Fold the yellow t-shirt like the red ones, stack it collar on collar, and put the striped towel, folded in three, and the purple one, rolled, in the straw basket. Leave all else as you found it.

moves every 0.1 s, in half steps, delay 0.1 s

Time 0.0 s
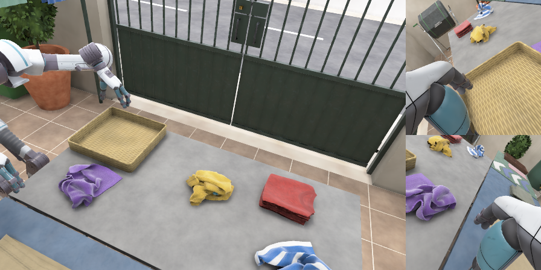C539 R331706425500600500592500461119t521486652i530630654m506630655e219705383 L398699558500600500408500539119t522514652i530370654m506370654e353700668

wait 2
B500502499
B500504498
B500506497
B500507496
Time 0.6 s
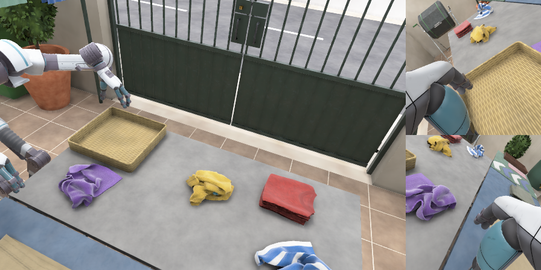C539 R331706425500600500592500460119t521486652i530630654m506630655e219705384 L399699558500600500408500540119t522514652i530370654m506370654e354700668

B500509494
B500511493
B500513493
B500515492
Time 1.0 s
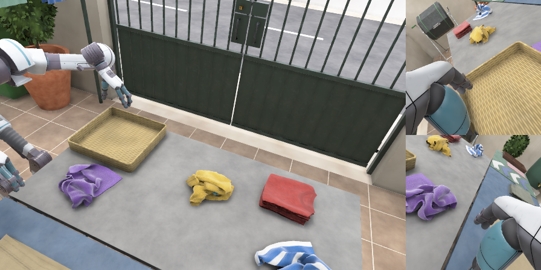C539 R330706427500600500591500458119t521486652i530630654m506630655e217705388 L401699559500600500409500542119t522514652i530370654m506370654e358700670

B500516491
B501518489
B501520488
B500521488
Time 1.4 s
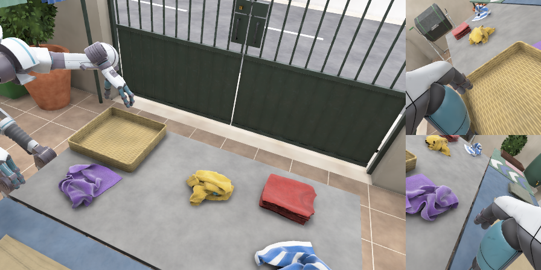C539 R329706431500600500590500456119t521486652i530630654m506630655e215705395 L404699560500600500410500544119t522514652i530370654m506370654e365700673

B500523487
B500524486
B501526485
B501527485
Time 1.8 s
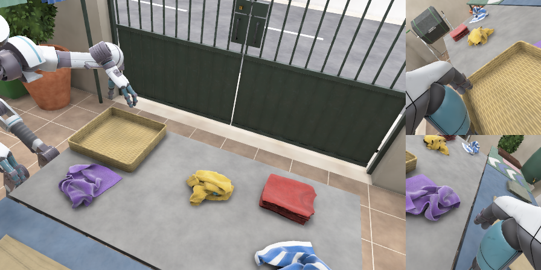C539 R328706436500600500588500452119t521486652i530630654m506630655e213705405 L408699562500600500412500548119t522514652i530370654m506370654e374700676

B501529483
B500530482
B500531482
B501532482
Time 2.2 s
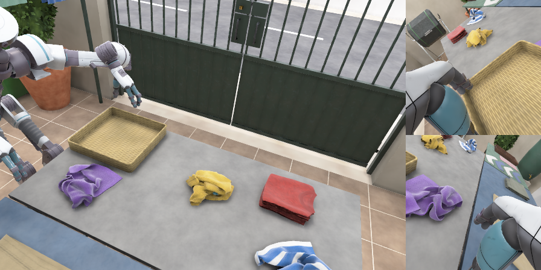C539 R327706442500600500585500447119t521486652i530630654m506630655e210705417 L414699564500600500415500553119t522514652i530370654m506370654e385700679

B501533481
B501535480
B501536479
B501536479
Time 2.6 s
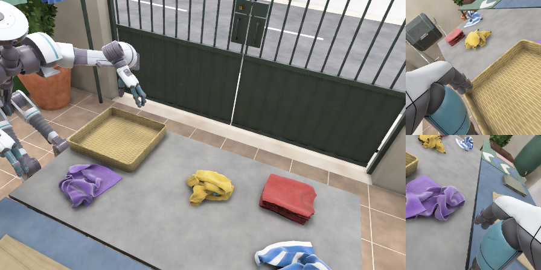C539 R326706449500600500582500442119t521486652i530630654m506630655e208705431 L420699565500600500418500558119t522514652i530370654m506370654e399700682

B500537479
B501538478
B501539478
B501539477
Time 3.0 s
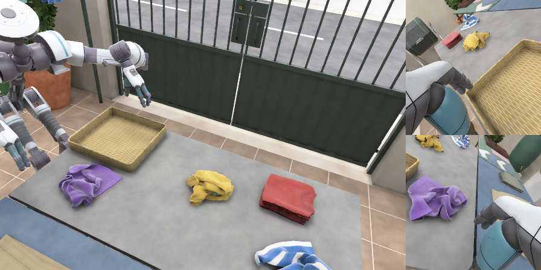C539 R326706457500600500578500437119t521486652i530630654m506630655e207705447 L427699567500600500422500563119t522514652i530370654m506370654e413700685

B501539477
B501540477
B501541477
B501541476
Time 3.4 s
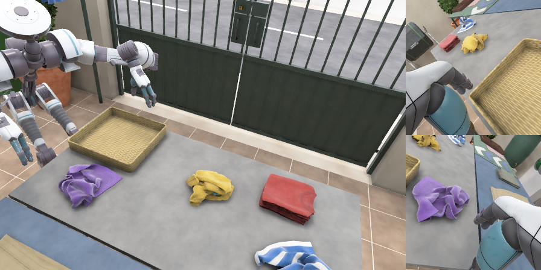C539 R326706466500600500573500432119t521486652i530630654m506630655e207705464 L435699568500600500427500568119t522514652i530370654m506370654e429700687

B501541476
B501541477
B501541477
B501541476
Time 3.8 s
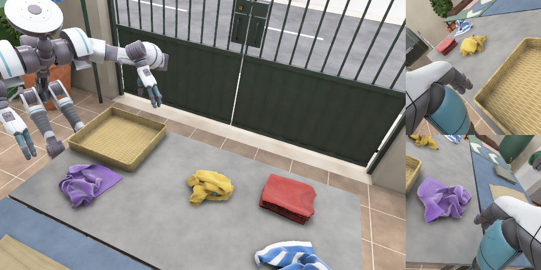C539 R327706474500600500568500427119t521486652i530630654m506630655e208705481 L442699569500600500432500573119t522514652i530370654m506370654e446700688

B501541476
B501541476
B501540477
B501540477
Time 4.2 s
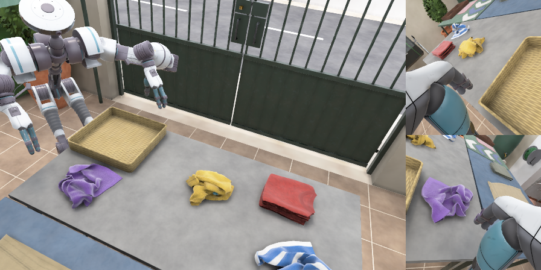C539 R328706483500600500563500422119t521486652i530630654m506630655e210705498 L450699568500600500437500578119t522514652i530370654m506370654e462700687

B501539478
B501539478
B501538478
B501537478
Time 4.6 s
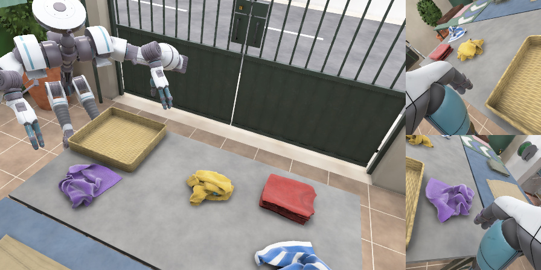C539 R330706490500600500558500419119t521486652i530630654m506630655e212705510 L457699568500600500442500581119t522514652i530370654m506370654e473700686

B501537479
B501536479
B501535480
B501534480
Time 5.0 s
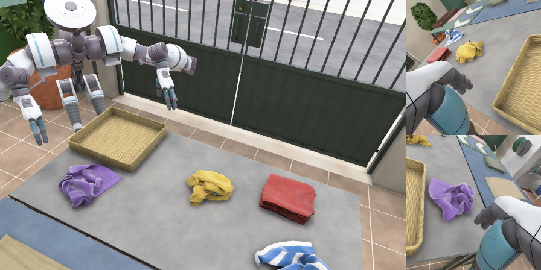C539 R332706498500600500552500415119t521486652i530630654m506630655e217705528 L465699567500600500448500585119t522514652i530370654m506370654e492700683

B501533481
B500531482
B500530483
B501529483
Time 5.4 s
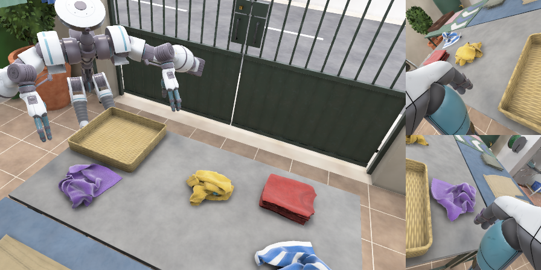C539 R334706504499600500547500412119t521486652i530630654m506630655e221705541 L471699566500600500453500588119t522514652i530370654m506370654e504700680

B501528484
B500526485
B500525485
B500524486
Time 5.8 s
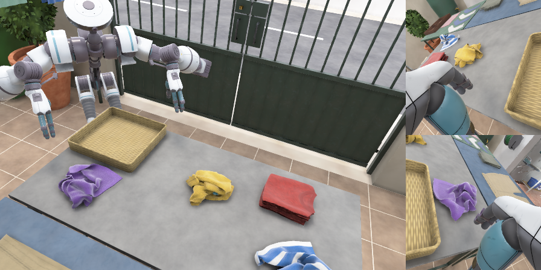C539 R337706509499600500543500410119t521486652i530630654m506630655e225705552 L475699564500600500457500590119t522514652i530370654m506370654e514700677

B501522487
B501520489
B500518490
B500517490
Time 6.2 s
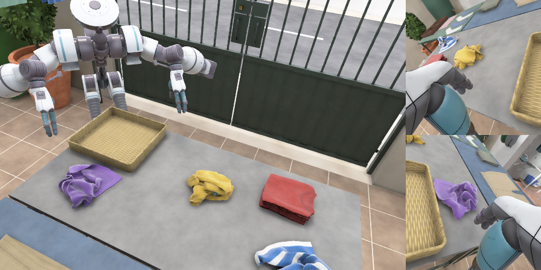C539 R339706513499600500540500408119t521486652i530630654m506630655e229705559 L479699563500600500460500592119t522514652i530370654m506370654e522700674

B500515491
B500514492
B500512493
B500510494
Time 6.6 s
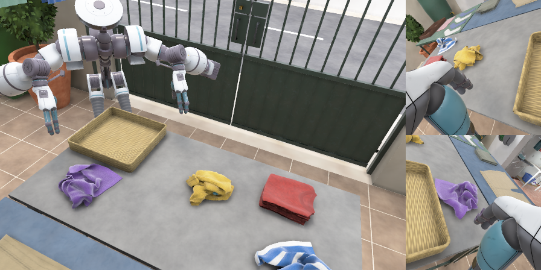C539 R340706516499600500537500407119t521486652i530630654m506630655e231705565 L482699562500600500463500593119t522514652i530370654m506370654e527700672

B500508496
B500506497
B500504497
B500503498
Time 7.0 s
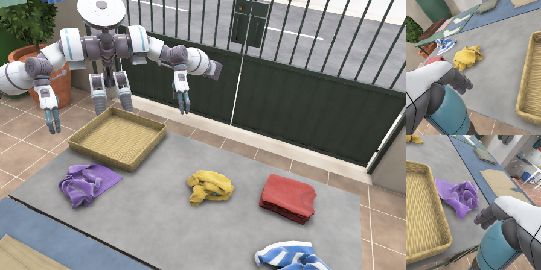C539 R340706517499600500536500407119t521486652i530630654m506630655e232705567 L483699562500600500464500593119t522514652i530370654m506370654e529700671

hold
hold
hold
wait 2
B500502499
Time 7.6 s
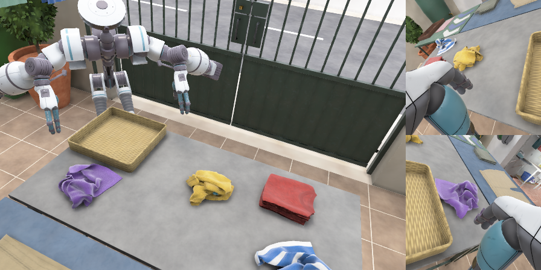C539 R340706517499600500536500407119t521486652i530630654m506630655e232705567 L483699562500600500464500593119t522514652i530370654m506370654e530700671

B501504498
B501505498
B501506498
B501507497
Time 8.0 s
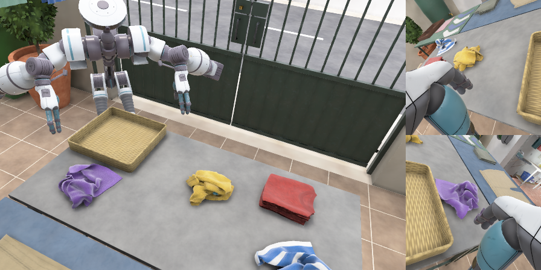C539 R342706518499600500536500407119t521486652i530630654m506630655e234705569 L484699562500600500464500593119t522514652i530370654m506370654e532700671

B502509495
B502511495
B502512495
B502513494
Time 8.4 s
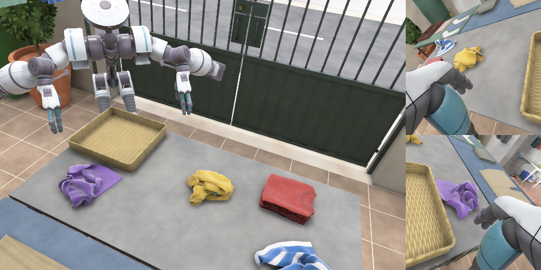C539 R343706519500600500534500406119t521486652i530630654m506630655e236705571 L487699561500600500466500594119t522514652i530370654m506370654e536700669

B503515493
B503517492
B503518492
B504519491
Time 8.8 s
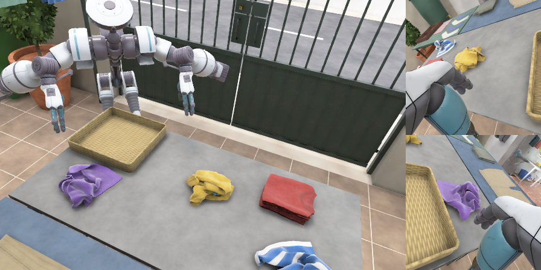C539 R346706520500600500532500405119t521486652i530630654m506630655e241705575 L491699559500600500468500595119t522514652i530370654m506370654e542700666

B504520491
B504521490
B504523490
B505524489
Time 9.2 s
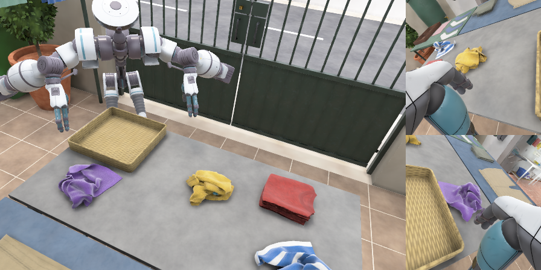C539 R351706522500600500529500404119t521486652i530630654m506630655e247705580 L496699557500600500471500596119t522514652i530370654m506370654e551700663

B505525488
B505527488
B505528488
B505529487
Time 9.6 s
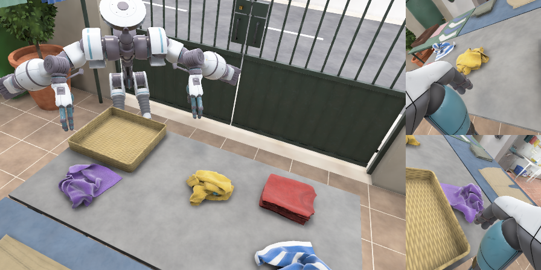C539 R356706525500600500526500403119t521486652i530630654m506630655e254705586 L503699554500600500474500597119t522514652i530370654m506370654e561700658

B506530486
B506531486
B506531486
B506532485
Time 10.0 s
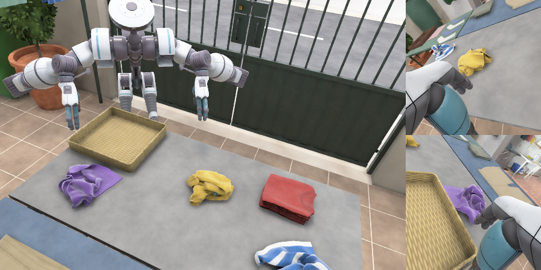C539 R363706527500600500522500402119t521486652i530630654m506630655e263705593 L510699550500600500478500598119t522514652i530370654m506370654e573700651

B507534484
B507535484
B507535484
B507536484
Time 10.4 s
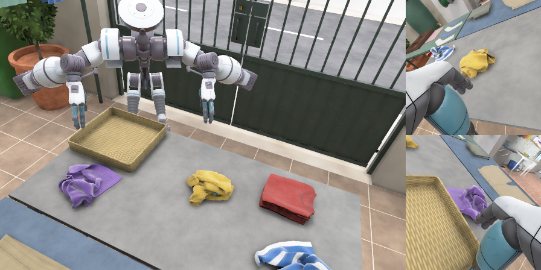C539 R370706530500600500517500401119t521486652i530630654m506630655e274705600 L518699546500600500483500599119t522514652i530370654m506370654e586700644

B507537483
B507537483
B507538483
B507539482
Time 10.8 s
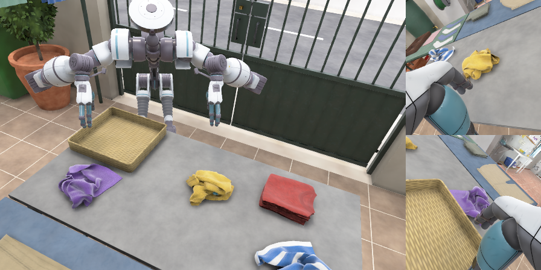C539 R378706532500600500512500401119t521486652i530630654m506630655e285705608 L527699540500600500488500599119t522514652i530370654m506370654e599700635

B508539482
B508539482
B508540482
B508541481
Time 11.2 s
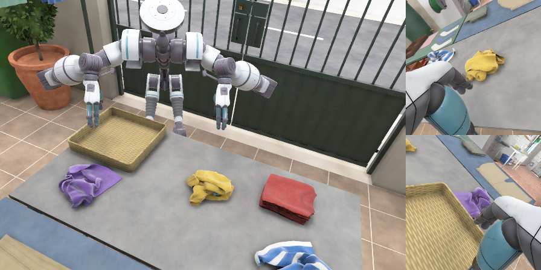C539 R386706534500600500507500400119t521486652i530630654m506630655e298705615 L535699534500600500493500600119t522514652i530370654m506370654e613700624

B508541481
B508541481
B508541482
B508541482
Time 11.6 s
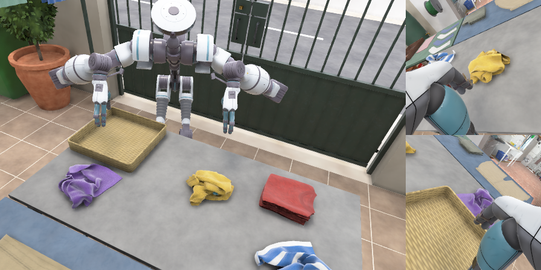C539 R395706536500600500501500400119t521486652i530630654m506630655e312705621 L544699527500600500499500600119t522514652i530370654m506370654e627700613

B508541481
B508541481
B508541481
B508541481
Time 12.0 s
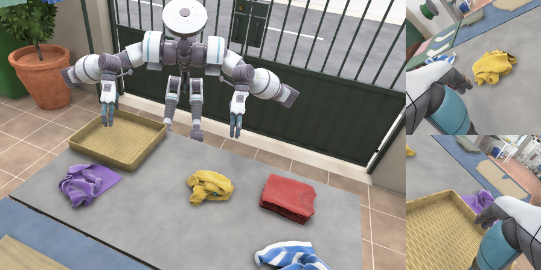C539 R404706537500600500495500400119t521486652i530630654m506630655e326705627 L553699520500600500505500600119t522514652i530370654m506370654e640700601

B508541481
B508541481
B508541482
B508540482
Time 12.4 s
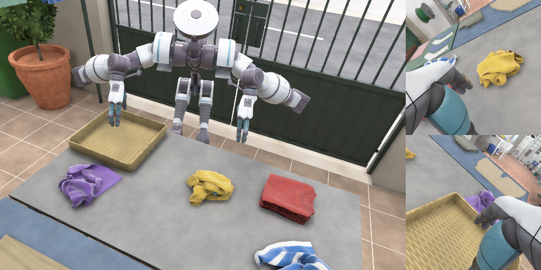C539 R413706538500600500489500401119t521486652i530630654m506630655e340705632 L560699512500600500511500599119t522514652i530370654m506370654e652700588

B508540482
B508540481
B507539482
B507538482
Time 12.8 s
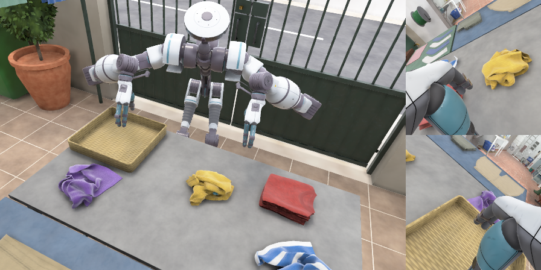C539 R422706538500600500484500401119t521486652i530630654m506630655e354705636 L567699504500600500516500599119t522514652i530370654m506370654e663700574

B507538483
B508538483
B507537483
B507536483
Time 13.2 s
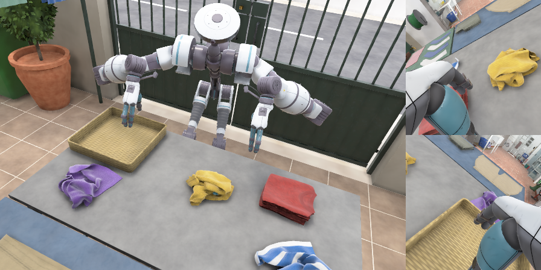C539 R430706537500600500479500402119t521486652i530630654m506630655e368705639 L574699496500600500521500598119t522514652i530370654m506370654e673700561

B507535484
B507535485
B506534485
B506533485
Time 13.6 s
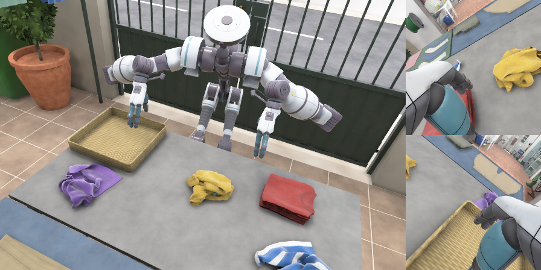C539 R438706536500600500474500403119t521486652i530630654m506630655e380705641 L580699488500600500526500597119t522514652i530370654m506370654e682700549

B506532485
B506531486
B506530486
B506528487
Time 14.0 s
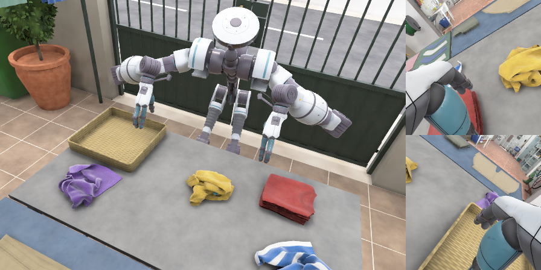C539 R445706535500600500470500405119t521486652i530630654m506630655e392705642 L584699481500600500530500595119t522514652i530370654m506370654e689700538

B505527487
B505527488
B505526488
B505524489
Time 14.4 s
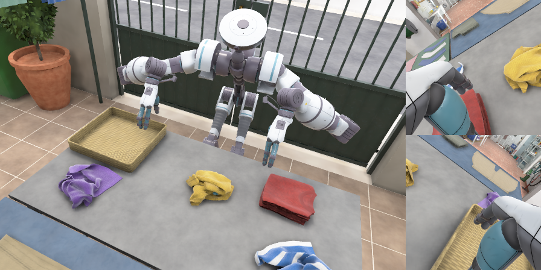C539 R451706534500600500466500406119t521486652i530630654m506630655e402705643 L588699475500600500533500594119t522514652i530370654m506370654e695700527

B504523490
B504522490
B504520490
B503519491
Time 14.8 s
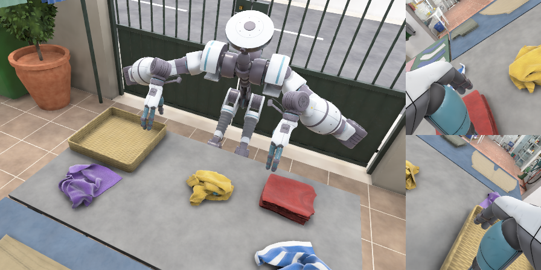C539 R455706533500600500464500407119t521486652i530630654m506630655e410705644 L591699470500600500536500593119t522514652i530370654m506370654e699700519

B503518492
B503517493
B503515493
B503513494
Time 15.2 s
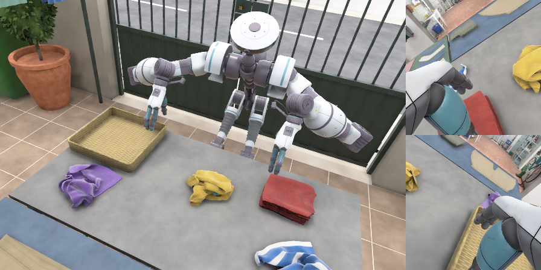C539 R459706532500600500461500408119t521486652i530630654m506630655e416705644 L593699466500600500538500592119t522514652i530370654m506370654e702700512

B502512495
B502511495
B502509495
B501508496
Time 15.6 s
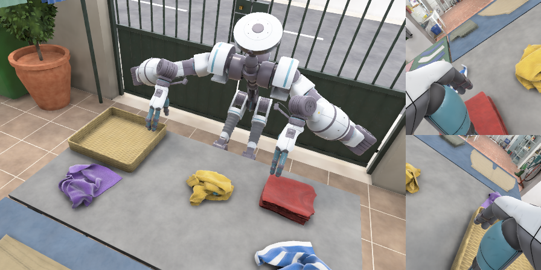C539 R461706532500600500460500408119t521486652i530630654m506630655e420705644 L594699463500600500540500592119t522514652i530370654m506370654e704700508

B501506498
B501505498
B501503498
hold
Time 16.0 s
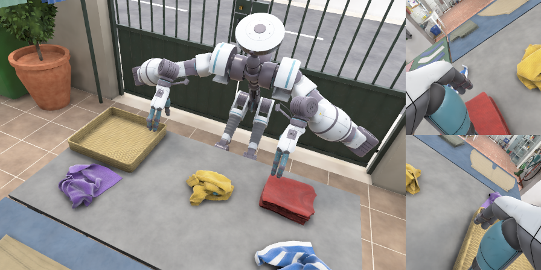C539 R462706532500600500459500409119t521486652i530630654m506630655e422705644 L595699462500600500541500591119t522514652i530370654m506370654e705700506

hold
hold
hold
hold
L513500494
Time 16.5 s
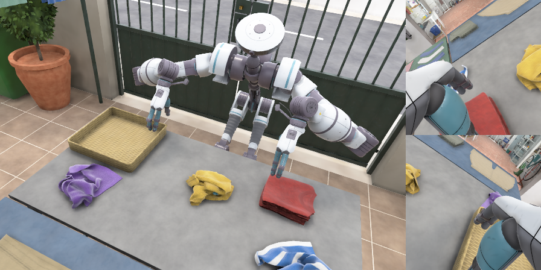C539 R462706532500600500459500409119t521486652i530630654m506630655e422705644 L594699462500600500541500591119t522514652i530370654m506370654e705700506

L527498488
L542498482
L551498479
L561496474
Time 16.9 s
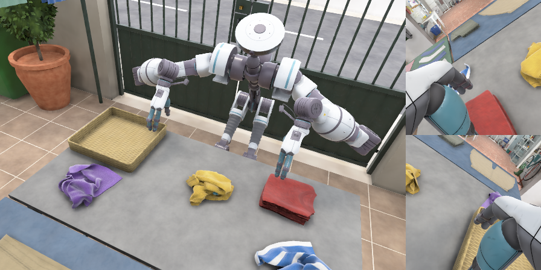C539 R462706532500600500459500409119t521486652i530630654m506630655e422705644 L601699459500600500541500591119t522514652i530370654m506370654e712698511

L567496472
L572496469
L577498467
L581496466
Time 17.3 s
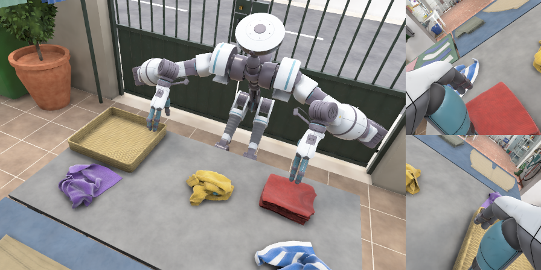C539 R462706532500600500459500409119t521486652i530630654m506630655e422705644 L616698453500600500541500591119t522514652i530370654m506370654e724692521

L581496466
L579496465
L577496465
L574496468
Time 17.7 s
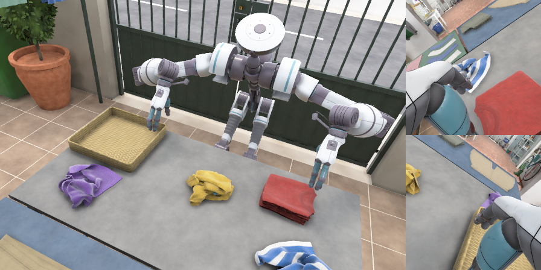C539 R462706532500600500459500409119t521486652i530630654m506630655e422705644 L633697445500600500541500591119t522514652i530370654m506370654e733683532

L569496471
L564498473
L556498477
L544498481
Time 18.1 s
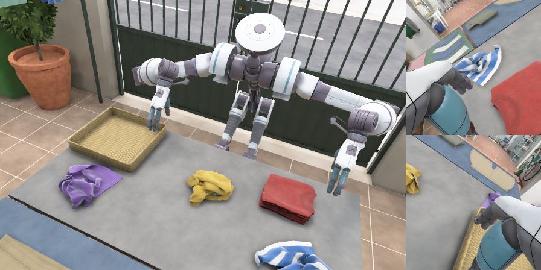C539 R462706532500600500459500409119t521486652i530630654m506630655e422705644 L648697439500600500541500591119t522514652i530370654m506370654e739675540

L532498486
L518500491
hold
hold
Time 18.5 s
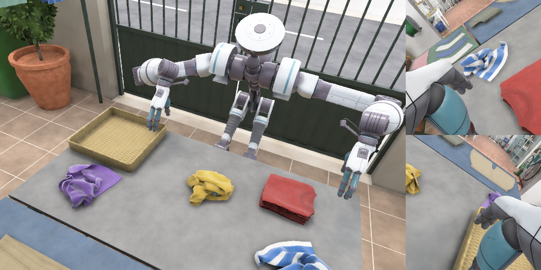C539 R462706532500600500459500409119t521486652i530630654m506630655e422705644 L654696437500600500541500591119t522514652i530370654m506370654e740673542

hold
R503500497t500501500i500499500 L487500502500502500500t500499500
R509500492500498500500t500506502i500496501m500498500 L474500502t500494501i500504501m500502500
R512502489t500501500i500497501m500499500 L463502502t500499500i500501500m500501500
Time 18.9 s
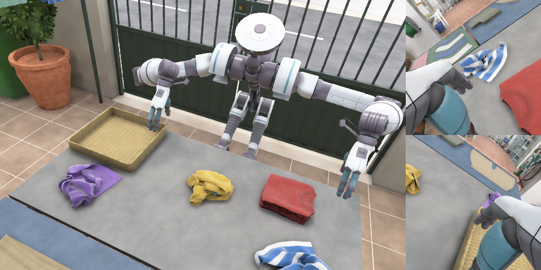C539 R463706531500600500460500408119t521488652i530628654m506630654e422705642 L651696437499600500541500591119t522511652i530372654m506370654e739675540

R513502487500498500500t500502501i500496501m500496500 L457502502501502498500t500498501i500503501m500505500e478534465
R516500484500496500500t500502500i500497500m500495500 L448500504t500497501i500504500m500505500
R518500483t500505501i500496500m500495500 L442498504500502500500t500494501i500506501m500505500
R519502481500496500500m500495500 L435502504500504500500t500495500i500504500m500505500
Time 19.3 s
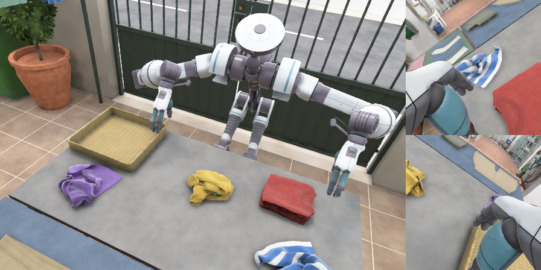C539 R466706528500600501462500408111t521492653i530623655m506625654e422707636 L640696438500600500542500591110t522507654i530378655m506376654e733684531

R521502482500496500500t500507502i500496501m500498501 L429502504500504500500t500495501i500502500m500502500
R523502480500496500500t500501500i500499500m500499500 L425500504500504500500t500485502i500509501m500506500
R524502479500496500500t500502500i500497500m500497500 L420500505500504500500t500499500i500501500m500503500
R525502475498494499500t500500499m500496500 L418502506500504500500t500501499i500502499m500505500
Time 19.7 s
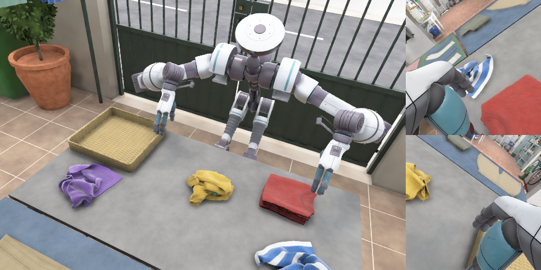C539 R471707523500600501465501406104t521496654i530619655m506622655e424709629 L624696438500600500545500589094t522497655i530384656m506381654e722693519

R525502475498494499500t500502500i500497500m500495500 L414502505500504500500t500504498i500501499m500505500
R527504475500496500500t500502500i500497500m500496500 L411500506500504500500t500499499m500505500e434522446
R527504475500496500500t500503500i500497500m500496500 L409500507500504500500t500497500i500505500m500505500
R530502474500494500500i500497500m500495500 L407500507500504500500t499495500i500505500m500504500
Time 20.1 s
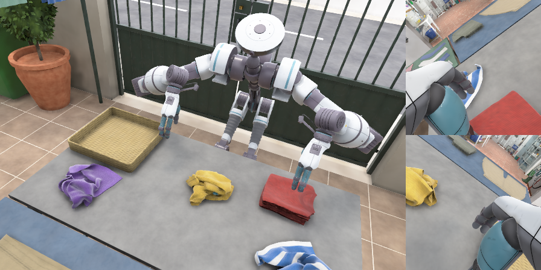C539 R477707518499600500468500405097t522499654i530615655m506616655e426711621 L605696440500600500548500588093t522499653i530386655m506387654e707699507

R530502474500494500500t500503500i500497500m500495500 L407502507500504500500t500495500i500503500m500502500
R528502474498494499500i500497500m500496500 L408500505500506500500t500485501i500508501m500505500
R530500474498494499500t500504500i500497500m500496500 L407500507t500499500i500503500m500503500
R530502474500494500500t500502500i500497500m500496500 L407500507500504500500t500499500i500504500m500505500
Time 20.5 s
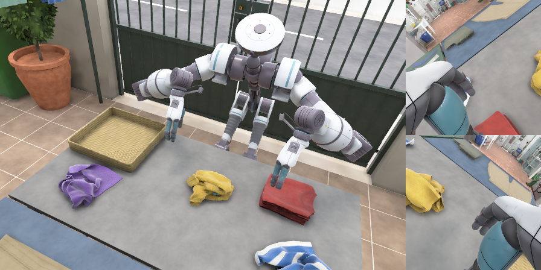C539 R484707512499600500472500404089t522502654i530612655m506610655e428713612 L585696441500600501550499586076t522489654i530393655m506392654e690702497

R528502474500494500500t500503500i500497500m500496500e517512461 L407500507497504501500t500500499i500503499m500504500e427502467
R525502475498496499500t500505500i500497500m500497500 L411502506497504501500i500504500m500504500
R527502477498496499500t500508500i500497500m500496500 L414500505500504500500t500497500i500504500m500504500
R527502477500494500500t500507500i500497500e502488475 L416500505500504500500t500495500i500504500m500504500
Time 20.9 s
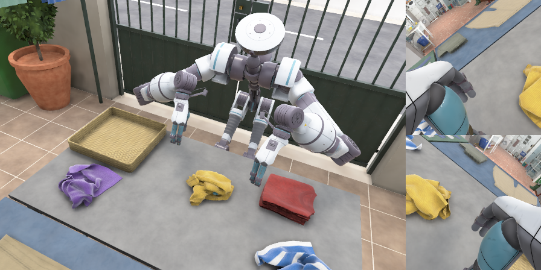C539 R490708507500600500476500403079t522508654i530608655m506606655e431715605 L565697442501600501553499585072t522489653i530397655m506396654e673703490

R525502477t500502500i500497500m500496500e496474482 L420500505499504502500t500493500i500504500m500502500
R524502479498496499500t500501500i500497500m500497500e499482483 L424502506499504502500t501483499i500510499m500505499
R523500480498496499500t500501500i500496500m500496500 L429498505497504501500t499500500i500502500m500503500
R520500484501496498500m500496500 L435500505498504499500t499501500i500502500m500505500
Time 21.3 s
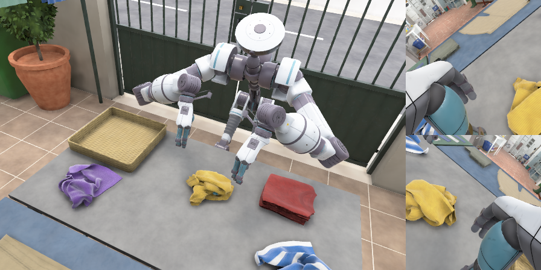C539 R495708502499600500479500402071t522511654i529604655m506602655e432711600 L548697443500600500556500583054t522477653i530405654m506401654e659703485

R518500483501496498500t500503500i500496500m500496500 L440500503t499501500i500501500m500504500
R516502484t500507500i500496500m500496500 L446500503500502500500t500496500i500504500m500505500
R515502488498498499500t500509500i500496500m500496500 L454500504t500496500i500505500m500505500e464494494
R512500489t500503500i500495500m500497500 L463500504499502502500t500496500e474494495
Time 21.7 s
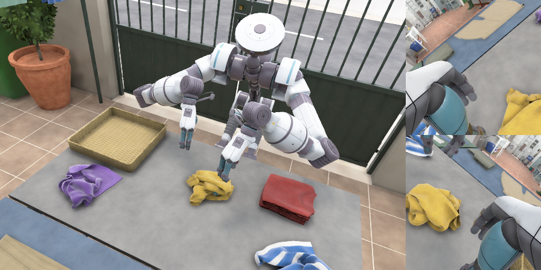C539 R498709499500600500481500402060t522518654i529599655m506596655e434712595 L537697444501600500557499582051t521478653i529407654m506407654e648702483

R509500492500498500500t500503500i500495500 L470500502499502502500t500495500i500503500m500501500
R506500496500498500500t500503499i500497499m500498499 L483500501t501486498i500508499m500504499
Rt500511498i500494499m500496499 Lt500499500i501500500m500501500
Rt499501500i500499500m499500500
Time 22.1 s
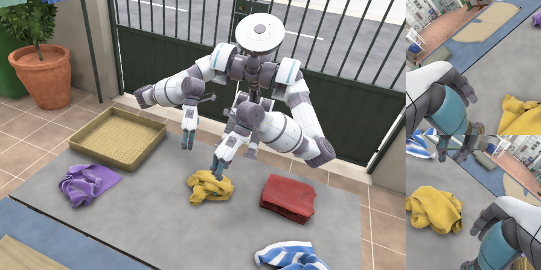C539 R500709498500600500482500402050t522523653i529594654m506593654e434712594 L532697444500600500558500582037t522469652i530413654m506411654e645701483

R500500500m500501500 Li500496501
R501502498t500497500i500501500m500501500 L500502500t500502500i500500501
R508508494495502503500m500499500 L494510500500502500500
R516514489489504502500t500502500i500498500 L489518501t500499500i500502500m500501500
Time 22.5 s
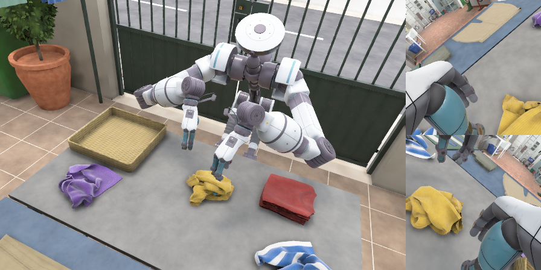C539 R500709497500600499482498402051t521523653i529593654m506594654e435712594 L532697444500600500558500581044t521474653i530410655m506410654e645702483

R525520483482506502500t500502500i500499500m500500501 L485526501500504500500t500497500i500503499
R530526479480506504500t500508500i500496500m500499500 L481532500500506500500t500499500i500501499
R538530475477506507500t500502500i501498500m500497500 L478540501500506500500t500499500i500502500
R539534473475508506500t500505499i500496499m500497499 L477544501500506500500t500496500i500504500m500501500
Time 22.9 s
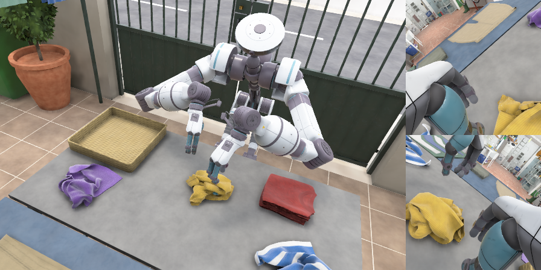C539 R507714492496599484478484404043t521528653i530590654m506592655e437718593 L528704444500600500561500579041t521472653i530412654m506411654e643705484

R537536472475508506500t500499500i500499500m500499500 L477544501500506500500t500499500i500501500m500502500
R535536472477508507500t500501500i500498500m500497500 L478542501499506502500t500496500i500502500
R529534476479506506500t500503500m500499500e527542494 L482542502t499500500i500499500m499500500
R524532479484506505500t500499500i500500501 L487538502499502502500t500499500i500501500
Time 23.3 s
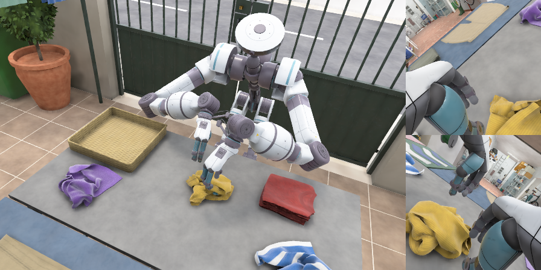C539 R514722485490594468474467410039t522529653i530588654m506589654e442726591 L524713444500600500564500577035t521469653i530415654m506412654e642710485

R514530484489504502500t500501500i500499500m500499500 L491534501500502500500t500501500i500499500m500501500
R504530487493502502500t500508499i500495499m500496500e486480504 L496534501
R502530488495500503500t500499500i500499500m500501500e461432502 L497532501e507510504
R500528487t500498500m500499500e455404495 L497532501
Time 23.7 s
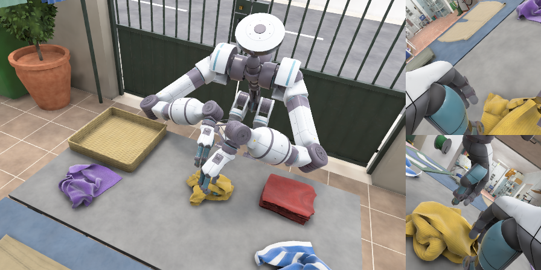C539 R516728482488592462473460412033t522533652i530585654m506587654e441723591 L522721445500600500565500576036t521470653i530414654m506413654e642714486

R502528488498500499500m500500501e461396491 L498530499
R501528490498500499500m500499500e466392489 L500530500
R499524489498500499500e477392482 L500526500
R499522491498500499500e483398482 L497524501
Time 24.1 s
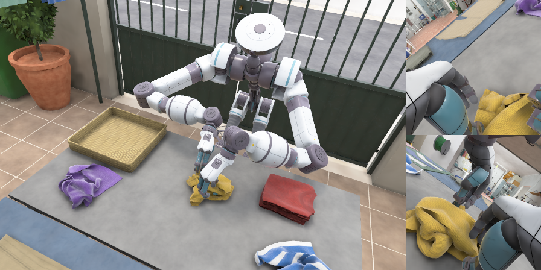C539 R516734479487591460473458413038t521529653i530587655m506587654e434700588 L522727445500600500565500576036t521470653i530414654m506413654e643717488

R498518493e491412482 L498520499
R497512495500502500500e498428482 L500516500
R499506497e497458491
L500502500
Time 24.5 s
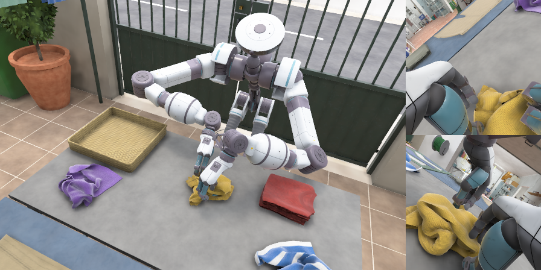C539 R516737478487590459472457414038t521529653i530587655m506587654e433686585 L522730445500600500565500576036t521470653i530414654m506413654e644718488

hold
hold
R500500500
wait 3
Ri500498500m500499500 L500502500t500499500i500501500
Rt500502500 Lt500496500i500504500m500504500
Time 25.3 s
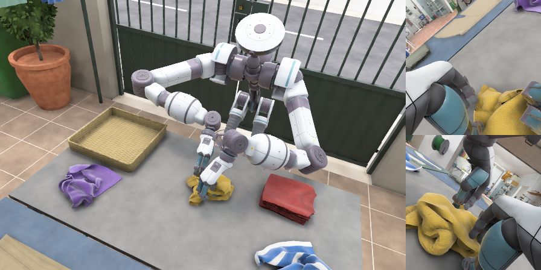C539 R516737478487591460472458414038t522529653i530587655m506587654e433686584 L521730445500600500565500576036t521470653i530414654m506413654e644718488

Rt501511498i500492498m500496499 L502504501
Rt500501500i500497500m500498500 L501504503t500496500i500504500m500504500
R501502503t500502501i500496501m500496501 L499504502t500496500i500504500m500504500
Ri500499501m500496501e501494498 L500504500m500504500
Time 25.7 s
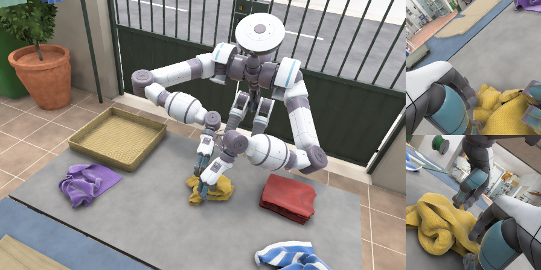C539 R516737478487591460472458414029t522534652i530582654m506584654e433686585 L522731445500600500565500576027t521466653i530418654m506418654e644719488

Rt500502501 L500502500t501492498i500506498
Rt500505499i500494499m500498499 Lt502481494i499512496m500506498
Rt500502500i500500499m500499500 Lt502478493i499514496m500506498
Rt499502500i500499500m500497500 Lt502480493i500513496m500507497
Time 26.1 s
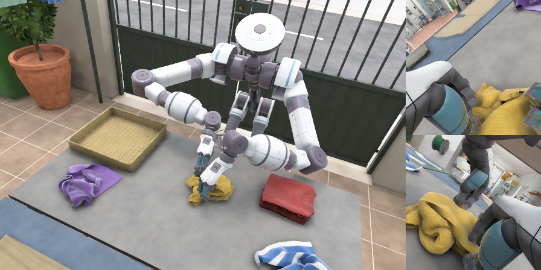C539 R516737479487591460472458414022t522536653i530578654m506580654e433685584 L522731445500600500565500576006t523452650i529428652m506424653e644719489

Rt500502500i500498500m500499500 Li500510497
Rt501511497i500492498m500497498 Lt501488496m500503500
Rt502517495i500487497m500494498 Lt501491497i500508498m500500501
Rt502521493i500486495m500493497 Lt501490497i500509498m500501501
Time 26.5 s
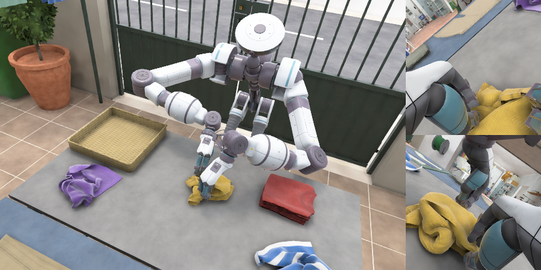C539 R516737479487591460472458414012t522543652i530573653m506577653e433685584 L522731445500600500565500576001t522450650i530429652m506429651e644719489

Rt501516494i500489496m500494498 Lt501491497
Rt501517493i499488495m500494498e501492498 Lt502486495i499512496m500503499
R502502501t502517493i499487495 Lt502486495
Rt502518493i499486495m500495499 Lt502481493i499515495m500504499
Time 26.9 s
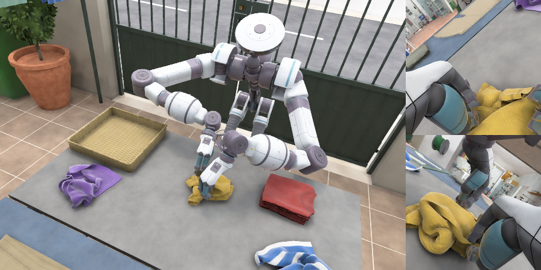C539 R516737479487590460472457414000t522550650i529570652m506571652e433684584 L522731445500600500565500576000t522450650i530429653m506431651e644719489

Rt502518493i500485495 Lt503480492i500516494
R499500502t502519493i500484494m500495499 Lt503479491i500517493m500503499
Rt502520492i500483493m501495498 Lt503479491i499518493m500503499
Rm501495498
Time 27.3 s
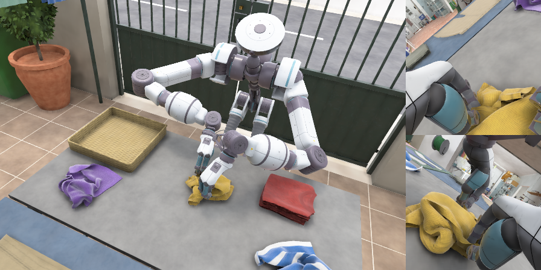C539 R516738479487591460472458414000t523551650i530570653m506569652e433684584 L522731445500600500565500576000t522449650i531429654m506435650e644719489

Ri499482493m501495498 Lt503479491
Rm500495498 Li500519493m500501500
Rt502521491 Lt504478491
Rm500495498 Lm500501500
Ri501482493 Li499520492m500502500
Lt504478491
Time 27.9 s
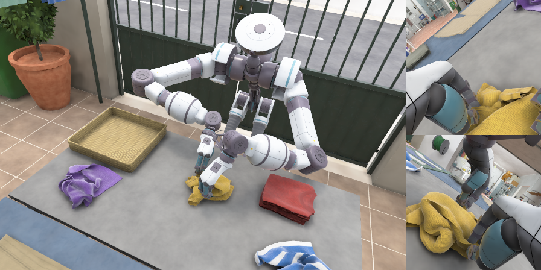C539 R516738479487591460472458414000t522551650i528570654m506568652e433684584 L522731445500600500565500576000t521448650i530429654m506436650e644719489

Rm500495498 Li500521492
Rt502522491i498482493 Lt504477491
Lt504477490m500502499
Rm501494498 Lt504477490i498521491
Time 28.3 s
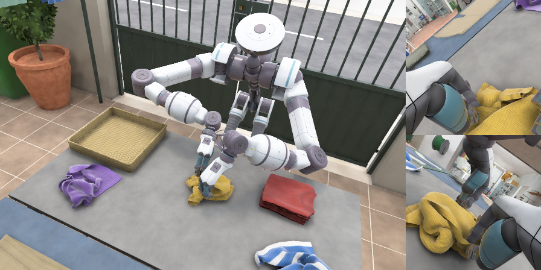C539 R516738479487591460472458414000t522551651i529569654m506568652e433684584 L522731445500600500565500576000t521447651i532429655m506437651e644719489

Rt503523491i500481492
Li497521491
Ri501480492m500493497
hold
Rt503523490 Li498522491
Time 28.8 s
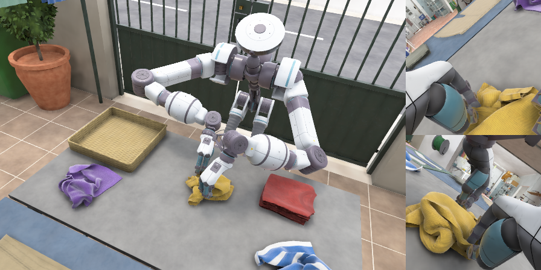C539 R516738479487591460472458414000t522551651i531569655m506567653e433684584 L522731445500600500565500576000t519446651i530429655m506437651e644719489

Rt502524490
hold
R499494502 L501494498m501503499
R499488504i497480491m500493497 L504488495
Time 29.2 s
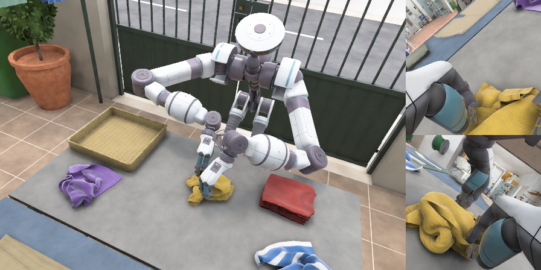C539 R516737479487591460472458414000t523551651i532569655m506567653e433684584 L522731445500600500565500576000t518446651i528429655m506437651e644719488

R496480507 L504480493
R495474509e490478511 L505476491
R493470508t502524489m501493497 L506472489
R492468510i497479491 L506472487
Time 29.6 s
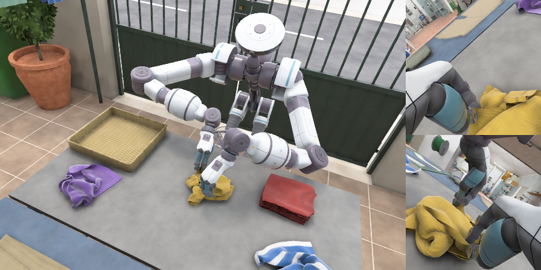C539 R515732481487590460472457414000t523551651i532569655m505566653e432680586 L523726443500600500565500576000t518447651i528429655m506437651e644716487

R492468510 L507470485
R494468511 L506468487
R495470509t502525489 L506470489
R495472509 L505476491
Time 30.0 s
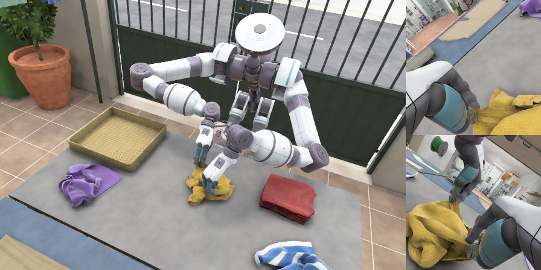C539 R513725483487590460472457414000t523551652i533568655m506566653e430677589 L524719440500600500565500576000t518447651i528429655m506437651e643713486

R496478507 L505480491
R496484505 L503484492
R499492502 L501492496
R500498500
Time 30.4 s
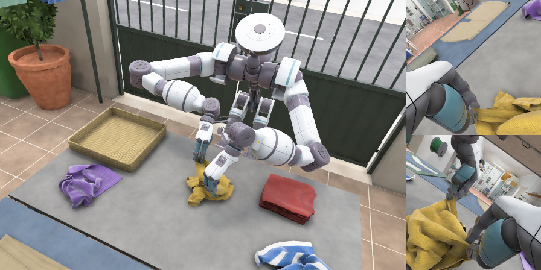C539 R513721484487591460472457414000t523551652i533568655m506566653e429675590 L525716439500600500565500576000t518447651i528429655m506437651e643711486

R500500500
hold
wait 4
R498490499 L500492500497500501500
R496480499 L502482501497500503500
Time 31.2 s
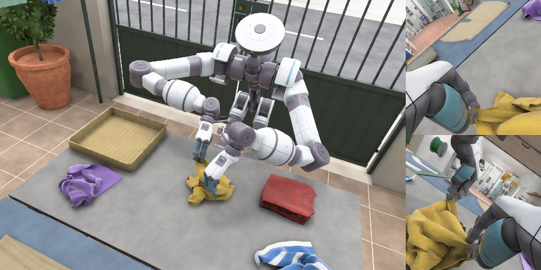C539 R513721484487591460472458414000t523551652i533568655m506566653e429674590 L525716439500600499565501576000t518447651i528429655m506437651e643711486

R494472498497498501500 L503472503497500503500
R492466497 L503468503494500504500
R491460497e496474511 L501464503494500504500e510482495
R489458496498498499500e496472511 L503460503494500504500e508484496
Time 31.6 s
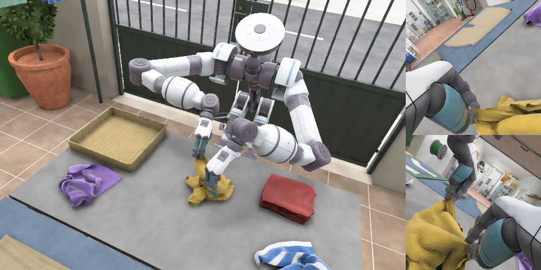C539 R511714483487590459473456414000t523551652i533568655m506566653e429671592 L525709439497600496565505576000t518447651i528429655m506437651e645709485

R489454496496498501500 L503454503494500506500e506486496
R487448496 L503452503493500508500e508486496
R487444496497498501500 L503448503491500508500
R487440494497498501500 L505446504491500508500
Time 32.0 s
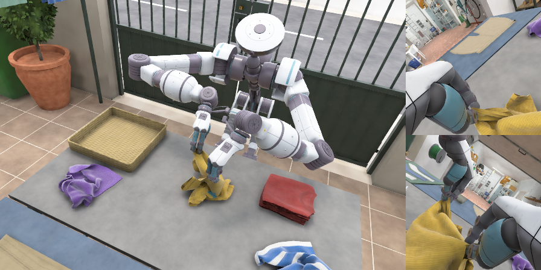C539 R508703482487589456474454415000t523551652i533568655m506566653e427665595 L526699440491599490564513576000t518447651i528429655m506437651e646705484

R487440496497498501500 L505442504491500508500
R485434495496500501500 L505440504491500508500
R483434494496498501500 L504438506491500508500
R485432493496498501500e496466518 L504438506489500507500
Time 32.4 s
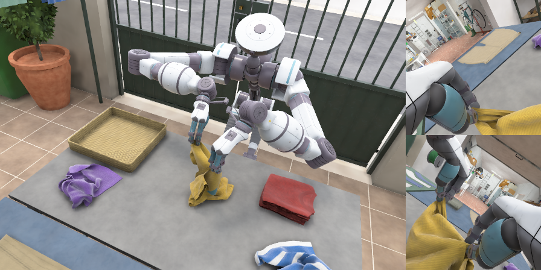C539 R505689481487588454476452416000t523551652i533568655m506566653e427660598 L527686441486598484563522575000t518446651i528429655m506437651e647702483

R485432493496498501500 L505436504489500509500
R483430494 L505436504490500509500
R483430494497498501500 L505436504490500509500e506476496
R483430494496498501500 L504434506489500509500e506474496
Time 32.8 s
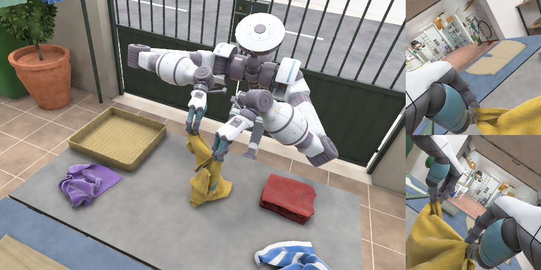C539 R502674479487587452477450416000t523551652i533568655m506566653e426653602 L527672441480595476561532572000t518446651i528429655m506437651e647697482

R483432494496498501500 L504434506489500509500e501478496
R485432495496498501500 L504438506490500509500e501480496
R485434493496498501500 L505440504490500509500
R485436493496498501500 L505440504491500508500
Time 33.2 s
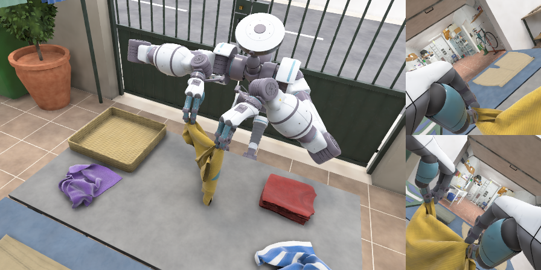C539 R498659478487585449478447418000t523551652i533568655m506566653e427648604 L528658442473591468559541570000t518446651i528429655m506437651e648692481

R485436493495498503500 L503442503491500508500
R487440496e501476511 L503444503491500508500
R487444496497498501500e504476508 L505448504491500508500
R489446496496498501500e504480506 L505452504491500508500
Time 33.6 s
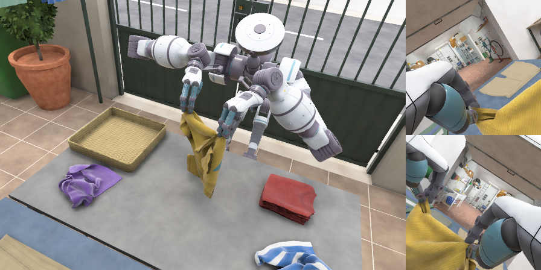C539 R495646476487584447480445419000t523551652i533568655m506566653e427643606 L529645442468587463556549567000t518446651i528429655m506436651e647688481

R489452496 L503456503491500508500
R489456496 L501458503494500506500
R491462495497498501500 L501464503494500504500
R491466497 L504468501494500504500
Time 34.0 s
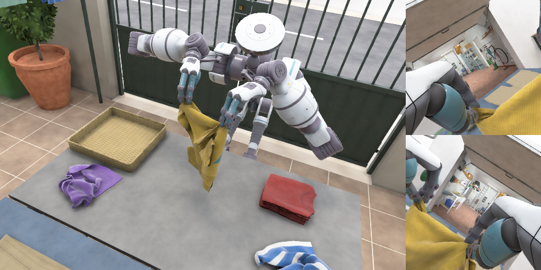C539 R493636475487583445481444419000t523551652i533568655m506566653e428640606 L529636443465584458554555564000t518446651i528429655m506436651e646685480

R492470497 L504474501494500504500
R496476499498500499500 L502478501
R498486499 L500488500
R498496499
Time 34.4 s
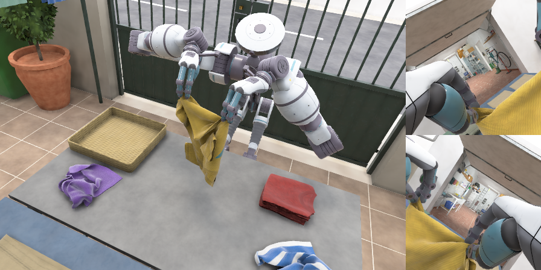C539 R492631475487582444482443420000t523551652i533568655m506566653e428639606 L530631443463582456553557563000t518446651i528429655m506436651e646683480

L500500500
hold
hold
hold
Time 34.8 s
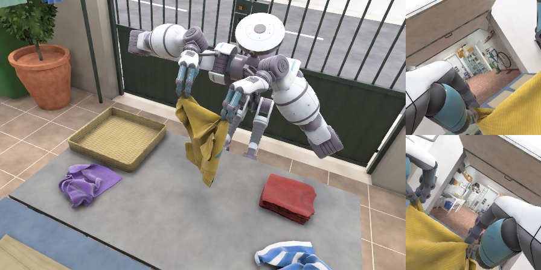C539 R492631475487582444482443420000t523551652i533568655m506566653e428639606 L530632443463582456553557563000t518446651i528429655m506436651e646683480

hold
hold
hold
hold
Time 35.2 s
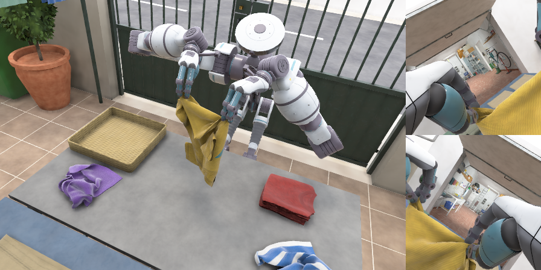C539 R492631475487582444482443420000t523551652i533568655m506566653e428639606 L530632443463582456553557563000t518446651i528429655m506436651e646684480

hold
hold
hold
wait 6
R495504490 L495504490
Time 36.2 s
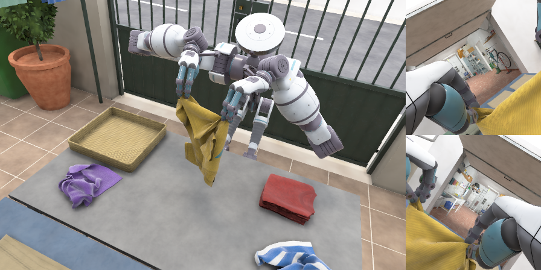C539 R492631475487582444482443420000t523551652i533568655m506566653e428639606 L530632443463582456553557563000t518446651i528429655m506436651e646684480

R489508477 L490508480
R483512463 L486512468
R481512456 L484514459e494502500
R479514449 L481514451499498502500e492502499
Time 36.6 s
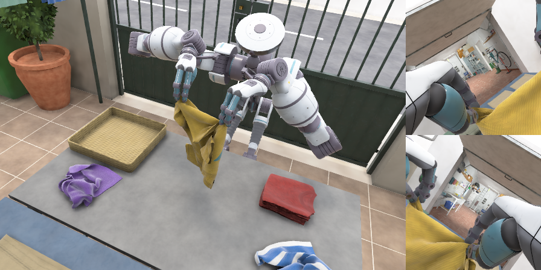C539 R489633468487582445482443420000t523551652i533568655m506566653e429641603 L527634437463582456553557563000t518446651i528429655m506436651e644684480

R477516444e509504473 L479514449
R472518438 L476518446
R469518435497500501500 L476520441
R471522431 L475522437498498499500
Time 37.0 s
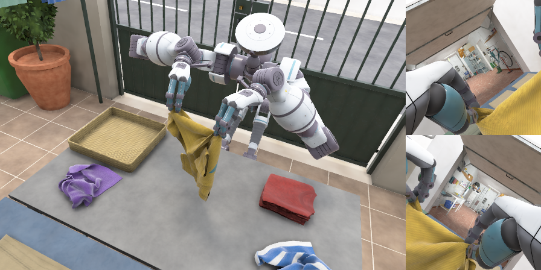C539 R483637454487582445482443420000t523551652i533568655m506566653e431642596 L522637425463582456552557563000t518446651i528429655m506436651e640685480

R471524431 L473522436
R472524433 L472522438
R469524435e514512465 L476524439499498502500
R473524436e515506467 L477524444
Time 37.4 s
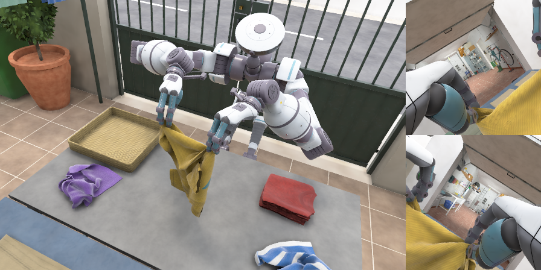C539 R477642440487582445482443420000t523551652i533568655m506566653e434645588 L516642411464582456552557564000t518446651i528429655m506436651e634686480

R476524441 L478526446497498501500
R477526448 L481526451
R477526454 L482526458e485500499
R483526463 L486524466
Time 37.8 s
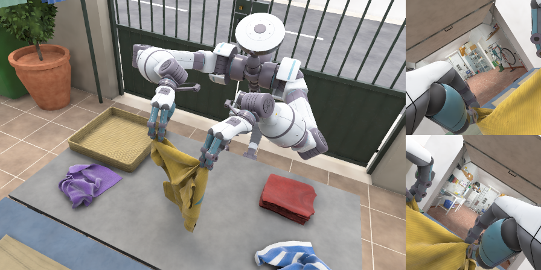C539 R472648428487582444482443420000t523551652i533568655m506566653e438647581 L512648400464582455551557564000t518446651i528429655m506436651e630687480

R490526473 L491524476
R499530491 L498528493500498500500
R504532508 L506534508
R508536520 L508538520
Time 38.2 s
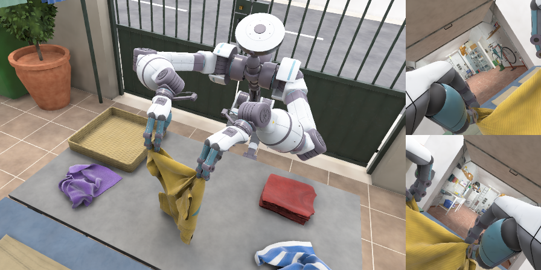C539 R471655425487582444482443420000t523551652i533568655m506566653e437651580 L511654398465582455551557565000t518446651i528429655m506436651e630690480

R511540525 L511540525
R512544527503500499500 L513544525503500499500
R514544528 L514544528
R515546530503500499500 L514546532
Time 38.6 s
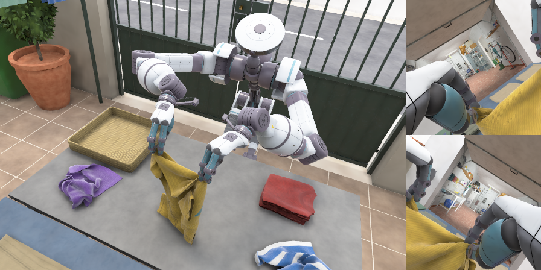C539 R473664431487582445482443420000t523551652i533568655m506566653e434656584 L514664403465582455551557565000t518446651i528429655m506436651e635698482

R516548535 L516548535503500499500
R517548537504500499500 L517550537e535528508
R517550537 L519550538503500497500
R521548539e489512521 L520550541
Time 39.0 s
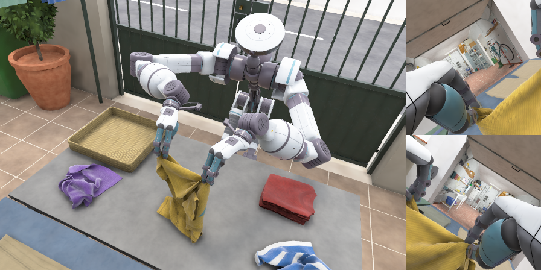C539 R477674439488583446481445419000t523551652i533568655m506566653e431661588 L518674411466583456551556566000t518446651i528429655m506436651e643705484

R520550541504500499500 L519550542503502497500
R518550542 L519550542
R519554542504500499500 L519550542503500497500
R519550542 L520550541
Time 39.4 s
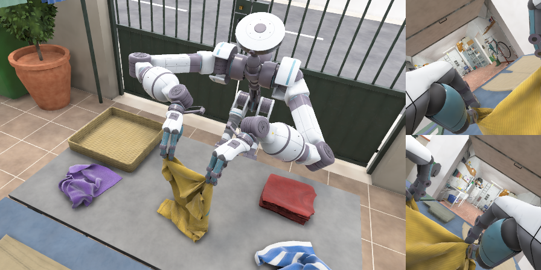C539 R481685448488584448481446418000t523551652i533568655m506566653e428665594 L522685421467584457552554566000t518446651i528429655m506436651e651712487

R520550541504500499500 L519548542503500499500
R520548541 L519548542505500497500
R520546541505500497500 L518546542
R518544540 L518544540503500497500
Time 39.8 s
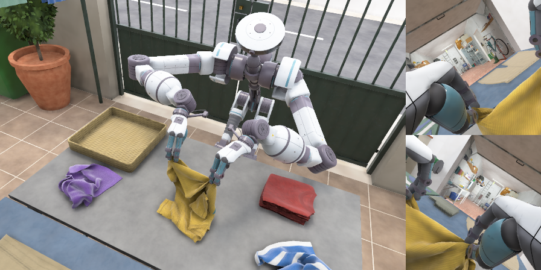C539 R486696457488585450481448417000t523551652i533568655m506566653e426670598 L526696430468585459552552567000t518446651i528429655m506436651e657719491

R517544537504500499500 L519544538503500497500
R519542538504500499500e493510515 L517540537e530518512
R521538539504500499500e495506515 L518540540505500497500e530514510
R520538541504500499500 L520538541506500496500
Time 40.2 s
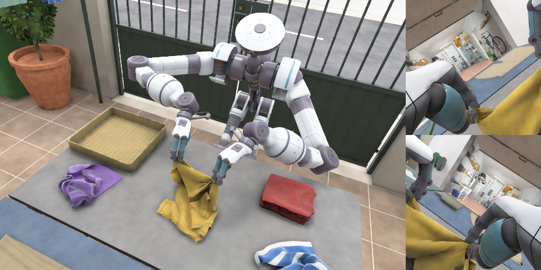C539 R490705466489587452481450415000t523551652i533568655m506566653e425673602 L530705438469587461553550568000t518446651i528429655m506436651e663724494

R519538542507500498500 L519540544506502496500
R521542545507500498500 L521542545506502496500
R523542546507500498500 L523542546506500496500
R523540546507500498500 L522540548506500496500
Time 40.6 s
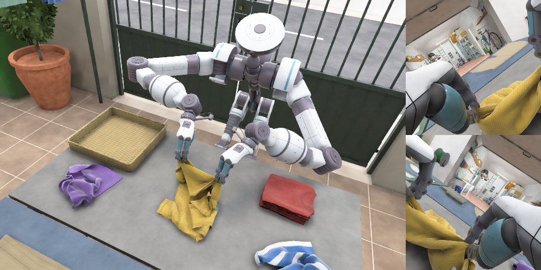C539 R494714476490589455480454413000t523551652i533568655m506566653e423676605 L535714448472589464555546570000t518446651i528429655m506436651e669728498

R522540548507500498500 L522540548506500496500
R522540548507500498500e496506513 L523538546506500496500e527508515
R521538545507500498500 L521538545506500496500e527504513
R521536543507500498500 L519536544506500496500
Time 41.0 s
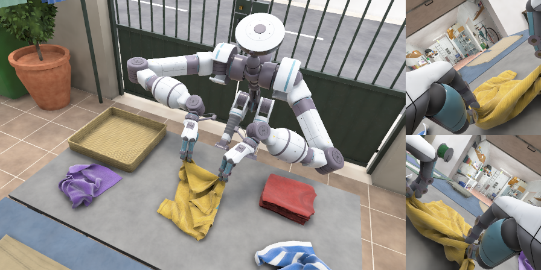C539 R499722486491591459479458412000t523551652i533568655m506566653e422679608 L540722459474591467556542572000t518446651i528429655m506436651e675730502

R520536541507500498500 L519534542506500496500
R519534538506500500500 L519532538506500496500
R516530535506500500500 L516530535504500495500
R514526532507500498500 L514526532503500497500
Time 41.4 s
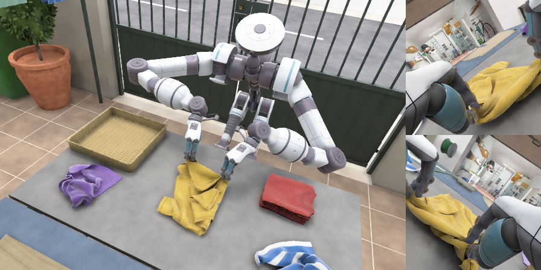C539 R503729495491593463479462410000t523551652i533568655m506566653e422682610 L544729467477593470557538573000t518447651i528429655m506436651e679733505

R514522528 L514524528503500497500
R511518523504500499500 L511518523503500497500
R509516518 L509514518503500497500
L503508509
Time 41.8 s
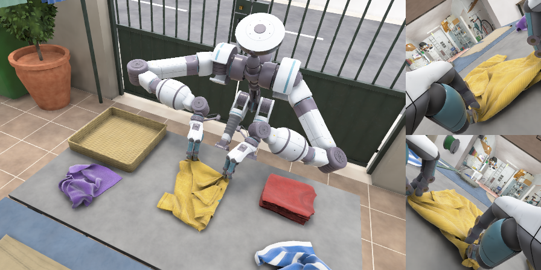C539 R505734500492594466479465409000t523551652i533568655m506566653e422684611 L546733473478594472558535574000t518447651i528429655m506436651e682734507

L501504504
hold
L500500500
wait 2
Rt501517493i496485494m500496498 Lt505485494i501517493m500501499
Rt500503499i497496498m500502500 Lt504499500i501506498m500495502
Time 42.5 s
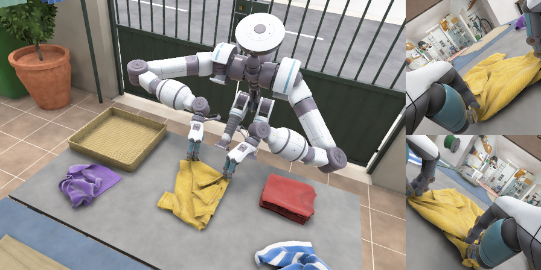C539 R506734500492594466479465409000t523551652i533568655m506566653e422684611 L546734473479594472558535574000t518447651i528429655m506436651e682735507

Rt499494501i498503499m500506501 Lt503509502i501499499m499492503
Rt500492502i499504500m500506501 Lt502510503i500498500m499492503
Rt500492502m500505501 Lt502509502
Ri500503501 Li500498500
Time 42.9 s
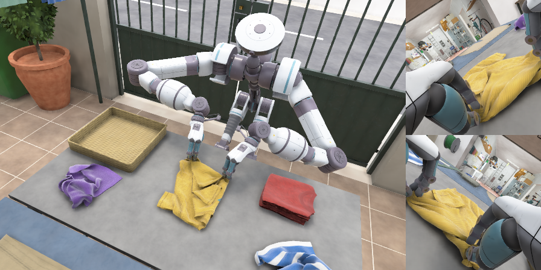C539 R506734500492594466479465409006t521545653i530572654m505572654e422684611 L546734473479594472558535574007t521455653i530428655m505428654e682735507

Rt500495500i500505500m500504500 Lt500505500i500496500m500496500
Ri500504500 Lt500503500
Li500497500
hold
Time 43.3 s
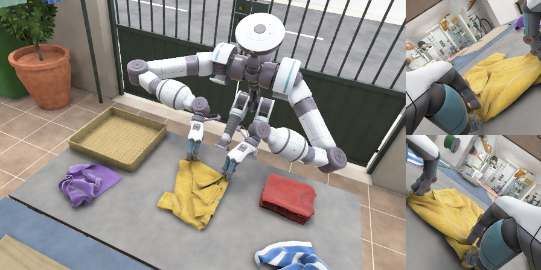C539 R506734500492594466479465409017t521539653i529576655m505577654e422684611 L546734473479594472558535574016t521460653i530424655m505424654e682735507

hold
Rt500499500i500501500m500501500 Lt500501500i500499500m500499500
Rt500496500i500504500m500504500 Lt500504500i500496500m500495500
hold
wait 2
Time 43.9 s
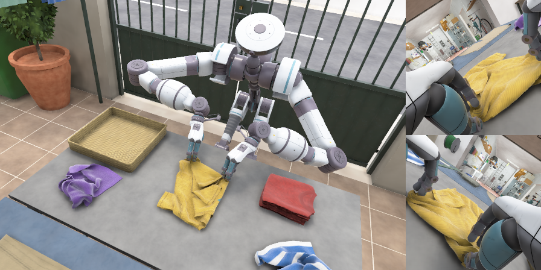C539 R506734500492594466479465409024t521536653i530580655m505580654e422684611 L546734473479594472558535574024t521464653i530420655m505420654e682735507

hold
R500498500t501499500i500501500m500501500 L500498500t500501500i500499500
R498484499503498499500t501497500i500503500m500503500 L499486497503500499500t500503500i500497500m500498500
R494466500505498497500t500499500i500501500m500501500 L495472496505500497500t500501500i500499500m500499500
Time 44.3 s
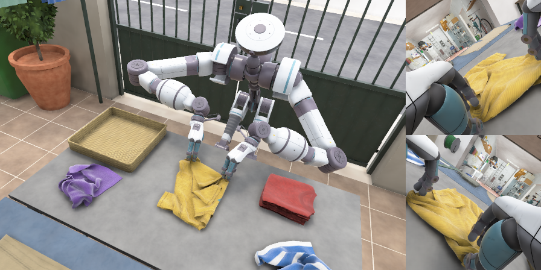C539 R506733500493594467479466408027t521534653i530581655m505582654e422683612 L546733473479594473558534574026t521465653i530419655m505419654e681734507

R490450499507498498500t500496500i500504500m500504500e496460505 L493458496506500496500t500504500i500497500m500496500e477474473
R488444498509496499500t500499500i500501500m500501500e496454505 L493452496508500494500t500501500i500499500m500499500e473468468
R486446497509496499500t500496500i500504500m500504500 L492456493508500494500t500504500i500496500m500496500
R485456495509496497500t500499500i500501500m500501500 L489466490508500494500t501505500i500495500m500495500
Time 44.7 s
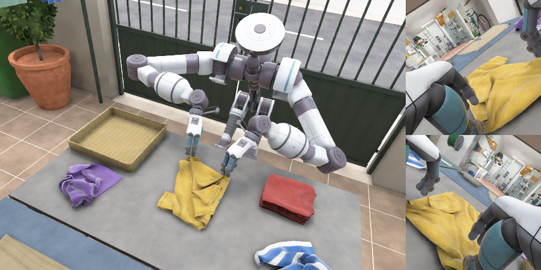C539 R503722500494596472481472406033t521532653i530584655m505585654e421675613 L545724472482596478559528576032t521468653i530416655m505416655e675729501

R483472488509496497500t500496500i500504500m500504500 L480480483508500494500
R479490480507496498500t500499500i500501500m500501500 L472494478508500494500t501500500i499500500m501500500
R475496473506496500500t500496500i500504500m500504500 L461502472509498492500t500502500i500499500m500499500
R472498470507496498500t500499500i500501500m500501500 L455502466509498492500m500499500
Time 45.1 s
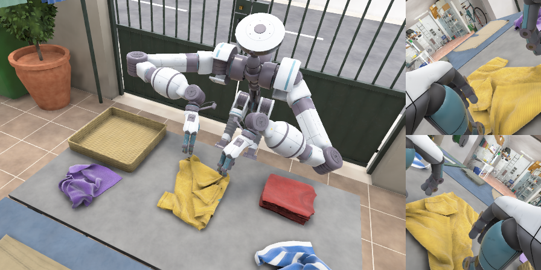C539 R499718496496597478484478404038t521529653i530587655m505588655e421672614 L539722468487598485560520577039t522471653i529413655m506412655e666726496

R470496464507496498500t500496500i500503500m500503500 L448500461509498492500
R467496461507496498500t500499500i500501500m501501500e503488491 L446502461509498492500i500499500e434484478
R466496457506496500500t500497500i500502500m501502500e504486487 L442502459506498494500i500499500m500499500e433482480
R465496454504494499500t500499500m500501500 L441502457506496494500e432482483
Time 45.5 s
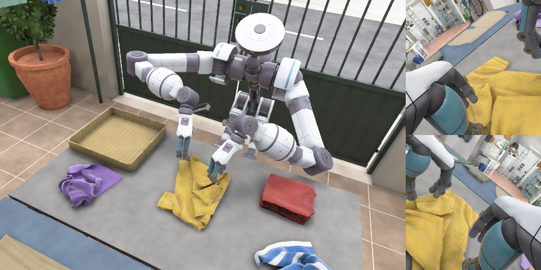C539 R492718488498599484486483402043t521526653i530590655m506590655e422669611 L528722460493599491560511579042t521473653i530411655m506411655e651723491

R463498452506494500500t500498500i500502500m500502500 L443504457508496494500
R460498449507496498500m500501500 L444504458508498494500t500501500i500499500m500499500
R463498447505496497500m500501500 L450506462506498496500
R463498447504494499500t501499500i500501500m500501500 L454504468505498497500
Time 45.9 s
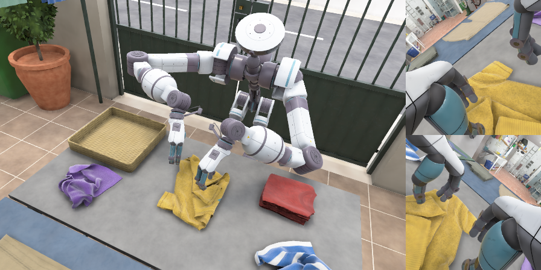C539 R484717477500599489490489401047t521525653i530592655m506592655e423668606 L516723451498600498559503581044t521474653i530410655m506410655e636719488

R460498449506494502500 L463504473503498497500
R462498449504496499500t500499500 L473506480503498499500
R464498450504496499500t500499500e510494470 L485512489
R464498450504496499500e513490467 L494516494e500502500
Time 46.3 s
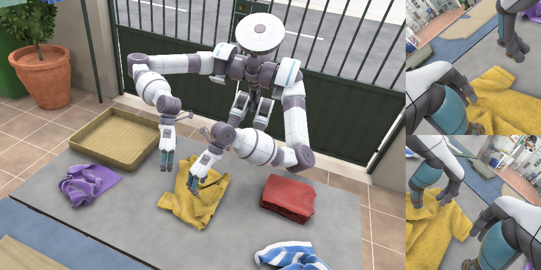C539 R476717466500600493494493400048t521524653i530592655m506593655e426668599 L510725447500600501558499582044t521474653i530410655m506409655e629718488

R466496451504496501500t500499500 L499522497498500499500
R469494454504496501500t500499500i500501500m500501500 L499522497
R471502461504496501500 L497534501
R471500461503498499500t500499500m500501500 L498532499
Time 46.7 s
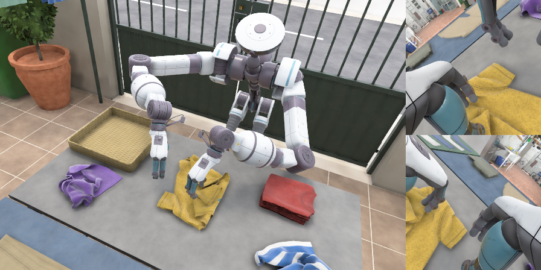C539 R469717457500600497498497400050t521523653i530593655m506593655e429667591 L509730446500600500558500582044t521474653i530410655m506409655e629720489

R474500466503498499500 L498532499
R479498470504498501500t500499500i500501500m500501500 L498526499
R483498475 L500520500
R487498481502498501500 L500516500
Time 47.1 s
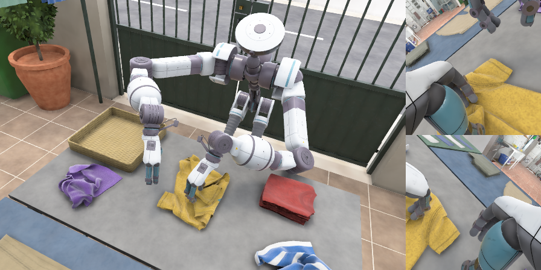C539 R464716450500600500499500400051t521522653i530594655m506594655e432667586 L509736446500600500558500582044t521474653i530410655m506409655e630723490

R492500491500498500500 L500510500
R497500497
hold
hold
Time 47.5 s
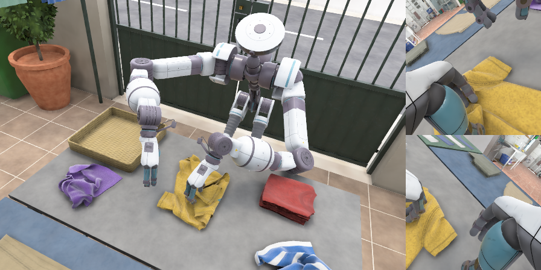C539 R463716449500600500500500400052t521522653i530594655m506594655e432667585 L509737446500600500558500582044t521474653i530410655m506409655e630724490

hold
L500502500t500499500i500502500m500502500
L499506497t500498500
L499506497t500495499i500503499
L499506497t501487498i500507499m500504499
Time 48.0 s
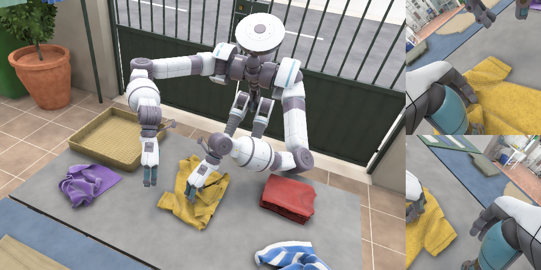C539 R463716449500600500500500400052t521522653i530594655m506594655e432667585 L509738446500600500558500582042t521473653i530411655m506411655e630724490

Lt502480495i500512497m500506498
Lt502473492i500517496m501509497
Lt502478493i500515496m501509498
Lt501486496i500510498m500507499
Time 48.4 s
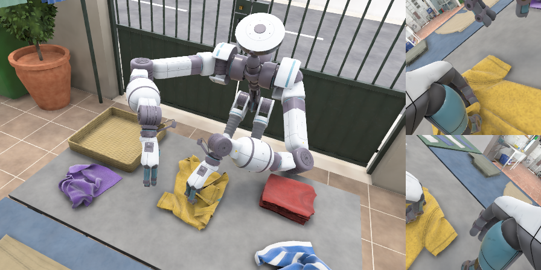C539 R463716449500600500500500400052t521522653i530594655m506594655e432667585 L509738445500600500558500582007t523449648i530426651m506419652e630724491

Lt501490497i499509498m500506499
Lt501489497i499510497m500506499
Lt501488496i500512496m500506499
Lm500506499
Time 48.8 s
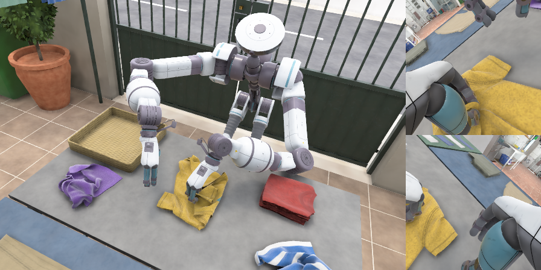C539 R463716449500600500500500400052t521522653i530594655m506594655e432667585 L509738446500600500558500582002t523448649i529426652m506425652e630724491

Lt501487495i500513496m500506499
Lt501485494i499515495m500506498
Lt501484494m500506498
Lt501483494i499516495m500507498
hold
Lt502482493i500517494
Lt502480492i500518493m501508497
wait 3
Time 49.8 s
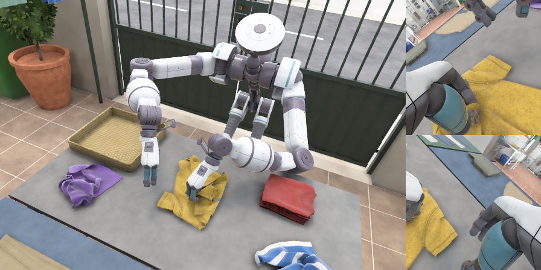C539 R463716449500600500500500400052t521522653i530594655m506594655e432667585 L509738445500600500558500582000t523448650i529427654m506428653e630724491

L503494499i500519493
L505486497m500508497
L508480494500502500500
L509476492t501479491
L511472493500504500500m501508496
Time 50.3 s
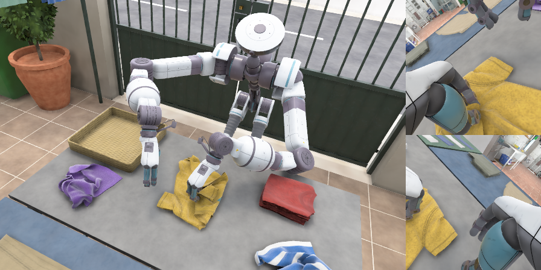C539 R463716449500600500500500400052t521522653i530594655m506594655e432667585 L510735445500600500558500581000t524449650i530428654m506429654e631722490

L511468491
R506502496 L514468490500502500500
R510504491500502500500 L514468490502504501500e510478491
R515506486500504500500 L514470490i499519492
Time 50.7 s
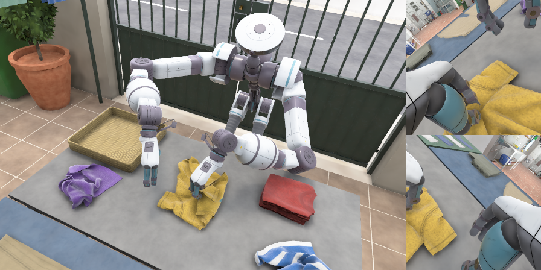C539 R464717448500600500500500400052t521522653i530594655m506594655e433667584 L513728443500600500560500580000t524448650i530427654m506429653e633719488

R518508483500504500500 L515472488500504500500
R522510478500504500500 L517478487
R523510476499504502500 L520480484500506500500
R527510475499506502500 L525482483500508500500
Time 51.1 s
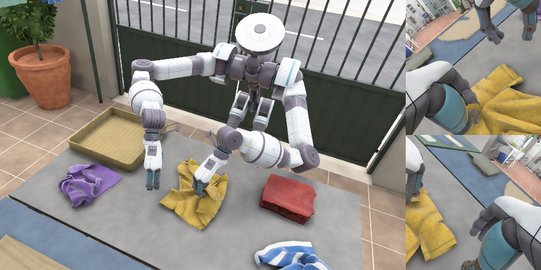C539 R468718444500600500497500400052t521522653i530594655m506594655e436668579 L516723440500600500562500578000t523448650i530427654m506429653e635716487

R528510474500506500500e518496470 L528482480500508500500
R529512472500506500500e521494469 L530482479500508500500
R529512470500506500500 L531482477500508500500
R531510470500506500500 L533482477500508500500
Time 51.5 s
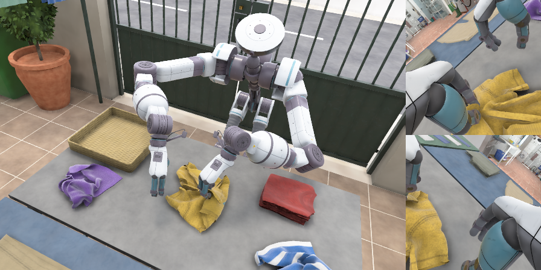C539 R473721439500600500493500400052t521522653i530594655m506594655e439667574 L521719436500600500567500575000t523448650i530427654m506429653e639714486

R530514472500506500500 L534484475500508500500
R530512472499506502500 L532484475502508501500
R526512473499506502500 L531484477502508501500
R526510473500506500500 L530486479500508500500
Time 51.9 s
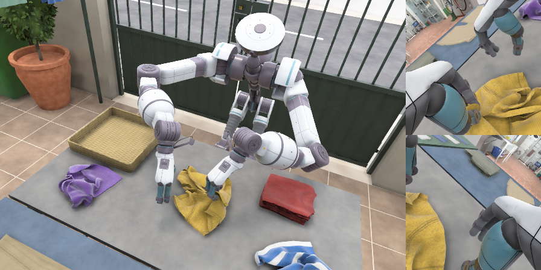C539 R481723432500600500488500401052t521522653i530594655m506594655e446668565 L529715431500600501572500570000t524448650i529427654m506429653e645711486

R525510477 L530486480500506500500
R522508478500504500500 L525488483500506500500
R519508481497504501500 L522490484500506500500
R515506486497504501500 L517492487500506500500
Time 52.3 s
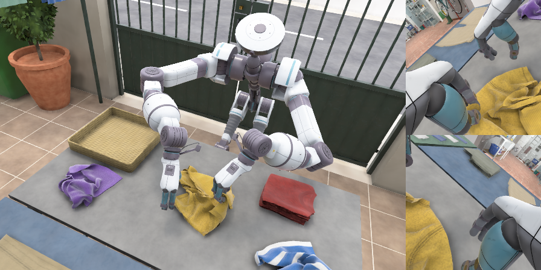C539 R486725427500600501484501401052t521522653i530594655m506594655e450669560 L535713427500600501575500566000t524448650i529427654m506429653e648710486

R512504489 L514492490
hold
hold
hold
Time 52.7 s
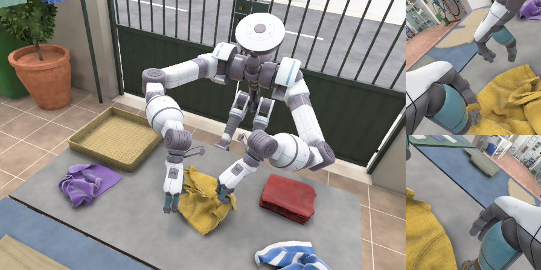C539 R488726425500600500483500402052t521522653i530594655m506594655e452669558 L538711425500600501577500564000t524448650i529427654m506429653e649709486

hold
R500500500 L500500500
hold
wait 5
R508504496500502500500
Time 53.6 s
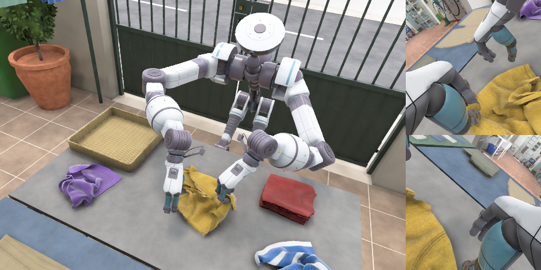C539 R488726425500600500483500402052t521522653i530594655m506594655e451669559 L538711425500600501576500564000t524448650i529427654m506429653e649709486

R515508494500504500500
R522512492502506501500
R525514489502508501500
R529516489500508500500
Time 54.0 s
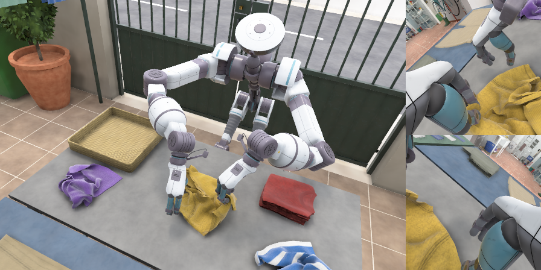C539 R492728423500600501478501402052t521522653i530594655m506594655e454669555 L537711425500600501576500564000t524448650i529427654m506429653e649709486

R529518489498506499500
R524518491500506500500
R520518492500504500500
R512518496500502500500
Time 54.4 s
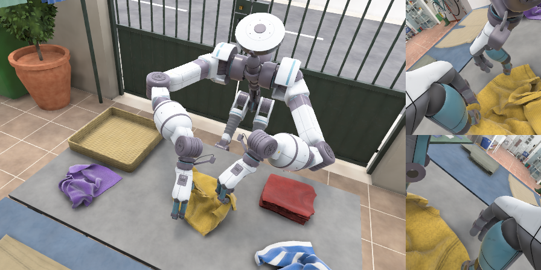C539 R497732421500600500474500403052t521522653i530594655m506594655e458671552 L537711425500600501576500564000t524448650i529427654m506429653e649709486

R505520497
R503518499
R503518499
R503516499
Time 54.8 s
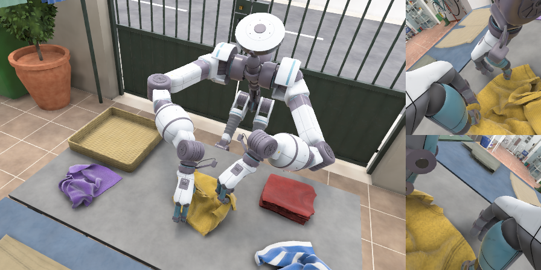C539 R498736421500600501474500403052t521522653i530594655m506594655e459672552 L537711425500600501576500564000t524448650i529427654m506429653e649709486

R503512499
R503506499
hold
hold
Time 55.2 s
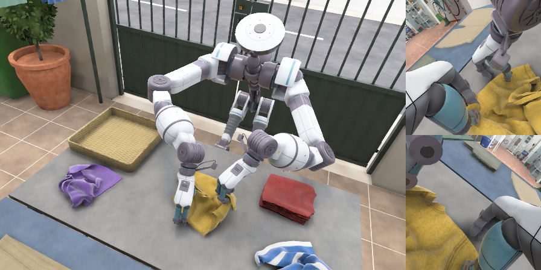C539 R499738420500600500474500403052t521522653i530594655m506594655e459674551 L537711425500600501576500564000t524448650i529427654m506429653e649709486

hold
R500502500
R500504500
R500506500
R500506500
R500506500
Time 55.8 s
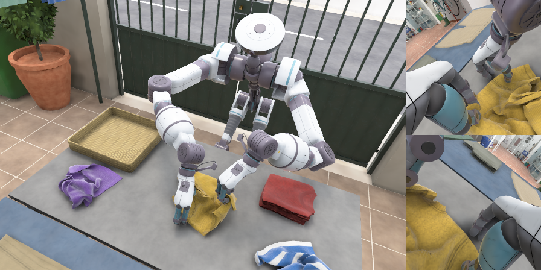C539 R498739420500600500474500403052t521522653i530594655m506594655e459674551 L537711425500600501576500564000t524448650i529427654m506429653e649709486

R500506500
R500506500
R500506500
R500506500
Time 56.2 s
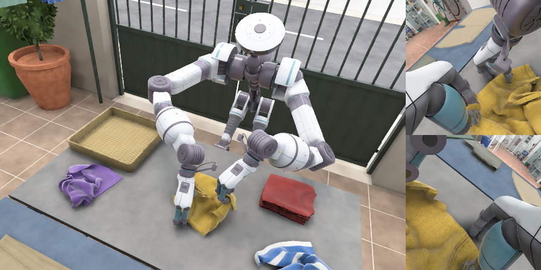C539 R498740420500600500474500403052t521522653i530594655m506594655e459675551 L538711425500600501576500564000t524448650i529427654m506429653e649709486

R500506500
R500508500
R500500500
hold
Rt500499501
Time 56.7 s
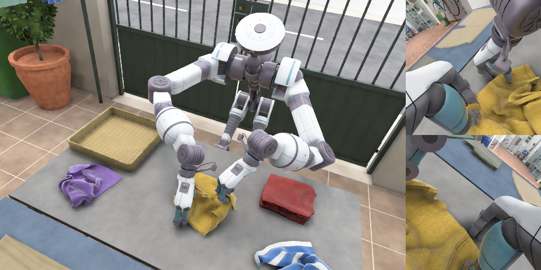C539 R499740420500600501474501403052t521522653i530594655m506594655e459675551 L538711425500600501576500564000t524448650i529427654m506429653e649709486

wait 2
Rt501499500
hold
Rt501501500i500498500m500498500
R500504500t500503499
Rt500508499i500495499m500497499
R500504500t500503500i500497500m500497500
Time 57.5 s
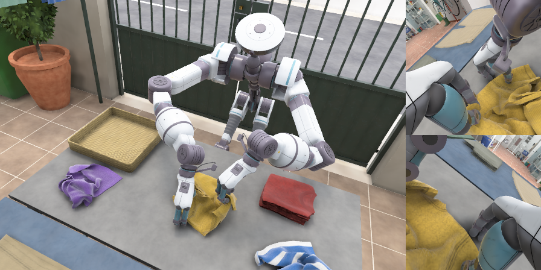C539 R498740421500600501474501403049t521523653i530592655m506593655e459675551 L538711425500600501576500564000t524448650i529427654m506429653e649709486

Rt500505500i500496500m500498500
Rt501512498i500491499m500495499
R498506499t500501500i500499500m500498500
Rt500501500i500498500
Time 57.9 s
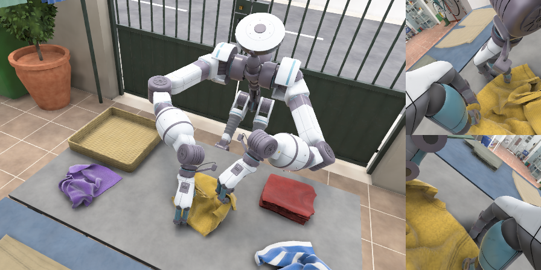C539 R499740421500600501474501403034t522532652i530585654m506588654e459675551 L538711425500600501576500564000t524448650i529427654m506429653e649709486

Rt501506499i500495499m500497500
R500506500t501511498i500491498m500495499
Rt501512498i500492498m500495499
Rt501510498i500494499m500496499
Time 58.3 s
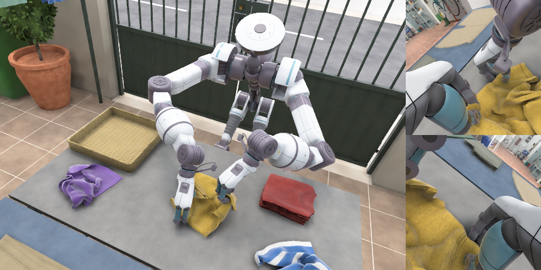C539 R498741421500600501474501403023t522539651i530579653m506585654e459675551 L538711425500600501576500564000t524448650i529427654m506429653e649709486

Rt500503500i500498500
R500504500t499498501i500500501m500499500
R500506500t499495502i500502501m500499501
Rt499494502i500502501
hold
R500506500t499494502i500502501
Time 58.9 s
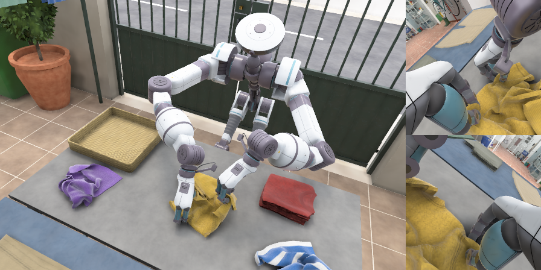C539 R498741421500600500474500403017t522542652i530578654m506581654e459675551 L538711425500600501576500564000t524448650i529427654m506429653e649709486

Rt499493502i500503501
Rm500499500
Rt499495502i500501501
Ri500501500
Rt500504499i500496499m500499500
Rt501512497i500490498m500495499
R498506499t502518494i500487496m500493498
Rt503522492i500486495m500492497
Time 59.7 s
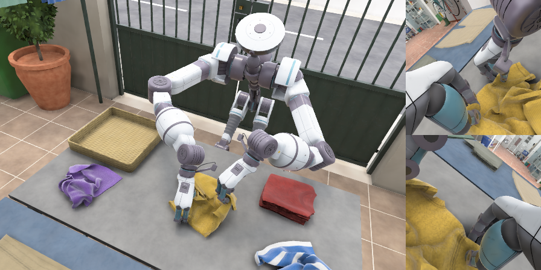C539 R499741421500600501474501403007t522547651i530572653m506577653e459675551 L538711425500600501576500564000t524448650i529427654m506429653e649709486

R501504498t502517494i500489496m500493498
R500504500t502517494i499488496
Rt502518493i499487495m500497499
R500506500t502516494m500497500
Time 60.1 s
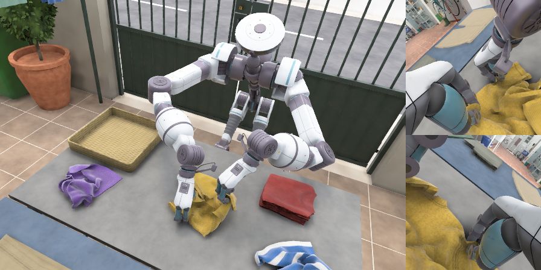C539 R498741421500600500474500403000t522552650i530571653m506570651e459675551 L538711425500600501576500564000t524448650i529427654m506429653e649709486

Rt502517493i500485495
Rt502518492i500484494m500496499
Rt502519492i499483494
Rt502520492i499483494m500496499
hold
Rt503521491i500482493
Rt503522491m501496498
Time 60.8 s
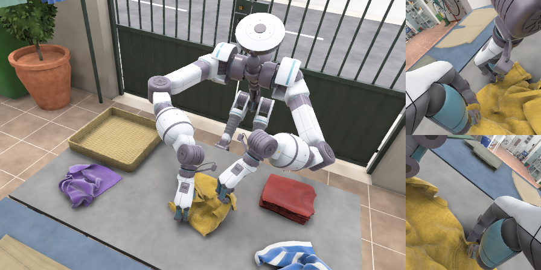C539 R498741421500600500474500403000t522553651i530571654m506568652e459675551 L538711425500600501576500564000t524448650i529427654m506429653e649709486

Ri499481493
hold
Rm500496498
Rt502522490m500495498
Ri498481492
hold
Rt503523490
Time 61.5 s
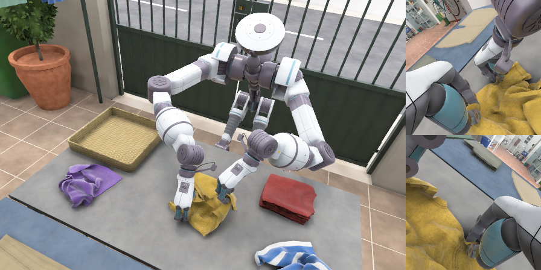C539 R498741421500600500474500403000t522553651i530570654m506567652e459675551 L538711425500600501576500564000t524448650i529427654m506429653e649709486

R497500503500502500500 L501498498
R494488506 L501492496499498502500
R490474511500502500500 L501486496
R489462515497502501500i499480492 L501482498497498501500
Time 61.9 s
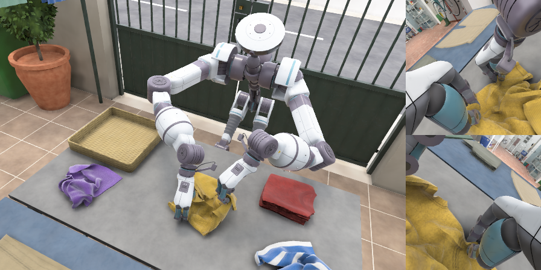C539 R498739421500600500473500404000t522553651i530570654m506567652e457674553 L538710424499600500576501565000t524448650i529427654m506429653e649709486

R487454519497504501500 L501480496497498501500
R485450518497504501500 L501480496497496501500
R483446520497504501500 L504478495497496501500
R482446521497504501500 L504476495497496503500
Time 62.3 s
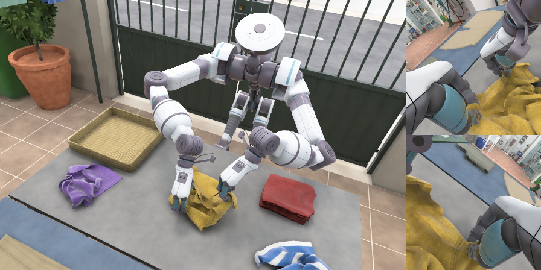C539 R495729425499600497471497404000t521552651i529570654m506566652e453669557 L538706424498600499574503567000t524448650i529427654m506429653e649707485

R482442521 L502472494497496503500
R482440523497504501500 L502472494497496503500
R483442524496504501500 L501470496497496503500
R483442524496504501500 L501472496497496503500
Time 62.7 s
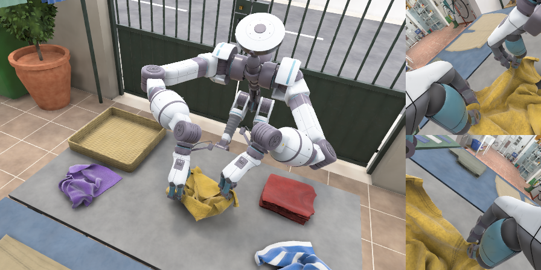C539 R491717430498600495468494405000t521552651i529570654m506566652e448663563 L538700422496600496572506569000t524448650i529427654m506429653e649705484

R484444522497504501500 L501472496
R485446520 L501474496497498501500
R485450518497502501500 L501470498495498503500
R488450517497502501500 L498466499495498503500
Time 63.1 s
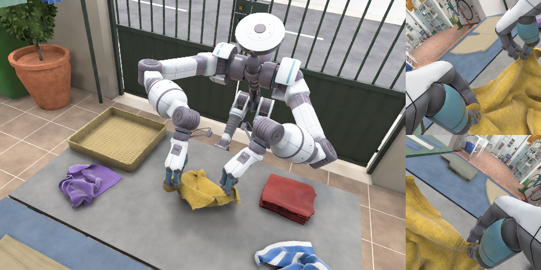C539 R487705435497600492466492406000t521552651i529570654m506566652e445658567 L539694421494600494571508570000t524448650i529427654m506429653e648703484

R488448517497504501500 L498462499497498503500
R488448517496504501500 L496460501497498503500
R487446519495502503500e489472521 L496458501497498503500
R487444519497502503500e490470524 L496456501497498503500
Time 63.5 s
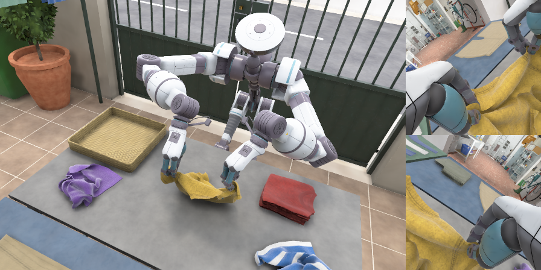C539 R484693438496599489464488408000t521552651i529570654m506566652e443653572 L538686421492599491569512571000t524448650i529427654m506429653e647699483

R487444521497502503500e491472520 L497454501496498505500e499486497
R489444520495502503500e491476520 L497452501496498505500e494480494
R487444519495502503500e491478520 L496454501497498503500e494474494
R485438518495504503500e492474523 L494448500495498503500
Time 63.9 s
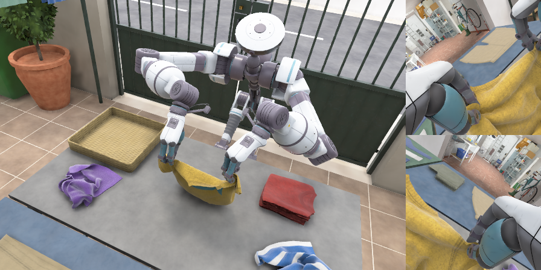C539 R482681442494599486463484409000t521552651i529570654m506566652e441647576 L537675421489599489568516572000t523448650i529427654m506429653e645694482

R487442521496504501500 L495450503495498503500
R489442520495502503500 L495448503494498504500
R487442519495502503500 L496448501496498505500
R487444519495502503500 L496450501496498505500
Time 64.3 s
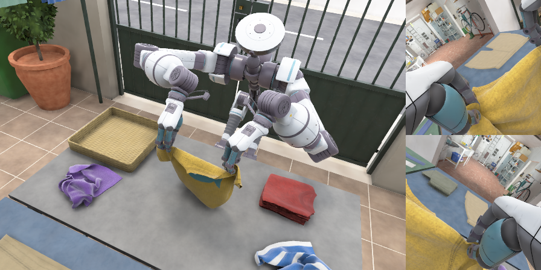C539 R479668446492598482461480410000t521552651i529570654m506566652e439643580 L536664422486598485566520572000t523448650i529427654m506429653e643689481

R487444519495502503500 L493450502494498504500
R490444518497502503500 L493448502495498503500
R490444518497504503500 L495450503495498503500
R490446518495504503500 L495452503497498503500
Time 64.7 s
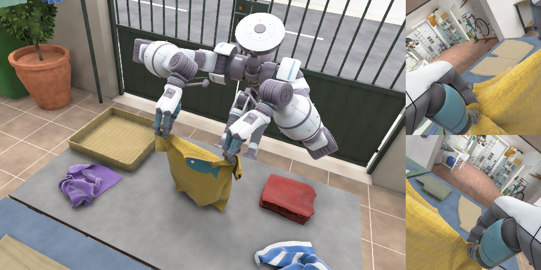C539 R476656450490597478460476412000t521552651i529570654m506566652e439638584 L534653422484597482565524572000t523448650i529427654m506429653e640683480

R490450518495502503500 L495454503497498503500
R488450517495502503500e498478518 L496454501494498504500
R489454515e498480518 L496454501
R491454514497502501500e501478515 L496456501497498503500
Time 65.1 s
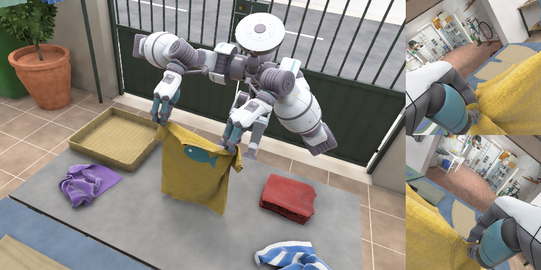C539 R473645454488596475458472413000t521552651i529570654m506566652e438634587 L533643422481596479563528572000t523448650i529427654m506429653e637678479

R491458514495502503500e500484513 L495458503497498503500
R491460514 L496464501495500503500
R492462512497502501500 L496466501495500503500
R494466511497502501500 L497468501497498503500e500476500
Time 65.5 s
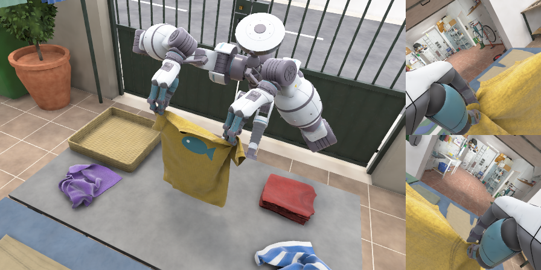C539 R472636457486595473458469415000t521552651i529570654m506566652e438631590 L532634422480595476562531572000t523448650i530427654m506429653e634673479

R494470511497502503500 L497472501e496480501
R494472511 L499474502497500501500e496484501
R495476509497500501500 L497478501497500501500
R494482506 L498482499
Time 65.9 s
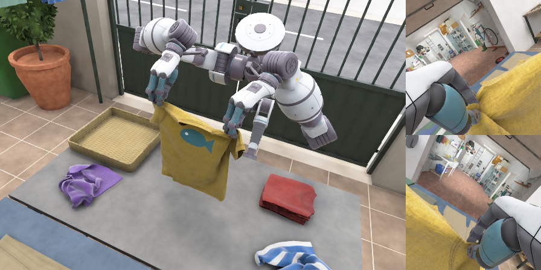C539 R470629459485594471457467416000t521552651i529570654m506566652e438629592 L531628423479594474561533572000t523448650i530427654m506429653e634669479

R495490503 L498490499
R498496499
hold
hold
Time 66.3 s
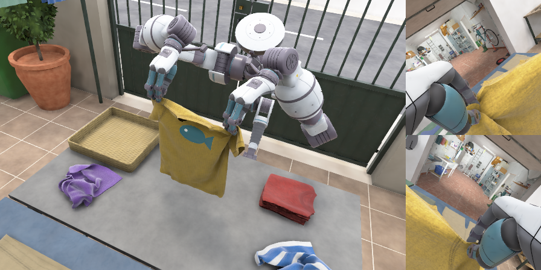C539 R470627459485594470457467416000t521552651i529570654m506566652e438628592 L531626423478594474561534572000t523448650i530427654m506429653e633668479

hold
R499500502
hold
hold
hold
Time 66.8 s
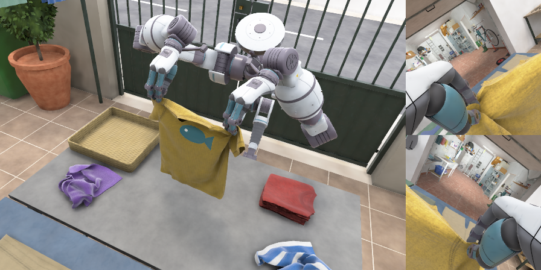C539 R470627459485594470457467416000t521552651i529570654m506566652e438628592 L531626423478594474561534572000t523448650i530427654m506429653e633668479

hold
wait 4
R508500503500504500500 L503502497499502502500
R518502508 L505504491499504502500
R530504510499506502500 L509506486500506500500
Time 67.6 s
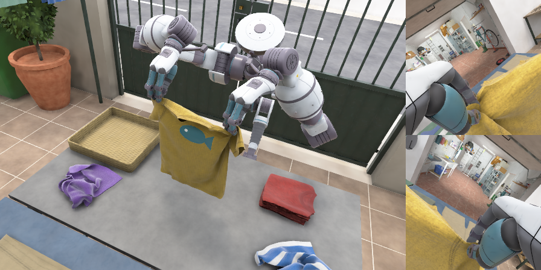C539 R471627460484594470456467417000t521552651i529570654m506566652e439628592 L531627422477594474561534571000t523448650i530427654m506429653e634669479

R534504511499506502500 L511506485500508500500
R539506515500508500500e507502485 L511506485498512499500
R545506517500510500500e508510477 L510508482500512500500
R547508516500510500500e510506476 L511508479499512502500
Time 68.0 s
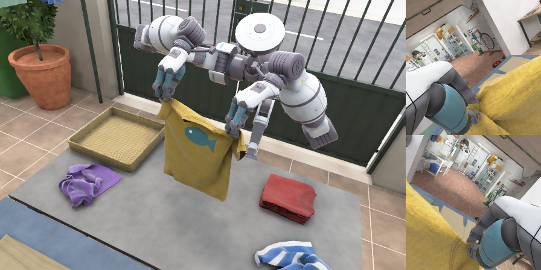C539 R479628463482594471452466419000t521552651i529570654m506566652e440628589 L533628419476594475567534566000t524448650i530427654m506429653e635670479

R549508517500510500500 L514508477499514502500
R553508518500510500500 L513508479500514500500
R554506516502510501500 L513508481500514500500
R552506515502510501500 L513508481499514502500
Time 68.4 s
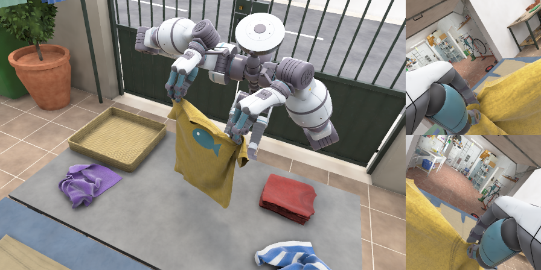C539 R489630466480594471446465423000t521552651i529570654m506566652e444626584 L536630414473594478573534559000t524448650i529427654m506429653e636672479

R552508513500510500500 L513510481499512502500
R556510510500510500500 L513512481500512500500
R560510510502510501500 L512510483500512500500
R565510507502512501500 L512510483500512500500
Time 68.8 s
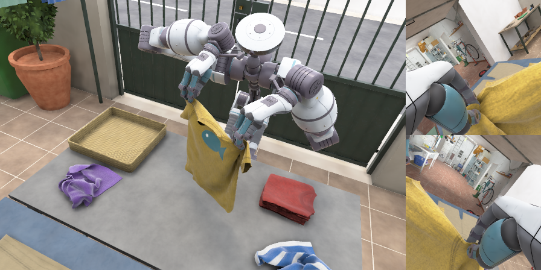C539 R501632469478594473440465428000t521552651i529570654m506566652e449622578 L538632411471594481578535552000t524448650i529427654m506429653e637673479

R570510507502512501500e544472464 L513510481500510500500t501479491
R572512505502510501500e546466469 L515510482500510500500
R572512505502510501500e551468467 L515512482500512500500
R572512505501512498500e553476461 L514512484498512499500
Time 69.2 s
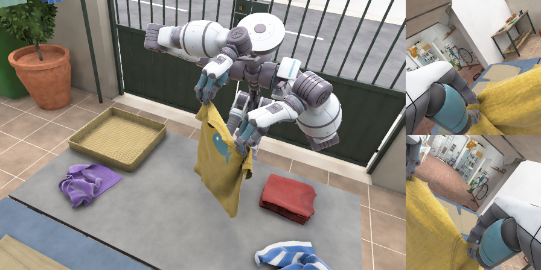C539 R516635471476594475435465433000t521552651i529570654m506566652e460616571 L541634407469594483582535545000t524448650i529427654m506429653e637673479

R573512502501512498500 L512512483498512499500
R571512501502512501500 L512510483500512500500
R570512500502512501500 L511512485500510500500
R566512497500510500500 L511512487500510500500
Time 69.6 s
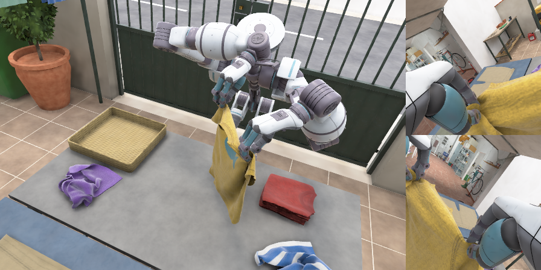C539 R529637471474594477429466438000t521552651i529570654m506566652e469613564 L543637404468594486586535538000t524448650i529427654m506429653e637673479

R565512496500510500500e558486467 L508512488500512500500
R559512493500510500500e563474475 L508512490500512500500
R557512488500510500500e563470481 L506512494500510500500
R558512486500510500500e565472482 L506512494500510500500
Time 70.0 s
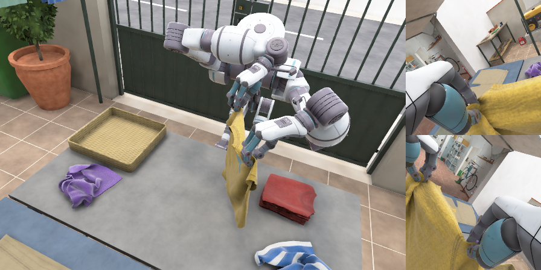C539 R545640470472594480424466445000t521552651i529570654m506566652e486608556 L545640401467594489589535530000t524448650i529427654m506429653e636673479

R558514486500510500500e567474483 L504512493500512500500
R558512486500510500500e569476483 L504514493500512500500
R558514484500510500500e571480484 L504514495500512500500
R556514483500508500500e571484484 L504514495500512500500
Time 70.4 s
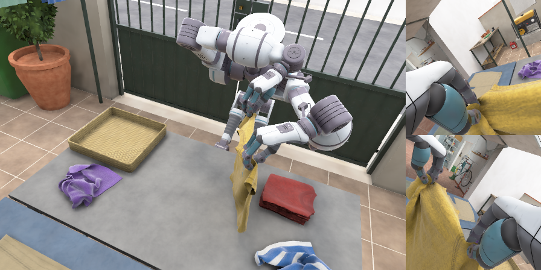C539 R557643467471594482420466451000t521552651i529570654m506566652e501603552 L546643400466594492591535522000t524448650i529427654m506429653e635673479

R554514484500508500500e568488485 L504512495500512500500
R551512486500508500500e566490486 L504512495498510499500
R549510487500508500500e563494488 L503512497498510499500
R542510489500508500500e556496489 L503512497500508500500
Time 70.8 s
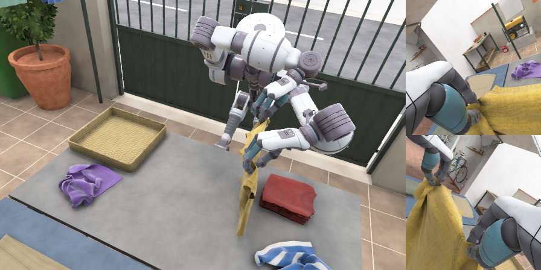C539 R569646464469594484417466456000t521552651i529570654m506566652e516601549 L547645399466594494593535514000t524448650i529427654m506429653e633672479

R537510489498506499500e547498493 L501510496500508500500
R530508491498504499500e540498494 L501506496500506500500
R523506495500504500500e531500496 L501506498500504500500
R513502498 L501502498
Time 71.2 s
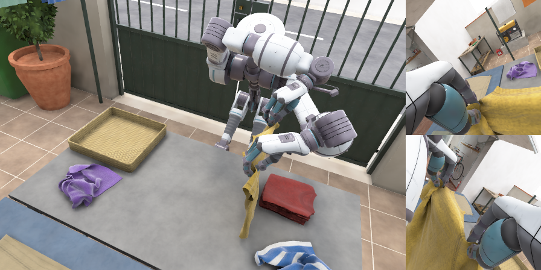C539 R576648461469594486415466460000t521552651i529570654m506566652e525601547 L548647399465594496593535509000t524448650i529427654m506429653e632671479

hold
hold
hold
hold
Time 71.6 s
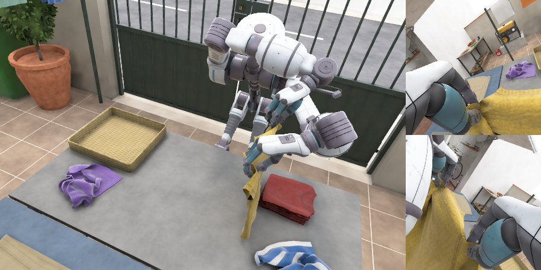C539 R577648461469594486415466461000t521552651i529570654m506566652e526601547 L548648398465594496593535508000t524448650i529427654m506429653e632671479

hold
hold
hold
hold
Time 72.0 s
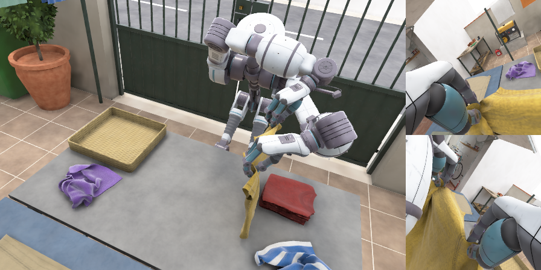C539 R577648461469594486415466461000t521552651i529570654m506566652e526601547 L548648398465594496593535509000t524448650i529427654m506429653e632671479

hold
hold
hold
R495504503 L493506502501502498500
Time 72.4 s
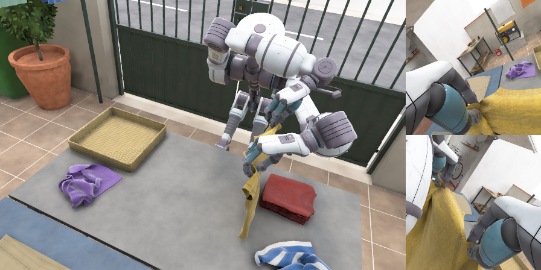C539 R577648461469594486415466461000t521552651i529570654m506566652e526601547 L548648398465594496593535509000t524448650i529427654m506429653e632671479

R487510506501502498500 L487512506
R480516510501504496500 L480516510499502496500
R475520511501504496500 L475520511499502496500
R473524512502504494500 L471524511502504494500
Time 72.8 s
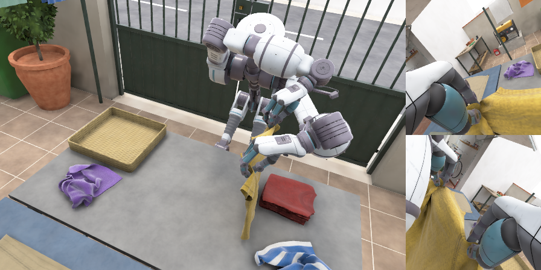C539 R574650463470594487413467462000t521552651i529570654m506566652e521602547 L545650400467594497594533507000t524448650i529427654m506429653e630673479

R470526513502506494500e467504504 L468528513502504494500
R466528514502506494500 L465530516500504494500
R465530516504506495500 L465532518500504494500m500508497
R463532517504506495500 L463532517500504494500
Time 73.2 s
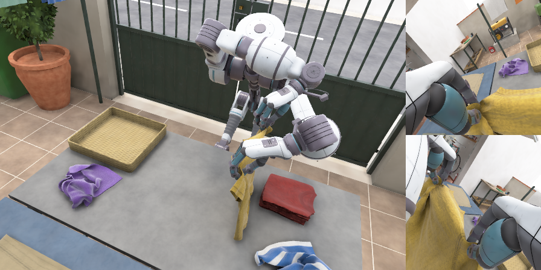C539 R567656466473596489411471465000t521552651i529570654m506566652e513603548 L538657403472596498596528505000t524448650i529427654m506429653e626675480

R463534517502506494500 L461534516500504494500
R463534517503506492500 L461534516500504494500
R465532518504508493500 L463532517500506494500
R465530518504506495500 L465530516500506494500e480504502
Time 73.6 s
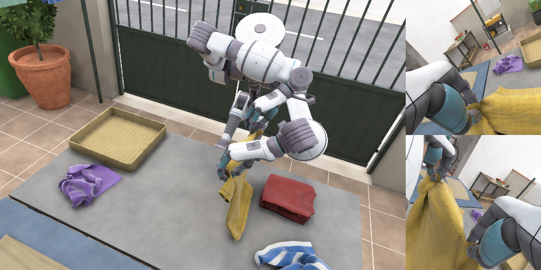C539 R559664469478597492408476469000t521552651i529570654m506566652e504607548 L530664407476597499597524502000t524448651i529427654m506430654e622678480

R465530516502506494500 L465530516500504494500e482506502
R467530516502506494500 L467530516500502494500e485508501
R468530514502506494500 L467532516500504494500
R468532514502504494500 L468532514499504496500
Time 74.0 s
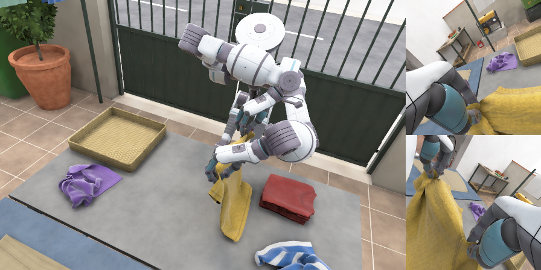C539 R552671473481598494406480473000t521552651i529570654m506566652e495610549 L523671410481598500598519499000t524448651i529427654m506430654e618680481

R466532514502504494500 L466532514501504496500
R465532516502506494500 L465532516502504494500
R465532516502506494500 L465532516500506494500
R467532516502504494500 L465532516497506495500
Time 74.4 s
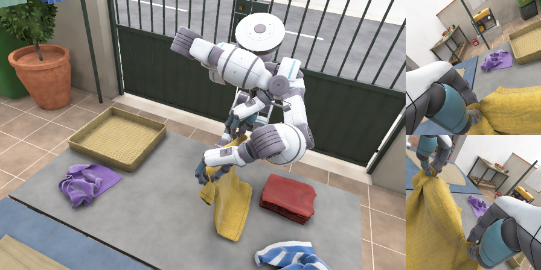C539 R545678476485599496404485476000t521552651i529570654m506566652e487614551 L516678414485599501599515496000t524449651i529427654m506430654e613682482

R465532516501504496500 L465534516499504496500i500520492
R465532516501506496500e468508514 L467534516500504494500
R466534514502506494500e474494521 L465534516500506494500
R466532514502504494500e479484525 L465532516499506496500t500478491
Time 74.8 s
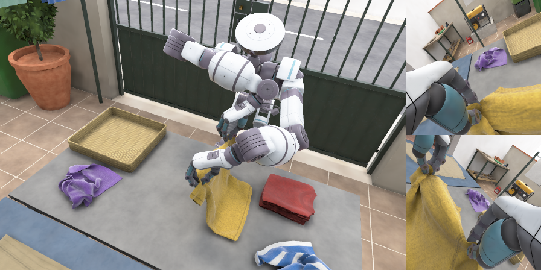C539 R538685480489599497403488480000t521552651i529570654m506566652e480616554 L508685417489599501599511492000t525449651i531428654m506430654e608684483

R465532516502504494500e473494523 L467534516499504496500
R465532516502506494500 L465532518499504496500
R465534516502506494500 L465534516499504496500m501508496
R465534516501504496500 L465534516499504496500t500478490
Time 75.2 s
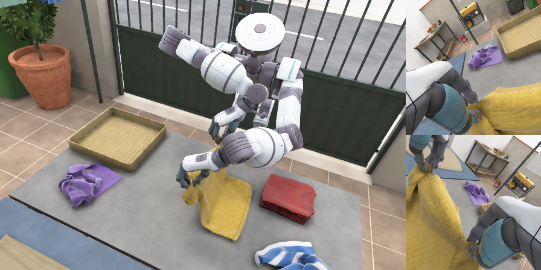C539 R530692483493600498402493483000t521552651i529570654m506566652e473617558 L501692421493600501599507488000t525448651i531427654m506430654e602686484

R465532516501504496500 L465534516499504496500
R465532516501504496500 L465532516497504495500
R465532516500504494500 L467532516499504496500
R467532516499504496500 L467532516499504496500
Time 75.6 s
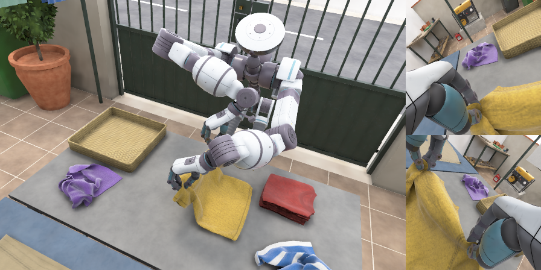C539 R523700486496600499401496486000t521552651i529570654m506566652e465622561 L494700424497600500599503485000t525448651i531427654m506430654e596687486

R468532514501504496500 L468532514
R468532513501506496500e473514516 L467530516499502497500
R468532514 L470532515499502497500
R470530515501504498500 L470530515499504497500
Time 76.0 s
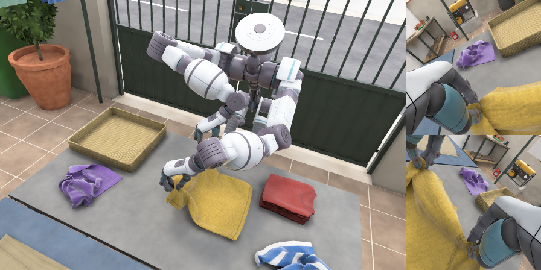C539 R516707490499600499401499490000t521552651i529570654m506566652e459625565 L487707427499600500599501484000t525448651i531427654m506430654e591689489

R470528515501504498500 L470530515
R470528515 L470528513
R472528514500502500500 L470528513
R470528513500504500500 L470526513500500500500
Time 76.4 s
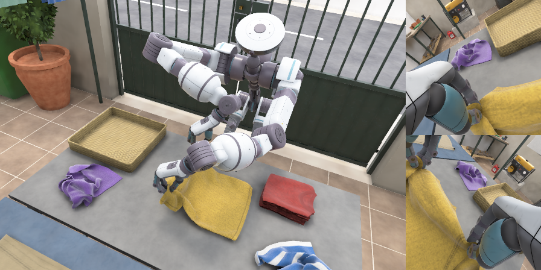C539 R509713493500600500400500491000t521552651i529570654m506566652e454629568 L480713431500600500598500482000t525448651i531427654m506430654e586691491

R470528513500504500500 L472528514
R470530515 L470530515e485504508
R470530515500502500500 L470530515
R470528513500504500500 L470528513
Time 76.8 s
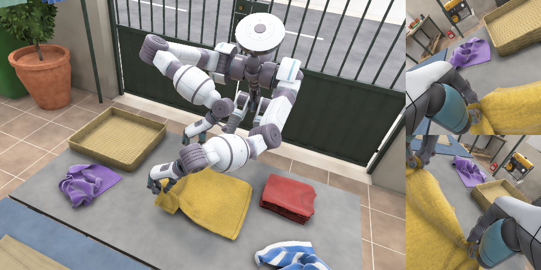C539 R503720496500600500400500494000t521552651i529570654m506566652e449633571 L473720434500600500598500482000t525448651i531427654m506430654e582692493

R470528513e484510516 L470530515
R470530513500502500500 L470530515
R470528515500504500500 L472528514e482500509
R470526515 L473526512e485490506
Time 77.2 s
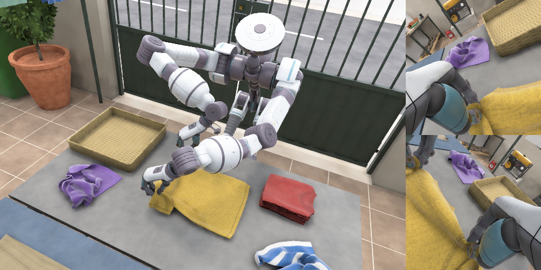C539 R496726499500600500400500496000t521552651i529570654m506566652e445636575 L467726437500600500598500482000t525448651i531427654m506430654e578693495

R472526514500502500500 L472524514e484488503
R475526513500502500500 L474526514e488494504
R475524511 L475524511e488490504
R478522509499502502500 L478520509e488490504
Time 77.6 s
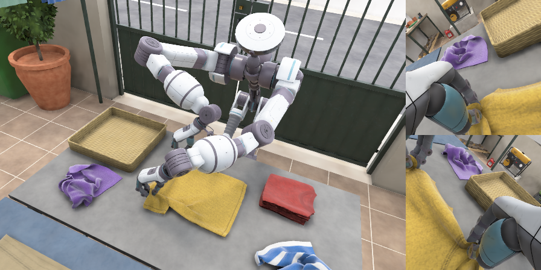C539 R490731502501600500400501498000t521552651i529570654m506566652e442639578 L461732440501600500598500482000t525448651i531427654m506430654e575691497

R479520512 L480518510e486490504
R482518509500502500500 L482518509e485492506
R483516507 L483516507e485494508
R485514506500502500500 L485514506e487494506
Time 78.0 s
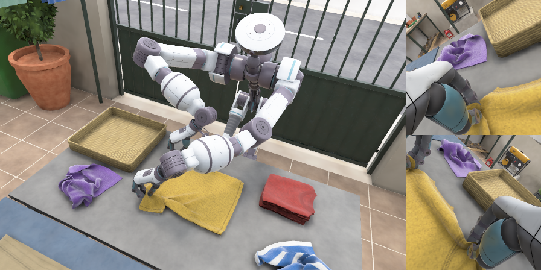C539 R486736504500600500400500499000t521552651i529570654m506566652e440641581 L457736442500600500598500482000t525448651i531427654m506430654e572689498

R489510507 L490510505e492496504
L495504503
hold
R500500500
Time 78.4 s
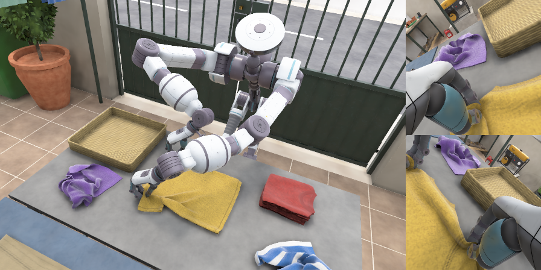C539 R484737505500600499400500500000t521552651i529570654m506566652e439642581 L455737443500600500598500482000t525448651i531427654m506430654e571688499

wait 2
Li498520492
Rt502516493i500485494m500498499 Lt499485494i498515494m500505497
Rt501503499i500495498m500502501 Lt497498499i499507498m500501499
Rt500493502i500501500m500505502 Lt497507502i500501500m500498501
Rt500492502i500502500m500506502 Lt497510502i501499500m500496501
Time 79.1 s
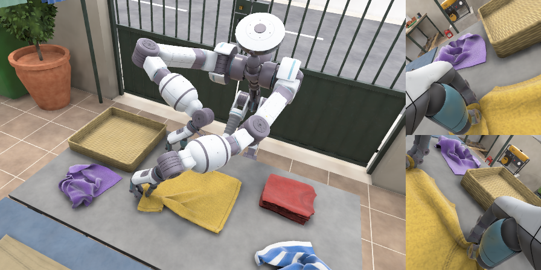C539 R484738505500600499400500500000t521551651i530570654m506567652e439642581 L455737443500600500598500482001t524450651i529428654m506429654e571688499

Rt500487502i500506500m500508502 Lt497512502i501495500m499493501
Rt500492501 Lt498511501i500495500m500495500
Rt500496500 Lt499504500i500497500m500498500
Lt500499500
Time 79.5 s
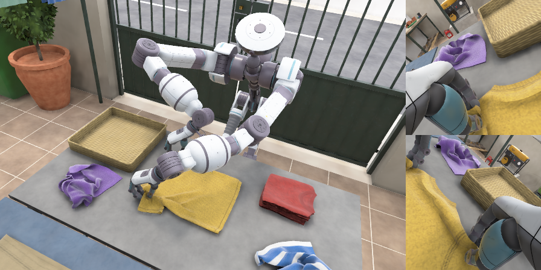C539 R484738505500600500400500500016t521540654i529576654m506576655e439642581 L455737443500600500598500482019t521463653i530423654m506423654e571688499

hold
Rt500499500i500501501m500501500 Lt501501500i500498500m500498500
Rt500496500i500504500m500504499 Lt500504500i500496500m500496500
hold
Rm500502500 Lt500502500
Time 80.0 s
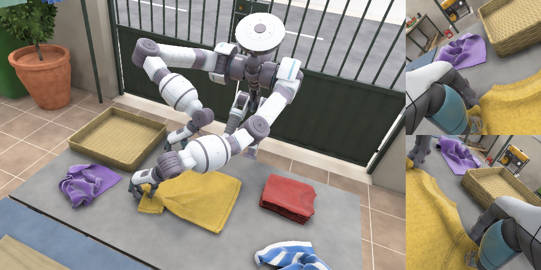C539 R484738505500600499400500500021t521538653i529578655m506579654e439642581 L455737443500600500598500482023t521464653i530421654m506420654e571688499

Rm500501500 Lt500501500i500499500m500499500
Rt500496500i500504500m500504500 Lt500504500i500496500m500496500
Rm500504500 Lm500496500
hold
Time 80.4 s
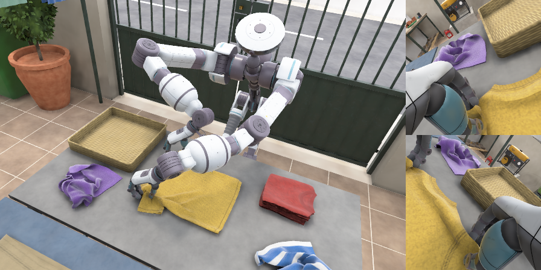C539 R484738505500600499400500500029t521533653i530583654m506583654e439642581 L455737443500600500598500482031t521467653i530416654m506416654e571688499

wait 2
R500498500t500499500i500501500m500501500 Lt501501500i500499500m500499500
R500490500t500498500 L502490501500498500500t501502500i500498500
R500478500500498500500i500501500m500501500 L502478501i500499500e511486491
R500466500500496500500t500498500i500502500m500502500 L504466499500496500500t500503500i500498500m500498500e515474486
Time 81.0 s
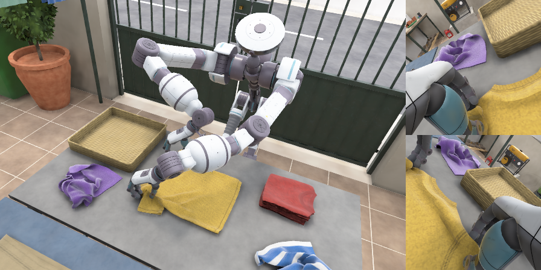C539 R484736505500600499400500500033t521531653i530585654m506585654e439641582 L455736443500600500599500483035t522469653i530414654m506414655e572687498

R501460503500494500500 L504458501500494500500t500502500e520470484
R501456503500494500500t501497500i500503500m500503500 L503454503500494500500t500502500i500497500m500497500e520474486
R499454502502494501500t501498500i500501500m500502500 L506456502500492500500i500498500e518480485
R497458501502494501500t500497500i500503500m500503500 L506460502500492500500t500503500i500498500m500498500
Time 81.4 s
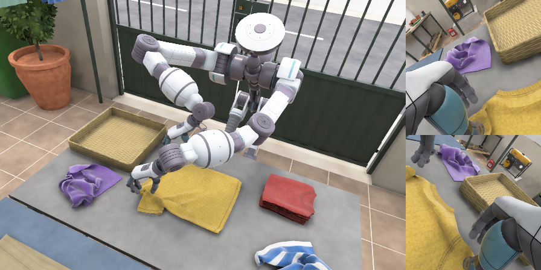C539 R484727505500600499400500496038t521529653i530587654m506587654e438636586 L456727443501600500599499487040t521472653i530412654m506412655e576682495

R499466502500492500500 L506466502500492500500t500502500
R497476501500490500500t500498500 L513476498500490500500m500499500
R494482498500488500500i500501500m500501500 L525484496502488501500t500501500i500499500m500499500
R491484495500488500500t500499500i500501500m500501500 L534488494502486501500
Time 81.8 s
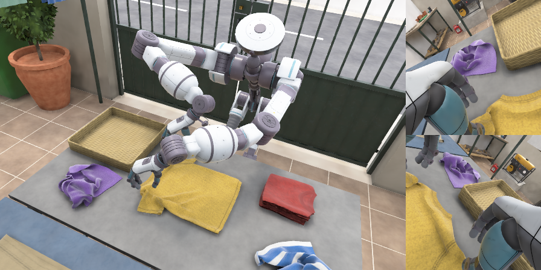C539 R483720505500600500401500489043t521527653i530589654m506590654e437634589 L458720443501600500600499494043t521473653i530411654m506410655e583680491

R489484494500486500500 L539488490500484500500
R489484494500484500500 L546486490500484500500
R487486494500484500500t500499500i500501500m500501500 L550488489500482500500t500501500i500499500m500499500e568494474
R485486493500482500500 L554488489500482500500e572492476
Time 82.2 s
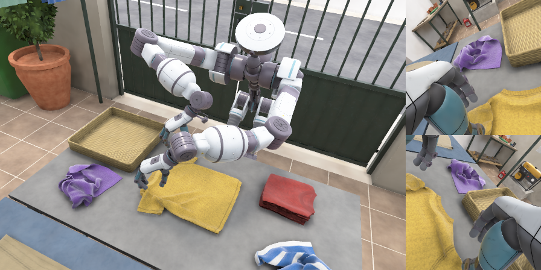C539 R481717504500600500402500478044t521526653i530590654m506590654e435633594 L467718441500600500600500506044t521474653i530410654m506410655e596680486

R485486493500482500500t500499500 L558488486502480501500t500501500e573492478
R485486493500480500500e482514528 L563490483502478501500e572496480
R484486492498480499500e477528530 L565486482500478500500
R481490494498480499500e479526531 L569488483500478500500
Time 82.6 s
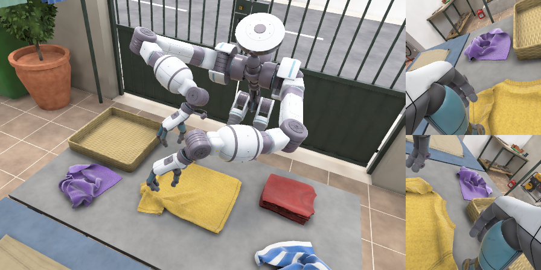C539 R478714502500600500407500464046t521525653i530591654m506591654e432636600 L480715438500600500598500522046t521475653i530409654m506409655e612679481

R480490491500480500500t500499500i500501500m500501500 L569490483500478500500t500501500m500499500
R482488490500478500500 L573490483501478498500
R482486490500478500500e484518528 L576490481503478499500
R480488491498478499500e479536531 L576490481502476501500
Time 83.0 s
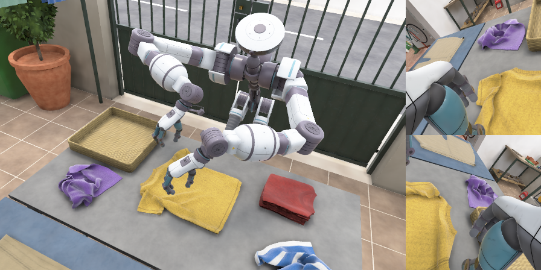C539 R474711500500600500414500450047t521525653i530592654m506592655e429639605 L496713434500600500592500538047t521475653i530409654m506408655e628678480

R480490491498478499500t500499500e482532530 L574492481500476500500t500501500i500499500
R480492491500478500500e487518527 L575492479501476498500
R480490489500478500500e491504527 L577490479501476498500m500499500
R480490491498480499500 L577492479501478498500
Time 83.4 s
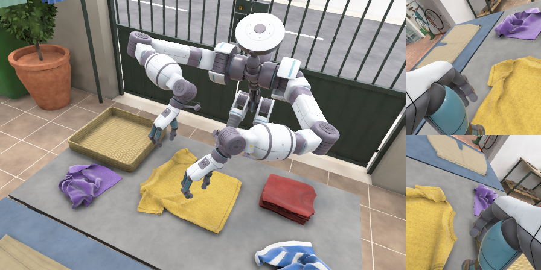C539 R470709498500600501423501436048t521524653i530592654m506592655e426643611 L512711430500600500584500555048t521476653i530408654m506408655e644677480

R480490491498480499500 L574492481500478500500
R480490491500480500500 L572492480500478500500e559490507
R482492490500480500500t500499500i500501500m500501500 L570492481501480498500t500501500i499499500e554486508
R484492492498482499500 L567492483501480498500
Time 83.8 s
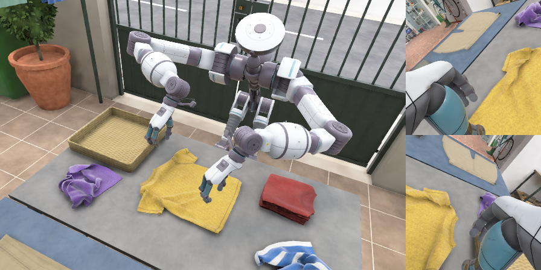C539 R466707496500600501434500425048t521524653i530592654m506592655e424645616 L528709426500600500574500568048t521476653i530408654m506407655e657675481

R484492492498482499500 L565494484500480500500i500499500
R484492492499482502500 L560494484500482500500
R484494492499484502500t501499500i500501500m500501500 L558496484501482498500t501501500i500499500m500499500
R485494493500486500500 L553496486501484498500e535490510
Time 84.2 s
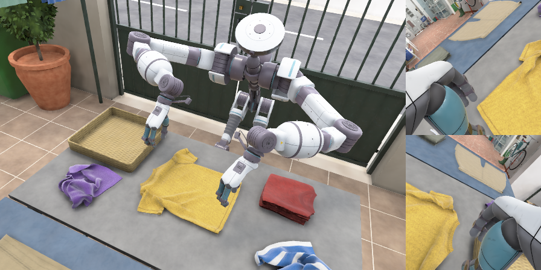C539 R462706494499600500445500416049t521523653i530593654m506593655e423646619 L542708422500600500563500578050t521477653i530407655m506407655e666675484

R487494494501486498500 L549496487500486500500
R489494494498488499500t500499500 L544494489500486500500t500501500
R491496495498490499500 L537498489501488498500
R491496495500492500500 L530496491501490498500
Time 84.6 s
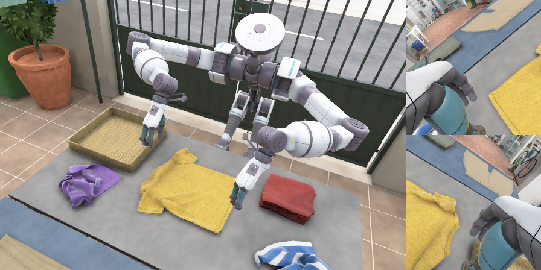C539 R460704493500600500453500411051t522522653i530594654m506594655e422647621 L552707420500600500554500584051t522478653i530406654m506406655e673674486

R492498497500494500500 L525496494500492500500
R496498499500496500500 L514498496
hold
hold
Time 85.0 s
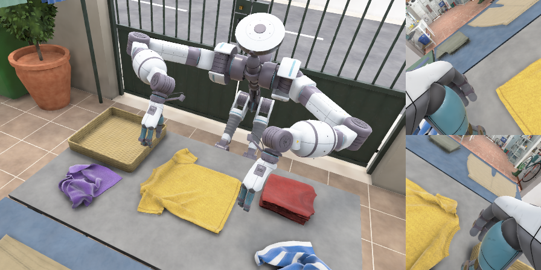C539 R459704492500600500457500410051t521522653i530594654m506594655e422648622 L557706418500600500550500586052t521478653i530406654m506406655e675674486

hold
R500506487500498500500t500501500i500499500m500499500 L495506496t500499500i500501500m500501499
R501510471500496500500t500502500m500498500 L487510494t500498500m500502499
R502516456500494500500t500503500m500499500e509496461 L480516489t500497500
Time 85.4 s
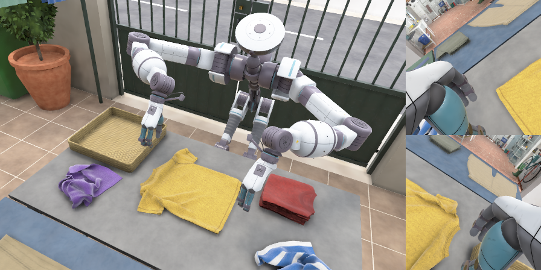C539 R458704491500600500458500409051t522522653i530593654m506593655e423648619 L556707418500600500550500586051t522478653i530407654m506407654e674674486

R501520446500494500500t500507499i500496499m500498499e511494455 L477520486500498500500t500493500i500504500m500502500
R502522437500494500500t499500500i500500501m500499500e514498446 L473524485t500499500i500502500
R502524431500492500500t500504500i500497500m500498500e515504442 L472524484500498500500t500496499i500503499e471504492
R502526425498490499500t500499500i500500501m500499500e517508438 L468528483t500501500i500501500e467502491
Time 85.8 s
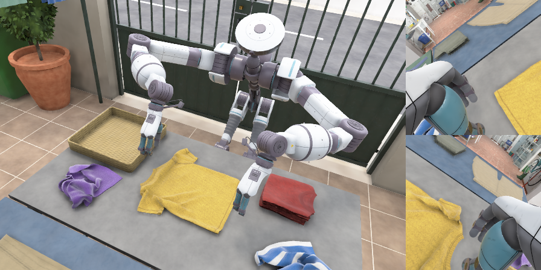C539 R459709478500600501463501407045t521526653i530592655m506592654e426647608 L551711415500600500549500587044t522474653i530410654m506409654e668676484

R502526420498490499500t500502500i500497500 L465526480500498500500t500499500
R502530418498490499500t500507499i500494499m500497499 L464532482t500493500i500504500m500502500
R503530415497490501500t500501500i500497499m500497500 L465530480498498499500t500499500i500501500
R503532417497490501500t500501500i500498499m500499500 L464534482t500499500i500501500m500501500
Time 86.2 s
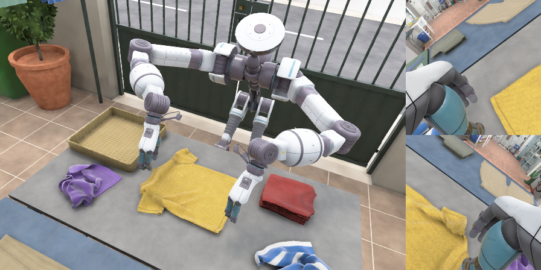C539 R459715461501600501470501405037t521531653i530587654m506589654e431650593 L543717411501600501548499588038t522469653i530413654m506410654e659678482

R503532417497490501500t500504499i500496499m500499500 L464534482499498502500t500495499i500504500m500502500
R503532421498490499500t500500501i500500501m500498501e533518433 L466532482t500500501i500501500
R504532425498490499500t500502500i500500501m500499500 L468530483498498499500t500498500i500501500m500501500
R502528431497490501500t500498501i500502501 L472528484498498499500t500492499i500505499m500503500
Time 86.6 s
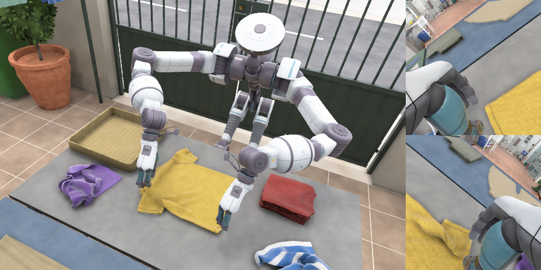C539 R460722443501600501477501403035t521531653i530585654m506587654e438655578 L535724407500600501547499588035t522468653i529414654m506412654e651681481

R501530439497492501500t500501500i500499500m500497500 L475528487t499500500i500502500m500502500
R501528448497494501500t500503500i500497500m500498500 L479526489500498500500t500501500i500499500m500500501
R501526458497494501500t500501500i500499500m500500501 L482524492t500505501i500498501m500502501
R500524475i500499500m500499500 L489520496497498501500m500502500
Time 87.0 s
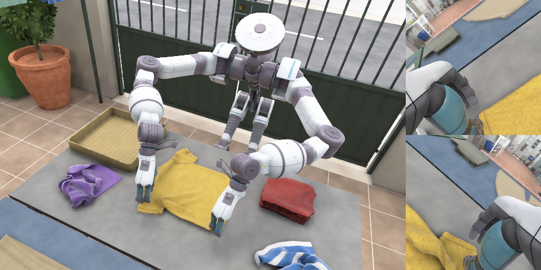C539 R461728431500600501483501401031t522533653i530584655m506585654e444661567 L530730404501600501546499589032t521467653i529416654m506413655e645684480

R500522487500498500500 L496518499497496501500e498502499
R501522492500498500500t500499500 L497518501
R503524492 L498518499500498500500
R501524492497498501500 L498520499
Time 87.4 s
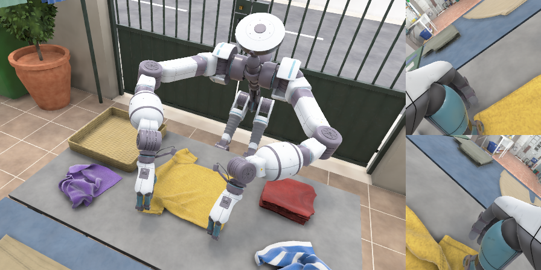C539 R461733428500600501485501401032t521532653i530584655m506584654e446664565 L529735404500600500544500590033t521469653i529415655m506416654e644685480

R500522494500496500500 L498518499500498500500
R502520494 L497516501500498500500
R502518494 L498512499500498500500
R499516496 L498510499
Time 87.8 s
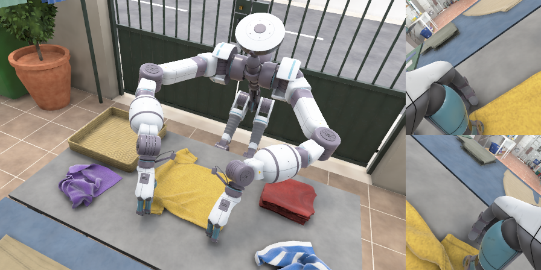C539 R461738426500600501487501401032t521532653i530584655m506584654e447667563 L528738404500600500543500590033t521469653i529415655m506416654e643687480

R499512497 L498508499
R500506500497498501500
R500502500
R498500499500500500500 Lt501499500
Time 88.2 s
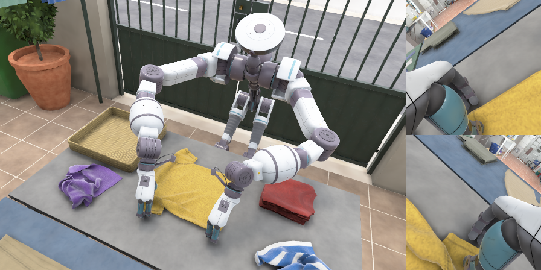C539 R461740426500600500488500401032t521532653i530584655m506584654e447668564 L528739404500600500543499590033t521469653i529415655m506416654e643687480

hold
R501502498
R500504500 L500506500
R500506500
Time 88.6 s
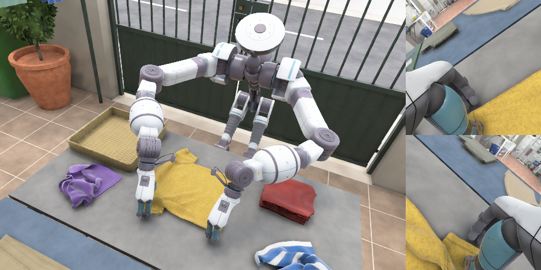C539 R461740426500600500488500401032t521532653i530584655m506584654e447668563 L528739404500600500543499590033t521469653i529415655m506416654e643687480

R500506500
R501508498
R499508497
hold
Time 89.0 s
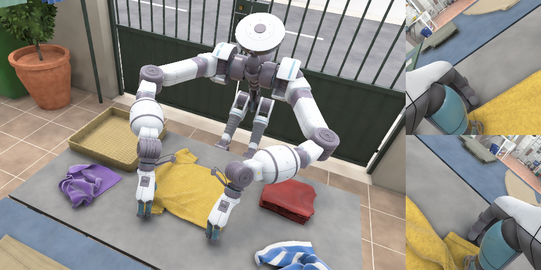C539 R461740426500600500488500401032t521532653i530584655m506584654e447668563 L528739404500600500543499590033t521468653i529415655m506416654e643687480

R500508500
Lt502500500
hold
Rt500499501
Rt500500501i500498500m500498500 Lt501498500i500502500m500501500
Rt500501500m500499500 L500508500
Rt501508498i500494499m500497499 L501508503t501492498i500506498m500502499
Rt500503500i500498500m500498500 L503508503t502483496i500511497m500505499
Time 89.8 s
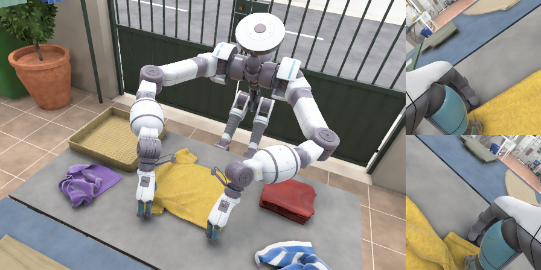C539 R461740426500600500488500401030t521533653i530582655m506583654e447668563 L528739404500600500543500590030t521467653i529417655m506417654e643687480

Rt501503500i500498500m500499500 L503506503t502481495i500512497m500506498
Rt501512497i500493498m500496499 L503504503t502479493i500513496m500507498
Rt503524492i500484495m500492497 L501504503t502482494i500512497m500507498
Rt503527491i500483494m500491497 L501504504i500510497m500506498
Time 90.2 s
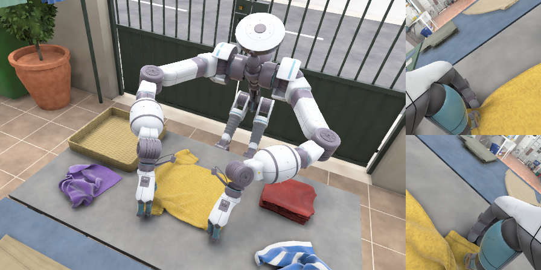C539 R461741426500600500488500401015t522542651i530575653m506579653e447668563 L529740405500600500543500590002t523448648i530429651m506424652e644687481

R500506500m500493498 L501504504t501486495i500511496m500505499
R500504500i500490497m500495499 L502506507t501485494i500513495m500505499
Rt502514494i499488496 L502508507t501485494
R499506497t502515495i499487496m500497500 L503508505t502484494i499515495m500503500
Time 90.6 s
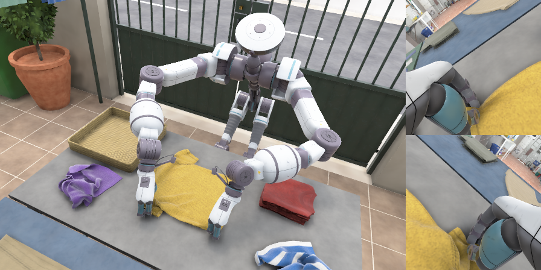C539 R461741426500600500488500401000t523553649i530570652m506571651e447668563 L529740406500600500543500590000t523447649i530429652m506431650e645688481

R501508498t502516494i499486495m500497500 L503508505m500502500
Rt502517494i500485495m500496500 L503508505t502484494i499516495m500502500
R498510499t502518493m500496499 L503510503t502483493i499517494m500503500
Ri500484494m500496499 L503510503
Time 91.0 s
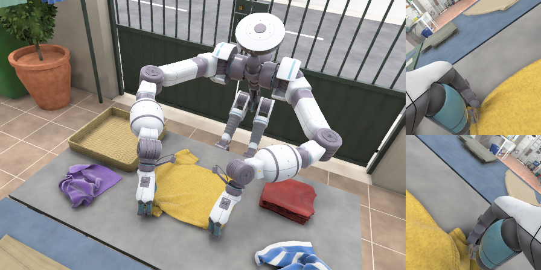C539 R461741426500600500488500401000t522553649i530570653m506568652e447669563 L530740407500600500543500590000t522446649i530429653m506433651e646688481

R500510500t503519492i499483494m501496499 Lt502482492i499518493m501503499
Lm501503499
Rm500496499 Lt503481492
R500510500t503520491i499482493m500495498 Lm500503499
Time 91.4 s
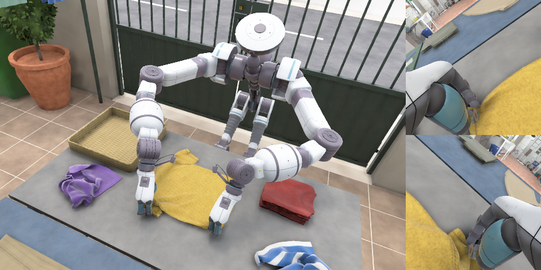C539 R461741426500600499487499401000t522553650i530568654m506566652e447669563 L530739407500600500543501590000t522446650i529429654m506434651e647688481

hold
Rt503521491 Li500519493
hold
R500508500 Lm500504499
R501504498m500495498 L503510499t503480492i500519493
R499498497 L503508499
R497490495t503522491i499482493 L502504501t503479491i499520492m500504498
R498484493 L502502501
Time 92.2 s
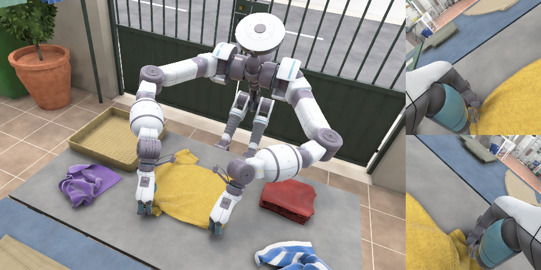C539 R461740425500600500488500401000t521553650i530568654m506566652e447668563 L530739407500600500543500590000t522446651i530429654m506435652e647688481

R497484491i499481492m501495498 L502498501
R496486488m501494498 L503496499
R495488484500498500500t504523490 L500494500
R496490482 L500494500
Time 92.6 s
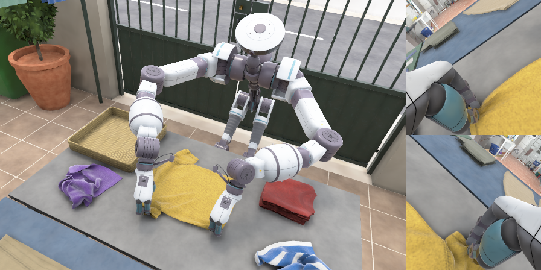C539 R460737423500600500488500401000t521553651i529569654m506566653e449668561 L530739407500600500543500590000t521446650i529429654m506435652e647687481

R494490481500498500500i500480492m500494497 L500494500
R494490481500496500500 L500496500
R495492484
R494496485t503523490m501494497 L500498500
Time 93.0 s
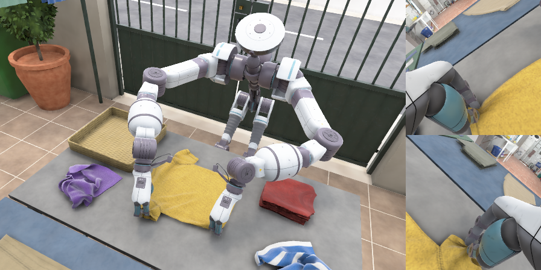C539 R459735419500600500490500400000t522554651i533567654m506566653e452668558 L530738407500600500543500590000t521446650i529429654m506435652e647687481

R496494488
R498496489502498501500 L500500500
Rm500493497
hold
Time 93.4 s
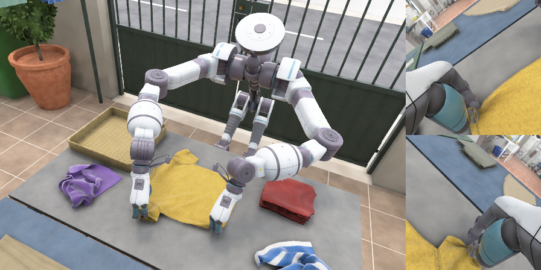C539 R458734416500600501491501400000t522554651i533567654m506566653e455669555 L530737407500600500543500590000t521446650i529429654m506435652e647687481

hold
Ri496481492
R500498500
Rt503523490
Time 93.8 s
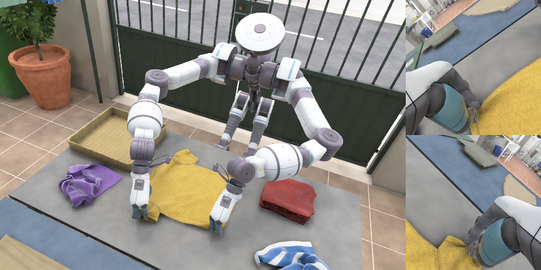C539 R458734416500600501491501400000t522554651i532567655m505565653e455669555 L530738407500600500543500590000t521446650i529429654m506435652e647687481

Ri497480491
hold
R499500502t504524489m501493497
R501494504498502499500 L501496503
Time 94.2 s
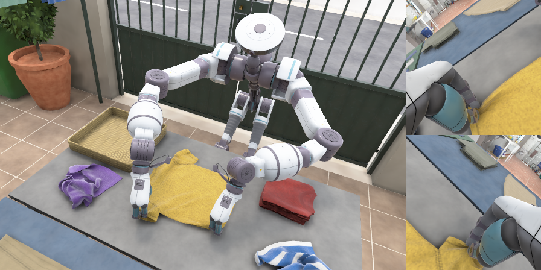C539 R458734416500600501491501400000t520554651i529568655m505565653e455669555 L530738407500600500543500590000t521446650i529429654m506435652e647687481

R503486509496504501500 L501494503497498501500
R506478515496506501500 L503490505
R508474520496506501500 L504488508497500503500
R508470522496506501500 L504486508495500503500
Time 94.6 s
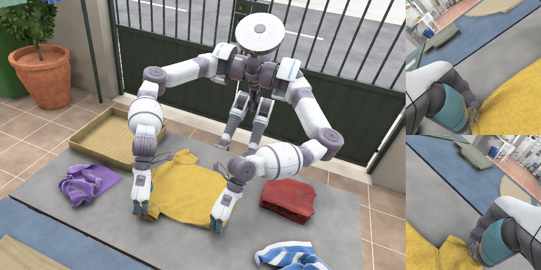C539 R459730419500600498487498401000t520554651i529568655m505565653e451665560 L531736408499600498542502591000t521446650i529429654m506435652e649687481

R509470522496508501500 L503486509495500503500
R511470525494510500500 L503486509495500503500
R511468525494510500500 L506486508495500503500
R508472526496508501500 L506488508495500503500
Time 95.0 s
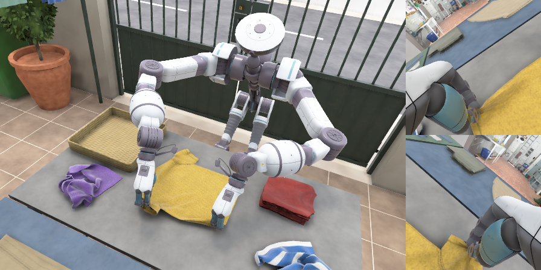C539 R461724424499600494482494402000t520554651i528568655m505565653e447661564 L531733410498600495542506591000t521446650i529429654m506435652e651686481

R511476525496508501500e485470525 L505490510495500503500
R512482527494510500500e482476528 L505492510495500503500
R513482530493510502500e483480530 L504492512495500503500e518494502
R513486532495510503500 L506496513493500502500
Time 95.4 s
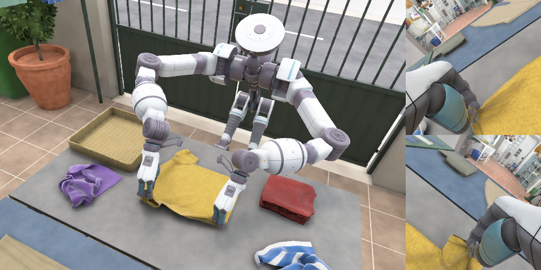C539 R463719430497599489474488404000t520554651i528568655m506565653e442655572 L533732412496599491542510590000t521446650i529429654m506435652e656687482

R513478532493510502500 L505488510492500504500
R515490537493512502500 L509502516495500503500
R514488534493512502500 L508498513492500504500
R514488532492512504500 L506498515492500504500
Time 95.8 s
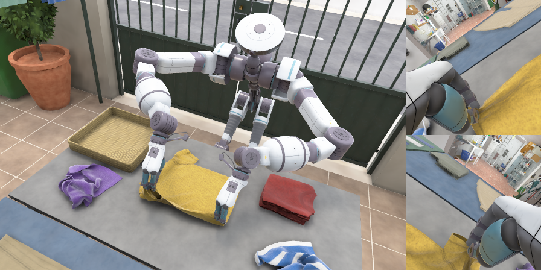C539 R466715436495599484467483407000t520554651i528568655m506565653e439653577 L534729414493599485541516590000t521446650i529429654m506435652e659686482

R514490534492512504500 L506498513492500504500
R516492535493510502500 L506498513492500504500
R514496534495510503500 L506500513492500504500
R514502532494512504500 L506502513492500504500
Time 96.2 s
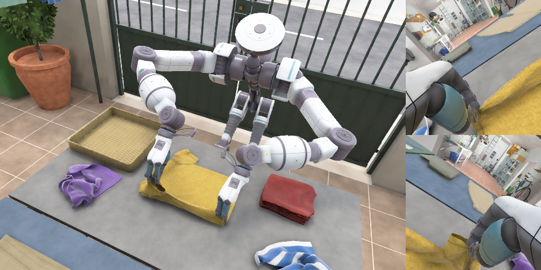C539 R469713444490597478459476412000t520554651i528568655m506565653e435651583 L535729417490597479541524588000t521446650i529429654m506435652e664688484

R517508531492512506500 L507502511492500504500
R515512530492512504500 L505504510491500503500
R514514532492512504500 L504506512491500503500
R514518532492512506500e496504505 L504508514492500504500
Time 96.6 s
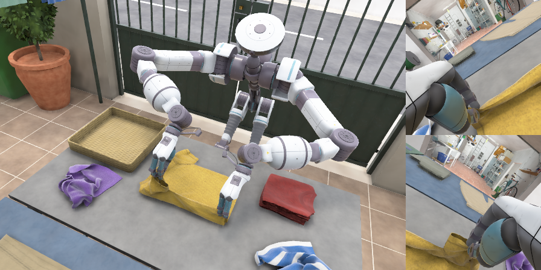C539 R472715451485595473452469418000t520554651i528568655m506565653e433653586 L536729420487595472540531586000t521446650i529429654m506435652e668690485

R517520531494512506500 L505506510492500504500
R518518529494510506500 L505504510492500504500
R516520529494510504500 L507508511492500504500
R512520527494512504500 L505508510491500503500e515506505
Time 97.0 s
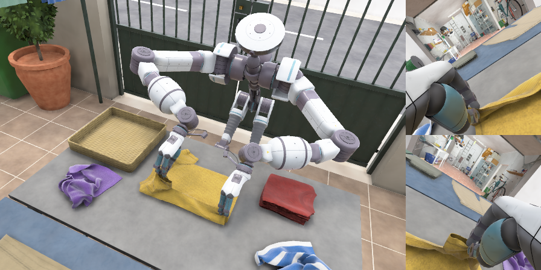C539 R475719458479593469447462424000t520554651i528568655m506565653e433655586 L537731422485593467539537584000t521446650i529429654m506435652e671693487

R511522525494510504500 L504506508491500503500
R511526523494508504500 L502506507492500504500
R510528520494508504500 L503508505494500504500
R510530520496508505500 L503510505495500503500
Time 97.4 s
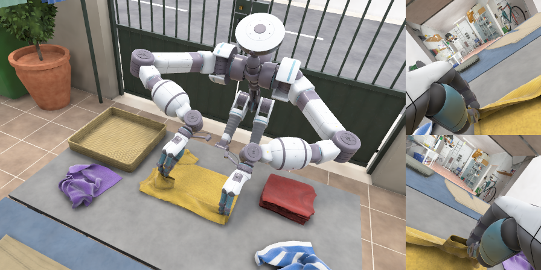C539 R477724463474590466444457430000t520554651i528568655m506565653e433659585 L538732423482590461538543582000t521446650i529429654m506435652e673695488

R511532518496508505500 L503510505495500503500
R511534518496506505500 L502510507493500502500
R509534518496506505500 L503510505493500502500
R508532515496506505500e507514485 L501510504495500503500
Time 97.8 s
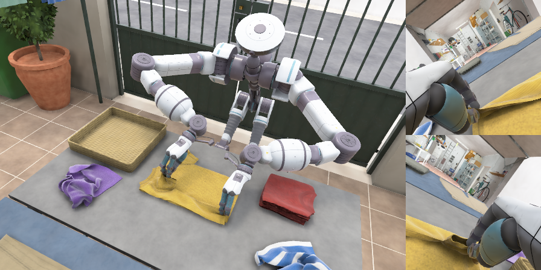C539 R479731467469588464442453434000t520554651i528568655m506565653e434663583 L538734424481588457537547580000t521446650i529429654m506435652e674697488

R506528513497506503500e506510487 L501508504497500503500
R505522510497504503500 L501506504497500503500
R503516509 L501506503497500501500
R503508505499502502500
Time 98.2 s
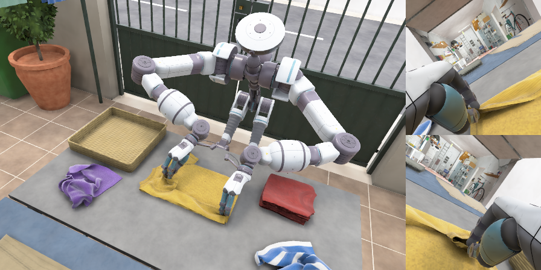C539 R480736469466587463441450436000t520554651i528568655m506565653e435665581 L538735425479587455536550579000t521446650i529429654m506435652e675699489

hold
hold
hold
R500500500
L501500503
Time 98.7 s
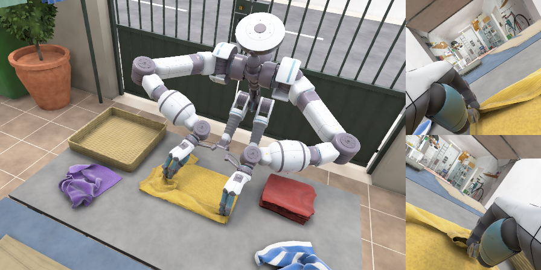C539 R480736469465586463441450437000t520554651i528568655m506565653e435665581 L538735425479587455536550579000t521446650i529429654m506435652e675699489

R501500503 L503500505
R501500504 L503500505
R502498507 L503500505
R502498507 L504500508
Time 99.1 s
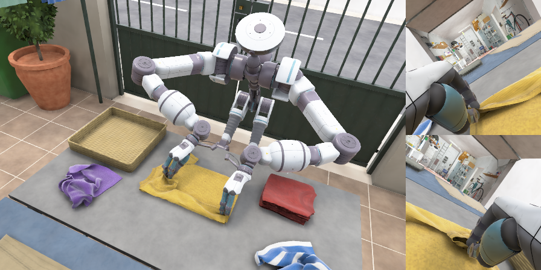C539 R480736470465586463441450437000t520554651i528568655m506565653e435665581 L539735426479587455536550579000t521446650i529429654m506435652e676699490

R502498507t504523490 L504500508
R504500508t503516493i501484493m501496498 L504498508t502486495i501515495m501501500
R504500506t502503499i501494497m500501500 L504498508t501499500i501506498m500496502
R504498506t501491501i501504499m500507501 L506500508t500511502i501497500m500491502
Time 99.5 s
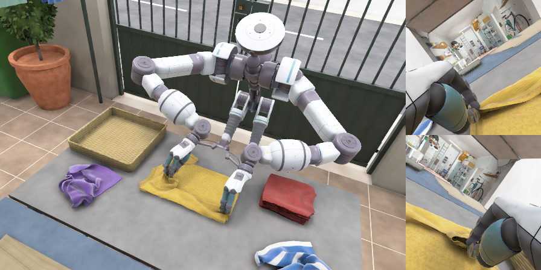C539 R481736472466586463441450437000t521554651i530568655m506566653e434665581 L540735428479587455536550579000t522447651i530430654m506434652e677699490

R506498506t500492502i500501500m500504501 L506500508t499509502i500499500m500494502
R506498508t501489502i500505500m500507501 L506498508t500513502i500495500m500493501
R506498508t500494501i500503500m500503500 L505498510t500505501i500497501m500497501
R506496508t500494500i500506500m500505500 L505498510t500505500i500495500m500495500
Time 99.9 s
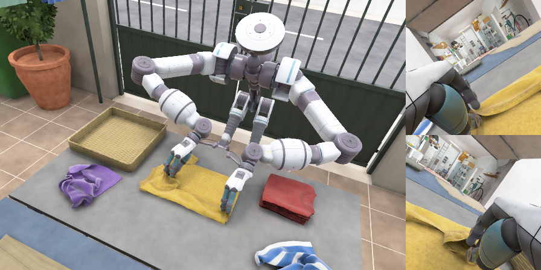C539 R482735473465586463441450437010t521543653i530572654m506573654e434665582 L541735429479587455536550579014t521460653i530426654m506425654e678699491

R508496509t500499500i500502500m500501500 L505498510t500501500i500498500m500498500
R509496510501500498500t500497500i500504500m500504500 L504496512t500504500i500496500m500496500
R511496512504498495500i500502500m500502500 L506496515503502499500t500502500i500498500m500499500e506488500
R510496514506498494500t500495500i500505500m500505500 L509496518508502496500t500505500i500495500m500496500
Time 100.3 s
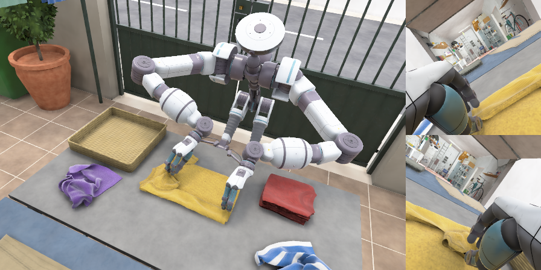C539 R484734476467587464441451436017t521540653i530577654m506577654e434665582 L542734432479587455537549579021t521463653i530422655m506422654e680698491

R509496516506498494500t500498500i500502500m500502500 L510496520510500495500t500501500i500498500m500499500
R511496516509498492500t500496500i500504500m500504500 L510496520510500495500t500504500i500496500m500495500
R511494516509498492500t500498500i500502500m500502500 L511496518510500495500t500502500i500499500m500498500
R511492516509498492500t500495500i500505500m500505500 L511494518510500495500t500504500i500497500m500496500
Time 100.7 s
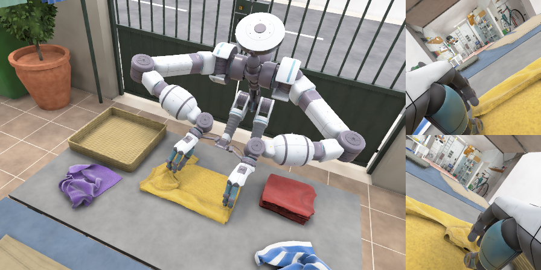C539 R487733479472591469439458433025t521536653i530581654m506581654e433663585 L544734437482591462539542582028t521466653i530418654m506418654e681696491

R510492520509496492500t500498500i500501500m500502500 L513494519510500495500
R509490524509496492500t500496500i500503500m500503500 L514492520509500497500
R505488529506498494500t500498500 L514490520509500497500
R504486533506498494500t500498500m500502500 L518486521510500495500e510480501
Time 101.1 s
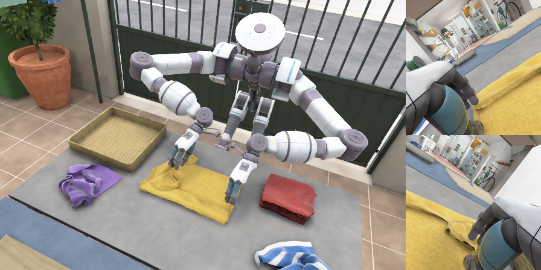C539 R489731485477594473439465429032t521532653i530584654m506584654e431662589 L548732441485594468540535585033t521469653i530416655m506416654e683694492

R503484535509498492500t500498500i500501500 L520484522510500495500i500499500e512478502
R502482539509496492500 L522482522510500495500e516478503
R503480541509496492500i500501500m500501500e488480536 L523484525510500495500e518478504
R500478544509498492500 L525480525510500495500
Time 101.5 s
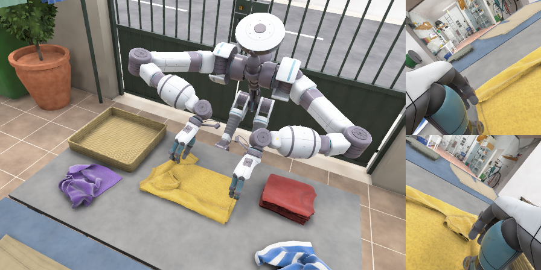C539 R490728493483596479439473426034t521530653i530585654m506585654e428659596 L552729447488596475541528587033t521469653i530415655m506415654e687689492

R500478544511498493500i500501500m500501500 L526480523510500495500
R499478546511496493500 L526480522510500495500
R499476546509496492500t501499500i500501500m500501500 L526478522511500493500
R499476546509498492500 L526478522511500493500
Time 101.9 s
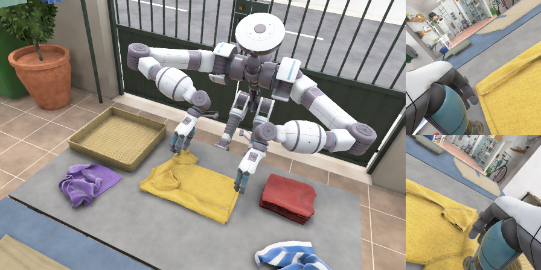C539 R490723503489598485440481423036t521530653i530586654m506586654e425656606 L558724452492598482542520589033t521469653i530415655m506415654e690685494

R497478546511498493500i500501500 L526478523510500495500
R497478546511496493500t500499500 L526480522510500495500
R498478544508496494500m500501500e491488546 L527480520510500495500
R496478543508498494500e495486540 L525480519510500495500
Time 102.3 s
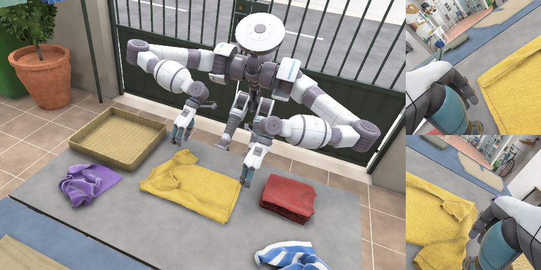C539 R490719512493599490440488420037t521529653i530587654m505587654e423655613 L564721456495599488542513590033t521469653i530415655m506415654e693683495

R497480539508498494500t500499500i500501500e493492540 L523482518509500497500t500501500m500499500
R498482537508498494500e494494538 L520482517509500497500
R497484535508498496500t500499500m500501500 L520484515508500496500
R497482528506498496500 L518484515506500496500
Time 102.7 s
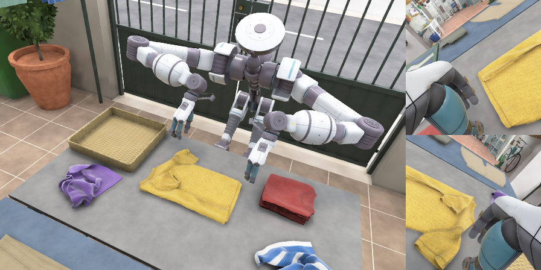C539 R489714522497600496442495419039t521528653i530588654m505588654e421653624 L569716461498600495543505590034t521469653i530415655m506415654e697679497

R497486527506498496500t500499500i500501500 L515488511506500496500
R499490521505500497500 L512490508505500497500
R499492516503500497500 L510494508505500497500
hold
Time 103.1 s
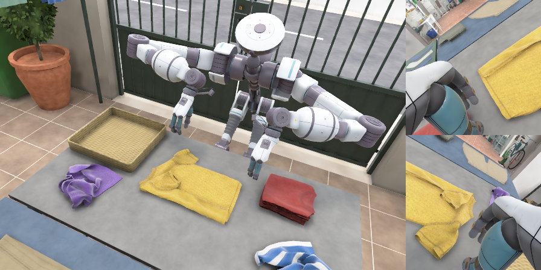C539 R489711527500600499442499418041t521528653i530589654m505589654e420653629 L572714464500600499543501590034t521469653i530415655m506415654e699678498

R499498502 L502498501
R500500500502500501500
hold
R503502499 L498502499
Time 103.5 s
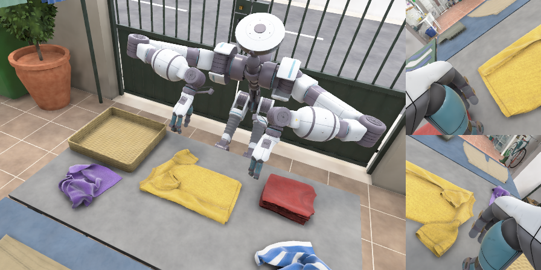C539 R489711527500600500442500418041t521528653i530589654m505589654e420653629 L573714464500600500543500590034t521469653i530415655m506415654e699678498

R506508496500502500500 L495506503
R510514491500504500500 L490512505e493498496
R514520484500506500500 L485520508
R520524479500508500500 L480524508
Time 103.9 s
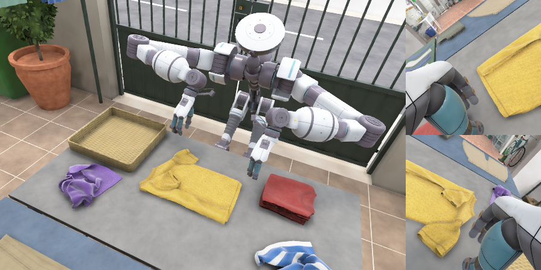C539 R491714526500600500440500420041t521528653i530589654m505589654e421653624 L571716465500600499543500590034t521469653i530415655m506415654e697678497

R525530477500510500500e511494442 L476528509
R525534477500512500500 L473530510
R525534475499512502500 L475532511
R525536475500512500500 L475534511
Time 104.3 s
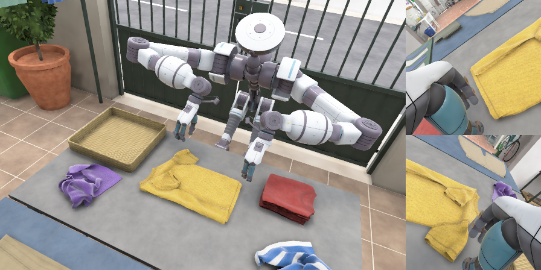C539 R496721521500600500434500425041t521528653i530589654m505589654e424652611 L565723467500600500543500590034t521469653i530415655m506415654e693681495

R525536475500510500500 L475532511t500499500m500501500
R522534478500510500500 L476530509
R518530483500508500500 L480528508
R515528486500506500500 L485526508e489506494
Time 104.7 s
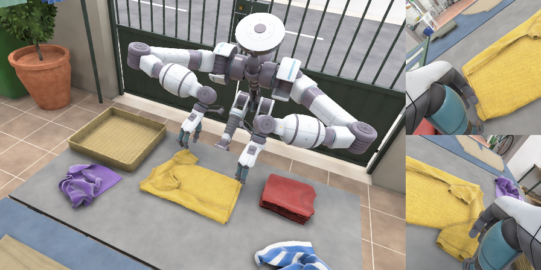C539 R501728516500600500428500430041t521528653i530589654m505589654e427655599 L560729469500600500543500590033t521469653i530415655m506415654e688685493

R511526491500506500500e512504470 L490522505
R506522494 L493518502
R504520495500502500500 L496518501502498501500
R503522497500502500500 L497518501
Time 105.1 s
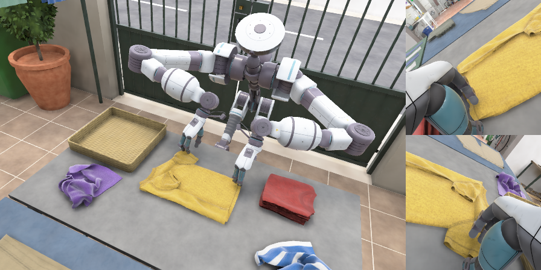C539 R503733514500600501426500433041t521528653i530589654m505589654e429656595 L558734469500600500542500591033t521469653i530415655m506415654e686686492

R501522498 L497518501500500500500
R501520498500502500500 L497516501
R503518499 L497514501
R503516499500502500500 L497512501
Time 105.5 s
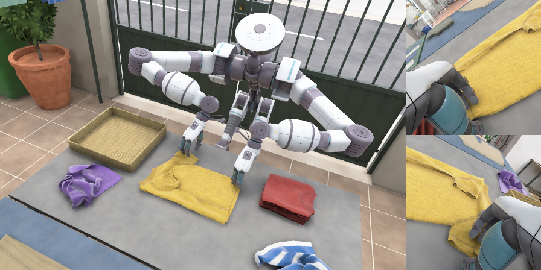C539 R503738514500600501425501434041t521528653i530589654m505589654e429659593 L558737470500600500542500591033t521469653i530415655m506415654e686688492

R501512498 L497510501
R501510498 L497508501
hold
L500502500
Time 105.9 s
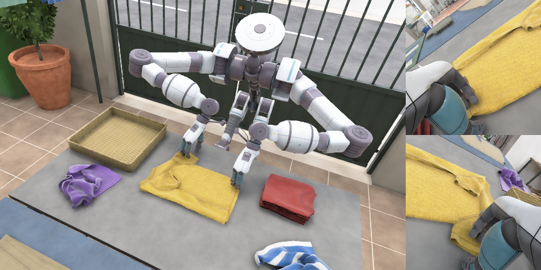C539 R503740513500600501425501434041t521528653i530589654m505589654e429660592 L557739470500600500542500591033t521469653i530415655m506416654e686689492

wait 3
Li499500500
hold
hold
R500502500 L500504500i500501500m500499501
R500504500
R500506500 L500504500
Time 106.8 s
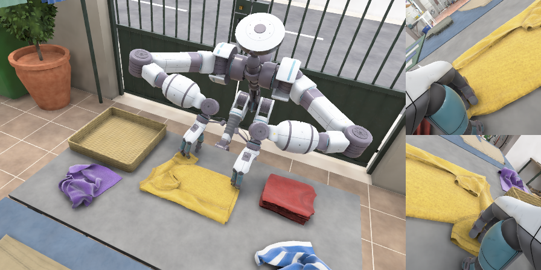C539 R503740513500600500425500434041t521528653i530589654m505589654e429660592 L557739470500600500542500591033t521469653i529416654m506416654e686689492

R500506500
R500506500
Ri499500500 L500506500
Li501500500
Rm501501501
Ri500500501
hold
Lm500498500
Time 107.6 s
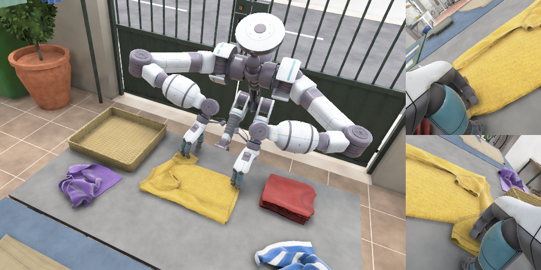C539 R503740513500600500425500434040t521528653i529588655m506588655e429660592 L557739470500600500542500591033t521469653i530416654m506415654e686689492

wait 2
Rt500501500i500498500m500499500 Lt500499500i500501500m500500501
R499506497t500502500i500497499 L499506497t501498500
R497508497t501507499i500494499m500497499 L497506495t501492499i499505499m500502500
R495506496t500502500i500496500m499497500 L497506495t500498500i500502500
R495506496t500503500i500496500m499496500 L497506495t500497500i500504500m500504500
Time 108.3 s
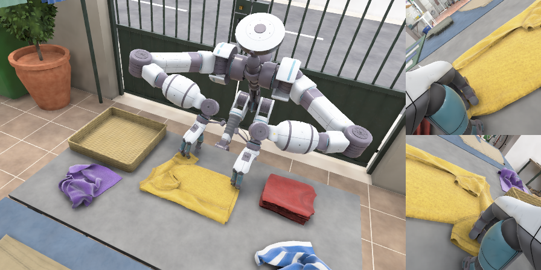C539 R503740513500600500425500434034t522532653i529585654m506586654e429661592 L557739469500600500542500591026t522464653i530419654m506418654e685689492

R495506496t499502501m500496501 L497506495m500503501
R495506496i500496500m500496500 Lt500497500i500503500m500503501
R495506496t500504500m500496500 L497506497t500499500i500500501m500500501
R495506496t500505500i500496501m500496501 L497506495t500494499i500503500m500501500
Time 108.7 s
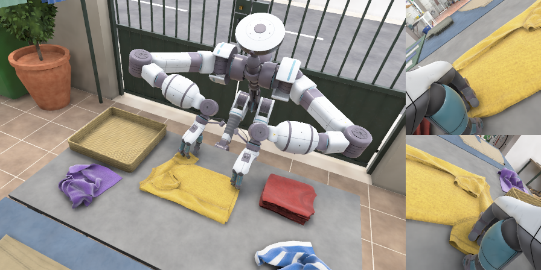C539 R502740512500600500425500434028t521533654i529580654m506581654e429661592 L557739468500600500542500591020t522462653i530422654m506422654e685689492

R495506496t500506499i500496500m500496500 L497506495t499500500i500499500
R495506496t500505500i500496500m500495500 L497506495t500498501i500502501m500503501
R495506496t500504500i500496500m500496500 L497506495t500498501i500503501m500503501
R495506496t500503500i500496500m500496500 L497506495t500496500m500503501
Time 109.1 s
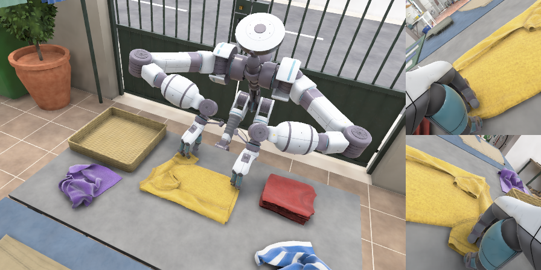C539 R501740511500600500425500434016t521539653i529575654m506575654e429661593 L556739468500600500542500591015t521460653i530426654m506425654e685689491

R495506496t500504500i500496500m500496500 L497508495t500495500i500503500m500504501
R495508496t500504500i500496500m500496500 L497508495t501488497i500507498m500503499
R495508496t500504500i501496500m500496500 L497506495t502478492i499514495m500506497
R495506496t500505500i501496500m500496500 Lt503472488i499518492m500508496
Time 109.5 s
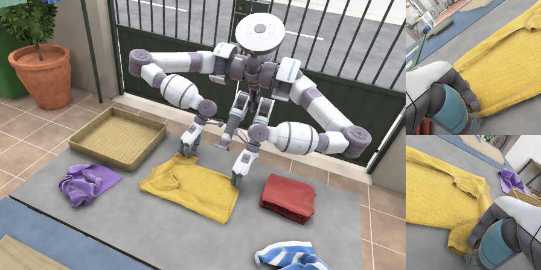C539 R500740510500600500425500434006t522543653i529570654m506570654e429661593 L556739467500600500542500591000t522452652i530432654m506430653e684690491

Rt500505500i500496500m500496500 L499506497
Rt500505500i500496500m500496500
Rt500505500i500496500m500496500 L500508500i500518493
R498508499t500506500i500496500m500496501 L500508500t503476490
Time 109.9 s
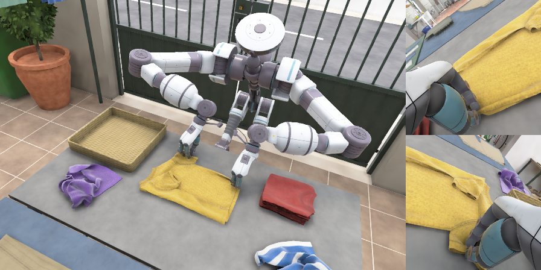C539 R500740510500600500425500434000t522547654i530566655m506565654e429661593 L556739466500600500542500591000t521450651i529432654m506435651e684690491

Ri500500499m500496500 Lt503475490
Rt501516495i499490497m500496498 Lm500503499
Rt502527490i499482493m501493496 Lt503475489i499519492m500504499
Rt504535485i499476490m501490495
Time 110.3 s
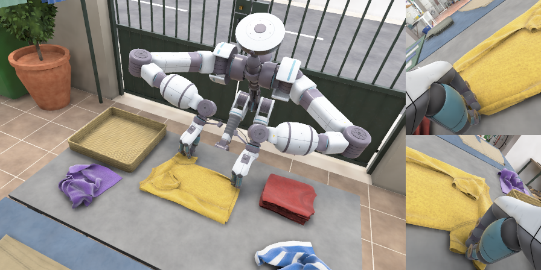C539 R500740510500600500425500434000t521550654i530565655m505562654e429661593 L556739466500600500542500591000t522450652i530432654m506436651e684690491

Rm501490495 Lt504474489
hold
Li501520492
Lt504474489
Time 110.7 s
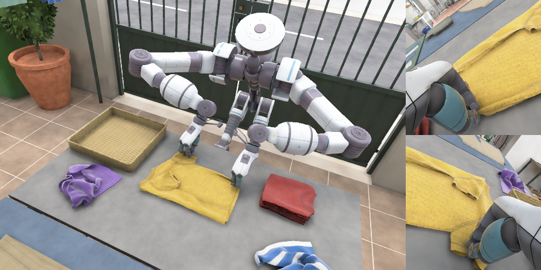C539 R500740510500600500425500434000t520552654i528563655m505562654e429661593 L556739466499600500542500591000t521450652i528432654m506436651e684690491

R498506499 L501508498
R497500497 L499504497m501504499
R496492492503498499500 L497500497503500499500
R495484490503496499500 L496496494505500497500
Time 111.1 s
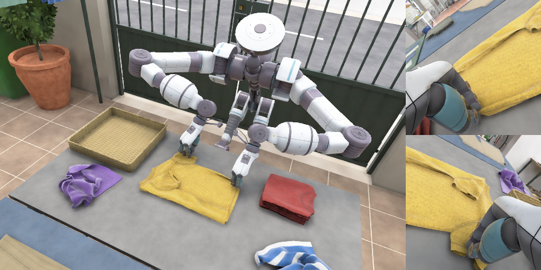C539 R499739509500600501425501434000t520552654i528563655m505562654e429660593 L556739466500600500542500591000t521449652i530432654m506436652e684689491

R494476487501494498500 L496490492t504474489i498520492
R494472487501492496500 L496486492503500499500
R494470487503494497500 L498484493503500499500i500521491m500505497
R494470487503494497500 L496482492503500497500i502521491m500506497
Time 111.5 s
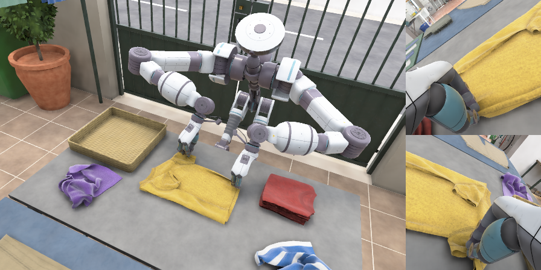C539 R498734507502600503428503430000t520552654i528563655m505562654e428658596 L555736465501600503542497591000t520448652i529432655m506436653e682688490

R494470485503494497500 L497484491505500497500t505474489
R494474487503494497500 L496486492
R493476489501494498500 L498488493503500499500t505481491
R494480492501496498500e499484508 L499490496503500499500
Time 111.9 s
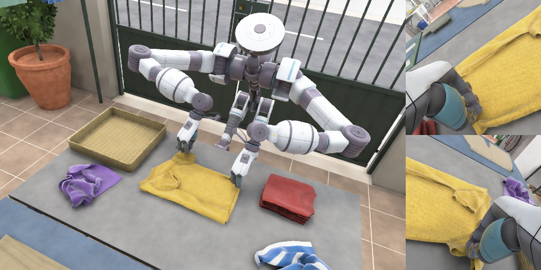C539 R497728504504600505432506427000t520552654i528563655m505562654e428656597 L554733463503600506542494590000t519441649i532438653m505435653e681687489

R497488495e501486503 L499494497
R501496498500498500500e503494499 Li497515493
Re500504500
Li498515493
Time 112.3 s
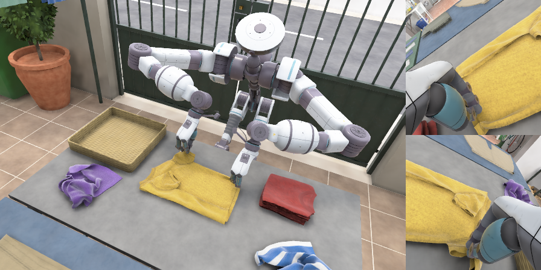C539 R497726503504600505433507426000t520552654i528563655m505562654e428654598 L554732463503600506542493590000t518441649i530437653m505435653e680686489

Lt505488494i500511495m501504498
Lt504495497i499506497m500502499
L500502500t502502500i498500500m500499501
R500502500 Lt501509502i499496502m499497502
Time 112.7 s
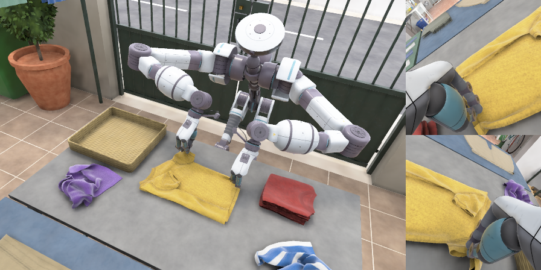C539 R497726503504600505433507426000t520552654i528563655m505562654e428654598 L554732463503600506542493590000t518443649i532437653m505435653e680686489

Lt501508502
Li501497501m499497501
Lm500499500
L501500503t501502501i500499500
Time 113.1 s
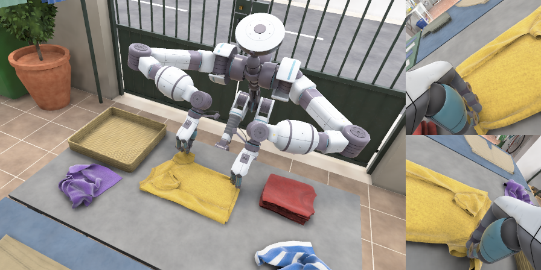C539 R497726503504600505433507426000t520552654i528563655m505562654e428654598 L554733463503600507542493590000t519450651i532434655m504431655e680687489

L501500504t501503501i499497500m501499500
L501500509497500501500t501508501i499492500m501495500
L501500511t501504501i499496500m501498500
L500500513497500501500t501505501i499495500m500496500
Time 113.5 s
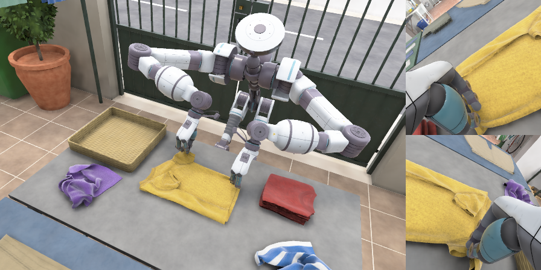C539 R497726503504600505433507426000t520552654i528563655m505562654e428654598 L554733464502600505542494590008t520456652i531428655m505428655e681687489

L500498513497500501500m500498500
L499500515497500501500t500505500i500495500m500495500
L501500515497500501500t500501501i499499500m500499500
L501500515496500501500t501503501i499497500m500497500
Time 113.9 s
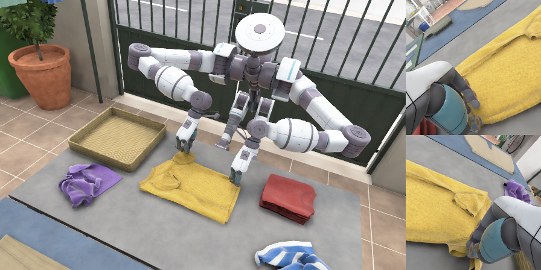C539 R497726503504600505433507426000t520552654i528563655m505562654e428654598 L554732467501600503542497591015t521460653i530424655m505424655e682687490

L501498515t501500500i500499500m500499500
L499500515497500501500t501504500i500496500m500496500
L498500512t500500499i500500499m501500500
L499500508497500501500t500503500i500498500m500497500
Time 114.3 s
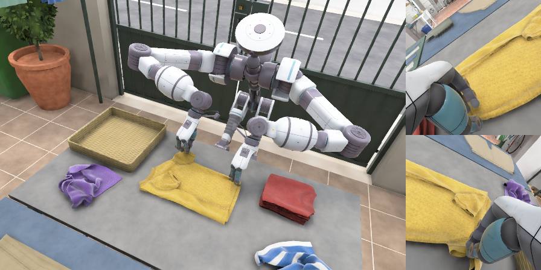C539 R497726503504600505433507426000t520552654i528563655m505562654e428654598 L554732470500600501542499591020t522462653i530422655m505422655e682688490

L499500508t500505500i500495500m500495500
L500504506t500509500i500491500m500491500
L499508504t500509500i500491500m500492500
L497512501
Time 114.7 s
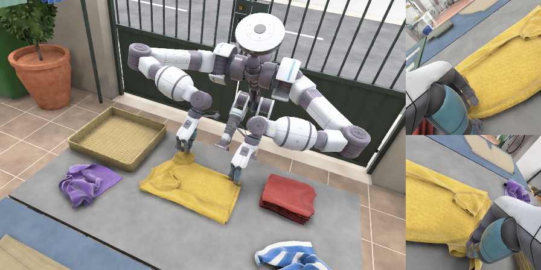C539 R497726503504600505433507426000t520552654i528563655m505562654e428654598 L554733471500600500542500591035t521470653i530414654m506414655e682688490

L498516499i500498500
L498520499
L497520501
L499518502e500500500
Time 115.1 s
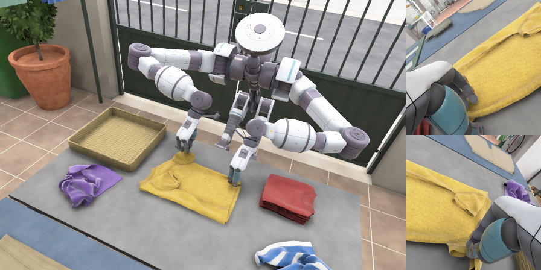C539 R497726503504600505433507426000t520552654i528563655m505562654e428654598 L554737471500600500542500591040t521472653i530412654m506412655e682690490

L500514500
L500506500
hold
hold
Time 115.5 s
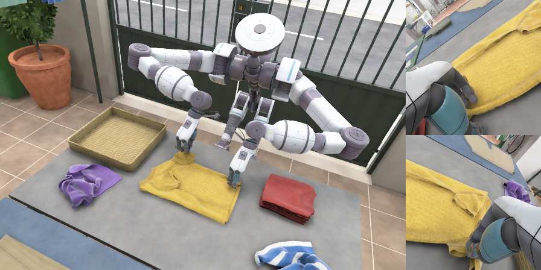C539 R497726503504600505433507426000t520552654i528563655m505562654e428654598 L554739471500600500542500591040t521472653i530412654m506412655e682690490

hold
L500502500
L500504500
L500506500
L500506500
hold
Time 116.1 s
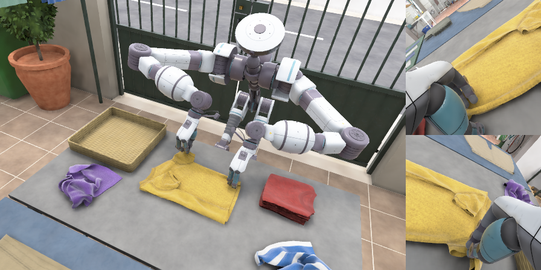C539 R497726503504600505433507426000t520552654i528563655m505562654e428654598 L554739471500600500542500591040t521472653i530412654m506412654e682691490

hold
Lt500498500i500501500m500502500
L499506497t500497500m500501500
L497506497t500499500i500499500
L497506497t500497500i500502500m500503500
L497506495t500496500i500503500m500504500
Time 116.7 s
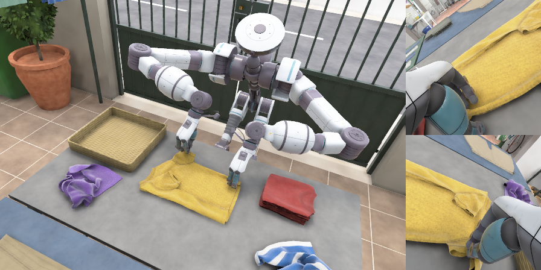C539 R497726503504600505433507426000t520552654i528563655m505562654e428654598 L553739471500600500542500591036t521470653i530414654m506414654e681691490

L497506495i500503501m500504501
L497506495t500496500i500503501m500504501
L497506495t500496500i500504500
L497506495t500496500i500505500m500504500
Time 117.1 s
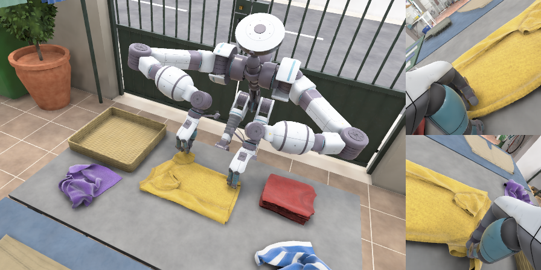C539 R497726503504600505433507426000t520552654i528563655m505562654e428654598 L553739470500600500542500591027t522466653i530419655m506420654e681691490

Lt500496500
L499506496t500496500i500504500m500504500
L497506495t500496500i500503500
L497506495t500492498i500505499
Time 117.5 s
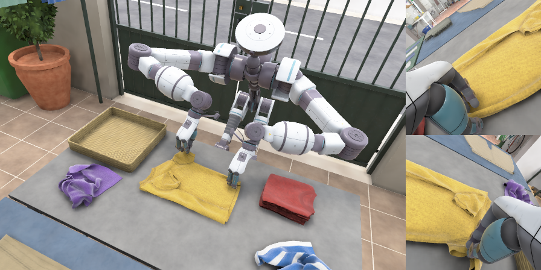C539 R497726503504600505433507426000t520552654i528563655m505562654e428654598 L552739469500600500542500591018t522462653i530424654m506424654e680691490

L499506496t502481494i500512496m500505498
L499506496t503472489i500518493m501509496
L497504495
L497504495i499513495
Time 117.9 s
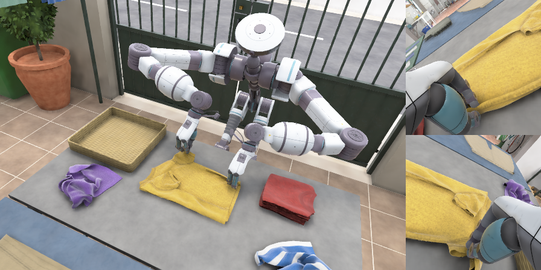C539 R497726503504600505433507426000t520552654i528563655m505562654e428654598 L552740468500600500542500591000t523450650i530431652m506432651e680691490

L497504495i499514495
L499506496t502481493m500503500
Li500515494
Lt502480492i500516494m500504499
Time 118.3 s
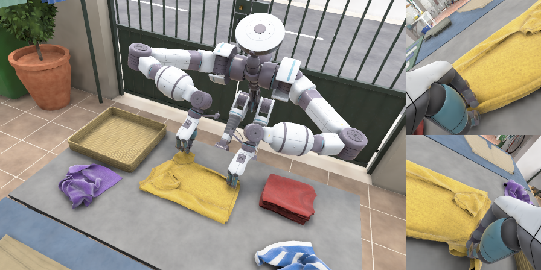C539 R497726504504600505433507426000t520552654i528563655m505562654e428654598 L551740467500600500542500591000t523449650i530430653m506433652e680691490

Lt502479492i499517494m500504499
L499506497
Lt502478491i499517493m500504498
Lt503477491i500518493m500505498
hold
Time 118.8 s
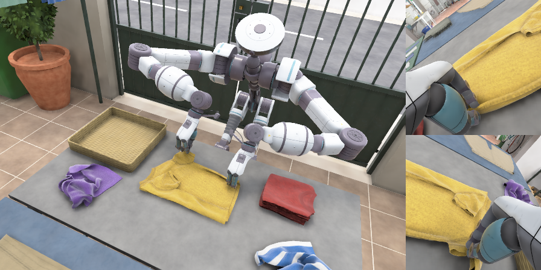C539 R497726504504600505433507426000t520552654i528563655m505562654e428654598 L551739467500600500542500591000t522450651i530430654m506435652e680691489

hold
Lt502476490i499519492
R499500497 L501506498m500505498
R497496495 L501504496
R498492493501498498500 L500500494i500520492
R497490491503496499500 L498494493503500499500
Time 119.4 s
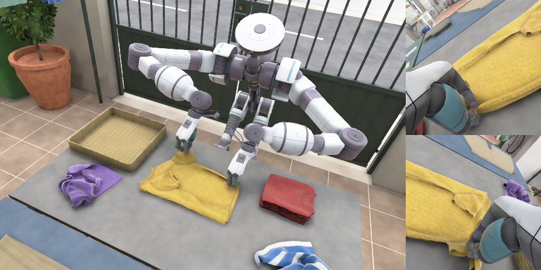C539 R496725503505600505433507426000t520552654i528563655m505562654e428654598 L551739467500600500542500591000t522449651i529430654m506436652e680691489

R494488487503494499500 L498488493
R492484485 L498484493503500497500
R494484485501496498500 L498482493503500497500
R494484485501494498500 L496482492503500499500
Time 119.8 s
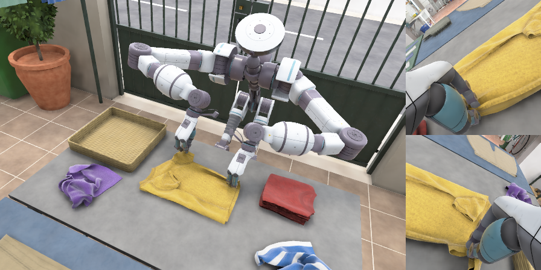C539 R495722500506600507436509424000t520552654i528563655m505562654e428653598 L551736465501600502542497591000t522449651i530430654m506437652e678690489

R492482485501494498500 L495484490503500499500
R491482482501494498500 L495484490504500499500
R491486482503494499500 L496486492505500497500
R492488480503492499500 L497490491
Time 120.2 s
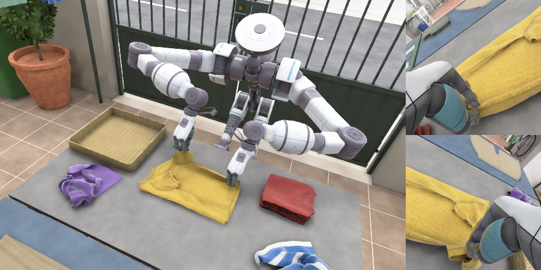C539 R494719497506599508439510421000t520552654i528563655m505562654e428652598 L550733464502600505542495590000t522449651i530430654m506437652e677688488

R492488478503492499500 L496492488505500497500
R489488475503492497500 L494492485505500497500
R487486475503492497500 L494492485505500497500t503475489
R487488475503490497500e504492495 L494492487505500497500
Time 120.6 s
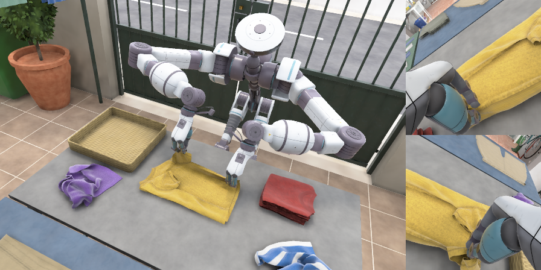C539 R491716491508599512445514418000t520552654i528563655m505562654e429652597 L549731461504600509542490590000t522449651i530430654m506437652e674687487

R488488473503490499500 L492492487505500497500
R491488472503490497500 L492494485507500498500e483488494
R489490471503490497500 L495496484507500498500
R486494472503490497500 L494496485505500497500
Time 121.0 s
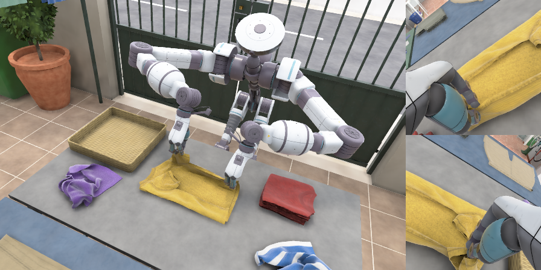C539 R489714485508598515452517414000t520552654i528563655m505562654e430650594 L548730458506599513542485590000t522449651i530430654m506437652e671685486

R488496473503490497500 L494498487506500496500
R488500473505490497500 L494500487506500496500
R489506471504490499500 L494502485507500498500
R489510471505490497500 L494502485507500498500
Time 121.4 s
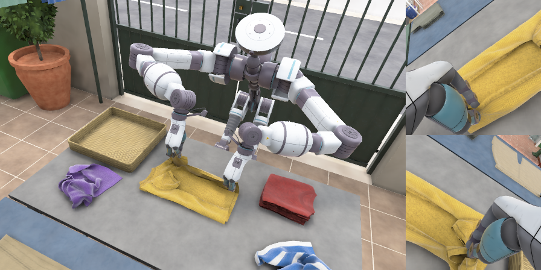C539 R487714480509598520459521411000t520552654i528563655m505562654e431652591 L546729455509598518542480589000t522449651i530430654m506437652e668685485

R487512470505488497500 L494504485505500497500
R487514470505488497500 L493504489506500496500
R487514470505490497500 L494506487508500496500
R487514470505490497500 L494506487507500498500i499520492
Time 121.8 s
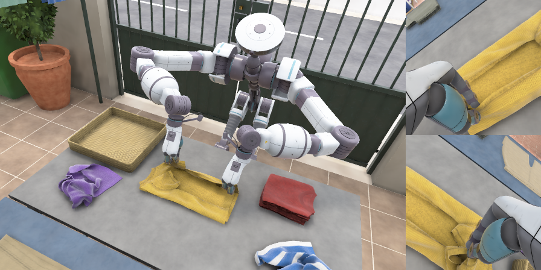C539 R484716473509596525467526409000t520552654i528563655m505562654e433654586 L545730453511597523541474587000t522449651i530430654m506437652e664685484

R489516471505488497500e513504475 L494506487507500498500
R490518473504488499500 L494504487506500496500
R489516475504490499500 L495504490506500496500m501504498
R491520478507492498500 L496508492505500497500
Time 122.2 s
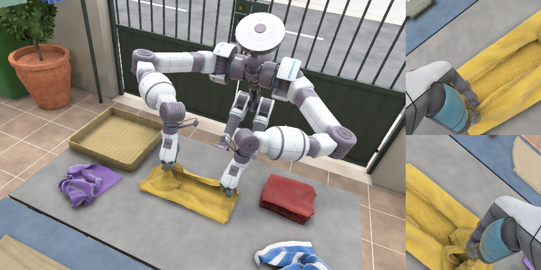C539 R481720468508595530475531408000t520552654i528563655m505562654e436655581 L544731450514595528540469586000t523449651i531431655m506437652e660685483

R492522478507492498500 L497508491507500498500
R492526478507490498500 L497510491508500496500
R492528480506490500500 L496510492508500496500
R491528482506492500500 L496510494505500497500
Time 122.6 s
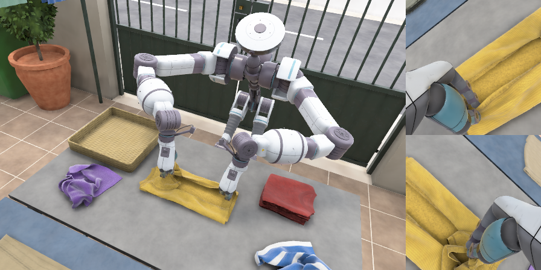C539 R479725463507593536482536409000t520552654i528563655m505562654e439659575 L543733449516593533540463584000t523449651i532431655m506437652e657686482

R493528483507492498500 L496510492505500497500
R495524484505492497500 L497510495505500497500
R494522485504494499500 L497508495505500497500
R496518488504496501500 L497506495505500497500
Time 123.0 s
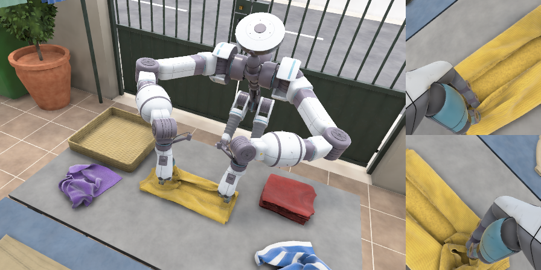C539 R478731460506591540487541410000t520552654i528563655m505562654e442662570 L543735448517591537539459583000t523449651i532431655m506437652e655686482

R497512491504496501500 L499504497
R499506497 L501502498
hold
hold
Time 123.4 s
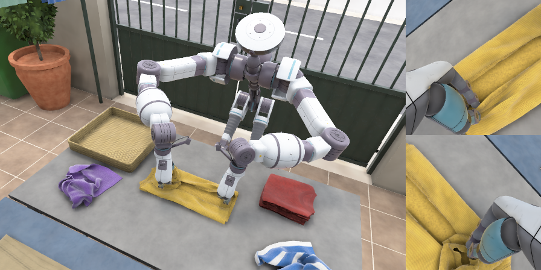C539 R478733459505591542489542410000t520552654i528563655m505562654e443663568 L543736447518591538539458582000t523449651i532431655m506437652e654687482

hold
hold
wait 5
R499500497501500498500
hold
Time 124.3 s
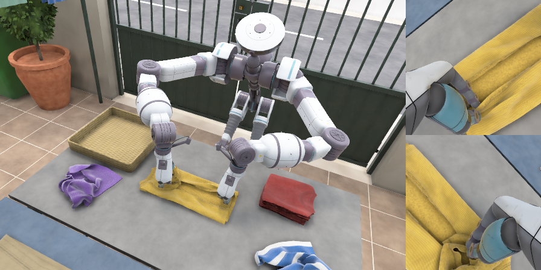C539 R478732459505591542489543410000t520552654i528563655m505562654e443663568 L543736447518591538539458582000t523449651i532431655m506437652e654687482

R500500500
hold
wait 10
R499500497 L499500497
R499500496 L497500495
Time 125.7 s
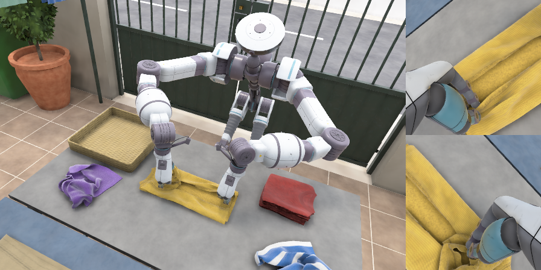C539 R478732459505590542489543410000t520552654i528563655m505562654e444663568 L543736447518591538539458582000t523449651i532431655m506437652e654687482

R498500493 L497500495
R498500493 L496500492
R496500492 L495500490
R497500491 L495500490
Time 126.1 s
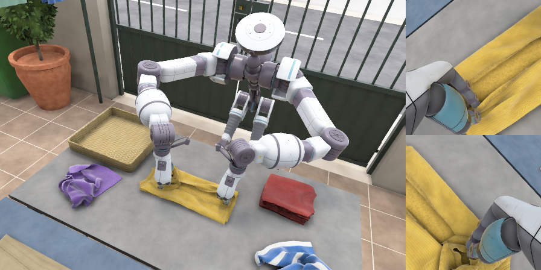C539 R477732457505590542489543410000t520552654i528563655m505562654e444663567 L542736446518591538539458582000t523449651i532431655m506437652e653687481

R497500491 L497500491e493490496
R497500491e504496493 L496498492t502476490e492494497
R496498492t504523490i501486493m501494496 L496498492t501482493i498515494m500502499e492496497
R499494491t503511496i501493497m501498498 L494496492500500500500t500495499i498506498m500496502
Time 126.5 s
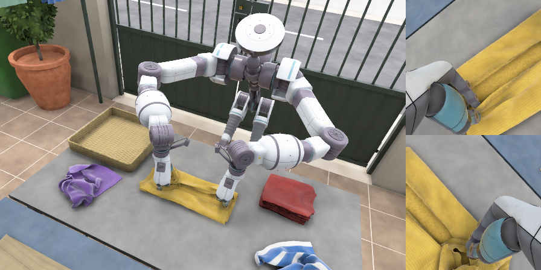C539 R476732455505590542489543410000t520552654i528563655m505562654e446663565 L541736444518591538539458582000t523449652i532431655m506437652e651685481

R500500494t502498499i501504499m501505500 L497498491t499508502i498496500m500489503
R499498491t501499500i500502500m500502501 L497496491t499506502i499499500m500493503
R499500491t501495500i500504500m500505501 L497498491t499510501i500495500m500492501
R499500491i500502500 L496498492t500503500i500498500m500499500
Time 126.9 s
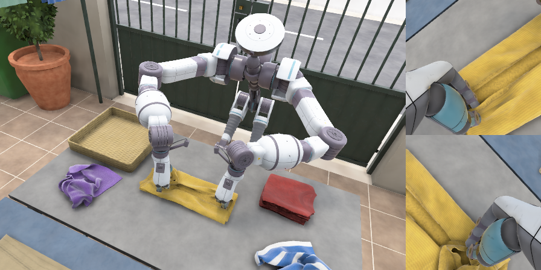C539 R476732454505590542489543410000t521550653i530566655m506566655e447663564 L540735442518591538539458582006t521455653i530429655m506428655e650685481

R497498491t501494500i500505500m500506500 L495496490t500504500i500496500m500496500
R496496492t500499500i500502500m500501500 L495496490t500501500i500499500m500499500
R494492492497500501500t500497500i500504500m500503500 L495494490t500504500i500496500m500496500
R492488491496500501500t500499500i500502500 L495494490497500501500t500501500i500499500m500499500
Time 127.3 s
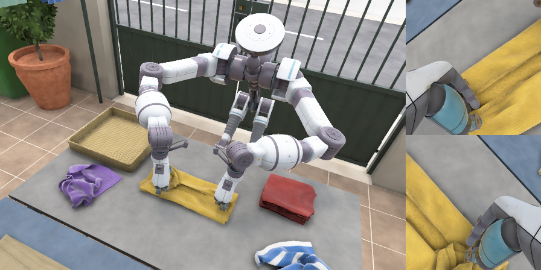C539 R476731452505590542489543410004t522546653i530570655m506570655e448663563 L539734440518591538538458582014t521459653i530425655m506425655e648685480

R492484491494500500500t500495500i500505500m500505500 L496490488492500504500t500504500i500496500m500496500
R492484491491500501500t500499500i500501500m500501500 L496490488492500504500t500502500i500499500m500499500
R492482493489500501500t500496500i500504500m500504500 L496490488492500504500t500505500i500495500m500496500
R491482497489502501500t500494500i500506500m500506500 L496490486492500506500t500506500i500494500m500494500
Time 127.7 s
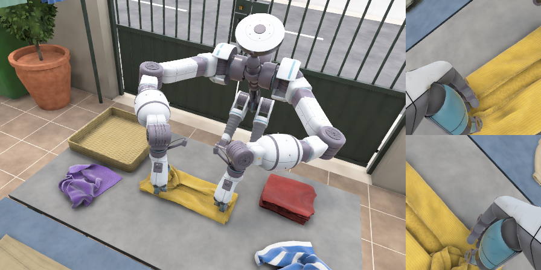C539 R474728449505593537489537408011t521542653i530573654m506574655e446662565 L538732437516592534539462584020t521462653i530422654m506422655e648684480

R487482506491502501500t500490500i500510500m500509500 L498484487490502505500i500494500
R489480515491502501500t500499500i500501500m500500499 L498480487491504503500t500501500i500499500m500499500
R488480523489502501500t500499500i500501500m500501500 L498476487490506505500t500502500i500498500m500498500
R485480527489504502500t500497500i500503500m500503500 L500474487490508505500
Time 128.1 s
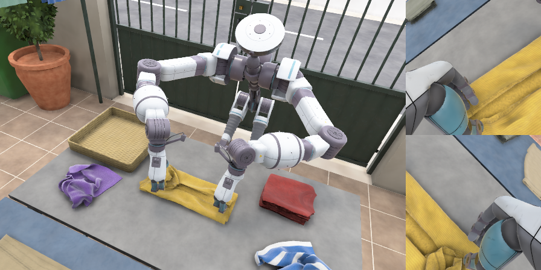C539 R472724451504595530487531406023t521536653i530580654m506579654e442661571 L537729433514595528542469585030t521467653i530417654m506417655e650683481

R482478530489504502500t500494500i500506500m500506500 L503472486490510505500
R480476533487504500500t500499500i500501500m500501500 L501470484489512507500
R480478535487504500500t500498500i500502500m500502500e468488557 L501470484489512507500t501501500e518486502
R479478537489506502500t500498500m500502500 L501468485489514507500
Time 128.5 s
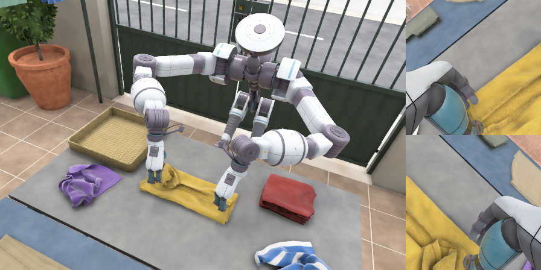C539 R468719457504598521484521404030t521533653i530583654m506583654e434659582 L538723430511598519550478584034t521469653i530415654m506415655e653681481

R480478540489506502500 L503466486489514507500
R480480540489506502500 L505468485491514508500t500501500i500499500m500499500
R479480537489506501500t500499500i500501500m500501500 L503470484491514508500
R480480535489504501500 L503470486491512508500
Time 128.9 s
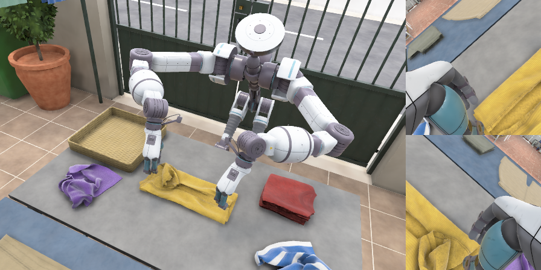C539 R463715465503599512479512403034t521531653i530585654m506585654e428657595 L538716426508599510560487579035t521469653i530414655m506414655e657679481

R480482535491504503500 L503472486491512508500
R482484534492506504500t500499500i500501500m500501500 L504474487494512506500t500501500
R486486529493504502500 L504478489494510506500
R487488525494502500500 L501480490494508506500
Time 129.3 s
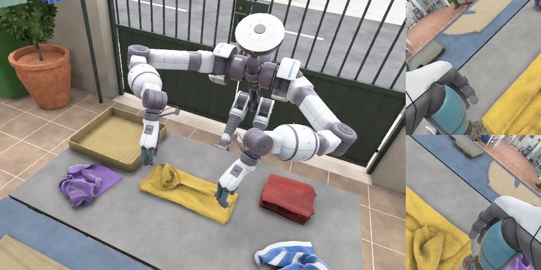C539 R459711472501600505476505403035t521530653i530586654m506586654e425657603 L538710424504600504566494575036t521470653i530414655m506414655e659679482

R487490521496502501500 L501482492496508505500
R490492516496502501500 L502486494497506503500
R495496509497502501500 L501494496
R499498502
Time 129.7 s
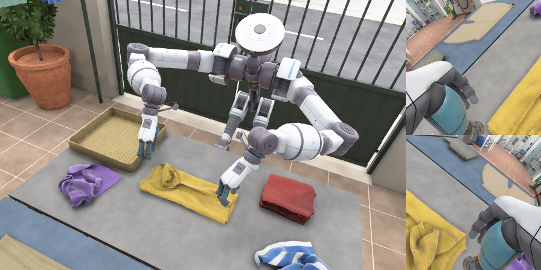C539 R457709476501600500474500403036t521530653i530587654m506587655e423658610 L539706421501600500571499571036t521470653i530414655m506414655e661679482

hold
hold
R506506494500502500500
R514510490500504500500i500499500m500499500
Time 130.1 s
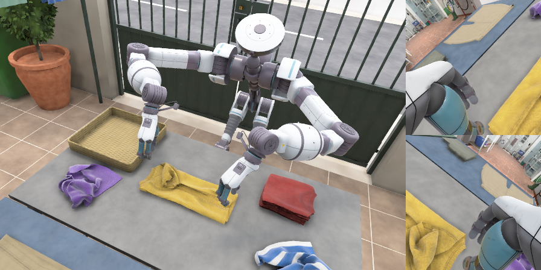C539 R457709476500600500474500404036t521530653i530587654m506587655e423658609 L539706421501600500571499571036t521470653i530414655m506414655e661679482

R520514484500506500500e506496477
R527518477500508500500t500501500e510494470
R530520474500508500500t501503500i500499500m500499500 Le504494501
R532522473500510500500t500501500
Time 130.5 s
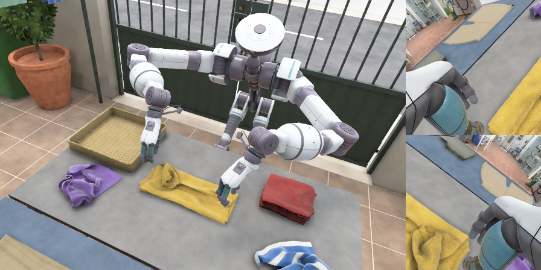C539 R462712472500600500469500405035t521530653i530586654m506586654e425657603 L539706421501600500571499571036t521470653i530414655m506414655e661678482

R532524473500510500500t501503500i500498500m500499500
R534526474500510500500t500500501i500499500m500499500
R532526475500510500500t500502500i500499500
R529526478500508500500t500500499
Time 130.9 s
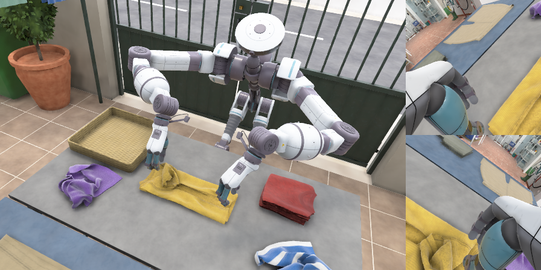C539 R469717466501600500462500408032t521532654i530584654m506585654e429658594 L539706421501600500571499571036t521470653i530414655m506414655e661678482

R523526480499506502500t500500499m500499500
R516524484499504502500t500499500
R510522491500502500500
R503524497
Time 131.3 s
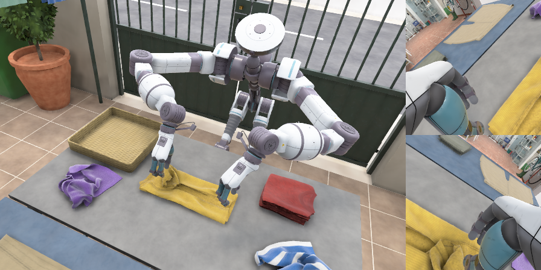C539 R473723463500600500458500409031t521532653i530584654m506584654e431660589 L539706421501600500571499571036t521470653i530414655m506414655e661678482

R503526499
R503528499
R501528498
R501526498
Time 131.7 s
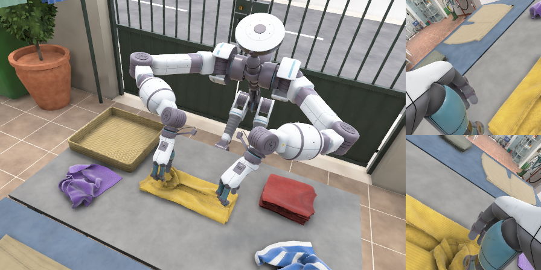C539 R474728462500600500458501409031t521532653i530584654m506584654e431663588 L539706421501600500571499571036t521470653i530414655m506414655e661678482

R503524499e501504496
R503522499
R501516498
R500514500
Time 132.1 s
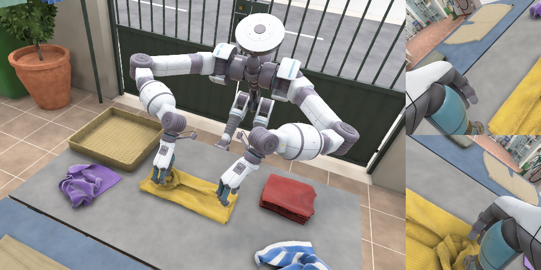C539 R474733462500600500458500409031t521532653i530584654m506584654e431664587 L539706421501600500571499571036t521470653i530414655m506414655e661678482

R500508500
hold
hold
Rt500503500i500497500m500498500
Rt501508498i500495499m500497499
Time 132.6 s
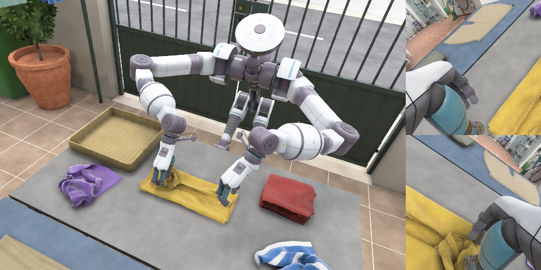C539 R474735462500600500458500409031t521532653i530584654m506584654e431665587 L539706421501600500571499571036t521470653i530414655m506414655e661678482

Rt501516496i499490497m500495498
Rt502520495i499488497m500493498
Rt502521493i500487496m500492498
Rt502516494i500490497m500493498
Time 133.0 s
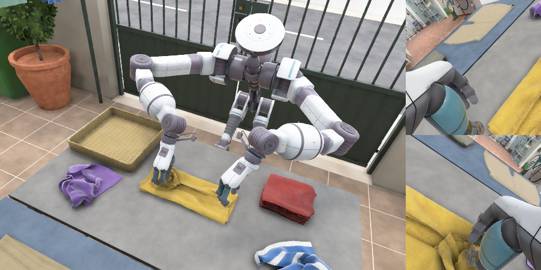C539 R474735462500600500458500409003t523551649i529572652m506577652e431665587 L539706421501600500571499571036t521470653i530414655m506414655e661678482

Rt501512495i500491497m501494498
Rt501508498m501496500
Rt501510497i500490497m500496500
Rt502511496i500488497m500497500
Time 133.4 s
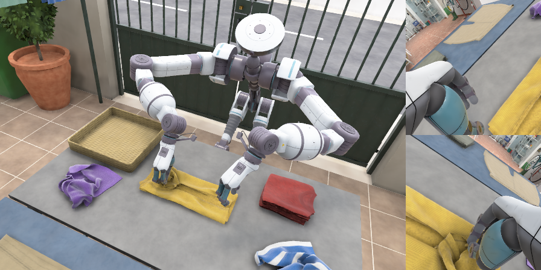C539 R474735462500600500458500409000t523557647i530570652m507570651e431665587 L539706421501600500571499571036t521470653i530414655m506414655e661678482

Rt502512495i499487496m500496499
Rt502513495i499486495m500496499
Rt502514495i499486495
Ri500485494
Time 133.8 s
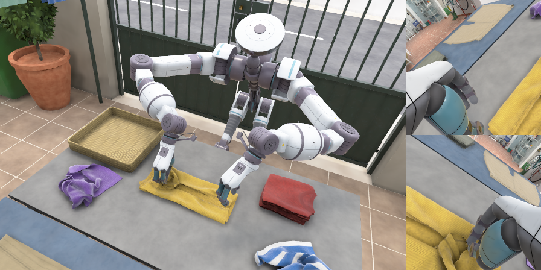C539 R474735462500600500458500409000t522557648i529569653m506566651e431665587 L539706421501600500571499571036t521470653i530414655m506414655e661678482

Rt503515494m500497500
Ri500484494
Rt503516493m500496499
Ri499483494
Rt502517493
Ri498483493m500497499
Rt502518492
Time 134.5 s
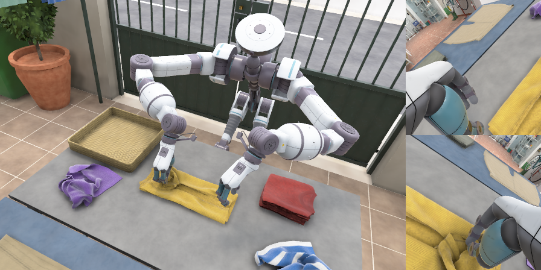C539 R474735462500600500458500409000t522557649i531568654m506563651e431665587 L539706421501600500571499571036t521470653i530414655m506414655e661678482

Ri498482493m501496499
hold
Ri499482492
Rt503519492i499481492
hold
Rm500497498
Rm500496498
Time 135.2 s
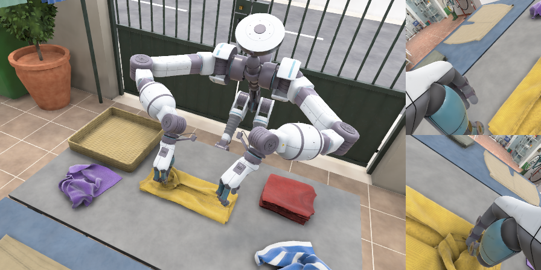C539 R474735462500600500458500409000t522557650i531568654m507562651e431665587 L539706421501600500571499571036t521470653i530414655m506414655e661678482

Rt503519491
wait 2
R499498497
R495496496
R493494496
R494492494
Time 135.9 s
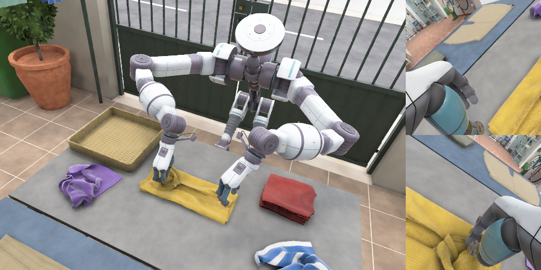C539 R473734461500600500458500409000t522557650i531568654m507562651e431665587 L539706421501600500571499571036t521470653i530414655m506414655e661678482

R492492493
R490494492
R490494492
R492496491
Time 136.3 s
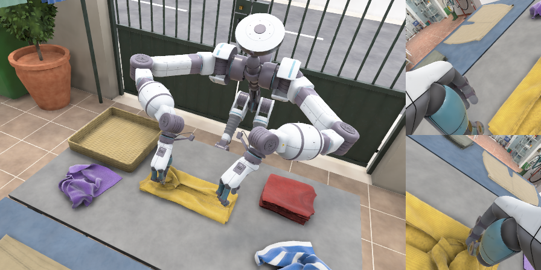C539 R471733460500600500458500409000t522558650i531568654m507561651e431664587 L539706421501600500571499571036t521470653i530414655m506414655e661678482

R492498491
R492500493503498499500
R490502492505498497500
R490504492505496497500
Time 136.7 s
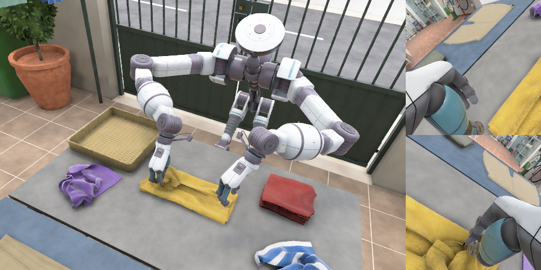C539 R469732458501600502459503409000t522557650i531568654m507561651e432664586 L539706421501600500571499571036t521470653i530414655m506414655e661678482

R491504490505496497500t503520491
R491502490505496497500
R491502490508494496500
R492504493508494496500i498480492
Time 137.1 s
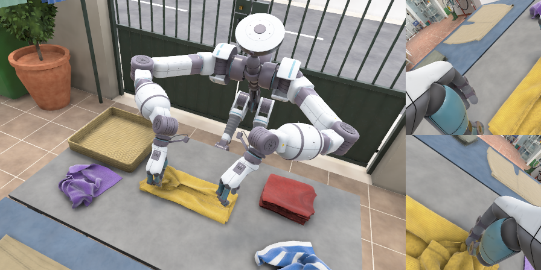C539 R467733456503600507462508408000t522558650i531569655m507561651e433665584 L539706421501600500571499571036t521470653i530414655m506414655e661678482

R492504493507496498500
R494504494504498499500i499480491
R497500497i500479491
Rm500496498
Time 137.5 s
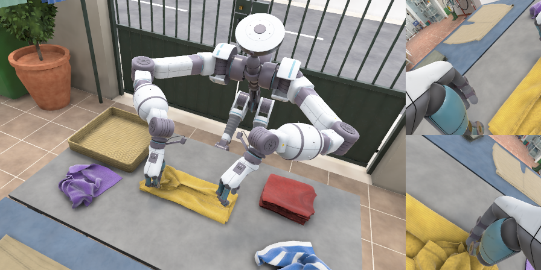C539 R466734455504599511464512407000t523558650i532568655m506561651e434665582 L539706421501600500571499571036t521470653i530414655m506414655e661678482

R500500500
Rt501516493i496484493m500498499
Rt500508496i496489496m500500501
Rt499501499i497494498m500503502
R501494503497500501500t498494501i499498499m499504502
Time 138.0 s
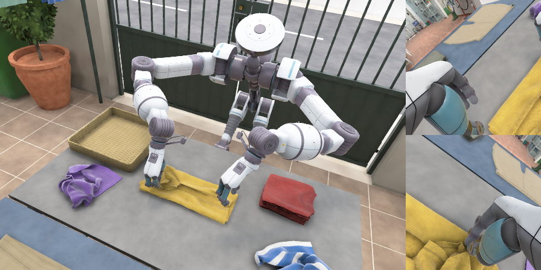C539 R466734455504599511464512407000t522557650i532568655m506562652e434665582 L539706421501600500571499571036t521470653i530414655m506414655e661678482

R503484505495502503500t498494501i500499500m499504502
R501476509491504503500t499495501i500501500m500504502
R503472509488504504500t499495501m500503501
R504474512490502505500t500494501i499504500m500505500
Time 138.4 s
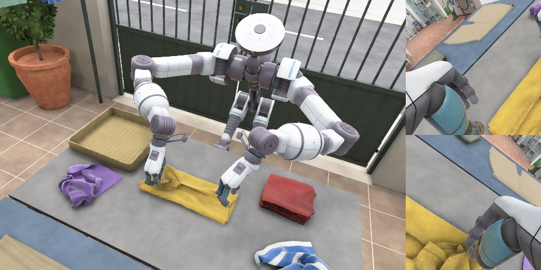C539 R467731456503600507463507408000t521551651i531568655m505566654e433664584 L539706421500600500571499571036t521470653i530414655m506414655e661678482

R504476512492502504500t500494501
R507486517495502503500m500503500
R513494523t500499500
R516498533
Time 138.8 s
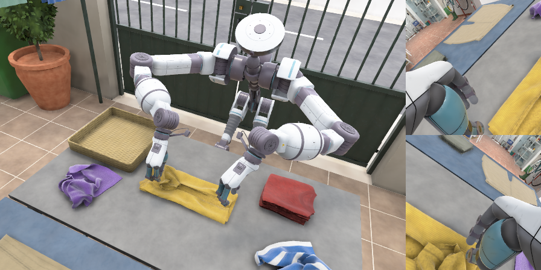C539 R468726459500600500461500408007t520544653i530572655m506571654e430662589 L539706421500600500571499571036t521470653i530414655m506414655e661678482

R518498540
R521500545t501501501i499499500
R520500547e488494530
R521500545i500499500e488494530
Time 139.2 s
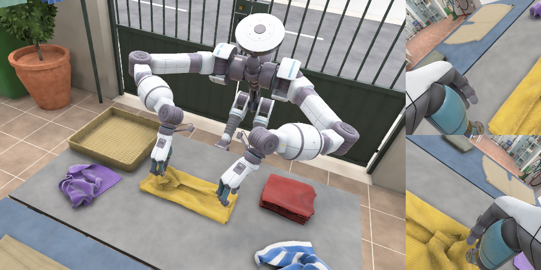C539 R472726468500600500461500408006t521545653i530571655m506571654e428662595 L539706421500600500571499571036t521470653i530414655m506414655e661678482

R521498543e492492523
R518500535
R514498528
R508508520
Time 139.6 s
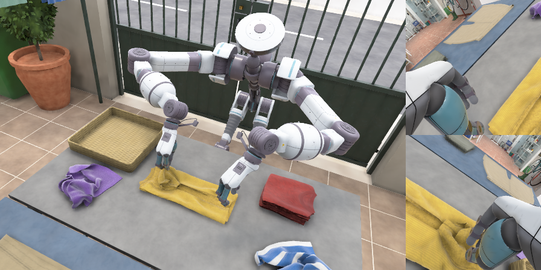C539 R476725477500600500461499408005t521545653i530571655m506571654e426661600 L539706421500600500571499571036t521470653i530414655m506414655e661678482

R502512507
R500520500
R500524500
R502526501
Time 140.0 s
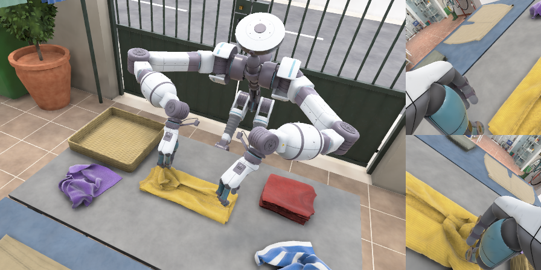C539 R477729478500600500461500408005t521545653i530571655m506571654e426663600 L539706421501600500571499571036t521470653i530414655m506414655e661678482

R502526501
R500524500
R500522500
R499514497
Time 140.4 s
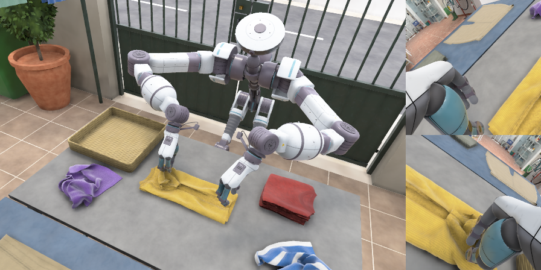C539 R477734479500600500461500408005t521545653i530571655m506571654e426666600 L539706421501600500571499571036t521470653i530414655m506414655e661678482

R497506495
R495502490
R494502487
R494500485
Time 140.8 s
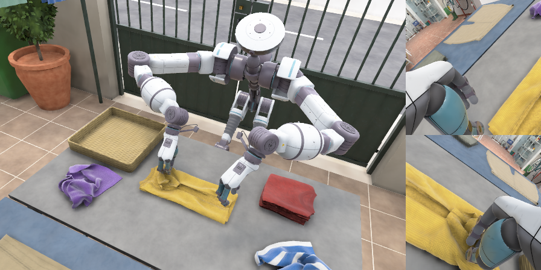C539 R476735477500600500461500408005t521545653i530571655m506571654e426666599 L539706421501600500571499571036t521470653i530414655m506414655e661678482

R493500483
R492502480
R492502480
R491500478
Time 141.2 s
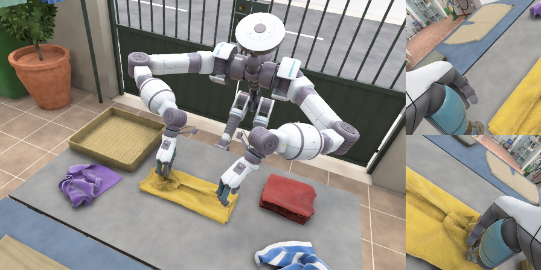C539 R475736473500600500461500408005t521545653i530571655m506571654e427666596 L539706421501600500571499571036t521470653i530414655m506414655e661678482

R491500478e504496487
R489502475e504496487
R489502475e508496484
R490498473e507498485
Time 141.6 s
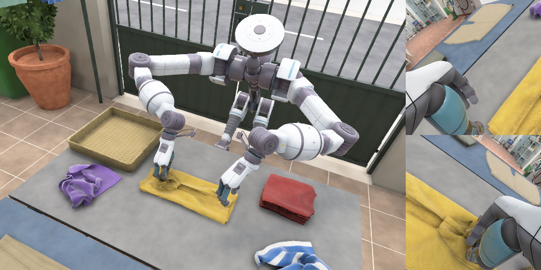C539 R473736468500600500461500408005t521545653i530571655m506571654e428666593 L539707421501600500571499571036t521470653i530414655m506414655e661678482

R491500478
R489504477
R489500475
R489500477
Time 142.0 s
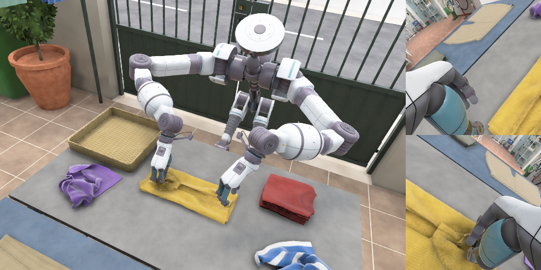C539 R470736463500600500461500408005t521545653i530571655m506571654e430666590 L539706421501600500571499571036t521470653i530414655m506414655e661678482

R491500478
R490500480
R492500480
R493500483
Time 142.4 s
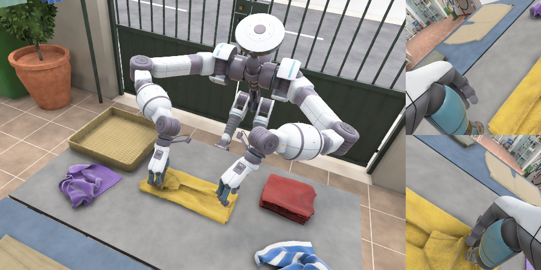C539 R468736458500600500461500408005t521545653i530571655m506571654e431667587 L539706421501600500571499571036t521470653i530414655m506414655e661678482

R494502485
R494500487
R497500491
R497500495
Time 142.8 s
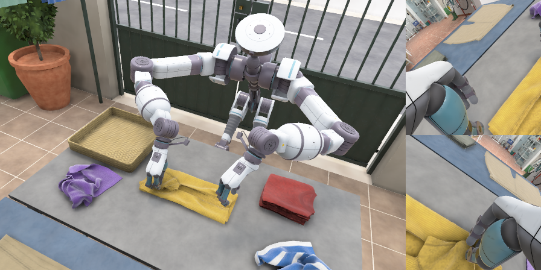C539 R467736455500600500461500408005t521545653i530571655m506571654e432667585 L539706421501600500571499571036t521470653i530414655m506414655e661678482

hold
hold
hold
hold
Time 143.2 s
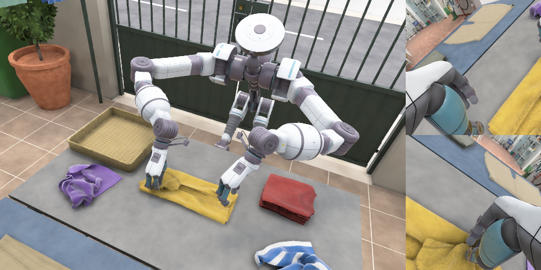C539 R467736455500600500461500408005t521545653i530571655m506571654e432667585 L539706421501600500571499571036t521470653i530414655m506414655e661678482

hold
R500492500500502500500 L498500499
R500482500500504500500t500499500i500501500m500501500 L494500500500502500500
R499472502500506500500t500497500i500503500m500502500 L489500501500504500500
R499470504500506500500t500499500i500501500m500501500 L487500500500504500500
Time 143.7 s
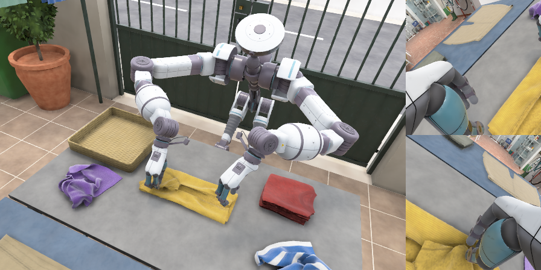C539 R467733455500600500459500409007t521544653i530572655m506572654e432666585 L537706421501600500572499570036t521470653i530414655m506414655e660678482

R499468504498508499500t500497500i500503500m500503500e502478501 L485500499499506502500
R498472506500510500500t500499500i500501500m500501500 L485498499499506502500
R498478512501512498500t500496500i500504500m500504500 L485498501500506500500
R499488523501516498500t500499500i500501500m500501500 L482502502500506500500t500501500i500499500m500499500
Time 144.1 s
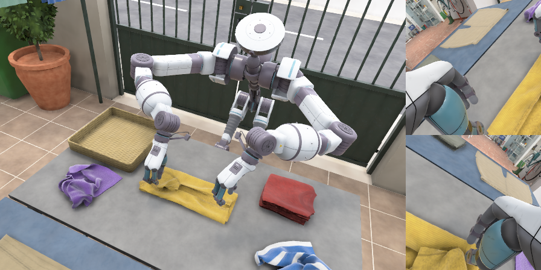C539 R466727456500600500452500412012t521542653i530574655m506574654e432662586 L534706421500600500575500567036t521470653i530414655m506414655e657678482

R497488533499522497500t500496500i500504500m500504500 L477502505500508500500
R499488542499526497500t500499500i500501500m500501500 L473502510500510500500
R501490547499528496500t500496500i500504500m500504500 L468504513500512500500
R500492551499528496500t500499500i500501500m500501500 L466506514500512500500
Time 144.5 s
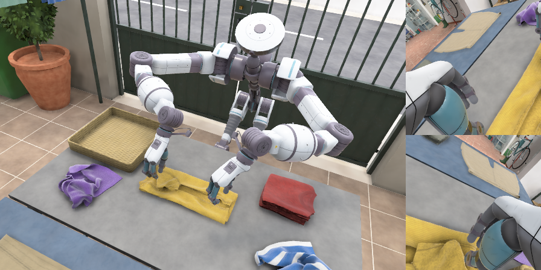C539 R466725465503600498437500423018t521539653i530577655m505577654e430661590 L529707423500600500579500561038t521471653i530413655m506413655e653679481

R499492554499530496500t500496500i500504500m500504500 L464508513500514500500
R500492555499532496500t501499500i500501500m500501500 L461508516500516500500
R499494554499532496500t501496500i500504500m500504500 L458508518500516500500
R499494552501532496500t500499500i500501500m500501500 L454508518500516500500t500501500i500499500m500499500e463500496
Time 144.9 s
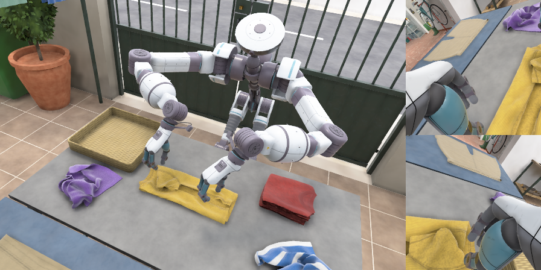C539 R466723476505600495420501439024t521536653i530580655m505580654e427661596 L520708426500600500586499552038t521471653i530413655m506413655e646681480

R498496550499532496500t500496500i500504500m500504500e495490515 L451508519501516498500e461498497
R497496546499532496500t500499500i500501500m500501500 L451508521501518498500e458502499
R496496537499530497500t500496500i500504500m500504500 L451510521500520500500e456504498
R497498528499528497500t500499500i500501500m500501500 L448510523500520500500
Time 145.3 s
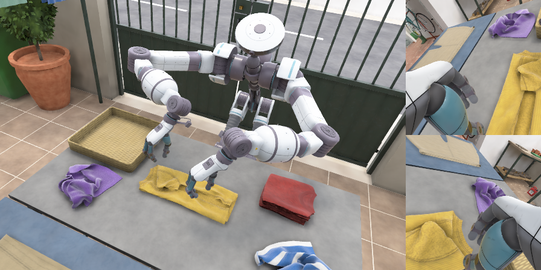C539 R465721486507599491408503460030t521533653i530583655m505583654e426659600 L510710431501600500592498539040t521472653i530412655m506412655e637681479

R494502517499526496500t500496500i500504500m500504500 L446512522500518500500
R491504508499524496500t500499500i499500500m500501500 L444512521501520498500
R491508503497522497500t500496500i500503500m500503500 L444512523501520498500
R491508501495522496500t500499500i500501500m501500500 L446510524500520500500t500501500i500499500m500499500
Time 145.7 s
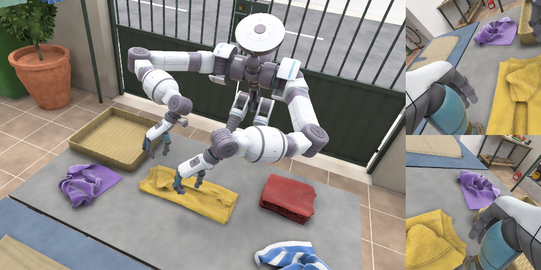C539 R464722488508599488403505477036t521530653i530586655m505586654e426660599 L498713436503600501597497525040t521472653i530412655m506412655e625682480

R493506502495524496500t500497500i500503500m500502500 L446512524500520500500e447500506
R493506502497524497500t500499500i500501500m500501500 L446512524500520500500
R493510502497522497500t500498500i500502500m500502500 L445510526500520500500
R493512502495520496500i500501500m500501500 L445514526501520498500
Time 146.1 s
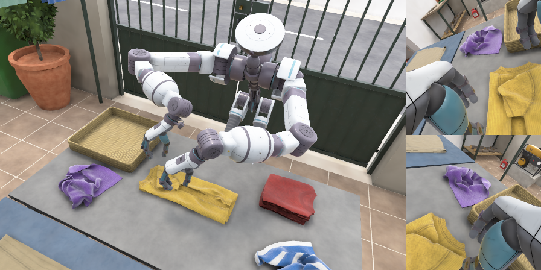C539 R462724489508598483400507495040t521528653i530588655m506588654e427662597 L486715441503600500599497510041t521473653i530411655m506411655e613683481

R495510503494518498500t500498500i500501500m500502500 L446514524501520498500
R495508503496516499500m500501500 L446512524500518500500
R496508501498514499500t501498500i500501500m500502500 L448512523498518499500
R496510499498510499500m500501500 L451512521498518499500t500501500i500499500m500499500e442492516
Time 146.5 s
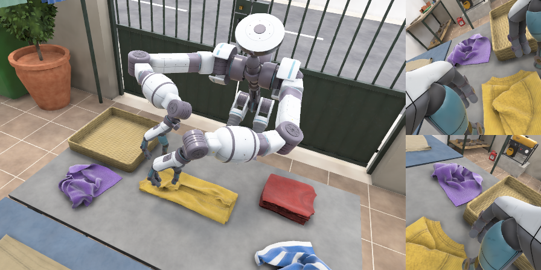C539 R461726489507598479401509507043t521526653i530590655m506590654e427664596 L474718446504600500600496496041t521473653i530411655m506411655e600684485

R498510499498506499500 L451514521501518498500
R498508499 L453512520501516498500
R498508499 L455514521498516499500
R499510497502500501500 L458514518498516499500t500501500
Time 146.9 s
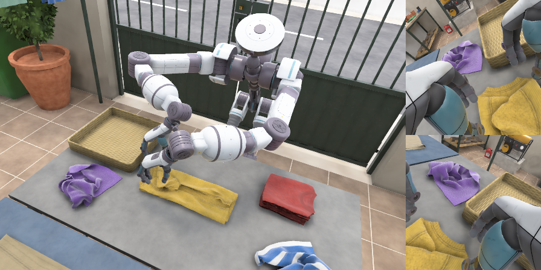C539 R460728489507597478401509510044t522526653i530590655m506591654e427665596 L464721451505600499598495483043t521473653i530410655m506410655e587683489

R501508498 L460514518498514499500
R501508498 L463512517498512499500
R498508499500502500500 L468512514500512500500e454484523
R498508499 L470512513501512498500i500499500e458476526
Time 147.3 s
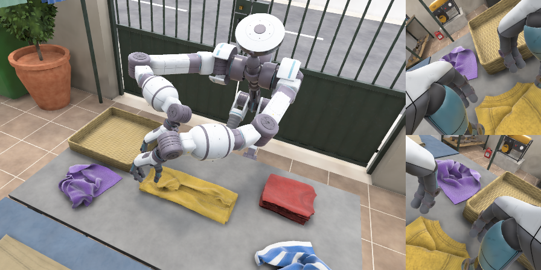C539 R460730488506598479401509510044t522526653i530590655m506591654e427665595 L456724454506600499596494473043t521474653i530410655m506410655e576681495

R501508498 L473512510499508497500e458480524
R501510498 L477512511498508499500e468490519
R499508497501500498500 L485512508m500499500e480494510
R501508498 L492514504500502500500e487496506
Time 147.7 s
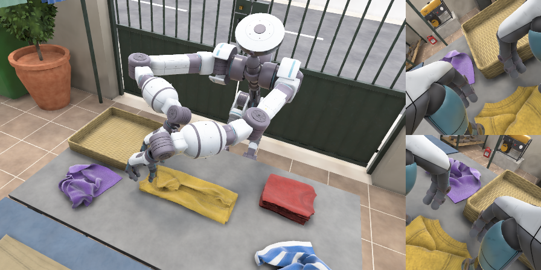C539 R460731488507598479401509511044t522526653i530590655m506591654e427666595 L451727456507600498594493467044t521474653i530409655m506410655e568678499

R501508498 L495516503500502500500e488496504
R500508500502500501500 L495516503500502500500e490498505
R498510499 L495518503e491500503
R499510497 L495518503498502499500e492498504
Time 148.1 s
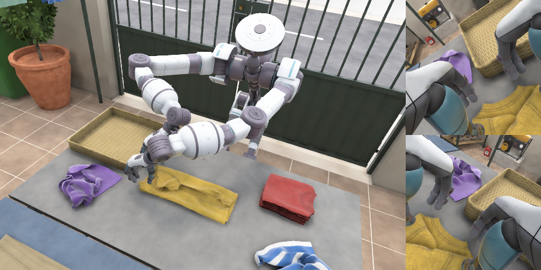C539 R460733488507598480401509511044t522526653i530590655m506591654e428667594 L450730457507600498594493466044t521474653i530409655m506409655e566678500

R501510498 L495518503
R501510498 L495516503
R500512500502500501500 L495516503
R500512500 L495516503501502498500
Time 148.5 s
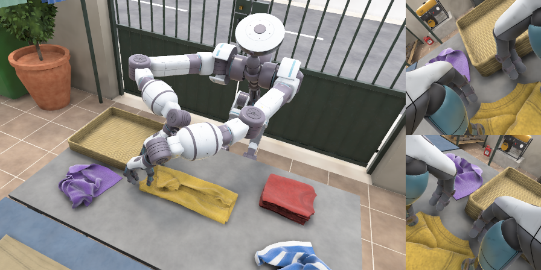C539 R460735487507598480401509511044t522526653i530590655m506591654e428668594 L449734457507600497593492465044t521474653i530409655m506409655e565679501

R501512498e501498498 L497516501
R498512499501500498500 L497514503
R498508499 L497510501
R500506500 L497508501
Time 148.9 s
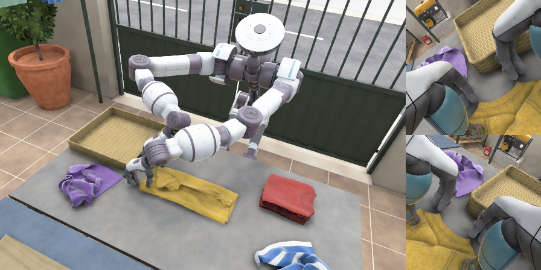C539 R460738487507598481401509511044t522526653i530590655m506590654e428668593 L448737458508600497593491464044t521474653i530409655m506409655e563680503

R500504500500500500500
hold
hold
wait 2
Le501488498
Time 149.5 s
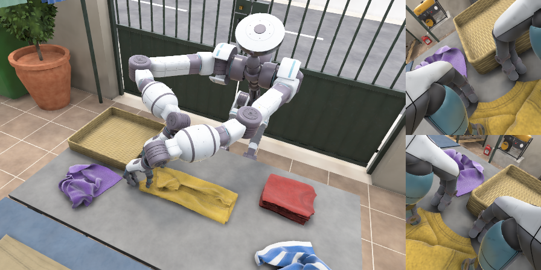C539 R460738487507598481401509511044t522526653i530590655m506591654e428668593 L448737458508600497593491464044t521474653i530409655m506409655e563680503

hold
R500500500501500503500 Le503488499
R500500500503498505500 L502502501501500504500
R503502499506498508500 L503502499502500507500
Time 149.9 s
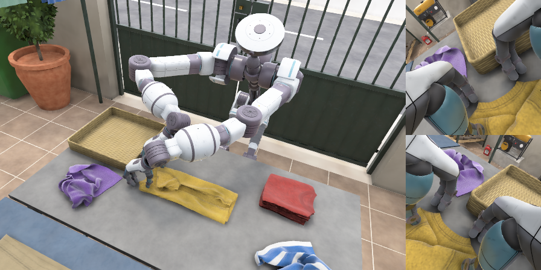C539 R460738487506598482401508511044t522526653i530590655m506591654e429668592 L448738458508600497593492464044t521474653i530409655m506409655e564678502

R504502499507498511500 L504506495504500508500
R503502497508498513500 L503504497504500508500
R501504498506498513500 L503504499502500507500
R503504499504498508500 L502504501502500507500e515500488
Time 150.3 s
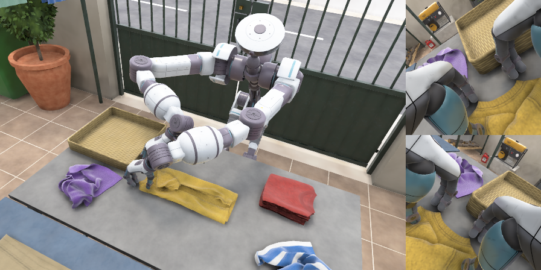C539 R460739487498599487400499509044t522526653i530590655m506591654e431667587 L448738458502600499593498464044t521474653i530409655m506409655e568680499

R502502501503500503500 L500504500e508496494
Lt501501500
Rt499500500
hold
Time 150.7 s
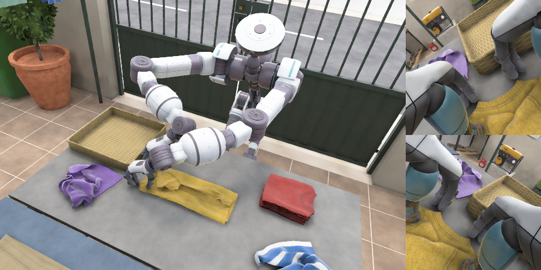C539 R460739487495599489400497509044t522526653i530590655m506591654e431667586 L448739458500600500593500464045t521474653i530409655m506409655e569680499

hold
hold
R500504500 L500504500
R498506499 Lt501501501
R498506499 L500504500
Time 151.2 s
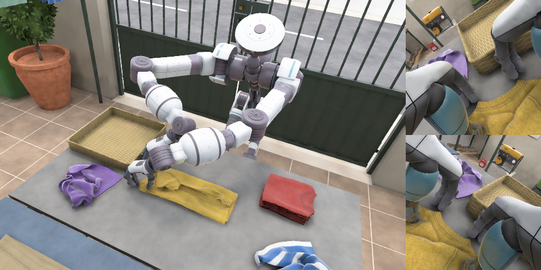C539 R460739487496599488400497509044t521526653i530590655m506591654e431667586 L448739458500600500593500464045t521474653i530409655m506409655e569680499

R500506500
L500506500
hold
R498506499t499499500
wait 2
Rt500501500i500498500m500499500 L501506498t501499500i500501500m500502500
R501506498t500502500 Lt501497500
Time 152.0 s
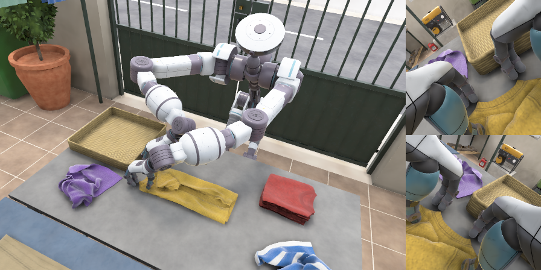C539 R460739487496599488400497509044t521525653i530590655m506590654e431667587 L448739458500600499593500464044t521474654i530410655m506410655e569680499

R503508499t500507499i500495499m500498499 L503508497t501493499i500504499m500503499
R504508499t500502500i500497500m500498500 L505508497t500497500i500502500m500503500
R504508499t500501500m500499500 L505508497t501497500m500502500
R503506499t500509499i500494499m500497500 L503508497t501490498i500506499m500504499
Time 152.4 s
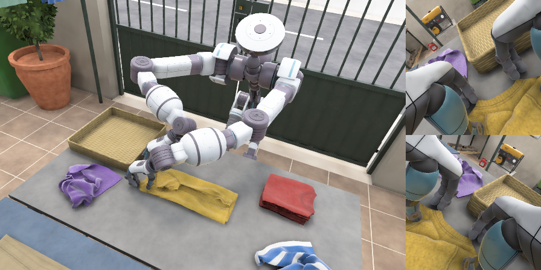C539 R461740487496599488400497509037t522529653i530586655m506588654e432668586 L450739458500600499593500464037t520470653i530412654m506413655e570680498

R503506499t500500501i500498500m500498500 L503508497t503478495i499514497m500508498
R505506497t500502500i500497500m500496500 L503508497t504471491i499519495m500510497
R505506497t500502501i500498501m500496501 L503506497t503477492i500515496m500509497
R504508499t500502500i500496500m500496500 L505504497t501486495i500510497m500507498
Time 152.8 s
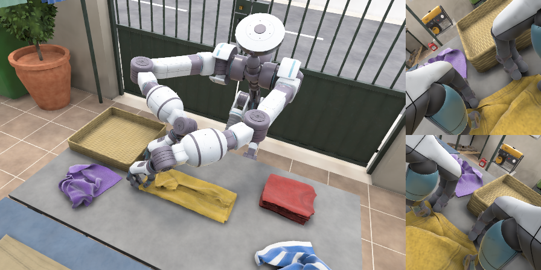C539 R462740487496599488400497509028t521534653i530582655m506584654e432668585 L450740457500600499593500464002t523448647i529427651m506423652e571681497

R504506499t500502501m500495500 L505504497m500505499
R504508499t500502501i500497500m500495500 L505506497t501489497i500510498m500504500
R504508499t500502501i500497500m500495500 L503506497t501488496i500511497m500504500
R504508499t500503500i500496500m500495500 L506508496t501487495i500513496m500505499
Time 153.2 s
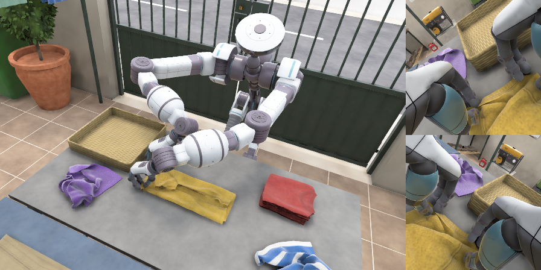C539 R463740487496599488400497509019t522539653i530578655m506578655e432668585 L451740457500600500593500464000t524446648i530427652m506428651e573681496

R505508497t500509498i500493498m500496499 L506510496t501486495i499514496m500505499
R505508497t501520493i500486495m500493497 L506508496i499515495m500505499
Rt503528489i499481493m500491496 L506510494t501485494i500516495
R503506499t502521491i499486495 L506510494t501484493i500517494m501505499
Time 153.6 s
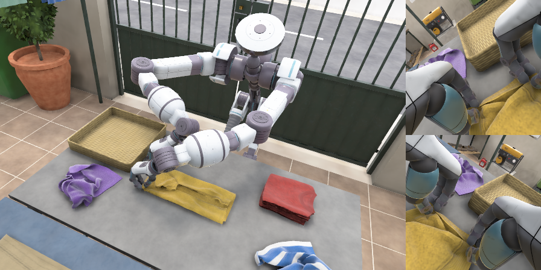C539 R464740487496599488400497509000t522551650i530569652m506571652e433668584 L452739457499600500593500464000t523446649i529427653m506431652e574681496

R504504499 L506510496t501483493
R505504497t503518493i500485494m501496499 L506508496
R505506497 L508508496i499517494m500505498
Ri500484494m500495499 L506510496t501482493
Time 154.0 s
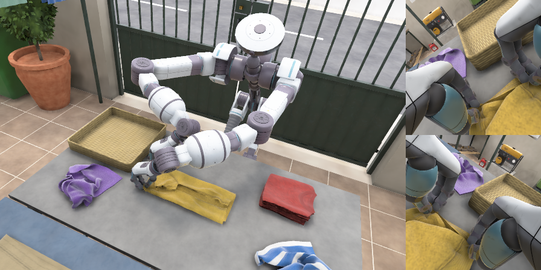C539 R465741487495599488400496509000t521554649i530570653m506569652e433668583 L453739456499600500593500464000t523446649i529427653m507431652e575681495

Rt503517493i500483493m500494498 Li500518494
R501506498t503517493 L501508496m500505498
R501508498t503518493i499482493 Lt502481492i500519493m500506498
L501510498
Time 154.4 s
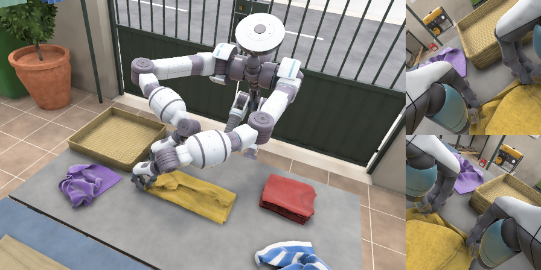C539 R466740487495599488400496509000t521557649i530567653m506569653e433668583 L453739456499600500593500464000t523446650i530428654m506432653e575681495

Rm500493497 Lm500506498
Lt501480491
Ri499484493 Lm501506497
Li499519492
Rt504517492
R501504498498500499500 L503506497
R505498497498502499500 L506500496501502498500
R508490496496502501500 L508494494
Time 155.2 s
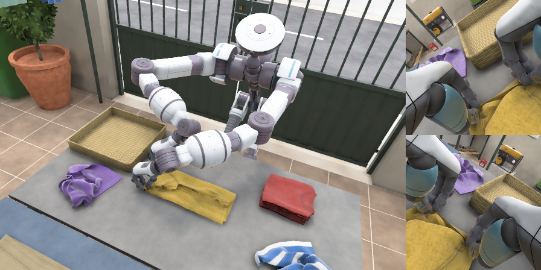C539 R466740486495599488400496509000t521557649i531567653m505569653e433668583 L454739456500600500593500464000t523446650i530428654m507433653e576681495

R512482496494504500500e507478492 L511486493
R514476496494504500500t503513495i499487495m501494498e506464494 L513478494
R515472494493504502500t502506498i499492497m501497499e506464494 L515472494
R515472494493506502500t502502500i499494498m501498500 L515474494501502498500
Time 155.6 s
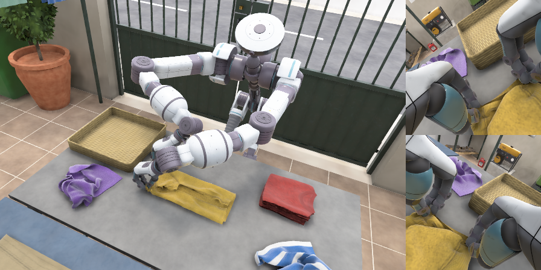C539 R468736485495598484401497512000t521556649i531567653m505568653e434663582 L456736455500600500593500463000t523446650i530428654m507433653e578679493

R515470494494506500500e510472491 L513472492503502499500
R515474494494504500500e512464489 L513474494
R515472494493504502500 L515474492
R516474495493504502500m500498499e509472492 L515476494
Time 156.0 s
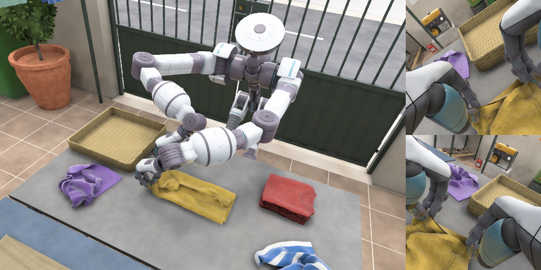C539 R471730484493597478401496516000t521555650i530567653m506568653e436656580 L459730453501600501593500462000t523446650i530428654m507433653e580676492

R514478496494504500500t502505499e511468493 L513478494501502498500e507492498
R509482497496504501500e510470495 L508482496e500490500
R508486496496502501500e508474494 L505488497e503490499
R505492497t502505498i499493498e504482499
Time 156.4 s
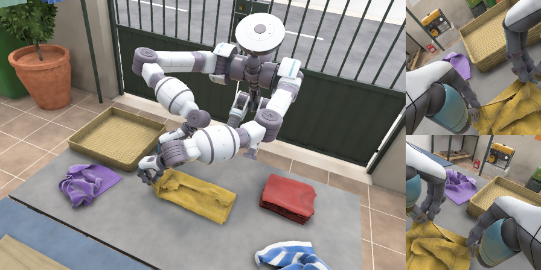C539 R474726483492596474402496519000t520555651i530567654m506568653e438650579 L462725452501600501592499462000t523446650i530428654m507433653e581673492

L503498499
Rm500497499
R498500499
hold
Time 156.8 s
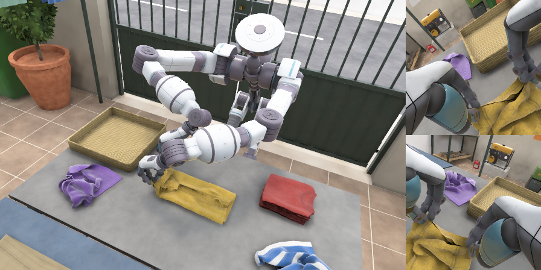C539 R475725483492596473402497519000t520555651i530566654m506567653e439649579 L462725452501600501592499462000t523446650i530428654m507433653e582673491

hold
hold
hold
Le502488501
Le497474501
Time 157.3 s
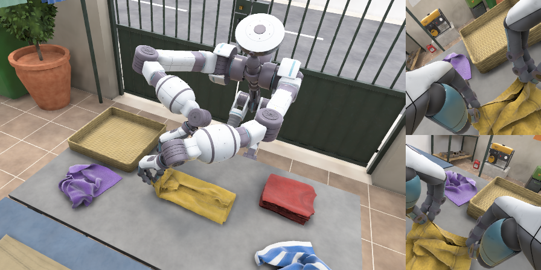C539 R474725483492596474402497519000t520554651i530566654m506567653e439649579 L462725452502600501592499462000t523446650i530428654m507433653e582673491

L500498500e499468502
Le499468502
Le501472503
Le499472504
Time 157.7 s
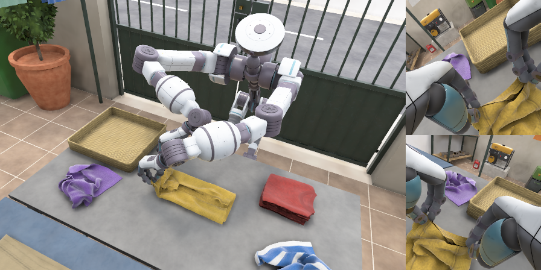C539 R474725483492596473402497519000t520554651i530566654m506567653e439649579 L462725452502600501592499462000t523446650i530428654m507433653e581666492

Le496468507
R504496499 L503494499502500501500
R509490499497502501500 L508488496
R512486496 L515488494502500501500
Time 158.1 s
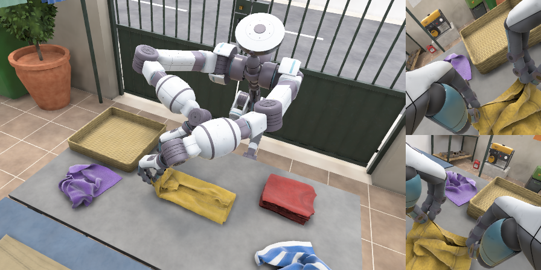C539 R475724483491596473402496519000t520554651i530566654m506567653e439649578 L462724452501600502592499462000t523446650i530428654m507433653e581662492

R515480492497500501500 L518482491e518504489
R520476492496500501500 L518476491502500501500e518502491
R524474491496502501500 L520476492504500501500e515492492
R524472491495502503500e518474485 L522470491e522486492
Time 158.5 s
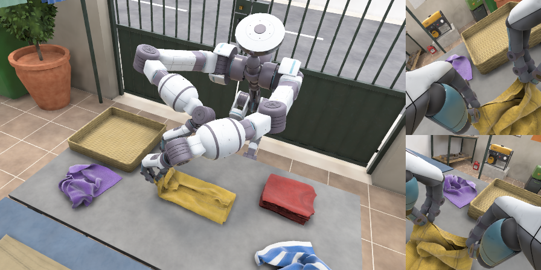C539 R479719481490595470402496520000t520554651i530566654m506567653e441646576 L466719450501600503592501462000t523446650i530428654m507433653e585661491

R524472491495502503500e524456485 L525472489502500501500e520492490
R527470490495502503500e524458485 L525472489504500501500e518490491
R527470488495502503500e522470484 L525468489
R527472490e518482485 L527470488504502499500
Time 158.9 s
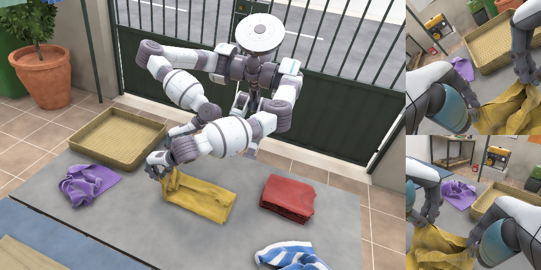C539 R485713478488593467403495522000t520554651i530566654m506567653e446639573 L472713448500600505592502462000t523446650i530428654m507433653e590658489

R527472490496502501500 L525472489
R525476489495502503500 L525476487504500501500
R527480490495500503500 L525478489
R527480488 L525480489504500501500
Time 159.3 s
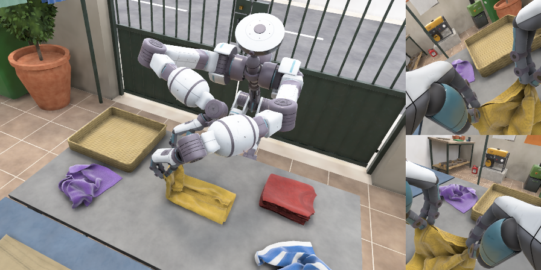C539 R490707476486592464403495523000t520554651i530566654m506567653e450636569 L477707446499600508592504461000t523446650i530428654m507433652e594656488

R527482490497502501500 L525482489
R527484490497502503500 L525484487504502499500
R527486490497502503500 L527486490e515506494
R527486488497502503500e530474480 L527486490504502501500e518508491
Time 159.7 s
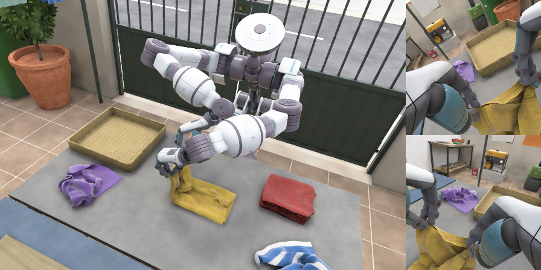C539 R496703474484591462403494524000t520554651i530566654m506567653e454634565 L483703443499599510592505460000t523446650i530428654m507433652e598656486

R529486489497502503500e539456484 L527486488504502501500e516508495
R531484489497502503500e537462483 L528484486504502501500e514502496
R528484491499502504500 L527486488502502501500
R527488488499500504500 L527486490502502501500
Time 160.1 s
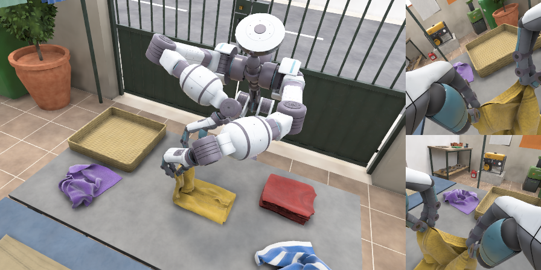C539 R502700471481590460404491526000t520554651i530566654m506567653e462627561 L489700441498599512591507459000t523446650i530428654m507433652e601657485

R527490488499500504500 L527490488504502501500
R529492489 L528492486504502501500
R529494489497502501500 L527494488504502501500
R527500488497500503500 L527498490
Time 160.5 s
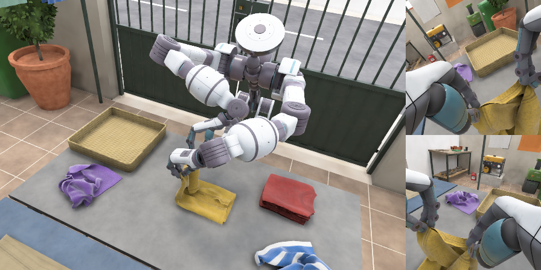C539 R508698469480589459404490526000t520554651i530566654m506567653e467627557 L495698438497599515590509458000t523446650i530428654m507433652e605657484

R527504488499500504500 L527504488502500501500
R527508488 L527508488504500501500e520500496
R529512489501500503500e534488480 L527512488e521504494
R529514489e544474483 L527512488502500501500e523510495
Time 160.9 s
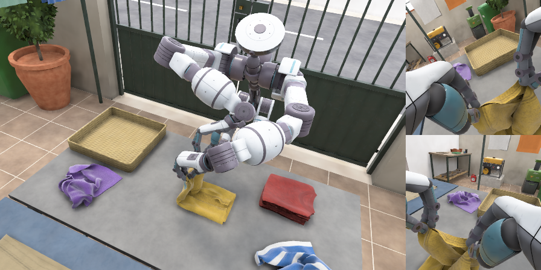C539 R514700466478588459404488526000t520554651i530566654m506567653e473626553 L500700436496599517590511458000t523446650i530428654m507433652e610658483

R529512489499500502500e542480482 L529516489503500503500e524514491
R527512488499500502500t503509497i499491497m500497499 L529512489
R527516488499500502500t503506498i499493497m500498499 L530518487502500501500
R527518488499500502500 L525518487504500501500
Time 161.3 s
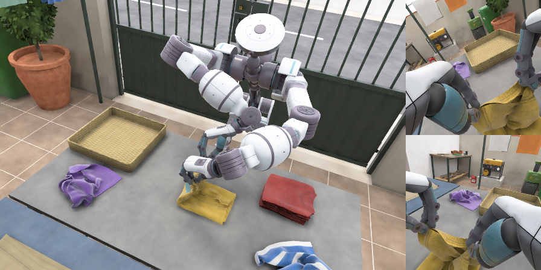C539 R520703464476588459405486526000t520554651i529566654m505567653e481624549 L507703434495598518590513458000t523446650i530428654m507433652e615661481

R527518488501500503500i500493497 L525518487
R527518488 L527518488501500503500
R529518489499498502500 L529518489501502503500
R527520490 L527520490503502503500
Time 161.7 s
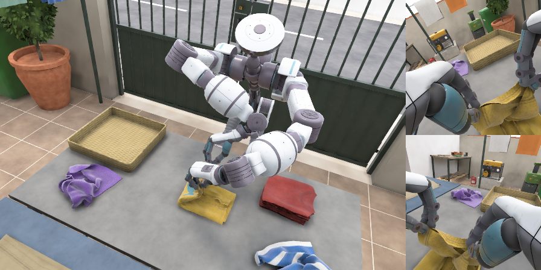C539 R526707461475588459405485526000t520554651i530566654m505567653e486627544 L513707431493598520590515458000t523446650i530428654m507433652e620665481

R525520489499500502500 L525518489e516510497
R525520489501500504500 L525518489502500501500e516508497
R525518489 L525518489501500503500e518508498
R525518489 L523522489503500503500
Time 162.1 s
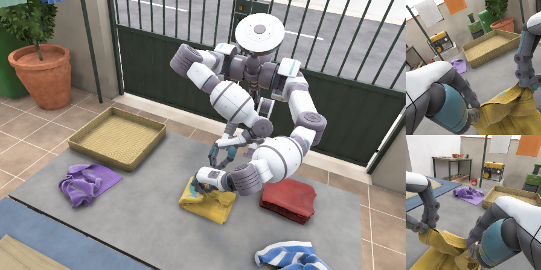C539 R532711459473587459405483526000t520554651i530566654m505567653e492630540 L518711429491597521589517458000t523446650i530428654m507433652e623667480

R522520491499500502500 L522522491
R522526491501500504500 L522524492501500503500
R522526491 L522524491501500503500
R524526491501500503500 L522526491503500503500
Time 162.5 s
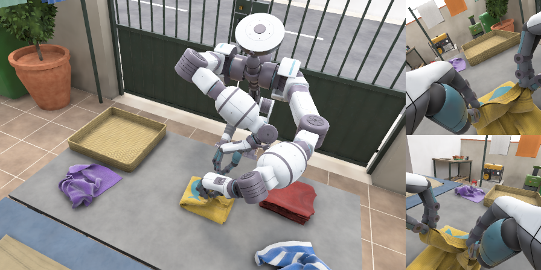C539 R536716457471587459405481526000t520554651i530566654m505567653e498633536 L523716427489597523589520458000t523446650i530428654m507433652e627671480

R522528491501500503500 L522528491
R522528491501500504500e518532483 L523528489501500503500
R522528491e513550479 L522528491503500503500
R520528492501500503500e506558481 L522530492e511508499
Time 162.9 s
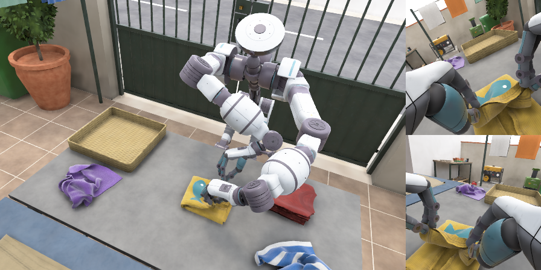C539 R541722455469586460406478526000t520554651i530566654m505567653e502641532 L527722425487596525588522459000t523446650i530428654m507433652e630675479

R520528492501500503500e506560483 L520528492501500503500e511504499
R518526491499500504500e507558485 L518522491501500503500e506508500
R519524494499500504500e511544487 L517524493e504514499
R517522493 L517522493501500503500e505510497
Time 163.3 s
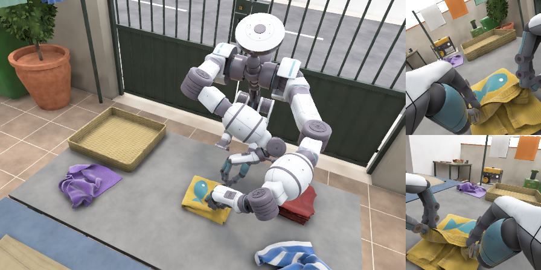C539 R545728453467586461407476526000t520554651i530566654m505567653e504652529 L531728423486596526588524459000t523446650i530428654m507433652e631677479

R515520494501500503500 L515520494e503506497
R512516496 L512516496502500501500e502500501
R509512497499498502500 L509514497e498498499
R503506497 L505506497e500498500
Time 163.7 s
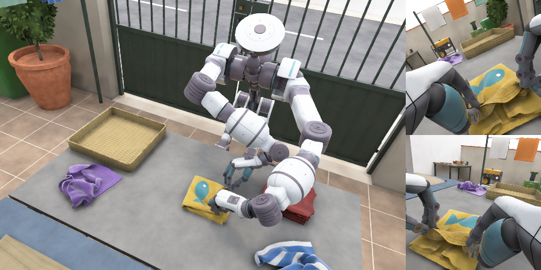C539 R548731452466585461407474525000t520554651i530566654m505567653e508655527 L534731422485595527588526459000t523446650i530428654m507433652e632677479

R500504500500500500500
hold
R500500500
L500500500499500502500
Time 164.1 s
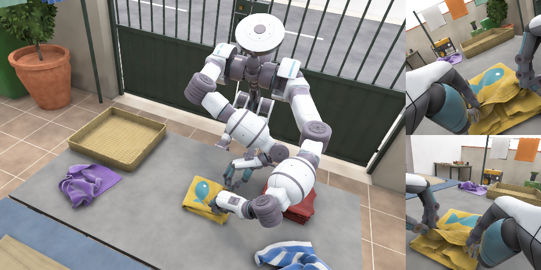C539 R548732452465585461407474526000t520554651i530566654m505567653e508655527 L534732422485595527588525459000t523446650i530428654m507433652e632677479

hold
hold
R503502499500498500500 L499500497
R503502499500496500500e496506501 L497502495
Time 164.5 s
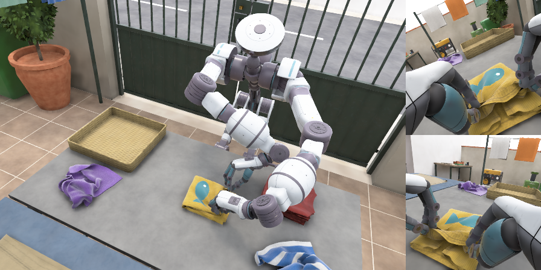C539 R548732452466585461407474525000t520554651i530566654m505567653e508655527 L534732422484595527588526459000t523446650i530428654m507433652e632678479

R505504497500494500500e492514499 L497504495e489514501
R505504497498492499500e491516501 L498504493e489518501
R508504496497490501500e491514501 L499506491e487516500
R508504494497490501500 L499502491e485510499
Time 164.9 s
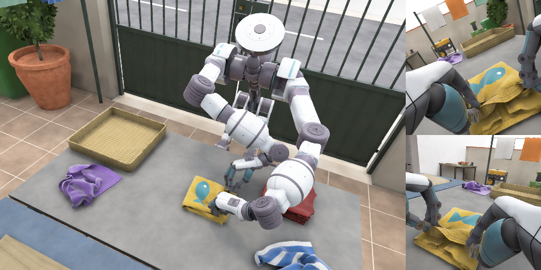C539 R549732451468585458406474520000t520554651i530566654m505567653e506658527 L534732420484595527587526459000t523446650i530428654m507433652e630680479

R508504496498492499500e492516499 L499504496e487512500
R508502496498494499500e489520501 L499502496i499519493e491510501
R506504496500494500500t502502500i500496499m501499500e494516500 L501502496t500487495i499515495m500503499
R508500496500494500500t502496502i500501500m500502501e494514500 L504502495t499500500i499506498m499498500
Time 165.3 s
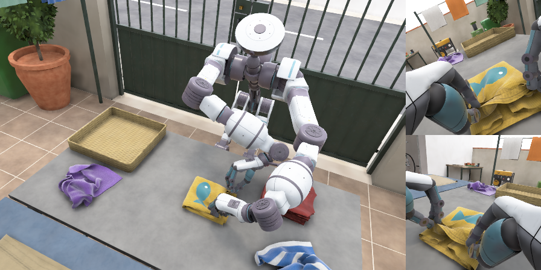C539 R551733450470585456405474515000t520554651i530566654m506567653e505661527 L534733419484595527587526459000t523447650i530428654m506433653e628682480

R507498498t501488502i500507500m500507501 L508500494t498511503i500499500m499493502
R507500498498498499500t501492502i500504501m500504501 L508498496
R509500499499496497500t500492501i500506501m500505501e500504500 L508498496t498514503i500494501m500492502
R509500499501496498500t500497500i500502500m500502500e496512501 L508500496t500505501i500498501m500498501
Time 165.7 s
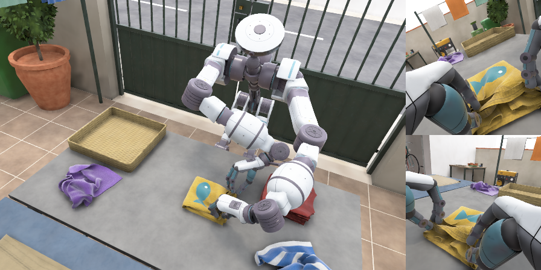C539 R553733449472585455404475512007t521544653i530572655m506572655e504663527 L535733418484595527588526459012t521458653i530426654m506426655e628682480

R507498498501496498500t500495500i500505500m500505500e498510499 L508500496t500504500i500496500m500496500
R508500496t500499500i500501500m500501500e498512499 L510504495t500499500i500500499m500500499
R510500495499496497500t500496500i500503500m500503500e498512499 L511500493498500499500t500503500i500496500m500497500
R514502496499496496500t500498500e496516501 L513500494497500497500t500501500i500499500m500499500
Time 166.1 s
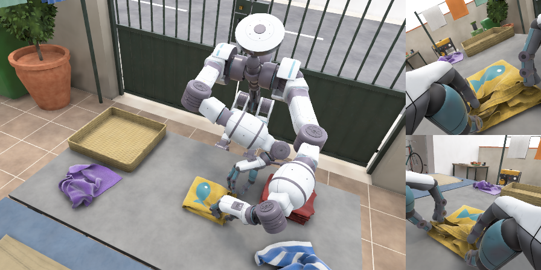C539 R555733449474585454403476510014t521541653i530575655m506575655e504666527 L537733417484595526588526459017t521461654i530423654m506423654e629682480

R514500496500496494500t500495500i500505500m500505500e496516501 L513500492496498494500t500504499i500496500m500496500
R514500496501498492500t501499500i500502500m500502500e496518501 L515502492494498494500t500501500i500499500m500499500
R513500494501498492500t501496500i500504500m500504500e496516501 L517502493494496492500t500504500i500496500m500496500
R513500494501496492500t500498500i500501500m500501500 L517500493494496492500t500502500i500498500m500498500
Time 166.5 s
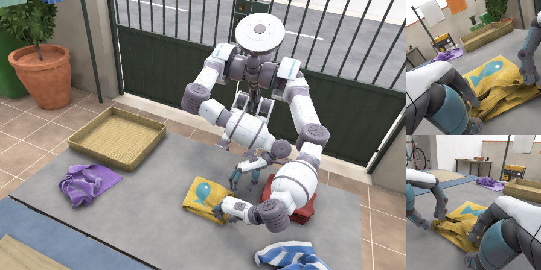C539 R558733448480587454402482508022t521537653i530579655m506579654e503669527 L541733415488597522589520460024t521464653i530420654m506420654e632680479

R510500495500496494500t500495500i500505500m500504500 L515502492494496494500t501504500i500496500m500496500
R509498497500496494500t500498500i500502500m500501500 L513500494494498494500t501501500i500499500m500499500
R504492499500496494500t500496500i500504500m500504500e491490503 L512492496494498494500t500503500i500497500m500497500
R499482502500496494500t500499500i500501500m500502500e488474504 L509482497493496496500t500501500i500499500m500499500
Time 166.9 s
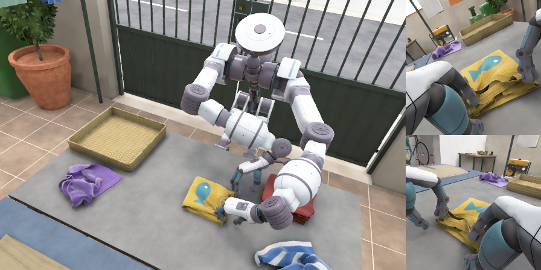C539 R560732447486588454401486505029t521533653i530583655m506582654e502669527 L544733414493598518591514461030t521467653i530417654m505417654e635678479

R499472504502496494500t500497500i500502500m500503500e489454507 L509474497494494498500t500502500i500498500m500498500
R500464506502496494500e496440507 L507468498494496498500
R501462504502498494500i500502500m500502500e497434509 L507464498494496498500t500502500i500498500m500498500
R499464504504498495500t500499500e501432511 L507466498494496498500
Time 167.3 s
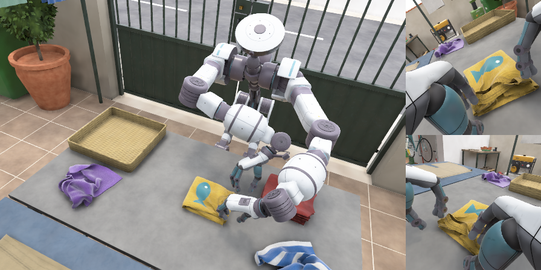C539 R561726448490588454400490502034t521531653i530585655m506585654e500657529 L546727413494599513593510464034t521469653i530415654m505415655e641674479

R497466503504496495500t500498500i500502500m500501500e499442510 L507468498494496498500t500502500i500498500m500498500
R495470503504496495500m500501500e492458510 L507472498494496498500e513488498
R486484504505498497500m500501500 L508484501t500502500e518486502
R475488504507498498500t500498500i500501500m500502500 L506486500496498499500i500499500m500499500
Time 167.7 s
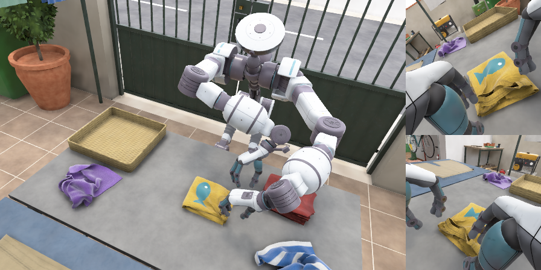C539 R559719449494590457400493500037t521529653i530587655m506587655e499648531 L547721413495599509594508466037t521470653i530413654m505413655e644670480

R466494507509498499500 L509492503496498499500t500502500i500499500
R459488509508498496500i500502500 L509488505496498499500i500499500m500499500
R453492514509498497500 L512490508t500502500i500499500m500498500
R445492513511498499500t501499500m500501500 L509490510498498499500i500499500
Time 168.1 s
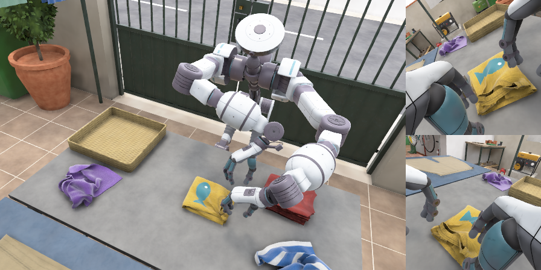C539 R551718451496593462400495498040t521528653i530588655m506588655e490647535 L549719414496600506594505467040t521472653i530412655m505412655e649667480

R441494514511498499500 L512492508496498499500i500498500
R438494515511498498500t500498500i499501500m500501500e452486528 L514492509t500501500m500499500
R434492516513498498500m500501500 L511492510498498499500t501502500
R429492516513498498500i500501500m500501500 L511492510498498499500i500499500m500499500
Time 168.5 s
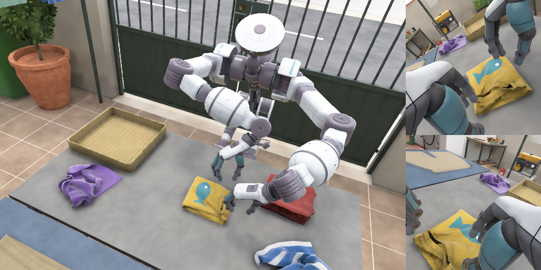C539 R539717454498595469400496496042t521526653i530589655m506589655e483645539 L552717415497600504595504468043t521473653i530410655m505410655e653666481

R429494516513498498500i500501500m500501500e461466535 L513492511499498497500i500499500m500499500
R427494516513498500500t500499500i500502500m500501500e466456537 L511492512499498497500t500501500i500499500m500498500
R427492517513500500500i500501500e463472536 L511494512498500499500t500502500i500499500
R426496519513500498500t500498500i500501500m500501500 L511496510498500499500i500499500
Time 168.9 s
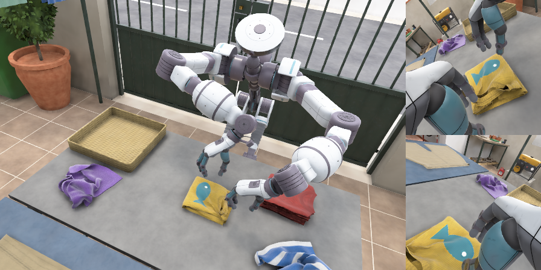C539 R522716459499598480400498495045t521525653i530591655m506591655e471638549 L555715418498600502595502469046t522475653i530409655m505408655e659664482

R427494516513498498500m500501500 L510494508498498499500i500498500m501499500
R429496516513498500500i500501500m500502500 L509496510498498499500t500501500
R434496516513498500500 L508494507t500501500m500499500
R438496515513498500500t500499500i500501500 L506494506498500499500t500502500i500499500m500499500
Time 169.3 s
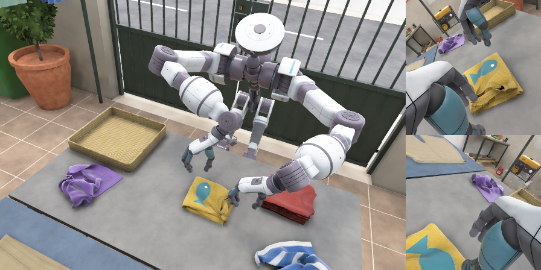C539 R508715462500599488400499493048t521524653i530592655m505592655e464638554 L557715420499600501595501470049t521476653i530407655m506407655e663664483

R441496514510500501500i500501500 L506496506m500498500
R445496513508500501500t500498500i500502500m500501500 L504498506
R452498511508498501500i500501500
R459498509508498501500i500501500m500501500
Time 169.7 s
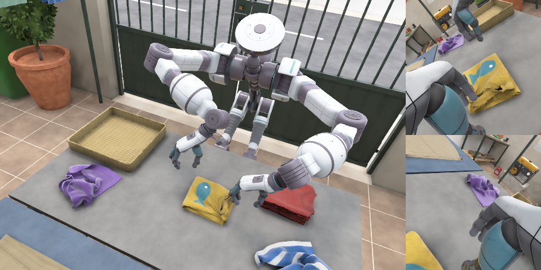C539 R494714466500600497400500492051t521523653i530593655m505593655e456638561 L558714421499600500595501470052t521478653i530406655m506405655e665663484

R466498507506500500500
R473498506504500499500
R484498503e497490508
Re501492503
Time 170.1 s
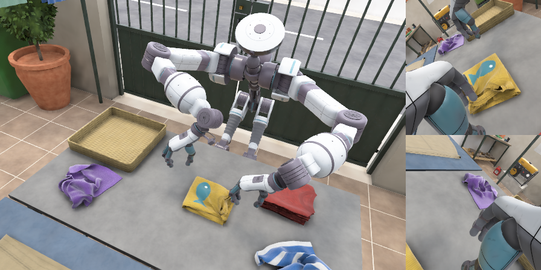C539 R488714467500600500400500492051t521522653i530594655m505594655e454637564 L558714421499600500595501470052t521478653i530406655m506405655e665663484

hold
hold
R504506495501504498500 L496504505i500499500
R510510491499506496500 L490510509501502503500t500501500
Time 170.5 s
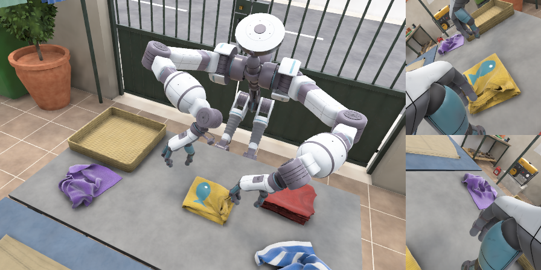C539 R489714467501600500400501493051t521522653i530594655m505594655e455637563 L557714421499600500595501470052t521478653i530406655m506405655e665663484

R514514484501510492500 L485514514503504505500
R518516479501512490500 L481516519503504505500
R520520477499514489500 L478520522503504505500e500506500
R520522477498516489500 L477522524502504507500t500501500i500499500m500499500
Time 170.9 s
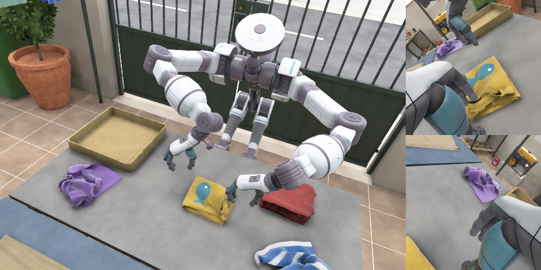C539 R493717463508600500400508501051t521522653i530594655m505594655e458641559 L553718425496600502594505467053t521479653i530406655m506405655e665666483

R523522476498518487500 L477522526502506507500
R523524474500518487500 L477524526504506508500
R522524474498516487500 L475524523504506508500
R520526477498514487500m500499500 L478524520502504507500t500501500m500499500
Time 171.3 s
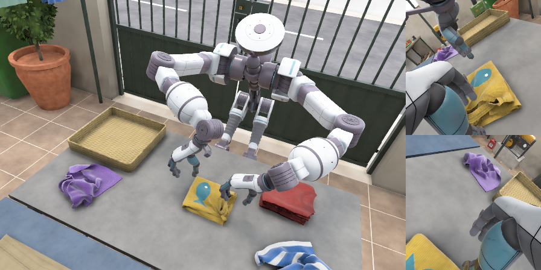C539 R498722457517599498403517514051t521522653i530594655m505594655e461647553 L548723431491599504593510464055t521479653i530405655m506404655e664670483

R517522482498514489500t500501501i500499500 L482522517503504505500
R515520486497512491500 L487520515503504505500
R512518489496510492500 L492520510501504503500
R509518492498508493500 L497520503e496506499
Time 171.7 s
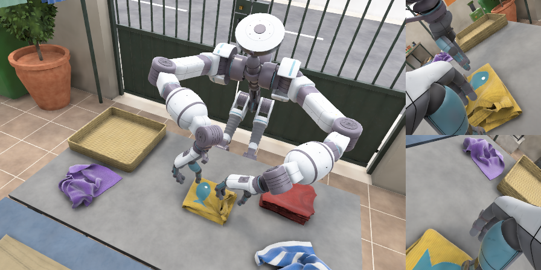C539 R502727454524597494406525523050t521523654i530593655m505593655e463651551 L545727434488599505591514461056t521480653i530405655m506404655e664674483

R506520496498506493500 L497520501499502502500e498504499
R506520496497504495500 L499520502501502503500
R506520496497504495500 L499520504
R506520496499506496500 L499520502500502500500
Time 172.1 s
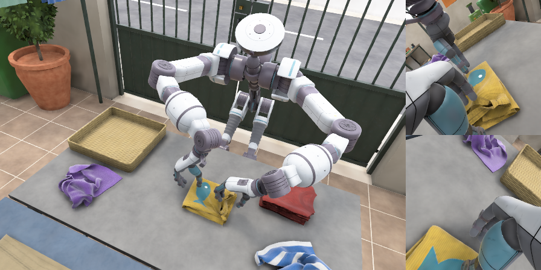C539 R503731453528596492408529526050t521523654i530593655m505593655e463655550 L544731434487599506591515460056t521480653i530405655m506404655e663675483

R505520497499506496500 L497520501
R505516497497504495500 L497518501500502500500
R503514497497504495500 L499516502
R503514497499504496500 L499514502501502503500
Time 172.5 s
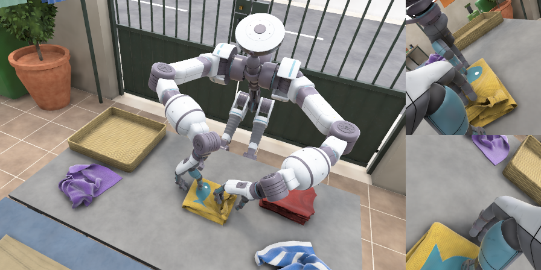C539 R504735452531595490410533529050t521523654i530593655m505593655e462657550 L544735434487599506590515459056t521480653i530405655m506404655e663678483

R505512497 L500512500
R503510497499502497500 L500510500
hold
hold
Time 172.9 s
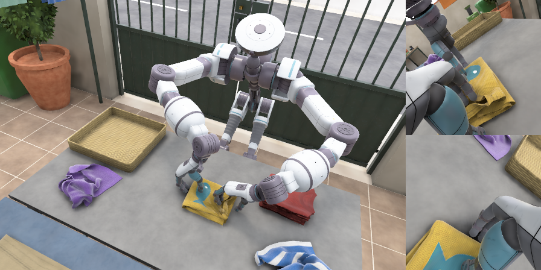C539 R505737451532594489411534531050t521523654i530593655m505593655e462659550 L544737435486599507590516458056t521480653i530405655m506404655e663679483

L500500500
hold
hold
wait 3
R502504501 L498504499
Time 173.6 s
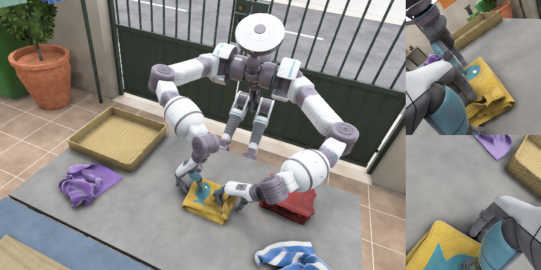C539 R505737451532594489411534531050t521523654i530593655m505593655e462659550 L544737435486599507590516458056t521480653i530405655m506404655e663679483

R502506501 L498506499
R503506499 L500506500
R503504499 L500506500
R503506499
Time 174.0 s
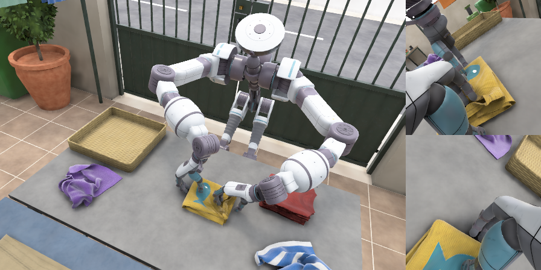C539 R505738451532594488411534531049t521523654i530593655m505593655e462660549 L544738435486599507590516458056t521480653i530405655m506404655e662680483

Li499499500
hold
Ri500501500 L500506500500500500500
Rt500500499
Lt501501501
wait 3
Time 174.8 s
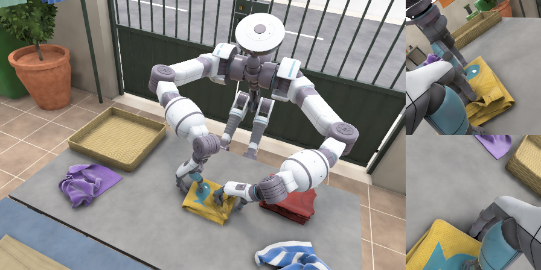C539 R505738452532594488411534531049t521523653i530593654m505593655e462660549 L544738435486599506590515458056t521480654i529404655m506404655e662680483

Lt502501500
Rm500499500 Lt501499500i500501500m500501500
Rt500501500i500500501 L498508499501500498500t501498500
R503506497t501506500i500497500m500497499 L496508501499500497500t501494499i500504500m500502499
R503508497t501514498i500491499m500495499 L495508503497500495500t501486498i500509499m500505499
R505508497t502521496i500486497m501492498 L495508503497500495500t502478496i500513498m500508498
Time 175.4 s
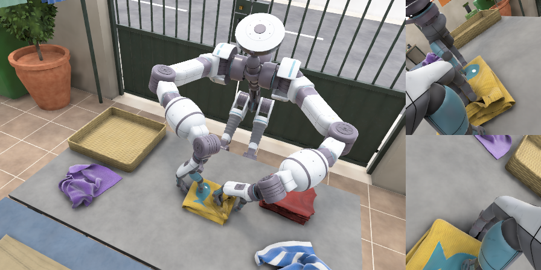C539 R506738451532594489411534531040t522529653i530588654m505590654e463660549 L543738435489599505590512458047t522474653i529408654m506406654e661679482

Rt502522495i500486497m501491498 L493506502499500496500t502478495i500514497m500509498
R503502499t501518495i500488497m500491498 L495504503497500495500t501483496i500512498m500509499
R503504499t500510497 L497504501t500491498i500509498m500507499
R504506499t499502500i500498500m500497500 L497506501t500498500i500506499m500505500
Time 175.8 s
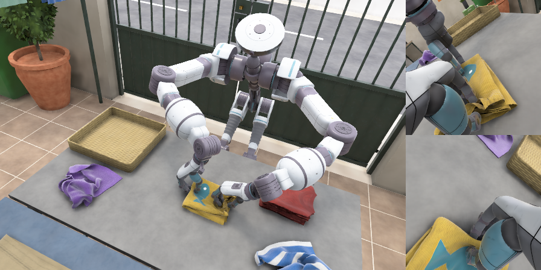C539 R507739451532594489411534531007t523549648i530573651m506579652e463660549 L542739436492600504590509458013t523451648i529420652m506416653e660678482

R503508497t499498502i500501502m500498501 L498506499t499501501i500504500m500504500
R503510497t499495502i500503502m500500501 L497506501t499504502i500500501m500502501
R505510497t499496502m500499501 L497506501t499504502m500502501
R507510498t500496501i500502501 L496506501i500499501
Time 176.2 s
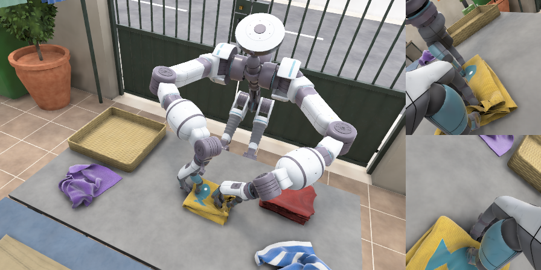C539 R507740451532594488411534531011t522545651i530574652m506577652e464661548 L541739436492600504590509458012t522454650i529424652m506420653e659678482

Rt500497501 L496508501t500501501i500500501m500502501
R505508497 L496508501
Rt500504499i500499500m500499500 L496508501t501493499i500504500m500503500
R507510498t501511497i500495499m500497500 L496508501t501491498i500504499m500504499
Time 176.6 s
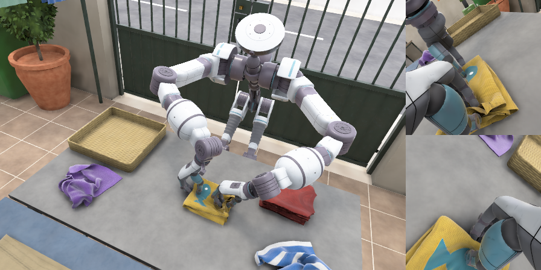C539 R508740451532594488411534531012t522543651i530574653m506577653e464661548 L541739436492600504590509458009t522454651i529427652m506423653e659678482

R507510498t502519494i500489497m500494499 L495508503t501487496i500507498m500505499
R505506497t502519493i500488496m500494498 L496508501t501489496i500507498m500505499
R505506497t502517493i500488496m500494498 L496508501t501487495i500509498m500505499
R505506497t502517494 L496506501t501486495i500509497m500505499
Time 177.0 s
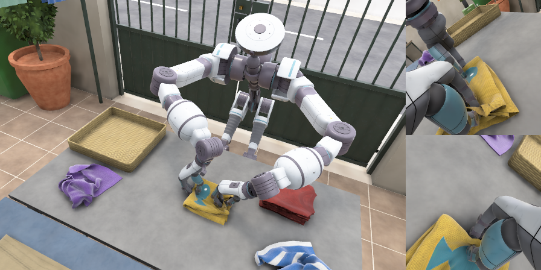C539 R509740450532594488411534531000t523551649i530570652m506571651e465661547 L540739437492600504590509458000t522449650i529430652m506428652e658678482

R505508497t502518493i499487496m500495499 L496506501t502482493i500512496m500505499
R505508497t502519493m500495499 L496508501t502481493i500513496m500505499
R505508497i499485495 L496508501t503481492m500504499
R508510496503500499500t502520492m501494498 L495508503t503480492i499514495m500504499
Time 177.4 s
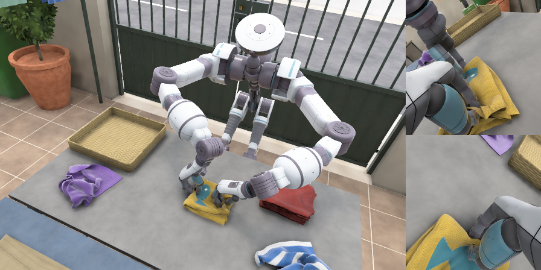C539 R509740450532594488411534531000t523551650i530571653m506569652e465661547 L539739437492600504590509458000t522448650i530430653m506433651e658678482

Ri499484494 Lt503479491i499515494
R507510498t502521491 L496508501
R505508497m500494498 Lm500503499
R504508499 Li500516494
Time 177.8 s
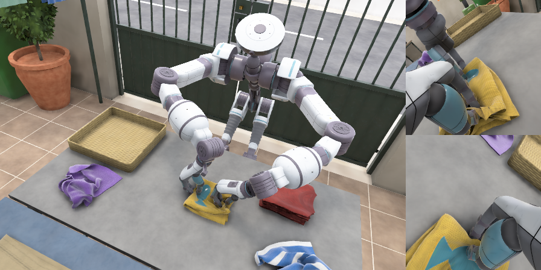C539 R510740450532594489411534531000t522551650i529570653m506569652e466661547 L538739437492600504590509458000t521448650i529430653m506434651e657678482

Ri500484494
Rt502522491
Ri500483494 Lt503478491
Rm500494498 L500508500
hold
Rm501493497
Rt502523490i498483493 Lt503478491i499517494
hold
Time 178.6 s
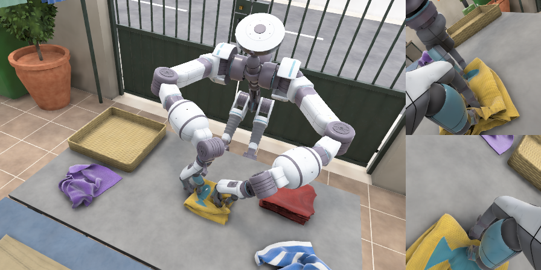C539 R510740450532594489411534531000t522550651i531569654m506568653e465661547 L538739437492600504590509458000t522448651i530430653m506435651e657678482

R503506499i499483493 L500506500m501503499
R500502500 L500502500t503477490i500517493
R500496500 L498498499m500503499
R500490500 L500492500t503476490
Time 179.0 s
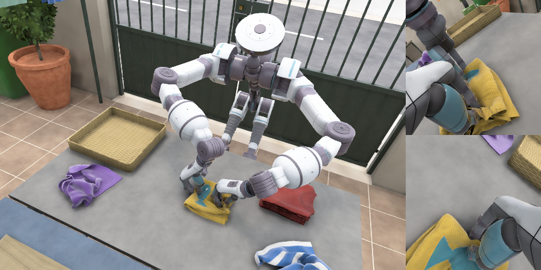C539 R510740450532594489411534531000t522550651i530570654m507568653e465661547 L538738437492600504590509458000t522448651i530431654m506435651e658678482

R500484500 L500488500m500504499
R500482500 L503484499
R500480500 L501482498i498518493
R497482501 L501482498
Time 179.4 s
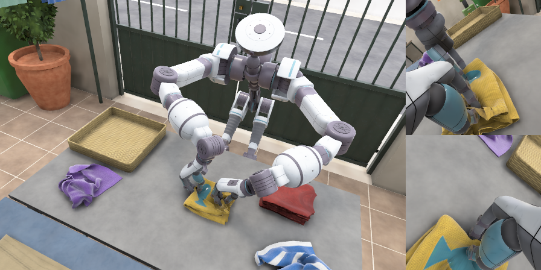C539 R510737450533594489411534531000t522550651i530570654m507568653e465659547 L538735437492600504590509458000t521448651i531430654m506435652e658677482

R497482501 L500484500
R498484499 L500486500t504476489i500519492m500504498
R500486500 L500486500
R500490500 L500490500
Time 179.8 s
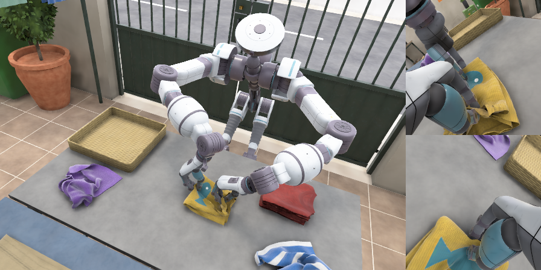C539 R509733450533594489411534531000t522550651i530570654m507568653e465658548 L538732437492600504590509458000t521448651i529431654m506436651e658676482

R500494500 L500494500
hold
hold
hold
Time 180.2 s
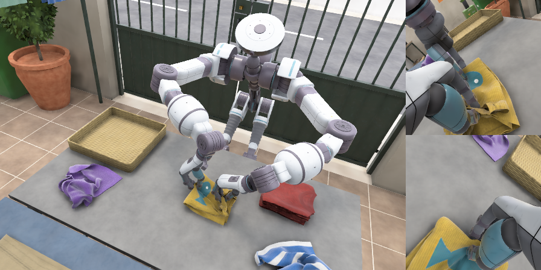C539 R509732450533594489411534531000t522550651i530570654m507568653e465657548 L538731437492600504590509458000t521448651i529431654m506436651e658675482

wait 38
R500504500 L500504500
R500510500 L502508501e502496501
R499514502 L503512499
R497516501 L503512499
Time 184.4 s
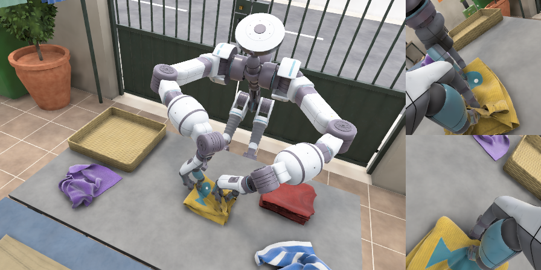C539 R509733450533594489411534531000t522550651i530570654m507568653e465658548 L538732437492600504590509458000t521448651i529431654m506436651e658675482

R497518501 L500516500
R500518500 L500514500
R500514500 L502514501
R500512500 L504510499t504476490m501504499
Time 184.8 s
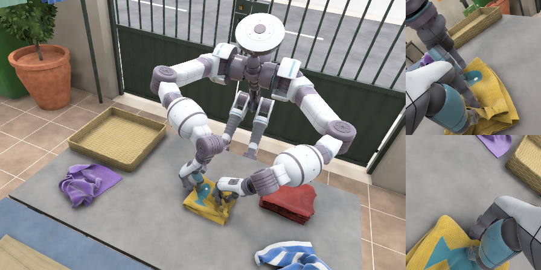C539 R509737450533594489411534531000t522550651i530570654m507568653e465660547 L539735437492600504590509458000t521448651i529431654m506436651e658677482

Lt503483494i500514495m501501500
L503502497t502497499i500505498m500497502
L505502497t501509501i500497500m500491502
L507502498t500507501i500499500m500494502
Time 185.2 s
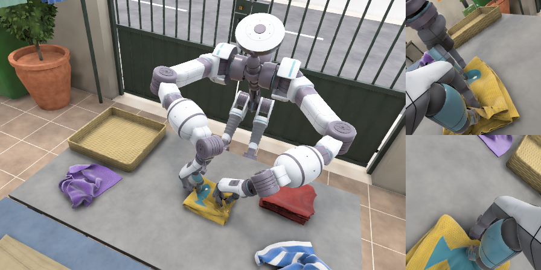C539 R509738450533594489411534531000t522550651i530570654m507568653e465660547 L540736436492600504590509458000t521450652i529430654m506432653e659677482

L507500498t501511502i500495501m500493502
L506500496t500505501i500497501m500497501
L506500496t500506500i500495500m500495500
L508500496t500501500i500499500m500499500
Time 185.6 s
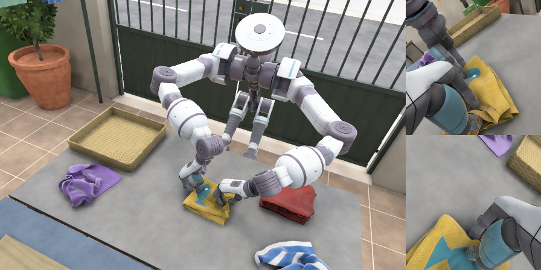C539 R509738450533594489411534531000t522550651i530570654m507568653e465660547 L541736436492600504590509458014t521459653i529426655m506425655e659678482

L509500497t500503500i500496500m500496500
L509500497t500506500i500494500m500494500
L510500495
L511500493
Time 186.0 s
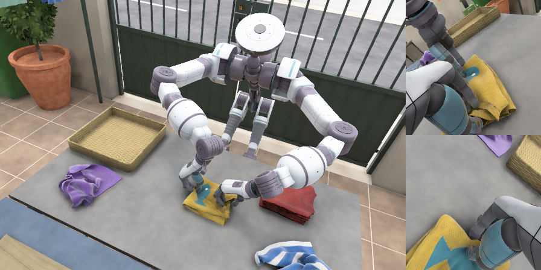C539 R509738450533594489411534531000t522550651i530570654m507568653e465660547 L543736435492600504590509458025t521465653i530420655m506419655e661678482

L513500494499500497500
L515500494e504490499
L515500492499500497500
L516500491499500497500
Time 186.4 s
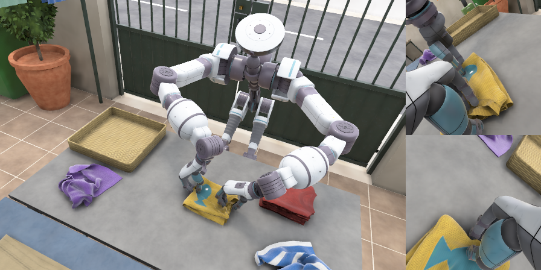C539 R509738450533594489411534531000t522550651i530569654m507568653e465661547 L546736434494600503590507458028t521466653i530418655m506418655e662677482

L516500491499500497500
L518500491499500497500
L518502491499500496500
L518502491499500496500
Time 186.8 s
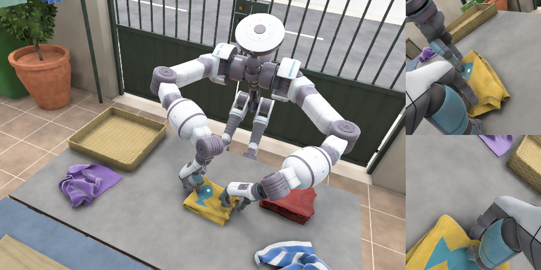C539 R509738450533594489411534531000t522550651i530569654m507568653e465661547 L550736432496600502590505458029t521466653i530414655m506418655e663676483

L518500491i501505499
L518500489497500497500i501507498
L518502489497500495500i500509498
Rt503524490 L518502491i499511497e504490501
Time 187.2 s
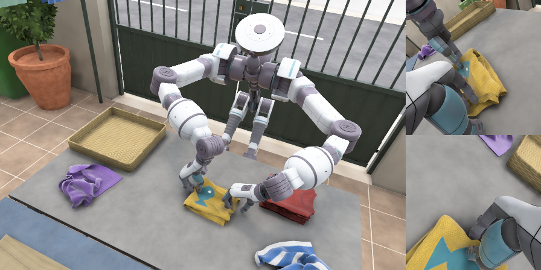C539 R510738450533594489411535531000t522550651i530569654m507567652e465661547 L553736430498600501591503458031t521466653i531411656m506418655e664676483

L518502491499500497500i499513497
L518500489499500497500i500515497
R497500501 L513502494499500497500i500502500
L508498494i500497501m500501500
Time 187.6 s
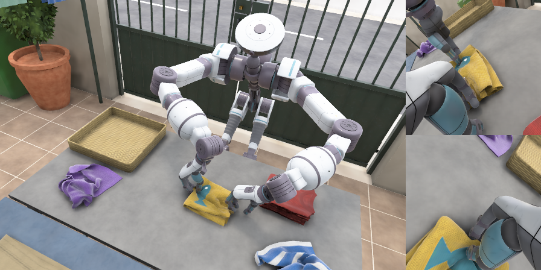C539 R509738450533594489411534531000t522550651i530569654m507567652e465660548 L556737428499600500591501458025t521466653i530424653m506418655e665675483

L504490495t500499500
L503480492t501493499i500502500m500503499
L499472491t500498500i500501501m500503500
L499466491t500498500i500500501m500501500
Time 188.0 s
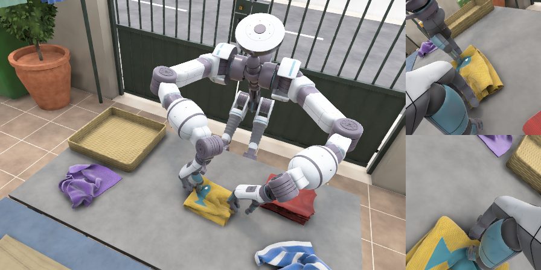C539 R509738450533594489411534531000t522550651i530569654m507567652e465660548 L557733427499600500591501458020t522462653i530422654m506421654e665674483

L499462489t501490498i500506498m500504499e489476496
L499462489t500499501i500503500m500502500e489476496
L496468492t499498501i500503501m500504501
L497478495t500499500i500501500m500501500
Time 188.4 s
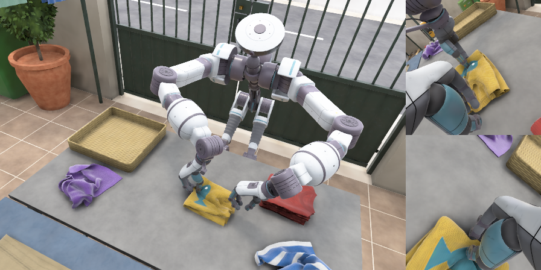C539 R509738450533594489411534531000t522550651i530569654m507567652e465660548 L557725425500600500591501458015t522460653i530425655m506424654e663670483

L499488496t501487496i500508497m500505498
L501496498t500499500i500499500m500501500
L500500500t499503501i500497501
hold
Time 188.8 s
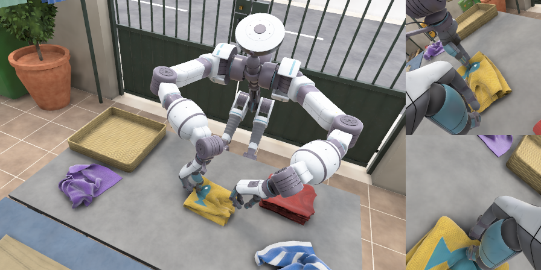C539 R509738450533594489411534531000t522550651i530569654m507567652e465660548 L557724424500600500591500458009t522455652i530427654m506426654e663669483

Lt500503501
L500498500
R500496500 L504490499500498500500
R503492499 L509480499500494500500
R503488499 L515470501500490500500
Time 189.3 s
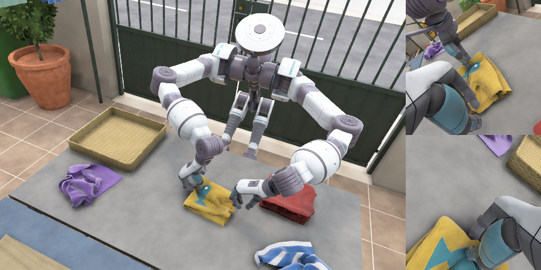C539 R509737450533594489411534531000t522550651i530569654m507567652e465660548 L557722424500600500591500459013t521458653i530425654m506426655e664668483

R502486501 L519462500501488498500
R502482501 L523456499500486500500e530472510
R504482499 L523454501500486500500
R505480497 L525454502500484500500
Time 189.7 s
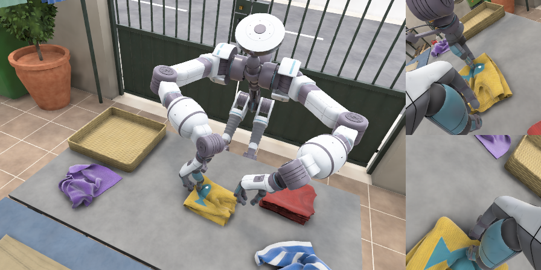C539 R509734450533594489411534531000t522550651i530569654m507567652e465658548 L561714424500600500595500468013t521458653i530425654m506426655e670663485

R505480497 L523458501500484500500
R503478499 L523462499500484500500
R503478499 L523468501500484500500
R503478499 L521480507500482500500
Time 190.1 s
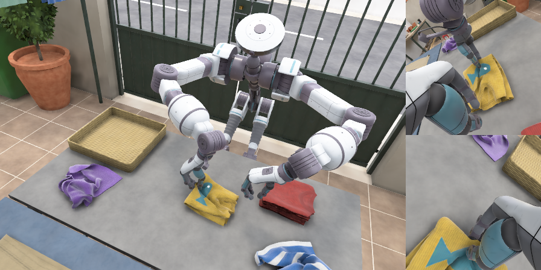C539 R510730450533594489411534531000t522550651i530569654m507567652e466656547 L566705424500600500598500479013t521458653i530425654m506426655e677660488

R504478499 L522488510500482500500
R505478497 L523492512500482500500e539486517
R508476496499500502500 L525492515500482500500
R509476497 L524492517500480500500
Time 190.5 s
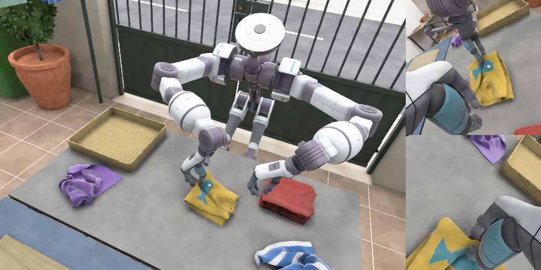C539 R511725449532594489411534531000t522550651i530569654m507567652e467654547 L571702426500600500600500493013t521458653i530425654m506426655e685658492

R509476497 L524492517500478500500
R510474495501500503500 L526494517500478500500
R512472496 L525492519500478500500
R515472494501500503500 L527492520500478500500
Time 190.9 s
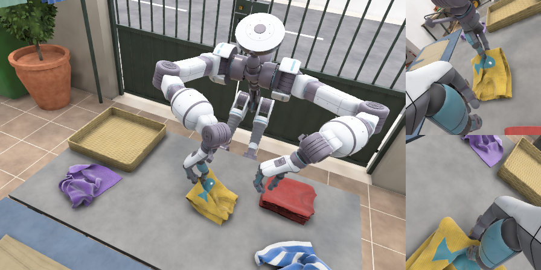C539 R513719448531595489411533531000t522550651i530569654m507567652e469651546 L577701430501600500600499509013t521458653i530425654m506426655e694657497

R512472496501500503500 L528492522500478500500
R513472494501500504500 L528494522500478500500e543492529
R515474494e520478492 L526494522500476500500e537488527
R515474494501500503500 L526494522500476500500
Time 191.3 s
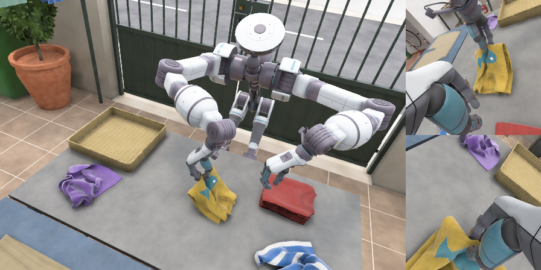C539 R516713447529595490410530531000t522550651i530569654m507567653e473647544 L583699435501600499596499526013t521458653i530425654m506426655e703655503

R514470496501500503500 L524494523500478500500
R514474496501500503500 L524496523500478500500
R515474494501500503500 L525496521500478500500
R515472494501500504500 L525494521500480500500
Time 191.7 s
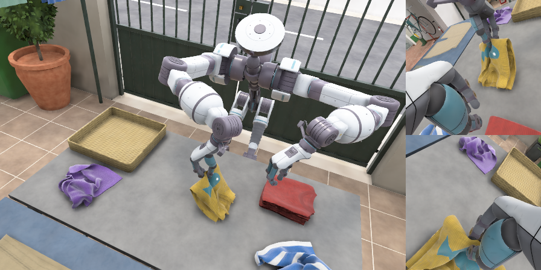C539 R519708446527596490410529532000t522550651i530569654m507567653e477644543 L588698440501600500590500543013t521458653i530425654m506426655e710655508

R514470496501500504500 L525494521500482500500
R516470497501498503500 L521496520500482500500
R518470496501498503500 L520496517500482500500
R518470496503500505500e532468494 L518496517500484500500
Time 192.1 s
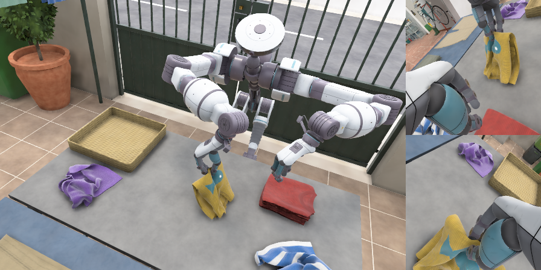C539 R522701445525597492409526531000t522550651i530569654m507567653e482640541 L593697444500600499583500555013t521458653i530425654m506426655e715656513

R518468496e535456497 L518498515500484500500
R520466498501500504500e533460496 L516498514502486501500
R518468498501500504500 L515498513500488500500
R518470498501500504500 L511496510500490500500
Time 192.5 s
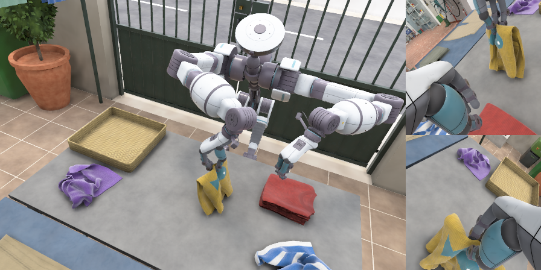C539 R526694445521597493408522532000t522550651i530569654m507567653e488633540 L597696447500600500577500564013t521458653i530425654m506426655e719657516

R516472497501500503500 L508498507501494498500e509512505
R518474498503500503500 L505498504501496498500
R516476497 L502502501
R515476499501500504500
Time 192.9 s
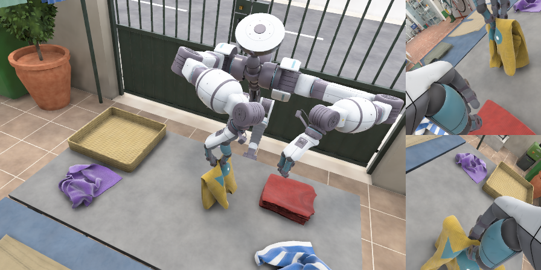C539 R530688444519598494407520532000t522550651i530569654m507567653e494630539 L598696449501600500573500568013t521458653i530425654m506426655e720658516

R511478499
R511484499
R507488498
R503494499501500503500
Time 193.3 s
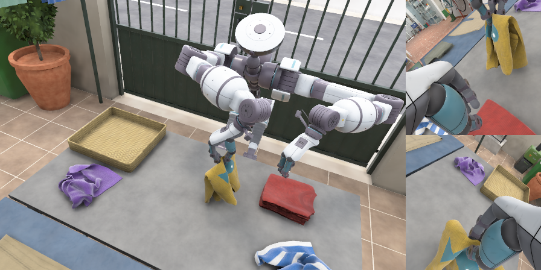C539 R532684444517598494407518532000t522550651i530569654m507567653e496628539 L598696449501600500573500568013t521458653i530425654m506426655e720658516

R500498500
R500500500500500500500
hold
hold
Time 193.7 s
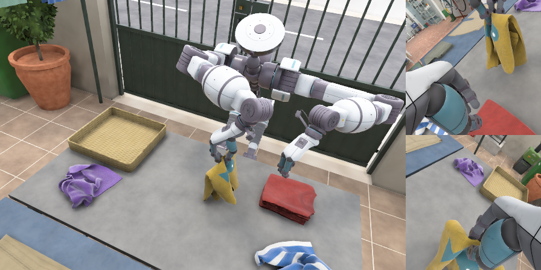C539 R532684444516598494407517532000t522550651i530569654m507567653e497628539 L598696449501600500573499568013t521458653i530425654m506426655e720658516

hold
hold
hold
hold
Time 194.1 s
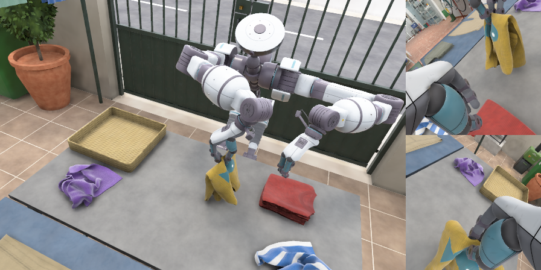C539 R532684444517598494407518532000t522550651i530569654m507567653e497628539 L598696449501600500573499568013t521458653i530425654m506426655e720658516

hold
hold
hold
hold
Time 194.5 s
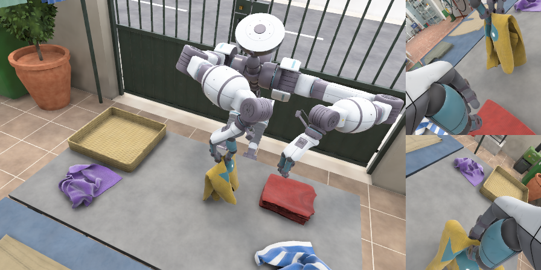C539 R532684444517598494407518532000t522550651i530569654m507567653e497628539 L598696449501600500573500568013t521458653i530425654m506426655e720658516

hold
hold
hold
hold
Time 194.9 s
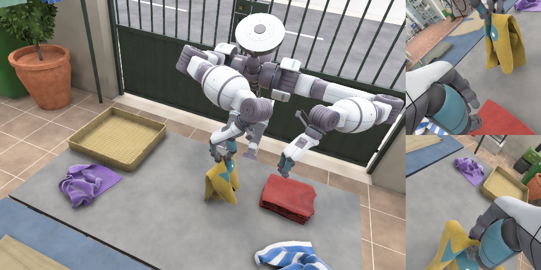C539 R532684444517598494407518532000t522550651i530569654m507567653e497628539 L598696449501600500573499568013t521458653i530425654m506426655e720658516

hold
hold
R497502503
R492506506
R485508506501500498500
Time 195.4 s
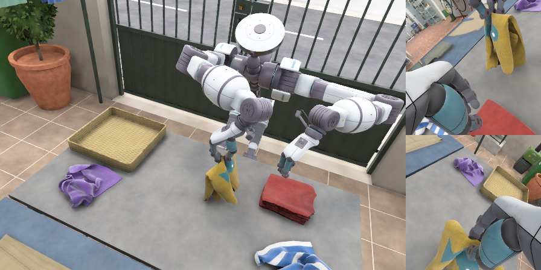C539 R532684444516598494407518532000t522550651i530569654m507567653e496628539 L598696449501600500573500568013t521458653i530425654m506426655e720658516

R483508507499500497500
R480510508499500497500
R478512508499500496500
R476514509
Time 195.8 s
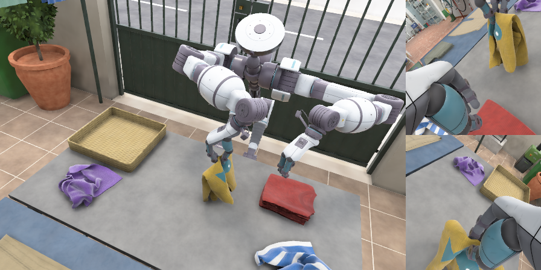C539 R528686446518598494407519532000t522550651i530569654m507567653e490629541 L598696449501600500573500568013t521458653i530425654m506426655e720658516

R473514510499500497500
R473514510499500497500
R473514510499502496500
R475516511
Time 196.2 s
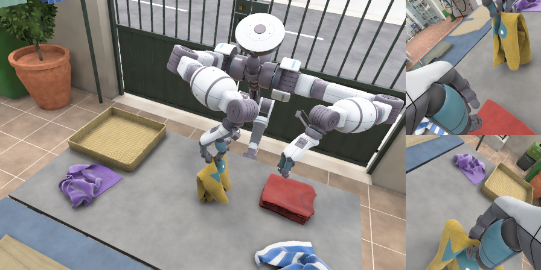C539 R523689447520598493408521532000t522550651i530569654m507567653e485631543 L598696449501600500573500568013t521458653i530425654m506426655e720658516

R473518510499500497500
R475518511499500497500
R475516511499500497500
R478516509
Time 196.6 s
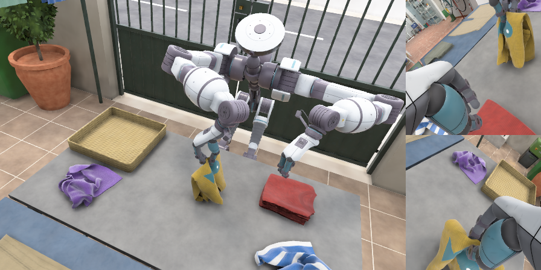C539 R517693450523597492408524532000t522550651i530569654m507567653e477633546 L598696449501600500573500568013t521458653i530425654m506426655e720658516

R478518509501500498500
R478520509501500496500
R478520509
R478522509499500497500
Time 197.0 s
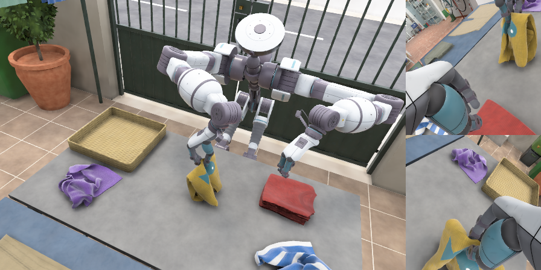C539 R512697452525597492409526532000t522550651i530569654m507567653e472635549 L598696449501600500573500568013t521458653i530425654m506426655e720658516

R478522509e478504516
R476524509499500497500
R478522509
R478524509499500497500
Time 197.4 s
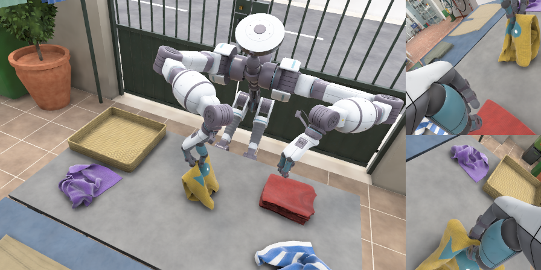C539 R508702454526596491409527532000t522550651i530569654m507567653e468637552 L598696449501600500573500568013t521458653i530425654m506426655e720658516

R478524509
R478524509
R478524509499500497500
R478524508 L500500500
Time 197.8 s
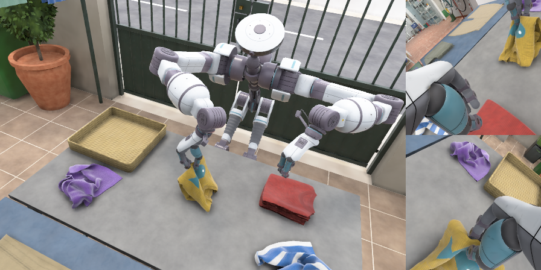C539 R503708456527596491410529532000t522550651i530569654m507567653e463640554 L598696449501600500573500568013t521458653i530425654m506426655e720658516

R478524508
R480524510501500498500
R480524510
R480522508499500497500
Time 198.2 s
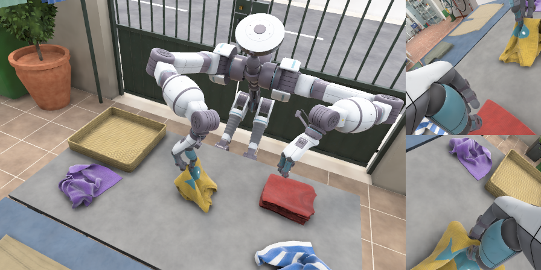C539 R499712458528595490410530531000t522550651i530569654m507567653e460642556 L598696449501600500573500568013t521458653i530425654m506426655e720658516

R480522508
R480522508
R483522507
R483522507
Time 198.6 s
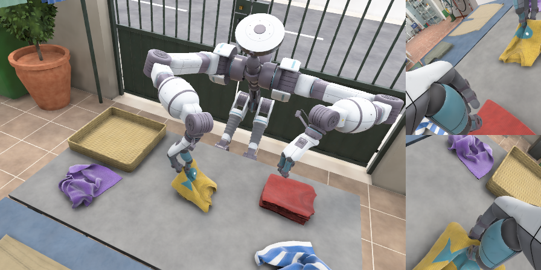C539 R494718460530595490410531531000t522550651i530569654m507567653e455646559 L598696449501600500573500568013t521458653i530425654m506426655e720658516

R483522507499500497500
R482524509
R480524508
R480522508e490502509
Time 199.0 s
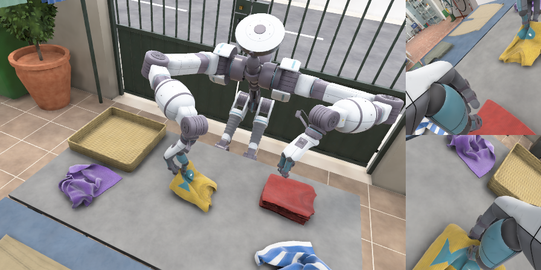C539 R491723461531595489411532531000t522550651i530569654m507567653e452649562 L598696449501600500573500568013t521458653i530425654m506426655e720658516

R483522507
R482522509
R482524509499500497500
R483524507
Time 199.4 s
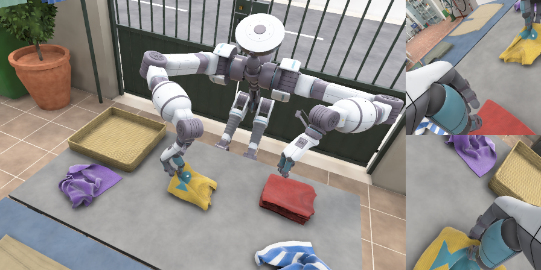C539 R487728463531595489411533531000t522550651i530569654m507567653e449650564 L598696449501600500573500568013t521458653i530425654m506426655e720659516

R483522507
R485520508
R485518506
R485518506
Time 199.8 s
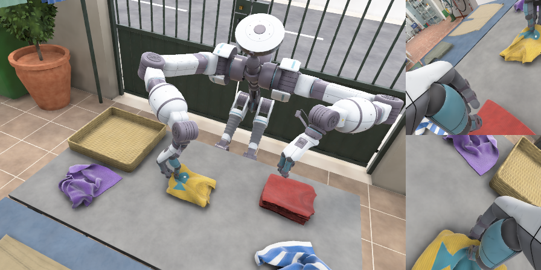C539 R483733465532594489411534531000t522550651i530569654m507567653e447652566 L598696449501600500573500568013t521458653i530425654m506426655e720659516

R487516506
R490516505501500498500
R491514503
R491512503
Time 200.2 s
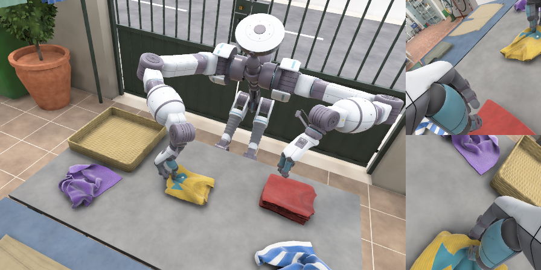C539 R481736466533594489411534531000t522550651i530569654m507567653e446654567 L598696449501600500573500568013t521458653i530425654m506426655e720659516

R492508504
hold
hold
R500500500
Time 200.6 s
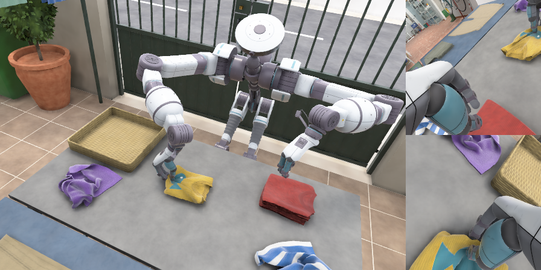C539 R479737466533594489411534531000t522550651i530569654m507567653e445655568 L598696449501600500573500568013t521458653i530425654m506426655e720659516

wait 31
Rt502523491m500494498 L494500498500502500500t500501500m500499500
R497500501t501513495i499490496m500498499 L489502494500504500500t500502500i500499500m500498500
R496500501t500499501i499500500m499504501 L485502493500504500500
R495500503t499493502i500503501m499505502 L484504492500504500500i500498500
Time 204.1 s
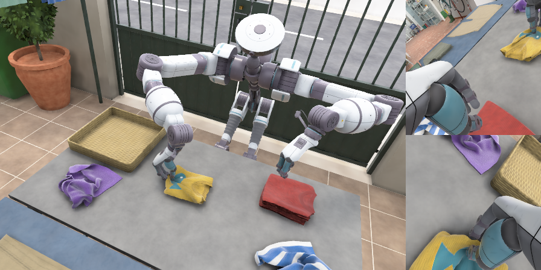C539 R479737466533594489411534531000t522550651i530570654m506569653e445655568 L596696448501600500575499566015t521460653i530425654m506424655e718658515

R495500503t499489502i500507501m499508502 L482504492500506500500t500501500m500499500
R493498502t500492502i500504501m500503501 L480504489500508500500t500501500i500498500m500498500
R493498502t500494501i500504500m500504500 L477504488499508502500
R492498504t501500500i500500499m500500499 L475504487499508502500t500502500
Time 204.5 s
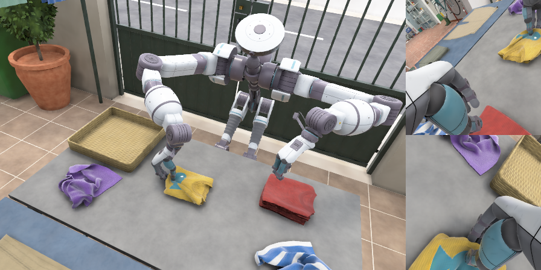C539 R478737467533594489411534531015t521540654i530575655m506575655e444655569 L592697446500600500578500562018t521461653i530423654m506423655e715658512

R492500504t500498499i500503499m500503499 L473504485500508500500i500499500m500499500
R492498504t500501499i501500500m501500500 L472504484500508500500i500499500m500499500e475486481
R494490504499500502500t500497500i500503501m500504501 L469506485500508500500t500501500i500499500m500499500e473486480
R494482506501498504500m500502500 L467504485500510500500t500501500i500498500m500498500e472496478
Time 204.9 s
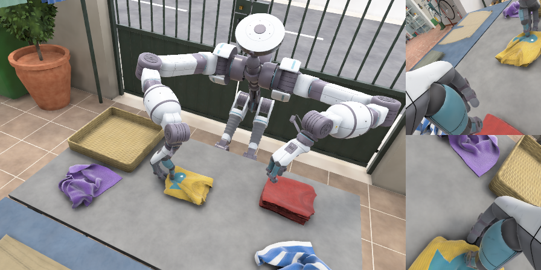C539 R476736468532594489411534531018t521539653i530577655m506577655e444654570 L586698442500600500582499557021t521463653i530422654m506421655e710655507

R492474506502496507500t500494500i500505500m500505500 L467506485500510500500t500502500e472500478
R490468505503496509500t500499500i500501500m500501500 L466506482499510502500
R491466508504496512500t500497500i500503500m500503500 L464506482497510501500i500499500m500499500
R491464508504496512500t500499500i500501500m500501500 L464506482498512499500t500501500i500499500m500499500
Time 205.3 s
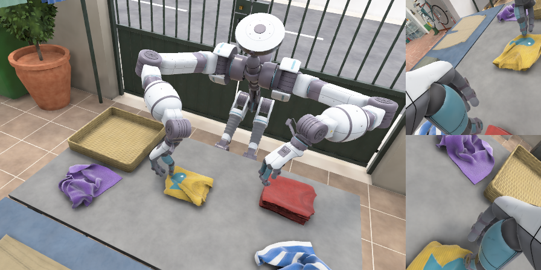C539 R474730469526596492408527529025t521535653i530580655m506581655e444650570 L578699438500600500586500551024t521464653i530420654m506420655e703655502

R491466508503494509500t500495500i500505500m500504500 L464506482500512500500i500499500m500499500
R490470509503492509500t500499500i500501500m500501500 L462506481500512500500t501502500i500499500m500499500
R493478515501490509500t500497500i500503500m500503500 L462506481499510502500i500498500m500498500
R496484520502488507500t500499500i500501500m500501500 L462506481499510502500e463498479
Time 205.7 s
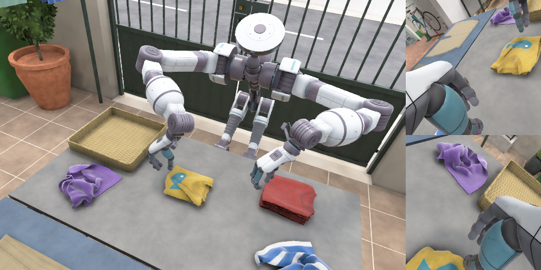C539 R472723472519598495405520524031t521532653i530584655m506584655e444645572 L570701434500600500590500543027t521466653i530418654m506418655e695656497

R497486527503484505500t500496500i500504500m500504500 L462506481500512500500t500501500e459498478
R499486534502482507500t500499500i500501500m500501500 L462504481498512499500t500502500i500499500m500499500e462498481
R500486538500480506500t500497500i500502500m500503500e484478535 L462506481500512500500i500499500m500499500
R503486541500478506500t500499500m500501500e483478537 L462506481500512500500i500499500m500499500
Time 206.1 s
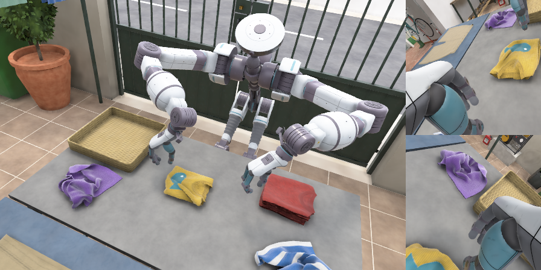C539 R471721479515599498402515511036t521530653i530586655m506586655e441642578 L562702430500600500594500535031t521468653i530417654m506417655e686656492

R504484544500476506500t500498500i500502500m500502500 L462506481499510502500t500501500i500498500m500498500
R506488546503476505500i500501500 L464506482499510502500t500501500
R505490548503474505500i500501500 L466506482498510499500t500502500m500498500
R507488549500474506500t501499500 L466506482498510499500i500499500
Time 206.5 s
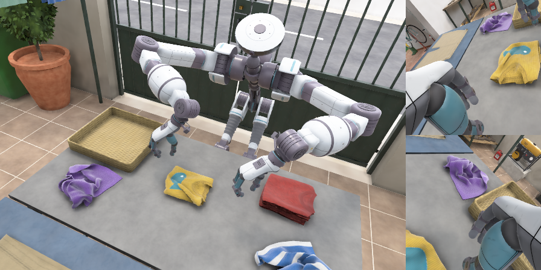C539 R472718489510599501401510493040t521528653i530588655m506588655e437639587 L554703426500600500596500527034t521469653i530415654m506415655e677657488

R507488549498474506500m500501500 L465506484500510500500t500502500i500499500m500499500
R506488551501474504500t500499500i500501500 L468504483500510500500i500499500m500499500
R507490549501474504500t500499500 L469504485500510500500t500502500i500498500m500499500
R509490549499474504500t500499500e479496556 L469506485499510502500m500499500
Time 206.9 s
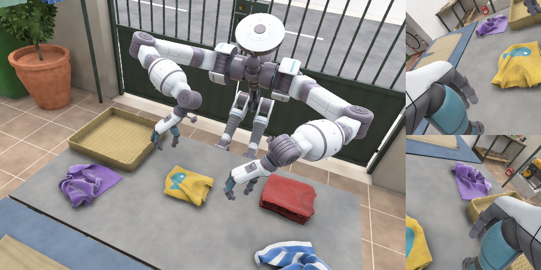C539 R473715499506600501404506473041t521527653i530589655m506589655e431638598 L547704423500600500598500519037t521471653i530414654m506413655e668659485

R507492547499474504500 L473506485499508502500t500502500m500498500
R508490545499476504500t500499500i500501500m500501500e478514552 L475504487500508500500i500499500
R507494542499478504500 L477502488498508499500i500499500
R504494539499480502500t500499500 L476504490498506499500t500501500i500498500m500499500e472496495
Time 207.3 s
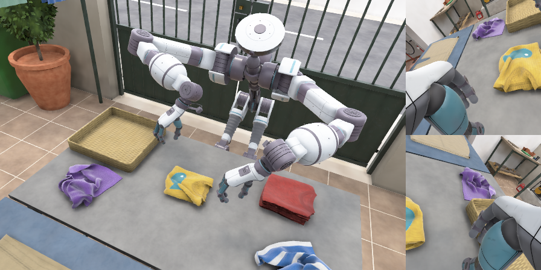C539 R475713509502600501410502456043t521527653i530590655m506590655e427640610 L541705420500600500599500513040t521472653i530412654m506412655e661661483

R505494535499482502500e484522541 L480504489500504500500t500502500m500499500
R506494532499484502500t500499500e481534538 L482502492500506500500
R502496524499488502500e486528529 L486502491i500499500m500498500
R501496517499490502500 L488500492500504500500
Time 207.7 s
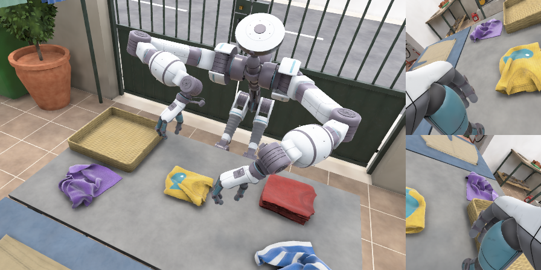C539 R476712516500600500416500445044t521526653i530590655m506590655e424645618 L537706418500600500600500509043t521474653i530410654m506410655e655660482

R503498509
L500502500
R500500500
hold
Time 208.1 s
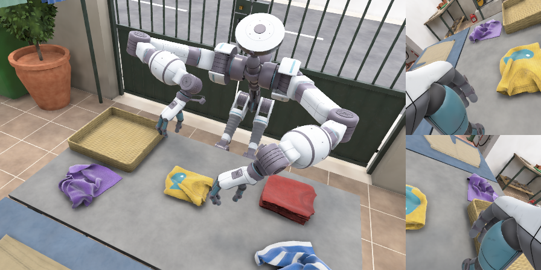C539 R476711517500600500418500443044t521526653i530590655m506590655e423646620 L537706417500600500600500508044t521474653i530410655m506409655e654661482

L498500499
R501502496499502497500 L492502504
R501504490499504497500 L487502506500502500500
R503504486499508497500 L484504509501504498500
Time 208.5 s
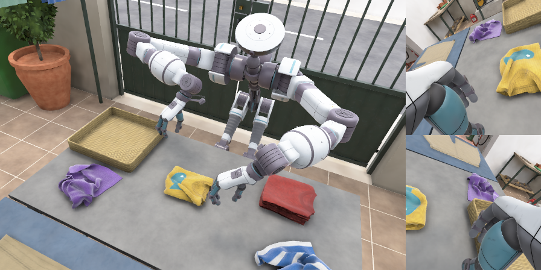C539 R476712516501600499417500444044t521526653i530590655m506590655e423646619 L535706418500600500600500508044t521474653i530410655m506409655e653661481

R504504482499510496500 L479504512501506498500
R503504480499510496500 L476506515501506498500
R503504478499510496500 L473504516501506498500
R506504477497512495500 L471504518501508498500
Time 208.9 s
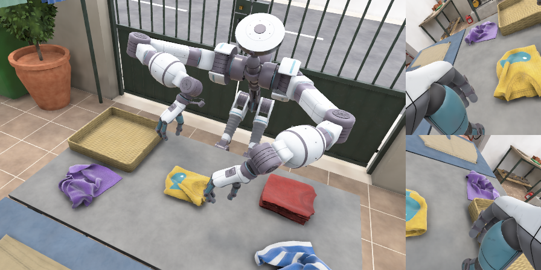C539 R477713512504600499413503451044t521526653i530590655m506590655e424646614 L530707421501600501600498503044t521474653i530410655m506409655e649661481

R505504474497514495500 L466504518501508498500e471494499
R505506472497514495500 L464506519501508496500
R504506470496516494500 L464504519499508496500
R506508470496516492500 L461510523501510496500
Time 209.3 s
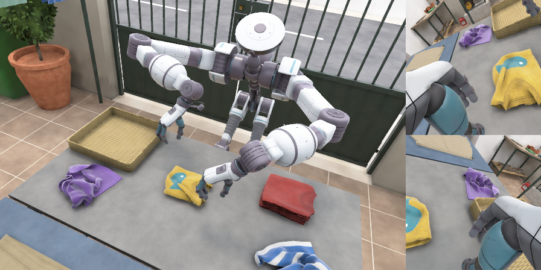C539 R478714506508600496408506461044t521526653i530590655m506590655e426645607 L523708425504600501600496497044t521474653i530410655m506409655e641661480

R506508468496516492500 L459506522501510498500
R506508468496516494500 L458508526501510498500
R506508468496518494500 L458508526499510496500e460494501
R506508468496518494500e513498468 L458508526499510496500
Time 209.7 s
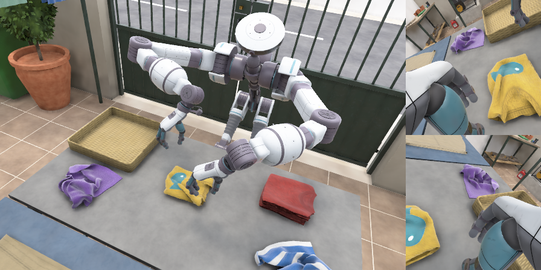C539 R480716499512599492404510473044t521526653i530590655m506590655e428647600 L514710430506600501599494489044t521474653i530410655m506409655e633661480

R506508468496516494500 L456506525501510496500
R506506470496516494500 L456508525501510496500
R506508470496516494500 L455508527501510496500
R503510472495516496500 L455510527499512496500e453496507
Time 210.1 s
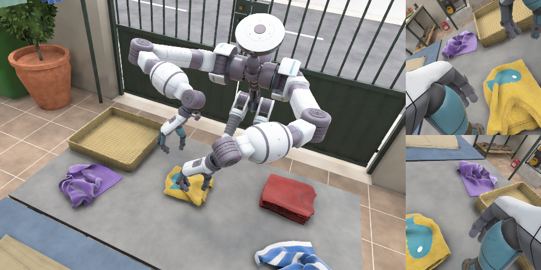C539 R481717492515598487402513484044t521526653i530590655m506590655e431647594 L504712436510600501598491482044t521474653i530410655m506409655e623662480

R505508472495514496500 L455510527499512497500
R506508475495514496500 L455508527499510497500
R506510477495512496500 L458512526501510496500
R505510479497510497500 L458510524501510496500
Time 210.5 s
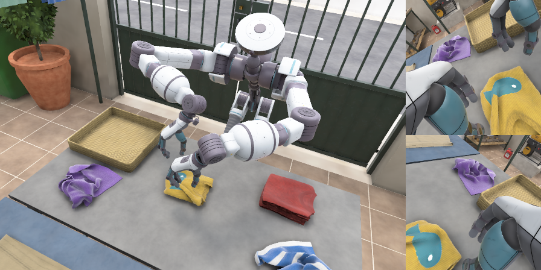C539 R483719486517597482401516494044t521526653i530590655m506590655e433648588 L495714442512599500596488473044t521474653i530410655m506409655e612662482

R504510482497510497500 L458512524499510496500
R503508484497508497500 L460510525499510497500e456498511
R503508486498506499500 L463508523499508497500
R503510492 L466508520499508497500
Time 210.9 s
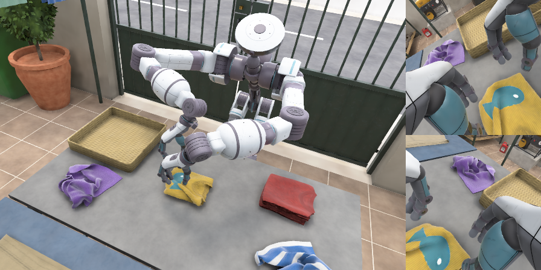C539 R483721483517596480402518500044t521526653i530590655m506590655e435650585 L486716447515599499593486467044t521474653i530410655m506409655e602663484

R501512496 L466510518501508498500
R501516498 L471514518501506498500
R499516497 L471512518499506497500
R501516498 L474510514499506497500
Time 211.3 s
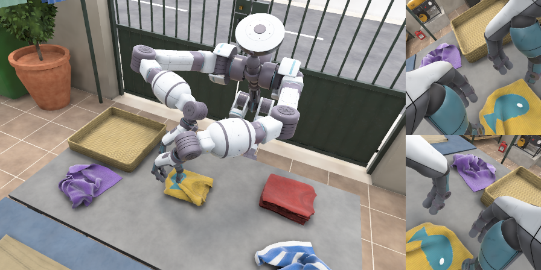C539 R484724482517596480401517500044t521526653i530590655m506590655e435651584 L480719451516599498591484462044t521474653i530410655m506409655e594665487

R501516498 L478510514499506497500
R501518498 L484512511
R501520498 L487514508500504500500
R501520496e501504496 L492516504500502500500e491502503
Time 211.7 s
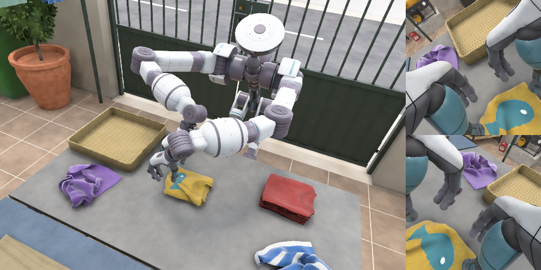C539 R484728482517596480401517500044t521526653i530590655m506590655e435653583 L476721453517598497589483459044t521474653i530410655m506409655e589666489

R501518496e502502494 L496520501
R501516498e501504498 L500522500
R501518498 L500526500
R501518498 L500530500
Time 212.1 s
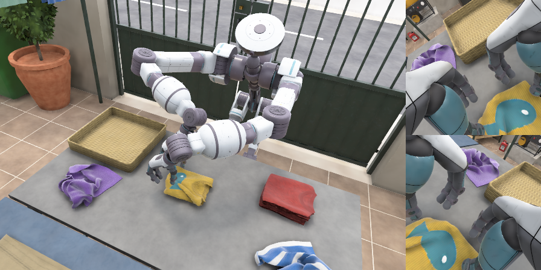C539 R484732481517596479401517500044t521526653i530590655m506590655e435654582 L475725453518598497589483459044t521474653i530410655m506409655e588667489

R501518498 L500532500
R500516500 L500530500
R502514501 L500528500
R502512501 L500526500
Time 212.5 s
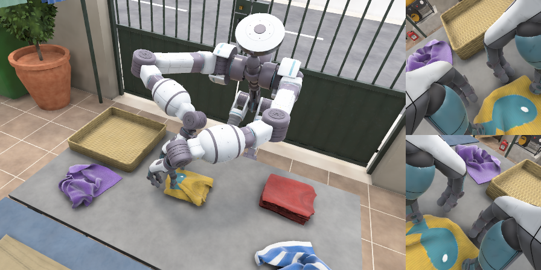C539 R484736481517596480401517500044t521526653i530590655m506590655e435656581 L475733453518598497589483459044t521474653i530410655m506409655e588672488

R501512498 L500522500
R499510497 L500518500
R501508498 L500514500
L500508500
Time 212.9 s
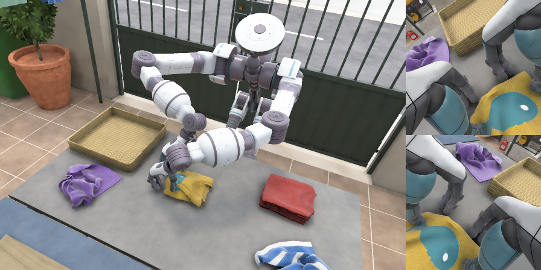C539 R484738480517596480401517500044t521526653i530590655m506590655e436657581 L475737453518598497589483459044t521474653i530410655m506409655e588674488

hold
Lt501501500
hold
L500502500
R500502500 L500504500
R500504500 L502506501
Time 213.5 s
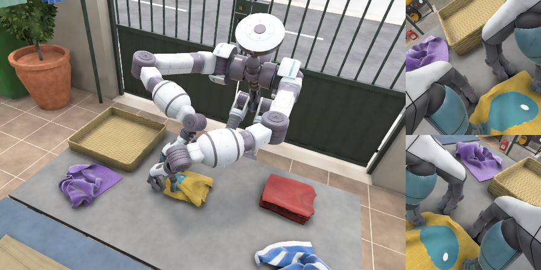C539 R484738480517596479401517500044t521526653i530590655m506590655e436657581 L475737453517598497589483459045t522475653i530410655m506409655e588675488

R501506498
R501506498 L501506498
Rm500501500 L501506498t499500500
R500506500 L500506500
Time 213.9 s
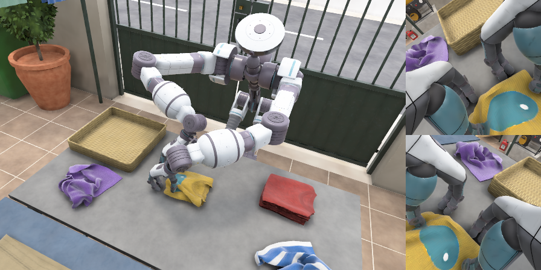C539 R484738480517596479401517500044t521526653i530590655m506590654e436658580 L476738453517598497589483459045t522475653i530410655m506409655e589675488

Rm500502500
hold
Rm500502501
Rt500499500
hold
Rt500502500i500498499m500501501 L503506499501500498500t500498500i500501500m500501500
R503506499i500497500
R504508499t501507499i500494499m500499500 L505506497t501492499i500505499m500503499
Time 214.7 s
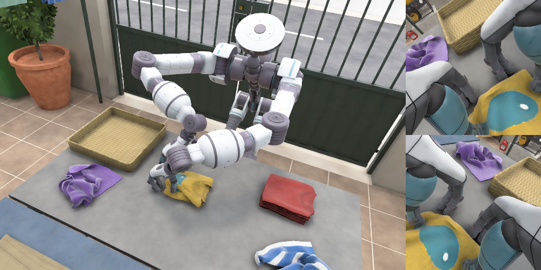C539 R484739480516596479401517500042t521527653i530588654m506590654e436658580 L476738453517598497589483459043t521473653i530410654m506410654e589675488

R506508500t501516497i499489498m500495499 Lt502483497i499511498m500506499
R507508498t501518496i499488497m500494499 L505506497t502481496i499512498m500506499
Rt502523493i500485496m500491498 L505504497t502478494i500514497m500508499
R504504499t502520493i500487496m500492498 L505504497t501481494i500513496m500509498
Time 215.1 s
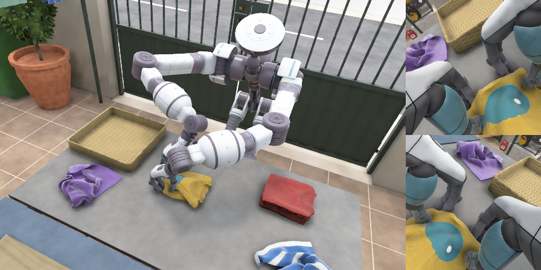C539 R485739480516597480401517500013t523546649i529574652m506583652e436658579 L477739453518598497589483459014t523454649i529423652m506418653e590676488

R504504499t501515496i500490498m500493499 L503504497t501486495i500511497m500508498
R504504499t500506499i500494499 L503504499t501490497i500509498m500506499
R504506499t499501501i500497500m500499501 L503504499
R507508498t499498501i500497500m500499501 L505506497t501489497i500511497m500504500
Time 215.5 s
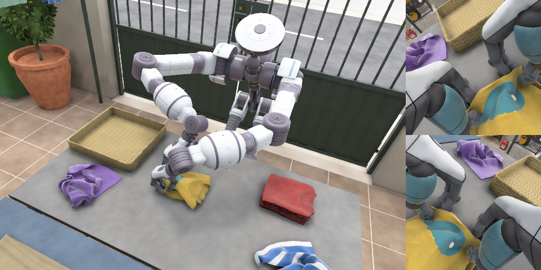C539 R486740480517596479401517500006t523549649i530573652m506577651e437659579 L477739453518598497589483459003t523449648i530426652m506425652e590676488

R507508498t499501500i500496499 L506506496m500504500
R507508498t500506499i500493499m500498501 L506506496t501487496i499513496m500505499
R506506500t501511497i500490497m500497500 L506506496m501506499
R506508500t501514495i499488496m500496500 L506508496t502486495i499514496
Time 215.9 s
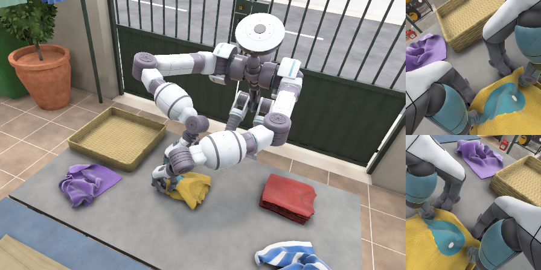C539 R487740480517596479401517500005t523549650i530572653m506575652e437659578 L478739452518598497589483459002t522449649i529427653m506427653e591676487

R507508498t501518493i499485494m500494499 L506508496t502483494i500516495m501507498
Rt501519492i499484494 L506508496t502482493i500517494
R507508498m500495499 L506508496t502481493i500517494m500507498
Rt502520492i500483494m500495499 L506508496t502481492i499518493m500507497
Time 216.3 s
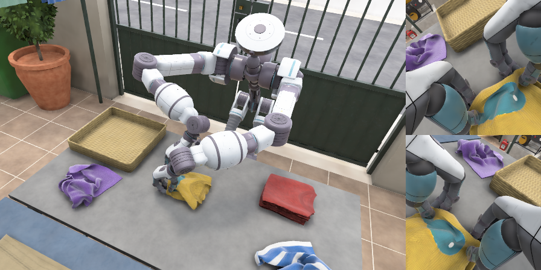C539 R488740480517596479401517500003t523549650i529572653m506572652e437659578 L479739452518598497589483459001t523449650i530427654m506428653e592676487

R507508498 L506508496m500508497
Ri500482494m500495499 L506508496t502480492
R504506499t502521492i500482493m500495499 L504508495i500519493
R503508499m500495499
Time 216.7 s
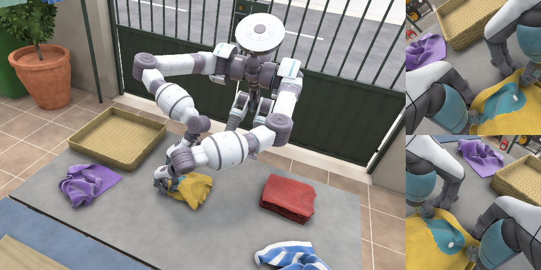C539 R489740480517596479401517500002t523549650i530572654m506571652e438659577 L480739452518598497589483459000t522448650i529427654m506429653e592676487

Rt502522491i499481493m501494498 Lm500508497
hold
Lt502479491
Rt502523491 Lm501508496
Rm500494498
Ri500480492
hold
Rt502524490
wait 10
R503504499 L501504496
R503500499498502499500 L501502496
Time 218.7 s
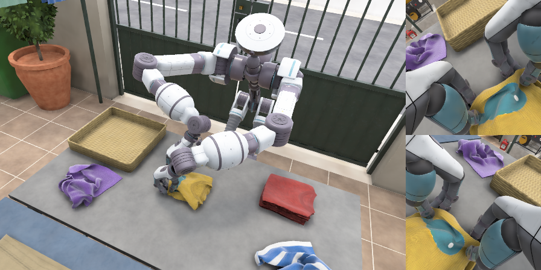C539 R489740480517596479401517500002t523549651i529572654m506570653e438659577 L480739451518598497589483459000t523449650i530427654m506429654e592676487

R503496499 L502498494502500501500
R504492499498502499500 L502492494
R504486499497502501500t502521492i500481493m500494498 L502488494i499519493
R504482499497502501500t501515495i500485495m500496499 L501484496502500501500
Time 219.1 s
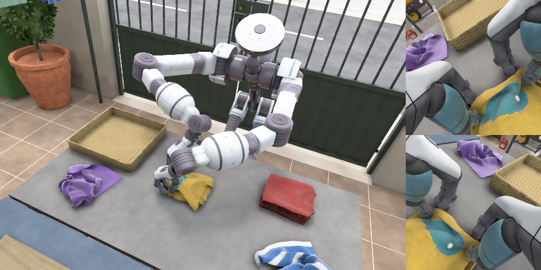C539 R490738480517596477402517501002t523549651i529572654m506570653e437658577 L480738451518598498589483459000t523449651i530428654m506429653e592676487

R504480499497502501500t500508498i501490497m500499500 L501482496t502478491
R504480499497504501500i500489497m500498500 L501480496502500501500
R506480500497504501500t500510497 L501480496502500501500m500508497
R507478498497502501500m500497499 L502480494502500501500i499519492
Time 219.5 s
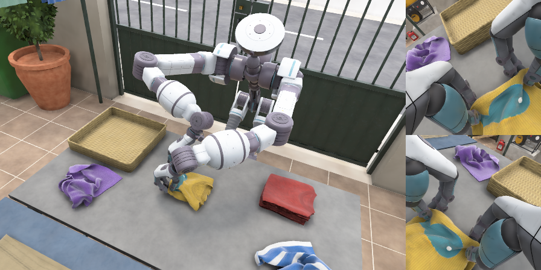C539 R491734480515596475401516503003t523547652i529571655m506570654e438656577 L480733450517599500590485458000t523449651i530428654m506430653e592674487

R507478498497502503500i500489496 L502480494502500501500i499520492
R506478500 L502480494502500501500t502477490m500508496
R506480500497502501500 L502480494502500501500
R505480497497504501500 L501480496502500501500
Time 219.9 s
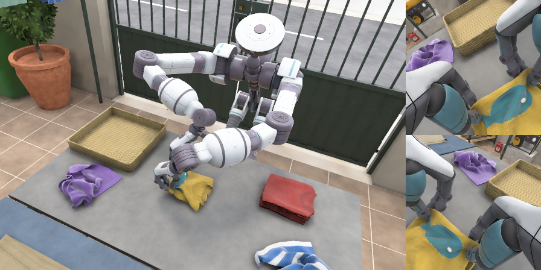C539 R492729479513595473401515504003t523547652i530571655m506570654e439654577 L481729449516599501590486458000t522449651i529428654m505430653e592673487

R508478496 L503478497503500499500
R509476497497502501500 L508478494504500499500e497484501
R512476496 L509476492
R512476496497502503500 L509476492502500501500
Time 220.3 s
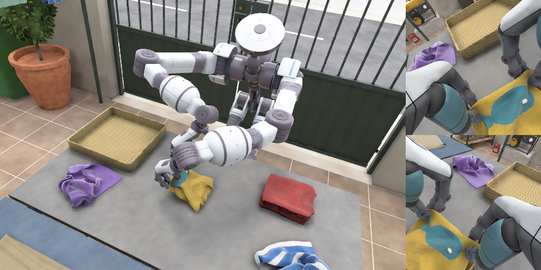C539 R494724478512595471401514506003t523547652i530571655m506570654e440652575 L482724448516599503590486458000t522449651i529428654m505430653e591670487

R512474496 L510476495502500501500
R512476496497502501500e511480491 L511476493504500501500
R515476494497502501500 L511474493
R516474495 L511474493502500501500
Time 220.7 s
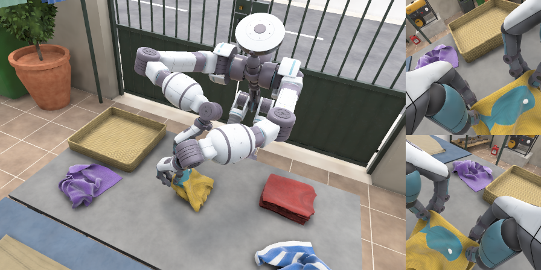C539 R497718477510594469401513507003t523547652i530571655m506570654e442648574 L484718446515599505590488457000t522449651i529428654m505430653e593668487

R516474495497500501500 L513474492
R515472494497500503500 L513472492502500501500
R515472494 L513472492504498501500
R515472494499502502500 L513474492
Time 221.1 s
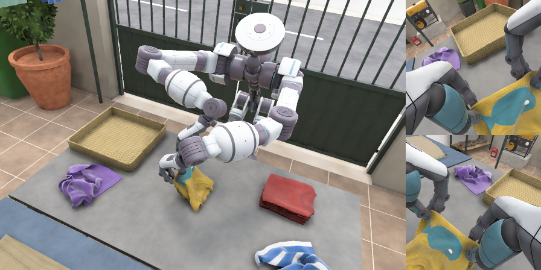C539 R500712476508594467401511507003t523547652i530571655m506570654e445645572 L487712445515599507590489458000t522449651i529428654m505430653e594666486

R517474493497502501500 L513474492502500501500
R517474493497502503500 L513474492502500501500
R515474494 L513474492504500501500
R515474494499502502500 L513472494
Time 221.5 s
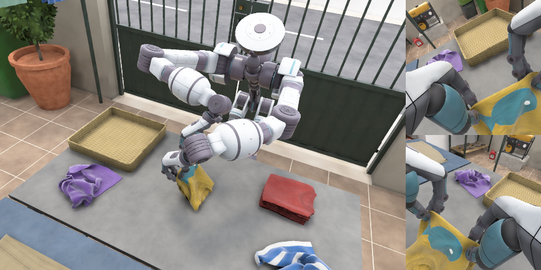C539 R503706474506594466401510509003t523547652i530571655m506570654e447642569 L490707443514599509590491458000t522449651i529428654m505430653e596664486

R515474494499502502500 L513472494
R515472494499500504500 L513472494502500501500e508478501
R517472493499500504500 L515472492501500503500e511480498
R519470494 L516470491501500503500
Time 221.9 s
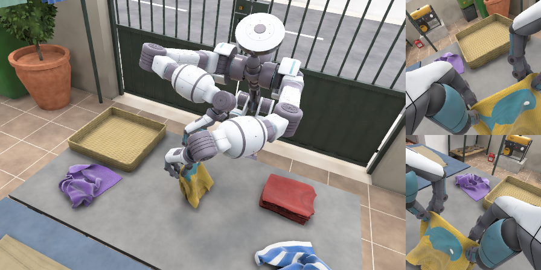C539 R506701473504594465401508509003t523547652i530571655m506570654e451639567 L493701442513599509590492458000t522449651i529428654m505430653e598660486

R520468492499502504500 L518470491501500503500
R517470493 L518470491501500503500
R520470492499502504500 L518468491501500503500
R520468492e523476489 L515468492501500503500
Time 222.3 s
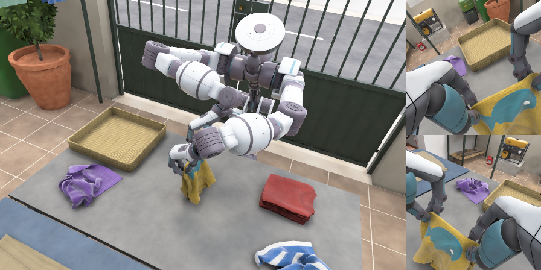C539 R510694471502593464401506511003t523547652i530571655m506570654e455635564 L497694440511599510590495457000t522449651i529428654m505430653e601658485

R517468493499500504500 L515470492501500503500
R517470493499500504500 L518470491501500503500
R517470493499502504500 L518470491501500503500
R517472493 L516474491501500503500
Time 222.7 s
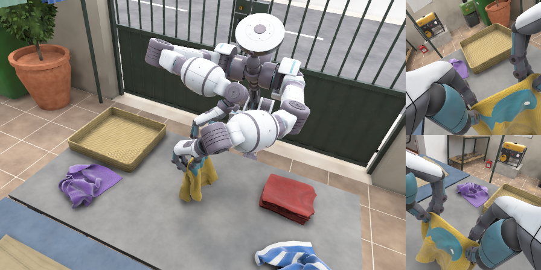C539 R514687469499593464401503511003t523547652i530571655m506570654e459631562 L500687439509599511590497457000t522449651i529428654m505430653e603656485

R516474495499500502500e521474494 L513474492501500503500e506484500
R515476494499500502500e522466499 L513476494501500503500e506484500
R514478496499502504500t500513496i500488496m501497499e523464499 L512478496e504488501
R512482496t501516494i499487495m501496498e521468501 L509482497502500501500e502492501
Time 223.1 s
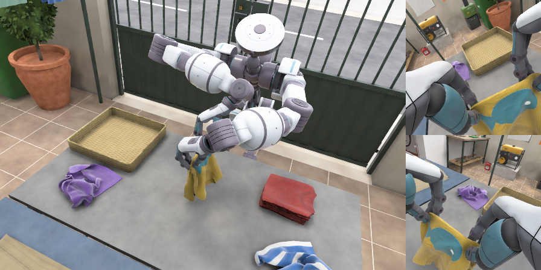C539 R517682468497593463401501512003t523548652i530571655m506570654e464624561 L503682437507599512590499457000t522449651i529428654m505430653e605653485

R509484497t501519493i499485494m500495498 L508486496
R505488497t501522492i499482493m500494497 L506488496502500501500
R503492499t501520493i500483494
Rt501513496i500487496m500497499 L501498498
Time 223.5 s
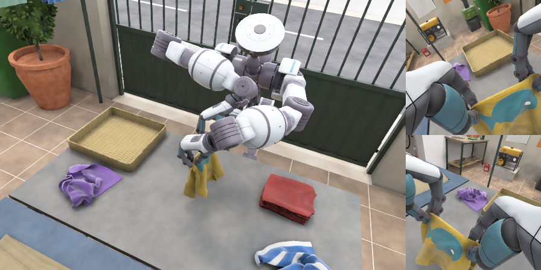C539 R518680467496593463401501513001t523549652i530571655m506569653e466622561 L504680437506599513590500457000t522449651i529428654m505430653e605652485

R502500501t500511496i499488496
hold
hold
hold
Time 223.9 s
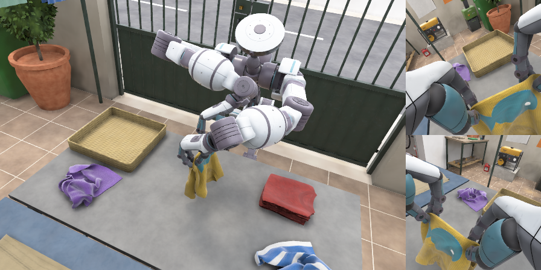C539 R519680467496593463401501512002t522548653i530571655m505569654e466622561 L505680436507599513590500457000t522449651i529428654m505430653e604652485

hold
hold
hold
L500500500
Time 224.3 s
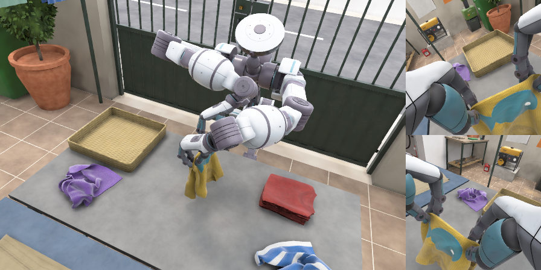C539 R519680467496593463401501512002t522548653i530571655m505569654e466622561 L504680437507599513590500457000t522449651i529428654m505430653e604652485

hold
hold
hold
hold
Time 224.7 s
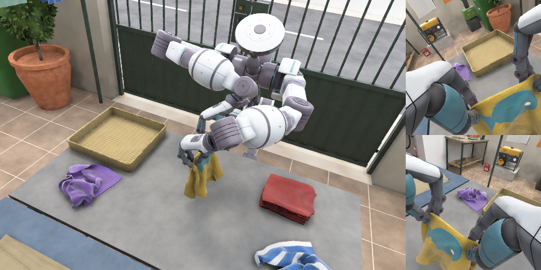C539 R519680467496593463401501512002t522548653i530571655m505569654e466622561 L504680437507599513590500457000t522449651i529428654m505430653e605652485

hold
hold
hold
hold
hold
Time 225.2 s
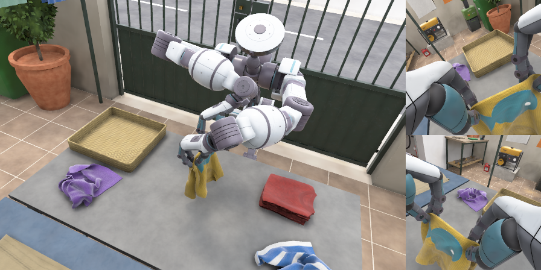C539 R519680467496593463401501512002t522548653i530571655m505569654e466622561 L505680437507599513590500457000t522449651i529428654m505430653e605652485

hold
hold
R504498506 L505498504
R508498509 L508498509
R513496513499500502500 L513496513
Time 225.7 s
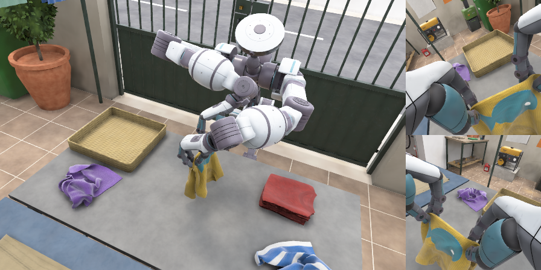C539 R519679468496593463401501512002t522548653i530571655m505569654e466622561 L505680437507599513590499457000t522449651i529428654m505430653e607652485

R516496516 L516496516
R519494519 L519494519
R520494522 L521494520
R521494524 L522494522
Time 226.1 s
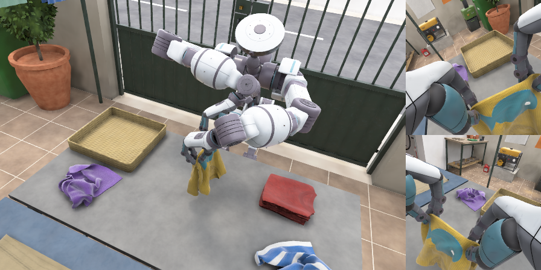C539 R522678471496593463401500512002t522548653i530571655m505569654e467620561 L509679441507599512590499457000t522449651i529428654m505430653e615653483

R521494524 L523494525e548496495
R523494525 L525492527
R526494528 L526490528
R526494528 L526494528
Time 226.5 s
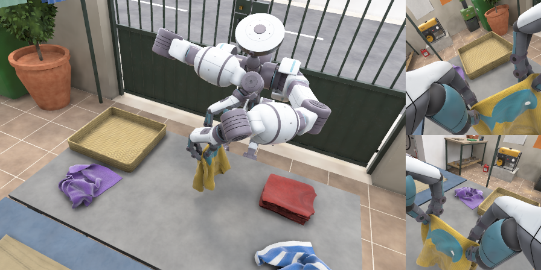C539 R527677477496593463401500512002t522548653i530571655m505569654e469619561 L514677446507599512590499457000t522449651i529428654m505430653e625652482

R526494528 L528494529
R526492528 L528492529
R526492530e512484502 L528492529
R526492528 L526492528e546496503
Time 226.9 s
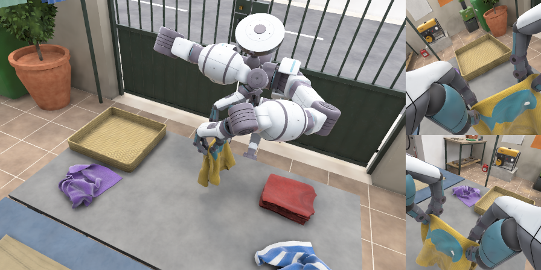C539 R533676483496593463401500512002t522548653i530571655m505569654e470616561 L520676452506599512590499457000t522449651i529428654m505430653e634653481

R526494528 L526492528
R525494525 L527492526499500502500
R523496525 L523496525
R522494522 L522494522502500501500
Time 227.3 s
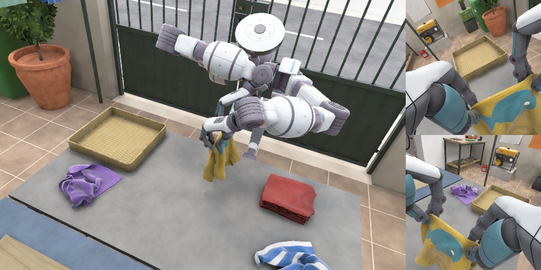C539 R538674489496593463401500512002t522548653i530571655m505569654e473614560 L525674458506599511591500458000t522449651i529428654m505430653e643652481

R520494522e516472508 L520494522
R517494518e521462513 L519494519
R515494518t501514495i500487495m501496498e519466513 L517494518
R512498515t500513496i500488496m501497499 L514496515
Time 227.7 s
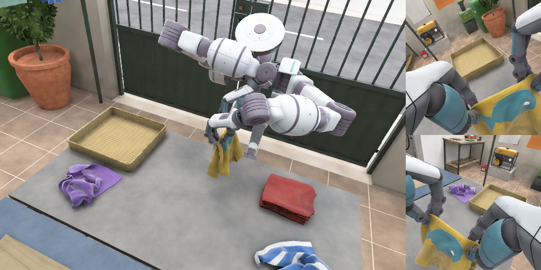C539 R542673493495593463401500513002t522548653i530571655m505569654e475609562 L529673462506599512590500457000t522449651i529428654m505430653e647652482

R509498510t500512496 L509498510
hold
R501500503499500502500
R499500502
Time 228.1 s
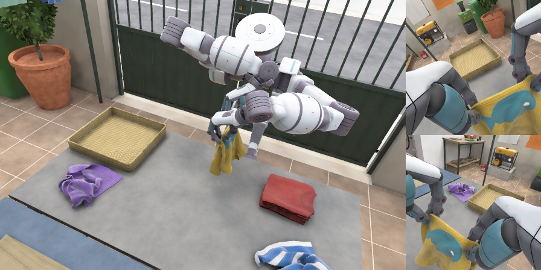C539 R544673495495593463401500512002t522548653i530570655m506570654e477607562 L531673465506599512590500457000t522449651i529428654m505430653e650653482

hold
hold
L500500500
hold
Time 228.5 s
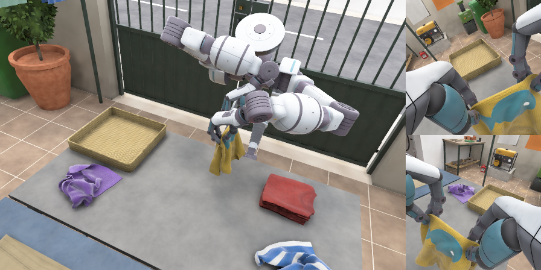C539 R544673495495593462401499512002t522548653i530570655m506570654e477607562 L531673465506599512590500457000t522449651i529428654m505430653e650653482

hold
hold
hold
hold
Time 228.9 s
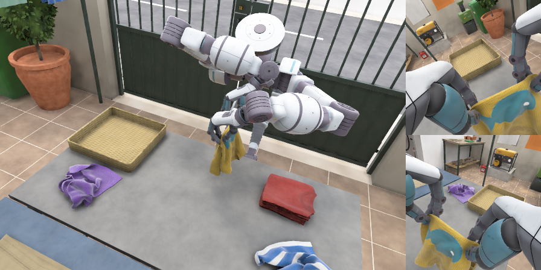C539 R544673495495593463401499512002t522548653i530570655m506570654e477607562 L531673465506599512590500457000t522449651i529428654m505430653e650653482

hold
B500502500
B500505500
B500509500
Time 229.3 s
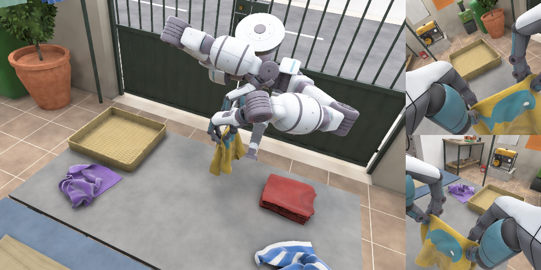C539 R544673495495593462401500512002t522548653i530570655m506570654e478607562 L531673465506599512590500457000t522449651i529428654m505430653e651653482

B500512500
B501516500
B501519500
B501521500
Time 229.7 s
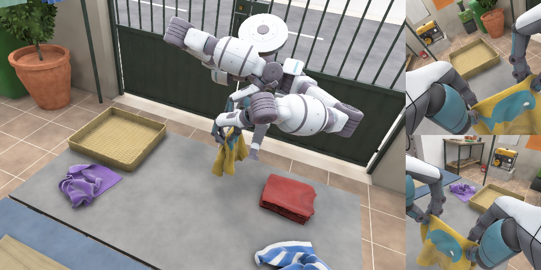C539 R550673492495593462401500512002t522548653i530570655m506570654e484607559 L537673462506599512590500457000t522449651i529428654m505430653e656653479

B500524500
B500526500
B501529500
B501531500
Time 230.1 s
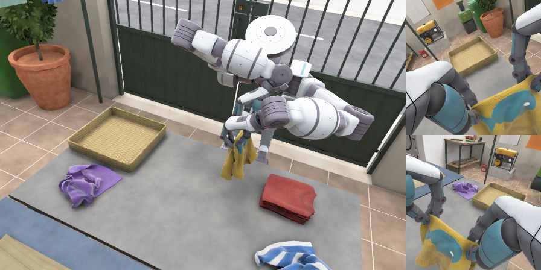C539 R559673488495593462401500512002t522548653i530570655m506570654e494607555 L547673458506599512590500457000t522449651i529428654m505430653e667653474

B501533500
B501535500
B501536500
B501537499
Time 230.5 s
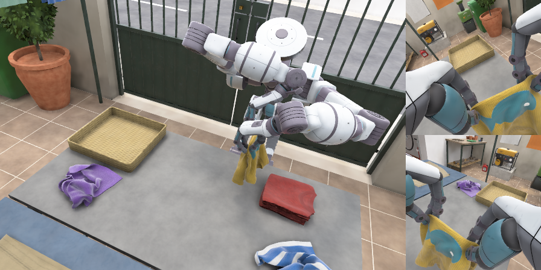C539 R571673482495593462401500512002t522548653i530570655m506570654e504607550 L558673452506599512590500457000t522449651i529428654m505430653e677653469

B501538500
B501539500
B501540500
B501540500
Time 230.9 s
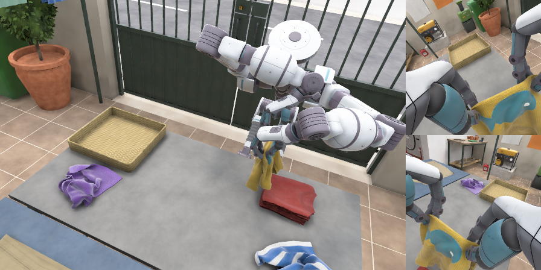C539 R588673474495593462401500513002t522548653i530570655m506570654e523607541 L575673444506599512590500457000t522449651i529428654m505430653e695653461

B501539500
B501538500
B501537500
B501537500
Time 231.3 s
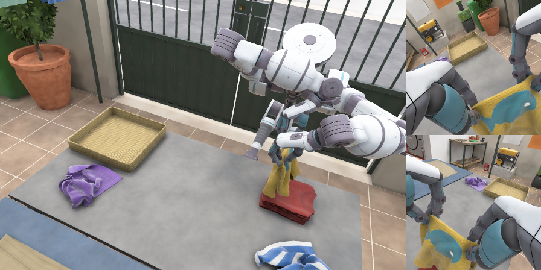C539 R603673467495593463401499513002t522548653i530570655m506570654e538607534 L590673437506599512590500457000t522449651i529428654m505430653e710653453

B501536499
B501534499
B501532500
B501529500
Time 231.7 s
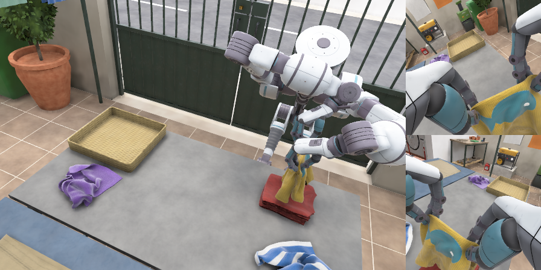C539 R617673461495593463401499513002t522548653i530570655m506570654e552607528 L604673430506599512590500457000t522449651i529428654m505430653e724653447

B501527500
B501525500
B500522500
B500519500
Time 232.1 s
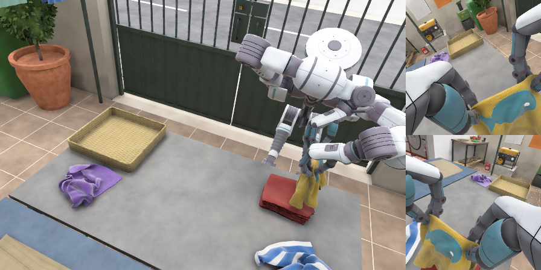C539 R627673456495593463401499513002t522548653i530570655m506570654e561607523 L614673425506599512590500457000t522449651i529428654m505430653e734653442

B500517500
B501514500
B501510500
B500506500
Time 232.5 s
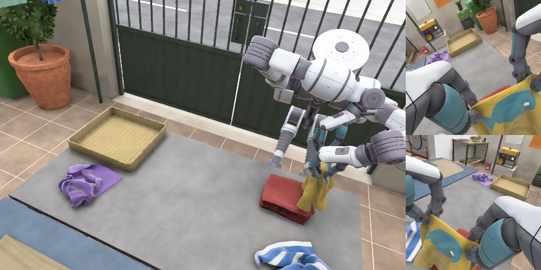C539 R633673453495593463401499513002t522548653i530570655m506570654e567607520 L620673422505599512590500457000t522449651i529428654m505430653e739653439

B500503500
hold
hold
hold
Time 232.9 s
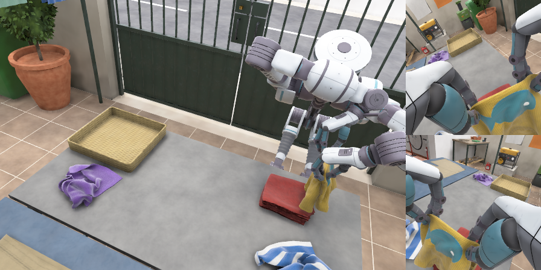C539 R634673452495593463401499513002t522548653i530570655m506570654e568607520 L621673422506599512590500457000t522449651i529428654m505430653e740653439

hold
hold
hold
hold
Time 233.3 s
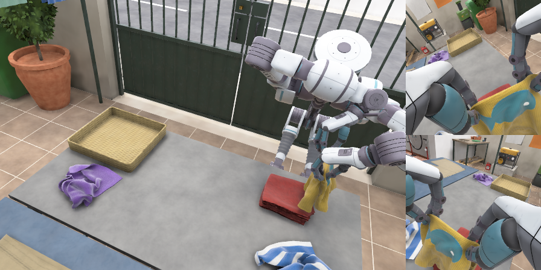C539 R634673452495593463401499513002t522548653i530570655m506570654e568607520 L621673422506599512590500457000t522449651i529428654m505430653e740653439

hold
hold
hold
hold
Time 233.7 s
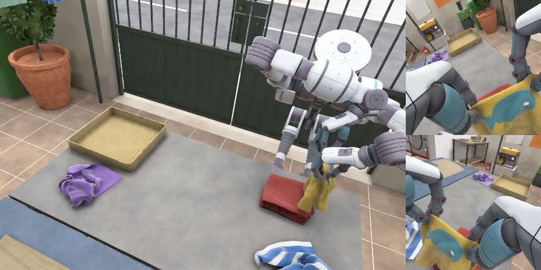C539 R634673452495593463401499513002t522548653i530570655m506570654e568607520 L621673422506599512590500457000t522449651i529428654m505430653e740653439

hold
hold
hold
hold
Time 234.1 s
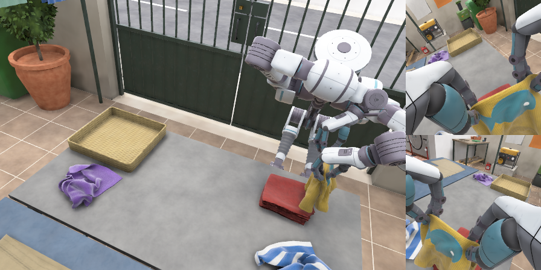C539 R634673452495593463401499513002t522548653i530570655m506570654e568607520 L621673422506599512590500457000t522449651i529428654m505430653e740653439

hold
hold
hold
hold
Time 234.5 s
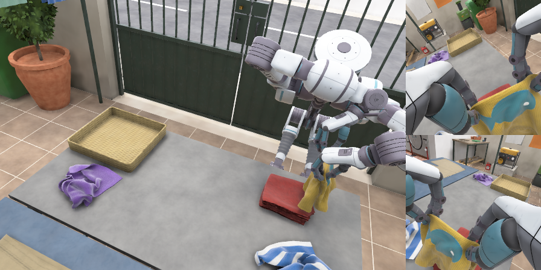C539 R634673452495593463401499513002t522548653i530570655m506570654e568607520 L621673422506599512590500457000t522449651i529428654m505430653e740653439

hold
hold
R504500499501500498500 L504500499
R509502497499500497500 L511502498499500497500
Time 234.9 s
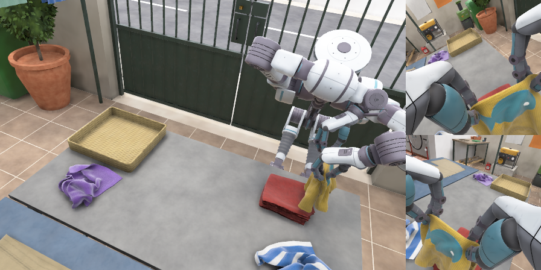C539 R634673452495593463401500513002t522548653i530570655m506570654e568607520 L621673422506599512590500457000t522449651i529428654m505430653e740653439

R516502495499498496500 L516502495497500495500
R519502494500498494500 L519502494497500495500
R521502494498498493500 L522502492498498493500
R523504493498498493500 L525502494498498493500
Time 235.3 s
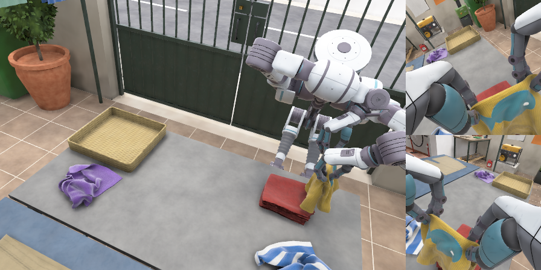C539 R638673451499593462401503512002t522548653i530570655m506570654e569608518 L625673421509599511590497457000t522449651i529428654m505430653e742652440

R528504493499498491500 L528502493496500492500
R528504491499500491500 L528504493496500492500
R527504490499500491500 L528504493496500492500e511486504
R526504492499498491500 L528504491497500491500
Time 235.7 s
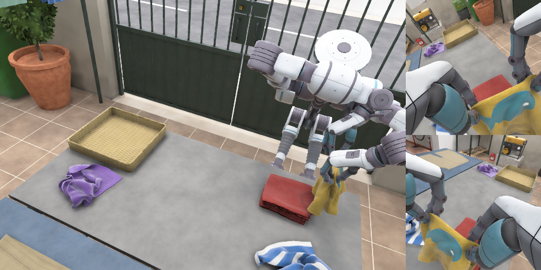C539 R644674449504592461401509511002t522547653i530570655m506569654e571610515 L631674419514599509590491458000t522449651i529428654m505430653e745651440

R525504494499498491500 L528504493497500491500
R525504494499498491500 L525506494496498492500
R523504493501498492500 L523504493496498492500
R522506492501498492500e504502495 L520504492498500493500
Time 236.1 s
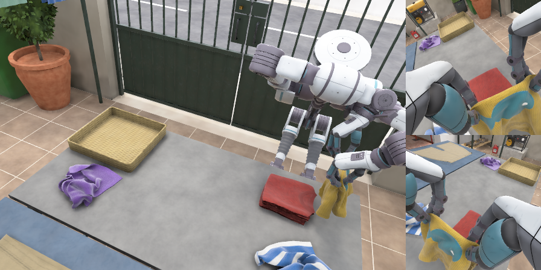C539 R650675448511591461402516510002t522547653i530570655m506569654e572612513 L638675417520598506590484459000t522449651i529428654m505430653e748650441

R515506494498498493500e501504496 L515506494498500493500
R509506497498500493500e499506497 L511506498497500495500
R504508499 L504508499497500495500
R500512500499500496500 L500512500
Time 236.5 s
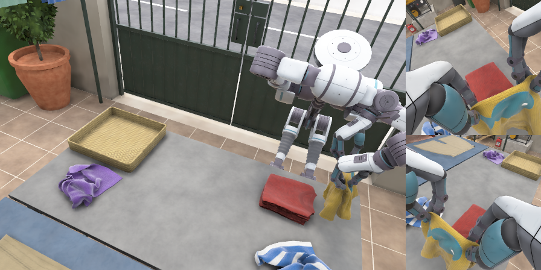C539 R653677446516591461403521510002t522547653i530570655m506569654e572613512 L641676416524597504589479460000t522449651i529429654m505430653e748649441

R497518501 L497516501499500497500
R495520503 L496520501499500497500
R495520503501500498500 L495518503499500497500
R497520501499500496500 L497518503499500497500e498500499
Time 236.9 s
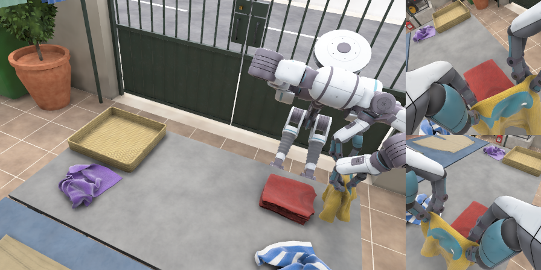C539 R652680447517590461403522509002t522547653i530570655m506569654e570615512 L640680417526596503589477460000t522449651i529429654m505430653e748651441

R497516501 L497514501e500500500
R497510501 L497512501
R497506501
R500502500
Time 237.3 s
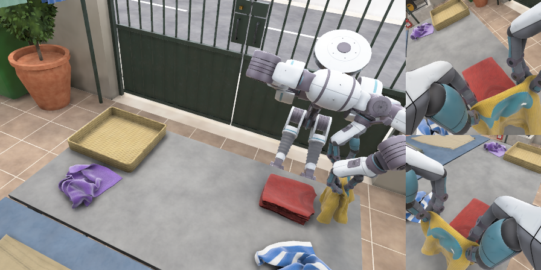C539 R652683447519590460403524509002t522547653i530570655m506569654e569617512 L640683417527596503588476460000t522449651i529429654m505430653e748651441

hold
hold
hold
hold
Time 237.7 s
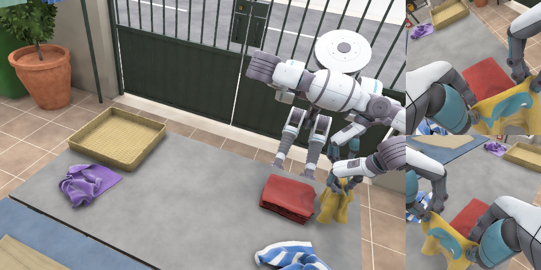C539 R652684447519590460403524509002t522547653i530570655m506569654e569617512 L640683417527596503588476460000t522449651i529429654m505430653e748651441

hold
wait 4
R495500503 L495500503
R488502504 L488502504
R482502509 L481502506499500497500
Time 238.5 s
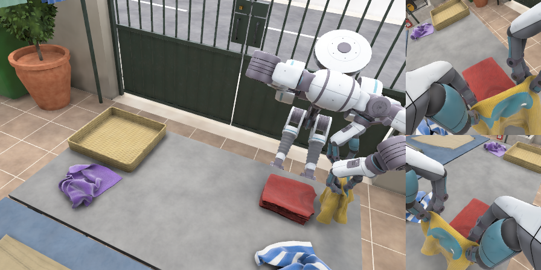C539 R651684447519590460403524509002t522547653i530570655m506569654e568617512 L639683417527596503589476460000t522449651i529429654m505430653e747651441

R478502509501500498500 L478504509
R475502511 L475504511
R473504512 L473504510e480494497
R472504514501500498500 L471502511499500497500e477490501
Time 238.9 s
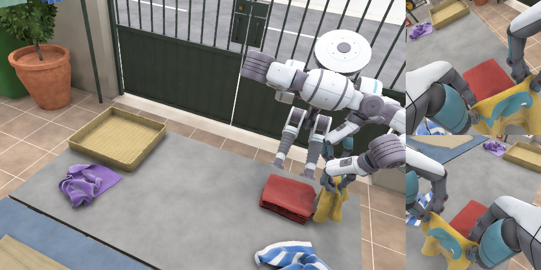C539 R646684449519590461404525509002t522547653i530570655m506569654e562618515 L633684419528596503588475460000t522449651i529429654m505430653e743651440

R470504515 L470502515e475494498
R468508514501500498500t501516495i499487495m500496498 L470508515e473500497
R469500511t501514495i499488495e470500526 L466500512e475490498
R470510515 L470510513501500498500
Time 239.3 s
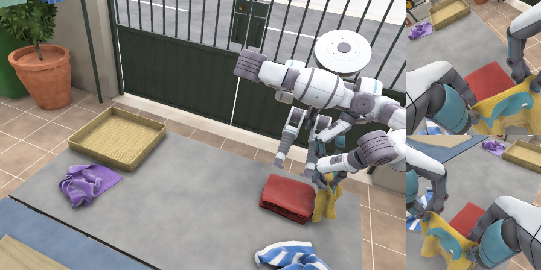C539 R639686453521590461404526509002t522547653i530570655m506569654e556620520 L627686423530595502588473460000t522449651i529429654m505430653e737650439

R470500513498500499500 L471500511498500499500
R471508516t500513496i499488496m500497499 L472510514
R472504509501500498500 L473506512
R476508509 L476508509501500498500
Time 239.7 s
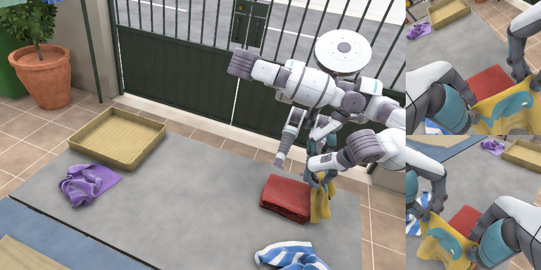C539 R633687455522589460404527509002t522547653i529570655m506569654e550621525 L621686425530595501588473460000t522449651i529429654m505430653e732649439

R480510510t501513496 L478510508
R480510510 L480512508498500499500
R480510508499500497500 L480512508498500499500
R480512508 L480512510e483496501
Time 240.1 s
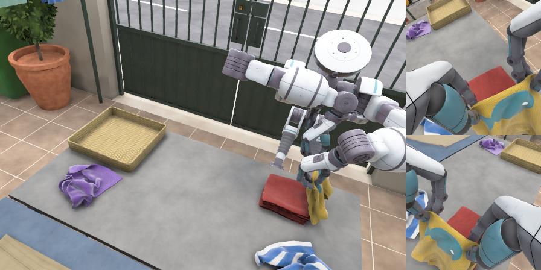C539 R628689457523589460405528509002t522547653i529570655m506569654e545624528 L616689427531595501587471461000t522449651i529429654m505430653e727650439

R480514508 L480514510
R480516508 L480512508
R480516508 L481514506
R480516508e482506517 L481516506499500497500
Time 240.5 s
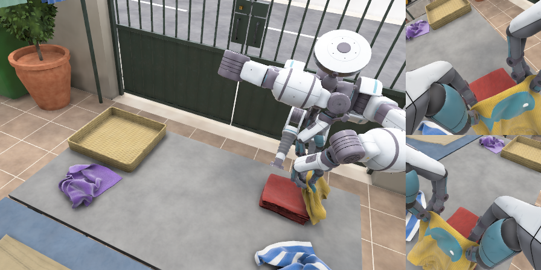C539 R624692459523589460405529509002t522547653i529570655m506569654e541627531 L612691429532595501587471460000t522449651i529429654m505430653e724650439

R480514508501500498500e483506518 L480516508
R482514509e484508516 L482516509
R482516509 L483516507
R483516507 L483516507
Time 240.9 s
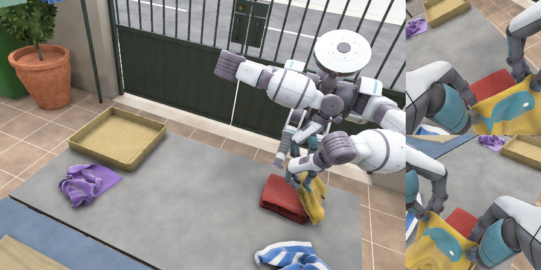C539 R620695461524589460405530509002t522547653i529570655m506569654e538629535 L608695430533594500587470461000t522449651i529429654m505430653e720651439

R483518507 L481516506
R481518506499500497500 L481518506
R481516506 L482518509499500497500
R482516509 L482516509
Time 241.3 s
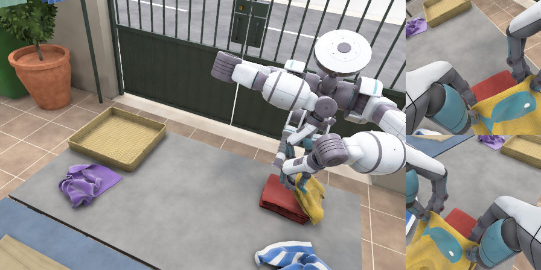C539 R616699462525588460405531509002t522547653i529570655m506569654e534632538 L604699432533594500587469461000t522449651i529429654m505430653e717653438

R482516509 L483516507
R483516507 L485516506e483498501
R485516506501500498500 L485516506
R485518508 L483516507498500499500
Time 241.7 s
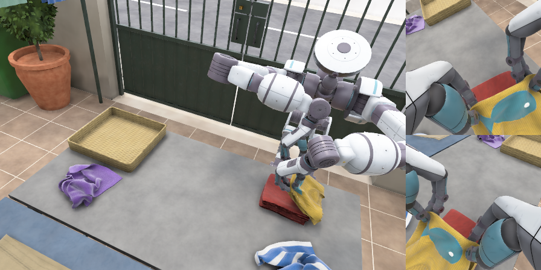C539 R613703463525588460405531509002t522547653i529570655m506569654e531635541 L601702433534594500586469461000t522449651i529429654m505430653e714653439

R483518507 L483520507
R483520507e487508515 L483518507
R483520507e486506516 L485518508501500498500
R485518508499500497500 L485518508
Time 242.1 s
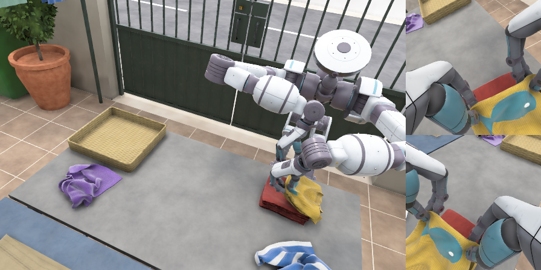C539 R609707465526588460406532509002t522547653i529570655m506569654e528637544 L597706435535594499586468461000t522449651i529429654m505430653e710655439

R485518508 L483520507
R484518505 L484520505498500499500
R484520505 L485520506
R485520508501500498500 L485518506
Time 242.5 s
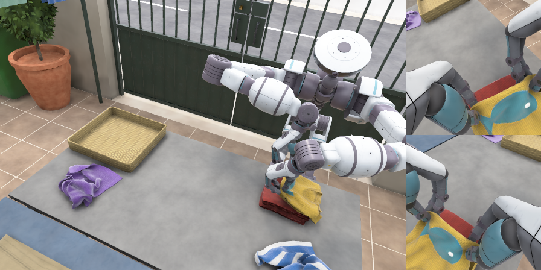C539 R606711466527588460406533509002t522547653i529570655m506569654e525641547 L594711436536593499586467461000t522449651i529429654m505430653e706657439

R487518508 L485516506501500498500
R487516506 L487516506
R488516504 L487518506
R488516504 L488518504498500499500
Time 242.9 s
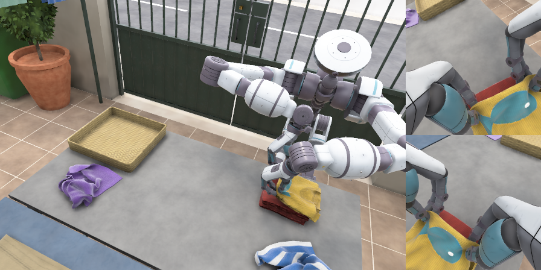C539 R603715468528587460406534509002t522547653i529570655m506569654e523644550 L591714438537593499586466461000t522449651i529429654m505430653e703659439

R488516504 L491516503
R491514503 L492514504
R492514504 L493512502
R495512503 L493512502
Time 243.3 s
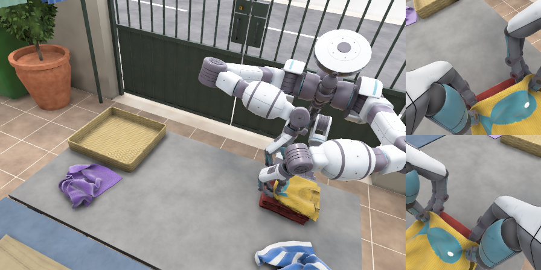C539 R601718468528587460406534509002t522547653i529570655m506569654e521646551 L589718438537593498585465461000t522449651i529429654m505430653e701660439

R495512503 L493512502
R493512502e497502508 L492512504e497498503
R493512502e496500507 L493510502
R495510503 L495510503
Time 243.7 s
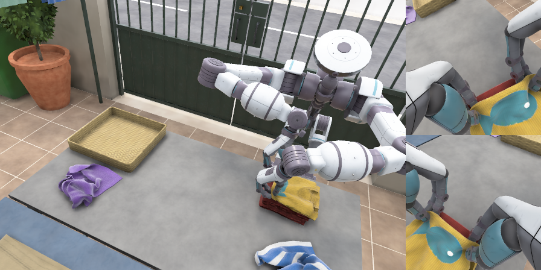C539 R599721469528587460406534508002t522547653i529570655m506569654e521647552 L587720439537593498585465461000t522449651i529429654m505430653e700660440

R495510503 L495510503
R495510503 L497512501m501508497
R495508503 L496508501
R497508501 L497508501
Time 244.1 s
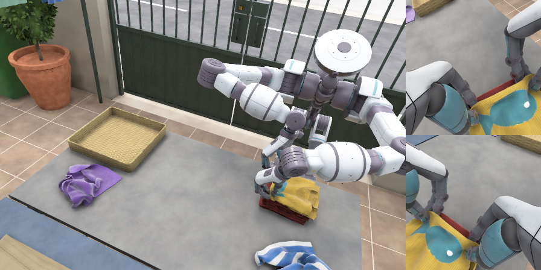C539 R598723469528587460406534508002t522547653i529570655m506569654e520648553 L587722439537593498585465461000t522450651i529429654m505430654e699661440

R497506501 L497506501t503476490
Rt501515495m500496499
Rt501518493i500485494m500496498
Rt502521492i500483493m500495497 Lm501509496
Rt502524491i500481493m501494497
Rt502527489i499480492m501493497
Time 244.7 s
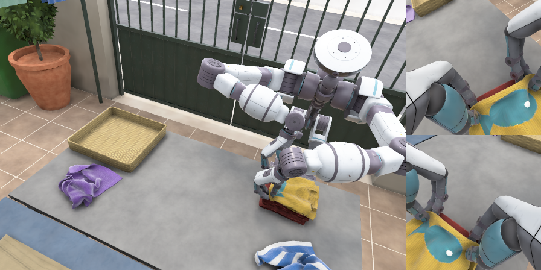C539 R598723469528587460406534509001t522547653i531570655m506568653e520649553 L586723439537593498585465461000t522449651i529429654m506430654e699662440

Rt503528488i498479491m501492497
hold
Rt503529488i499478491
hold
Rm500492496
Rt504530487i501477490
hold
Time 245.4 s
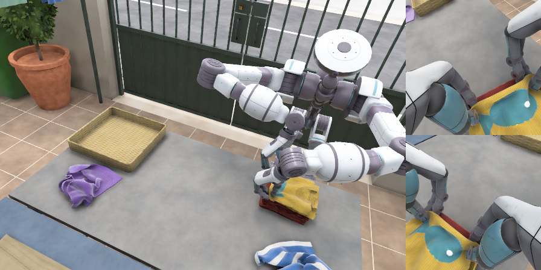C539 R598723469528587460406534509001t521548653i529570655m506567653e520649553 L586723439537593498585465461000t522449651i529429654m506430654e699662440

hold
Ri495480491
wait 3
Rt503528488i495481491 L497502501t503477490m500508496
R497500501t501520493i496487494m501496498 Lt502486495i501513495m500505498
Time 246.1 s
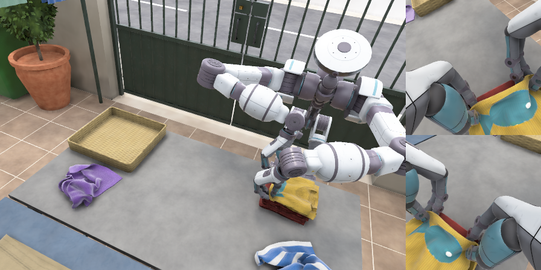C539 R598723469528587460406534509000t522548653i534568655m505567653e520649553 L586723439537593498585465461000t522450651i529429654m506430654e699662440

R496498501t500504498i497499498m501503500 L497500501t500499500i501504499m500499500
R494498500t500498500i499502499m500503501 L496500501t499507502i501499500m500497500
R494498500t500493501i498505500m500506501 L495498503t499511502i500495500m500494500
R494496500t500495501i499502500m500504501 L495498503t499508501i500497500m500497500
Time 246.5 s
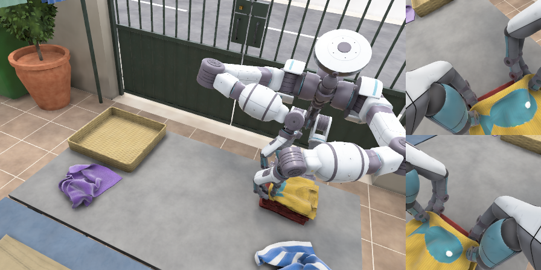C539 R597723469528587460406534509005t521546653i530571654m506570654e519649555 L585722439537593498585465461005t522454653i530428654m506428654e698662440

R496496501t500493500i499505500m500508501 L493496502t500509501i500496500m500496500
R495496503t500498500i500501500m500503501 L492494504t500504500i500499500m500499500
R493494502t500497500i500504500m500504500 L494494504t500504500i500496500m500496500
R493492502t500499500i501502500m500501500 L494492504t500499500i500498500m500498500
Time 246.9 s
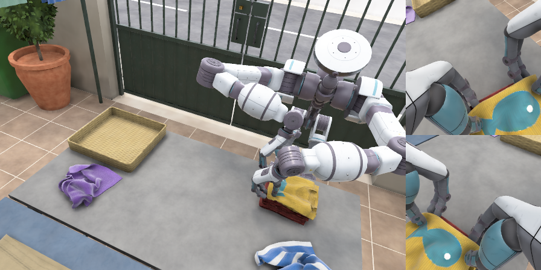C539 R596722470528587460406534509016t521540653i529575655m506576655e519648556 L584721440537593498585465461019t521463653i530424654m506424654e697661440

R492486504t500496500i500505500m500504500 L493488502t500502500i500495500m500495500
R492478506501498503500t500499500i500501500m500501500 L491480501501498503500t500501500i500498500m500498500
R492470506t500496500i500503500m500503500 L489474502503498505500t500503500i500497500m500497500
R494466506503496505500t500499500i500501500m500501500e500476513 L489468501502498507500t500501500i500499500
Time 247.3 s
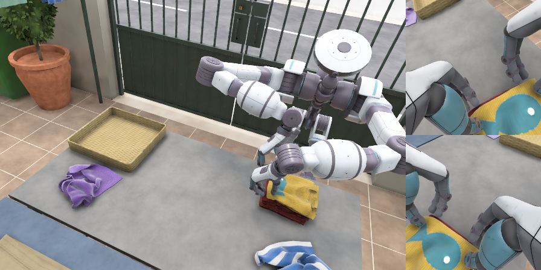C539 R594718471527588461406533508022t521537653i530579655m506579655e518647559 L582718441536593499586467462024t521464653i530420654m505420654e696660441

R493464508504496508500t500496500i500504500m500503500e504474508 L489466501502498507500t500502500i500498500m500497500
R493462508504496508500t500499500i500501500m500501500e504476508 L492466499502498507500m500499500
R491468508503494505500t501497500i500503500m500503500e502482513 L494468500502498507500t500503500i500498500m500498500
R490472505503494505500 L496470501502496507500t500502500
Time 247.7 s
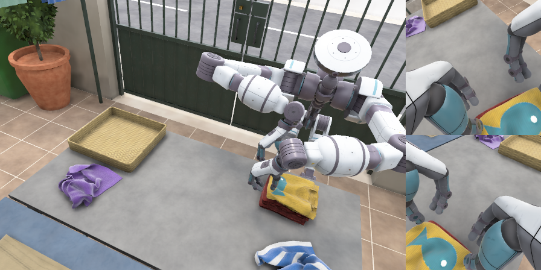C539 R592711472524590463404528506027t521534653i530582655m506582655e519642561 L580711441531595501588472462028t521466653i530418654m505417654e697658441

R490480505504492506500 L503472499502494507500i500498500e518484498
R491486503504490506500t500499500 L513472494499492508500t500501500m500499500
R490490505504486506500 L524472491499488508500
R488490504504484506500 L529474489499486508500t501501500i500499500m500499500
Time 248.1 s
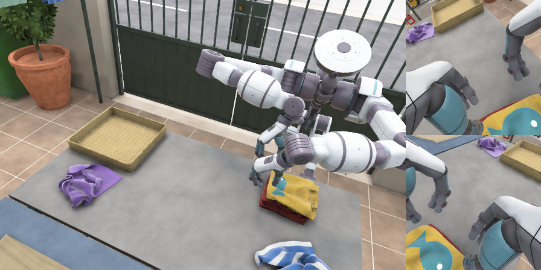C539 R590707474523592468403525500031t522532653i530584655m506584655e518640564 L581705440525597503592477467032t521468653i530416654m505416654e703655440

R486490504504482506500 L532474487502484507500
R486492504504482506500t500499500i500501500m500501500 L534474488502482507500t500501500m500499500
R486492504504482506500 L539476486499482508500t500501500
R488490504504480506500 L541476484497480508500t500501500i500499500e566484497
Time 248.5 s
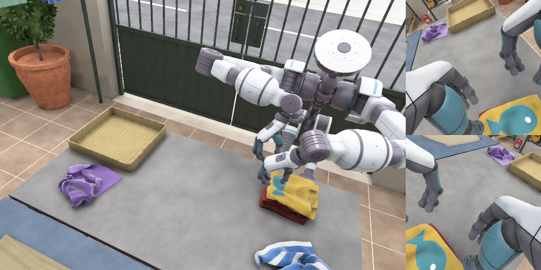C539 R587705475523594474403521487032t522532653i530584655m506584655e517640568 L588699438519598506596482479034t521469653i530415654m505415654e715654438

R489490502504478506500e494496525 L543476485498480506500t500501500e563480500
R486492504504476506500 L543478485498480506500t500501500m500499500e563486502
R486492504504476506500 L541480484497480508500t500501500e563490502
R488494504504476508500e491516520 L543486485498480506500t500501500i500499500e563490502
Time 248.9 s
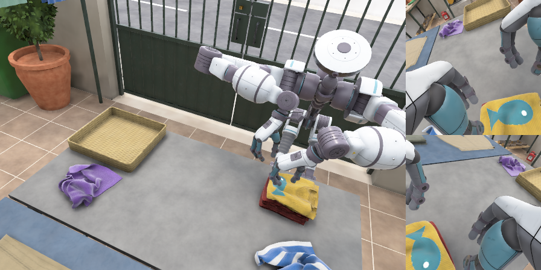C539 R584703476523596482406517472033t521532653i530585655m506585655e516640574 L597694434513599506599487494035t521470653i530414654m505414654e729651439

R487490502504474508500e491520520 L541486484498480506500t500501500e558486505
R485494506504474508500t500499500m500501500e492514525 L541490486498482506500
R486492504504474508500e492510525 L542494489499482504500
R486492504502474507500e492520523 L545496492499480502500
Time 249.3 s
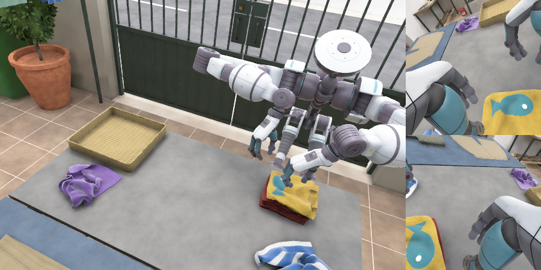C539 R581701477520597489412513454033t521531653i530585655m506585655e514644578 L606692431508600506599492509037t521470653i530413654m505414654e742648440

R488494504502474507500e492530518 L549502493497480501500
R488496504502476507500i500501500 L551502494497480503500
R488494504502476507500 L554500495497478503500
R488492504502474507500 L558500496497478501500
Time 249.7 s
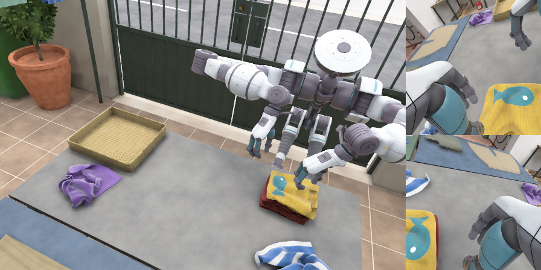C539 R579700478517598494422510438034t521531653i530585655m506586655e512648583 L616692430505600505597494524037t521470653i530413654m505414654e755648443

R488494504502474507500 L558500498497478501500
R488496504502476507500t500499500 L558500498499478502500e561496520
R488496504502478507500 L558500496497478501500e557490524
R490496505499478508500 L558498498497478501500
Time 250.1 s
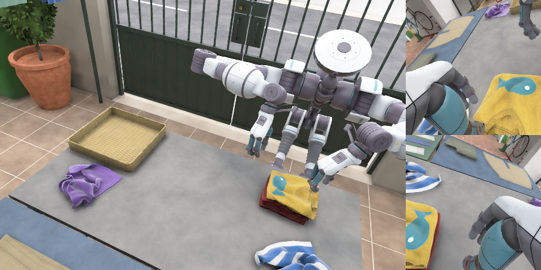C539 R576699479512599498435507425035t521530653i530586655m506586655e511650588 L629692429502600504591496540037t521470653i530413654m505414654e768647448

R492496506500478506500 L557500500498478499500
R491494503500478506500i500501500m500501500 L557498500498480499500
R491496503500480506500 L554502501498480499500
R492496504500482506500 L551502500498482499500
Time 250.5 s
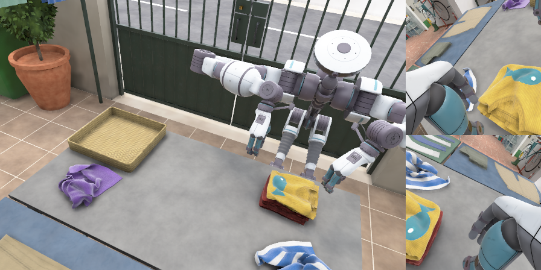C539 R573698480507600500448504415036t521530653i530586655m506586655e510652592 L641692429501600503584498554037t521470653i530413654m505414654e779648453

R492496504499484504500e500500519 L546500501498482499500e539498522
R493498502499484504500t500499500 L542498500497484501500e537500521
R492496504499486504500 L537498502498486499500e532504517
R495498503499488504500 L535502501500488500500e528506516
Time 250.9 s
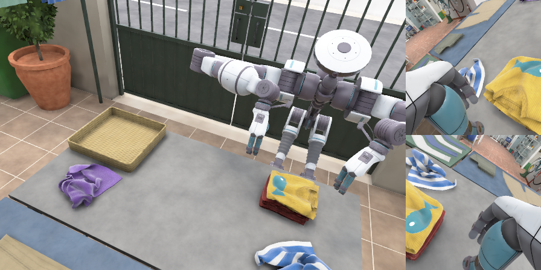C539 R572697481503600500459501409036t521530653i530586655m506586655e510652596 L651691429500600501576500565037t521470653i530413654m505414654e787649457

R496498501499490504500 L528502499500490500500e521502513
R496498501499492502500 L522500499498492499500e515496511
L513500500e506498506
Le501498503
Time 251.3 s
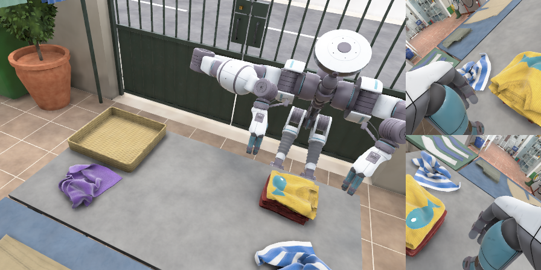C539 R571697481501600500465500406037t521529653i530586655m506586655e510653598 L657692429499600500571500570037t521470653i530413654m505414654e791649460

hold
R500500500
L500502500
B500498501
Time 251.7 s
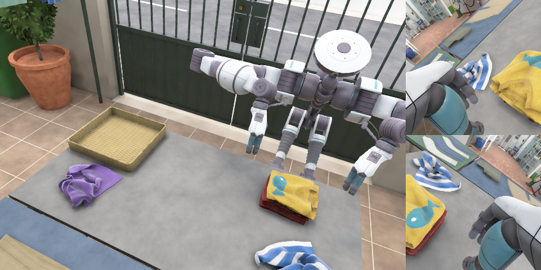C539 R571697481501600500465500406037t521529653i530586655m506586655e510653598 L657692429500600500571500570037t521470653i530413654m505414654e791649460

B500496503
B499493505
B499489507
B499486509
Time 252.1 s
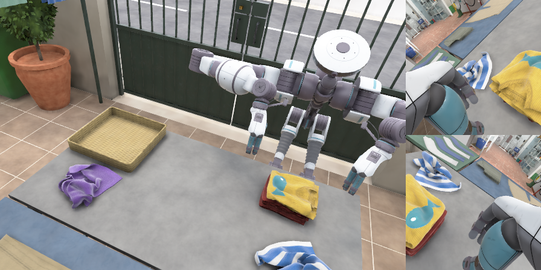C539 R570697481501600500466500406037t521529653i530586655m506586655e507653597 L657692430500600500570500571037t521470653i530413654m505414654e791649463

B499483511
B498481513
B498478515
B498475516
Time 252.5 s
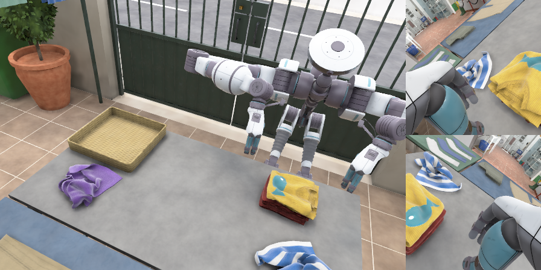C539 R567697480501600500470500405037t521529653i530586655m506586655e500653594 L656692433500600500568500574037t521470653i530413654m505414654e789649471

B498473517
B498471519
B498469521
B498467522
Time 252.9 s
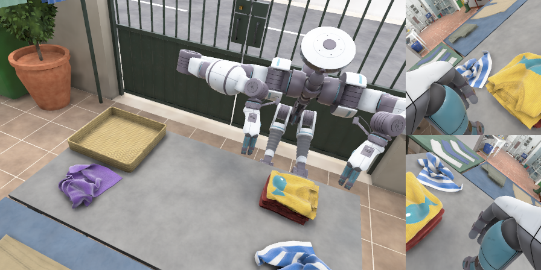C539 R564697480501600500474500403037t521529653i530586655m506586655e493653591 L655692437500600500564500577037t521470653i530413654m505414654e786649479

B498465523
B497464524
B497463525
B497462525
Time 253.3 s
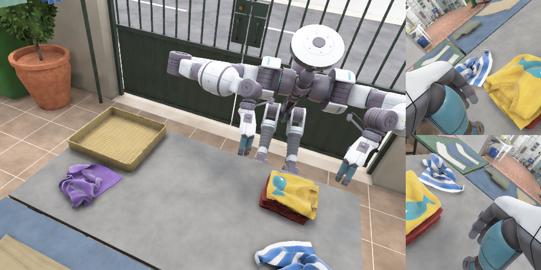C539 R558697478501600500482500402037t521529653i530586655m506586655e477653582 L652692443500600500558500582037t521470653i530413654m505414654e779649497

B498461526
B498460526
B497460526
B497460526
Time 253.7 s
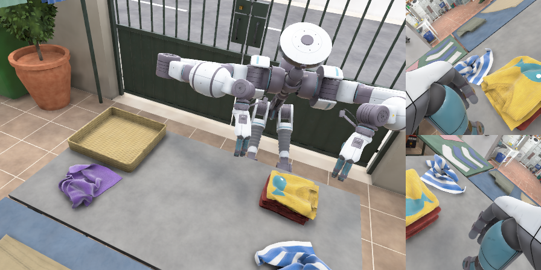C539 R553697476501600500490500400037t521529653i530586655m506586655e464653574 L649692448500600500551500586037t521470653i530413654m505414654e771649512

B497461526
B498462526
B498462525
B497463525
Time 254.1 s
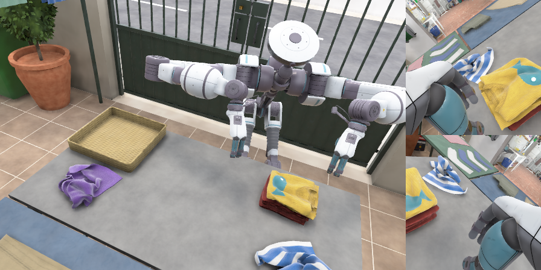C539 R548697474501600500498500400037t521529653i530586655m506586655e452653564 L646692453500600500544500590037t521470653i530413654m505414654e763649527

B497464524
B498465523
B498467521
B498470520
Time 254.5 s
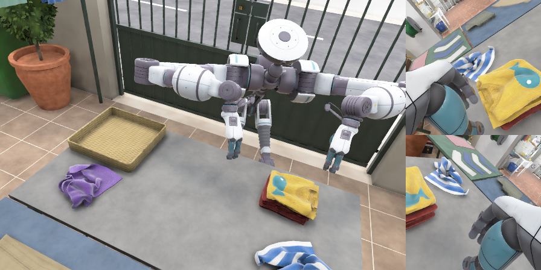C539 R543697471501600500505500400037t521529653i530586655m506586655e441653555 L643692458500600500538500593037t521470653i530413654m505414654e754649539

B498472519
B498473518
B498476516
B498479514
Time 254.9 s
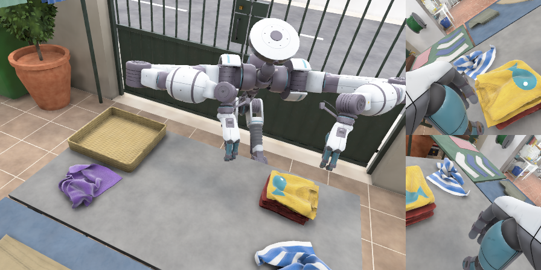C539 R540697469501600500510500401037t521529653i530586655m506586655e434653547 L641692461500600500533500595037t521470653i530413654m505414654e747649548

B498481512
B499484511
B499487509
B499490507
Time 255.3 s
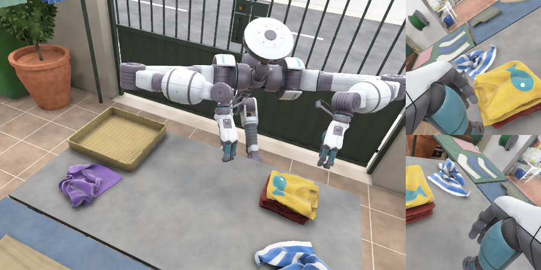C539 R538697468501600500514500401037t521529653i530586655m506586655e429653542 L639692463500600500529500596037t521470653i530413654m505414654e743649554

B499493504
B500496502
hold
hold
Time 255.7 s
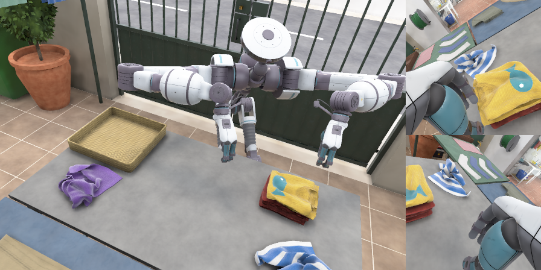C539 R538697468501600500514500401037t521529653i530586655m506586655e428653541 L638692464500600500529500596037t521470653i530413654m505414654e741649555

hold
hold
hold
hold
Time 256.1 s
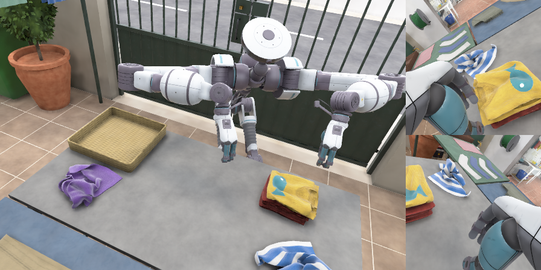C539 R538697468501600500514500401037t521529653i530586655m506586655e428653541 L638692464500600500529500596037t521470653i530413654m505414654e741649555

hold
R503502492t500499500i500501500m500501500 L495506490500498500500t500498500i500501500m500501500
R505502485500498500500 L489510477t500497500i500502500
R508504477500496500500t500498500i500502500m500502500 L482516465500496500500t501488498i500507499m501504499
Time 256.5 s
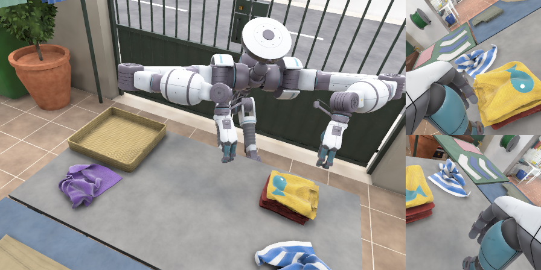C539 R538697466501600500515500401038t521529653i530587655m506587655e429653540 L637693462500600500528500596035t521469653i530414654m505414654e740649553

R509506473500496500500i500501500 L477520456500494500500t500498500i500502500m500502500
R510506472500496500500i500501500 L475522449500494500500
R510506470500496500500i500501500 L472524444500494500500t500497500i500502500m500501500e466492451
R511506466499494502500t500499500m500501500 L471526442498492499500t500501500i500501500m500501500
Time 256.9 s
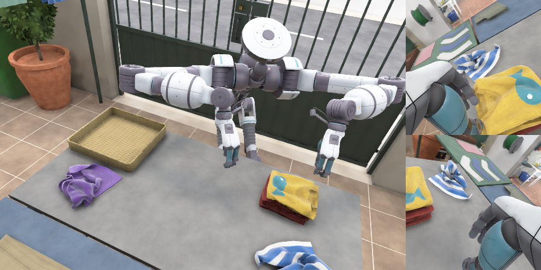C539 R541698460501600501518500402041t521528653i530589655m506589655e431653535 L632698451500600501523499597028t521465653i530417654m506417654e734648543

R511506461i500501500 L470526439498492499500t500498500i500504500m500504500
R514506458498494499500t500498500i500501500m500502499e516494478 L470528439498492499500t500498500i500503500
R515506456498494499500 L470530439498492499500i500504500m500504500
R515506455499494502500i500501500 L472528444498492499500t500497500i500504500m500504500
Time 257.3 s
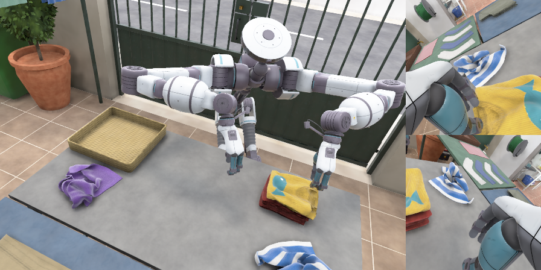C539 R543699451500600500522500403044t521526653i530590655m506590654e435652530 L625703438500600500517500598021t522462653i530421654m506421654e725648531

R515508455499494502500t501499500i500502500m500501500 L475530449500492500500t500497500i500504500m500504500e462504457
R517508451498492499500t501498500 L479528455498494499500i500504500m500504500
R517508451498492499500m500501500 L481526464498496499500t500497500m500504500
R517510449500492500500i500501500m500502500 L487526477497496501500t500495499i500503499m500501500
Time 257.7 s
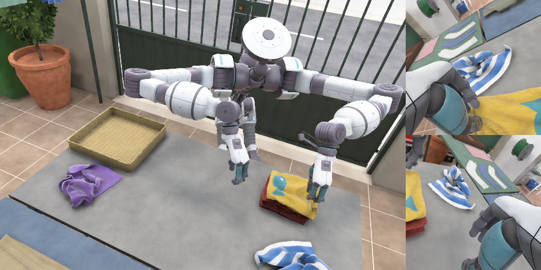C539 R547701441499600500528501404047t522524653i530592655m505591654e440652523 L620710428500600501513499599013t522459653i530426654m506426654e718650523

R520508448497492501500t500498500i500501500e527496469 L493526483497496501500t501487496i499508497m500504498
R520508448497494501500i500501500e527494471 L495528490t499500500i500500501m500501500
R518508447497494501500i500502500m500501500 L496528492500498500500t499500500i500500501m500501500
R518510447500492500500t500499500 L496528492500496500500t500495499i500503499m500502500
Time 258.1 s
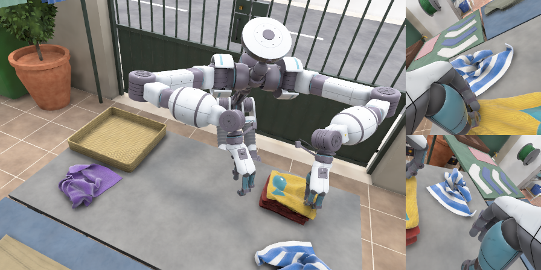C539 R551703429498600500533501406050t521523653i530593655m505593654e446652516 L619716425500600500511500599006t522454652i530428654m506428654e716653520

R518510447498492499500t500499500m500502500 L495524490t500504501i500499500m500499500
R518510447497492501500 L497520491t500505502i500497501m500499501
R518510447497492501500t500498500i500501500 L498514493500498500500m500498501e496498494
R517510449497492501500e533500471 L499508497
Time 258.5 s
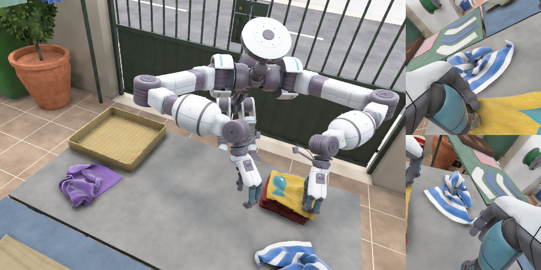C539 R555705417497600500539501408052t521522653i530594655m505595654e453653510 L618720423500600500509500600009t522457653i530428654m506427654e714654518

R515510455497494501500e529496476 L498502499
R510504472
hold
Li500499500
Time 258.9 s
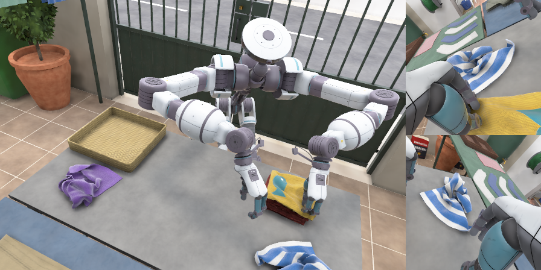C539 R557707411497600499541500409054t521521653i530595655m505595654e457653506 L618720423500600500509500600010t522457653i530428655m506427654e714654518

hold
hold
hold
R506504481500496500500t500499500i500501500m500501500 L497490495
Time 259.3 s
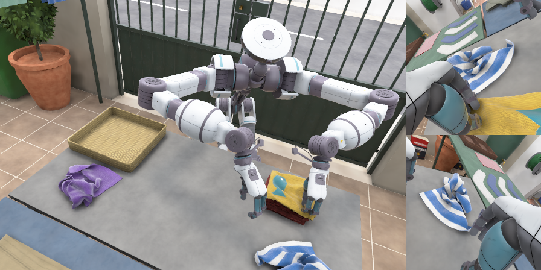C539 R557707411497600498541500409054t521521653i530595655m505595654e457653506 L618720423500600500509500600010t522457653i530427654m506427654e714654518

R513508462500492500500i500502500m500502500 L497476491t499501500i500499500m500499500
R515512455500492500500t500499500 L498466487t500501500
R515512456500494500500t500499500 L499462485i500499500
R513510460497494501500t500498500i500501500 L499462483
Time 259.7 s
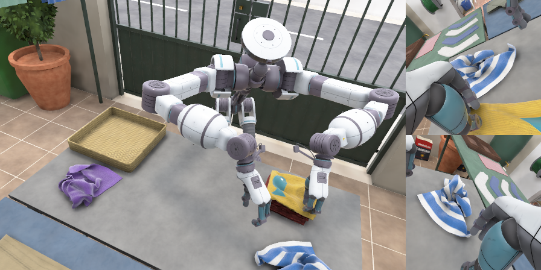C539 R560709402497600499546500411056t521520653i530596655m505597654e463655501 L618714420500600500509500600012t521458653i530426654m506426654e713652518

R512508464497494501500i500501500m500501500 L498470482t500502500i500498500m500498500e491482497
R511510466499494502500i500501500 L498486474498500499500t500503500i500497500m500497500
R511512468499494502500 L497500465t500501500i500499500m500498500
R509514473 L498508457497498501500t500504500i500496500m500496500
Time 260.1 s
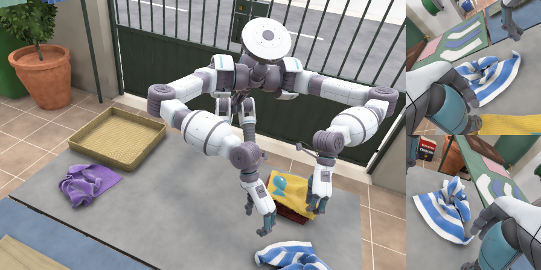C539 R562711395495600498550501414059t521519653i530597655m505598654e469657497 L617710415500600500509500600017t521460653i530424654m506424654e710650515

R505514479498496499500 L497510453496496501500t500502500i500499500m500499500
R506514481497496501500 L496510450494496500500t500505500i500495500m500496500e474506478
R506516483497496501500t500499500i500501500m500501500 L493510451494498500500t500501500i500499500m500499500e477504482
R506518481497496501500 L496510456494498500500t500504500i500496500m500496500
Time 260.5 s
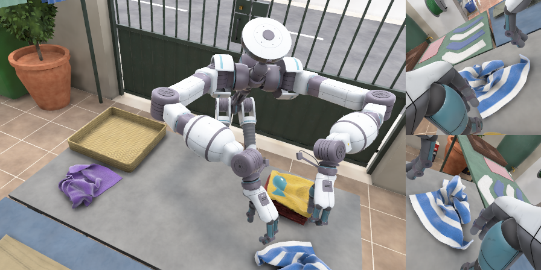C539 R564714390495600497553500415059t521518653i530598655m505598654e472658495 L616712404500600497506503600024t521464653i530420654m505420654e704652511

R504520480 L498516463496498501500t500501500i500499500m500499500
R506518481499496502500 L499518472t500504500i500496500m500495500
R506518483499496502500 L499524483496500501500t500501500i500499500m500499500
R505518485497496501500 L500528487t500504500i500496500m500496500
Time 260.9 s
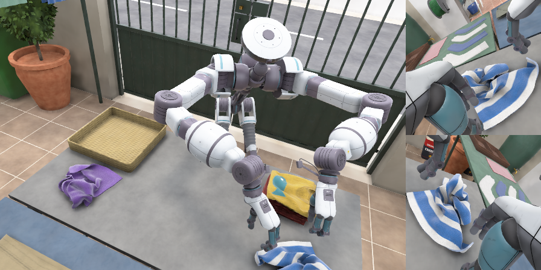C539 R565718386494600496555500417060t521518653i530598655m505598654e476661493 L616716398499600494506506600030t521467653i530417654m505417654e701655508

R505518485497496501500 L499534489496500501500t501501500i500499500m500499500
R505518485 L497538491t501504500i500496500m500496500e494512494
R505518485499498502500 L498538489496500499500t500501500i500499500m500499500
R504516487 L499536489t500503500i500497500m500498500
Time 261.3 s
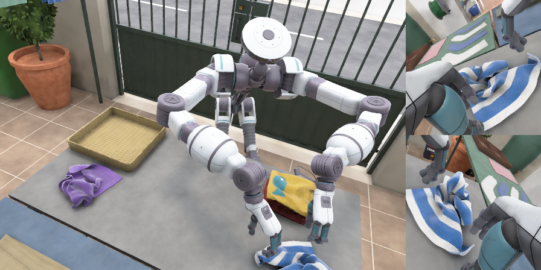C539 R566722383493600495557500418060t521518653i530598655m505598654e479663491 L615724395500600492506508600036t521470653i530414654m505414654e700658507

R504516489497498501500t500499500i500501500 L501538492497500501500i500499500
R503514491497496501500 L500534494497500501500t500502500i500498500m500498500
R503512491 L500530494
R503508492 L497526495498500499500t500501500
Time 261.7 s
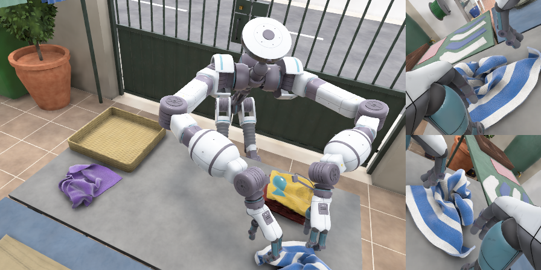C539 R567725380492600494559500419061t521517653i530599655m505598654e481665490 L615731393499600491506509599039t521472653i530412654m505412654e700663506

R502508494 L499520496t500501500
R501504496
L500502500
hold
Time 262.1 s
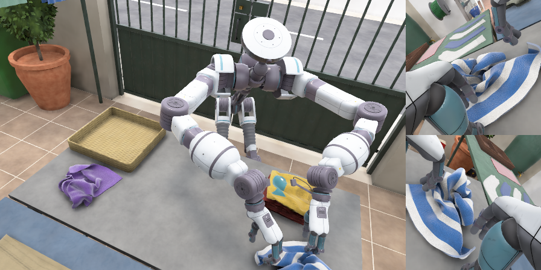C539 R567726380492600494559500419061t521517653i530599655m505598654e482665489 L615734393500599490506510599040t521472653i530412654m505412654e699665506

hold
R500506500 L500502500
R498512499 L500504500
R498518499 L500506500
R499520497 L500508500e500500500
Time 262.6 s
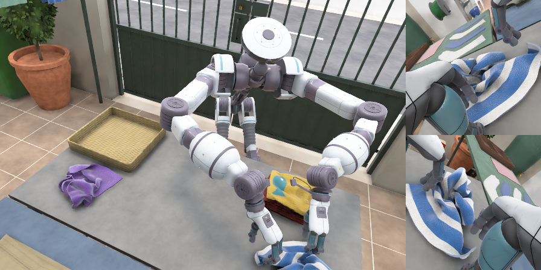C539 R567728380492600494559500419061t521517653i530599655m505598654e481667489 L615734393500599490506510599040t521472653i530412654m505412654e699665506

R501524498e503504499 L500510500e500500500
R500526500501500498500 L500510500e500502500
R498526499501502498500 L500508500e500502500
R497528497503502499500 L499508502e500502500
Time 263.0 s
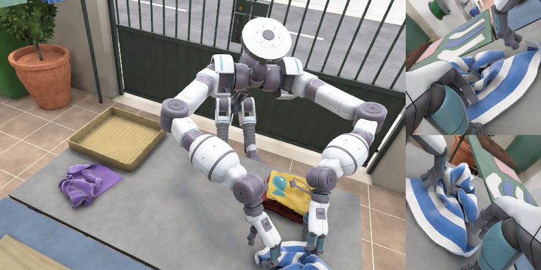C539 R567733379493600494559500419061t521517653i530599655m505598654e482668489 L615736393499599490506510599040t521472653i530412654m505412654e699666506

R499526497 L498508499
R500522500501500498500 L500510500
R498518499
R499512497 L500504500
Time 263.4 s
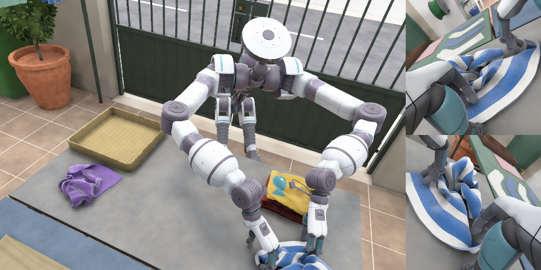C539 R567738379494600496558500419061t521517653i530599655m505598654e482671489 L615738393500599490506510599040t521472653i530412654m505412654e699666505

R501506498 L500502500
hold
hold
hold
R499502502 L500502500t500501500
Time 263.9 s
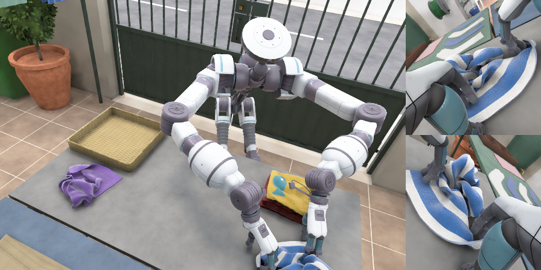C539 R567740379494600495558500419061t521517653i530599655m505598654e482671489 L615738393500599490506510599040t521472653i530412654m505412654e699667505

R500506500 L500504500
R498508499
L500506500
R500506500
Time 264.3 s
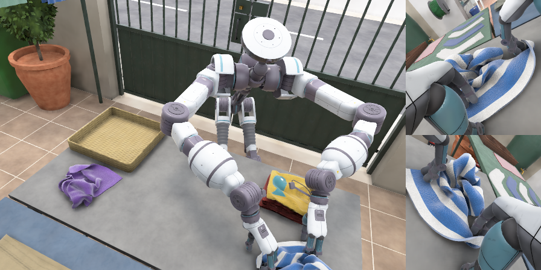C539 R567740379494600495558500419061t521517653i530599655m505598654e482672489 L615739393499599490506510599040t521472653i530412654m505412654e699667505

R500508500
Lt500502500
Rt501500500
Ri499500500
hold
Rt501502500i500498500m500499500 Lt500501501i500501500m500502500
Rt501504500 L500506500t500499500m500501500
Rt501513499i500492499m501496499 L499506502t501493499i500505499m500503499
R501508498t502524497i500485498m501493499 L501506504t501484497i500511498m501506499
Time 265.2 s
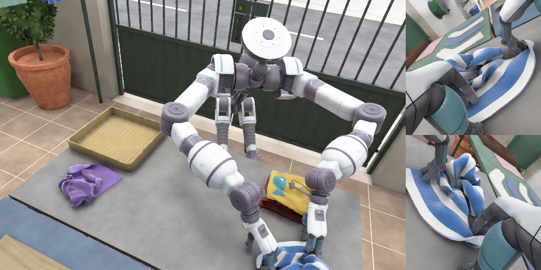C539 R567741379494600495558499419059t521518653i530599655m505598654e482672489 L615739393499600490506510599038t521471653i530413654m505413654e699667505

Rt503531494i500480497m500489498 Lt502482496i500511497m501506498
Rt502526494i500483497m500489499 L501504503t502479494i500514497m500508498
R498506499t501517495i500485497m500489498 L501502504t502483495i500512497m500508498
R497506501t500504499i500493499m500492499 L501502504t501487496i499510498m500507499
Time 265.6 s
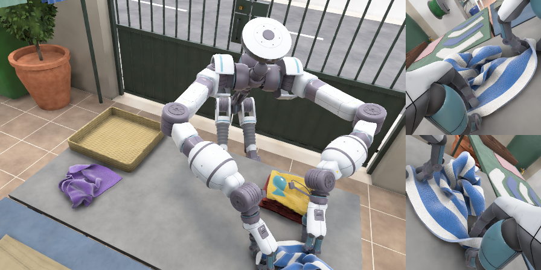C539 R567741379494600495558500419011t523550647i530578651m506585652e482672489 L615739394499599490506510599006t523450648i530427651m506421652e700667506

Rt499495503i500499501m500496501 L499504504t501489497i499509498m500506499
Rm500498501 L499506504t501490497m500505499
R500508500t499498502i500498501m500498501 L501508503t501492498
Rt500501500i500497500m500497500 L501508503t500493498i500509498m500505500
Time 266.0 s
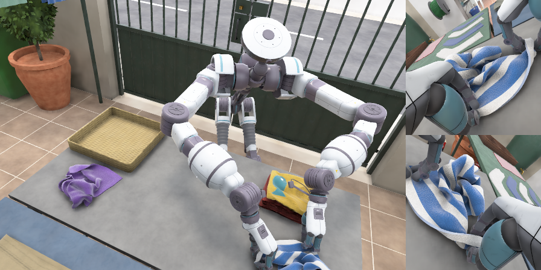C539 R567741379494600495558499419010t523547650i530575652m506579653e482673489 L615739395499599489506511599001t523448649i529428652m506426652e700667506

Rt500504499i500496500m500496500 L501508504500500500500
Rt501509497i500493498m500495499 L503508505t501492497i500510497m500506499
Rt501511497i500491498m500495499 L503508505t501488496i500512496m501506498
Rt502516494i500487496m500494498 L503508505t501487496m501506498
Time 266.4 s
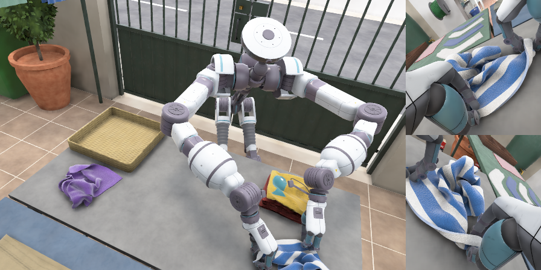C539 R567741379494600495558499419003t523550649i530573652m506574652e482673489 L615739396499599489506511599000t523449649i529428653m506428653e701667507

Rt502516494i500486496m500494499 L501508504t501484494i500514495m501507497
Rt502517493i499485495m500495498 L501510504t501482493i500516494m500508497
Ri499485495m500496499 L501510504t502482492i500517494
R498508499t502518493i499484495m500495499 L501508504t502481492
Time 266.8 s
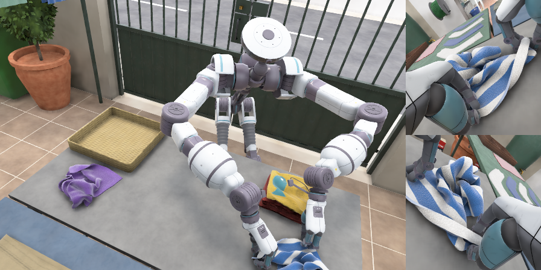C539 R567741379495600495558499419000t523552649i529572653m506570652e482673489 L615739397499599489506511599000t523448650i530428654m506430653e702667507

L501508504i499518493m500507497
R498510499t502519492i500483494 Lt502481492
Rt502521492i500482494m501495498 Li498518493m501507497
R498510499
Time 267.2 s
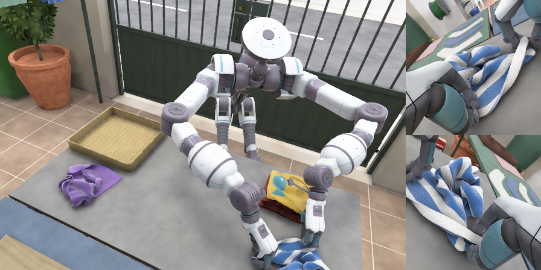C539 R567741379495600495558499419000t523552650i530572654m506569652e482672489 L615739398499599489506511599000t522446650i530429654m506431653e702667507

Ri500482493m501494498
R498510499t502522491i499481493 Lt503481492i500518493
Rm500493497 Li500518493
hold
Ri500480492 Lt502481492i499518492m500508497
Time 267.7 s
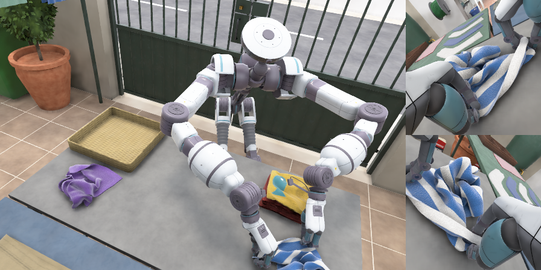C539 R567741379495600495558499419000t522552651i529572654m506568653e482672489 L615739398499599489506511599000t523446650i530430654m506431653e702667507

Rt503523490 L501508498i499519492
Rm501493497
Lt502483492
Lt502482492m501508497
hold
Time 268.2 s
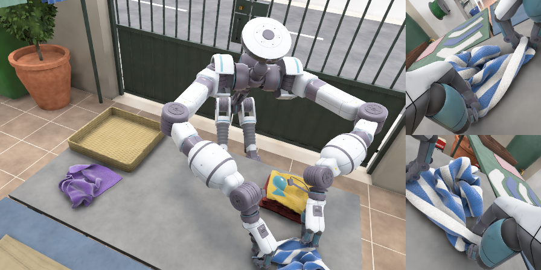C539 R567741379495600495558499419000t523551651i530572654m506568653e482672489 L615739398499599489506511599000t522444649i531433653m506432653e702667507

R498508499 L501506498
R498504499502502501500 L501500498
R498496499500502500500 L501494498500498500500
R498486499498502499500 L501488498
R496478499 L498480499498498499500
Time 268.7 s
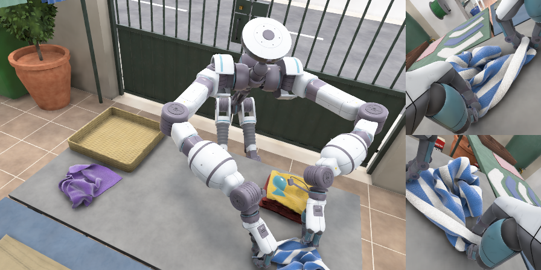C539 R566739379495600495557499418000t523551651i530572654m506568653e481672489 L616738398499599489505511599000t522444650i531433653m506433653e702667508

R497470501497500497500 L498472499
R497468501495500496500 L500470500498498499500
R498466499495502496500 L500470500497496501500
R498466499 L498470499e499478502
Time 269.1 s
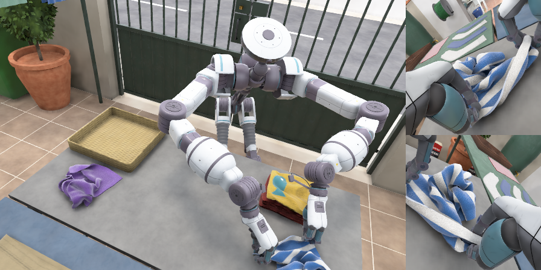C539 R566733379497600492556495418000t523552651i530572654m506568653e479669490 L615732398500599487503513599000t522444650i531433653m506433653e703665508

R496464499496502499500 L499468497e499480502
R496464501497502497500 L498466499498498499500e499482502
R494462500495502496500 L498466499
R494458500495502496500 L494458498496498499500
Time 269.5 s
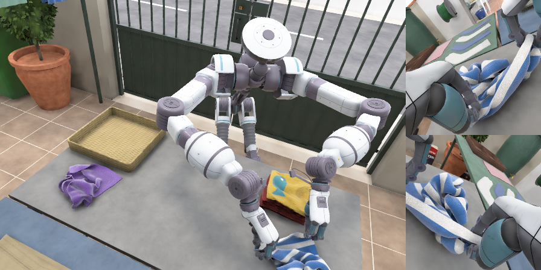C539 R565725378499599489555491417000t523552651i530572654m506568653e476666492 L615724397500599486502514599000t522444650i531433653m506433653e703660508

R492454499496502494500 L492456497496498501500
R490452499496502494500 L491454497494498500500
R487452500496502494500 L491452497494498500500e494474500
R489450501496502494500 L489448496494498500500
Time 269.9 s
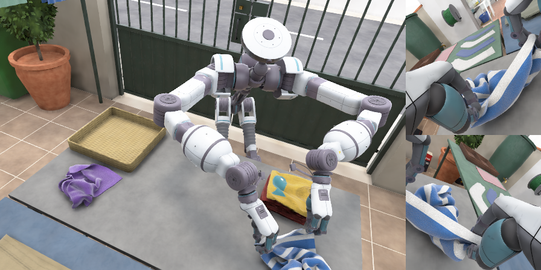C539 R563714378502599485553486416000t523552651i530572654m506568653e473663494 L613714396500598482500518598000t522444650i531433653m506433653e702656508

R487446500494502494500 L489446494494498500500
R485444499494502494500e484480511 L489448496494498500500
R485446499494502492500e484480511 L489444496494498500500
R487444500494502492500 L487442496494498500500
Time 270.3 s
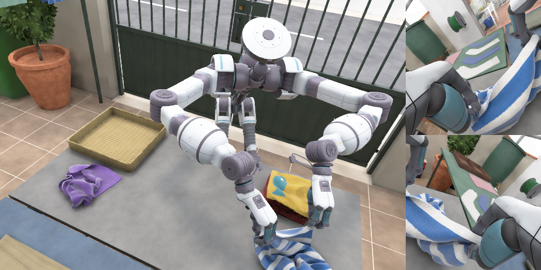C539 R561702378507598481551480416000t523552651i530572654m506568653e469660496 L611702395500597477499523597000t522444649i531433653m506433653e700652508

R483444501494502494500 L487444496494498500500e489470501
R483444501494502494500 L487444496494498500500
R485444501494502494500 L486442497494498500500
R484446503496502494500 L485448499494498500500
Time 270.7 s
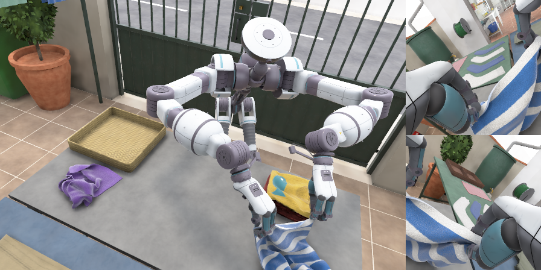C539 R557690378512596476548474417000t523552651i530572654m506568653e466657499 L608690394501596473497527596000t522444649i531433653m506433653e698646508

R484446503496502494500 L486446497492500499500e489476501
R484448503494502494500 L487446500492500497500e489470502
R485448506493502496500 L487448502494498500500e491474503
R485448506493502496500 L485448501494500500500e489478501
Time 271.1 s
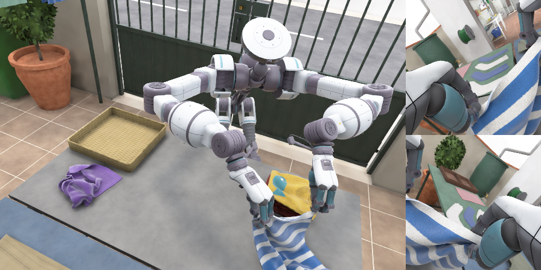C539 R554679378515595472546468417000t523552651i530572655m506568653e462654502 L605678394501595468496532595000t522444649i531433653m506433653e696641509

R482454509495504496500 L484454503494500500500e491482501
R480454510495504496500 L481454506494500500500e492478504
R476454515494504498500 L480454510494500500500m500508496
R473450516494504498500 L477450511494502500500
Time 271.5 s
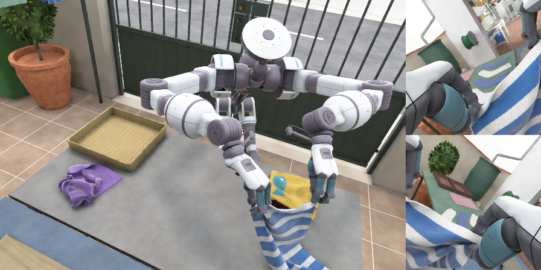C539 R550668380517593467543463417000t523552651i530572655m506568653e458651506 L601668395501593463497537593000t522444649i531433653m506433653e694636509

R473452518495504496500 L475452513494502500500
R474450521495504496500 L473452512494502500500i498516493e485476501
R470450521494504498500 L471452511494502500500e484472503
R468450521494504498500 L470450513494502500500e482472502
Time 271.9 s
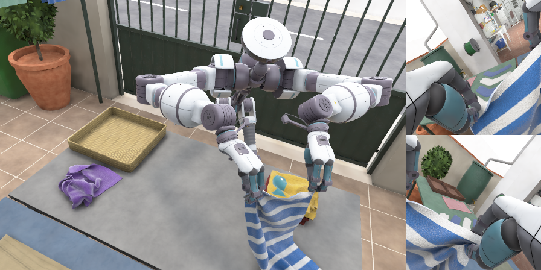C539 R544658384517591463540459418000t522552651i530572655m506568653e453649510 L595658397500591459498541591000t522444649i530433653m506433653e691631509

R467450523494506498500e476484528 L470448515494502500500
R467450523495506496500e475484530 L470450515494502500500
R467450523495506496500 L468450514494502500500
R465452524494506498500 L468452514494502500500
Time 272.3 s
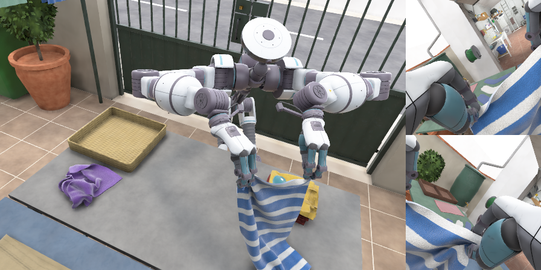C539 R537647389518589458535455418000t522552651i530572655m506568653e448646516 L588646401500589455500545589000t522444649i529433653m506433653e687626510

R466454525494504498500 L468454514494502500500
R466454525494504498500 L468454514494502500500
R467454523494504498500 L467454516494502500500e480490496
R467454523494506498500 L467456516494502500500e482504490
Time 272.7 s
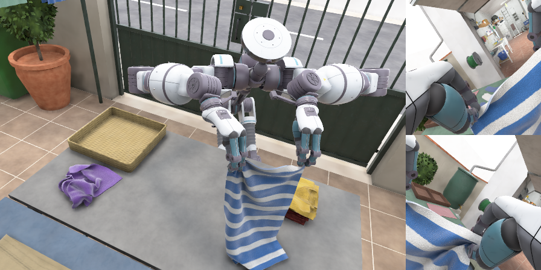C539 R529636394518587454531450419000t522552651i530572655m506568654e443645522 L581636404499587451501549587000t522444649i529433653m506433653e683623509

R471458522496506499500 L470460513494502500500
R472462520496504499500 L473462512494502498500
R470462520494504498500 L472462514494504500500
R472462520494504498500 L472464514
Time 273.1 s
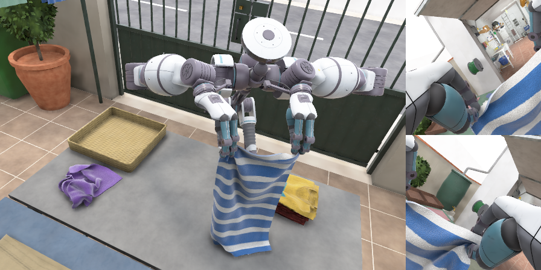C539 R523628398517585450528447420000t522552651i530572655m506568654e440644526 L575627406498585447503553585000t522444649i529433653m506433653e679621508

R475466519496504499500 L475468511496502501500e480500491
R477472518498504499500 L478470509e482514485
R480474514498504499500 L481476506496502501500
R484476511496502499500 L483478507
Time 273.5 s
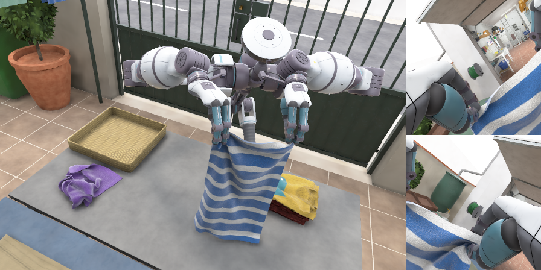C539 R517621402516583447525445420000t522552651i530572655m506569654e438643530 L570621408497583445504556583000t522444649i529433653m506433653e675622506

R486478510496502499500 L487480508496500499500
R489484509 L489482507
R494490506 L492490504
R497498501
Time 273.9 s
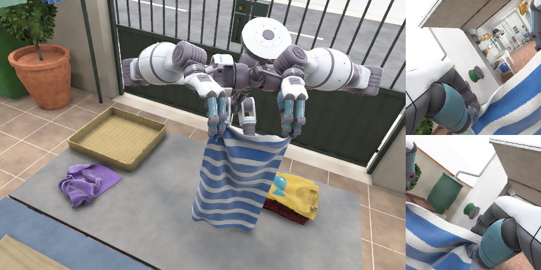C539 R515617404516582446524443421000t522552651i530572655m506569654e437643531 L567617410498582443504557582000t522444649i529433653m506433653e673621507

hold
hold
hold
hold
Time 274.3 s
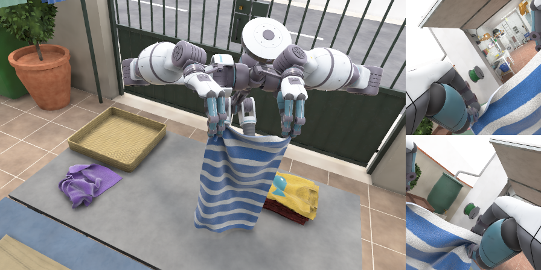C539 R515617403516582446524443421000t522552651i530572655m506569654e437643531 L567617410498582443504557582000t522444649i529433653m506433653e673621507

hold
hold
hold
hold
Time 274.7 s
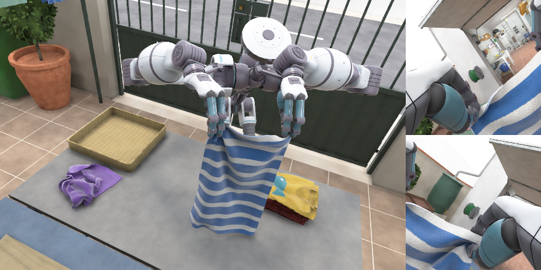C539 R515617403516582446524443421000t522552651i530572655m506569654e437643531 L567617410498582443504557582000t522444649i529433653m506433653e673621507

hold
hold
hold
hold
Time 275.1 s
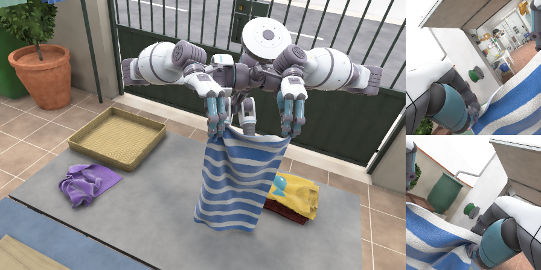C539 R515617403516582446524443421000t522552651i530572655m506569654e437643531 L567617410498582443504557582000t522444649i529433653m506433653e673621507

hold
hold
hold
hold
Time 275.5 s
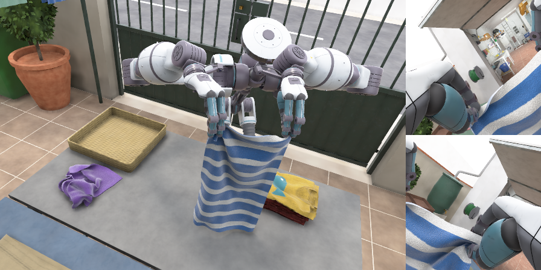C539 R515617403516582446524443421000t522552651i530572655m506569654e437643531 L567617410498582443504557582000t522444649i529433653m506433653e673621507

hold
hold
hold
hold
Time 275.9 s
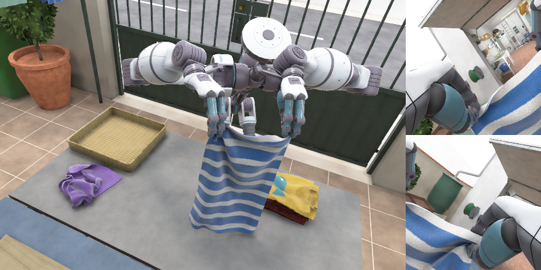C539 R515617403516582446524443421000t522552651i530572655m506569654e437643531 L567617410498582443504557582000t522444649i529433653m506433653e673621507

hold
hold
hold
hold
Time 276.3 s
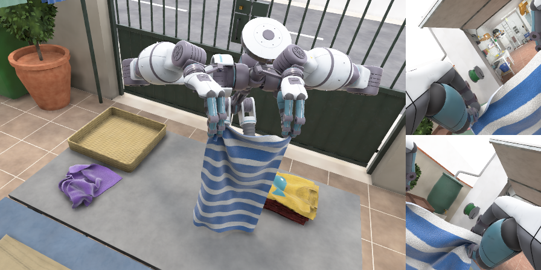C539 R515617403516582446524443421000t522552651i530572655m506569654e437643531 L567617410498582443504557582000t522444649i529433653m506433653e673621507

hold
hold
hold
hold
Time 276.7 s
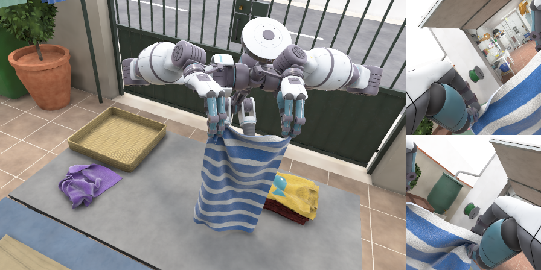C539 R515617403516582446524443421000t522552651i530572655m506569654e437643531 L567617410498582443504557582000t522444649i529433653m506433653e673621507

hold
hold
hold
hold
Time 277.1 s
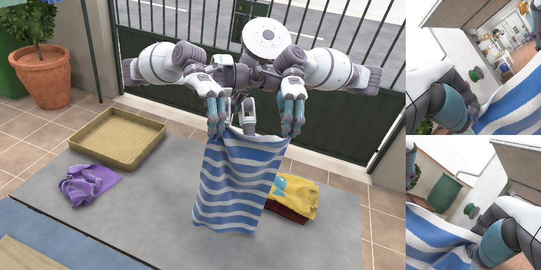C539 R515617403516582446524443421000t522552651i530572655m506569654e437643531 L567617410498582443504557582000t522444649i529433653m506433653e673621507

hold
hold
hold
hold
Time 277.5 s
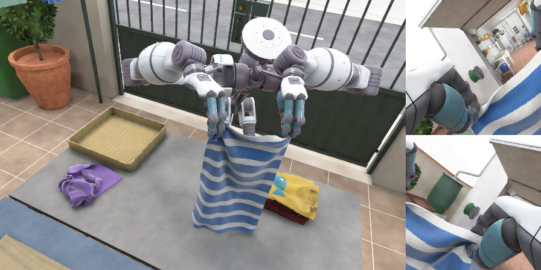C539 R515617403516582446524443421000t522552651i530572655m506569654e437643531 L567617410498582443504557582000t522444649i529433653m506433653e673621507

hold
hold
hold
hold
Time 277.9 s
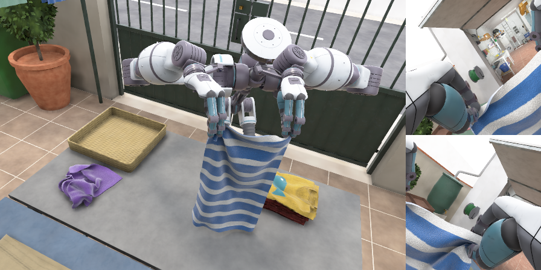C539 R515617403516582446524443421000t522552651i530572655m506569654e437643531 L567617410498582443504557582000t522444649i529433653m506433653e673621507

hold
hold
hold
hold
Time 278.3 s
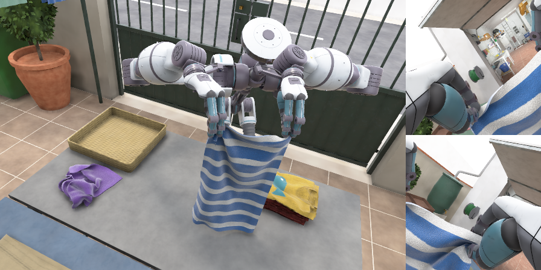C539 R515617403516582446524443421000t522552651i530572655m506569654e437643531 L567617410498582443504557582000t522444649i529433653m506433653e673621507

hold
hold
hold
hold
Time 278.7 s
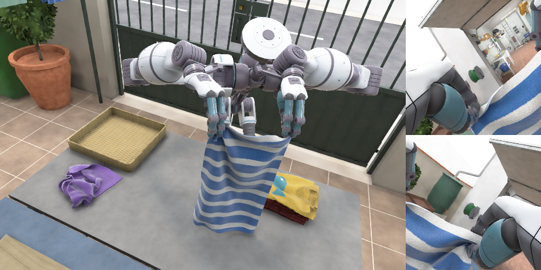C539 R515617403516582446524443421000t522552651i530572655m506569654e437643531 L567617410498582443504557582000t522444649i529433653m506433653e673621507

hold
hold
hold
hold
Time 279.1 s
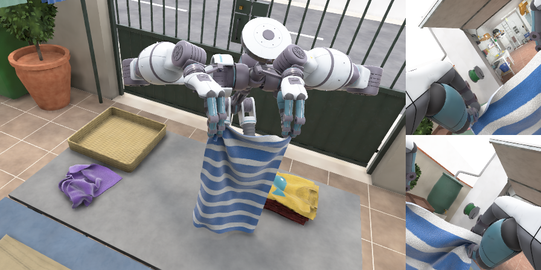C539 R515617403516582446524443421000t522552651i530572655m506569654e437643531 L567617410498582443504557582000t522444649i529433653m506433653e673621507

hold
hold
hold
hold
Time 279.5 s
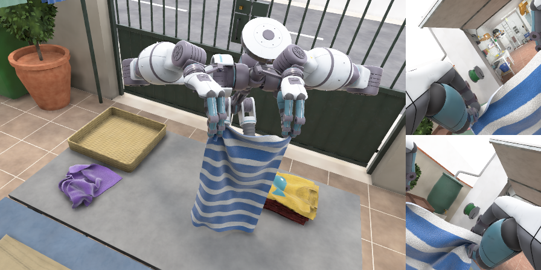C539 R515617403516582446524443421000t522552651i530572655m506569654e437643531 L567617410498582443504557582000t522444649i529433653m506433653e673621507

hold
hold
hold
hold
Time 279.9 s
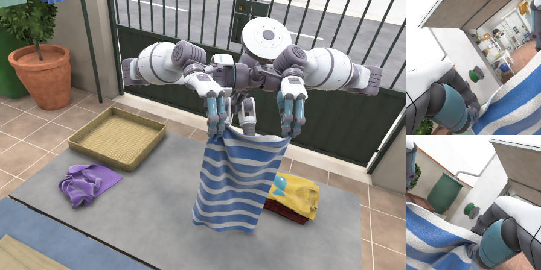C539 R515617403516582446524443421000t522552651i530572655m506569654e437643531 L567617410498582443504557582000t522444649i529433653m506433653e673621507

hold
hold
hold
hold
hold
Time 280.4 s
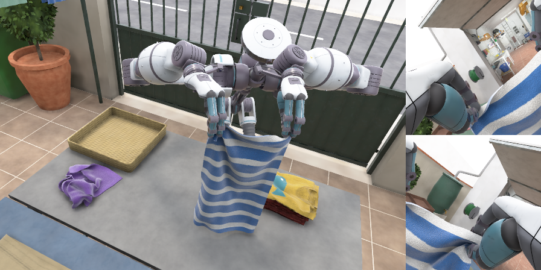C539 R515617403516582446524443421000t522552651i530572655m506569654e437643531 L567617410498582443504557582000t522444649i529433653m506433653e673621507

hold
hold
hold
hold
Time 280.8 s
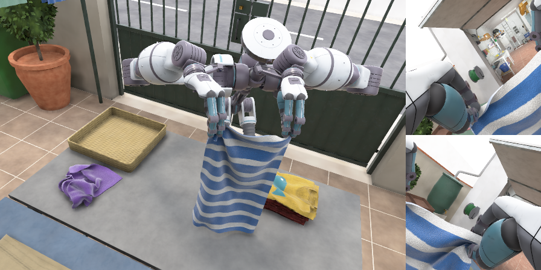C539 R515617403516582446524443421000t522552651i530572655m506569654e437643531 L567617410498582443504557582000t522444649i529433653m506433653e673621507

hold
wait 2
B498503493
B495508480
B492515464
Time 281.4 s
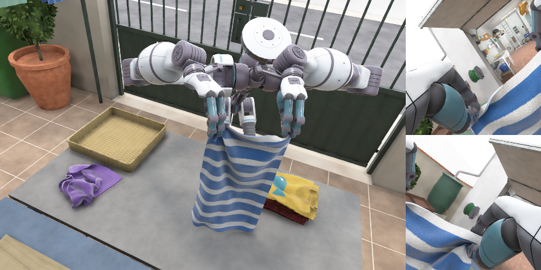C539 R513618404515583446523444421000t522552651i530572655m506569654e436643536 L565618410497582443505557582000t522444649i529433653m506433653e672621505

B490520450
B488525440
B486528433
B485529429
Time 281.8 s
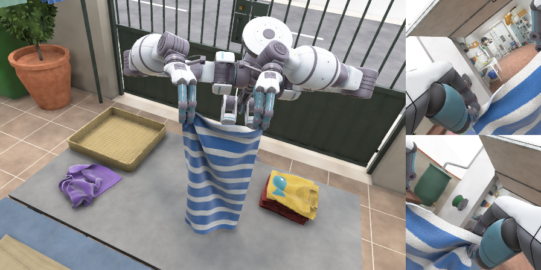C539 R487617424507582444510443418000t522552651i530572655m506569654e432643568 L540617421488582444518557580000t522444649i529433653m506433653e659621497

B486529429
B487527434
R501500498 B488524441
B490519452
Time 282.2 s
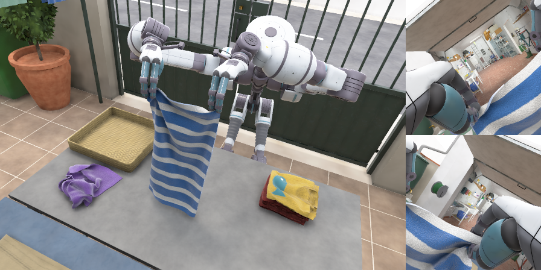C539 R460617454495582443493443418000t522552651i530572655m506569654e434643606 L510617441477582448534557575000t522444649i529433653m506433653e643620491

L501502498499502502500 B492514465
B496508481
hold
hold
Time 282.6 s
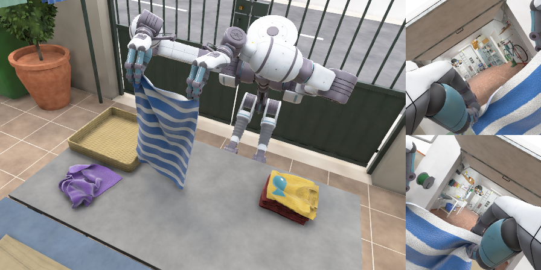C539 R450617470490582444486443419000t521552651i530572654m506569654e437643618 L499617452471582450541558571000t522444649i529433653m506433653e638621489

L497502495
hold
hold
hold
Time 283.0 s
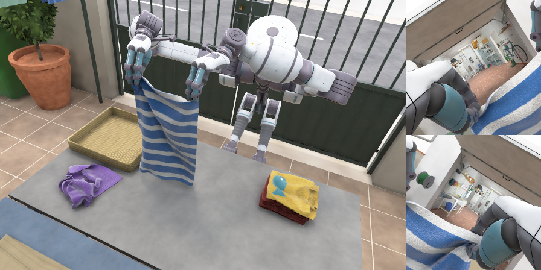C539 R449618468490583444486444419000t521552651i530572654m506569654e437643618 L499617450471582450541557571000t522444649i529433653m506433653e638621489

hold
hold
hold
hold
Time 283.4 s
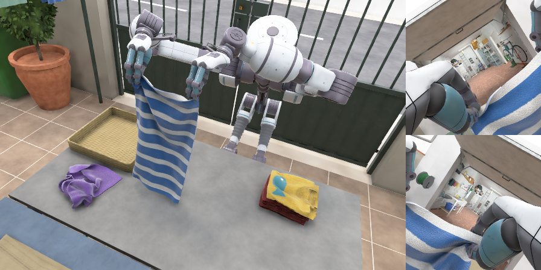C539 R450617468490582444486443419000t521552651i530572654m506569654e437643618 L499617450471582450541557571000t522444649i529433653m506433653e638621489

hold
hold
hold
hold
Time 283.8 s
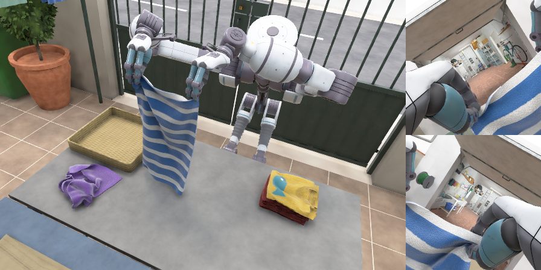C539 R450617468490582444486443419000t521552651i530572654m506569654e437643618 L499617450471582450541557571000t522444649i529433653m506433653e638621489

hold
hold
hold
hold
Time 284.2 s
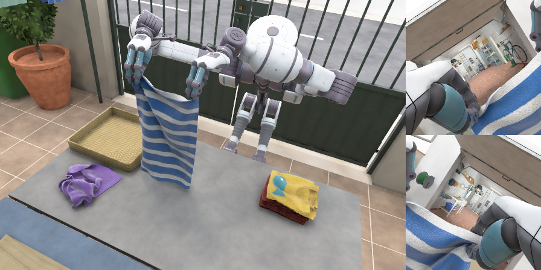C539 R450617468490582444486443419000t521552651i530572654m506569654e437643618 L499617450471582450541557571000t522444649i529433653m506433653e638621489

hold
hold
hold
hold
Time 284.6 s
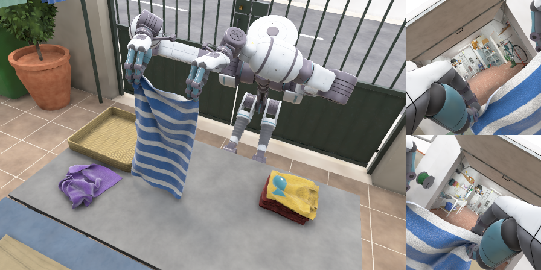C539 R450617468490582444486443419000t521552651i530572654m506569654e437643618 L499617450471582450541557571000t522444649i529433653m506433653e638621489

hold
hold
hold
hold
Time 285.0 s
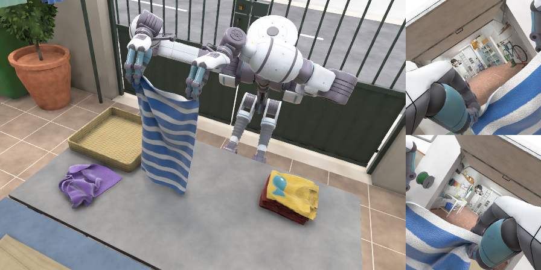C539 R450617468490582444486443419000t521552651i530572654m506569654e437643618 L499617450471582450541557571000t522444649i529433653m506433653e638621489

hold
hold
hold
hold
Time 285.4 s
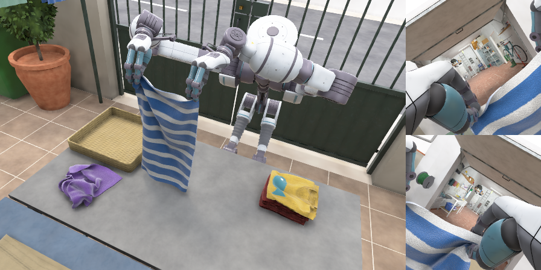C539 R450617468490582444486443419000t521552651i530572654m506569654e437643618 L499617450471582450541557571000t522444649i529433653m506433653e638621489

hold
hold
hold
hold
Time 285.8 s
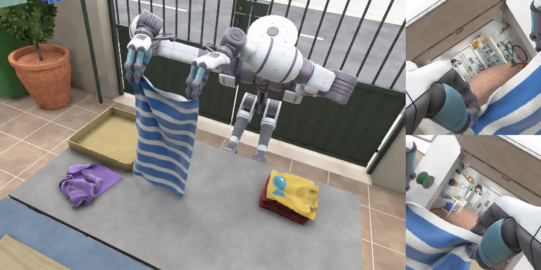C539 R450617468490582444486443419000t521552651i530572654m506569654e437643618 L499617450471582450541557571000t522444649i529433653m506433653e638621489

hold
hold
hold
hold
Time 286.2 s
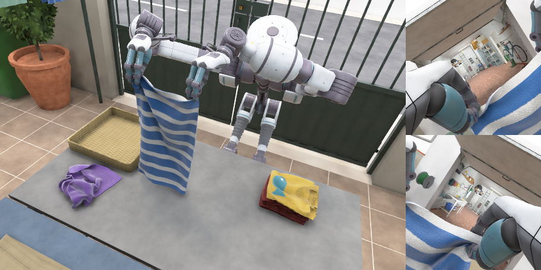C539 R450617468490582444486443419000t521552651i530572654m506569654e437643618 L499617450471582450541557571000t522444649i529433653m506433653e638621489

hold
hold
hold
hold
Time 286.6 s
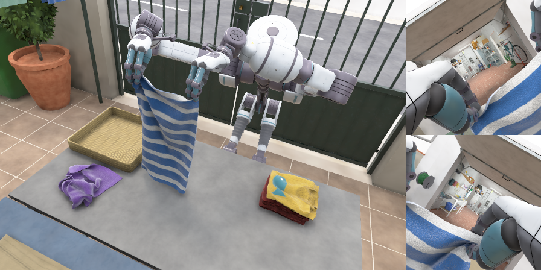C539 R450617468490582444486443419000t521552651i530572654m506569654e437643618 L499617450471582450541557571000t522444649i529433653m506433653e638621489

hold
hold
hold
hold
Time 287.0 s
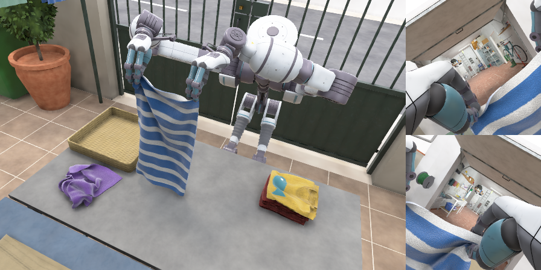C539 R450617468490582444486443419000t521552651i530572654m506569654e437643618 L499617450471582450541557571000t522444649i529433653m506433653e638621489

hold
hold
hold
hold
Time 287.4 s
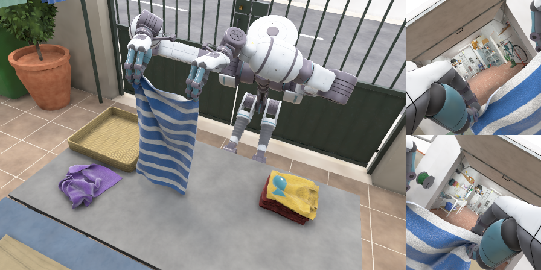C539 R450617468490582444486443419000t521552651i530572654m506569654e437643618 L499617450471582450541557571000t522444649i529433653m506433653e638621489

hold
hold
hold
hold
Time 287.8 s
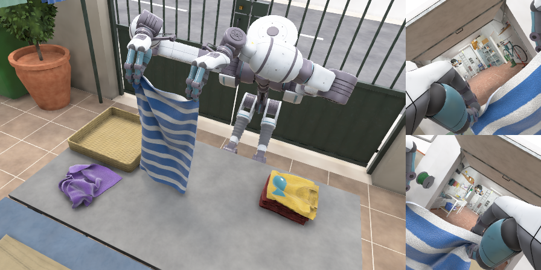C539 R450617468490582444486443419000t521552651i530572654m506569654e437643618 L499617450471582450541557571000t522444649i529433653m506433653e638621489

hold
hold
hold
hold
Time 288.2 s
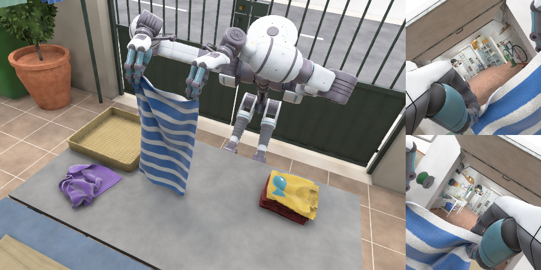C539 R450617468490582444486443419000t521552651i530572654m506569654e437643618 L499617450471582450541557571000t522444649i529433653m506433653e638621489

hold
hold
hold
hold
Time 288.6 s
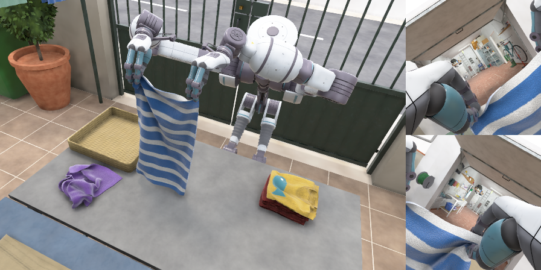C539 R450617468490582444486443419000t521552651i530572654m506569654e437643618 L499617450471582450541557571000t522444649i529433653m506433653e638621489

hold
hold
hold
hold
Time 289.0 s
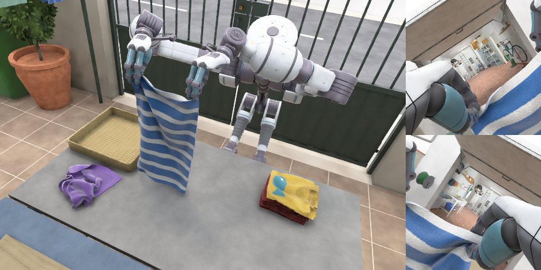C539 R450617468490582444486443419000t521552651i530572654m506569654e437643618 L499617450471582450541557571000t522444649i529433653m506433653e638621489

hold
hold
hold
hold
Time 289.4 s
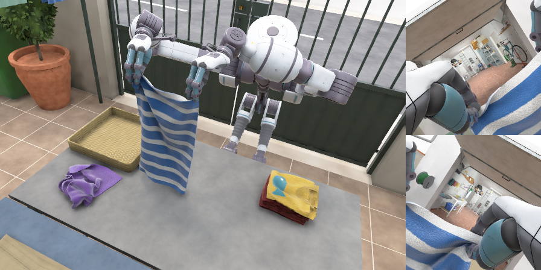C539 R450617468490582444486443419000t521552651i530572654m506569654e437643618 L499617450471582450541557571000t522444649i529433653m506433653e638621489

hold
hold
hold
hold
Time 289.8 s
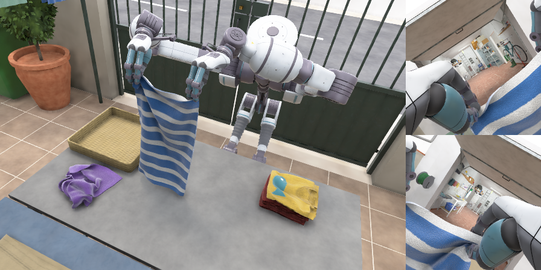C539 R450617468490582444486443419000t521552651i530572654m506569654e437643618 L499617450471582450541557571000t522444649i529433653m506433653e638621489

hold
hold
R500500494 L498500493
R499500485 L497500484
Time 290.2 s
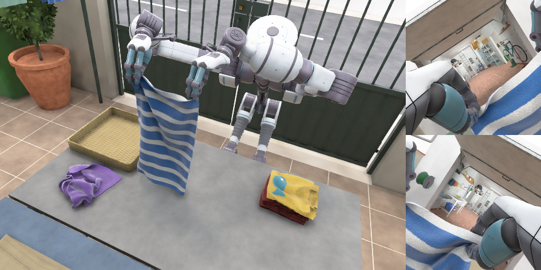C539 R450617468490582444486443419000t521552651i530572654m506569654e437643617 L499617450471582450541557571000t522444649i529433653m506433653e638621489

R497502478 L498500476
R496502473498502499500 L498500470
R496502467 L494500466497502501500
R497502465497502501500 L494500462
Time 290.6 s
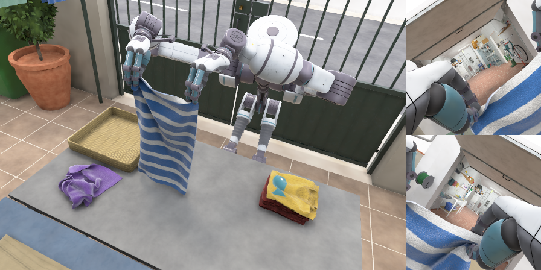C539 R449618463490582444485443419000t521552651i530572654m506569654e438642613 L498617445471582450541557571000t522444649i529433653m506433653e637623488

R496502463 L495500458e496504499
R494502460499502502500 L494500456499502502500
R494502456498504499500 L493498453
R494502454 L494500447
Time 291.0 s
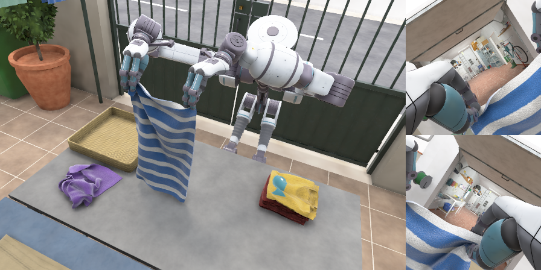C539 R448618455489582444484442420000t521552651i530572654m506569654e440641606 L497617436470581450541558570000t522444649i529433653m506433653e635625488

R494504449497502501500 L493500447497502501500
R494502449497502501500e515488463 L493500447e488508498
R494502449497504501500 L493500445497502501500e485504499
R495500452 L493498445e483506501
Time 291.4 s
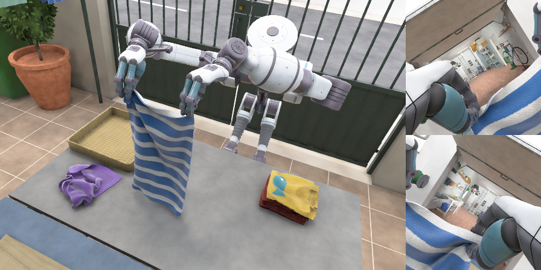C539 R446619444488581443483442421000t521552651i530572654m506569654e443639597 L495617424470581450542559569000t522444649i529433653m506433653e632627487

R494504449497502501500 L493500445497502501500
R493504447497504501500 L491500444
R493504447 L491498444497502501500
R494504449497502501500 L493498445
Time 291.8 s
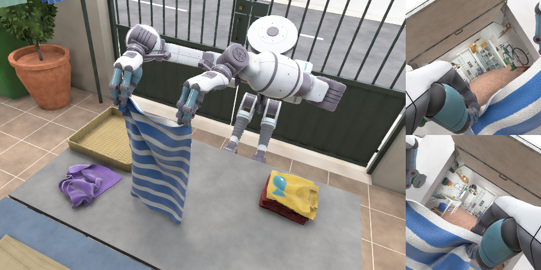C539 R445619433486581442482441422000t521552651i530572654m506569654e448638587 L493617412469580450543559568000t522444649i529433653m506433653e626629487

R493502453496502501500 L493498447e473506506
R494500454497504501500 L491500451497502503500e473502504
R494502456498504499500 L493498453
R497502459 L494500454
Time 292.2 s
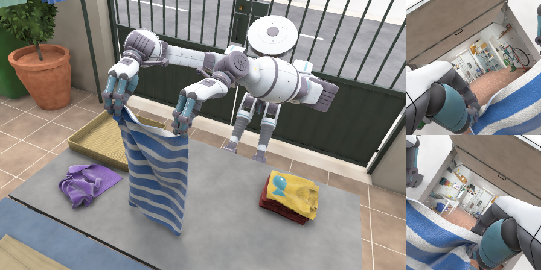C539 R443620422485580442480440423000t521552651i530572654m506569654e453638578 L492617400467580449543560567000t522444649i529433653m506433653e620630488

R496502461497502501500 L493498458
R495502465 L494498462497502501500
R496502469497502501500 L494498466
R496500473 L498500470
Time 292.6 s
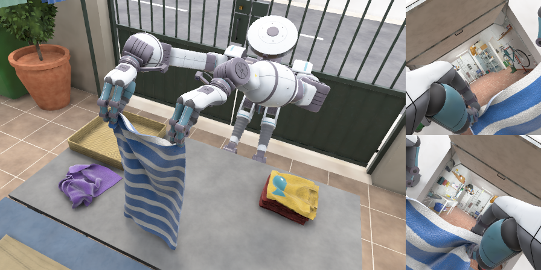C539 R442621414484579441480439423000t521552651i530572654m506569654e457638570 L490617391466579449544561566000t522444649i529433653m506433653e613632490

R497500478 L497500478
R498500482500502500500 L498500482
L497498491
hold
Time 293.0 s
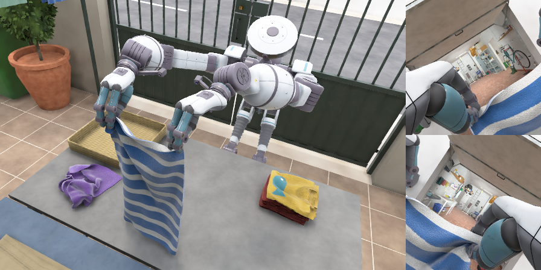C539 R442621409484579441479439424000t521552651i530572654m506569654e460637567 L489617387466579449544561566000t522444649i529433653m506433653e608633491

L502498501
hold
hold
hold
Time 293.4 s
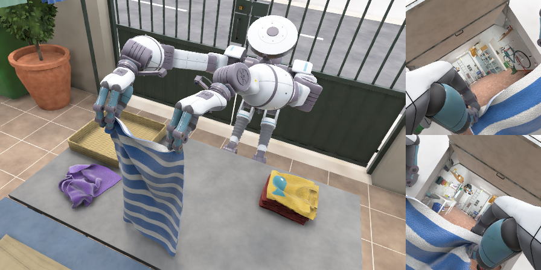C539 R442621409484579441479439424000t521552651i530572654m506569654e460637567 L490616386466579449543562566000t522444649i529433653m506433653e609633491

hold
hold
hold
L500500500
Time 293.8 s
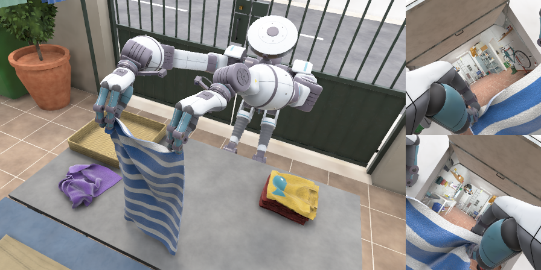C539 R442621409484579441479439424000t521552651i530572654m506569654e460637567 L490616386466579449543562566000t522444649i529433653m506433653e609633491

hold
hold
hold
hold
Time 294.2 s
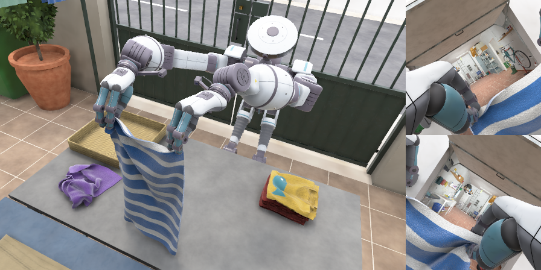C539 R442621409484579441479439424000t521552651i530572654m506569654e460637567 L490617386466579449543562566000t522444649i529433653m506433653e609633491

hold
hold
hold
R501508503 L501506503
R503516505 L502514507
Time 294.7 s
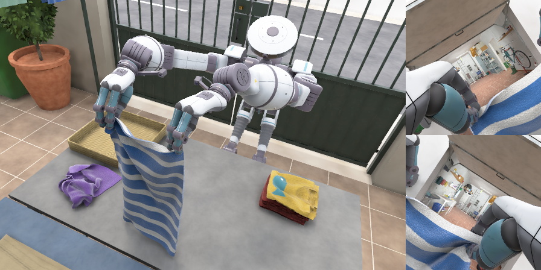C539 R442621409484579441479439424000t521552651i530572654m506569654e460638567 L490617386466579449543562566000t522444649i529433653m506433653e609633491

R504524508 L505524510
R507528511 L504528512500502500500
R506530513498500499500 L506530513e536506487
R508530515 L506532513e532510486
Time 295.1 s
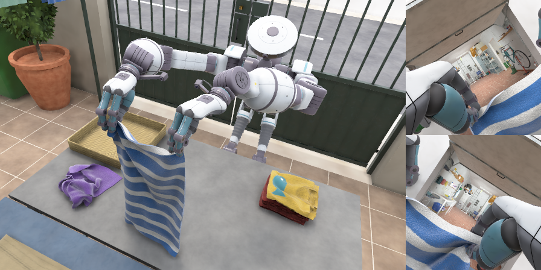C539 R443626411483579441479439424000t521552651i530572654m506569654e456641571 L490622389466579449544562565000t522444649i529433653m506433653e616635488

R508530520500500500500 L509532518e535514484
R509530522 L511534523e535514482
R511536525 L514536526503500499500e539512486
R513534525503500499500 L514534528
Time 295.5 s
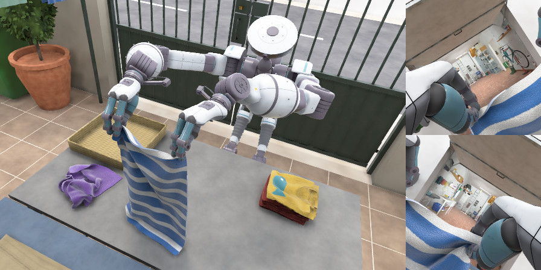C539 R445633415483578440479438425000t521552651i530572654m506569654e451644577 L493629393466579449544562565000t522444649i529433653m506433653e624638485

R514536528 L513534530503502499500
R516534529503498499500 L514536532
R514536532 L516538533503500499500
R516536533503500499500e482506536 L516538533503500497500
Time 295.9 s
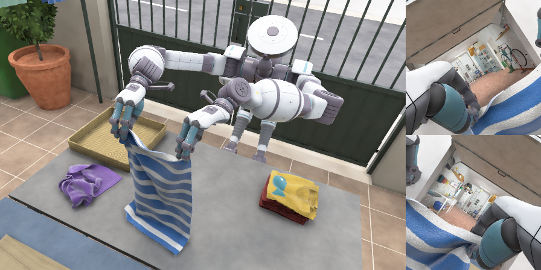C539 R448641422484579441479439424000t521552651i530572654m506569654e447648583 L496637400466579449544561566000t522444649i529433653m506433653e633642482

R516538535e482506534 L516538535
R518536535503500499500e483512532 L519538538503500499500
R518538535504500499500e483518530 L519540538503500499500e538512494
R518540535 L519542536505502497500e532510494
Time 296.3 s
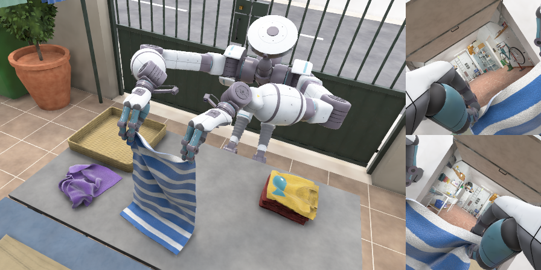C539 R452649429484580442478440423000t521552651i530572654m506569654e443650591 L500645407467580450545560566000t522444649i529433653m506433653e641645480

R519538538504498499500 L519540538e529508495
R518540540505498497500e485516531 L518540540503500497500
R518538540e487508533 L519538542503500497500
R519534538503500499500e487510532 L519536542
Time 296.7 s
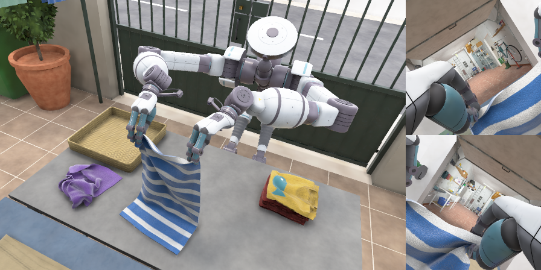C539 R456658438484582444478442421000t521552651i530572654m506569654e439654598 L504654416468582452546558567000t522444649i529433653m506433653e648646479

R520544541505500497500e488518530 L522546541505500497500e527526494
R519540538e490514530 L520540541505500497500e523524493
R517542537504500499500 L520546541e525518496
R519536538504500499500 L518536542503502497500
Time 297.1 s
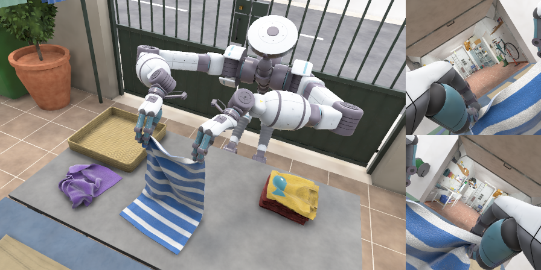C539 R460666446485583446478444420000t521552651i530572654m506569654e437657605 L508663425468583454547556569000t522444649i529433653m506433653e654651478

R520538541 L519540542
R520538541504500499500 L522538541503500497500
R519540538505500497500 L520540541505500497500
R519538536 L518540540505500497500e519508500
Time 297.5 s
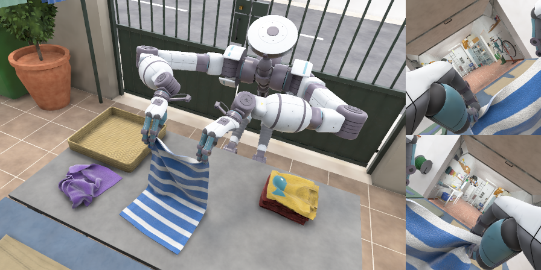C539 R464675455485584448477446419000t521552651i530572654m506569654e435661611 L513671434469584456548554569000t522444649i529433653m506433653e659655478

R517538537504500499500 L519540538503500497500
R517538537504500499500 L518538540503500497500
R518536535505500497500 L519536538503500497500
R516534533 L516536533503500497500
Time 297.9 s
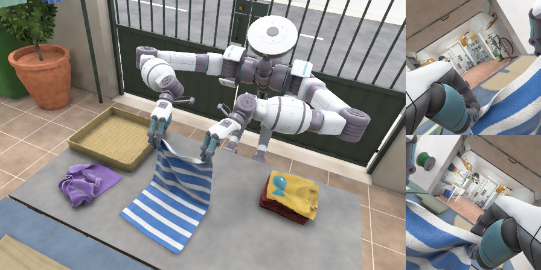C539 R468683463486585450477448418000t521552651i530572654m506569654e433664617 L517680443471586458549552571000t522444649i529433653m506433653e663658478

R510520520 L510522520
hold
hold
hold
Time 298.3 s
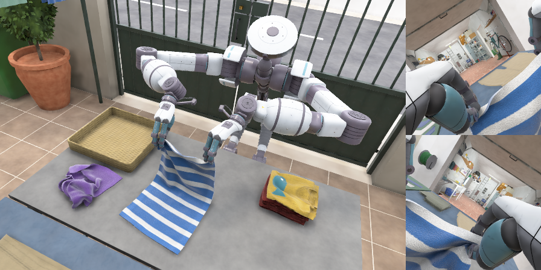C539 R470686467486586451477449417000t521552651i530572654m506569654e433665619 L519684447471586458549551571000t522444649i529433653m506433653e664659478

hold
hold
hold
hold
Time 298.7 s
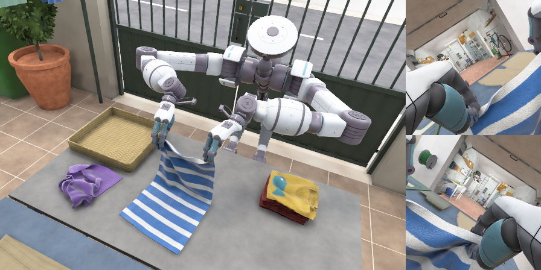C539 R470686467486586451477449417000t521552651i530572654m506569654e433665619 L519684447472586458549550571000t522444649i529433653m506433653e664659478

hold
hold
hold
hold
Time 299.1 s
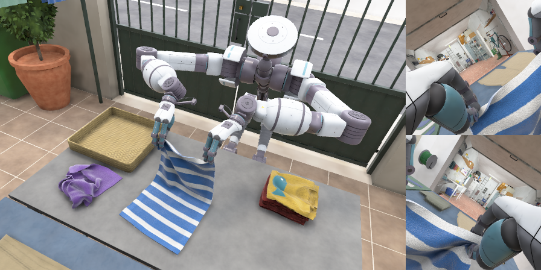C539 R470686467486586451477449417000t521552651i530572654m506569654e433665619 L519684447472586458549550571000t522444649i529433653m506433653e664659478

hold
hold
hold
hold
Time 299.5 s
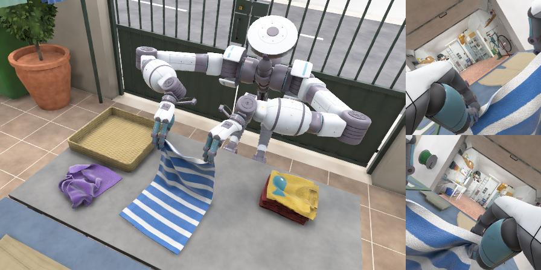C539 R470686467486586451477449417000t521552651i530572654m506569654e433665619 L519684447472586458549550571000t522444649i529433653m506433653e664659478

hold
hold
R504506506502500501500 L503506505503500499500
R507512511503500499500e500494506 L507512511e504496501
R509518516503500499500 L509518516503500499500
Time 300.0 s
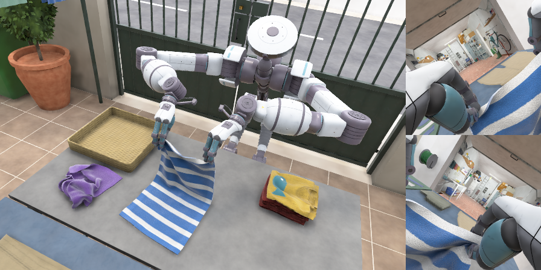C539 R471688468487587452476450417000t521552651i530572654m506569654e433665620 L519685448472587460549549572000t522444649i529433653m506433653e664659478

R513518519504500499500 L513520519503500499500
R514524522504500499500 L514524522503500497500
R516526522505498497500 L516526522503500497500
R516528527507498498500 L517530525505500497500
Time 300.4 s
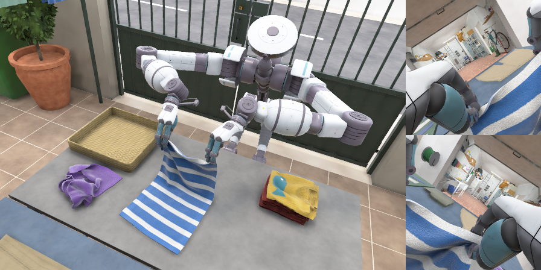C539 R474693473488588455477453415000t521552651i530572654m506569654e433666622 L522690453473588461550547572000t522444649i529433653m506433653e666661478

R518528529507500498500 L518530527506500496500e510504501
R521532530507500498500 L520532530506500496500e510504501
R521534530507500498500 L521534530506500496500e510510501
R521536532507500498500 L523538533506500496500e510512501
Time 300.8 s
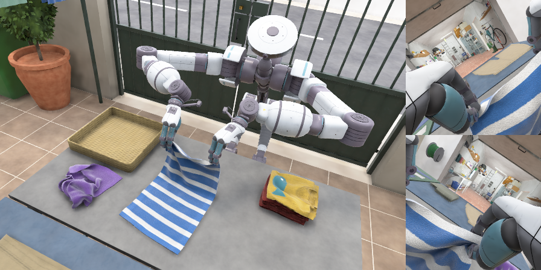C539 R478700480489590459476457413000t521552651i530572654m506569654e432667625 L527698459476590465551543574000t522444649i529433653m506433653e669663478

R522536535507500498500 L523538533506498496500e513512500
R524538535507498498500 L522540535508498496500e508514501
R526540536507498498500 L521540537508500496500e510512501
R524540535509500499500 L524540535506500494500e510508501
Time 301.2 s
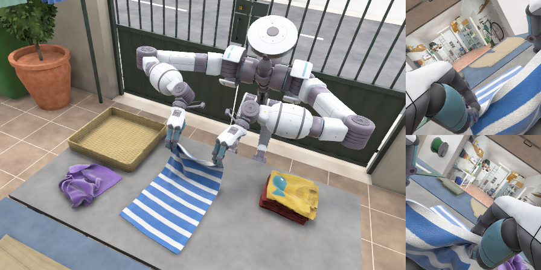C539 R483708487490592463476462411000t521552651i530572654m506569654e432669629 L532706467478592469552538577000t522444649i529433653m506433653e672666478

R523540537509500497500 L524540535506500494500
R525538538508500496500 L524540535506500496500
R523538537507500498500 L524542535506500496500
R524538535509498499500 L524540535508500496500e508514503
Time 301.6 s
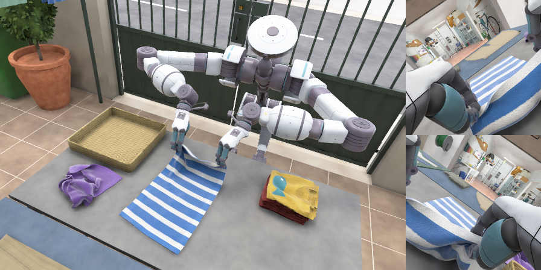C539 R488715495491594467476466409000t521552651i530571654m506569654e432671631 L536714474481594472553534578000t522444649i529433653m506433653e673669479

R525538534509498497500 L524538535508500496500e508510503
R523538533509500497500 L522538535506500496500e508512501
R523536533507500498500m500492496 L520536534506500496500
R521532532507500498500 L521534530506498496500
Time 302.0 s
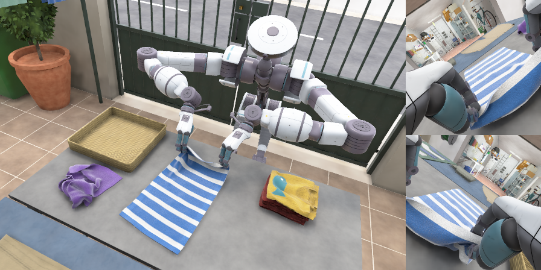C539 R493725504493596474476473407000t521552651i530571654m506569654e432673633 L542723482484596477554528579000t522444649i529433653m506433653e676673479

R520530530507500498500e501498503 L521532530506498496500
R518530527507500498500i499480492 L518530527506500496500
R519528525507500498500 L516528527
R515524524507500498500 L517526525503500497500
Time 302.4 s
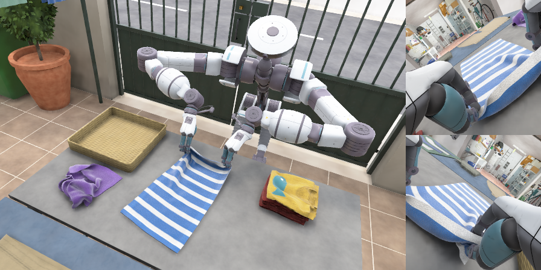C539 R498731510494597478475478406000t521552651i529571654m506568653e432674634 L546730489486597480554524581000t522444649i529433653m506433653e677677479

R514520522507498498500 L516522522503500497500e504504501
R514520520507500498500t504523490 L514520522505500497500
R513518517504500499500 L513518519505500497500
R510516514504500499500 L511518516503500497500
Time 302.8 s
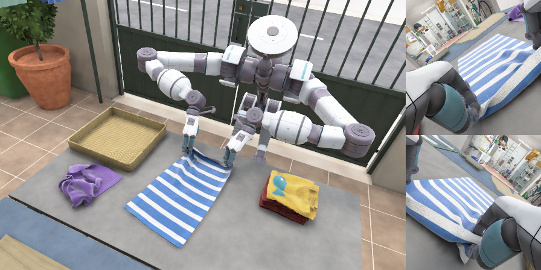C539 R501735515495598482476482405000t521552651i529571654m506568653e432675635 L549735493488598483554521581000t522444649i529433653m506433653e678678480

R507512511 L508512513
R504506506 L506506508
L501502503
R502500501 L500500500
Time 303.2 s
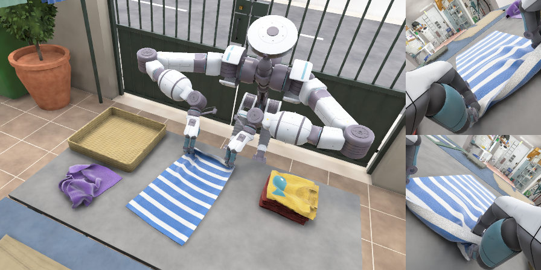C539 R502737516496599484475483405000t521552651i529571654m506568653e432675635 L551736495489598483555520581000t522444649i529433653m506433653e678680480

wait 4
Rt503516494i500485495m501495498 Lt502488496i500512496m501504498
R499502502503500499500t501501500i501495498m500502500 L499500502503500499500t501503501i500501499m500497500
R501502503t500493502i501500500m500504501 Lt500511503i500496501m500495501
R501500503503500499500t500488502i500505500m500508501 Lt500516503i500492501m500492501
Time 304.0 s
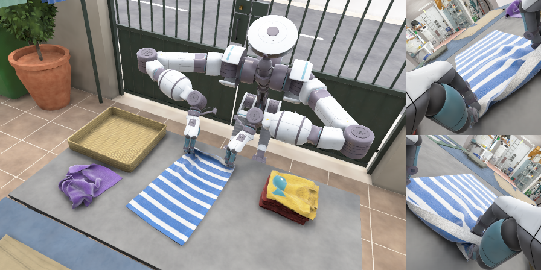C539 R502737516496599485475484404001t521550652i530571654m506570654e432675635 L551736496489598484555519582000t521448651i530431654m506431653e678679480

Rt500491502i500502500m500504501 L502502501503500499500t500510503i500496501m500496501
R500500500503500499500t500491501i500505500m500504500 Lt500507501i500495500m500496500
R501500503504500499500t500498500i500501500m500501500 L501500503503498499500t500502500i500498500
R501498504504500499500t500496500i500504500m500504500 L501496504503498497500t500504500i500495500m500495500
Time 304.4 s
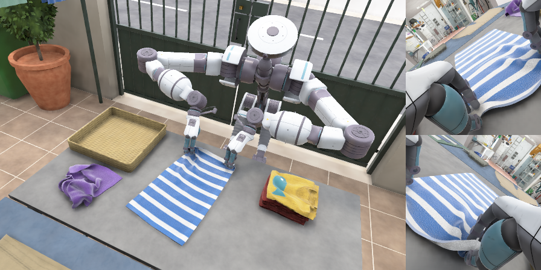C539 R502737517497599487475487404017t521539653i530576654m506576654e432675634 L551736496490598486554517582015t521460653i530425654m506425654e678679480

R502494507507500498500t501500500i500501500m500501500 L502494507506500496500t500501500i500499500m500499500
R500490506509500499500t500497500i500504500m500504500 L504490508506502496500t500504500i500496500m500496500
R502486507511500498500t500499500i500502500m500501500 L504488508506500496500t500502500i500499500m500499500e499482497
R501486509511500498500t500496500i500505500m500505500 L504488508508500496500t500505500i500495500m500495500e498480499
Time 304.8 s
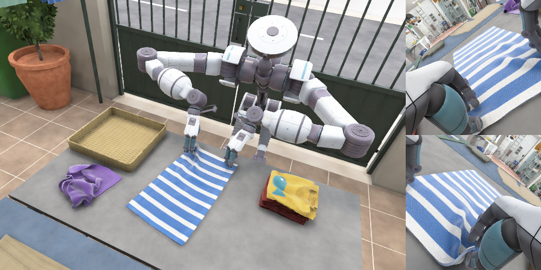C539 R502735519498600493475493403022t521537653i530579654m506579654e432673633 L552735498493599490555512583022t521463653i530421654m506421654e677677479

R499484508511500498500t500499500i500501500m500501500 L504486508508500494500t500502500i500498500m500499500
R499482508509500497500t500496500i500504500m500504500 L504482506508500494500t500504500i500496500m500496500
R498480506507500498500t500499500i500501500m500501500 L503482505508500496500t500506500i500494500m500494500
R493472502t500495500i500504500m500504500 L498476499505500497500t500507500i500493500m500493500
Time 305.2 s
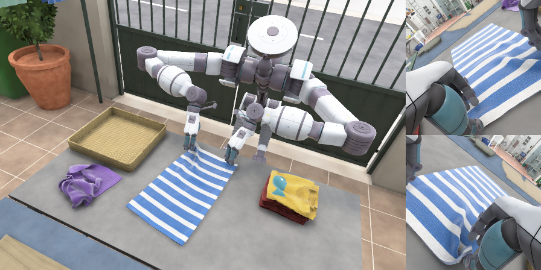C539 R502732521500600500475500403029t521534653i530583654m506583654e432671633 L553731499497600496555506583031t521468653i530416654m506416654e677674479

R489464496t500499500i500501500m500501500 L494466492503500497500
R486458491t500496500i500504500m500504500 L492458487503500497500i500498500
R485454489t500499500i500501500m500501500 L490452486503500497500e496466499
R483452488t500496500i500504500m500504500e501480503 L488452485503500497500e494466498
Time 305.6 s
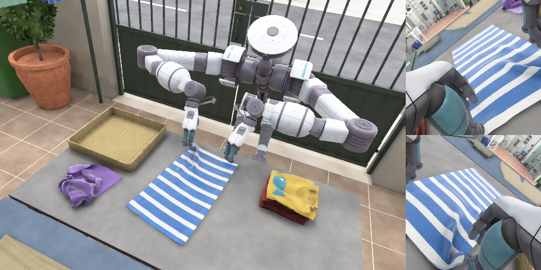C539 R500723519500600500475500403035t521531653i530586654m506586655e432669634 L551723497499600498555502583040t521472653i530412655m506412654e676668479

R483454488t501499500i500501500m500501500e501480503 L489454484503500499500e491470501
R487460489t501498500i500502500m500502500 L490462486503500499500
R490472492 L493470489
R495484496 L497484495
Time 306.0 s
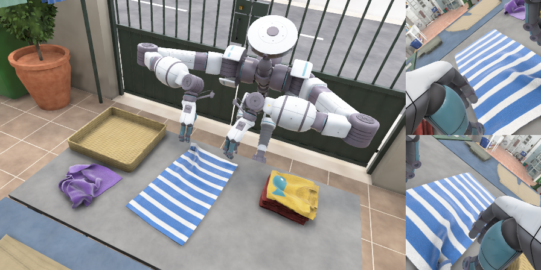C539 R497714517500600500475500403039t522529653i530588654m506588655e432666634 L549714494500600500555500583040t521472653i530412655m506412654e675663479

Rt500499500 L499494497
hold
hold
R502504501500496500500 L501504503
R503504503500490500500 L501510503500498500500
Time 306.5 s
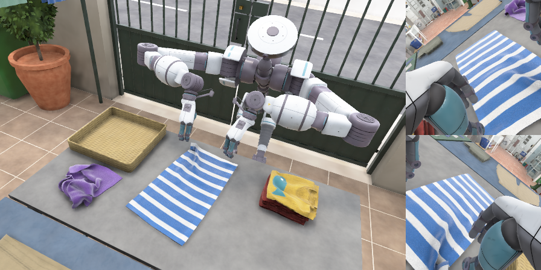C539 R496714517500600500476500403040t522528653i530588654m506588655e432666634 L549714494500600500555500583040t521472653i530412655m506412654e675663479

R506506506500486500500 L503514503497498501500
R508506509500482500500 L504516506497498501500
R509508510500478500500 L506518508497496501500
R511508510500476500500i500499500m500499500 L506520508497496503500
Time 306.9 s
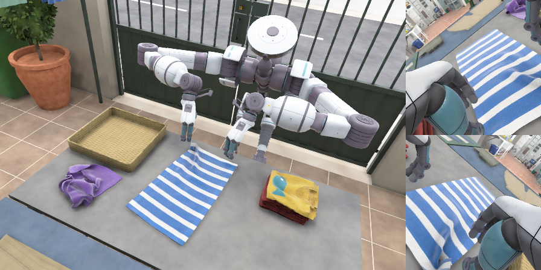C539 R498715519500600500489500401040t522528653i530588654m506588655e432667637 L550717495499600498553502585040t521472653i530412655m506412654e675665479

R511510510501474498500 L504522508497496503500
R513510511499474497500 L506522508495496503500e498506499
R513512511498472499500 L506524508
R513512513500472500500t500501500 L506524508497498501500
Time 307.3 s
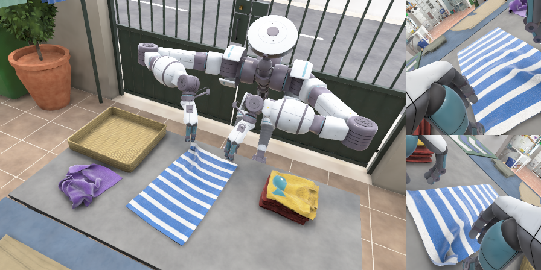C539 R501718521500600500510500400039t522528653i530587654m506587655e432668641 L551722497497600495551506586040t521472653i530412655m506412654e675667479

R511512510501474498500 L506526506497496503500
R512512508501474498500 L506526506495496503500
R510512508500476500500 L506524506496496501500
R508512509500478500500e499498508 L504524508
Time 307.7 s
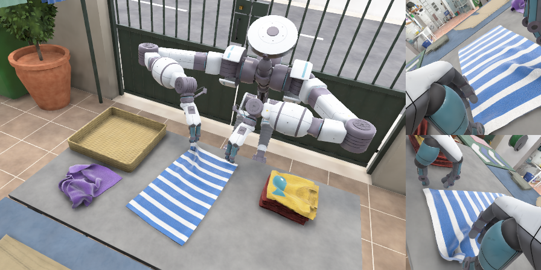C539 R504720523500600500529500404038t522529653i530587654m506587655e432670643 L552727498496600492549509587040t521472653i530412655m506412654e675671479

R506514506500480500500 L503522505497498501500e494510500
R505514504500484500500 L503520503e500506500
R503516503501490498500 L502518501
R501520503501494498500 L500518500
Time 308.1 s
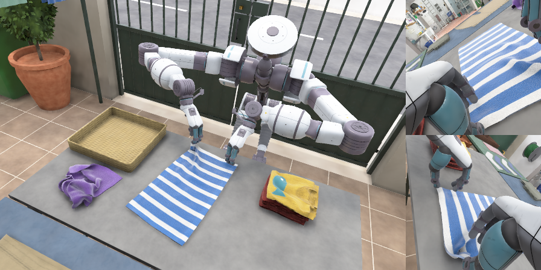C539 R505723524500600500540500408038t522529653i530587654m506587655e432670644 L553732499495599491548510587040t521472653i530412655m506412654e674674479

R500524500500496500500 L500516500
R500526500500496500500 L500516500
R500528500500496500500 L500516500
R500526500500496500500 L500514500
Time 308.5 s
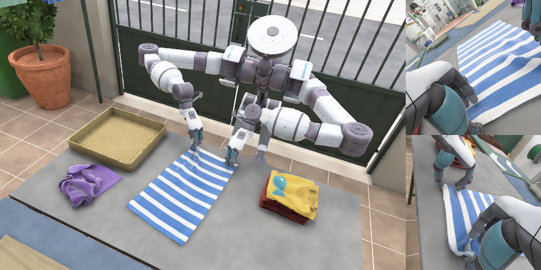C539 R505729524500600500543500410038t522529653i530587654m506587655e432671644 L553735499495599491548510587040t521472653i530412655m506412654e674676479

R500526500500496500500 L500514500
R500524500500496500500 L500512500
R500518500 L500510500
R500514500 L500508500
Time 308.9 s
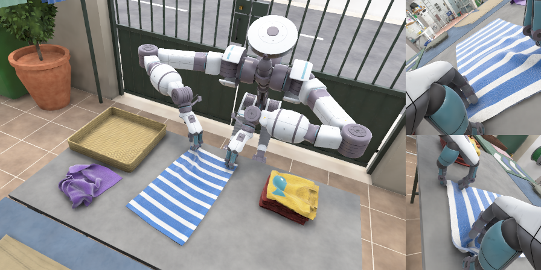C539 R505734524500600500545500411038t522529653i530587654m506587655e432673643 L553738499495599491548510587040t521472653i530412655m506412654e674678479

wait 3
L500502500
L500504500
hold
Rt500502500i500499500m500498500 L500506500t500498500i500501500m500501500
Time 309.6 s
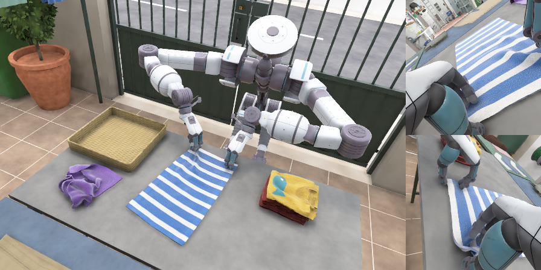C539 R505735524500600500545500411038t522529653i530587654m506587655e432673643 L553739499495600491548510587040t521472653i530412655m506412654e674678479

Rm500499500 L501506503t500497500m500501500
Rt500508498i500495499m500497499 L503506505t501492499i500505499m500502500
Rt500502500i500498500m500497500 L503506505t502483497i500510498m500505499e498496499
Rt500503500i500496500m500495500 L503506503t502481495i500512497m500506498
L501504503t502478493i500514496m500508497
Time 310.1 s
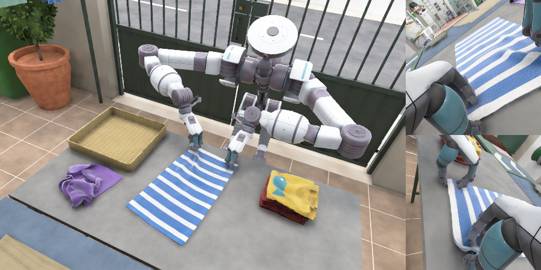C539 R505735524500600500545500411030t522534653i530584654m506584654e432673643 L553739500495600492548510587022t522460651i530420653m506416654e674678479

Rt500503500i500496500m500495500 L503502505t502481493i500513496m500508498
Rt500503500i500496500 L503502505t501487496m500507499
Ri500496500m500496500 L503502505i499510498m500505500
Rt500503500i500496500m500497500 L503502505t501488495i499512497m500505499
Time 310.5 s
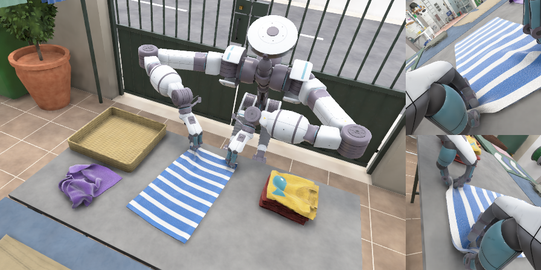C539 R505735524500600500545500411022t522536653i530579654m506578654e432673643 L554739501495599491548510587003t523448648i530426652m506423652e674678479

Rt499503500i500496500m500496500 L504502506t501486495i499513496m500506499
Rt499503500i500496500m500496500 L504504506i500514496m500506499
Rt500503500i500496500m500496500 L504504506t502484495m501506499
Rt500504500i500496500m500496500 L504504508t502484494i500516495m501506498
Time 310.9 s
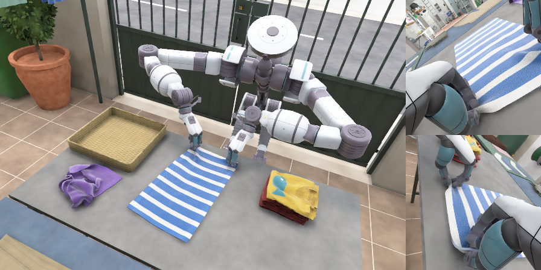C539 R505735524500600500545500411014t521540653i530574654m506573654e432673643 L554739502495599491548510587002t523448649i530426653m506426653e674679479

Ri500496500m500496500 L504506508t501483493i500517495m501507498
Rt500504500i500496500m500495500 L502506507
Rt500504500i500495500m500495500 L503506505t501482493
Rt500504500i500495500m500495500 Lt501481492i499518493m500507497
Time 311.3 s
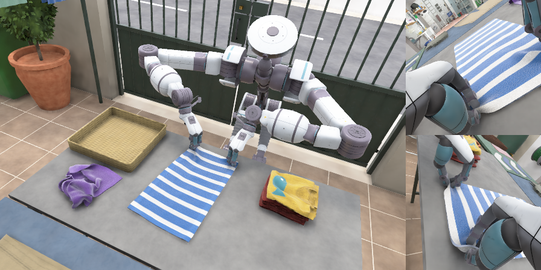C539 R505735524500600500545500411004t522544653i530569655m506568655e432673643 L555739503495599491548511587001t524448650i531427654m506427653e674679479

Rt500504500i500495500m500495500 Lt501480492m500508497
Rt500504500i500494500m500495500 L501508503
Rt500506500i500493499
Rt500505499i499495499m500498499
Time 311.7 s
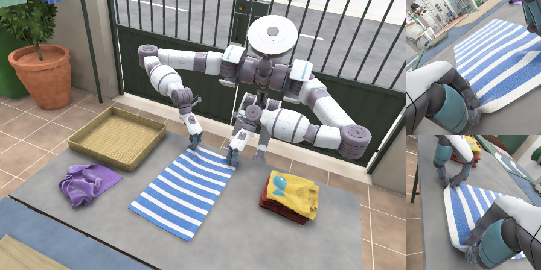C539 R505735524500600500545500411000t521545654i530566656m506563655e432673643 L555739503495599491548511587001t524448650i531426654m506428653e674679479

Rt501518494i499487495m501494497
Rt503530489i498479492m501490495
Rt504536485i498476489m501488494
hold
hold
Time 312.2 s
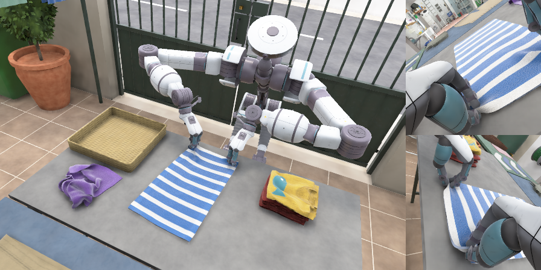C539 R505735524500600500545500411000t522546654i530565656m505560654e432673643 L555739503495599491548511587001t524448650i531426654m506427653e674679479

Rm502491495
hold
R497498501500502500500 L500504500
R495492503502506501500 L499498497503500499500
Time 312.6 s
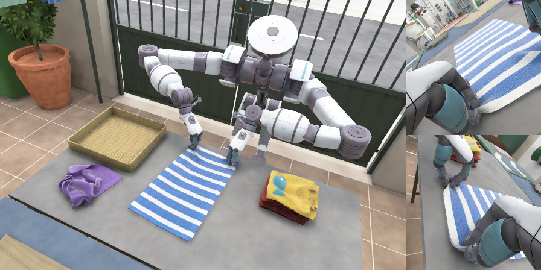C539 R505735525500600500545500411000t523546654i531565656m507560654e432673643 L555739503495599491548511587001t524448650i531426654m506428653e674679479

R494484504502512501500 L497490495503502497500i498519493
R494478506502516501500 L494480492503502497500
R490474509503518503500 L493472489505502497500t501479491i499519493e500474500
R490470509503520503500 L494470487505502497500m500508497
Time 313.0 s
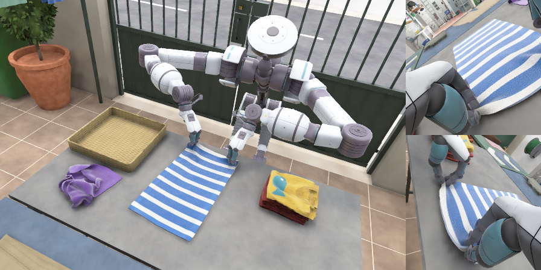C539 R503730526499600502535502406000t523546654i532565656m507560654e432672645 L554735502496600494549507587001t523449650i529427654m506429653e674676479

R489470507504522501500 L492470485505502497500
R491474508506520502500 L492472487506504496500i500519493
R491476503506518502500 L491474484506504496500
R489476494504518501500 L489474482505502497500
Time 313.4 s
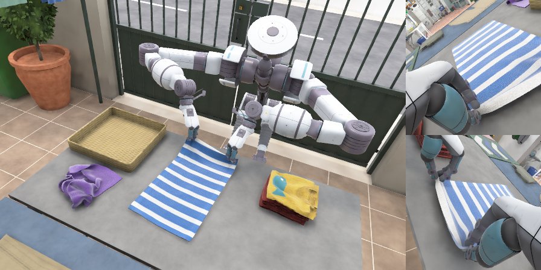C539 R501724527499600505520505402000t522546654i532565656m507560654e432670645 L552729499499600498551502586000t524449651i530427654m506429653e675671479

R487478487504518501500e497484484 L488478479505502497500t501477491i499519493
R486480485506518502500 L487478475506504496500e496482501
R486478480506518502500 L486478472508504496500i499520492e497478501
R482478477506518500500 L484476471507504498500t501476490m501509497
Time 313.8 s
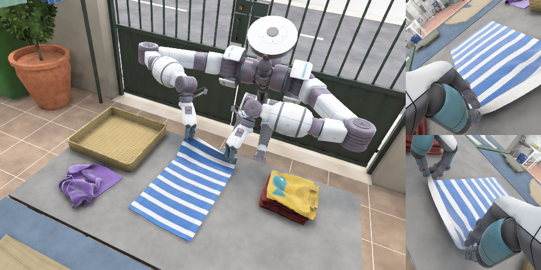C539 R498719524499600509506509401000t522546654i532565656m507560654e432667641 L550724494502600502553497585000t524449651i530427655m506429654e674668479

R481480475506518500500 L484480471506504496500
R480478470504518501500 L483478469506504496500i498521492m500509496
R480480470504516501500 L484478467508504496500
R480480470506516500500 L484478467508504496500
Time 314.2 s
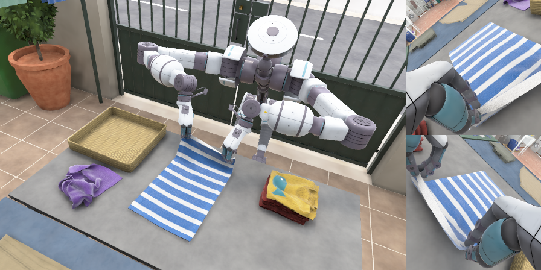C539 R494715518501599512493513401000t522546654i532564655m507560654e432665634 L546719488505600508556491583000t523449652i529428655m505430654e672666478

R481480468506516500500 L484480467506504496500t502475489i500521491
R477482467504516501500 L484482467506504496500m501509496e485482499
R477484467504514501500 L482484466506502496500e482488498
R479486468504512499500 L481486468506502496500e480494497
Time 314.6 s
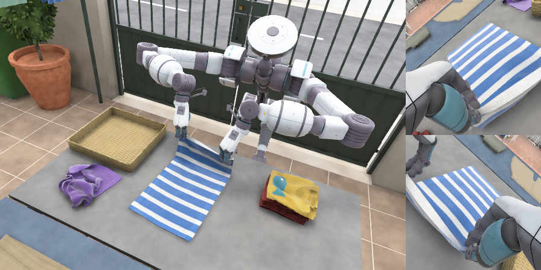C539 R489711511503599516482516403000t522546654i532564655m507560654e432662626 L542715481509599512557485581000t524449652i530428655m505431654e668663478

R481490468506512500500 L483490469508504496500e482496498
R479490468506510500500 L484490467506502496500
R485492476504508499500 L487494475504502495500
hold
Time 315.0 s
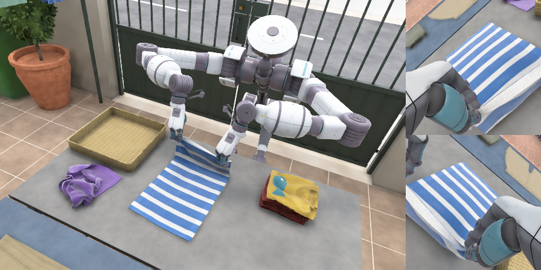C539 R486709505505598520474521406000t522546654i532564655m507560654e433660619 L539713475513598517558478579000t524450652i530428655m505431654e664662478

R498500499 L499498497500500500500
hold
L502500501
hold
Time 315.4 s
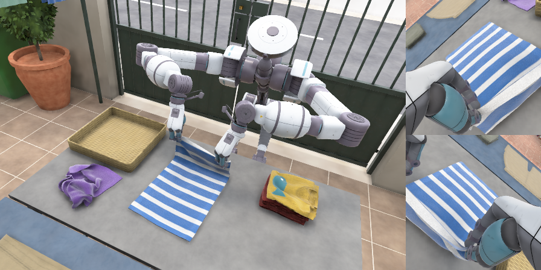C539 R486709505505598520474521406000t522546654i532564655m507560654e433660619 L539713475513598517558478579000t524450652i530428655m505431654e663662478

hold
hold
hold
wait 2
R496504494502500501500 L496504492503500499500
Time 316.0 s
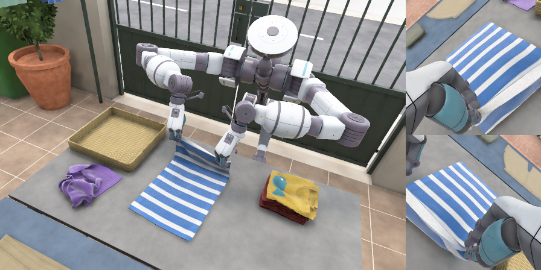C539 R486709505505598520474521406000t522546654i532564655m507560654e433660619 L539713475513598517558478579000t524450652i530428655m505431654e664662478

R490510486504502499500 L492508485
R487516477507502498500 L488512479505500497500
R484518471509502499500 L486516474506502496500
R483522469509502497500 L485518470508502494500
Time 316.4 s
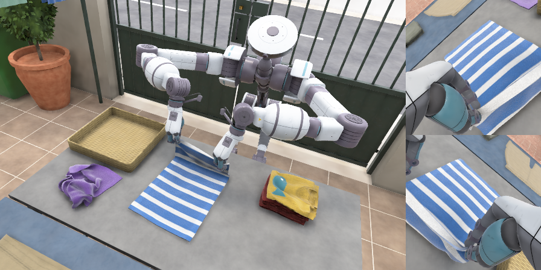C539 R483712501507597525473525407000t522546654i532564655m507560654e434660614 L537715471515597520558475577000t524450652i530428655m505431654e660664477

R480524466509504497500 L484518467508500494500
R479526463509504497500 L480520466508500494500e469504498
R477526461509504497500 L479522463509502492500
R478528459511504498500e511502455 L479522461509502492500
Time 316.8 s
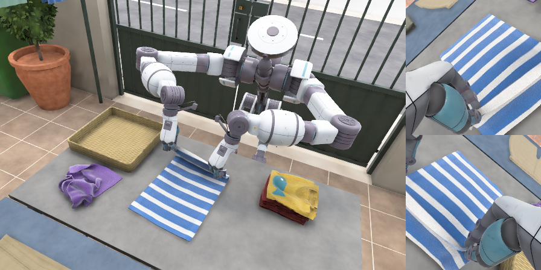C539 R479717493510594532471533410000t522546654i532564655m507560654e436662605 L533719464520594527557466575000t524450652i530428655m506431654e653666476

R478530459511504498500e512498458 L479522461506500494500
R477528461509502499500 L479524463506500494500
R479526463507502498500 L480522466506500496500
R481530468507502498500 L483524469506500496500i499521492
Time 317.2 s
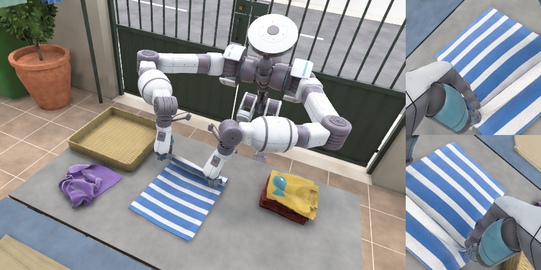C539 R474723485513591539470541414000t522546654i532564655m507560654e439662596 L528724456525591533555459573000t524450652i530428655m506431654e644668477

R481526468507502498500 L484520471506500496500
R484526471 L487522475
R485526476502500501500 L489522477501500498500t501474489
R487526477502500501500 L488520479501502498500
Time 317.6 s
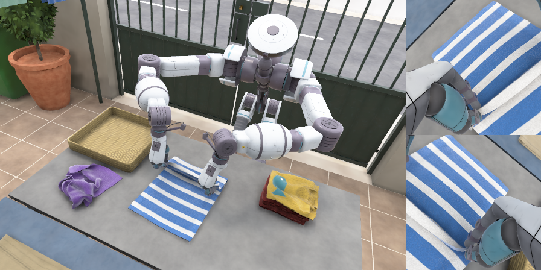C539 R471729479515589542470545416000t522546654i532564655m507560654e441665589 L525729451527589536554455571000t524450652i530429655m506431654e638670477

R488526479503500499500 L487520481
R488526479 L489522482503500499500t501473488
R489524482502500501500 L491522482i499521491
R491518484 L492518487
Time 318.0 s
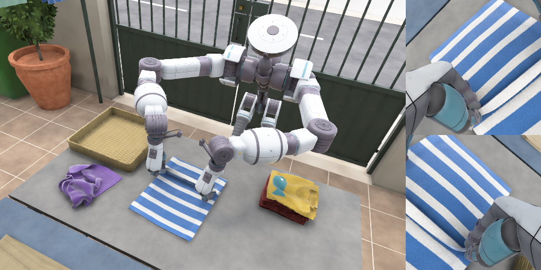C539 R468734474515588544470547417000t522546654i532564655m507560654e443667584 L523733447528588537554453570000t524450652i531429655m506431654e633673478

R493514489 L495512490
R497508495 L497504495
hold
R500500500
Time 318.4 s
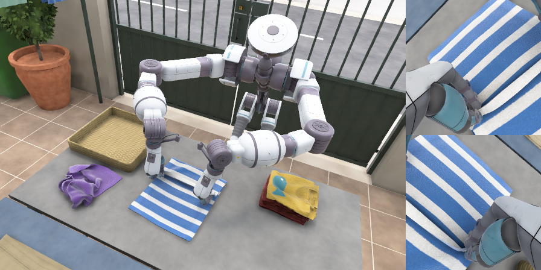C539 R468736473515588544470547417000t522546654i532564655m507560654e444668583 L522735445528589537554454570000t525450652i532429655m506431654e632674478

hold
Rt503534486i497477490
Rt502526490i497484493m500496496 Lt499480492i497516494m501506497
R500500500498500499500t500514496i498493497m499501499 Lt498494498i498507497m500501499
Rt500502499i500503499m499508500 L501500498497500501500t497506501i499498500m500495501
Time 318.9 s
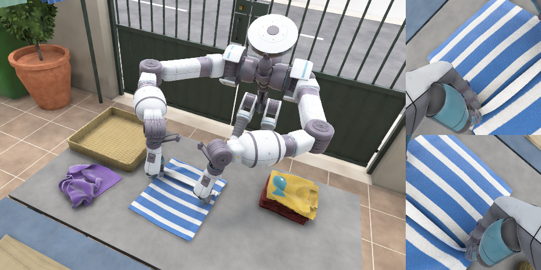C539 R468736472515589543470546416000t521547654i529566656m506561654e444668583 L522735445528589537554454570000t524450652i530428655m506431654e632674478

R499500497496500501500t500503499i501500499m499505501 L499500497i500500499m500497501
R499500497495500503500t500499499i500502498m500508500 L499500497497500503500t497510501i500497500m500495500
R499500497495500503500t500500499i500500498m500504500 L498500499495500503500t498505501i500499500m500499500
R501498498496500501500t500496499i500503498m500506500 L500500500495500503500t499505500i500496500m500496500
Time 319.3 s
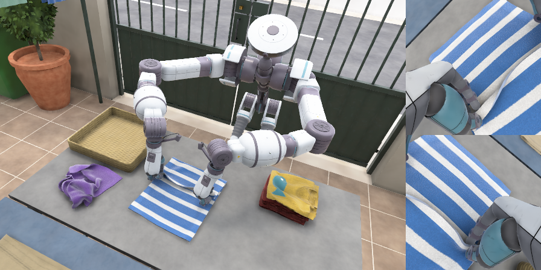C539 R467736472514590541470543415002t521547653i530569654m506570654e443669584 L522735445526590534555457572013t521459653i530426655m506426655e633674478

R499498497494500500500t500492500i500507499m500506500 L498500499495500503500t500505500i500494500m500495500
R497500495491500503500t500489500i500511500m500508500 L497500495494500506500
R496500494488500504500t500497500i500503501m500502500 L496500492491500508500t501500500i500499500m500499500
R496500492485500506500t500497500i500503501m500503500 L497500491486500510500t500501500i500499500m500498500
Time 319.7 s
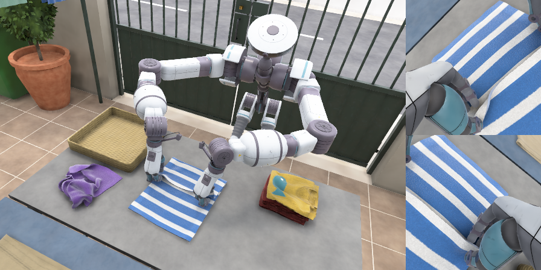C539 R467736471513593535469537412019t521538653i530578654m506577654e442669587 L521735444523593530556463574022t521463653i530421655m506421655e636674477

R494500492483500507500t500498500i500502501m500503500 L495500490485500512500
R494500492481500506500 L496500488485500512500
R492500491479500506500 L494502485483498513500t500501500i500499500
R491500489478500508500 L494502485483498513500
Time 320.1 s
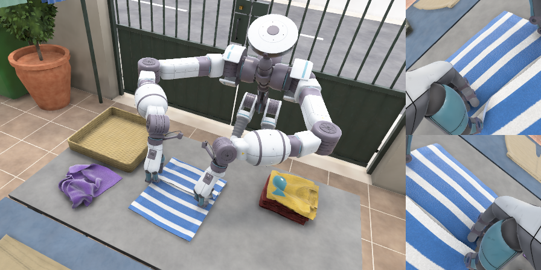C539 R465736468508597522468523408023t521537653i530580655m506580654e440670592 L520735440514597518559477578023t521464653i530420654m506420655e641675477

R491500489480500508500t500499501 L492502485483500513500e520500498
R491502489483500507500 L493502483485500512500
R492504487484500505500i500501500m500501500 L491502482486498510500t500501500
R491502484486500504500 L491504482489498509500
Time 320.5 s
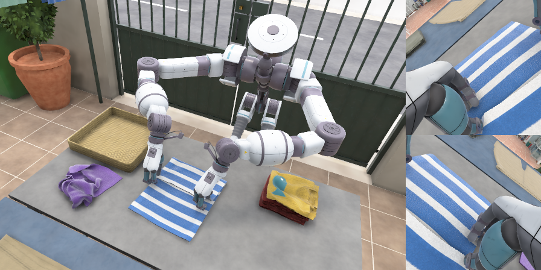C539 R463737465503600508467509406024t521536654i530580655m506580654e439672596 L518736436506600507559491580024t521464653i530420654m506420655e644676477

R491500484491500503500 L491502484492500506500
R492500491495500503500 L495500490
L497500495497500501500
R500500500
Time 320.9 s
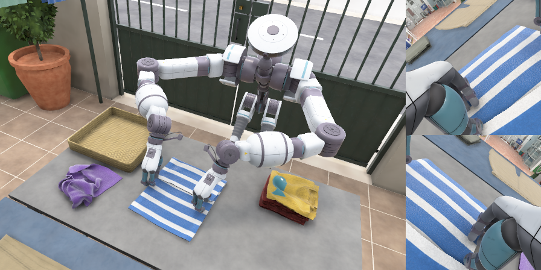C539 R462737462501600504467504406025t521536654i530581655m506581654e438672596 L516736434503600503560496580025t521465653i530420654m506420655e645677477

hold
R499500497t501498500i500501500m500501500 L500498500t500501500i500498500m500498500
R493494489 L495492490501500503500
R489488477498500499500 L488486479
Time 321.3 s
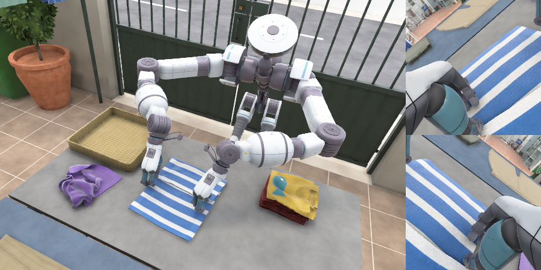C539 R461736462501600504467504406027t521534654i530581655m506581654e439672595 L516735433502600503560496580027t521465653i530419654m506418655e644677477

R485482470t500498500i500502500m500502500 L484482471500498500500t500502500i500498500m500498500
R483480469t500499500i500501500m500501500 L483478469i500499500m500499500
R483478469t500498500i500502500m500502500e511486474 L481480468500498500500t500502500i500498500m500498500e474486502
R483482469t500499500 L483484469m500499500e470488502
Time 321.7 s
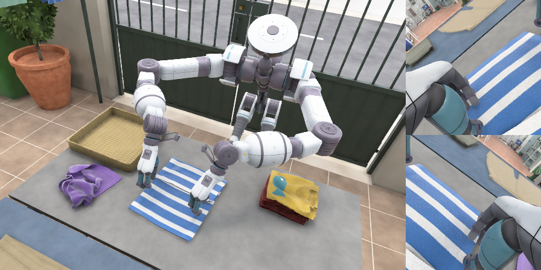C539 R458732455502600503467504406030t521533654i530583655m505583654e440671590 L512731426502600504559496581030t521467653i530417655m506417655e639675477

R483490469t500498500i500502500m500502500 L484492467t501502500m500499500e472494503
R483500469500502500500t500499500i500501500 L482498466499498502500m500499500
R482504466t500499500 L481504464500498500500i500499500
R482502465502502501500t500499500i500501500 L481500462500498500500t500501500m500499500
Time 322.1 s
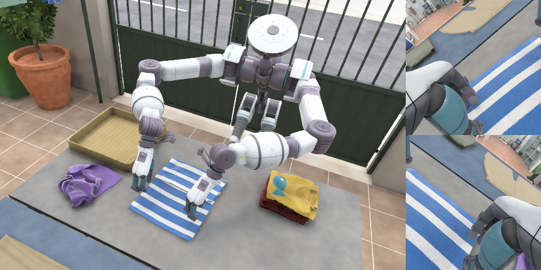C539 R454731448502600503466504406033t521532654i530585655m505585654e443670584 L508730419502600504558496581033t522469653i530416655m505415655e632675478

R482502466m500501500 L481502464500498500500
R484502465500502500500 L481502464500498500500i500499500m500499500
R482502466500502500500t500499500 L479502463
R482502466i500501500 L479502463501498498500t500501500
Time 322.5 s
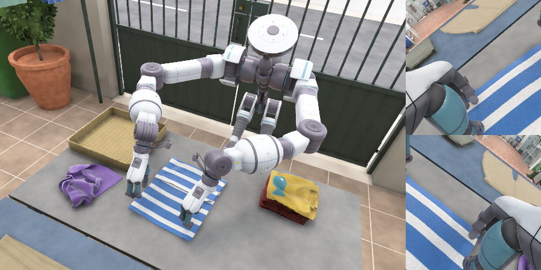C539 R450732440502600505465505407034t521531654i530585655m505586654e447671577 L504730411502600505557495582035t521469653i530414655m505414655e622676480

R483502469500502500500 L482502466
R487502470502502501500t500499500m500501500 L483502469i500499500m500499500
R487502475 L485502470498498499500e458494513
R489502477500502500500 L486502474t500501500
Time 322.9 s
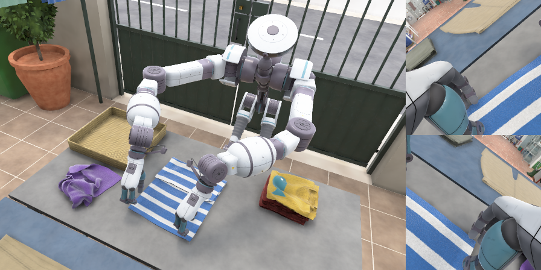C539 R447732434503600506464507407036t521530653i530586655m505586654e451672570 L500731404503600506556493583036t521470653i530414655m505414655e612676483

R489502482 L488500479500498500500
R492500485 L492500487
R496500492 L496500492
hold
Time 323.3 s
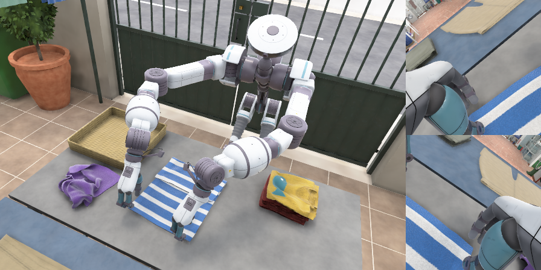C539 R445732431503600506463507407036t521530653i530586655m505587654e453672567 L498731401503600507555493583037t521471653i530413655m505413655e606676485

R500500500
hold
hold
R501504498 L498504499
R501508496502502501500 L499508497
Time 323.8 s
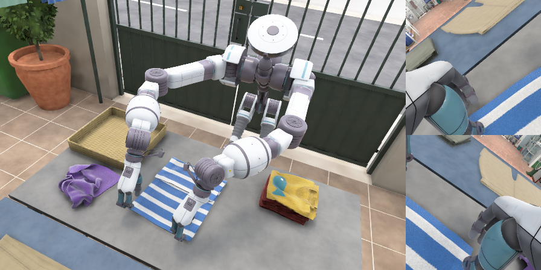C539 R445732431503600506463506407036t521530653i530586655m505587654e453673566 L498731401503600506555493583037t521471653i530413655m505413655e606676485

R501512496 L499512497
R504514495500502500500 L501514498
R504516495500502500500 L500516500
R504518495500502500500 L498516499
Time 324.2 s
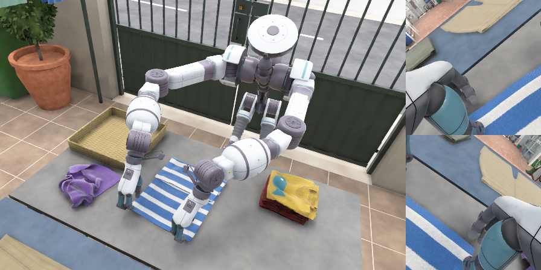C539 R446735430503600506462507408036t521530653i530586655m505587654e455674565 L498734400503600506555493583037t521471653i530413655m505413655e605677485

R502516494500502500500 L499516497
R502516494500502500500 L499514497
R502512494500502500500 L498512499
R503508497 L498508499
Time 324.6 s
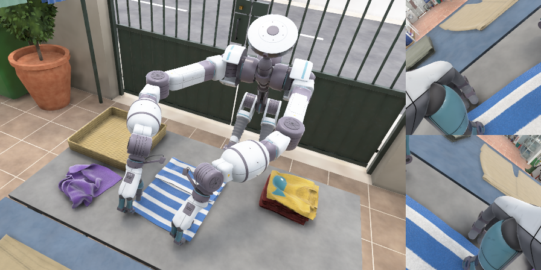C539 R446739429503600507461507408036t521530653i530586655m505587654e456675564 L498737400503600506555493583037t521471653i530413655m505413655e604679486

L500504500
R500502500
hold
hold
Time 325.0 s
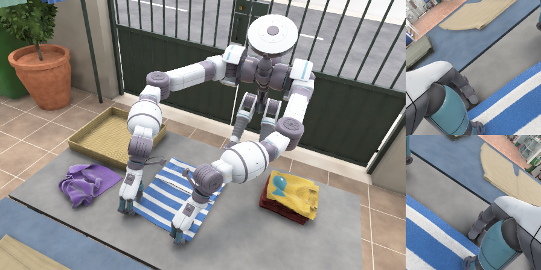C539 R447739428503600506460507409036t521530653i530586655m505587654e456675563 L498738400503600506555493583037t521471653i530413655m505413655e604679486

L500502500
R500502500 L500504500
R500504500 L500504500
R500506500 L500504500
R502506501 L500504500
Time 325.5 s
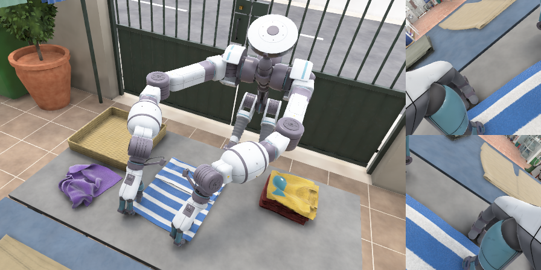C539 R447740428503600506460507408036t521530653i530586655m505587654e456676563 L498739400503600506555493583037t521471653i530413655m505413655e604680486

R502506501 L500506500
R500508500t501499500 L500506500
Li499500500
hold
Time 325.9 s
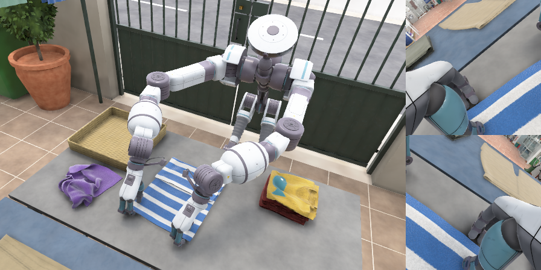C539 R447740428503600506460507408037t521529653i530586655m505587654e456676563 L498739400503600506555494583037t521471653i530413654m505413655e604680486

Ri499501500 L500506500
hold
R499506502502502501500t500502500i500499500m500498500 Lt500498500i500501500m500502500
R499508502t500504499i500498500m500499500 L502506501t500497500m500501500
R501508504t501511498i500494499m501497499 L503506503t501492498i500504499m500503499
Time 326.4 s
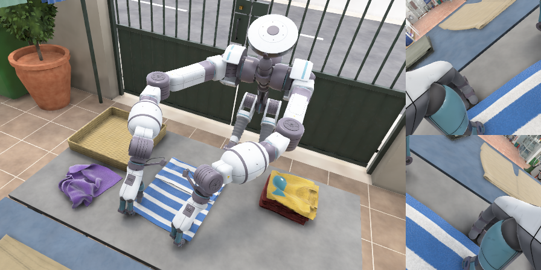C539 R447740428503600506460507409035t521530653i530586654m505585654e456676563 L498739400503600506555494583035t521469653i530413654m505415655e605680485

R503508505t502520495i500487497m501494498 L505506504t502481495i500512497m501506498
R502508507t503527492i500482495m500491497 L505506504t503473492i500518496m501510497
Rt502523493i500485496m500492498 L503504503t502476492i500516495
R501502504i500490497m500493499 L503502505t501485495i500511497m500507498
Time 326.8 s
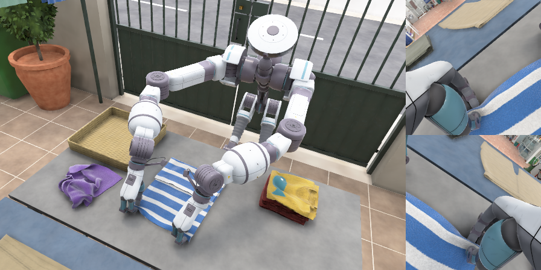C539 R447741430503600507459507409003t524552648i530573651m506577652e455676565 L498740401503600506555493583004t524449648i530427652m506423652e607681485

R503502505t501513495i499490497m500495499 L503502505t501487496i500510497m500505499
R503504505t501513495i499488497m500495499 L503504503i500511497m500505499
R503504505t501514494i500487496m500496499 L503504503t501486495i499513496m500505499
R501506504i500486496m500496500 L503506505t501485494i499515496m500505499
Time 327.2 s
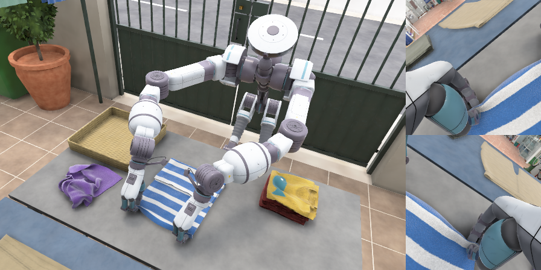C539 R448741431503600506460507409000t523552649i529573652m506571651e454676566 L499740402503600506555493583001t524447649i530425653m506427652e608681484

R501508504t501516494i500485496m500496500 L503506505m500505499
R502508507i499485495 L503506503t501484494i500516495m500505499
R502508507t501518493i500484495m500496499 L505508504t501482493i500517494m500505498
R500508506t501519493i500483494m500496499 L505508504m500505498
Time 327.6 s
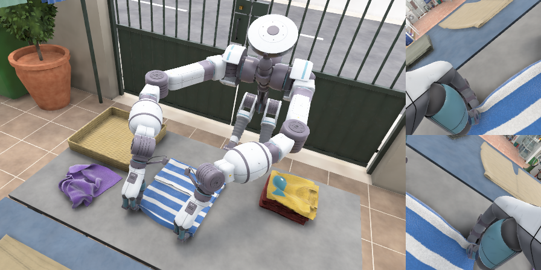C539 R448741432503600506459507409000t523552650i530572653m506569652e453676567 L500739403503600506555494583000t524448650i530426653m506429652e610681483

R501508504t501519492m500495499 L503506503m500506498
R503508505t501520492i499482494 L503506503
Rm501495498 L501508503t501482493i500518494
Rt501521491i499482493
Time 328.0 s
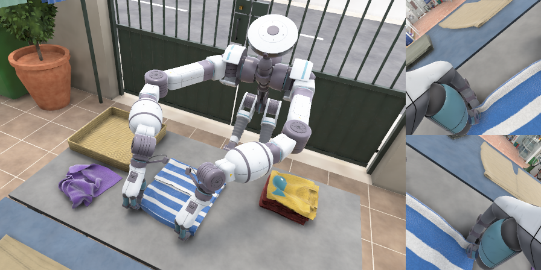C539 R449741433503600506459507409000t524552651i530572654m506567652e453676568 L500739404503600506555494583000t524448650i530426654m506430653e612681483

Rt501522491i499481493m501495498 Lt501481492
Rm500495498 L500508500t501480492i499519493m501506498
hold
Rt501523490i498480492m500494498 L500506500m500507497
hold
Lt501480491
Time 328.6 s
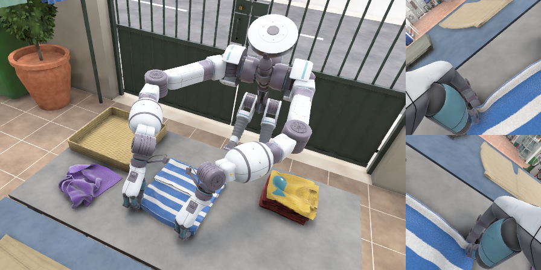C539 R449740433503600506460507409000t524552651i530571654m506566652e453676568 L500739404503600506555494583000t523447650i531426654m506430653e612681483

Rt501523490 Li498520493
hold
R500508500 Lm501507497
R499502502500498500500 L502502501t502479491m501507497
R501496504 L503494503498500499500i499520492
R503486505497500501500 L503486505t502478491
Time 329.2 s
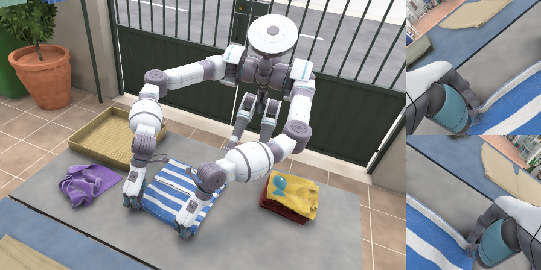C539 R449740433503600506460507408000t524552651i530572654m506566652e452675568 L501739404503600505555494583000t523448651i530427655m506431653e613680482

R504476508495500503500 L504478506497500501500m500507497
R506470508495498503500 L506472506495500503500
R507468511497498503500 L506470508495500503500
R509470510497498501500 L505472510497500503500i500521492m501508497
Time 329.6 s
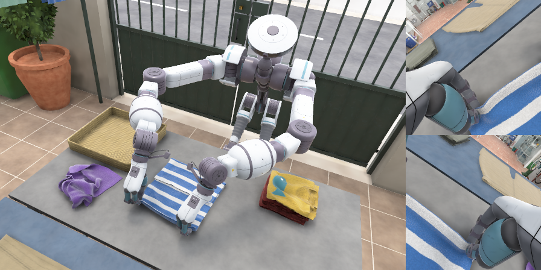C539 R450734435500600503461503408000t524552651i530572655m506566653e450673572 L501733406502600502555497583000t522448651i530426655m505431653e617678481

R507474511496498501500 L508474509497500503500
R508476515495498503500 L508474513495500503500i499521492
R510474520495498503500 L509474518495502503500t502477490e532482492
R513474523494498500500 L513474523497502503500i498521492
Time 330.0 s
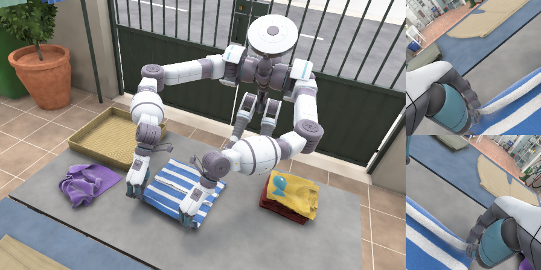C539 R452729438499600499462499407000t524552651i530572655m506566653e447671577 L503727408500600498556502583000t522448651i531427655m506432654e624675479

R516474527494498500500 L514474526497500503500
R516476529495500503500 L514474526495500503500
R518474529495498503500 L516474529494502504500t502476490m500508496
R516474533495498503500 L518474529496502505500
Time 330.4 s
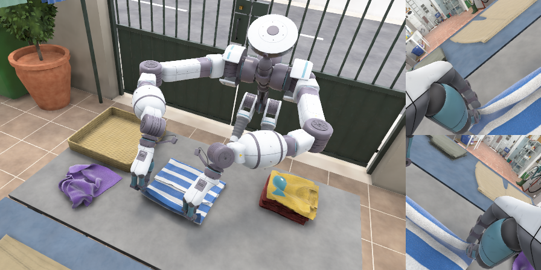C539 R455723444497600494463494407000t524552651i530572655m506566653e443669584 L506722414497600494556507583000t523448651i531428655m506432654e633673478

R518474534495498503500 L519474532497502503500
R518474534493498502500 L518474534495502503500e539484496
R519476536493500502500m500494497 L518476534494502504500e539484496
R519478536495500503500 L518478534494502504500i498522491e537488498
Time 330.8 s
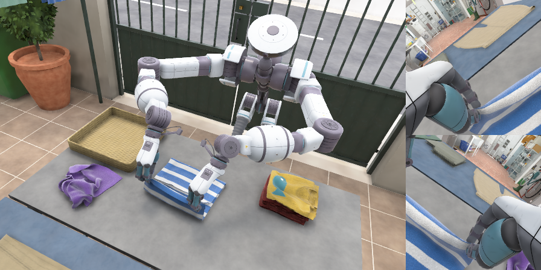C539 R459717451495599489464488407000t524552651i530572655m506566653e440668593 L510716421493599490557512581000t523448651i531427655m505432654e642670477

R519480536496498501500 L518480534497502503500
R519482536494498500500i499479492 L521482532497502503500
R518486535493500502500 L518486534494500504500
R518488534495500503500t501524490 L518486534494500504500
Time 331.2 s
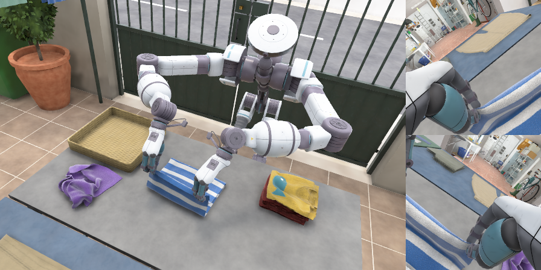C539 R463713459494598483465482408000t523552651i529571655m505566652e437667601 L514712428490598486557517580000t522448651i530427655m505432654e650669476

R518490534495498503500 L518490534495502503500
R518498534493498502500 L519498532494502504500e532498500
R518508534493500502500t502524489i500478491m501494497e491504533 L517508531494502504500
R518516534492500504500m501493497e494502532 L519514532494500504500
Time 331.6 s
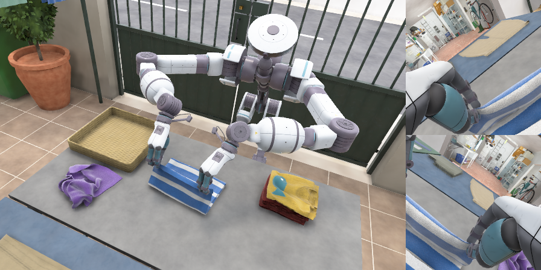C539 R467713466492597478466477409000t523553652i529572655m505566653e435668608 L518711435487597481557523579000t522448651i530427655m505432654e657670477

R518516534492500504500 L518516534494500504500
R518516535492500504500 L520516534492502506500
R518524535493500502500t502525489 L519526536494502504500
R518522534491500501500 L518524534494500506500
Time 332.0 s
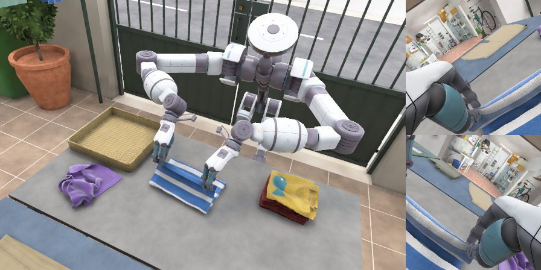C539 R471716473489596472467470410000t523553652i529572655m506566653e433671615 L522715442483595476556530577000t522448651i530427655m505432654e663673477

R518524534491500503500 L518524534492500506500
R518524534492500504500 L520526534492502504500
R516524533492500504500 L519524532494502504500e527518503
R517526531493500502500e497514527 L517526531494500504500e523516501
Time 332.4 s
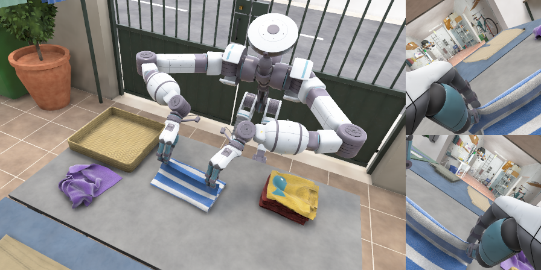C539 R475721480487593466468463413000t523553652i529572655m506566653e432675622 L526720449478593471556536575000t522447651i530427655m505432654e669679478

R517526531493500502500e498510525 L517524531494500504500
R516520527493500502500e499510521 L515522530494500504500
R516524529495500503500e500514519 L516524529495500503500
R513526525e498510518 L515526524497500501500
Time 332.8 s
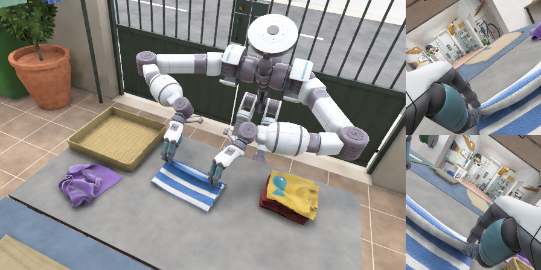C539 R478726486485591461468459415000t523553652i529572655m506566653e432677627 L529725456475591466554542573000t522447651i530427655m505432654e673683479

R512524521497500501500 L514524522497500501500
R512524521497500501500 L513524519
R514526522497500501500 L512524521497500501500
R511524518e502530513 L510522520
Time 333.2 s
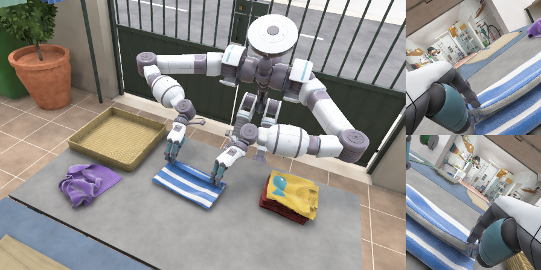C539 R481730490485590460469457415000t523553652i529572655m506566653e432679629 L532729460475590465554543573000t522447651i530427655m505432654e675686480

R509522516498500499500e505552516 L509520516499500502500
R512514508498498499500e505560516 L508514509
R513508500e508564507 L504510506
R511504499e511566506 L503504505498500499500
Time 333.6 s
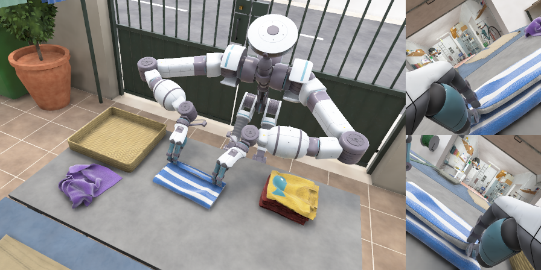C539 R484734493485590458469456416000t523553652i529572655m506566653e433692633 L534733463474590465553544572000t522447651i530427655m505432654e677690481

R503506503e513568513 L503504503
R493506508e516570520 L501506504m501509496
R490506509497502501500e512550521 L501504503
Re508524509
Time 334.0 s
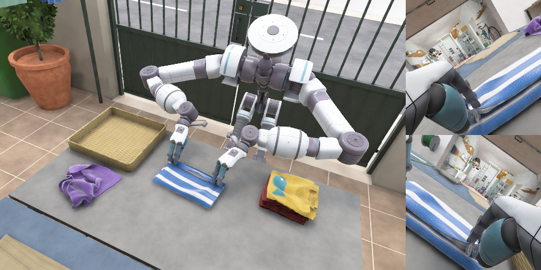C539 R483736494485590458469456416000t523553652i529572655m506566653e436705636 L534734464474589464553545572000t522447651i530427655m505432654e677690481

Lt503476490
L500502500
hold
hold
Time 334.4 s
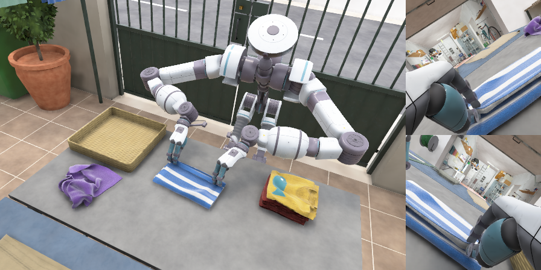C539 R483735494484589458469455416000t523553652i529572655m506566653e436706636 L534734464474590464553545572000t522447651i530427656m505432654e677690481

hold
R500500500503500499500t502524489 L500498500503500499500
R500498500507502498500t501517493i500483494m501496498 L500498500505500497500t502484493i499518493m501506497
R501498498509502497500t499501499i500494498m500503500 L500498500508500496500t500499499i499507497m501499499
R501498498512502496500t498494501i500498499m500504501 L500498500509500492500t499507502i499503499m500498500
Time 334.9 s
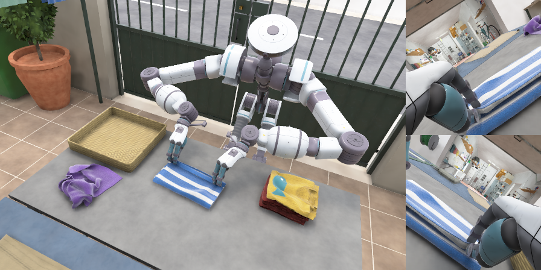C539 R483735494485591461468458415000t524552652i530572655m506566653e436706635 L534734464475591466554542573000t522447651i531427655m506431654e677689481

R501498498513502494500t498489501i500502499m500508501 L498498499511498491500t499512502i499499499m500494500
R500496500515502494500t498492501i501500499m500505501 L498496499511498491500i500500499m500497501
R500498500515502494500t499492501i501504500m500505501 L500498500513498492500t500509501i500496500m500495501e491478495
R500496500515502494500t500497500m500502500 L500496500513498492500t500502500i500498500m500499500
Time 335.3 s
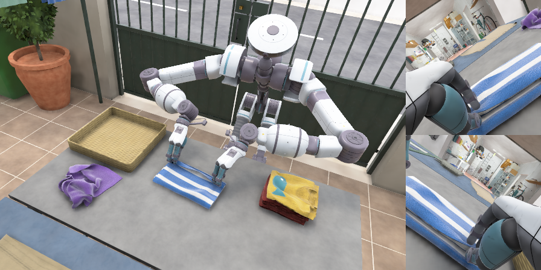C539 R483735495488595470465468412010t521543653i530572654m506574654e436705630 L534734464481595473555533577012t521459653i530427654m506426655e674685480

R501498498515502492500t500496500i500506500m500504500 L500496500513498492500t500503500i500495501m500496500
R499496497515500494500t500499500i499502500m500501500 L498498499512498489500t500501500i500498500m500499500
R500498500515500494500t500496500i499504500m500504500 L498498499511500491500t500504500i500496500m500496500
R500496500512502496500t500498500i500502500m500502500 L497496501511500493500t500501500i500499500m500499500
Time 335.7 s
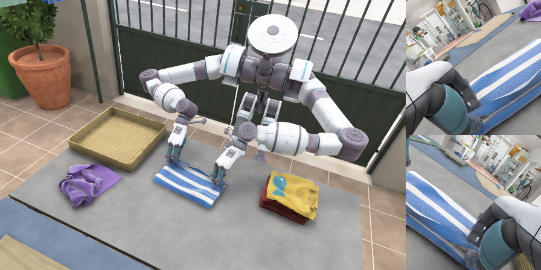C539 R483735495492598481463479409018t521539653i530577654m506577655e436704626 L534734464488598483556521580018t522461653i530423655m506423655e672682479

R501498498509502497500t500495500i500505500m500505500 L500498500508498494500t500504500i500496500m500496500
R501498498507500498500t500493500i500507500m500507500 L500498500506498496500t500506500i500494500m500493500
R500498500505500497500t500491500i500508500m500509500 Lt500509500i500491500m500491500
Rm500506500 Lm500493500
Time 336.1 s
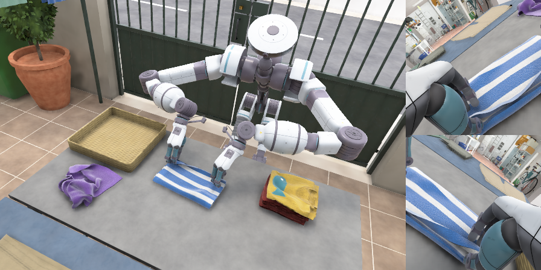C539 R484734495494599487462486408031t521533653i530584654m506584654e436704623 L534733465492599488556515581029t521467653i530417654m506417655e670681478

hold
hold
hold
hold
R503502503497500501500t500499500i500501500m500501500 L501502504t500501500i500499500m500499500
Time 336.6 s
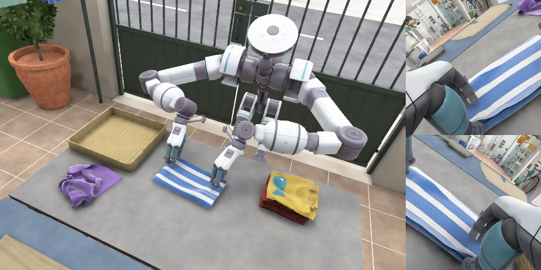C539 R484734495495599488462487408040t521528653i530588654m506588655e436704623 L534733465492599488556515581039t521472653i530412655m506412655e670681478

R508502507t500498500i500502500m500502500 L503502509499502502500
R511502510496502501500 L504500514t500502500i500498500m500498500e508494501
R515500511495502503500i500502500m500502500 L505500516497502501500i500499500m500499500
R515500513495502503500t501499500 L503502516497502501500t500502500i500498500m500498500
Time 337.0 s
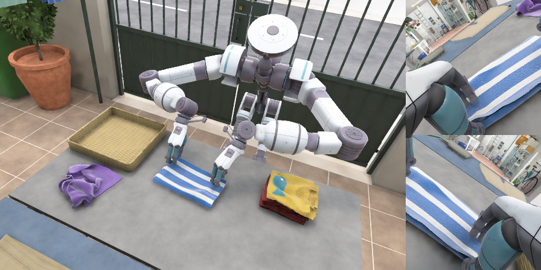C539 R485735496494599485461484409043t521526653i530589654m506590655e436704625 L535733467491599487557516581042t521473653i530411655m506410655e671680479

R515502513t501498500i500502500m500502500 L503502516497500501500i500499500m500499500
R513502511497502501500 L504502514497500503500t500502500i500498500m500498500
R510504508497502501500 L502502511
R508504503497500501500 L501504504
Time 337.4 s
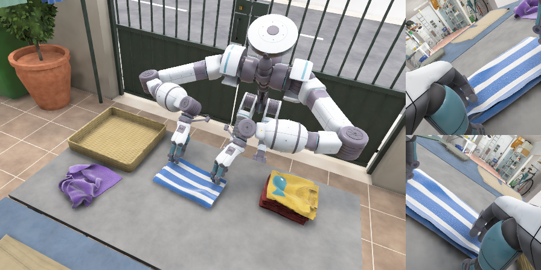C539 R488735499492598483460481410047t522525653i530591654m506592655e436705626 L536734470489598485557519580046t521475653i530409655m506409655e672682479

R503506499 L497504501
R499506496 L496508499
R499508496 L499508497
R499508496 L499508497
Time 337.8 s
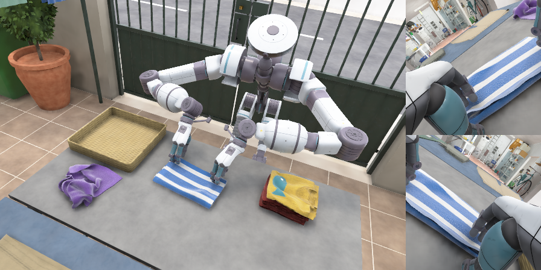C539 R489736499492598482460480410047t522525653i530592654m506592655e437705626 L535735470489598485557519580047t521475653i530408655m506408655e672683479

R499508496 L499508497
R499508497 L497508497
R499510497 L497506497
R501508498 L499504497
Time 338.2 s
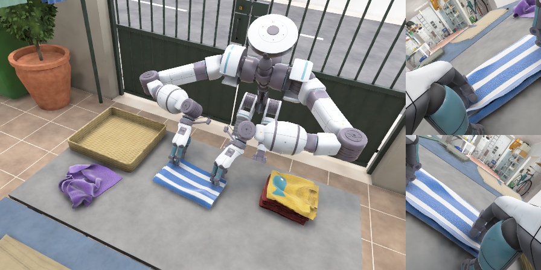C539 R488738498492598482460480410047t522525653i530592654m506592655e437706625 L535737469489598485557518580047t521475653i530408655m506408655e671684479

R501504498 L501504498
R500502500
hold
hold
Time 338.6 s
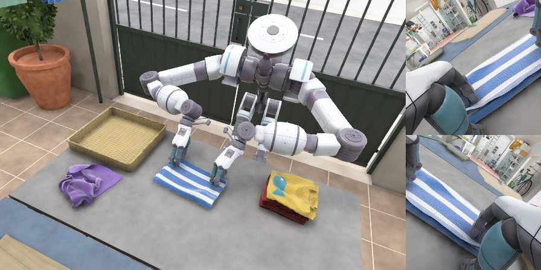C539 R488738498492598482460480410047t522525653i530592654m506592655e437707625 L535737469489598485557519580047t521475653i530408655m506408655e672684479

L498502499
R501504498
Rt499499501 L500502500
L501502498
Rt500502500i500497500m500497500 L501504498t501498500i500501500m500501500
R499506502497500501500t501504500m500498500 L500504500497500501500t501494499i500504499m500502499
Rt501512498i500493499m500496499 L501504503t501487498i500508499m500505499
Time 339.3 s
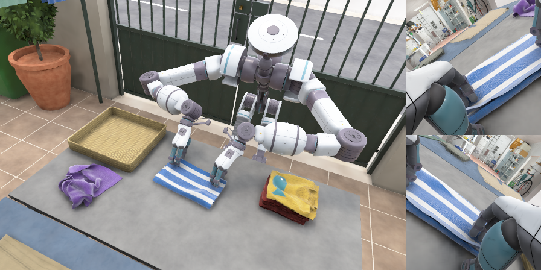C539 R489738498492598482460480410045t521525653i530590654m506591655e437707625 L535738469489598485557519580046t521474653i530409655m506408655e672685479

R501506504497500503500t502522495i500487497m500493498 L501504503497500501500t502479495i500514497m500508498
R501506503495500503500t502521495i500487497m500492498 L501504503497500501500t501481495i500513497m500507498
R501502503t502521494i500486497m500490498 L503502505497500503500t502480494i499514496m500509498
R501500503497500501500t498487504i500507503m500502502 L503502505497502503500t498512504i500495502m500499501
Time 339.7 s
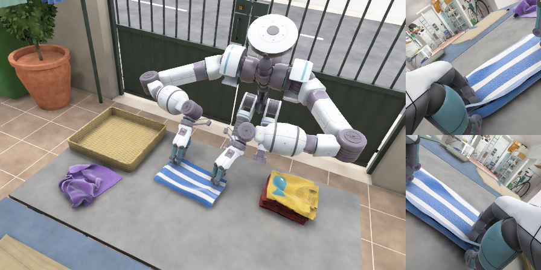C539 R489739498491597479461477411013t523547649i530577652m506583653e437707627 L535738469487598483557522580014t523453648i530422652m506416653e672686479

R501502503497500501500t498484505i500509503m500501502 L503504503497502501500t498514505i500495503m500501502
R501506503496500501500m500498501 L502506501497500501500t498516505i500491503m500501502
R501506503496500501500 L502504501497498501500i500495501m500503501
R501508504497500501500m500495500 L504506501497500501500m500505500
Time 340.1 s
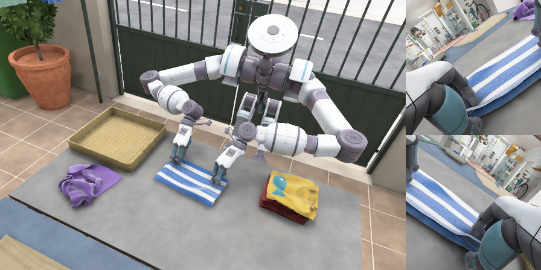C539 R489739499490597476461474412025t522538652i530584654m506582654e437707628 L535738470485597480557524579025t522462652i530417654m506418654e673687479

R501510504497500501500m500495500 L504508501497500501500m500505500
R501508504497500501500m500495500 L503508503497500501500m500506500
R501508504497500501500m500494499 L503508503497500501500m500506500
R501510503497500501500m500494499 L503508503497500501500m500506499
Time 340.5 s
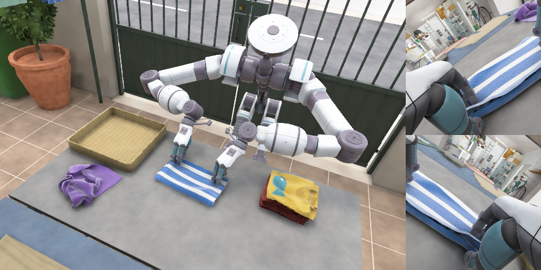C539 R489739499489596474461472412022t522539652i530585654m506578655e437707630 L536738471484596478556527578024t522462652i530415654m506422655e674687480

R501510503497500501500m500494499 L503508503497500501500t499501500i500501500m500502499
R503510505497500501500m500495500 L503510503497500501500t500489497i500508498m500505497
R503510505497500501500m500495500 L503510503497500501500t502479493i500515496m501508496
R501510504499500502500m500495500 L501508503497500501500t502475491i500517495m501510496
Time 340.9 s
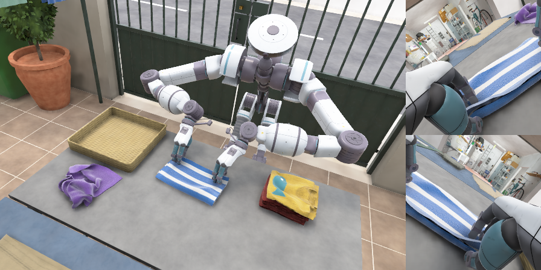C539 R490739500488595471462469413019t522540652i530585654m506573655e437707631 L536738471483596476556530577014t522457651i530420653m506426654e675689480

R501508503m500494499 L499504502i500513496
Rt499496501i500499500m500498499 Lt501484494m500508497
R499508502t501508498i500491498m501495497 Lt501484494i500511497m500509497
Rt502519494i500484496m501491496 Lt501483494i500512497
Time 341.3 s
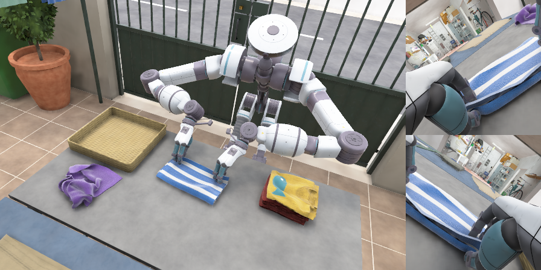C539 R490739500487595471462468413017t522540652i530584654m506571655e437707631 L536738471482595475556531577003t523450649i530425652m506428653e675689480

Rt502525491i500482494m501489495 Li499513496m500510497
Rm500489496 Lt501481493m500511497
Ri499489497 Li499514495m501511496
Rt501519493m500489495 Lt502480492m501511496
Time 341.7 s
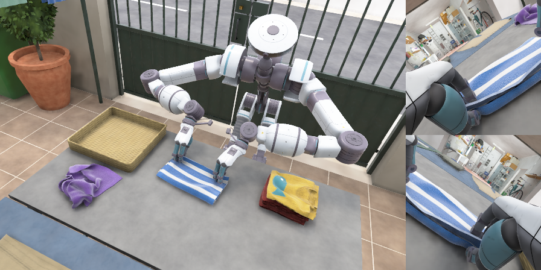C539 R490739500487595471462468413004t523548650i530574652m506569654e437707631 L536738472482595475556531577002t523450650i529426653m506429654e675689480

Rt502520493i499488497m501488495 Li500515495
Rt502521492i500488496m501487495 Lm501512495
Rt502521492i500487496 Lt502479492
Rt502522491m501486494
Ri500486495 Li500515494
Rt502523491m501486494 Lt502479491i500516494m500513495
R498502499 L498502499
R497496497 L497496497t502478491
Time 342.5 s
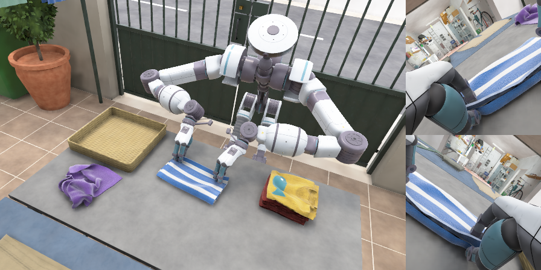C539 R490739500487595471462468413003t523547651i530573653m506568655e437707631 L536738472482595475556531577001t523450651i529426653m505430655e675689480

R497490495m501486494 L497488497
R498482493t502524491 L495482496i500516494
R498476493i499486495 L495476496i500517494m501512494
R498472493501498498500m501486493 L495472496
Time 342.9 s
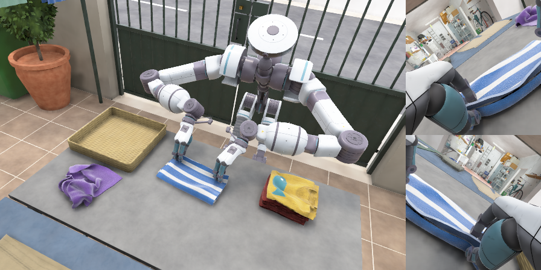C539 R489735499488595471462469413002t523547651i530573653m506567656e437706630 L536734471482595475556530577001t523450651i530427654m505431655e675687480

R498470493t502524490i500485494 L493470496499498502500t501477490e495480496
R496470492t502525490i500484494 L493470496m502512495
R492470491500498500500 L494470494
R491468490 L492468491t501476490
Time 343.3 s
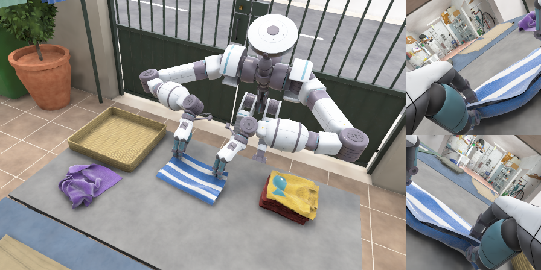C539 R489729498489595472463469412002t523548652i530573653m507567656e436704628 L534728470482595475555531578000t524450651i530427654m506432655e673683479

R487466487500498500500m499485493 L489466490500498500500
R485464487500498500500 L487464489m500512494
R484464486500496500500 L486464491500498500500m500513494e482474496
R482462483 L486462491500498500500i499517494
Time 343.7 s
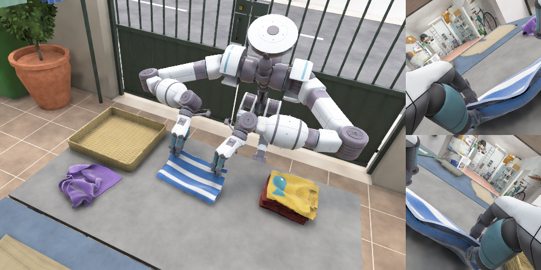C539 R486721495489595472465470411002t522547652i530573653m504566656e435701626 L532720468482595475554531578000t524450651i530427654m505432655e670679478

R480460485499498502500m503485493 L485460489500498500500
R480462485500496500500i500484494 L485462489500496500500t501475489i499517493
R480462483 L483462488i499517493
R478462484498496499500 L483462488500498500500e480474497
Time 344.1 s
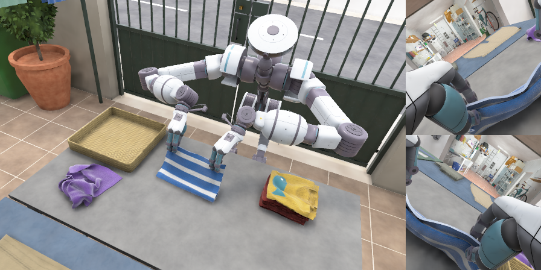C539 R481713491490595472467470411002t523547652i530573653m507566657e435699624 L528712465483595475552531579000t523451652i530428654m505433655e666675478

R480462485m500485492 L483464488500498500500e480472497
R477464486500498500500t501526489 L482464490500496500500
R477466486500496500500 L480464491
R473466485 L477466492500498500500
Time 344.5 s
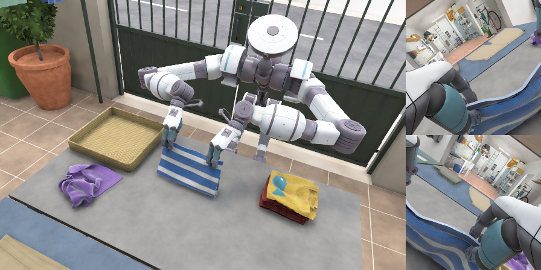C539 R477705488491595471469470410002t523547652i531573653m505566657e435696623 L524704463483595475551530581000t523451652i530428654m505433655e662670477

R471466486499496502500 L475466494498496499500
R467464487499496502500 L470466494
R464466488498496499500 L468464494499496502500e464476501
R464466488 L468464494499496502500
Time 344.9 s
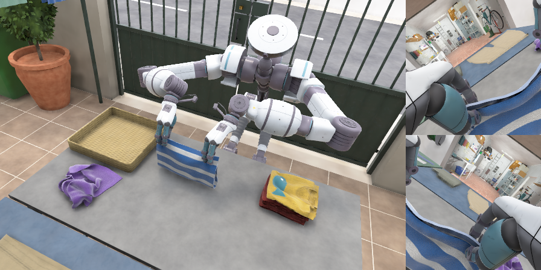C539 R470698485491595471472469409002t523547652i531573653m505566657e434693622 L518697461484595474549530582000t523451652i530428654m505433655e655666477

R464466488500498500500 L468466495500496500500
R468468489500496500500 L470470496500496500500
R470472490 L472472495
R472474490497498501500 L476474496498498499500
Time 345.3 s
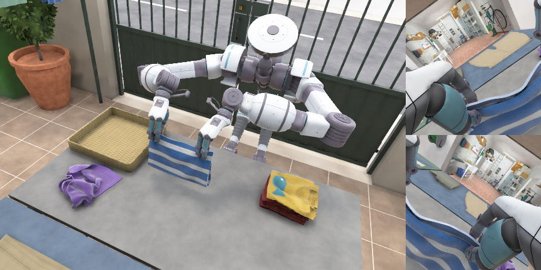C539 R462691482492595471474469408002t523547652i531573653m505566657e434691621 L512690460485595474547530583000t523451652i530428654m505433655e647662477

R477478492499498502500 L480478497498498499500
R483484494500498500500 L484482499499498502500
R491492497 L492492499e493486502
Le497490501
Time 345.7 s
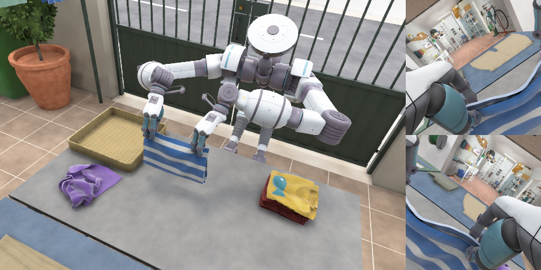C539 R459687481492595470475469408002t523547652i531573653m505566657e434690620 L508686460485595473545531584000t523451652i530428654m505433655e643659477

hold
hold
hold
hold
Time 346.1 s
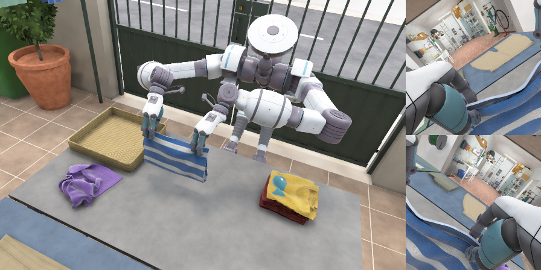C539 R459687481492595470475469408002t523547652i531573653m505566657e434690620 L508686460485595473545531584000t523451652i530428654m505433655e643659477

hold
hold
hold
hold
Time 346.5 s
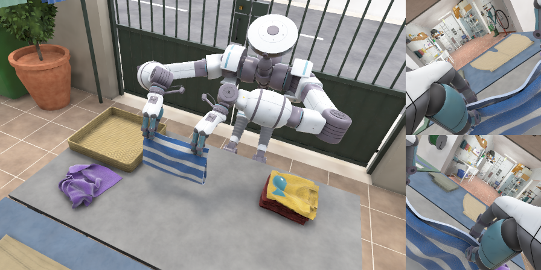C539 R459687481492595470475469408002t523547652i531573653m505566657e434690620 L508686460485595473545531584000t523451652i530428654m505433655e643659477

hold
hold
hold
hold
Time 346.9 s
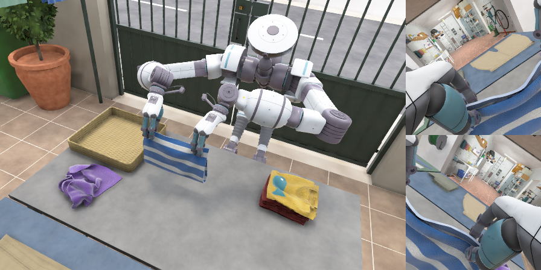C539 R459687481492595470475469408002t523547652i531573653m505566657e434690620 L508686460485595473545531584000t523451652i530428654m505433655e643659477

hold
hold
hold
hold
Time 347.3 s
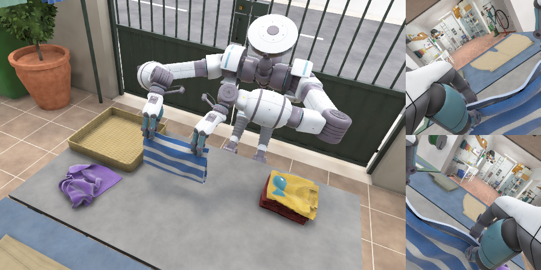C539 R459687481492595470475469408002t523547652i531573653m505566657e434690620 L508686460485595473545531584000t523451652i530428654m505433655e643659477

hold
hold
hold
hold
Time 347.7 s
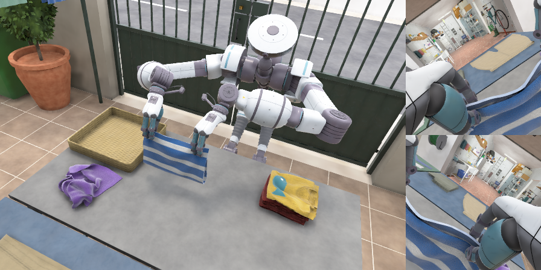C539 R459687481492595470475469408002t523547652i531573653m505566657e434690620 L508686460485595473545531584000t523451652i530428654m505433655e643659477

hold
hold
hold
hold
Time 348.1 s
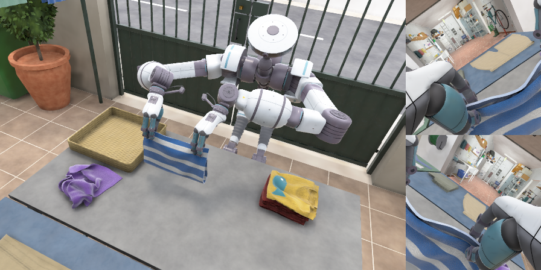C539 R459687481492595470475469408002t523547652i531573653m505566657e434690620 L508686460485595473545531584000t523451652i530428654m505433655e643659477

hold
B500498500
B500495500
B500491499
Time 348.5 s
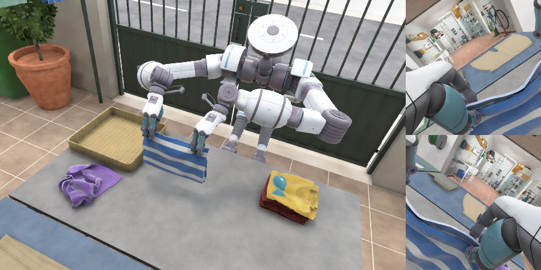C539 R458687481492595470475469408002t523547652i531573653m505566657e433690621 L508686460485595473545531584000t523451652i530428654m505433655e642659478

B499487499
R497500501 B499483498
B499480498
B499476498
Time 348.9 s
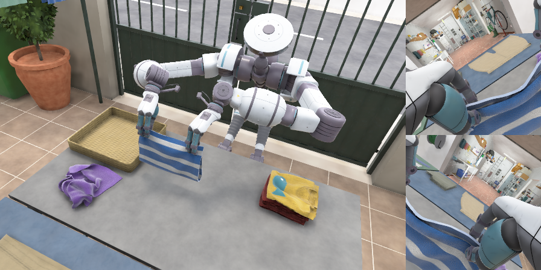C539 R451687485492595470475469408002t523547652i531573653m505566657e427690624 L500686463484595473546531583000t523451652i530428654m505433655e635659480

B498473498
B498470498
B498468497
B499466497
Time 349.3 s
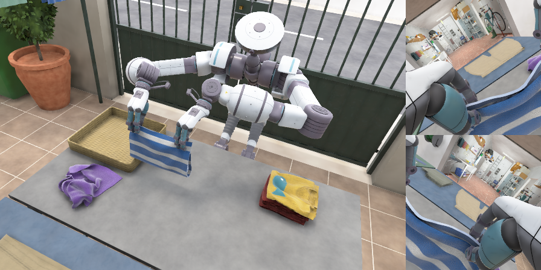C539 R438687491492595470474469408002t523547652i531573653m505566657e415690631 L488686470484595473546531583000t523451652i530428654m505433655e623659486

B499465497
B498463497
B498462497
L499498502 B498461497
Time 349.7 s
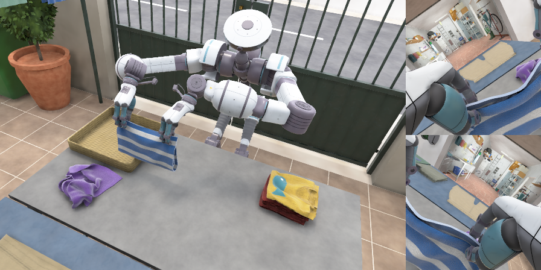C539 R422687499491595470473469409002t523547652i531573653m505566657e400690639 L472686477484595474547531583000t523451652i530428654m505433655e607659492

B498461497
B498462497
B498463497
B498465497
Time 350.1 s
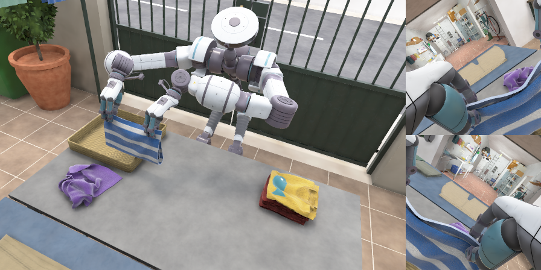C539 R406687508491595470473469409002t523547652i531573653m505566657e385690648 L455686486484595474548531582000t523451652i530428654m505433655e590659499

B498466497
B498468497
B498470498
B499473498
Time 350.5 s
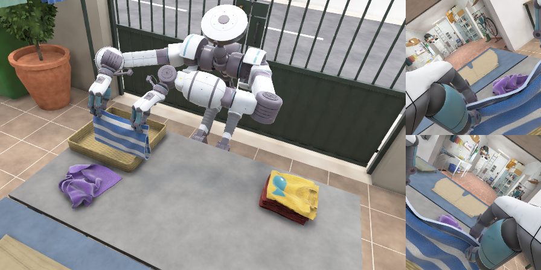C539 R392687516491595470472469409002t523547652i531573653m505566657e373690656 L441686493484595474549531582000t523451652i530428654m505433655e576659505

B499477498
B499480498
B499483498
B499487499
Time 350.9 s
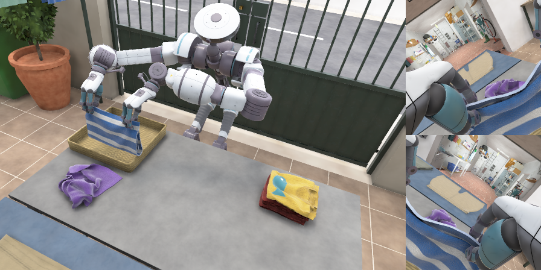C539 R383687521491595470471469409002t523547652i531573653m505566657e364690661 L432686498484595474549531581000t523451652i530428654m505433655e567659509

B500491499
hold
hold
hold
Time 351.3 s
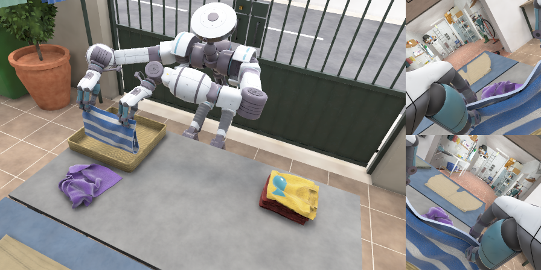C539 R380687522491595470471469409002t523547652i531573653m505566657e362690663 L429686499484595474549531581000t523451652i530428654m505433655e565659510

hold
hold
hold
hold
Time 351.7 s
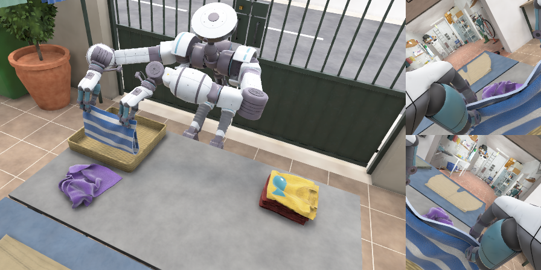C539 R381687522491595470471469409002t523547652i531573653m505566657e362690663 L429686499483595474549531581000t523451652i530428654m505433655e565659510

hold
hold
hold
hold
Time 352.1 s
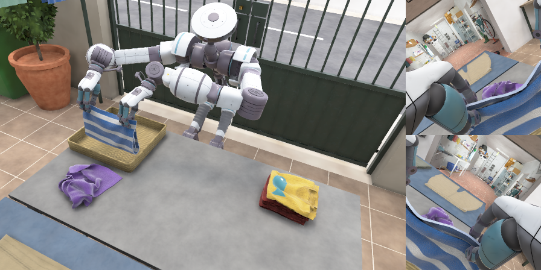C539 R381687522491595470471469409002t523547652i531573653m505566657e362690663 L429686499483595474549531581000t523451652i530428654m505433655e565659510

hold
hold
hold
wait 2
R496504499 L496504499
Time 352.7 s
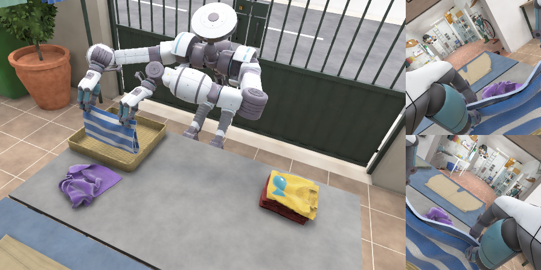C539 R381687522491595470471469409002t523547652i531573653m505566657e362690663 L429686499483595474549531581000t523451652i530428654m505433655e565659510

R492510497 L492510499
R487514496 L487516500
R485518495 L485518499
R483520494500498500500 L484520499
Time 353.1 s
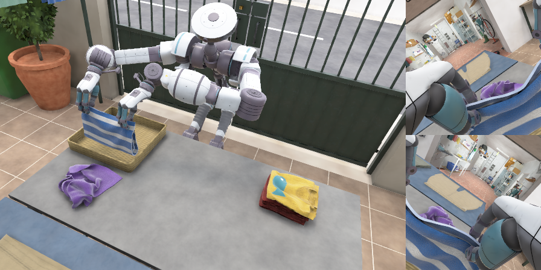C539 R378690521491595470471469409002t523547652i531573653m505566657e362691663 L427689498483595474549531581000t523451652i530428654m505433655e563661510

R481524494 L482522498
R479524495 L482524496498498499500
R480526496 L482524496
R483526494 L484524499e482506502
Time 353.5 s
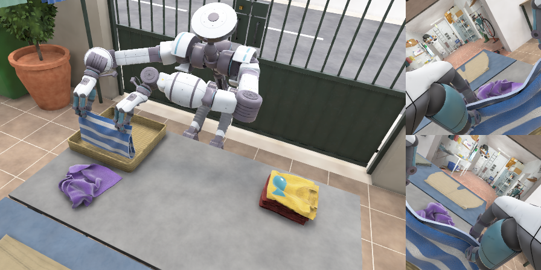C539 R374695520491595471472469409002t523547652i531573653m505566657e363692665 L423694498484595473549531582000t523451652i530428654m505433655e559664510

R485526495 L485526499e487506502
R487524496 L488526498
R491524497 L492526499
R496524501497498501500 L497524501
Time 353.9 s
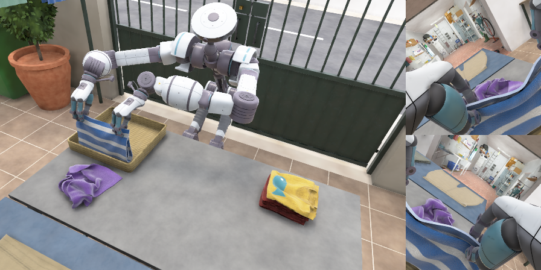C539 R371701519491595471472469409002t523547652i531573653m505566657e363694666 L420700497484595473549531582000t523451652i530428654m505433655e557666511

R500524506 L501522504
R505522510497500501500 L504524508497500501500
R507524511497500501500 L505526510497500503500
R507526511496500501500 L507526511497500503500e504510499
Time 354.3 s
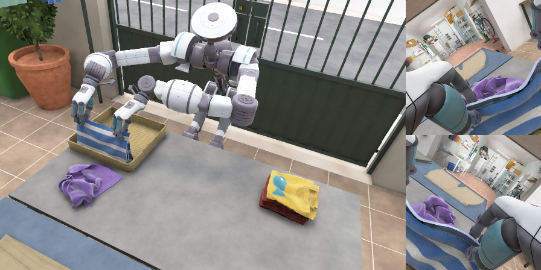C539 R372706520490595469473467409002t523547652i531573653m505566657e363695670 L421705499483595472548533581000t523451652i530428654m505433655e557670510

R505524510 L506524513497500501500
R506522515496500501500 L506520515497500501500
R508522515 L507522517497500501500
R509522518497500501500 L509522518496500501500
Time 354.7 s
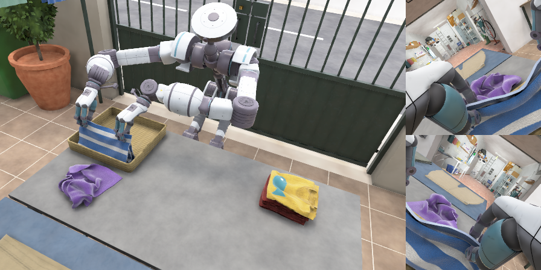C539 R373711523490594466473465410002t523547652i531573653m505566657e363696675 L422710502482594470548535581000t523451652i530428654m505433655e558672510

R509520518497500501500 L509522518496500501500
R508520520496500501500 L511520518497500501500
R509520522496500501500 L510518520497500501500e504508499
R509520522 L509520522497500503500e504506499
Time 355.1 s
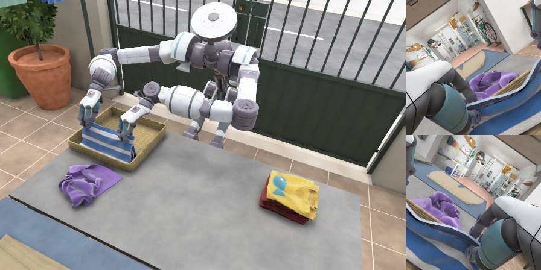C539 R375716527489592464474462411002t523547652i531573653m505566657e363695681 L424715506481593468548538580000t523450652i530428654m505433655e559675510

R511520523497500501500 L509520522
R509520522496500501500 L511520523497500501500
R511520523496500501500 L512520521496500501500
R511520523 L511520523
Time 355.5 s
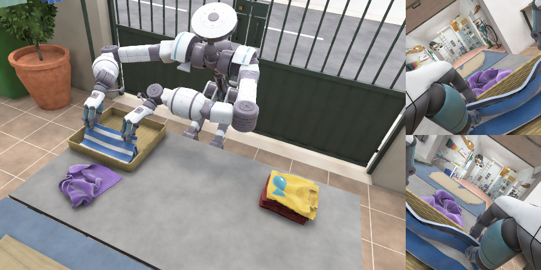C539 R378720532488591461474459412002t523547652i531573653m505566657e364694688 L427719511479591465547540578000t523450652i530428654m505433655e560677510

R511518523497500501500 L509518522497498501500
R509520522496500501500 L510518520497498501500
R509520522 L510520520497500501500e500506500
R510520520497500501500 L510520520497500501500
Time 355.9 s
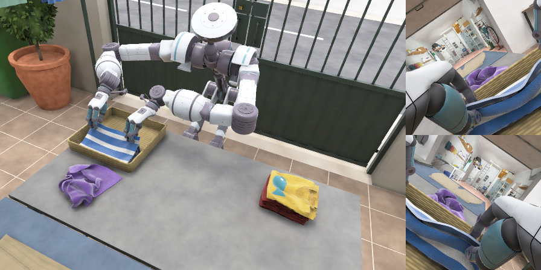C539 R380724537488590459474457413002t523547652i531573654m505566657e364693694 L429723515478591463546542578000t523450652i530428654m505433655e560680510

R510520520 L510520520497500501500
R509520522 L510522520
R509522522498500499500 L510522520498500499500
R512522521 L510522520
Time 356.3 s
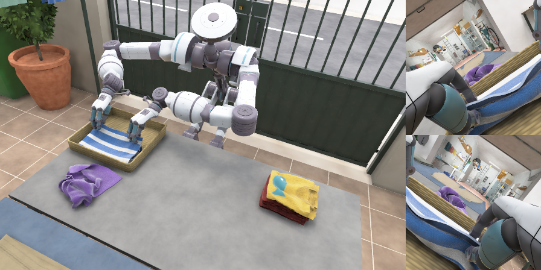C539 R382728542487590458474456414002t523547652i531573654m505566657e365691699 L431727519478590462546544577000t523450652i530428654m505433655e560683510

R512524521 L510522520499500502500
R510522520 L510522520499500502500e499510502
R508520520 L509520518
R508516515497500501500 L506516515
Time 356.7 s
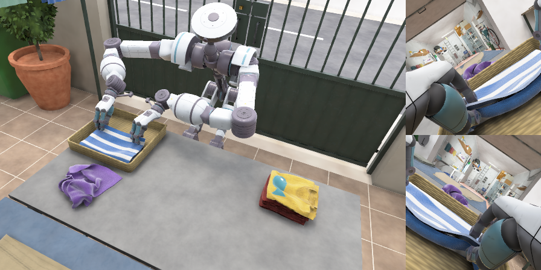C539 R384733546487589457474455414002t523547652i531573654m505566657e366689703 L433732524477589461545545577000t523450652i530428654m505433655e560686511

R504514512 L504512512
R502508507 L503506505
R501502503
hold
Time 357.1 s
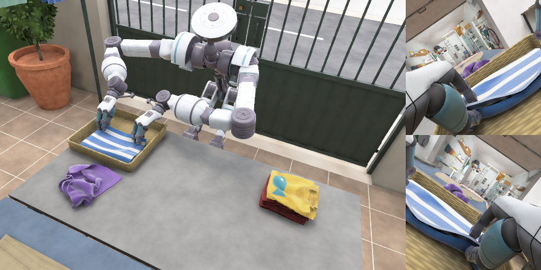C539 R385735548487589456474454415002t523547652i531573654m505566657e366688704 L434734525477589461545545577000t523450652i530428654m505433655e560687511

hold
hold
R500500500503500499500t501524491i499485495m502487493 Lt502477491i499516494m502511494
R500500500507500498500t500513496i499491497m501495495 L499500502503500497500t500488496i499510497m502505496
R500498500509500497500t498499500i499499500m500505498 L499498502508500494500t499503501i500501500m501496499
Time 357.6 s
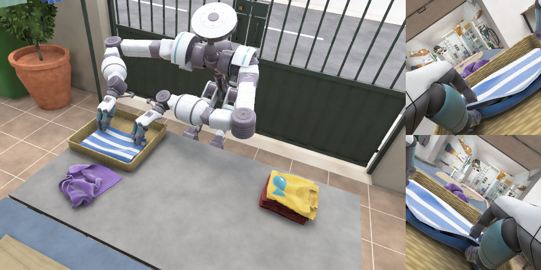C539 R385735548488590458474457414003t523547652i530573654m506567656e366688703 L434734525478590462546544577000t523450652i529427654m506432655e560687511

R500498500511500498500t498497501i499499501m500505498 L500498500510500495500t498505501i500501500
R501498498512500496500t498492502i500502501m500508499 L500498500511500493500t498509501i500498500m500493499
R501498498514500496500t498494501i500501500m500505499 L500498500513500494500t498506501i500499500m500496500e501488498
R498496499514500496500t498492501i500504500m500506500 L500498500513500492500t499508501i500496500m500495500
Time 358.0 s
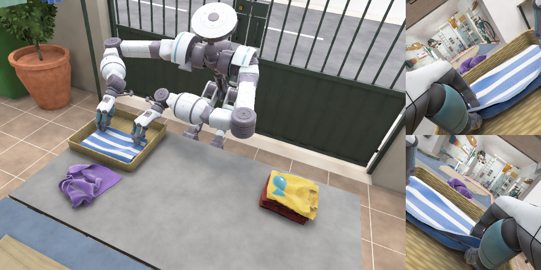C539 R385734548490594467473465410014t522541654i530574655m506575654e365689700 L434733526482594470548535581013t521459653i530426655m506425654e560686511

R500498500516500495500t500499500i500501500m500501500 L500498500513500492500t500502500i500498500m500499500
R502498501516500495500t500498500i500503500m500502500 L500498500513500492500t500503500i500495500m500496500
R502498501514500496500t501501500i500501500m500501500 L500498500513500492500t501500500i500499500m500499500
R502498501514500496500t500497500i500505500m500504500 L499498502513500494500t500503500i500496500m500496500
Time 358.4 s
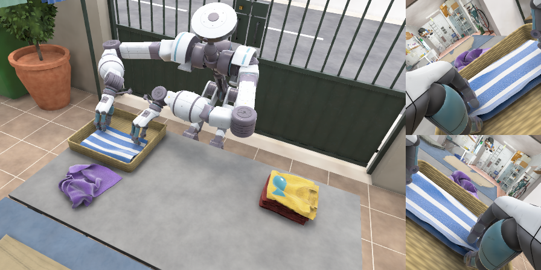C539 R385734549493597478472477407019t521538654i530577655m506578654e365691696 L434733526488597480549523584020t521462653i530422655m506422654e560685511

R501496503512500496500t500499500i500501500m500501500 L501496504510502495500t500501500i500499500m500499500
R503494505509500497500t500496500i500504500m500503500 L503496505508502494500t500504500i500496500m500496500
R504494508509500497500t500499500i500501500m500501500 L504494508508500494500t500501500i500499500m500499500
R506492513509500497500t500496500i500504500m500504500 L504492512508500496500t500504500i500496500m500496500
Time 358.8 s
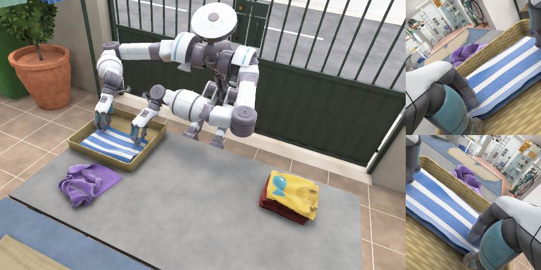C539 R386733550496599486472485405026t521535654i530581655m506581654e364692693 L435733528492599487551515585026t521465653i530419655m506419654e559684511

R506492513507500498500t500500499i500501500m500501500 L506490513508502496500t500501500i500499500m500499500e503490499
R504490512507500498500t500496500i500503500m500503500 L507490511506502496500t500504500i500496500m500496500e501486498
R504488508507500498500t500499500i500501500m500501500e497490495 L504488508506502496500t500506500i500494500m500494500
R500482500507500498500t500496500i500504500m500504500 L500484500505504497500
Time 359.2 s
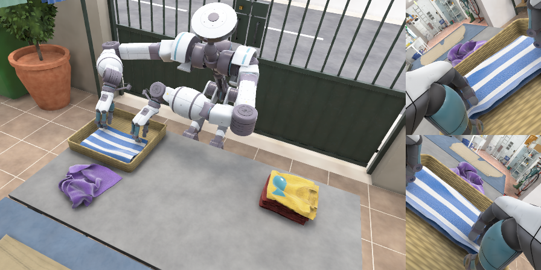C539 R387731553497600491472491405031t521533653i530584655m506584654e364690693 L436730530495600491552510585034t521469653i530415655m506415654e560682510

R496472492t500499500i500501500m500501500 L499474491503506499500
R496466486504500499500t501496500i500504500m500504500 L496468486503506499500
R495460484504500499500t501499500i500501500m500501500 L496462482503508499500
R496460482t500496500i500504500m500504500 L494460479503510499500
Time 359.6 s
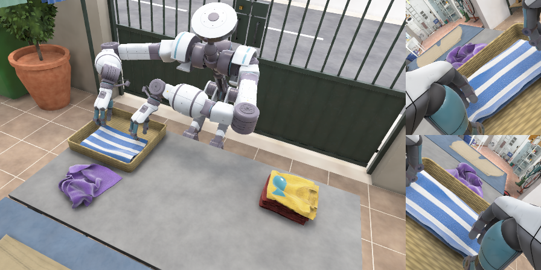C539 R386724550498600494471494404037t521530653i530587655m506587654e363691688 L435724528496600494557508582041t521472653i530411655m506411654e561679510

R494460481503500499500t500499500i500501500m500501500 L495462477503510499500
R494466479503500499500t500496500i500504500m500504500 L493468477503510499500e511478498
R494472479503500499500t500493500i500506500m500506500 L492476478500510500500
R496484486t500492500i500507500m500507500 L496486486500508500500
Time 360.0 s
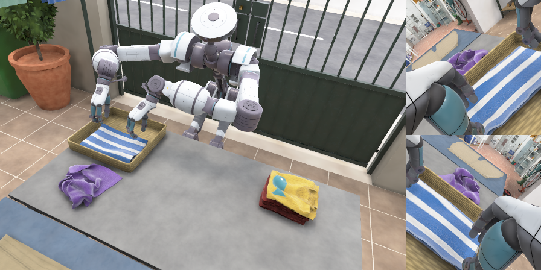C539 R385717546499600496471496404045t521526653i530591655m506591654e363692681 L434717523496600495563506578041t521472653i530411655m506411654e563674510

L499496496
hold
hold
R495498484502500501500 L494498485500504500500
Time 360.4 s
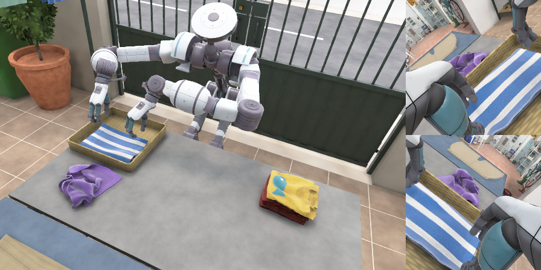C539 R385716546499600496471496404055t521520653i530596655m506596655e363692680 L434716522496600495564506576041t521472653i530411655m506411654e564674510

R491494465504500499500 L490498467500512500500
R489494452504502499500t500496500i500504500m500504500 L487498456502516501500
R486494447t500499500i500501500m500501500 L489498452502518501500
R485494444502502501500t500497500i500503500m500503500 L487496451499520502500e513498498
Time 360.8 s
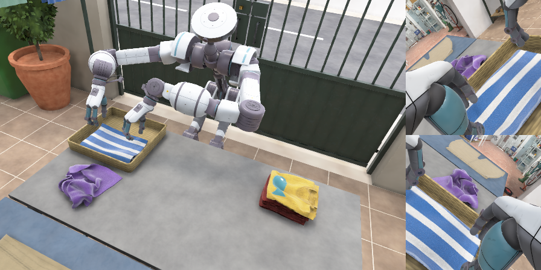C539 R383715536500600499471499404060t521518653i530598655m506598655e363695668 L431716514496600496572505569041t521472653i530411655m506411654e566675509

R484492442502502501500t500499500i500501500m500501500 L485496451499520502500e513498498
R483494437502502501500t500496500i500504500m500504500 L483496450499522502500e511502499
R483494433503502499500t500499500i500501500m500501500 L484498446499522502500e506506500
R483496433503502499500t500496500i500504500m500503500 L483498444499522502500e500506500
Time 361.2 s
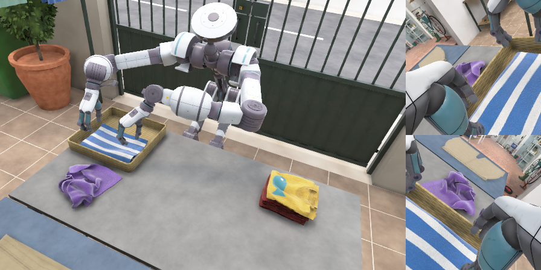C539 R379713523501600501469501405065t521516653i530601655m506601655e365697653 L428715503495600496582506556041t521472653i530411655m506411654e567675509

R483494433502502501500t500499500i500501500m500501500 L482498446499522502500e500508500
R482494435501502503500t500495500i500504500m500504500 L482496446499522504500e496508501
R484496435502502501500t500499500i500501500m500501500 L484496448499522504500e491508501
R486496436t500496500i500504500m500504500 L484498448499520502500e487506502
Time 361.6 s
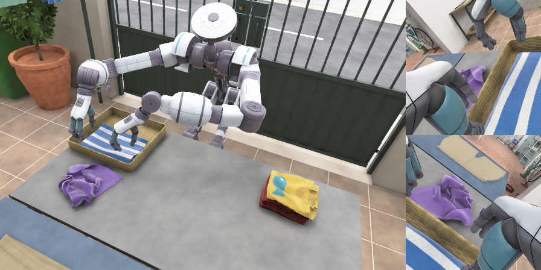C539 R375712509501600504468504405071t521512653i530604655m505604655e368697638 L424714491494600497591507542041t521472653i530411655m506411654e566676509

R486498441502502501500t501499500i500501500m500502500 L485500451499520502500e480510502
R485498444t501495500i500504500m500505500 L486500453499518502500e482510502
R488496447t500498500i500502500m500501500 L485498457499518504500e482504502
R490496454500502500500t500495500i500505500m500504500 L487498462499516502500e478506503
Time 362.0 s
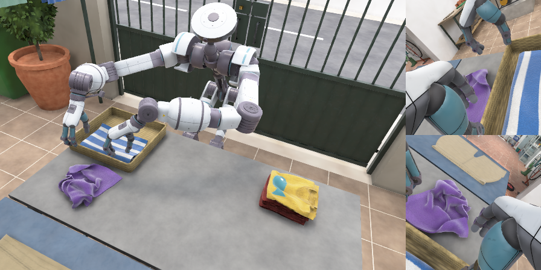C539 R373712496502600505467505406078t521509653i530607655m505607654e373695625 L421714481492600498596508528041t521472653i530411655m506411654e562678510

R492498461t500495500i500505500m500504500 L491500465499514502500e478510503
R493504470 L491506472499512502500
R498512476499500502500 L492514480499508502500
R498518480 L493520483499506502500
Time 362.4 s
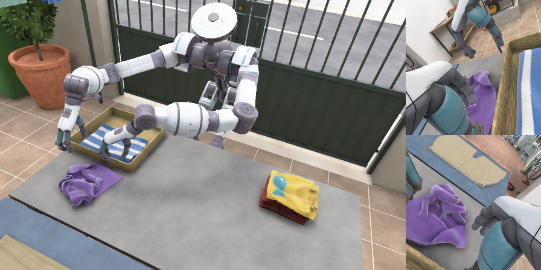C539 R371713489502600506466506406086t521505653i530612655m505611654e376694618 L419715475491600499598509519041t521472653i530411655m506411654e557680511

R499522483500500500500 L496524482499508502500
R498526482 L495528484500508500500
R498528482 L495532484500506500500
R499526485500500500500 L492534485499506502500
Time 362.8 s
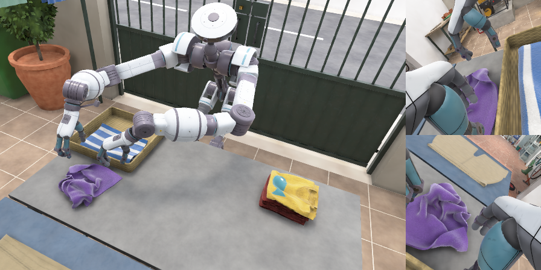C539 R371718485502600506466506406087t521504653i530612655m505611654e378696616 L417721471491600499599510514041t521472653i530411655m506411654e554684511

R498526487502500501500 L496534486499506502500
R500524487 L498530489500506500500
R499524489 L498524489498504499500
R499520491 L496522492498504499500e492506504
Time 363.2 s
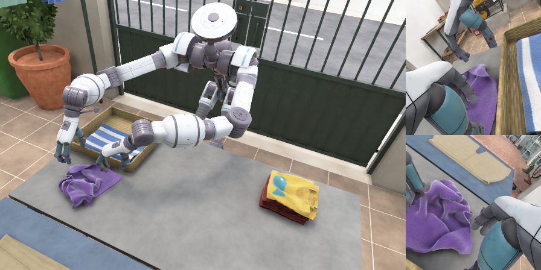C539 R371723483502600507466507406087t521504653i530612655m505611654e379697613 L417728468490599499599510510041t521472653i530411655m506411654e552688512

R500514494 L496518494e495504503
R501506496 Le497502501
hold
hold
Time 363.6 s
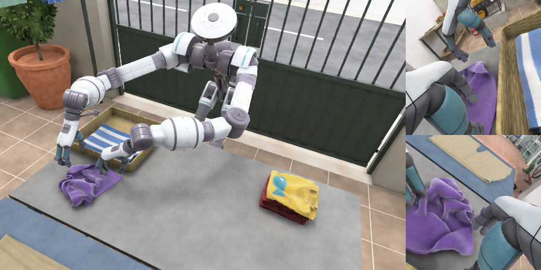C539 R371725482502600507466507406087t521504653i530612655m505611654e380698613 L416730468490600499599510508041t521472653i530411655m506411654e551689513

hold
R502504494 L501504496
R504508489 L503508492
R506510483 L506510489
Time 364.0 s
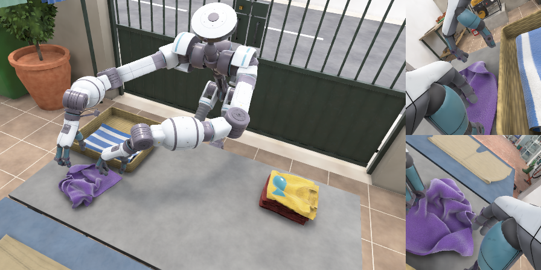C539 R371726481502600507466507406087t521504653i530612655m505611654e380698612 L416731467490600499599510508041t521472653i530411655m506411654e551689513

R506510481 L506510487
R508512484 L506510487
R507512485 L503510491
R503512491 L502510494
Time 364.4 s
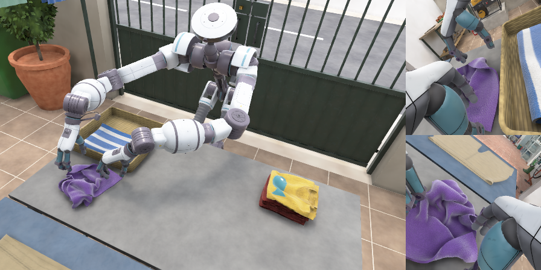C539 R373729477502600507466507406087t521504653i530612655m505611654e382699609 L418733464490600499599510508041t521472653i530411655m506411654e551691513

R501512496 L501510498
R500514500 L500512500
R500516500 L500512500
R500516500 L500512500
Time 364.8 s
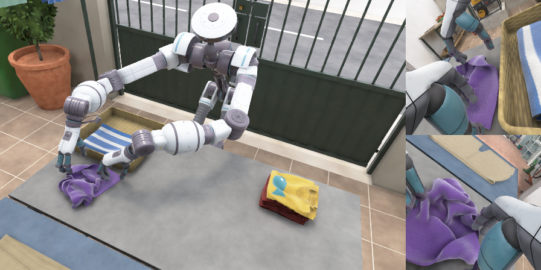C539 R373731476502600507466507406087t521504653i530612655m505611654e383700609 L418735464490599499599510508041t521472653i530411655m506411654e551692513

R501514498501500498500 L501512498
R501512498 L500512500
R500512500 L500510500
R500510500 L500508500
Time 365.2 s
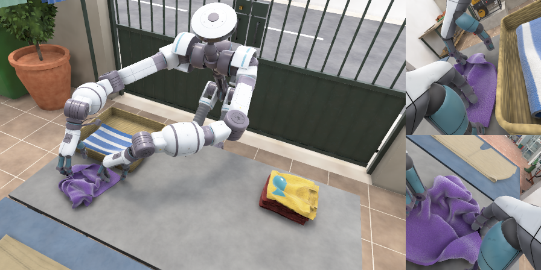C539 R373734476503600507467508406087t521504653i530612655m505611654e383701609 L418738464490599499599510508041t521472653i530411655m506411654e551693513

R500508500 L501506498
R500504500498500499500
hold
R500500500 L500502500t500501500
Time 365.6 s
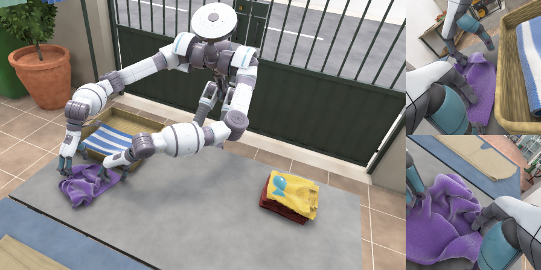C539 R373735476503600506466507406087t521504653i530612655m505611654e383702609 L418738464490600499599510508041t521472653i530411655m506411654e550694514

hold
Rt500501500m500498500
R501500503i500501500m501500500
Rt500506500i500497500m500498500
R501500504502500501500t500501500i500500499 Lt501501500
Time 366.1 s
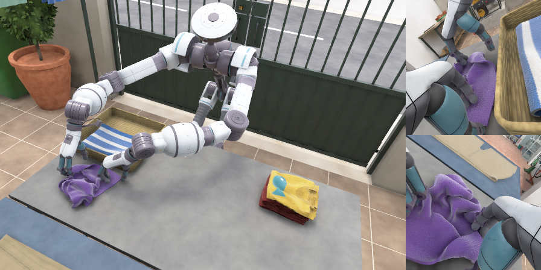C539 R373735477503600506466507406084t521506653i530611655m506610654e383702610 L418738464490600499599510508041t521472653i530411655m506411654e550694514

R503502505t500503500i500497500m500495500
Rt500504500i500495500m500495500 Lt501501500
R501502504t500504500m500495500
R501500504t500504500i500495500m500496500
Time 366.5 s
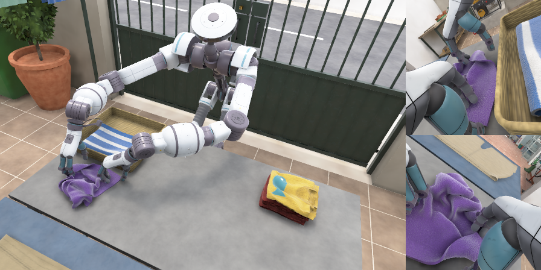C539 R373736478502600507467507406075t522511653i530606655m506605655e382702610 L418738464490600499599510508041t521472653i530411655m506411654e550694514

R503500505503500499500t500503500i500495500m500496500
R503500505t500504500i500495500m500496500 Lt501502500
R503500503t500504500i500495500m500496500
R501502504t500504500i500495500m500496500
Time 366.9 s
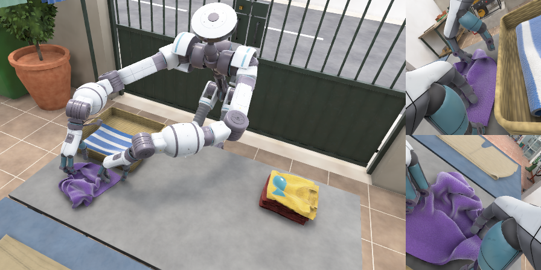C539 R374735479503600508466509406065t522515653i530600655m506600655e382702611 L418738464490600499599510508041t522473653i530411655m506411654e550694514

R501502504t500504500i500495500m500496500 Lt500501500
R503500505t500504500i500496500m500496500
R503500505t500504500i500496500m500496500
R501500504t500504500i500496500m500496500
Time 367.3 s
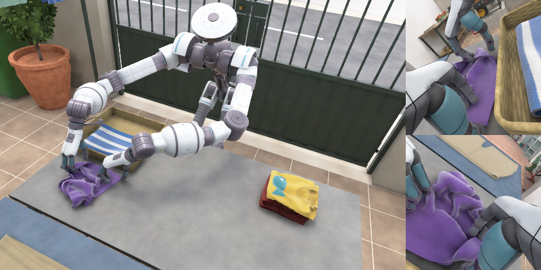C539 R374736480503600508467509406056t522519653i530595655m506596655e382702611 L418738464490600499599510508042t522473653i530411655m506411654e550694514

R501500504503500499500t500504500i500496500m500496500 Lt500501501
R501500504t500504500i500496500m500496500
R501502504t500504500i500496500m500496500
R501502504t500505500i500496500m500496500
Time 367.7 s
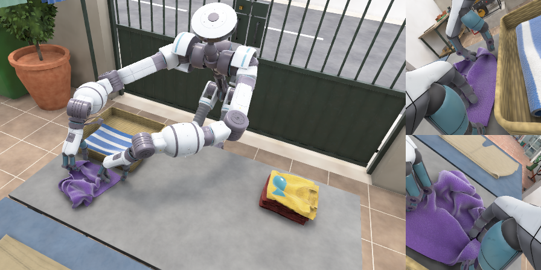C539 R375736481503600509467510406045t522524653i530590655m506590655e381702612 L418738464490600499599510508041t522473654i530411655m506411654e550694514

R503500505t500505500i500496500m500496500 Lt500501500
R503500505t500505500i500497500m500497500
R501502504502500501500t500507499i500495499m500497499
R501502503t501518496i500488497m500493498
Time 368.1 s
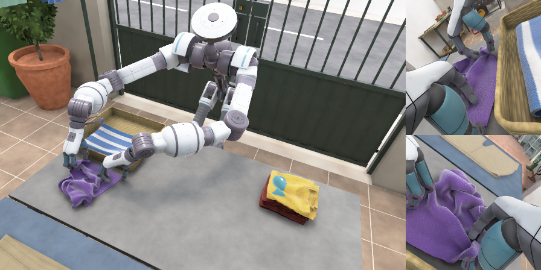C539 R375736482503599510467510406035t522530653i530585655m506586654e381702613 L418738464490600499599510508041t522473653i530411655m506411654e550694514

R503500503t502527492i500481495m500490497
R503500505t502525492i499483495m500490497
R501500504t501516494i499488496m500492498
R501500503501500498500t501512496i500490497m500494499
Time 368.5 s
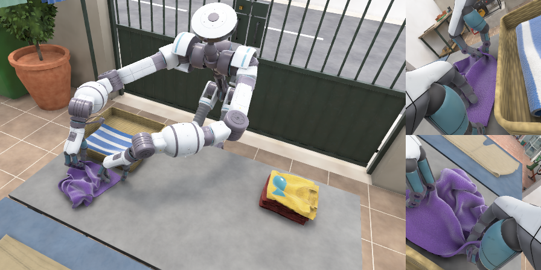C539 R375736483503599510467510406002t523550648i529571651m506575651e380702614 L418738464490600499599510508041t522473653i530411655m506411654e550694514

R503500503t501513496i500489497
R503502505502500501500t501514495i500488497m500495500
R501502504t501515494i499486496m501495499 Lt499500500
R501500504t501516494i500485495m501494499
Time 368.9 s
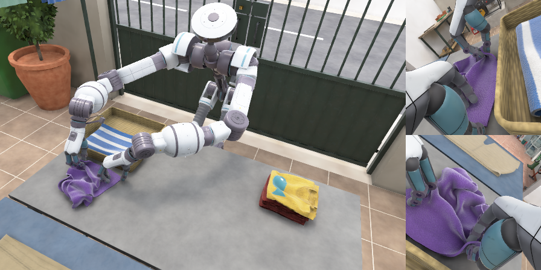C539 R376736484503599511467511406000t523551649i529570653m506571652e380702614 L418738464490600499599510508041t522473653i530411655m506411654e550694514

R501500504501500498500t501518494i500485495m500494499
R501500504t502519493i500485494
R501500504t501520492i499484494m500493498
R503502505502502501500t501520492i499483494
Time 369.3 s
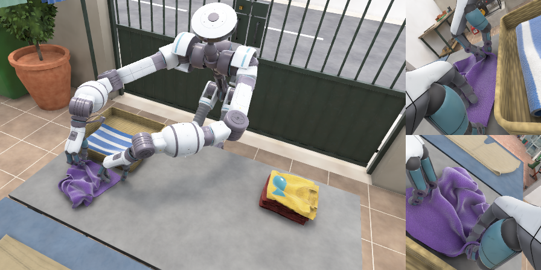C539 R376736485504599511467512406000t524551650i530570653m506569653e380702615 L418738464490600499599510508041t521473653i530411655m506411654e550694514

hold
R501500503t501521491i499482493m501493497
Rt501522491m501492497
hold
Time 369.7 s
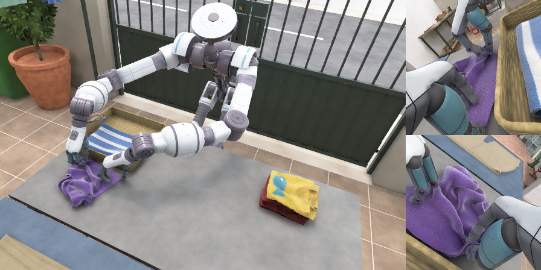C539 R377736486504599512466512407000t524550651i531569654m506568653e379702615 L418738464490600499599510508041t521473653i530411655m506411654e550694514

Lt500501499
Rt501523491i498481493
hold
Ri499481492m500492496
Rt502524490i501480492m500491496
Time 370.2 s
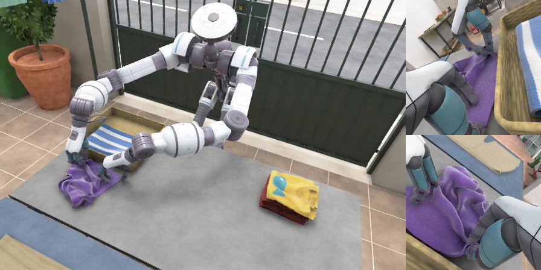C539 R376736486504599512466512407000t523550651i528569654m506568654e379702615 L418739464490600499599510508042t521473652i530411655m506411654e550694514

Lt499500501
Rt502525489
Rm501491496
hold
L500504500
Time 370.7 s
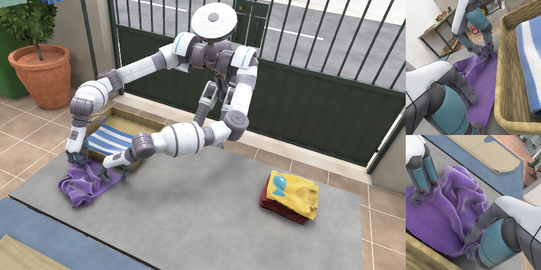C539 R377736486504599512466512407000t524550652i533567654m506566653e379702615 L418738464490600499599510508041t521473653i530411655m506411654e550694514

Lt499500500
L500506500
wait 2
Lt501500500
L503506499t501495499i500503499m500502499
L504508499t501487498i500508499m500504499
L506506500t502478495i500514497m500507498
L506506500501502503500t502480495i500512497m500507498
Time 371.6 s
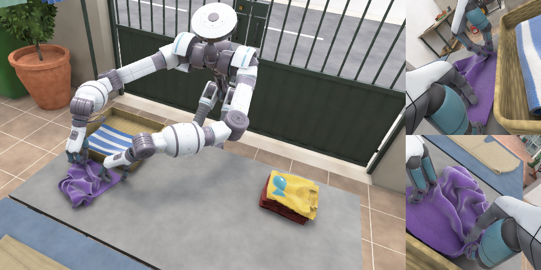C539 R377736486504599512466512407000t524550652i533567654m506566653e379702615 L419739464491600499599510508029t522465652i530417654m506414654e551694513

Lt502478493i500515496m500509498
L504502501m500508498
L506504502i500509497m500506499
L506506502t501488496i499511497m500506500
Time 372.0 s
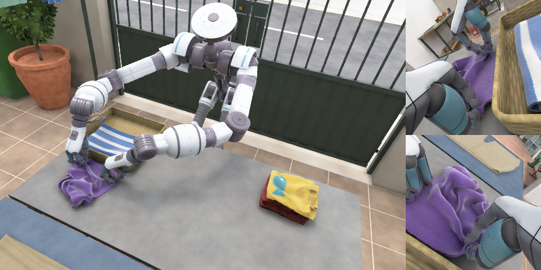C539 R376736486504599512466512407000t524550652i533567654m506566653e379702615 L420740464489599499599511508003t523448648i530427652m506424651e553695513

L506504500t501487496i499512497
L506506500t501486495i500513496m501506499
L506508500t501485494i500515495m501507498
L506510500t501484494i500516495m500507498
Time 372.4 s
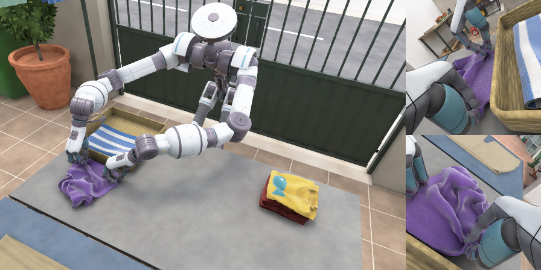C539 R376736486504599512466512407000t524550652i533567654m506566653e379702615 L421740464489599499599511508002t523448649i530426653m506426653e554696513

L508510501m500507498
L509510499t501483493m500507498
R499502497 L509510499t501482493i500517494m501507498
L507510498
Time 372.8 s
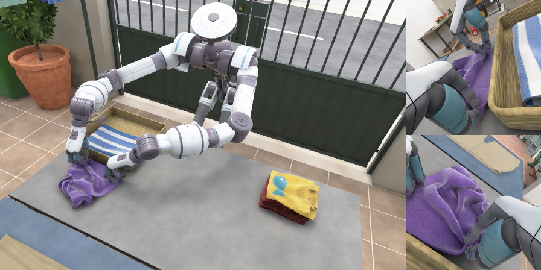C539 R376736486504599512466512407000t524550652i533567654m506566653e379702615 L422739465489599499599511508001t523448650i530427654m506428653e556696513

Lt501481492i499518493m500507497
Lm500508497
L503510499t501481492
Li500519493
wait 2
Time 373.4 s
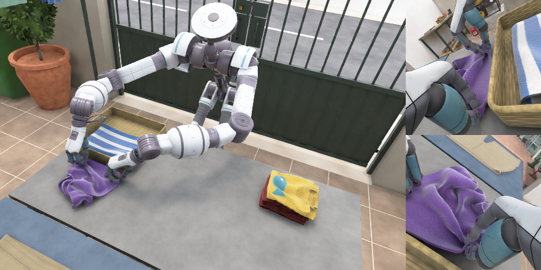C539 R376736486504599512466512407000t524550652i533567654m506566653e379702615 L423739465489599499599511508000t524448650i530427654m506429653e556696513

L503508499t501480492
hold
Lm500508497
Li499520493
Lt501480491
Lt501479491
L501510498i499520492m501508497
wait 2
R499496497 L501504496499496497500m500508496
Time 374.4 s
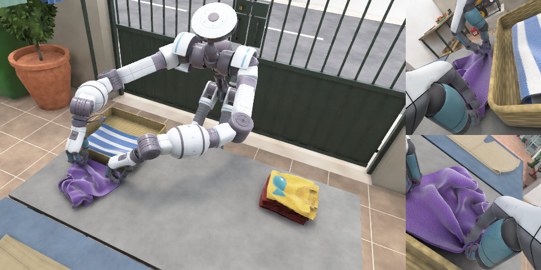C539 R376736486504599512466512407000t524550652i533567654m506566653e379702615 L423739465489599499599511508000t523449651i530427655m506430654e556696513

R497490497498498499500 L502496494
R495484496497498501500 L501486492500494500500
R495480496497500501500 L499474491499492502500t502478491
R495476496496500501500 L499466491499490502500
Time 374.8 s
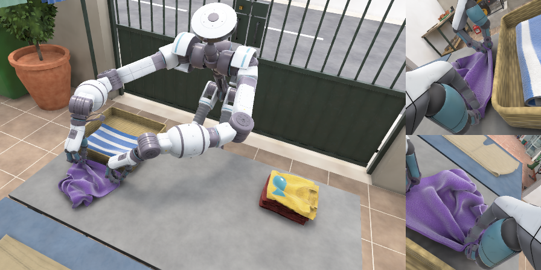C539 R376733485503599510467511406000t524550652i533567654m506566653e379701615 L423736463489599498599511512000t523449651i529427655m505430653e557694512

R493474496495500503500 L501464492499490502500i500521492
R493472496495500503500 L499464491499488502500
R494470494493500502500 L499462489499488502500
R494468494493500502500 L500462487500490500500t501477490m501509496e503472497
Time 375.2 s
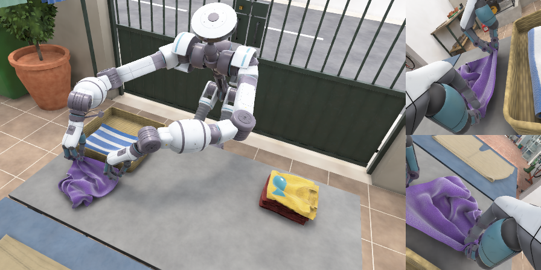C539 R374727483502600506466506406000t524550652i533567654m506566653e378699615 L422728461488599497597513520000t524449651i531427655m505430653e558690511

R494468494495500503500 L499462489499490502500e504468495
R496464492495498503500 L499460489499488504500e506474496
R498462493493498502500 L501458490499488504500
R498458493491500503500 L499456489497488503500
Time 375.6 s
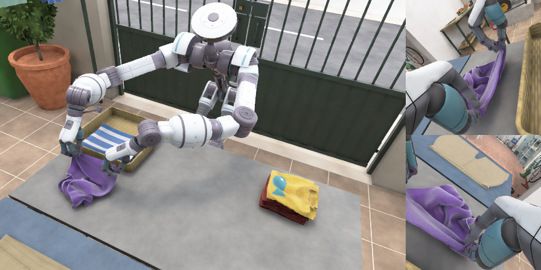C539 R373719482500600501467501406000t524550652i533567654m506566654e378696615 L422720459486599496595515528000t524449651i531427655m506430654e559684511

R498456493491500503500 L499454491497488503500
R499454491491498503500 L497452491498488506500
R499454491491498503500e499490496 L499450489498488506500
R499452491491500503500e501494498 L499452489498486506500
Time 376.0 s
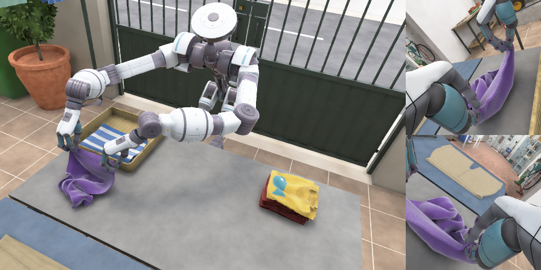C539 R373709480498600494468494405000t524550652i533567654m506566654e377694615 L422709456483598493591518537000t524448651i531427655m506430654e560680510

R499450489491500503500 L498450489496486505500
R499448489490500505500 L498448489496486505500
R499448491490498505500 L499448489496486505500
R499448491488498504500 L499450489496486507500e507472498
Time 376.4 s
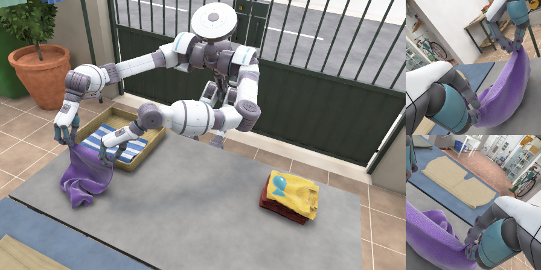C539 R372698477495599487469486406000t524550652i533567654m506566654e377691614 L421698454480597489586523546000t523448651i531427655m506430654e560675510

R499448489489500502500 L498448489496488507500e504470499
R501446490489500502500 L499448489496488505500e502470501
R501444490488498504500 L499446489496488505500
R501448492490498505500 L499450489496488507500
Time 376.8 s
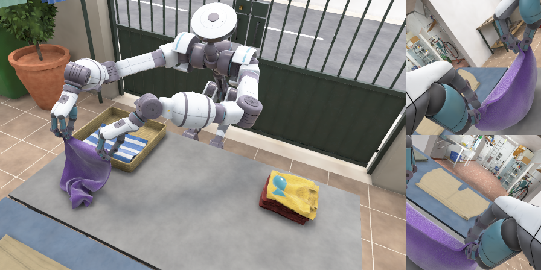C539 R372686474493597478470477407000t524550652i533567655m506566654e377688614 L421687451477596484580528553000t523448651i531427655m506430654e561668510

R499448489491498503500 L499450489496488507500
R500450487491500503500 L500450487494490504500
R500452487491500503500 L500450487494490504500
R502450488491498503500 L502450488496492507500
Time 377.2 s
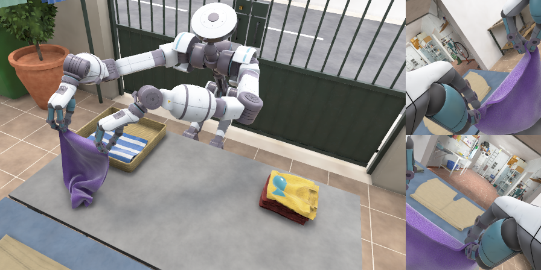C539 R372675471491595472471470409000t524550652i533567655m506566654e378684612 L421676448475594479574533558000t523448651i531427655m506430654e560664510

R504448489491498503500 L504448487496494507500e504474501
R509448486491500503500 L507448485494494504500
R511448485491500503500 L509446486494492504500i498522491
R510446484491498503500 L509446486494494506500
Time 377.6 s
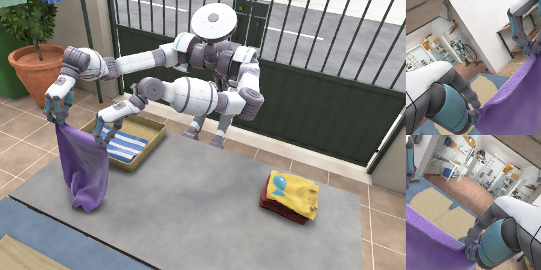C539 R374664468489593465473463411000t524551652i533568655m506566654e379680609 L422664445472592474570538560000t523448651i531427655m506430654e560659511

R510446484491498503500 L510446482494494506500
R511446485491498503500 L510446482494494506500
R512446483491498503500 L512446483494494506500e505474504
R512446483491498503500e513480479 L515446482494494506500
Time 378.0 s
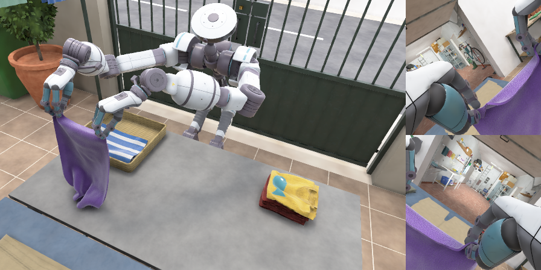C539 R376652464488590459475457413000t524551652i533568655m506566654e381675606 L424653441469590469565544562000t522448651i530427655m506430654e561655511

R516444484491500503500e515486475 L515444482494494506500e505476504
R517456482493500502500 L515456482496494505500e504478501
R514446477491498503500 L513444479494496506500
R515452482492498504500 L517452480494496504500
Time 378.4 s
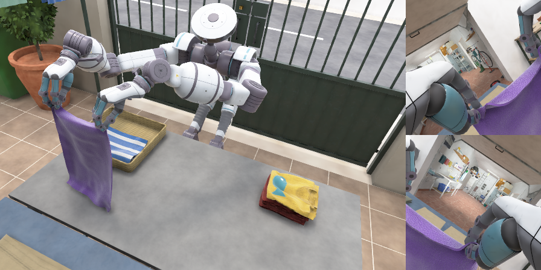C539 R379641460487587453477452416000t524551652i533568655m506566654e384671601 L427641437466587464561549562000t522448651i530426655m506430654e562650512

R517448482491498503500 L518448483494496504500
R519452481491500501500 L518452483494494504500
R517458480493500502500 L517456480494494504500
R520462479495498503500 L516460478494496504500
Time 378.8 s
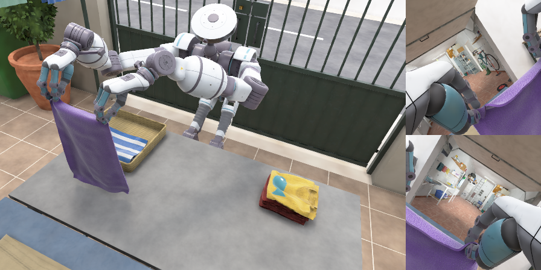C539 R383630456486585448478447418000t524551652i533568655m506566654e388666597 L431630433465584460557554562000t522448651i530426655m506429654e562646513

R518462479493498502500 L518464479496496505500
R520466479493500502500 L520468479497496503500e507480504
R522470480495500503500 L520470479495496503500e508484503
R524476479 L525474477e506492500
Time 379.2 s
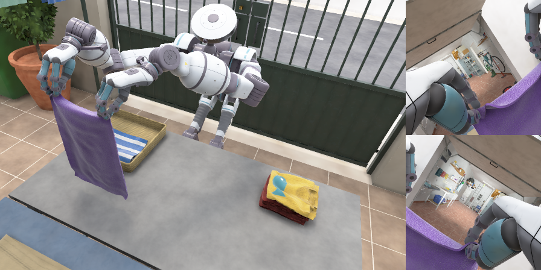C539 R387622451486582445479443420000t524551652i533568655m506566654e392661593 L435623428464582456554557562000t522448651i530426655m506429654e563643513

R530482474497500501500 L530482474497498501500e513494500
R534492469497500501500 L536488470499498502500
R537488466 L536486468499498502500
R541484467497498501500 L539484467497498501500
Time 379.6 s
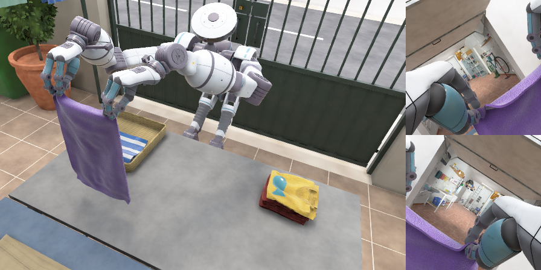C539 R394619445485581444480442421000t524551652i533568655m506566654e397658588 L442620421464582455553558562000t522448651i530426655m506429654e565642513

R544482469 L542484468497496501500
R547484467e530474480 L547486467
R548486463497500501500e530468480 L548486463499498502500
R546488463 L549486462497498501500
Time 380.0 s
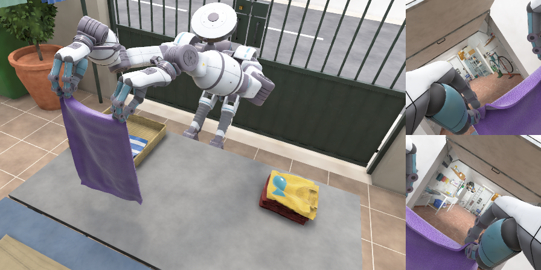C539 R404616437485581443481441422000t524551651i533568655m506566654e404652583 L452616414464581454551559563000t522448651i530426655m506429654e569642513

R551490462498500499500 L548488463497498501500
R548492463498500499500 L549492462
R548488463497500501500 L549488462499498502500
R548488465497500501500 L548488465
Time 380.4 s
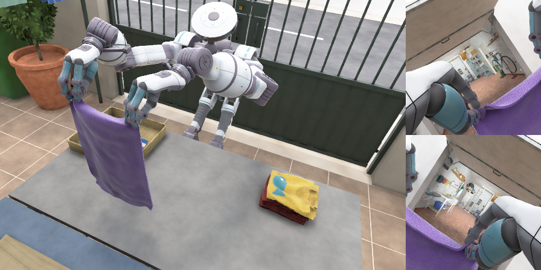C539 R414613429486580442481440422000t524551651i533568655m506566654e413647577 L462614406463580453550560563000t522448651i530426655m506429654e572642513

R548490465e539468484 L547488467497498501500
R544490469497500501500e533456490 L544490469e512492502
R541490472e535464489 L542490470498496499500
R539488473e541472486 L539488473
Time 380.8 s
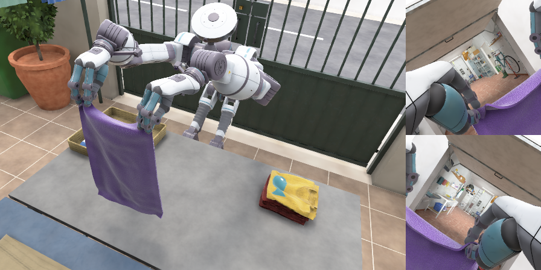C539 R424611422485580441481439423000t524551651i533568655m506566654e422640573 L472611399464579451548561563000t522448651i530426655m506429654e574640513

R538492475 L534492474
R532494475498500499500 L532492475
R529494478 L529496478499498502500
R523494482 L523496482
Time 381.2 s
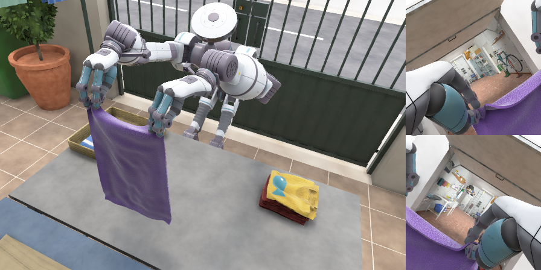C539 R431610416486579441481439423000t524551651i533568655m506566654e431636570 L479610393464579451548561563000t522448651i530426655m506429654e574639514

R517496487 L519494487
R510498495 L508494494498500499500
hold
hold
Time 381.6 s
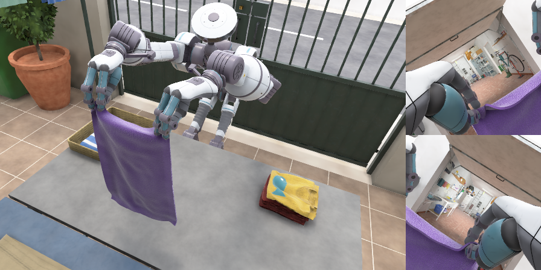C539 R434609415486579440481439423000t524551651i533568655m506566654e434635569 L482609391464579450547561563000t522448651i530426655m506429654e574639514

R498502499
hold
hold
R503498499 L502500501
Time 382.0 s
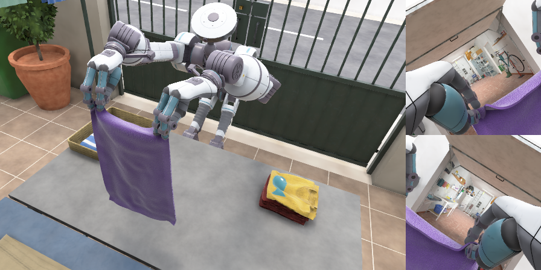C539 R434609415486579440481439423000t524551651i533568655m506566654e434635569 L482609391464579450547561563000t522448651i530426655m506429654e574639514

L502500501
hold
hold
hold
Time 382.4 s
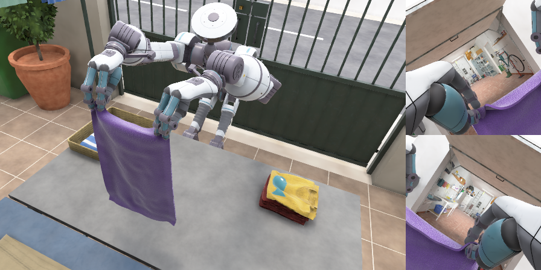C539 R434609415486579440481439423000t524551651i533568655m506566654e435635568 L482609391464579450547561563000t522448651i530426655m506429654e574639514

hold
hold
hold
hold
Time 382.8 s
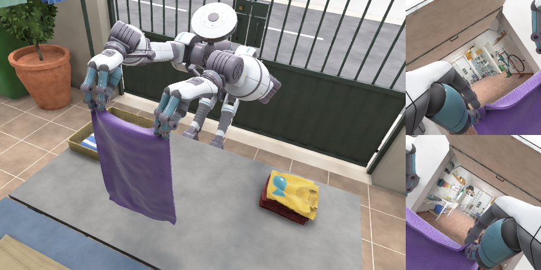C539 R434609415486579440481439423000t524551651i533568655m506566654e435635568 L482609391464579450547561563000t522448651i530426655m506429654e574639514

hold
hold
hold
hold
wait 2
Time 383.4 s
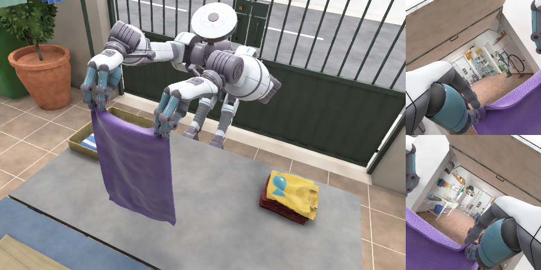C539 R434609415486579440481439423000t524551651i533568655m506566654e435635568 L482609391464579450547561563000t522448651i530426655m506429654e574639514

hold
hold
R500508500 L500506500
R501516503 L501514503
R499526502500498500500 L503524503
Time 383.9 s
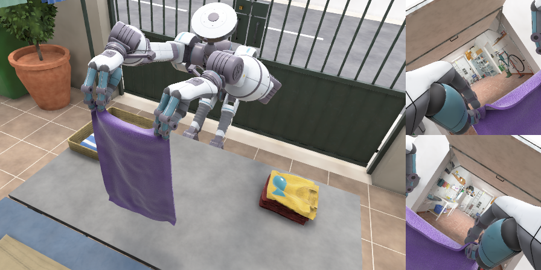C539 R434611415486579440481439423000t524551651i533568655m506566654e433636569 L482611392464579450547561563000t522448651i530426655m506429654e575640513

R499530504 L504530501
R499534504 L504534501502500501500
R503538505 L503536505
R500542506 L504538506
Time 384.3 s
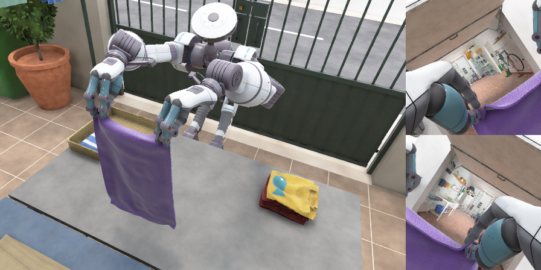C539 R434618416486579440482439423000t524551651i533568655m506566654e427642570 L483618392464579450547561563000t522448651i530426655m506429654e580645512

R502540507 L504542506e531524496
R502542507500500500500 L504542506
R502544507e470512513 L504540506501502503500
R502542507e472508514 L504540508
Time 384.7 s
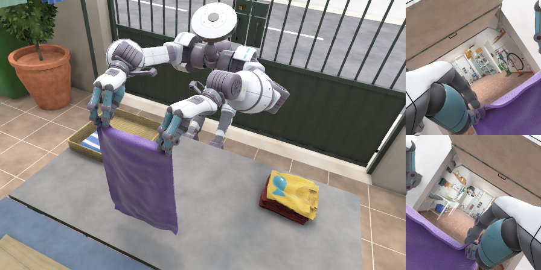C539 R435628417486579440482438423000t524551651i533568655m506566654e420647572 L483627394463579451547561563000t522448651i530426655m506429654e586651511

R501540509 L506538508
R504538512 L504538512501500498500
R506534515503500499500 L508534513
R509532518 L508532520503500499500
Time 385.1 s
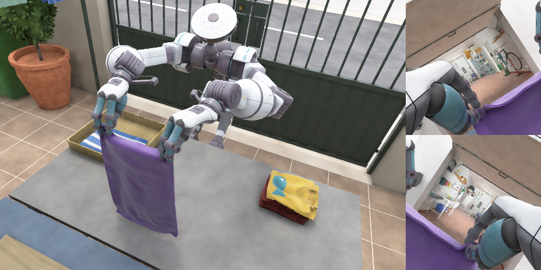C539 R436636419486579440482439423000t524551651i533568655m506566654e415651574 L485635396464579451547561563000t522448651i530426655m506429654e592657511

R510530520504500499500 L512534521e532512500
R511534523 L511532523503500497500
R513536523504500499500 L511532523503502497500
R510536527504500499500 L510536527505502497500
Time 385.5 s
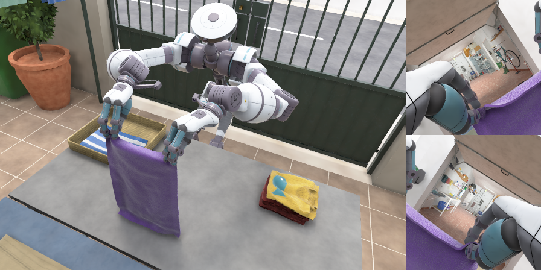C539 R438643424486580442481441422000t524551651i533568655m506566654e410655577 L487642401465580452548559564000t522448651i530426655m506429654e599660511

R512534527504500499500 L514538528
R515538530 L515538530503500499500
R517538531503500499500 L516536533503500499500
R516536533504500499500 L516538533503500497500
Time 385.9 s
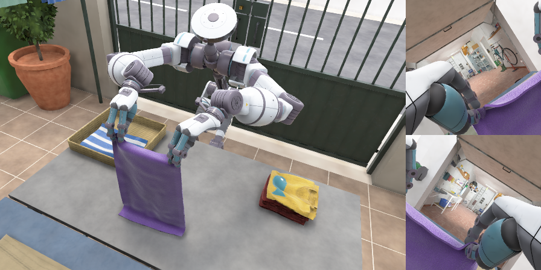C539 R441652431486582444481442421000t524551651i533568655m506566654e405659581 L490650408465582454549558566000t522448651i530426655m506429654e608665513

R516536535504500499500 L518538534503500497500e540514512
R518538535504500499500e480524514 L518538535e540512512
R516538535504500499500e480526516 L517538537504500499500
R518542535 L518540535505500497500
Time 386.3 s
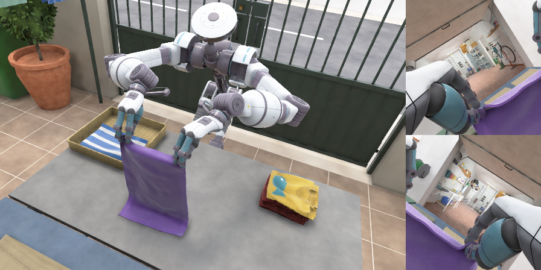C539 R445660439487583446481444419000t524551652i533568655m506566654e400664584 L494659415467583455549556567000t522448651i530426655m506429654e616669515

R518538535503500499500 L518536535
R517538537505500497500 L519538538503502497500
R519538538 L518538540
R518540540504502499500 L520538541504500499500
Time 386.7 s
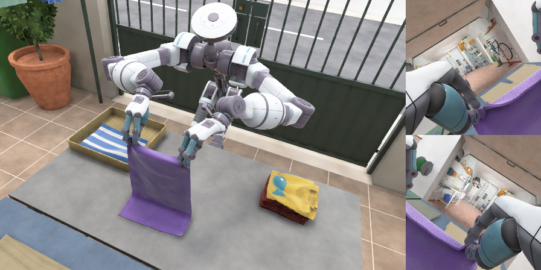C539 R449668447487584447480446418000t524551652i533568655m506566654e396668588 L498667424468584457551554567000t522448651i530426655m506429654e624673518

R518540540 L519540538505500497500
R519538538504500499500 L519538538e533506515
R519540538504500499500 L519540538503500497500
R519540538504500499500 L518538540
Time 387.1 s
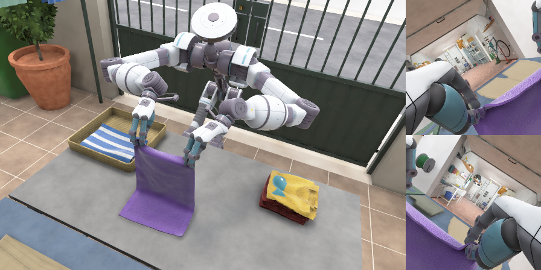C539 R453677456487585449479448417000t524551652i533568655m506566654e392672591 L502676432469586458551552569000t522448651i530426655m506429654e632675522

R521538539504500499500 L518538540503500499500
R519538538504500499500 L518538540505500497500
R519538538504500499500 L519536538
R517536537504502499500 L519536538503500497500
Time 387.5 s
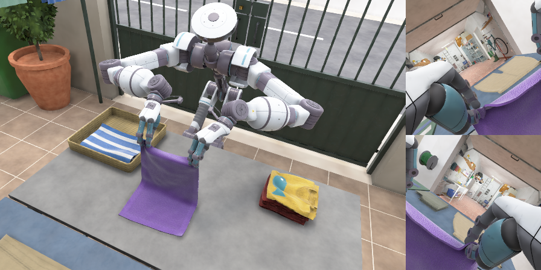C539 R457685464488587451479450416000t524551652i533568655m506566654e390676594 L506684441470587460552550570000t522448651i530426655m506429654e639679526

R517536537504502499500 L519538538503500497500e530502518
R517538537504500499500 L519536536505500497500
R518538535504500499500 L518536535
R516534535504500499500 L516536535505500497500
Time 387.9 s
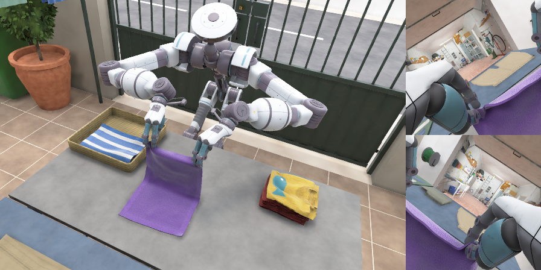C539 R461693473488588454478452415000t524551652i533568655m506566654e388680596 L510692449471588462552548571000t522448651i530426655m506429654e645680530

R518534534507500498500 L516536535506502496500
R516534533507500498500 L518532535
R518534535507500498500 L518534535506500496500
R516534535507502498500 L516534535506500496500
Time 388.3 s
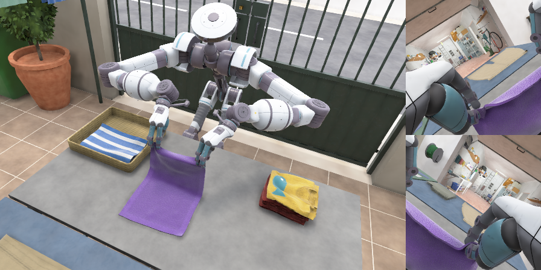C539 R465701480489590457478456413000t524551652i533568655m506566654e387683598 L514699457473590465554544572000t522448651i530427655m506429654e650682534

R516536535507502498500 L516534533506500496500
R516536533506500500500 L518536534506500496500
R518536534506500500500 L518534535506500496500e521498518
R518534535507500498500 L518534535506500496500e521498518
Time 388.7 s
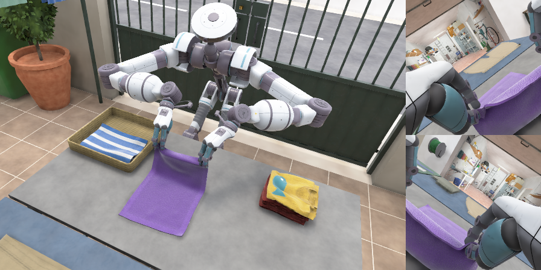C539 R468709488490592461477460411000t524551652i533568655m506566654e387686599 L518707465476592468555540574000t522448651i530427655m506429654e655682538

R516534535507502498500 L516534535506500496500e518498515
R516536535509502499500 L516536535506500496500
R516534533509500499500 L516532533506500496500
R519530532507500498500 L516532533506500496500
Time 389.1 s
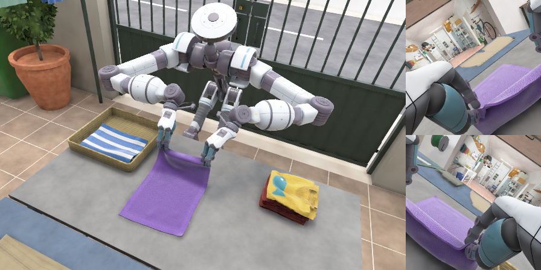C539 R472716496491594466476465410000t524551652i533568655m506566654e386690600 L521715472479594472556535575000t522448651i530427655m506429654e659682541

R516532533507500498500 L516532533506500496500
R516532533507500498500 L516530533506500496500
R515532530507500498500 L514530532506500496500
R515530530507502498500 L515530530506500496500
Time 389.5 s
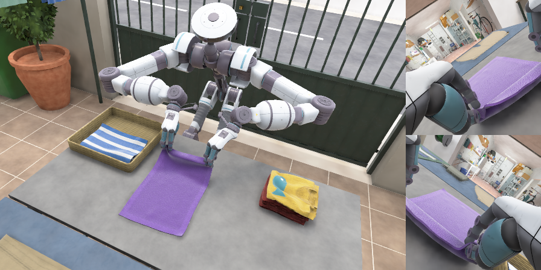C539 R475723503492595470475469408000t524551652i533568655m506566654e386693601 L525721480482595475557531576000t522448651i530427655m506429654e662683544

R513528530507502498500 L515530530506500496500
R516528529507500498500 L515528530506500496500
R514528528506500500500 L513528530505500497500
R514526528506500500500 L514526526505500497500
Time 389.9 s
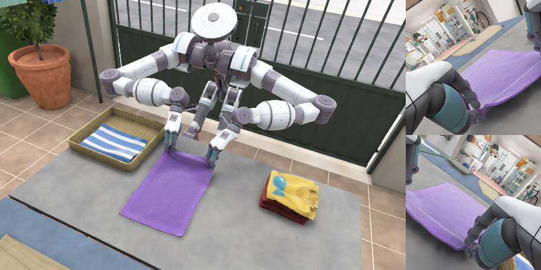C539 R478729510493596475475474407000t524551652i533568655m506566654e387696601 L528728486484596479558527577000t522448651i530427655m506429654e665684547

R512524527 L514524526505500497500
R511522525504500499500 L511522525505500497500
R511520523505500497500 L509520522503500497500
R512518521505500497500 L510518520503500497500
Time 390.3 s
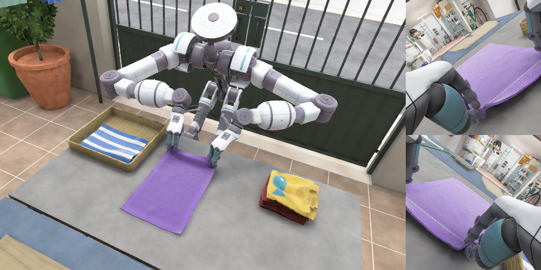C539 R481734515494597478474477406000t524551652i533568655m506566654e387699602 L530733492486597482558523578000t522448651i530427655m506429654e667684550

R510518520504500499500 L510516520503500497500
R507514517 L509512518503500497500
R504510512 L506510513
R502506507503500499500 L504506508
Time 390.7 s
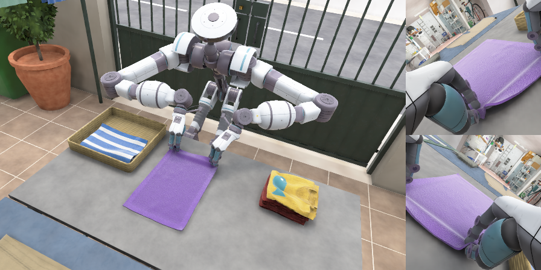C539 R483737519494598479474478406000t524551652i533568655m506566654e387701602 L532736496488598483558521578000t522448651i530427655m506429654e668684551

hold
R500500500
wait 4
R498500499
hold
hold
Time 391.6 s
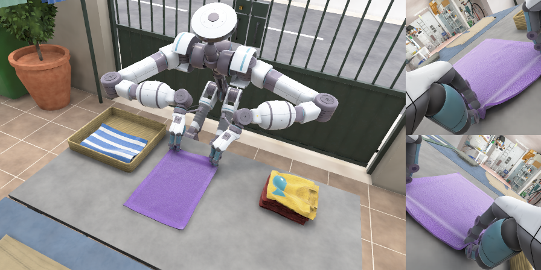C539 R483737519495598480474480406000t524551652i533568655m506566654e387701602 L533736496488598484558521578000t522448651i530427655m506429654e669684552

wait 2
R499496497504502499500 L499496497503500497500e492490491
R497490495507502498500 L496490492506500494500e487490483
R497484491511500498500 L495486490511500493500
R498480489516500497500 L495484490513500492500
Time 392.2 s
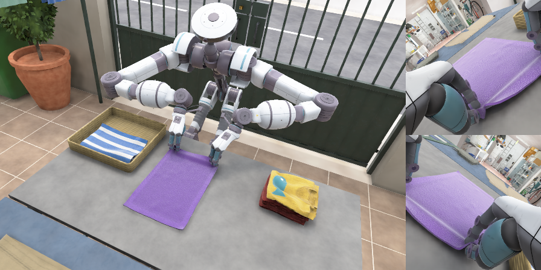C539 R482736519495599484473483405000t524551652i533568655m506566653e388699601 L532735495490599487559517579000t522448651i530427655m506429654e666682549

R498478487516500495500 L494480487515500488500
R496480486518500496500 L492480487515500488500
R494482485518500496500 L492482487515500488500
R494484485519502494500t501525489 L492484487515500488500
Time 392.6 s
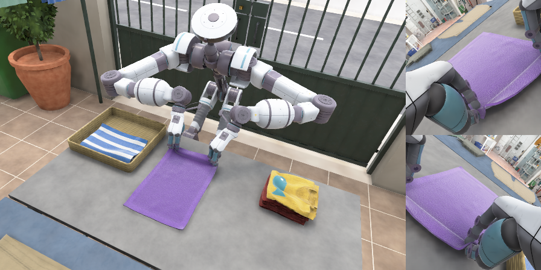C539 R482732516498600497473497404000t524551652i533568655m506566653e389695598 L531731493498600498560503580000t522448651i530427655m506429654e660682543

R492488485519502494500 L491488484515500488500
R491492482516502495500 L492492480515500488500
R492492480516502495500 L490494480515500488500
R491494478516500495500 L488494479515500488500
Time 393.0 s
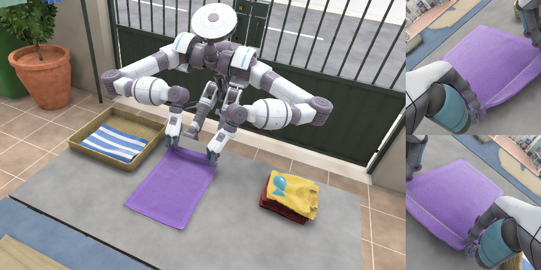C539 R480730513503599510472511405000t524551652i533567655m506566653e391693595 L530728490507599509559489580000t522448651i530427655m506429654e653681536

R491494478516500495500 L488496479515500488500
R489496477518502496500 L488498479515500488500
R489498477518502496500 L491496478514500490500
R490500480517502493500 L491498478514500490500
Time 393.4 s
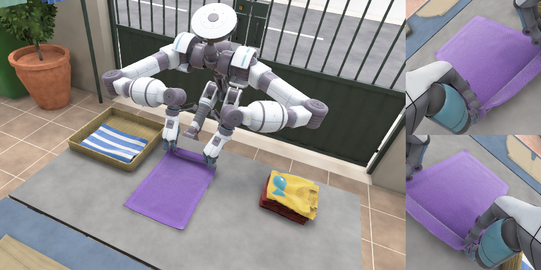C539 R479728509506597524472525407000t524551652i533567655m506566653e394691591 L527727486515597520558475577000t522448651i530427655m506430654e644681529

R491502482517500493500 L490502480515500488500
R491504482516500495500 L489506482513500487500
R492508480516500495500 L491508482513500487500
R491510482516500495500 L491510482514500490500e459492478
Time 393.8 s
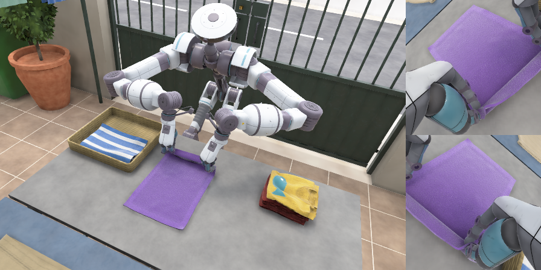C539 R477729505511593536473538411000t524550652i533567655m506566653e398691588 L526728482523593530555462574000t522448651i530428655m506430654e635681524

R491512482516500495500 L491510484514500490500e462494481
R493512483516500495500 L492510485512500489500
R492512485514500496500 L492514485512500489500
R492512487514500496500 L492514485512500489500
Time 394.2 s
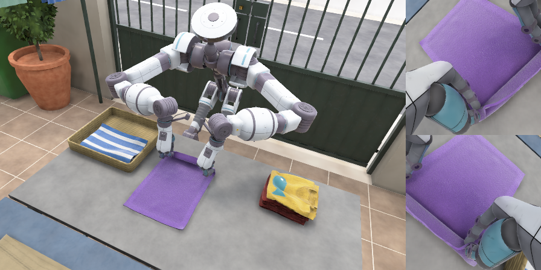C539 R475731502514587548475550417000t524550652i533567655m506566653e401691584 L524730479530587540552450570000t522449651i530428655m506430654e627681520

R494514487514500496500 L494512487511500491500
R496514488512500496500 L493514489509500492500
R495516490511500498500 L495516490509500492500
R495514490511500498500 L495514490509500492500
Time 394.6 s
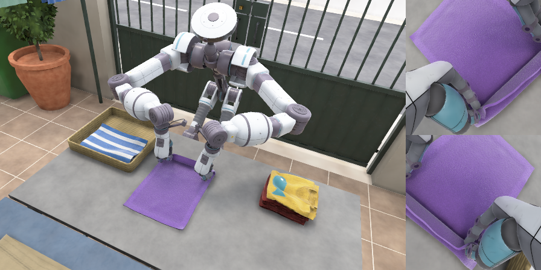C539 R474734500517581556476558422000t524550652i533567655m506566653e405692581 L523733477535581547548442565000t522449651i530428655m506430654e620682517

R494514492509500497500 L497514491508500494500
R496510494507500498500 L498512493506500496500
R499506497 L499506497503500497500
hold
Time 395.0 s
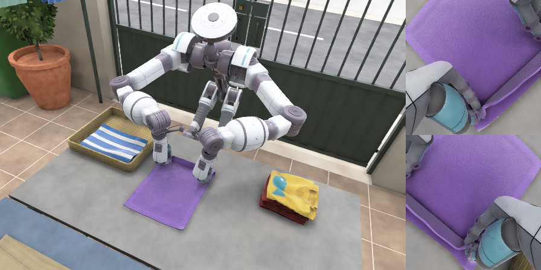C539 R473736498518577561478564426000t524550652i533567655m506566653e407693580 L522735475538577552546436562000t522449651i530428655m506430654e616683515

L500498500
hold
hold
hold
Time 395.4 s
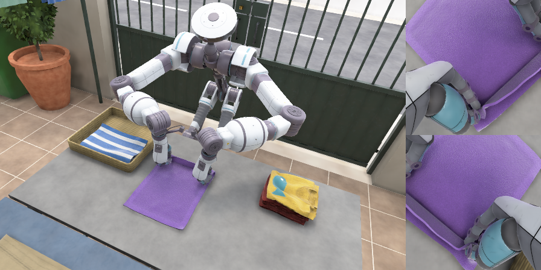C539 R473736498518577561478564426000t524550652i533567655m506566653e407693580 L522735475538577552546436561000t522449651i530428655m506430654e615682515

hold
L498500499
hold
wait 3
R498500499497500501500t500523490i496483492m501494497 L500500500497500503500t502482493i499517494m500507497
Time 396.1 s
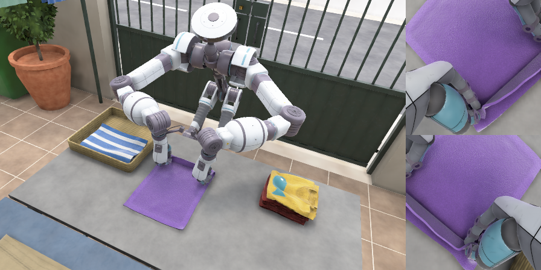C539 R473736498518577561477564426000t524550652i533567655m506566653e407693580 L522735475538577551546436562000t522449651i530428655m506430654e615683515

R499500497493500502500t499512496i497491496m501498499 L499500497492500506500t501485495i499515495
R499498496486502504500t498499500i498501499m500504501 L499498497489500507500t501490497i499511496m500505498
R497498495484502505500t497495501i498503500m500505501 L499498496486500510500t500499500i499504499m500501500
R497498497481500506500t497491502i497505500m500507501 L499498496483498513500t500508501i500498499m500495501
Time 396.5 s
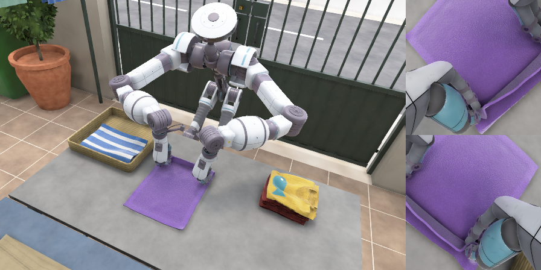C539 R473736497516583554475556421001t523549652i531570654m506570654e405692582 L521735474534582545549443566000t522449652i530429655m506432653e619683517

R499500496479500506500 L497500495483498513500t500507502i500499500e537498515
R499498496477500507500t499493501i499505500m500506501 L497500495482500515500t500510501i500495500m500494501
R496500494477502507500t500499500i500501500m500501500 L497500497480500514500t500504501i500497501m500498501
R497500495477502507500t501497500i501503500m500502500 L499500497480498514500t500504500i500495500m500496500
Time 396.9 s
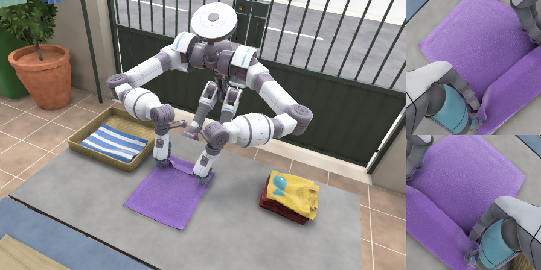C539 R472737495512591539473541413015t521540654i529575655m506576655e401692585 L520736472525591533554459573013t521459653i530426655m506426655e627683520

R499500496479500506500t501500500i501501500m500500499 L497500497480498514500t500501500i500499500m500499500
R497500495481500506500t500497500i500504500m500503500 L497500495483500513500t500504500i500496500m500496500
R497500495483500507500t500499500i500501500m500501500 L497500495485500512500t500501500i500499500m500499500
R499500496486500504500t500496499i500504500m500504500 L499502496489498509500t500504500i500496500m500496500
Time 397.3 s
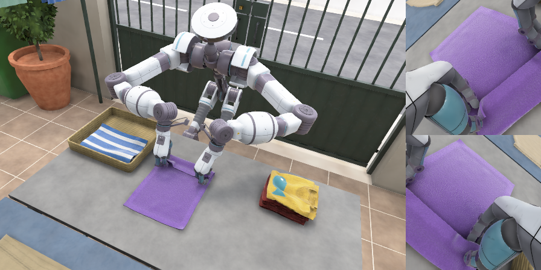C539 R472737494508596525471526408019t521539654i530578655m506578654e398693588 L519736471515597521557474578019t521462653i530422655m506423655e633684523

R499500497489500502500t500497500 L498502499491500508500
Lm500497500
R500500500 L500498500
hold
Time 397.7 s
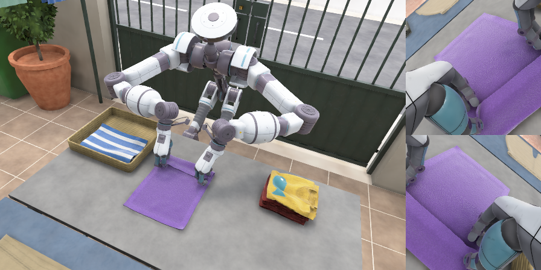C539 R472737493506598520471521407025t521536654i530581655m506581654e396693589 L519736471512598517557479579025t521464653i530420655m506419655e635685524

hold
R502496501497502501500t500499500i500501500m500501500 L500498500497500501500t500501500i500499500m500499500
R506494502496502501500 L501494503
R507492504495502503500t500495500i500504500m500504500 L503492505495498503500t500505500i500496500m500496500
R506490506493502502500t500499500i500501500m500501500 L500490506494498504500t500501500i500499500m500499500
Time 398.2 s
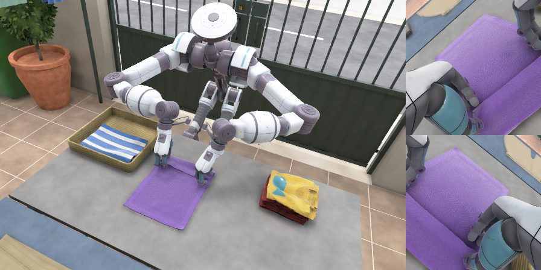C539 R472736493506598518470519407026t521535653i530582655m506581654e396693589 L519735471511598516557481580026t521465653i530419655m506418655e637685525

R508490507493502502500t500496500i500503500m500504500 L500492506494500504500t500504500i500496500m500497500
R509492505493502502500t501499500i500501500m500501500 L499494508494500504500t500501500i500499500m500499500
R509496505493502502500t500496500i500504500m500504500 L501496509494500504500t500504500i500496500m500496500
R510500508492500504500t500499500i500501500m500501500 L501500509494500504500t500501500i500499500m500499500e513492506
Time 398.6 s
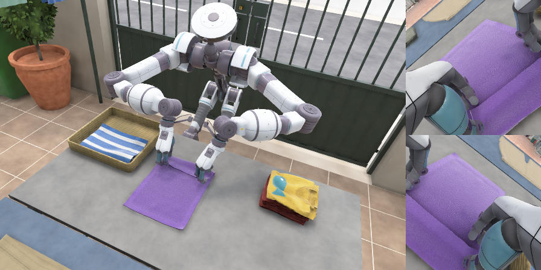C539 R474734494505599513468514406033t521531654i530585655m506585654e396693590 L519733472508599511557486581033t521468653i530415655m506415655e639685527

R510502508492500504500t500496500i500504500m500504500 L499502510494500504500t500504500i500496500m500496500e516498510
R510502508492502504500t500499500i500501500m500501500 L498500512492500506500t500501500i500499500m500499500e512500508
R512500508492502504500t500496500i500504500m500504500 L501500511492500506500t500504500i500496500m500496500
R513502511493500502500t500499500i500501500m500501500 L501502511494500506500t501501500i500499500m500499500
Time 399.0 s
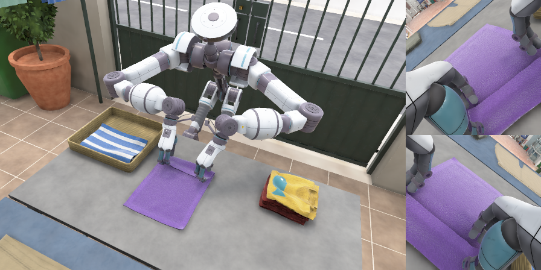C539 R476734496502600507467507406039t521529653i530588655m506588654e395694590 L519733474504600506558493581039t521471653i530412655m506412655e643685529

R512500508491500501500t500496500i500504500m500504500 L499500510494500506500t501504500i500496500m500496500
R510502508491500503500t500499500i500501500m500501500 L498502512492500504500t500501500i500499500m500499500
R510502508492500504500t500496500i500504500m500504500 L499502510492500504500t500504500i500497500m500497500
R509502505495502503500t500499500i500501500m500501500 L499502508494500504500t500501500i500499500m500499500
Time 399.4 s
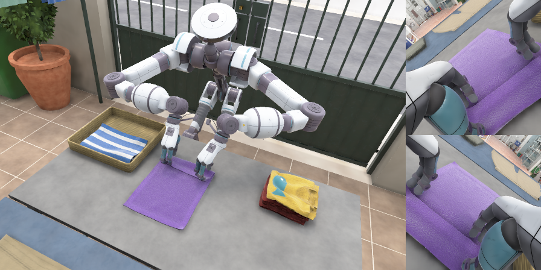C539 R479734497500600500467500406045t521526653i530591655m506591654e395694591 L518733476501600500558499582045t521474653i530409655m505409655e645685531

R509502505495502503500t501496500i500503500m500503500 L499502508497500503500t500504500i500496500m500496500
R507504504t501493500i500506500m500506500 L498502506497500503500t500507500i500494500m500494500
R504506501497500501500t500490500i500509500m500509500 L499504504t500510500i500491500m500491500
R502506501t500489500i500511500m500511500 L499508502t500511500i500490500m500490500
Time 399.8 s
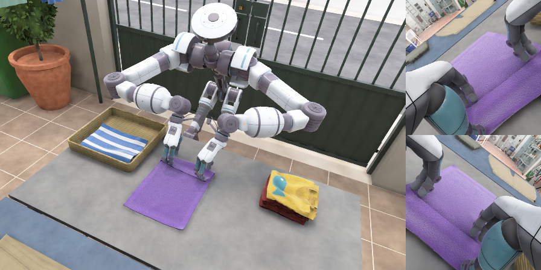C539 R480735498499600497466497406056t522520653i530596655m506597654e396695591 L518734478498600497558503581056t521480653i530404655m505404655e647686532

R500508500t500489500i500510500m500510500 L500510500t500511500i500489500m500489500
R500512500m500507500 L500512500
R500512500 L500512500497500501500
R500510500 L500512500
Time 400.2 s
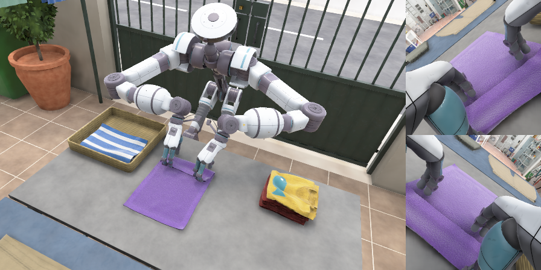C539 R480737498499600497466496406079t521508654i530608655m506608654e396696591 L518736478498600497558504581080t521492653i530392655m505392655e647687532

R500508500 L500510500
R500508500498500499500 L500506500
L500504500
hold
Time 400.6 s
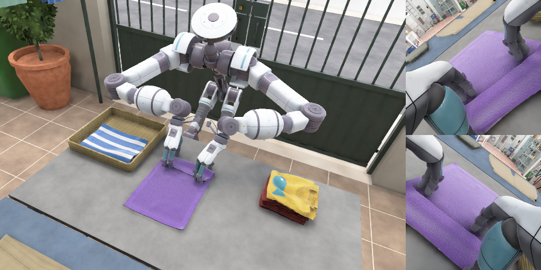C539 R480739498499600496466496406080t521508654i530608655m506608654e395697591 L518738478497600496558505581081t521492653i530391655m505391655e647688532

hold
R502500501 L500500500
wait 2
R501500503 L501500503t500498500i500503500m500503500
Rt500505500i500497500m500498500 L501500504t500494500i500502500m500502500
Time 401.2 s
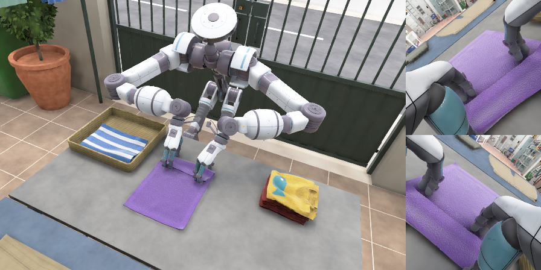C539 R481739498499600496466496406080t521508654i530608655m506608654e395697591 L518738478497600496558505581080t521492653i530392655m505392655e647688532

R503500505t500501500i500499500m500499500 L503500505t500498500i500500499
R503500505t500503500i500496500m500495500 L503500505t500496500i500502500m500503500
R503500505t500504500i500495500m500495500 L503500505t500497500i500505500m500505500
R503500503t500504500m500495500 L501500504t500496500i500506500m500505500
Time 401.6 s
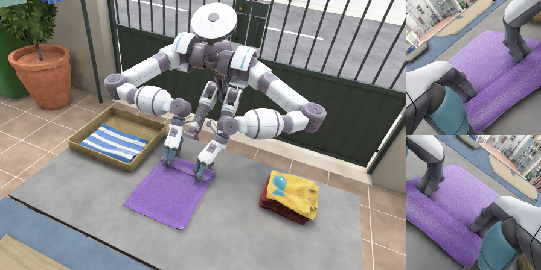C539 R481739499499600496466495406073t522511654i530604655m506604654e395697591 L518738479497600496558505581071t521487653i530395655m505396655e648688533

R503502503t500503500i500495500m500495500 L500500506t500496500i500505500m500505500
R503502505t500503500i500495500m500495500 L502500507t500495500i500503500m500502499
R503500505t500504500i500495500m500495500 L503500505t501483498i500511499m500506498
R503500505i500495500m500495500 L503500505t502472495i500518498m501510498
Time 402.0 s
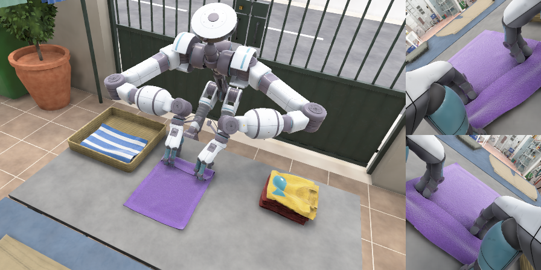C539 R482739500499600496466496406062t522515654i530598655m506598655e395697591 L519738480498600496558505581057t522479653i530402654m505401654e648688533

R505500504t500504500m500496500 L501500504t502471494i500520497m501512498
R505500504t500504500i500496500m500496500 L501500504t501479495i500516497m500512499
R503500505t500504500i500497500m500497500 L503500505t500492499i500509499m500509500
R503500505t500504500i500496500m500496500 L502500507t499501501i500503500
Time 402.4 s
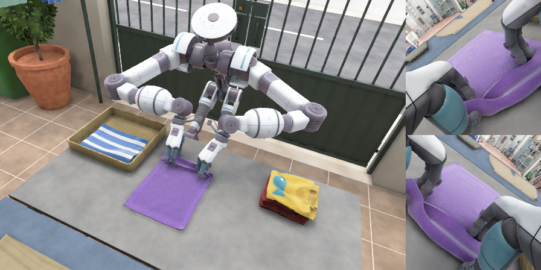C539 R483739501499600496466496406053t522520654i530593655m506593654e396697591 L519738481497600496558505581012t523451648i530423652m506416652e649688534

R503500505t500505500i500496500m500496500 L502500507t499507503i500498501m500501501
R503500503t500505500i500495500m500496500 Lt499513504i500494502m500498502
R503500503t500505500m500496500 L501500504t499516504i500491503m500496502
R503500503t500505500 L501500504t499513503i500492502
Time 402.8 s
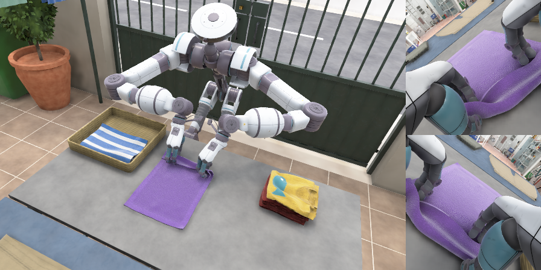C539 R483739502499600496466496406042t522525654i530588655m506588654e396697591 L519738482497600496558505581027t522464652i530417654m506415654e649688534

Rt500511498i500493499m500496499 L501500504i500496500
R501500503t501520495i500486497m500493498 Lt500503500i500499500
Rt501518496i500487497m500493498 L500500500
Rt500507499i500494499m500496500
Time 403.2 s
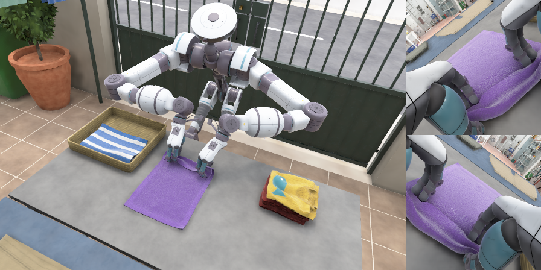C539 R484739503499600496466496406015t523543650i530575652m506581653e396697591 L519738483497600496558505581037t521471653i530413655m506414655e650688534

Rt499498502i500500501
Rt499495502i500502501m500499501
Rt499496501i500501501
Rt500497501m500498501
Rt500497501
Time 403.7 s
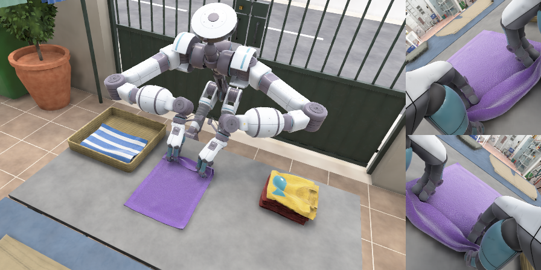C539 R483739503499600496466496406018t522540652i530576654m506579654e396697591 L519738483497600496558505581038t521471653i530413655m506414655e650688534

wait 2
Ri500500501 L500496500
Rt500499500 L500492500
L500490500
Rm500499500 L502490501t500498500i500503500m500502500
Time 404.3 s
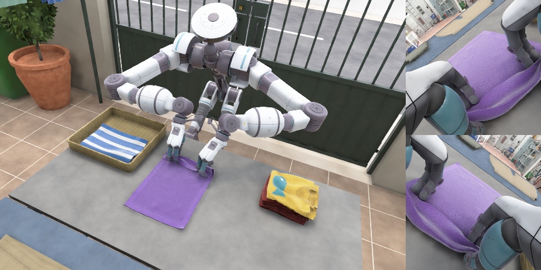C539 R483739503499600496466496406020t521537653i530576655m506578655e396697591 L519737483497600496558505581038t521471653i530413655m506414655e649687534

Rt500499500i500502500m500501500 L501494503t500496499i500503499m500502499
Ri500503500 L503498505t501489498i500507498m500504498
Rt500498501i500505500m500504500 L503502505t500498500i500503500m500503500
Rt500501500i500501500m500501500 L503502505t500499501i500502501m500503501
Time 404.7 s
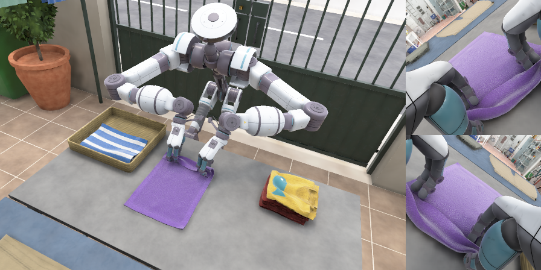C539 R483739503499600496466496406022t521536653i530578655m506579655e396697591 L520736484497600496558505581027t522464652i530418653m506417653e650687534

L503500505t499500501i500502501m500503501
Rt500505499i500497499m500498499 L503500505t500498500i500504500m500505500
Rt501513497i500491498m500495499 L503500505t500496500i500505500m500505500
Rt502521493i499486495m500493497 L503500505t500496500i500505500m500505500
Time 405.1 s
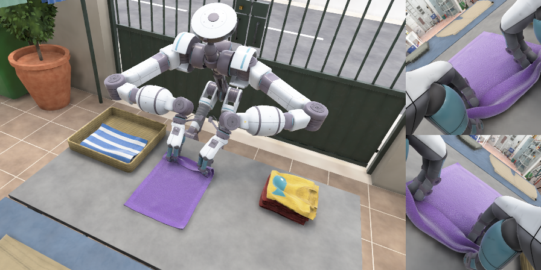C539 R483739503499600496466496406021t521537653i530579654m506579654e396697591 L520736485497600496558505581024t521465653i530421655m506420654e650687535

Rt503525491i499483494m500491497 L501500504i500504500m500504500
Rt502521492m500492497 L501500504t500496500i500504500m500504500
L503500505t500496500i500504500m500504500
Rt502521492i500485495 L503500505t500496500i500505500m500505500
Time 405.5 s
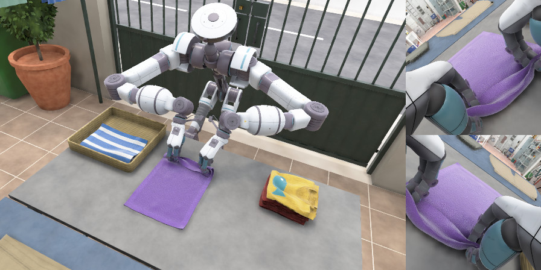C539 R483739503499600496466496406005t522548651i529572653m506573652e396697591 L521736486497600496558505581013t522460653i530427655m506427655e651687535

Rm501494498 L503500505t500496500i500506500m500505500
Rt502521491i500484494m501493498 L501500504t500495500i500506500m500505500
Rt502522491i500483494m501492498 Lt500494500i500507500m500506500
L499502502t500493500i500508499m500506500
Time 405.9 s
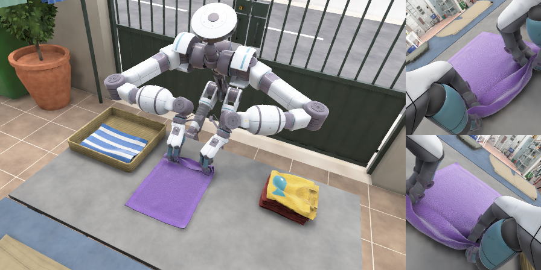C539 R483739503499600496466496406004t522548651i529572653m506572653e396697591 L521736487497600496558505581006t521458654i530431656m506432655e652687536

Rt502523491i500483494 Lt501492499i500508498m500506499
Rt502524491i499483494m500492497 Lt502487497i499510497m500505498
Lt503475491i498518493m500509495
Rt502525490i499482493 Lt505465486i498524489m501512493
Ri500481493m500491497 Lt505464485i499525489m501512493
Lm501512494
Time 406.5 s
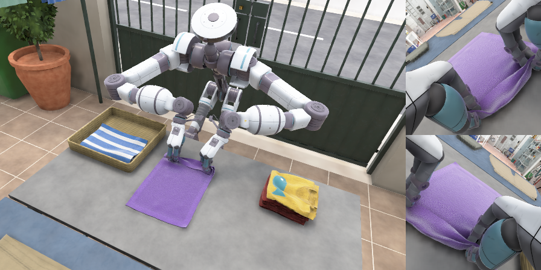C539 R483739503499600496466496406004t522547652i529571654m506571654e396697591 L521736487497600496558505581000t520455654i529435656m506436655e652687536

hold
R499498497502500501500t503527489i500481492m501491496 L501496498503500499500
R499492497504500499500 L501492498505500497500e494486494
R499488497507500498500 L499490496506500496500e491484490
R498486499508498496500i500480492 L499488496506502496500e488494492
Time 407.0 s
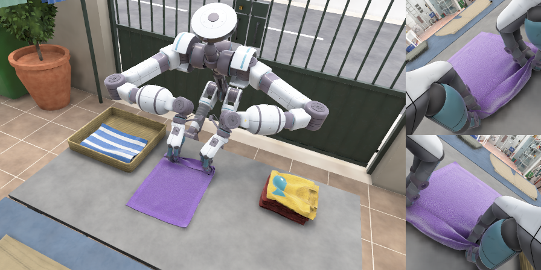C539 R483738502499600498466498406004t522547652i529571654m506570654e396696591 L521735487499600498558502582000t519456654i529435655m505436655e650685534

R499484497509498497500 L499486496508502494500e487494489
R499482497509500497500 L499484496509500492500
R499484497511500498500 L498484493509500492500
R497484495511500498500 L496486492508500494500
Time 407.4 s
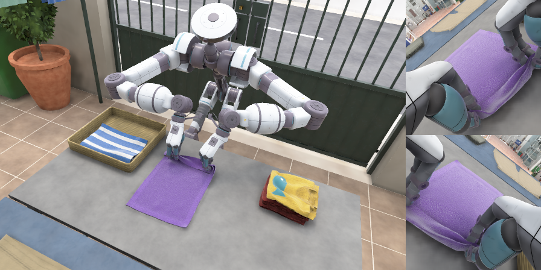C539 R483735502501600505466505406004t523547652i531571654m506570654e397694589 L521732486503600504558495581000t519456654i529435655m505436655e647684532

R496488492512500496500 L497490491511500493500
R496490492515500494500 L497490491511500491500
R494492492515500494500 L494492487514500490500
R493494489516500495500 L492492487515500488500
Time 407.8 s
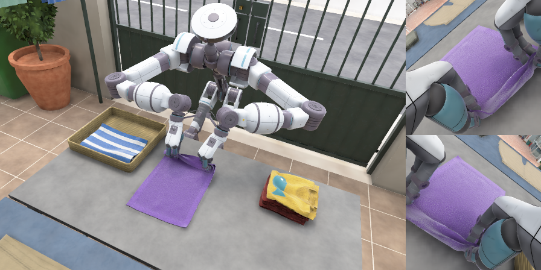C539 R483732501505599515467515407003t523546652i531570654m506570654e398692587 L521730484509599512558485580000t519456654i529436655m505436655e642682528

R494494487517500493500 L492492487515500488500
R496492488515500494500 L494494487512500489500
R496494492512500496500 L495496490511500493500
R497496495509500497500 L496496492508500494500
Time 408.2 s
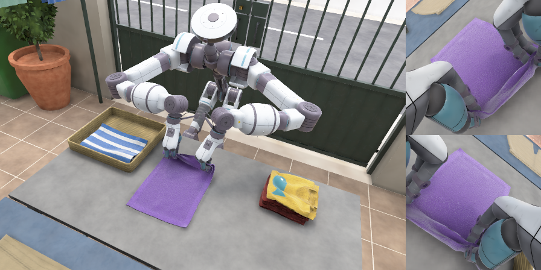C539 R482731499509596526467527410003t523546652i531570654m506570654e401691585 L519728482516596523556472578000t519456654i529436655m505436655e635682524

hold
R499498497t502529488 L500498500501500498500
hold
hold
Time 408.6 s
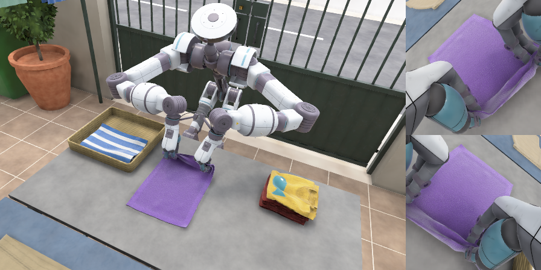C539 R481730499510595529468531410003t523546653i531570654m506569654e401691584 L519728481518595525556469577000t519456654i529436655m505436655e633681523

R499502497505498497500 L499502497503500497500
R497504495510498495500 L497506495508500494500
R496506492513500494500 L495508490511500493500
R494508492515500494500 L493508489513500492500
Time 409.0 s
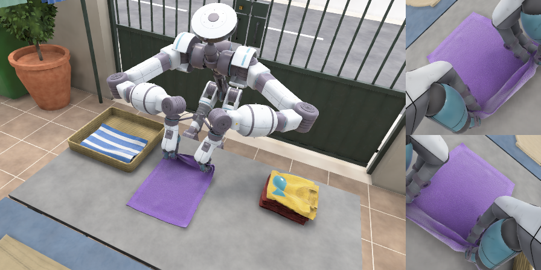C539 R481731498512594533469535412003t523546653i531570654m506569653e402691583 L519728481521593529555464576000t519456654i529436655m505436655e630681521

R495508490519500494500m500492496 L495508490515500488500
R495508490519500494500 L493510489515500488500
R495508490517500493500 L494512487515500488500e465496486
R495508490515500494500 L494510487514500490500e465494486
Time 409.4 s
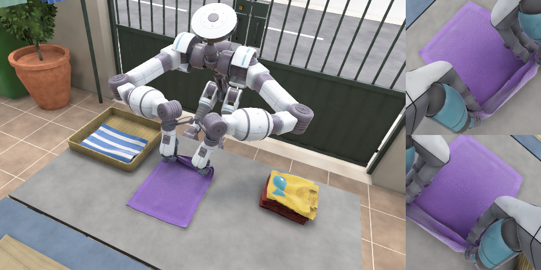C539 R480732497516588545471548417003t523545653i531569654m506569653e406691580 L518730479528588539552452571000t519456654i529436655m505437655e622681518

R493506489514500496500 L493508489510500491500
R495508490514500496500 L495508490510500491500
R498506489511500498500 L494506487508500490500
R496506488511500499500 L494508487507500492500
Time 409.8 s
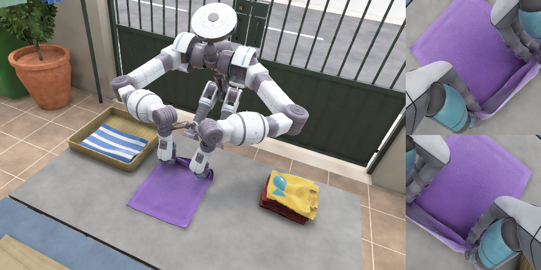C539 R479733495521582554473558423003t523545653i531569654m506569653e409692578 L517732477532582547549443566000t519456654i529436655m505437655e616681516

R495506490510498501500 L493508489507500492500
R495506490508498501500 L493508489506500489500
R495506490508500501500 L493508489504500489500
R495506490 L493508489503500491500
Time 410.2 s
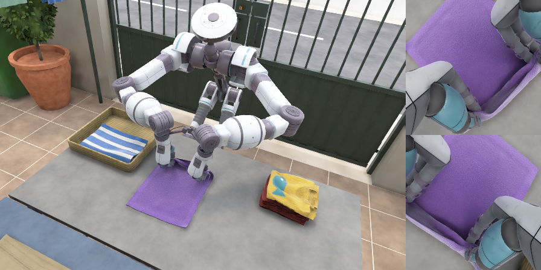C539 R478734493523577559476563427003t523545653i531569654m506568653e412692576 L516733474535578551547438563000t519456654i529436655m505437655e611682514

R498504489 L494506492
R499504491503498505500 L497506491
R498504493 L496506492
R498504493 L494508492
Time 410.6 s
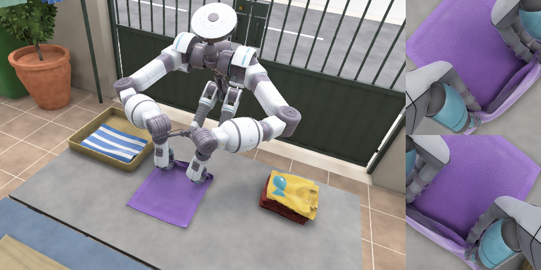C539 R477735491524576561476565428003t523545653i531569654m506568653e413692575 L515734472535577553546436562000t519456654i529436655m505437655e609682513

R498504493 L494506492
R500502494 L497506495
L498504499
hold
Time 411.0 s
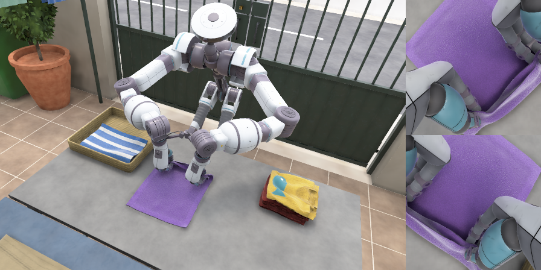C539 R477736489524576561476565428003t523545653i531569654m506568653e414692574 L514735471535577553546437562000t519456654i529436655m505437655e608683513

R500498500
hold
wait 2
R501500498496498507500t502527490i498484494m500494498 L498502499496502494500
R501498498492496510500t501524491i498486495m500495498 L498500499491504497500
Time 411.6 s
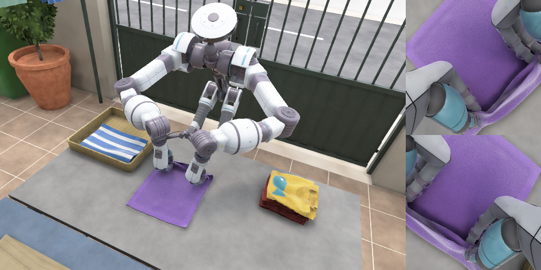C539 R476736489524576560476565428003t523545653i531569654m506568653e414692575 L514735471535578552547437562000t519456654i529436655m505437655e608683513

R501496498487494513500t500519494i499490496m500497499 L498500499487504500500t505472490i500517493m501507496
R499498497485492514500t500508498i500498499m500501501 L499500497485506499500t503484495i501507497m501502498
R499498497483492513500t499499499i500504500m500504501 L499500497484506499500t502496498i501496499m500495499
R497498497483494513500t499499500m500503501 L497500497485504501500t502494499i500498500m500498500e513492504
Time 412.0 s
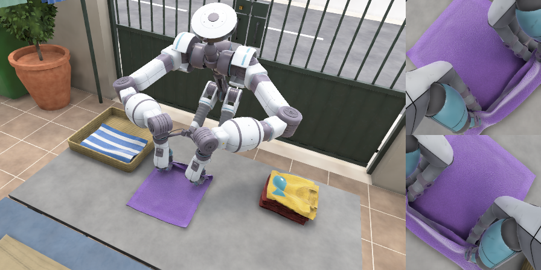C539 R476736488518583553475556421005t523545653i530571654m506570654e411691576 L514735470533584544552445565000t520456654i530435655m506435655e612683514

R497496495483496513500t498497500i500504500m500505500 L495502496487502502500t502497499i499496499m500496500
R500496494484498511500 L497500495486500504500t502497499i499498498
R500500494482498509500t499496500i500503500 L497502495488500504500t502501499i500495498m500494499
R498500493482498509500t500498500i500501500 L494498492487500506500t501499499i500499498m500498499
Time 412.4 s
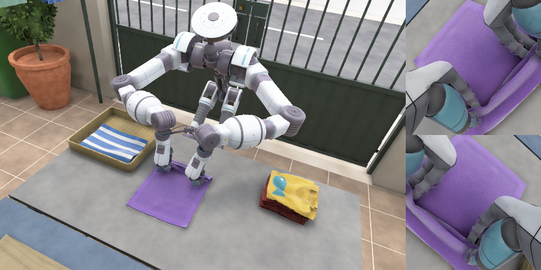C539 R475736487512589543474545414014t521541653i530575654m505575654e408690579 L513735469529589534556455570005t521454653i529429654m506429655e617683516

R498500493483498507500t500498500i500501500m500501500 L494498492487500508500t501503499i500496499m500496499
R499500491483498507500i500501500m500502500 L496500494489500509500t500504499i500497500m500498500
R499500491485498506500t500498500i500502500m500502500 L497500495489502509500t500508500i500494501m500496500
R500500494486498504500 L496500494488502511500i500497502
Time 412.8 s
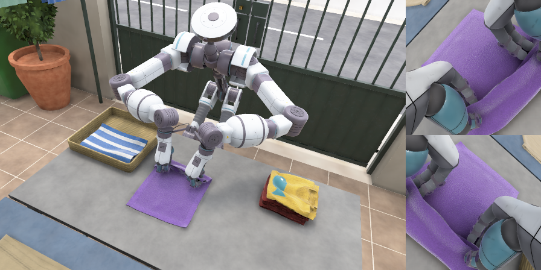C539 R475736484507595532474532409018t521539653i530577654m505577654e406690580 L511735467524594525559465573012t522457652i530424653m506425654e620684517

R497500495486500504500t501498500i500502500m500502500 L497500495489500509500t500505501i500497501m500496500
R497500495488500504500e494510506 L497500497491500508500t500503501m500496501
R499500496491500503500t500498500i500502500m500503500 L497500497492502506500t500503501i500498500e513498504
R499502496493500502500t500498500 L497502497494502504500m500498500
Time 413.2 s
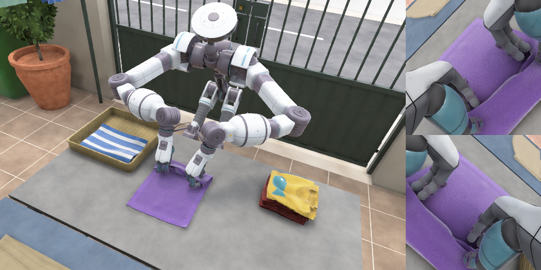C539 R474736483504597523473523406022t521537653i530579654m505579654e404692582 L510735465518597518561475575023t522464653i530421655m506420655e624685519

L499500496497500503500
L501500498
hold
hold
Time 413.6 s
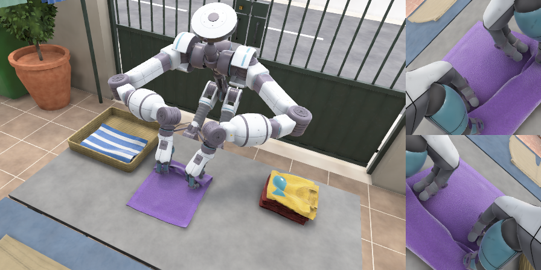C539 R474736482503598520473520406025t521535653i530580654m505581654e404692582 L510736465516597516562478575025t522465654i530420655m506419654e625685519

hold
R496500499503500499500 L500500500503498499500
R491500497508500496500 L501500498505498497500
R485500495510502495500 L499500497508496496500
R482500496513504494500 L499500497508496496500
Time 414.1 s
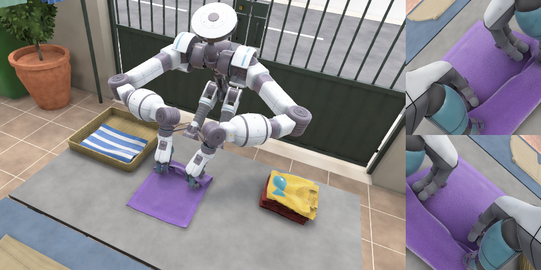C539 R473736482505597524473524407025t521535653i530580654m505581654e404692582 L510735465517597518561475575025t522465654i530420655m506419654e623684518

R480500496513504494500 L498500499509496497500
R482500496513502494500 L499500497510496495500
R485500495512502496500 L499500497508496496500
R489500496509502497500 L501500498505496497500
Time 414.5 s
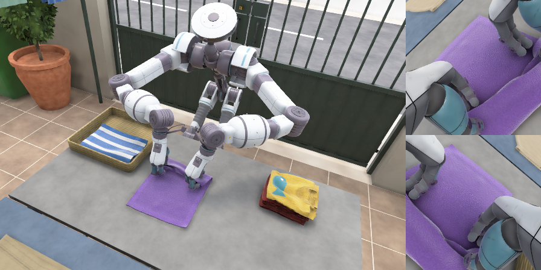C539 R469736481510594533472534410025t521535653i530580654m505581654e406691581 L510735465519595525557468575025t522465654i530420655m506419654e620684517

R496500501 L502500501
R501498504 L501500504
R501498509 L502500507
R503500509 L504500508
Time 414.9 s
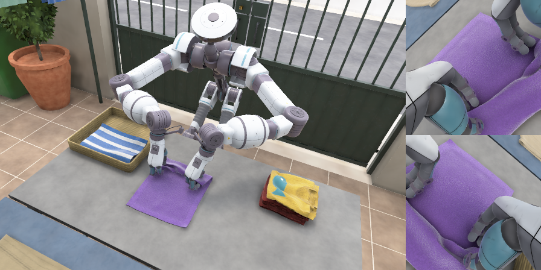C539 R468736482511593536472537412025t521535653i530580654m505581654e405691581 L510735465520594527556466576025t522465654i530420655m506419654e620684517

R505502510 L504500508
R507502511 L506500508
R506500513 L506500508
R508500515 L505500510
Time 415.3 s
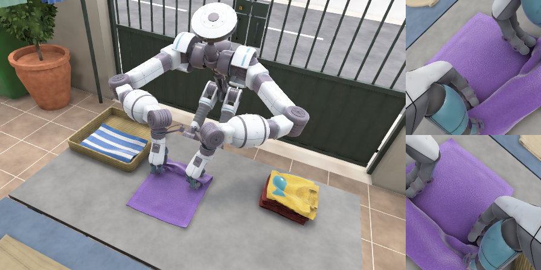C539 R469736484511593535472537411025t521535653i530580654m505581654e404691582 L511735467520594527556467576025t522465654i530420655m506419654e621684518

R508500515 L504500512
R508502515 L504500512
R508502515 L505500510
R508502515 L505500510
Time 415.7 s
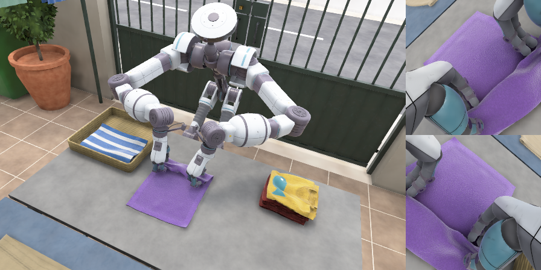C539 R471736488511593535472537411025t521535653i530580654m505581654e403692583 L512735469520594527556467576025t522465654i530420655m506419654e623685518

R506500515 L505500510
R506500515 L505500510
R506500513 L505500510e506492502
R506502513 L506500508
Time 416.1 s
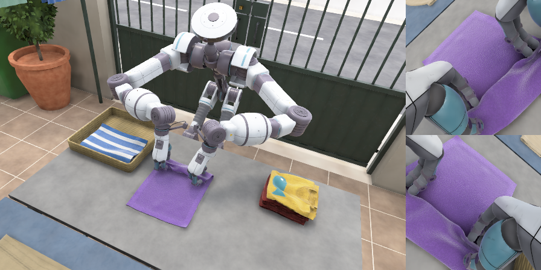C539 R472737491511593535472537411025t521535653i530580654m505581654e402692584 L513736471520594527556467576025t522465654i530420655m506419654e625684519

R507500511 L504500508
R505500510 L504502508
R504500508 L503500505
R503502505 L503500505
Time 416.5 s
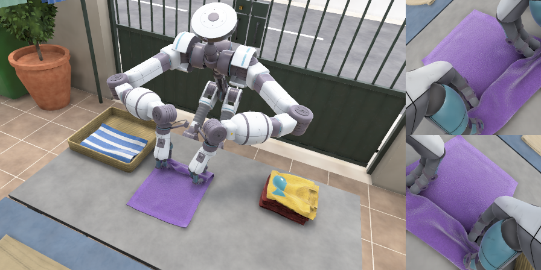C539 R473737493511593535472537411025t521535653i530580654m505581654e401693585 L514736473520594527556467576025t522465654i530419655m506419654e626684520

hold
L500500500
hold
hold
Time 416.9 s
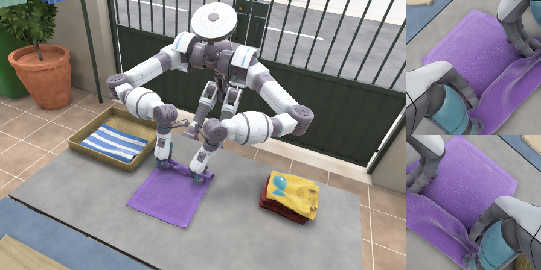C539 R474737493511593536472537411025t521535653i530580654m505581654e401693585 L514736474520594527556467576025t522465654i530419655m506419654e626684520

Ri500501500
Rt500501500m500499500
R500500500497500501500i500500501 L499500502497500501500
R497500497496500501500 L501500503495500503500
R496498494493500502500i500499500 L501502503492500506500
R494498494491500503500i500499499m500499500 L502502501491500508500
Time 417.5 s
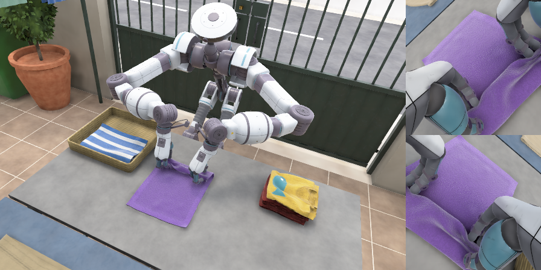C539 R473737493511594534472535411024t521536653i530581655m505580654e401693585 L514736474518595525557469576025t522465654i530419655m506419654e628684521

R496500494491500503500 L504502501489500507500
R495500496491502503500 L503502503489500509500
R497502497486502504500 L503504503488500511500
R498502499481500506500t500501500 L503504503488500511500
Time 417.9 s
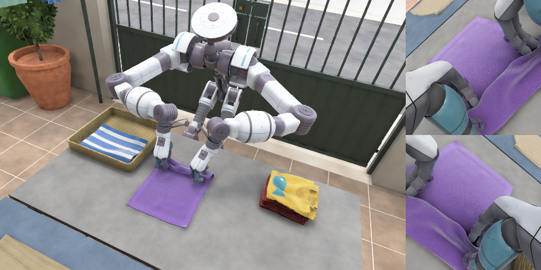C539 R472737491509596526471528409023t521536653i530580654m505579654e399693587 L515736474512598517558479579025t522465654i530419655m506419654e634685524

R499504502481500506500i500499500 L503502503487500508500
R499504502481500506500 L503502503489500507500
R499504502483500507500 L501502503492502506500
R499504502485500506500 L501502503494500504500
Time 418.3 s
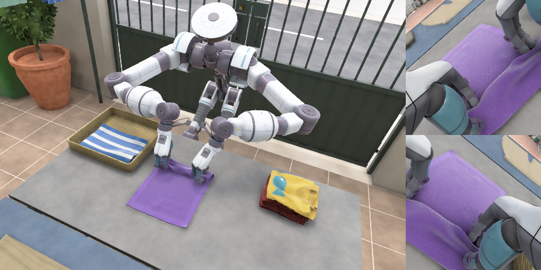C539 R472738491504599512470513406022t521537653i530579654m505579654e396694590 L515737474506599508559490580025t522465654i530419655m506419654e638687526

L500500500497500503500
L500500500
hold
hold
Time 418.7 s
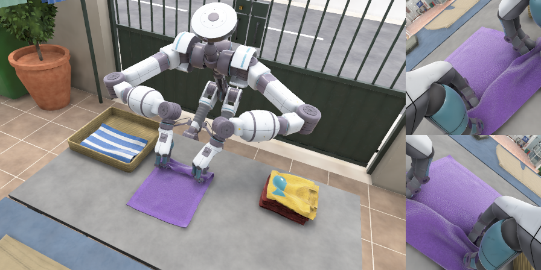C539 R472738491502600507469508405022t521537653i530579654m505579654e395695591 L515737474505600506560492580025t522465654i530419655m506419654e639687527

R501500503498500499500t500502500i500498500m500498500 Lt500498500i500501500
Rt500508498i500497499 L501500503t500492498i500504499m500502499
R501502503t501518495i500490497m501495498 L503500505t501484496i500510498m500505499
R501502503t503527491i500484495m501492497 Lt502477492i500515495m501508497
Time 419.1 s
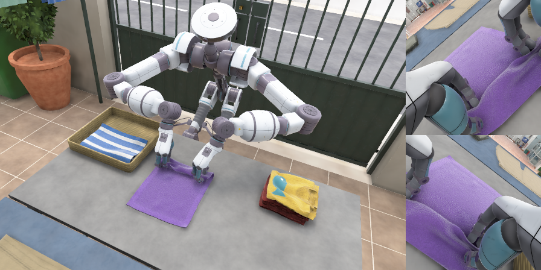C539 R472738491502600506470507405010t522545652i530574653m506577654e395695592 L515737475505600506560492580014t522457652i530424654m506421654e639687527

R501502503t503523491i500485495m500492497 L503502503t503476491i500516494m501508497
R501500504t502519492i499486495m500493497 Lt502482493i500513495m500507498
Rt502519492i499485495m500493498 L503500503m500504499
R501502504t502520492 L503500505t501483493i499514495m500503499
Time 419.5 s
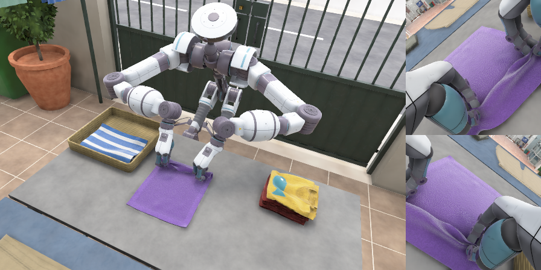C539 R472738492502600506469507405002t522551650i530573653m506572652e395695592 L516737475505600506560492580000t523448650i530428653m506429651e640687527

Ri500484494 Lt501482493i499515495m500504500
R501502503t502521491i499483494m500493497 L501502503499500502500m500504499
R503502503i499483494 L503502503t502481492i499517494m500504499
R503502505t502522491 L503502503t502480492i499518494m500505499
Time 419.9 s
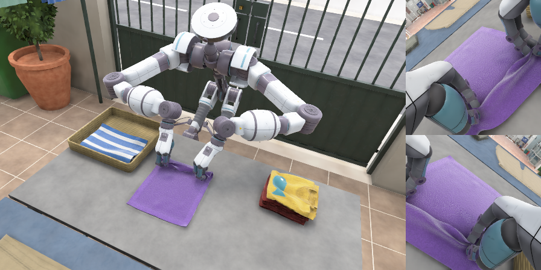C539 R472738493502600506469507405001t522550651i529573654m505571653e394695592 L516737476504600506560493580000t523448650i530428653m506430652e641687528

Ri500483494
Rm501493498 Lt502479491m500505498
Ri500482493 Lt502478491i499519493m501505498
Rt502523490m501492497
hold
Ri499482493 Lt503477490i500520492m500506497
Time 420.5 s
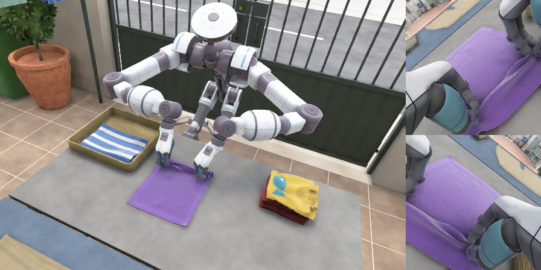C539 R473738493502600506469507405001t522550651i529572654m506571653e394695592 L516737476504600506560493580000t522448651i528429654m506432653e641687528

hold
Li501520492
hold
L502500501
R501498503 L501498503
R503496505501498498500 L501494504
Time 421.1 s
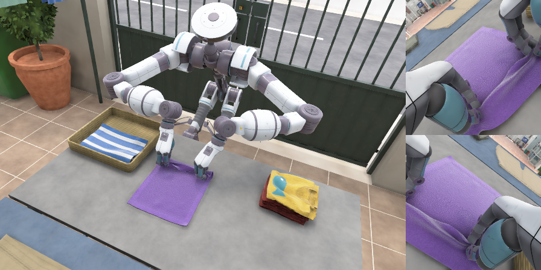C539 R473738493502600506470507405001t522550651i529572654m506570653e394695592 L516737476504600506560493580000t524448651i531429654m506432652e641687528

R503492509 L503490505503500499500
R504488512501500496500 L504488506504500499500
R506486513 L506486508e506486502
R506486513503500497500 L506486508504498501500
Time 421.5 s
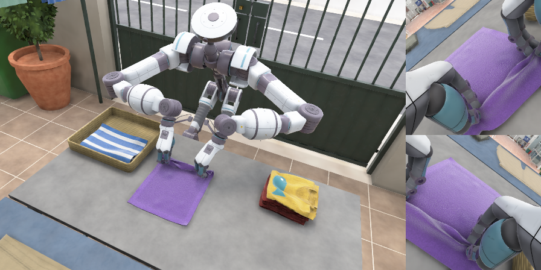C539 R474736496504600507470508405001t522550651i529572654m506570653e393695593 L517734478504600508560492580000t524448651i531429654m506433652e642685529

R506486513503500497500 L506484508
R504488512503500497500 L504488508504500499500
R504490512503500497500 L504490508504500499500
R504490512503500497500 L505492510506500500500
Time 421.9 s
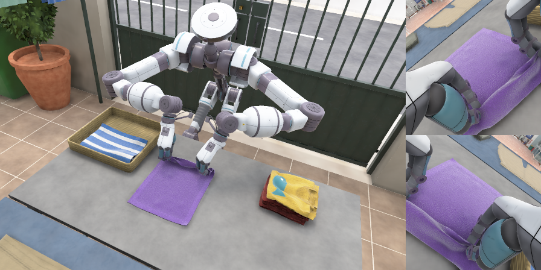C539 R475733499507599509470511405001t522550651i529572654m506570653e393694594 L518732480504599510559489580000t524448651i531429654m506433652e643684529

R506490515503500497500 L507492511
R506490515503502497500 L507490511505500497500
R506492515505502497500 L507490511505500497500
R506494515506500496500 L505492510504500499500
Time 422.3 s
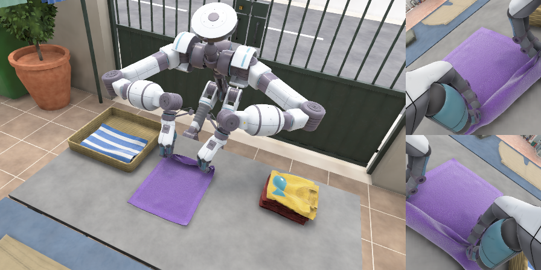C539 R476731502509599512470514406001t522550651i529572654m506570653e392693594 L520730482504599514559486580000t524448651i531429654m506433652e644683529

R506494515 L505494510504500499500
R504494512503500497500 L506494508504500499500
R505494510 L504494506504500499500
R504496508503500499500 L503496505
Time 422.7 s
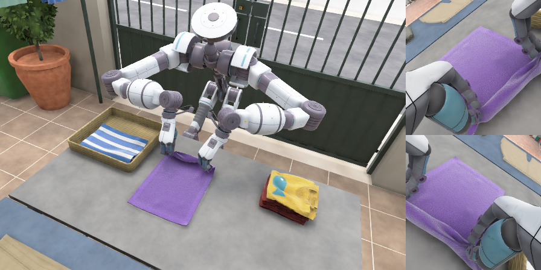C539 R478730505511598514470517406001t522550651i529572654m506570653e392693595 L521728484505598517559483579000t524448651i531429654m506433652e644683530

L501498503503500499500
hold
L500500500
hold
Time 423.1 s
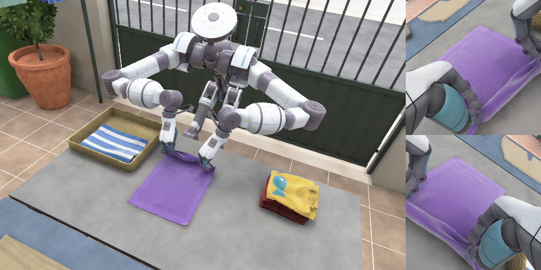C539 R478730505512598515470517406001t522550651i529572654m506570653e392693595 L521728485505598518559482579000t524448651i531429654m506433652e644682530

hold
R500502500505500497500 L500502500503500497500
R500504500509500497500 L500504500508500494500
R501506498513500494500i500482493 L500506500511500493500
R501508498515500492500 L498508499513500492500
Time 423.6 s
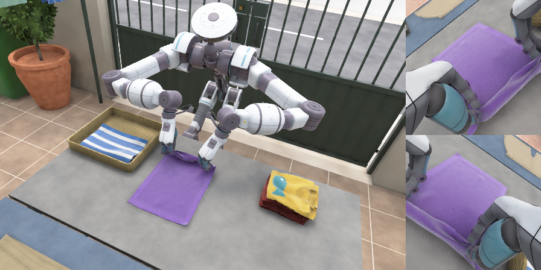C539 R478730505514597520471524407001t522550651i529572654m506570653e393693594 L521729485508597523558477578000t524448651i531429654m506433652e642683528

R500508500520500492500 L498510499516498489500m500505498
R500510500522500492500 L498510499519498487500
R499510497522502492500t502524490 L498510499519500487500
R499510497520502492500 L501510498519500487500t501476490e467492480
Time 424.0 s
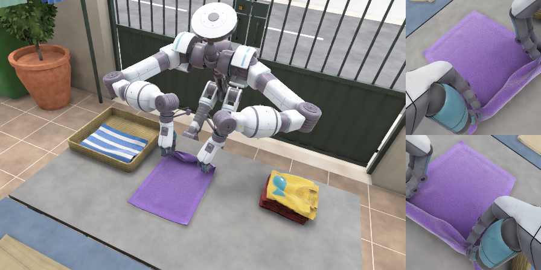C539 R478732506520592535472539412001t522550651i530572654m506570653e395694591 L521731485516592536555462574000t524449651i531429654m506433652e636683524

R501510498519500494500 L500510500516500489500
R501510498516500495500i499482493 L498508499514500490500
R499506497514500496500m500492497 L499508497511500491500i498520492
R497508497512500496500 L497508495511500491500
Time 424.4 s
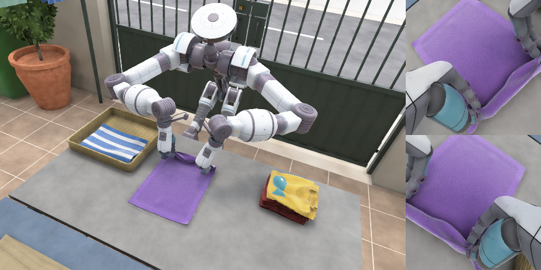C539 R478734506524586546474551418001t522549652i529572654m506570653e398695588 L521733486523586546551449569000t523448652i531429655m506433652e630682521

R497508495510500495500t503525490 L496508494509500492500t502476489m501505498
R496508492509500497500i501481493 L496508494508500494500
R496508492509500499500t503526489 L498506493506500494500t502475489
R498508493507500498500 L498506493506500494500
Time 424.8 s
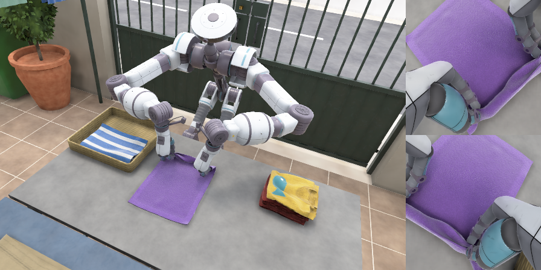C539 R478735505526581552475558422001t523549652i531571654m505569654e400696586 L521734485527581551549442566000t523448652i530429655m506433652e625683519

R496506492507500498500m501492496 L496506492506500496500
R496504492507500498500 L496506492506500496500
R496502492505500497500 L496506494
R496504494 L496504494503500499500
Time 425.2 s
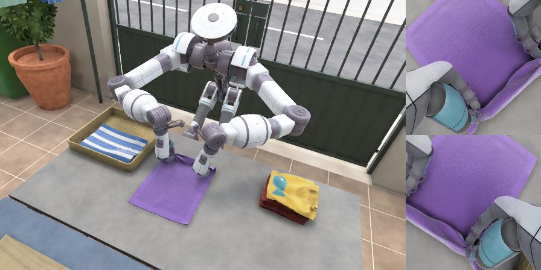C539 R477736503527578556476562425000t523549652i531571654m506569653e402696585 L520735483529579554547439563000t523448652i530429655m506433652e621683518

R497502495502500501500 L498502493503500499500
R499500496502500501500 L499502496
hold
hold
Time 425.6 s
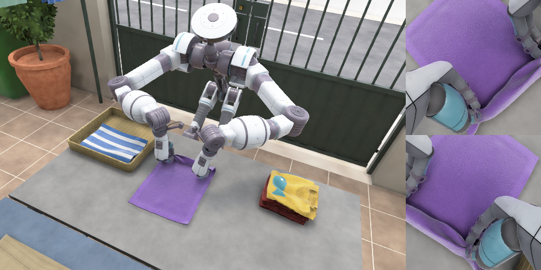C539 R477736502527578557476563426000t523549652i531571654m506569653e403696584 L520735482530578555546438563000t523448652i530429655m506433652e620684517

hold
R498500499497498501500t501524490i498483493m501493497 L499498497498500499500
R498500499496498501500t501521492i498485495m501494498 L499498497496502501500t502476489
R498500499493500502500t500515494i498489496m500496498 L499498497492502504500t501482493i500516494m500503499
R497500497492500504500t499504499i499496499m500500499 L497498495492502506500t499496499i500507498m500499502
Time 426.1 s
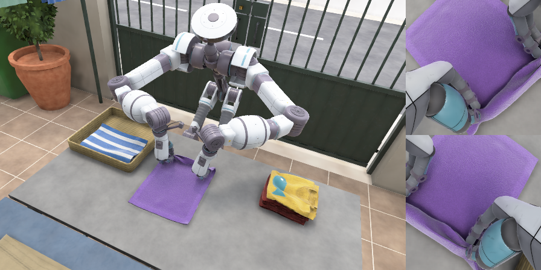C539 R477736502527579555476561424001t523549652i531571654m506569654e402696585 L519735482530579553547439564000t523448652i530429655m506433652e621683517

R497498495490498505500t499496501i499501500m500503501 L497498495492502506500t498505501i500501499m500496502
R499498496490498505500t499495501i500501500m500503501 L497500495490500505500t498507501i499500500m500495502
R497500495492498506500t499494501i500503500m500504501 L497500495490500505500t498508501i499499500m500495501
R496500494492500504500i500502500m500501500 L496498494492502504500t499506501
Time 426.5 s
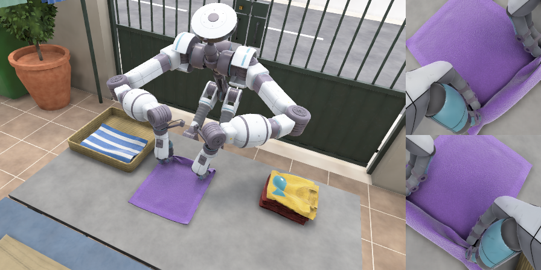C539 R476736501523584550475555420007t522545653i530572654m506572655e401695585 L519735480527584547550446568005t522454653i530429655m506429654e623683518

R496500492491500503500i500502500m500502500 L495500490492502504500t500503500i500498500
R495500490490500505500t500499500m500501500 L495500490492500506500
R495498490490500505500t500499500i500502500m500502500 L497500491492500506500i501498500m500499500
R495498490490498505500i500501500m500501500 L497500491490500505500t500501500m500498500
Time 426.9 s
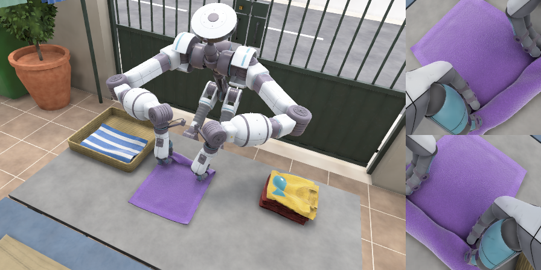C539 R475737499520588544473548416012t521542654i530574654m506575655e400694586 L518735478524587542552452570011t521458653i530427655m506427655e624684519

R495500490490498505500t500498500i500502500m500502500 L495500490490502505500t500502500i500498500m500498500
R495500490491500503500t500499500i500501500m500501500 L493500489492502506500e506492502
R495500490492500504500t500498500i500502500m500502500 L495500490492500506500t500502500i500498500m500498500e506492502
R497500491492500504500i500501500m500501500 L495498490492500506500e509502505
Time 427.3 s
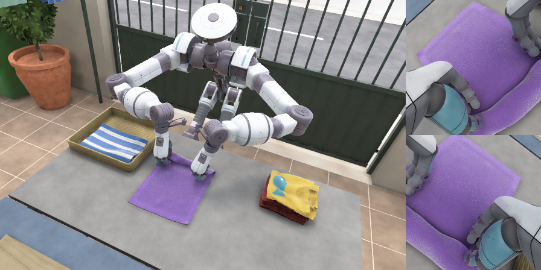C539 R473736496517591538473541413016t521540654i530576654m506576655e399694587 L516735476521591536555458573015t521460653i530425655m506425655e626683519

R498498493492500504500t500498500i500502500m500502500 L496500492492500504500t500502500i500497500m500497500e507506504
R496498492492500504500i500501500m500501500 L496500492492500504500i500498500m500499500
R496502494495500503500t500498500i500502500m500502500 L497500495t500503500i500497500m500498500
R497500495496500501500 L497500495497500503500
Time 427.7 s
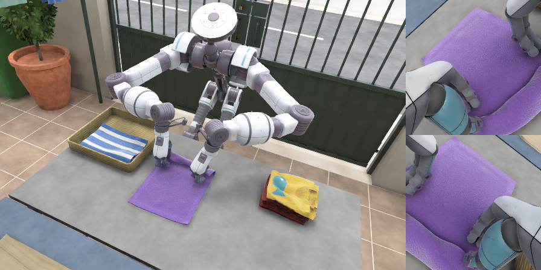C539 R473736494514593533472536411020t521538654i530578654m506578655e399693587 L515735474519593531556464575020t521462653i530422655m506422655e627684520

R499500497 L499500497497500501500i500499500
hold
hold
hold
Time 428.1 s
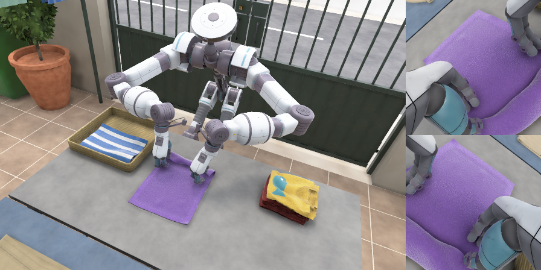C539 R472737494515594532472535410022t521537654i530579654m506579655e398693588 L515735473518594529556466575023t521464653i530420655m506421655e627684520

R502494501499498502500t501498500i500502500m500502500 L500494500497500501500t501501500i500499500m500498500
R503488503498498506500t501499500i500501500m500501500 L501488503
R504480506496498507500t500497500i500503500m500503500 L503480505496502501500t500502500i500497500m500497500
R504476506494498506500t500499500i500501500m500501500 L504478506493502502500i500498500
R504478506494496506500t500497500i500503500m500503500 L504478508491502503500t500503500i500497500m500497500
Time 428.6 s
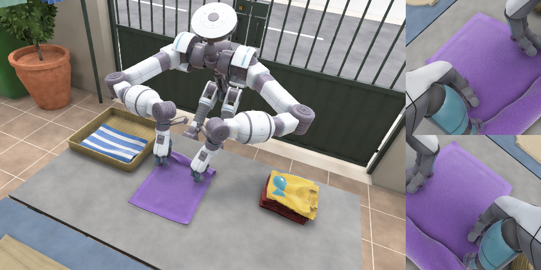C539 R473733494511595529472531409026t521535654i530581654m506582655e398690587 L516732474518595527557468576027t521465653i530419655m506418655e629683521

R504480508494496504500t500499500i500501500m500501500 L503480509492500504500t500502500i500499500m500499500
R508482515492498504500t500496500i500504500m500504500 L508482515492500506500t500504500i500496500m500497500
R511486523488500504500t500499500i500501500m500501500 L514486522489500507500t500501500i500499500m500499500
R520488530485500506500t500496500i500503500m500503500 L519488532489498509500t500504500i500496500m500496500e545492524
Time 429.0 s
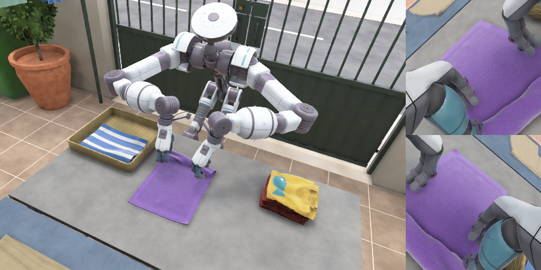C539 R474729497507597524473525407032t521532654i530584654m506584655e396689589 L517728476514597520558476578033t521468653i530415655m506416655e635682524

R522488535485498506500t500499500i500501500m500500499 L519488536489498509500t500501500i500499500m500499500
R525490540484498505500t500496500i500504500m500503500 L523490539486498510500t500505500i500496500m500496500
R524492542484498503500t500499500i500501500m500501500 L522492541486500510500t500501500i500499500m500499500
R524494542486498504500t500496499i500503500m500504500 L524492542488500511500t500504500i500496500m500496500
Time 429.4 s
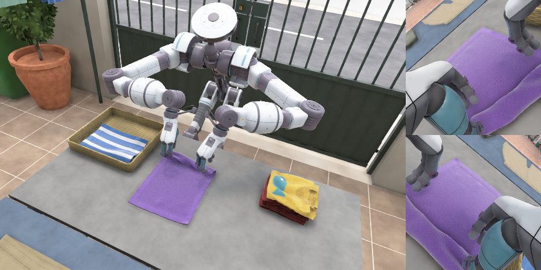C539 R479727504503599511473512404037t521529654i530587655m506586654e393689592 L521726483507599510558488580039t521472653i530412655m506412655e646681530

R525494540486500504500t500499500i499500500m500501500 L522494541489498509500t500501500i500499500m500499500
R525498540486500504500t500496500i500504500m500504500 L524500542489500509500t501505500i500496500m500496500
R526504542486498504500t500499500i500502500m500501500 L523504544489500509500t501501501i500499500m500499500
R527506545485498506500t501496500i500505500m500505500 L525504546489500509500t500504501i500496500m500496500
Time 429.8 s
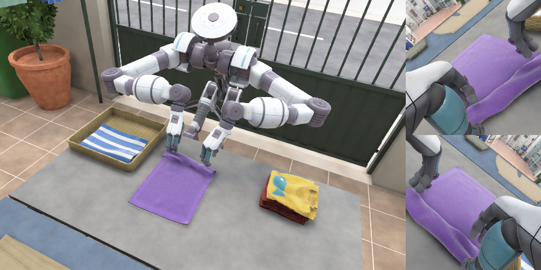C539 R484726512500600500473500404043t521526653i530590655m505590654e391690594 L526725492500600500559500581045t521475653i530409655m506409655e656681539

R528506548485498506500t501499500i500501500m500501500 L526506549489500509500t500501500i500499500m500499500e549492544
R528508548486498504500t500496500i500503500m500504500 L528508549489500509500t500504500i500496500m500496500e549492548
R528510548488500504500t500499500i500501500m500501500e504520499 L526508549489500509500t500500499i500501500m500500499e547492548
R526508542488500504500t500495500i500504500m500504500 L523508546489500509500t500503500i500497500m500497500
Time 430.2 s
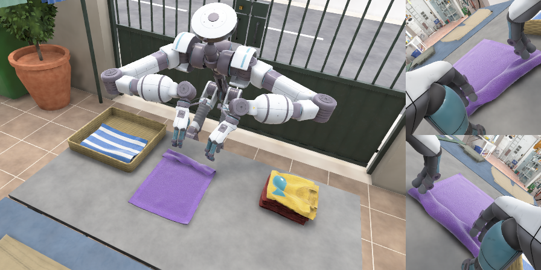C539 R489727522497599488475488404049t521524653i530593655m505593654e391692595 L531726502493599491558512581051t521478654i530406655m506406655e666680549

R525510540491498503500t500499500i500501500m500501500 L523508539491500508500t500501500i499500500m500499500
R519504532493500502500t500496500i500504500m500504500e504496493 L519506532494500504500t500504500i500496500m500496500
R513504523495500503500t500494500i500506500m500506500e503486492 L513506523495500503500t500507500i500493500m500493500
R507504511t500490500i500509500m500509500e502486494 L507504511497500503500t500510500i500490500m500491500
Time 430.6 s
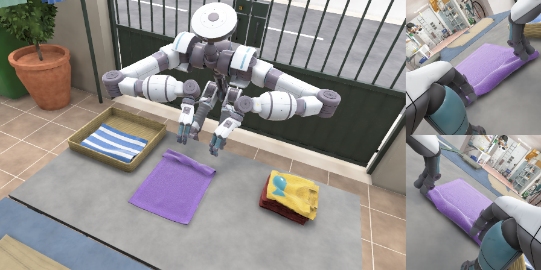C539 R494729530495598481475480405056t521520653i530596655m505597655e392693594 L535727510489598484557520580056t521480653i530404655m506403655e673679556

R503502503500500500500i500508500m500508500 Lm500493500
Rt500495500 L500500500m500496500
hold
hold
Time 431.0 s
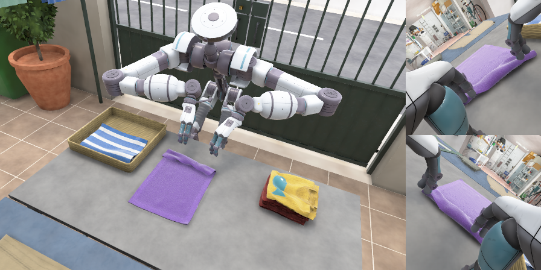C539 R495729531494598480475479405074t521511653i530605655m505605655e393692594 L536728511487598483557521579073t521489653i530395655m506395655e673679557

hold
Lt506498501i500495500m500499500
Lt538478499i502477496m500485502
Lt564448484i504455486m500456498
Lt561422461i506444474m500439488
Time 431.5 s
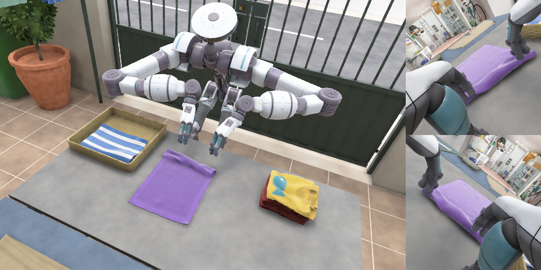C539 R495729531494598480475479405074t521511653i530605655m505606655e393692594 L536728511487598483557521579075t546478655i531380653m506385656e673679557

Lt523413445i506454471m501443477
Lt486431452i504476481m501462475
Lt483464474i502489489m501481483
Lt485485490m500490490
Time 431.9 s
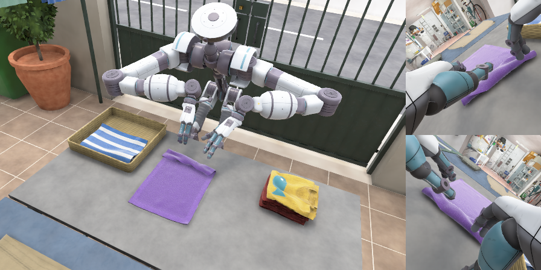C539 R495729531494598480475480405074t521511653i530605655m505606655e393692594 L536728511487598483557521579039t583380596i537326623m506317632e673679557

Lt492495498
Rt506502501i500504500
Rt538522499i501519498m500514502 Lt498499500
Rt564552484i504548484m500544498 Lt499500500
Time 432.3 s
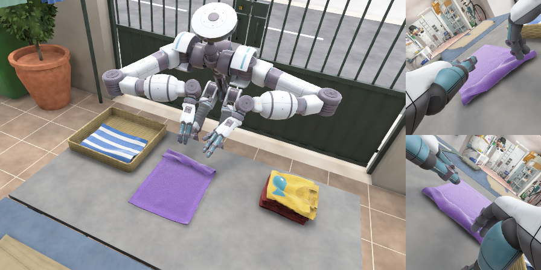C539 R495729531494598480475480405075t526512654i530608655m505606655e393692594 L536728511487598483557521579035t573372591i538323620m506310625e673679557

Rt561578461i507559472m501561488
Rt523587445i506546471m501557477
Rt487569452i504522482m501538475
Rt483536474i502510490m500519483
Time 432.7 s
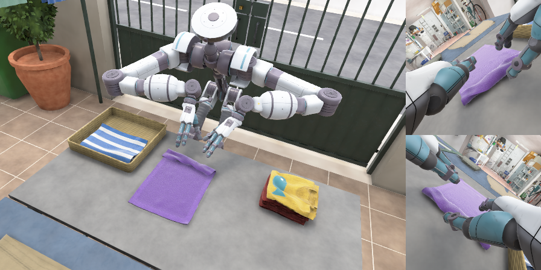C539 R495729531494598480475480405050t595603608i537671626m506675640e393692594 L536728511487598483557521579035t572372591i538323620m506310625e673679557

Rt484515491m500510490
Rt491505499
R500504500t494503500 L500504500
R500510500 L498510499
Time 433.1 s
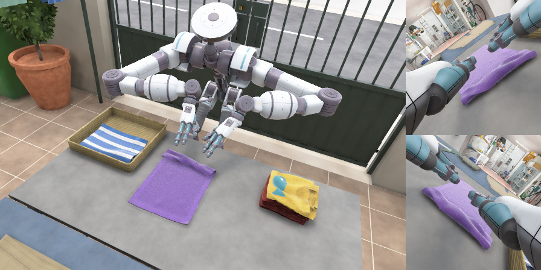C539 R495729531494598480475479405036t574627592i538678619m506690626e392692594 L536728511487598483557521579035t572372591i538323620m506310625e673679557

R500516500 L499516497
R500522500t501500500 L499522497
R500526500t499500500 L499526497
R498530499t501500500 L497530497
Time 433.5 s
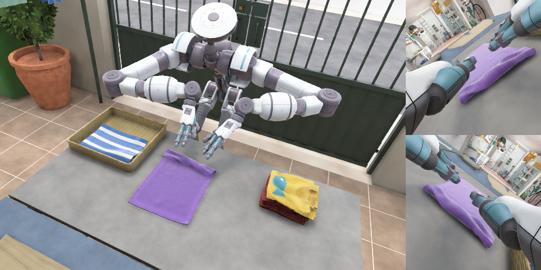C539 R495733531494598480475480405036t574628592i538678620m506690625e393695594 L535732511487598483557521579035t572372591i538323620m506310625e673680557

R499534497498502499500t497501500 L497534495501498498500
R501536498t494502500i499496504 L497536495
R500534500t496501500 L499534496
R500532500t500501500i499498502 L499532496
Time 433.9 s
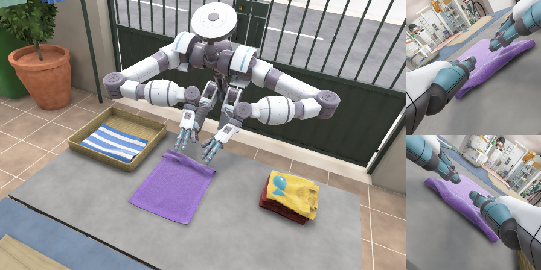C539 R495740531495598480475479406034t573628592i537675622m506690625e393699595 L535739510488598483556520580035t572372591i538323620m506310626e672683555

R500530500t500501500i500502498 L499530497
R500528500500502500500t501500500i501503496 L499528497
R500524500t501500500 L499524497
R500520500 L498520499
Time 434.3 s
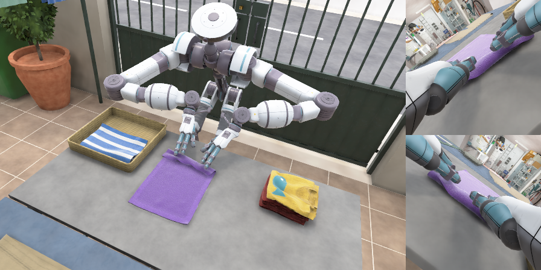C539 R495746531494598480474479406035t574628592i537676621m506690626e393702596 L535745509488598483556520580035t572372591i538323620m506310626e671684555

R500512500t501499500i500501499 L498512499
Rt499500500
Rt498501500
hold
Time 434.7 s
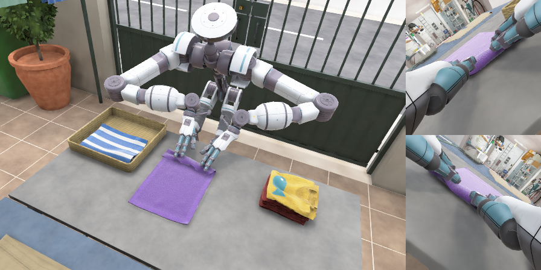C539 R495749531494598480474479406036t574627592i538678619m506690625e393703597 L534748509488598483556520580035t572372591i538323620m506310626e671685554

hold
R499502496t500499500 L499502497500498500500
R497502491t501500500 L497502495
R494502487t499500500 L495502490
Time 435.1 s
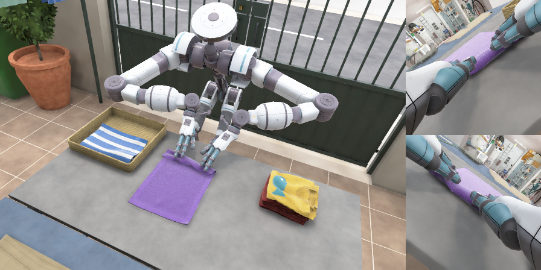C539 R495749530494598480474479406035t573628592i538677619m506690625e393703596 L534748509488598483556520581035t572372591i538323620m506310626e670686554

R492502485497500501500t499500500 L494502487497500501500
R494504481 L494504487
R492506478 L494504487
R491504476 L491504484
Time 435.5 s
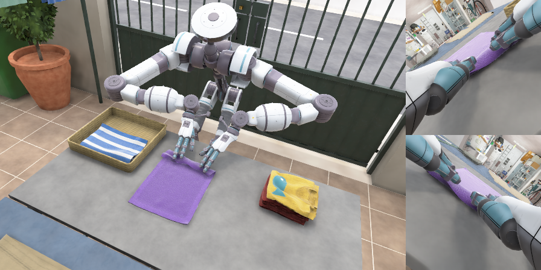C539 R493750526494598479474478406036t572628592i538677619m506690625e393703597 L533748506488598482555522580035t572372591i538323620m506310625e669687553

R491504476498500499500 L489504484497500501500
R491504476 L491504482e491502490
R491506476497500501500 L491504482497500501500e491498489
R490504473 L491504482
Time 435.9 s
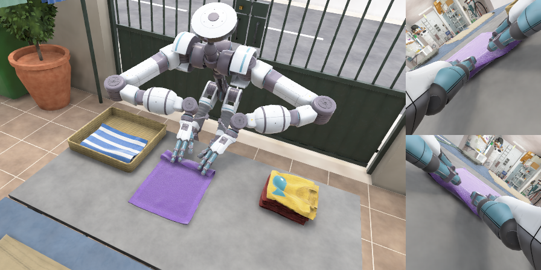C539 R491751521494597478474477406036t572628592i538677619m506690625e393703597 L531749502487597481555523580035t572372591i538323620m506310625e667687550

R490506473498500499500 L491504482499500502500
R490504473 L489504482
R489504475497500501500 L489504484497500501500
R491504476 L491504484
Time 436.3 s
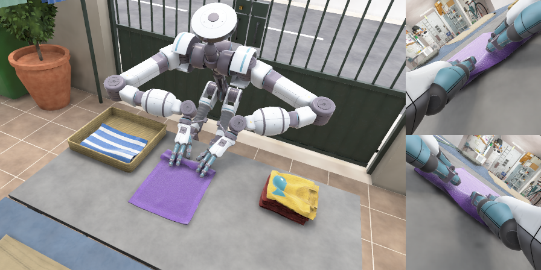C539 R489752515493597477474476406036t572628592i538677619m506690625e393703597 L528750498486597481555524580035t572372591i538323620m506310625e665689548

R492504478498500499500 L492504485497500501500
R494504481498500499500 L494502487
R493502483 L495502490
R496502486498500499500 L494502492
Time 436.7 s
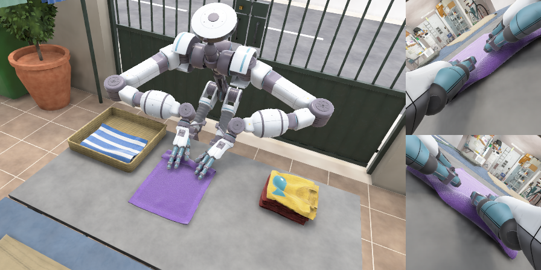C539 R487753511493597476474475407036t572628592i538677619m506690625e393703596 L527751495486597479555525580035t572372591i538323620m506310625e663690547

R497502491 L496502492
R497502495
hold
L500500500
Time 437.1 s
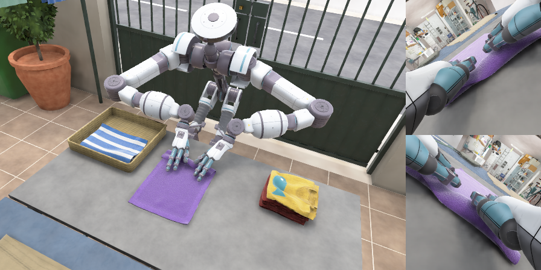C539 R487753509493597475474475407036t572628592i538677619m506690625e393703596 L526751494486597479555525580035t572372591i538323620m506310625e663690546

hold
R500498500 L500500500499498502500
R499492502498502499500 L500492500499498504500
R499482504494502498500 L501484498498498506500
R501472504492502497500 L499474496496496507500
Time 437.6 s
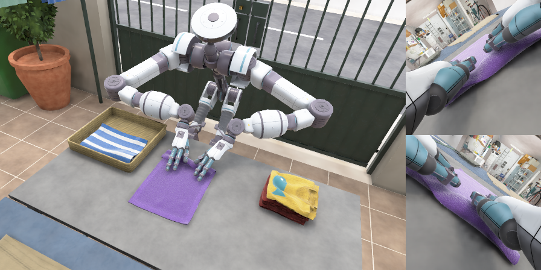C539 R487752509493597475473474407036t572628592i538677619m506690625e393703596 L526750494485596478554526580035t572372591i538323620m506310626e663690547

R501466504490504499500 L497468495496496507500
R498460506490504499500 L498462493497496509500
R498456506489504496500 L498460493496494511500
R498452506489504496500 L498458493494494513500
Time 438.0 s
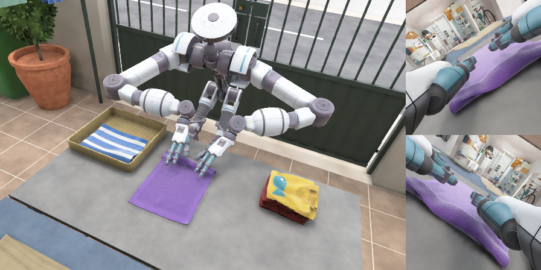C539 R487744510495594467470467410036t572628592i538677619m506690626e391701598 L526743492479594475549532581035t572372591i538323620m506310626e665688548

R499454508489504496500 L498456493494494513500
R499454508488504498500e496480501 L500456494494494511500
R497456508488504498500e492460497 L498458493494494511500
R500460506488504498500e494448492 L498462493494496511500
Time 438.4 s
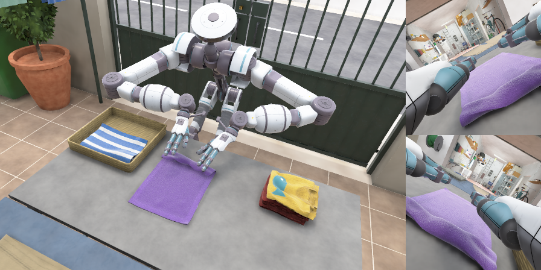C539 R486733511496591459467460415036t572628592i538677619m506690626e390696598 L525733491472591470542540581035t572372591i538323620m506310626e667687550

R501466504490504499500e494450492 L497468495495496509500
R501470503494502500500e496456492 L499472496496496507500
R499478502496502499500e497466495 L499480496496498505500
R499488502e499482497 L499490497
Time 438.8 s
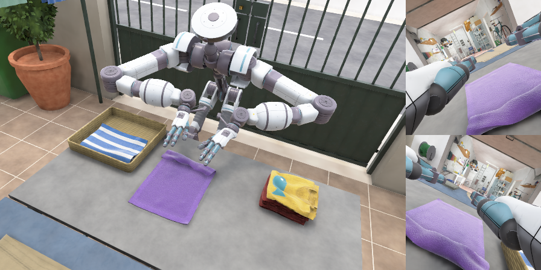C539 R486726512496588453465455418036t572628592i538677619m506690626e389687597 L525726489467588466537545581035t572372591i538323620m506310626e667686551

R499496502500500500500
hold
hold
hold
Lt512509505i499506506m500503503
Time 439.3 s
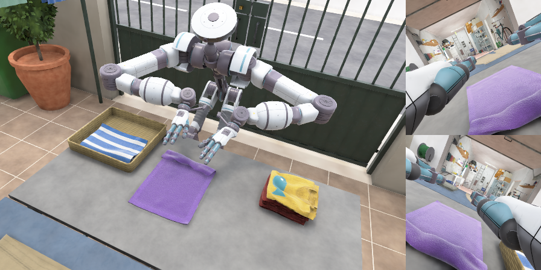C539 R486725512496588453464454419036t572628592i538677619m506690626e389686597 L524725489467588465537546581035t572372591i538323620m506310626e667686551

Lt527539525i496514515m500515514
Lt517575547i494532526m499531522
Lt476602555i494534524m499543521
Lt429603537i496532518m500540514
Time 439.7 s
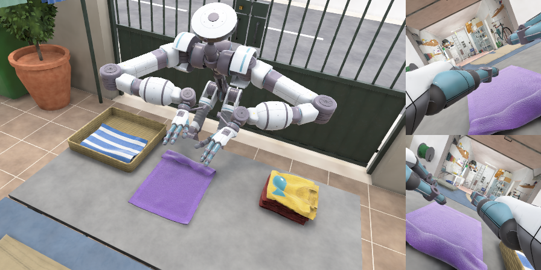C539 R486725512496588453464454419036t572628592i538677619m506690626e389686597 L524725489467588465537546581075t592443638i532353646m506342648e667686551

Lt436564516m500526507
Lt459532499m500513502
Lt486514497m500505501
Rt501500500 Lt492508497m500502500
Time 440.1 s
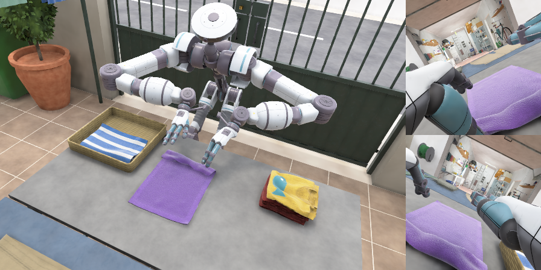C539 R486725512496588453464454419036t572628592i538677619m506690626e389686597 L524725489467588465537546581119t525509653i530370653m506369654e667686551

Rt513491505i498494507m500497503
Rt528461525i496481519m500484514
Rt517426546i494470525m500469522
Rt475398555i494461525m500458520
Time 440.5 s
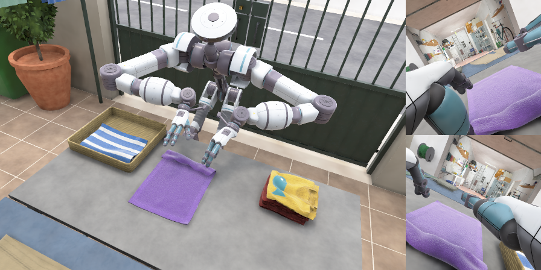C539 R486725512496588453464454419054t598591616i534659637m506673640e389686597 L524725489467588465537546581119t521514652i530370653m506370654e667686551

Rt429397537m500460514
Rt438434515i498483508m500474507
Rt459469500m500487503
Rt485486496
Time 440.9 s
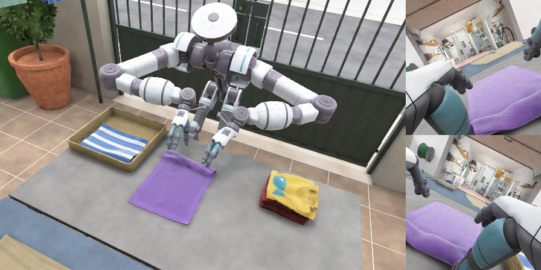C539 R486725512496588453464454419118t530493654i530631653m506632654e389686597 L524725489467588465537546581119t521514652i530370653m506370654e667686551

Rt492493497
hold
Rt498499500
hold
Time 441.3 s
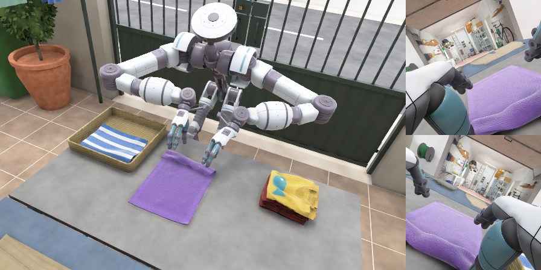C539 R486725512496588453464454419119t522486651i530630654m506631654e389686597 L524725489467588465537546581119t521514652i530370653m506370654e667686551

hold
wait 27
R500502500t500503501i500498501m500496500 Lt500497501i500503501m500503500
Rt500507502i500497501m500498500e501490498 L500502500t500495502i500502501m500502500
R501504498t500503501i500499500e501484496 L501504498i500504501m500505500
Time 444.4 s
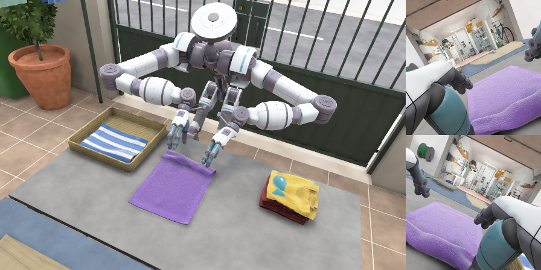C539 R486725512496588453464454419119t522488652i530628654m506629654e389685596 L524725489467588465537546581119t521512652i530372654m506371654e667686551

R501504498t500503500i500497500m499497500e499482497 L501506498t500493502m500501500
R498506499498500499500t500504500i500495500m499495500e501480498 L500506500t500485503i500506502m500504501
R498506499t500505500i500494500m500495500e501476496 L500504500t500498500i500497499m500503500
R500506500t499505500i500494500m500495500e501478496 L500504500497500501500t500500499i500497498m500505500
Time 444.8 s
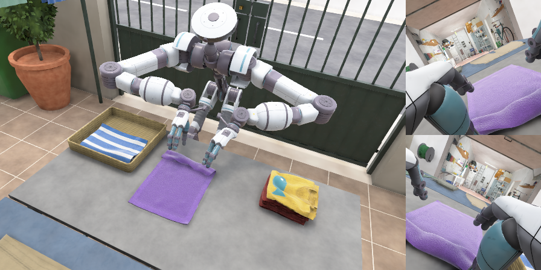C539 R486727512496588452464454419109t522494653i530623654m505625654e389681596 L525726489467588465537546581104t521501655i530380656m506375655e667686551

R500508500499500502500t499504500i500495500m500495500e504474493 L500506500t500503498i500500498m500504499
R501508498t500504500i500496500m500495500e505468491 L500508500t500499499i500505499m500505500
R501508498t500504500i500496500m500495500e504472493 L501508498t500497500m500505500
R501508498500500500500t500504500i500496500m500495500e504470493 L501508498t500496500i500506500m500505500
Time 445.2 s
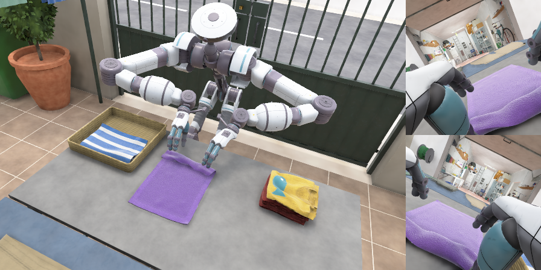C539 R486728511496587451464453419098t521500653i529616654m506619654e390675594 L525728489466587464537547580101t521502653i530381654m506381654e667687551

R498508499t500504500i500495500m500495500e507464492 L498508499t500496500i500506500m500505500
R500510500t500504500i500495500m500495500e507466492 L500508500498500499500t500496500i500506500m500505500
R501508498497500501500t500504500i500495500m500495500e510466491 L501508498497500501500t500496500i500506500m500505500
R501508498t500504500i500495500m500495500e512468489 L500508500t500496500i500506500m500505500
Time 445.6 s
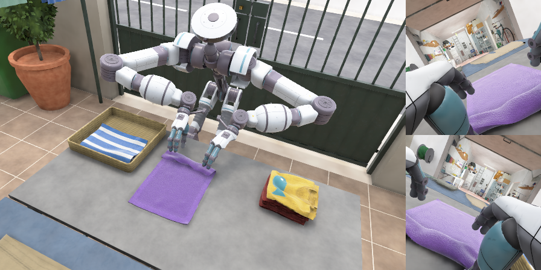C539 R486730511496587451465452420086t521504653i529610654m506612654e391668592 L524729488466587464537548580090t521498653i530388654m506387654e667688551

R498510499t500504500i500495500m500495500e511468491 L500508500t500495500i500506500m500505500
R498510499t500504500i500496500m500495500e511464491 L501508498i500505500m500505500
R500510500500500500500t500504500i500495500m500495500e514466490 L499508497498500499500t500495500i500505500m500505500
R501508498t500504500i500496500m500495500e516466489 L500508500i500505500m500505500
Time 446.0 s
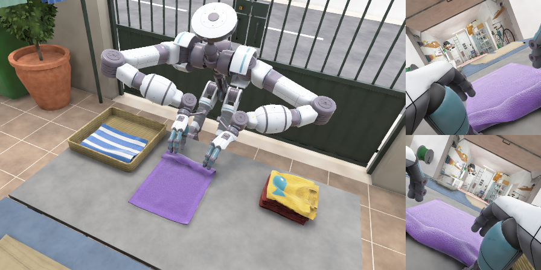C539 R486732511495586450465451420076t521509653i529604654m506606654e394661590 L525731488466587463536548580078t521493653i530395654m506393654e667688551

R499508497t500504500i501495500m500495500e516468491 L500508500t500495500i500505500m500505500
R500508500499500502500t500504500i501496500m500495500e514470490 L500510500499500502500i500505500m500505500
R500508500t500505500i500495500m500495500e519470487 L499506497t500495500i500505500m500505500
R500510500i500495500m500495500e514472490 L501508498t500493500i500505500m500505500
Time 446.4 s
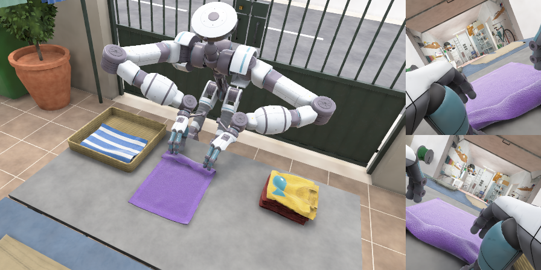C539 R486734511495586449465450420065t521514653i530599654m506600654e397654588 L524733488466586462536549579067t521487653i530402654m506399654e667689551

R499504497498500499500t500505500i500495500m500495500e513474494 L501504498t500495500i500505500m500505500e498498499
R500506500t500504500i500495500m500495500e513480494 L500506500t500496500i500504500m500505500e498494499
R499504497t500505500i500495500m500495500e513482492 L498502499498500499500t500495500i500504500m500505500e499492497
R500510500i500495500m500495500e511490493 L500510500i500504500m500505500e498506499
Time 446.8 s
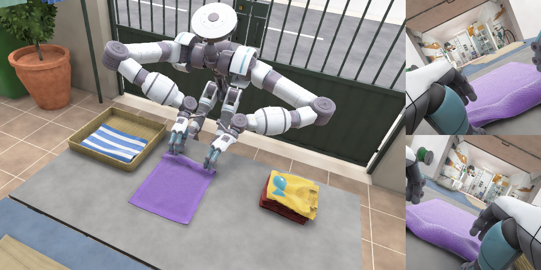C539 R486735510495585448465450421053t521519653i530592654m506593654e400650587 L524734488465586462536549579054t521481653i530407654m506406654e667689551

R501504498t500504500i500497500m500496500e508488494 Lt500496500m500505500e500502500
Rt500504500 Lt500495500
Rt500501500m499500500 Lt500495500
Rt500506499i500496499m500498499 Lt500494499i500504500m500502500
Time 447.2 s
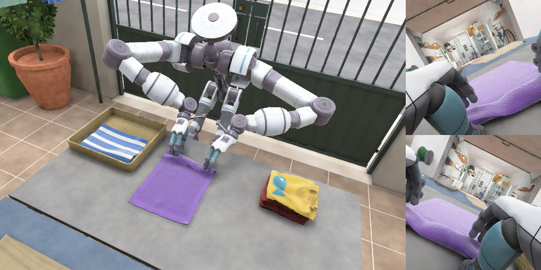C539 R486736510495585448465450421044t522525653i530589654m506589654e401648586 L524735488466586462536550579044t521476653i529411654m506411654e667689551

Rt500509498i500494499m500496499 Lt500491498i500507499m500503499
Rt500501500i500501500m500500501 L500502500t500499500i501500500m499500500
Rt500499501i500502501m500501501 Li500497500
Ri500503501
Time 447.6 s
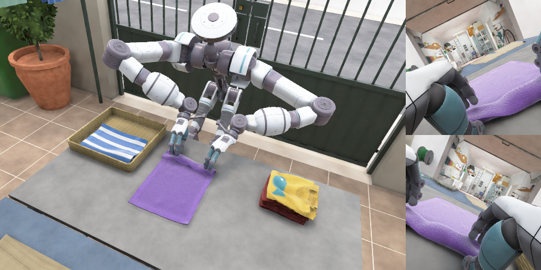C539 R486736510495585448465450421037t522530653i530586654m506587654e401648586 L524735488466586462536550579036t522470653i530414654m506413654e667689551

Lm500499500
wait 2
R499502497t500502500i500499500m500499500 L498502499t500498500i500502500m500503500
Rt500507499i500496499m500498499 L499502497t500496499i500501500m500501500
R498504499t500502500i500499500m500498500 L499504497t501487497i500507499m500503499
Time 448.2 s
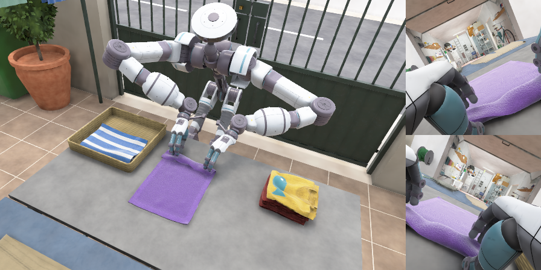C539 R486736510495585448465450421036t522531653i530586654m506587654e401648586 L524735487466586462536550579037t522470653i529413654m505413654e667689550

R498504499502500501500t500504500i500496500m500496500 Lt500498500i500501500m500502500
R499504497t500503500m500496500 L498504499t500499501i500503500m500504500
Rt500504500i500495500m500495500 L499504497502500501500i500502501
R499504497t500504500i500496500m500495500 L499504497t500498501m500504501
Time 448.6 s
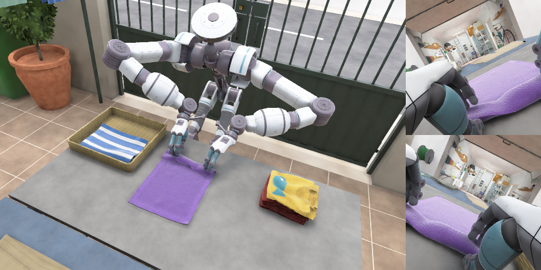C539 R485737510495586449465451420027t522535653i530582654m506582654e401648586 L524736487466586462536549579029t522466653i529417654m505417654e666690550

R497504497503500499500i500496500m500495500 L499502497t500497500i500504500m500504500
R497504497t500504500i500495500m500495500 L499504497t500496500i500505500m500505500
R499504497t500504499i500497499m500499499 L499504497503500499500t500496500i500505500m500505500
R499504497t501516495i500490497m500495498 L499504497t500496500i500505500m500505500
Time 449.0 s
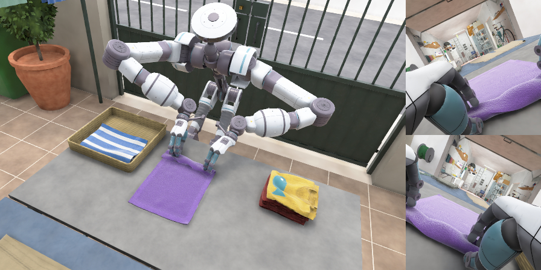C539 R485738509495586450465452420017t522539653i530577654m506577654e401649586 L524737487466586463536548580019t522462653i529422655m505422654e666690550

R499504497t502526491i499484494m500491497 L497504497t500496500i500505500m500505500
R499504497503500499500t502525490i499484494m500491497 L499504497t499496500i500505500m500505500
R501504498t502520492 L499504497t499496500i500505500m500505500
Ri500486495m501495498 Lt500496500i500506500m500505500
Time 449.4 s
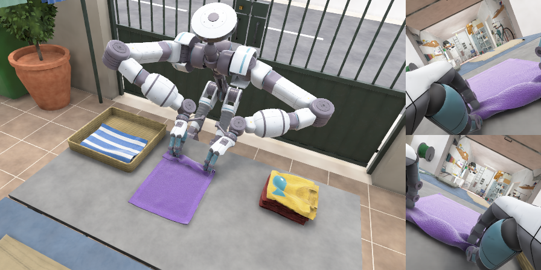C539 R485739508495587451465453419002t523549650i529572653m505572652e401649586 L523738486466587464536548580009t521457653i529428655m505428655e665690549

R500502500i500485495 Lt500495500i500506500m500506500
R498502499t502520492m501494498 L501502498t500495500i500506500m500506500
Rt502521492i500484494m500493498 Lt500494499i500507499m500507499
Li500508499m500507499
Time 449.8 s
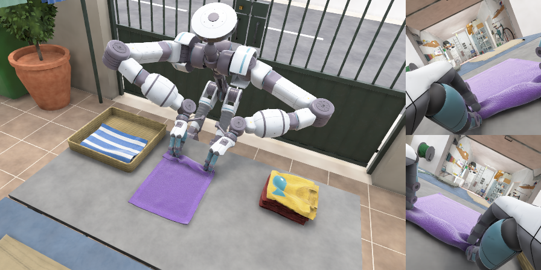C539 R485739508495587451465453419002t523549650i529572653m506571652e401649586 L523738486466587464536548580003t522455654i529432656m505433656e665691549

Ri500483494 Lt501488497i500509497m501505498
Rt502522491m500493497 Lt502476492i499516494m501508496
Ri500482494 Lt504466486i499523490m501512493
Ri500482493m501492497
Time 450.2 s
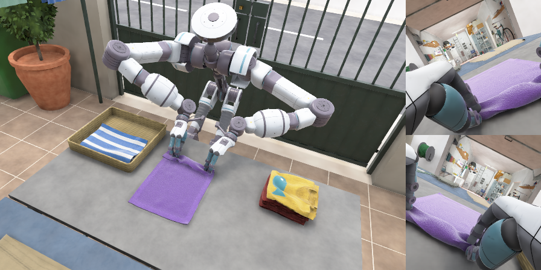C539 R485739509495587451465453419002t523549651i529572654m505571653e401649586 L523737486466587464536548580000t522453654i529434656m505436655e665690549

Rt502523490 Lt504467486
Ri500482493 L501504498503500499500i500523490
R501502498502500501500t502524490 Lt504467486
R499498496507500498500m500492497 L499500496505500497500
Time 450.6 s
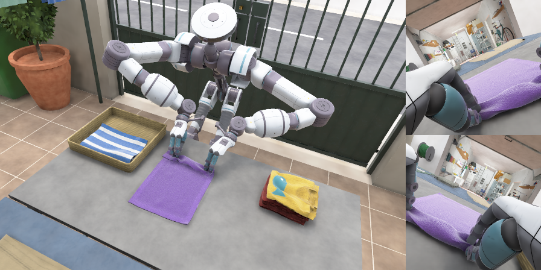C539 R485739508495587451465453419002t523549651i530571654m506570653e401649586 L523737486466587464537547580000t522452654i530435656m504437654e665690549

R496492492510500495500 L498496493510500495500
R494486487515500492500i499482493e492468516 L496490488518500491500
R492482485520500490500 L494486487520500490500
R494478485522500491500t502525490i499482493 L494484487523500489500
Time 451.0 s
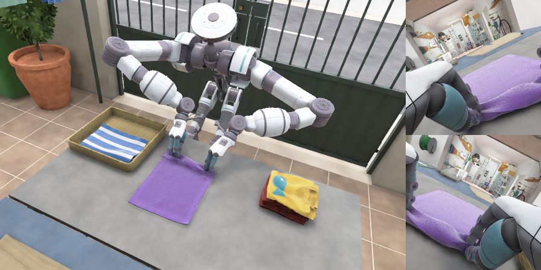C539 R484737507500592461462464415002t523548652i530571654m506569653e399644589 L523736484471592474539536585000t523452654i530435656m504438654e663688546

R494480487522500491500 L496484488523500489500
R494482487518500491500m500492497 L495484490518500491500
R497486491513500494500t502526489i500481492 L496488492513500494500
R497492495508500496500 L499492496508500496500
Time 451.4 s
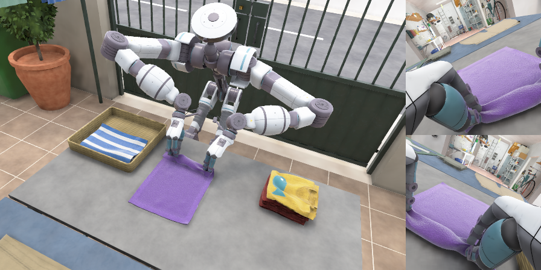C539 R483733505505596474461478411001t523548652i530571654m505569653e398639592 L522733483477596487541522589000t523452654i530435656m504438654e659686542

hold
Rm501492496 L500500500
hold
R501500498 L499500497501500498500
R498496493508500496500 L497496495508500496500
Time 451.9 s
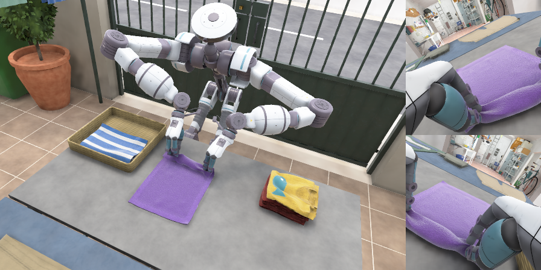C539 R483733504506597475461479410001t523548652i531570654m506569653e398639593 L522733482478597489541520589000t523452654i530435656m504438654e658686541

R494490485515500492500 L496490488515500494500e480488483
R489484477522500491500 L491484482522500491500e468480470
R487482475527500488500 L491482478527500488500
R488484473528500486500e503482505 L491484478528500486500
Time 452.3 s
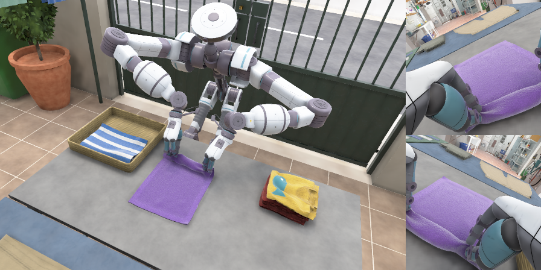C539 R481731501512599491460497409001t523548652i531570654m506569653e398635594 L521730480484599504542503591000t522452654i531435656m504438654e652683536

R487484470528500486500e507488498 L491484476528500486500
R488490473527498488500t502527489e509496492 L489490477528500486500i498523490
R488496473527500488500 L489496475528500486500
R487500470527500488500 L490500473525500487500
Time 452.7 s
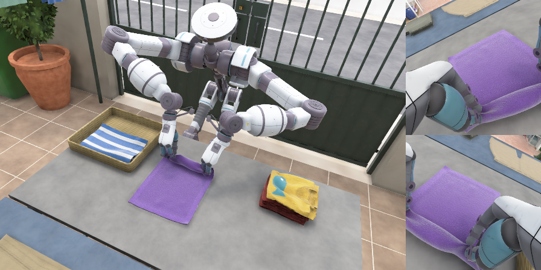C539 R479728496522597511461519410001t523548652i531570654m506568653e400634592 L519728476494597524541480589000t522452654i530435655m504438654e642681528

R487502470528500486500 L490500473525500487500
R489500471525500487500 L489500475525500487500
R487500475523500489500 L489500477523500487500
R490500480520500492500 L492500480520498490500
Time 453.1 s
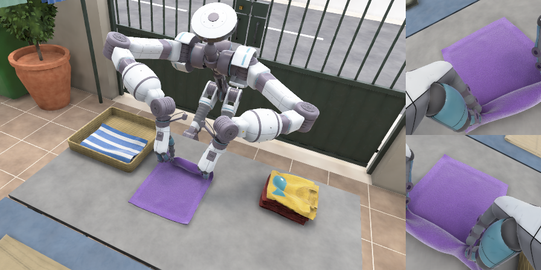C539 R477728490530590530463540416001t523547653i531570654m506568653e403641587 L517728471502590543538460583000t522452654i530436655m504438654e630681521

R492500485515500494500 L494500485515498492500
R499498491508500496500
hold
R499500502
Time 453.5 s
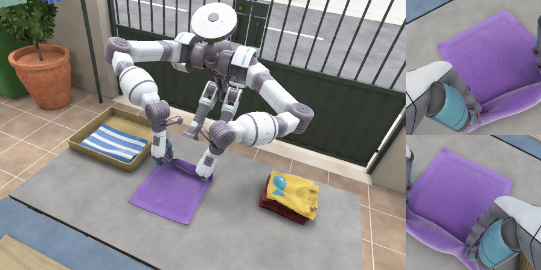C539 R476728489533587536465547419001t523547653i531569654m506568653e404644585 L517728469505587549536453580000t522452654i530436655m504438654e625680519

hold
hold
hold
R499504497505500497500 L499504497505502497500
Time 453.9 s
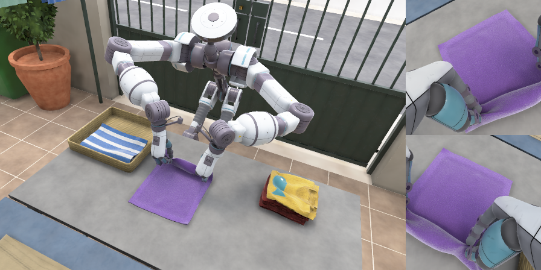C539 R476728489533587536465547419001t523547653i531569654m506568653e404644585 L517728469505587548536453581000t522452654i530436655m504438654e625680519

R499506496512500496500e510508491 L497506495512502496500
R497512495517500493500 L496510494518500491500
R497514491520500490500t502528488 L498512493520500490500
R497514491522500491500 L496512492522500491500
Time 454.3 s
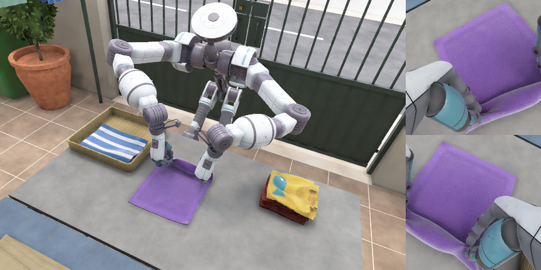C539 R476730488537581546467558425001t523547653i531569654m506568653e407648581 L516729469510581558534442574000t522452654i530436655m504438654e619681516

R496514492522500491500 L497514491522500491500
R498512493520500492500 L496514492520502490500
R496514492515500492500 L496512492515500492500
R497508491509500497500 L497508491508500494500
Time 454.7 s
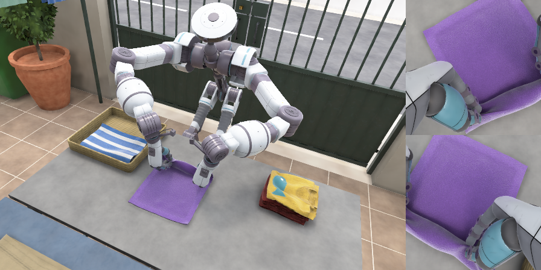C539 R475732487542571557471570434001t523547653i531569653m506568653e411654576 L516732468515570570530430564000t522452654i530436655m504438654e610682514

R495506490504500499500 L497504491e483492494
R496502488 L496502488
R494504487 L494504487500500500500
R494506485501500498500 L494504485
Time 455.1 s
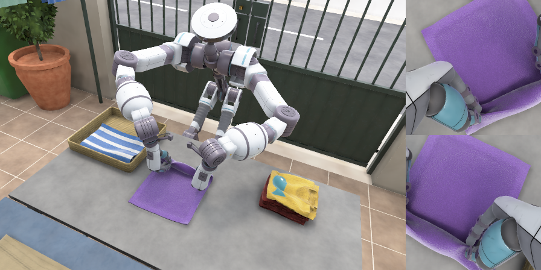C539 R474733484543569558472571436001t523547653i531569653m506568653e414657574 L515733465515569571529428563000t522452654i530436655m504438654e606682513

R494506485 L494506485
R494506485500500500500 L494506487
R494506487 L495504490
R495506490497500503500 L495504490497500501500
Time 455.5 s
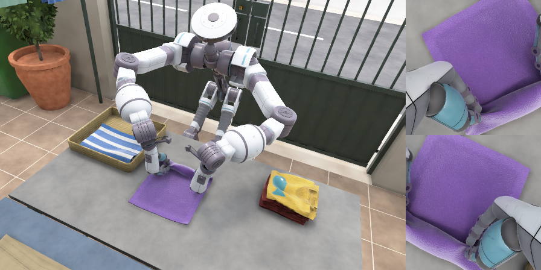C539 R473735481543569558472572436001t523547653i531569653m506568653e416659573 L514734462515569571529428563000t522452654i530436655m504438654e603682512

R495506490495500503500 L495506490496500501500
R497504491 L496506492496500501500
R496504494497500501500 L497504495497500501500
R499502497
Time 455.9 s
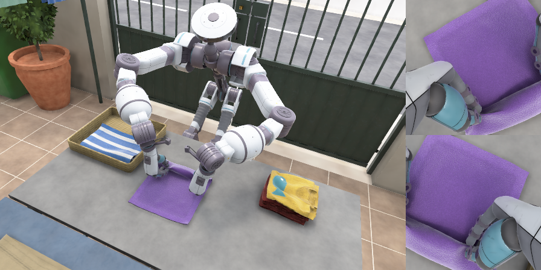C539 R472736479542571557471570434001t523547653i531569653m506568653e416659572 L513735461515571569530430565000t522452654i530436655m504438654e603682512

hold
hold
hold
R497500495 L499502497
R496500492e508494496 L497502495497500501500
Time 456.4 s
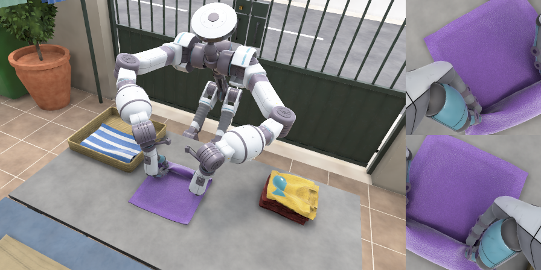C539 R472736479542571556471569434001t523547653i531569653m506568653e416659572 L513735460515571569530430565000t522452654i530436655m504438654e602682512

R497502491497500501500 L496502492
R495500490 L497502491497500501500
R495500490497500501500 L497502491495500503500
R495500490496500501500 L496500492495500503500m502509496
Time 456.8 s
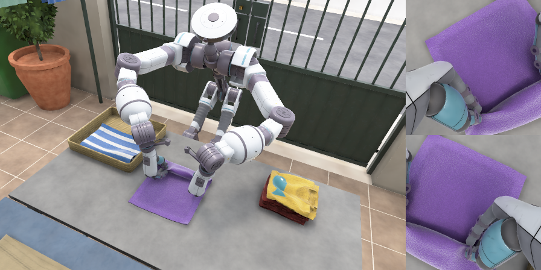C539 R471736477541572555470568433001t523547653i531569653m506568653e418658571 L512735458514573567531432567000t522452654i530436655m504438654e602683512

R496500492493500502500t501521492i499487495m500495498 L496498492495500503500t502476490i499516493m502505497
R496498494492500504500t499507497i499496499m500501500 L496498494492500504500t500488496i500507497m502500499
R496498494492500504500t498497500i499503501m500505501 L497498495492500504500t499500499i500493500m501493500
R497498495492500504500t498497501i499503501m500505502 L499498496490500505500t499499500i499499499m500496501
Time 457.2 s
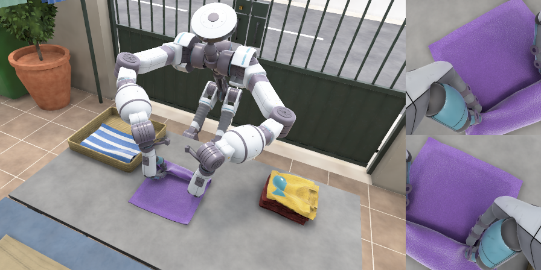C539 R470736475540576551469564429004t522546653i530570654m506570653e417657572 L511735457512576564533436570000t523451653i531432656m506435654e603683512

R499500496490500505500t499493501i500507501m500507502 L497498495490500505500t498503500i499497498m500494501
R499498496488500504500t500496501i500504501m500503501 L497498495490500505500i500499499
R499496496488500504500t500495500i500505500m500504500 L497498495490500505500t499506499i500495499m500494500
R497496495488500504500t500500499i500500499m500500499 L499498496487500506500t500502500i500498501m500499500
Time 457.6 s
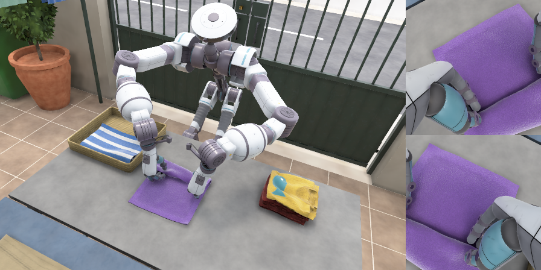C539 R470736474537581546467558425015t521541654i530575655m506576655e415655574 L511735455510581558534442574004t521454653i530430654m506429655e606683513

R499498497487500506500t500497500i500503500m500503500 L499498497487500506500t500504500i500496501m500497500e525494506
R498498499487500506500t500499500i500501500m500501500 L499498497487498506500
R499498497485500506500t500496500i500504500m500504500 L498498499487498506500t500505500i500495500m500495500
R499496497485500508500t500499500i500501500m500501500 L500498500485500508500t501501500i500499500m500499500
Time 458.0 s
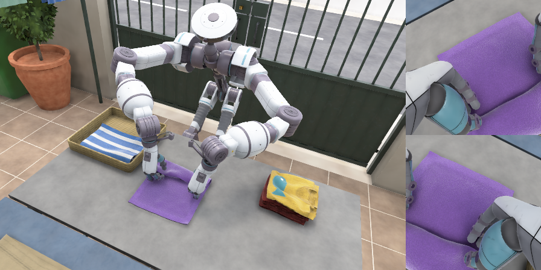C539 R469736473533587537465548419020t521538653i530578654m506578655e412652577 L510735454505587549537452580013t521459653i530425655m506425655e612682514

R501492503482500509500t500496500i500504500m500504500 L501492503482502509500t501503500i500497500m500497500
R504486506480500508500t500498500i500501500m500501500 L504486506480500510500t500501500i500499500m500499500
R503482509476500509500t500495500i500504500m500504500 L504482508477500511500t500505500i500496500m500496500
R503478509473500512500t500499500i500501500m500501500e485454527 L506478508475500513500t500501500i500499500m500499500
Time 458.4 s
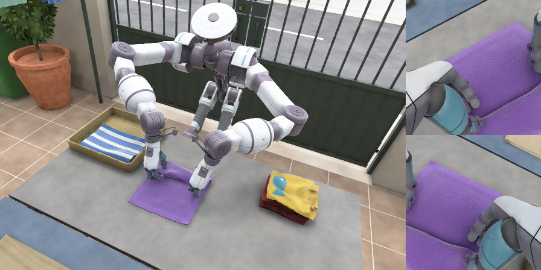C539 R469733473527593523462532413026t521534653i530581654m506581655e408646581 L510732455499594535540468586019t521462653i530423655m506422655e621683517

R503476509473500512500t500496500i500504500m500504500e490452524 L505476510475500513500t500504500i500496500m500496500
R507476511475500513500t500499500i500501500m500501500e492456523 L505478510475500513500t500501500i500499500m500499500
R505480510475500513500t501496500i500504500m500504500e493464521 L505482510475500513500t500504500i500496500m500496500
R504484512475500511500t501499500i500501500m500501500e494470519 L506484513475500513500t500501500i500499500m500499500
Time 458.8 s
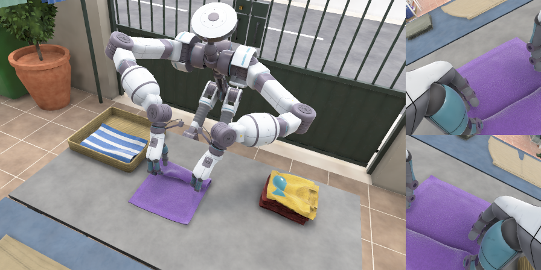C539 R470728474518598503460510409032t521532653i530584655m506585655e406636586 L511728456490598516542489590025t521464653i530420655m506419655e631682522

R507488517475500511500t500496500i500504500m500504500 L509488518475500513500t500504500i500496500m500496500
R513490525475500511500t500499500i500501500m500501500 L511490525475500513500t500501500i500499500m500499500
R516494533475500511500t500496500i500504500m500504500 L514492532475500513500t500504500i500496500m500496500
R518494535475500511500t500499500i500501500m500501500 L518494535477500511500t500501500i500499500m500499500
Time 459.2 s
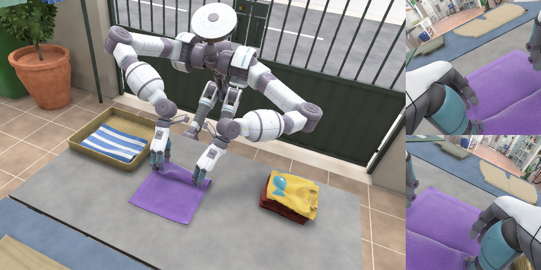C539 R472726478510598485460490409038t521529653i530587655m506588655e404632590 L513725460482598497542511590031t521467653i530416655m506416655e642684529

R517494537477500511500t500496500i500504500m500504500 L519494536477500511500t500504500i500496500m500496500e551500536
R518496535480500510500t500498500i500501500m500501500 L518496535480500510500t500501500i500499500m500499500
R514498528483500507500t500497500i500503500m500503500 L515498530482500509500t500504500i500496500m500496500
R509500522487500506500 L509500522487500506500t501506500i500495500m500495500
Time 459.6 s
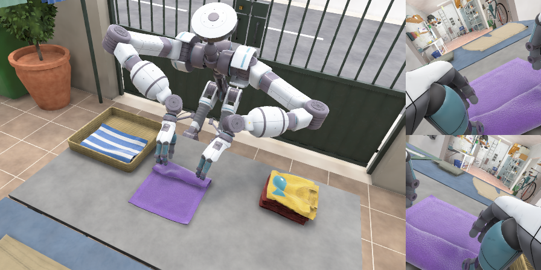C539 R475725485504595469462472412044t521526653i530590655m505591655e401633592 L516724467474595481540528587037t521470653i530413655m506413655e652685536

R504500512 L505500510
hold
R501502498500500500500 L500502500500500500500
Lt500501500
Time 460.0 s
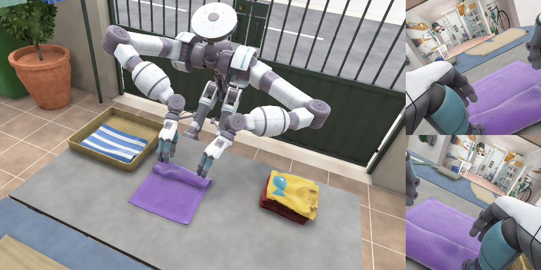C539 R476724487502594466462469413047t521525653i530592655m505592655e401633592 L517724468473594479540531586046t522475653i530409655m506409655e654685537

R500500500
Rt500498500i500501500m500501500 Li500499500m500499500
Rt500497500i500503500m500502500 Lt500502500i500497500m500497500
R500502500503500499500t500499500i500501500m500501500e507492498 L499502497503500499500t500501500i500499500m500499500
Rt500496500i500503500m500503500e507492498 L499504497504500499500t500504500i500496500m500496500
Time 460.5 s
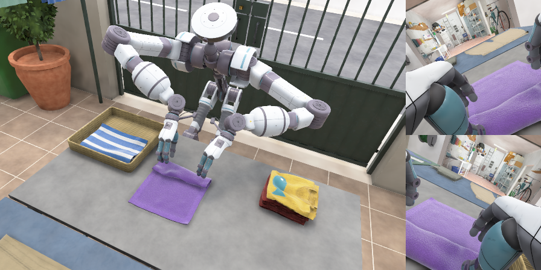C539 R476725487503594466462470413051t521523653i530594655m505594655e402632592 L517724468473594479540531586050t521477653i530407655m506407655e654685537

R499504497505500497500t500498500i500501500m500501500 L499504497505500497500t500501500i500499500m500499500
Rt501495500i500504500m500504500 L499504497505500497500t500504500i500496500m500496500
R498504499505500497500t501499500i500501500m500501500 L497504497505500497500t500501500i500499500m500499500
R500506500505500497500t500496500i500504500m500504500 L497506497505500497500t500504500i500496500m500496500
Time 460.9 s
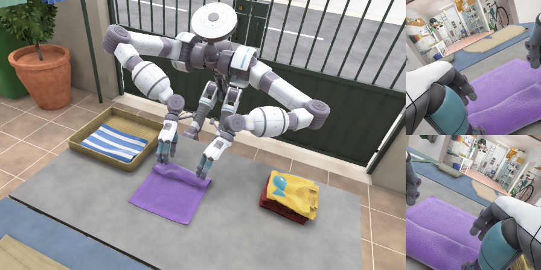C539 R476726487504595470462473412057t521519653i530597655m505597655e402632592 L517725468475595483540526588056t521480653i530404655m506403655e652685536

R499506497507500498500t500499500i500501500m500501500 L497506497505500497500t500501500i500499500m500500499
R499506497507500498500t500496500i500504500m500504500 L495506496507500498500t500504500i500496500m500497500
R499506497506502496500t500499500i500501500m500501500 L496506494507500498500t500501500i500499500m500499500
R501506498506500496500t500496500i500504500m500504500 L497508495506500496500t500504500i500496500m500496500
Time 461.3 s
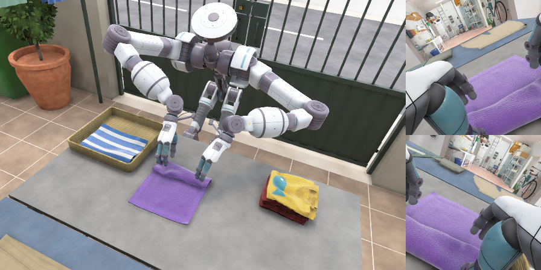C539 R475727486506596474461478411063t521516653i530600655m505600655e402632591 L516726467476596487541522589062t521483653i530401655m506401655e650685534

R499508497507500498500t500499500i500501500m500501500 L499508497506500496500t500501500i500499500m500499500
R499506497507500498500t500496500i500504500m500504500 L497508497507500498500t500505500i500496500m500496500
R499506497505500497500t500499500i500501500m501501500 L497508495507500498500t500502500i500499500m500499500
R499508497505500497500t500496500i500504500m501504500 L497508497505500497500t500504500i500496500m500496500
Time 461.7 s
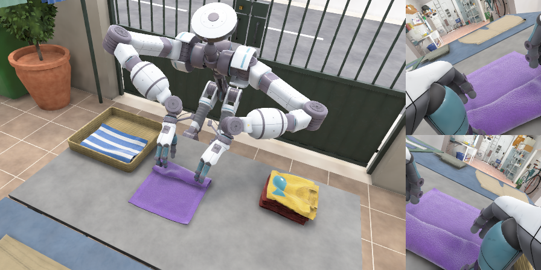C539 R475728486508597479460483410069t521514653i530603655m506603655e403632591 L515728467478597492541516590068t521486653i530398655m505398655e648685533

R499510497505500497500t500499500i500501500m500501500 L497508497505500497500t500506500i500494500m500494500
R499510497505500497500t500496500i500504500m500504500 L499512497505500497500t500507500i500494500m500493500
R497510495505500497500t500499500i500501500m500501500 L501514496505500497500
R497512495505500497500t500495500i500504500m500504500 L499516497505500497500
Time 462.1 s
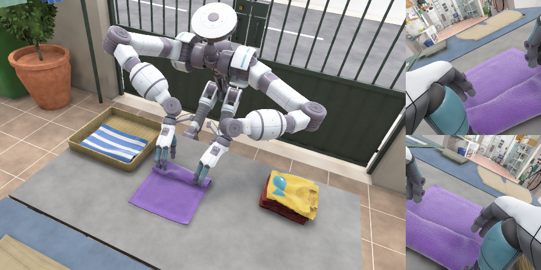C539 R475731485510598482460488409075t521511653i530606655m506606655e403633590 L515731466480598496542512590081t521492653i530392655m505391655e647686532

R497516495t500493500i500506500m500506500 L499518497505500497500
R497518495504500499500t500490500i500509500m500509500 L499518497505500497500e495498496
R499520496505500497500t500489500i500510500m500511500 L499518497505500497500e495498496
R501520498505500497500i500508500 L499516497503500497500e495502496
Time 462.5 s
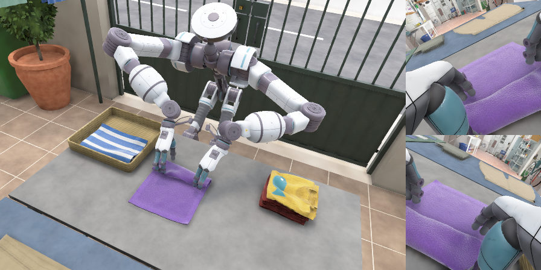C539 R475734484511598486460491409094t521501653i530615655m506615655e403635589 L515734466482598500542508591082t521493653i530391655m505391655e645686531

R498520499505500497500 L499518497503500497500e493504496
R499516497 L499512497503500499500
R499512497503500499500 L501508498503500499500
L500506500
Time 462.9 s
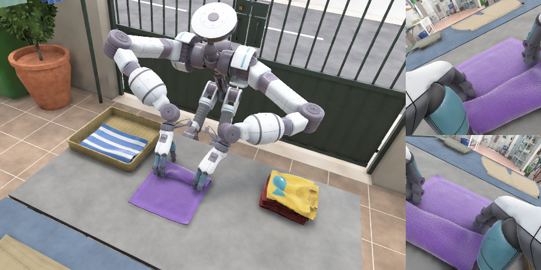C539 R475738484512599489460495409103t521496653i530620655m506619655e403637588 L515737465484599502542505591082t521493653i530391655m505391655e644687530

R500502500
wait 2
Rt500502500i500499500m500499500 Lt501499500m500501500
Rm500500499 Li500501500
Rt501509501i499495501m500497500
Rt500501500i500498500m500498500
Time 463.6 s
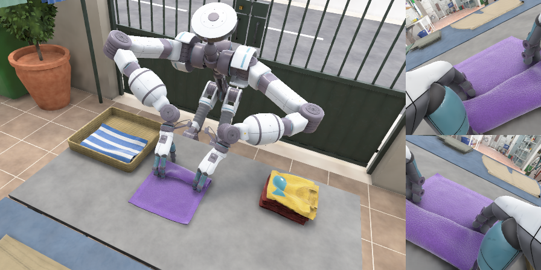C539 R475739484512599489460495409100t521498653i530619655m506619654e403637588 L515738465484599502542505591081t522492653i530392655m505391655e644687530

Rt500505500i500497500m500498500 Lt500498500m500502500
R499500502t500498499i500502499m500499500 Lm500501500
R501502503t500502500i500499500m500496500 Lt500493500i500503500m500502500
R501502503i500496500m500495500 Lt500498500i500502500m500502500
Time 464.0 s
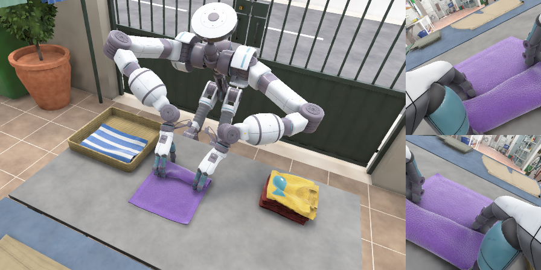C539 R475739485512599489460495409094t521502653i530617655m506616654e403637588 L515738465484599502542505591077t522490653i530393655m505393655e644687530

Rt500504500m500495500 Lt500496500
R499500502t500504500i500496500m500496500 Lt500491500i500505500m500504500
R501500503i500496500m500495500 L502500501t500499500i500502500m500503500
Rt500504500i500496500m500495500 L501500503499500502500t499500500i500500499m500501500
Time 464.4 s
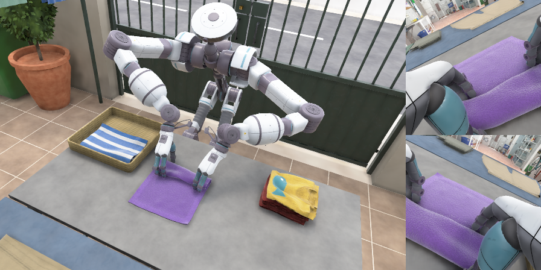C539 R475739485512599489460495409084t522506653i530611655m506610654e403637588 L515738465484599502542505591066t522483653i530397655m506396655e644687530

R501500503i500496500m500495500 Lt500496500i500502500m500503500
R501502503498500499500t500504500i500496500m500496500 L501500503t500499500i500501500m500502500
R501502503t500504500i500496500m500496500 L501500503t500498500i500505500m500505500
R501500503497500501500t500504500i500496500m500496500 L501500503497500501500i500501500m500501500
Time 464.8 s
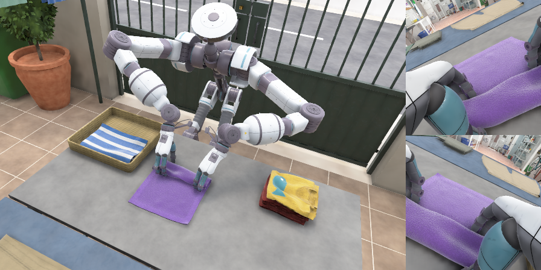C539 R475739486513598488460494409074t522510653i530606655m506604655e403638588 L515738466483599502542506591063t522482653i530399655m506399655e645687531

R501500503t500504500i500496500m500495500 L501500503t500489499i500507499m500503499
R503500505t500504500i500496500m500496500 L503500505497500501500t501477497i499513499m500507499
R503502505497500501500t500504500i500495500m500495500 L503500505t502469493i499520497m500511498
R501500504t500504500i500495500m500496500 L503500505497500501500t502475494i500517497m500512498
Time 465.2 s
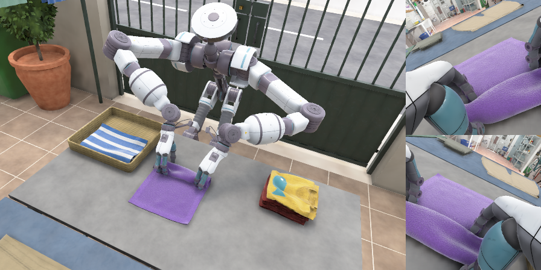C539 R475739486512598486460492409064t522515653i530601655m506599655e403638588 L515738467482598500542508590031t523461650i529413653m506407654e646687531

R501500504497500501500t500504500i500495500m500495500 L501500504497500501500t501488497i500511498m500510499
R501500503t500504500i500495500m500496500 L501500504497500501500t499501501i500503500
R501502503497500501500t500504500i500495500m500496500 L503502503497500501500t499505503i500499501
R501502503t500504500i500494500m500496500 L503502503497500501500t499508503i500497502m500499501
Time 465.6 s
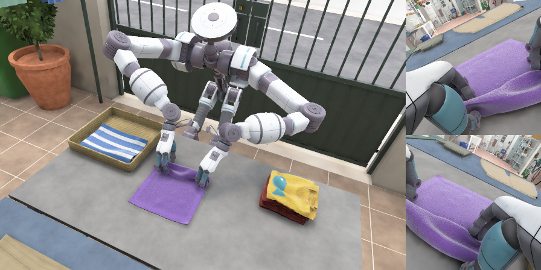C539 R476739487511598485460490409054t522520653i530595655m506593655e402638589 L516738468481598498542510590015t523454649i529421652m506416653e647687532

R503500505497500501500t500504500i500494500m500495500e504492499 L503500505t499512504i500495502
Rt500504500i500494500e504492499 L503500505497500501500t499514503i500494502m500498502
R501500503497500501500t500504500i500495500m500495500 L503500505t499509502i500498501m500501501
R501500503t500505500i500496500m500496500 L501500503497500501500
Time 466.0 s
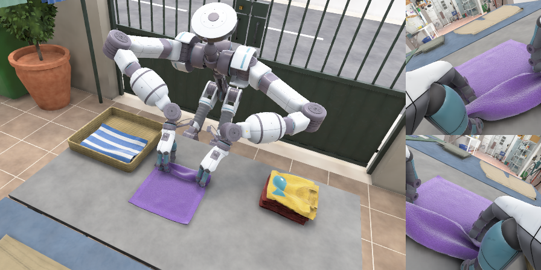C539 R476739488510598483460488409043t522524653i530587655m506588655e402638589 L516738469480598496542512590033t521468653i530415655m506415654e648688533

R501500503497500501500t500505500i500495500m500495500 L501500503t500498500
Rt500505500m500496500
Rt500505500i500495500m500495500 L501500503498500499500t501491498i500505499m500502499
R501500503t500505500i500496500m500496500 Lt502482495i500511497m500505498
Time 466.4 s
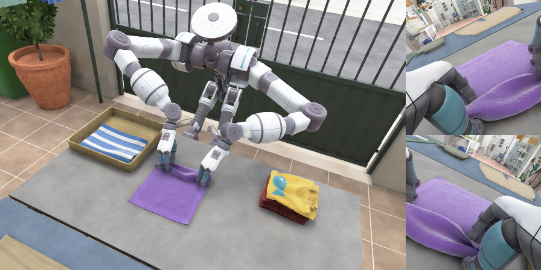C539 R476739488509598482460487409032t522530654i530582655m506583655e402638589 L517738469480598495542513590028t522465653i529417654m506416654e649688534

Rt500505500 L499502502t503474491i500517494m501509497
R500500500497500501500t500503499i500497499 L499500502499500502500t502477492i500515495m501508498
Rt501513497i500490497m500494498 Lt501486495i500510497
R500502500500500500500t501521494i500485496m500491497 Lt501488496i500509498
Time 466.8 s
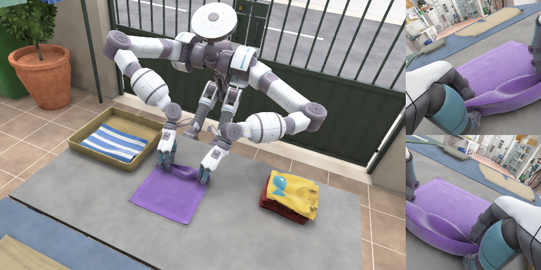C539 R476739488509598481460486409022t522536653i530577654m506580655e402638589 L516738469479598494541514590006t523451649i530425652m506423652e649688534

Rt501517495i500489497m500493497 Lt500491498i500508499m500503500
Rt500509498i500494499m500495499 Lt500495499i500506499m500502500
Rt499503499i500496499m500497499 Lt499498500i500504499
Rt499500501i500498500m500498500 Lt499500500i500503499m499501500
Rt499500501 Lt499502501i500501500m499500501
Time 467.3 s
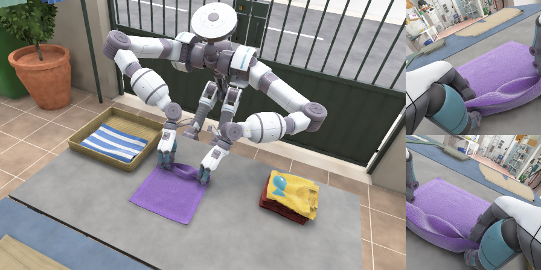C539 R476739488509598481460486409012t523542652i530573654m506577654e402638589 L517738469479598494541514590008t523452651i530425653m506423653e649688534

Rt499499501i500499500 Lt499503501i500500501
R500502500 Lt499503501i500499500
Rt499500500 Lt499503501
hold
Rt499500500i500500501m500498500 Lt499502501i500500501
hold
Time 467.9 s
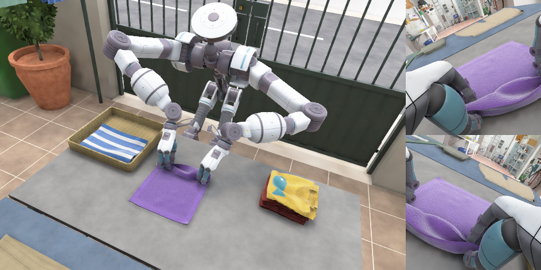C539 R476739488509598481460486409016t523538653i530573654m506576654e402638589 L516738469479598494541514590014t522458653i530424654m506423654e649688534

R498500499503500499500 L501500498503500499500m500499500
R497498497509500497500t499500500i500502500m500500499 L499498496510500495500t500502500i500499500
R496496494517500493500i500504500m500501500 L496496494516500491500t500503500i500498500m500499501
R496494492522500491500t499500500i500505500m500502500 L494494492521500488500t500503500m500499501
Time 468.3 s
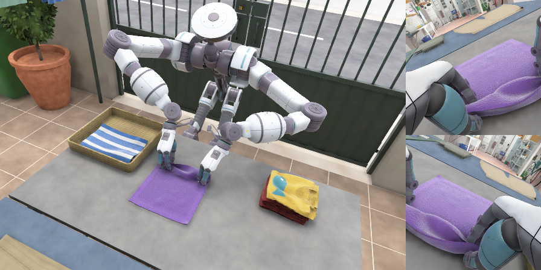C539 R476738488511599488460493409018t522538653i530575655m506577654e403636589 L516737469483599500542507591017t521460653i530423655m506423654e647687532

R495490490527500488500t499501500m500501500 L495492490525498487500e465482473
R493488489530500487500 L495490490530498487500e459482471
R493490489530500487500t500502500i500499500m500499500 L495490490530500485500t500499500i500501500m500501500e453484469
R495494490530500487500t500501500 L495492490530500485500e453488471
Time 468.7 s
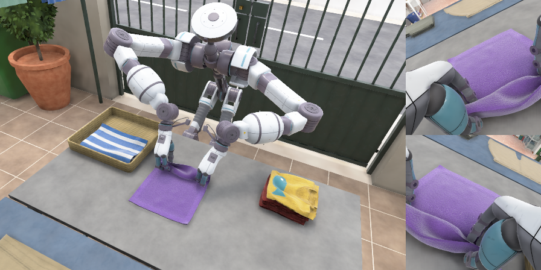C539 R475736487520598508460516410019t521538654i530578655m506578655e405635588 L516735468492597521541484590019t521462653i530422655m505422655e638684526

R494496487530502487500 L494494487528500486500e447488469
R494496485528502486500 L494498487528500486500
R494500485530500487500 L492500485528500486500
R493500483530500487500 L493500483530500487500
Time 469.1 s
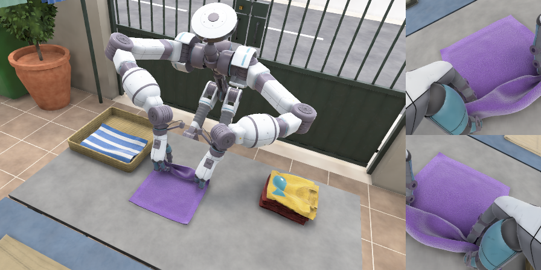C539 R474736485530591529462540416018t521539654i530577655m506578655e407641584 L515735466502591542538461584018t521461653i530423655m506423654e627682520

R491502482530500487500e523536470 L493502483530500487500
R491502482530500487500 L491504482530500487500
R493500483528500486500 L491502482528500486500
R492504485525500487500 L492502485525500487500
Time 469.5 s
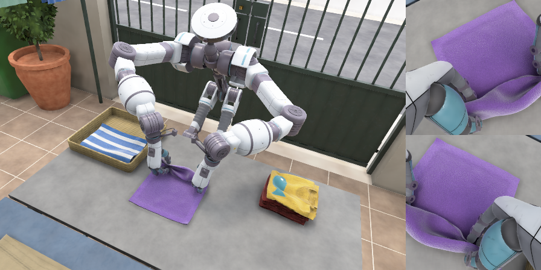C539 R473735482539578548468561427018t521539654i530577655m506577655e412650577 L514734463510579561533439572018t521461653i530423655m506423654e612682514

R494504485522500491500 L494502487521502488500
R497502491519500494500 L497502491516502491500
R498500493512500496500 L498500493511500493500
hold
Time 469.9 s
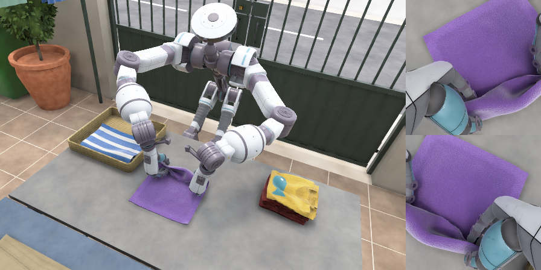C539 R472735480543569559472572437018t521539654i530577655m506577655e418656572 L513734461515569571529428563017t521461653i530423655m506424654e602682512

hold
R499500502500500500500 L502500501500500500500
R500500500 L500500500
Rm499499500 Lm501499500
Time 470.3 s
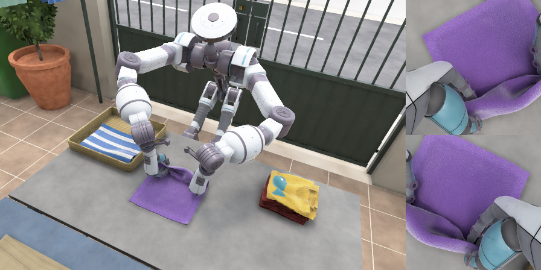C539 R472735480543568559472572437018t521539654i530577655m506577655e418657571 L513734462515568571529428563017t521461653i530423655m506424654e602682512

hold
hold
hold
R499500497496500501500 L499500497497500503500t500501500i500499500m500498500e504492499
R496500492492498504500t500499500i500501500m501501500 L497500495492500504500t500502500i500498500m499497500
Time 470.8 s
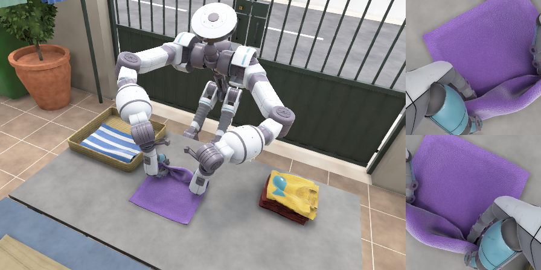C539 R472735480543569558472571436018t521539654i530577655m505576655e418656572 L513734461515569571529429564018t521461653i530423655m506423654e602681512

R495498490487500506500t500496500i500504500m501505500 L496498492487500506500t500505500i500496500m499493500
R496498488485500508500t500500499i500501500m501502500 L495500490485500508500t500502500i500499500m499496501
R494496487483500507500t500497500i500503500m500504500 L496498488482500509500t500504500i500496500m500494501
R494498485480500508500t500499500i500501500m500501500 L494498487482500509500t500502500i500498500
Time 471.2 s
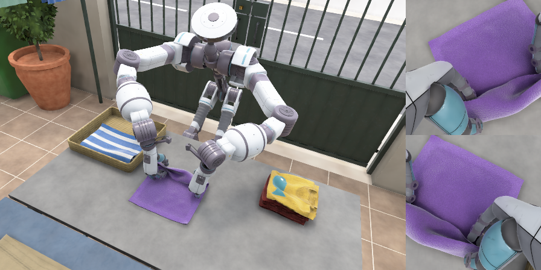C539 R471735477539577551469563429022t521537653i530579655m506580655e416653573 L512734459511577563533438571026t521465653i530420655m505418655e606681513

R494500485480500508500t500496500i500504500m500504500e489474515 L494500487482500509500t500505500i500495500m500493500
R494500485480500508500t500499500i500501500m500501500 L494500487480500510500t500501500i500499500m500497500
R492498485480500510500t500496500i500504500m500503500 L494498487480500510500t500504500i500496500m500495500
R492500487478500509500t500499500i500501500m500501500 L494500485480500510500t500502500i500498500m500498500
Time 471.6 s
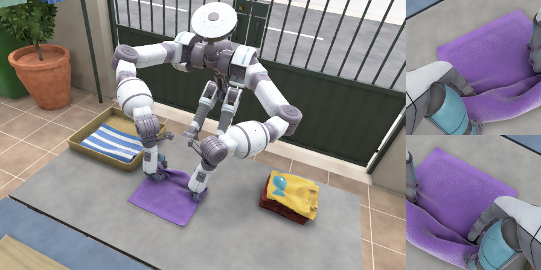C539 R469735473534586539465549420029t521534653i530582655m506583655e414648576 L510734455506586551536451579034t521468653i530416655m506412655e612681514

R492498485476500509500t500496500i500504500m500504500 L491500484477500511500t500505500i500495500m500497500
R493500483475500511500t500499500i500501500m500501500 L491500484475500511500t500502500i500498500m500501500
R493500483477500511500t500496500i500504500m500503500 L492500485477500511500t500505500i500496500m500499500
R494500485478500509500t500499500i500501500m500500499 L494500485479500512500t500502500i500499500m500501500
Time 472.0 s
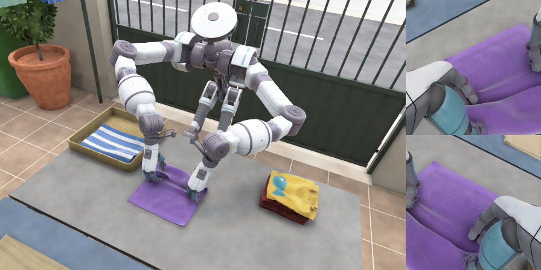C539 R467736469527594523462532413034t521531653i530585655m506586655e412644578 L508734451499594535540468586041t521472653i530412655m506411655e617683516

R494498487481500506500t500496500i500504500m500504500 L496500486482498509500t500505500i500496500m500497500
R494500492487500506500t501493500i500506500m500506500 L495500490487498506500t501505500i500495500m500495500
R497500495492500504500t501492500i500507500m500508500 L496502494492500504500
hold
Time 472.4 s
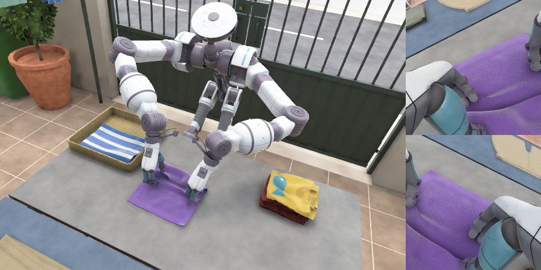C539 R466736466523597513461521410047t522524653i530592655m506592654e411642580 L507735449494596526541479589051t521478653i530406655m506406655e620684517

Lt500501500
Rt500499500
hold
L500498500
R499494502497500501500 L501492503497500501500
R501486504493500502500 L501486503492500504500e514488503
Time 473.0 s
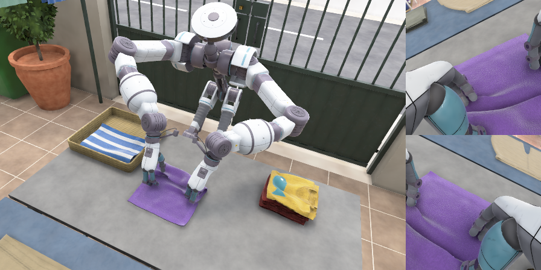C539 R466736466523597513461521410052t522522653i530594655m506595654e411641580 L507734448494597525541479589053t521478653i530406655m506406655e621684518

R503478505490502505500e501470511 L503480505490500505500
R502476507489502507500e502466511 L502474507488500504500
R504474506487500506500e502466511 L503472505487500506500
R504484512487500506500t500501500m500499500e495476515 L504480508487500506500t500499500i500501500m500501500
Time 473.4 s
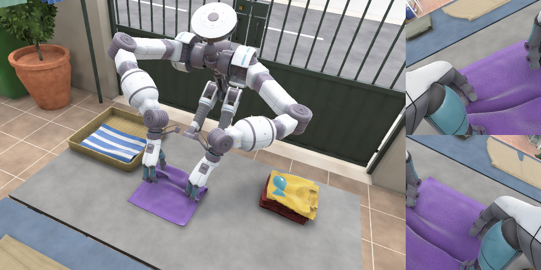C539 R466731467519598505460512409053t522522653i530594655m506595654e411635583 L507730449491598517541488590053t521479653i530406655m506406655e626681519

R507484517485500508500e483488520 L504484512485502508500
R511488525483500507500i500499500e475504519 L506488519482502509500
R515488530480500508500e476498521 L511490523480500510500
R517492537480500510500t500501500m500499500 L514492528478500509500t500499500i500501500m500501500
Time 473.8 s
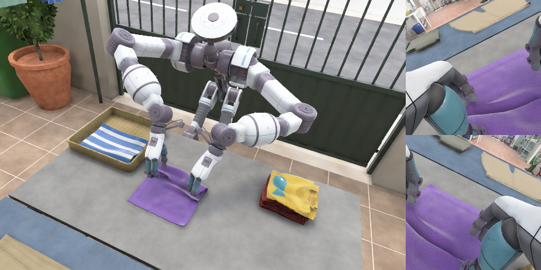C539 R468728471514599493460499409051t522522653i530594655m506594654e406633587 L508726452485599505542502591051t522478653i530407655m506406655e634682523

R520490541478500509500 L513492530478500509500
R521492543478500509500i500499500m500499500 L513492530480500510500
R518496540480500510500 L511494529482500511500
R518498535482500509500t500501500m500499500 L512496527482500509500t500499500i500501500m500501500
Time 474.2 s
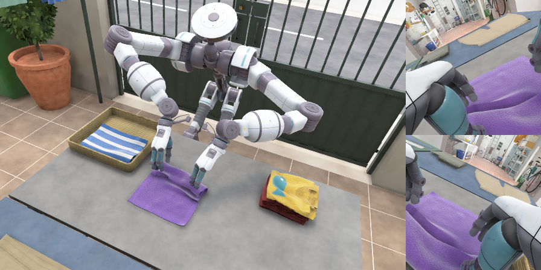C539 R472725479507597476460480410049t522523653i530593655m506593654e403632591 L511724457478597489541520589050t522477653i530407655m506407655e644684529

R515498530487500508500t500503500i500497500 L509496522485500508500t500497500i500503500
R511498523490500505500t500501500i500499500e499498502 L508498515490500505500t500499500i500501500
R507498511495500503500 L503500509495500503500
hold
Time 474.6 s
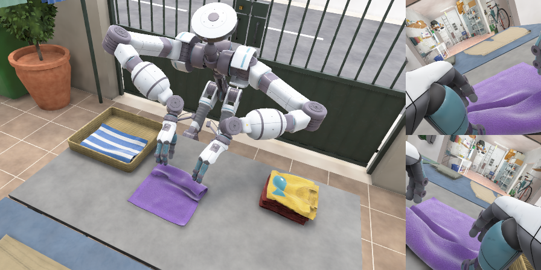C539 R475724484502594466462469413047t522525653i530591655m506592654e402632591 L512723461473594479540531587047t522475653i530409655m506408655e648685533

hold
R498502499
hold
hold
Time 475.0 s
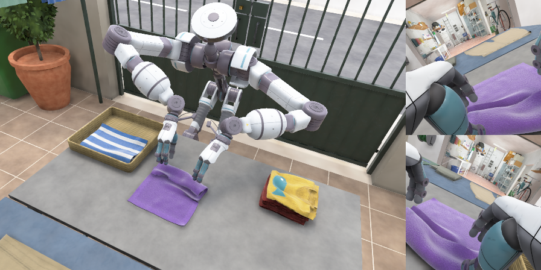C539 R475725484502594466462469413047t522524653i530591655m506592654e402632591 L512723461473594479540531587047t522476653i530409655m506408655e648685533

R497502495505500497500t500499500i500501500m500501500 L499502502497502501500i500499500
R493504489510500495500t500498500i500502500 L501506504492506504500t500501500m500499500
R489504484515500492500m500502500 L500512506490508505500
R487504481518500491500e495504503 L500514506489508507500
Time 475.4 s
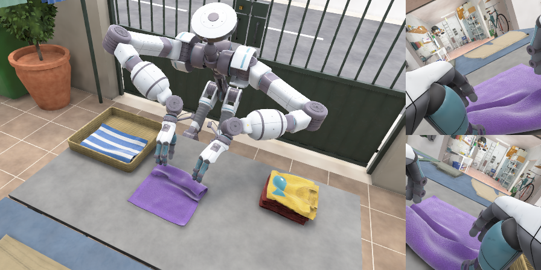C539 R473725483505596473461477411050t522523653i530593655m506593654e403632591 L512724462470592476542535584049t522476653i530408655m506407655e650687534

R486506480520500490500t500499500i500501500e496510499 L499516508489508507500
R482510479522500491500t500499500i500501500m500501500 L499516508487510506500i500499500
R483508475522500491500t500498500i500502500m500501500 L499516508487510506500
R486508478523500489500 L500514506491508508500
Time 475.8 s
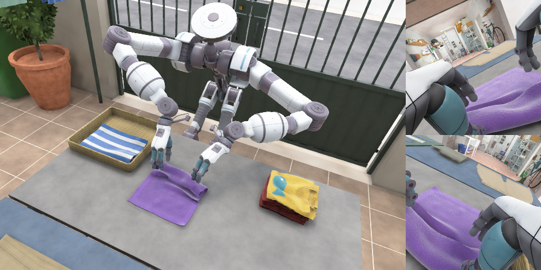C539 R470727479512599489460494409052t522522653i530594655m506594654e403633590 L512728464464588470546545577049t522477653i530407655m506407655e654689538

R489508482520500490500t500498500i500502500m500502500 L501514503494508506500
R491508484518500491500 L500512500494506504500i500501500
R493512489515500492500 L500514500495504503500
R496514494512500496500 L500512500495504503500
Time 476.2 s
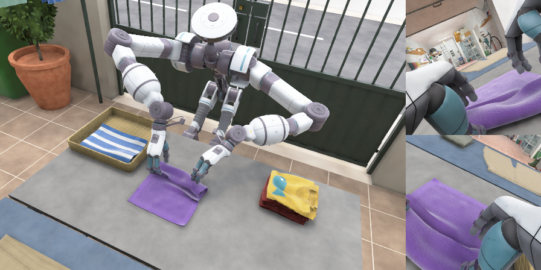C539 R469730476519598503460510409056t521520653i530596655m506596654e404636587 L511730464460586467547550573049t522477653i530408655m506407655e655691540

R497516497509500497500 L500512500495504503500
R499516497510500495500 L498512499497504503500m500501500
R498518499510500495500 L498512499497504503500
R497516497508500496500e504508493 L498510499497504503500
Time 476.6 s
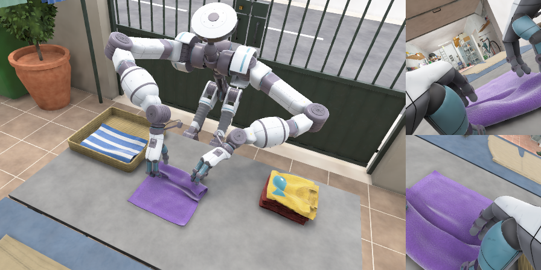C539 R468733476522597511460519410056t521520653i530596655m506596654e405640585 L511733464457584466549553570049t522477653i530408655m506408655e656693540

R499514497505500497500 L500508500497504503500
R499510497504500499500 L501504498
L500504500
hold
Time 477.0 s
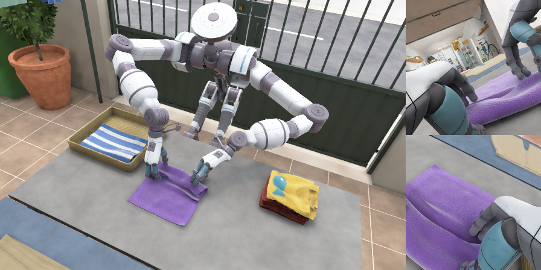C539 R468735475523596514461522411056t521520653i530596655m506596654e406641584 L511734464456583466549554568048t522477653i530408655m506408655e656694541

L500500500
hold
hold
hold
R501502503496500501500t500501500i500499500 Lt500497500i500503500m500503500
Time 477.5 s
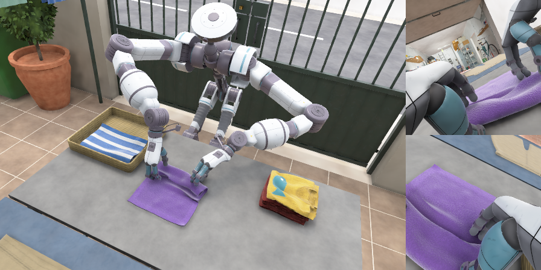C539 R468735476523596514461522411056t521520653i530596655m506596654e406641584 L511734464456583466549554568048t522477653i530408655m506408655e656694541

R501504503491500503500t500506500i499496500m500499500 L498502499t500495499i500504499m500502499
R501506504487500506500t500502500i500498500 L498502499t500499500i500502500m500501500
R503506505485500506500t500504500i500496500m500495500 L499502497t500498500i500503500m500504500
R505506504485500506500t500504500i500495500 L499504497t500497500i500504500
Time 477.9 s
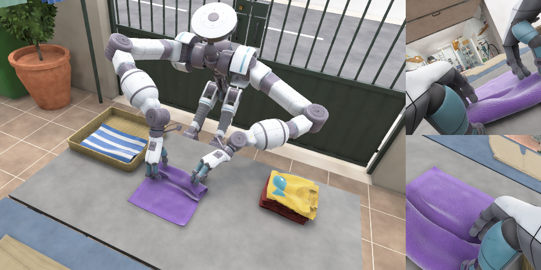C539 R468736476520598507460514409051t522523653i530593655m506595654e405639586 L511734463456583466549554568043t522474653i530411654m506410654e656694541

R503506503490500505500i500494500m500495500 L499504497t500496500i500505500m500505500
R503502503495500503500t500504500i500495500m500495500 L499504497i500505500m500505500
R501502503t500504500i500496500m500495500 L499504496t499496500i500504500m500505500
Rt500504500i500496500m500495500 L499506497i500505500m500505500
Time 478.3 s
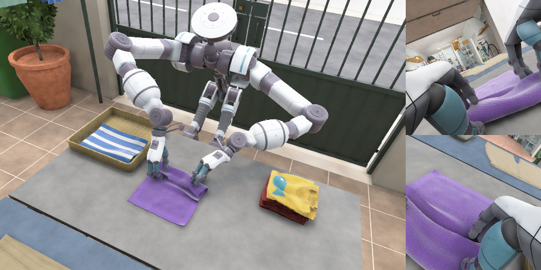C539 R469737476518598500460507409040t522528653i530587655m506589654e405639586 L510735463456583466549554568033t522470653i530417655m506417654e655695541

R501502503t500504500i500496500m500495500 L499504497t500496500i500505500m500505500
Rt500504500i500496500m500495500 L499504497t500497500i500505500m500505500
R501500503t500505500i500496500m500495500 L499504497t500495500i500505500m500505500
R501500503t500505500i500496500m500495500 L499506497t500493500i500504500m500504500
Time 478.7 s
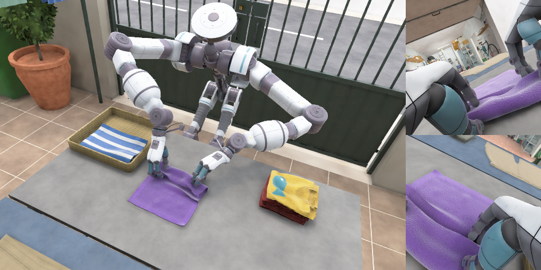C539 R469737477518598500460508409030t522532653i530582655m506583654e404639586 L510736462456583466549554568023t521466653i530423655m506423655e655696540

R501500503t500505500i500496500m500495500 L499504497t500495500i500505500m500505500
R501500503t500505500i500496500m500496500 L499504497t500496500i500504500m500504500
R501500503503500499500t500508498i500493498m500498499 L499504497t500496500i500505500m500505500
Rt501519494i500486495m500494497 Li500506500m500506500
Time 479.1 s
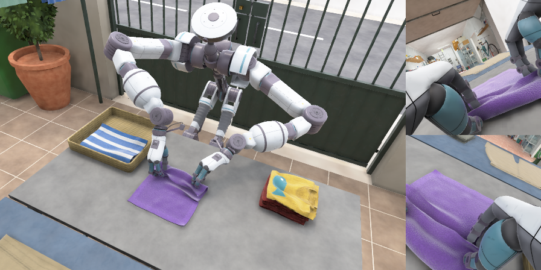C539 R469737477518598501460508409018t522538653i530577655m506577654e404639586 L510737462456583466549554568012t522460653i530428655m506428655e655696540

R502502501t503528490i499481493m500490496 L501504498t500495500i500506499m500506499
Rt502523491i499485494 Lt500494500i500507499m500507499
Lt500498500i500507499m500502499
R500500500t503520492i500485495m500496499 Li500508499
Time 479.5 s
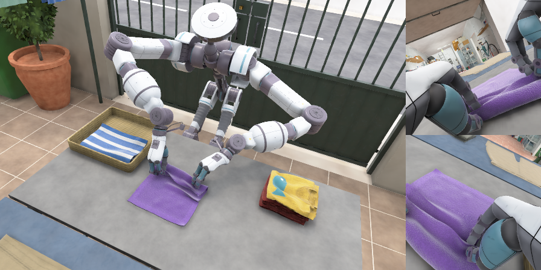C539 R469737478518598501460509409001t522549651i529570653m506570652e404639586 L510737461456583466549555568008t522459654i530431656m505431656e655696540

Rt503521492i500484495m500495499 Lt500489497i499507497m501506497
Ri500483494 Lt501477493i499513494m501510496
Rt503523491i500482493m501494498 Lt503466487i498519490m501513494
Rm501494498 Lt503466486i498522490
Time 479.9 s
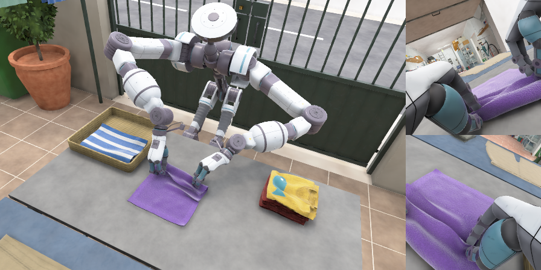C539 R469737478518598501460509409000t522549651i530570654m506569652e404639586 L510737461456583466549555568005t522458654i530433655m506433655e655696540

Ri499481493 Lt504467487
Rt502524490m500494497
Rm500493497 Li491517492
R500502500i498481492 L498504499m500512495
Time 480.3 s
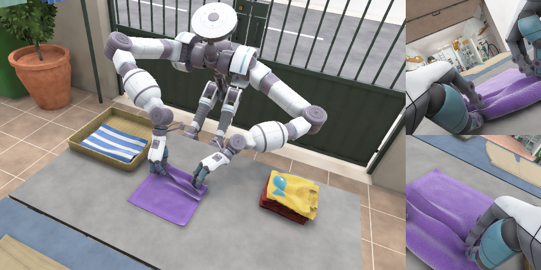C539 R469737478518598501460509409000t522548652i531569654m506568653e404639586 L510737461456583465549555568002t523457654i539437654m506433655e655696540

Rt503525490 Li492518492e499496497
Re504492499 Li498521491
R500500500 Lt506467487
Rt503526489m500493497
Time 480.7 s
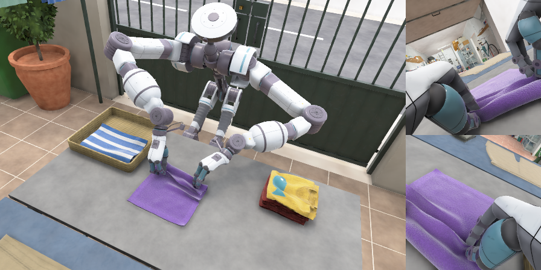C539 R469737478518598501460509409000t522548652i530569654m506568653e405638586 L510737461456583465549555568002t517456653i525434655m504435654e654696540

Li504522491m503511495
Ri499480492
Lm502512495
hold
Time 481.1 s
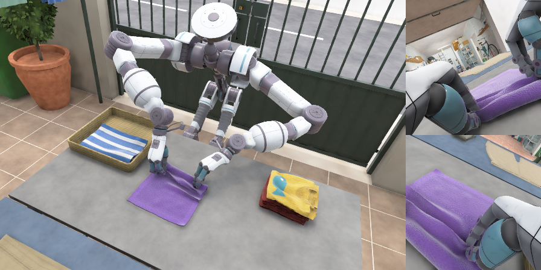C539 R470737478518598501460509409000t522548652i531569654m506567653e405638586 L510737461456583465549555568002t518457654i526435655m506435655e654695540

R500500500505500497500 L503504503501498498500
R500498500509498497500m501493497 L506504508503496497500t507465486
R500496500515498494500 L507502511505494497500
R503496499517500493500 L509500511505494497500
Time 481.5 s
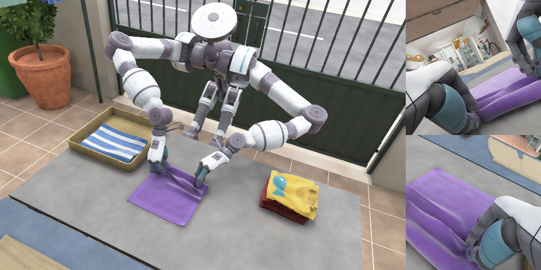C539 R470737478521598508461515409000t522548652i531568654m506567653e405638586 L511736463457584466548553570002t518457654i526435655m505435655e655695540

R502496501520500492500t503527489 L509502511503494497500
R502496501519500494500 L508502513503494497500i502522490
R501498503517500493500 L508502515503494497500
R503500503515500492500i498480492m500493497 L508502515503494499500
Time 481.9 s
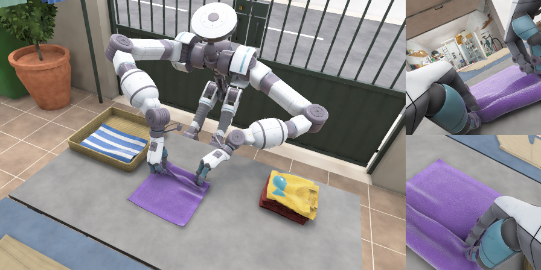C539 R471736479526594521462530412000t522548652i531568655m506567653e406641584 L513736466461585465546551573002t520457654i530436655m505435655e656694541

R503502505515500492500 L507502517503494499500
R504500506517500493500 L509502518503494499500
R504502508517500493500t503528488i499480491m500493497 L509502516503494499500
R504504508518500491500 L509502518503494499500
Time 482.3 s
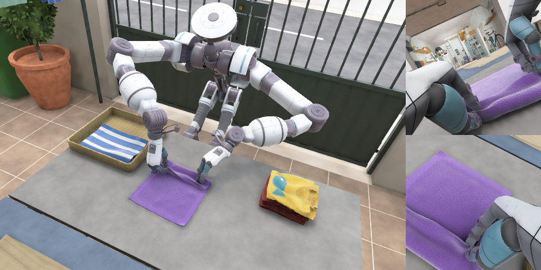C539 R471736481531590532464542417000t521547652i530568655m506566653e407645582 L514736469462586465543550576002t520457654i531436655m506435655e657695542

R504502506517500493500 L508504515503494497500
R504500506515500494500 L506502515503494499500
R506502508515500494500 L506502513503494499500e502494501
R504502508513500494500 L506502513503494499500e503490499
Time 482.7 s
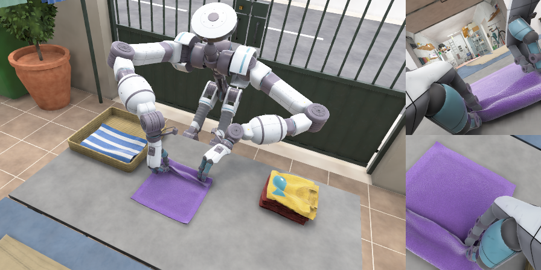C539 R473736483535583542466554423000t521548652i532567654m505566653e409648580 L516736472465587464540548578002t520457654i531436655m506435655e658694543

R503500505510500495500e509506492 L505502510e502496501
R501502503508500496500 L504502508
L503502503502498501500
R500500500
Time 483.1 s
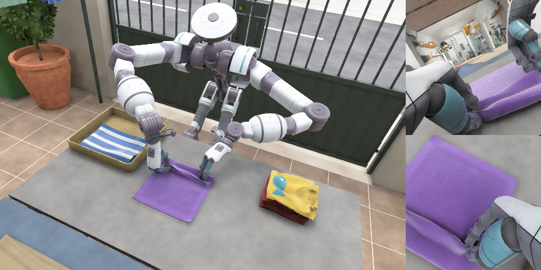C539 R473736484538580547468559426000t521548652i532567654m505566653e410650579 L517736474466587464538547579001t520457654i531437655m506435655e658694543

hold
hold
R500500500m501493497
R501498503499500502500t503521492i497486494m501496498
R501498503497500503500t501506498i498498498m501503500
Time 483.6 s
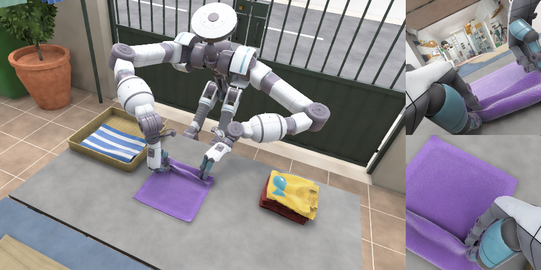C539 R473736484537580547467558426000t521548652i531567654m506566653e410649579 L517736474466587465538547580001t520457654i531437655m506435655e658694543

R501496503495500503500t500499501i498503500m500504501
R501496503493500502500t501493501i499507500m500507501
R501496503493500502500t501494501i499504500m500504501
R503496505492500504500t500493500i500506500m500505500
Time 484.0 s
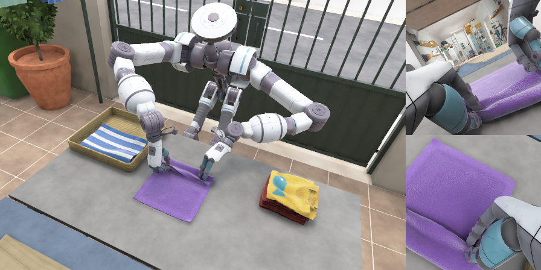C539 R473735485536583543466555423008t521544653i530572654m506572654e409648580 L517736474466587465538547580001t520457654i531437655m506435655e658694543

R503494505492500504500t500498500i500501500m500501500
R503494503491500503500t500496500i500504500m500504500 L500502500
R503494505490500505500t500498500i500502500m500502500
R504492508487500506500t500495500i500505500m500505500
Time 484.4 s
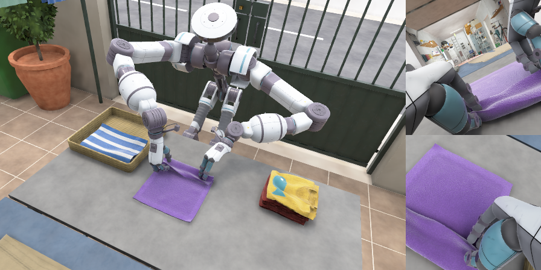C539 R474734486533587537465548419018t521539653i529577654m506577654e407644583 L517736474466587465538547580001t520457654i531437655m506435655e658694543

R507488511482500509500t500499500i500501500m500502500
R508486513477500511500t500496500i500504500m500504500
R508484515473500512500t500498500i500502500m500502500e494452525
R509484518473500512500t500495500i500505500m500505500
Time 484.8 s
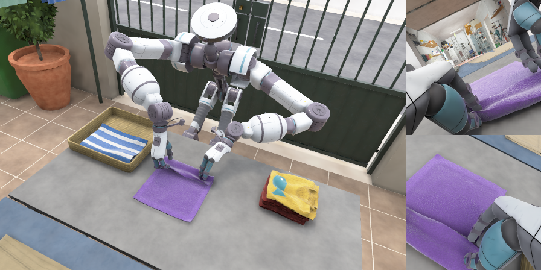C539 R475732488526594522462531413025t521535653i529581654m506581654e405636587 L517736474466587465538547580001t520457654i531437655m506435655e658694543

R510484520473500512500t500498500i500502500m500502500e490468524
R511490518470500513500t500496500i500504500m500504500e487486519
R509494518470500513500t500494500i500506500m500506500e482502517
R511500518473500512500e477522511
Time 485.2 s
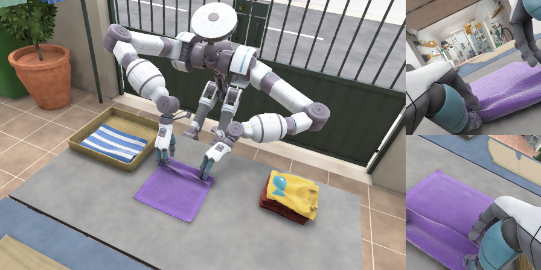C539 R477729491517599500460507409035t521531653i530586654m506586654e402632592 L517736474466587465538547580001t520457654i531437655m506435655e658694543

R511502518473500512500t500499500i500501500m500501500e483520507
R511506518470500513500t500498500i500502500m500502500
R513508519470500515500
R513508519470500515500
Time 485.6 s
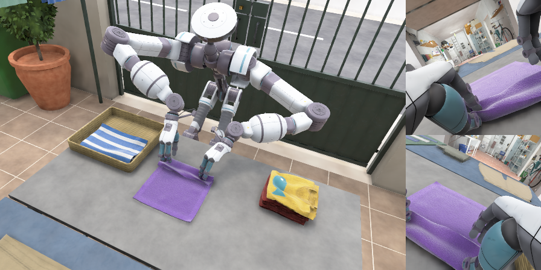C539 R479729494507597478460483410042t521528653i530589654m506589654e400635592 L517736474466587465538547580001t520457654i531437655m506435655e658693543

R511510516470500515500t501498500
R509510516472498514500
R508510513475500511500
R507510511480500508500
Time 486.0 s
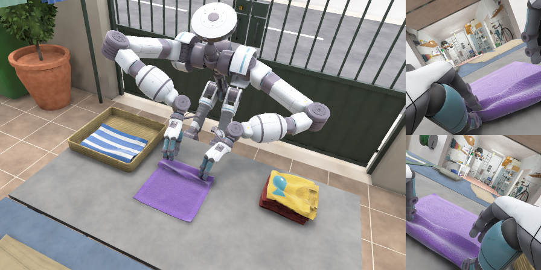C539 R481730497499591458463461416044t522526653i530590654m506590654e400640590 L517736474466587465538547580001t520457654i531437655m506435655e658693543

R506508508485500508500
R503504505492500506500
hold
hold
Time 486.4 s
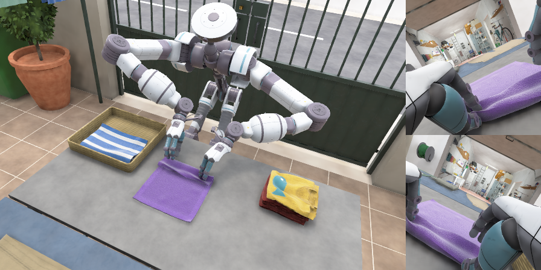C539 R481731498496587452465453419044t522526653i530590654m506590654e401643588 L517736474466587465538547580001t520457654i531437655m506435655e658693543

R501506498498500499500
R501512498497500501500
R501516498495502503500e508512488
R503518499e508510488
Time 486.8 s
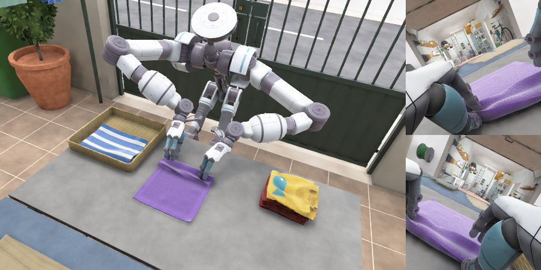C539 R481733498495586450465451420044t522526653i530590654m506590654e401644587 L517736474466587465538547580001t520457654i531437655m506435655e658694543

R503518499496500501500e508510490
R501516498495500503500t500502500i500499500m500499500
R500512500
R501506498t500509499i500495500m500497500e506496496
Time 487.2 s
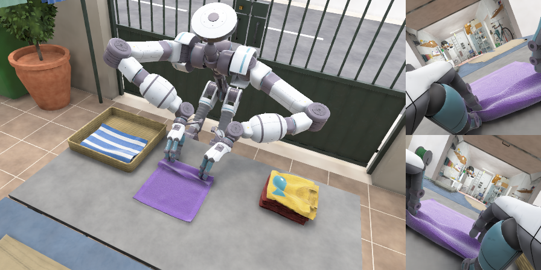C539 R482736497494585447465449421043t522527653i530590654m506590654e402646585 L517736474466587465538547580001t520457654i531437655m506435655e658694543

R499504497t500502500i500498500e508490496
R499506496t500503500i500496500m500495500e503494497
R497504495t500502500i500496500m500495500e505494497
R497506497t500503500m500495500e505492497
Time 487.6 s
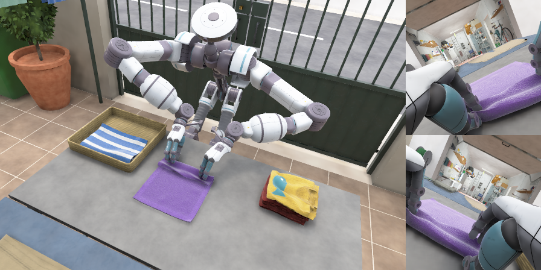C539 R481737497494585447465448422033t522532653i530585654m506584654e404645584 L517736474466587464538547580001t520457654i531437655m506435655e658693543

R499508497i500496500m500495500e505494497 Lm501512494
R498502493t499501501i500496500m500495500e505490497
R499506496t499502500i500496500m500495500e503498497
R497504495t499503500i500496500m500495500e503498497
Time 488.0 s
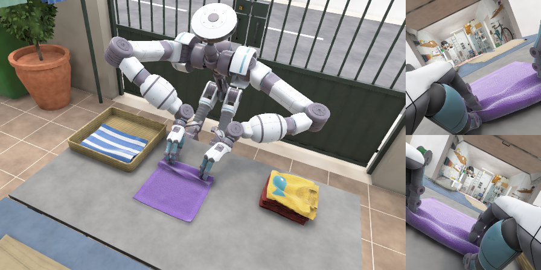C539 R481738496494585447465449422024t521535653i529580654m506578654e405644584 L517736474466587464538547580001t520457654i531437655m505435655e658693543

R497506497t500504500i500496500m500496500e505494497
R497504495t500504501i500496500m500495500e505494497
R499504496i500495500m500496500e503496499
R497502495t500502501i500495500e503496499
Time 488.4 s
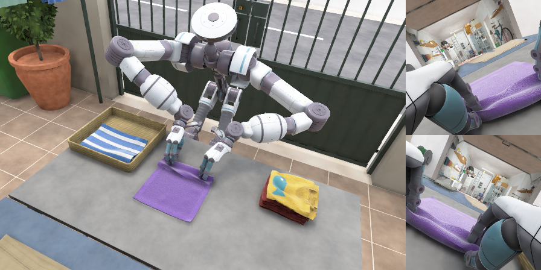C539 R481738495494585447465449422014t522540653i529575655m506573655e406643583 L517736474466587464538547580001t520457654i531437655m505435655e658694543

R499504497t500503500i500498500m500499500
Rt500513496i500492497m500494498
Rt501523492i500486495m500491497
Rt502526490i500484494m501490496
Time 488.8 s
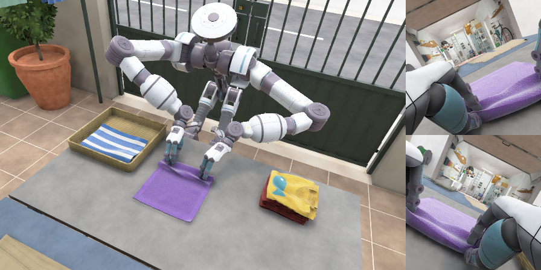C539 R481739495494585447465449422003t523546652i530570653m506569654e406643583 L517736474466587465538547580001t520457654i531437655m505435655e658694543

R500502500t502522492
R501502498t501515495i499491497m500495498
Rt500510497i499493498m500497499
Rt500511497
Rm500496499
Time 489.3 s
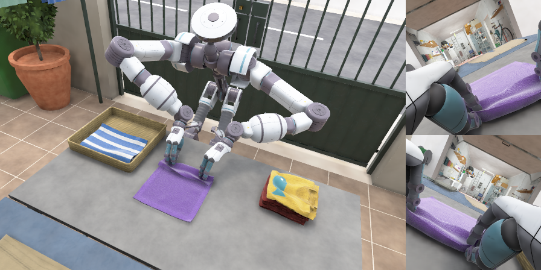C539 R481739495494585447465449422002t523546653i530570654m506568654e407643583 L517736474466587465538547580001t520457654i531437655m505435655e658694543

Rt500512496
Ri500492497
Ri500491497
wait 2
R497496497505500497500 L499498496505500497500
R496492494513500494500 L498496493510500495500
R494486492518500491500 L498492493515500492500
R494482492522500491500t500514495i500491497m500495498 L498488493518498491500
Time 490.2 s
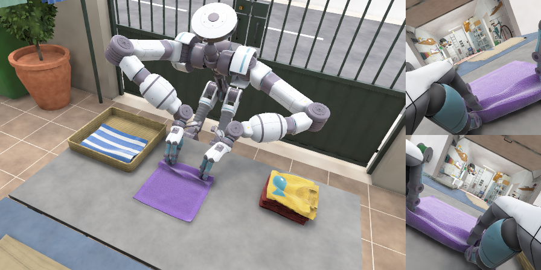C539 R480738494496588453464454419002t523546653i530569654m506568654e405640585 L517736473468589469539542582001t520457654i531437655m505435655e657692541

R493478489525498489500t501517494i500489496 L497486491520498490500
R496478488525498487500t501520492i500487495m501494497e486476523 L498486489523498489500
R494478487525500487500t501524491i499485494m501493497e480494521 L498486489525500489500
R492482487527500488500t502526489i499484493m501492496e486492516 L498488487525500489500
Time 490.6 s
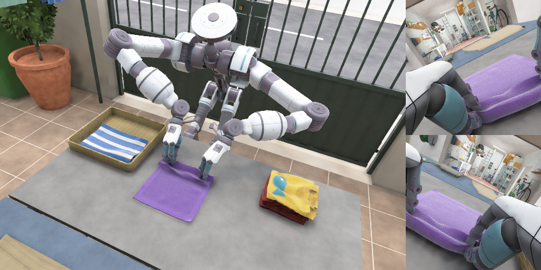C539 R479734493504595469461473412001t523546653i530569654m506567653e402635590 L517733472475595483541526588001t520458654i531437655m505436655e653688537

R489486484527500488500t502529488i499482493m500492496 L494488485525500487500
R488486479527500488500 L494488481525500487500
R487486477530500487500 L492490478528500486500
R486486474530500487500t502530487i499482492m501492496 L493492477530500485500e451480464
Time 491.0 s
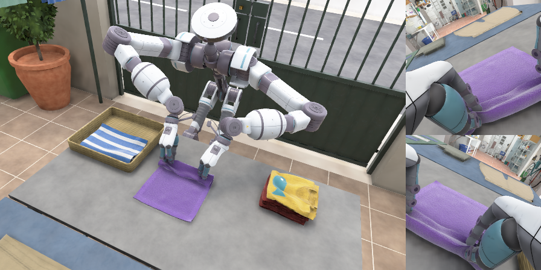C539 R478731490512599490460495408001t523546653i530568654m505566653e403632591 L516731469483599502542505591000t520458654i531438654m505436655e645686530

R486488474528500486500 L493490477530500485500
R487492475527500488500 L492490478526500486500
R488494479522500491500e511506487 L494492481521498488500
R490496486517500493500 L496496486515498492500
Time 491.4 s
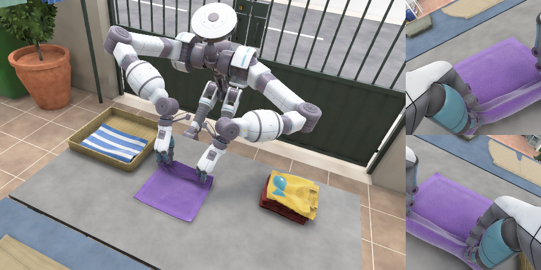C539 R476729485522597510461518410001t523545653i530567654m506565653e405633588 L514729466494597523542482589000t520458654i531438654m505436654e634683523

R494496494509500497500 L498496493509500497500
hold
hold
Li498519491
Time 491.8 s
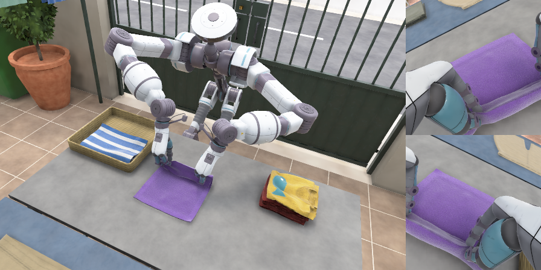C539 R475728484525596516461524411001t523545653i530567654m506565653e406634587 L514729465496596529541475588000t520458654i531438654m505437654e632682522

L503502499
hold
Li501520491
hold
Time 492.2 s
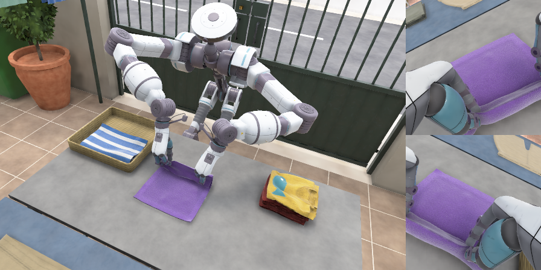C539 R475728484525596516461524411001t523545653i530567654m506565653e406634587 L514729465496596529541475588000t519457654i528438654m505437654e632682522

R496502501502500501500 L503500499501500498500
R496504499507500498500 L501502498506500496500
R496506499512500496500 L501504496511500493500
R495508496519500494500 L500506494518500491500
R496508494524500491500 L498506493523500489500
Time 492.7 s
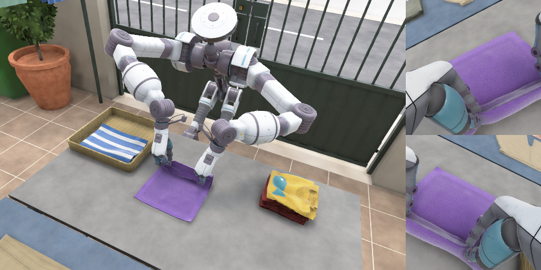C539 R475728484527594521462531413001t523545653i530567654m506565653e406637586 L514729465499594535540469586000t519458654i529438654m505437654e627682520

R494510494529500489500 L499506491526500486500
R494510494532500487500 L499506491528500486500
R494510494529500489500 L498506493528500486500e446492480
R497510495529500489500 L500508494528500486500
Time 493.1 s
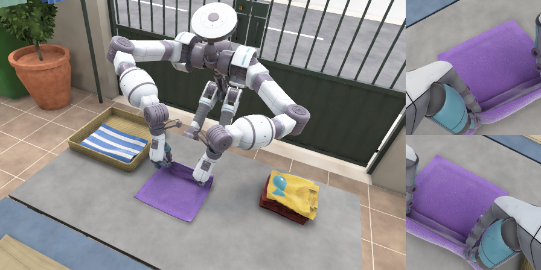C539 R475729483535585540466552421000t523545653i530567654m506565653e410645580 L514730464507585553536449578000t519458654i529438654m505437654e616681516

R497510497527500490500 L500506494523500487500
R497510495522498492500 L498506493520500490500
R494508492515498494500e522520480 L497506491513500492500
R493508489509500497500e520512484 L498506489508500494500
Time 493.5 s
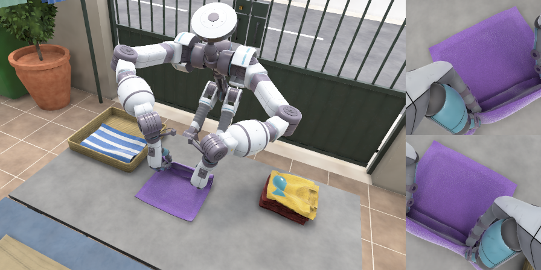C539 R475731482541574554470566431000t523545653i530567653m506565652e415651574 L514731463513574566531434568000t519458654i529438654m505437654e607681513

R490506486507500498500 L496504486508500496500
R489504482507500498500 L495502484506500496500
R489508482507500498500 L493506483503500497500
R489508482 L496504482503500497500
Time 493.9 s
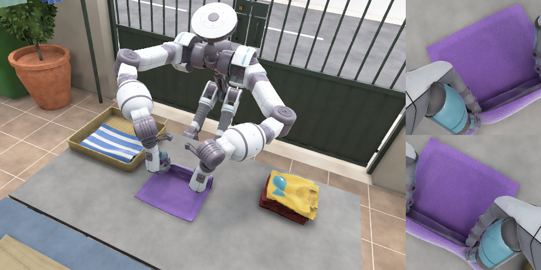C539 R474731479543570558472571435000t522545653i530567653m506565652e419655571 L512731460515570570529429564000t519458654i529438654m505437654e601681511

R491508484 L495506484
R492508487 L494506485
R491510489 L496508488
R491510489499500502500 L496508488497500501500
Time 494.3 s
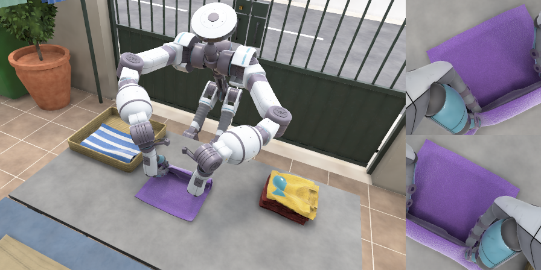C539 R472733475543569558472572436000t522545653i530567653m506565652e422657569 L511732457516569571529428563000t519458654i529438654m505437654e596682511

R491512489 L496510488
R493510489 L498508489
R494510492499500502500 L497508491498500499500
R494506494 L498506493
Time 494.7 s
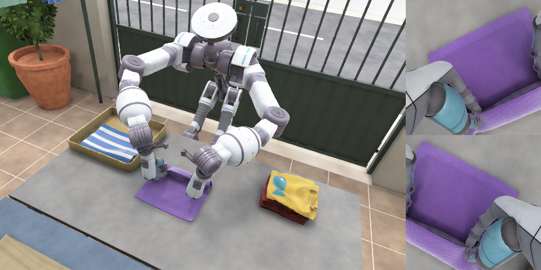C539 R471735473543569558472571436000t522545653i530567653m506565652e424659568 L510734455515570570529429564000t519458654i529438654m505437654e594682510

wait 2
R497502501
hold
L501502498
R495502496497500501500 L500502494499500502500
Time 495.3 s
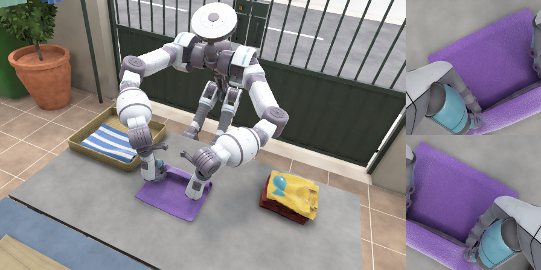C539 R470736472542570558472571435000t522545653i530567653m506565652e424660567 L510735454516570570529429564000t519458654i529438654m505437654e594682510

R494502494 L499500491
R492500491497500501500 L496500488497500501500
R491502489497500503500 L494500487495500503500e496494499
R492502487497500503500 L494500487e497492501
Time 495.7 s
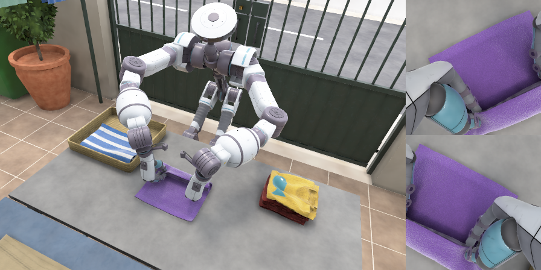C539 R469736470542571556471570434000t522545653i530567653m506565652e425660567 L509735452515571569530430565000t519458654i529438654m505437654e593682510

R493500489497500503500t503531487m501493497 L498500489497500503500
R496500494495500503500t502524491i499488495m500496498 L499500491495500503500t505472490i500512494m501506497
R497500497492500504500t500511497i499497499m500502501 L499498496492500504500t503483496i501503498m501500499
R496498499492500506500t499498500i500506501m500508502 L499496497490500505500t502496499i501492501m500493500
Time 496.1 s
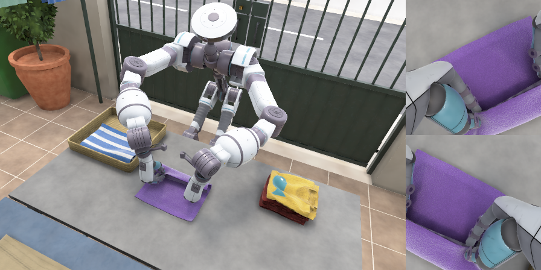C539 R468736468541573554470567432001t522545653i530567654m506565653e425659567 L508735450513573567531433567000t519457654i529438654m505437654e593681510

R498496499490500505500t499500500i500504501m500506502 L501496498490500505500t502494499i500496500m500496500
R497496501490500505500t499496500i500506501m500508501 L501496498490500505500t502498499i499494500m500495500
R497496501488500504500t499498500i500503500m500502500 L500496500488500504500t502497499i499498499m500498500
R500496500487500506500t500496500i500505500m500504500 L498496499488500504500t502501499i500495499m501495500
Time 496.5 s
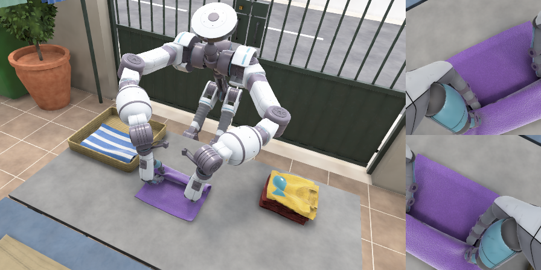C539 R468735468538579549468561427010t522543653i530573655m506574655e421656570 L508734450511579561533439572006t521455654i530429655m506429655e598682511

R500494500487500506500t500499500i500501500m500501500 L500494500487500506500t501500499i500498499m501497499
R500492500487500506500t500496500i500503500m500504500 L500494500487500506500t501504499i500495499m501494499
R500494500485500506500t500499500i500501500m500501500e485474514 L501494503487500508500t500504500i500498500m500498500
R501492503483500507500t500495500i500504500m500504500 L501492504482500509500t499507501i500496501m499496501
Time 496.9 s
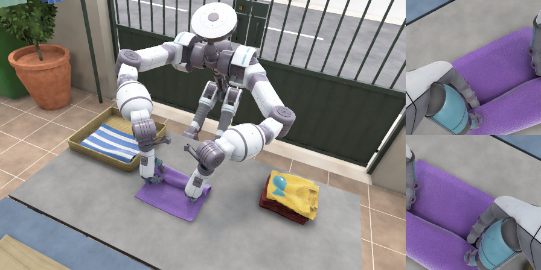C539 R468734468534585541465552422017t521540653i530577655m506577655e417651573 L507733449507584553536448578012t522457652i530424654m507424654e604682512

R500488506480500510500t500499500i500501500m500501500 L503488505480500510500
R504484508475500511500t500496500i500504500m500504500 L504484508477500511500t499507500i500495500m500495500e552492513
R504482508473500512500t500499500i500501500m500501500 L504484508475500513500t500502500i500499500m500499500
R503482509473500512500t500496500i500504500m500504500 L504484508472500514500t500504500i500497500m500497500
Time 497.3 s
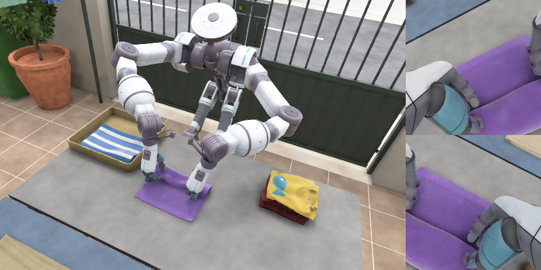C539 R468732468528592526462535414023t521537653i530580655m506580655e413643578 L508731450501592539539464585024t521464653i530420654m506420655e615681515

R503484509473500512500t500499500i500501500m500501500 L504484508472500514500t500502500
R503484509473500512500t500496500i500504500m500504500 L506486508472498514500t500505500i500495500m500495500
R506486508473500512500t500499500i500501500m500501500 L505488510474500514500t500501500i500499500m500499500
R508490513473500512500t500496500i500504500m500504500e487478521 L508490513475500513500t500503500i500497500m500497500
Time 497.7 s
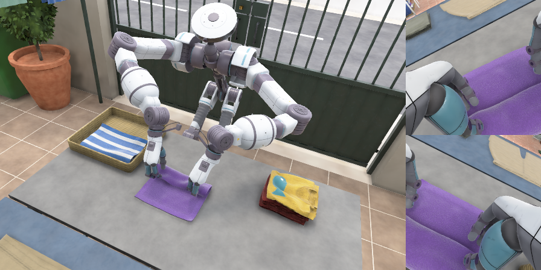C539 R468729469519598506460513409029t521534653i530583655m506583655e410634584 L508727451491598518541487590031t521468653i530416655m506416655e627683520

R511492518475500511500t500499500i500501500m500501500e477500520 L511490518475500511500t500501500i500499500m500499500
R511494523475500511500t500495500i500504500m500504500 L513492523475500511500t500505500i500495500m500495500
R514494526475500511500t501499500i500501500m500501500 L514494526477500513500t500501500i500499500m500499500
R518492529475500511500t501496500i500503500m500504500 L518494527477500513500t500504500i500496500m500496500
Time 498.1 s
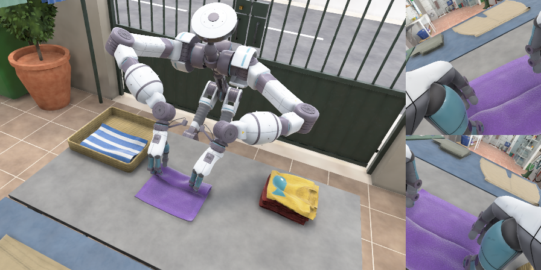C539 R470727472511598486460492409036t521530653i530586655m506586655e406632588 L510725454483599499542508591037t521470653i530413655m506413655e638684526

R518494527477500511500t500499500i500501500m500501500 L520494528477500511500t501501500i500499500m500499500
R516496527480500510500t500496500i500504500m500504500 L518496527478500509500t501505500i500496500m500496500
R513498523480500508500t500499500i500501500m500501500 L515498524480500510500t500502500i500499500m500499500
R511498518485500508500t500496500i500503500m500503500 L511498518485500508500t500503500i500497500m500497500
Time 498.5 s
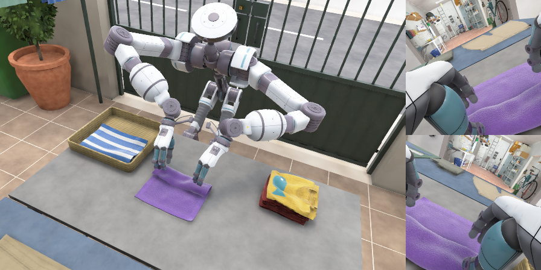C539 R473725478504595470461473412041t521528653i530589655m506589655e404633589 L514724459475595482540527587043t522474653i530410655m506410655e648687533

R508500513489500507500 L510498514490500505500t500502500
R506500508494500504500 Le514494509
L502500501497500501500
R500500500500500500500
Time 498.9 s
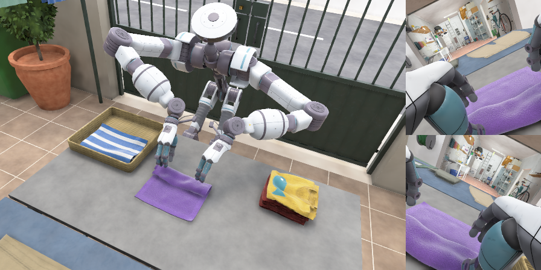C539 R475724480500593462463465414046t521525653i530591655m506591655e404634589 L515723461472593476539535585047t521476653i530408655m506408655e651686535

hold
L500502500
R500504500497500501500 L502504501499500502500
R501508503495500503500 L501508503497502503500
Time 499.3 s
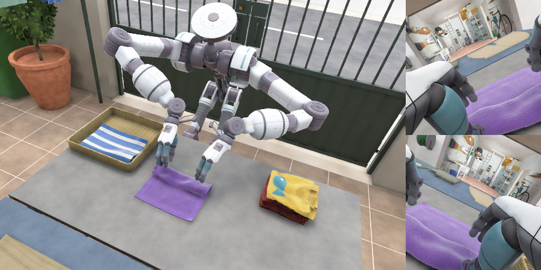C539 R475724480500593462463465414046t521525653i530591655m506592655e404634589 L515723461471592475539535585047t521476653i530408655m506408655e652687536

R503514505493502502500 L499514502492502504500
R504518506491502503500e503514491 L500518500491500503500
R504522506490502505500e506516487 L500520500490500505500
R504520506490502505500e507522485 L502520501490500505500
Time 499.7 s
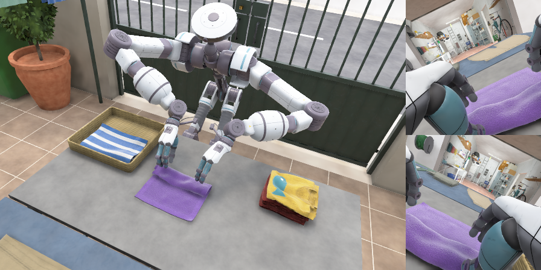C539 R475728481498590457463459417046t521525653i530591655m506592655e404638587 L515726462469590470539541583047t521476653i530408655m506408655e653689537

R504522506488502504500e502524488 L501524503490502505500
R504522508488502504500 L499522502487502506500
R504522508490502505500 L501524503488500504500
R506520506490502505500 L501520503490500505500
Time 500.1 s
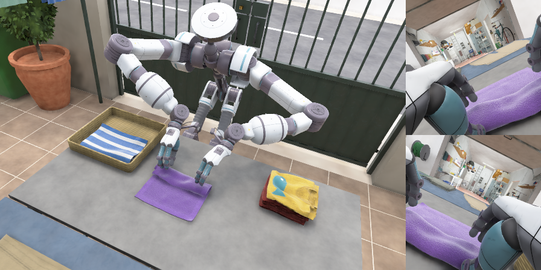C539 R476731482495587450463452421047t521525653i530591655m506592655e405642585 L515730462465587464538548579048t521476653i530408655m506408655e654692539

R505518504491502503500 L499516502492502504500
R503514503493502502500t500502500i500498500m500498500 L500514500495502503500t500498500i500502500m500502500
R500510500497500501500t500505500e506504494 L500510500497500501500t500497500
R498506499499500502500t500502500e508492496 L500506500t501491499i500506499m500503499
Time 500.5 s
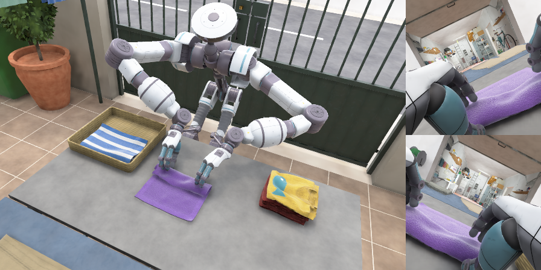C539 R477735483492583445463446425045t521526653i530590655m506591655e406646582 L515734462463583459537554576046t521475653i530409655m506409655e655695541

R499504497e508492496 L499504497t500498500i500502500m500503500e499500497
R501506498t500507499i500494499m500497499e506498496 L499506497t500496500i500503500m500502500
R499500496t500501500i500498500m500498500e505492497 L499500496t501486497i500509498m500506498
R500508500t500503500i500496500m500495500e506498496 L500508500t502474493i500517496m500510497
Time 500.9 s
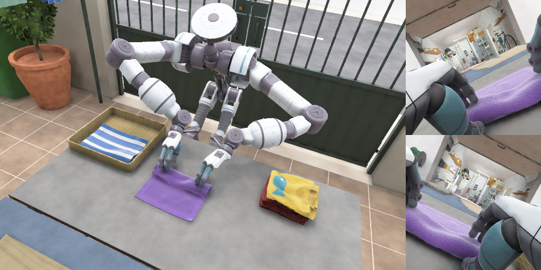C539 R477736482491583444463445425037t521531653i530586654m506588654e408645581 L515735461463583459537554576036t522469653i530413654m506412654e655696540

R499504497t500503500i500496500m500496500e505494497 L499504497t502474492i500518495m500511497
R499504497i500495500m500495500e508494496 L497504497t501482494i500513496m500508498
R499506497t500504500i500495500m500495500e505494497 L499504497t501487496i500511497m501506499
R499502497t500503500i500496500m500495500 L499502496t501486495m501505499
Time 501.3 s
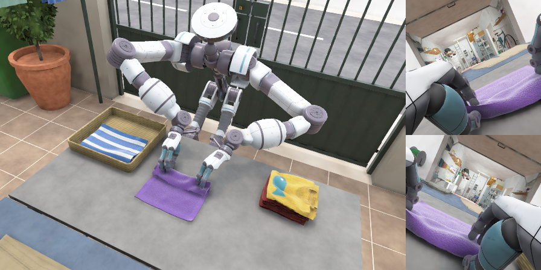C539 R476737482491583445463445425029t522533653i530582654m506583654e409644581 L514736461463583459537554576007t523451649i530425652m506422651e655696540

R499502497t500503500i500495500m500495500 L499504496t501486495i499513497m500506500
R499502497t500503500i500495500m500495500 L499504497t501484494i499514496m500507499
R499504497t500504500i500495500m500495500e505494497 L499504497t501483494i499515496
R499504497i500495500m500495500 L499504497t501481493i500516495m500507498
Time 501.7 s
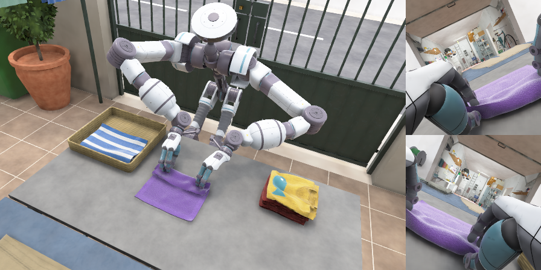C539 R476738481491583445463446425019t522537653i530576655m506577655e410643580 L514737460463583459537554576006t523451650i529426653m506425653e654696540

R499502496t499504500i500495500m500495500 L499504497m500508498
R497504497t499504500i500497500 Lt501480492i500517494
Rt499505500 Lt501479492m501508497
Rt499505500i500497500m500496499 L498502499
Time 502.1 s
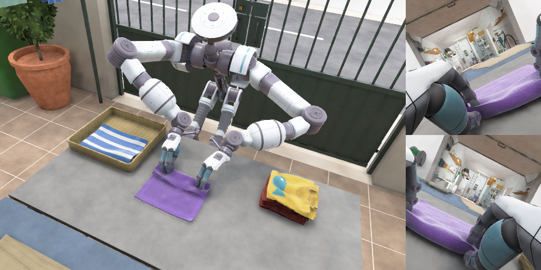C539 R476738481491583445463445425012t522540653i530572655m506573655e410643580 L514737460463583459537554576005t523452650i530427654m506427653e654696540

Rt499506500i500494500m500493499 L499502497i500517493m500508497
R501504498t499502499i500493499 L499504497t501478491i500518493
Ri500491499m500492499 Li499518493
Rt500509498i499493498m500496498 Lm501509497
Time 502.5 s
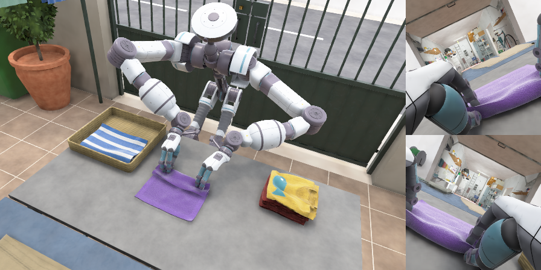C539 R476738481491583444463445425009t522541654i530569656m505570656e410643580 L514737460463583459537554576004t524451651i531427654m505427653e654697540

Rt501521494i499487495m501493496
Rt503532489i499481491m501490494
Rt503533487i499477490m501488494 Lt502477491
hold
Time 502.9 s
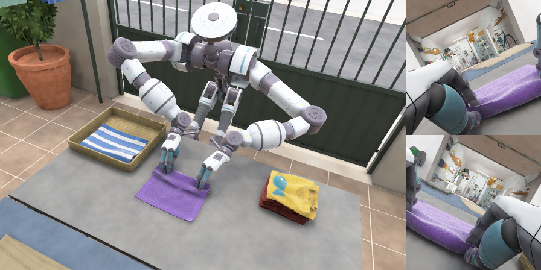C539 R476738481491583444463445425005t523544653i532568656m506570656e410643580 L514737460463583459537554576004t523452651i529427654m506428654e654697540

Li500519493
Rt503532487i491483492m501487494 Lm500509496
hold
R498504499i491483492 Lt502476490
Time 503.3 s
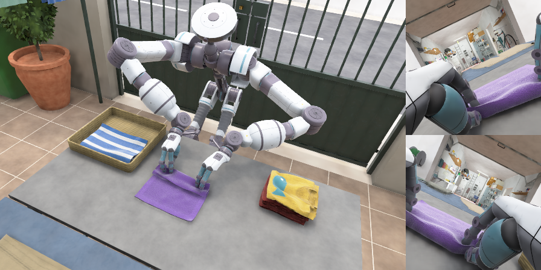C539 R476738481491583444463445425002t521545653i536565655m506569655e410643580 L514737460463583459537554576004t523452651i530427654m506428654e654697540

R498504499i494480491
hold
Ri499478490
Rt507532487
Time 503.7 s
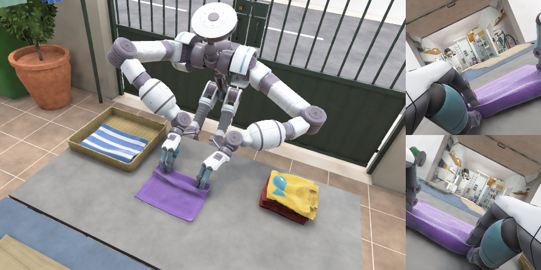C539 R476738481491583444463445425002t518545653i529567655m506569655e410643580 L514737460463583459537554576004t523451651i530427654m506428654e654697540

hold
hold
R501502503503500499500 L501498503
R504500508504500499500 L504494506503500499500
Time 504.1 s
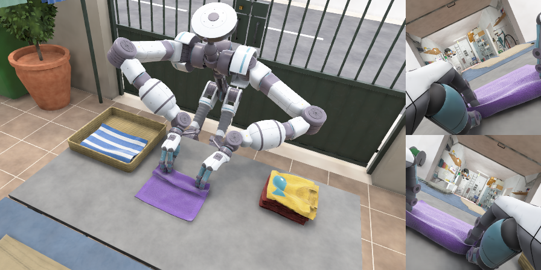C539 R476738481491583445463446425002t519545653i533566655m506570656e410643580 L514737460463583459537554576004t523451651i530427654m506428654e654697540

R504496512506500500500e501484504 L507492511
R507494517507498498500e500484506 L509492516505498497500i499520492
R510496520506500496500e500482506 L511492518505498497500
R511496523505500497500e498486506 L512492521505500497500
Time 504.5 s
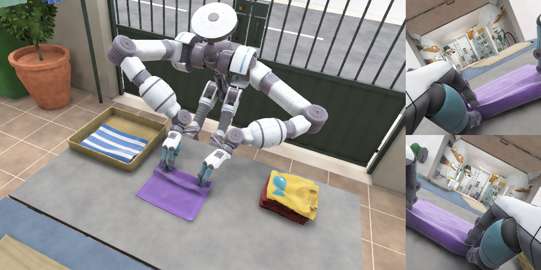C539 R478737484493585448463449422002t519545653i533566655m506569656e410640581 L516735463464585461537551578004t523452651i529427654m506428654e656695541

R511496525507500498500 L513496523505500497500m501509496
R514496528507500498500 L514496528505500497500
R513498530505500497500 L515498530506500496500
R515496530505500497500 L517498531508500496500
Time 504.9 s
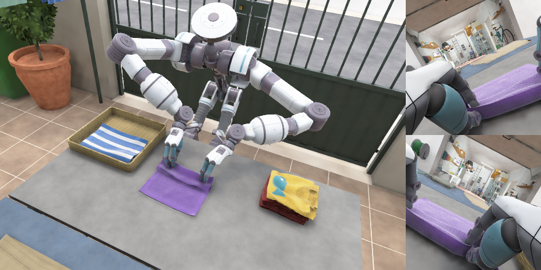C539 R481736490494587451462453420002t519545653i533566655m506569655e409638582 L519735469466587464538547579004t523452651i528427654m506428654e659692543

R515498530507500498500 L514496532507500498500
R514498532508500496500 L515496530507500498500m500509496
R513498530508500496500m500487494 L515498530508500496500
R512496527508500496500e503484505 L513498530508500496500
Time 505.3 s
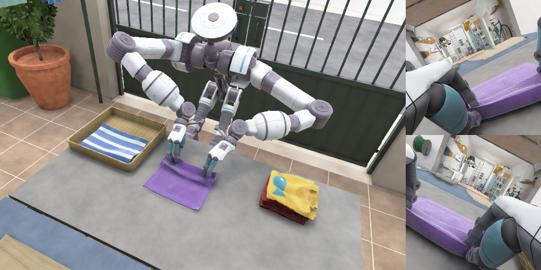C539 R483736496496589455461457419002t519545653i533566655m506569655e409637583 L522734476467589468539543581004t523452651i528428654m506429654e662691545

R513496525508500496500 L513496525508500496500
R511496523508500496500 L512496521508500496500
R509498518509500497500 L509496518508500494500
R506496513512500496500 L506496513510500495500
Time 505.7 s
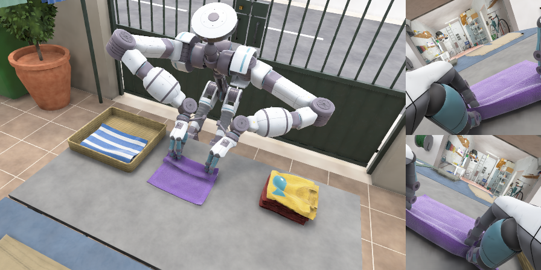C539 R486735502498592460460463416002t519545653i533565655m505569655e409635584 L524734481470591473540538584004t522452652i528428654m505429654e664688548

R499494502515500494500 L502494501515500492500
R496490492520500492500 L499490491520500490500e482484479
R494488487525500489500e478498520 L494488485523500489500e474484472
R491486484528500486500e466512525 L492488485525500487500e467488468
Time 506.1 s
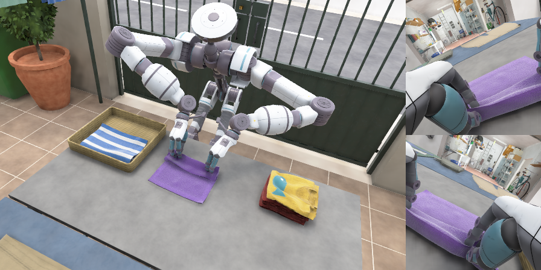C539 R486733502504596474458478412002t519544653i532565655m505568655e406632588 L525732481476596486542523588004t522453652i528428654m505429653e661685544

R489488484529500484500e475510519 L491488484530500485500e460488461
R489486482529500484500 L491486482530500485500t503474490
R489488482530500485500 L492488480530500485500
R492490480530500485500 L492490480530500485500t503473489m501508497
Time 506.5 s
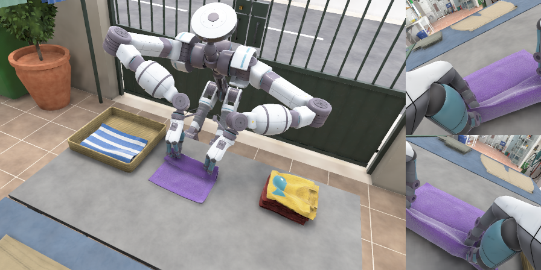C539 R485731499515599495456502410002t519544654i532564654m505567655e403633590 L523730479486599509543498590004t522453652i528429654m505430653e652683536

R490494480530500485500 L492494480529500484500i501519493m501509497
R489498482530498485500 L491498482529500484500
R490498480530498485500e504516489 L490500480530500485500
R490500480530500485500 L490500480532500486500t502471488i499518493m500509496
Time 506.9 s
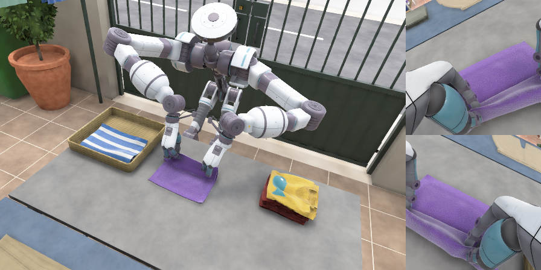C539 R483731496525595518459527413001t518544654i532564654m505567655e403635589 L522729476497595531542473587003t523454653i531431654m506431653e641682528

R490500480532500486500 L490502480531500483500
R490502480531500483500 L492502480531500483500e437492466
R489502482529500484500 L491502482528500486500i499518493e441490469
R491502484525500487500t507535486 L492500485525500487500
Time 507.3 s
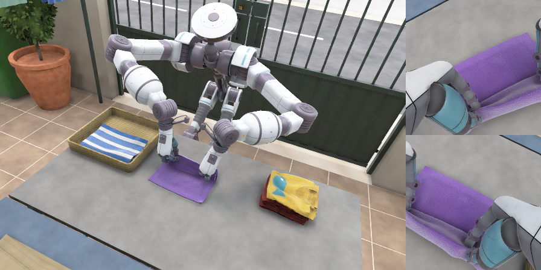C539 R482730493536585539463551422001t518543654i532563654m505567654e405643584 L520729473507585552538449578003t523455653i530432654m505432653e628681520

R496500488520500490500 L494500487518500489500
R497500491515500492500 L495500490513500492500t502468487m501508497
R497500495509500497500 L497500495508500494500
hold
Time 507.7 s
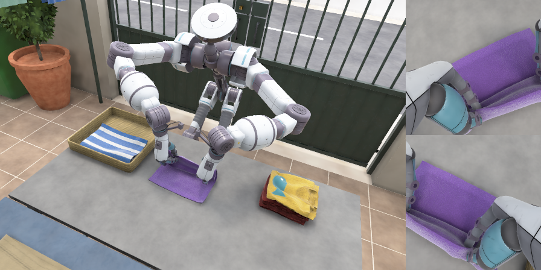C539 R481730491540578548466562429001t518543654i532563654m505566654e408648580 L519729471512578562534439571002t523456653i531433654m506433653e620681517

L502500501
hold
hold
hold
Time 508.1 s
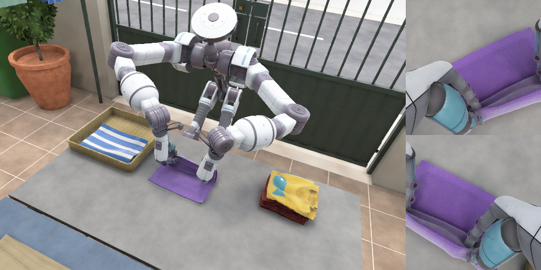C539 R481730491540578548466562429001t518543654i532563654m505566654e408648580 L519729471512578561534439571002t523455654i531433654m506433653e620681517

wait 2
R499502497503500497500 L499500497504500499500
R497502495508500494500 L497502495509500497500
R495506490513500494500 L495506490513500494500
R492508487513500494500e519512481 L494508487513500492500i498517493
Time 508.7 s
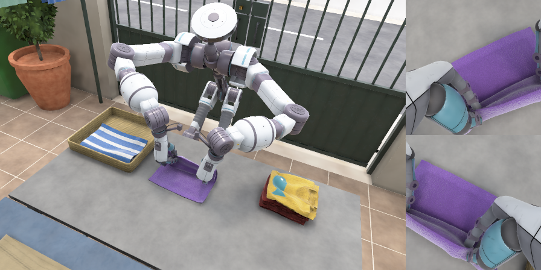C539 R481730491542575551467565432001t518543654i532563654m505566654e409651579 L519729470513575565533435568002t523456654i531433654m506433653e616681516

R492508487513500494500e518512485 L494508487513500494500
R494504487510500495500e516518484 L493506489510502495500
R496504488 L494504487m500508497
R493506489 L493506489
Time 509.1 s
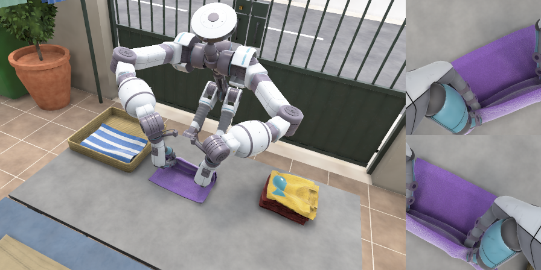C539 R480731488545569557470572437001t518543654i532563654m505566654e413654575 L518730468517569571531428563002t522456654i530433654m506433653e609681513

R493504489 L496504488
R494504487 L496504488t503467486i499518492
R494504487 L494506487
R494506487 L494506487
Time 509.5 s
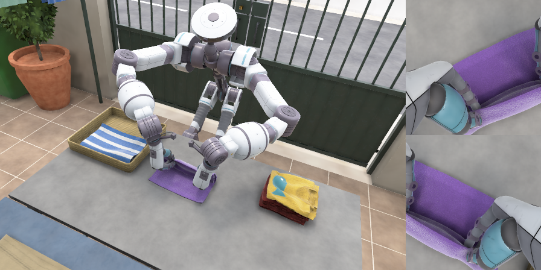C539 R478732486545569557470572437001t518543654i532563654m505566654e414655574 L517731465517569571530428563002t522456654i529433654m505434653e607682513

R494506487 L496506488
R495506490 L496506488
R495506490 L495508490
R495508490497500501500 L495508490498500499500
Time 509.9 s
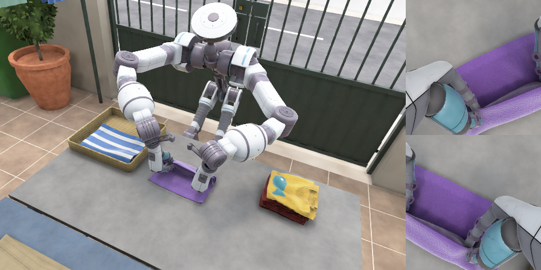C539 R477734483545569557470572437001t518543654i532563654m505566654e416657573 L515732463517569571531428563002t522456654i528433654m505434653e604682512

R494508492 L497508491
R496506492 L496506492
R496506492 L498506493499500502500
R497504495 L498504493
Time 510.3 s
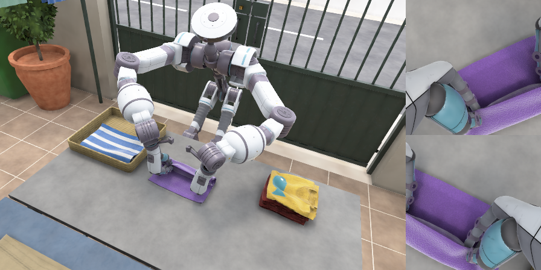C539 R476735481545569556470571437001t518543654i532563654m505566654e416658572 L514734461517569570531429563002t522456654i528433654m505434653e602683512

R499502497
hold
hold
R499500497497498501500 L499500497498500499500
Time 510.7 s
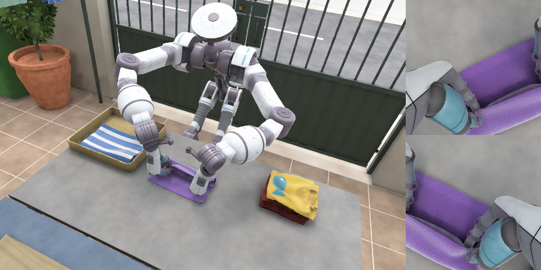C539 R476736480545569556469571437001t518543654i532563654m505566654e417658572 L514734460516570570531429563002t522456654i528433654m505434653e602683512

R497500495 L498500493
R496500492497500501500 L496500492497498501500
R496500492497500501500t506534486i497482492 L496500492496498501500t503467487
R496498494495500503500t505527490i497488494m501493496 L497500495495500503500t502474491i501513495m501505498
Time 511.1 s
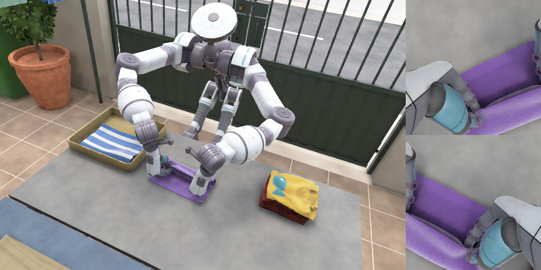C539 R475736479544571555469569435001t518543654i530564654m505566654e417658572 L513734459515571569531431565002t522456654i528433654m505434653e602683512

R497496497492500504500t505515496i500497498m501498499 L499498497493500502500t501488497i501504499m501500500
R498496499492500504500t505502499i502506500m501505500 L501498498492500504500t500501499i501495500m500493501e516492503
R500496500492500504500t504504500i500504500m500501500 L501496498490500505500t499498499i500498500m500497501
R498496499490500505500t504500499i500506500m500504499 L501496498490500505500t499501499i500495500m500495500
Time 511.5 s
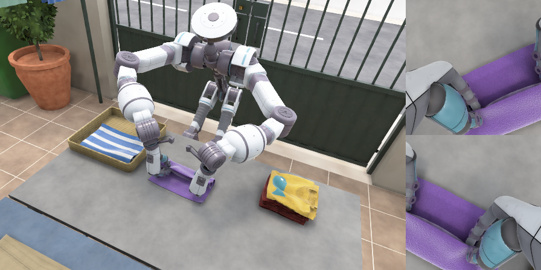C539 R475735478542575551467565431006t519544653i530570655m506571655e415656573 L513734458514575564533435569008t522457653i530429654m506428654e605682512

R500496500489500507500t504501500i500503500m500502500 L498496499490500505500i500497500m500497500
R498494499487500506500t503497499i500506499m500506499 L498494499489500507500t499504499i500494500m500493500
R500494500487500506500t502498500i500503500m500502500 L500494500487500506500t499503500i500498500m500498500
R500496500487500506500t501495500i500505500m500504500 L502496501487500506500t499505500i500497500m500497500
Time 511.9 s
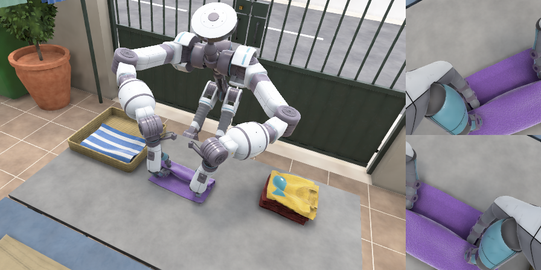C539 R474734478538581544464557426013t523542653i530576654m506575654e413652576 L513733457510581557535443574016t521459653i530423655m506423655e610682514

R502494501485500506500t499497500i500501500e490476511 L501494503485500508500t500503500
R501490503483500507500t498494500i500504500m500505500 L501490503482500509500t500505500i500495500m500495500
R502484507478500509500t498498500i500501500m500502500 L502486507480500510500t500501500i500498500m500499500
R504482508475500513500t499495500i500504500m500504500 L504484508475500513500t500504500i500496500m500496500
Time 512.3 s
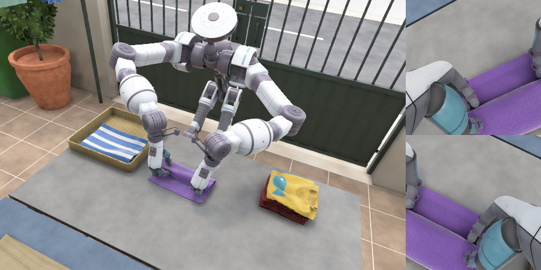C539 R474733478533589533462544419022t522537653i530579654m506579654e410646579 L513732458505589546538456581024t521464653i530420655m506420654e617682516

R504480508472500514500t500498500i500501500m500502500 L504482508472500514500t500502500i500498500m500498500
R504480508472500514500t500495500i500504500m500505500 L506480508472500514500t500505500i500495500m500495500
R503482509472500514500t500498500i500501500m500501500e494452523 L504480508472500514500t501502500i500499500m500499500e554494522
R505484510472500514500t500496500i500504500m500504500 L503482509472500514500t501505500i500496500m500496500
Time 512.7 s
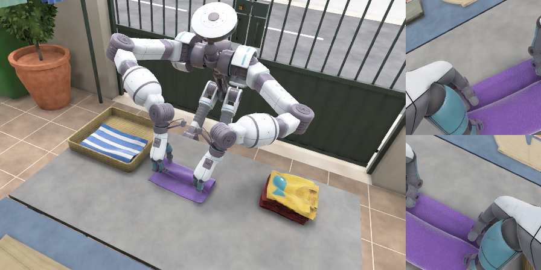C539 R475729479523596513458522412029t521533653i530583654m506583654e408636585 L513728458496596526542478588031t521468653i530416655m506416654e629681521

R505484510472500514500t500498500i500502500m500501500 L505484510472500514500t500502500i500499500m500499500
R508486513475500513500t500495500i500505500m500505500 L508488513474500514500t500505500i500495500m500495500
R510492520475500513500t500498500i500501500m500501500e489492513 L511492518477500513500t500502500i500498500m500498500
R513494525475500513500t500496500i500504500m500504500e488500511 L514494526477500513500t500504500i500495500m500495500
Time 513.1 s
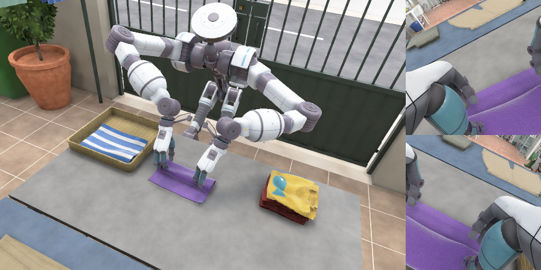C539 R476726481514599493457500410037t521529653i530586654m506587654e406631588 L515725460486599506543500590039t521472653i530412655m506412655e640682527

R513496530475500511500t500498500i500501500m500501500 L516494529475500513500t500502500i500499500m500499500
R517494531477500511500t500495500i500505500m500505500 L517494531475500511500t500504500i500497500m500497500
R517496531477502511500t500499500i500501500m500501500 L517494531477500511500t500502500i500499500m500499500
R517496531479500512500t500497500i500504500m500504500 L518496529479500512500t500502500i500497500m500497500
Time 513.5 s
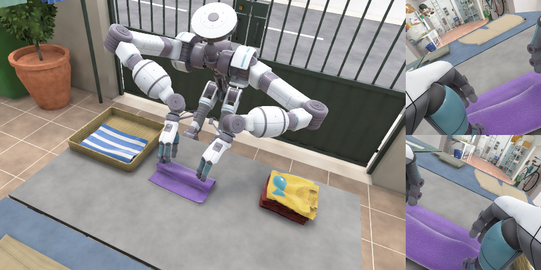C539 R479724487506597475458479412044t521526653i530590654m505590654e405630590 L518723466478597488542521588045t521475653i530409655m505409655e651684535

R514498528482500511500i500501500m500501500 L516498527482500511500
R512498521485500508500t500497500i500503500m500503500 L513498523485502508500t500502500
R509500516490500505500 L509498518490502505500
R504502508495500503500 L504500508495500503500
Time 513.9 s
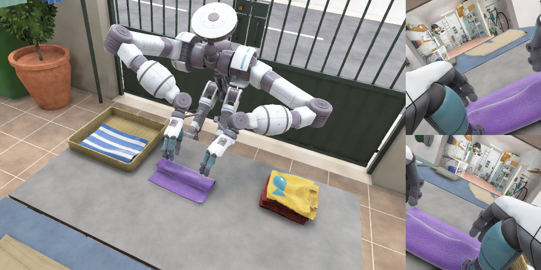C539 R481723491500593463460466415049t521524653i530593654m505593654e405631589 L520722471472593477541534585049t521476653i530407655m505407655e658685541

R501502503
hold
hold
R500504500497502501500e506498496 L502504501497500501500
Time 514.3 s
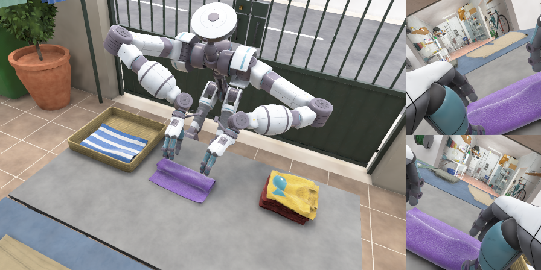C539 R481724491500593463460466415050t521523653i530593654m505593654e405632589 L520722471472593476541534585049t521477653i530407655m505407655e658685541

R502508501495502503500 L502508501495500503500
R501514503492502504500 L500514500492502504500
R499518502492502506500 L498518499492502506500
R500522500492502506500 L500522500490502505500
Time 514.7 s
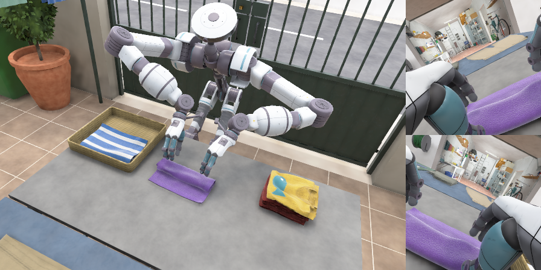C539 R481726492497591458459460418050t521523653i530593654m505593654e406633587 L520725471469591472540539583049t521477653i530407655m505407655e659687542

R502522501490502505500 L502522501490502505500
R501524503487502506500 L502522501490502505500
R501524503487502506500 L500522500487502506500
R502524501489502507500 L497524501489502507500e508510509
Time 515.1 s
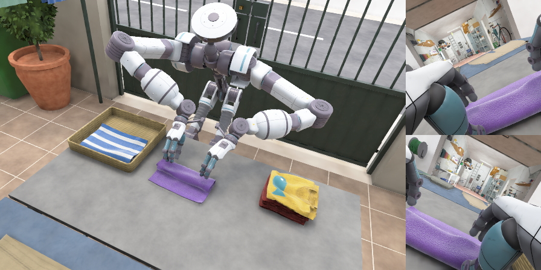C539 R481731492492587450460452422050t521523653i530593654m505593654e408639584 L520729471465587465540548578049t521477653i530407655m505407655e661690545

R502522501492502506500 L497522501490502505500e504508506
R502518501492502504500 L500518500492502504500
R501514503492502504500t501502500i500499500m500498500 L500516500494502504500t500498500i500502500m500502500
R500510500m500499500 L498510499t501497500m500501500
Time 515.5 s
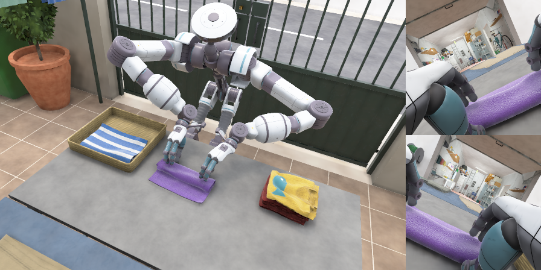C539 R482734492489583445461446426049t521524653i530593654m505593654e410643580 L520733470461583460539554575049t521477653i530408655m505408655e662692546

R501508498497500501500t501508499i500495499m500498499 L499506497497500501500t501491499i500505499m500503499
Rt500502500i500498500m500497500 L499506497t500498500i500502500m500503500
R500504500t500503500i500496500m500495500 L499506497497500501500t500497500i500504500m500505500
R499504497499500502500t500502501i500497501 L499504497t500498501i500503501
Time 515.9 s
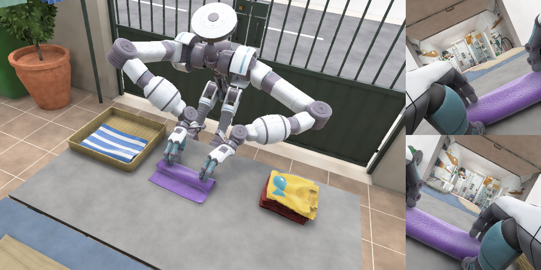C539 R482736491488582444461445426041t522528653i530590654m506589654e410644580 L519735470461582459539555574040t522472653i530412654m505412654e662693546

R499506497i500496500m500495500 L501504498i500504500m500505500
R499506497t500503500i500495500m500495500 L501504498t500497500i500505500m500505500
R499504497498500499500t499505500i500495500m500495500 L499504497t499496500i500506500m500505500
R499504497i500495500m500495500 L499504497497500501500t499496500i500505500m500505500
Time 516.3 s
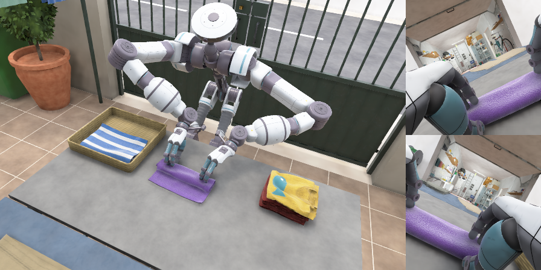C539 R481737491488582444462444427031t522532653i530584655m506583654e411645579 L519735470460582458539556573030t522468653i530418655m506418654e662694546

R499504497t500504500i500495500m500495500 L499504497t500496500i500505500m500505500
R499504497499500502500t500504500i500495500m500495500 L499506496t500496500i500504500m500504500
R499504497t500505500i500495500m500495500e508494496 Lt500496500i500505500m500505500
R499504497t500505500i500495500m500495500e508494496 L499504497t500496500i500504500m500505500
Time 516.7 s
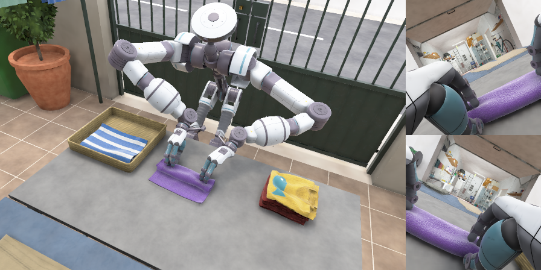C539 R481737490487581443462443427020t521537654i530578655m506577654e411645579 L519736469460581458538557573021t522464653i530423655m505422655e661695546

R499502497t500505500i500495500m500495500e505496497 L501504498t500495500i500505500m500506500
R497500495498500499500t500505500i500495500m500495500e505494497 L499504497t499495500i500506500
R499506497t500507500i500494500m500494500e508496496 L499506497t499494499i500507499m500506499
Rt500508499i500494499m500494499 Lt499498499i500509499m500508499
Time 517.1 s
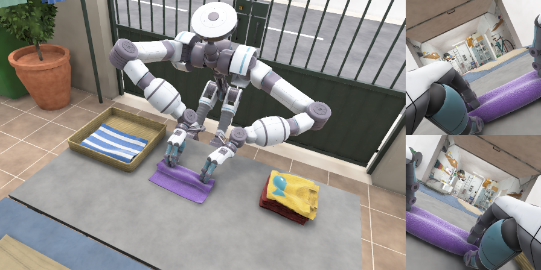C539 R481738490487581442462443428013t522540654i530573655m505573655e413644578 L519736469460581458538557573016t522462654i530426656m505426656e661694546

Rt500503499i500493499m500493499 Lt500495499i500505499m501503499
R499502497t500506499i500496499m500497499 Lt501483496i499512496m501507497
Rt501518494i499489496m501494497 L501506498500500500500t502471491i499518493m501510495
Rt503530490i499483493m501491495 Lt503466487i499521490m501513493
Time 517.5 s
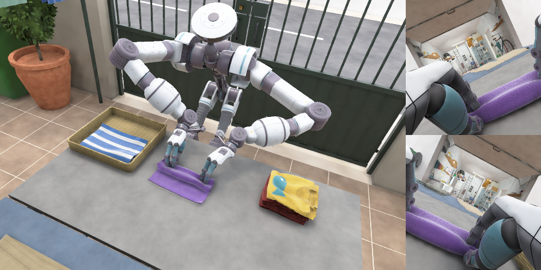C539 R481738490487581442462443428009t522541654i530570655m505570655e413643578 L519736469460581457538557573009t522459653i529432654m506427656e661695546

Rt503535486i499479491m501489495 Li500519492
Lt502470488m500512495
Li499518492m500508497
Lm500508497
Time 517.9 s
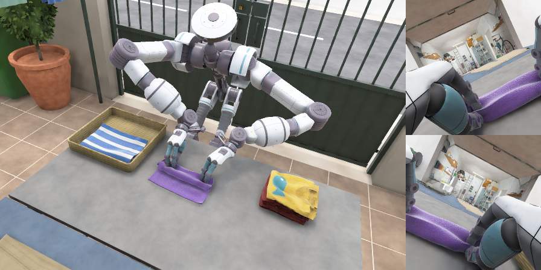C539 R481738490487581442462443428002t522547653i529569655m506570655e413643578 L519736469460581457538557573004t524457653i531433654m506432653e661695546

Lt501470488i497519492m500509497
Li499519492
hold
Lt503469488i501520492m501509496
hold
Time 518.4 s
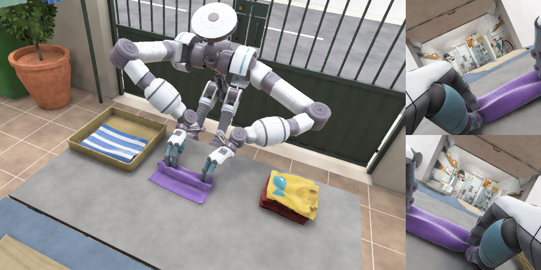C539 R481738490487581442462442428002t522547653i529569655m506570655e413643578 L519736469460581457538557572003t522457653i528434654m505433654e661695546

hold
R497500497505500497500 L499504496506498496500t503468487i501520491m501510496
R496496494513500494500 L498500493513498494500
R494490492520500490500 L497496491518500489500
R492486491523500487500 L496492492523500487500i493518492
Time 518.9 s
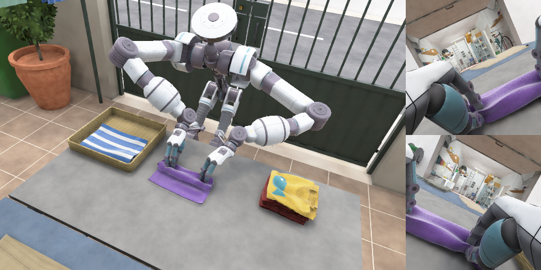C539 R481737489491586449460450423002t522547653i529569655m506569654e411641580 L519736468463585463540550577002t526457654i538436654m506434653e660693544

R493484489526500486500 L494488492528500486500i491516493
R493482489529500484500i500479491m501490495e490464522 L493486489529500484500t500467487i492517492e472468470
R493482489529500484500 L496484488529500484500i495519491e468466468
R492482487529500484500 L496484488529500484500i498521491
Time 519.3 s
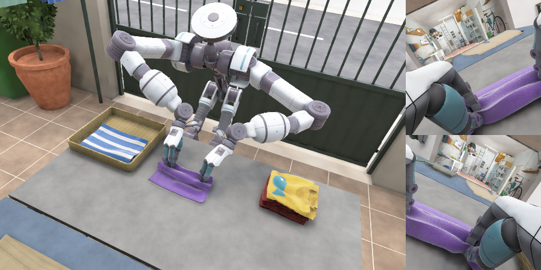C539 R480734487500595467455471415001t523546653i531568655m507567654e409634584 L518733467473594482544529585001t522456653i529434655m506436653e654687538

R492484487528500486500m500491496 L496486488529500484500m501507497
R492484487526500486500e485502512 L494488485527500484500
R492486485526500486500e475522511 L492490485526500486500t501466486m500507497
R489490484527500484500e484520505 L491490484526500486500m500507497
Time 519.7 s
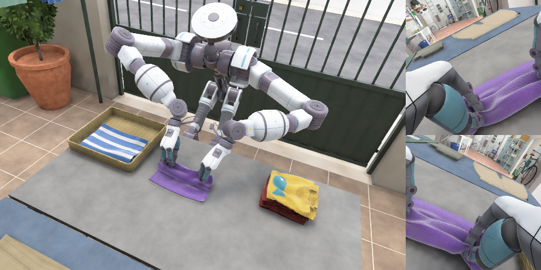C539 R479732485510599487453493412001t523546653i532568654m506566653e406634587 L517731465483599501546507588000t525458654i534436654m506437653e646683531

R489490482527500484500t502531487 L491488482526500486500
R493490483526500486500 L491490482527500484500
R493492483528500486500 L491492482526500486500
R491494482528500486500 L491496482528500486500
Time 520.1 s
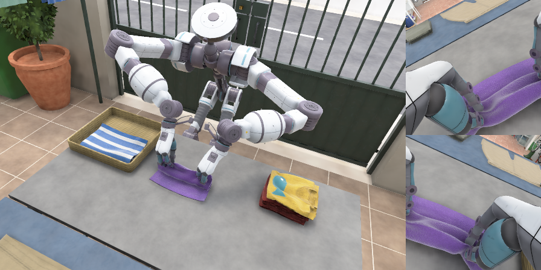C539 R477730483521598507454516413000t523546653i532567654m506566653e406637585 L515729462494598521546484588000t525458654i534437654m506438652e636680524

R489498482529500484500 L492498480529500484500t501465486
R487500481529500484500 L490502480529500482500
R487502481529500482500 L490502480531500483500e425486466
R490504480531500483500 L490502480531500483500m501506497e424484470
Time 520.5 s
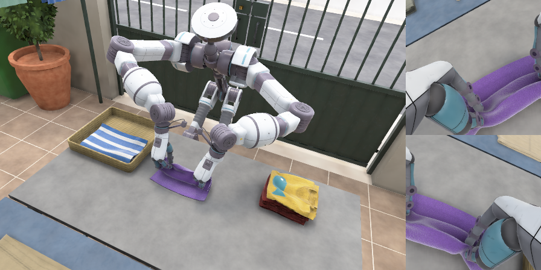C539 R476729480532590528457540419000t523546653i532567654m506565653e408644581 L514729459504590543542459581000t524458654i534437654m506438652e621678517

R490504480531500483500 L490502480529500482500
R489502482528500486500 L491502482527500484500
R492504487523500489500 L492502485522500486500
R494502492516500491500 L495500490516500491500
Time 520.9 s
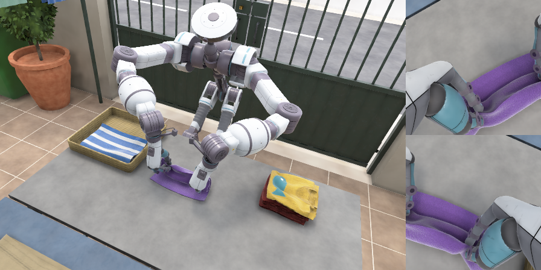C539 R474730477541579546462561430000t522546653i532567654m506565653e414652575 L512729456514579560536439571000t524458654i534437654m507438652e606677512

R497500495508500494500 L497500495508500494500
R498500499
hold
hold
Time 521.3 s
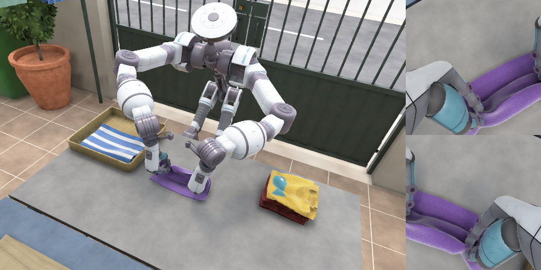C539 R474729476543576549464564432000t522546653i532567654m506565653e416654573 L512729455515576563535436568000t524458654i534437654m507438652e602677511

hold
R497500497503500499500 L499502496503500499500
R494500492505500497500 L496502492505502497500
R494502487505500497500 L493502489507502498500
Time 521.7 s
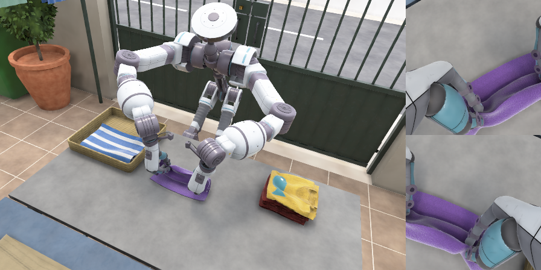C539 R474729475544575550464566433000t522546653i532567654m506565653e417655572 L512729455516575564535435567000t524458654i534437654m507438652e600677511

R492504485508500496500 L492500487508502496500
R491502484508500496500 L493500483508500496500
R491502482508498496500 L491500482508500496500
R493500483506498496500 L491500484508500496500
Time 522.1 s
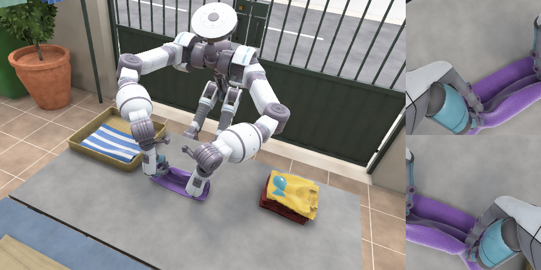C539 R472730472546571554467570437000t522546653i532567654m506565653e422659569 L510729452518570569533430563000t524458654i534437654m507438652e592677510

R493502483505500497500 L491500484505502497500
R491504484 L492502485
R492504487 L492504485
R492506487 L492506485
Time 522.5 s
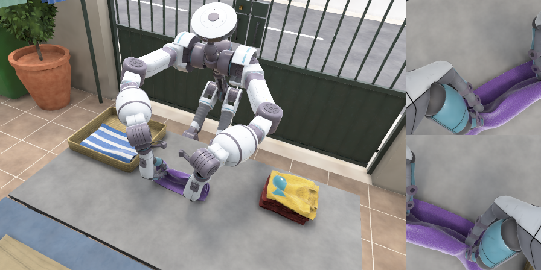C539 R470730469547569556467572439000t522546653i532567654m506565653e426661566 L508729448519569570533428561000t524458654i534437654m507439652e585677509

R492506485 L492506485
R491508484 L492508485
R492508485 L492510485
R494510487 L494510487
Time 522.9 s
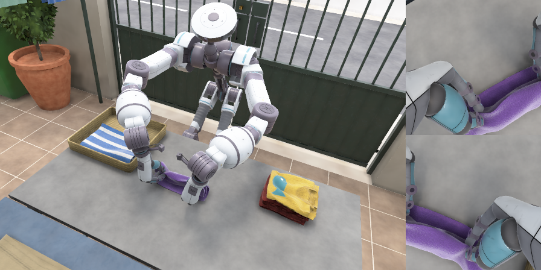C539 R469732465546569556467572438000t522546653i532567654m506565653e430663564 L506731445519569570533428561000t524458654i534437654m507439652e579677509

R493512489 L495510490
R494512492497500501500 L495510490
R494510492 L495512490497500501500
R494508492 L496510492
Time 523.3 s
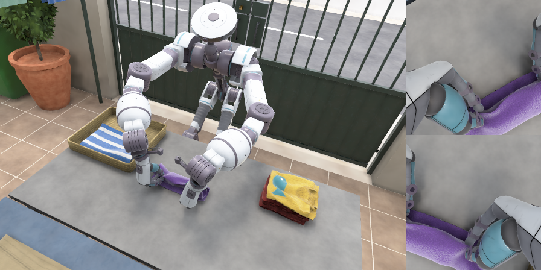C539 R468734463546569555467571438000t522546653i532567654m506565653e432665563 L505733443519569570533428561000t524458654i534437654m507438652e576678509

R498508493 L499508496
R499504496
hold
hold
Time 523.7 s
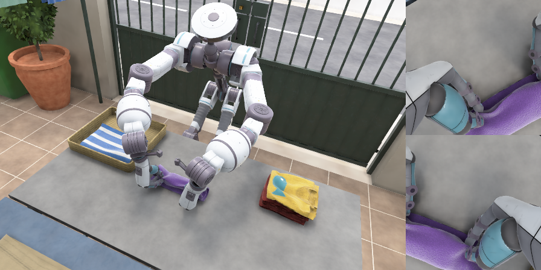C539 R467735462546570555467571438000t522546653i532567654m506565653e434666562 L505734442519569569533429562000t524458654i534437654m507438652e575678509

hold
R497502497497500501500 L497500495498500499500
R494504492 L495502490496500501500
R493504489496500501500 L492502487495500503500e494494500
R494504487495500503500 L492504485495500503500e490492499
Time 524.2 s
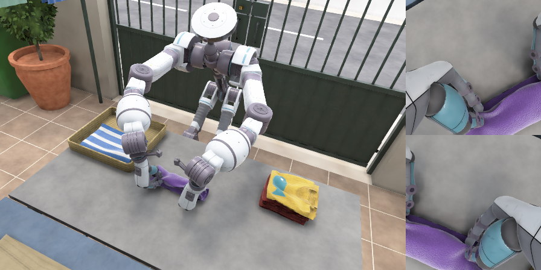C539 R466736461546571553467569436000t522546653i532567654m506565653e434667562 L504734440518571568534431564000t524458654i534437654m507438652e574678509

R492502487495500503500 L492502487495500503500
R493502489495500503500 L493500489495500503500
R496500492492500504500t502523491i497487494m500497498 L496500492492500504500t500472490i495513494m499502499
R499498497491500503500t500510497i498496498m500502500e478480509 L499498497492500504500t498484496i496504498m499497501
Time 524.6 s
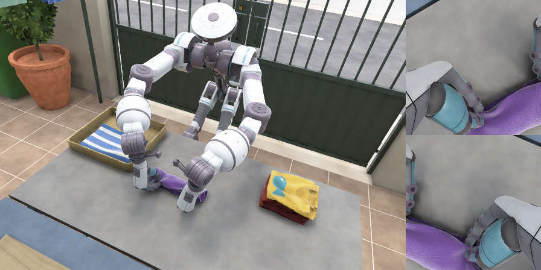C539 R465736458544574550465566433000t522546653i531567654m506565652e434666562 L502735438517574565535434567000t524458654i533437654m507438652e574677509

R500498500490500505500t499497500i499506500m499509502 L501498498492500506500t498497499i497492500m499490502
R500496500490500505500t500499500i500502500m500505502 L501498498490500505500t498495499i498496500m500494502
R501498498490500505500t500495500i499504500m500507501 L503498499490500505500t498498499i498494500m500493502
R499496497489500507500m500504501 L500496500489500507500t499498499i499498500
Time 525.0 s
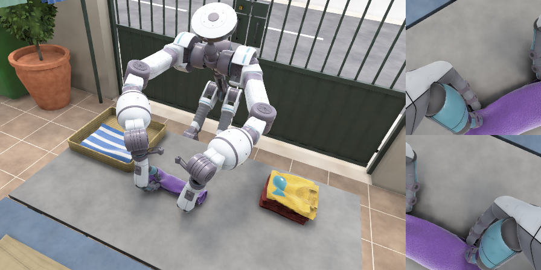C539 R465736458541579545463559429008t521544653i530573655m506572654e429662565 L502735437514579559537440571007t522456654i530429655m506429655e581677509

R500494500489500507500t500494500i499506500m500505500 L500496500489500507500t499502498i499495499m500493500
R502494501487500506500t500496500i500503500m500501500 L502496501489500507500t500500499i500498499m500499500
R500496500488502504500t500496500i500504500m500503500 L502496501487500506500t500503499i500495499m500498499
R502496501487500506500t500499500i500501500m500502500 L501496503487500506500t500504500i501498500
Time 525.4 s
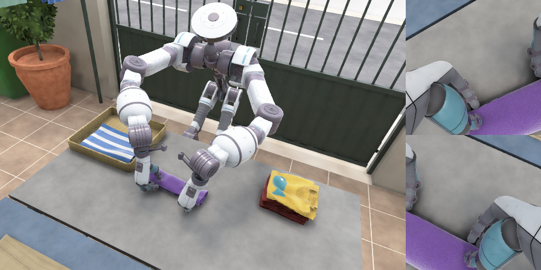C539 R465735457537585537460551424019t521538653i529578655m506576655e424658567 L502734437510585552540449576012t521457653i529425654m506425655e589678509

R501492503487500508500t500497500i500504500m500505500 L503494503487500508500t500507501i501496501m500495500
R503490505485500508500t500499500i500501500m500502500 L504490506486500510500t500504501i500499501m500497500
R506486508483500507500t500496500i500504500m500505500 L506486506484500509500t500506500i500496500m500495500
R505484510482500509500t501498500i500501500m500501500 L506484508482500509500t500501500i500499500m500499500e554494510
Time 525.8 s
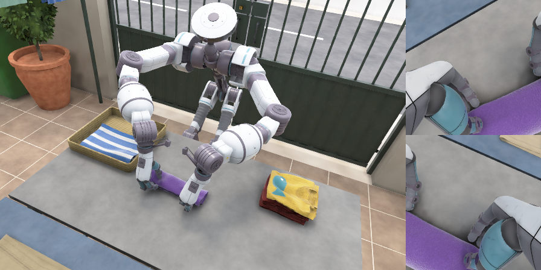C539 R465733458532591527458540419024t521536653i529580655m506581655e419652572 L503732437505591542543460581022t521463653i530421655m506421654e599678511

R505484510482500511500t501495500i500504500m500504500 L506484508482500511500t501504500i500496500m500496500e554490510
R505484510482500511500t500499500i500501500m500501500 L508484509482500511500t501502500i500498500m500498500e553498512
R507484511482500509500t500496500i500504500m500504500 L509484510482500511500t500505500i500495500m500495500e552504513
R505484510482500509500t500499500i500501500m500501500 L507484511484500511500t500501500i500499500m500499500e550502515
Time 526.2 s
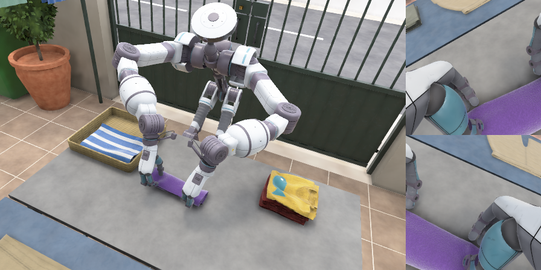C539 R466730460525596514455525414031t521532653i529584655m506584655e415645576 L504729439498596528545475586030t521467653i530417655m506417654e611678514

R503484509484500509500t500496500i500504500m500504500 L508484509484500509500t500504500i500496500m500496500
R505486510485500508500t500499500i500501500m500501500 L508486509485500508500t500502500i500499500m500499500
R506486513487500506500t500496500i500504500m500504500 L507488511487500506500t500505500i500495500m500496500
R506488515490500505500t500498500i500501500m500501500 L506488513489500507500t500501500i500499500m500499500
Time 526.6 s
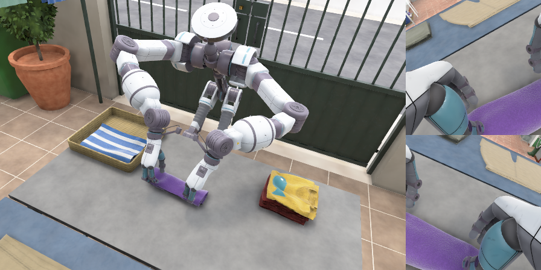C539 R467727461519598503454512412037t521529653i530587655m506587655e413638580 L505726440493598517546488588036t521470653i530414655m506414654e619678516

R506488515490500505500t500495500i500504500m500504500 L508488513492500506500t500504500i500496500m500496500
R508488515490500505500t500499500i500501500m500501500e498474512 L510488514492500506500t500501500i500499500m500499500
R508488515492500504500t500496500i500504500m500504500 L508488515492500506500t500505500i500496500m500495500
R506488515492500504500t500499500i500501500m500501500 L508490513492500504500t500502500i500499500m500499500
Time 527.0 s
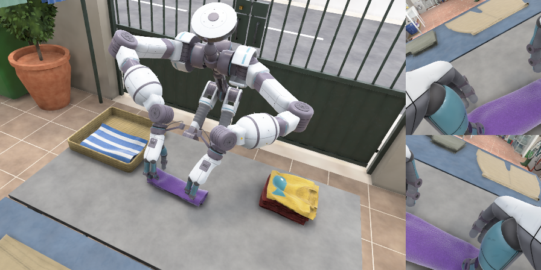C539 R468724464516599496454503411044t521526653i530590655m506590655e412633583 L507723443488599510547496588043t521473653i530411655m506410654e626678519

R504492512494500504500t500496500i500504500m500504500 L505492510494500504500t500504500i500496500m500496500
R504494508497500503500t500493500i500507500m500507500 L504496508495500503500t500506500i500494500m500494500
R503496503t500490500i500510500m500510500 L503498505t500510500i500490500m500491500
Rt500489500i500511500m500511500 Lt501511500i500489500m500489500
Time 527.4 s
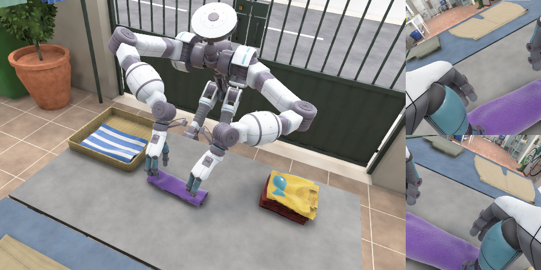C539 R469723466514599492454500411059t521519653i530598655m506598655e411631584 L508721445486599506546501589057t521480653i530403655m505403655e629678521

Rt500491500i500508500m500508500 L500500500t501510500i500491500m500491500
hold
Lt500503500
Li500499500
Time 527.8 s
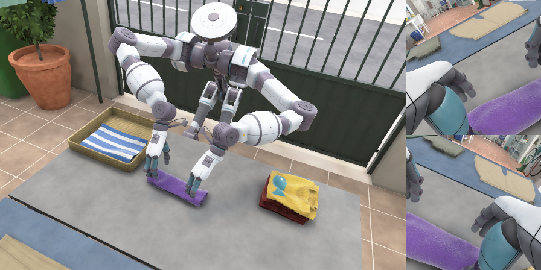C539 R469723466514599493454500411075t521510653i530605655m506606655e411631584 L508721445486599507546501589075t521490653i530394655m505395655e629678521

hold
R500502500t501497500i500503500m500503500 L498502499t500502500i500497500m500497500
R501504498498500499500t501499500i500501500m500501500 L496504501502502501500t500501500i500499500m500498500
R503506499498498499500t500496500i500504500m500504500 L496506501t500504500i500496500m500496500
R503508497t500499500i500501500m500501500 L496506501501502503500t500501500i500499500m500499500
R503508497499498497500t500496500i500504500m500504500 L496508501501504503500t500504500i500496500m500496500
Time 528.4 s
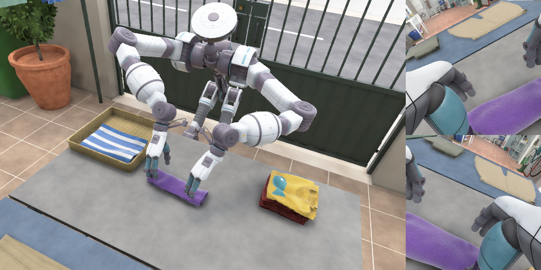C539 R469724466514599492454499411081t521508653i530608655m506609655e411632584 L507722445486599508547500588081t521493653i530391655m505391655e629679520

R503508497499498497500t500499500i500501500m500501500 L496510501501504503500t500501500i500499500m500499500
R503510497499498497500t500496500i500504500m500504500 L493510502501504503500t500505500i500496500m500496500
R504512495501498498500t500498500i500501500m500501500 L493510502t500502500i500499500m500499500
R503512497501498498500t500495500i500504500m500504500 L494512500501502503500t500504500i500496500m500496500
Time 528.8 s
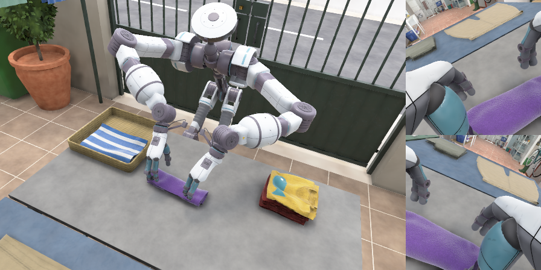C539 R470726465516598491456499410087t521505653i530612655m506612655e411634583 L506724445484598509550500587087t521496653i530388655m505388655e628680520

R503512497499498497500t500498500i500501500m500502500 L496512501501504503500t500501500i500498500m501498500
R503512497499498497500t500496500i500504500m500505500 L497512501t500504500i500495500m501495500
R503512499t500499500i500502500m500502500 L497512501t500502500i500499500m500499500
R500514500t500496500i500505500m500504500 L498516499t500505500i500496500m500496500
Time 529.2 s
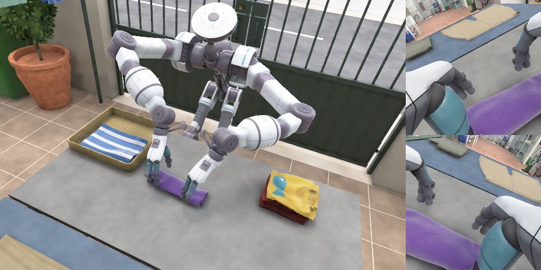C539 R471728464517598492457500410094t521501653i530615655m505615655e410636582 L505727446484598510552500586095t521499653i530384655m506384655e628682520

R500520500 L498520499503500499500e498502499
R501524498503500499500 L500524500e498502499
R501528498 L500526500503500499500t500499500e496504499
R498526499503500499500 L500526500503500499500t500499500
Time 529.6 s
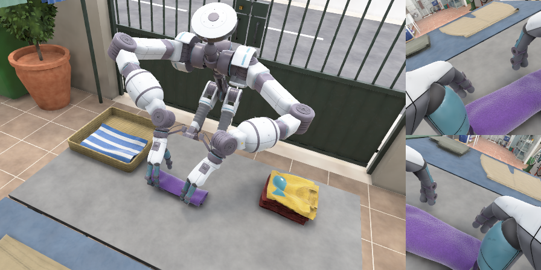C539 R471733464518598493457501410101t521498653i530619655m505618655e411639581 L504731446484598511552499586101t521503653i530381655m506382655e627682520

R500524500 L500524500503500499500m500501500
R500520500503500499500t500501500i500499500 L501520498i500501500
R500516500t500502500i500500499m500499500 L500516500501500498500t500498500
Rt500503500i500497500m500497500 L500508500i500503500m500502500
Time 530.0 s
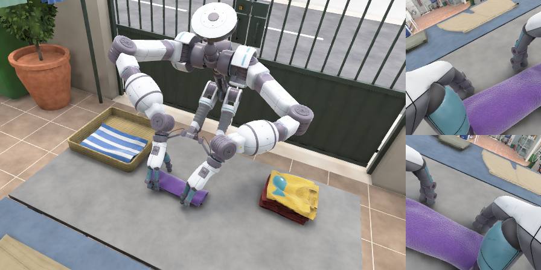C539 R471738464519598494457503410100t521498653i530618655m505618655e411642580 L505736446485598513552497586100t521502653i530382655m506382655e626684520

R500502500t500506501m500498500 Lt500494501
Rt500501500e504492499 L500500500502500501500t500499500i500499500m500501500
Rt500504500i500496500m500497500 Lt500496500i500502500m500504500
R501500498503500499500m500495500 Li500503500m500505500
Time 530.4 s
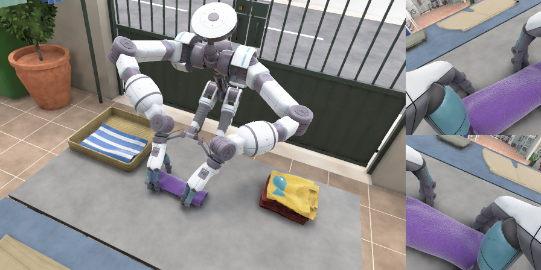C539 R471738464519598494457503410093t521502654i530615655m505616655e411641580 L504737446485598514552496586094t521498654i530383655m506384655e626684520

R500502500t500504500i500496500 Lt500496500i500505500m500505500
Rt500504500i500496500m500495500 L498500499501500498500t500496500m500505500
Rt500504500i500496500m500495500 Lt500496500i500503500m500505500
Rt500504500i500496500m500495500 Lt500496500i500503500m500505500
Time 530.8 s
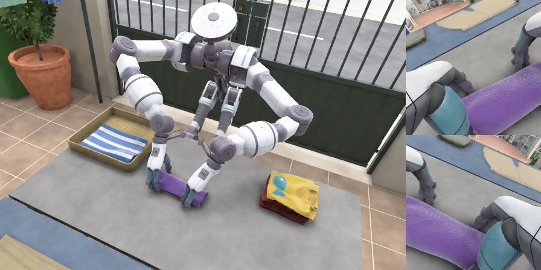C539 R471738464519598496457504410083t521507653i530610655m506610655e411641580 L504737445486598514552495586084t522493653i530388655m506391655e626684520

Rt500504500i500496500m500495500 Lt500496500i500505500m500505500
Rt500504500i500496500m500496500 Lt500496500m500504500
Rt500504500i500496500m500495500 Li500504500m500504500
Rt500504500i500496500 Lt500497500i500504500m500504500
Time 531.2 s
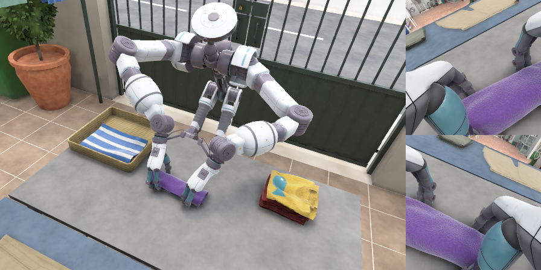C539 R471738464519598496457504410073t521511653i530605655m506604655e411641580 L504737446486598514552495586074t522489653i530393655m506396655e626684520

Rt500504500i500496500m500495500 Lt500496500i500504500m500504500
Rt500504500i500495500 Li500504500m500504500
Rt500504500i500495500m500496500 Lt500496500i500504500m500504500
Rt500504500i500495500m500496500 Lt500496500i500504500m500504500
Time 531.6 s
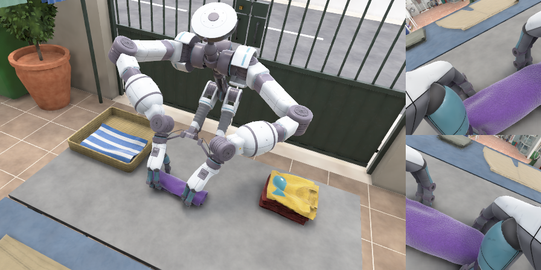C539 R471738464519598496457504410063t521516653i530600655m506599655e411641580 L504737446486598514552495586066t522485653i530398655m506401655e626684520

Rt500504500i500495500m500495500 Lt500496500i500505500m500504500
Rt500504500i500496500 Lt500496500i500505500m500504500
Rt500504500 Lt500496500i500505500
Rt500507499i500495499m500497499 Lt500496500i500504500
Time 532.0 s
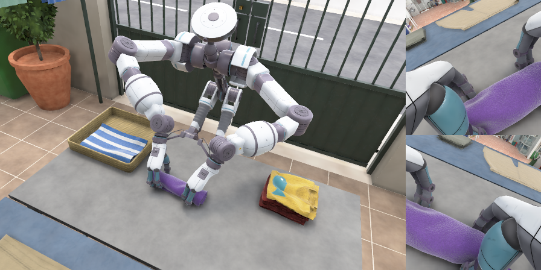C539 R471738464519598496457504410054t521520653i530594655m506594655e411641580 L504737446486598514552495586056t522481653i530403655m506406655e626684520

Rt501517497i500488498m500493498 Lt500493499i500506499m500503499
Rt501521496i500485497m500491498 Lt501482497i500512498m500507498
Rt501514498m500492499 Lt502474494i500517496m500511497
Rt500505500i500495500 L500500500t501479495i500514497m500510498
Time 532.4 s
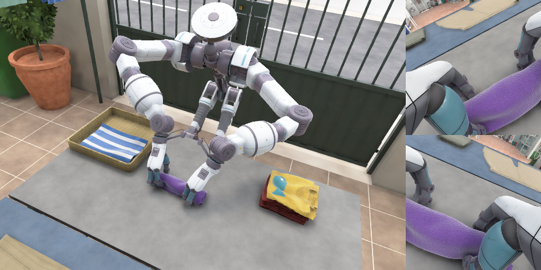C539 R471738464519598496457504410027t522537651i530581652m506587653e411641580 L504737446486598514552495586037t523469652i530414654m506411653e626684520

Rt499499501i500500501m500496500 Lt500491498i500507499m500506500
Rt499498501 Lt499500501i500502501
Rt499498501i500500501m500497501 Lt499503502i500501501m500502501
Rt499498501i500500501 Lt499503502
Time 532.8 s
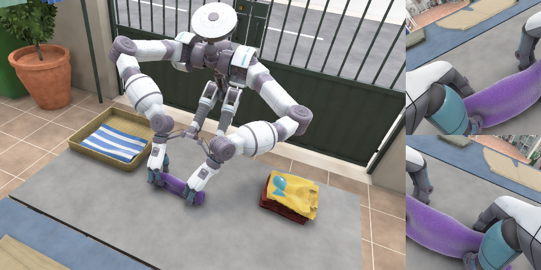C539 R471738464519598495457504410026t522536652i530580653m506584654e411641580 L504737446486598514552495586023t523461651i530419654m506418653e626684520

Rm500497500 Lt499502501m500502501
L500502500503500499500
Rm500497500 Lt500501500i500501500
L500502500500500500500
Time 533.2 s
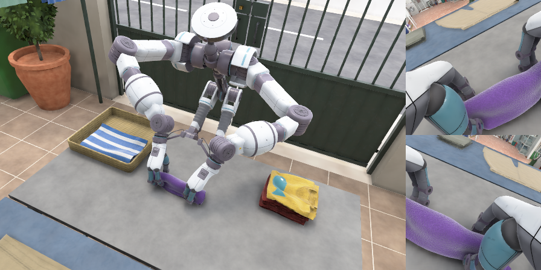C539 R471738464519598495457504410028t522534653i530581654m506582654e411641580 L504737446486598515552494585026t522466653i530419654m506419654e625684519

Rt500499500 Li500500501
Lt499501500
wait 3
R500498500m500500499 L500498500i500500499
R500496500502498501500i500501500 L500496500i500499499m500499500
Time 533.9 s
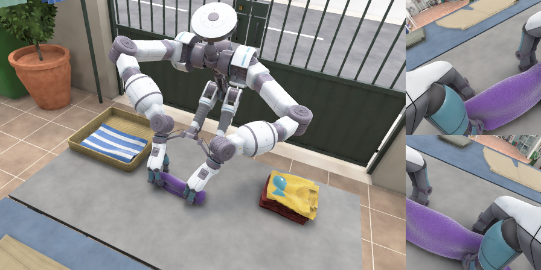C539 R471738464519598496457504410028t522532653i530581654m506581655e411641580 L504737446486598514552495586028t522467653i530418655m506419654e625684519

R500494500t499497500i500506500m500505500 L502494501497500501500t500504501i500495500m499494500
R502492501t499499500i500504500m500503500 L501492503t500502500i500497500m500496500
R501488503498500499500t499496500i500505500m500506500 L501490503497502501500t500504500i500495500m500494500
R501486503t500497500 L501488503m500497500
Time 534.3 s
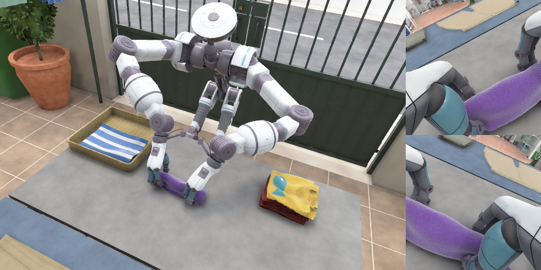C539 R471737464519598496458505409034t521531653i530585654m506585654e411640580 L505735446486598513552496585035t521470653i530415654m506415654e627684520

R501484504 L501484504
R502482507499500502500 L500480506499500502500
R501478509 L499478508
R501474511497500501500 L501474511497500501500
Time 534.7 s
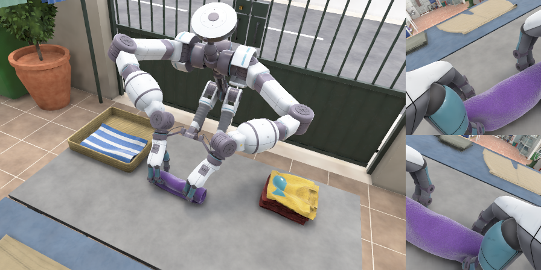C539 R471733466519598495458504409040t521528653i530588654m506589654e410637582 L505732447485598512552497585040t521472653i530411654m506412654e628683520

R498470512 L497472514
R497470514 L497472514e509486503
R497472514499500502500 L497472514499500502500e509484503
R497474514497500501500 L500472513497500501500
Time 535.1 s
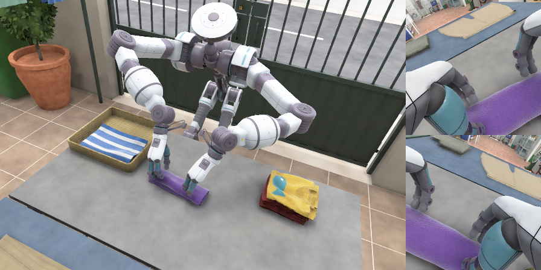C539 R471727468518598494458502409040t521528653i530588654m506589654e409634585 L504726450484598511552499585040t521472653i530412654m506412654e629680521

R498476512 L500474513
R499478510 L498476512
R497482508 L497482508
R498486506 L498488506
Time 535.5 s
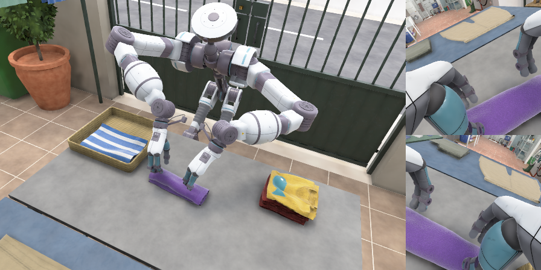C539 R471722471518598493458501409040t521528653i530588654m506589654e407631588 L504720452484598510552500585040t521472653i530412654m506412654e630678521

R499494504 L499494502
hold
L500500500
hold
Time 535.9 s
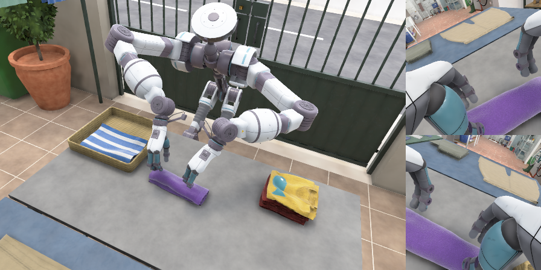C539 R470720471518598493458501409040t521528653i530588654m506589654e407630588 L504719453484598510552500585040t521472653i530411654m506412654e630678521

Rt500498500i500502500m500502500 Lt500502500i500498500m500498500
Rt500497500i500503500 Lt500503500m500497500
R503502499t500498500i500502500 L501502498t500502500m500498500
Rt500496500i500504500m500504500 L501504496t500504500i500496500m500496500
R501504496499500502500t500498500i500502500m500502500 L501506496t500502500i500498500m500498500
R501504496t500495500i500505500m500504500e508496496 L501504496t500505500i500495500m500495500
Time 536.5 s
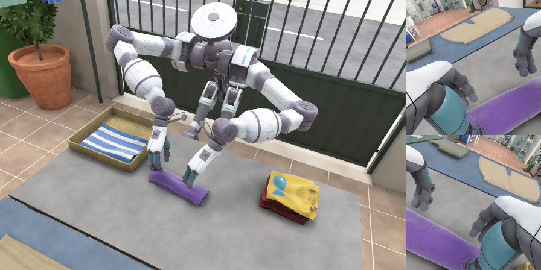C539 R470721471518598493458501409048t521524653i530592654m505592654e407630588 L504720452484598510552500585048t521476653i530408654m506408654e630678521

R503506497t500498500i500501500m500501500e508496496 L502504494t500502500i500499500m500498500
R503504497498502499500t500496500i500504500m500504500 L504504495t500505500i500496500m500496500
R502504494t500499500i500501500m500501500 L502504494t500502500i499499500m500499500
R501506496t500496500i500504500m500504500 L502506494500502500500t500505500i499495500m500496500
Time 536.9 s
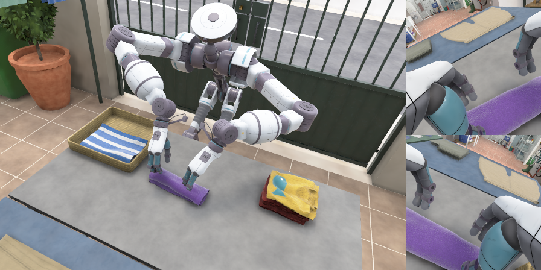C539 R471722470517598492457500410054t521521653i530595654m505596654e408630587 L505721451484598510552500585055t521480653i530404654m506404654e630679521

R504506495t500498500i500501500m500501500 L502508494t501501500i500499500m500499500
R504506495t500495500i500504500m500504500 L502508494t501504500i500496500m500496500
R504508495500502500500t501499500i500501500m500501500 L502506494t500501500i500499500m500499500
R503508497t501496500i500504500m500504500 L502506494t500504500i500496500m500496500
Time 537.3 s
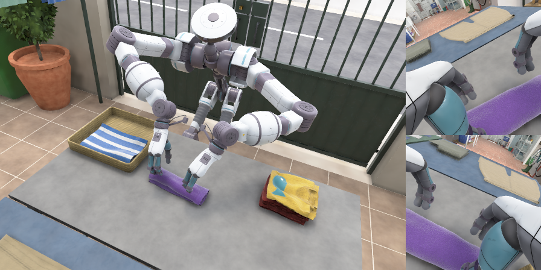C539 R472723469517598492457500410061t521517653i530598654m505599654e409631586 L505722450484598510553500585062t522483653i530401654m506401655e630680521

R503508497t500499500i500501500m500501500 L502508494t500501500i500499500m500499500
R502508494t500496500i500504500m500504500 L501508496t500504500i500496500m500496500
R502508494t500499500i500501500m500501500 L501508496499502502500t500501500i500499500m500499500e502496501
R501508496t500496500i500504500m500504500 L501508496t500504500i500496500m500496500
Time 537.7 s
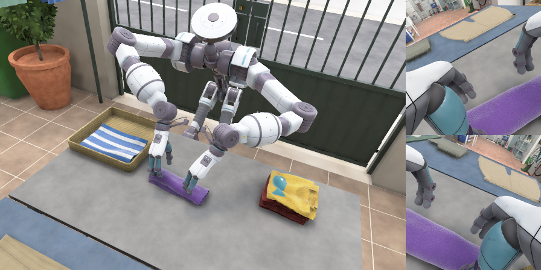C539 R472725468517598492456500410067t521514653i530602654m505602654e410633584 L505724449484598510553500585068t521486653i530398654m506398654e630680521

R503508499499502502500t500499500i500501500m501501500 L504508495t500501500i500499500m500499500
R503508499t500496500i500504500m501504500 L501510496t500504500i500496500m500496500
R501510498t500499500i500501500m500501500 L501510498t500501500i500499500m500499500
R499514497t500496500i500504500m500504500 L500512500t500504500i500496500m500496500
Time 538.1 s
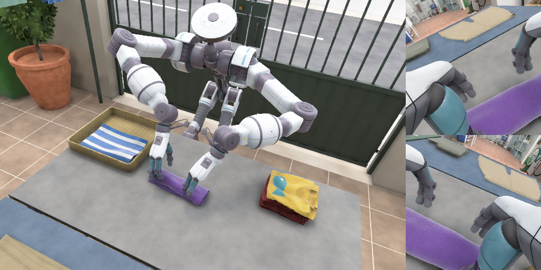C539 R473727468516598491455500411073t521512653i530605654m506605654e411633583 L506726448483598510554500584074t521489653i530395654m506395654e630680521

R500516500t500499500i500501500m500501500 L500516500t500501500i500499500m500499500
R500518500t500496500i500504500m500504500 L500518500t500504500i500497500m500496500
R500520500t500499500i500501500m500501500 L500520500t500501500i500499500m500499500
R500522500t500496500i500504500m500504500 L500522500t500504500i500496500m500497500
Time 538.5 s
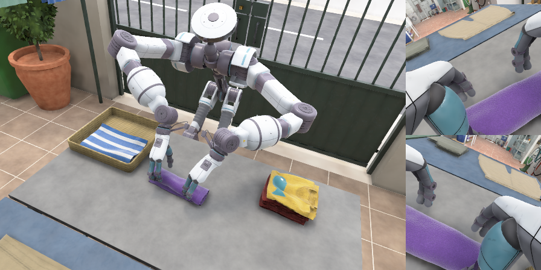C539 R473730468516598492455500411079t521509653i530608655m506608654e411636582 L506729448483598510554500584079t521492653i530392654m505392654e630682521

R500522500501500498500t500499500i500501500m500501500 L500524500501500498500t500501500i500499500m501500500
R500524500t500496500i500504500m500504500 L500524500t500504500i500497500m500496500
R500524500t500499500i500501500m500501500 L500522500t500501500i500499500m500499500
R500522500t500495500i500504500m500504500 L500520500503500499500t500504500i500496500m500496500
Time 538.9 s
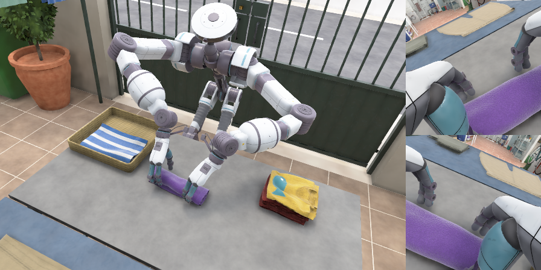C539 R473735468517598492455500411085t521506653i530611655m506611654e410639581 L506734448484598511554500584085t521494653i530389654m506389654e630684521

R500514500503500499500t500493500i500506500m500506500e503502497 L500516500t500507500i500494500m500494500
R500508500t500493500i500506500m500506500 Li500494500m500493500
R500502500500500500500m500504500 Lm500496500
R500500500
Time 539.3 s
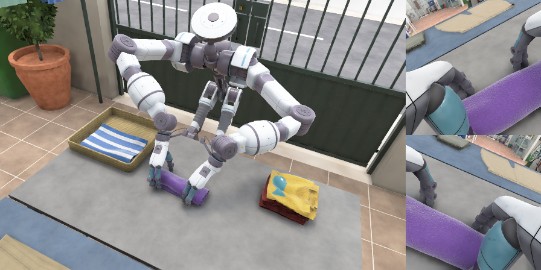C539 R473738468518598493455502411098t521499653i530617655m506617654e411639581 L506737448485598512554498584098t521501653i530383655m506383655e629685521

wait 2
Rt500502500i500498500m500498500 Lt500498500i500502500m500502500
Rt500503500m500499500 Lt500496500m500501500
Rt501509501i499495501m500497500 Lt500492501i500505501m500502500
Rt500502500i500499500m500499500 Lt500498500i500502500m500501500
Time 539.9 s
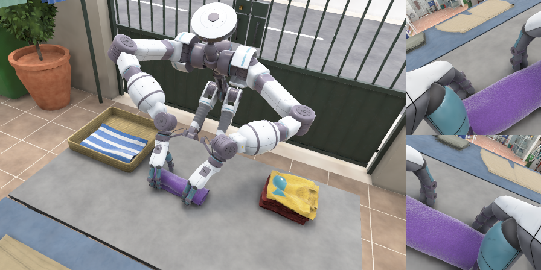C539 R473738468518598493455501411095t521500653i530615655m506616654e411639581 L506737448485598512554498584095t521499653i530385655m506383655e629685521

Rt500501500i500499500m500499500 Lt500499500m500502500
Ri500502500 Li500499500m500501500
Rt500505500i500498500m500498500 Lt500495500i500502500m500502500
Rt500501500i500499500 Lt500499500i500502500
Rt500502500 Lt500498500i500501500
Rt500498500i500499500m500498500 Lt500502500m500502500
Rt500501500 Lt500499500i500501500
Ri500497500m500496500 Lt500499500i499500500m500500499
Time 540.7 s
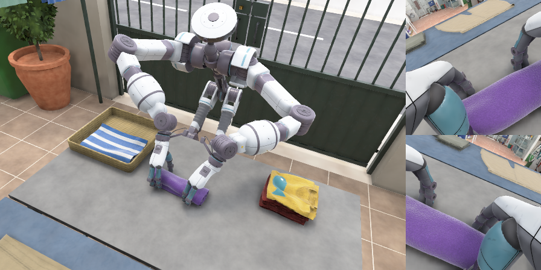C539 R473738468518598493455501411087t521505653i530612655m506612654e411639581 L506737448485598512554498584087t521495653i530388655m506387655e629685521

Rt500504500i500499500m500499500 Lt500495500i500503500m500501500
Rt500500499m500499500 Lt500499500i500501500m500501500
Rt500502500i500497500m500497500 Lt500499500
Rt500502500m500496500 Lt500493500i500504500m500503500
Ri500496500 Lt500499500i500503500
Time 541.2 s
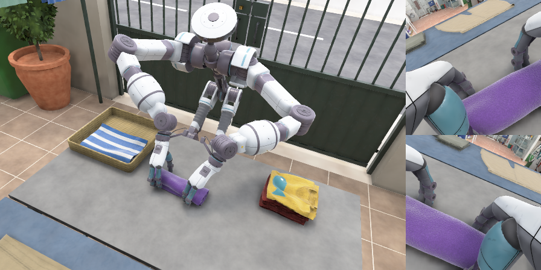C539 R473738468518598493455501411080t522508653i530609655m506608654e411639581 L506737448485598512554498584081t521491653i530390655m506389654e629685521

Rt500505500i500499500m500499500 Lt500499500i500501500m500501500
Rt500501500 Lt500493500i500505500m500504500
Ri500499500 Lt501487500i500508500m500505500
Rt500501500m500498500 Lt501486499i500509500m500506500
Rt499500500i500501500m499500500 Lt501488499i500508500m500507500
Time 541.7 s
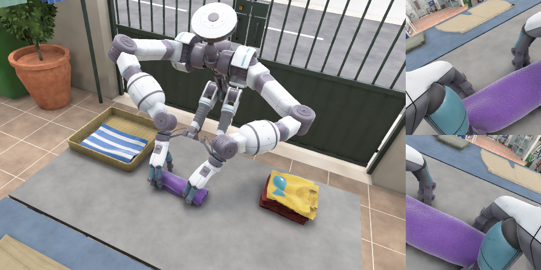C539 R473738468518598493455501411077t522510653i530607655m506607654e411639581 L506737448485598512554498584064t522481653i530398655m506394654e629685521

Rt500505500i500498500m500498500 Lt500494499i500506499m500506499
Rt500511500i500494500m500496500 Lt499498500m500506500
Rt501517499i500489499m500494499 Li500502500m500504500
Ri500491499m500494499 Lt499501500
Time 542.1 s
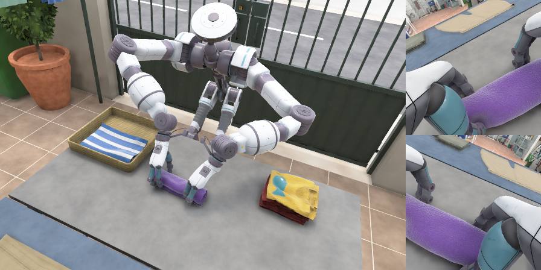C539 R473738468518598493455501411065t521518653i530603655m506604654e411639581 L506737448485598512554498584049t522473653i530405654m506402654e629685521

Ri500494500m500495500 Lt500501500m500502500
Rt500499500i500499500m500498500 Lt500503500i500499500m500500501
Rt499492501i500503501m500501501 Lt500508500i500496500m500497500
Rt499488501i500505501m500503501 Lt500510501i500494500m500495500
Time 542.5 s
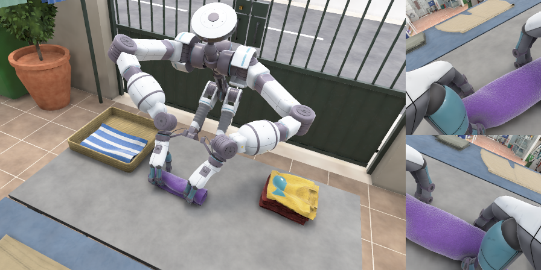C539 R473738468518598493455501411051t522526653i530596654m506599654e411639581 L506737448485598512554498584051t521475653i530405654m506403655e629685521

Ri500504500 Lt500509501i500495500
Rm500501500
Lt500502500
Ri500501500
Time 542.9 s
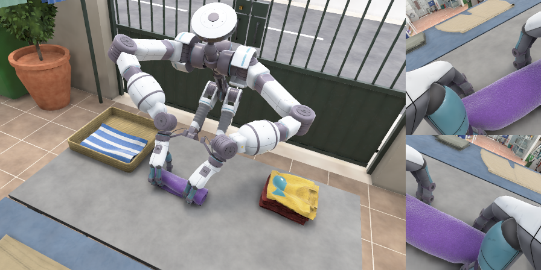C539 R473738468518598493455501411065t521515653i530601655m506601655e411639581 L506737448485598512554498584066t521485653i530399654m506399654e629685521

Rt500502500i500498500m500498500 Lt500497500i500502500m500502500
Rt500504500 Lt500495500m500501500
Rt501510499i500494499m500497499 Lt501490499i500506500m500503500
Rt501514498i500492499m500496499 Lt501485498i500509499m500505499
Rt501514498i500491499m500495499 Lt501485498i500510499m500506499
R500498500t500511499i500492500m500494500 Lt500489498i500508499m500506499
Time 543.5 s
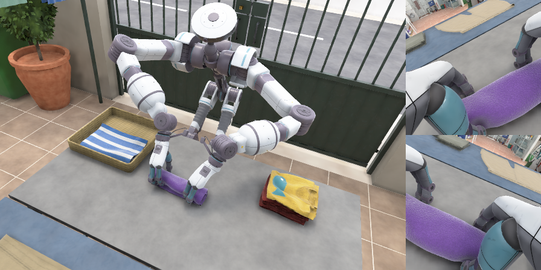C539 R473738468518598493455501411048t522527652i530593654m506597654e411639581 L506737448485598512554498584047t522473652i530407654m506403654e629685521

Rt500508499i500494500m500494500 Lt500494500i500505500m500505500
Rt500504500i500496500m500495500 Lt499499500m500504500
Rt500501500i500497500m500496500 Lt499499500i500502500m500503500
Rt500499501i500499500m500497500 Lt499500500m500503500
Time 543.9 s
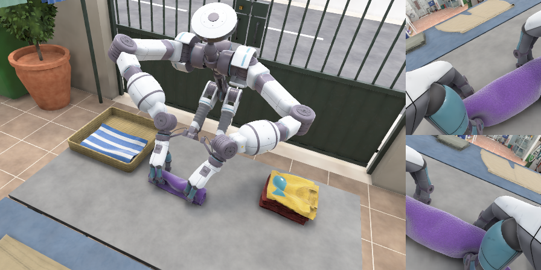C539 R473738468518598493455501411033t522535651i530586654m506590654e411639581 L506737448485598512554498584035t522466652i530413654m506409654e629685521

Rt500500501i500498500m500497500 Lt500499500i500502500m500503500
Rt500503500i500497500m500497500 Lt500493499i500506499m500504500
Rt500505499i500496500m500496500 Lt501490498i500508499m500505499
Rt500511498i500492499m500494499 Lt501489498i500508499m500505499
Rt500511498i500492499m500494499 Lt500491498i500507499m500505499
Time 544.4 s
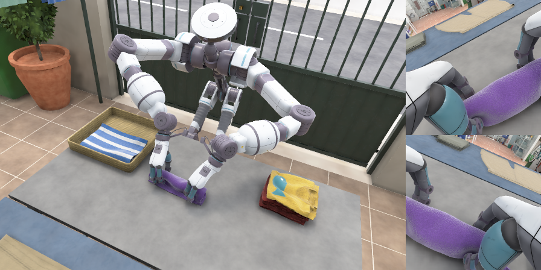C539 R473738468518598493455501411028t522537652i530583654m506587654e411639581 L506737448485598512554498584025t523461651i530418653m506414653e629685521

Rt500510498i500492499m500494499 Lt500492499i500507499m500505500
Rt500508498i500493498m500494499 L501502498
Rt500508498i500493498m500494499 Lt500492498i500508498m500505499
Lt500491498i500509498m500506499
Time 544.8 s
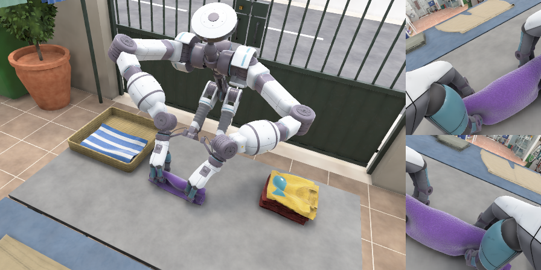C539 R473737468518598492455501411016t522543651i530577653m506581654e411639581 L506737448485598512554498584020t523458651i530419654m506416654e629685521

Rt501508498i500494499m500496499
Rt501509498m500496499
Ri499493498 Lt500491498i500510498m500505499
Rt501510497m500495499
Lt500490497m500506498
Lt500489497i499510497m500506498
Ri500493498
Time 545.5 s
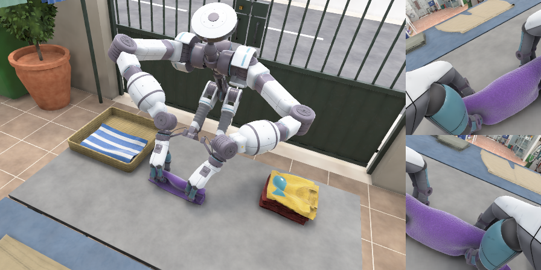C539 R473737468518598492455501411013t522544651i530576653m506578654e411639581 L506737448485598512554498584017t523457652i529420654m506419654e629685521

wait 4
Lm501506498
hold
hold
Li500511497
R498502499 L500500500
R497500501 L500498500
R499498502 L498496499
R499496502 L497494501
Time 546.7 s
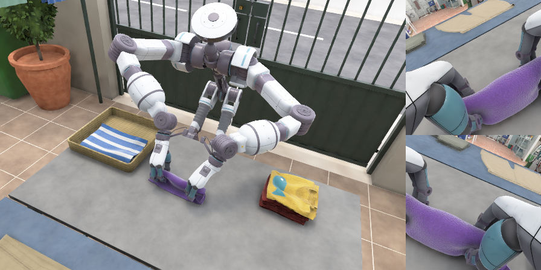C539 R473737468518598493455501411013t522544651i530576653m506578654e411639581 L506736448485598512554498584017t523457652i530421654m506420654e629684521

R500494500502502501500 L499490502
R500492500m500496499 L499488502
R501488503 L499486502
R500484506t501510497 L500482506
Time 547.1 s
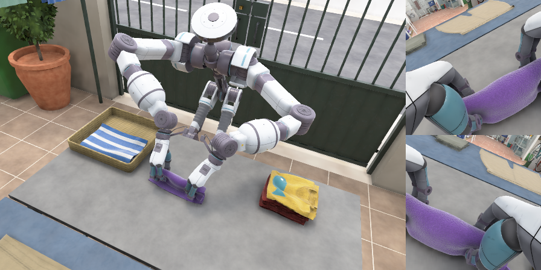C539 R473735468517598493455502411012t522544652i530576653m506577654e411638581 L505734449485598512554498584016t523458652i530422654m506420654e629684521

R499480508500498500500i500492498 L501478509e506486502
R501476511 L501476511498500499500t500488497e508484503
R501474511t501511497 L500474513
R498472512 L500474513
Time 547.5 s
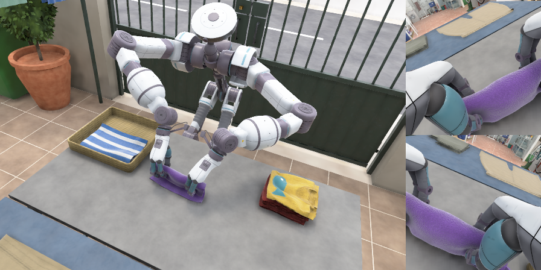C539 R473730470517598493455502411012t522544652i530576653m506577654e410635584 L506729451485598511554499584016t523457652i530422654m506420654e630681522

R498472512m501496499 L500472513m500506498
R500472513498498499500 L501472515
R500474513i500492498 L502474513499498502500i500511497
R501476511 L501476511
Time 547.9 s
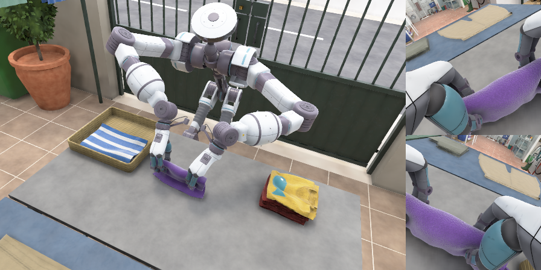C539 R473724473518598492456501410012t522544652i530576653m506577654e408631587 L506723454484598510553499585016t523457652i530421655m506421654e632679522

R501480511499500502500m500495499 L499480510
R499484508t501512497e502484507 L499484508t500488496
R499490504t501512496m500495498e503486505 L501490504
Rt501513496i499491498 L499496502
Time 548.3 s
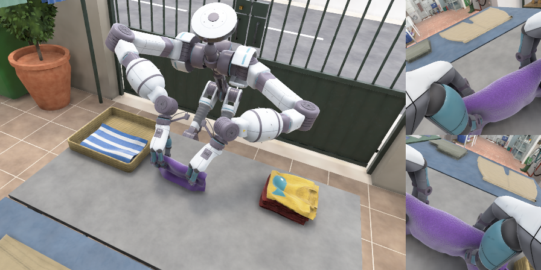C539 R472721474517598492456500410012t522544652i530575654m506576654e407628588 L506719455484598510553500585016t523457652i530422655m506421654e633678522

hold
hold
Ri500491497m500495498
hold
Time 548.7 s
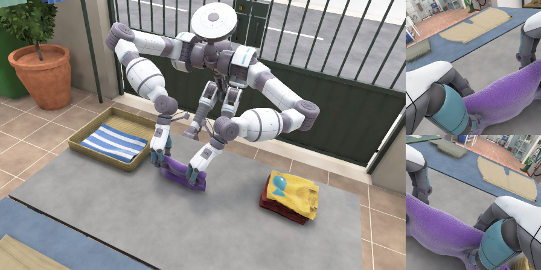C539 R472721474517598492456500410012t522544652i529575654m506576654e408628588 L506719455484598510553500585016t523457652i530422655m506421654e633678522

Rt501514496
hold
hold
Ri500491497
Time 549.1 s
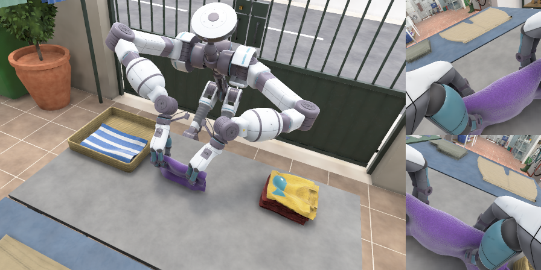C539 R473721474517598492456500410011t522544652i530575654m506576654e408628588 L506719456484598510553500585016t523457652i530422655m506421654e633678522

hold
hold
hold
hold
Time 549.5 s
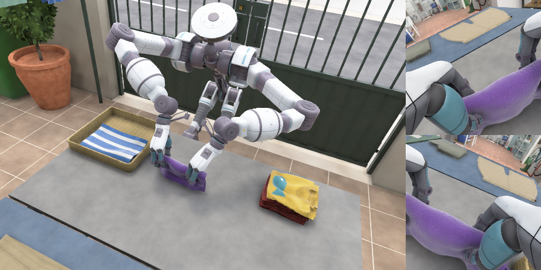C539 R473721474517598492456500410011t522544652i530575654m506576654e408628588 L506719456484598510553500585016t523457652i530422655m506421654e633678522

hold
R499492504e492506504 L501492504
R499484508500498500500e485512508 L501484509
R498478512e479514512 L500476513
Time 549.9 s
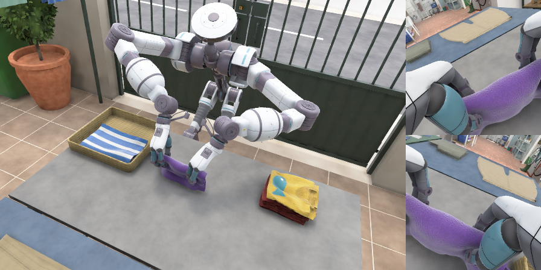C539 R472719475517598492456500410011t522544652i530575654m506576654e406629589 L506718456484598510553500585016t523457652i530422655m506421654e633678523

R499472515e483504513 L499474515498498499500
R497468516 L499470516
R499466516500498500500 L499466516
R500466519 L500464519
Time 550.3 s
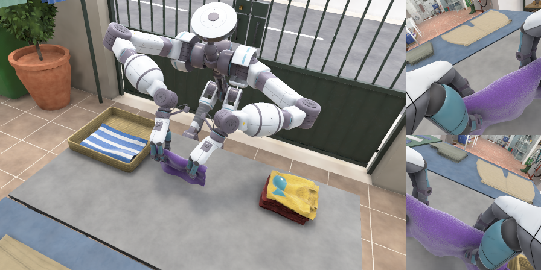C539 R472713478517598492457500410011t522544652i530575654m506576654e403628593 L505711460484598509552500585016t523457652i530422655m506421654e634675523

R497464520 L499462521e504480501
R497464522 L499464523
R497466522500498500500e482496521 L498466525500498500500
R497470522e475514519 L496472524
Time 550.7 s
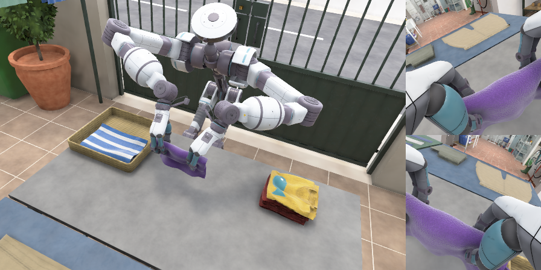C539 R472705483517598492458500409011t522544652i530575654m506576654e400626597 L505704465484598509551500586016t523457652i530422655m506421654e634672523

R492480523e475516519 L494476523
R489486528500498500500e477502526 L488486530
R482488534e476494532 L483490537502498501500
R475490542e471492541 L476492545
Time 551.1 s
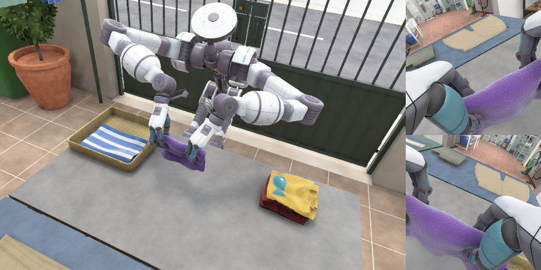C539 R469701489517598492459500409011t522544652i530575654m506576654e394627603 L503700471484598509551500586016t523457652i530422655m506421654e634670523

R469492547503498499500e466502545 L471492547
R464494549e454524548 L466492550
R462496550500498500500e452534549 L461494552500498500500
R459494552500498500500 L459494554
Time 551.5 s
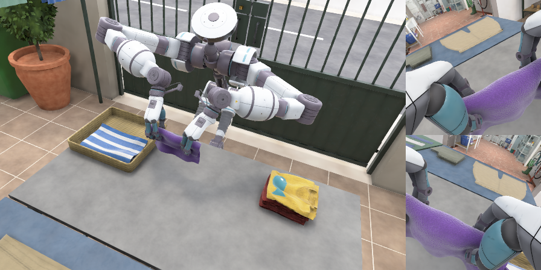C539 R462700500518598492460500408011t523544652i530575654m506576654e385631613 L496699482483598509550500587016t523457652i530422655m506421654e631669521

R459494554 L460494556
R457494553500498500500 L460494556500498500500
R457494553e462524561 L459496554
R456496550502498501500e462540557 L457498551
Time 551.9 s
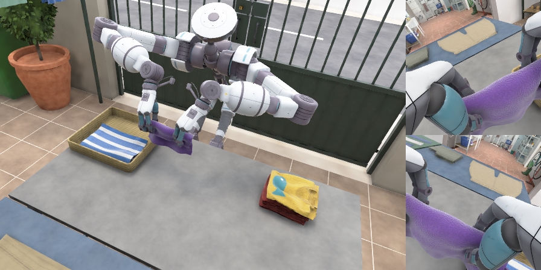C539 R453698511518598492461499408011t523544652i530575654m506576654e377634627 L487698494483598509548501587016t523457652i530422655m506421654e623668518

R455500546 L458498549e456488485
R456500542 L457500547e456488485
R456498542500498500500 L456498544500498500500e455490485
R452500543 L453500545e446494484
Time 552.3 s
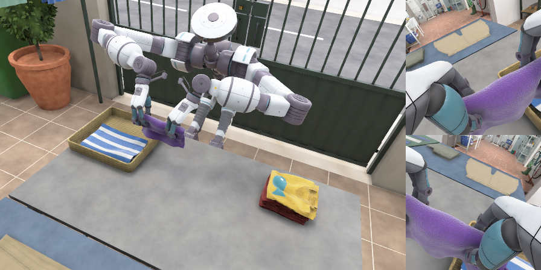C539 R443698521518598493462500408011t523544653i530575654m506576654e370640639 L477697504483598509548500588016t523457652i530422655m506421654e614666515

R449502544 L449502544e442494485
R447502543 L447502543500498500500e439490486
R445502543500498500500 L449502544e439490488
R447500543e481532568 L449502544e439492488
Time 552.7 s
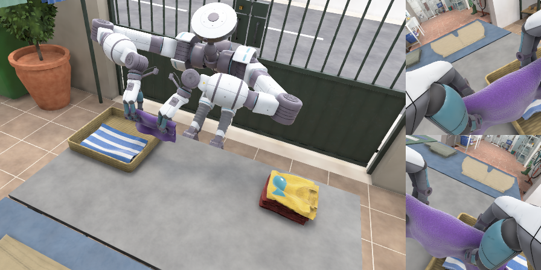C539 R432699530518598493463500407011t523544653i530575654m506576654e366644654 L466698514483598509547500588016t523457652i530422655m506421654e601664512

R447500543502498501500e483546564 L449500544e437492492
R446502541 L447500543500498500500
R447502539 L448502542
R451502538500498500500 L453504539
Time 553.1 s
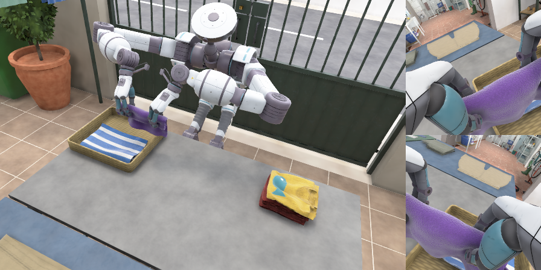C539 R420699539518598493464500407011t523544653i530575654m506576654e363652668 L455698523483598508546500589016t523457652i530422655m506421654e587663510

R454502537 L456502538e441488499
R454502535 L456500536
R458502532 L459502535
R461502529 L463504530500498500500
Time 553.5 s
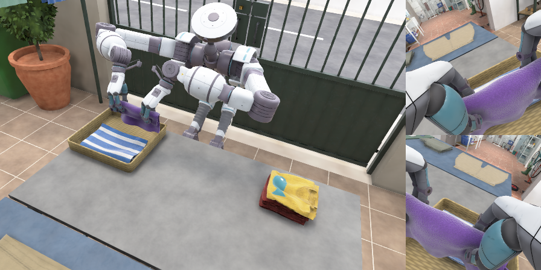C539 R411699547518598493464500407011t523544653i530575654m506576654e362657680 L445699531483598508546500589016t523457652i530422655m506421654e575661509

R466502525 L466504525
R474506521 L474504521
R480508516 L480508516
R484512511 L484512511
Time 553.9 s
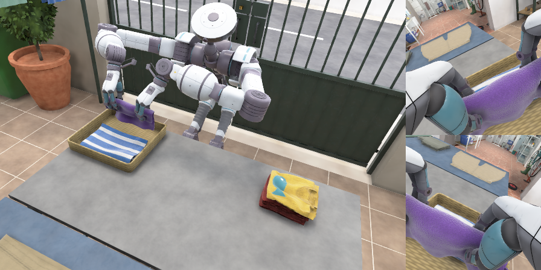C539 R404700552518598493464500407011t523544653i530575654m506576654e362660687 L439700536483598508545500589016t523457652i530422655m506421654e567662510

R484514509 L486514510
R487516508 L487514508e489500501
R489514507 L489514507
R494516504 L494516504
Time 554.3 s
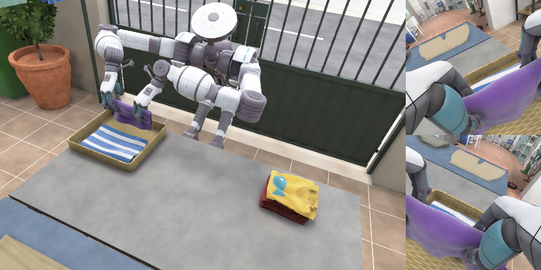C539 R402704553518598493464500407011t523544653i530575654m506576654e363662690 L436703538483598508545500589016t523457652i530422655m506421654e564662510

R497520503 L499522502
R497524501 L500524500
R498524499 L500524500
R498522499 L500522500
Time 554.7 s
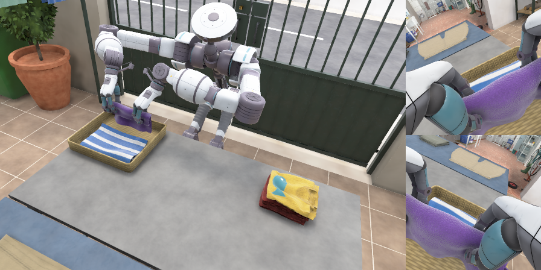C539 R401708554518598494464500407011t523544653i530575654m506576654e363664691 L436708538483598508545500589016t523457652i530422655m506421654e563666510

R499520502 L500520500
R499518502 L500518500
R498514499 L500514500
R498508499 L500508500
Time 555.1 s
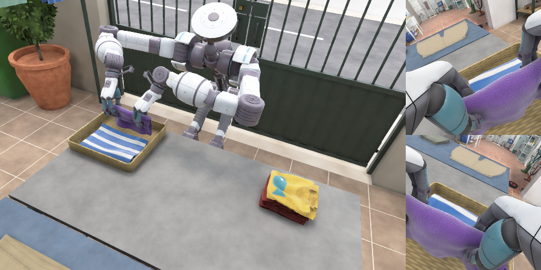C539 R401712554518598494464500407011t523544653i530575654m506576654e363665691 L436712538483598508545500589016t523457652i530422655m506421654e563668510

Re501494503
hold
hold
hold
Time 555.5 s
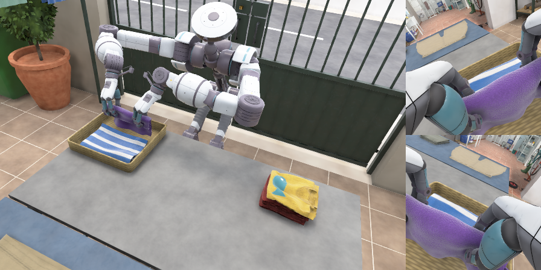C539 R401713554518598493464500407011t523544653i530575654m506576654e363664691 L436712538483598508545500589016t523457652i530422655m506421654e563668510

R500500500
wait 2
R500506500496500501500 L500504500495500503500
R500512500491500503500 L500510500492500504500
R499518502487500506500 L500516500489500507500e500502500
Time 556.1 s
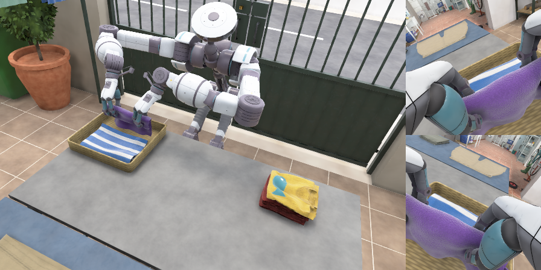C539 R401713554517598492464498407011t523544653i530575654m506576654e363665693 L436713538482598506545503589016t523457652i530422655m506421654e563669510

R502520501485500506500 L500518500487500508500
R502520501486500504500 L501518498487500506500
R502518501489500502500 L502516501490500505500
R503516505 L503514505
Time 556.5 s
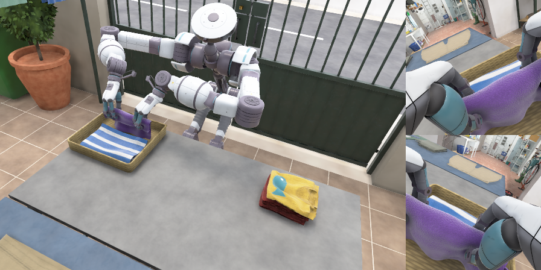C539 R401718553514597482464488407011t523544652i530575654m506576654e363668697 L435716537477597498545512589015t523457652i530421655m506421654e564670509

R503512509497500501500 L504512508
R506508513 L506508513
R508508515 L509508516
R509508518 L511508518
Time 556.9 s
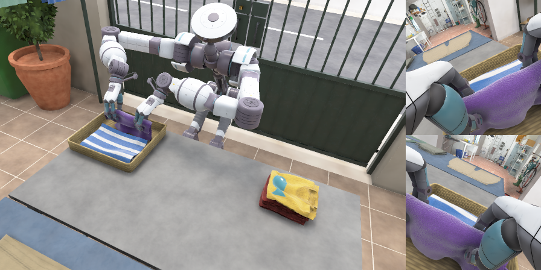C539 R402720555513597480465486408011t523544652i530575654m506576654e364669699 L436719539477597497545514588015t523457652i530421655m506421654e564672509

R510508520 L509508518
R508508520 L508508520e496498501
R507508517 L509508518
R508510515503500499500 L508510515501500498500
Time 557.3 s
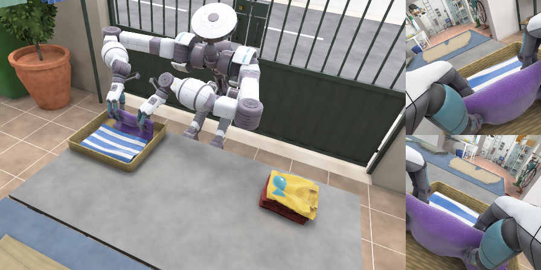C539 R404722559513597480464486408011t523544652i530575654m506576654e365671703 L438721543477597496545514588015t523457652i530421655m506421654e563672509

R508512513504498499500 L508514513503500497500
R506516513507498498500 L506516513505500497500
R504516512508500496500 L506516513508500496500
R504516512508500496500 L506514513508500496500
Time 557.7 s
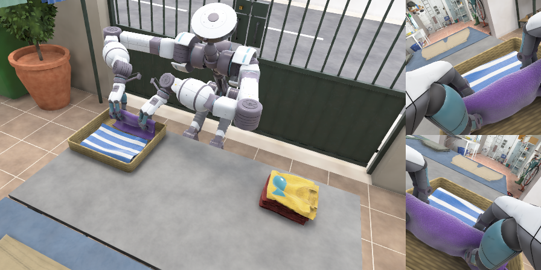C539 R406725563515598484465490407011t523544652i530575654m506576654e365671704 L440724546478598499545511589015t523457652i530421655m506421654e563675509

R504514512509500497500 L505514510508500496500
R505514510509500497500e496494492 L503514509508500496500
R504514506509500497500e495490490 L504514508510500495500
R503514503509500497500 L503514503510500495500
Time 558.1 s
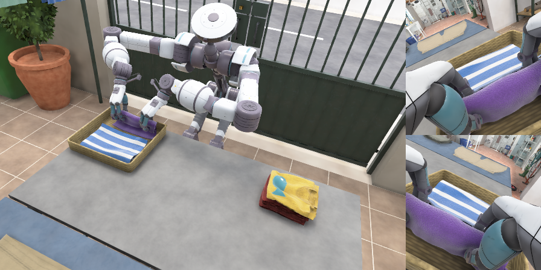C539 R407728565517598490465497407011t523544653i530575654m506576654e365670703 L441727549481598505545504589016t523457652i530422655m506421654e563677510

R501514503509500497500 L502514501510500495500
R500512500512500496500 L500512500510500495500
R500512500512500496500 L499512502510500495500e503502499
R500512500512500496500 L500512500510500495500
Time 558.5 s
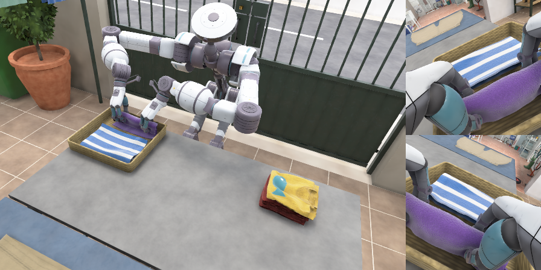C539 R407731566520598498465505407011t523544653i530575654m506576654e364669699 L442730550485598513545495589015t523457652i530422655m506421654e563678510

R500510500509500497500 L500510500510500495500
R500508500509500497500 L500508500510500495500
R500508500507500498500 L502508501
L500504500503502499500
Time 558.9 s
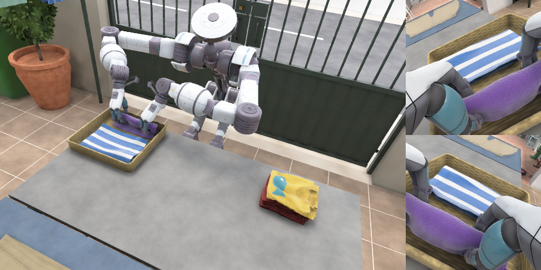C539 R407733566523597505465513407011t523543653i530575654m506576654e363669696 L442732550489597520545487589015t523457652i530422655m506421654e563680510

hold
hold
hold
R499502497505500497500 L499502497505498497500
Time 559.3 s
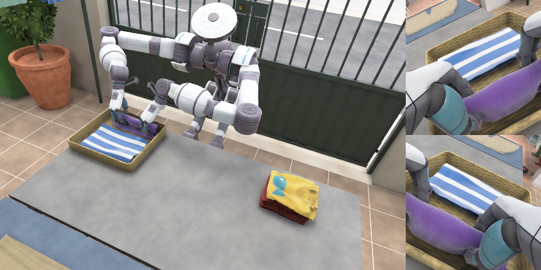C539 R407733566522597506465513407011t523543653i530574654m506576654e363669696 L442732550489597520545487588015t523457652i530422655m506421654e564680510

R497502495509500497500 L498504493508498496500
R495504490512500496500 L497506491512500496500
R495506490515500494500 L497504491515500494500
R495506490515500494500 L496504488515500492500
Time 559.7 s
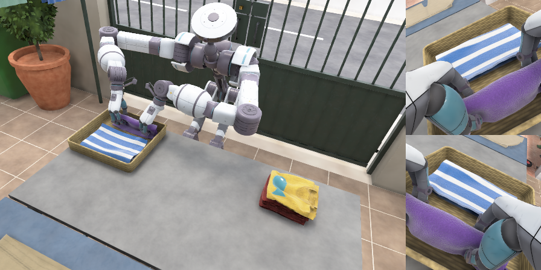C539 R407734565526596514465523409011t523543653i530574654m506575654e362667690 L441733549492596528544478587015t523457652i530422654m506421654e564681510

R495506490515500494500m500495499 L495506490513500492500
R494506492514500496500 L496506492513500494500e497500501
R496504494509500497500 L498504493510500495500
R499502497505500497500i499491497
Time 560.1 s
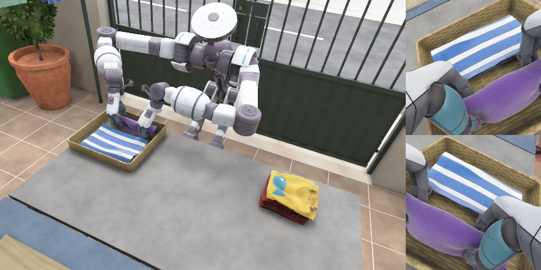C539 R406735563529593523466532411011t523543653i530574654m506575654e362665684 L441734547497593537542468585015t523457652i530423654m506422654e563682510

R500502500
hold
hold
R498502499t500513496i500492498m500497499 L498500499t500489497i500509497m500504499
R498504499t500507498i500496500m500499500 L496498499t499496499i500504499m500502500
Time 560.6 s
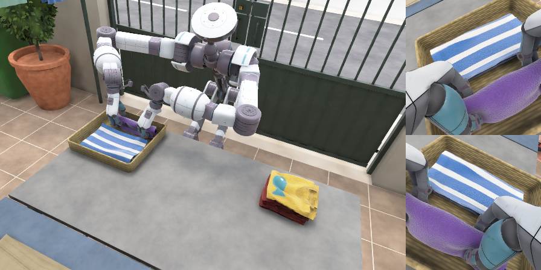C539 R406735563529593523466533412011t522543653i529574654m506575654e362665683 L441734547497593537542467584015t523457652i530423654m506422654e563682510

Rt499496500i500504501m500504501 L498498499497502501500t499506501i500497500m500497501
R500500500497500501500t499497500i500502500m500502500 L500498500i500498500m500498500
R500498500t499494500i500505500m500504500 L500498500497500501500t499508501i500495500m500495500
R500498500497500501500t499497500i500501500m500501500 L500496500497500501500t499504500i500499500m500498500
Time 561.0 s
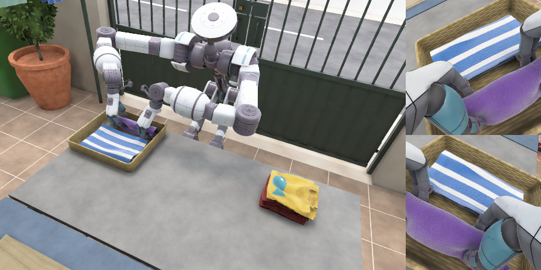C539 R406735563529593522466532411019t522539653i530578655m506578655e362666684 L440734547497593536543468585024t522464653i530419655m506419654e563681510

R500498500496500501500t499495500i500505500m500504500 L499498502497500503500t499506500i499496500m500495500
R500498500495500503500i500502500m500501500 L500498500497500503500t499503500i499498500m500499500
R499496502495500503500t499494500i500504500m500504500 L500498500496500501500t499505500i500496500m500497500
Rt500499500i500501500m500501500 L499496502496500501500t500501500i500499500m500499500
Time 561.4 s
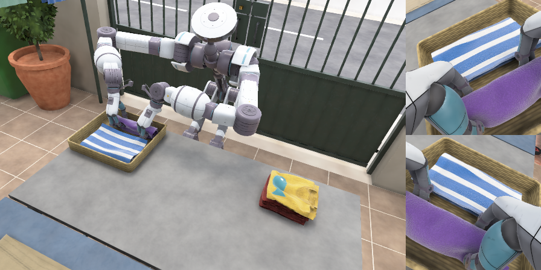C539 R406735563528594520466529411028t521533653i530582655m506582655e362666685 L440733547496594534544471585035t521470653i529415655m506415655e563681510

R500496500497500501500t500497500i500504500m500504500 L499496502497500503500t500503500i500497500m500496500
R500496500495500503500t501500500i500501500m500501500 L500496500497500503500t501500500i500499500m500499500
R500496500495500503500t501497500i500504500m500504500 L503496499495500503500t500503500i500496500m500496500
R502496501496500501500t500499500i500501500m500501500 L502496501t501500500i500499500m500499500
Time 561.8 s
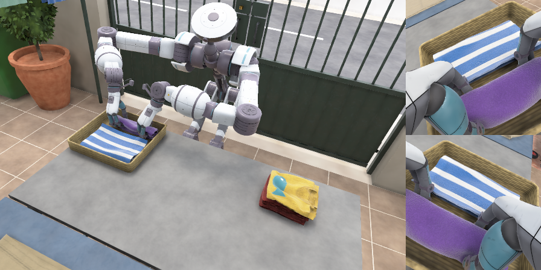C539 R406734563526595517465525410034t521531653i530585655m506585655e362666687 L440732547494595531544475586040t521472653i530412655m506412655e563681510

R502494501496500501500t500496500i500504500m500504500 L499494502495500503500t500504500i500496500m500496500
R499494502495500503500t500499500i500501500m500501500 L500494500495500503500t500501500i500499500m500499500
R499492502493500502500t500496500i500504500m500504500 L500492500495500503500t500504500i500497500m500496500
R500492500493500502500t500499500i500501500m500501500 L502492501495500503500t500501500i500500499m500499500
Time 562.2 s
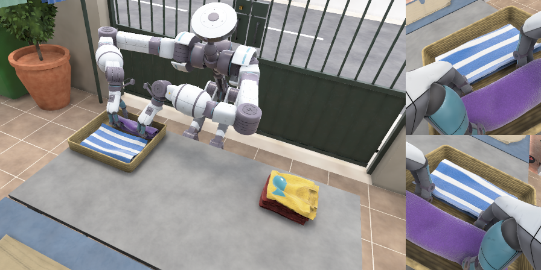C539 R406733563525596513465522409040t521528653i530588655m505588655e362667689 L440731547492596528544478587046t521475653i530409655m506409655e564680510

R500492500495500503500t500496500i500503500m500504500 L499492502495500503500t500504500i500496500m500496500
R500490500495500503500t500499500i500501500m500501500 L500492500495500503500t500501500i500499500m500499500
R500488500495500503500t500496500i500504500m500504500 L500490500495500503500t500504500i500496500m500497500
R501486503495500503500t500499500i500501500m500501500 L502486501495500503500t500501500i500499500m500499500
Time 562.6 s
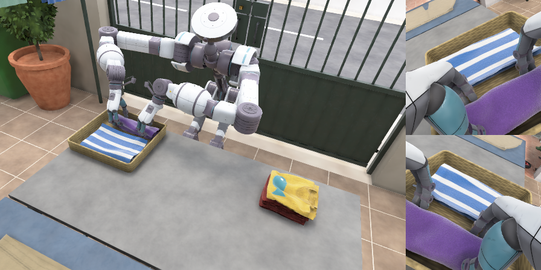C539 R406731563524597509465517408045t521525653i530591655m505591655e362667691 L440729547490597524545483588051t521478653i530406655m506406655e564678510

R501484503496500501500t500496500i500503500m500504500 L501484503495500503500t500504500i500496500m500496500
R499484502496500501500t500499500i500501500m500500499 L501482503496500501500t500501500i500499500m500499500e501482498
R500482500496500501500t500496500i500504500m500503500 L500482500496500501500t500504500i500496500m500496500e498480499
R500480500495500503500t500499500i500501500m500501500 L500480500495500503500t500501500i500499500m500499500e496484501
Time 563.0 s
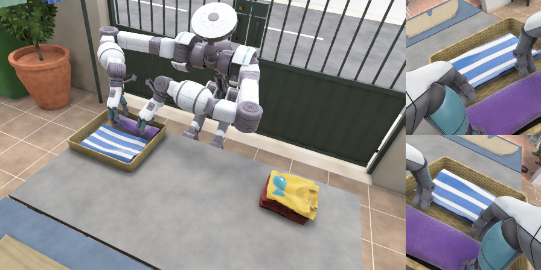C539 R406727563523597506465514407051t521523653i530594655m505594654e363667694 L440726547489597520545487588057t521480653i530403655m506403655e564675510

R502480501t500496500i500503500m500504500e502492507 L499480502t500504500i500496500m500496500e498488499
R501480503497500501500t500499500i500501500m500501500 L501480503497500501500t500501500i500499500m500499500e500488500
R499474502497500501500t501496500i500504500m500504500 L501474503497500501500t500504500i500496500m500496500e500484500
R501474504497500501500t501499500i500501500m500501500 L501472503497500501500t501501500i500499500m500499500e500482500
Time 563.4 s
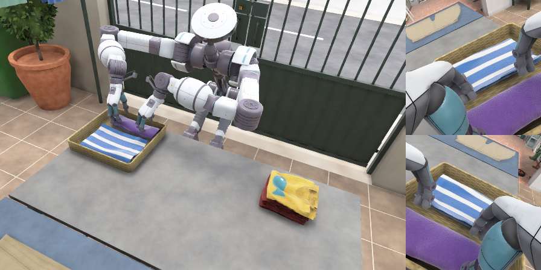C539 R406723563521598503465511407057t521520653i530597655m505597655e363666695 L440721547488598518545490589063t521483653i530400655m505400655e563672510

R503470505497500501500t500496500i500504500m500504500 L501470504497500501500t501504500i500496500m500496500
R503466505496500501500t500499500i500501500m501501500 L503466505497500503500t500501500i500499500m500499500
R504464506t500496500i500504500m501504500 L504466506497500501500t500505500i500496500m500496500
R504464508497500501500t500499500i500501500m500501500 L504464508496500501500t500502500i500499500m500499500
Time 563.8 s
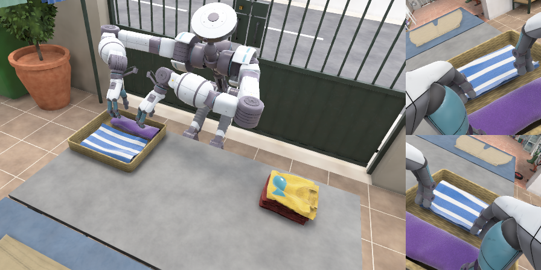C539 R406716564521598500464508407062t521517653i530600655m506600655e364666697 L441715548486598516545492589069t521486653i530397655m505397655e563669510

R504464508497500501500t500496500i500504500m500504500 L504462508t500505500i500496500m500496500
R504464508497500501500t500498500i500501500m500501500 L503464509497500501500t500501500i500499500m500499500
R504466508497500501500t500495500i500504500m500504500 L504466508t500504500i500496500m500496500e499474502
R504468508t500498500i500501500m500501500 L502468507497500501500t500502500i500498500m500498500
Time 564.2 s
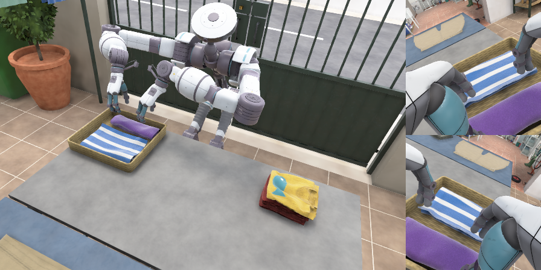C539 R407708566520598498464506407069t521514653i530603655m506603655e364665699 L442707550485598513545495589075t521490653i530394655m505394655e563664510

R502472507t500496500i500504500m500504500 L503470505t500505500i500495500m500495500
R503476505498500499500t500499500i500501500m500501500 L503474505t500502500i500498500m500499500
R503480503497500501500t500496500i500504500m500505500 L503480505497500501500t500504500i500496500m500496500
R503484503t500493500i500507500m500507500 L501486504t500507500i500494500m501494500
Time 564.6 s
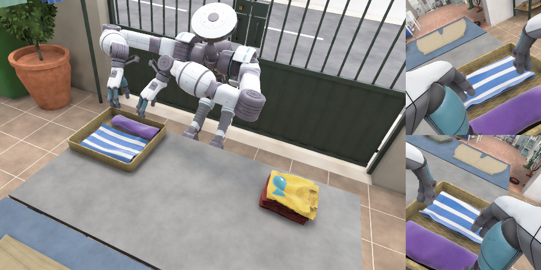C539 R407702567519598497464504407075t521510653i530606655m506606655e364665700 L442700551485598512545496589083t521494654i530390655m505390655e563660510

R501490503t500490500i500510500m500510500 L499492502t500510500i500491500m501490500
Rt500489500i500511500m500510500 Lt500511500i500490500m500489500
Rt500489500i500510500m500511500 Lt500510499m500489499
Rt500489500m500511500 Lt500510499i500493500m500490500
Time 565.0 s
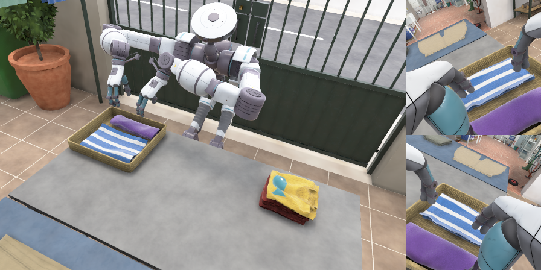C539 R408700568519598496464503407099t521498653i530618655m506618655e364665700 L442699552484598511545497589107t521506654i530379655m506379655e562660510

Rt501490499i500507500m500511500 Li500495500m500493500
Ri500506499 Li500494499
Ri500506499
Rt500499500
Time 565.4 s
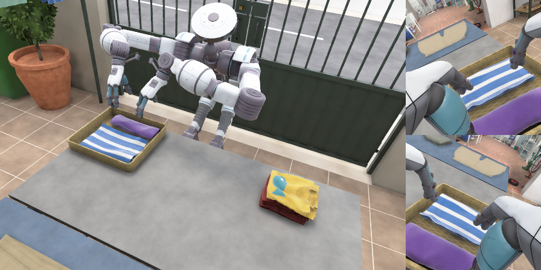C539 R408700568519598496464503407119t522487652i530628654m506630655e364665700 L442699552484598511545497589119t521514652i530371654m506370655e562660510

hold
hold
R499498502 L504496501
R501492504 L506492502501500498500
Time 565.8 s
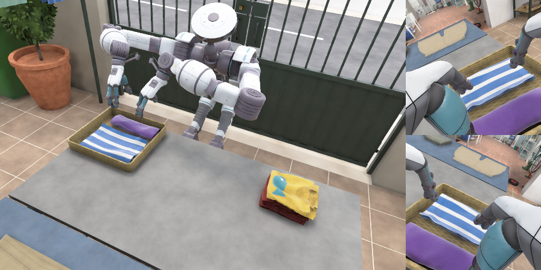C539 R408700568519598496464504407119t522486652i530628654m506630655e364665700 L442699552484598511545497589119t521514652i530372654m506370655e562660510

R501486509 L507486504
R500482513502500501500 L508482507501500498500
R499478515 L512478508
R499476516501500503500 L514476509499500497500e503476503
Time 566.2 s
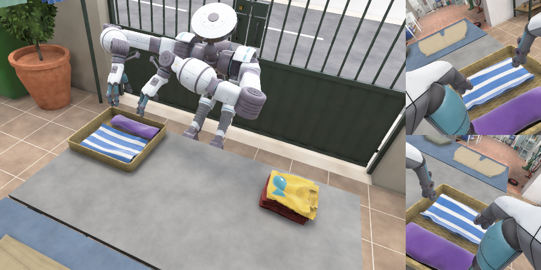C539 R408697570519598497464504407119t522486652i530628654m506630655e365664702 L444696553485598512545496589119t521514652i530372654m506370655e563658511

R500474519503500503500 L515474511499500496500e503472503
R500472519 L515472513e498474506
R498470518503500503500 L515470511499500496500
R499470521 L516468510
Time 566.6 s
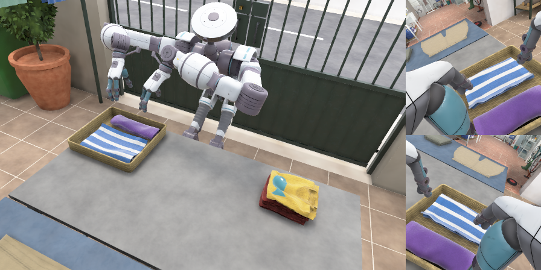C539 R407692574517599498464505407119t522486652i530628654m506630655e365664703 L447690555487599511545496589119t521514652i530372654m506370655e564652511

R499468521503500503500 L515468511501500496500
R499468521 L517470512501500496500
R499470521504502501500 L517468512499500496500
R499472521 L518470510499500496500
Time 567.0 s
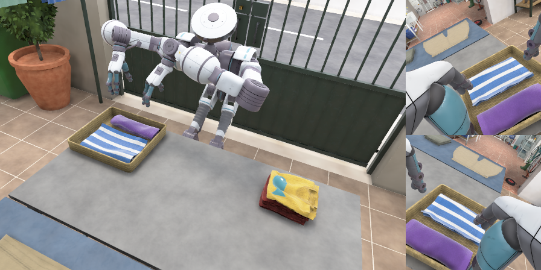C539 R407685578515599500464505407119t522486652i530628654m506630655e366664705 L451683557490599511545494589119t521514652i530372654m506370655e564648512

R500472519503500503500e498502499 L514472509
R499474516e499506497 L514474509501500496500e510460508
R499478515 L512476508e513448513
R499478515502500501500 L512476508499500497500e515452511
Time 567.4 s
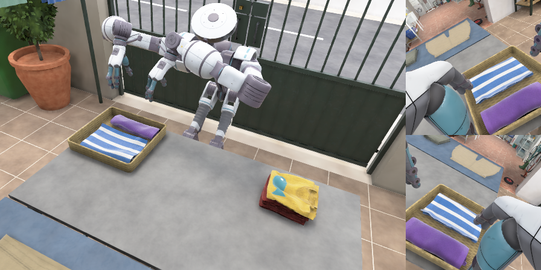C539 R407679582513599501463506407119t522486652i530628654m506630655e366664705 L455677559493599511545493589119t521514652i530372654m506370655e566640514

R500482513 L510484508e512468508
R499486508502500501500 L507488504501500498500
R501492504 L504492501
hold
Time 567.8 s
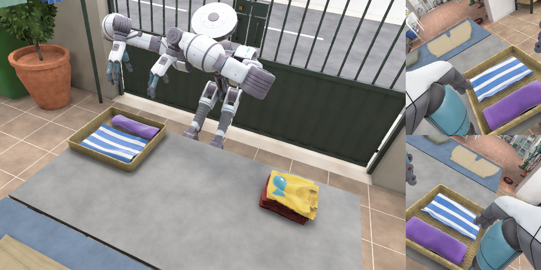C539 R407675585513599502463507407119t522486652i530628654m506630655e366664705 L456674561494599511545493589119t521514652i530372654m506370655e567635515

hold
hold
hold
hold
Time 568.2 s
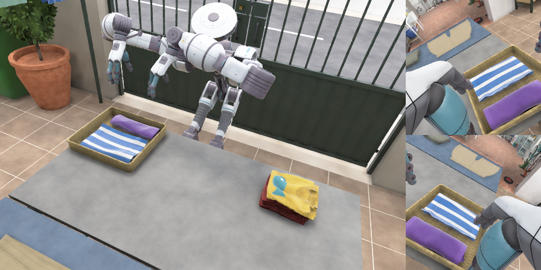C539 R407675585513599502463507407119t522486652i530628654m506630655e366664705 L456674561494599511545493589119t521514652i530372654m506370655e567635515

hold
hold
hold
hold
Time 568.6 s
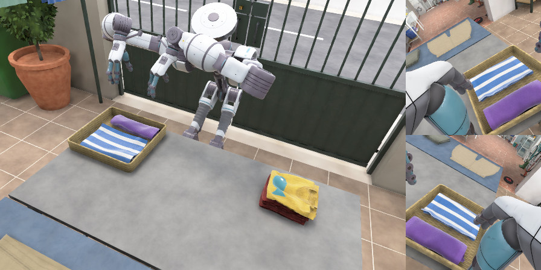C539 R407675585513599502463507407119t522486652i530628654m506630655e366664705 L456674561494599511545493589119t521514652i530372654m506370655e567635515

done
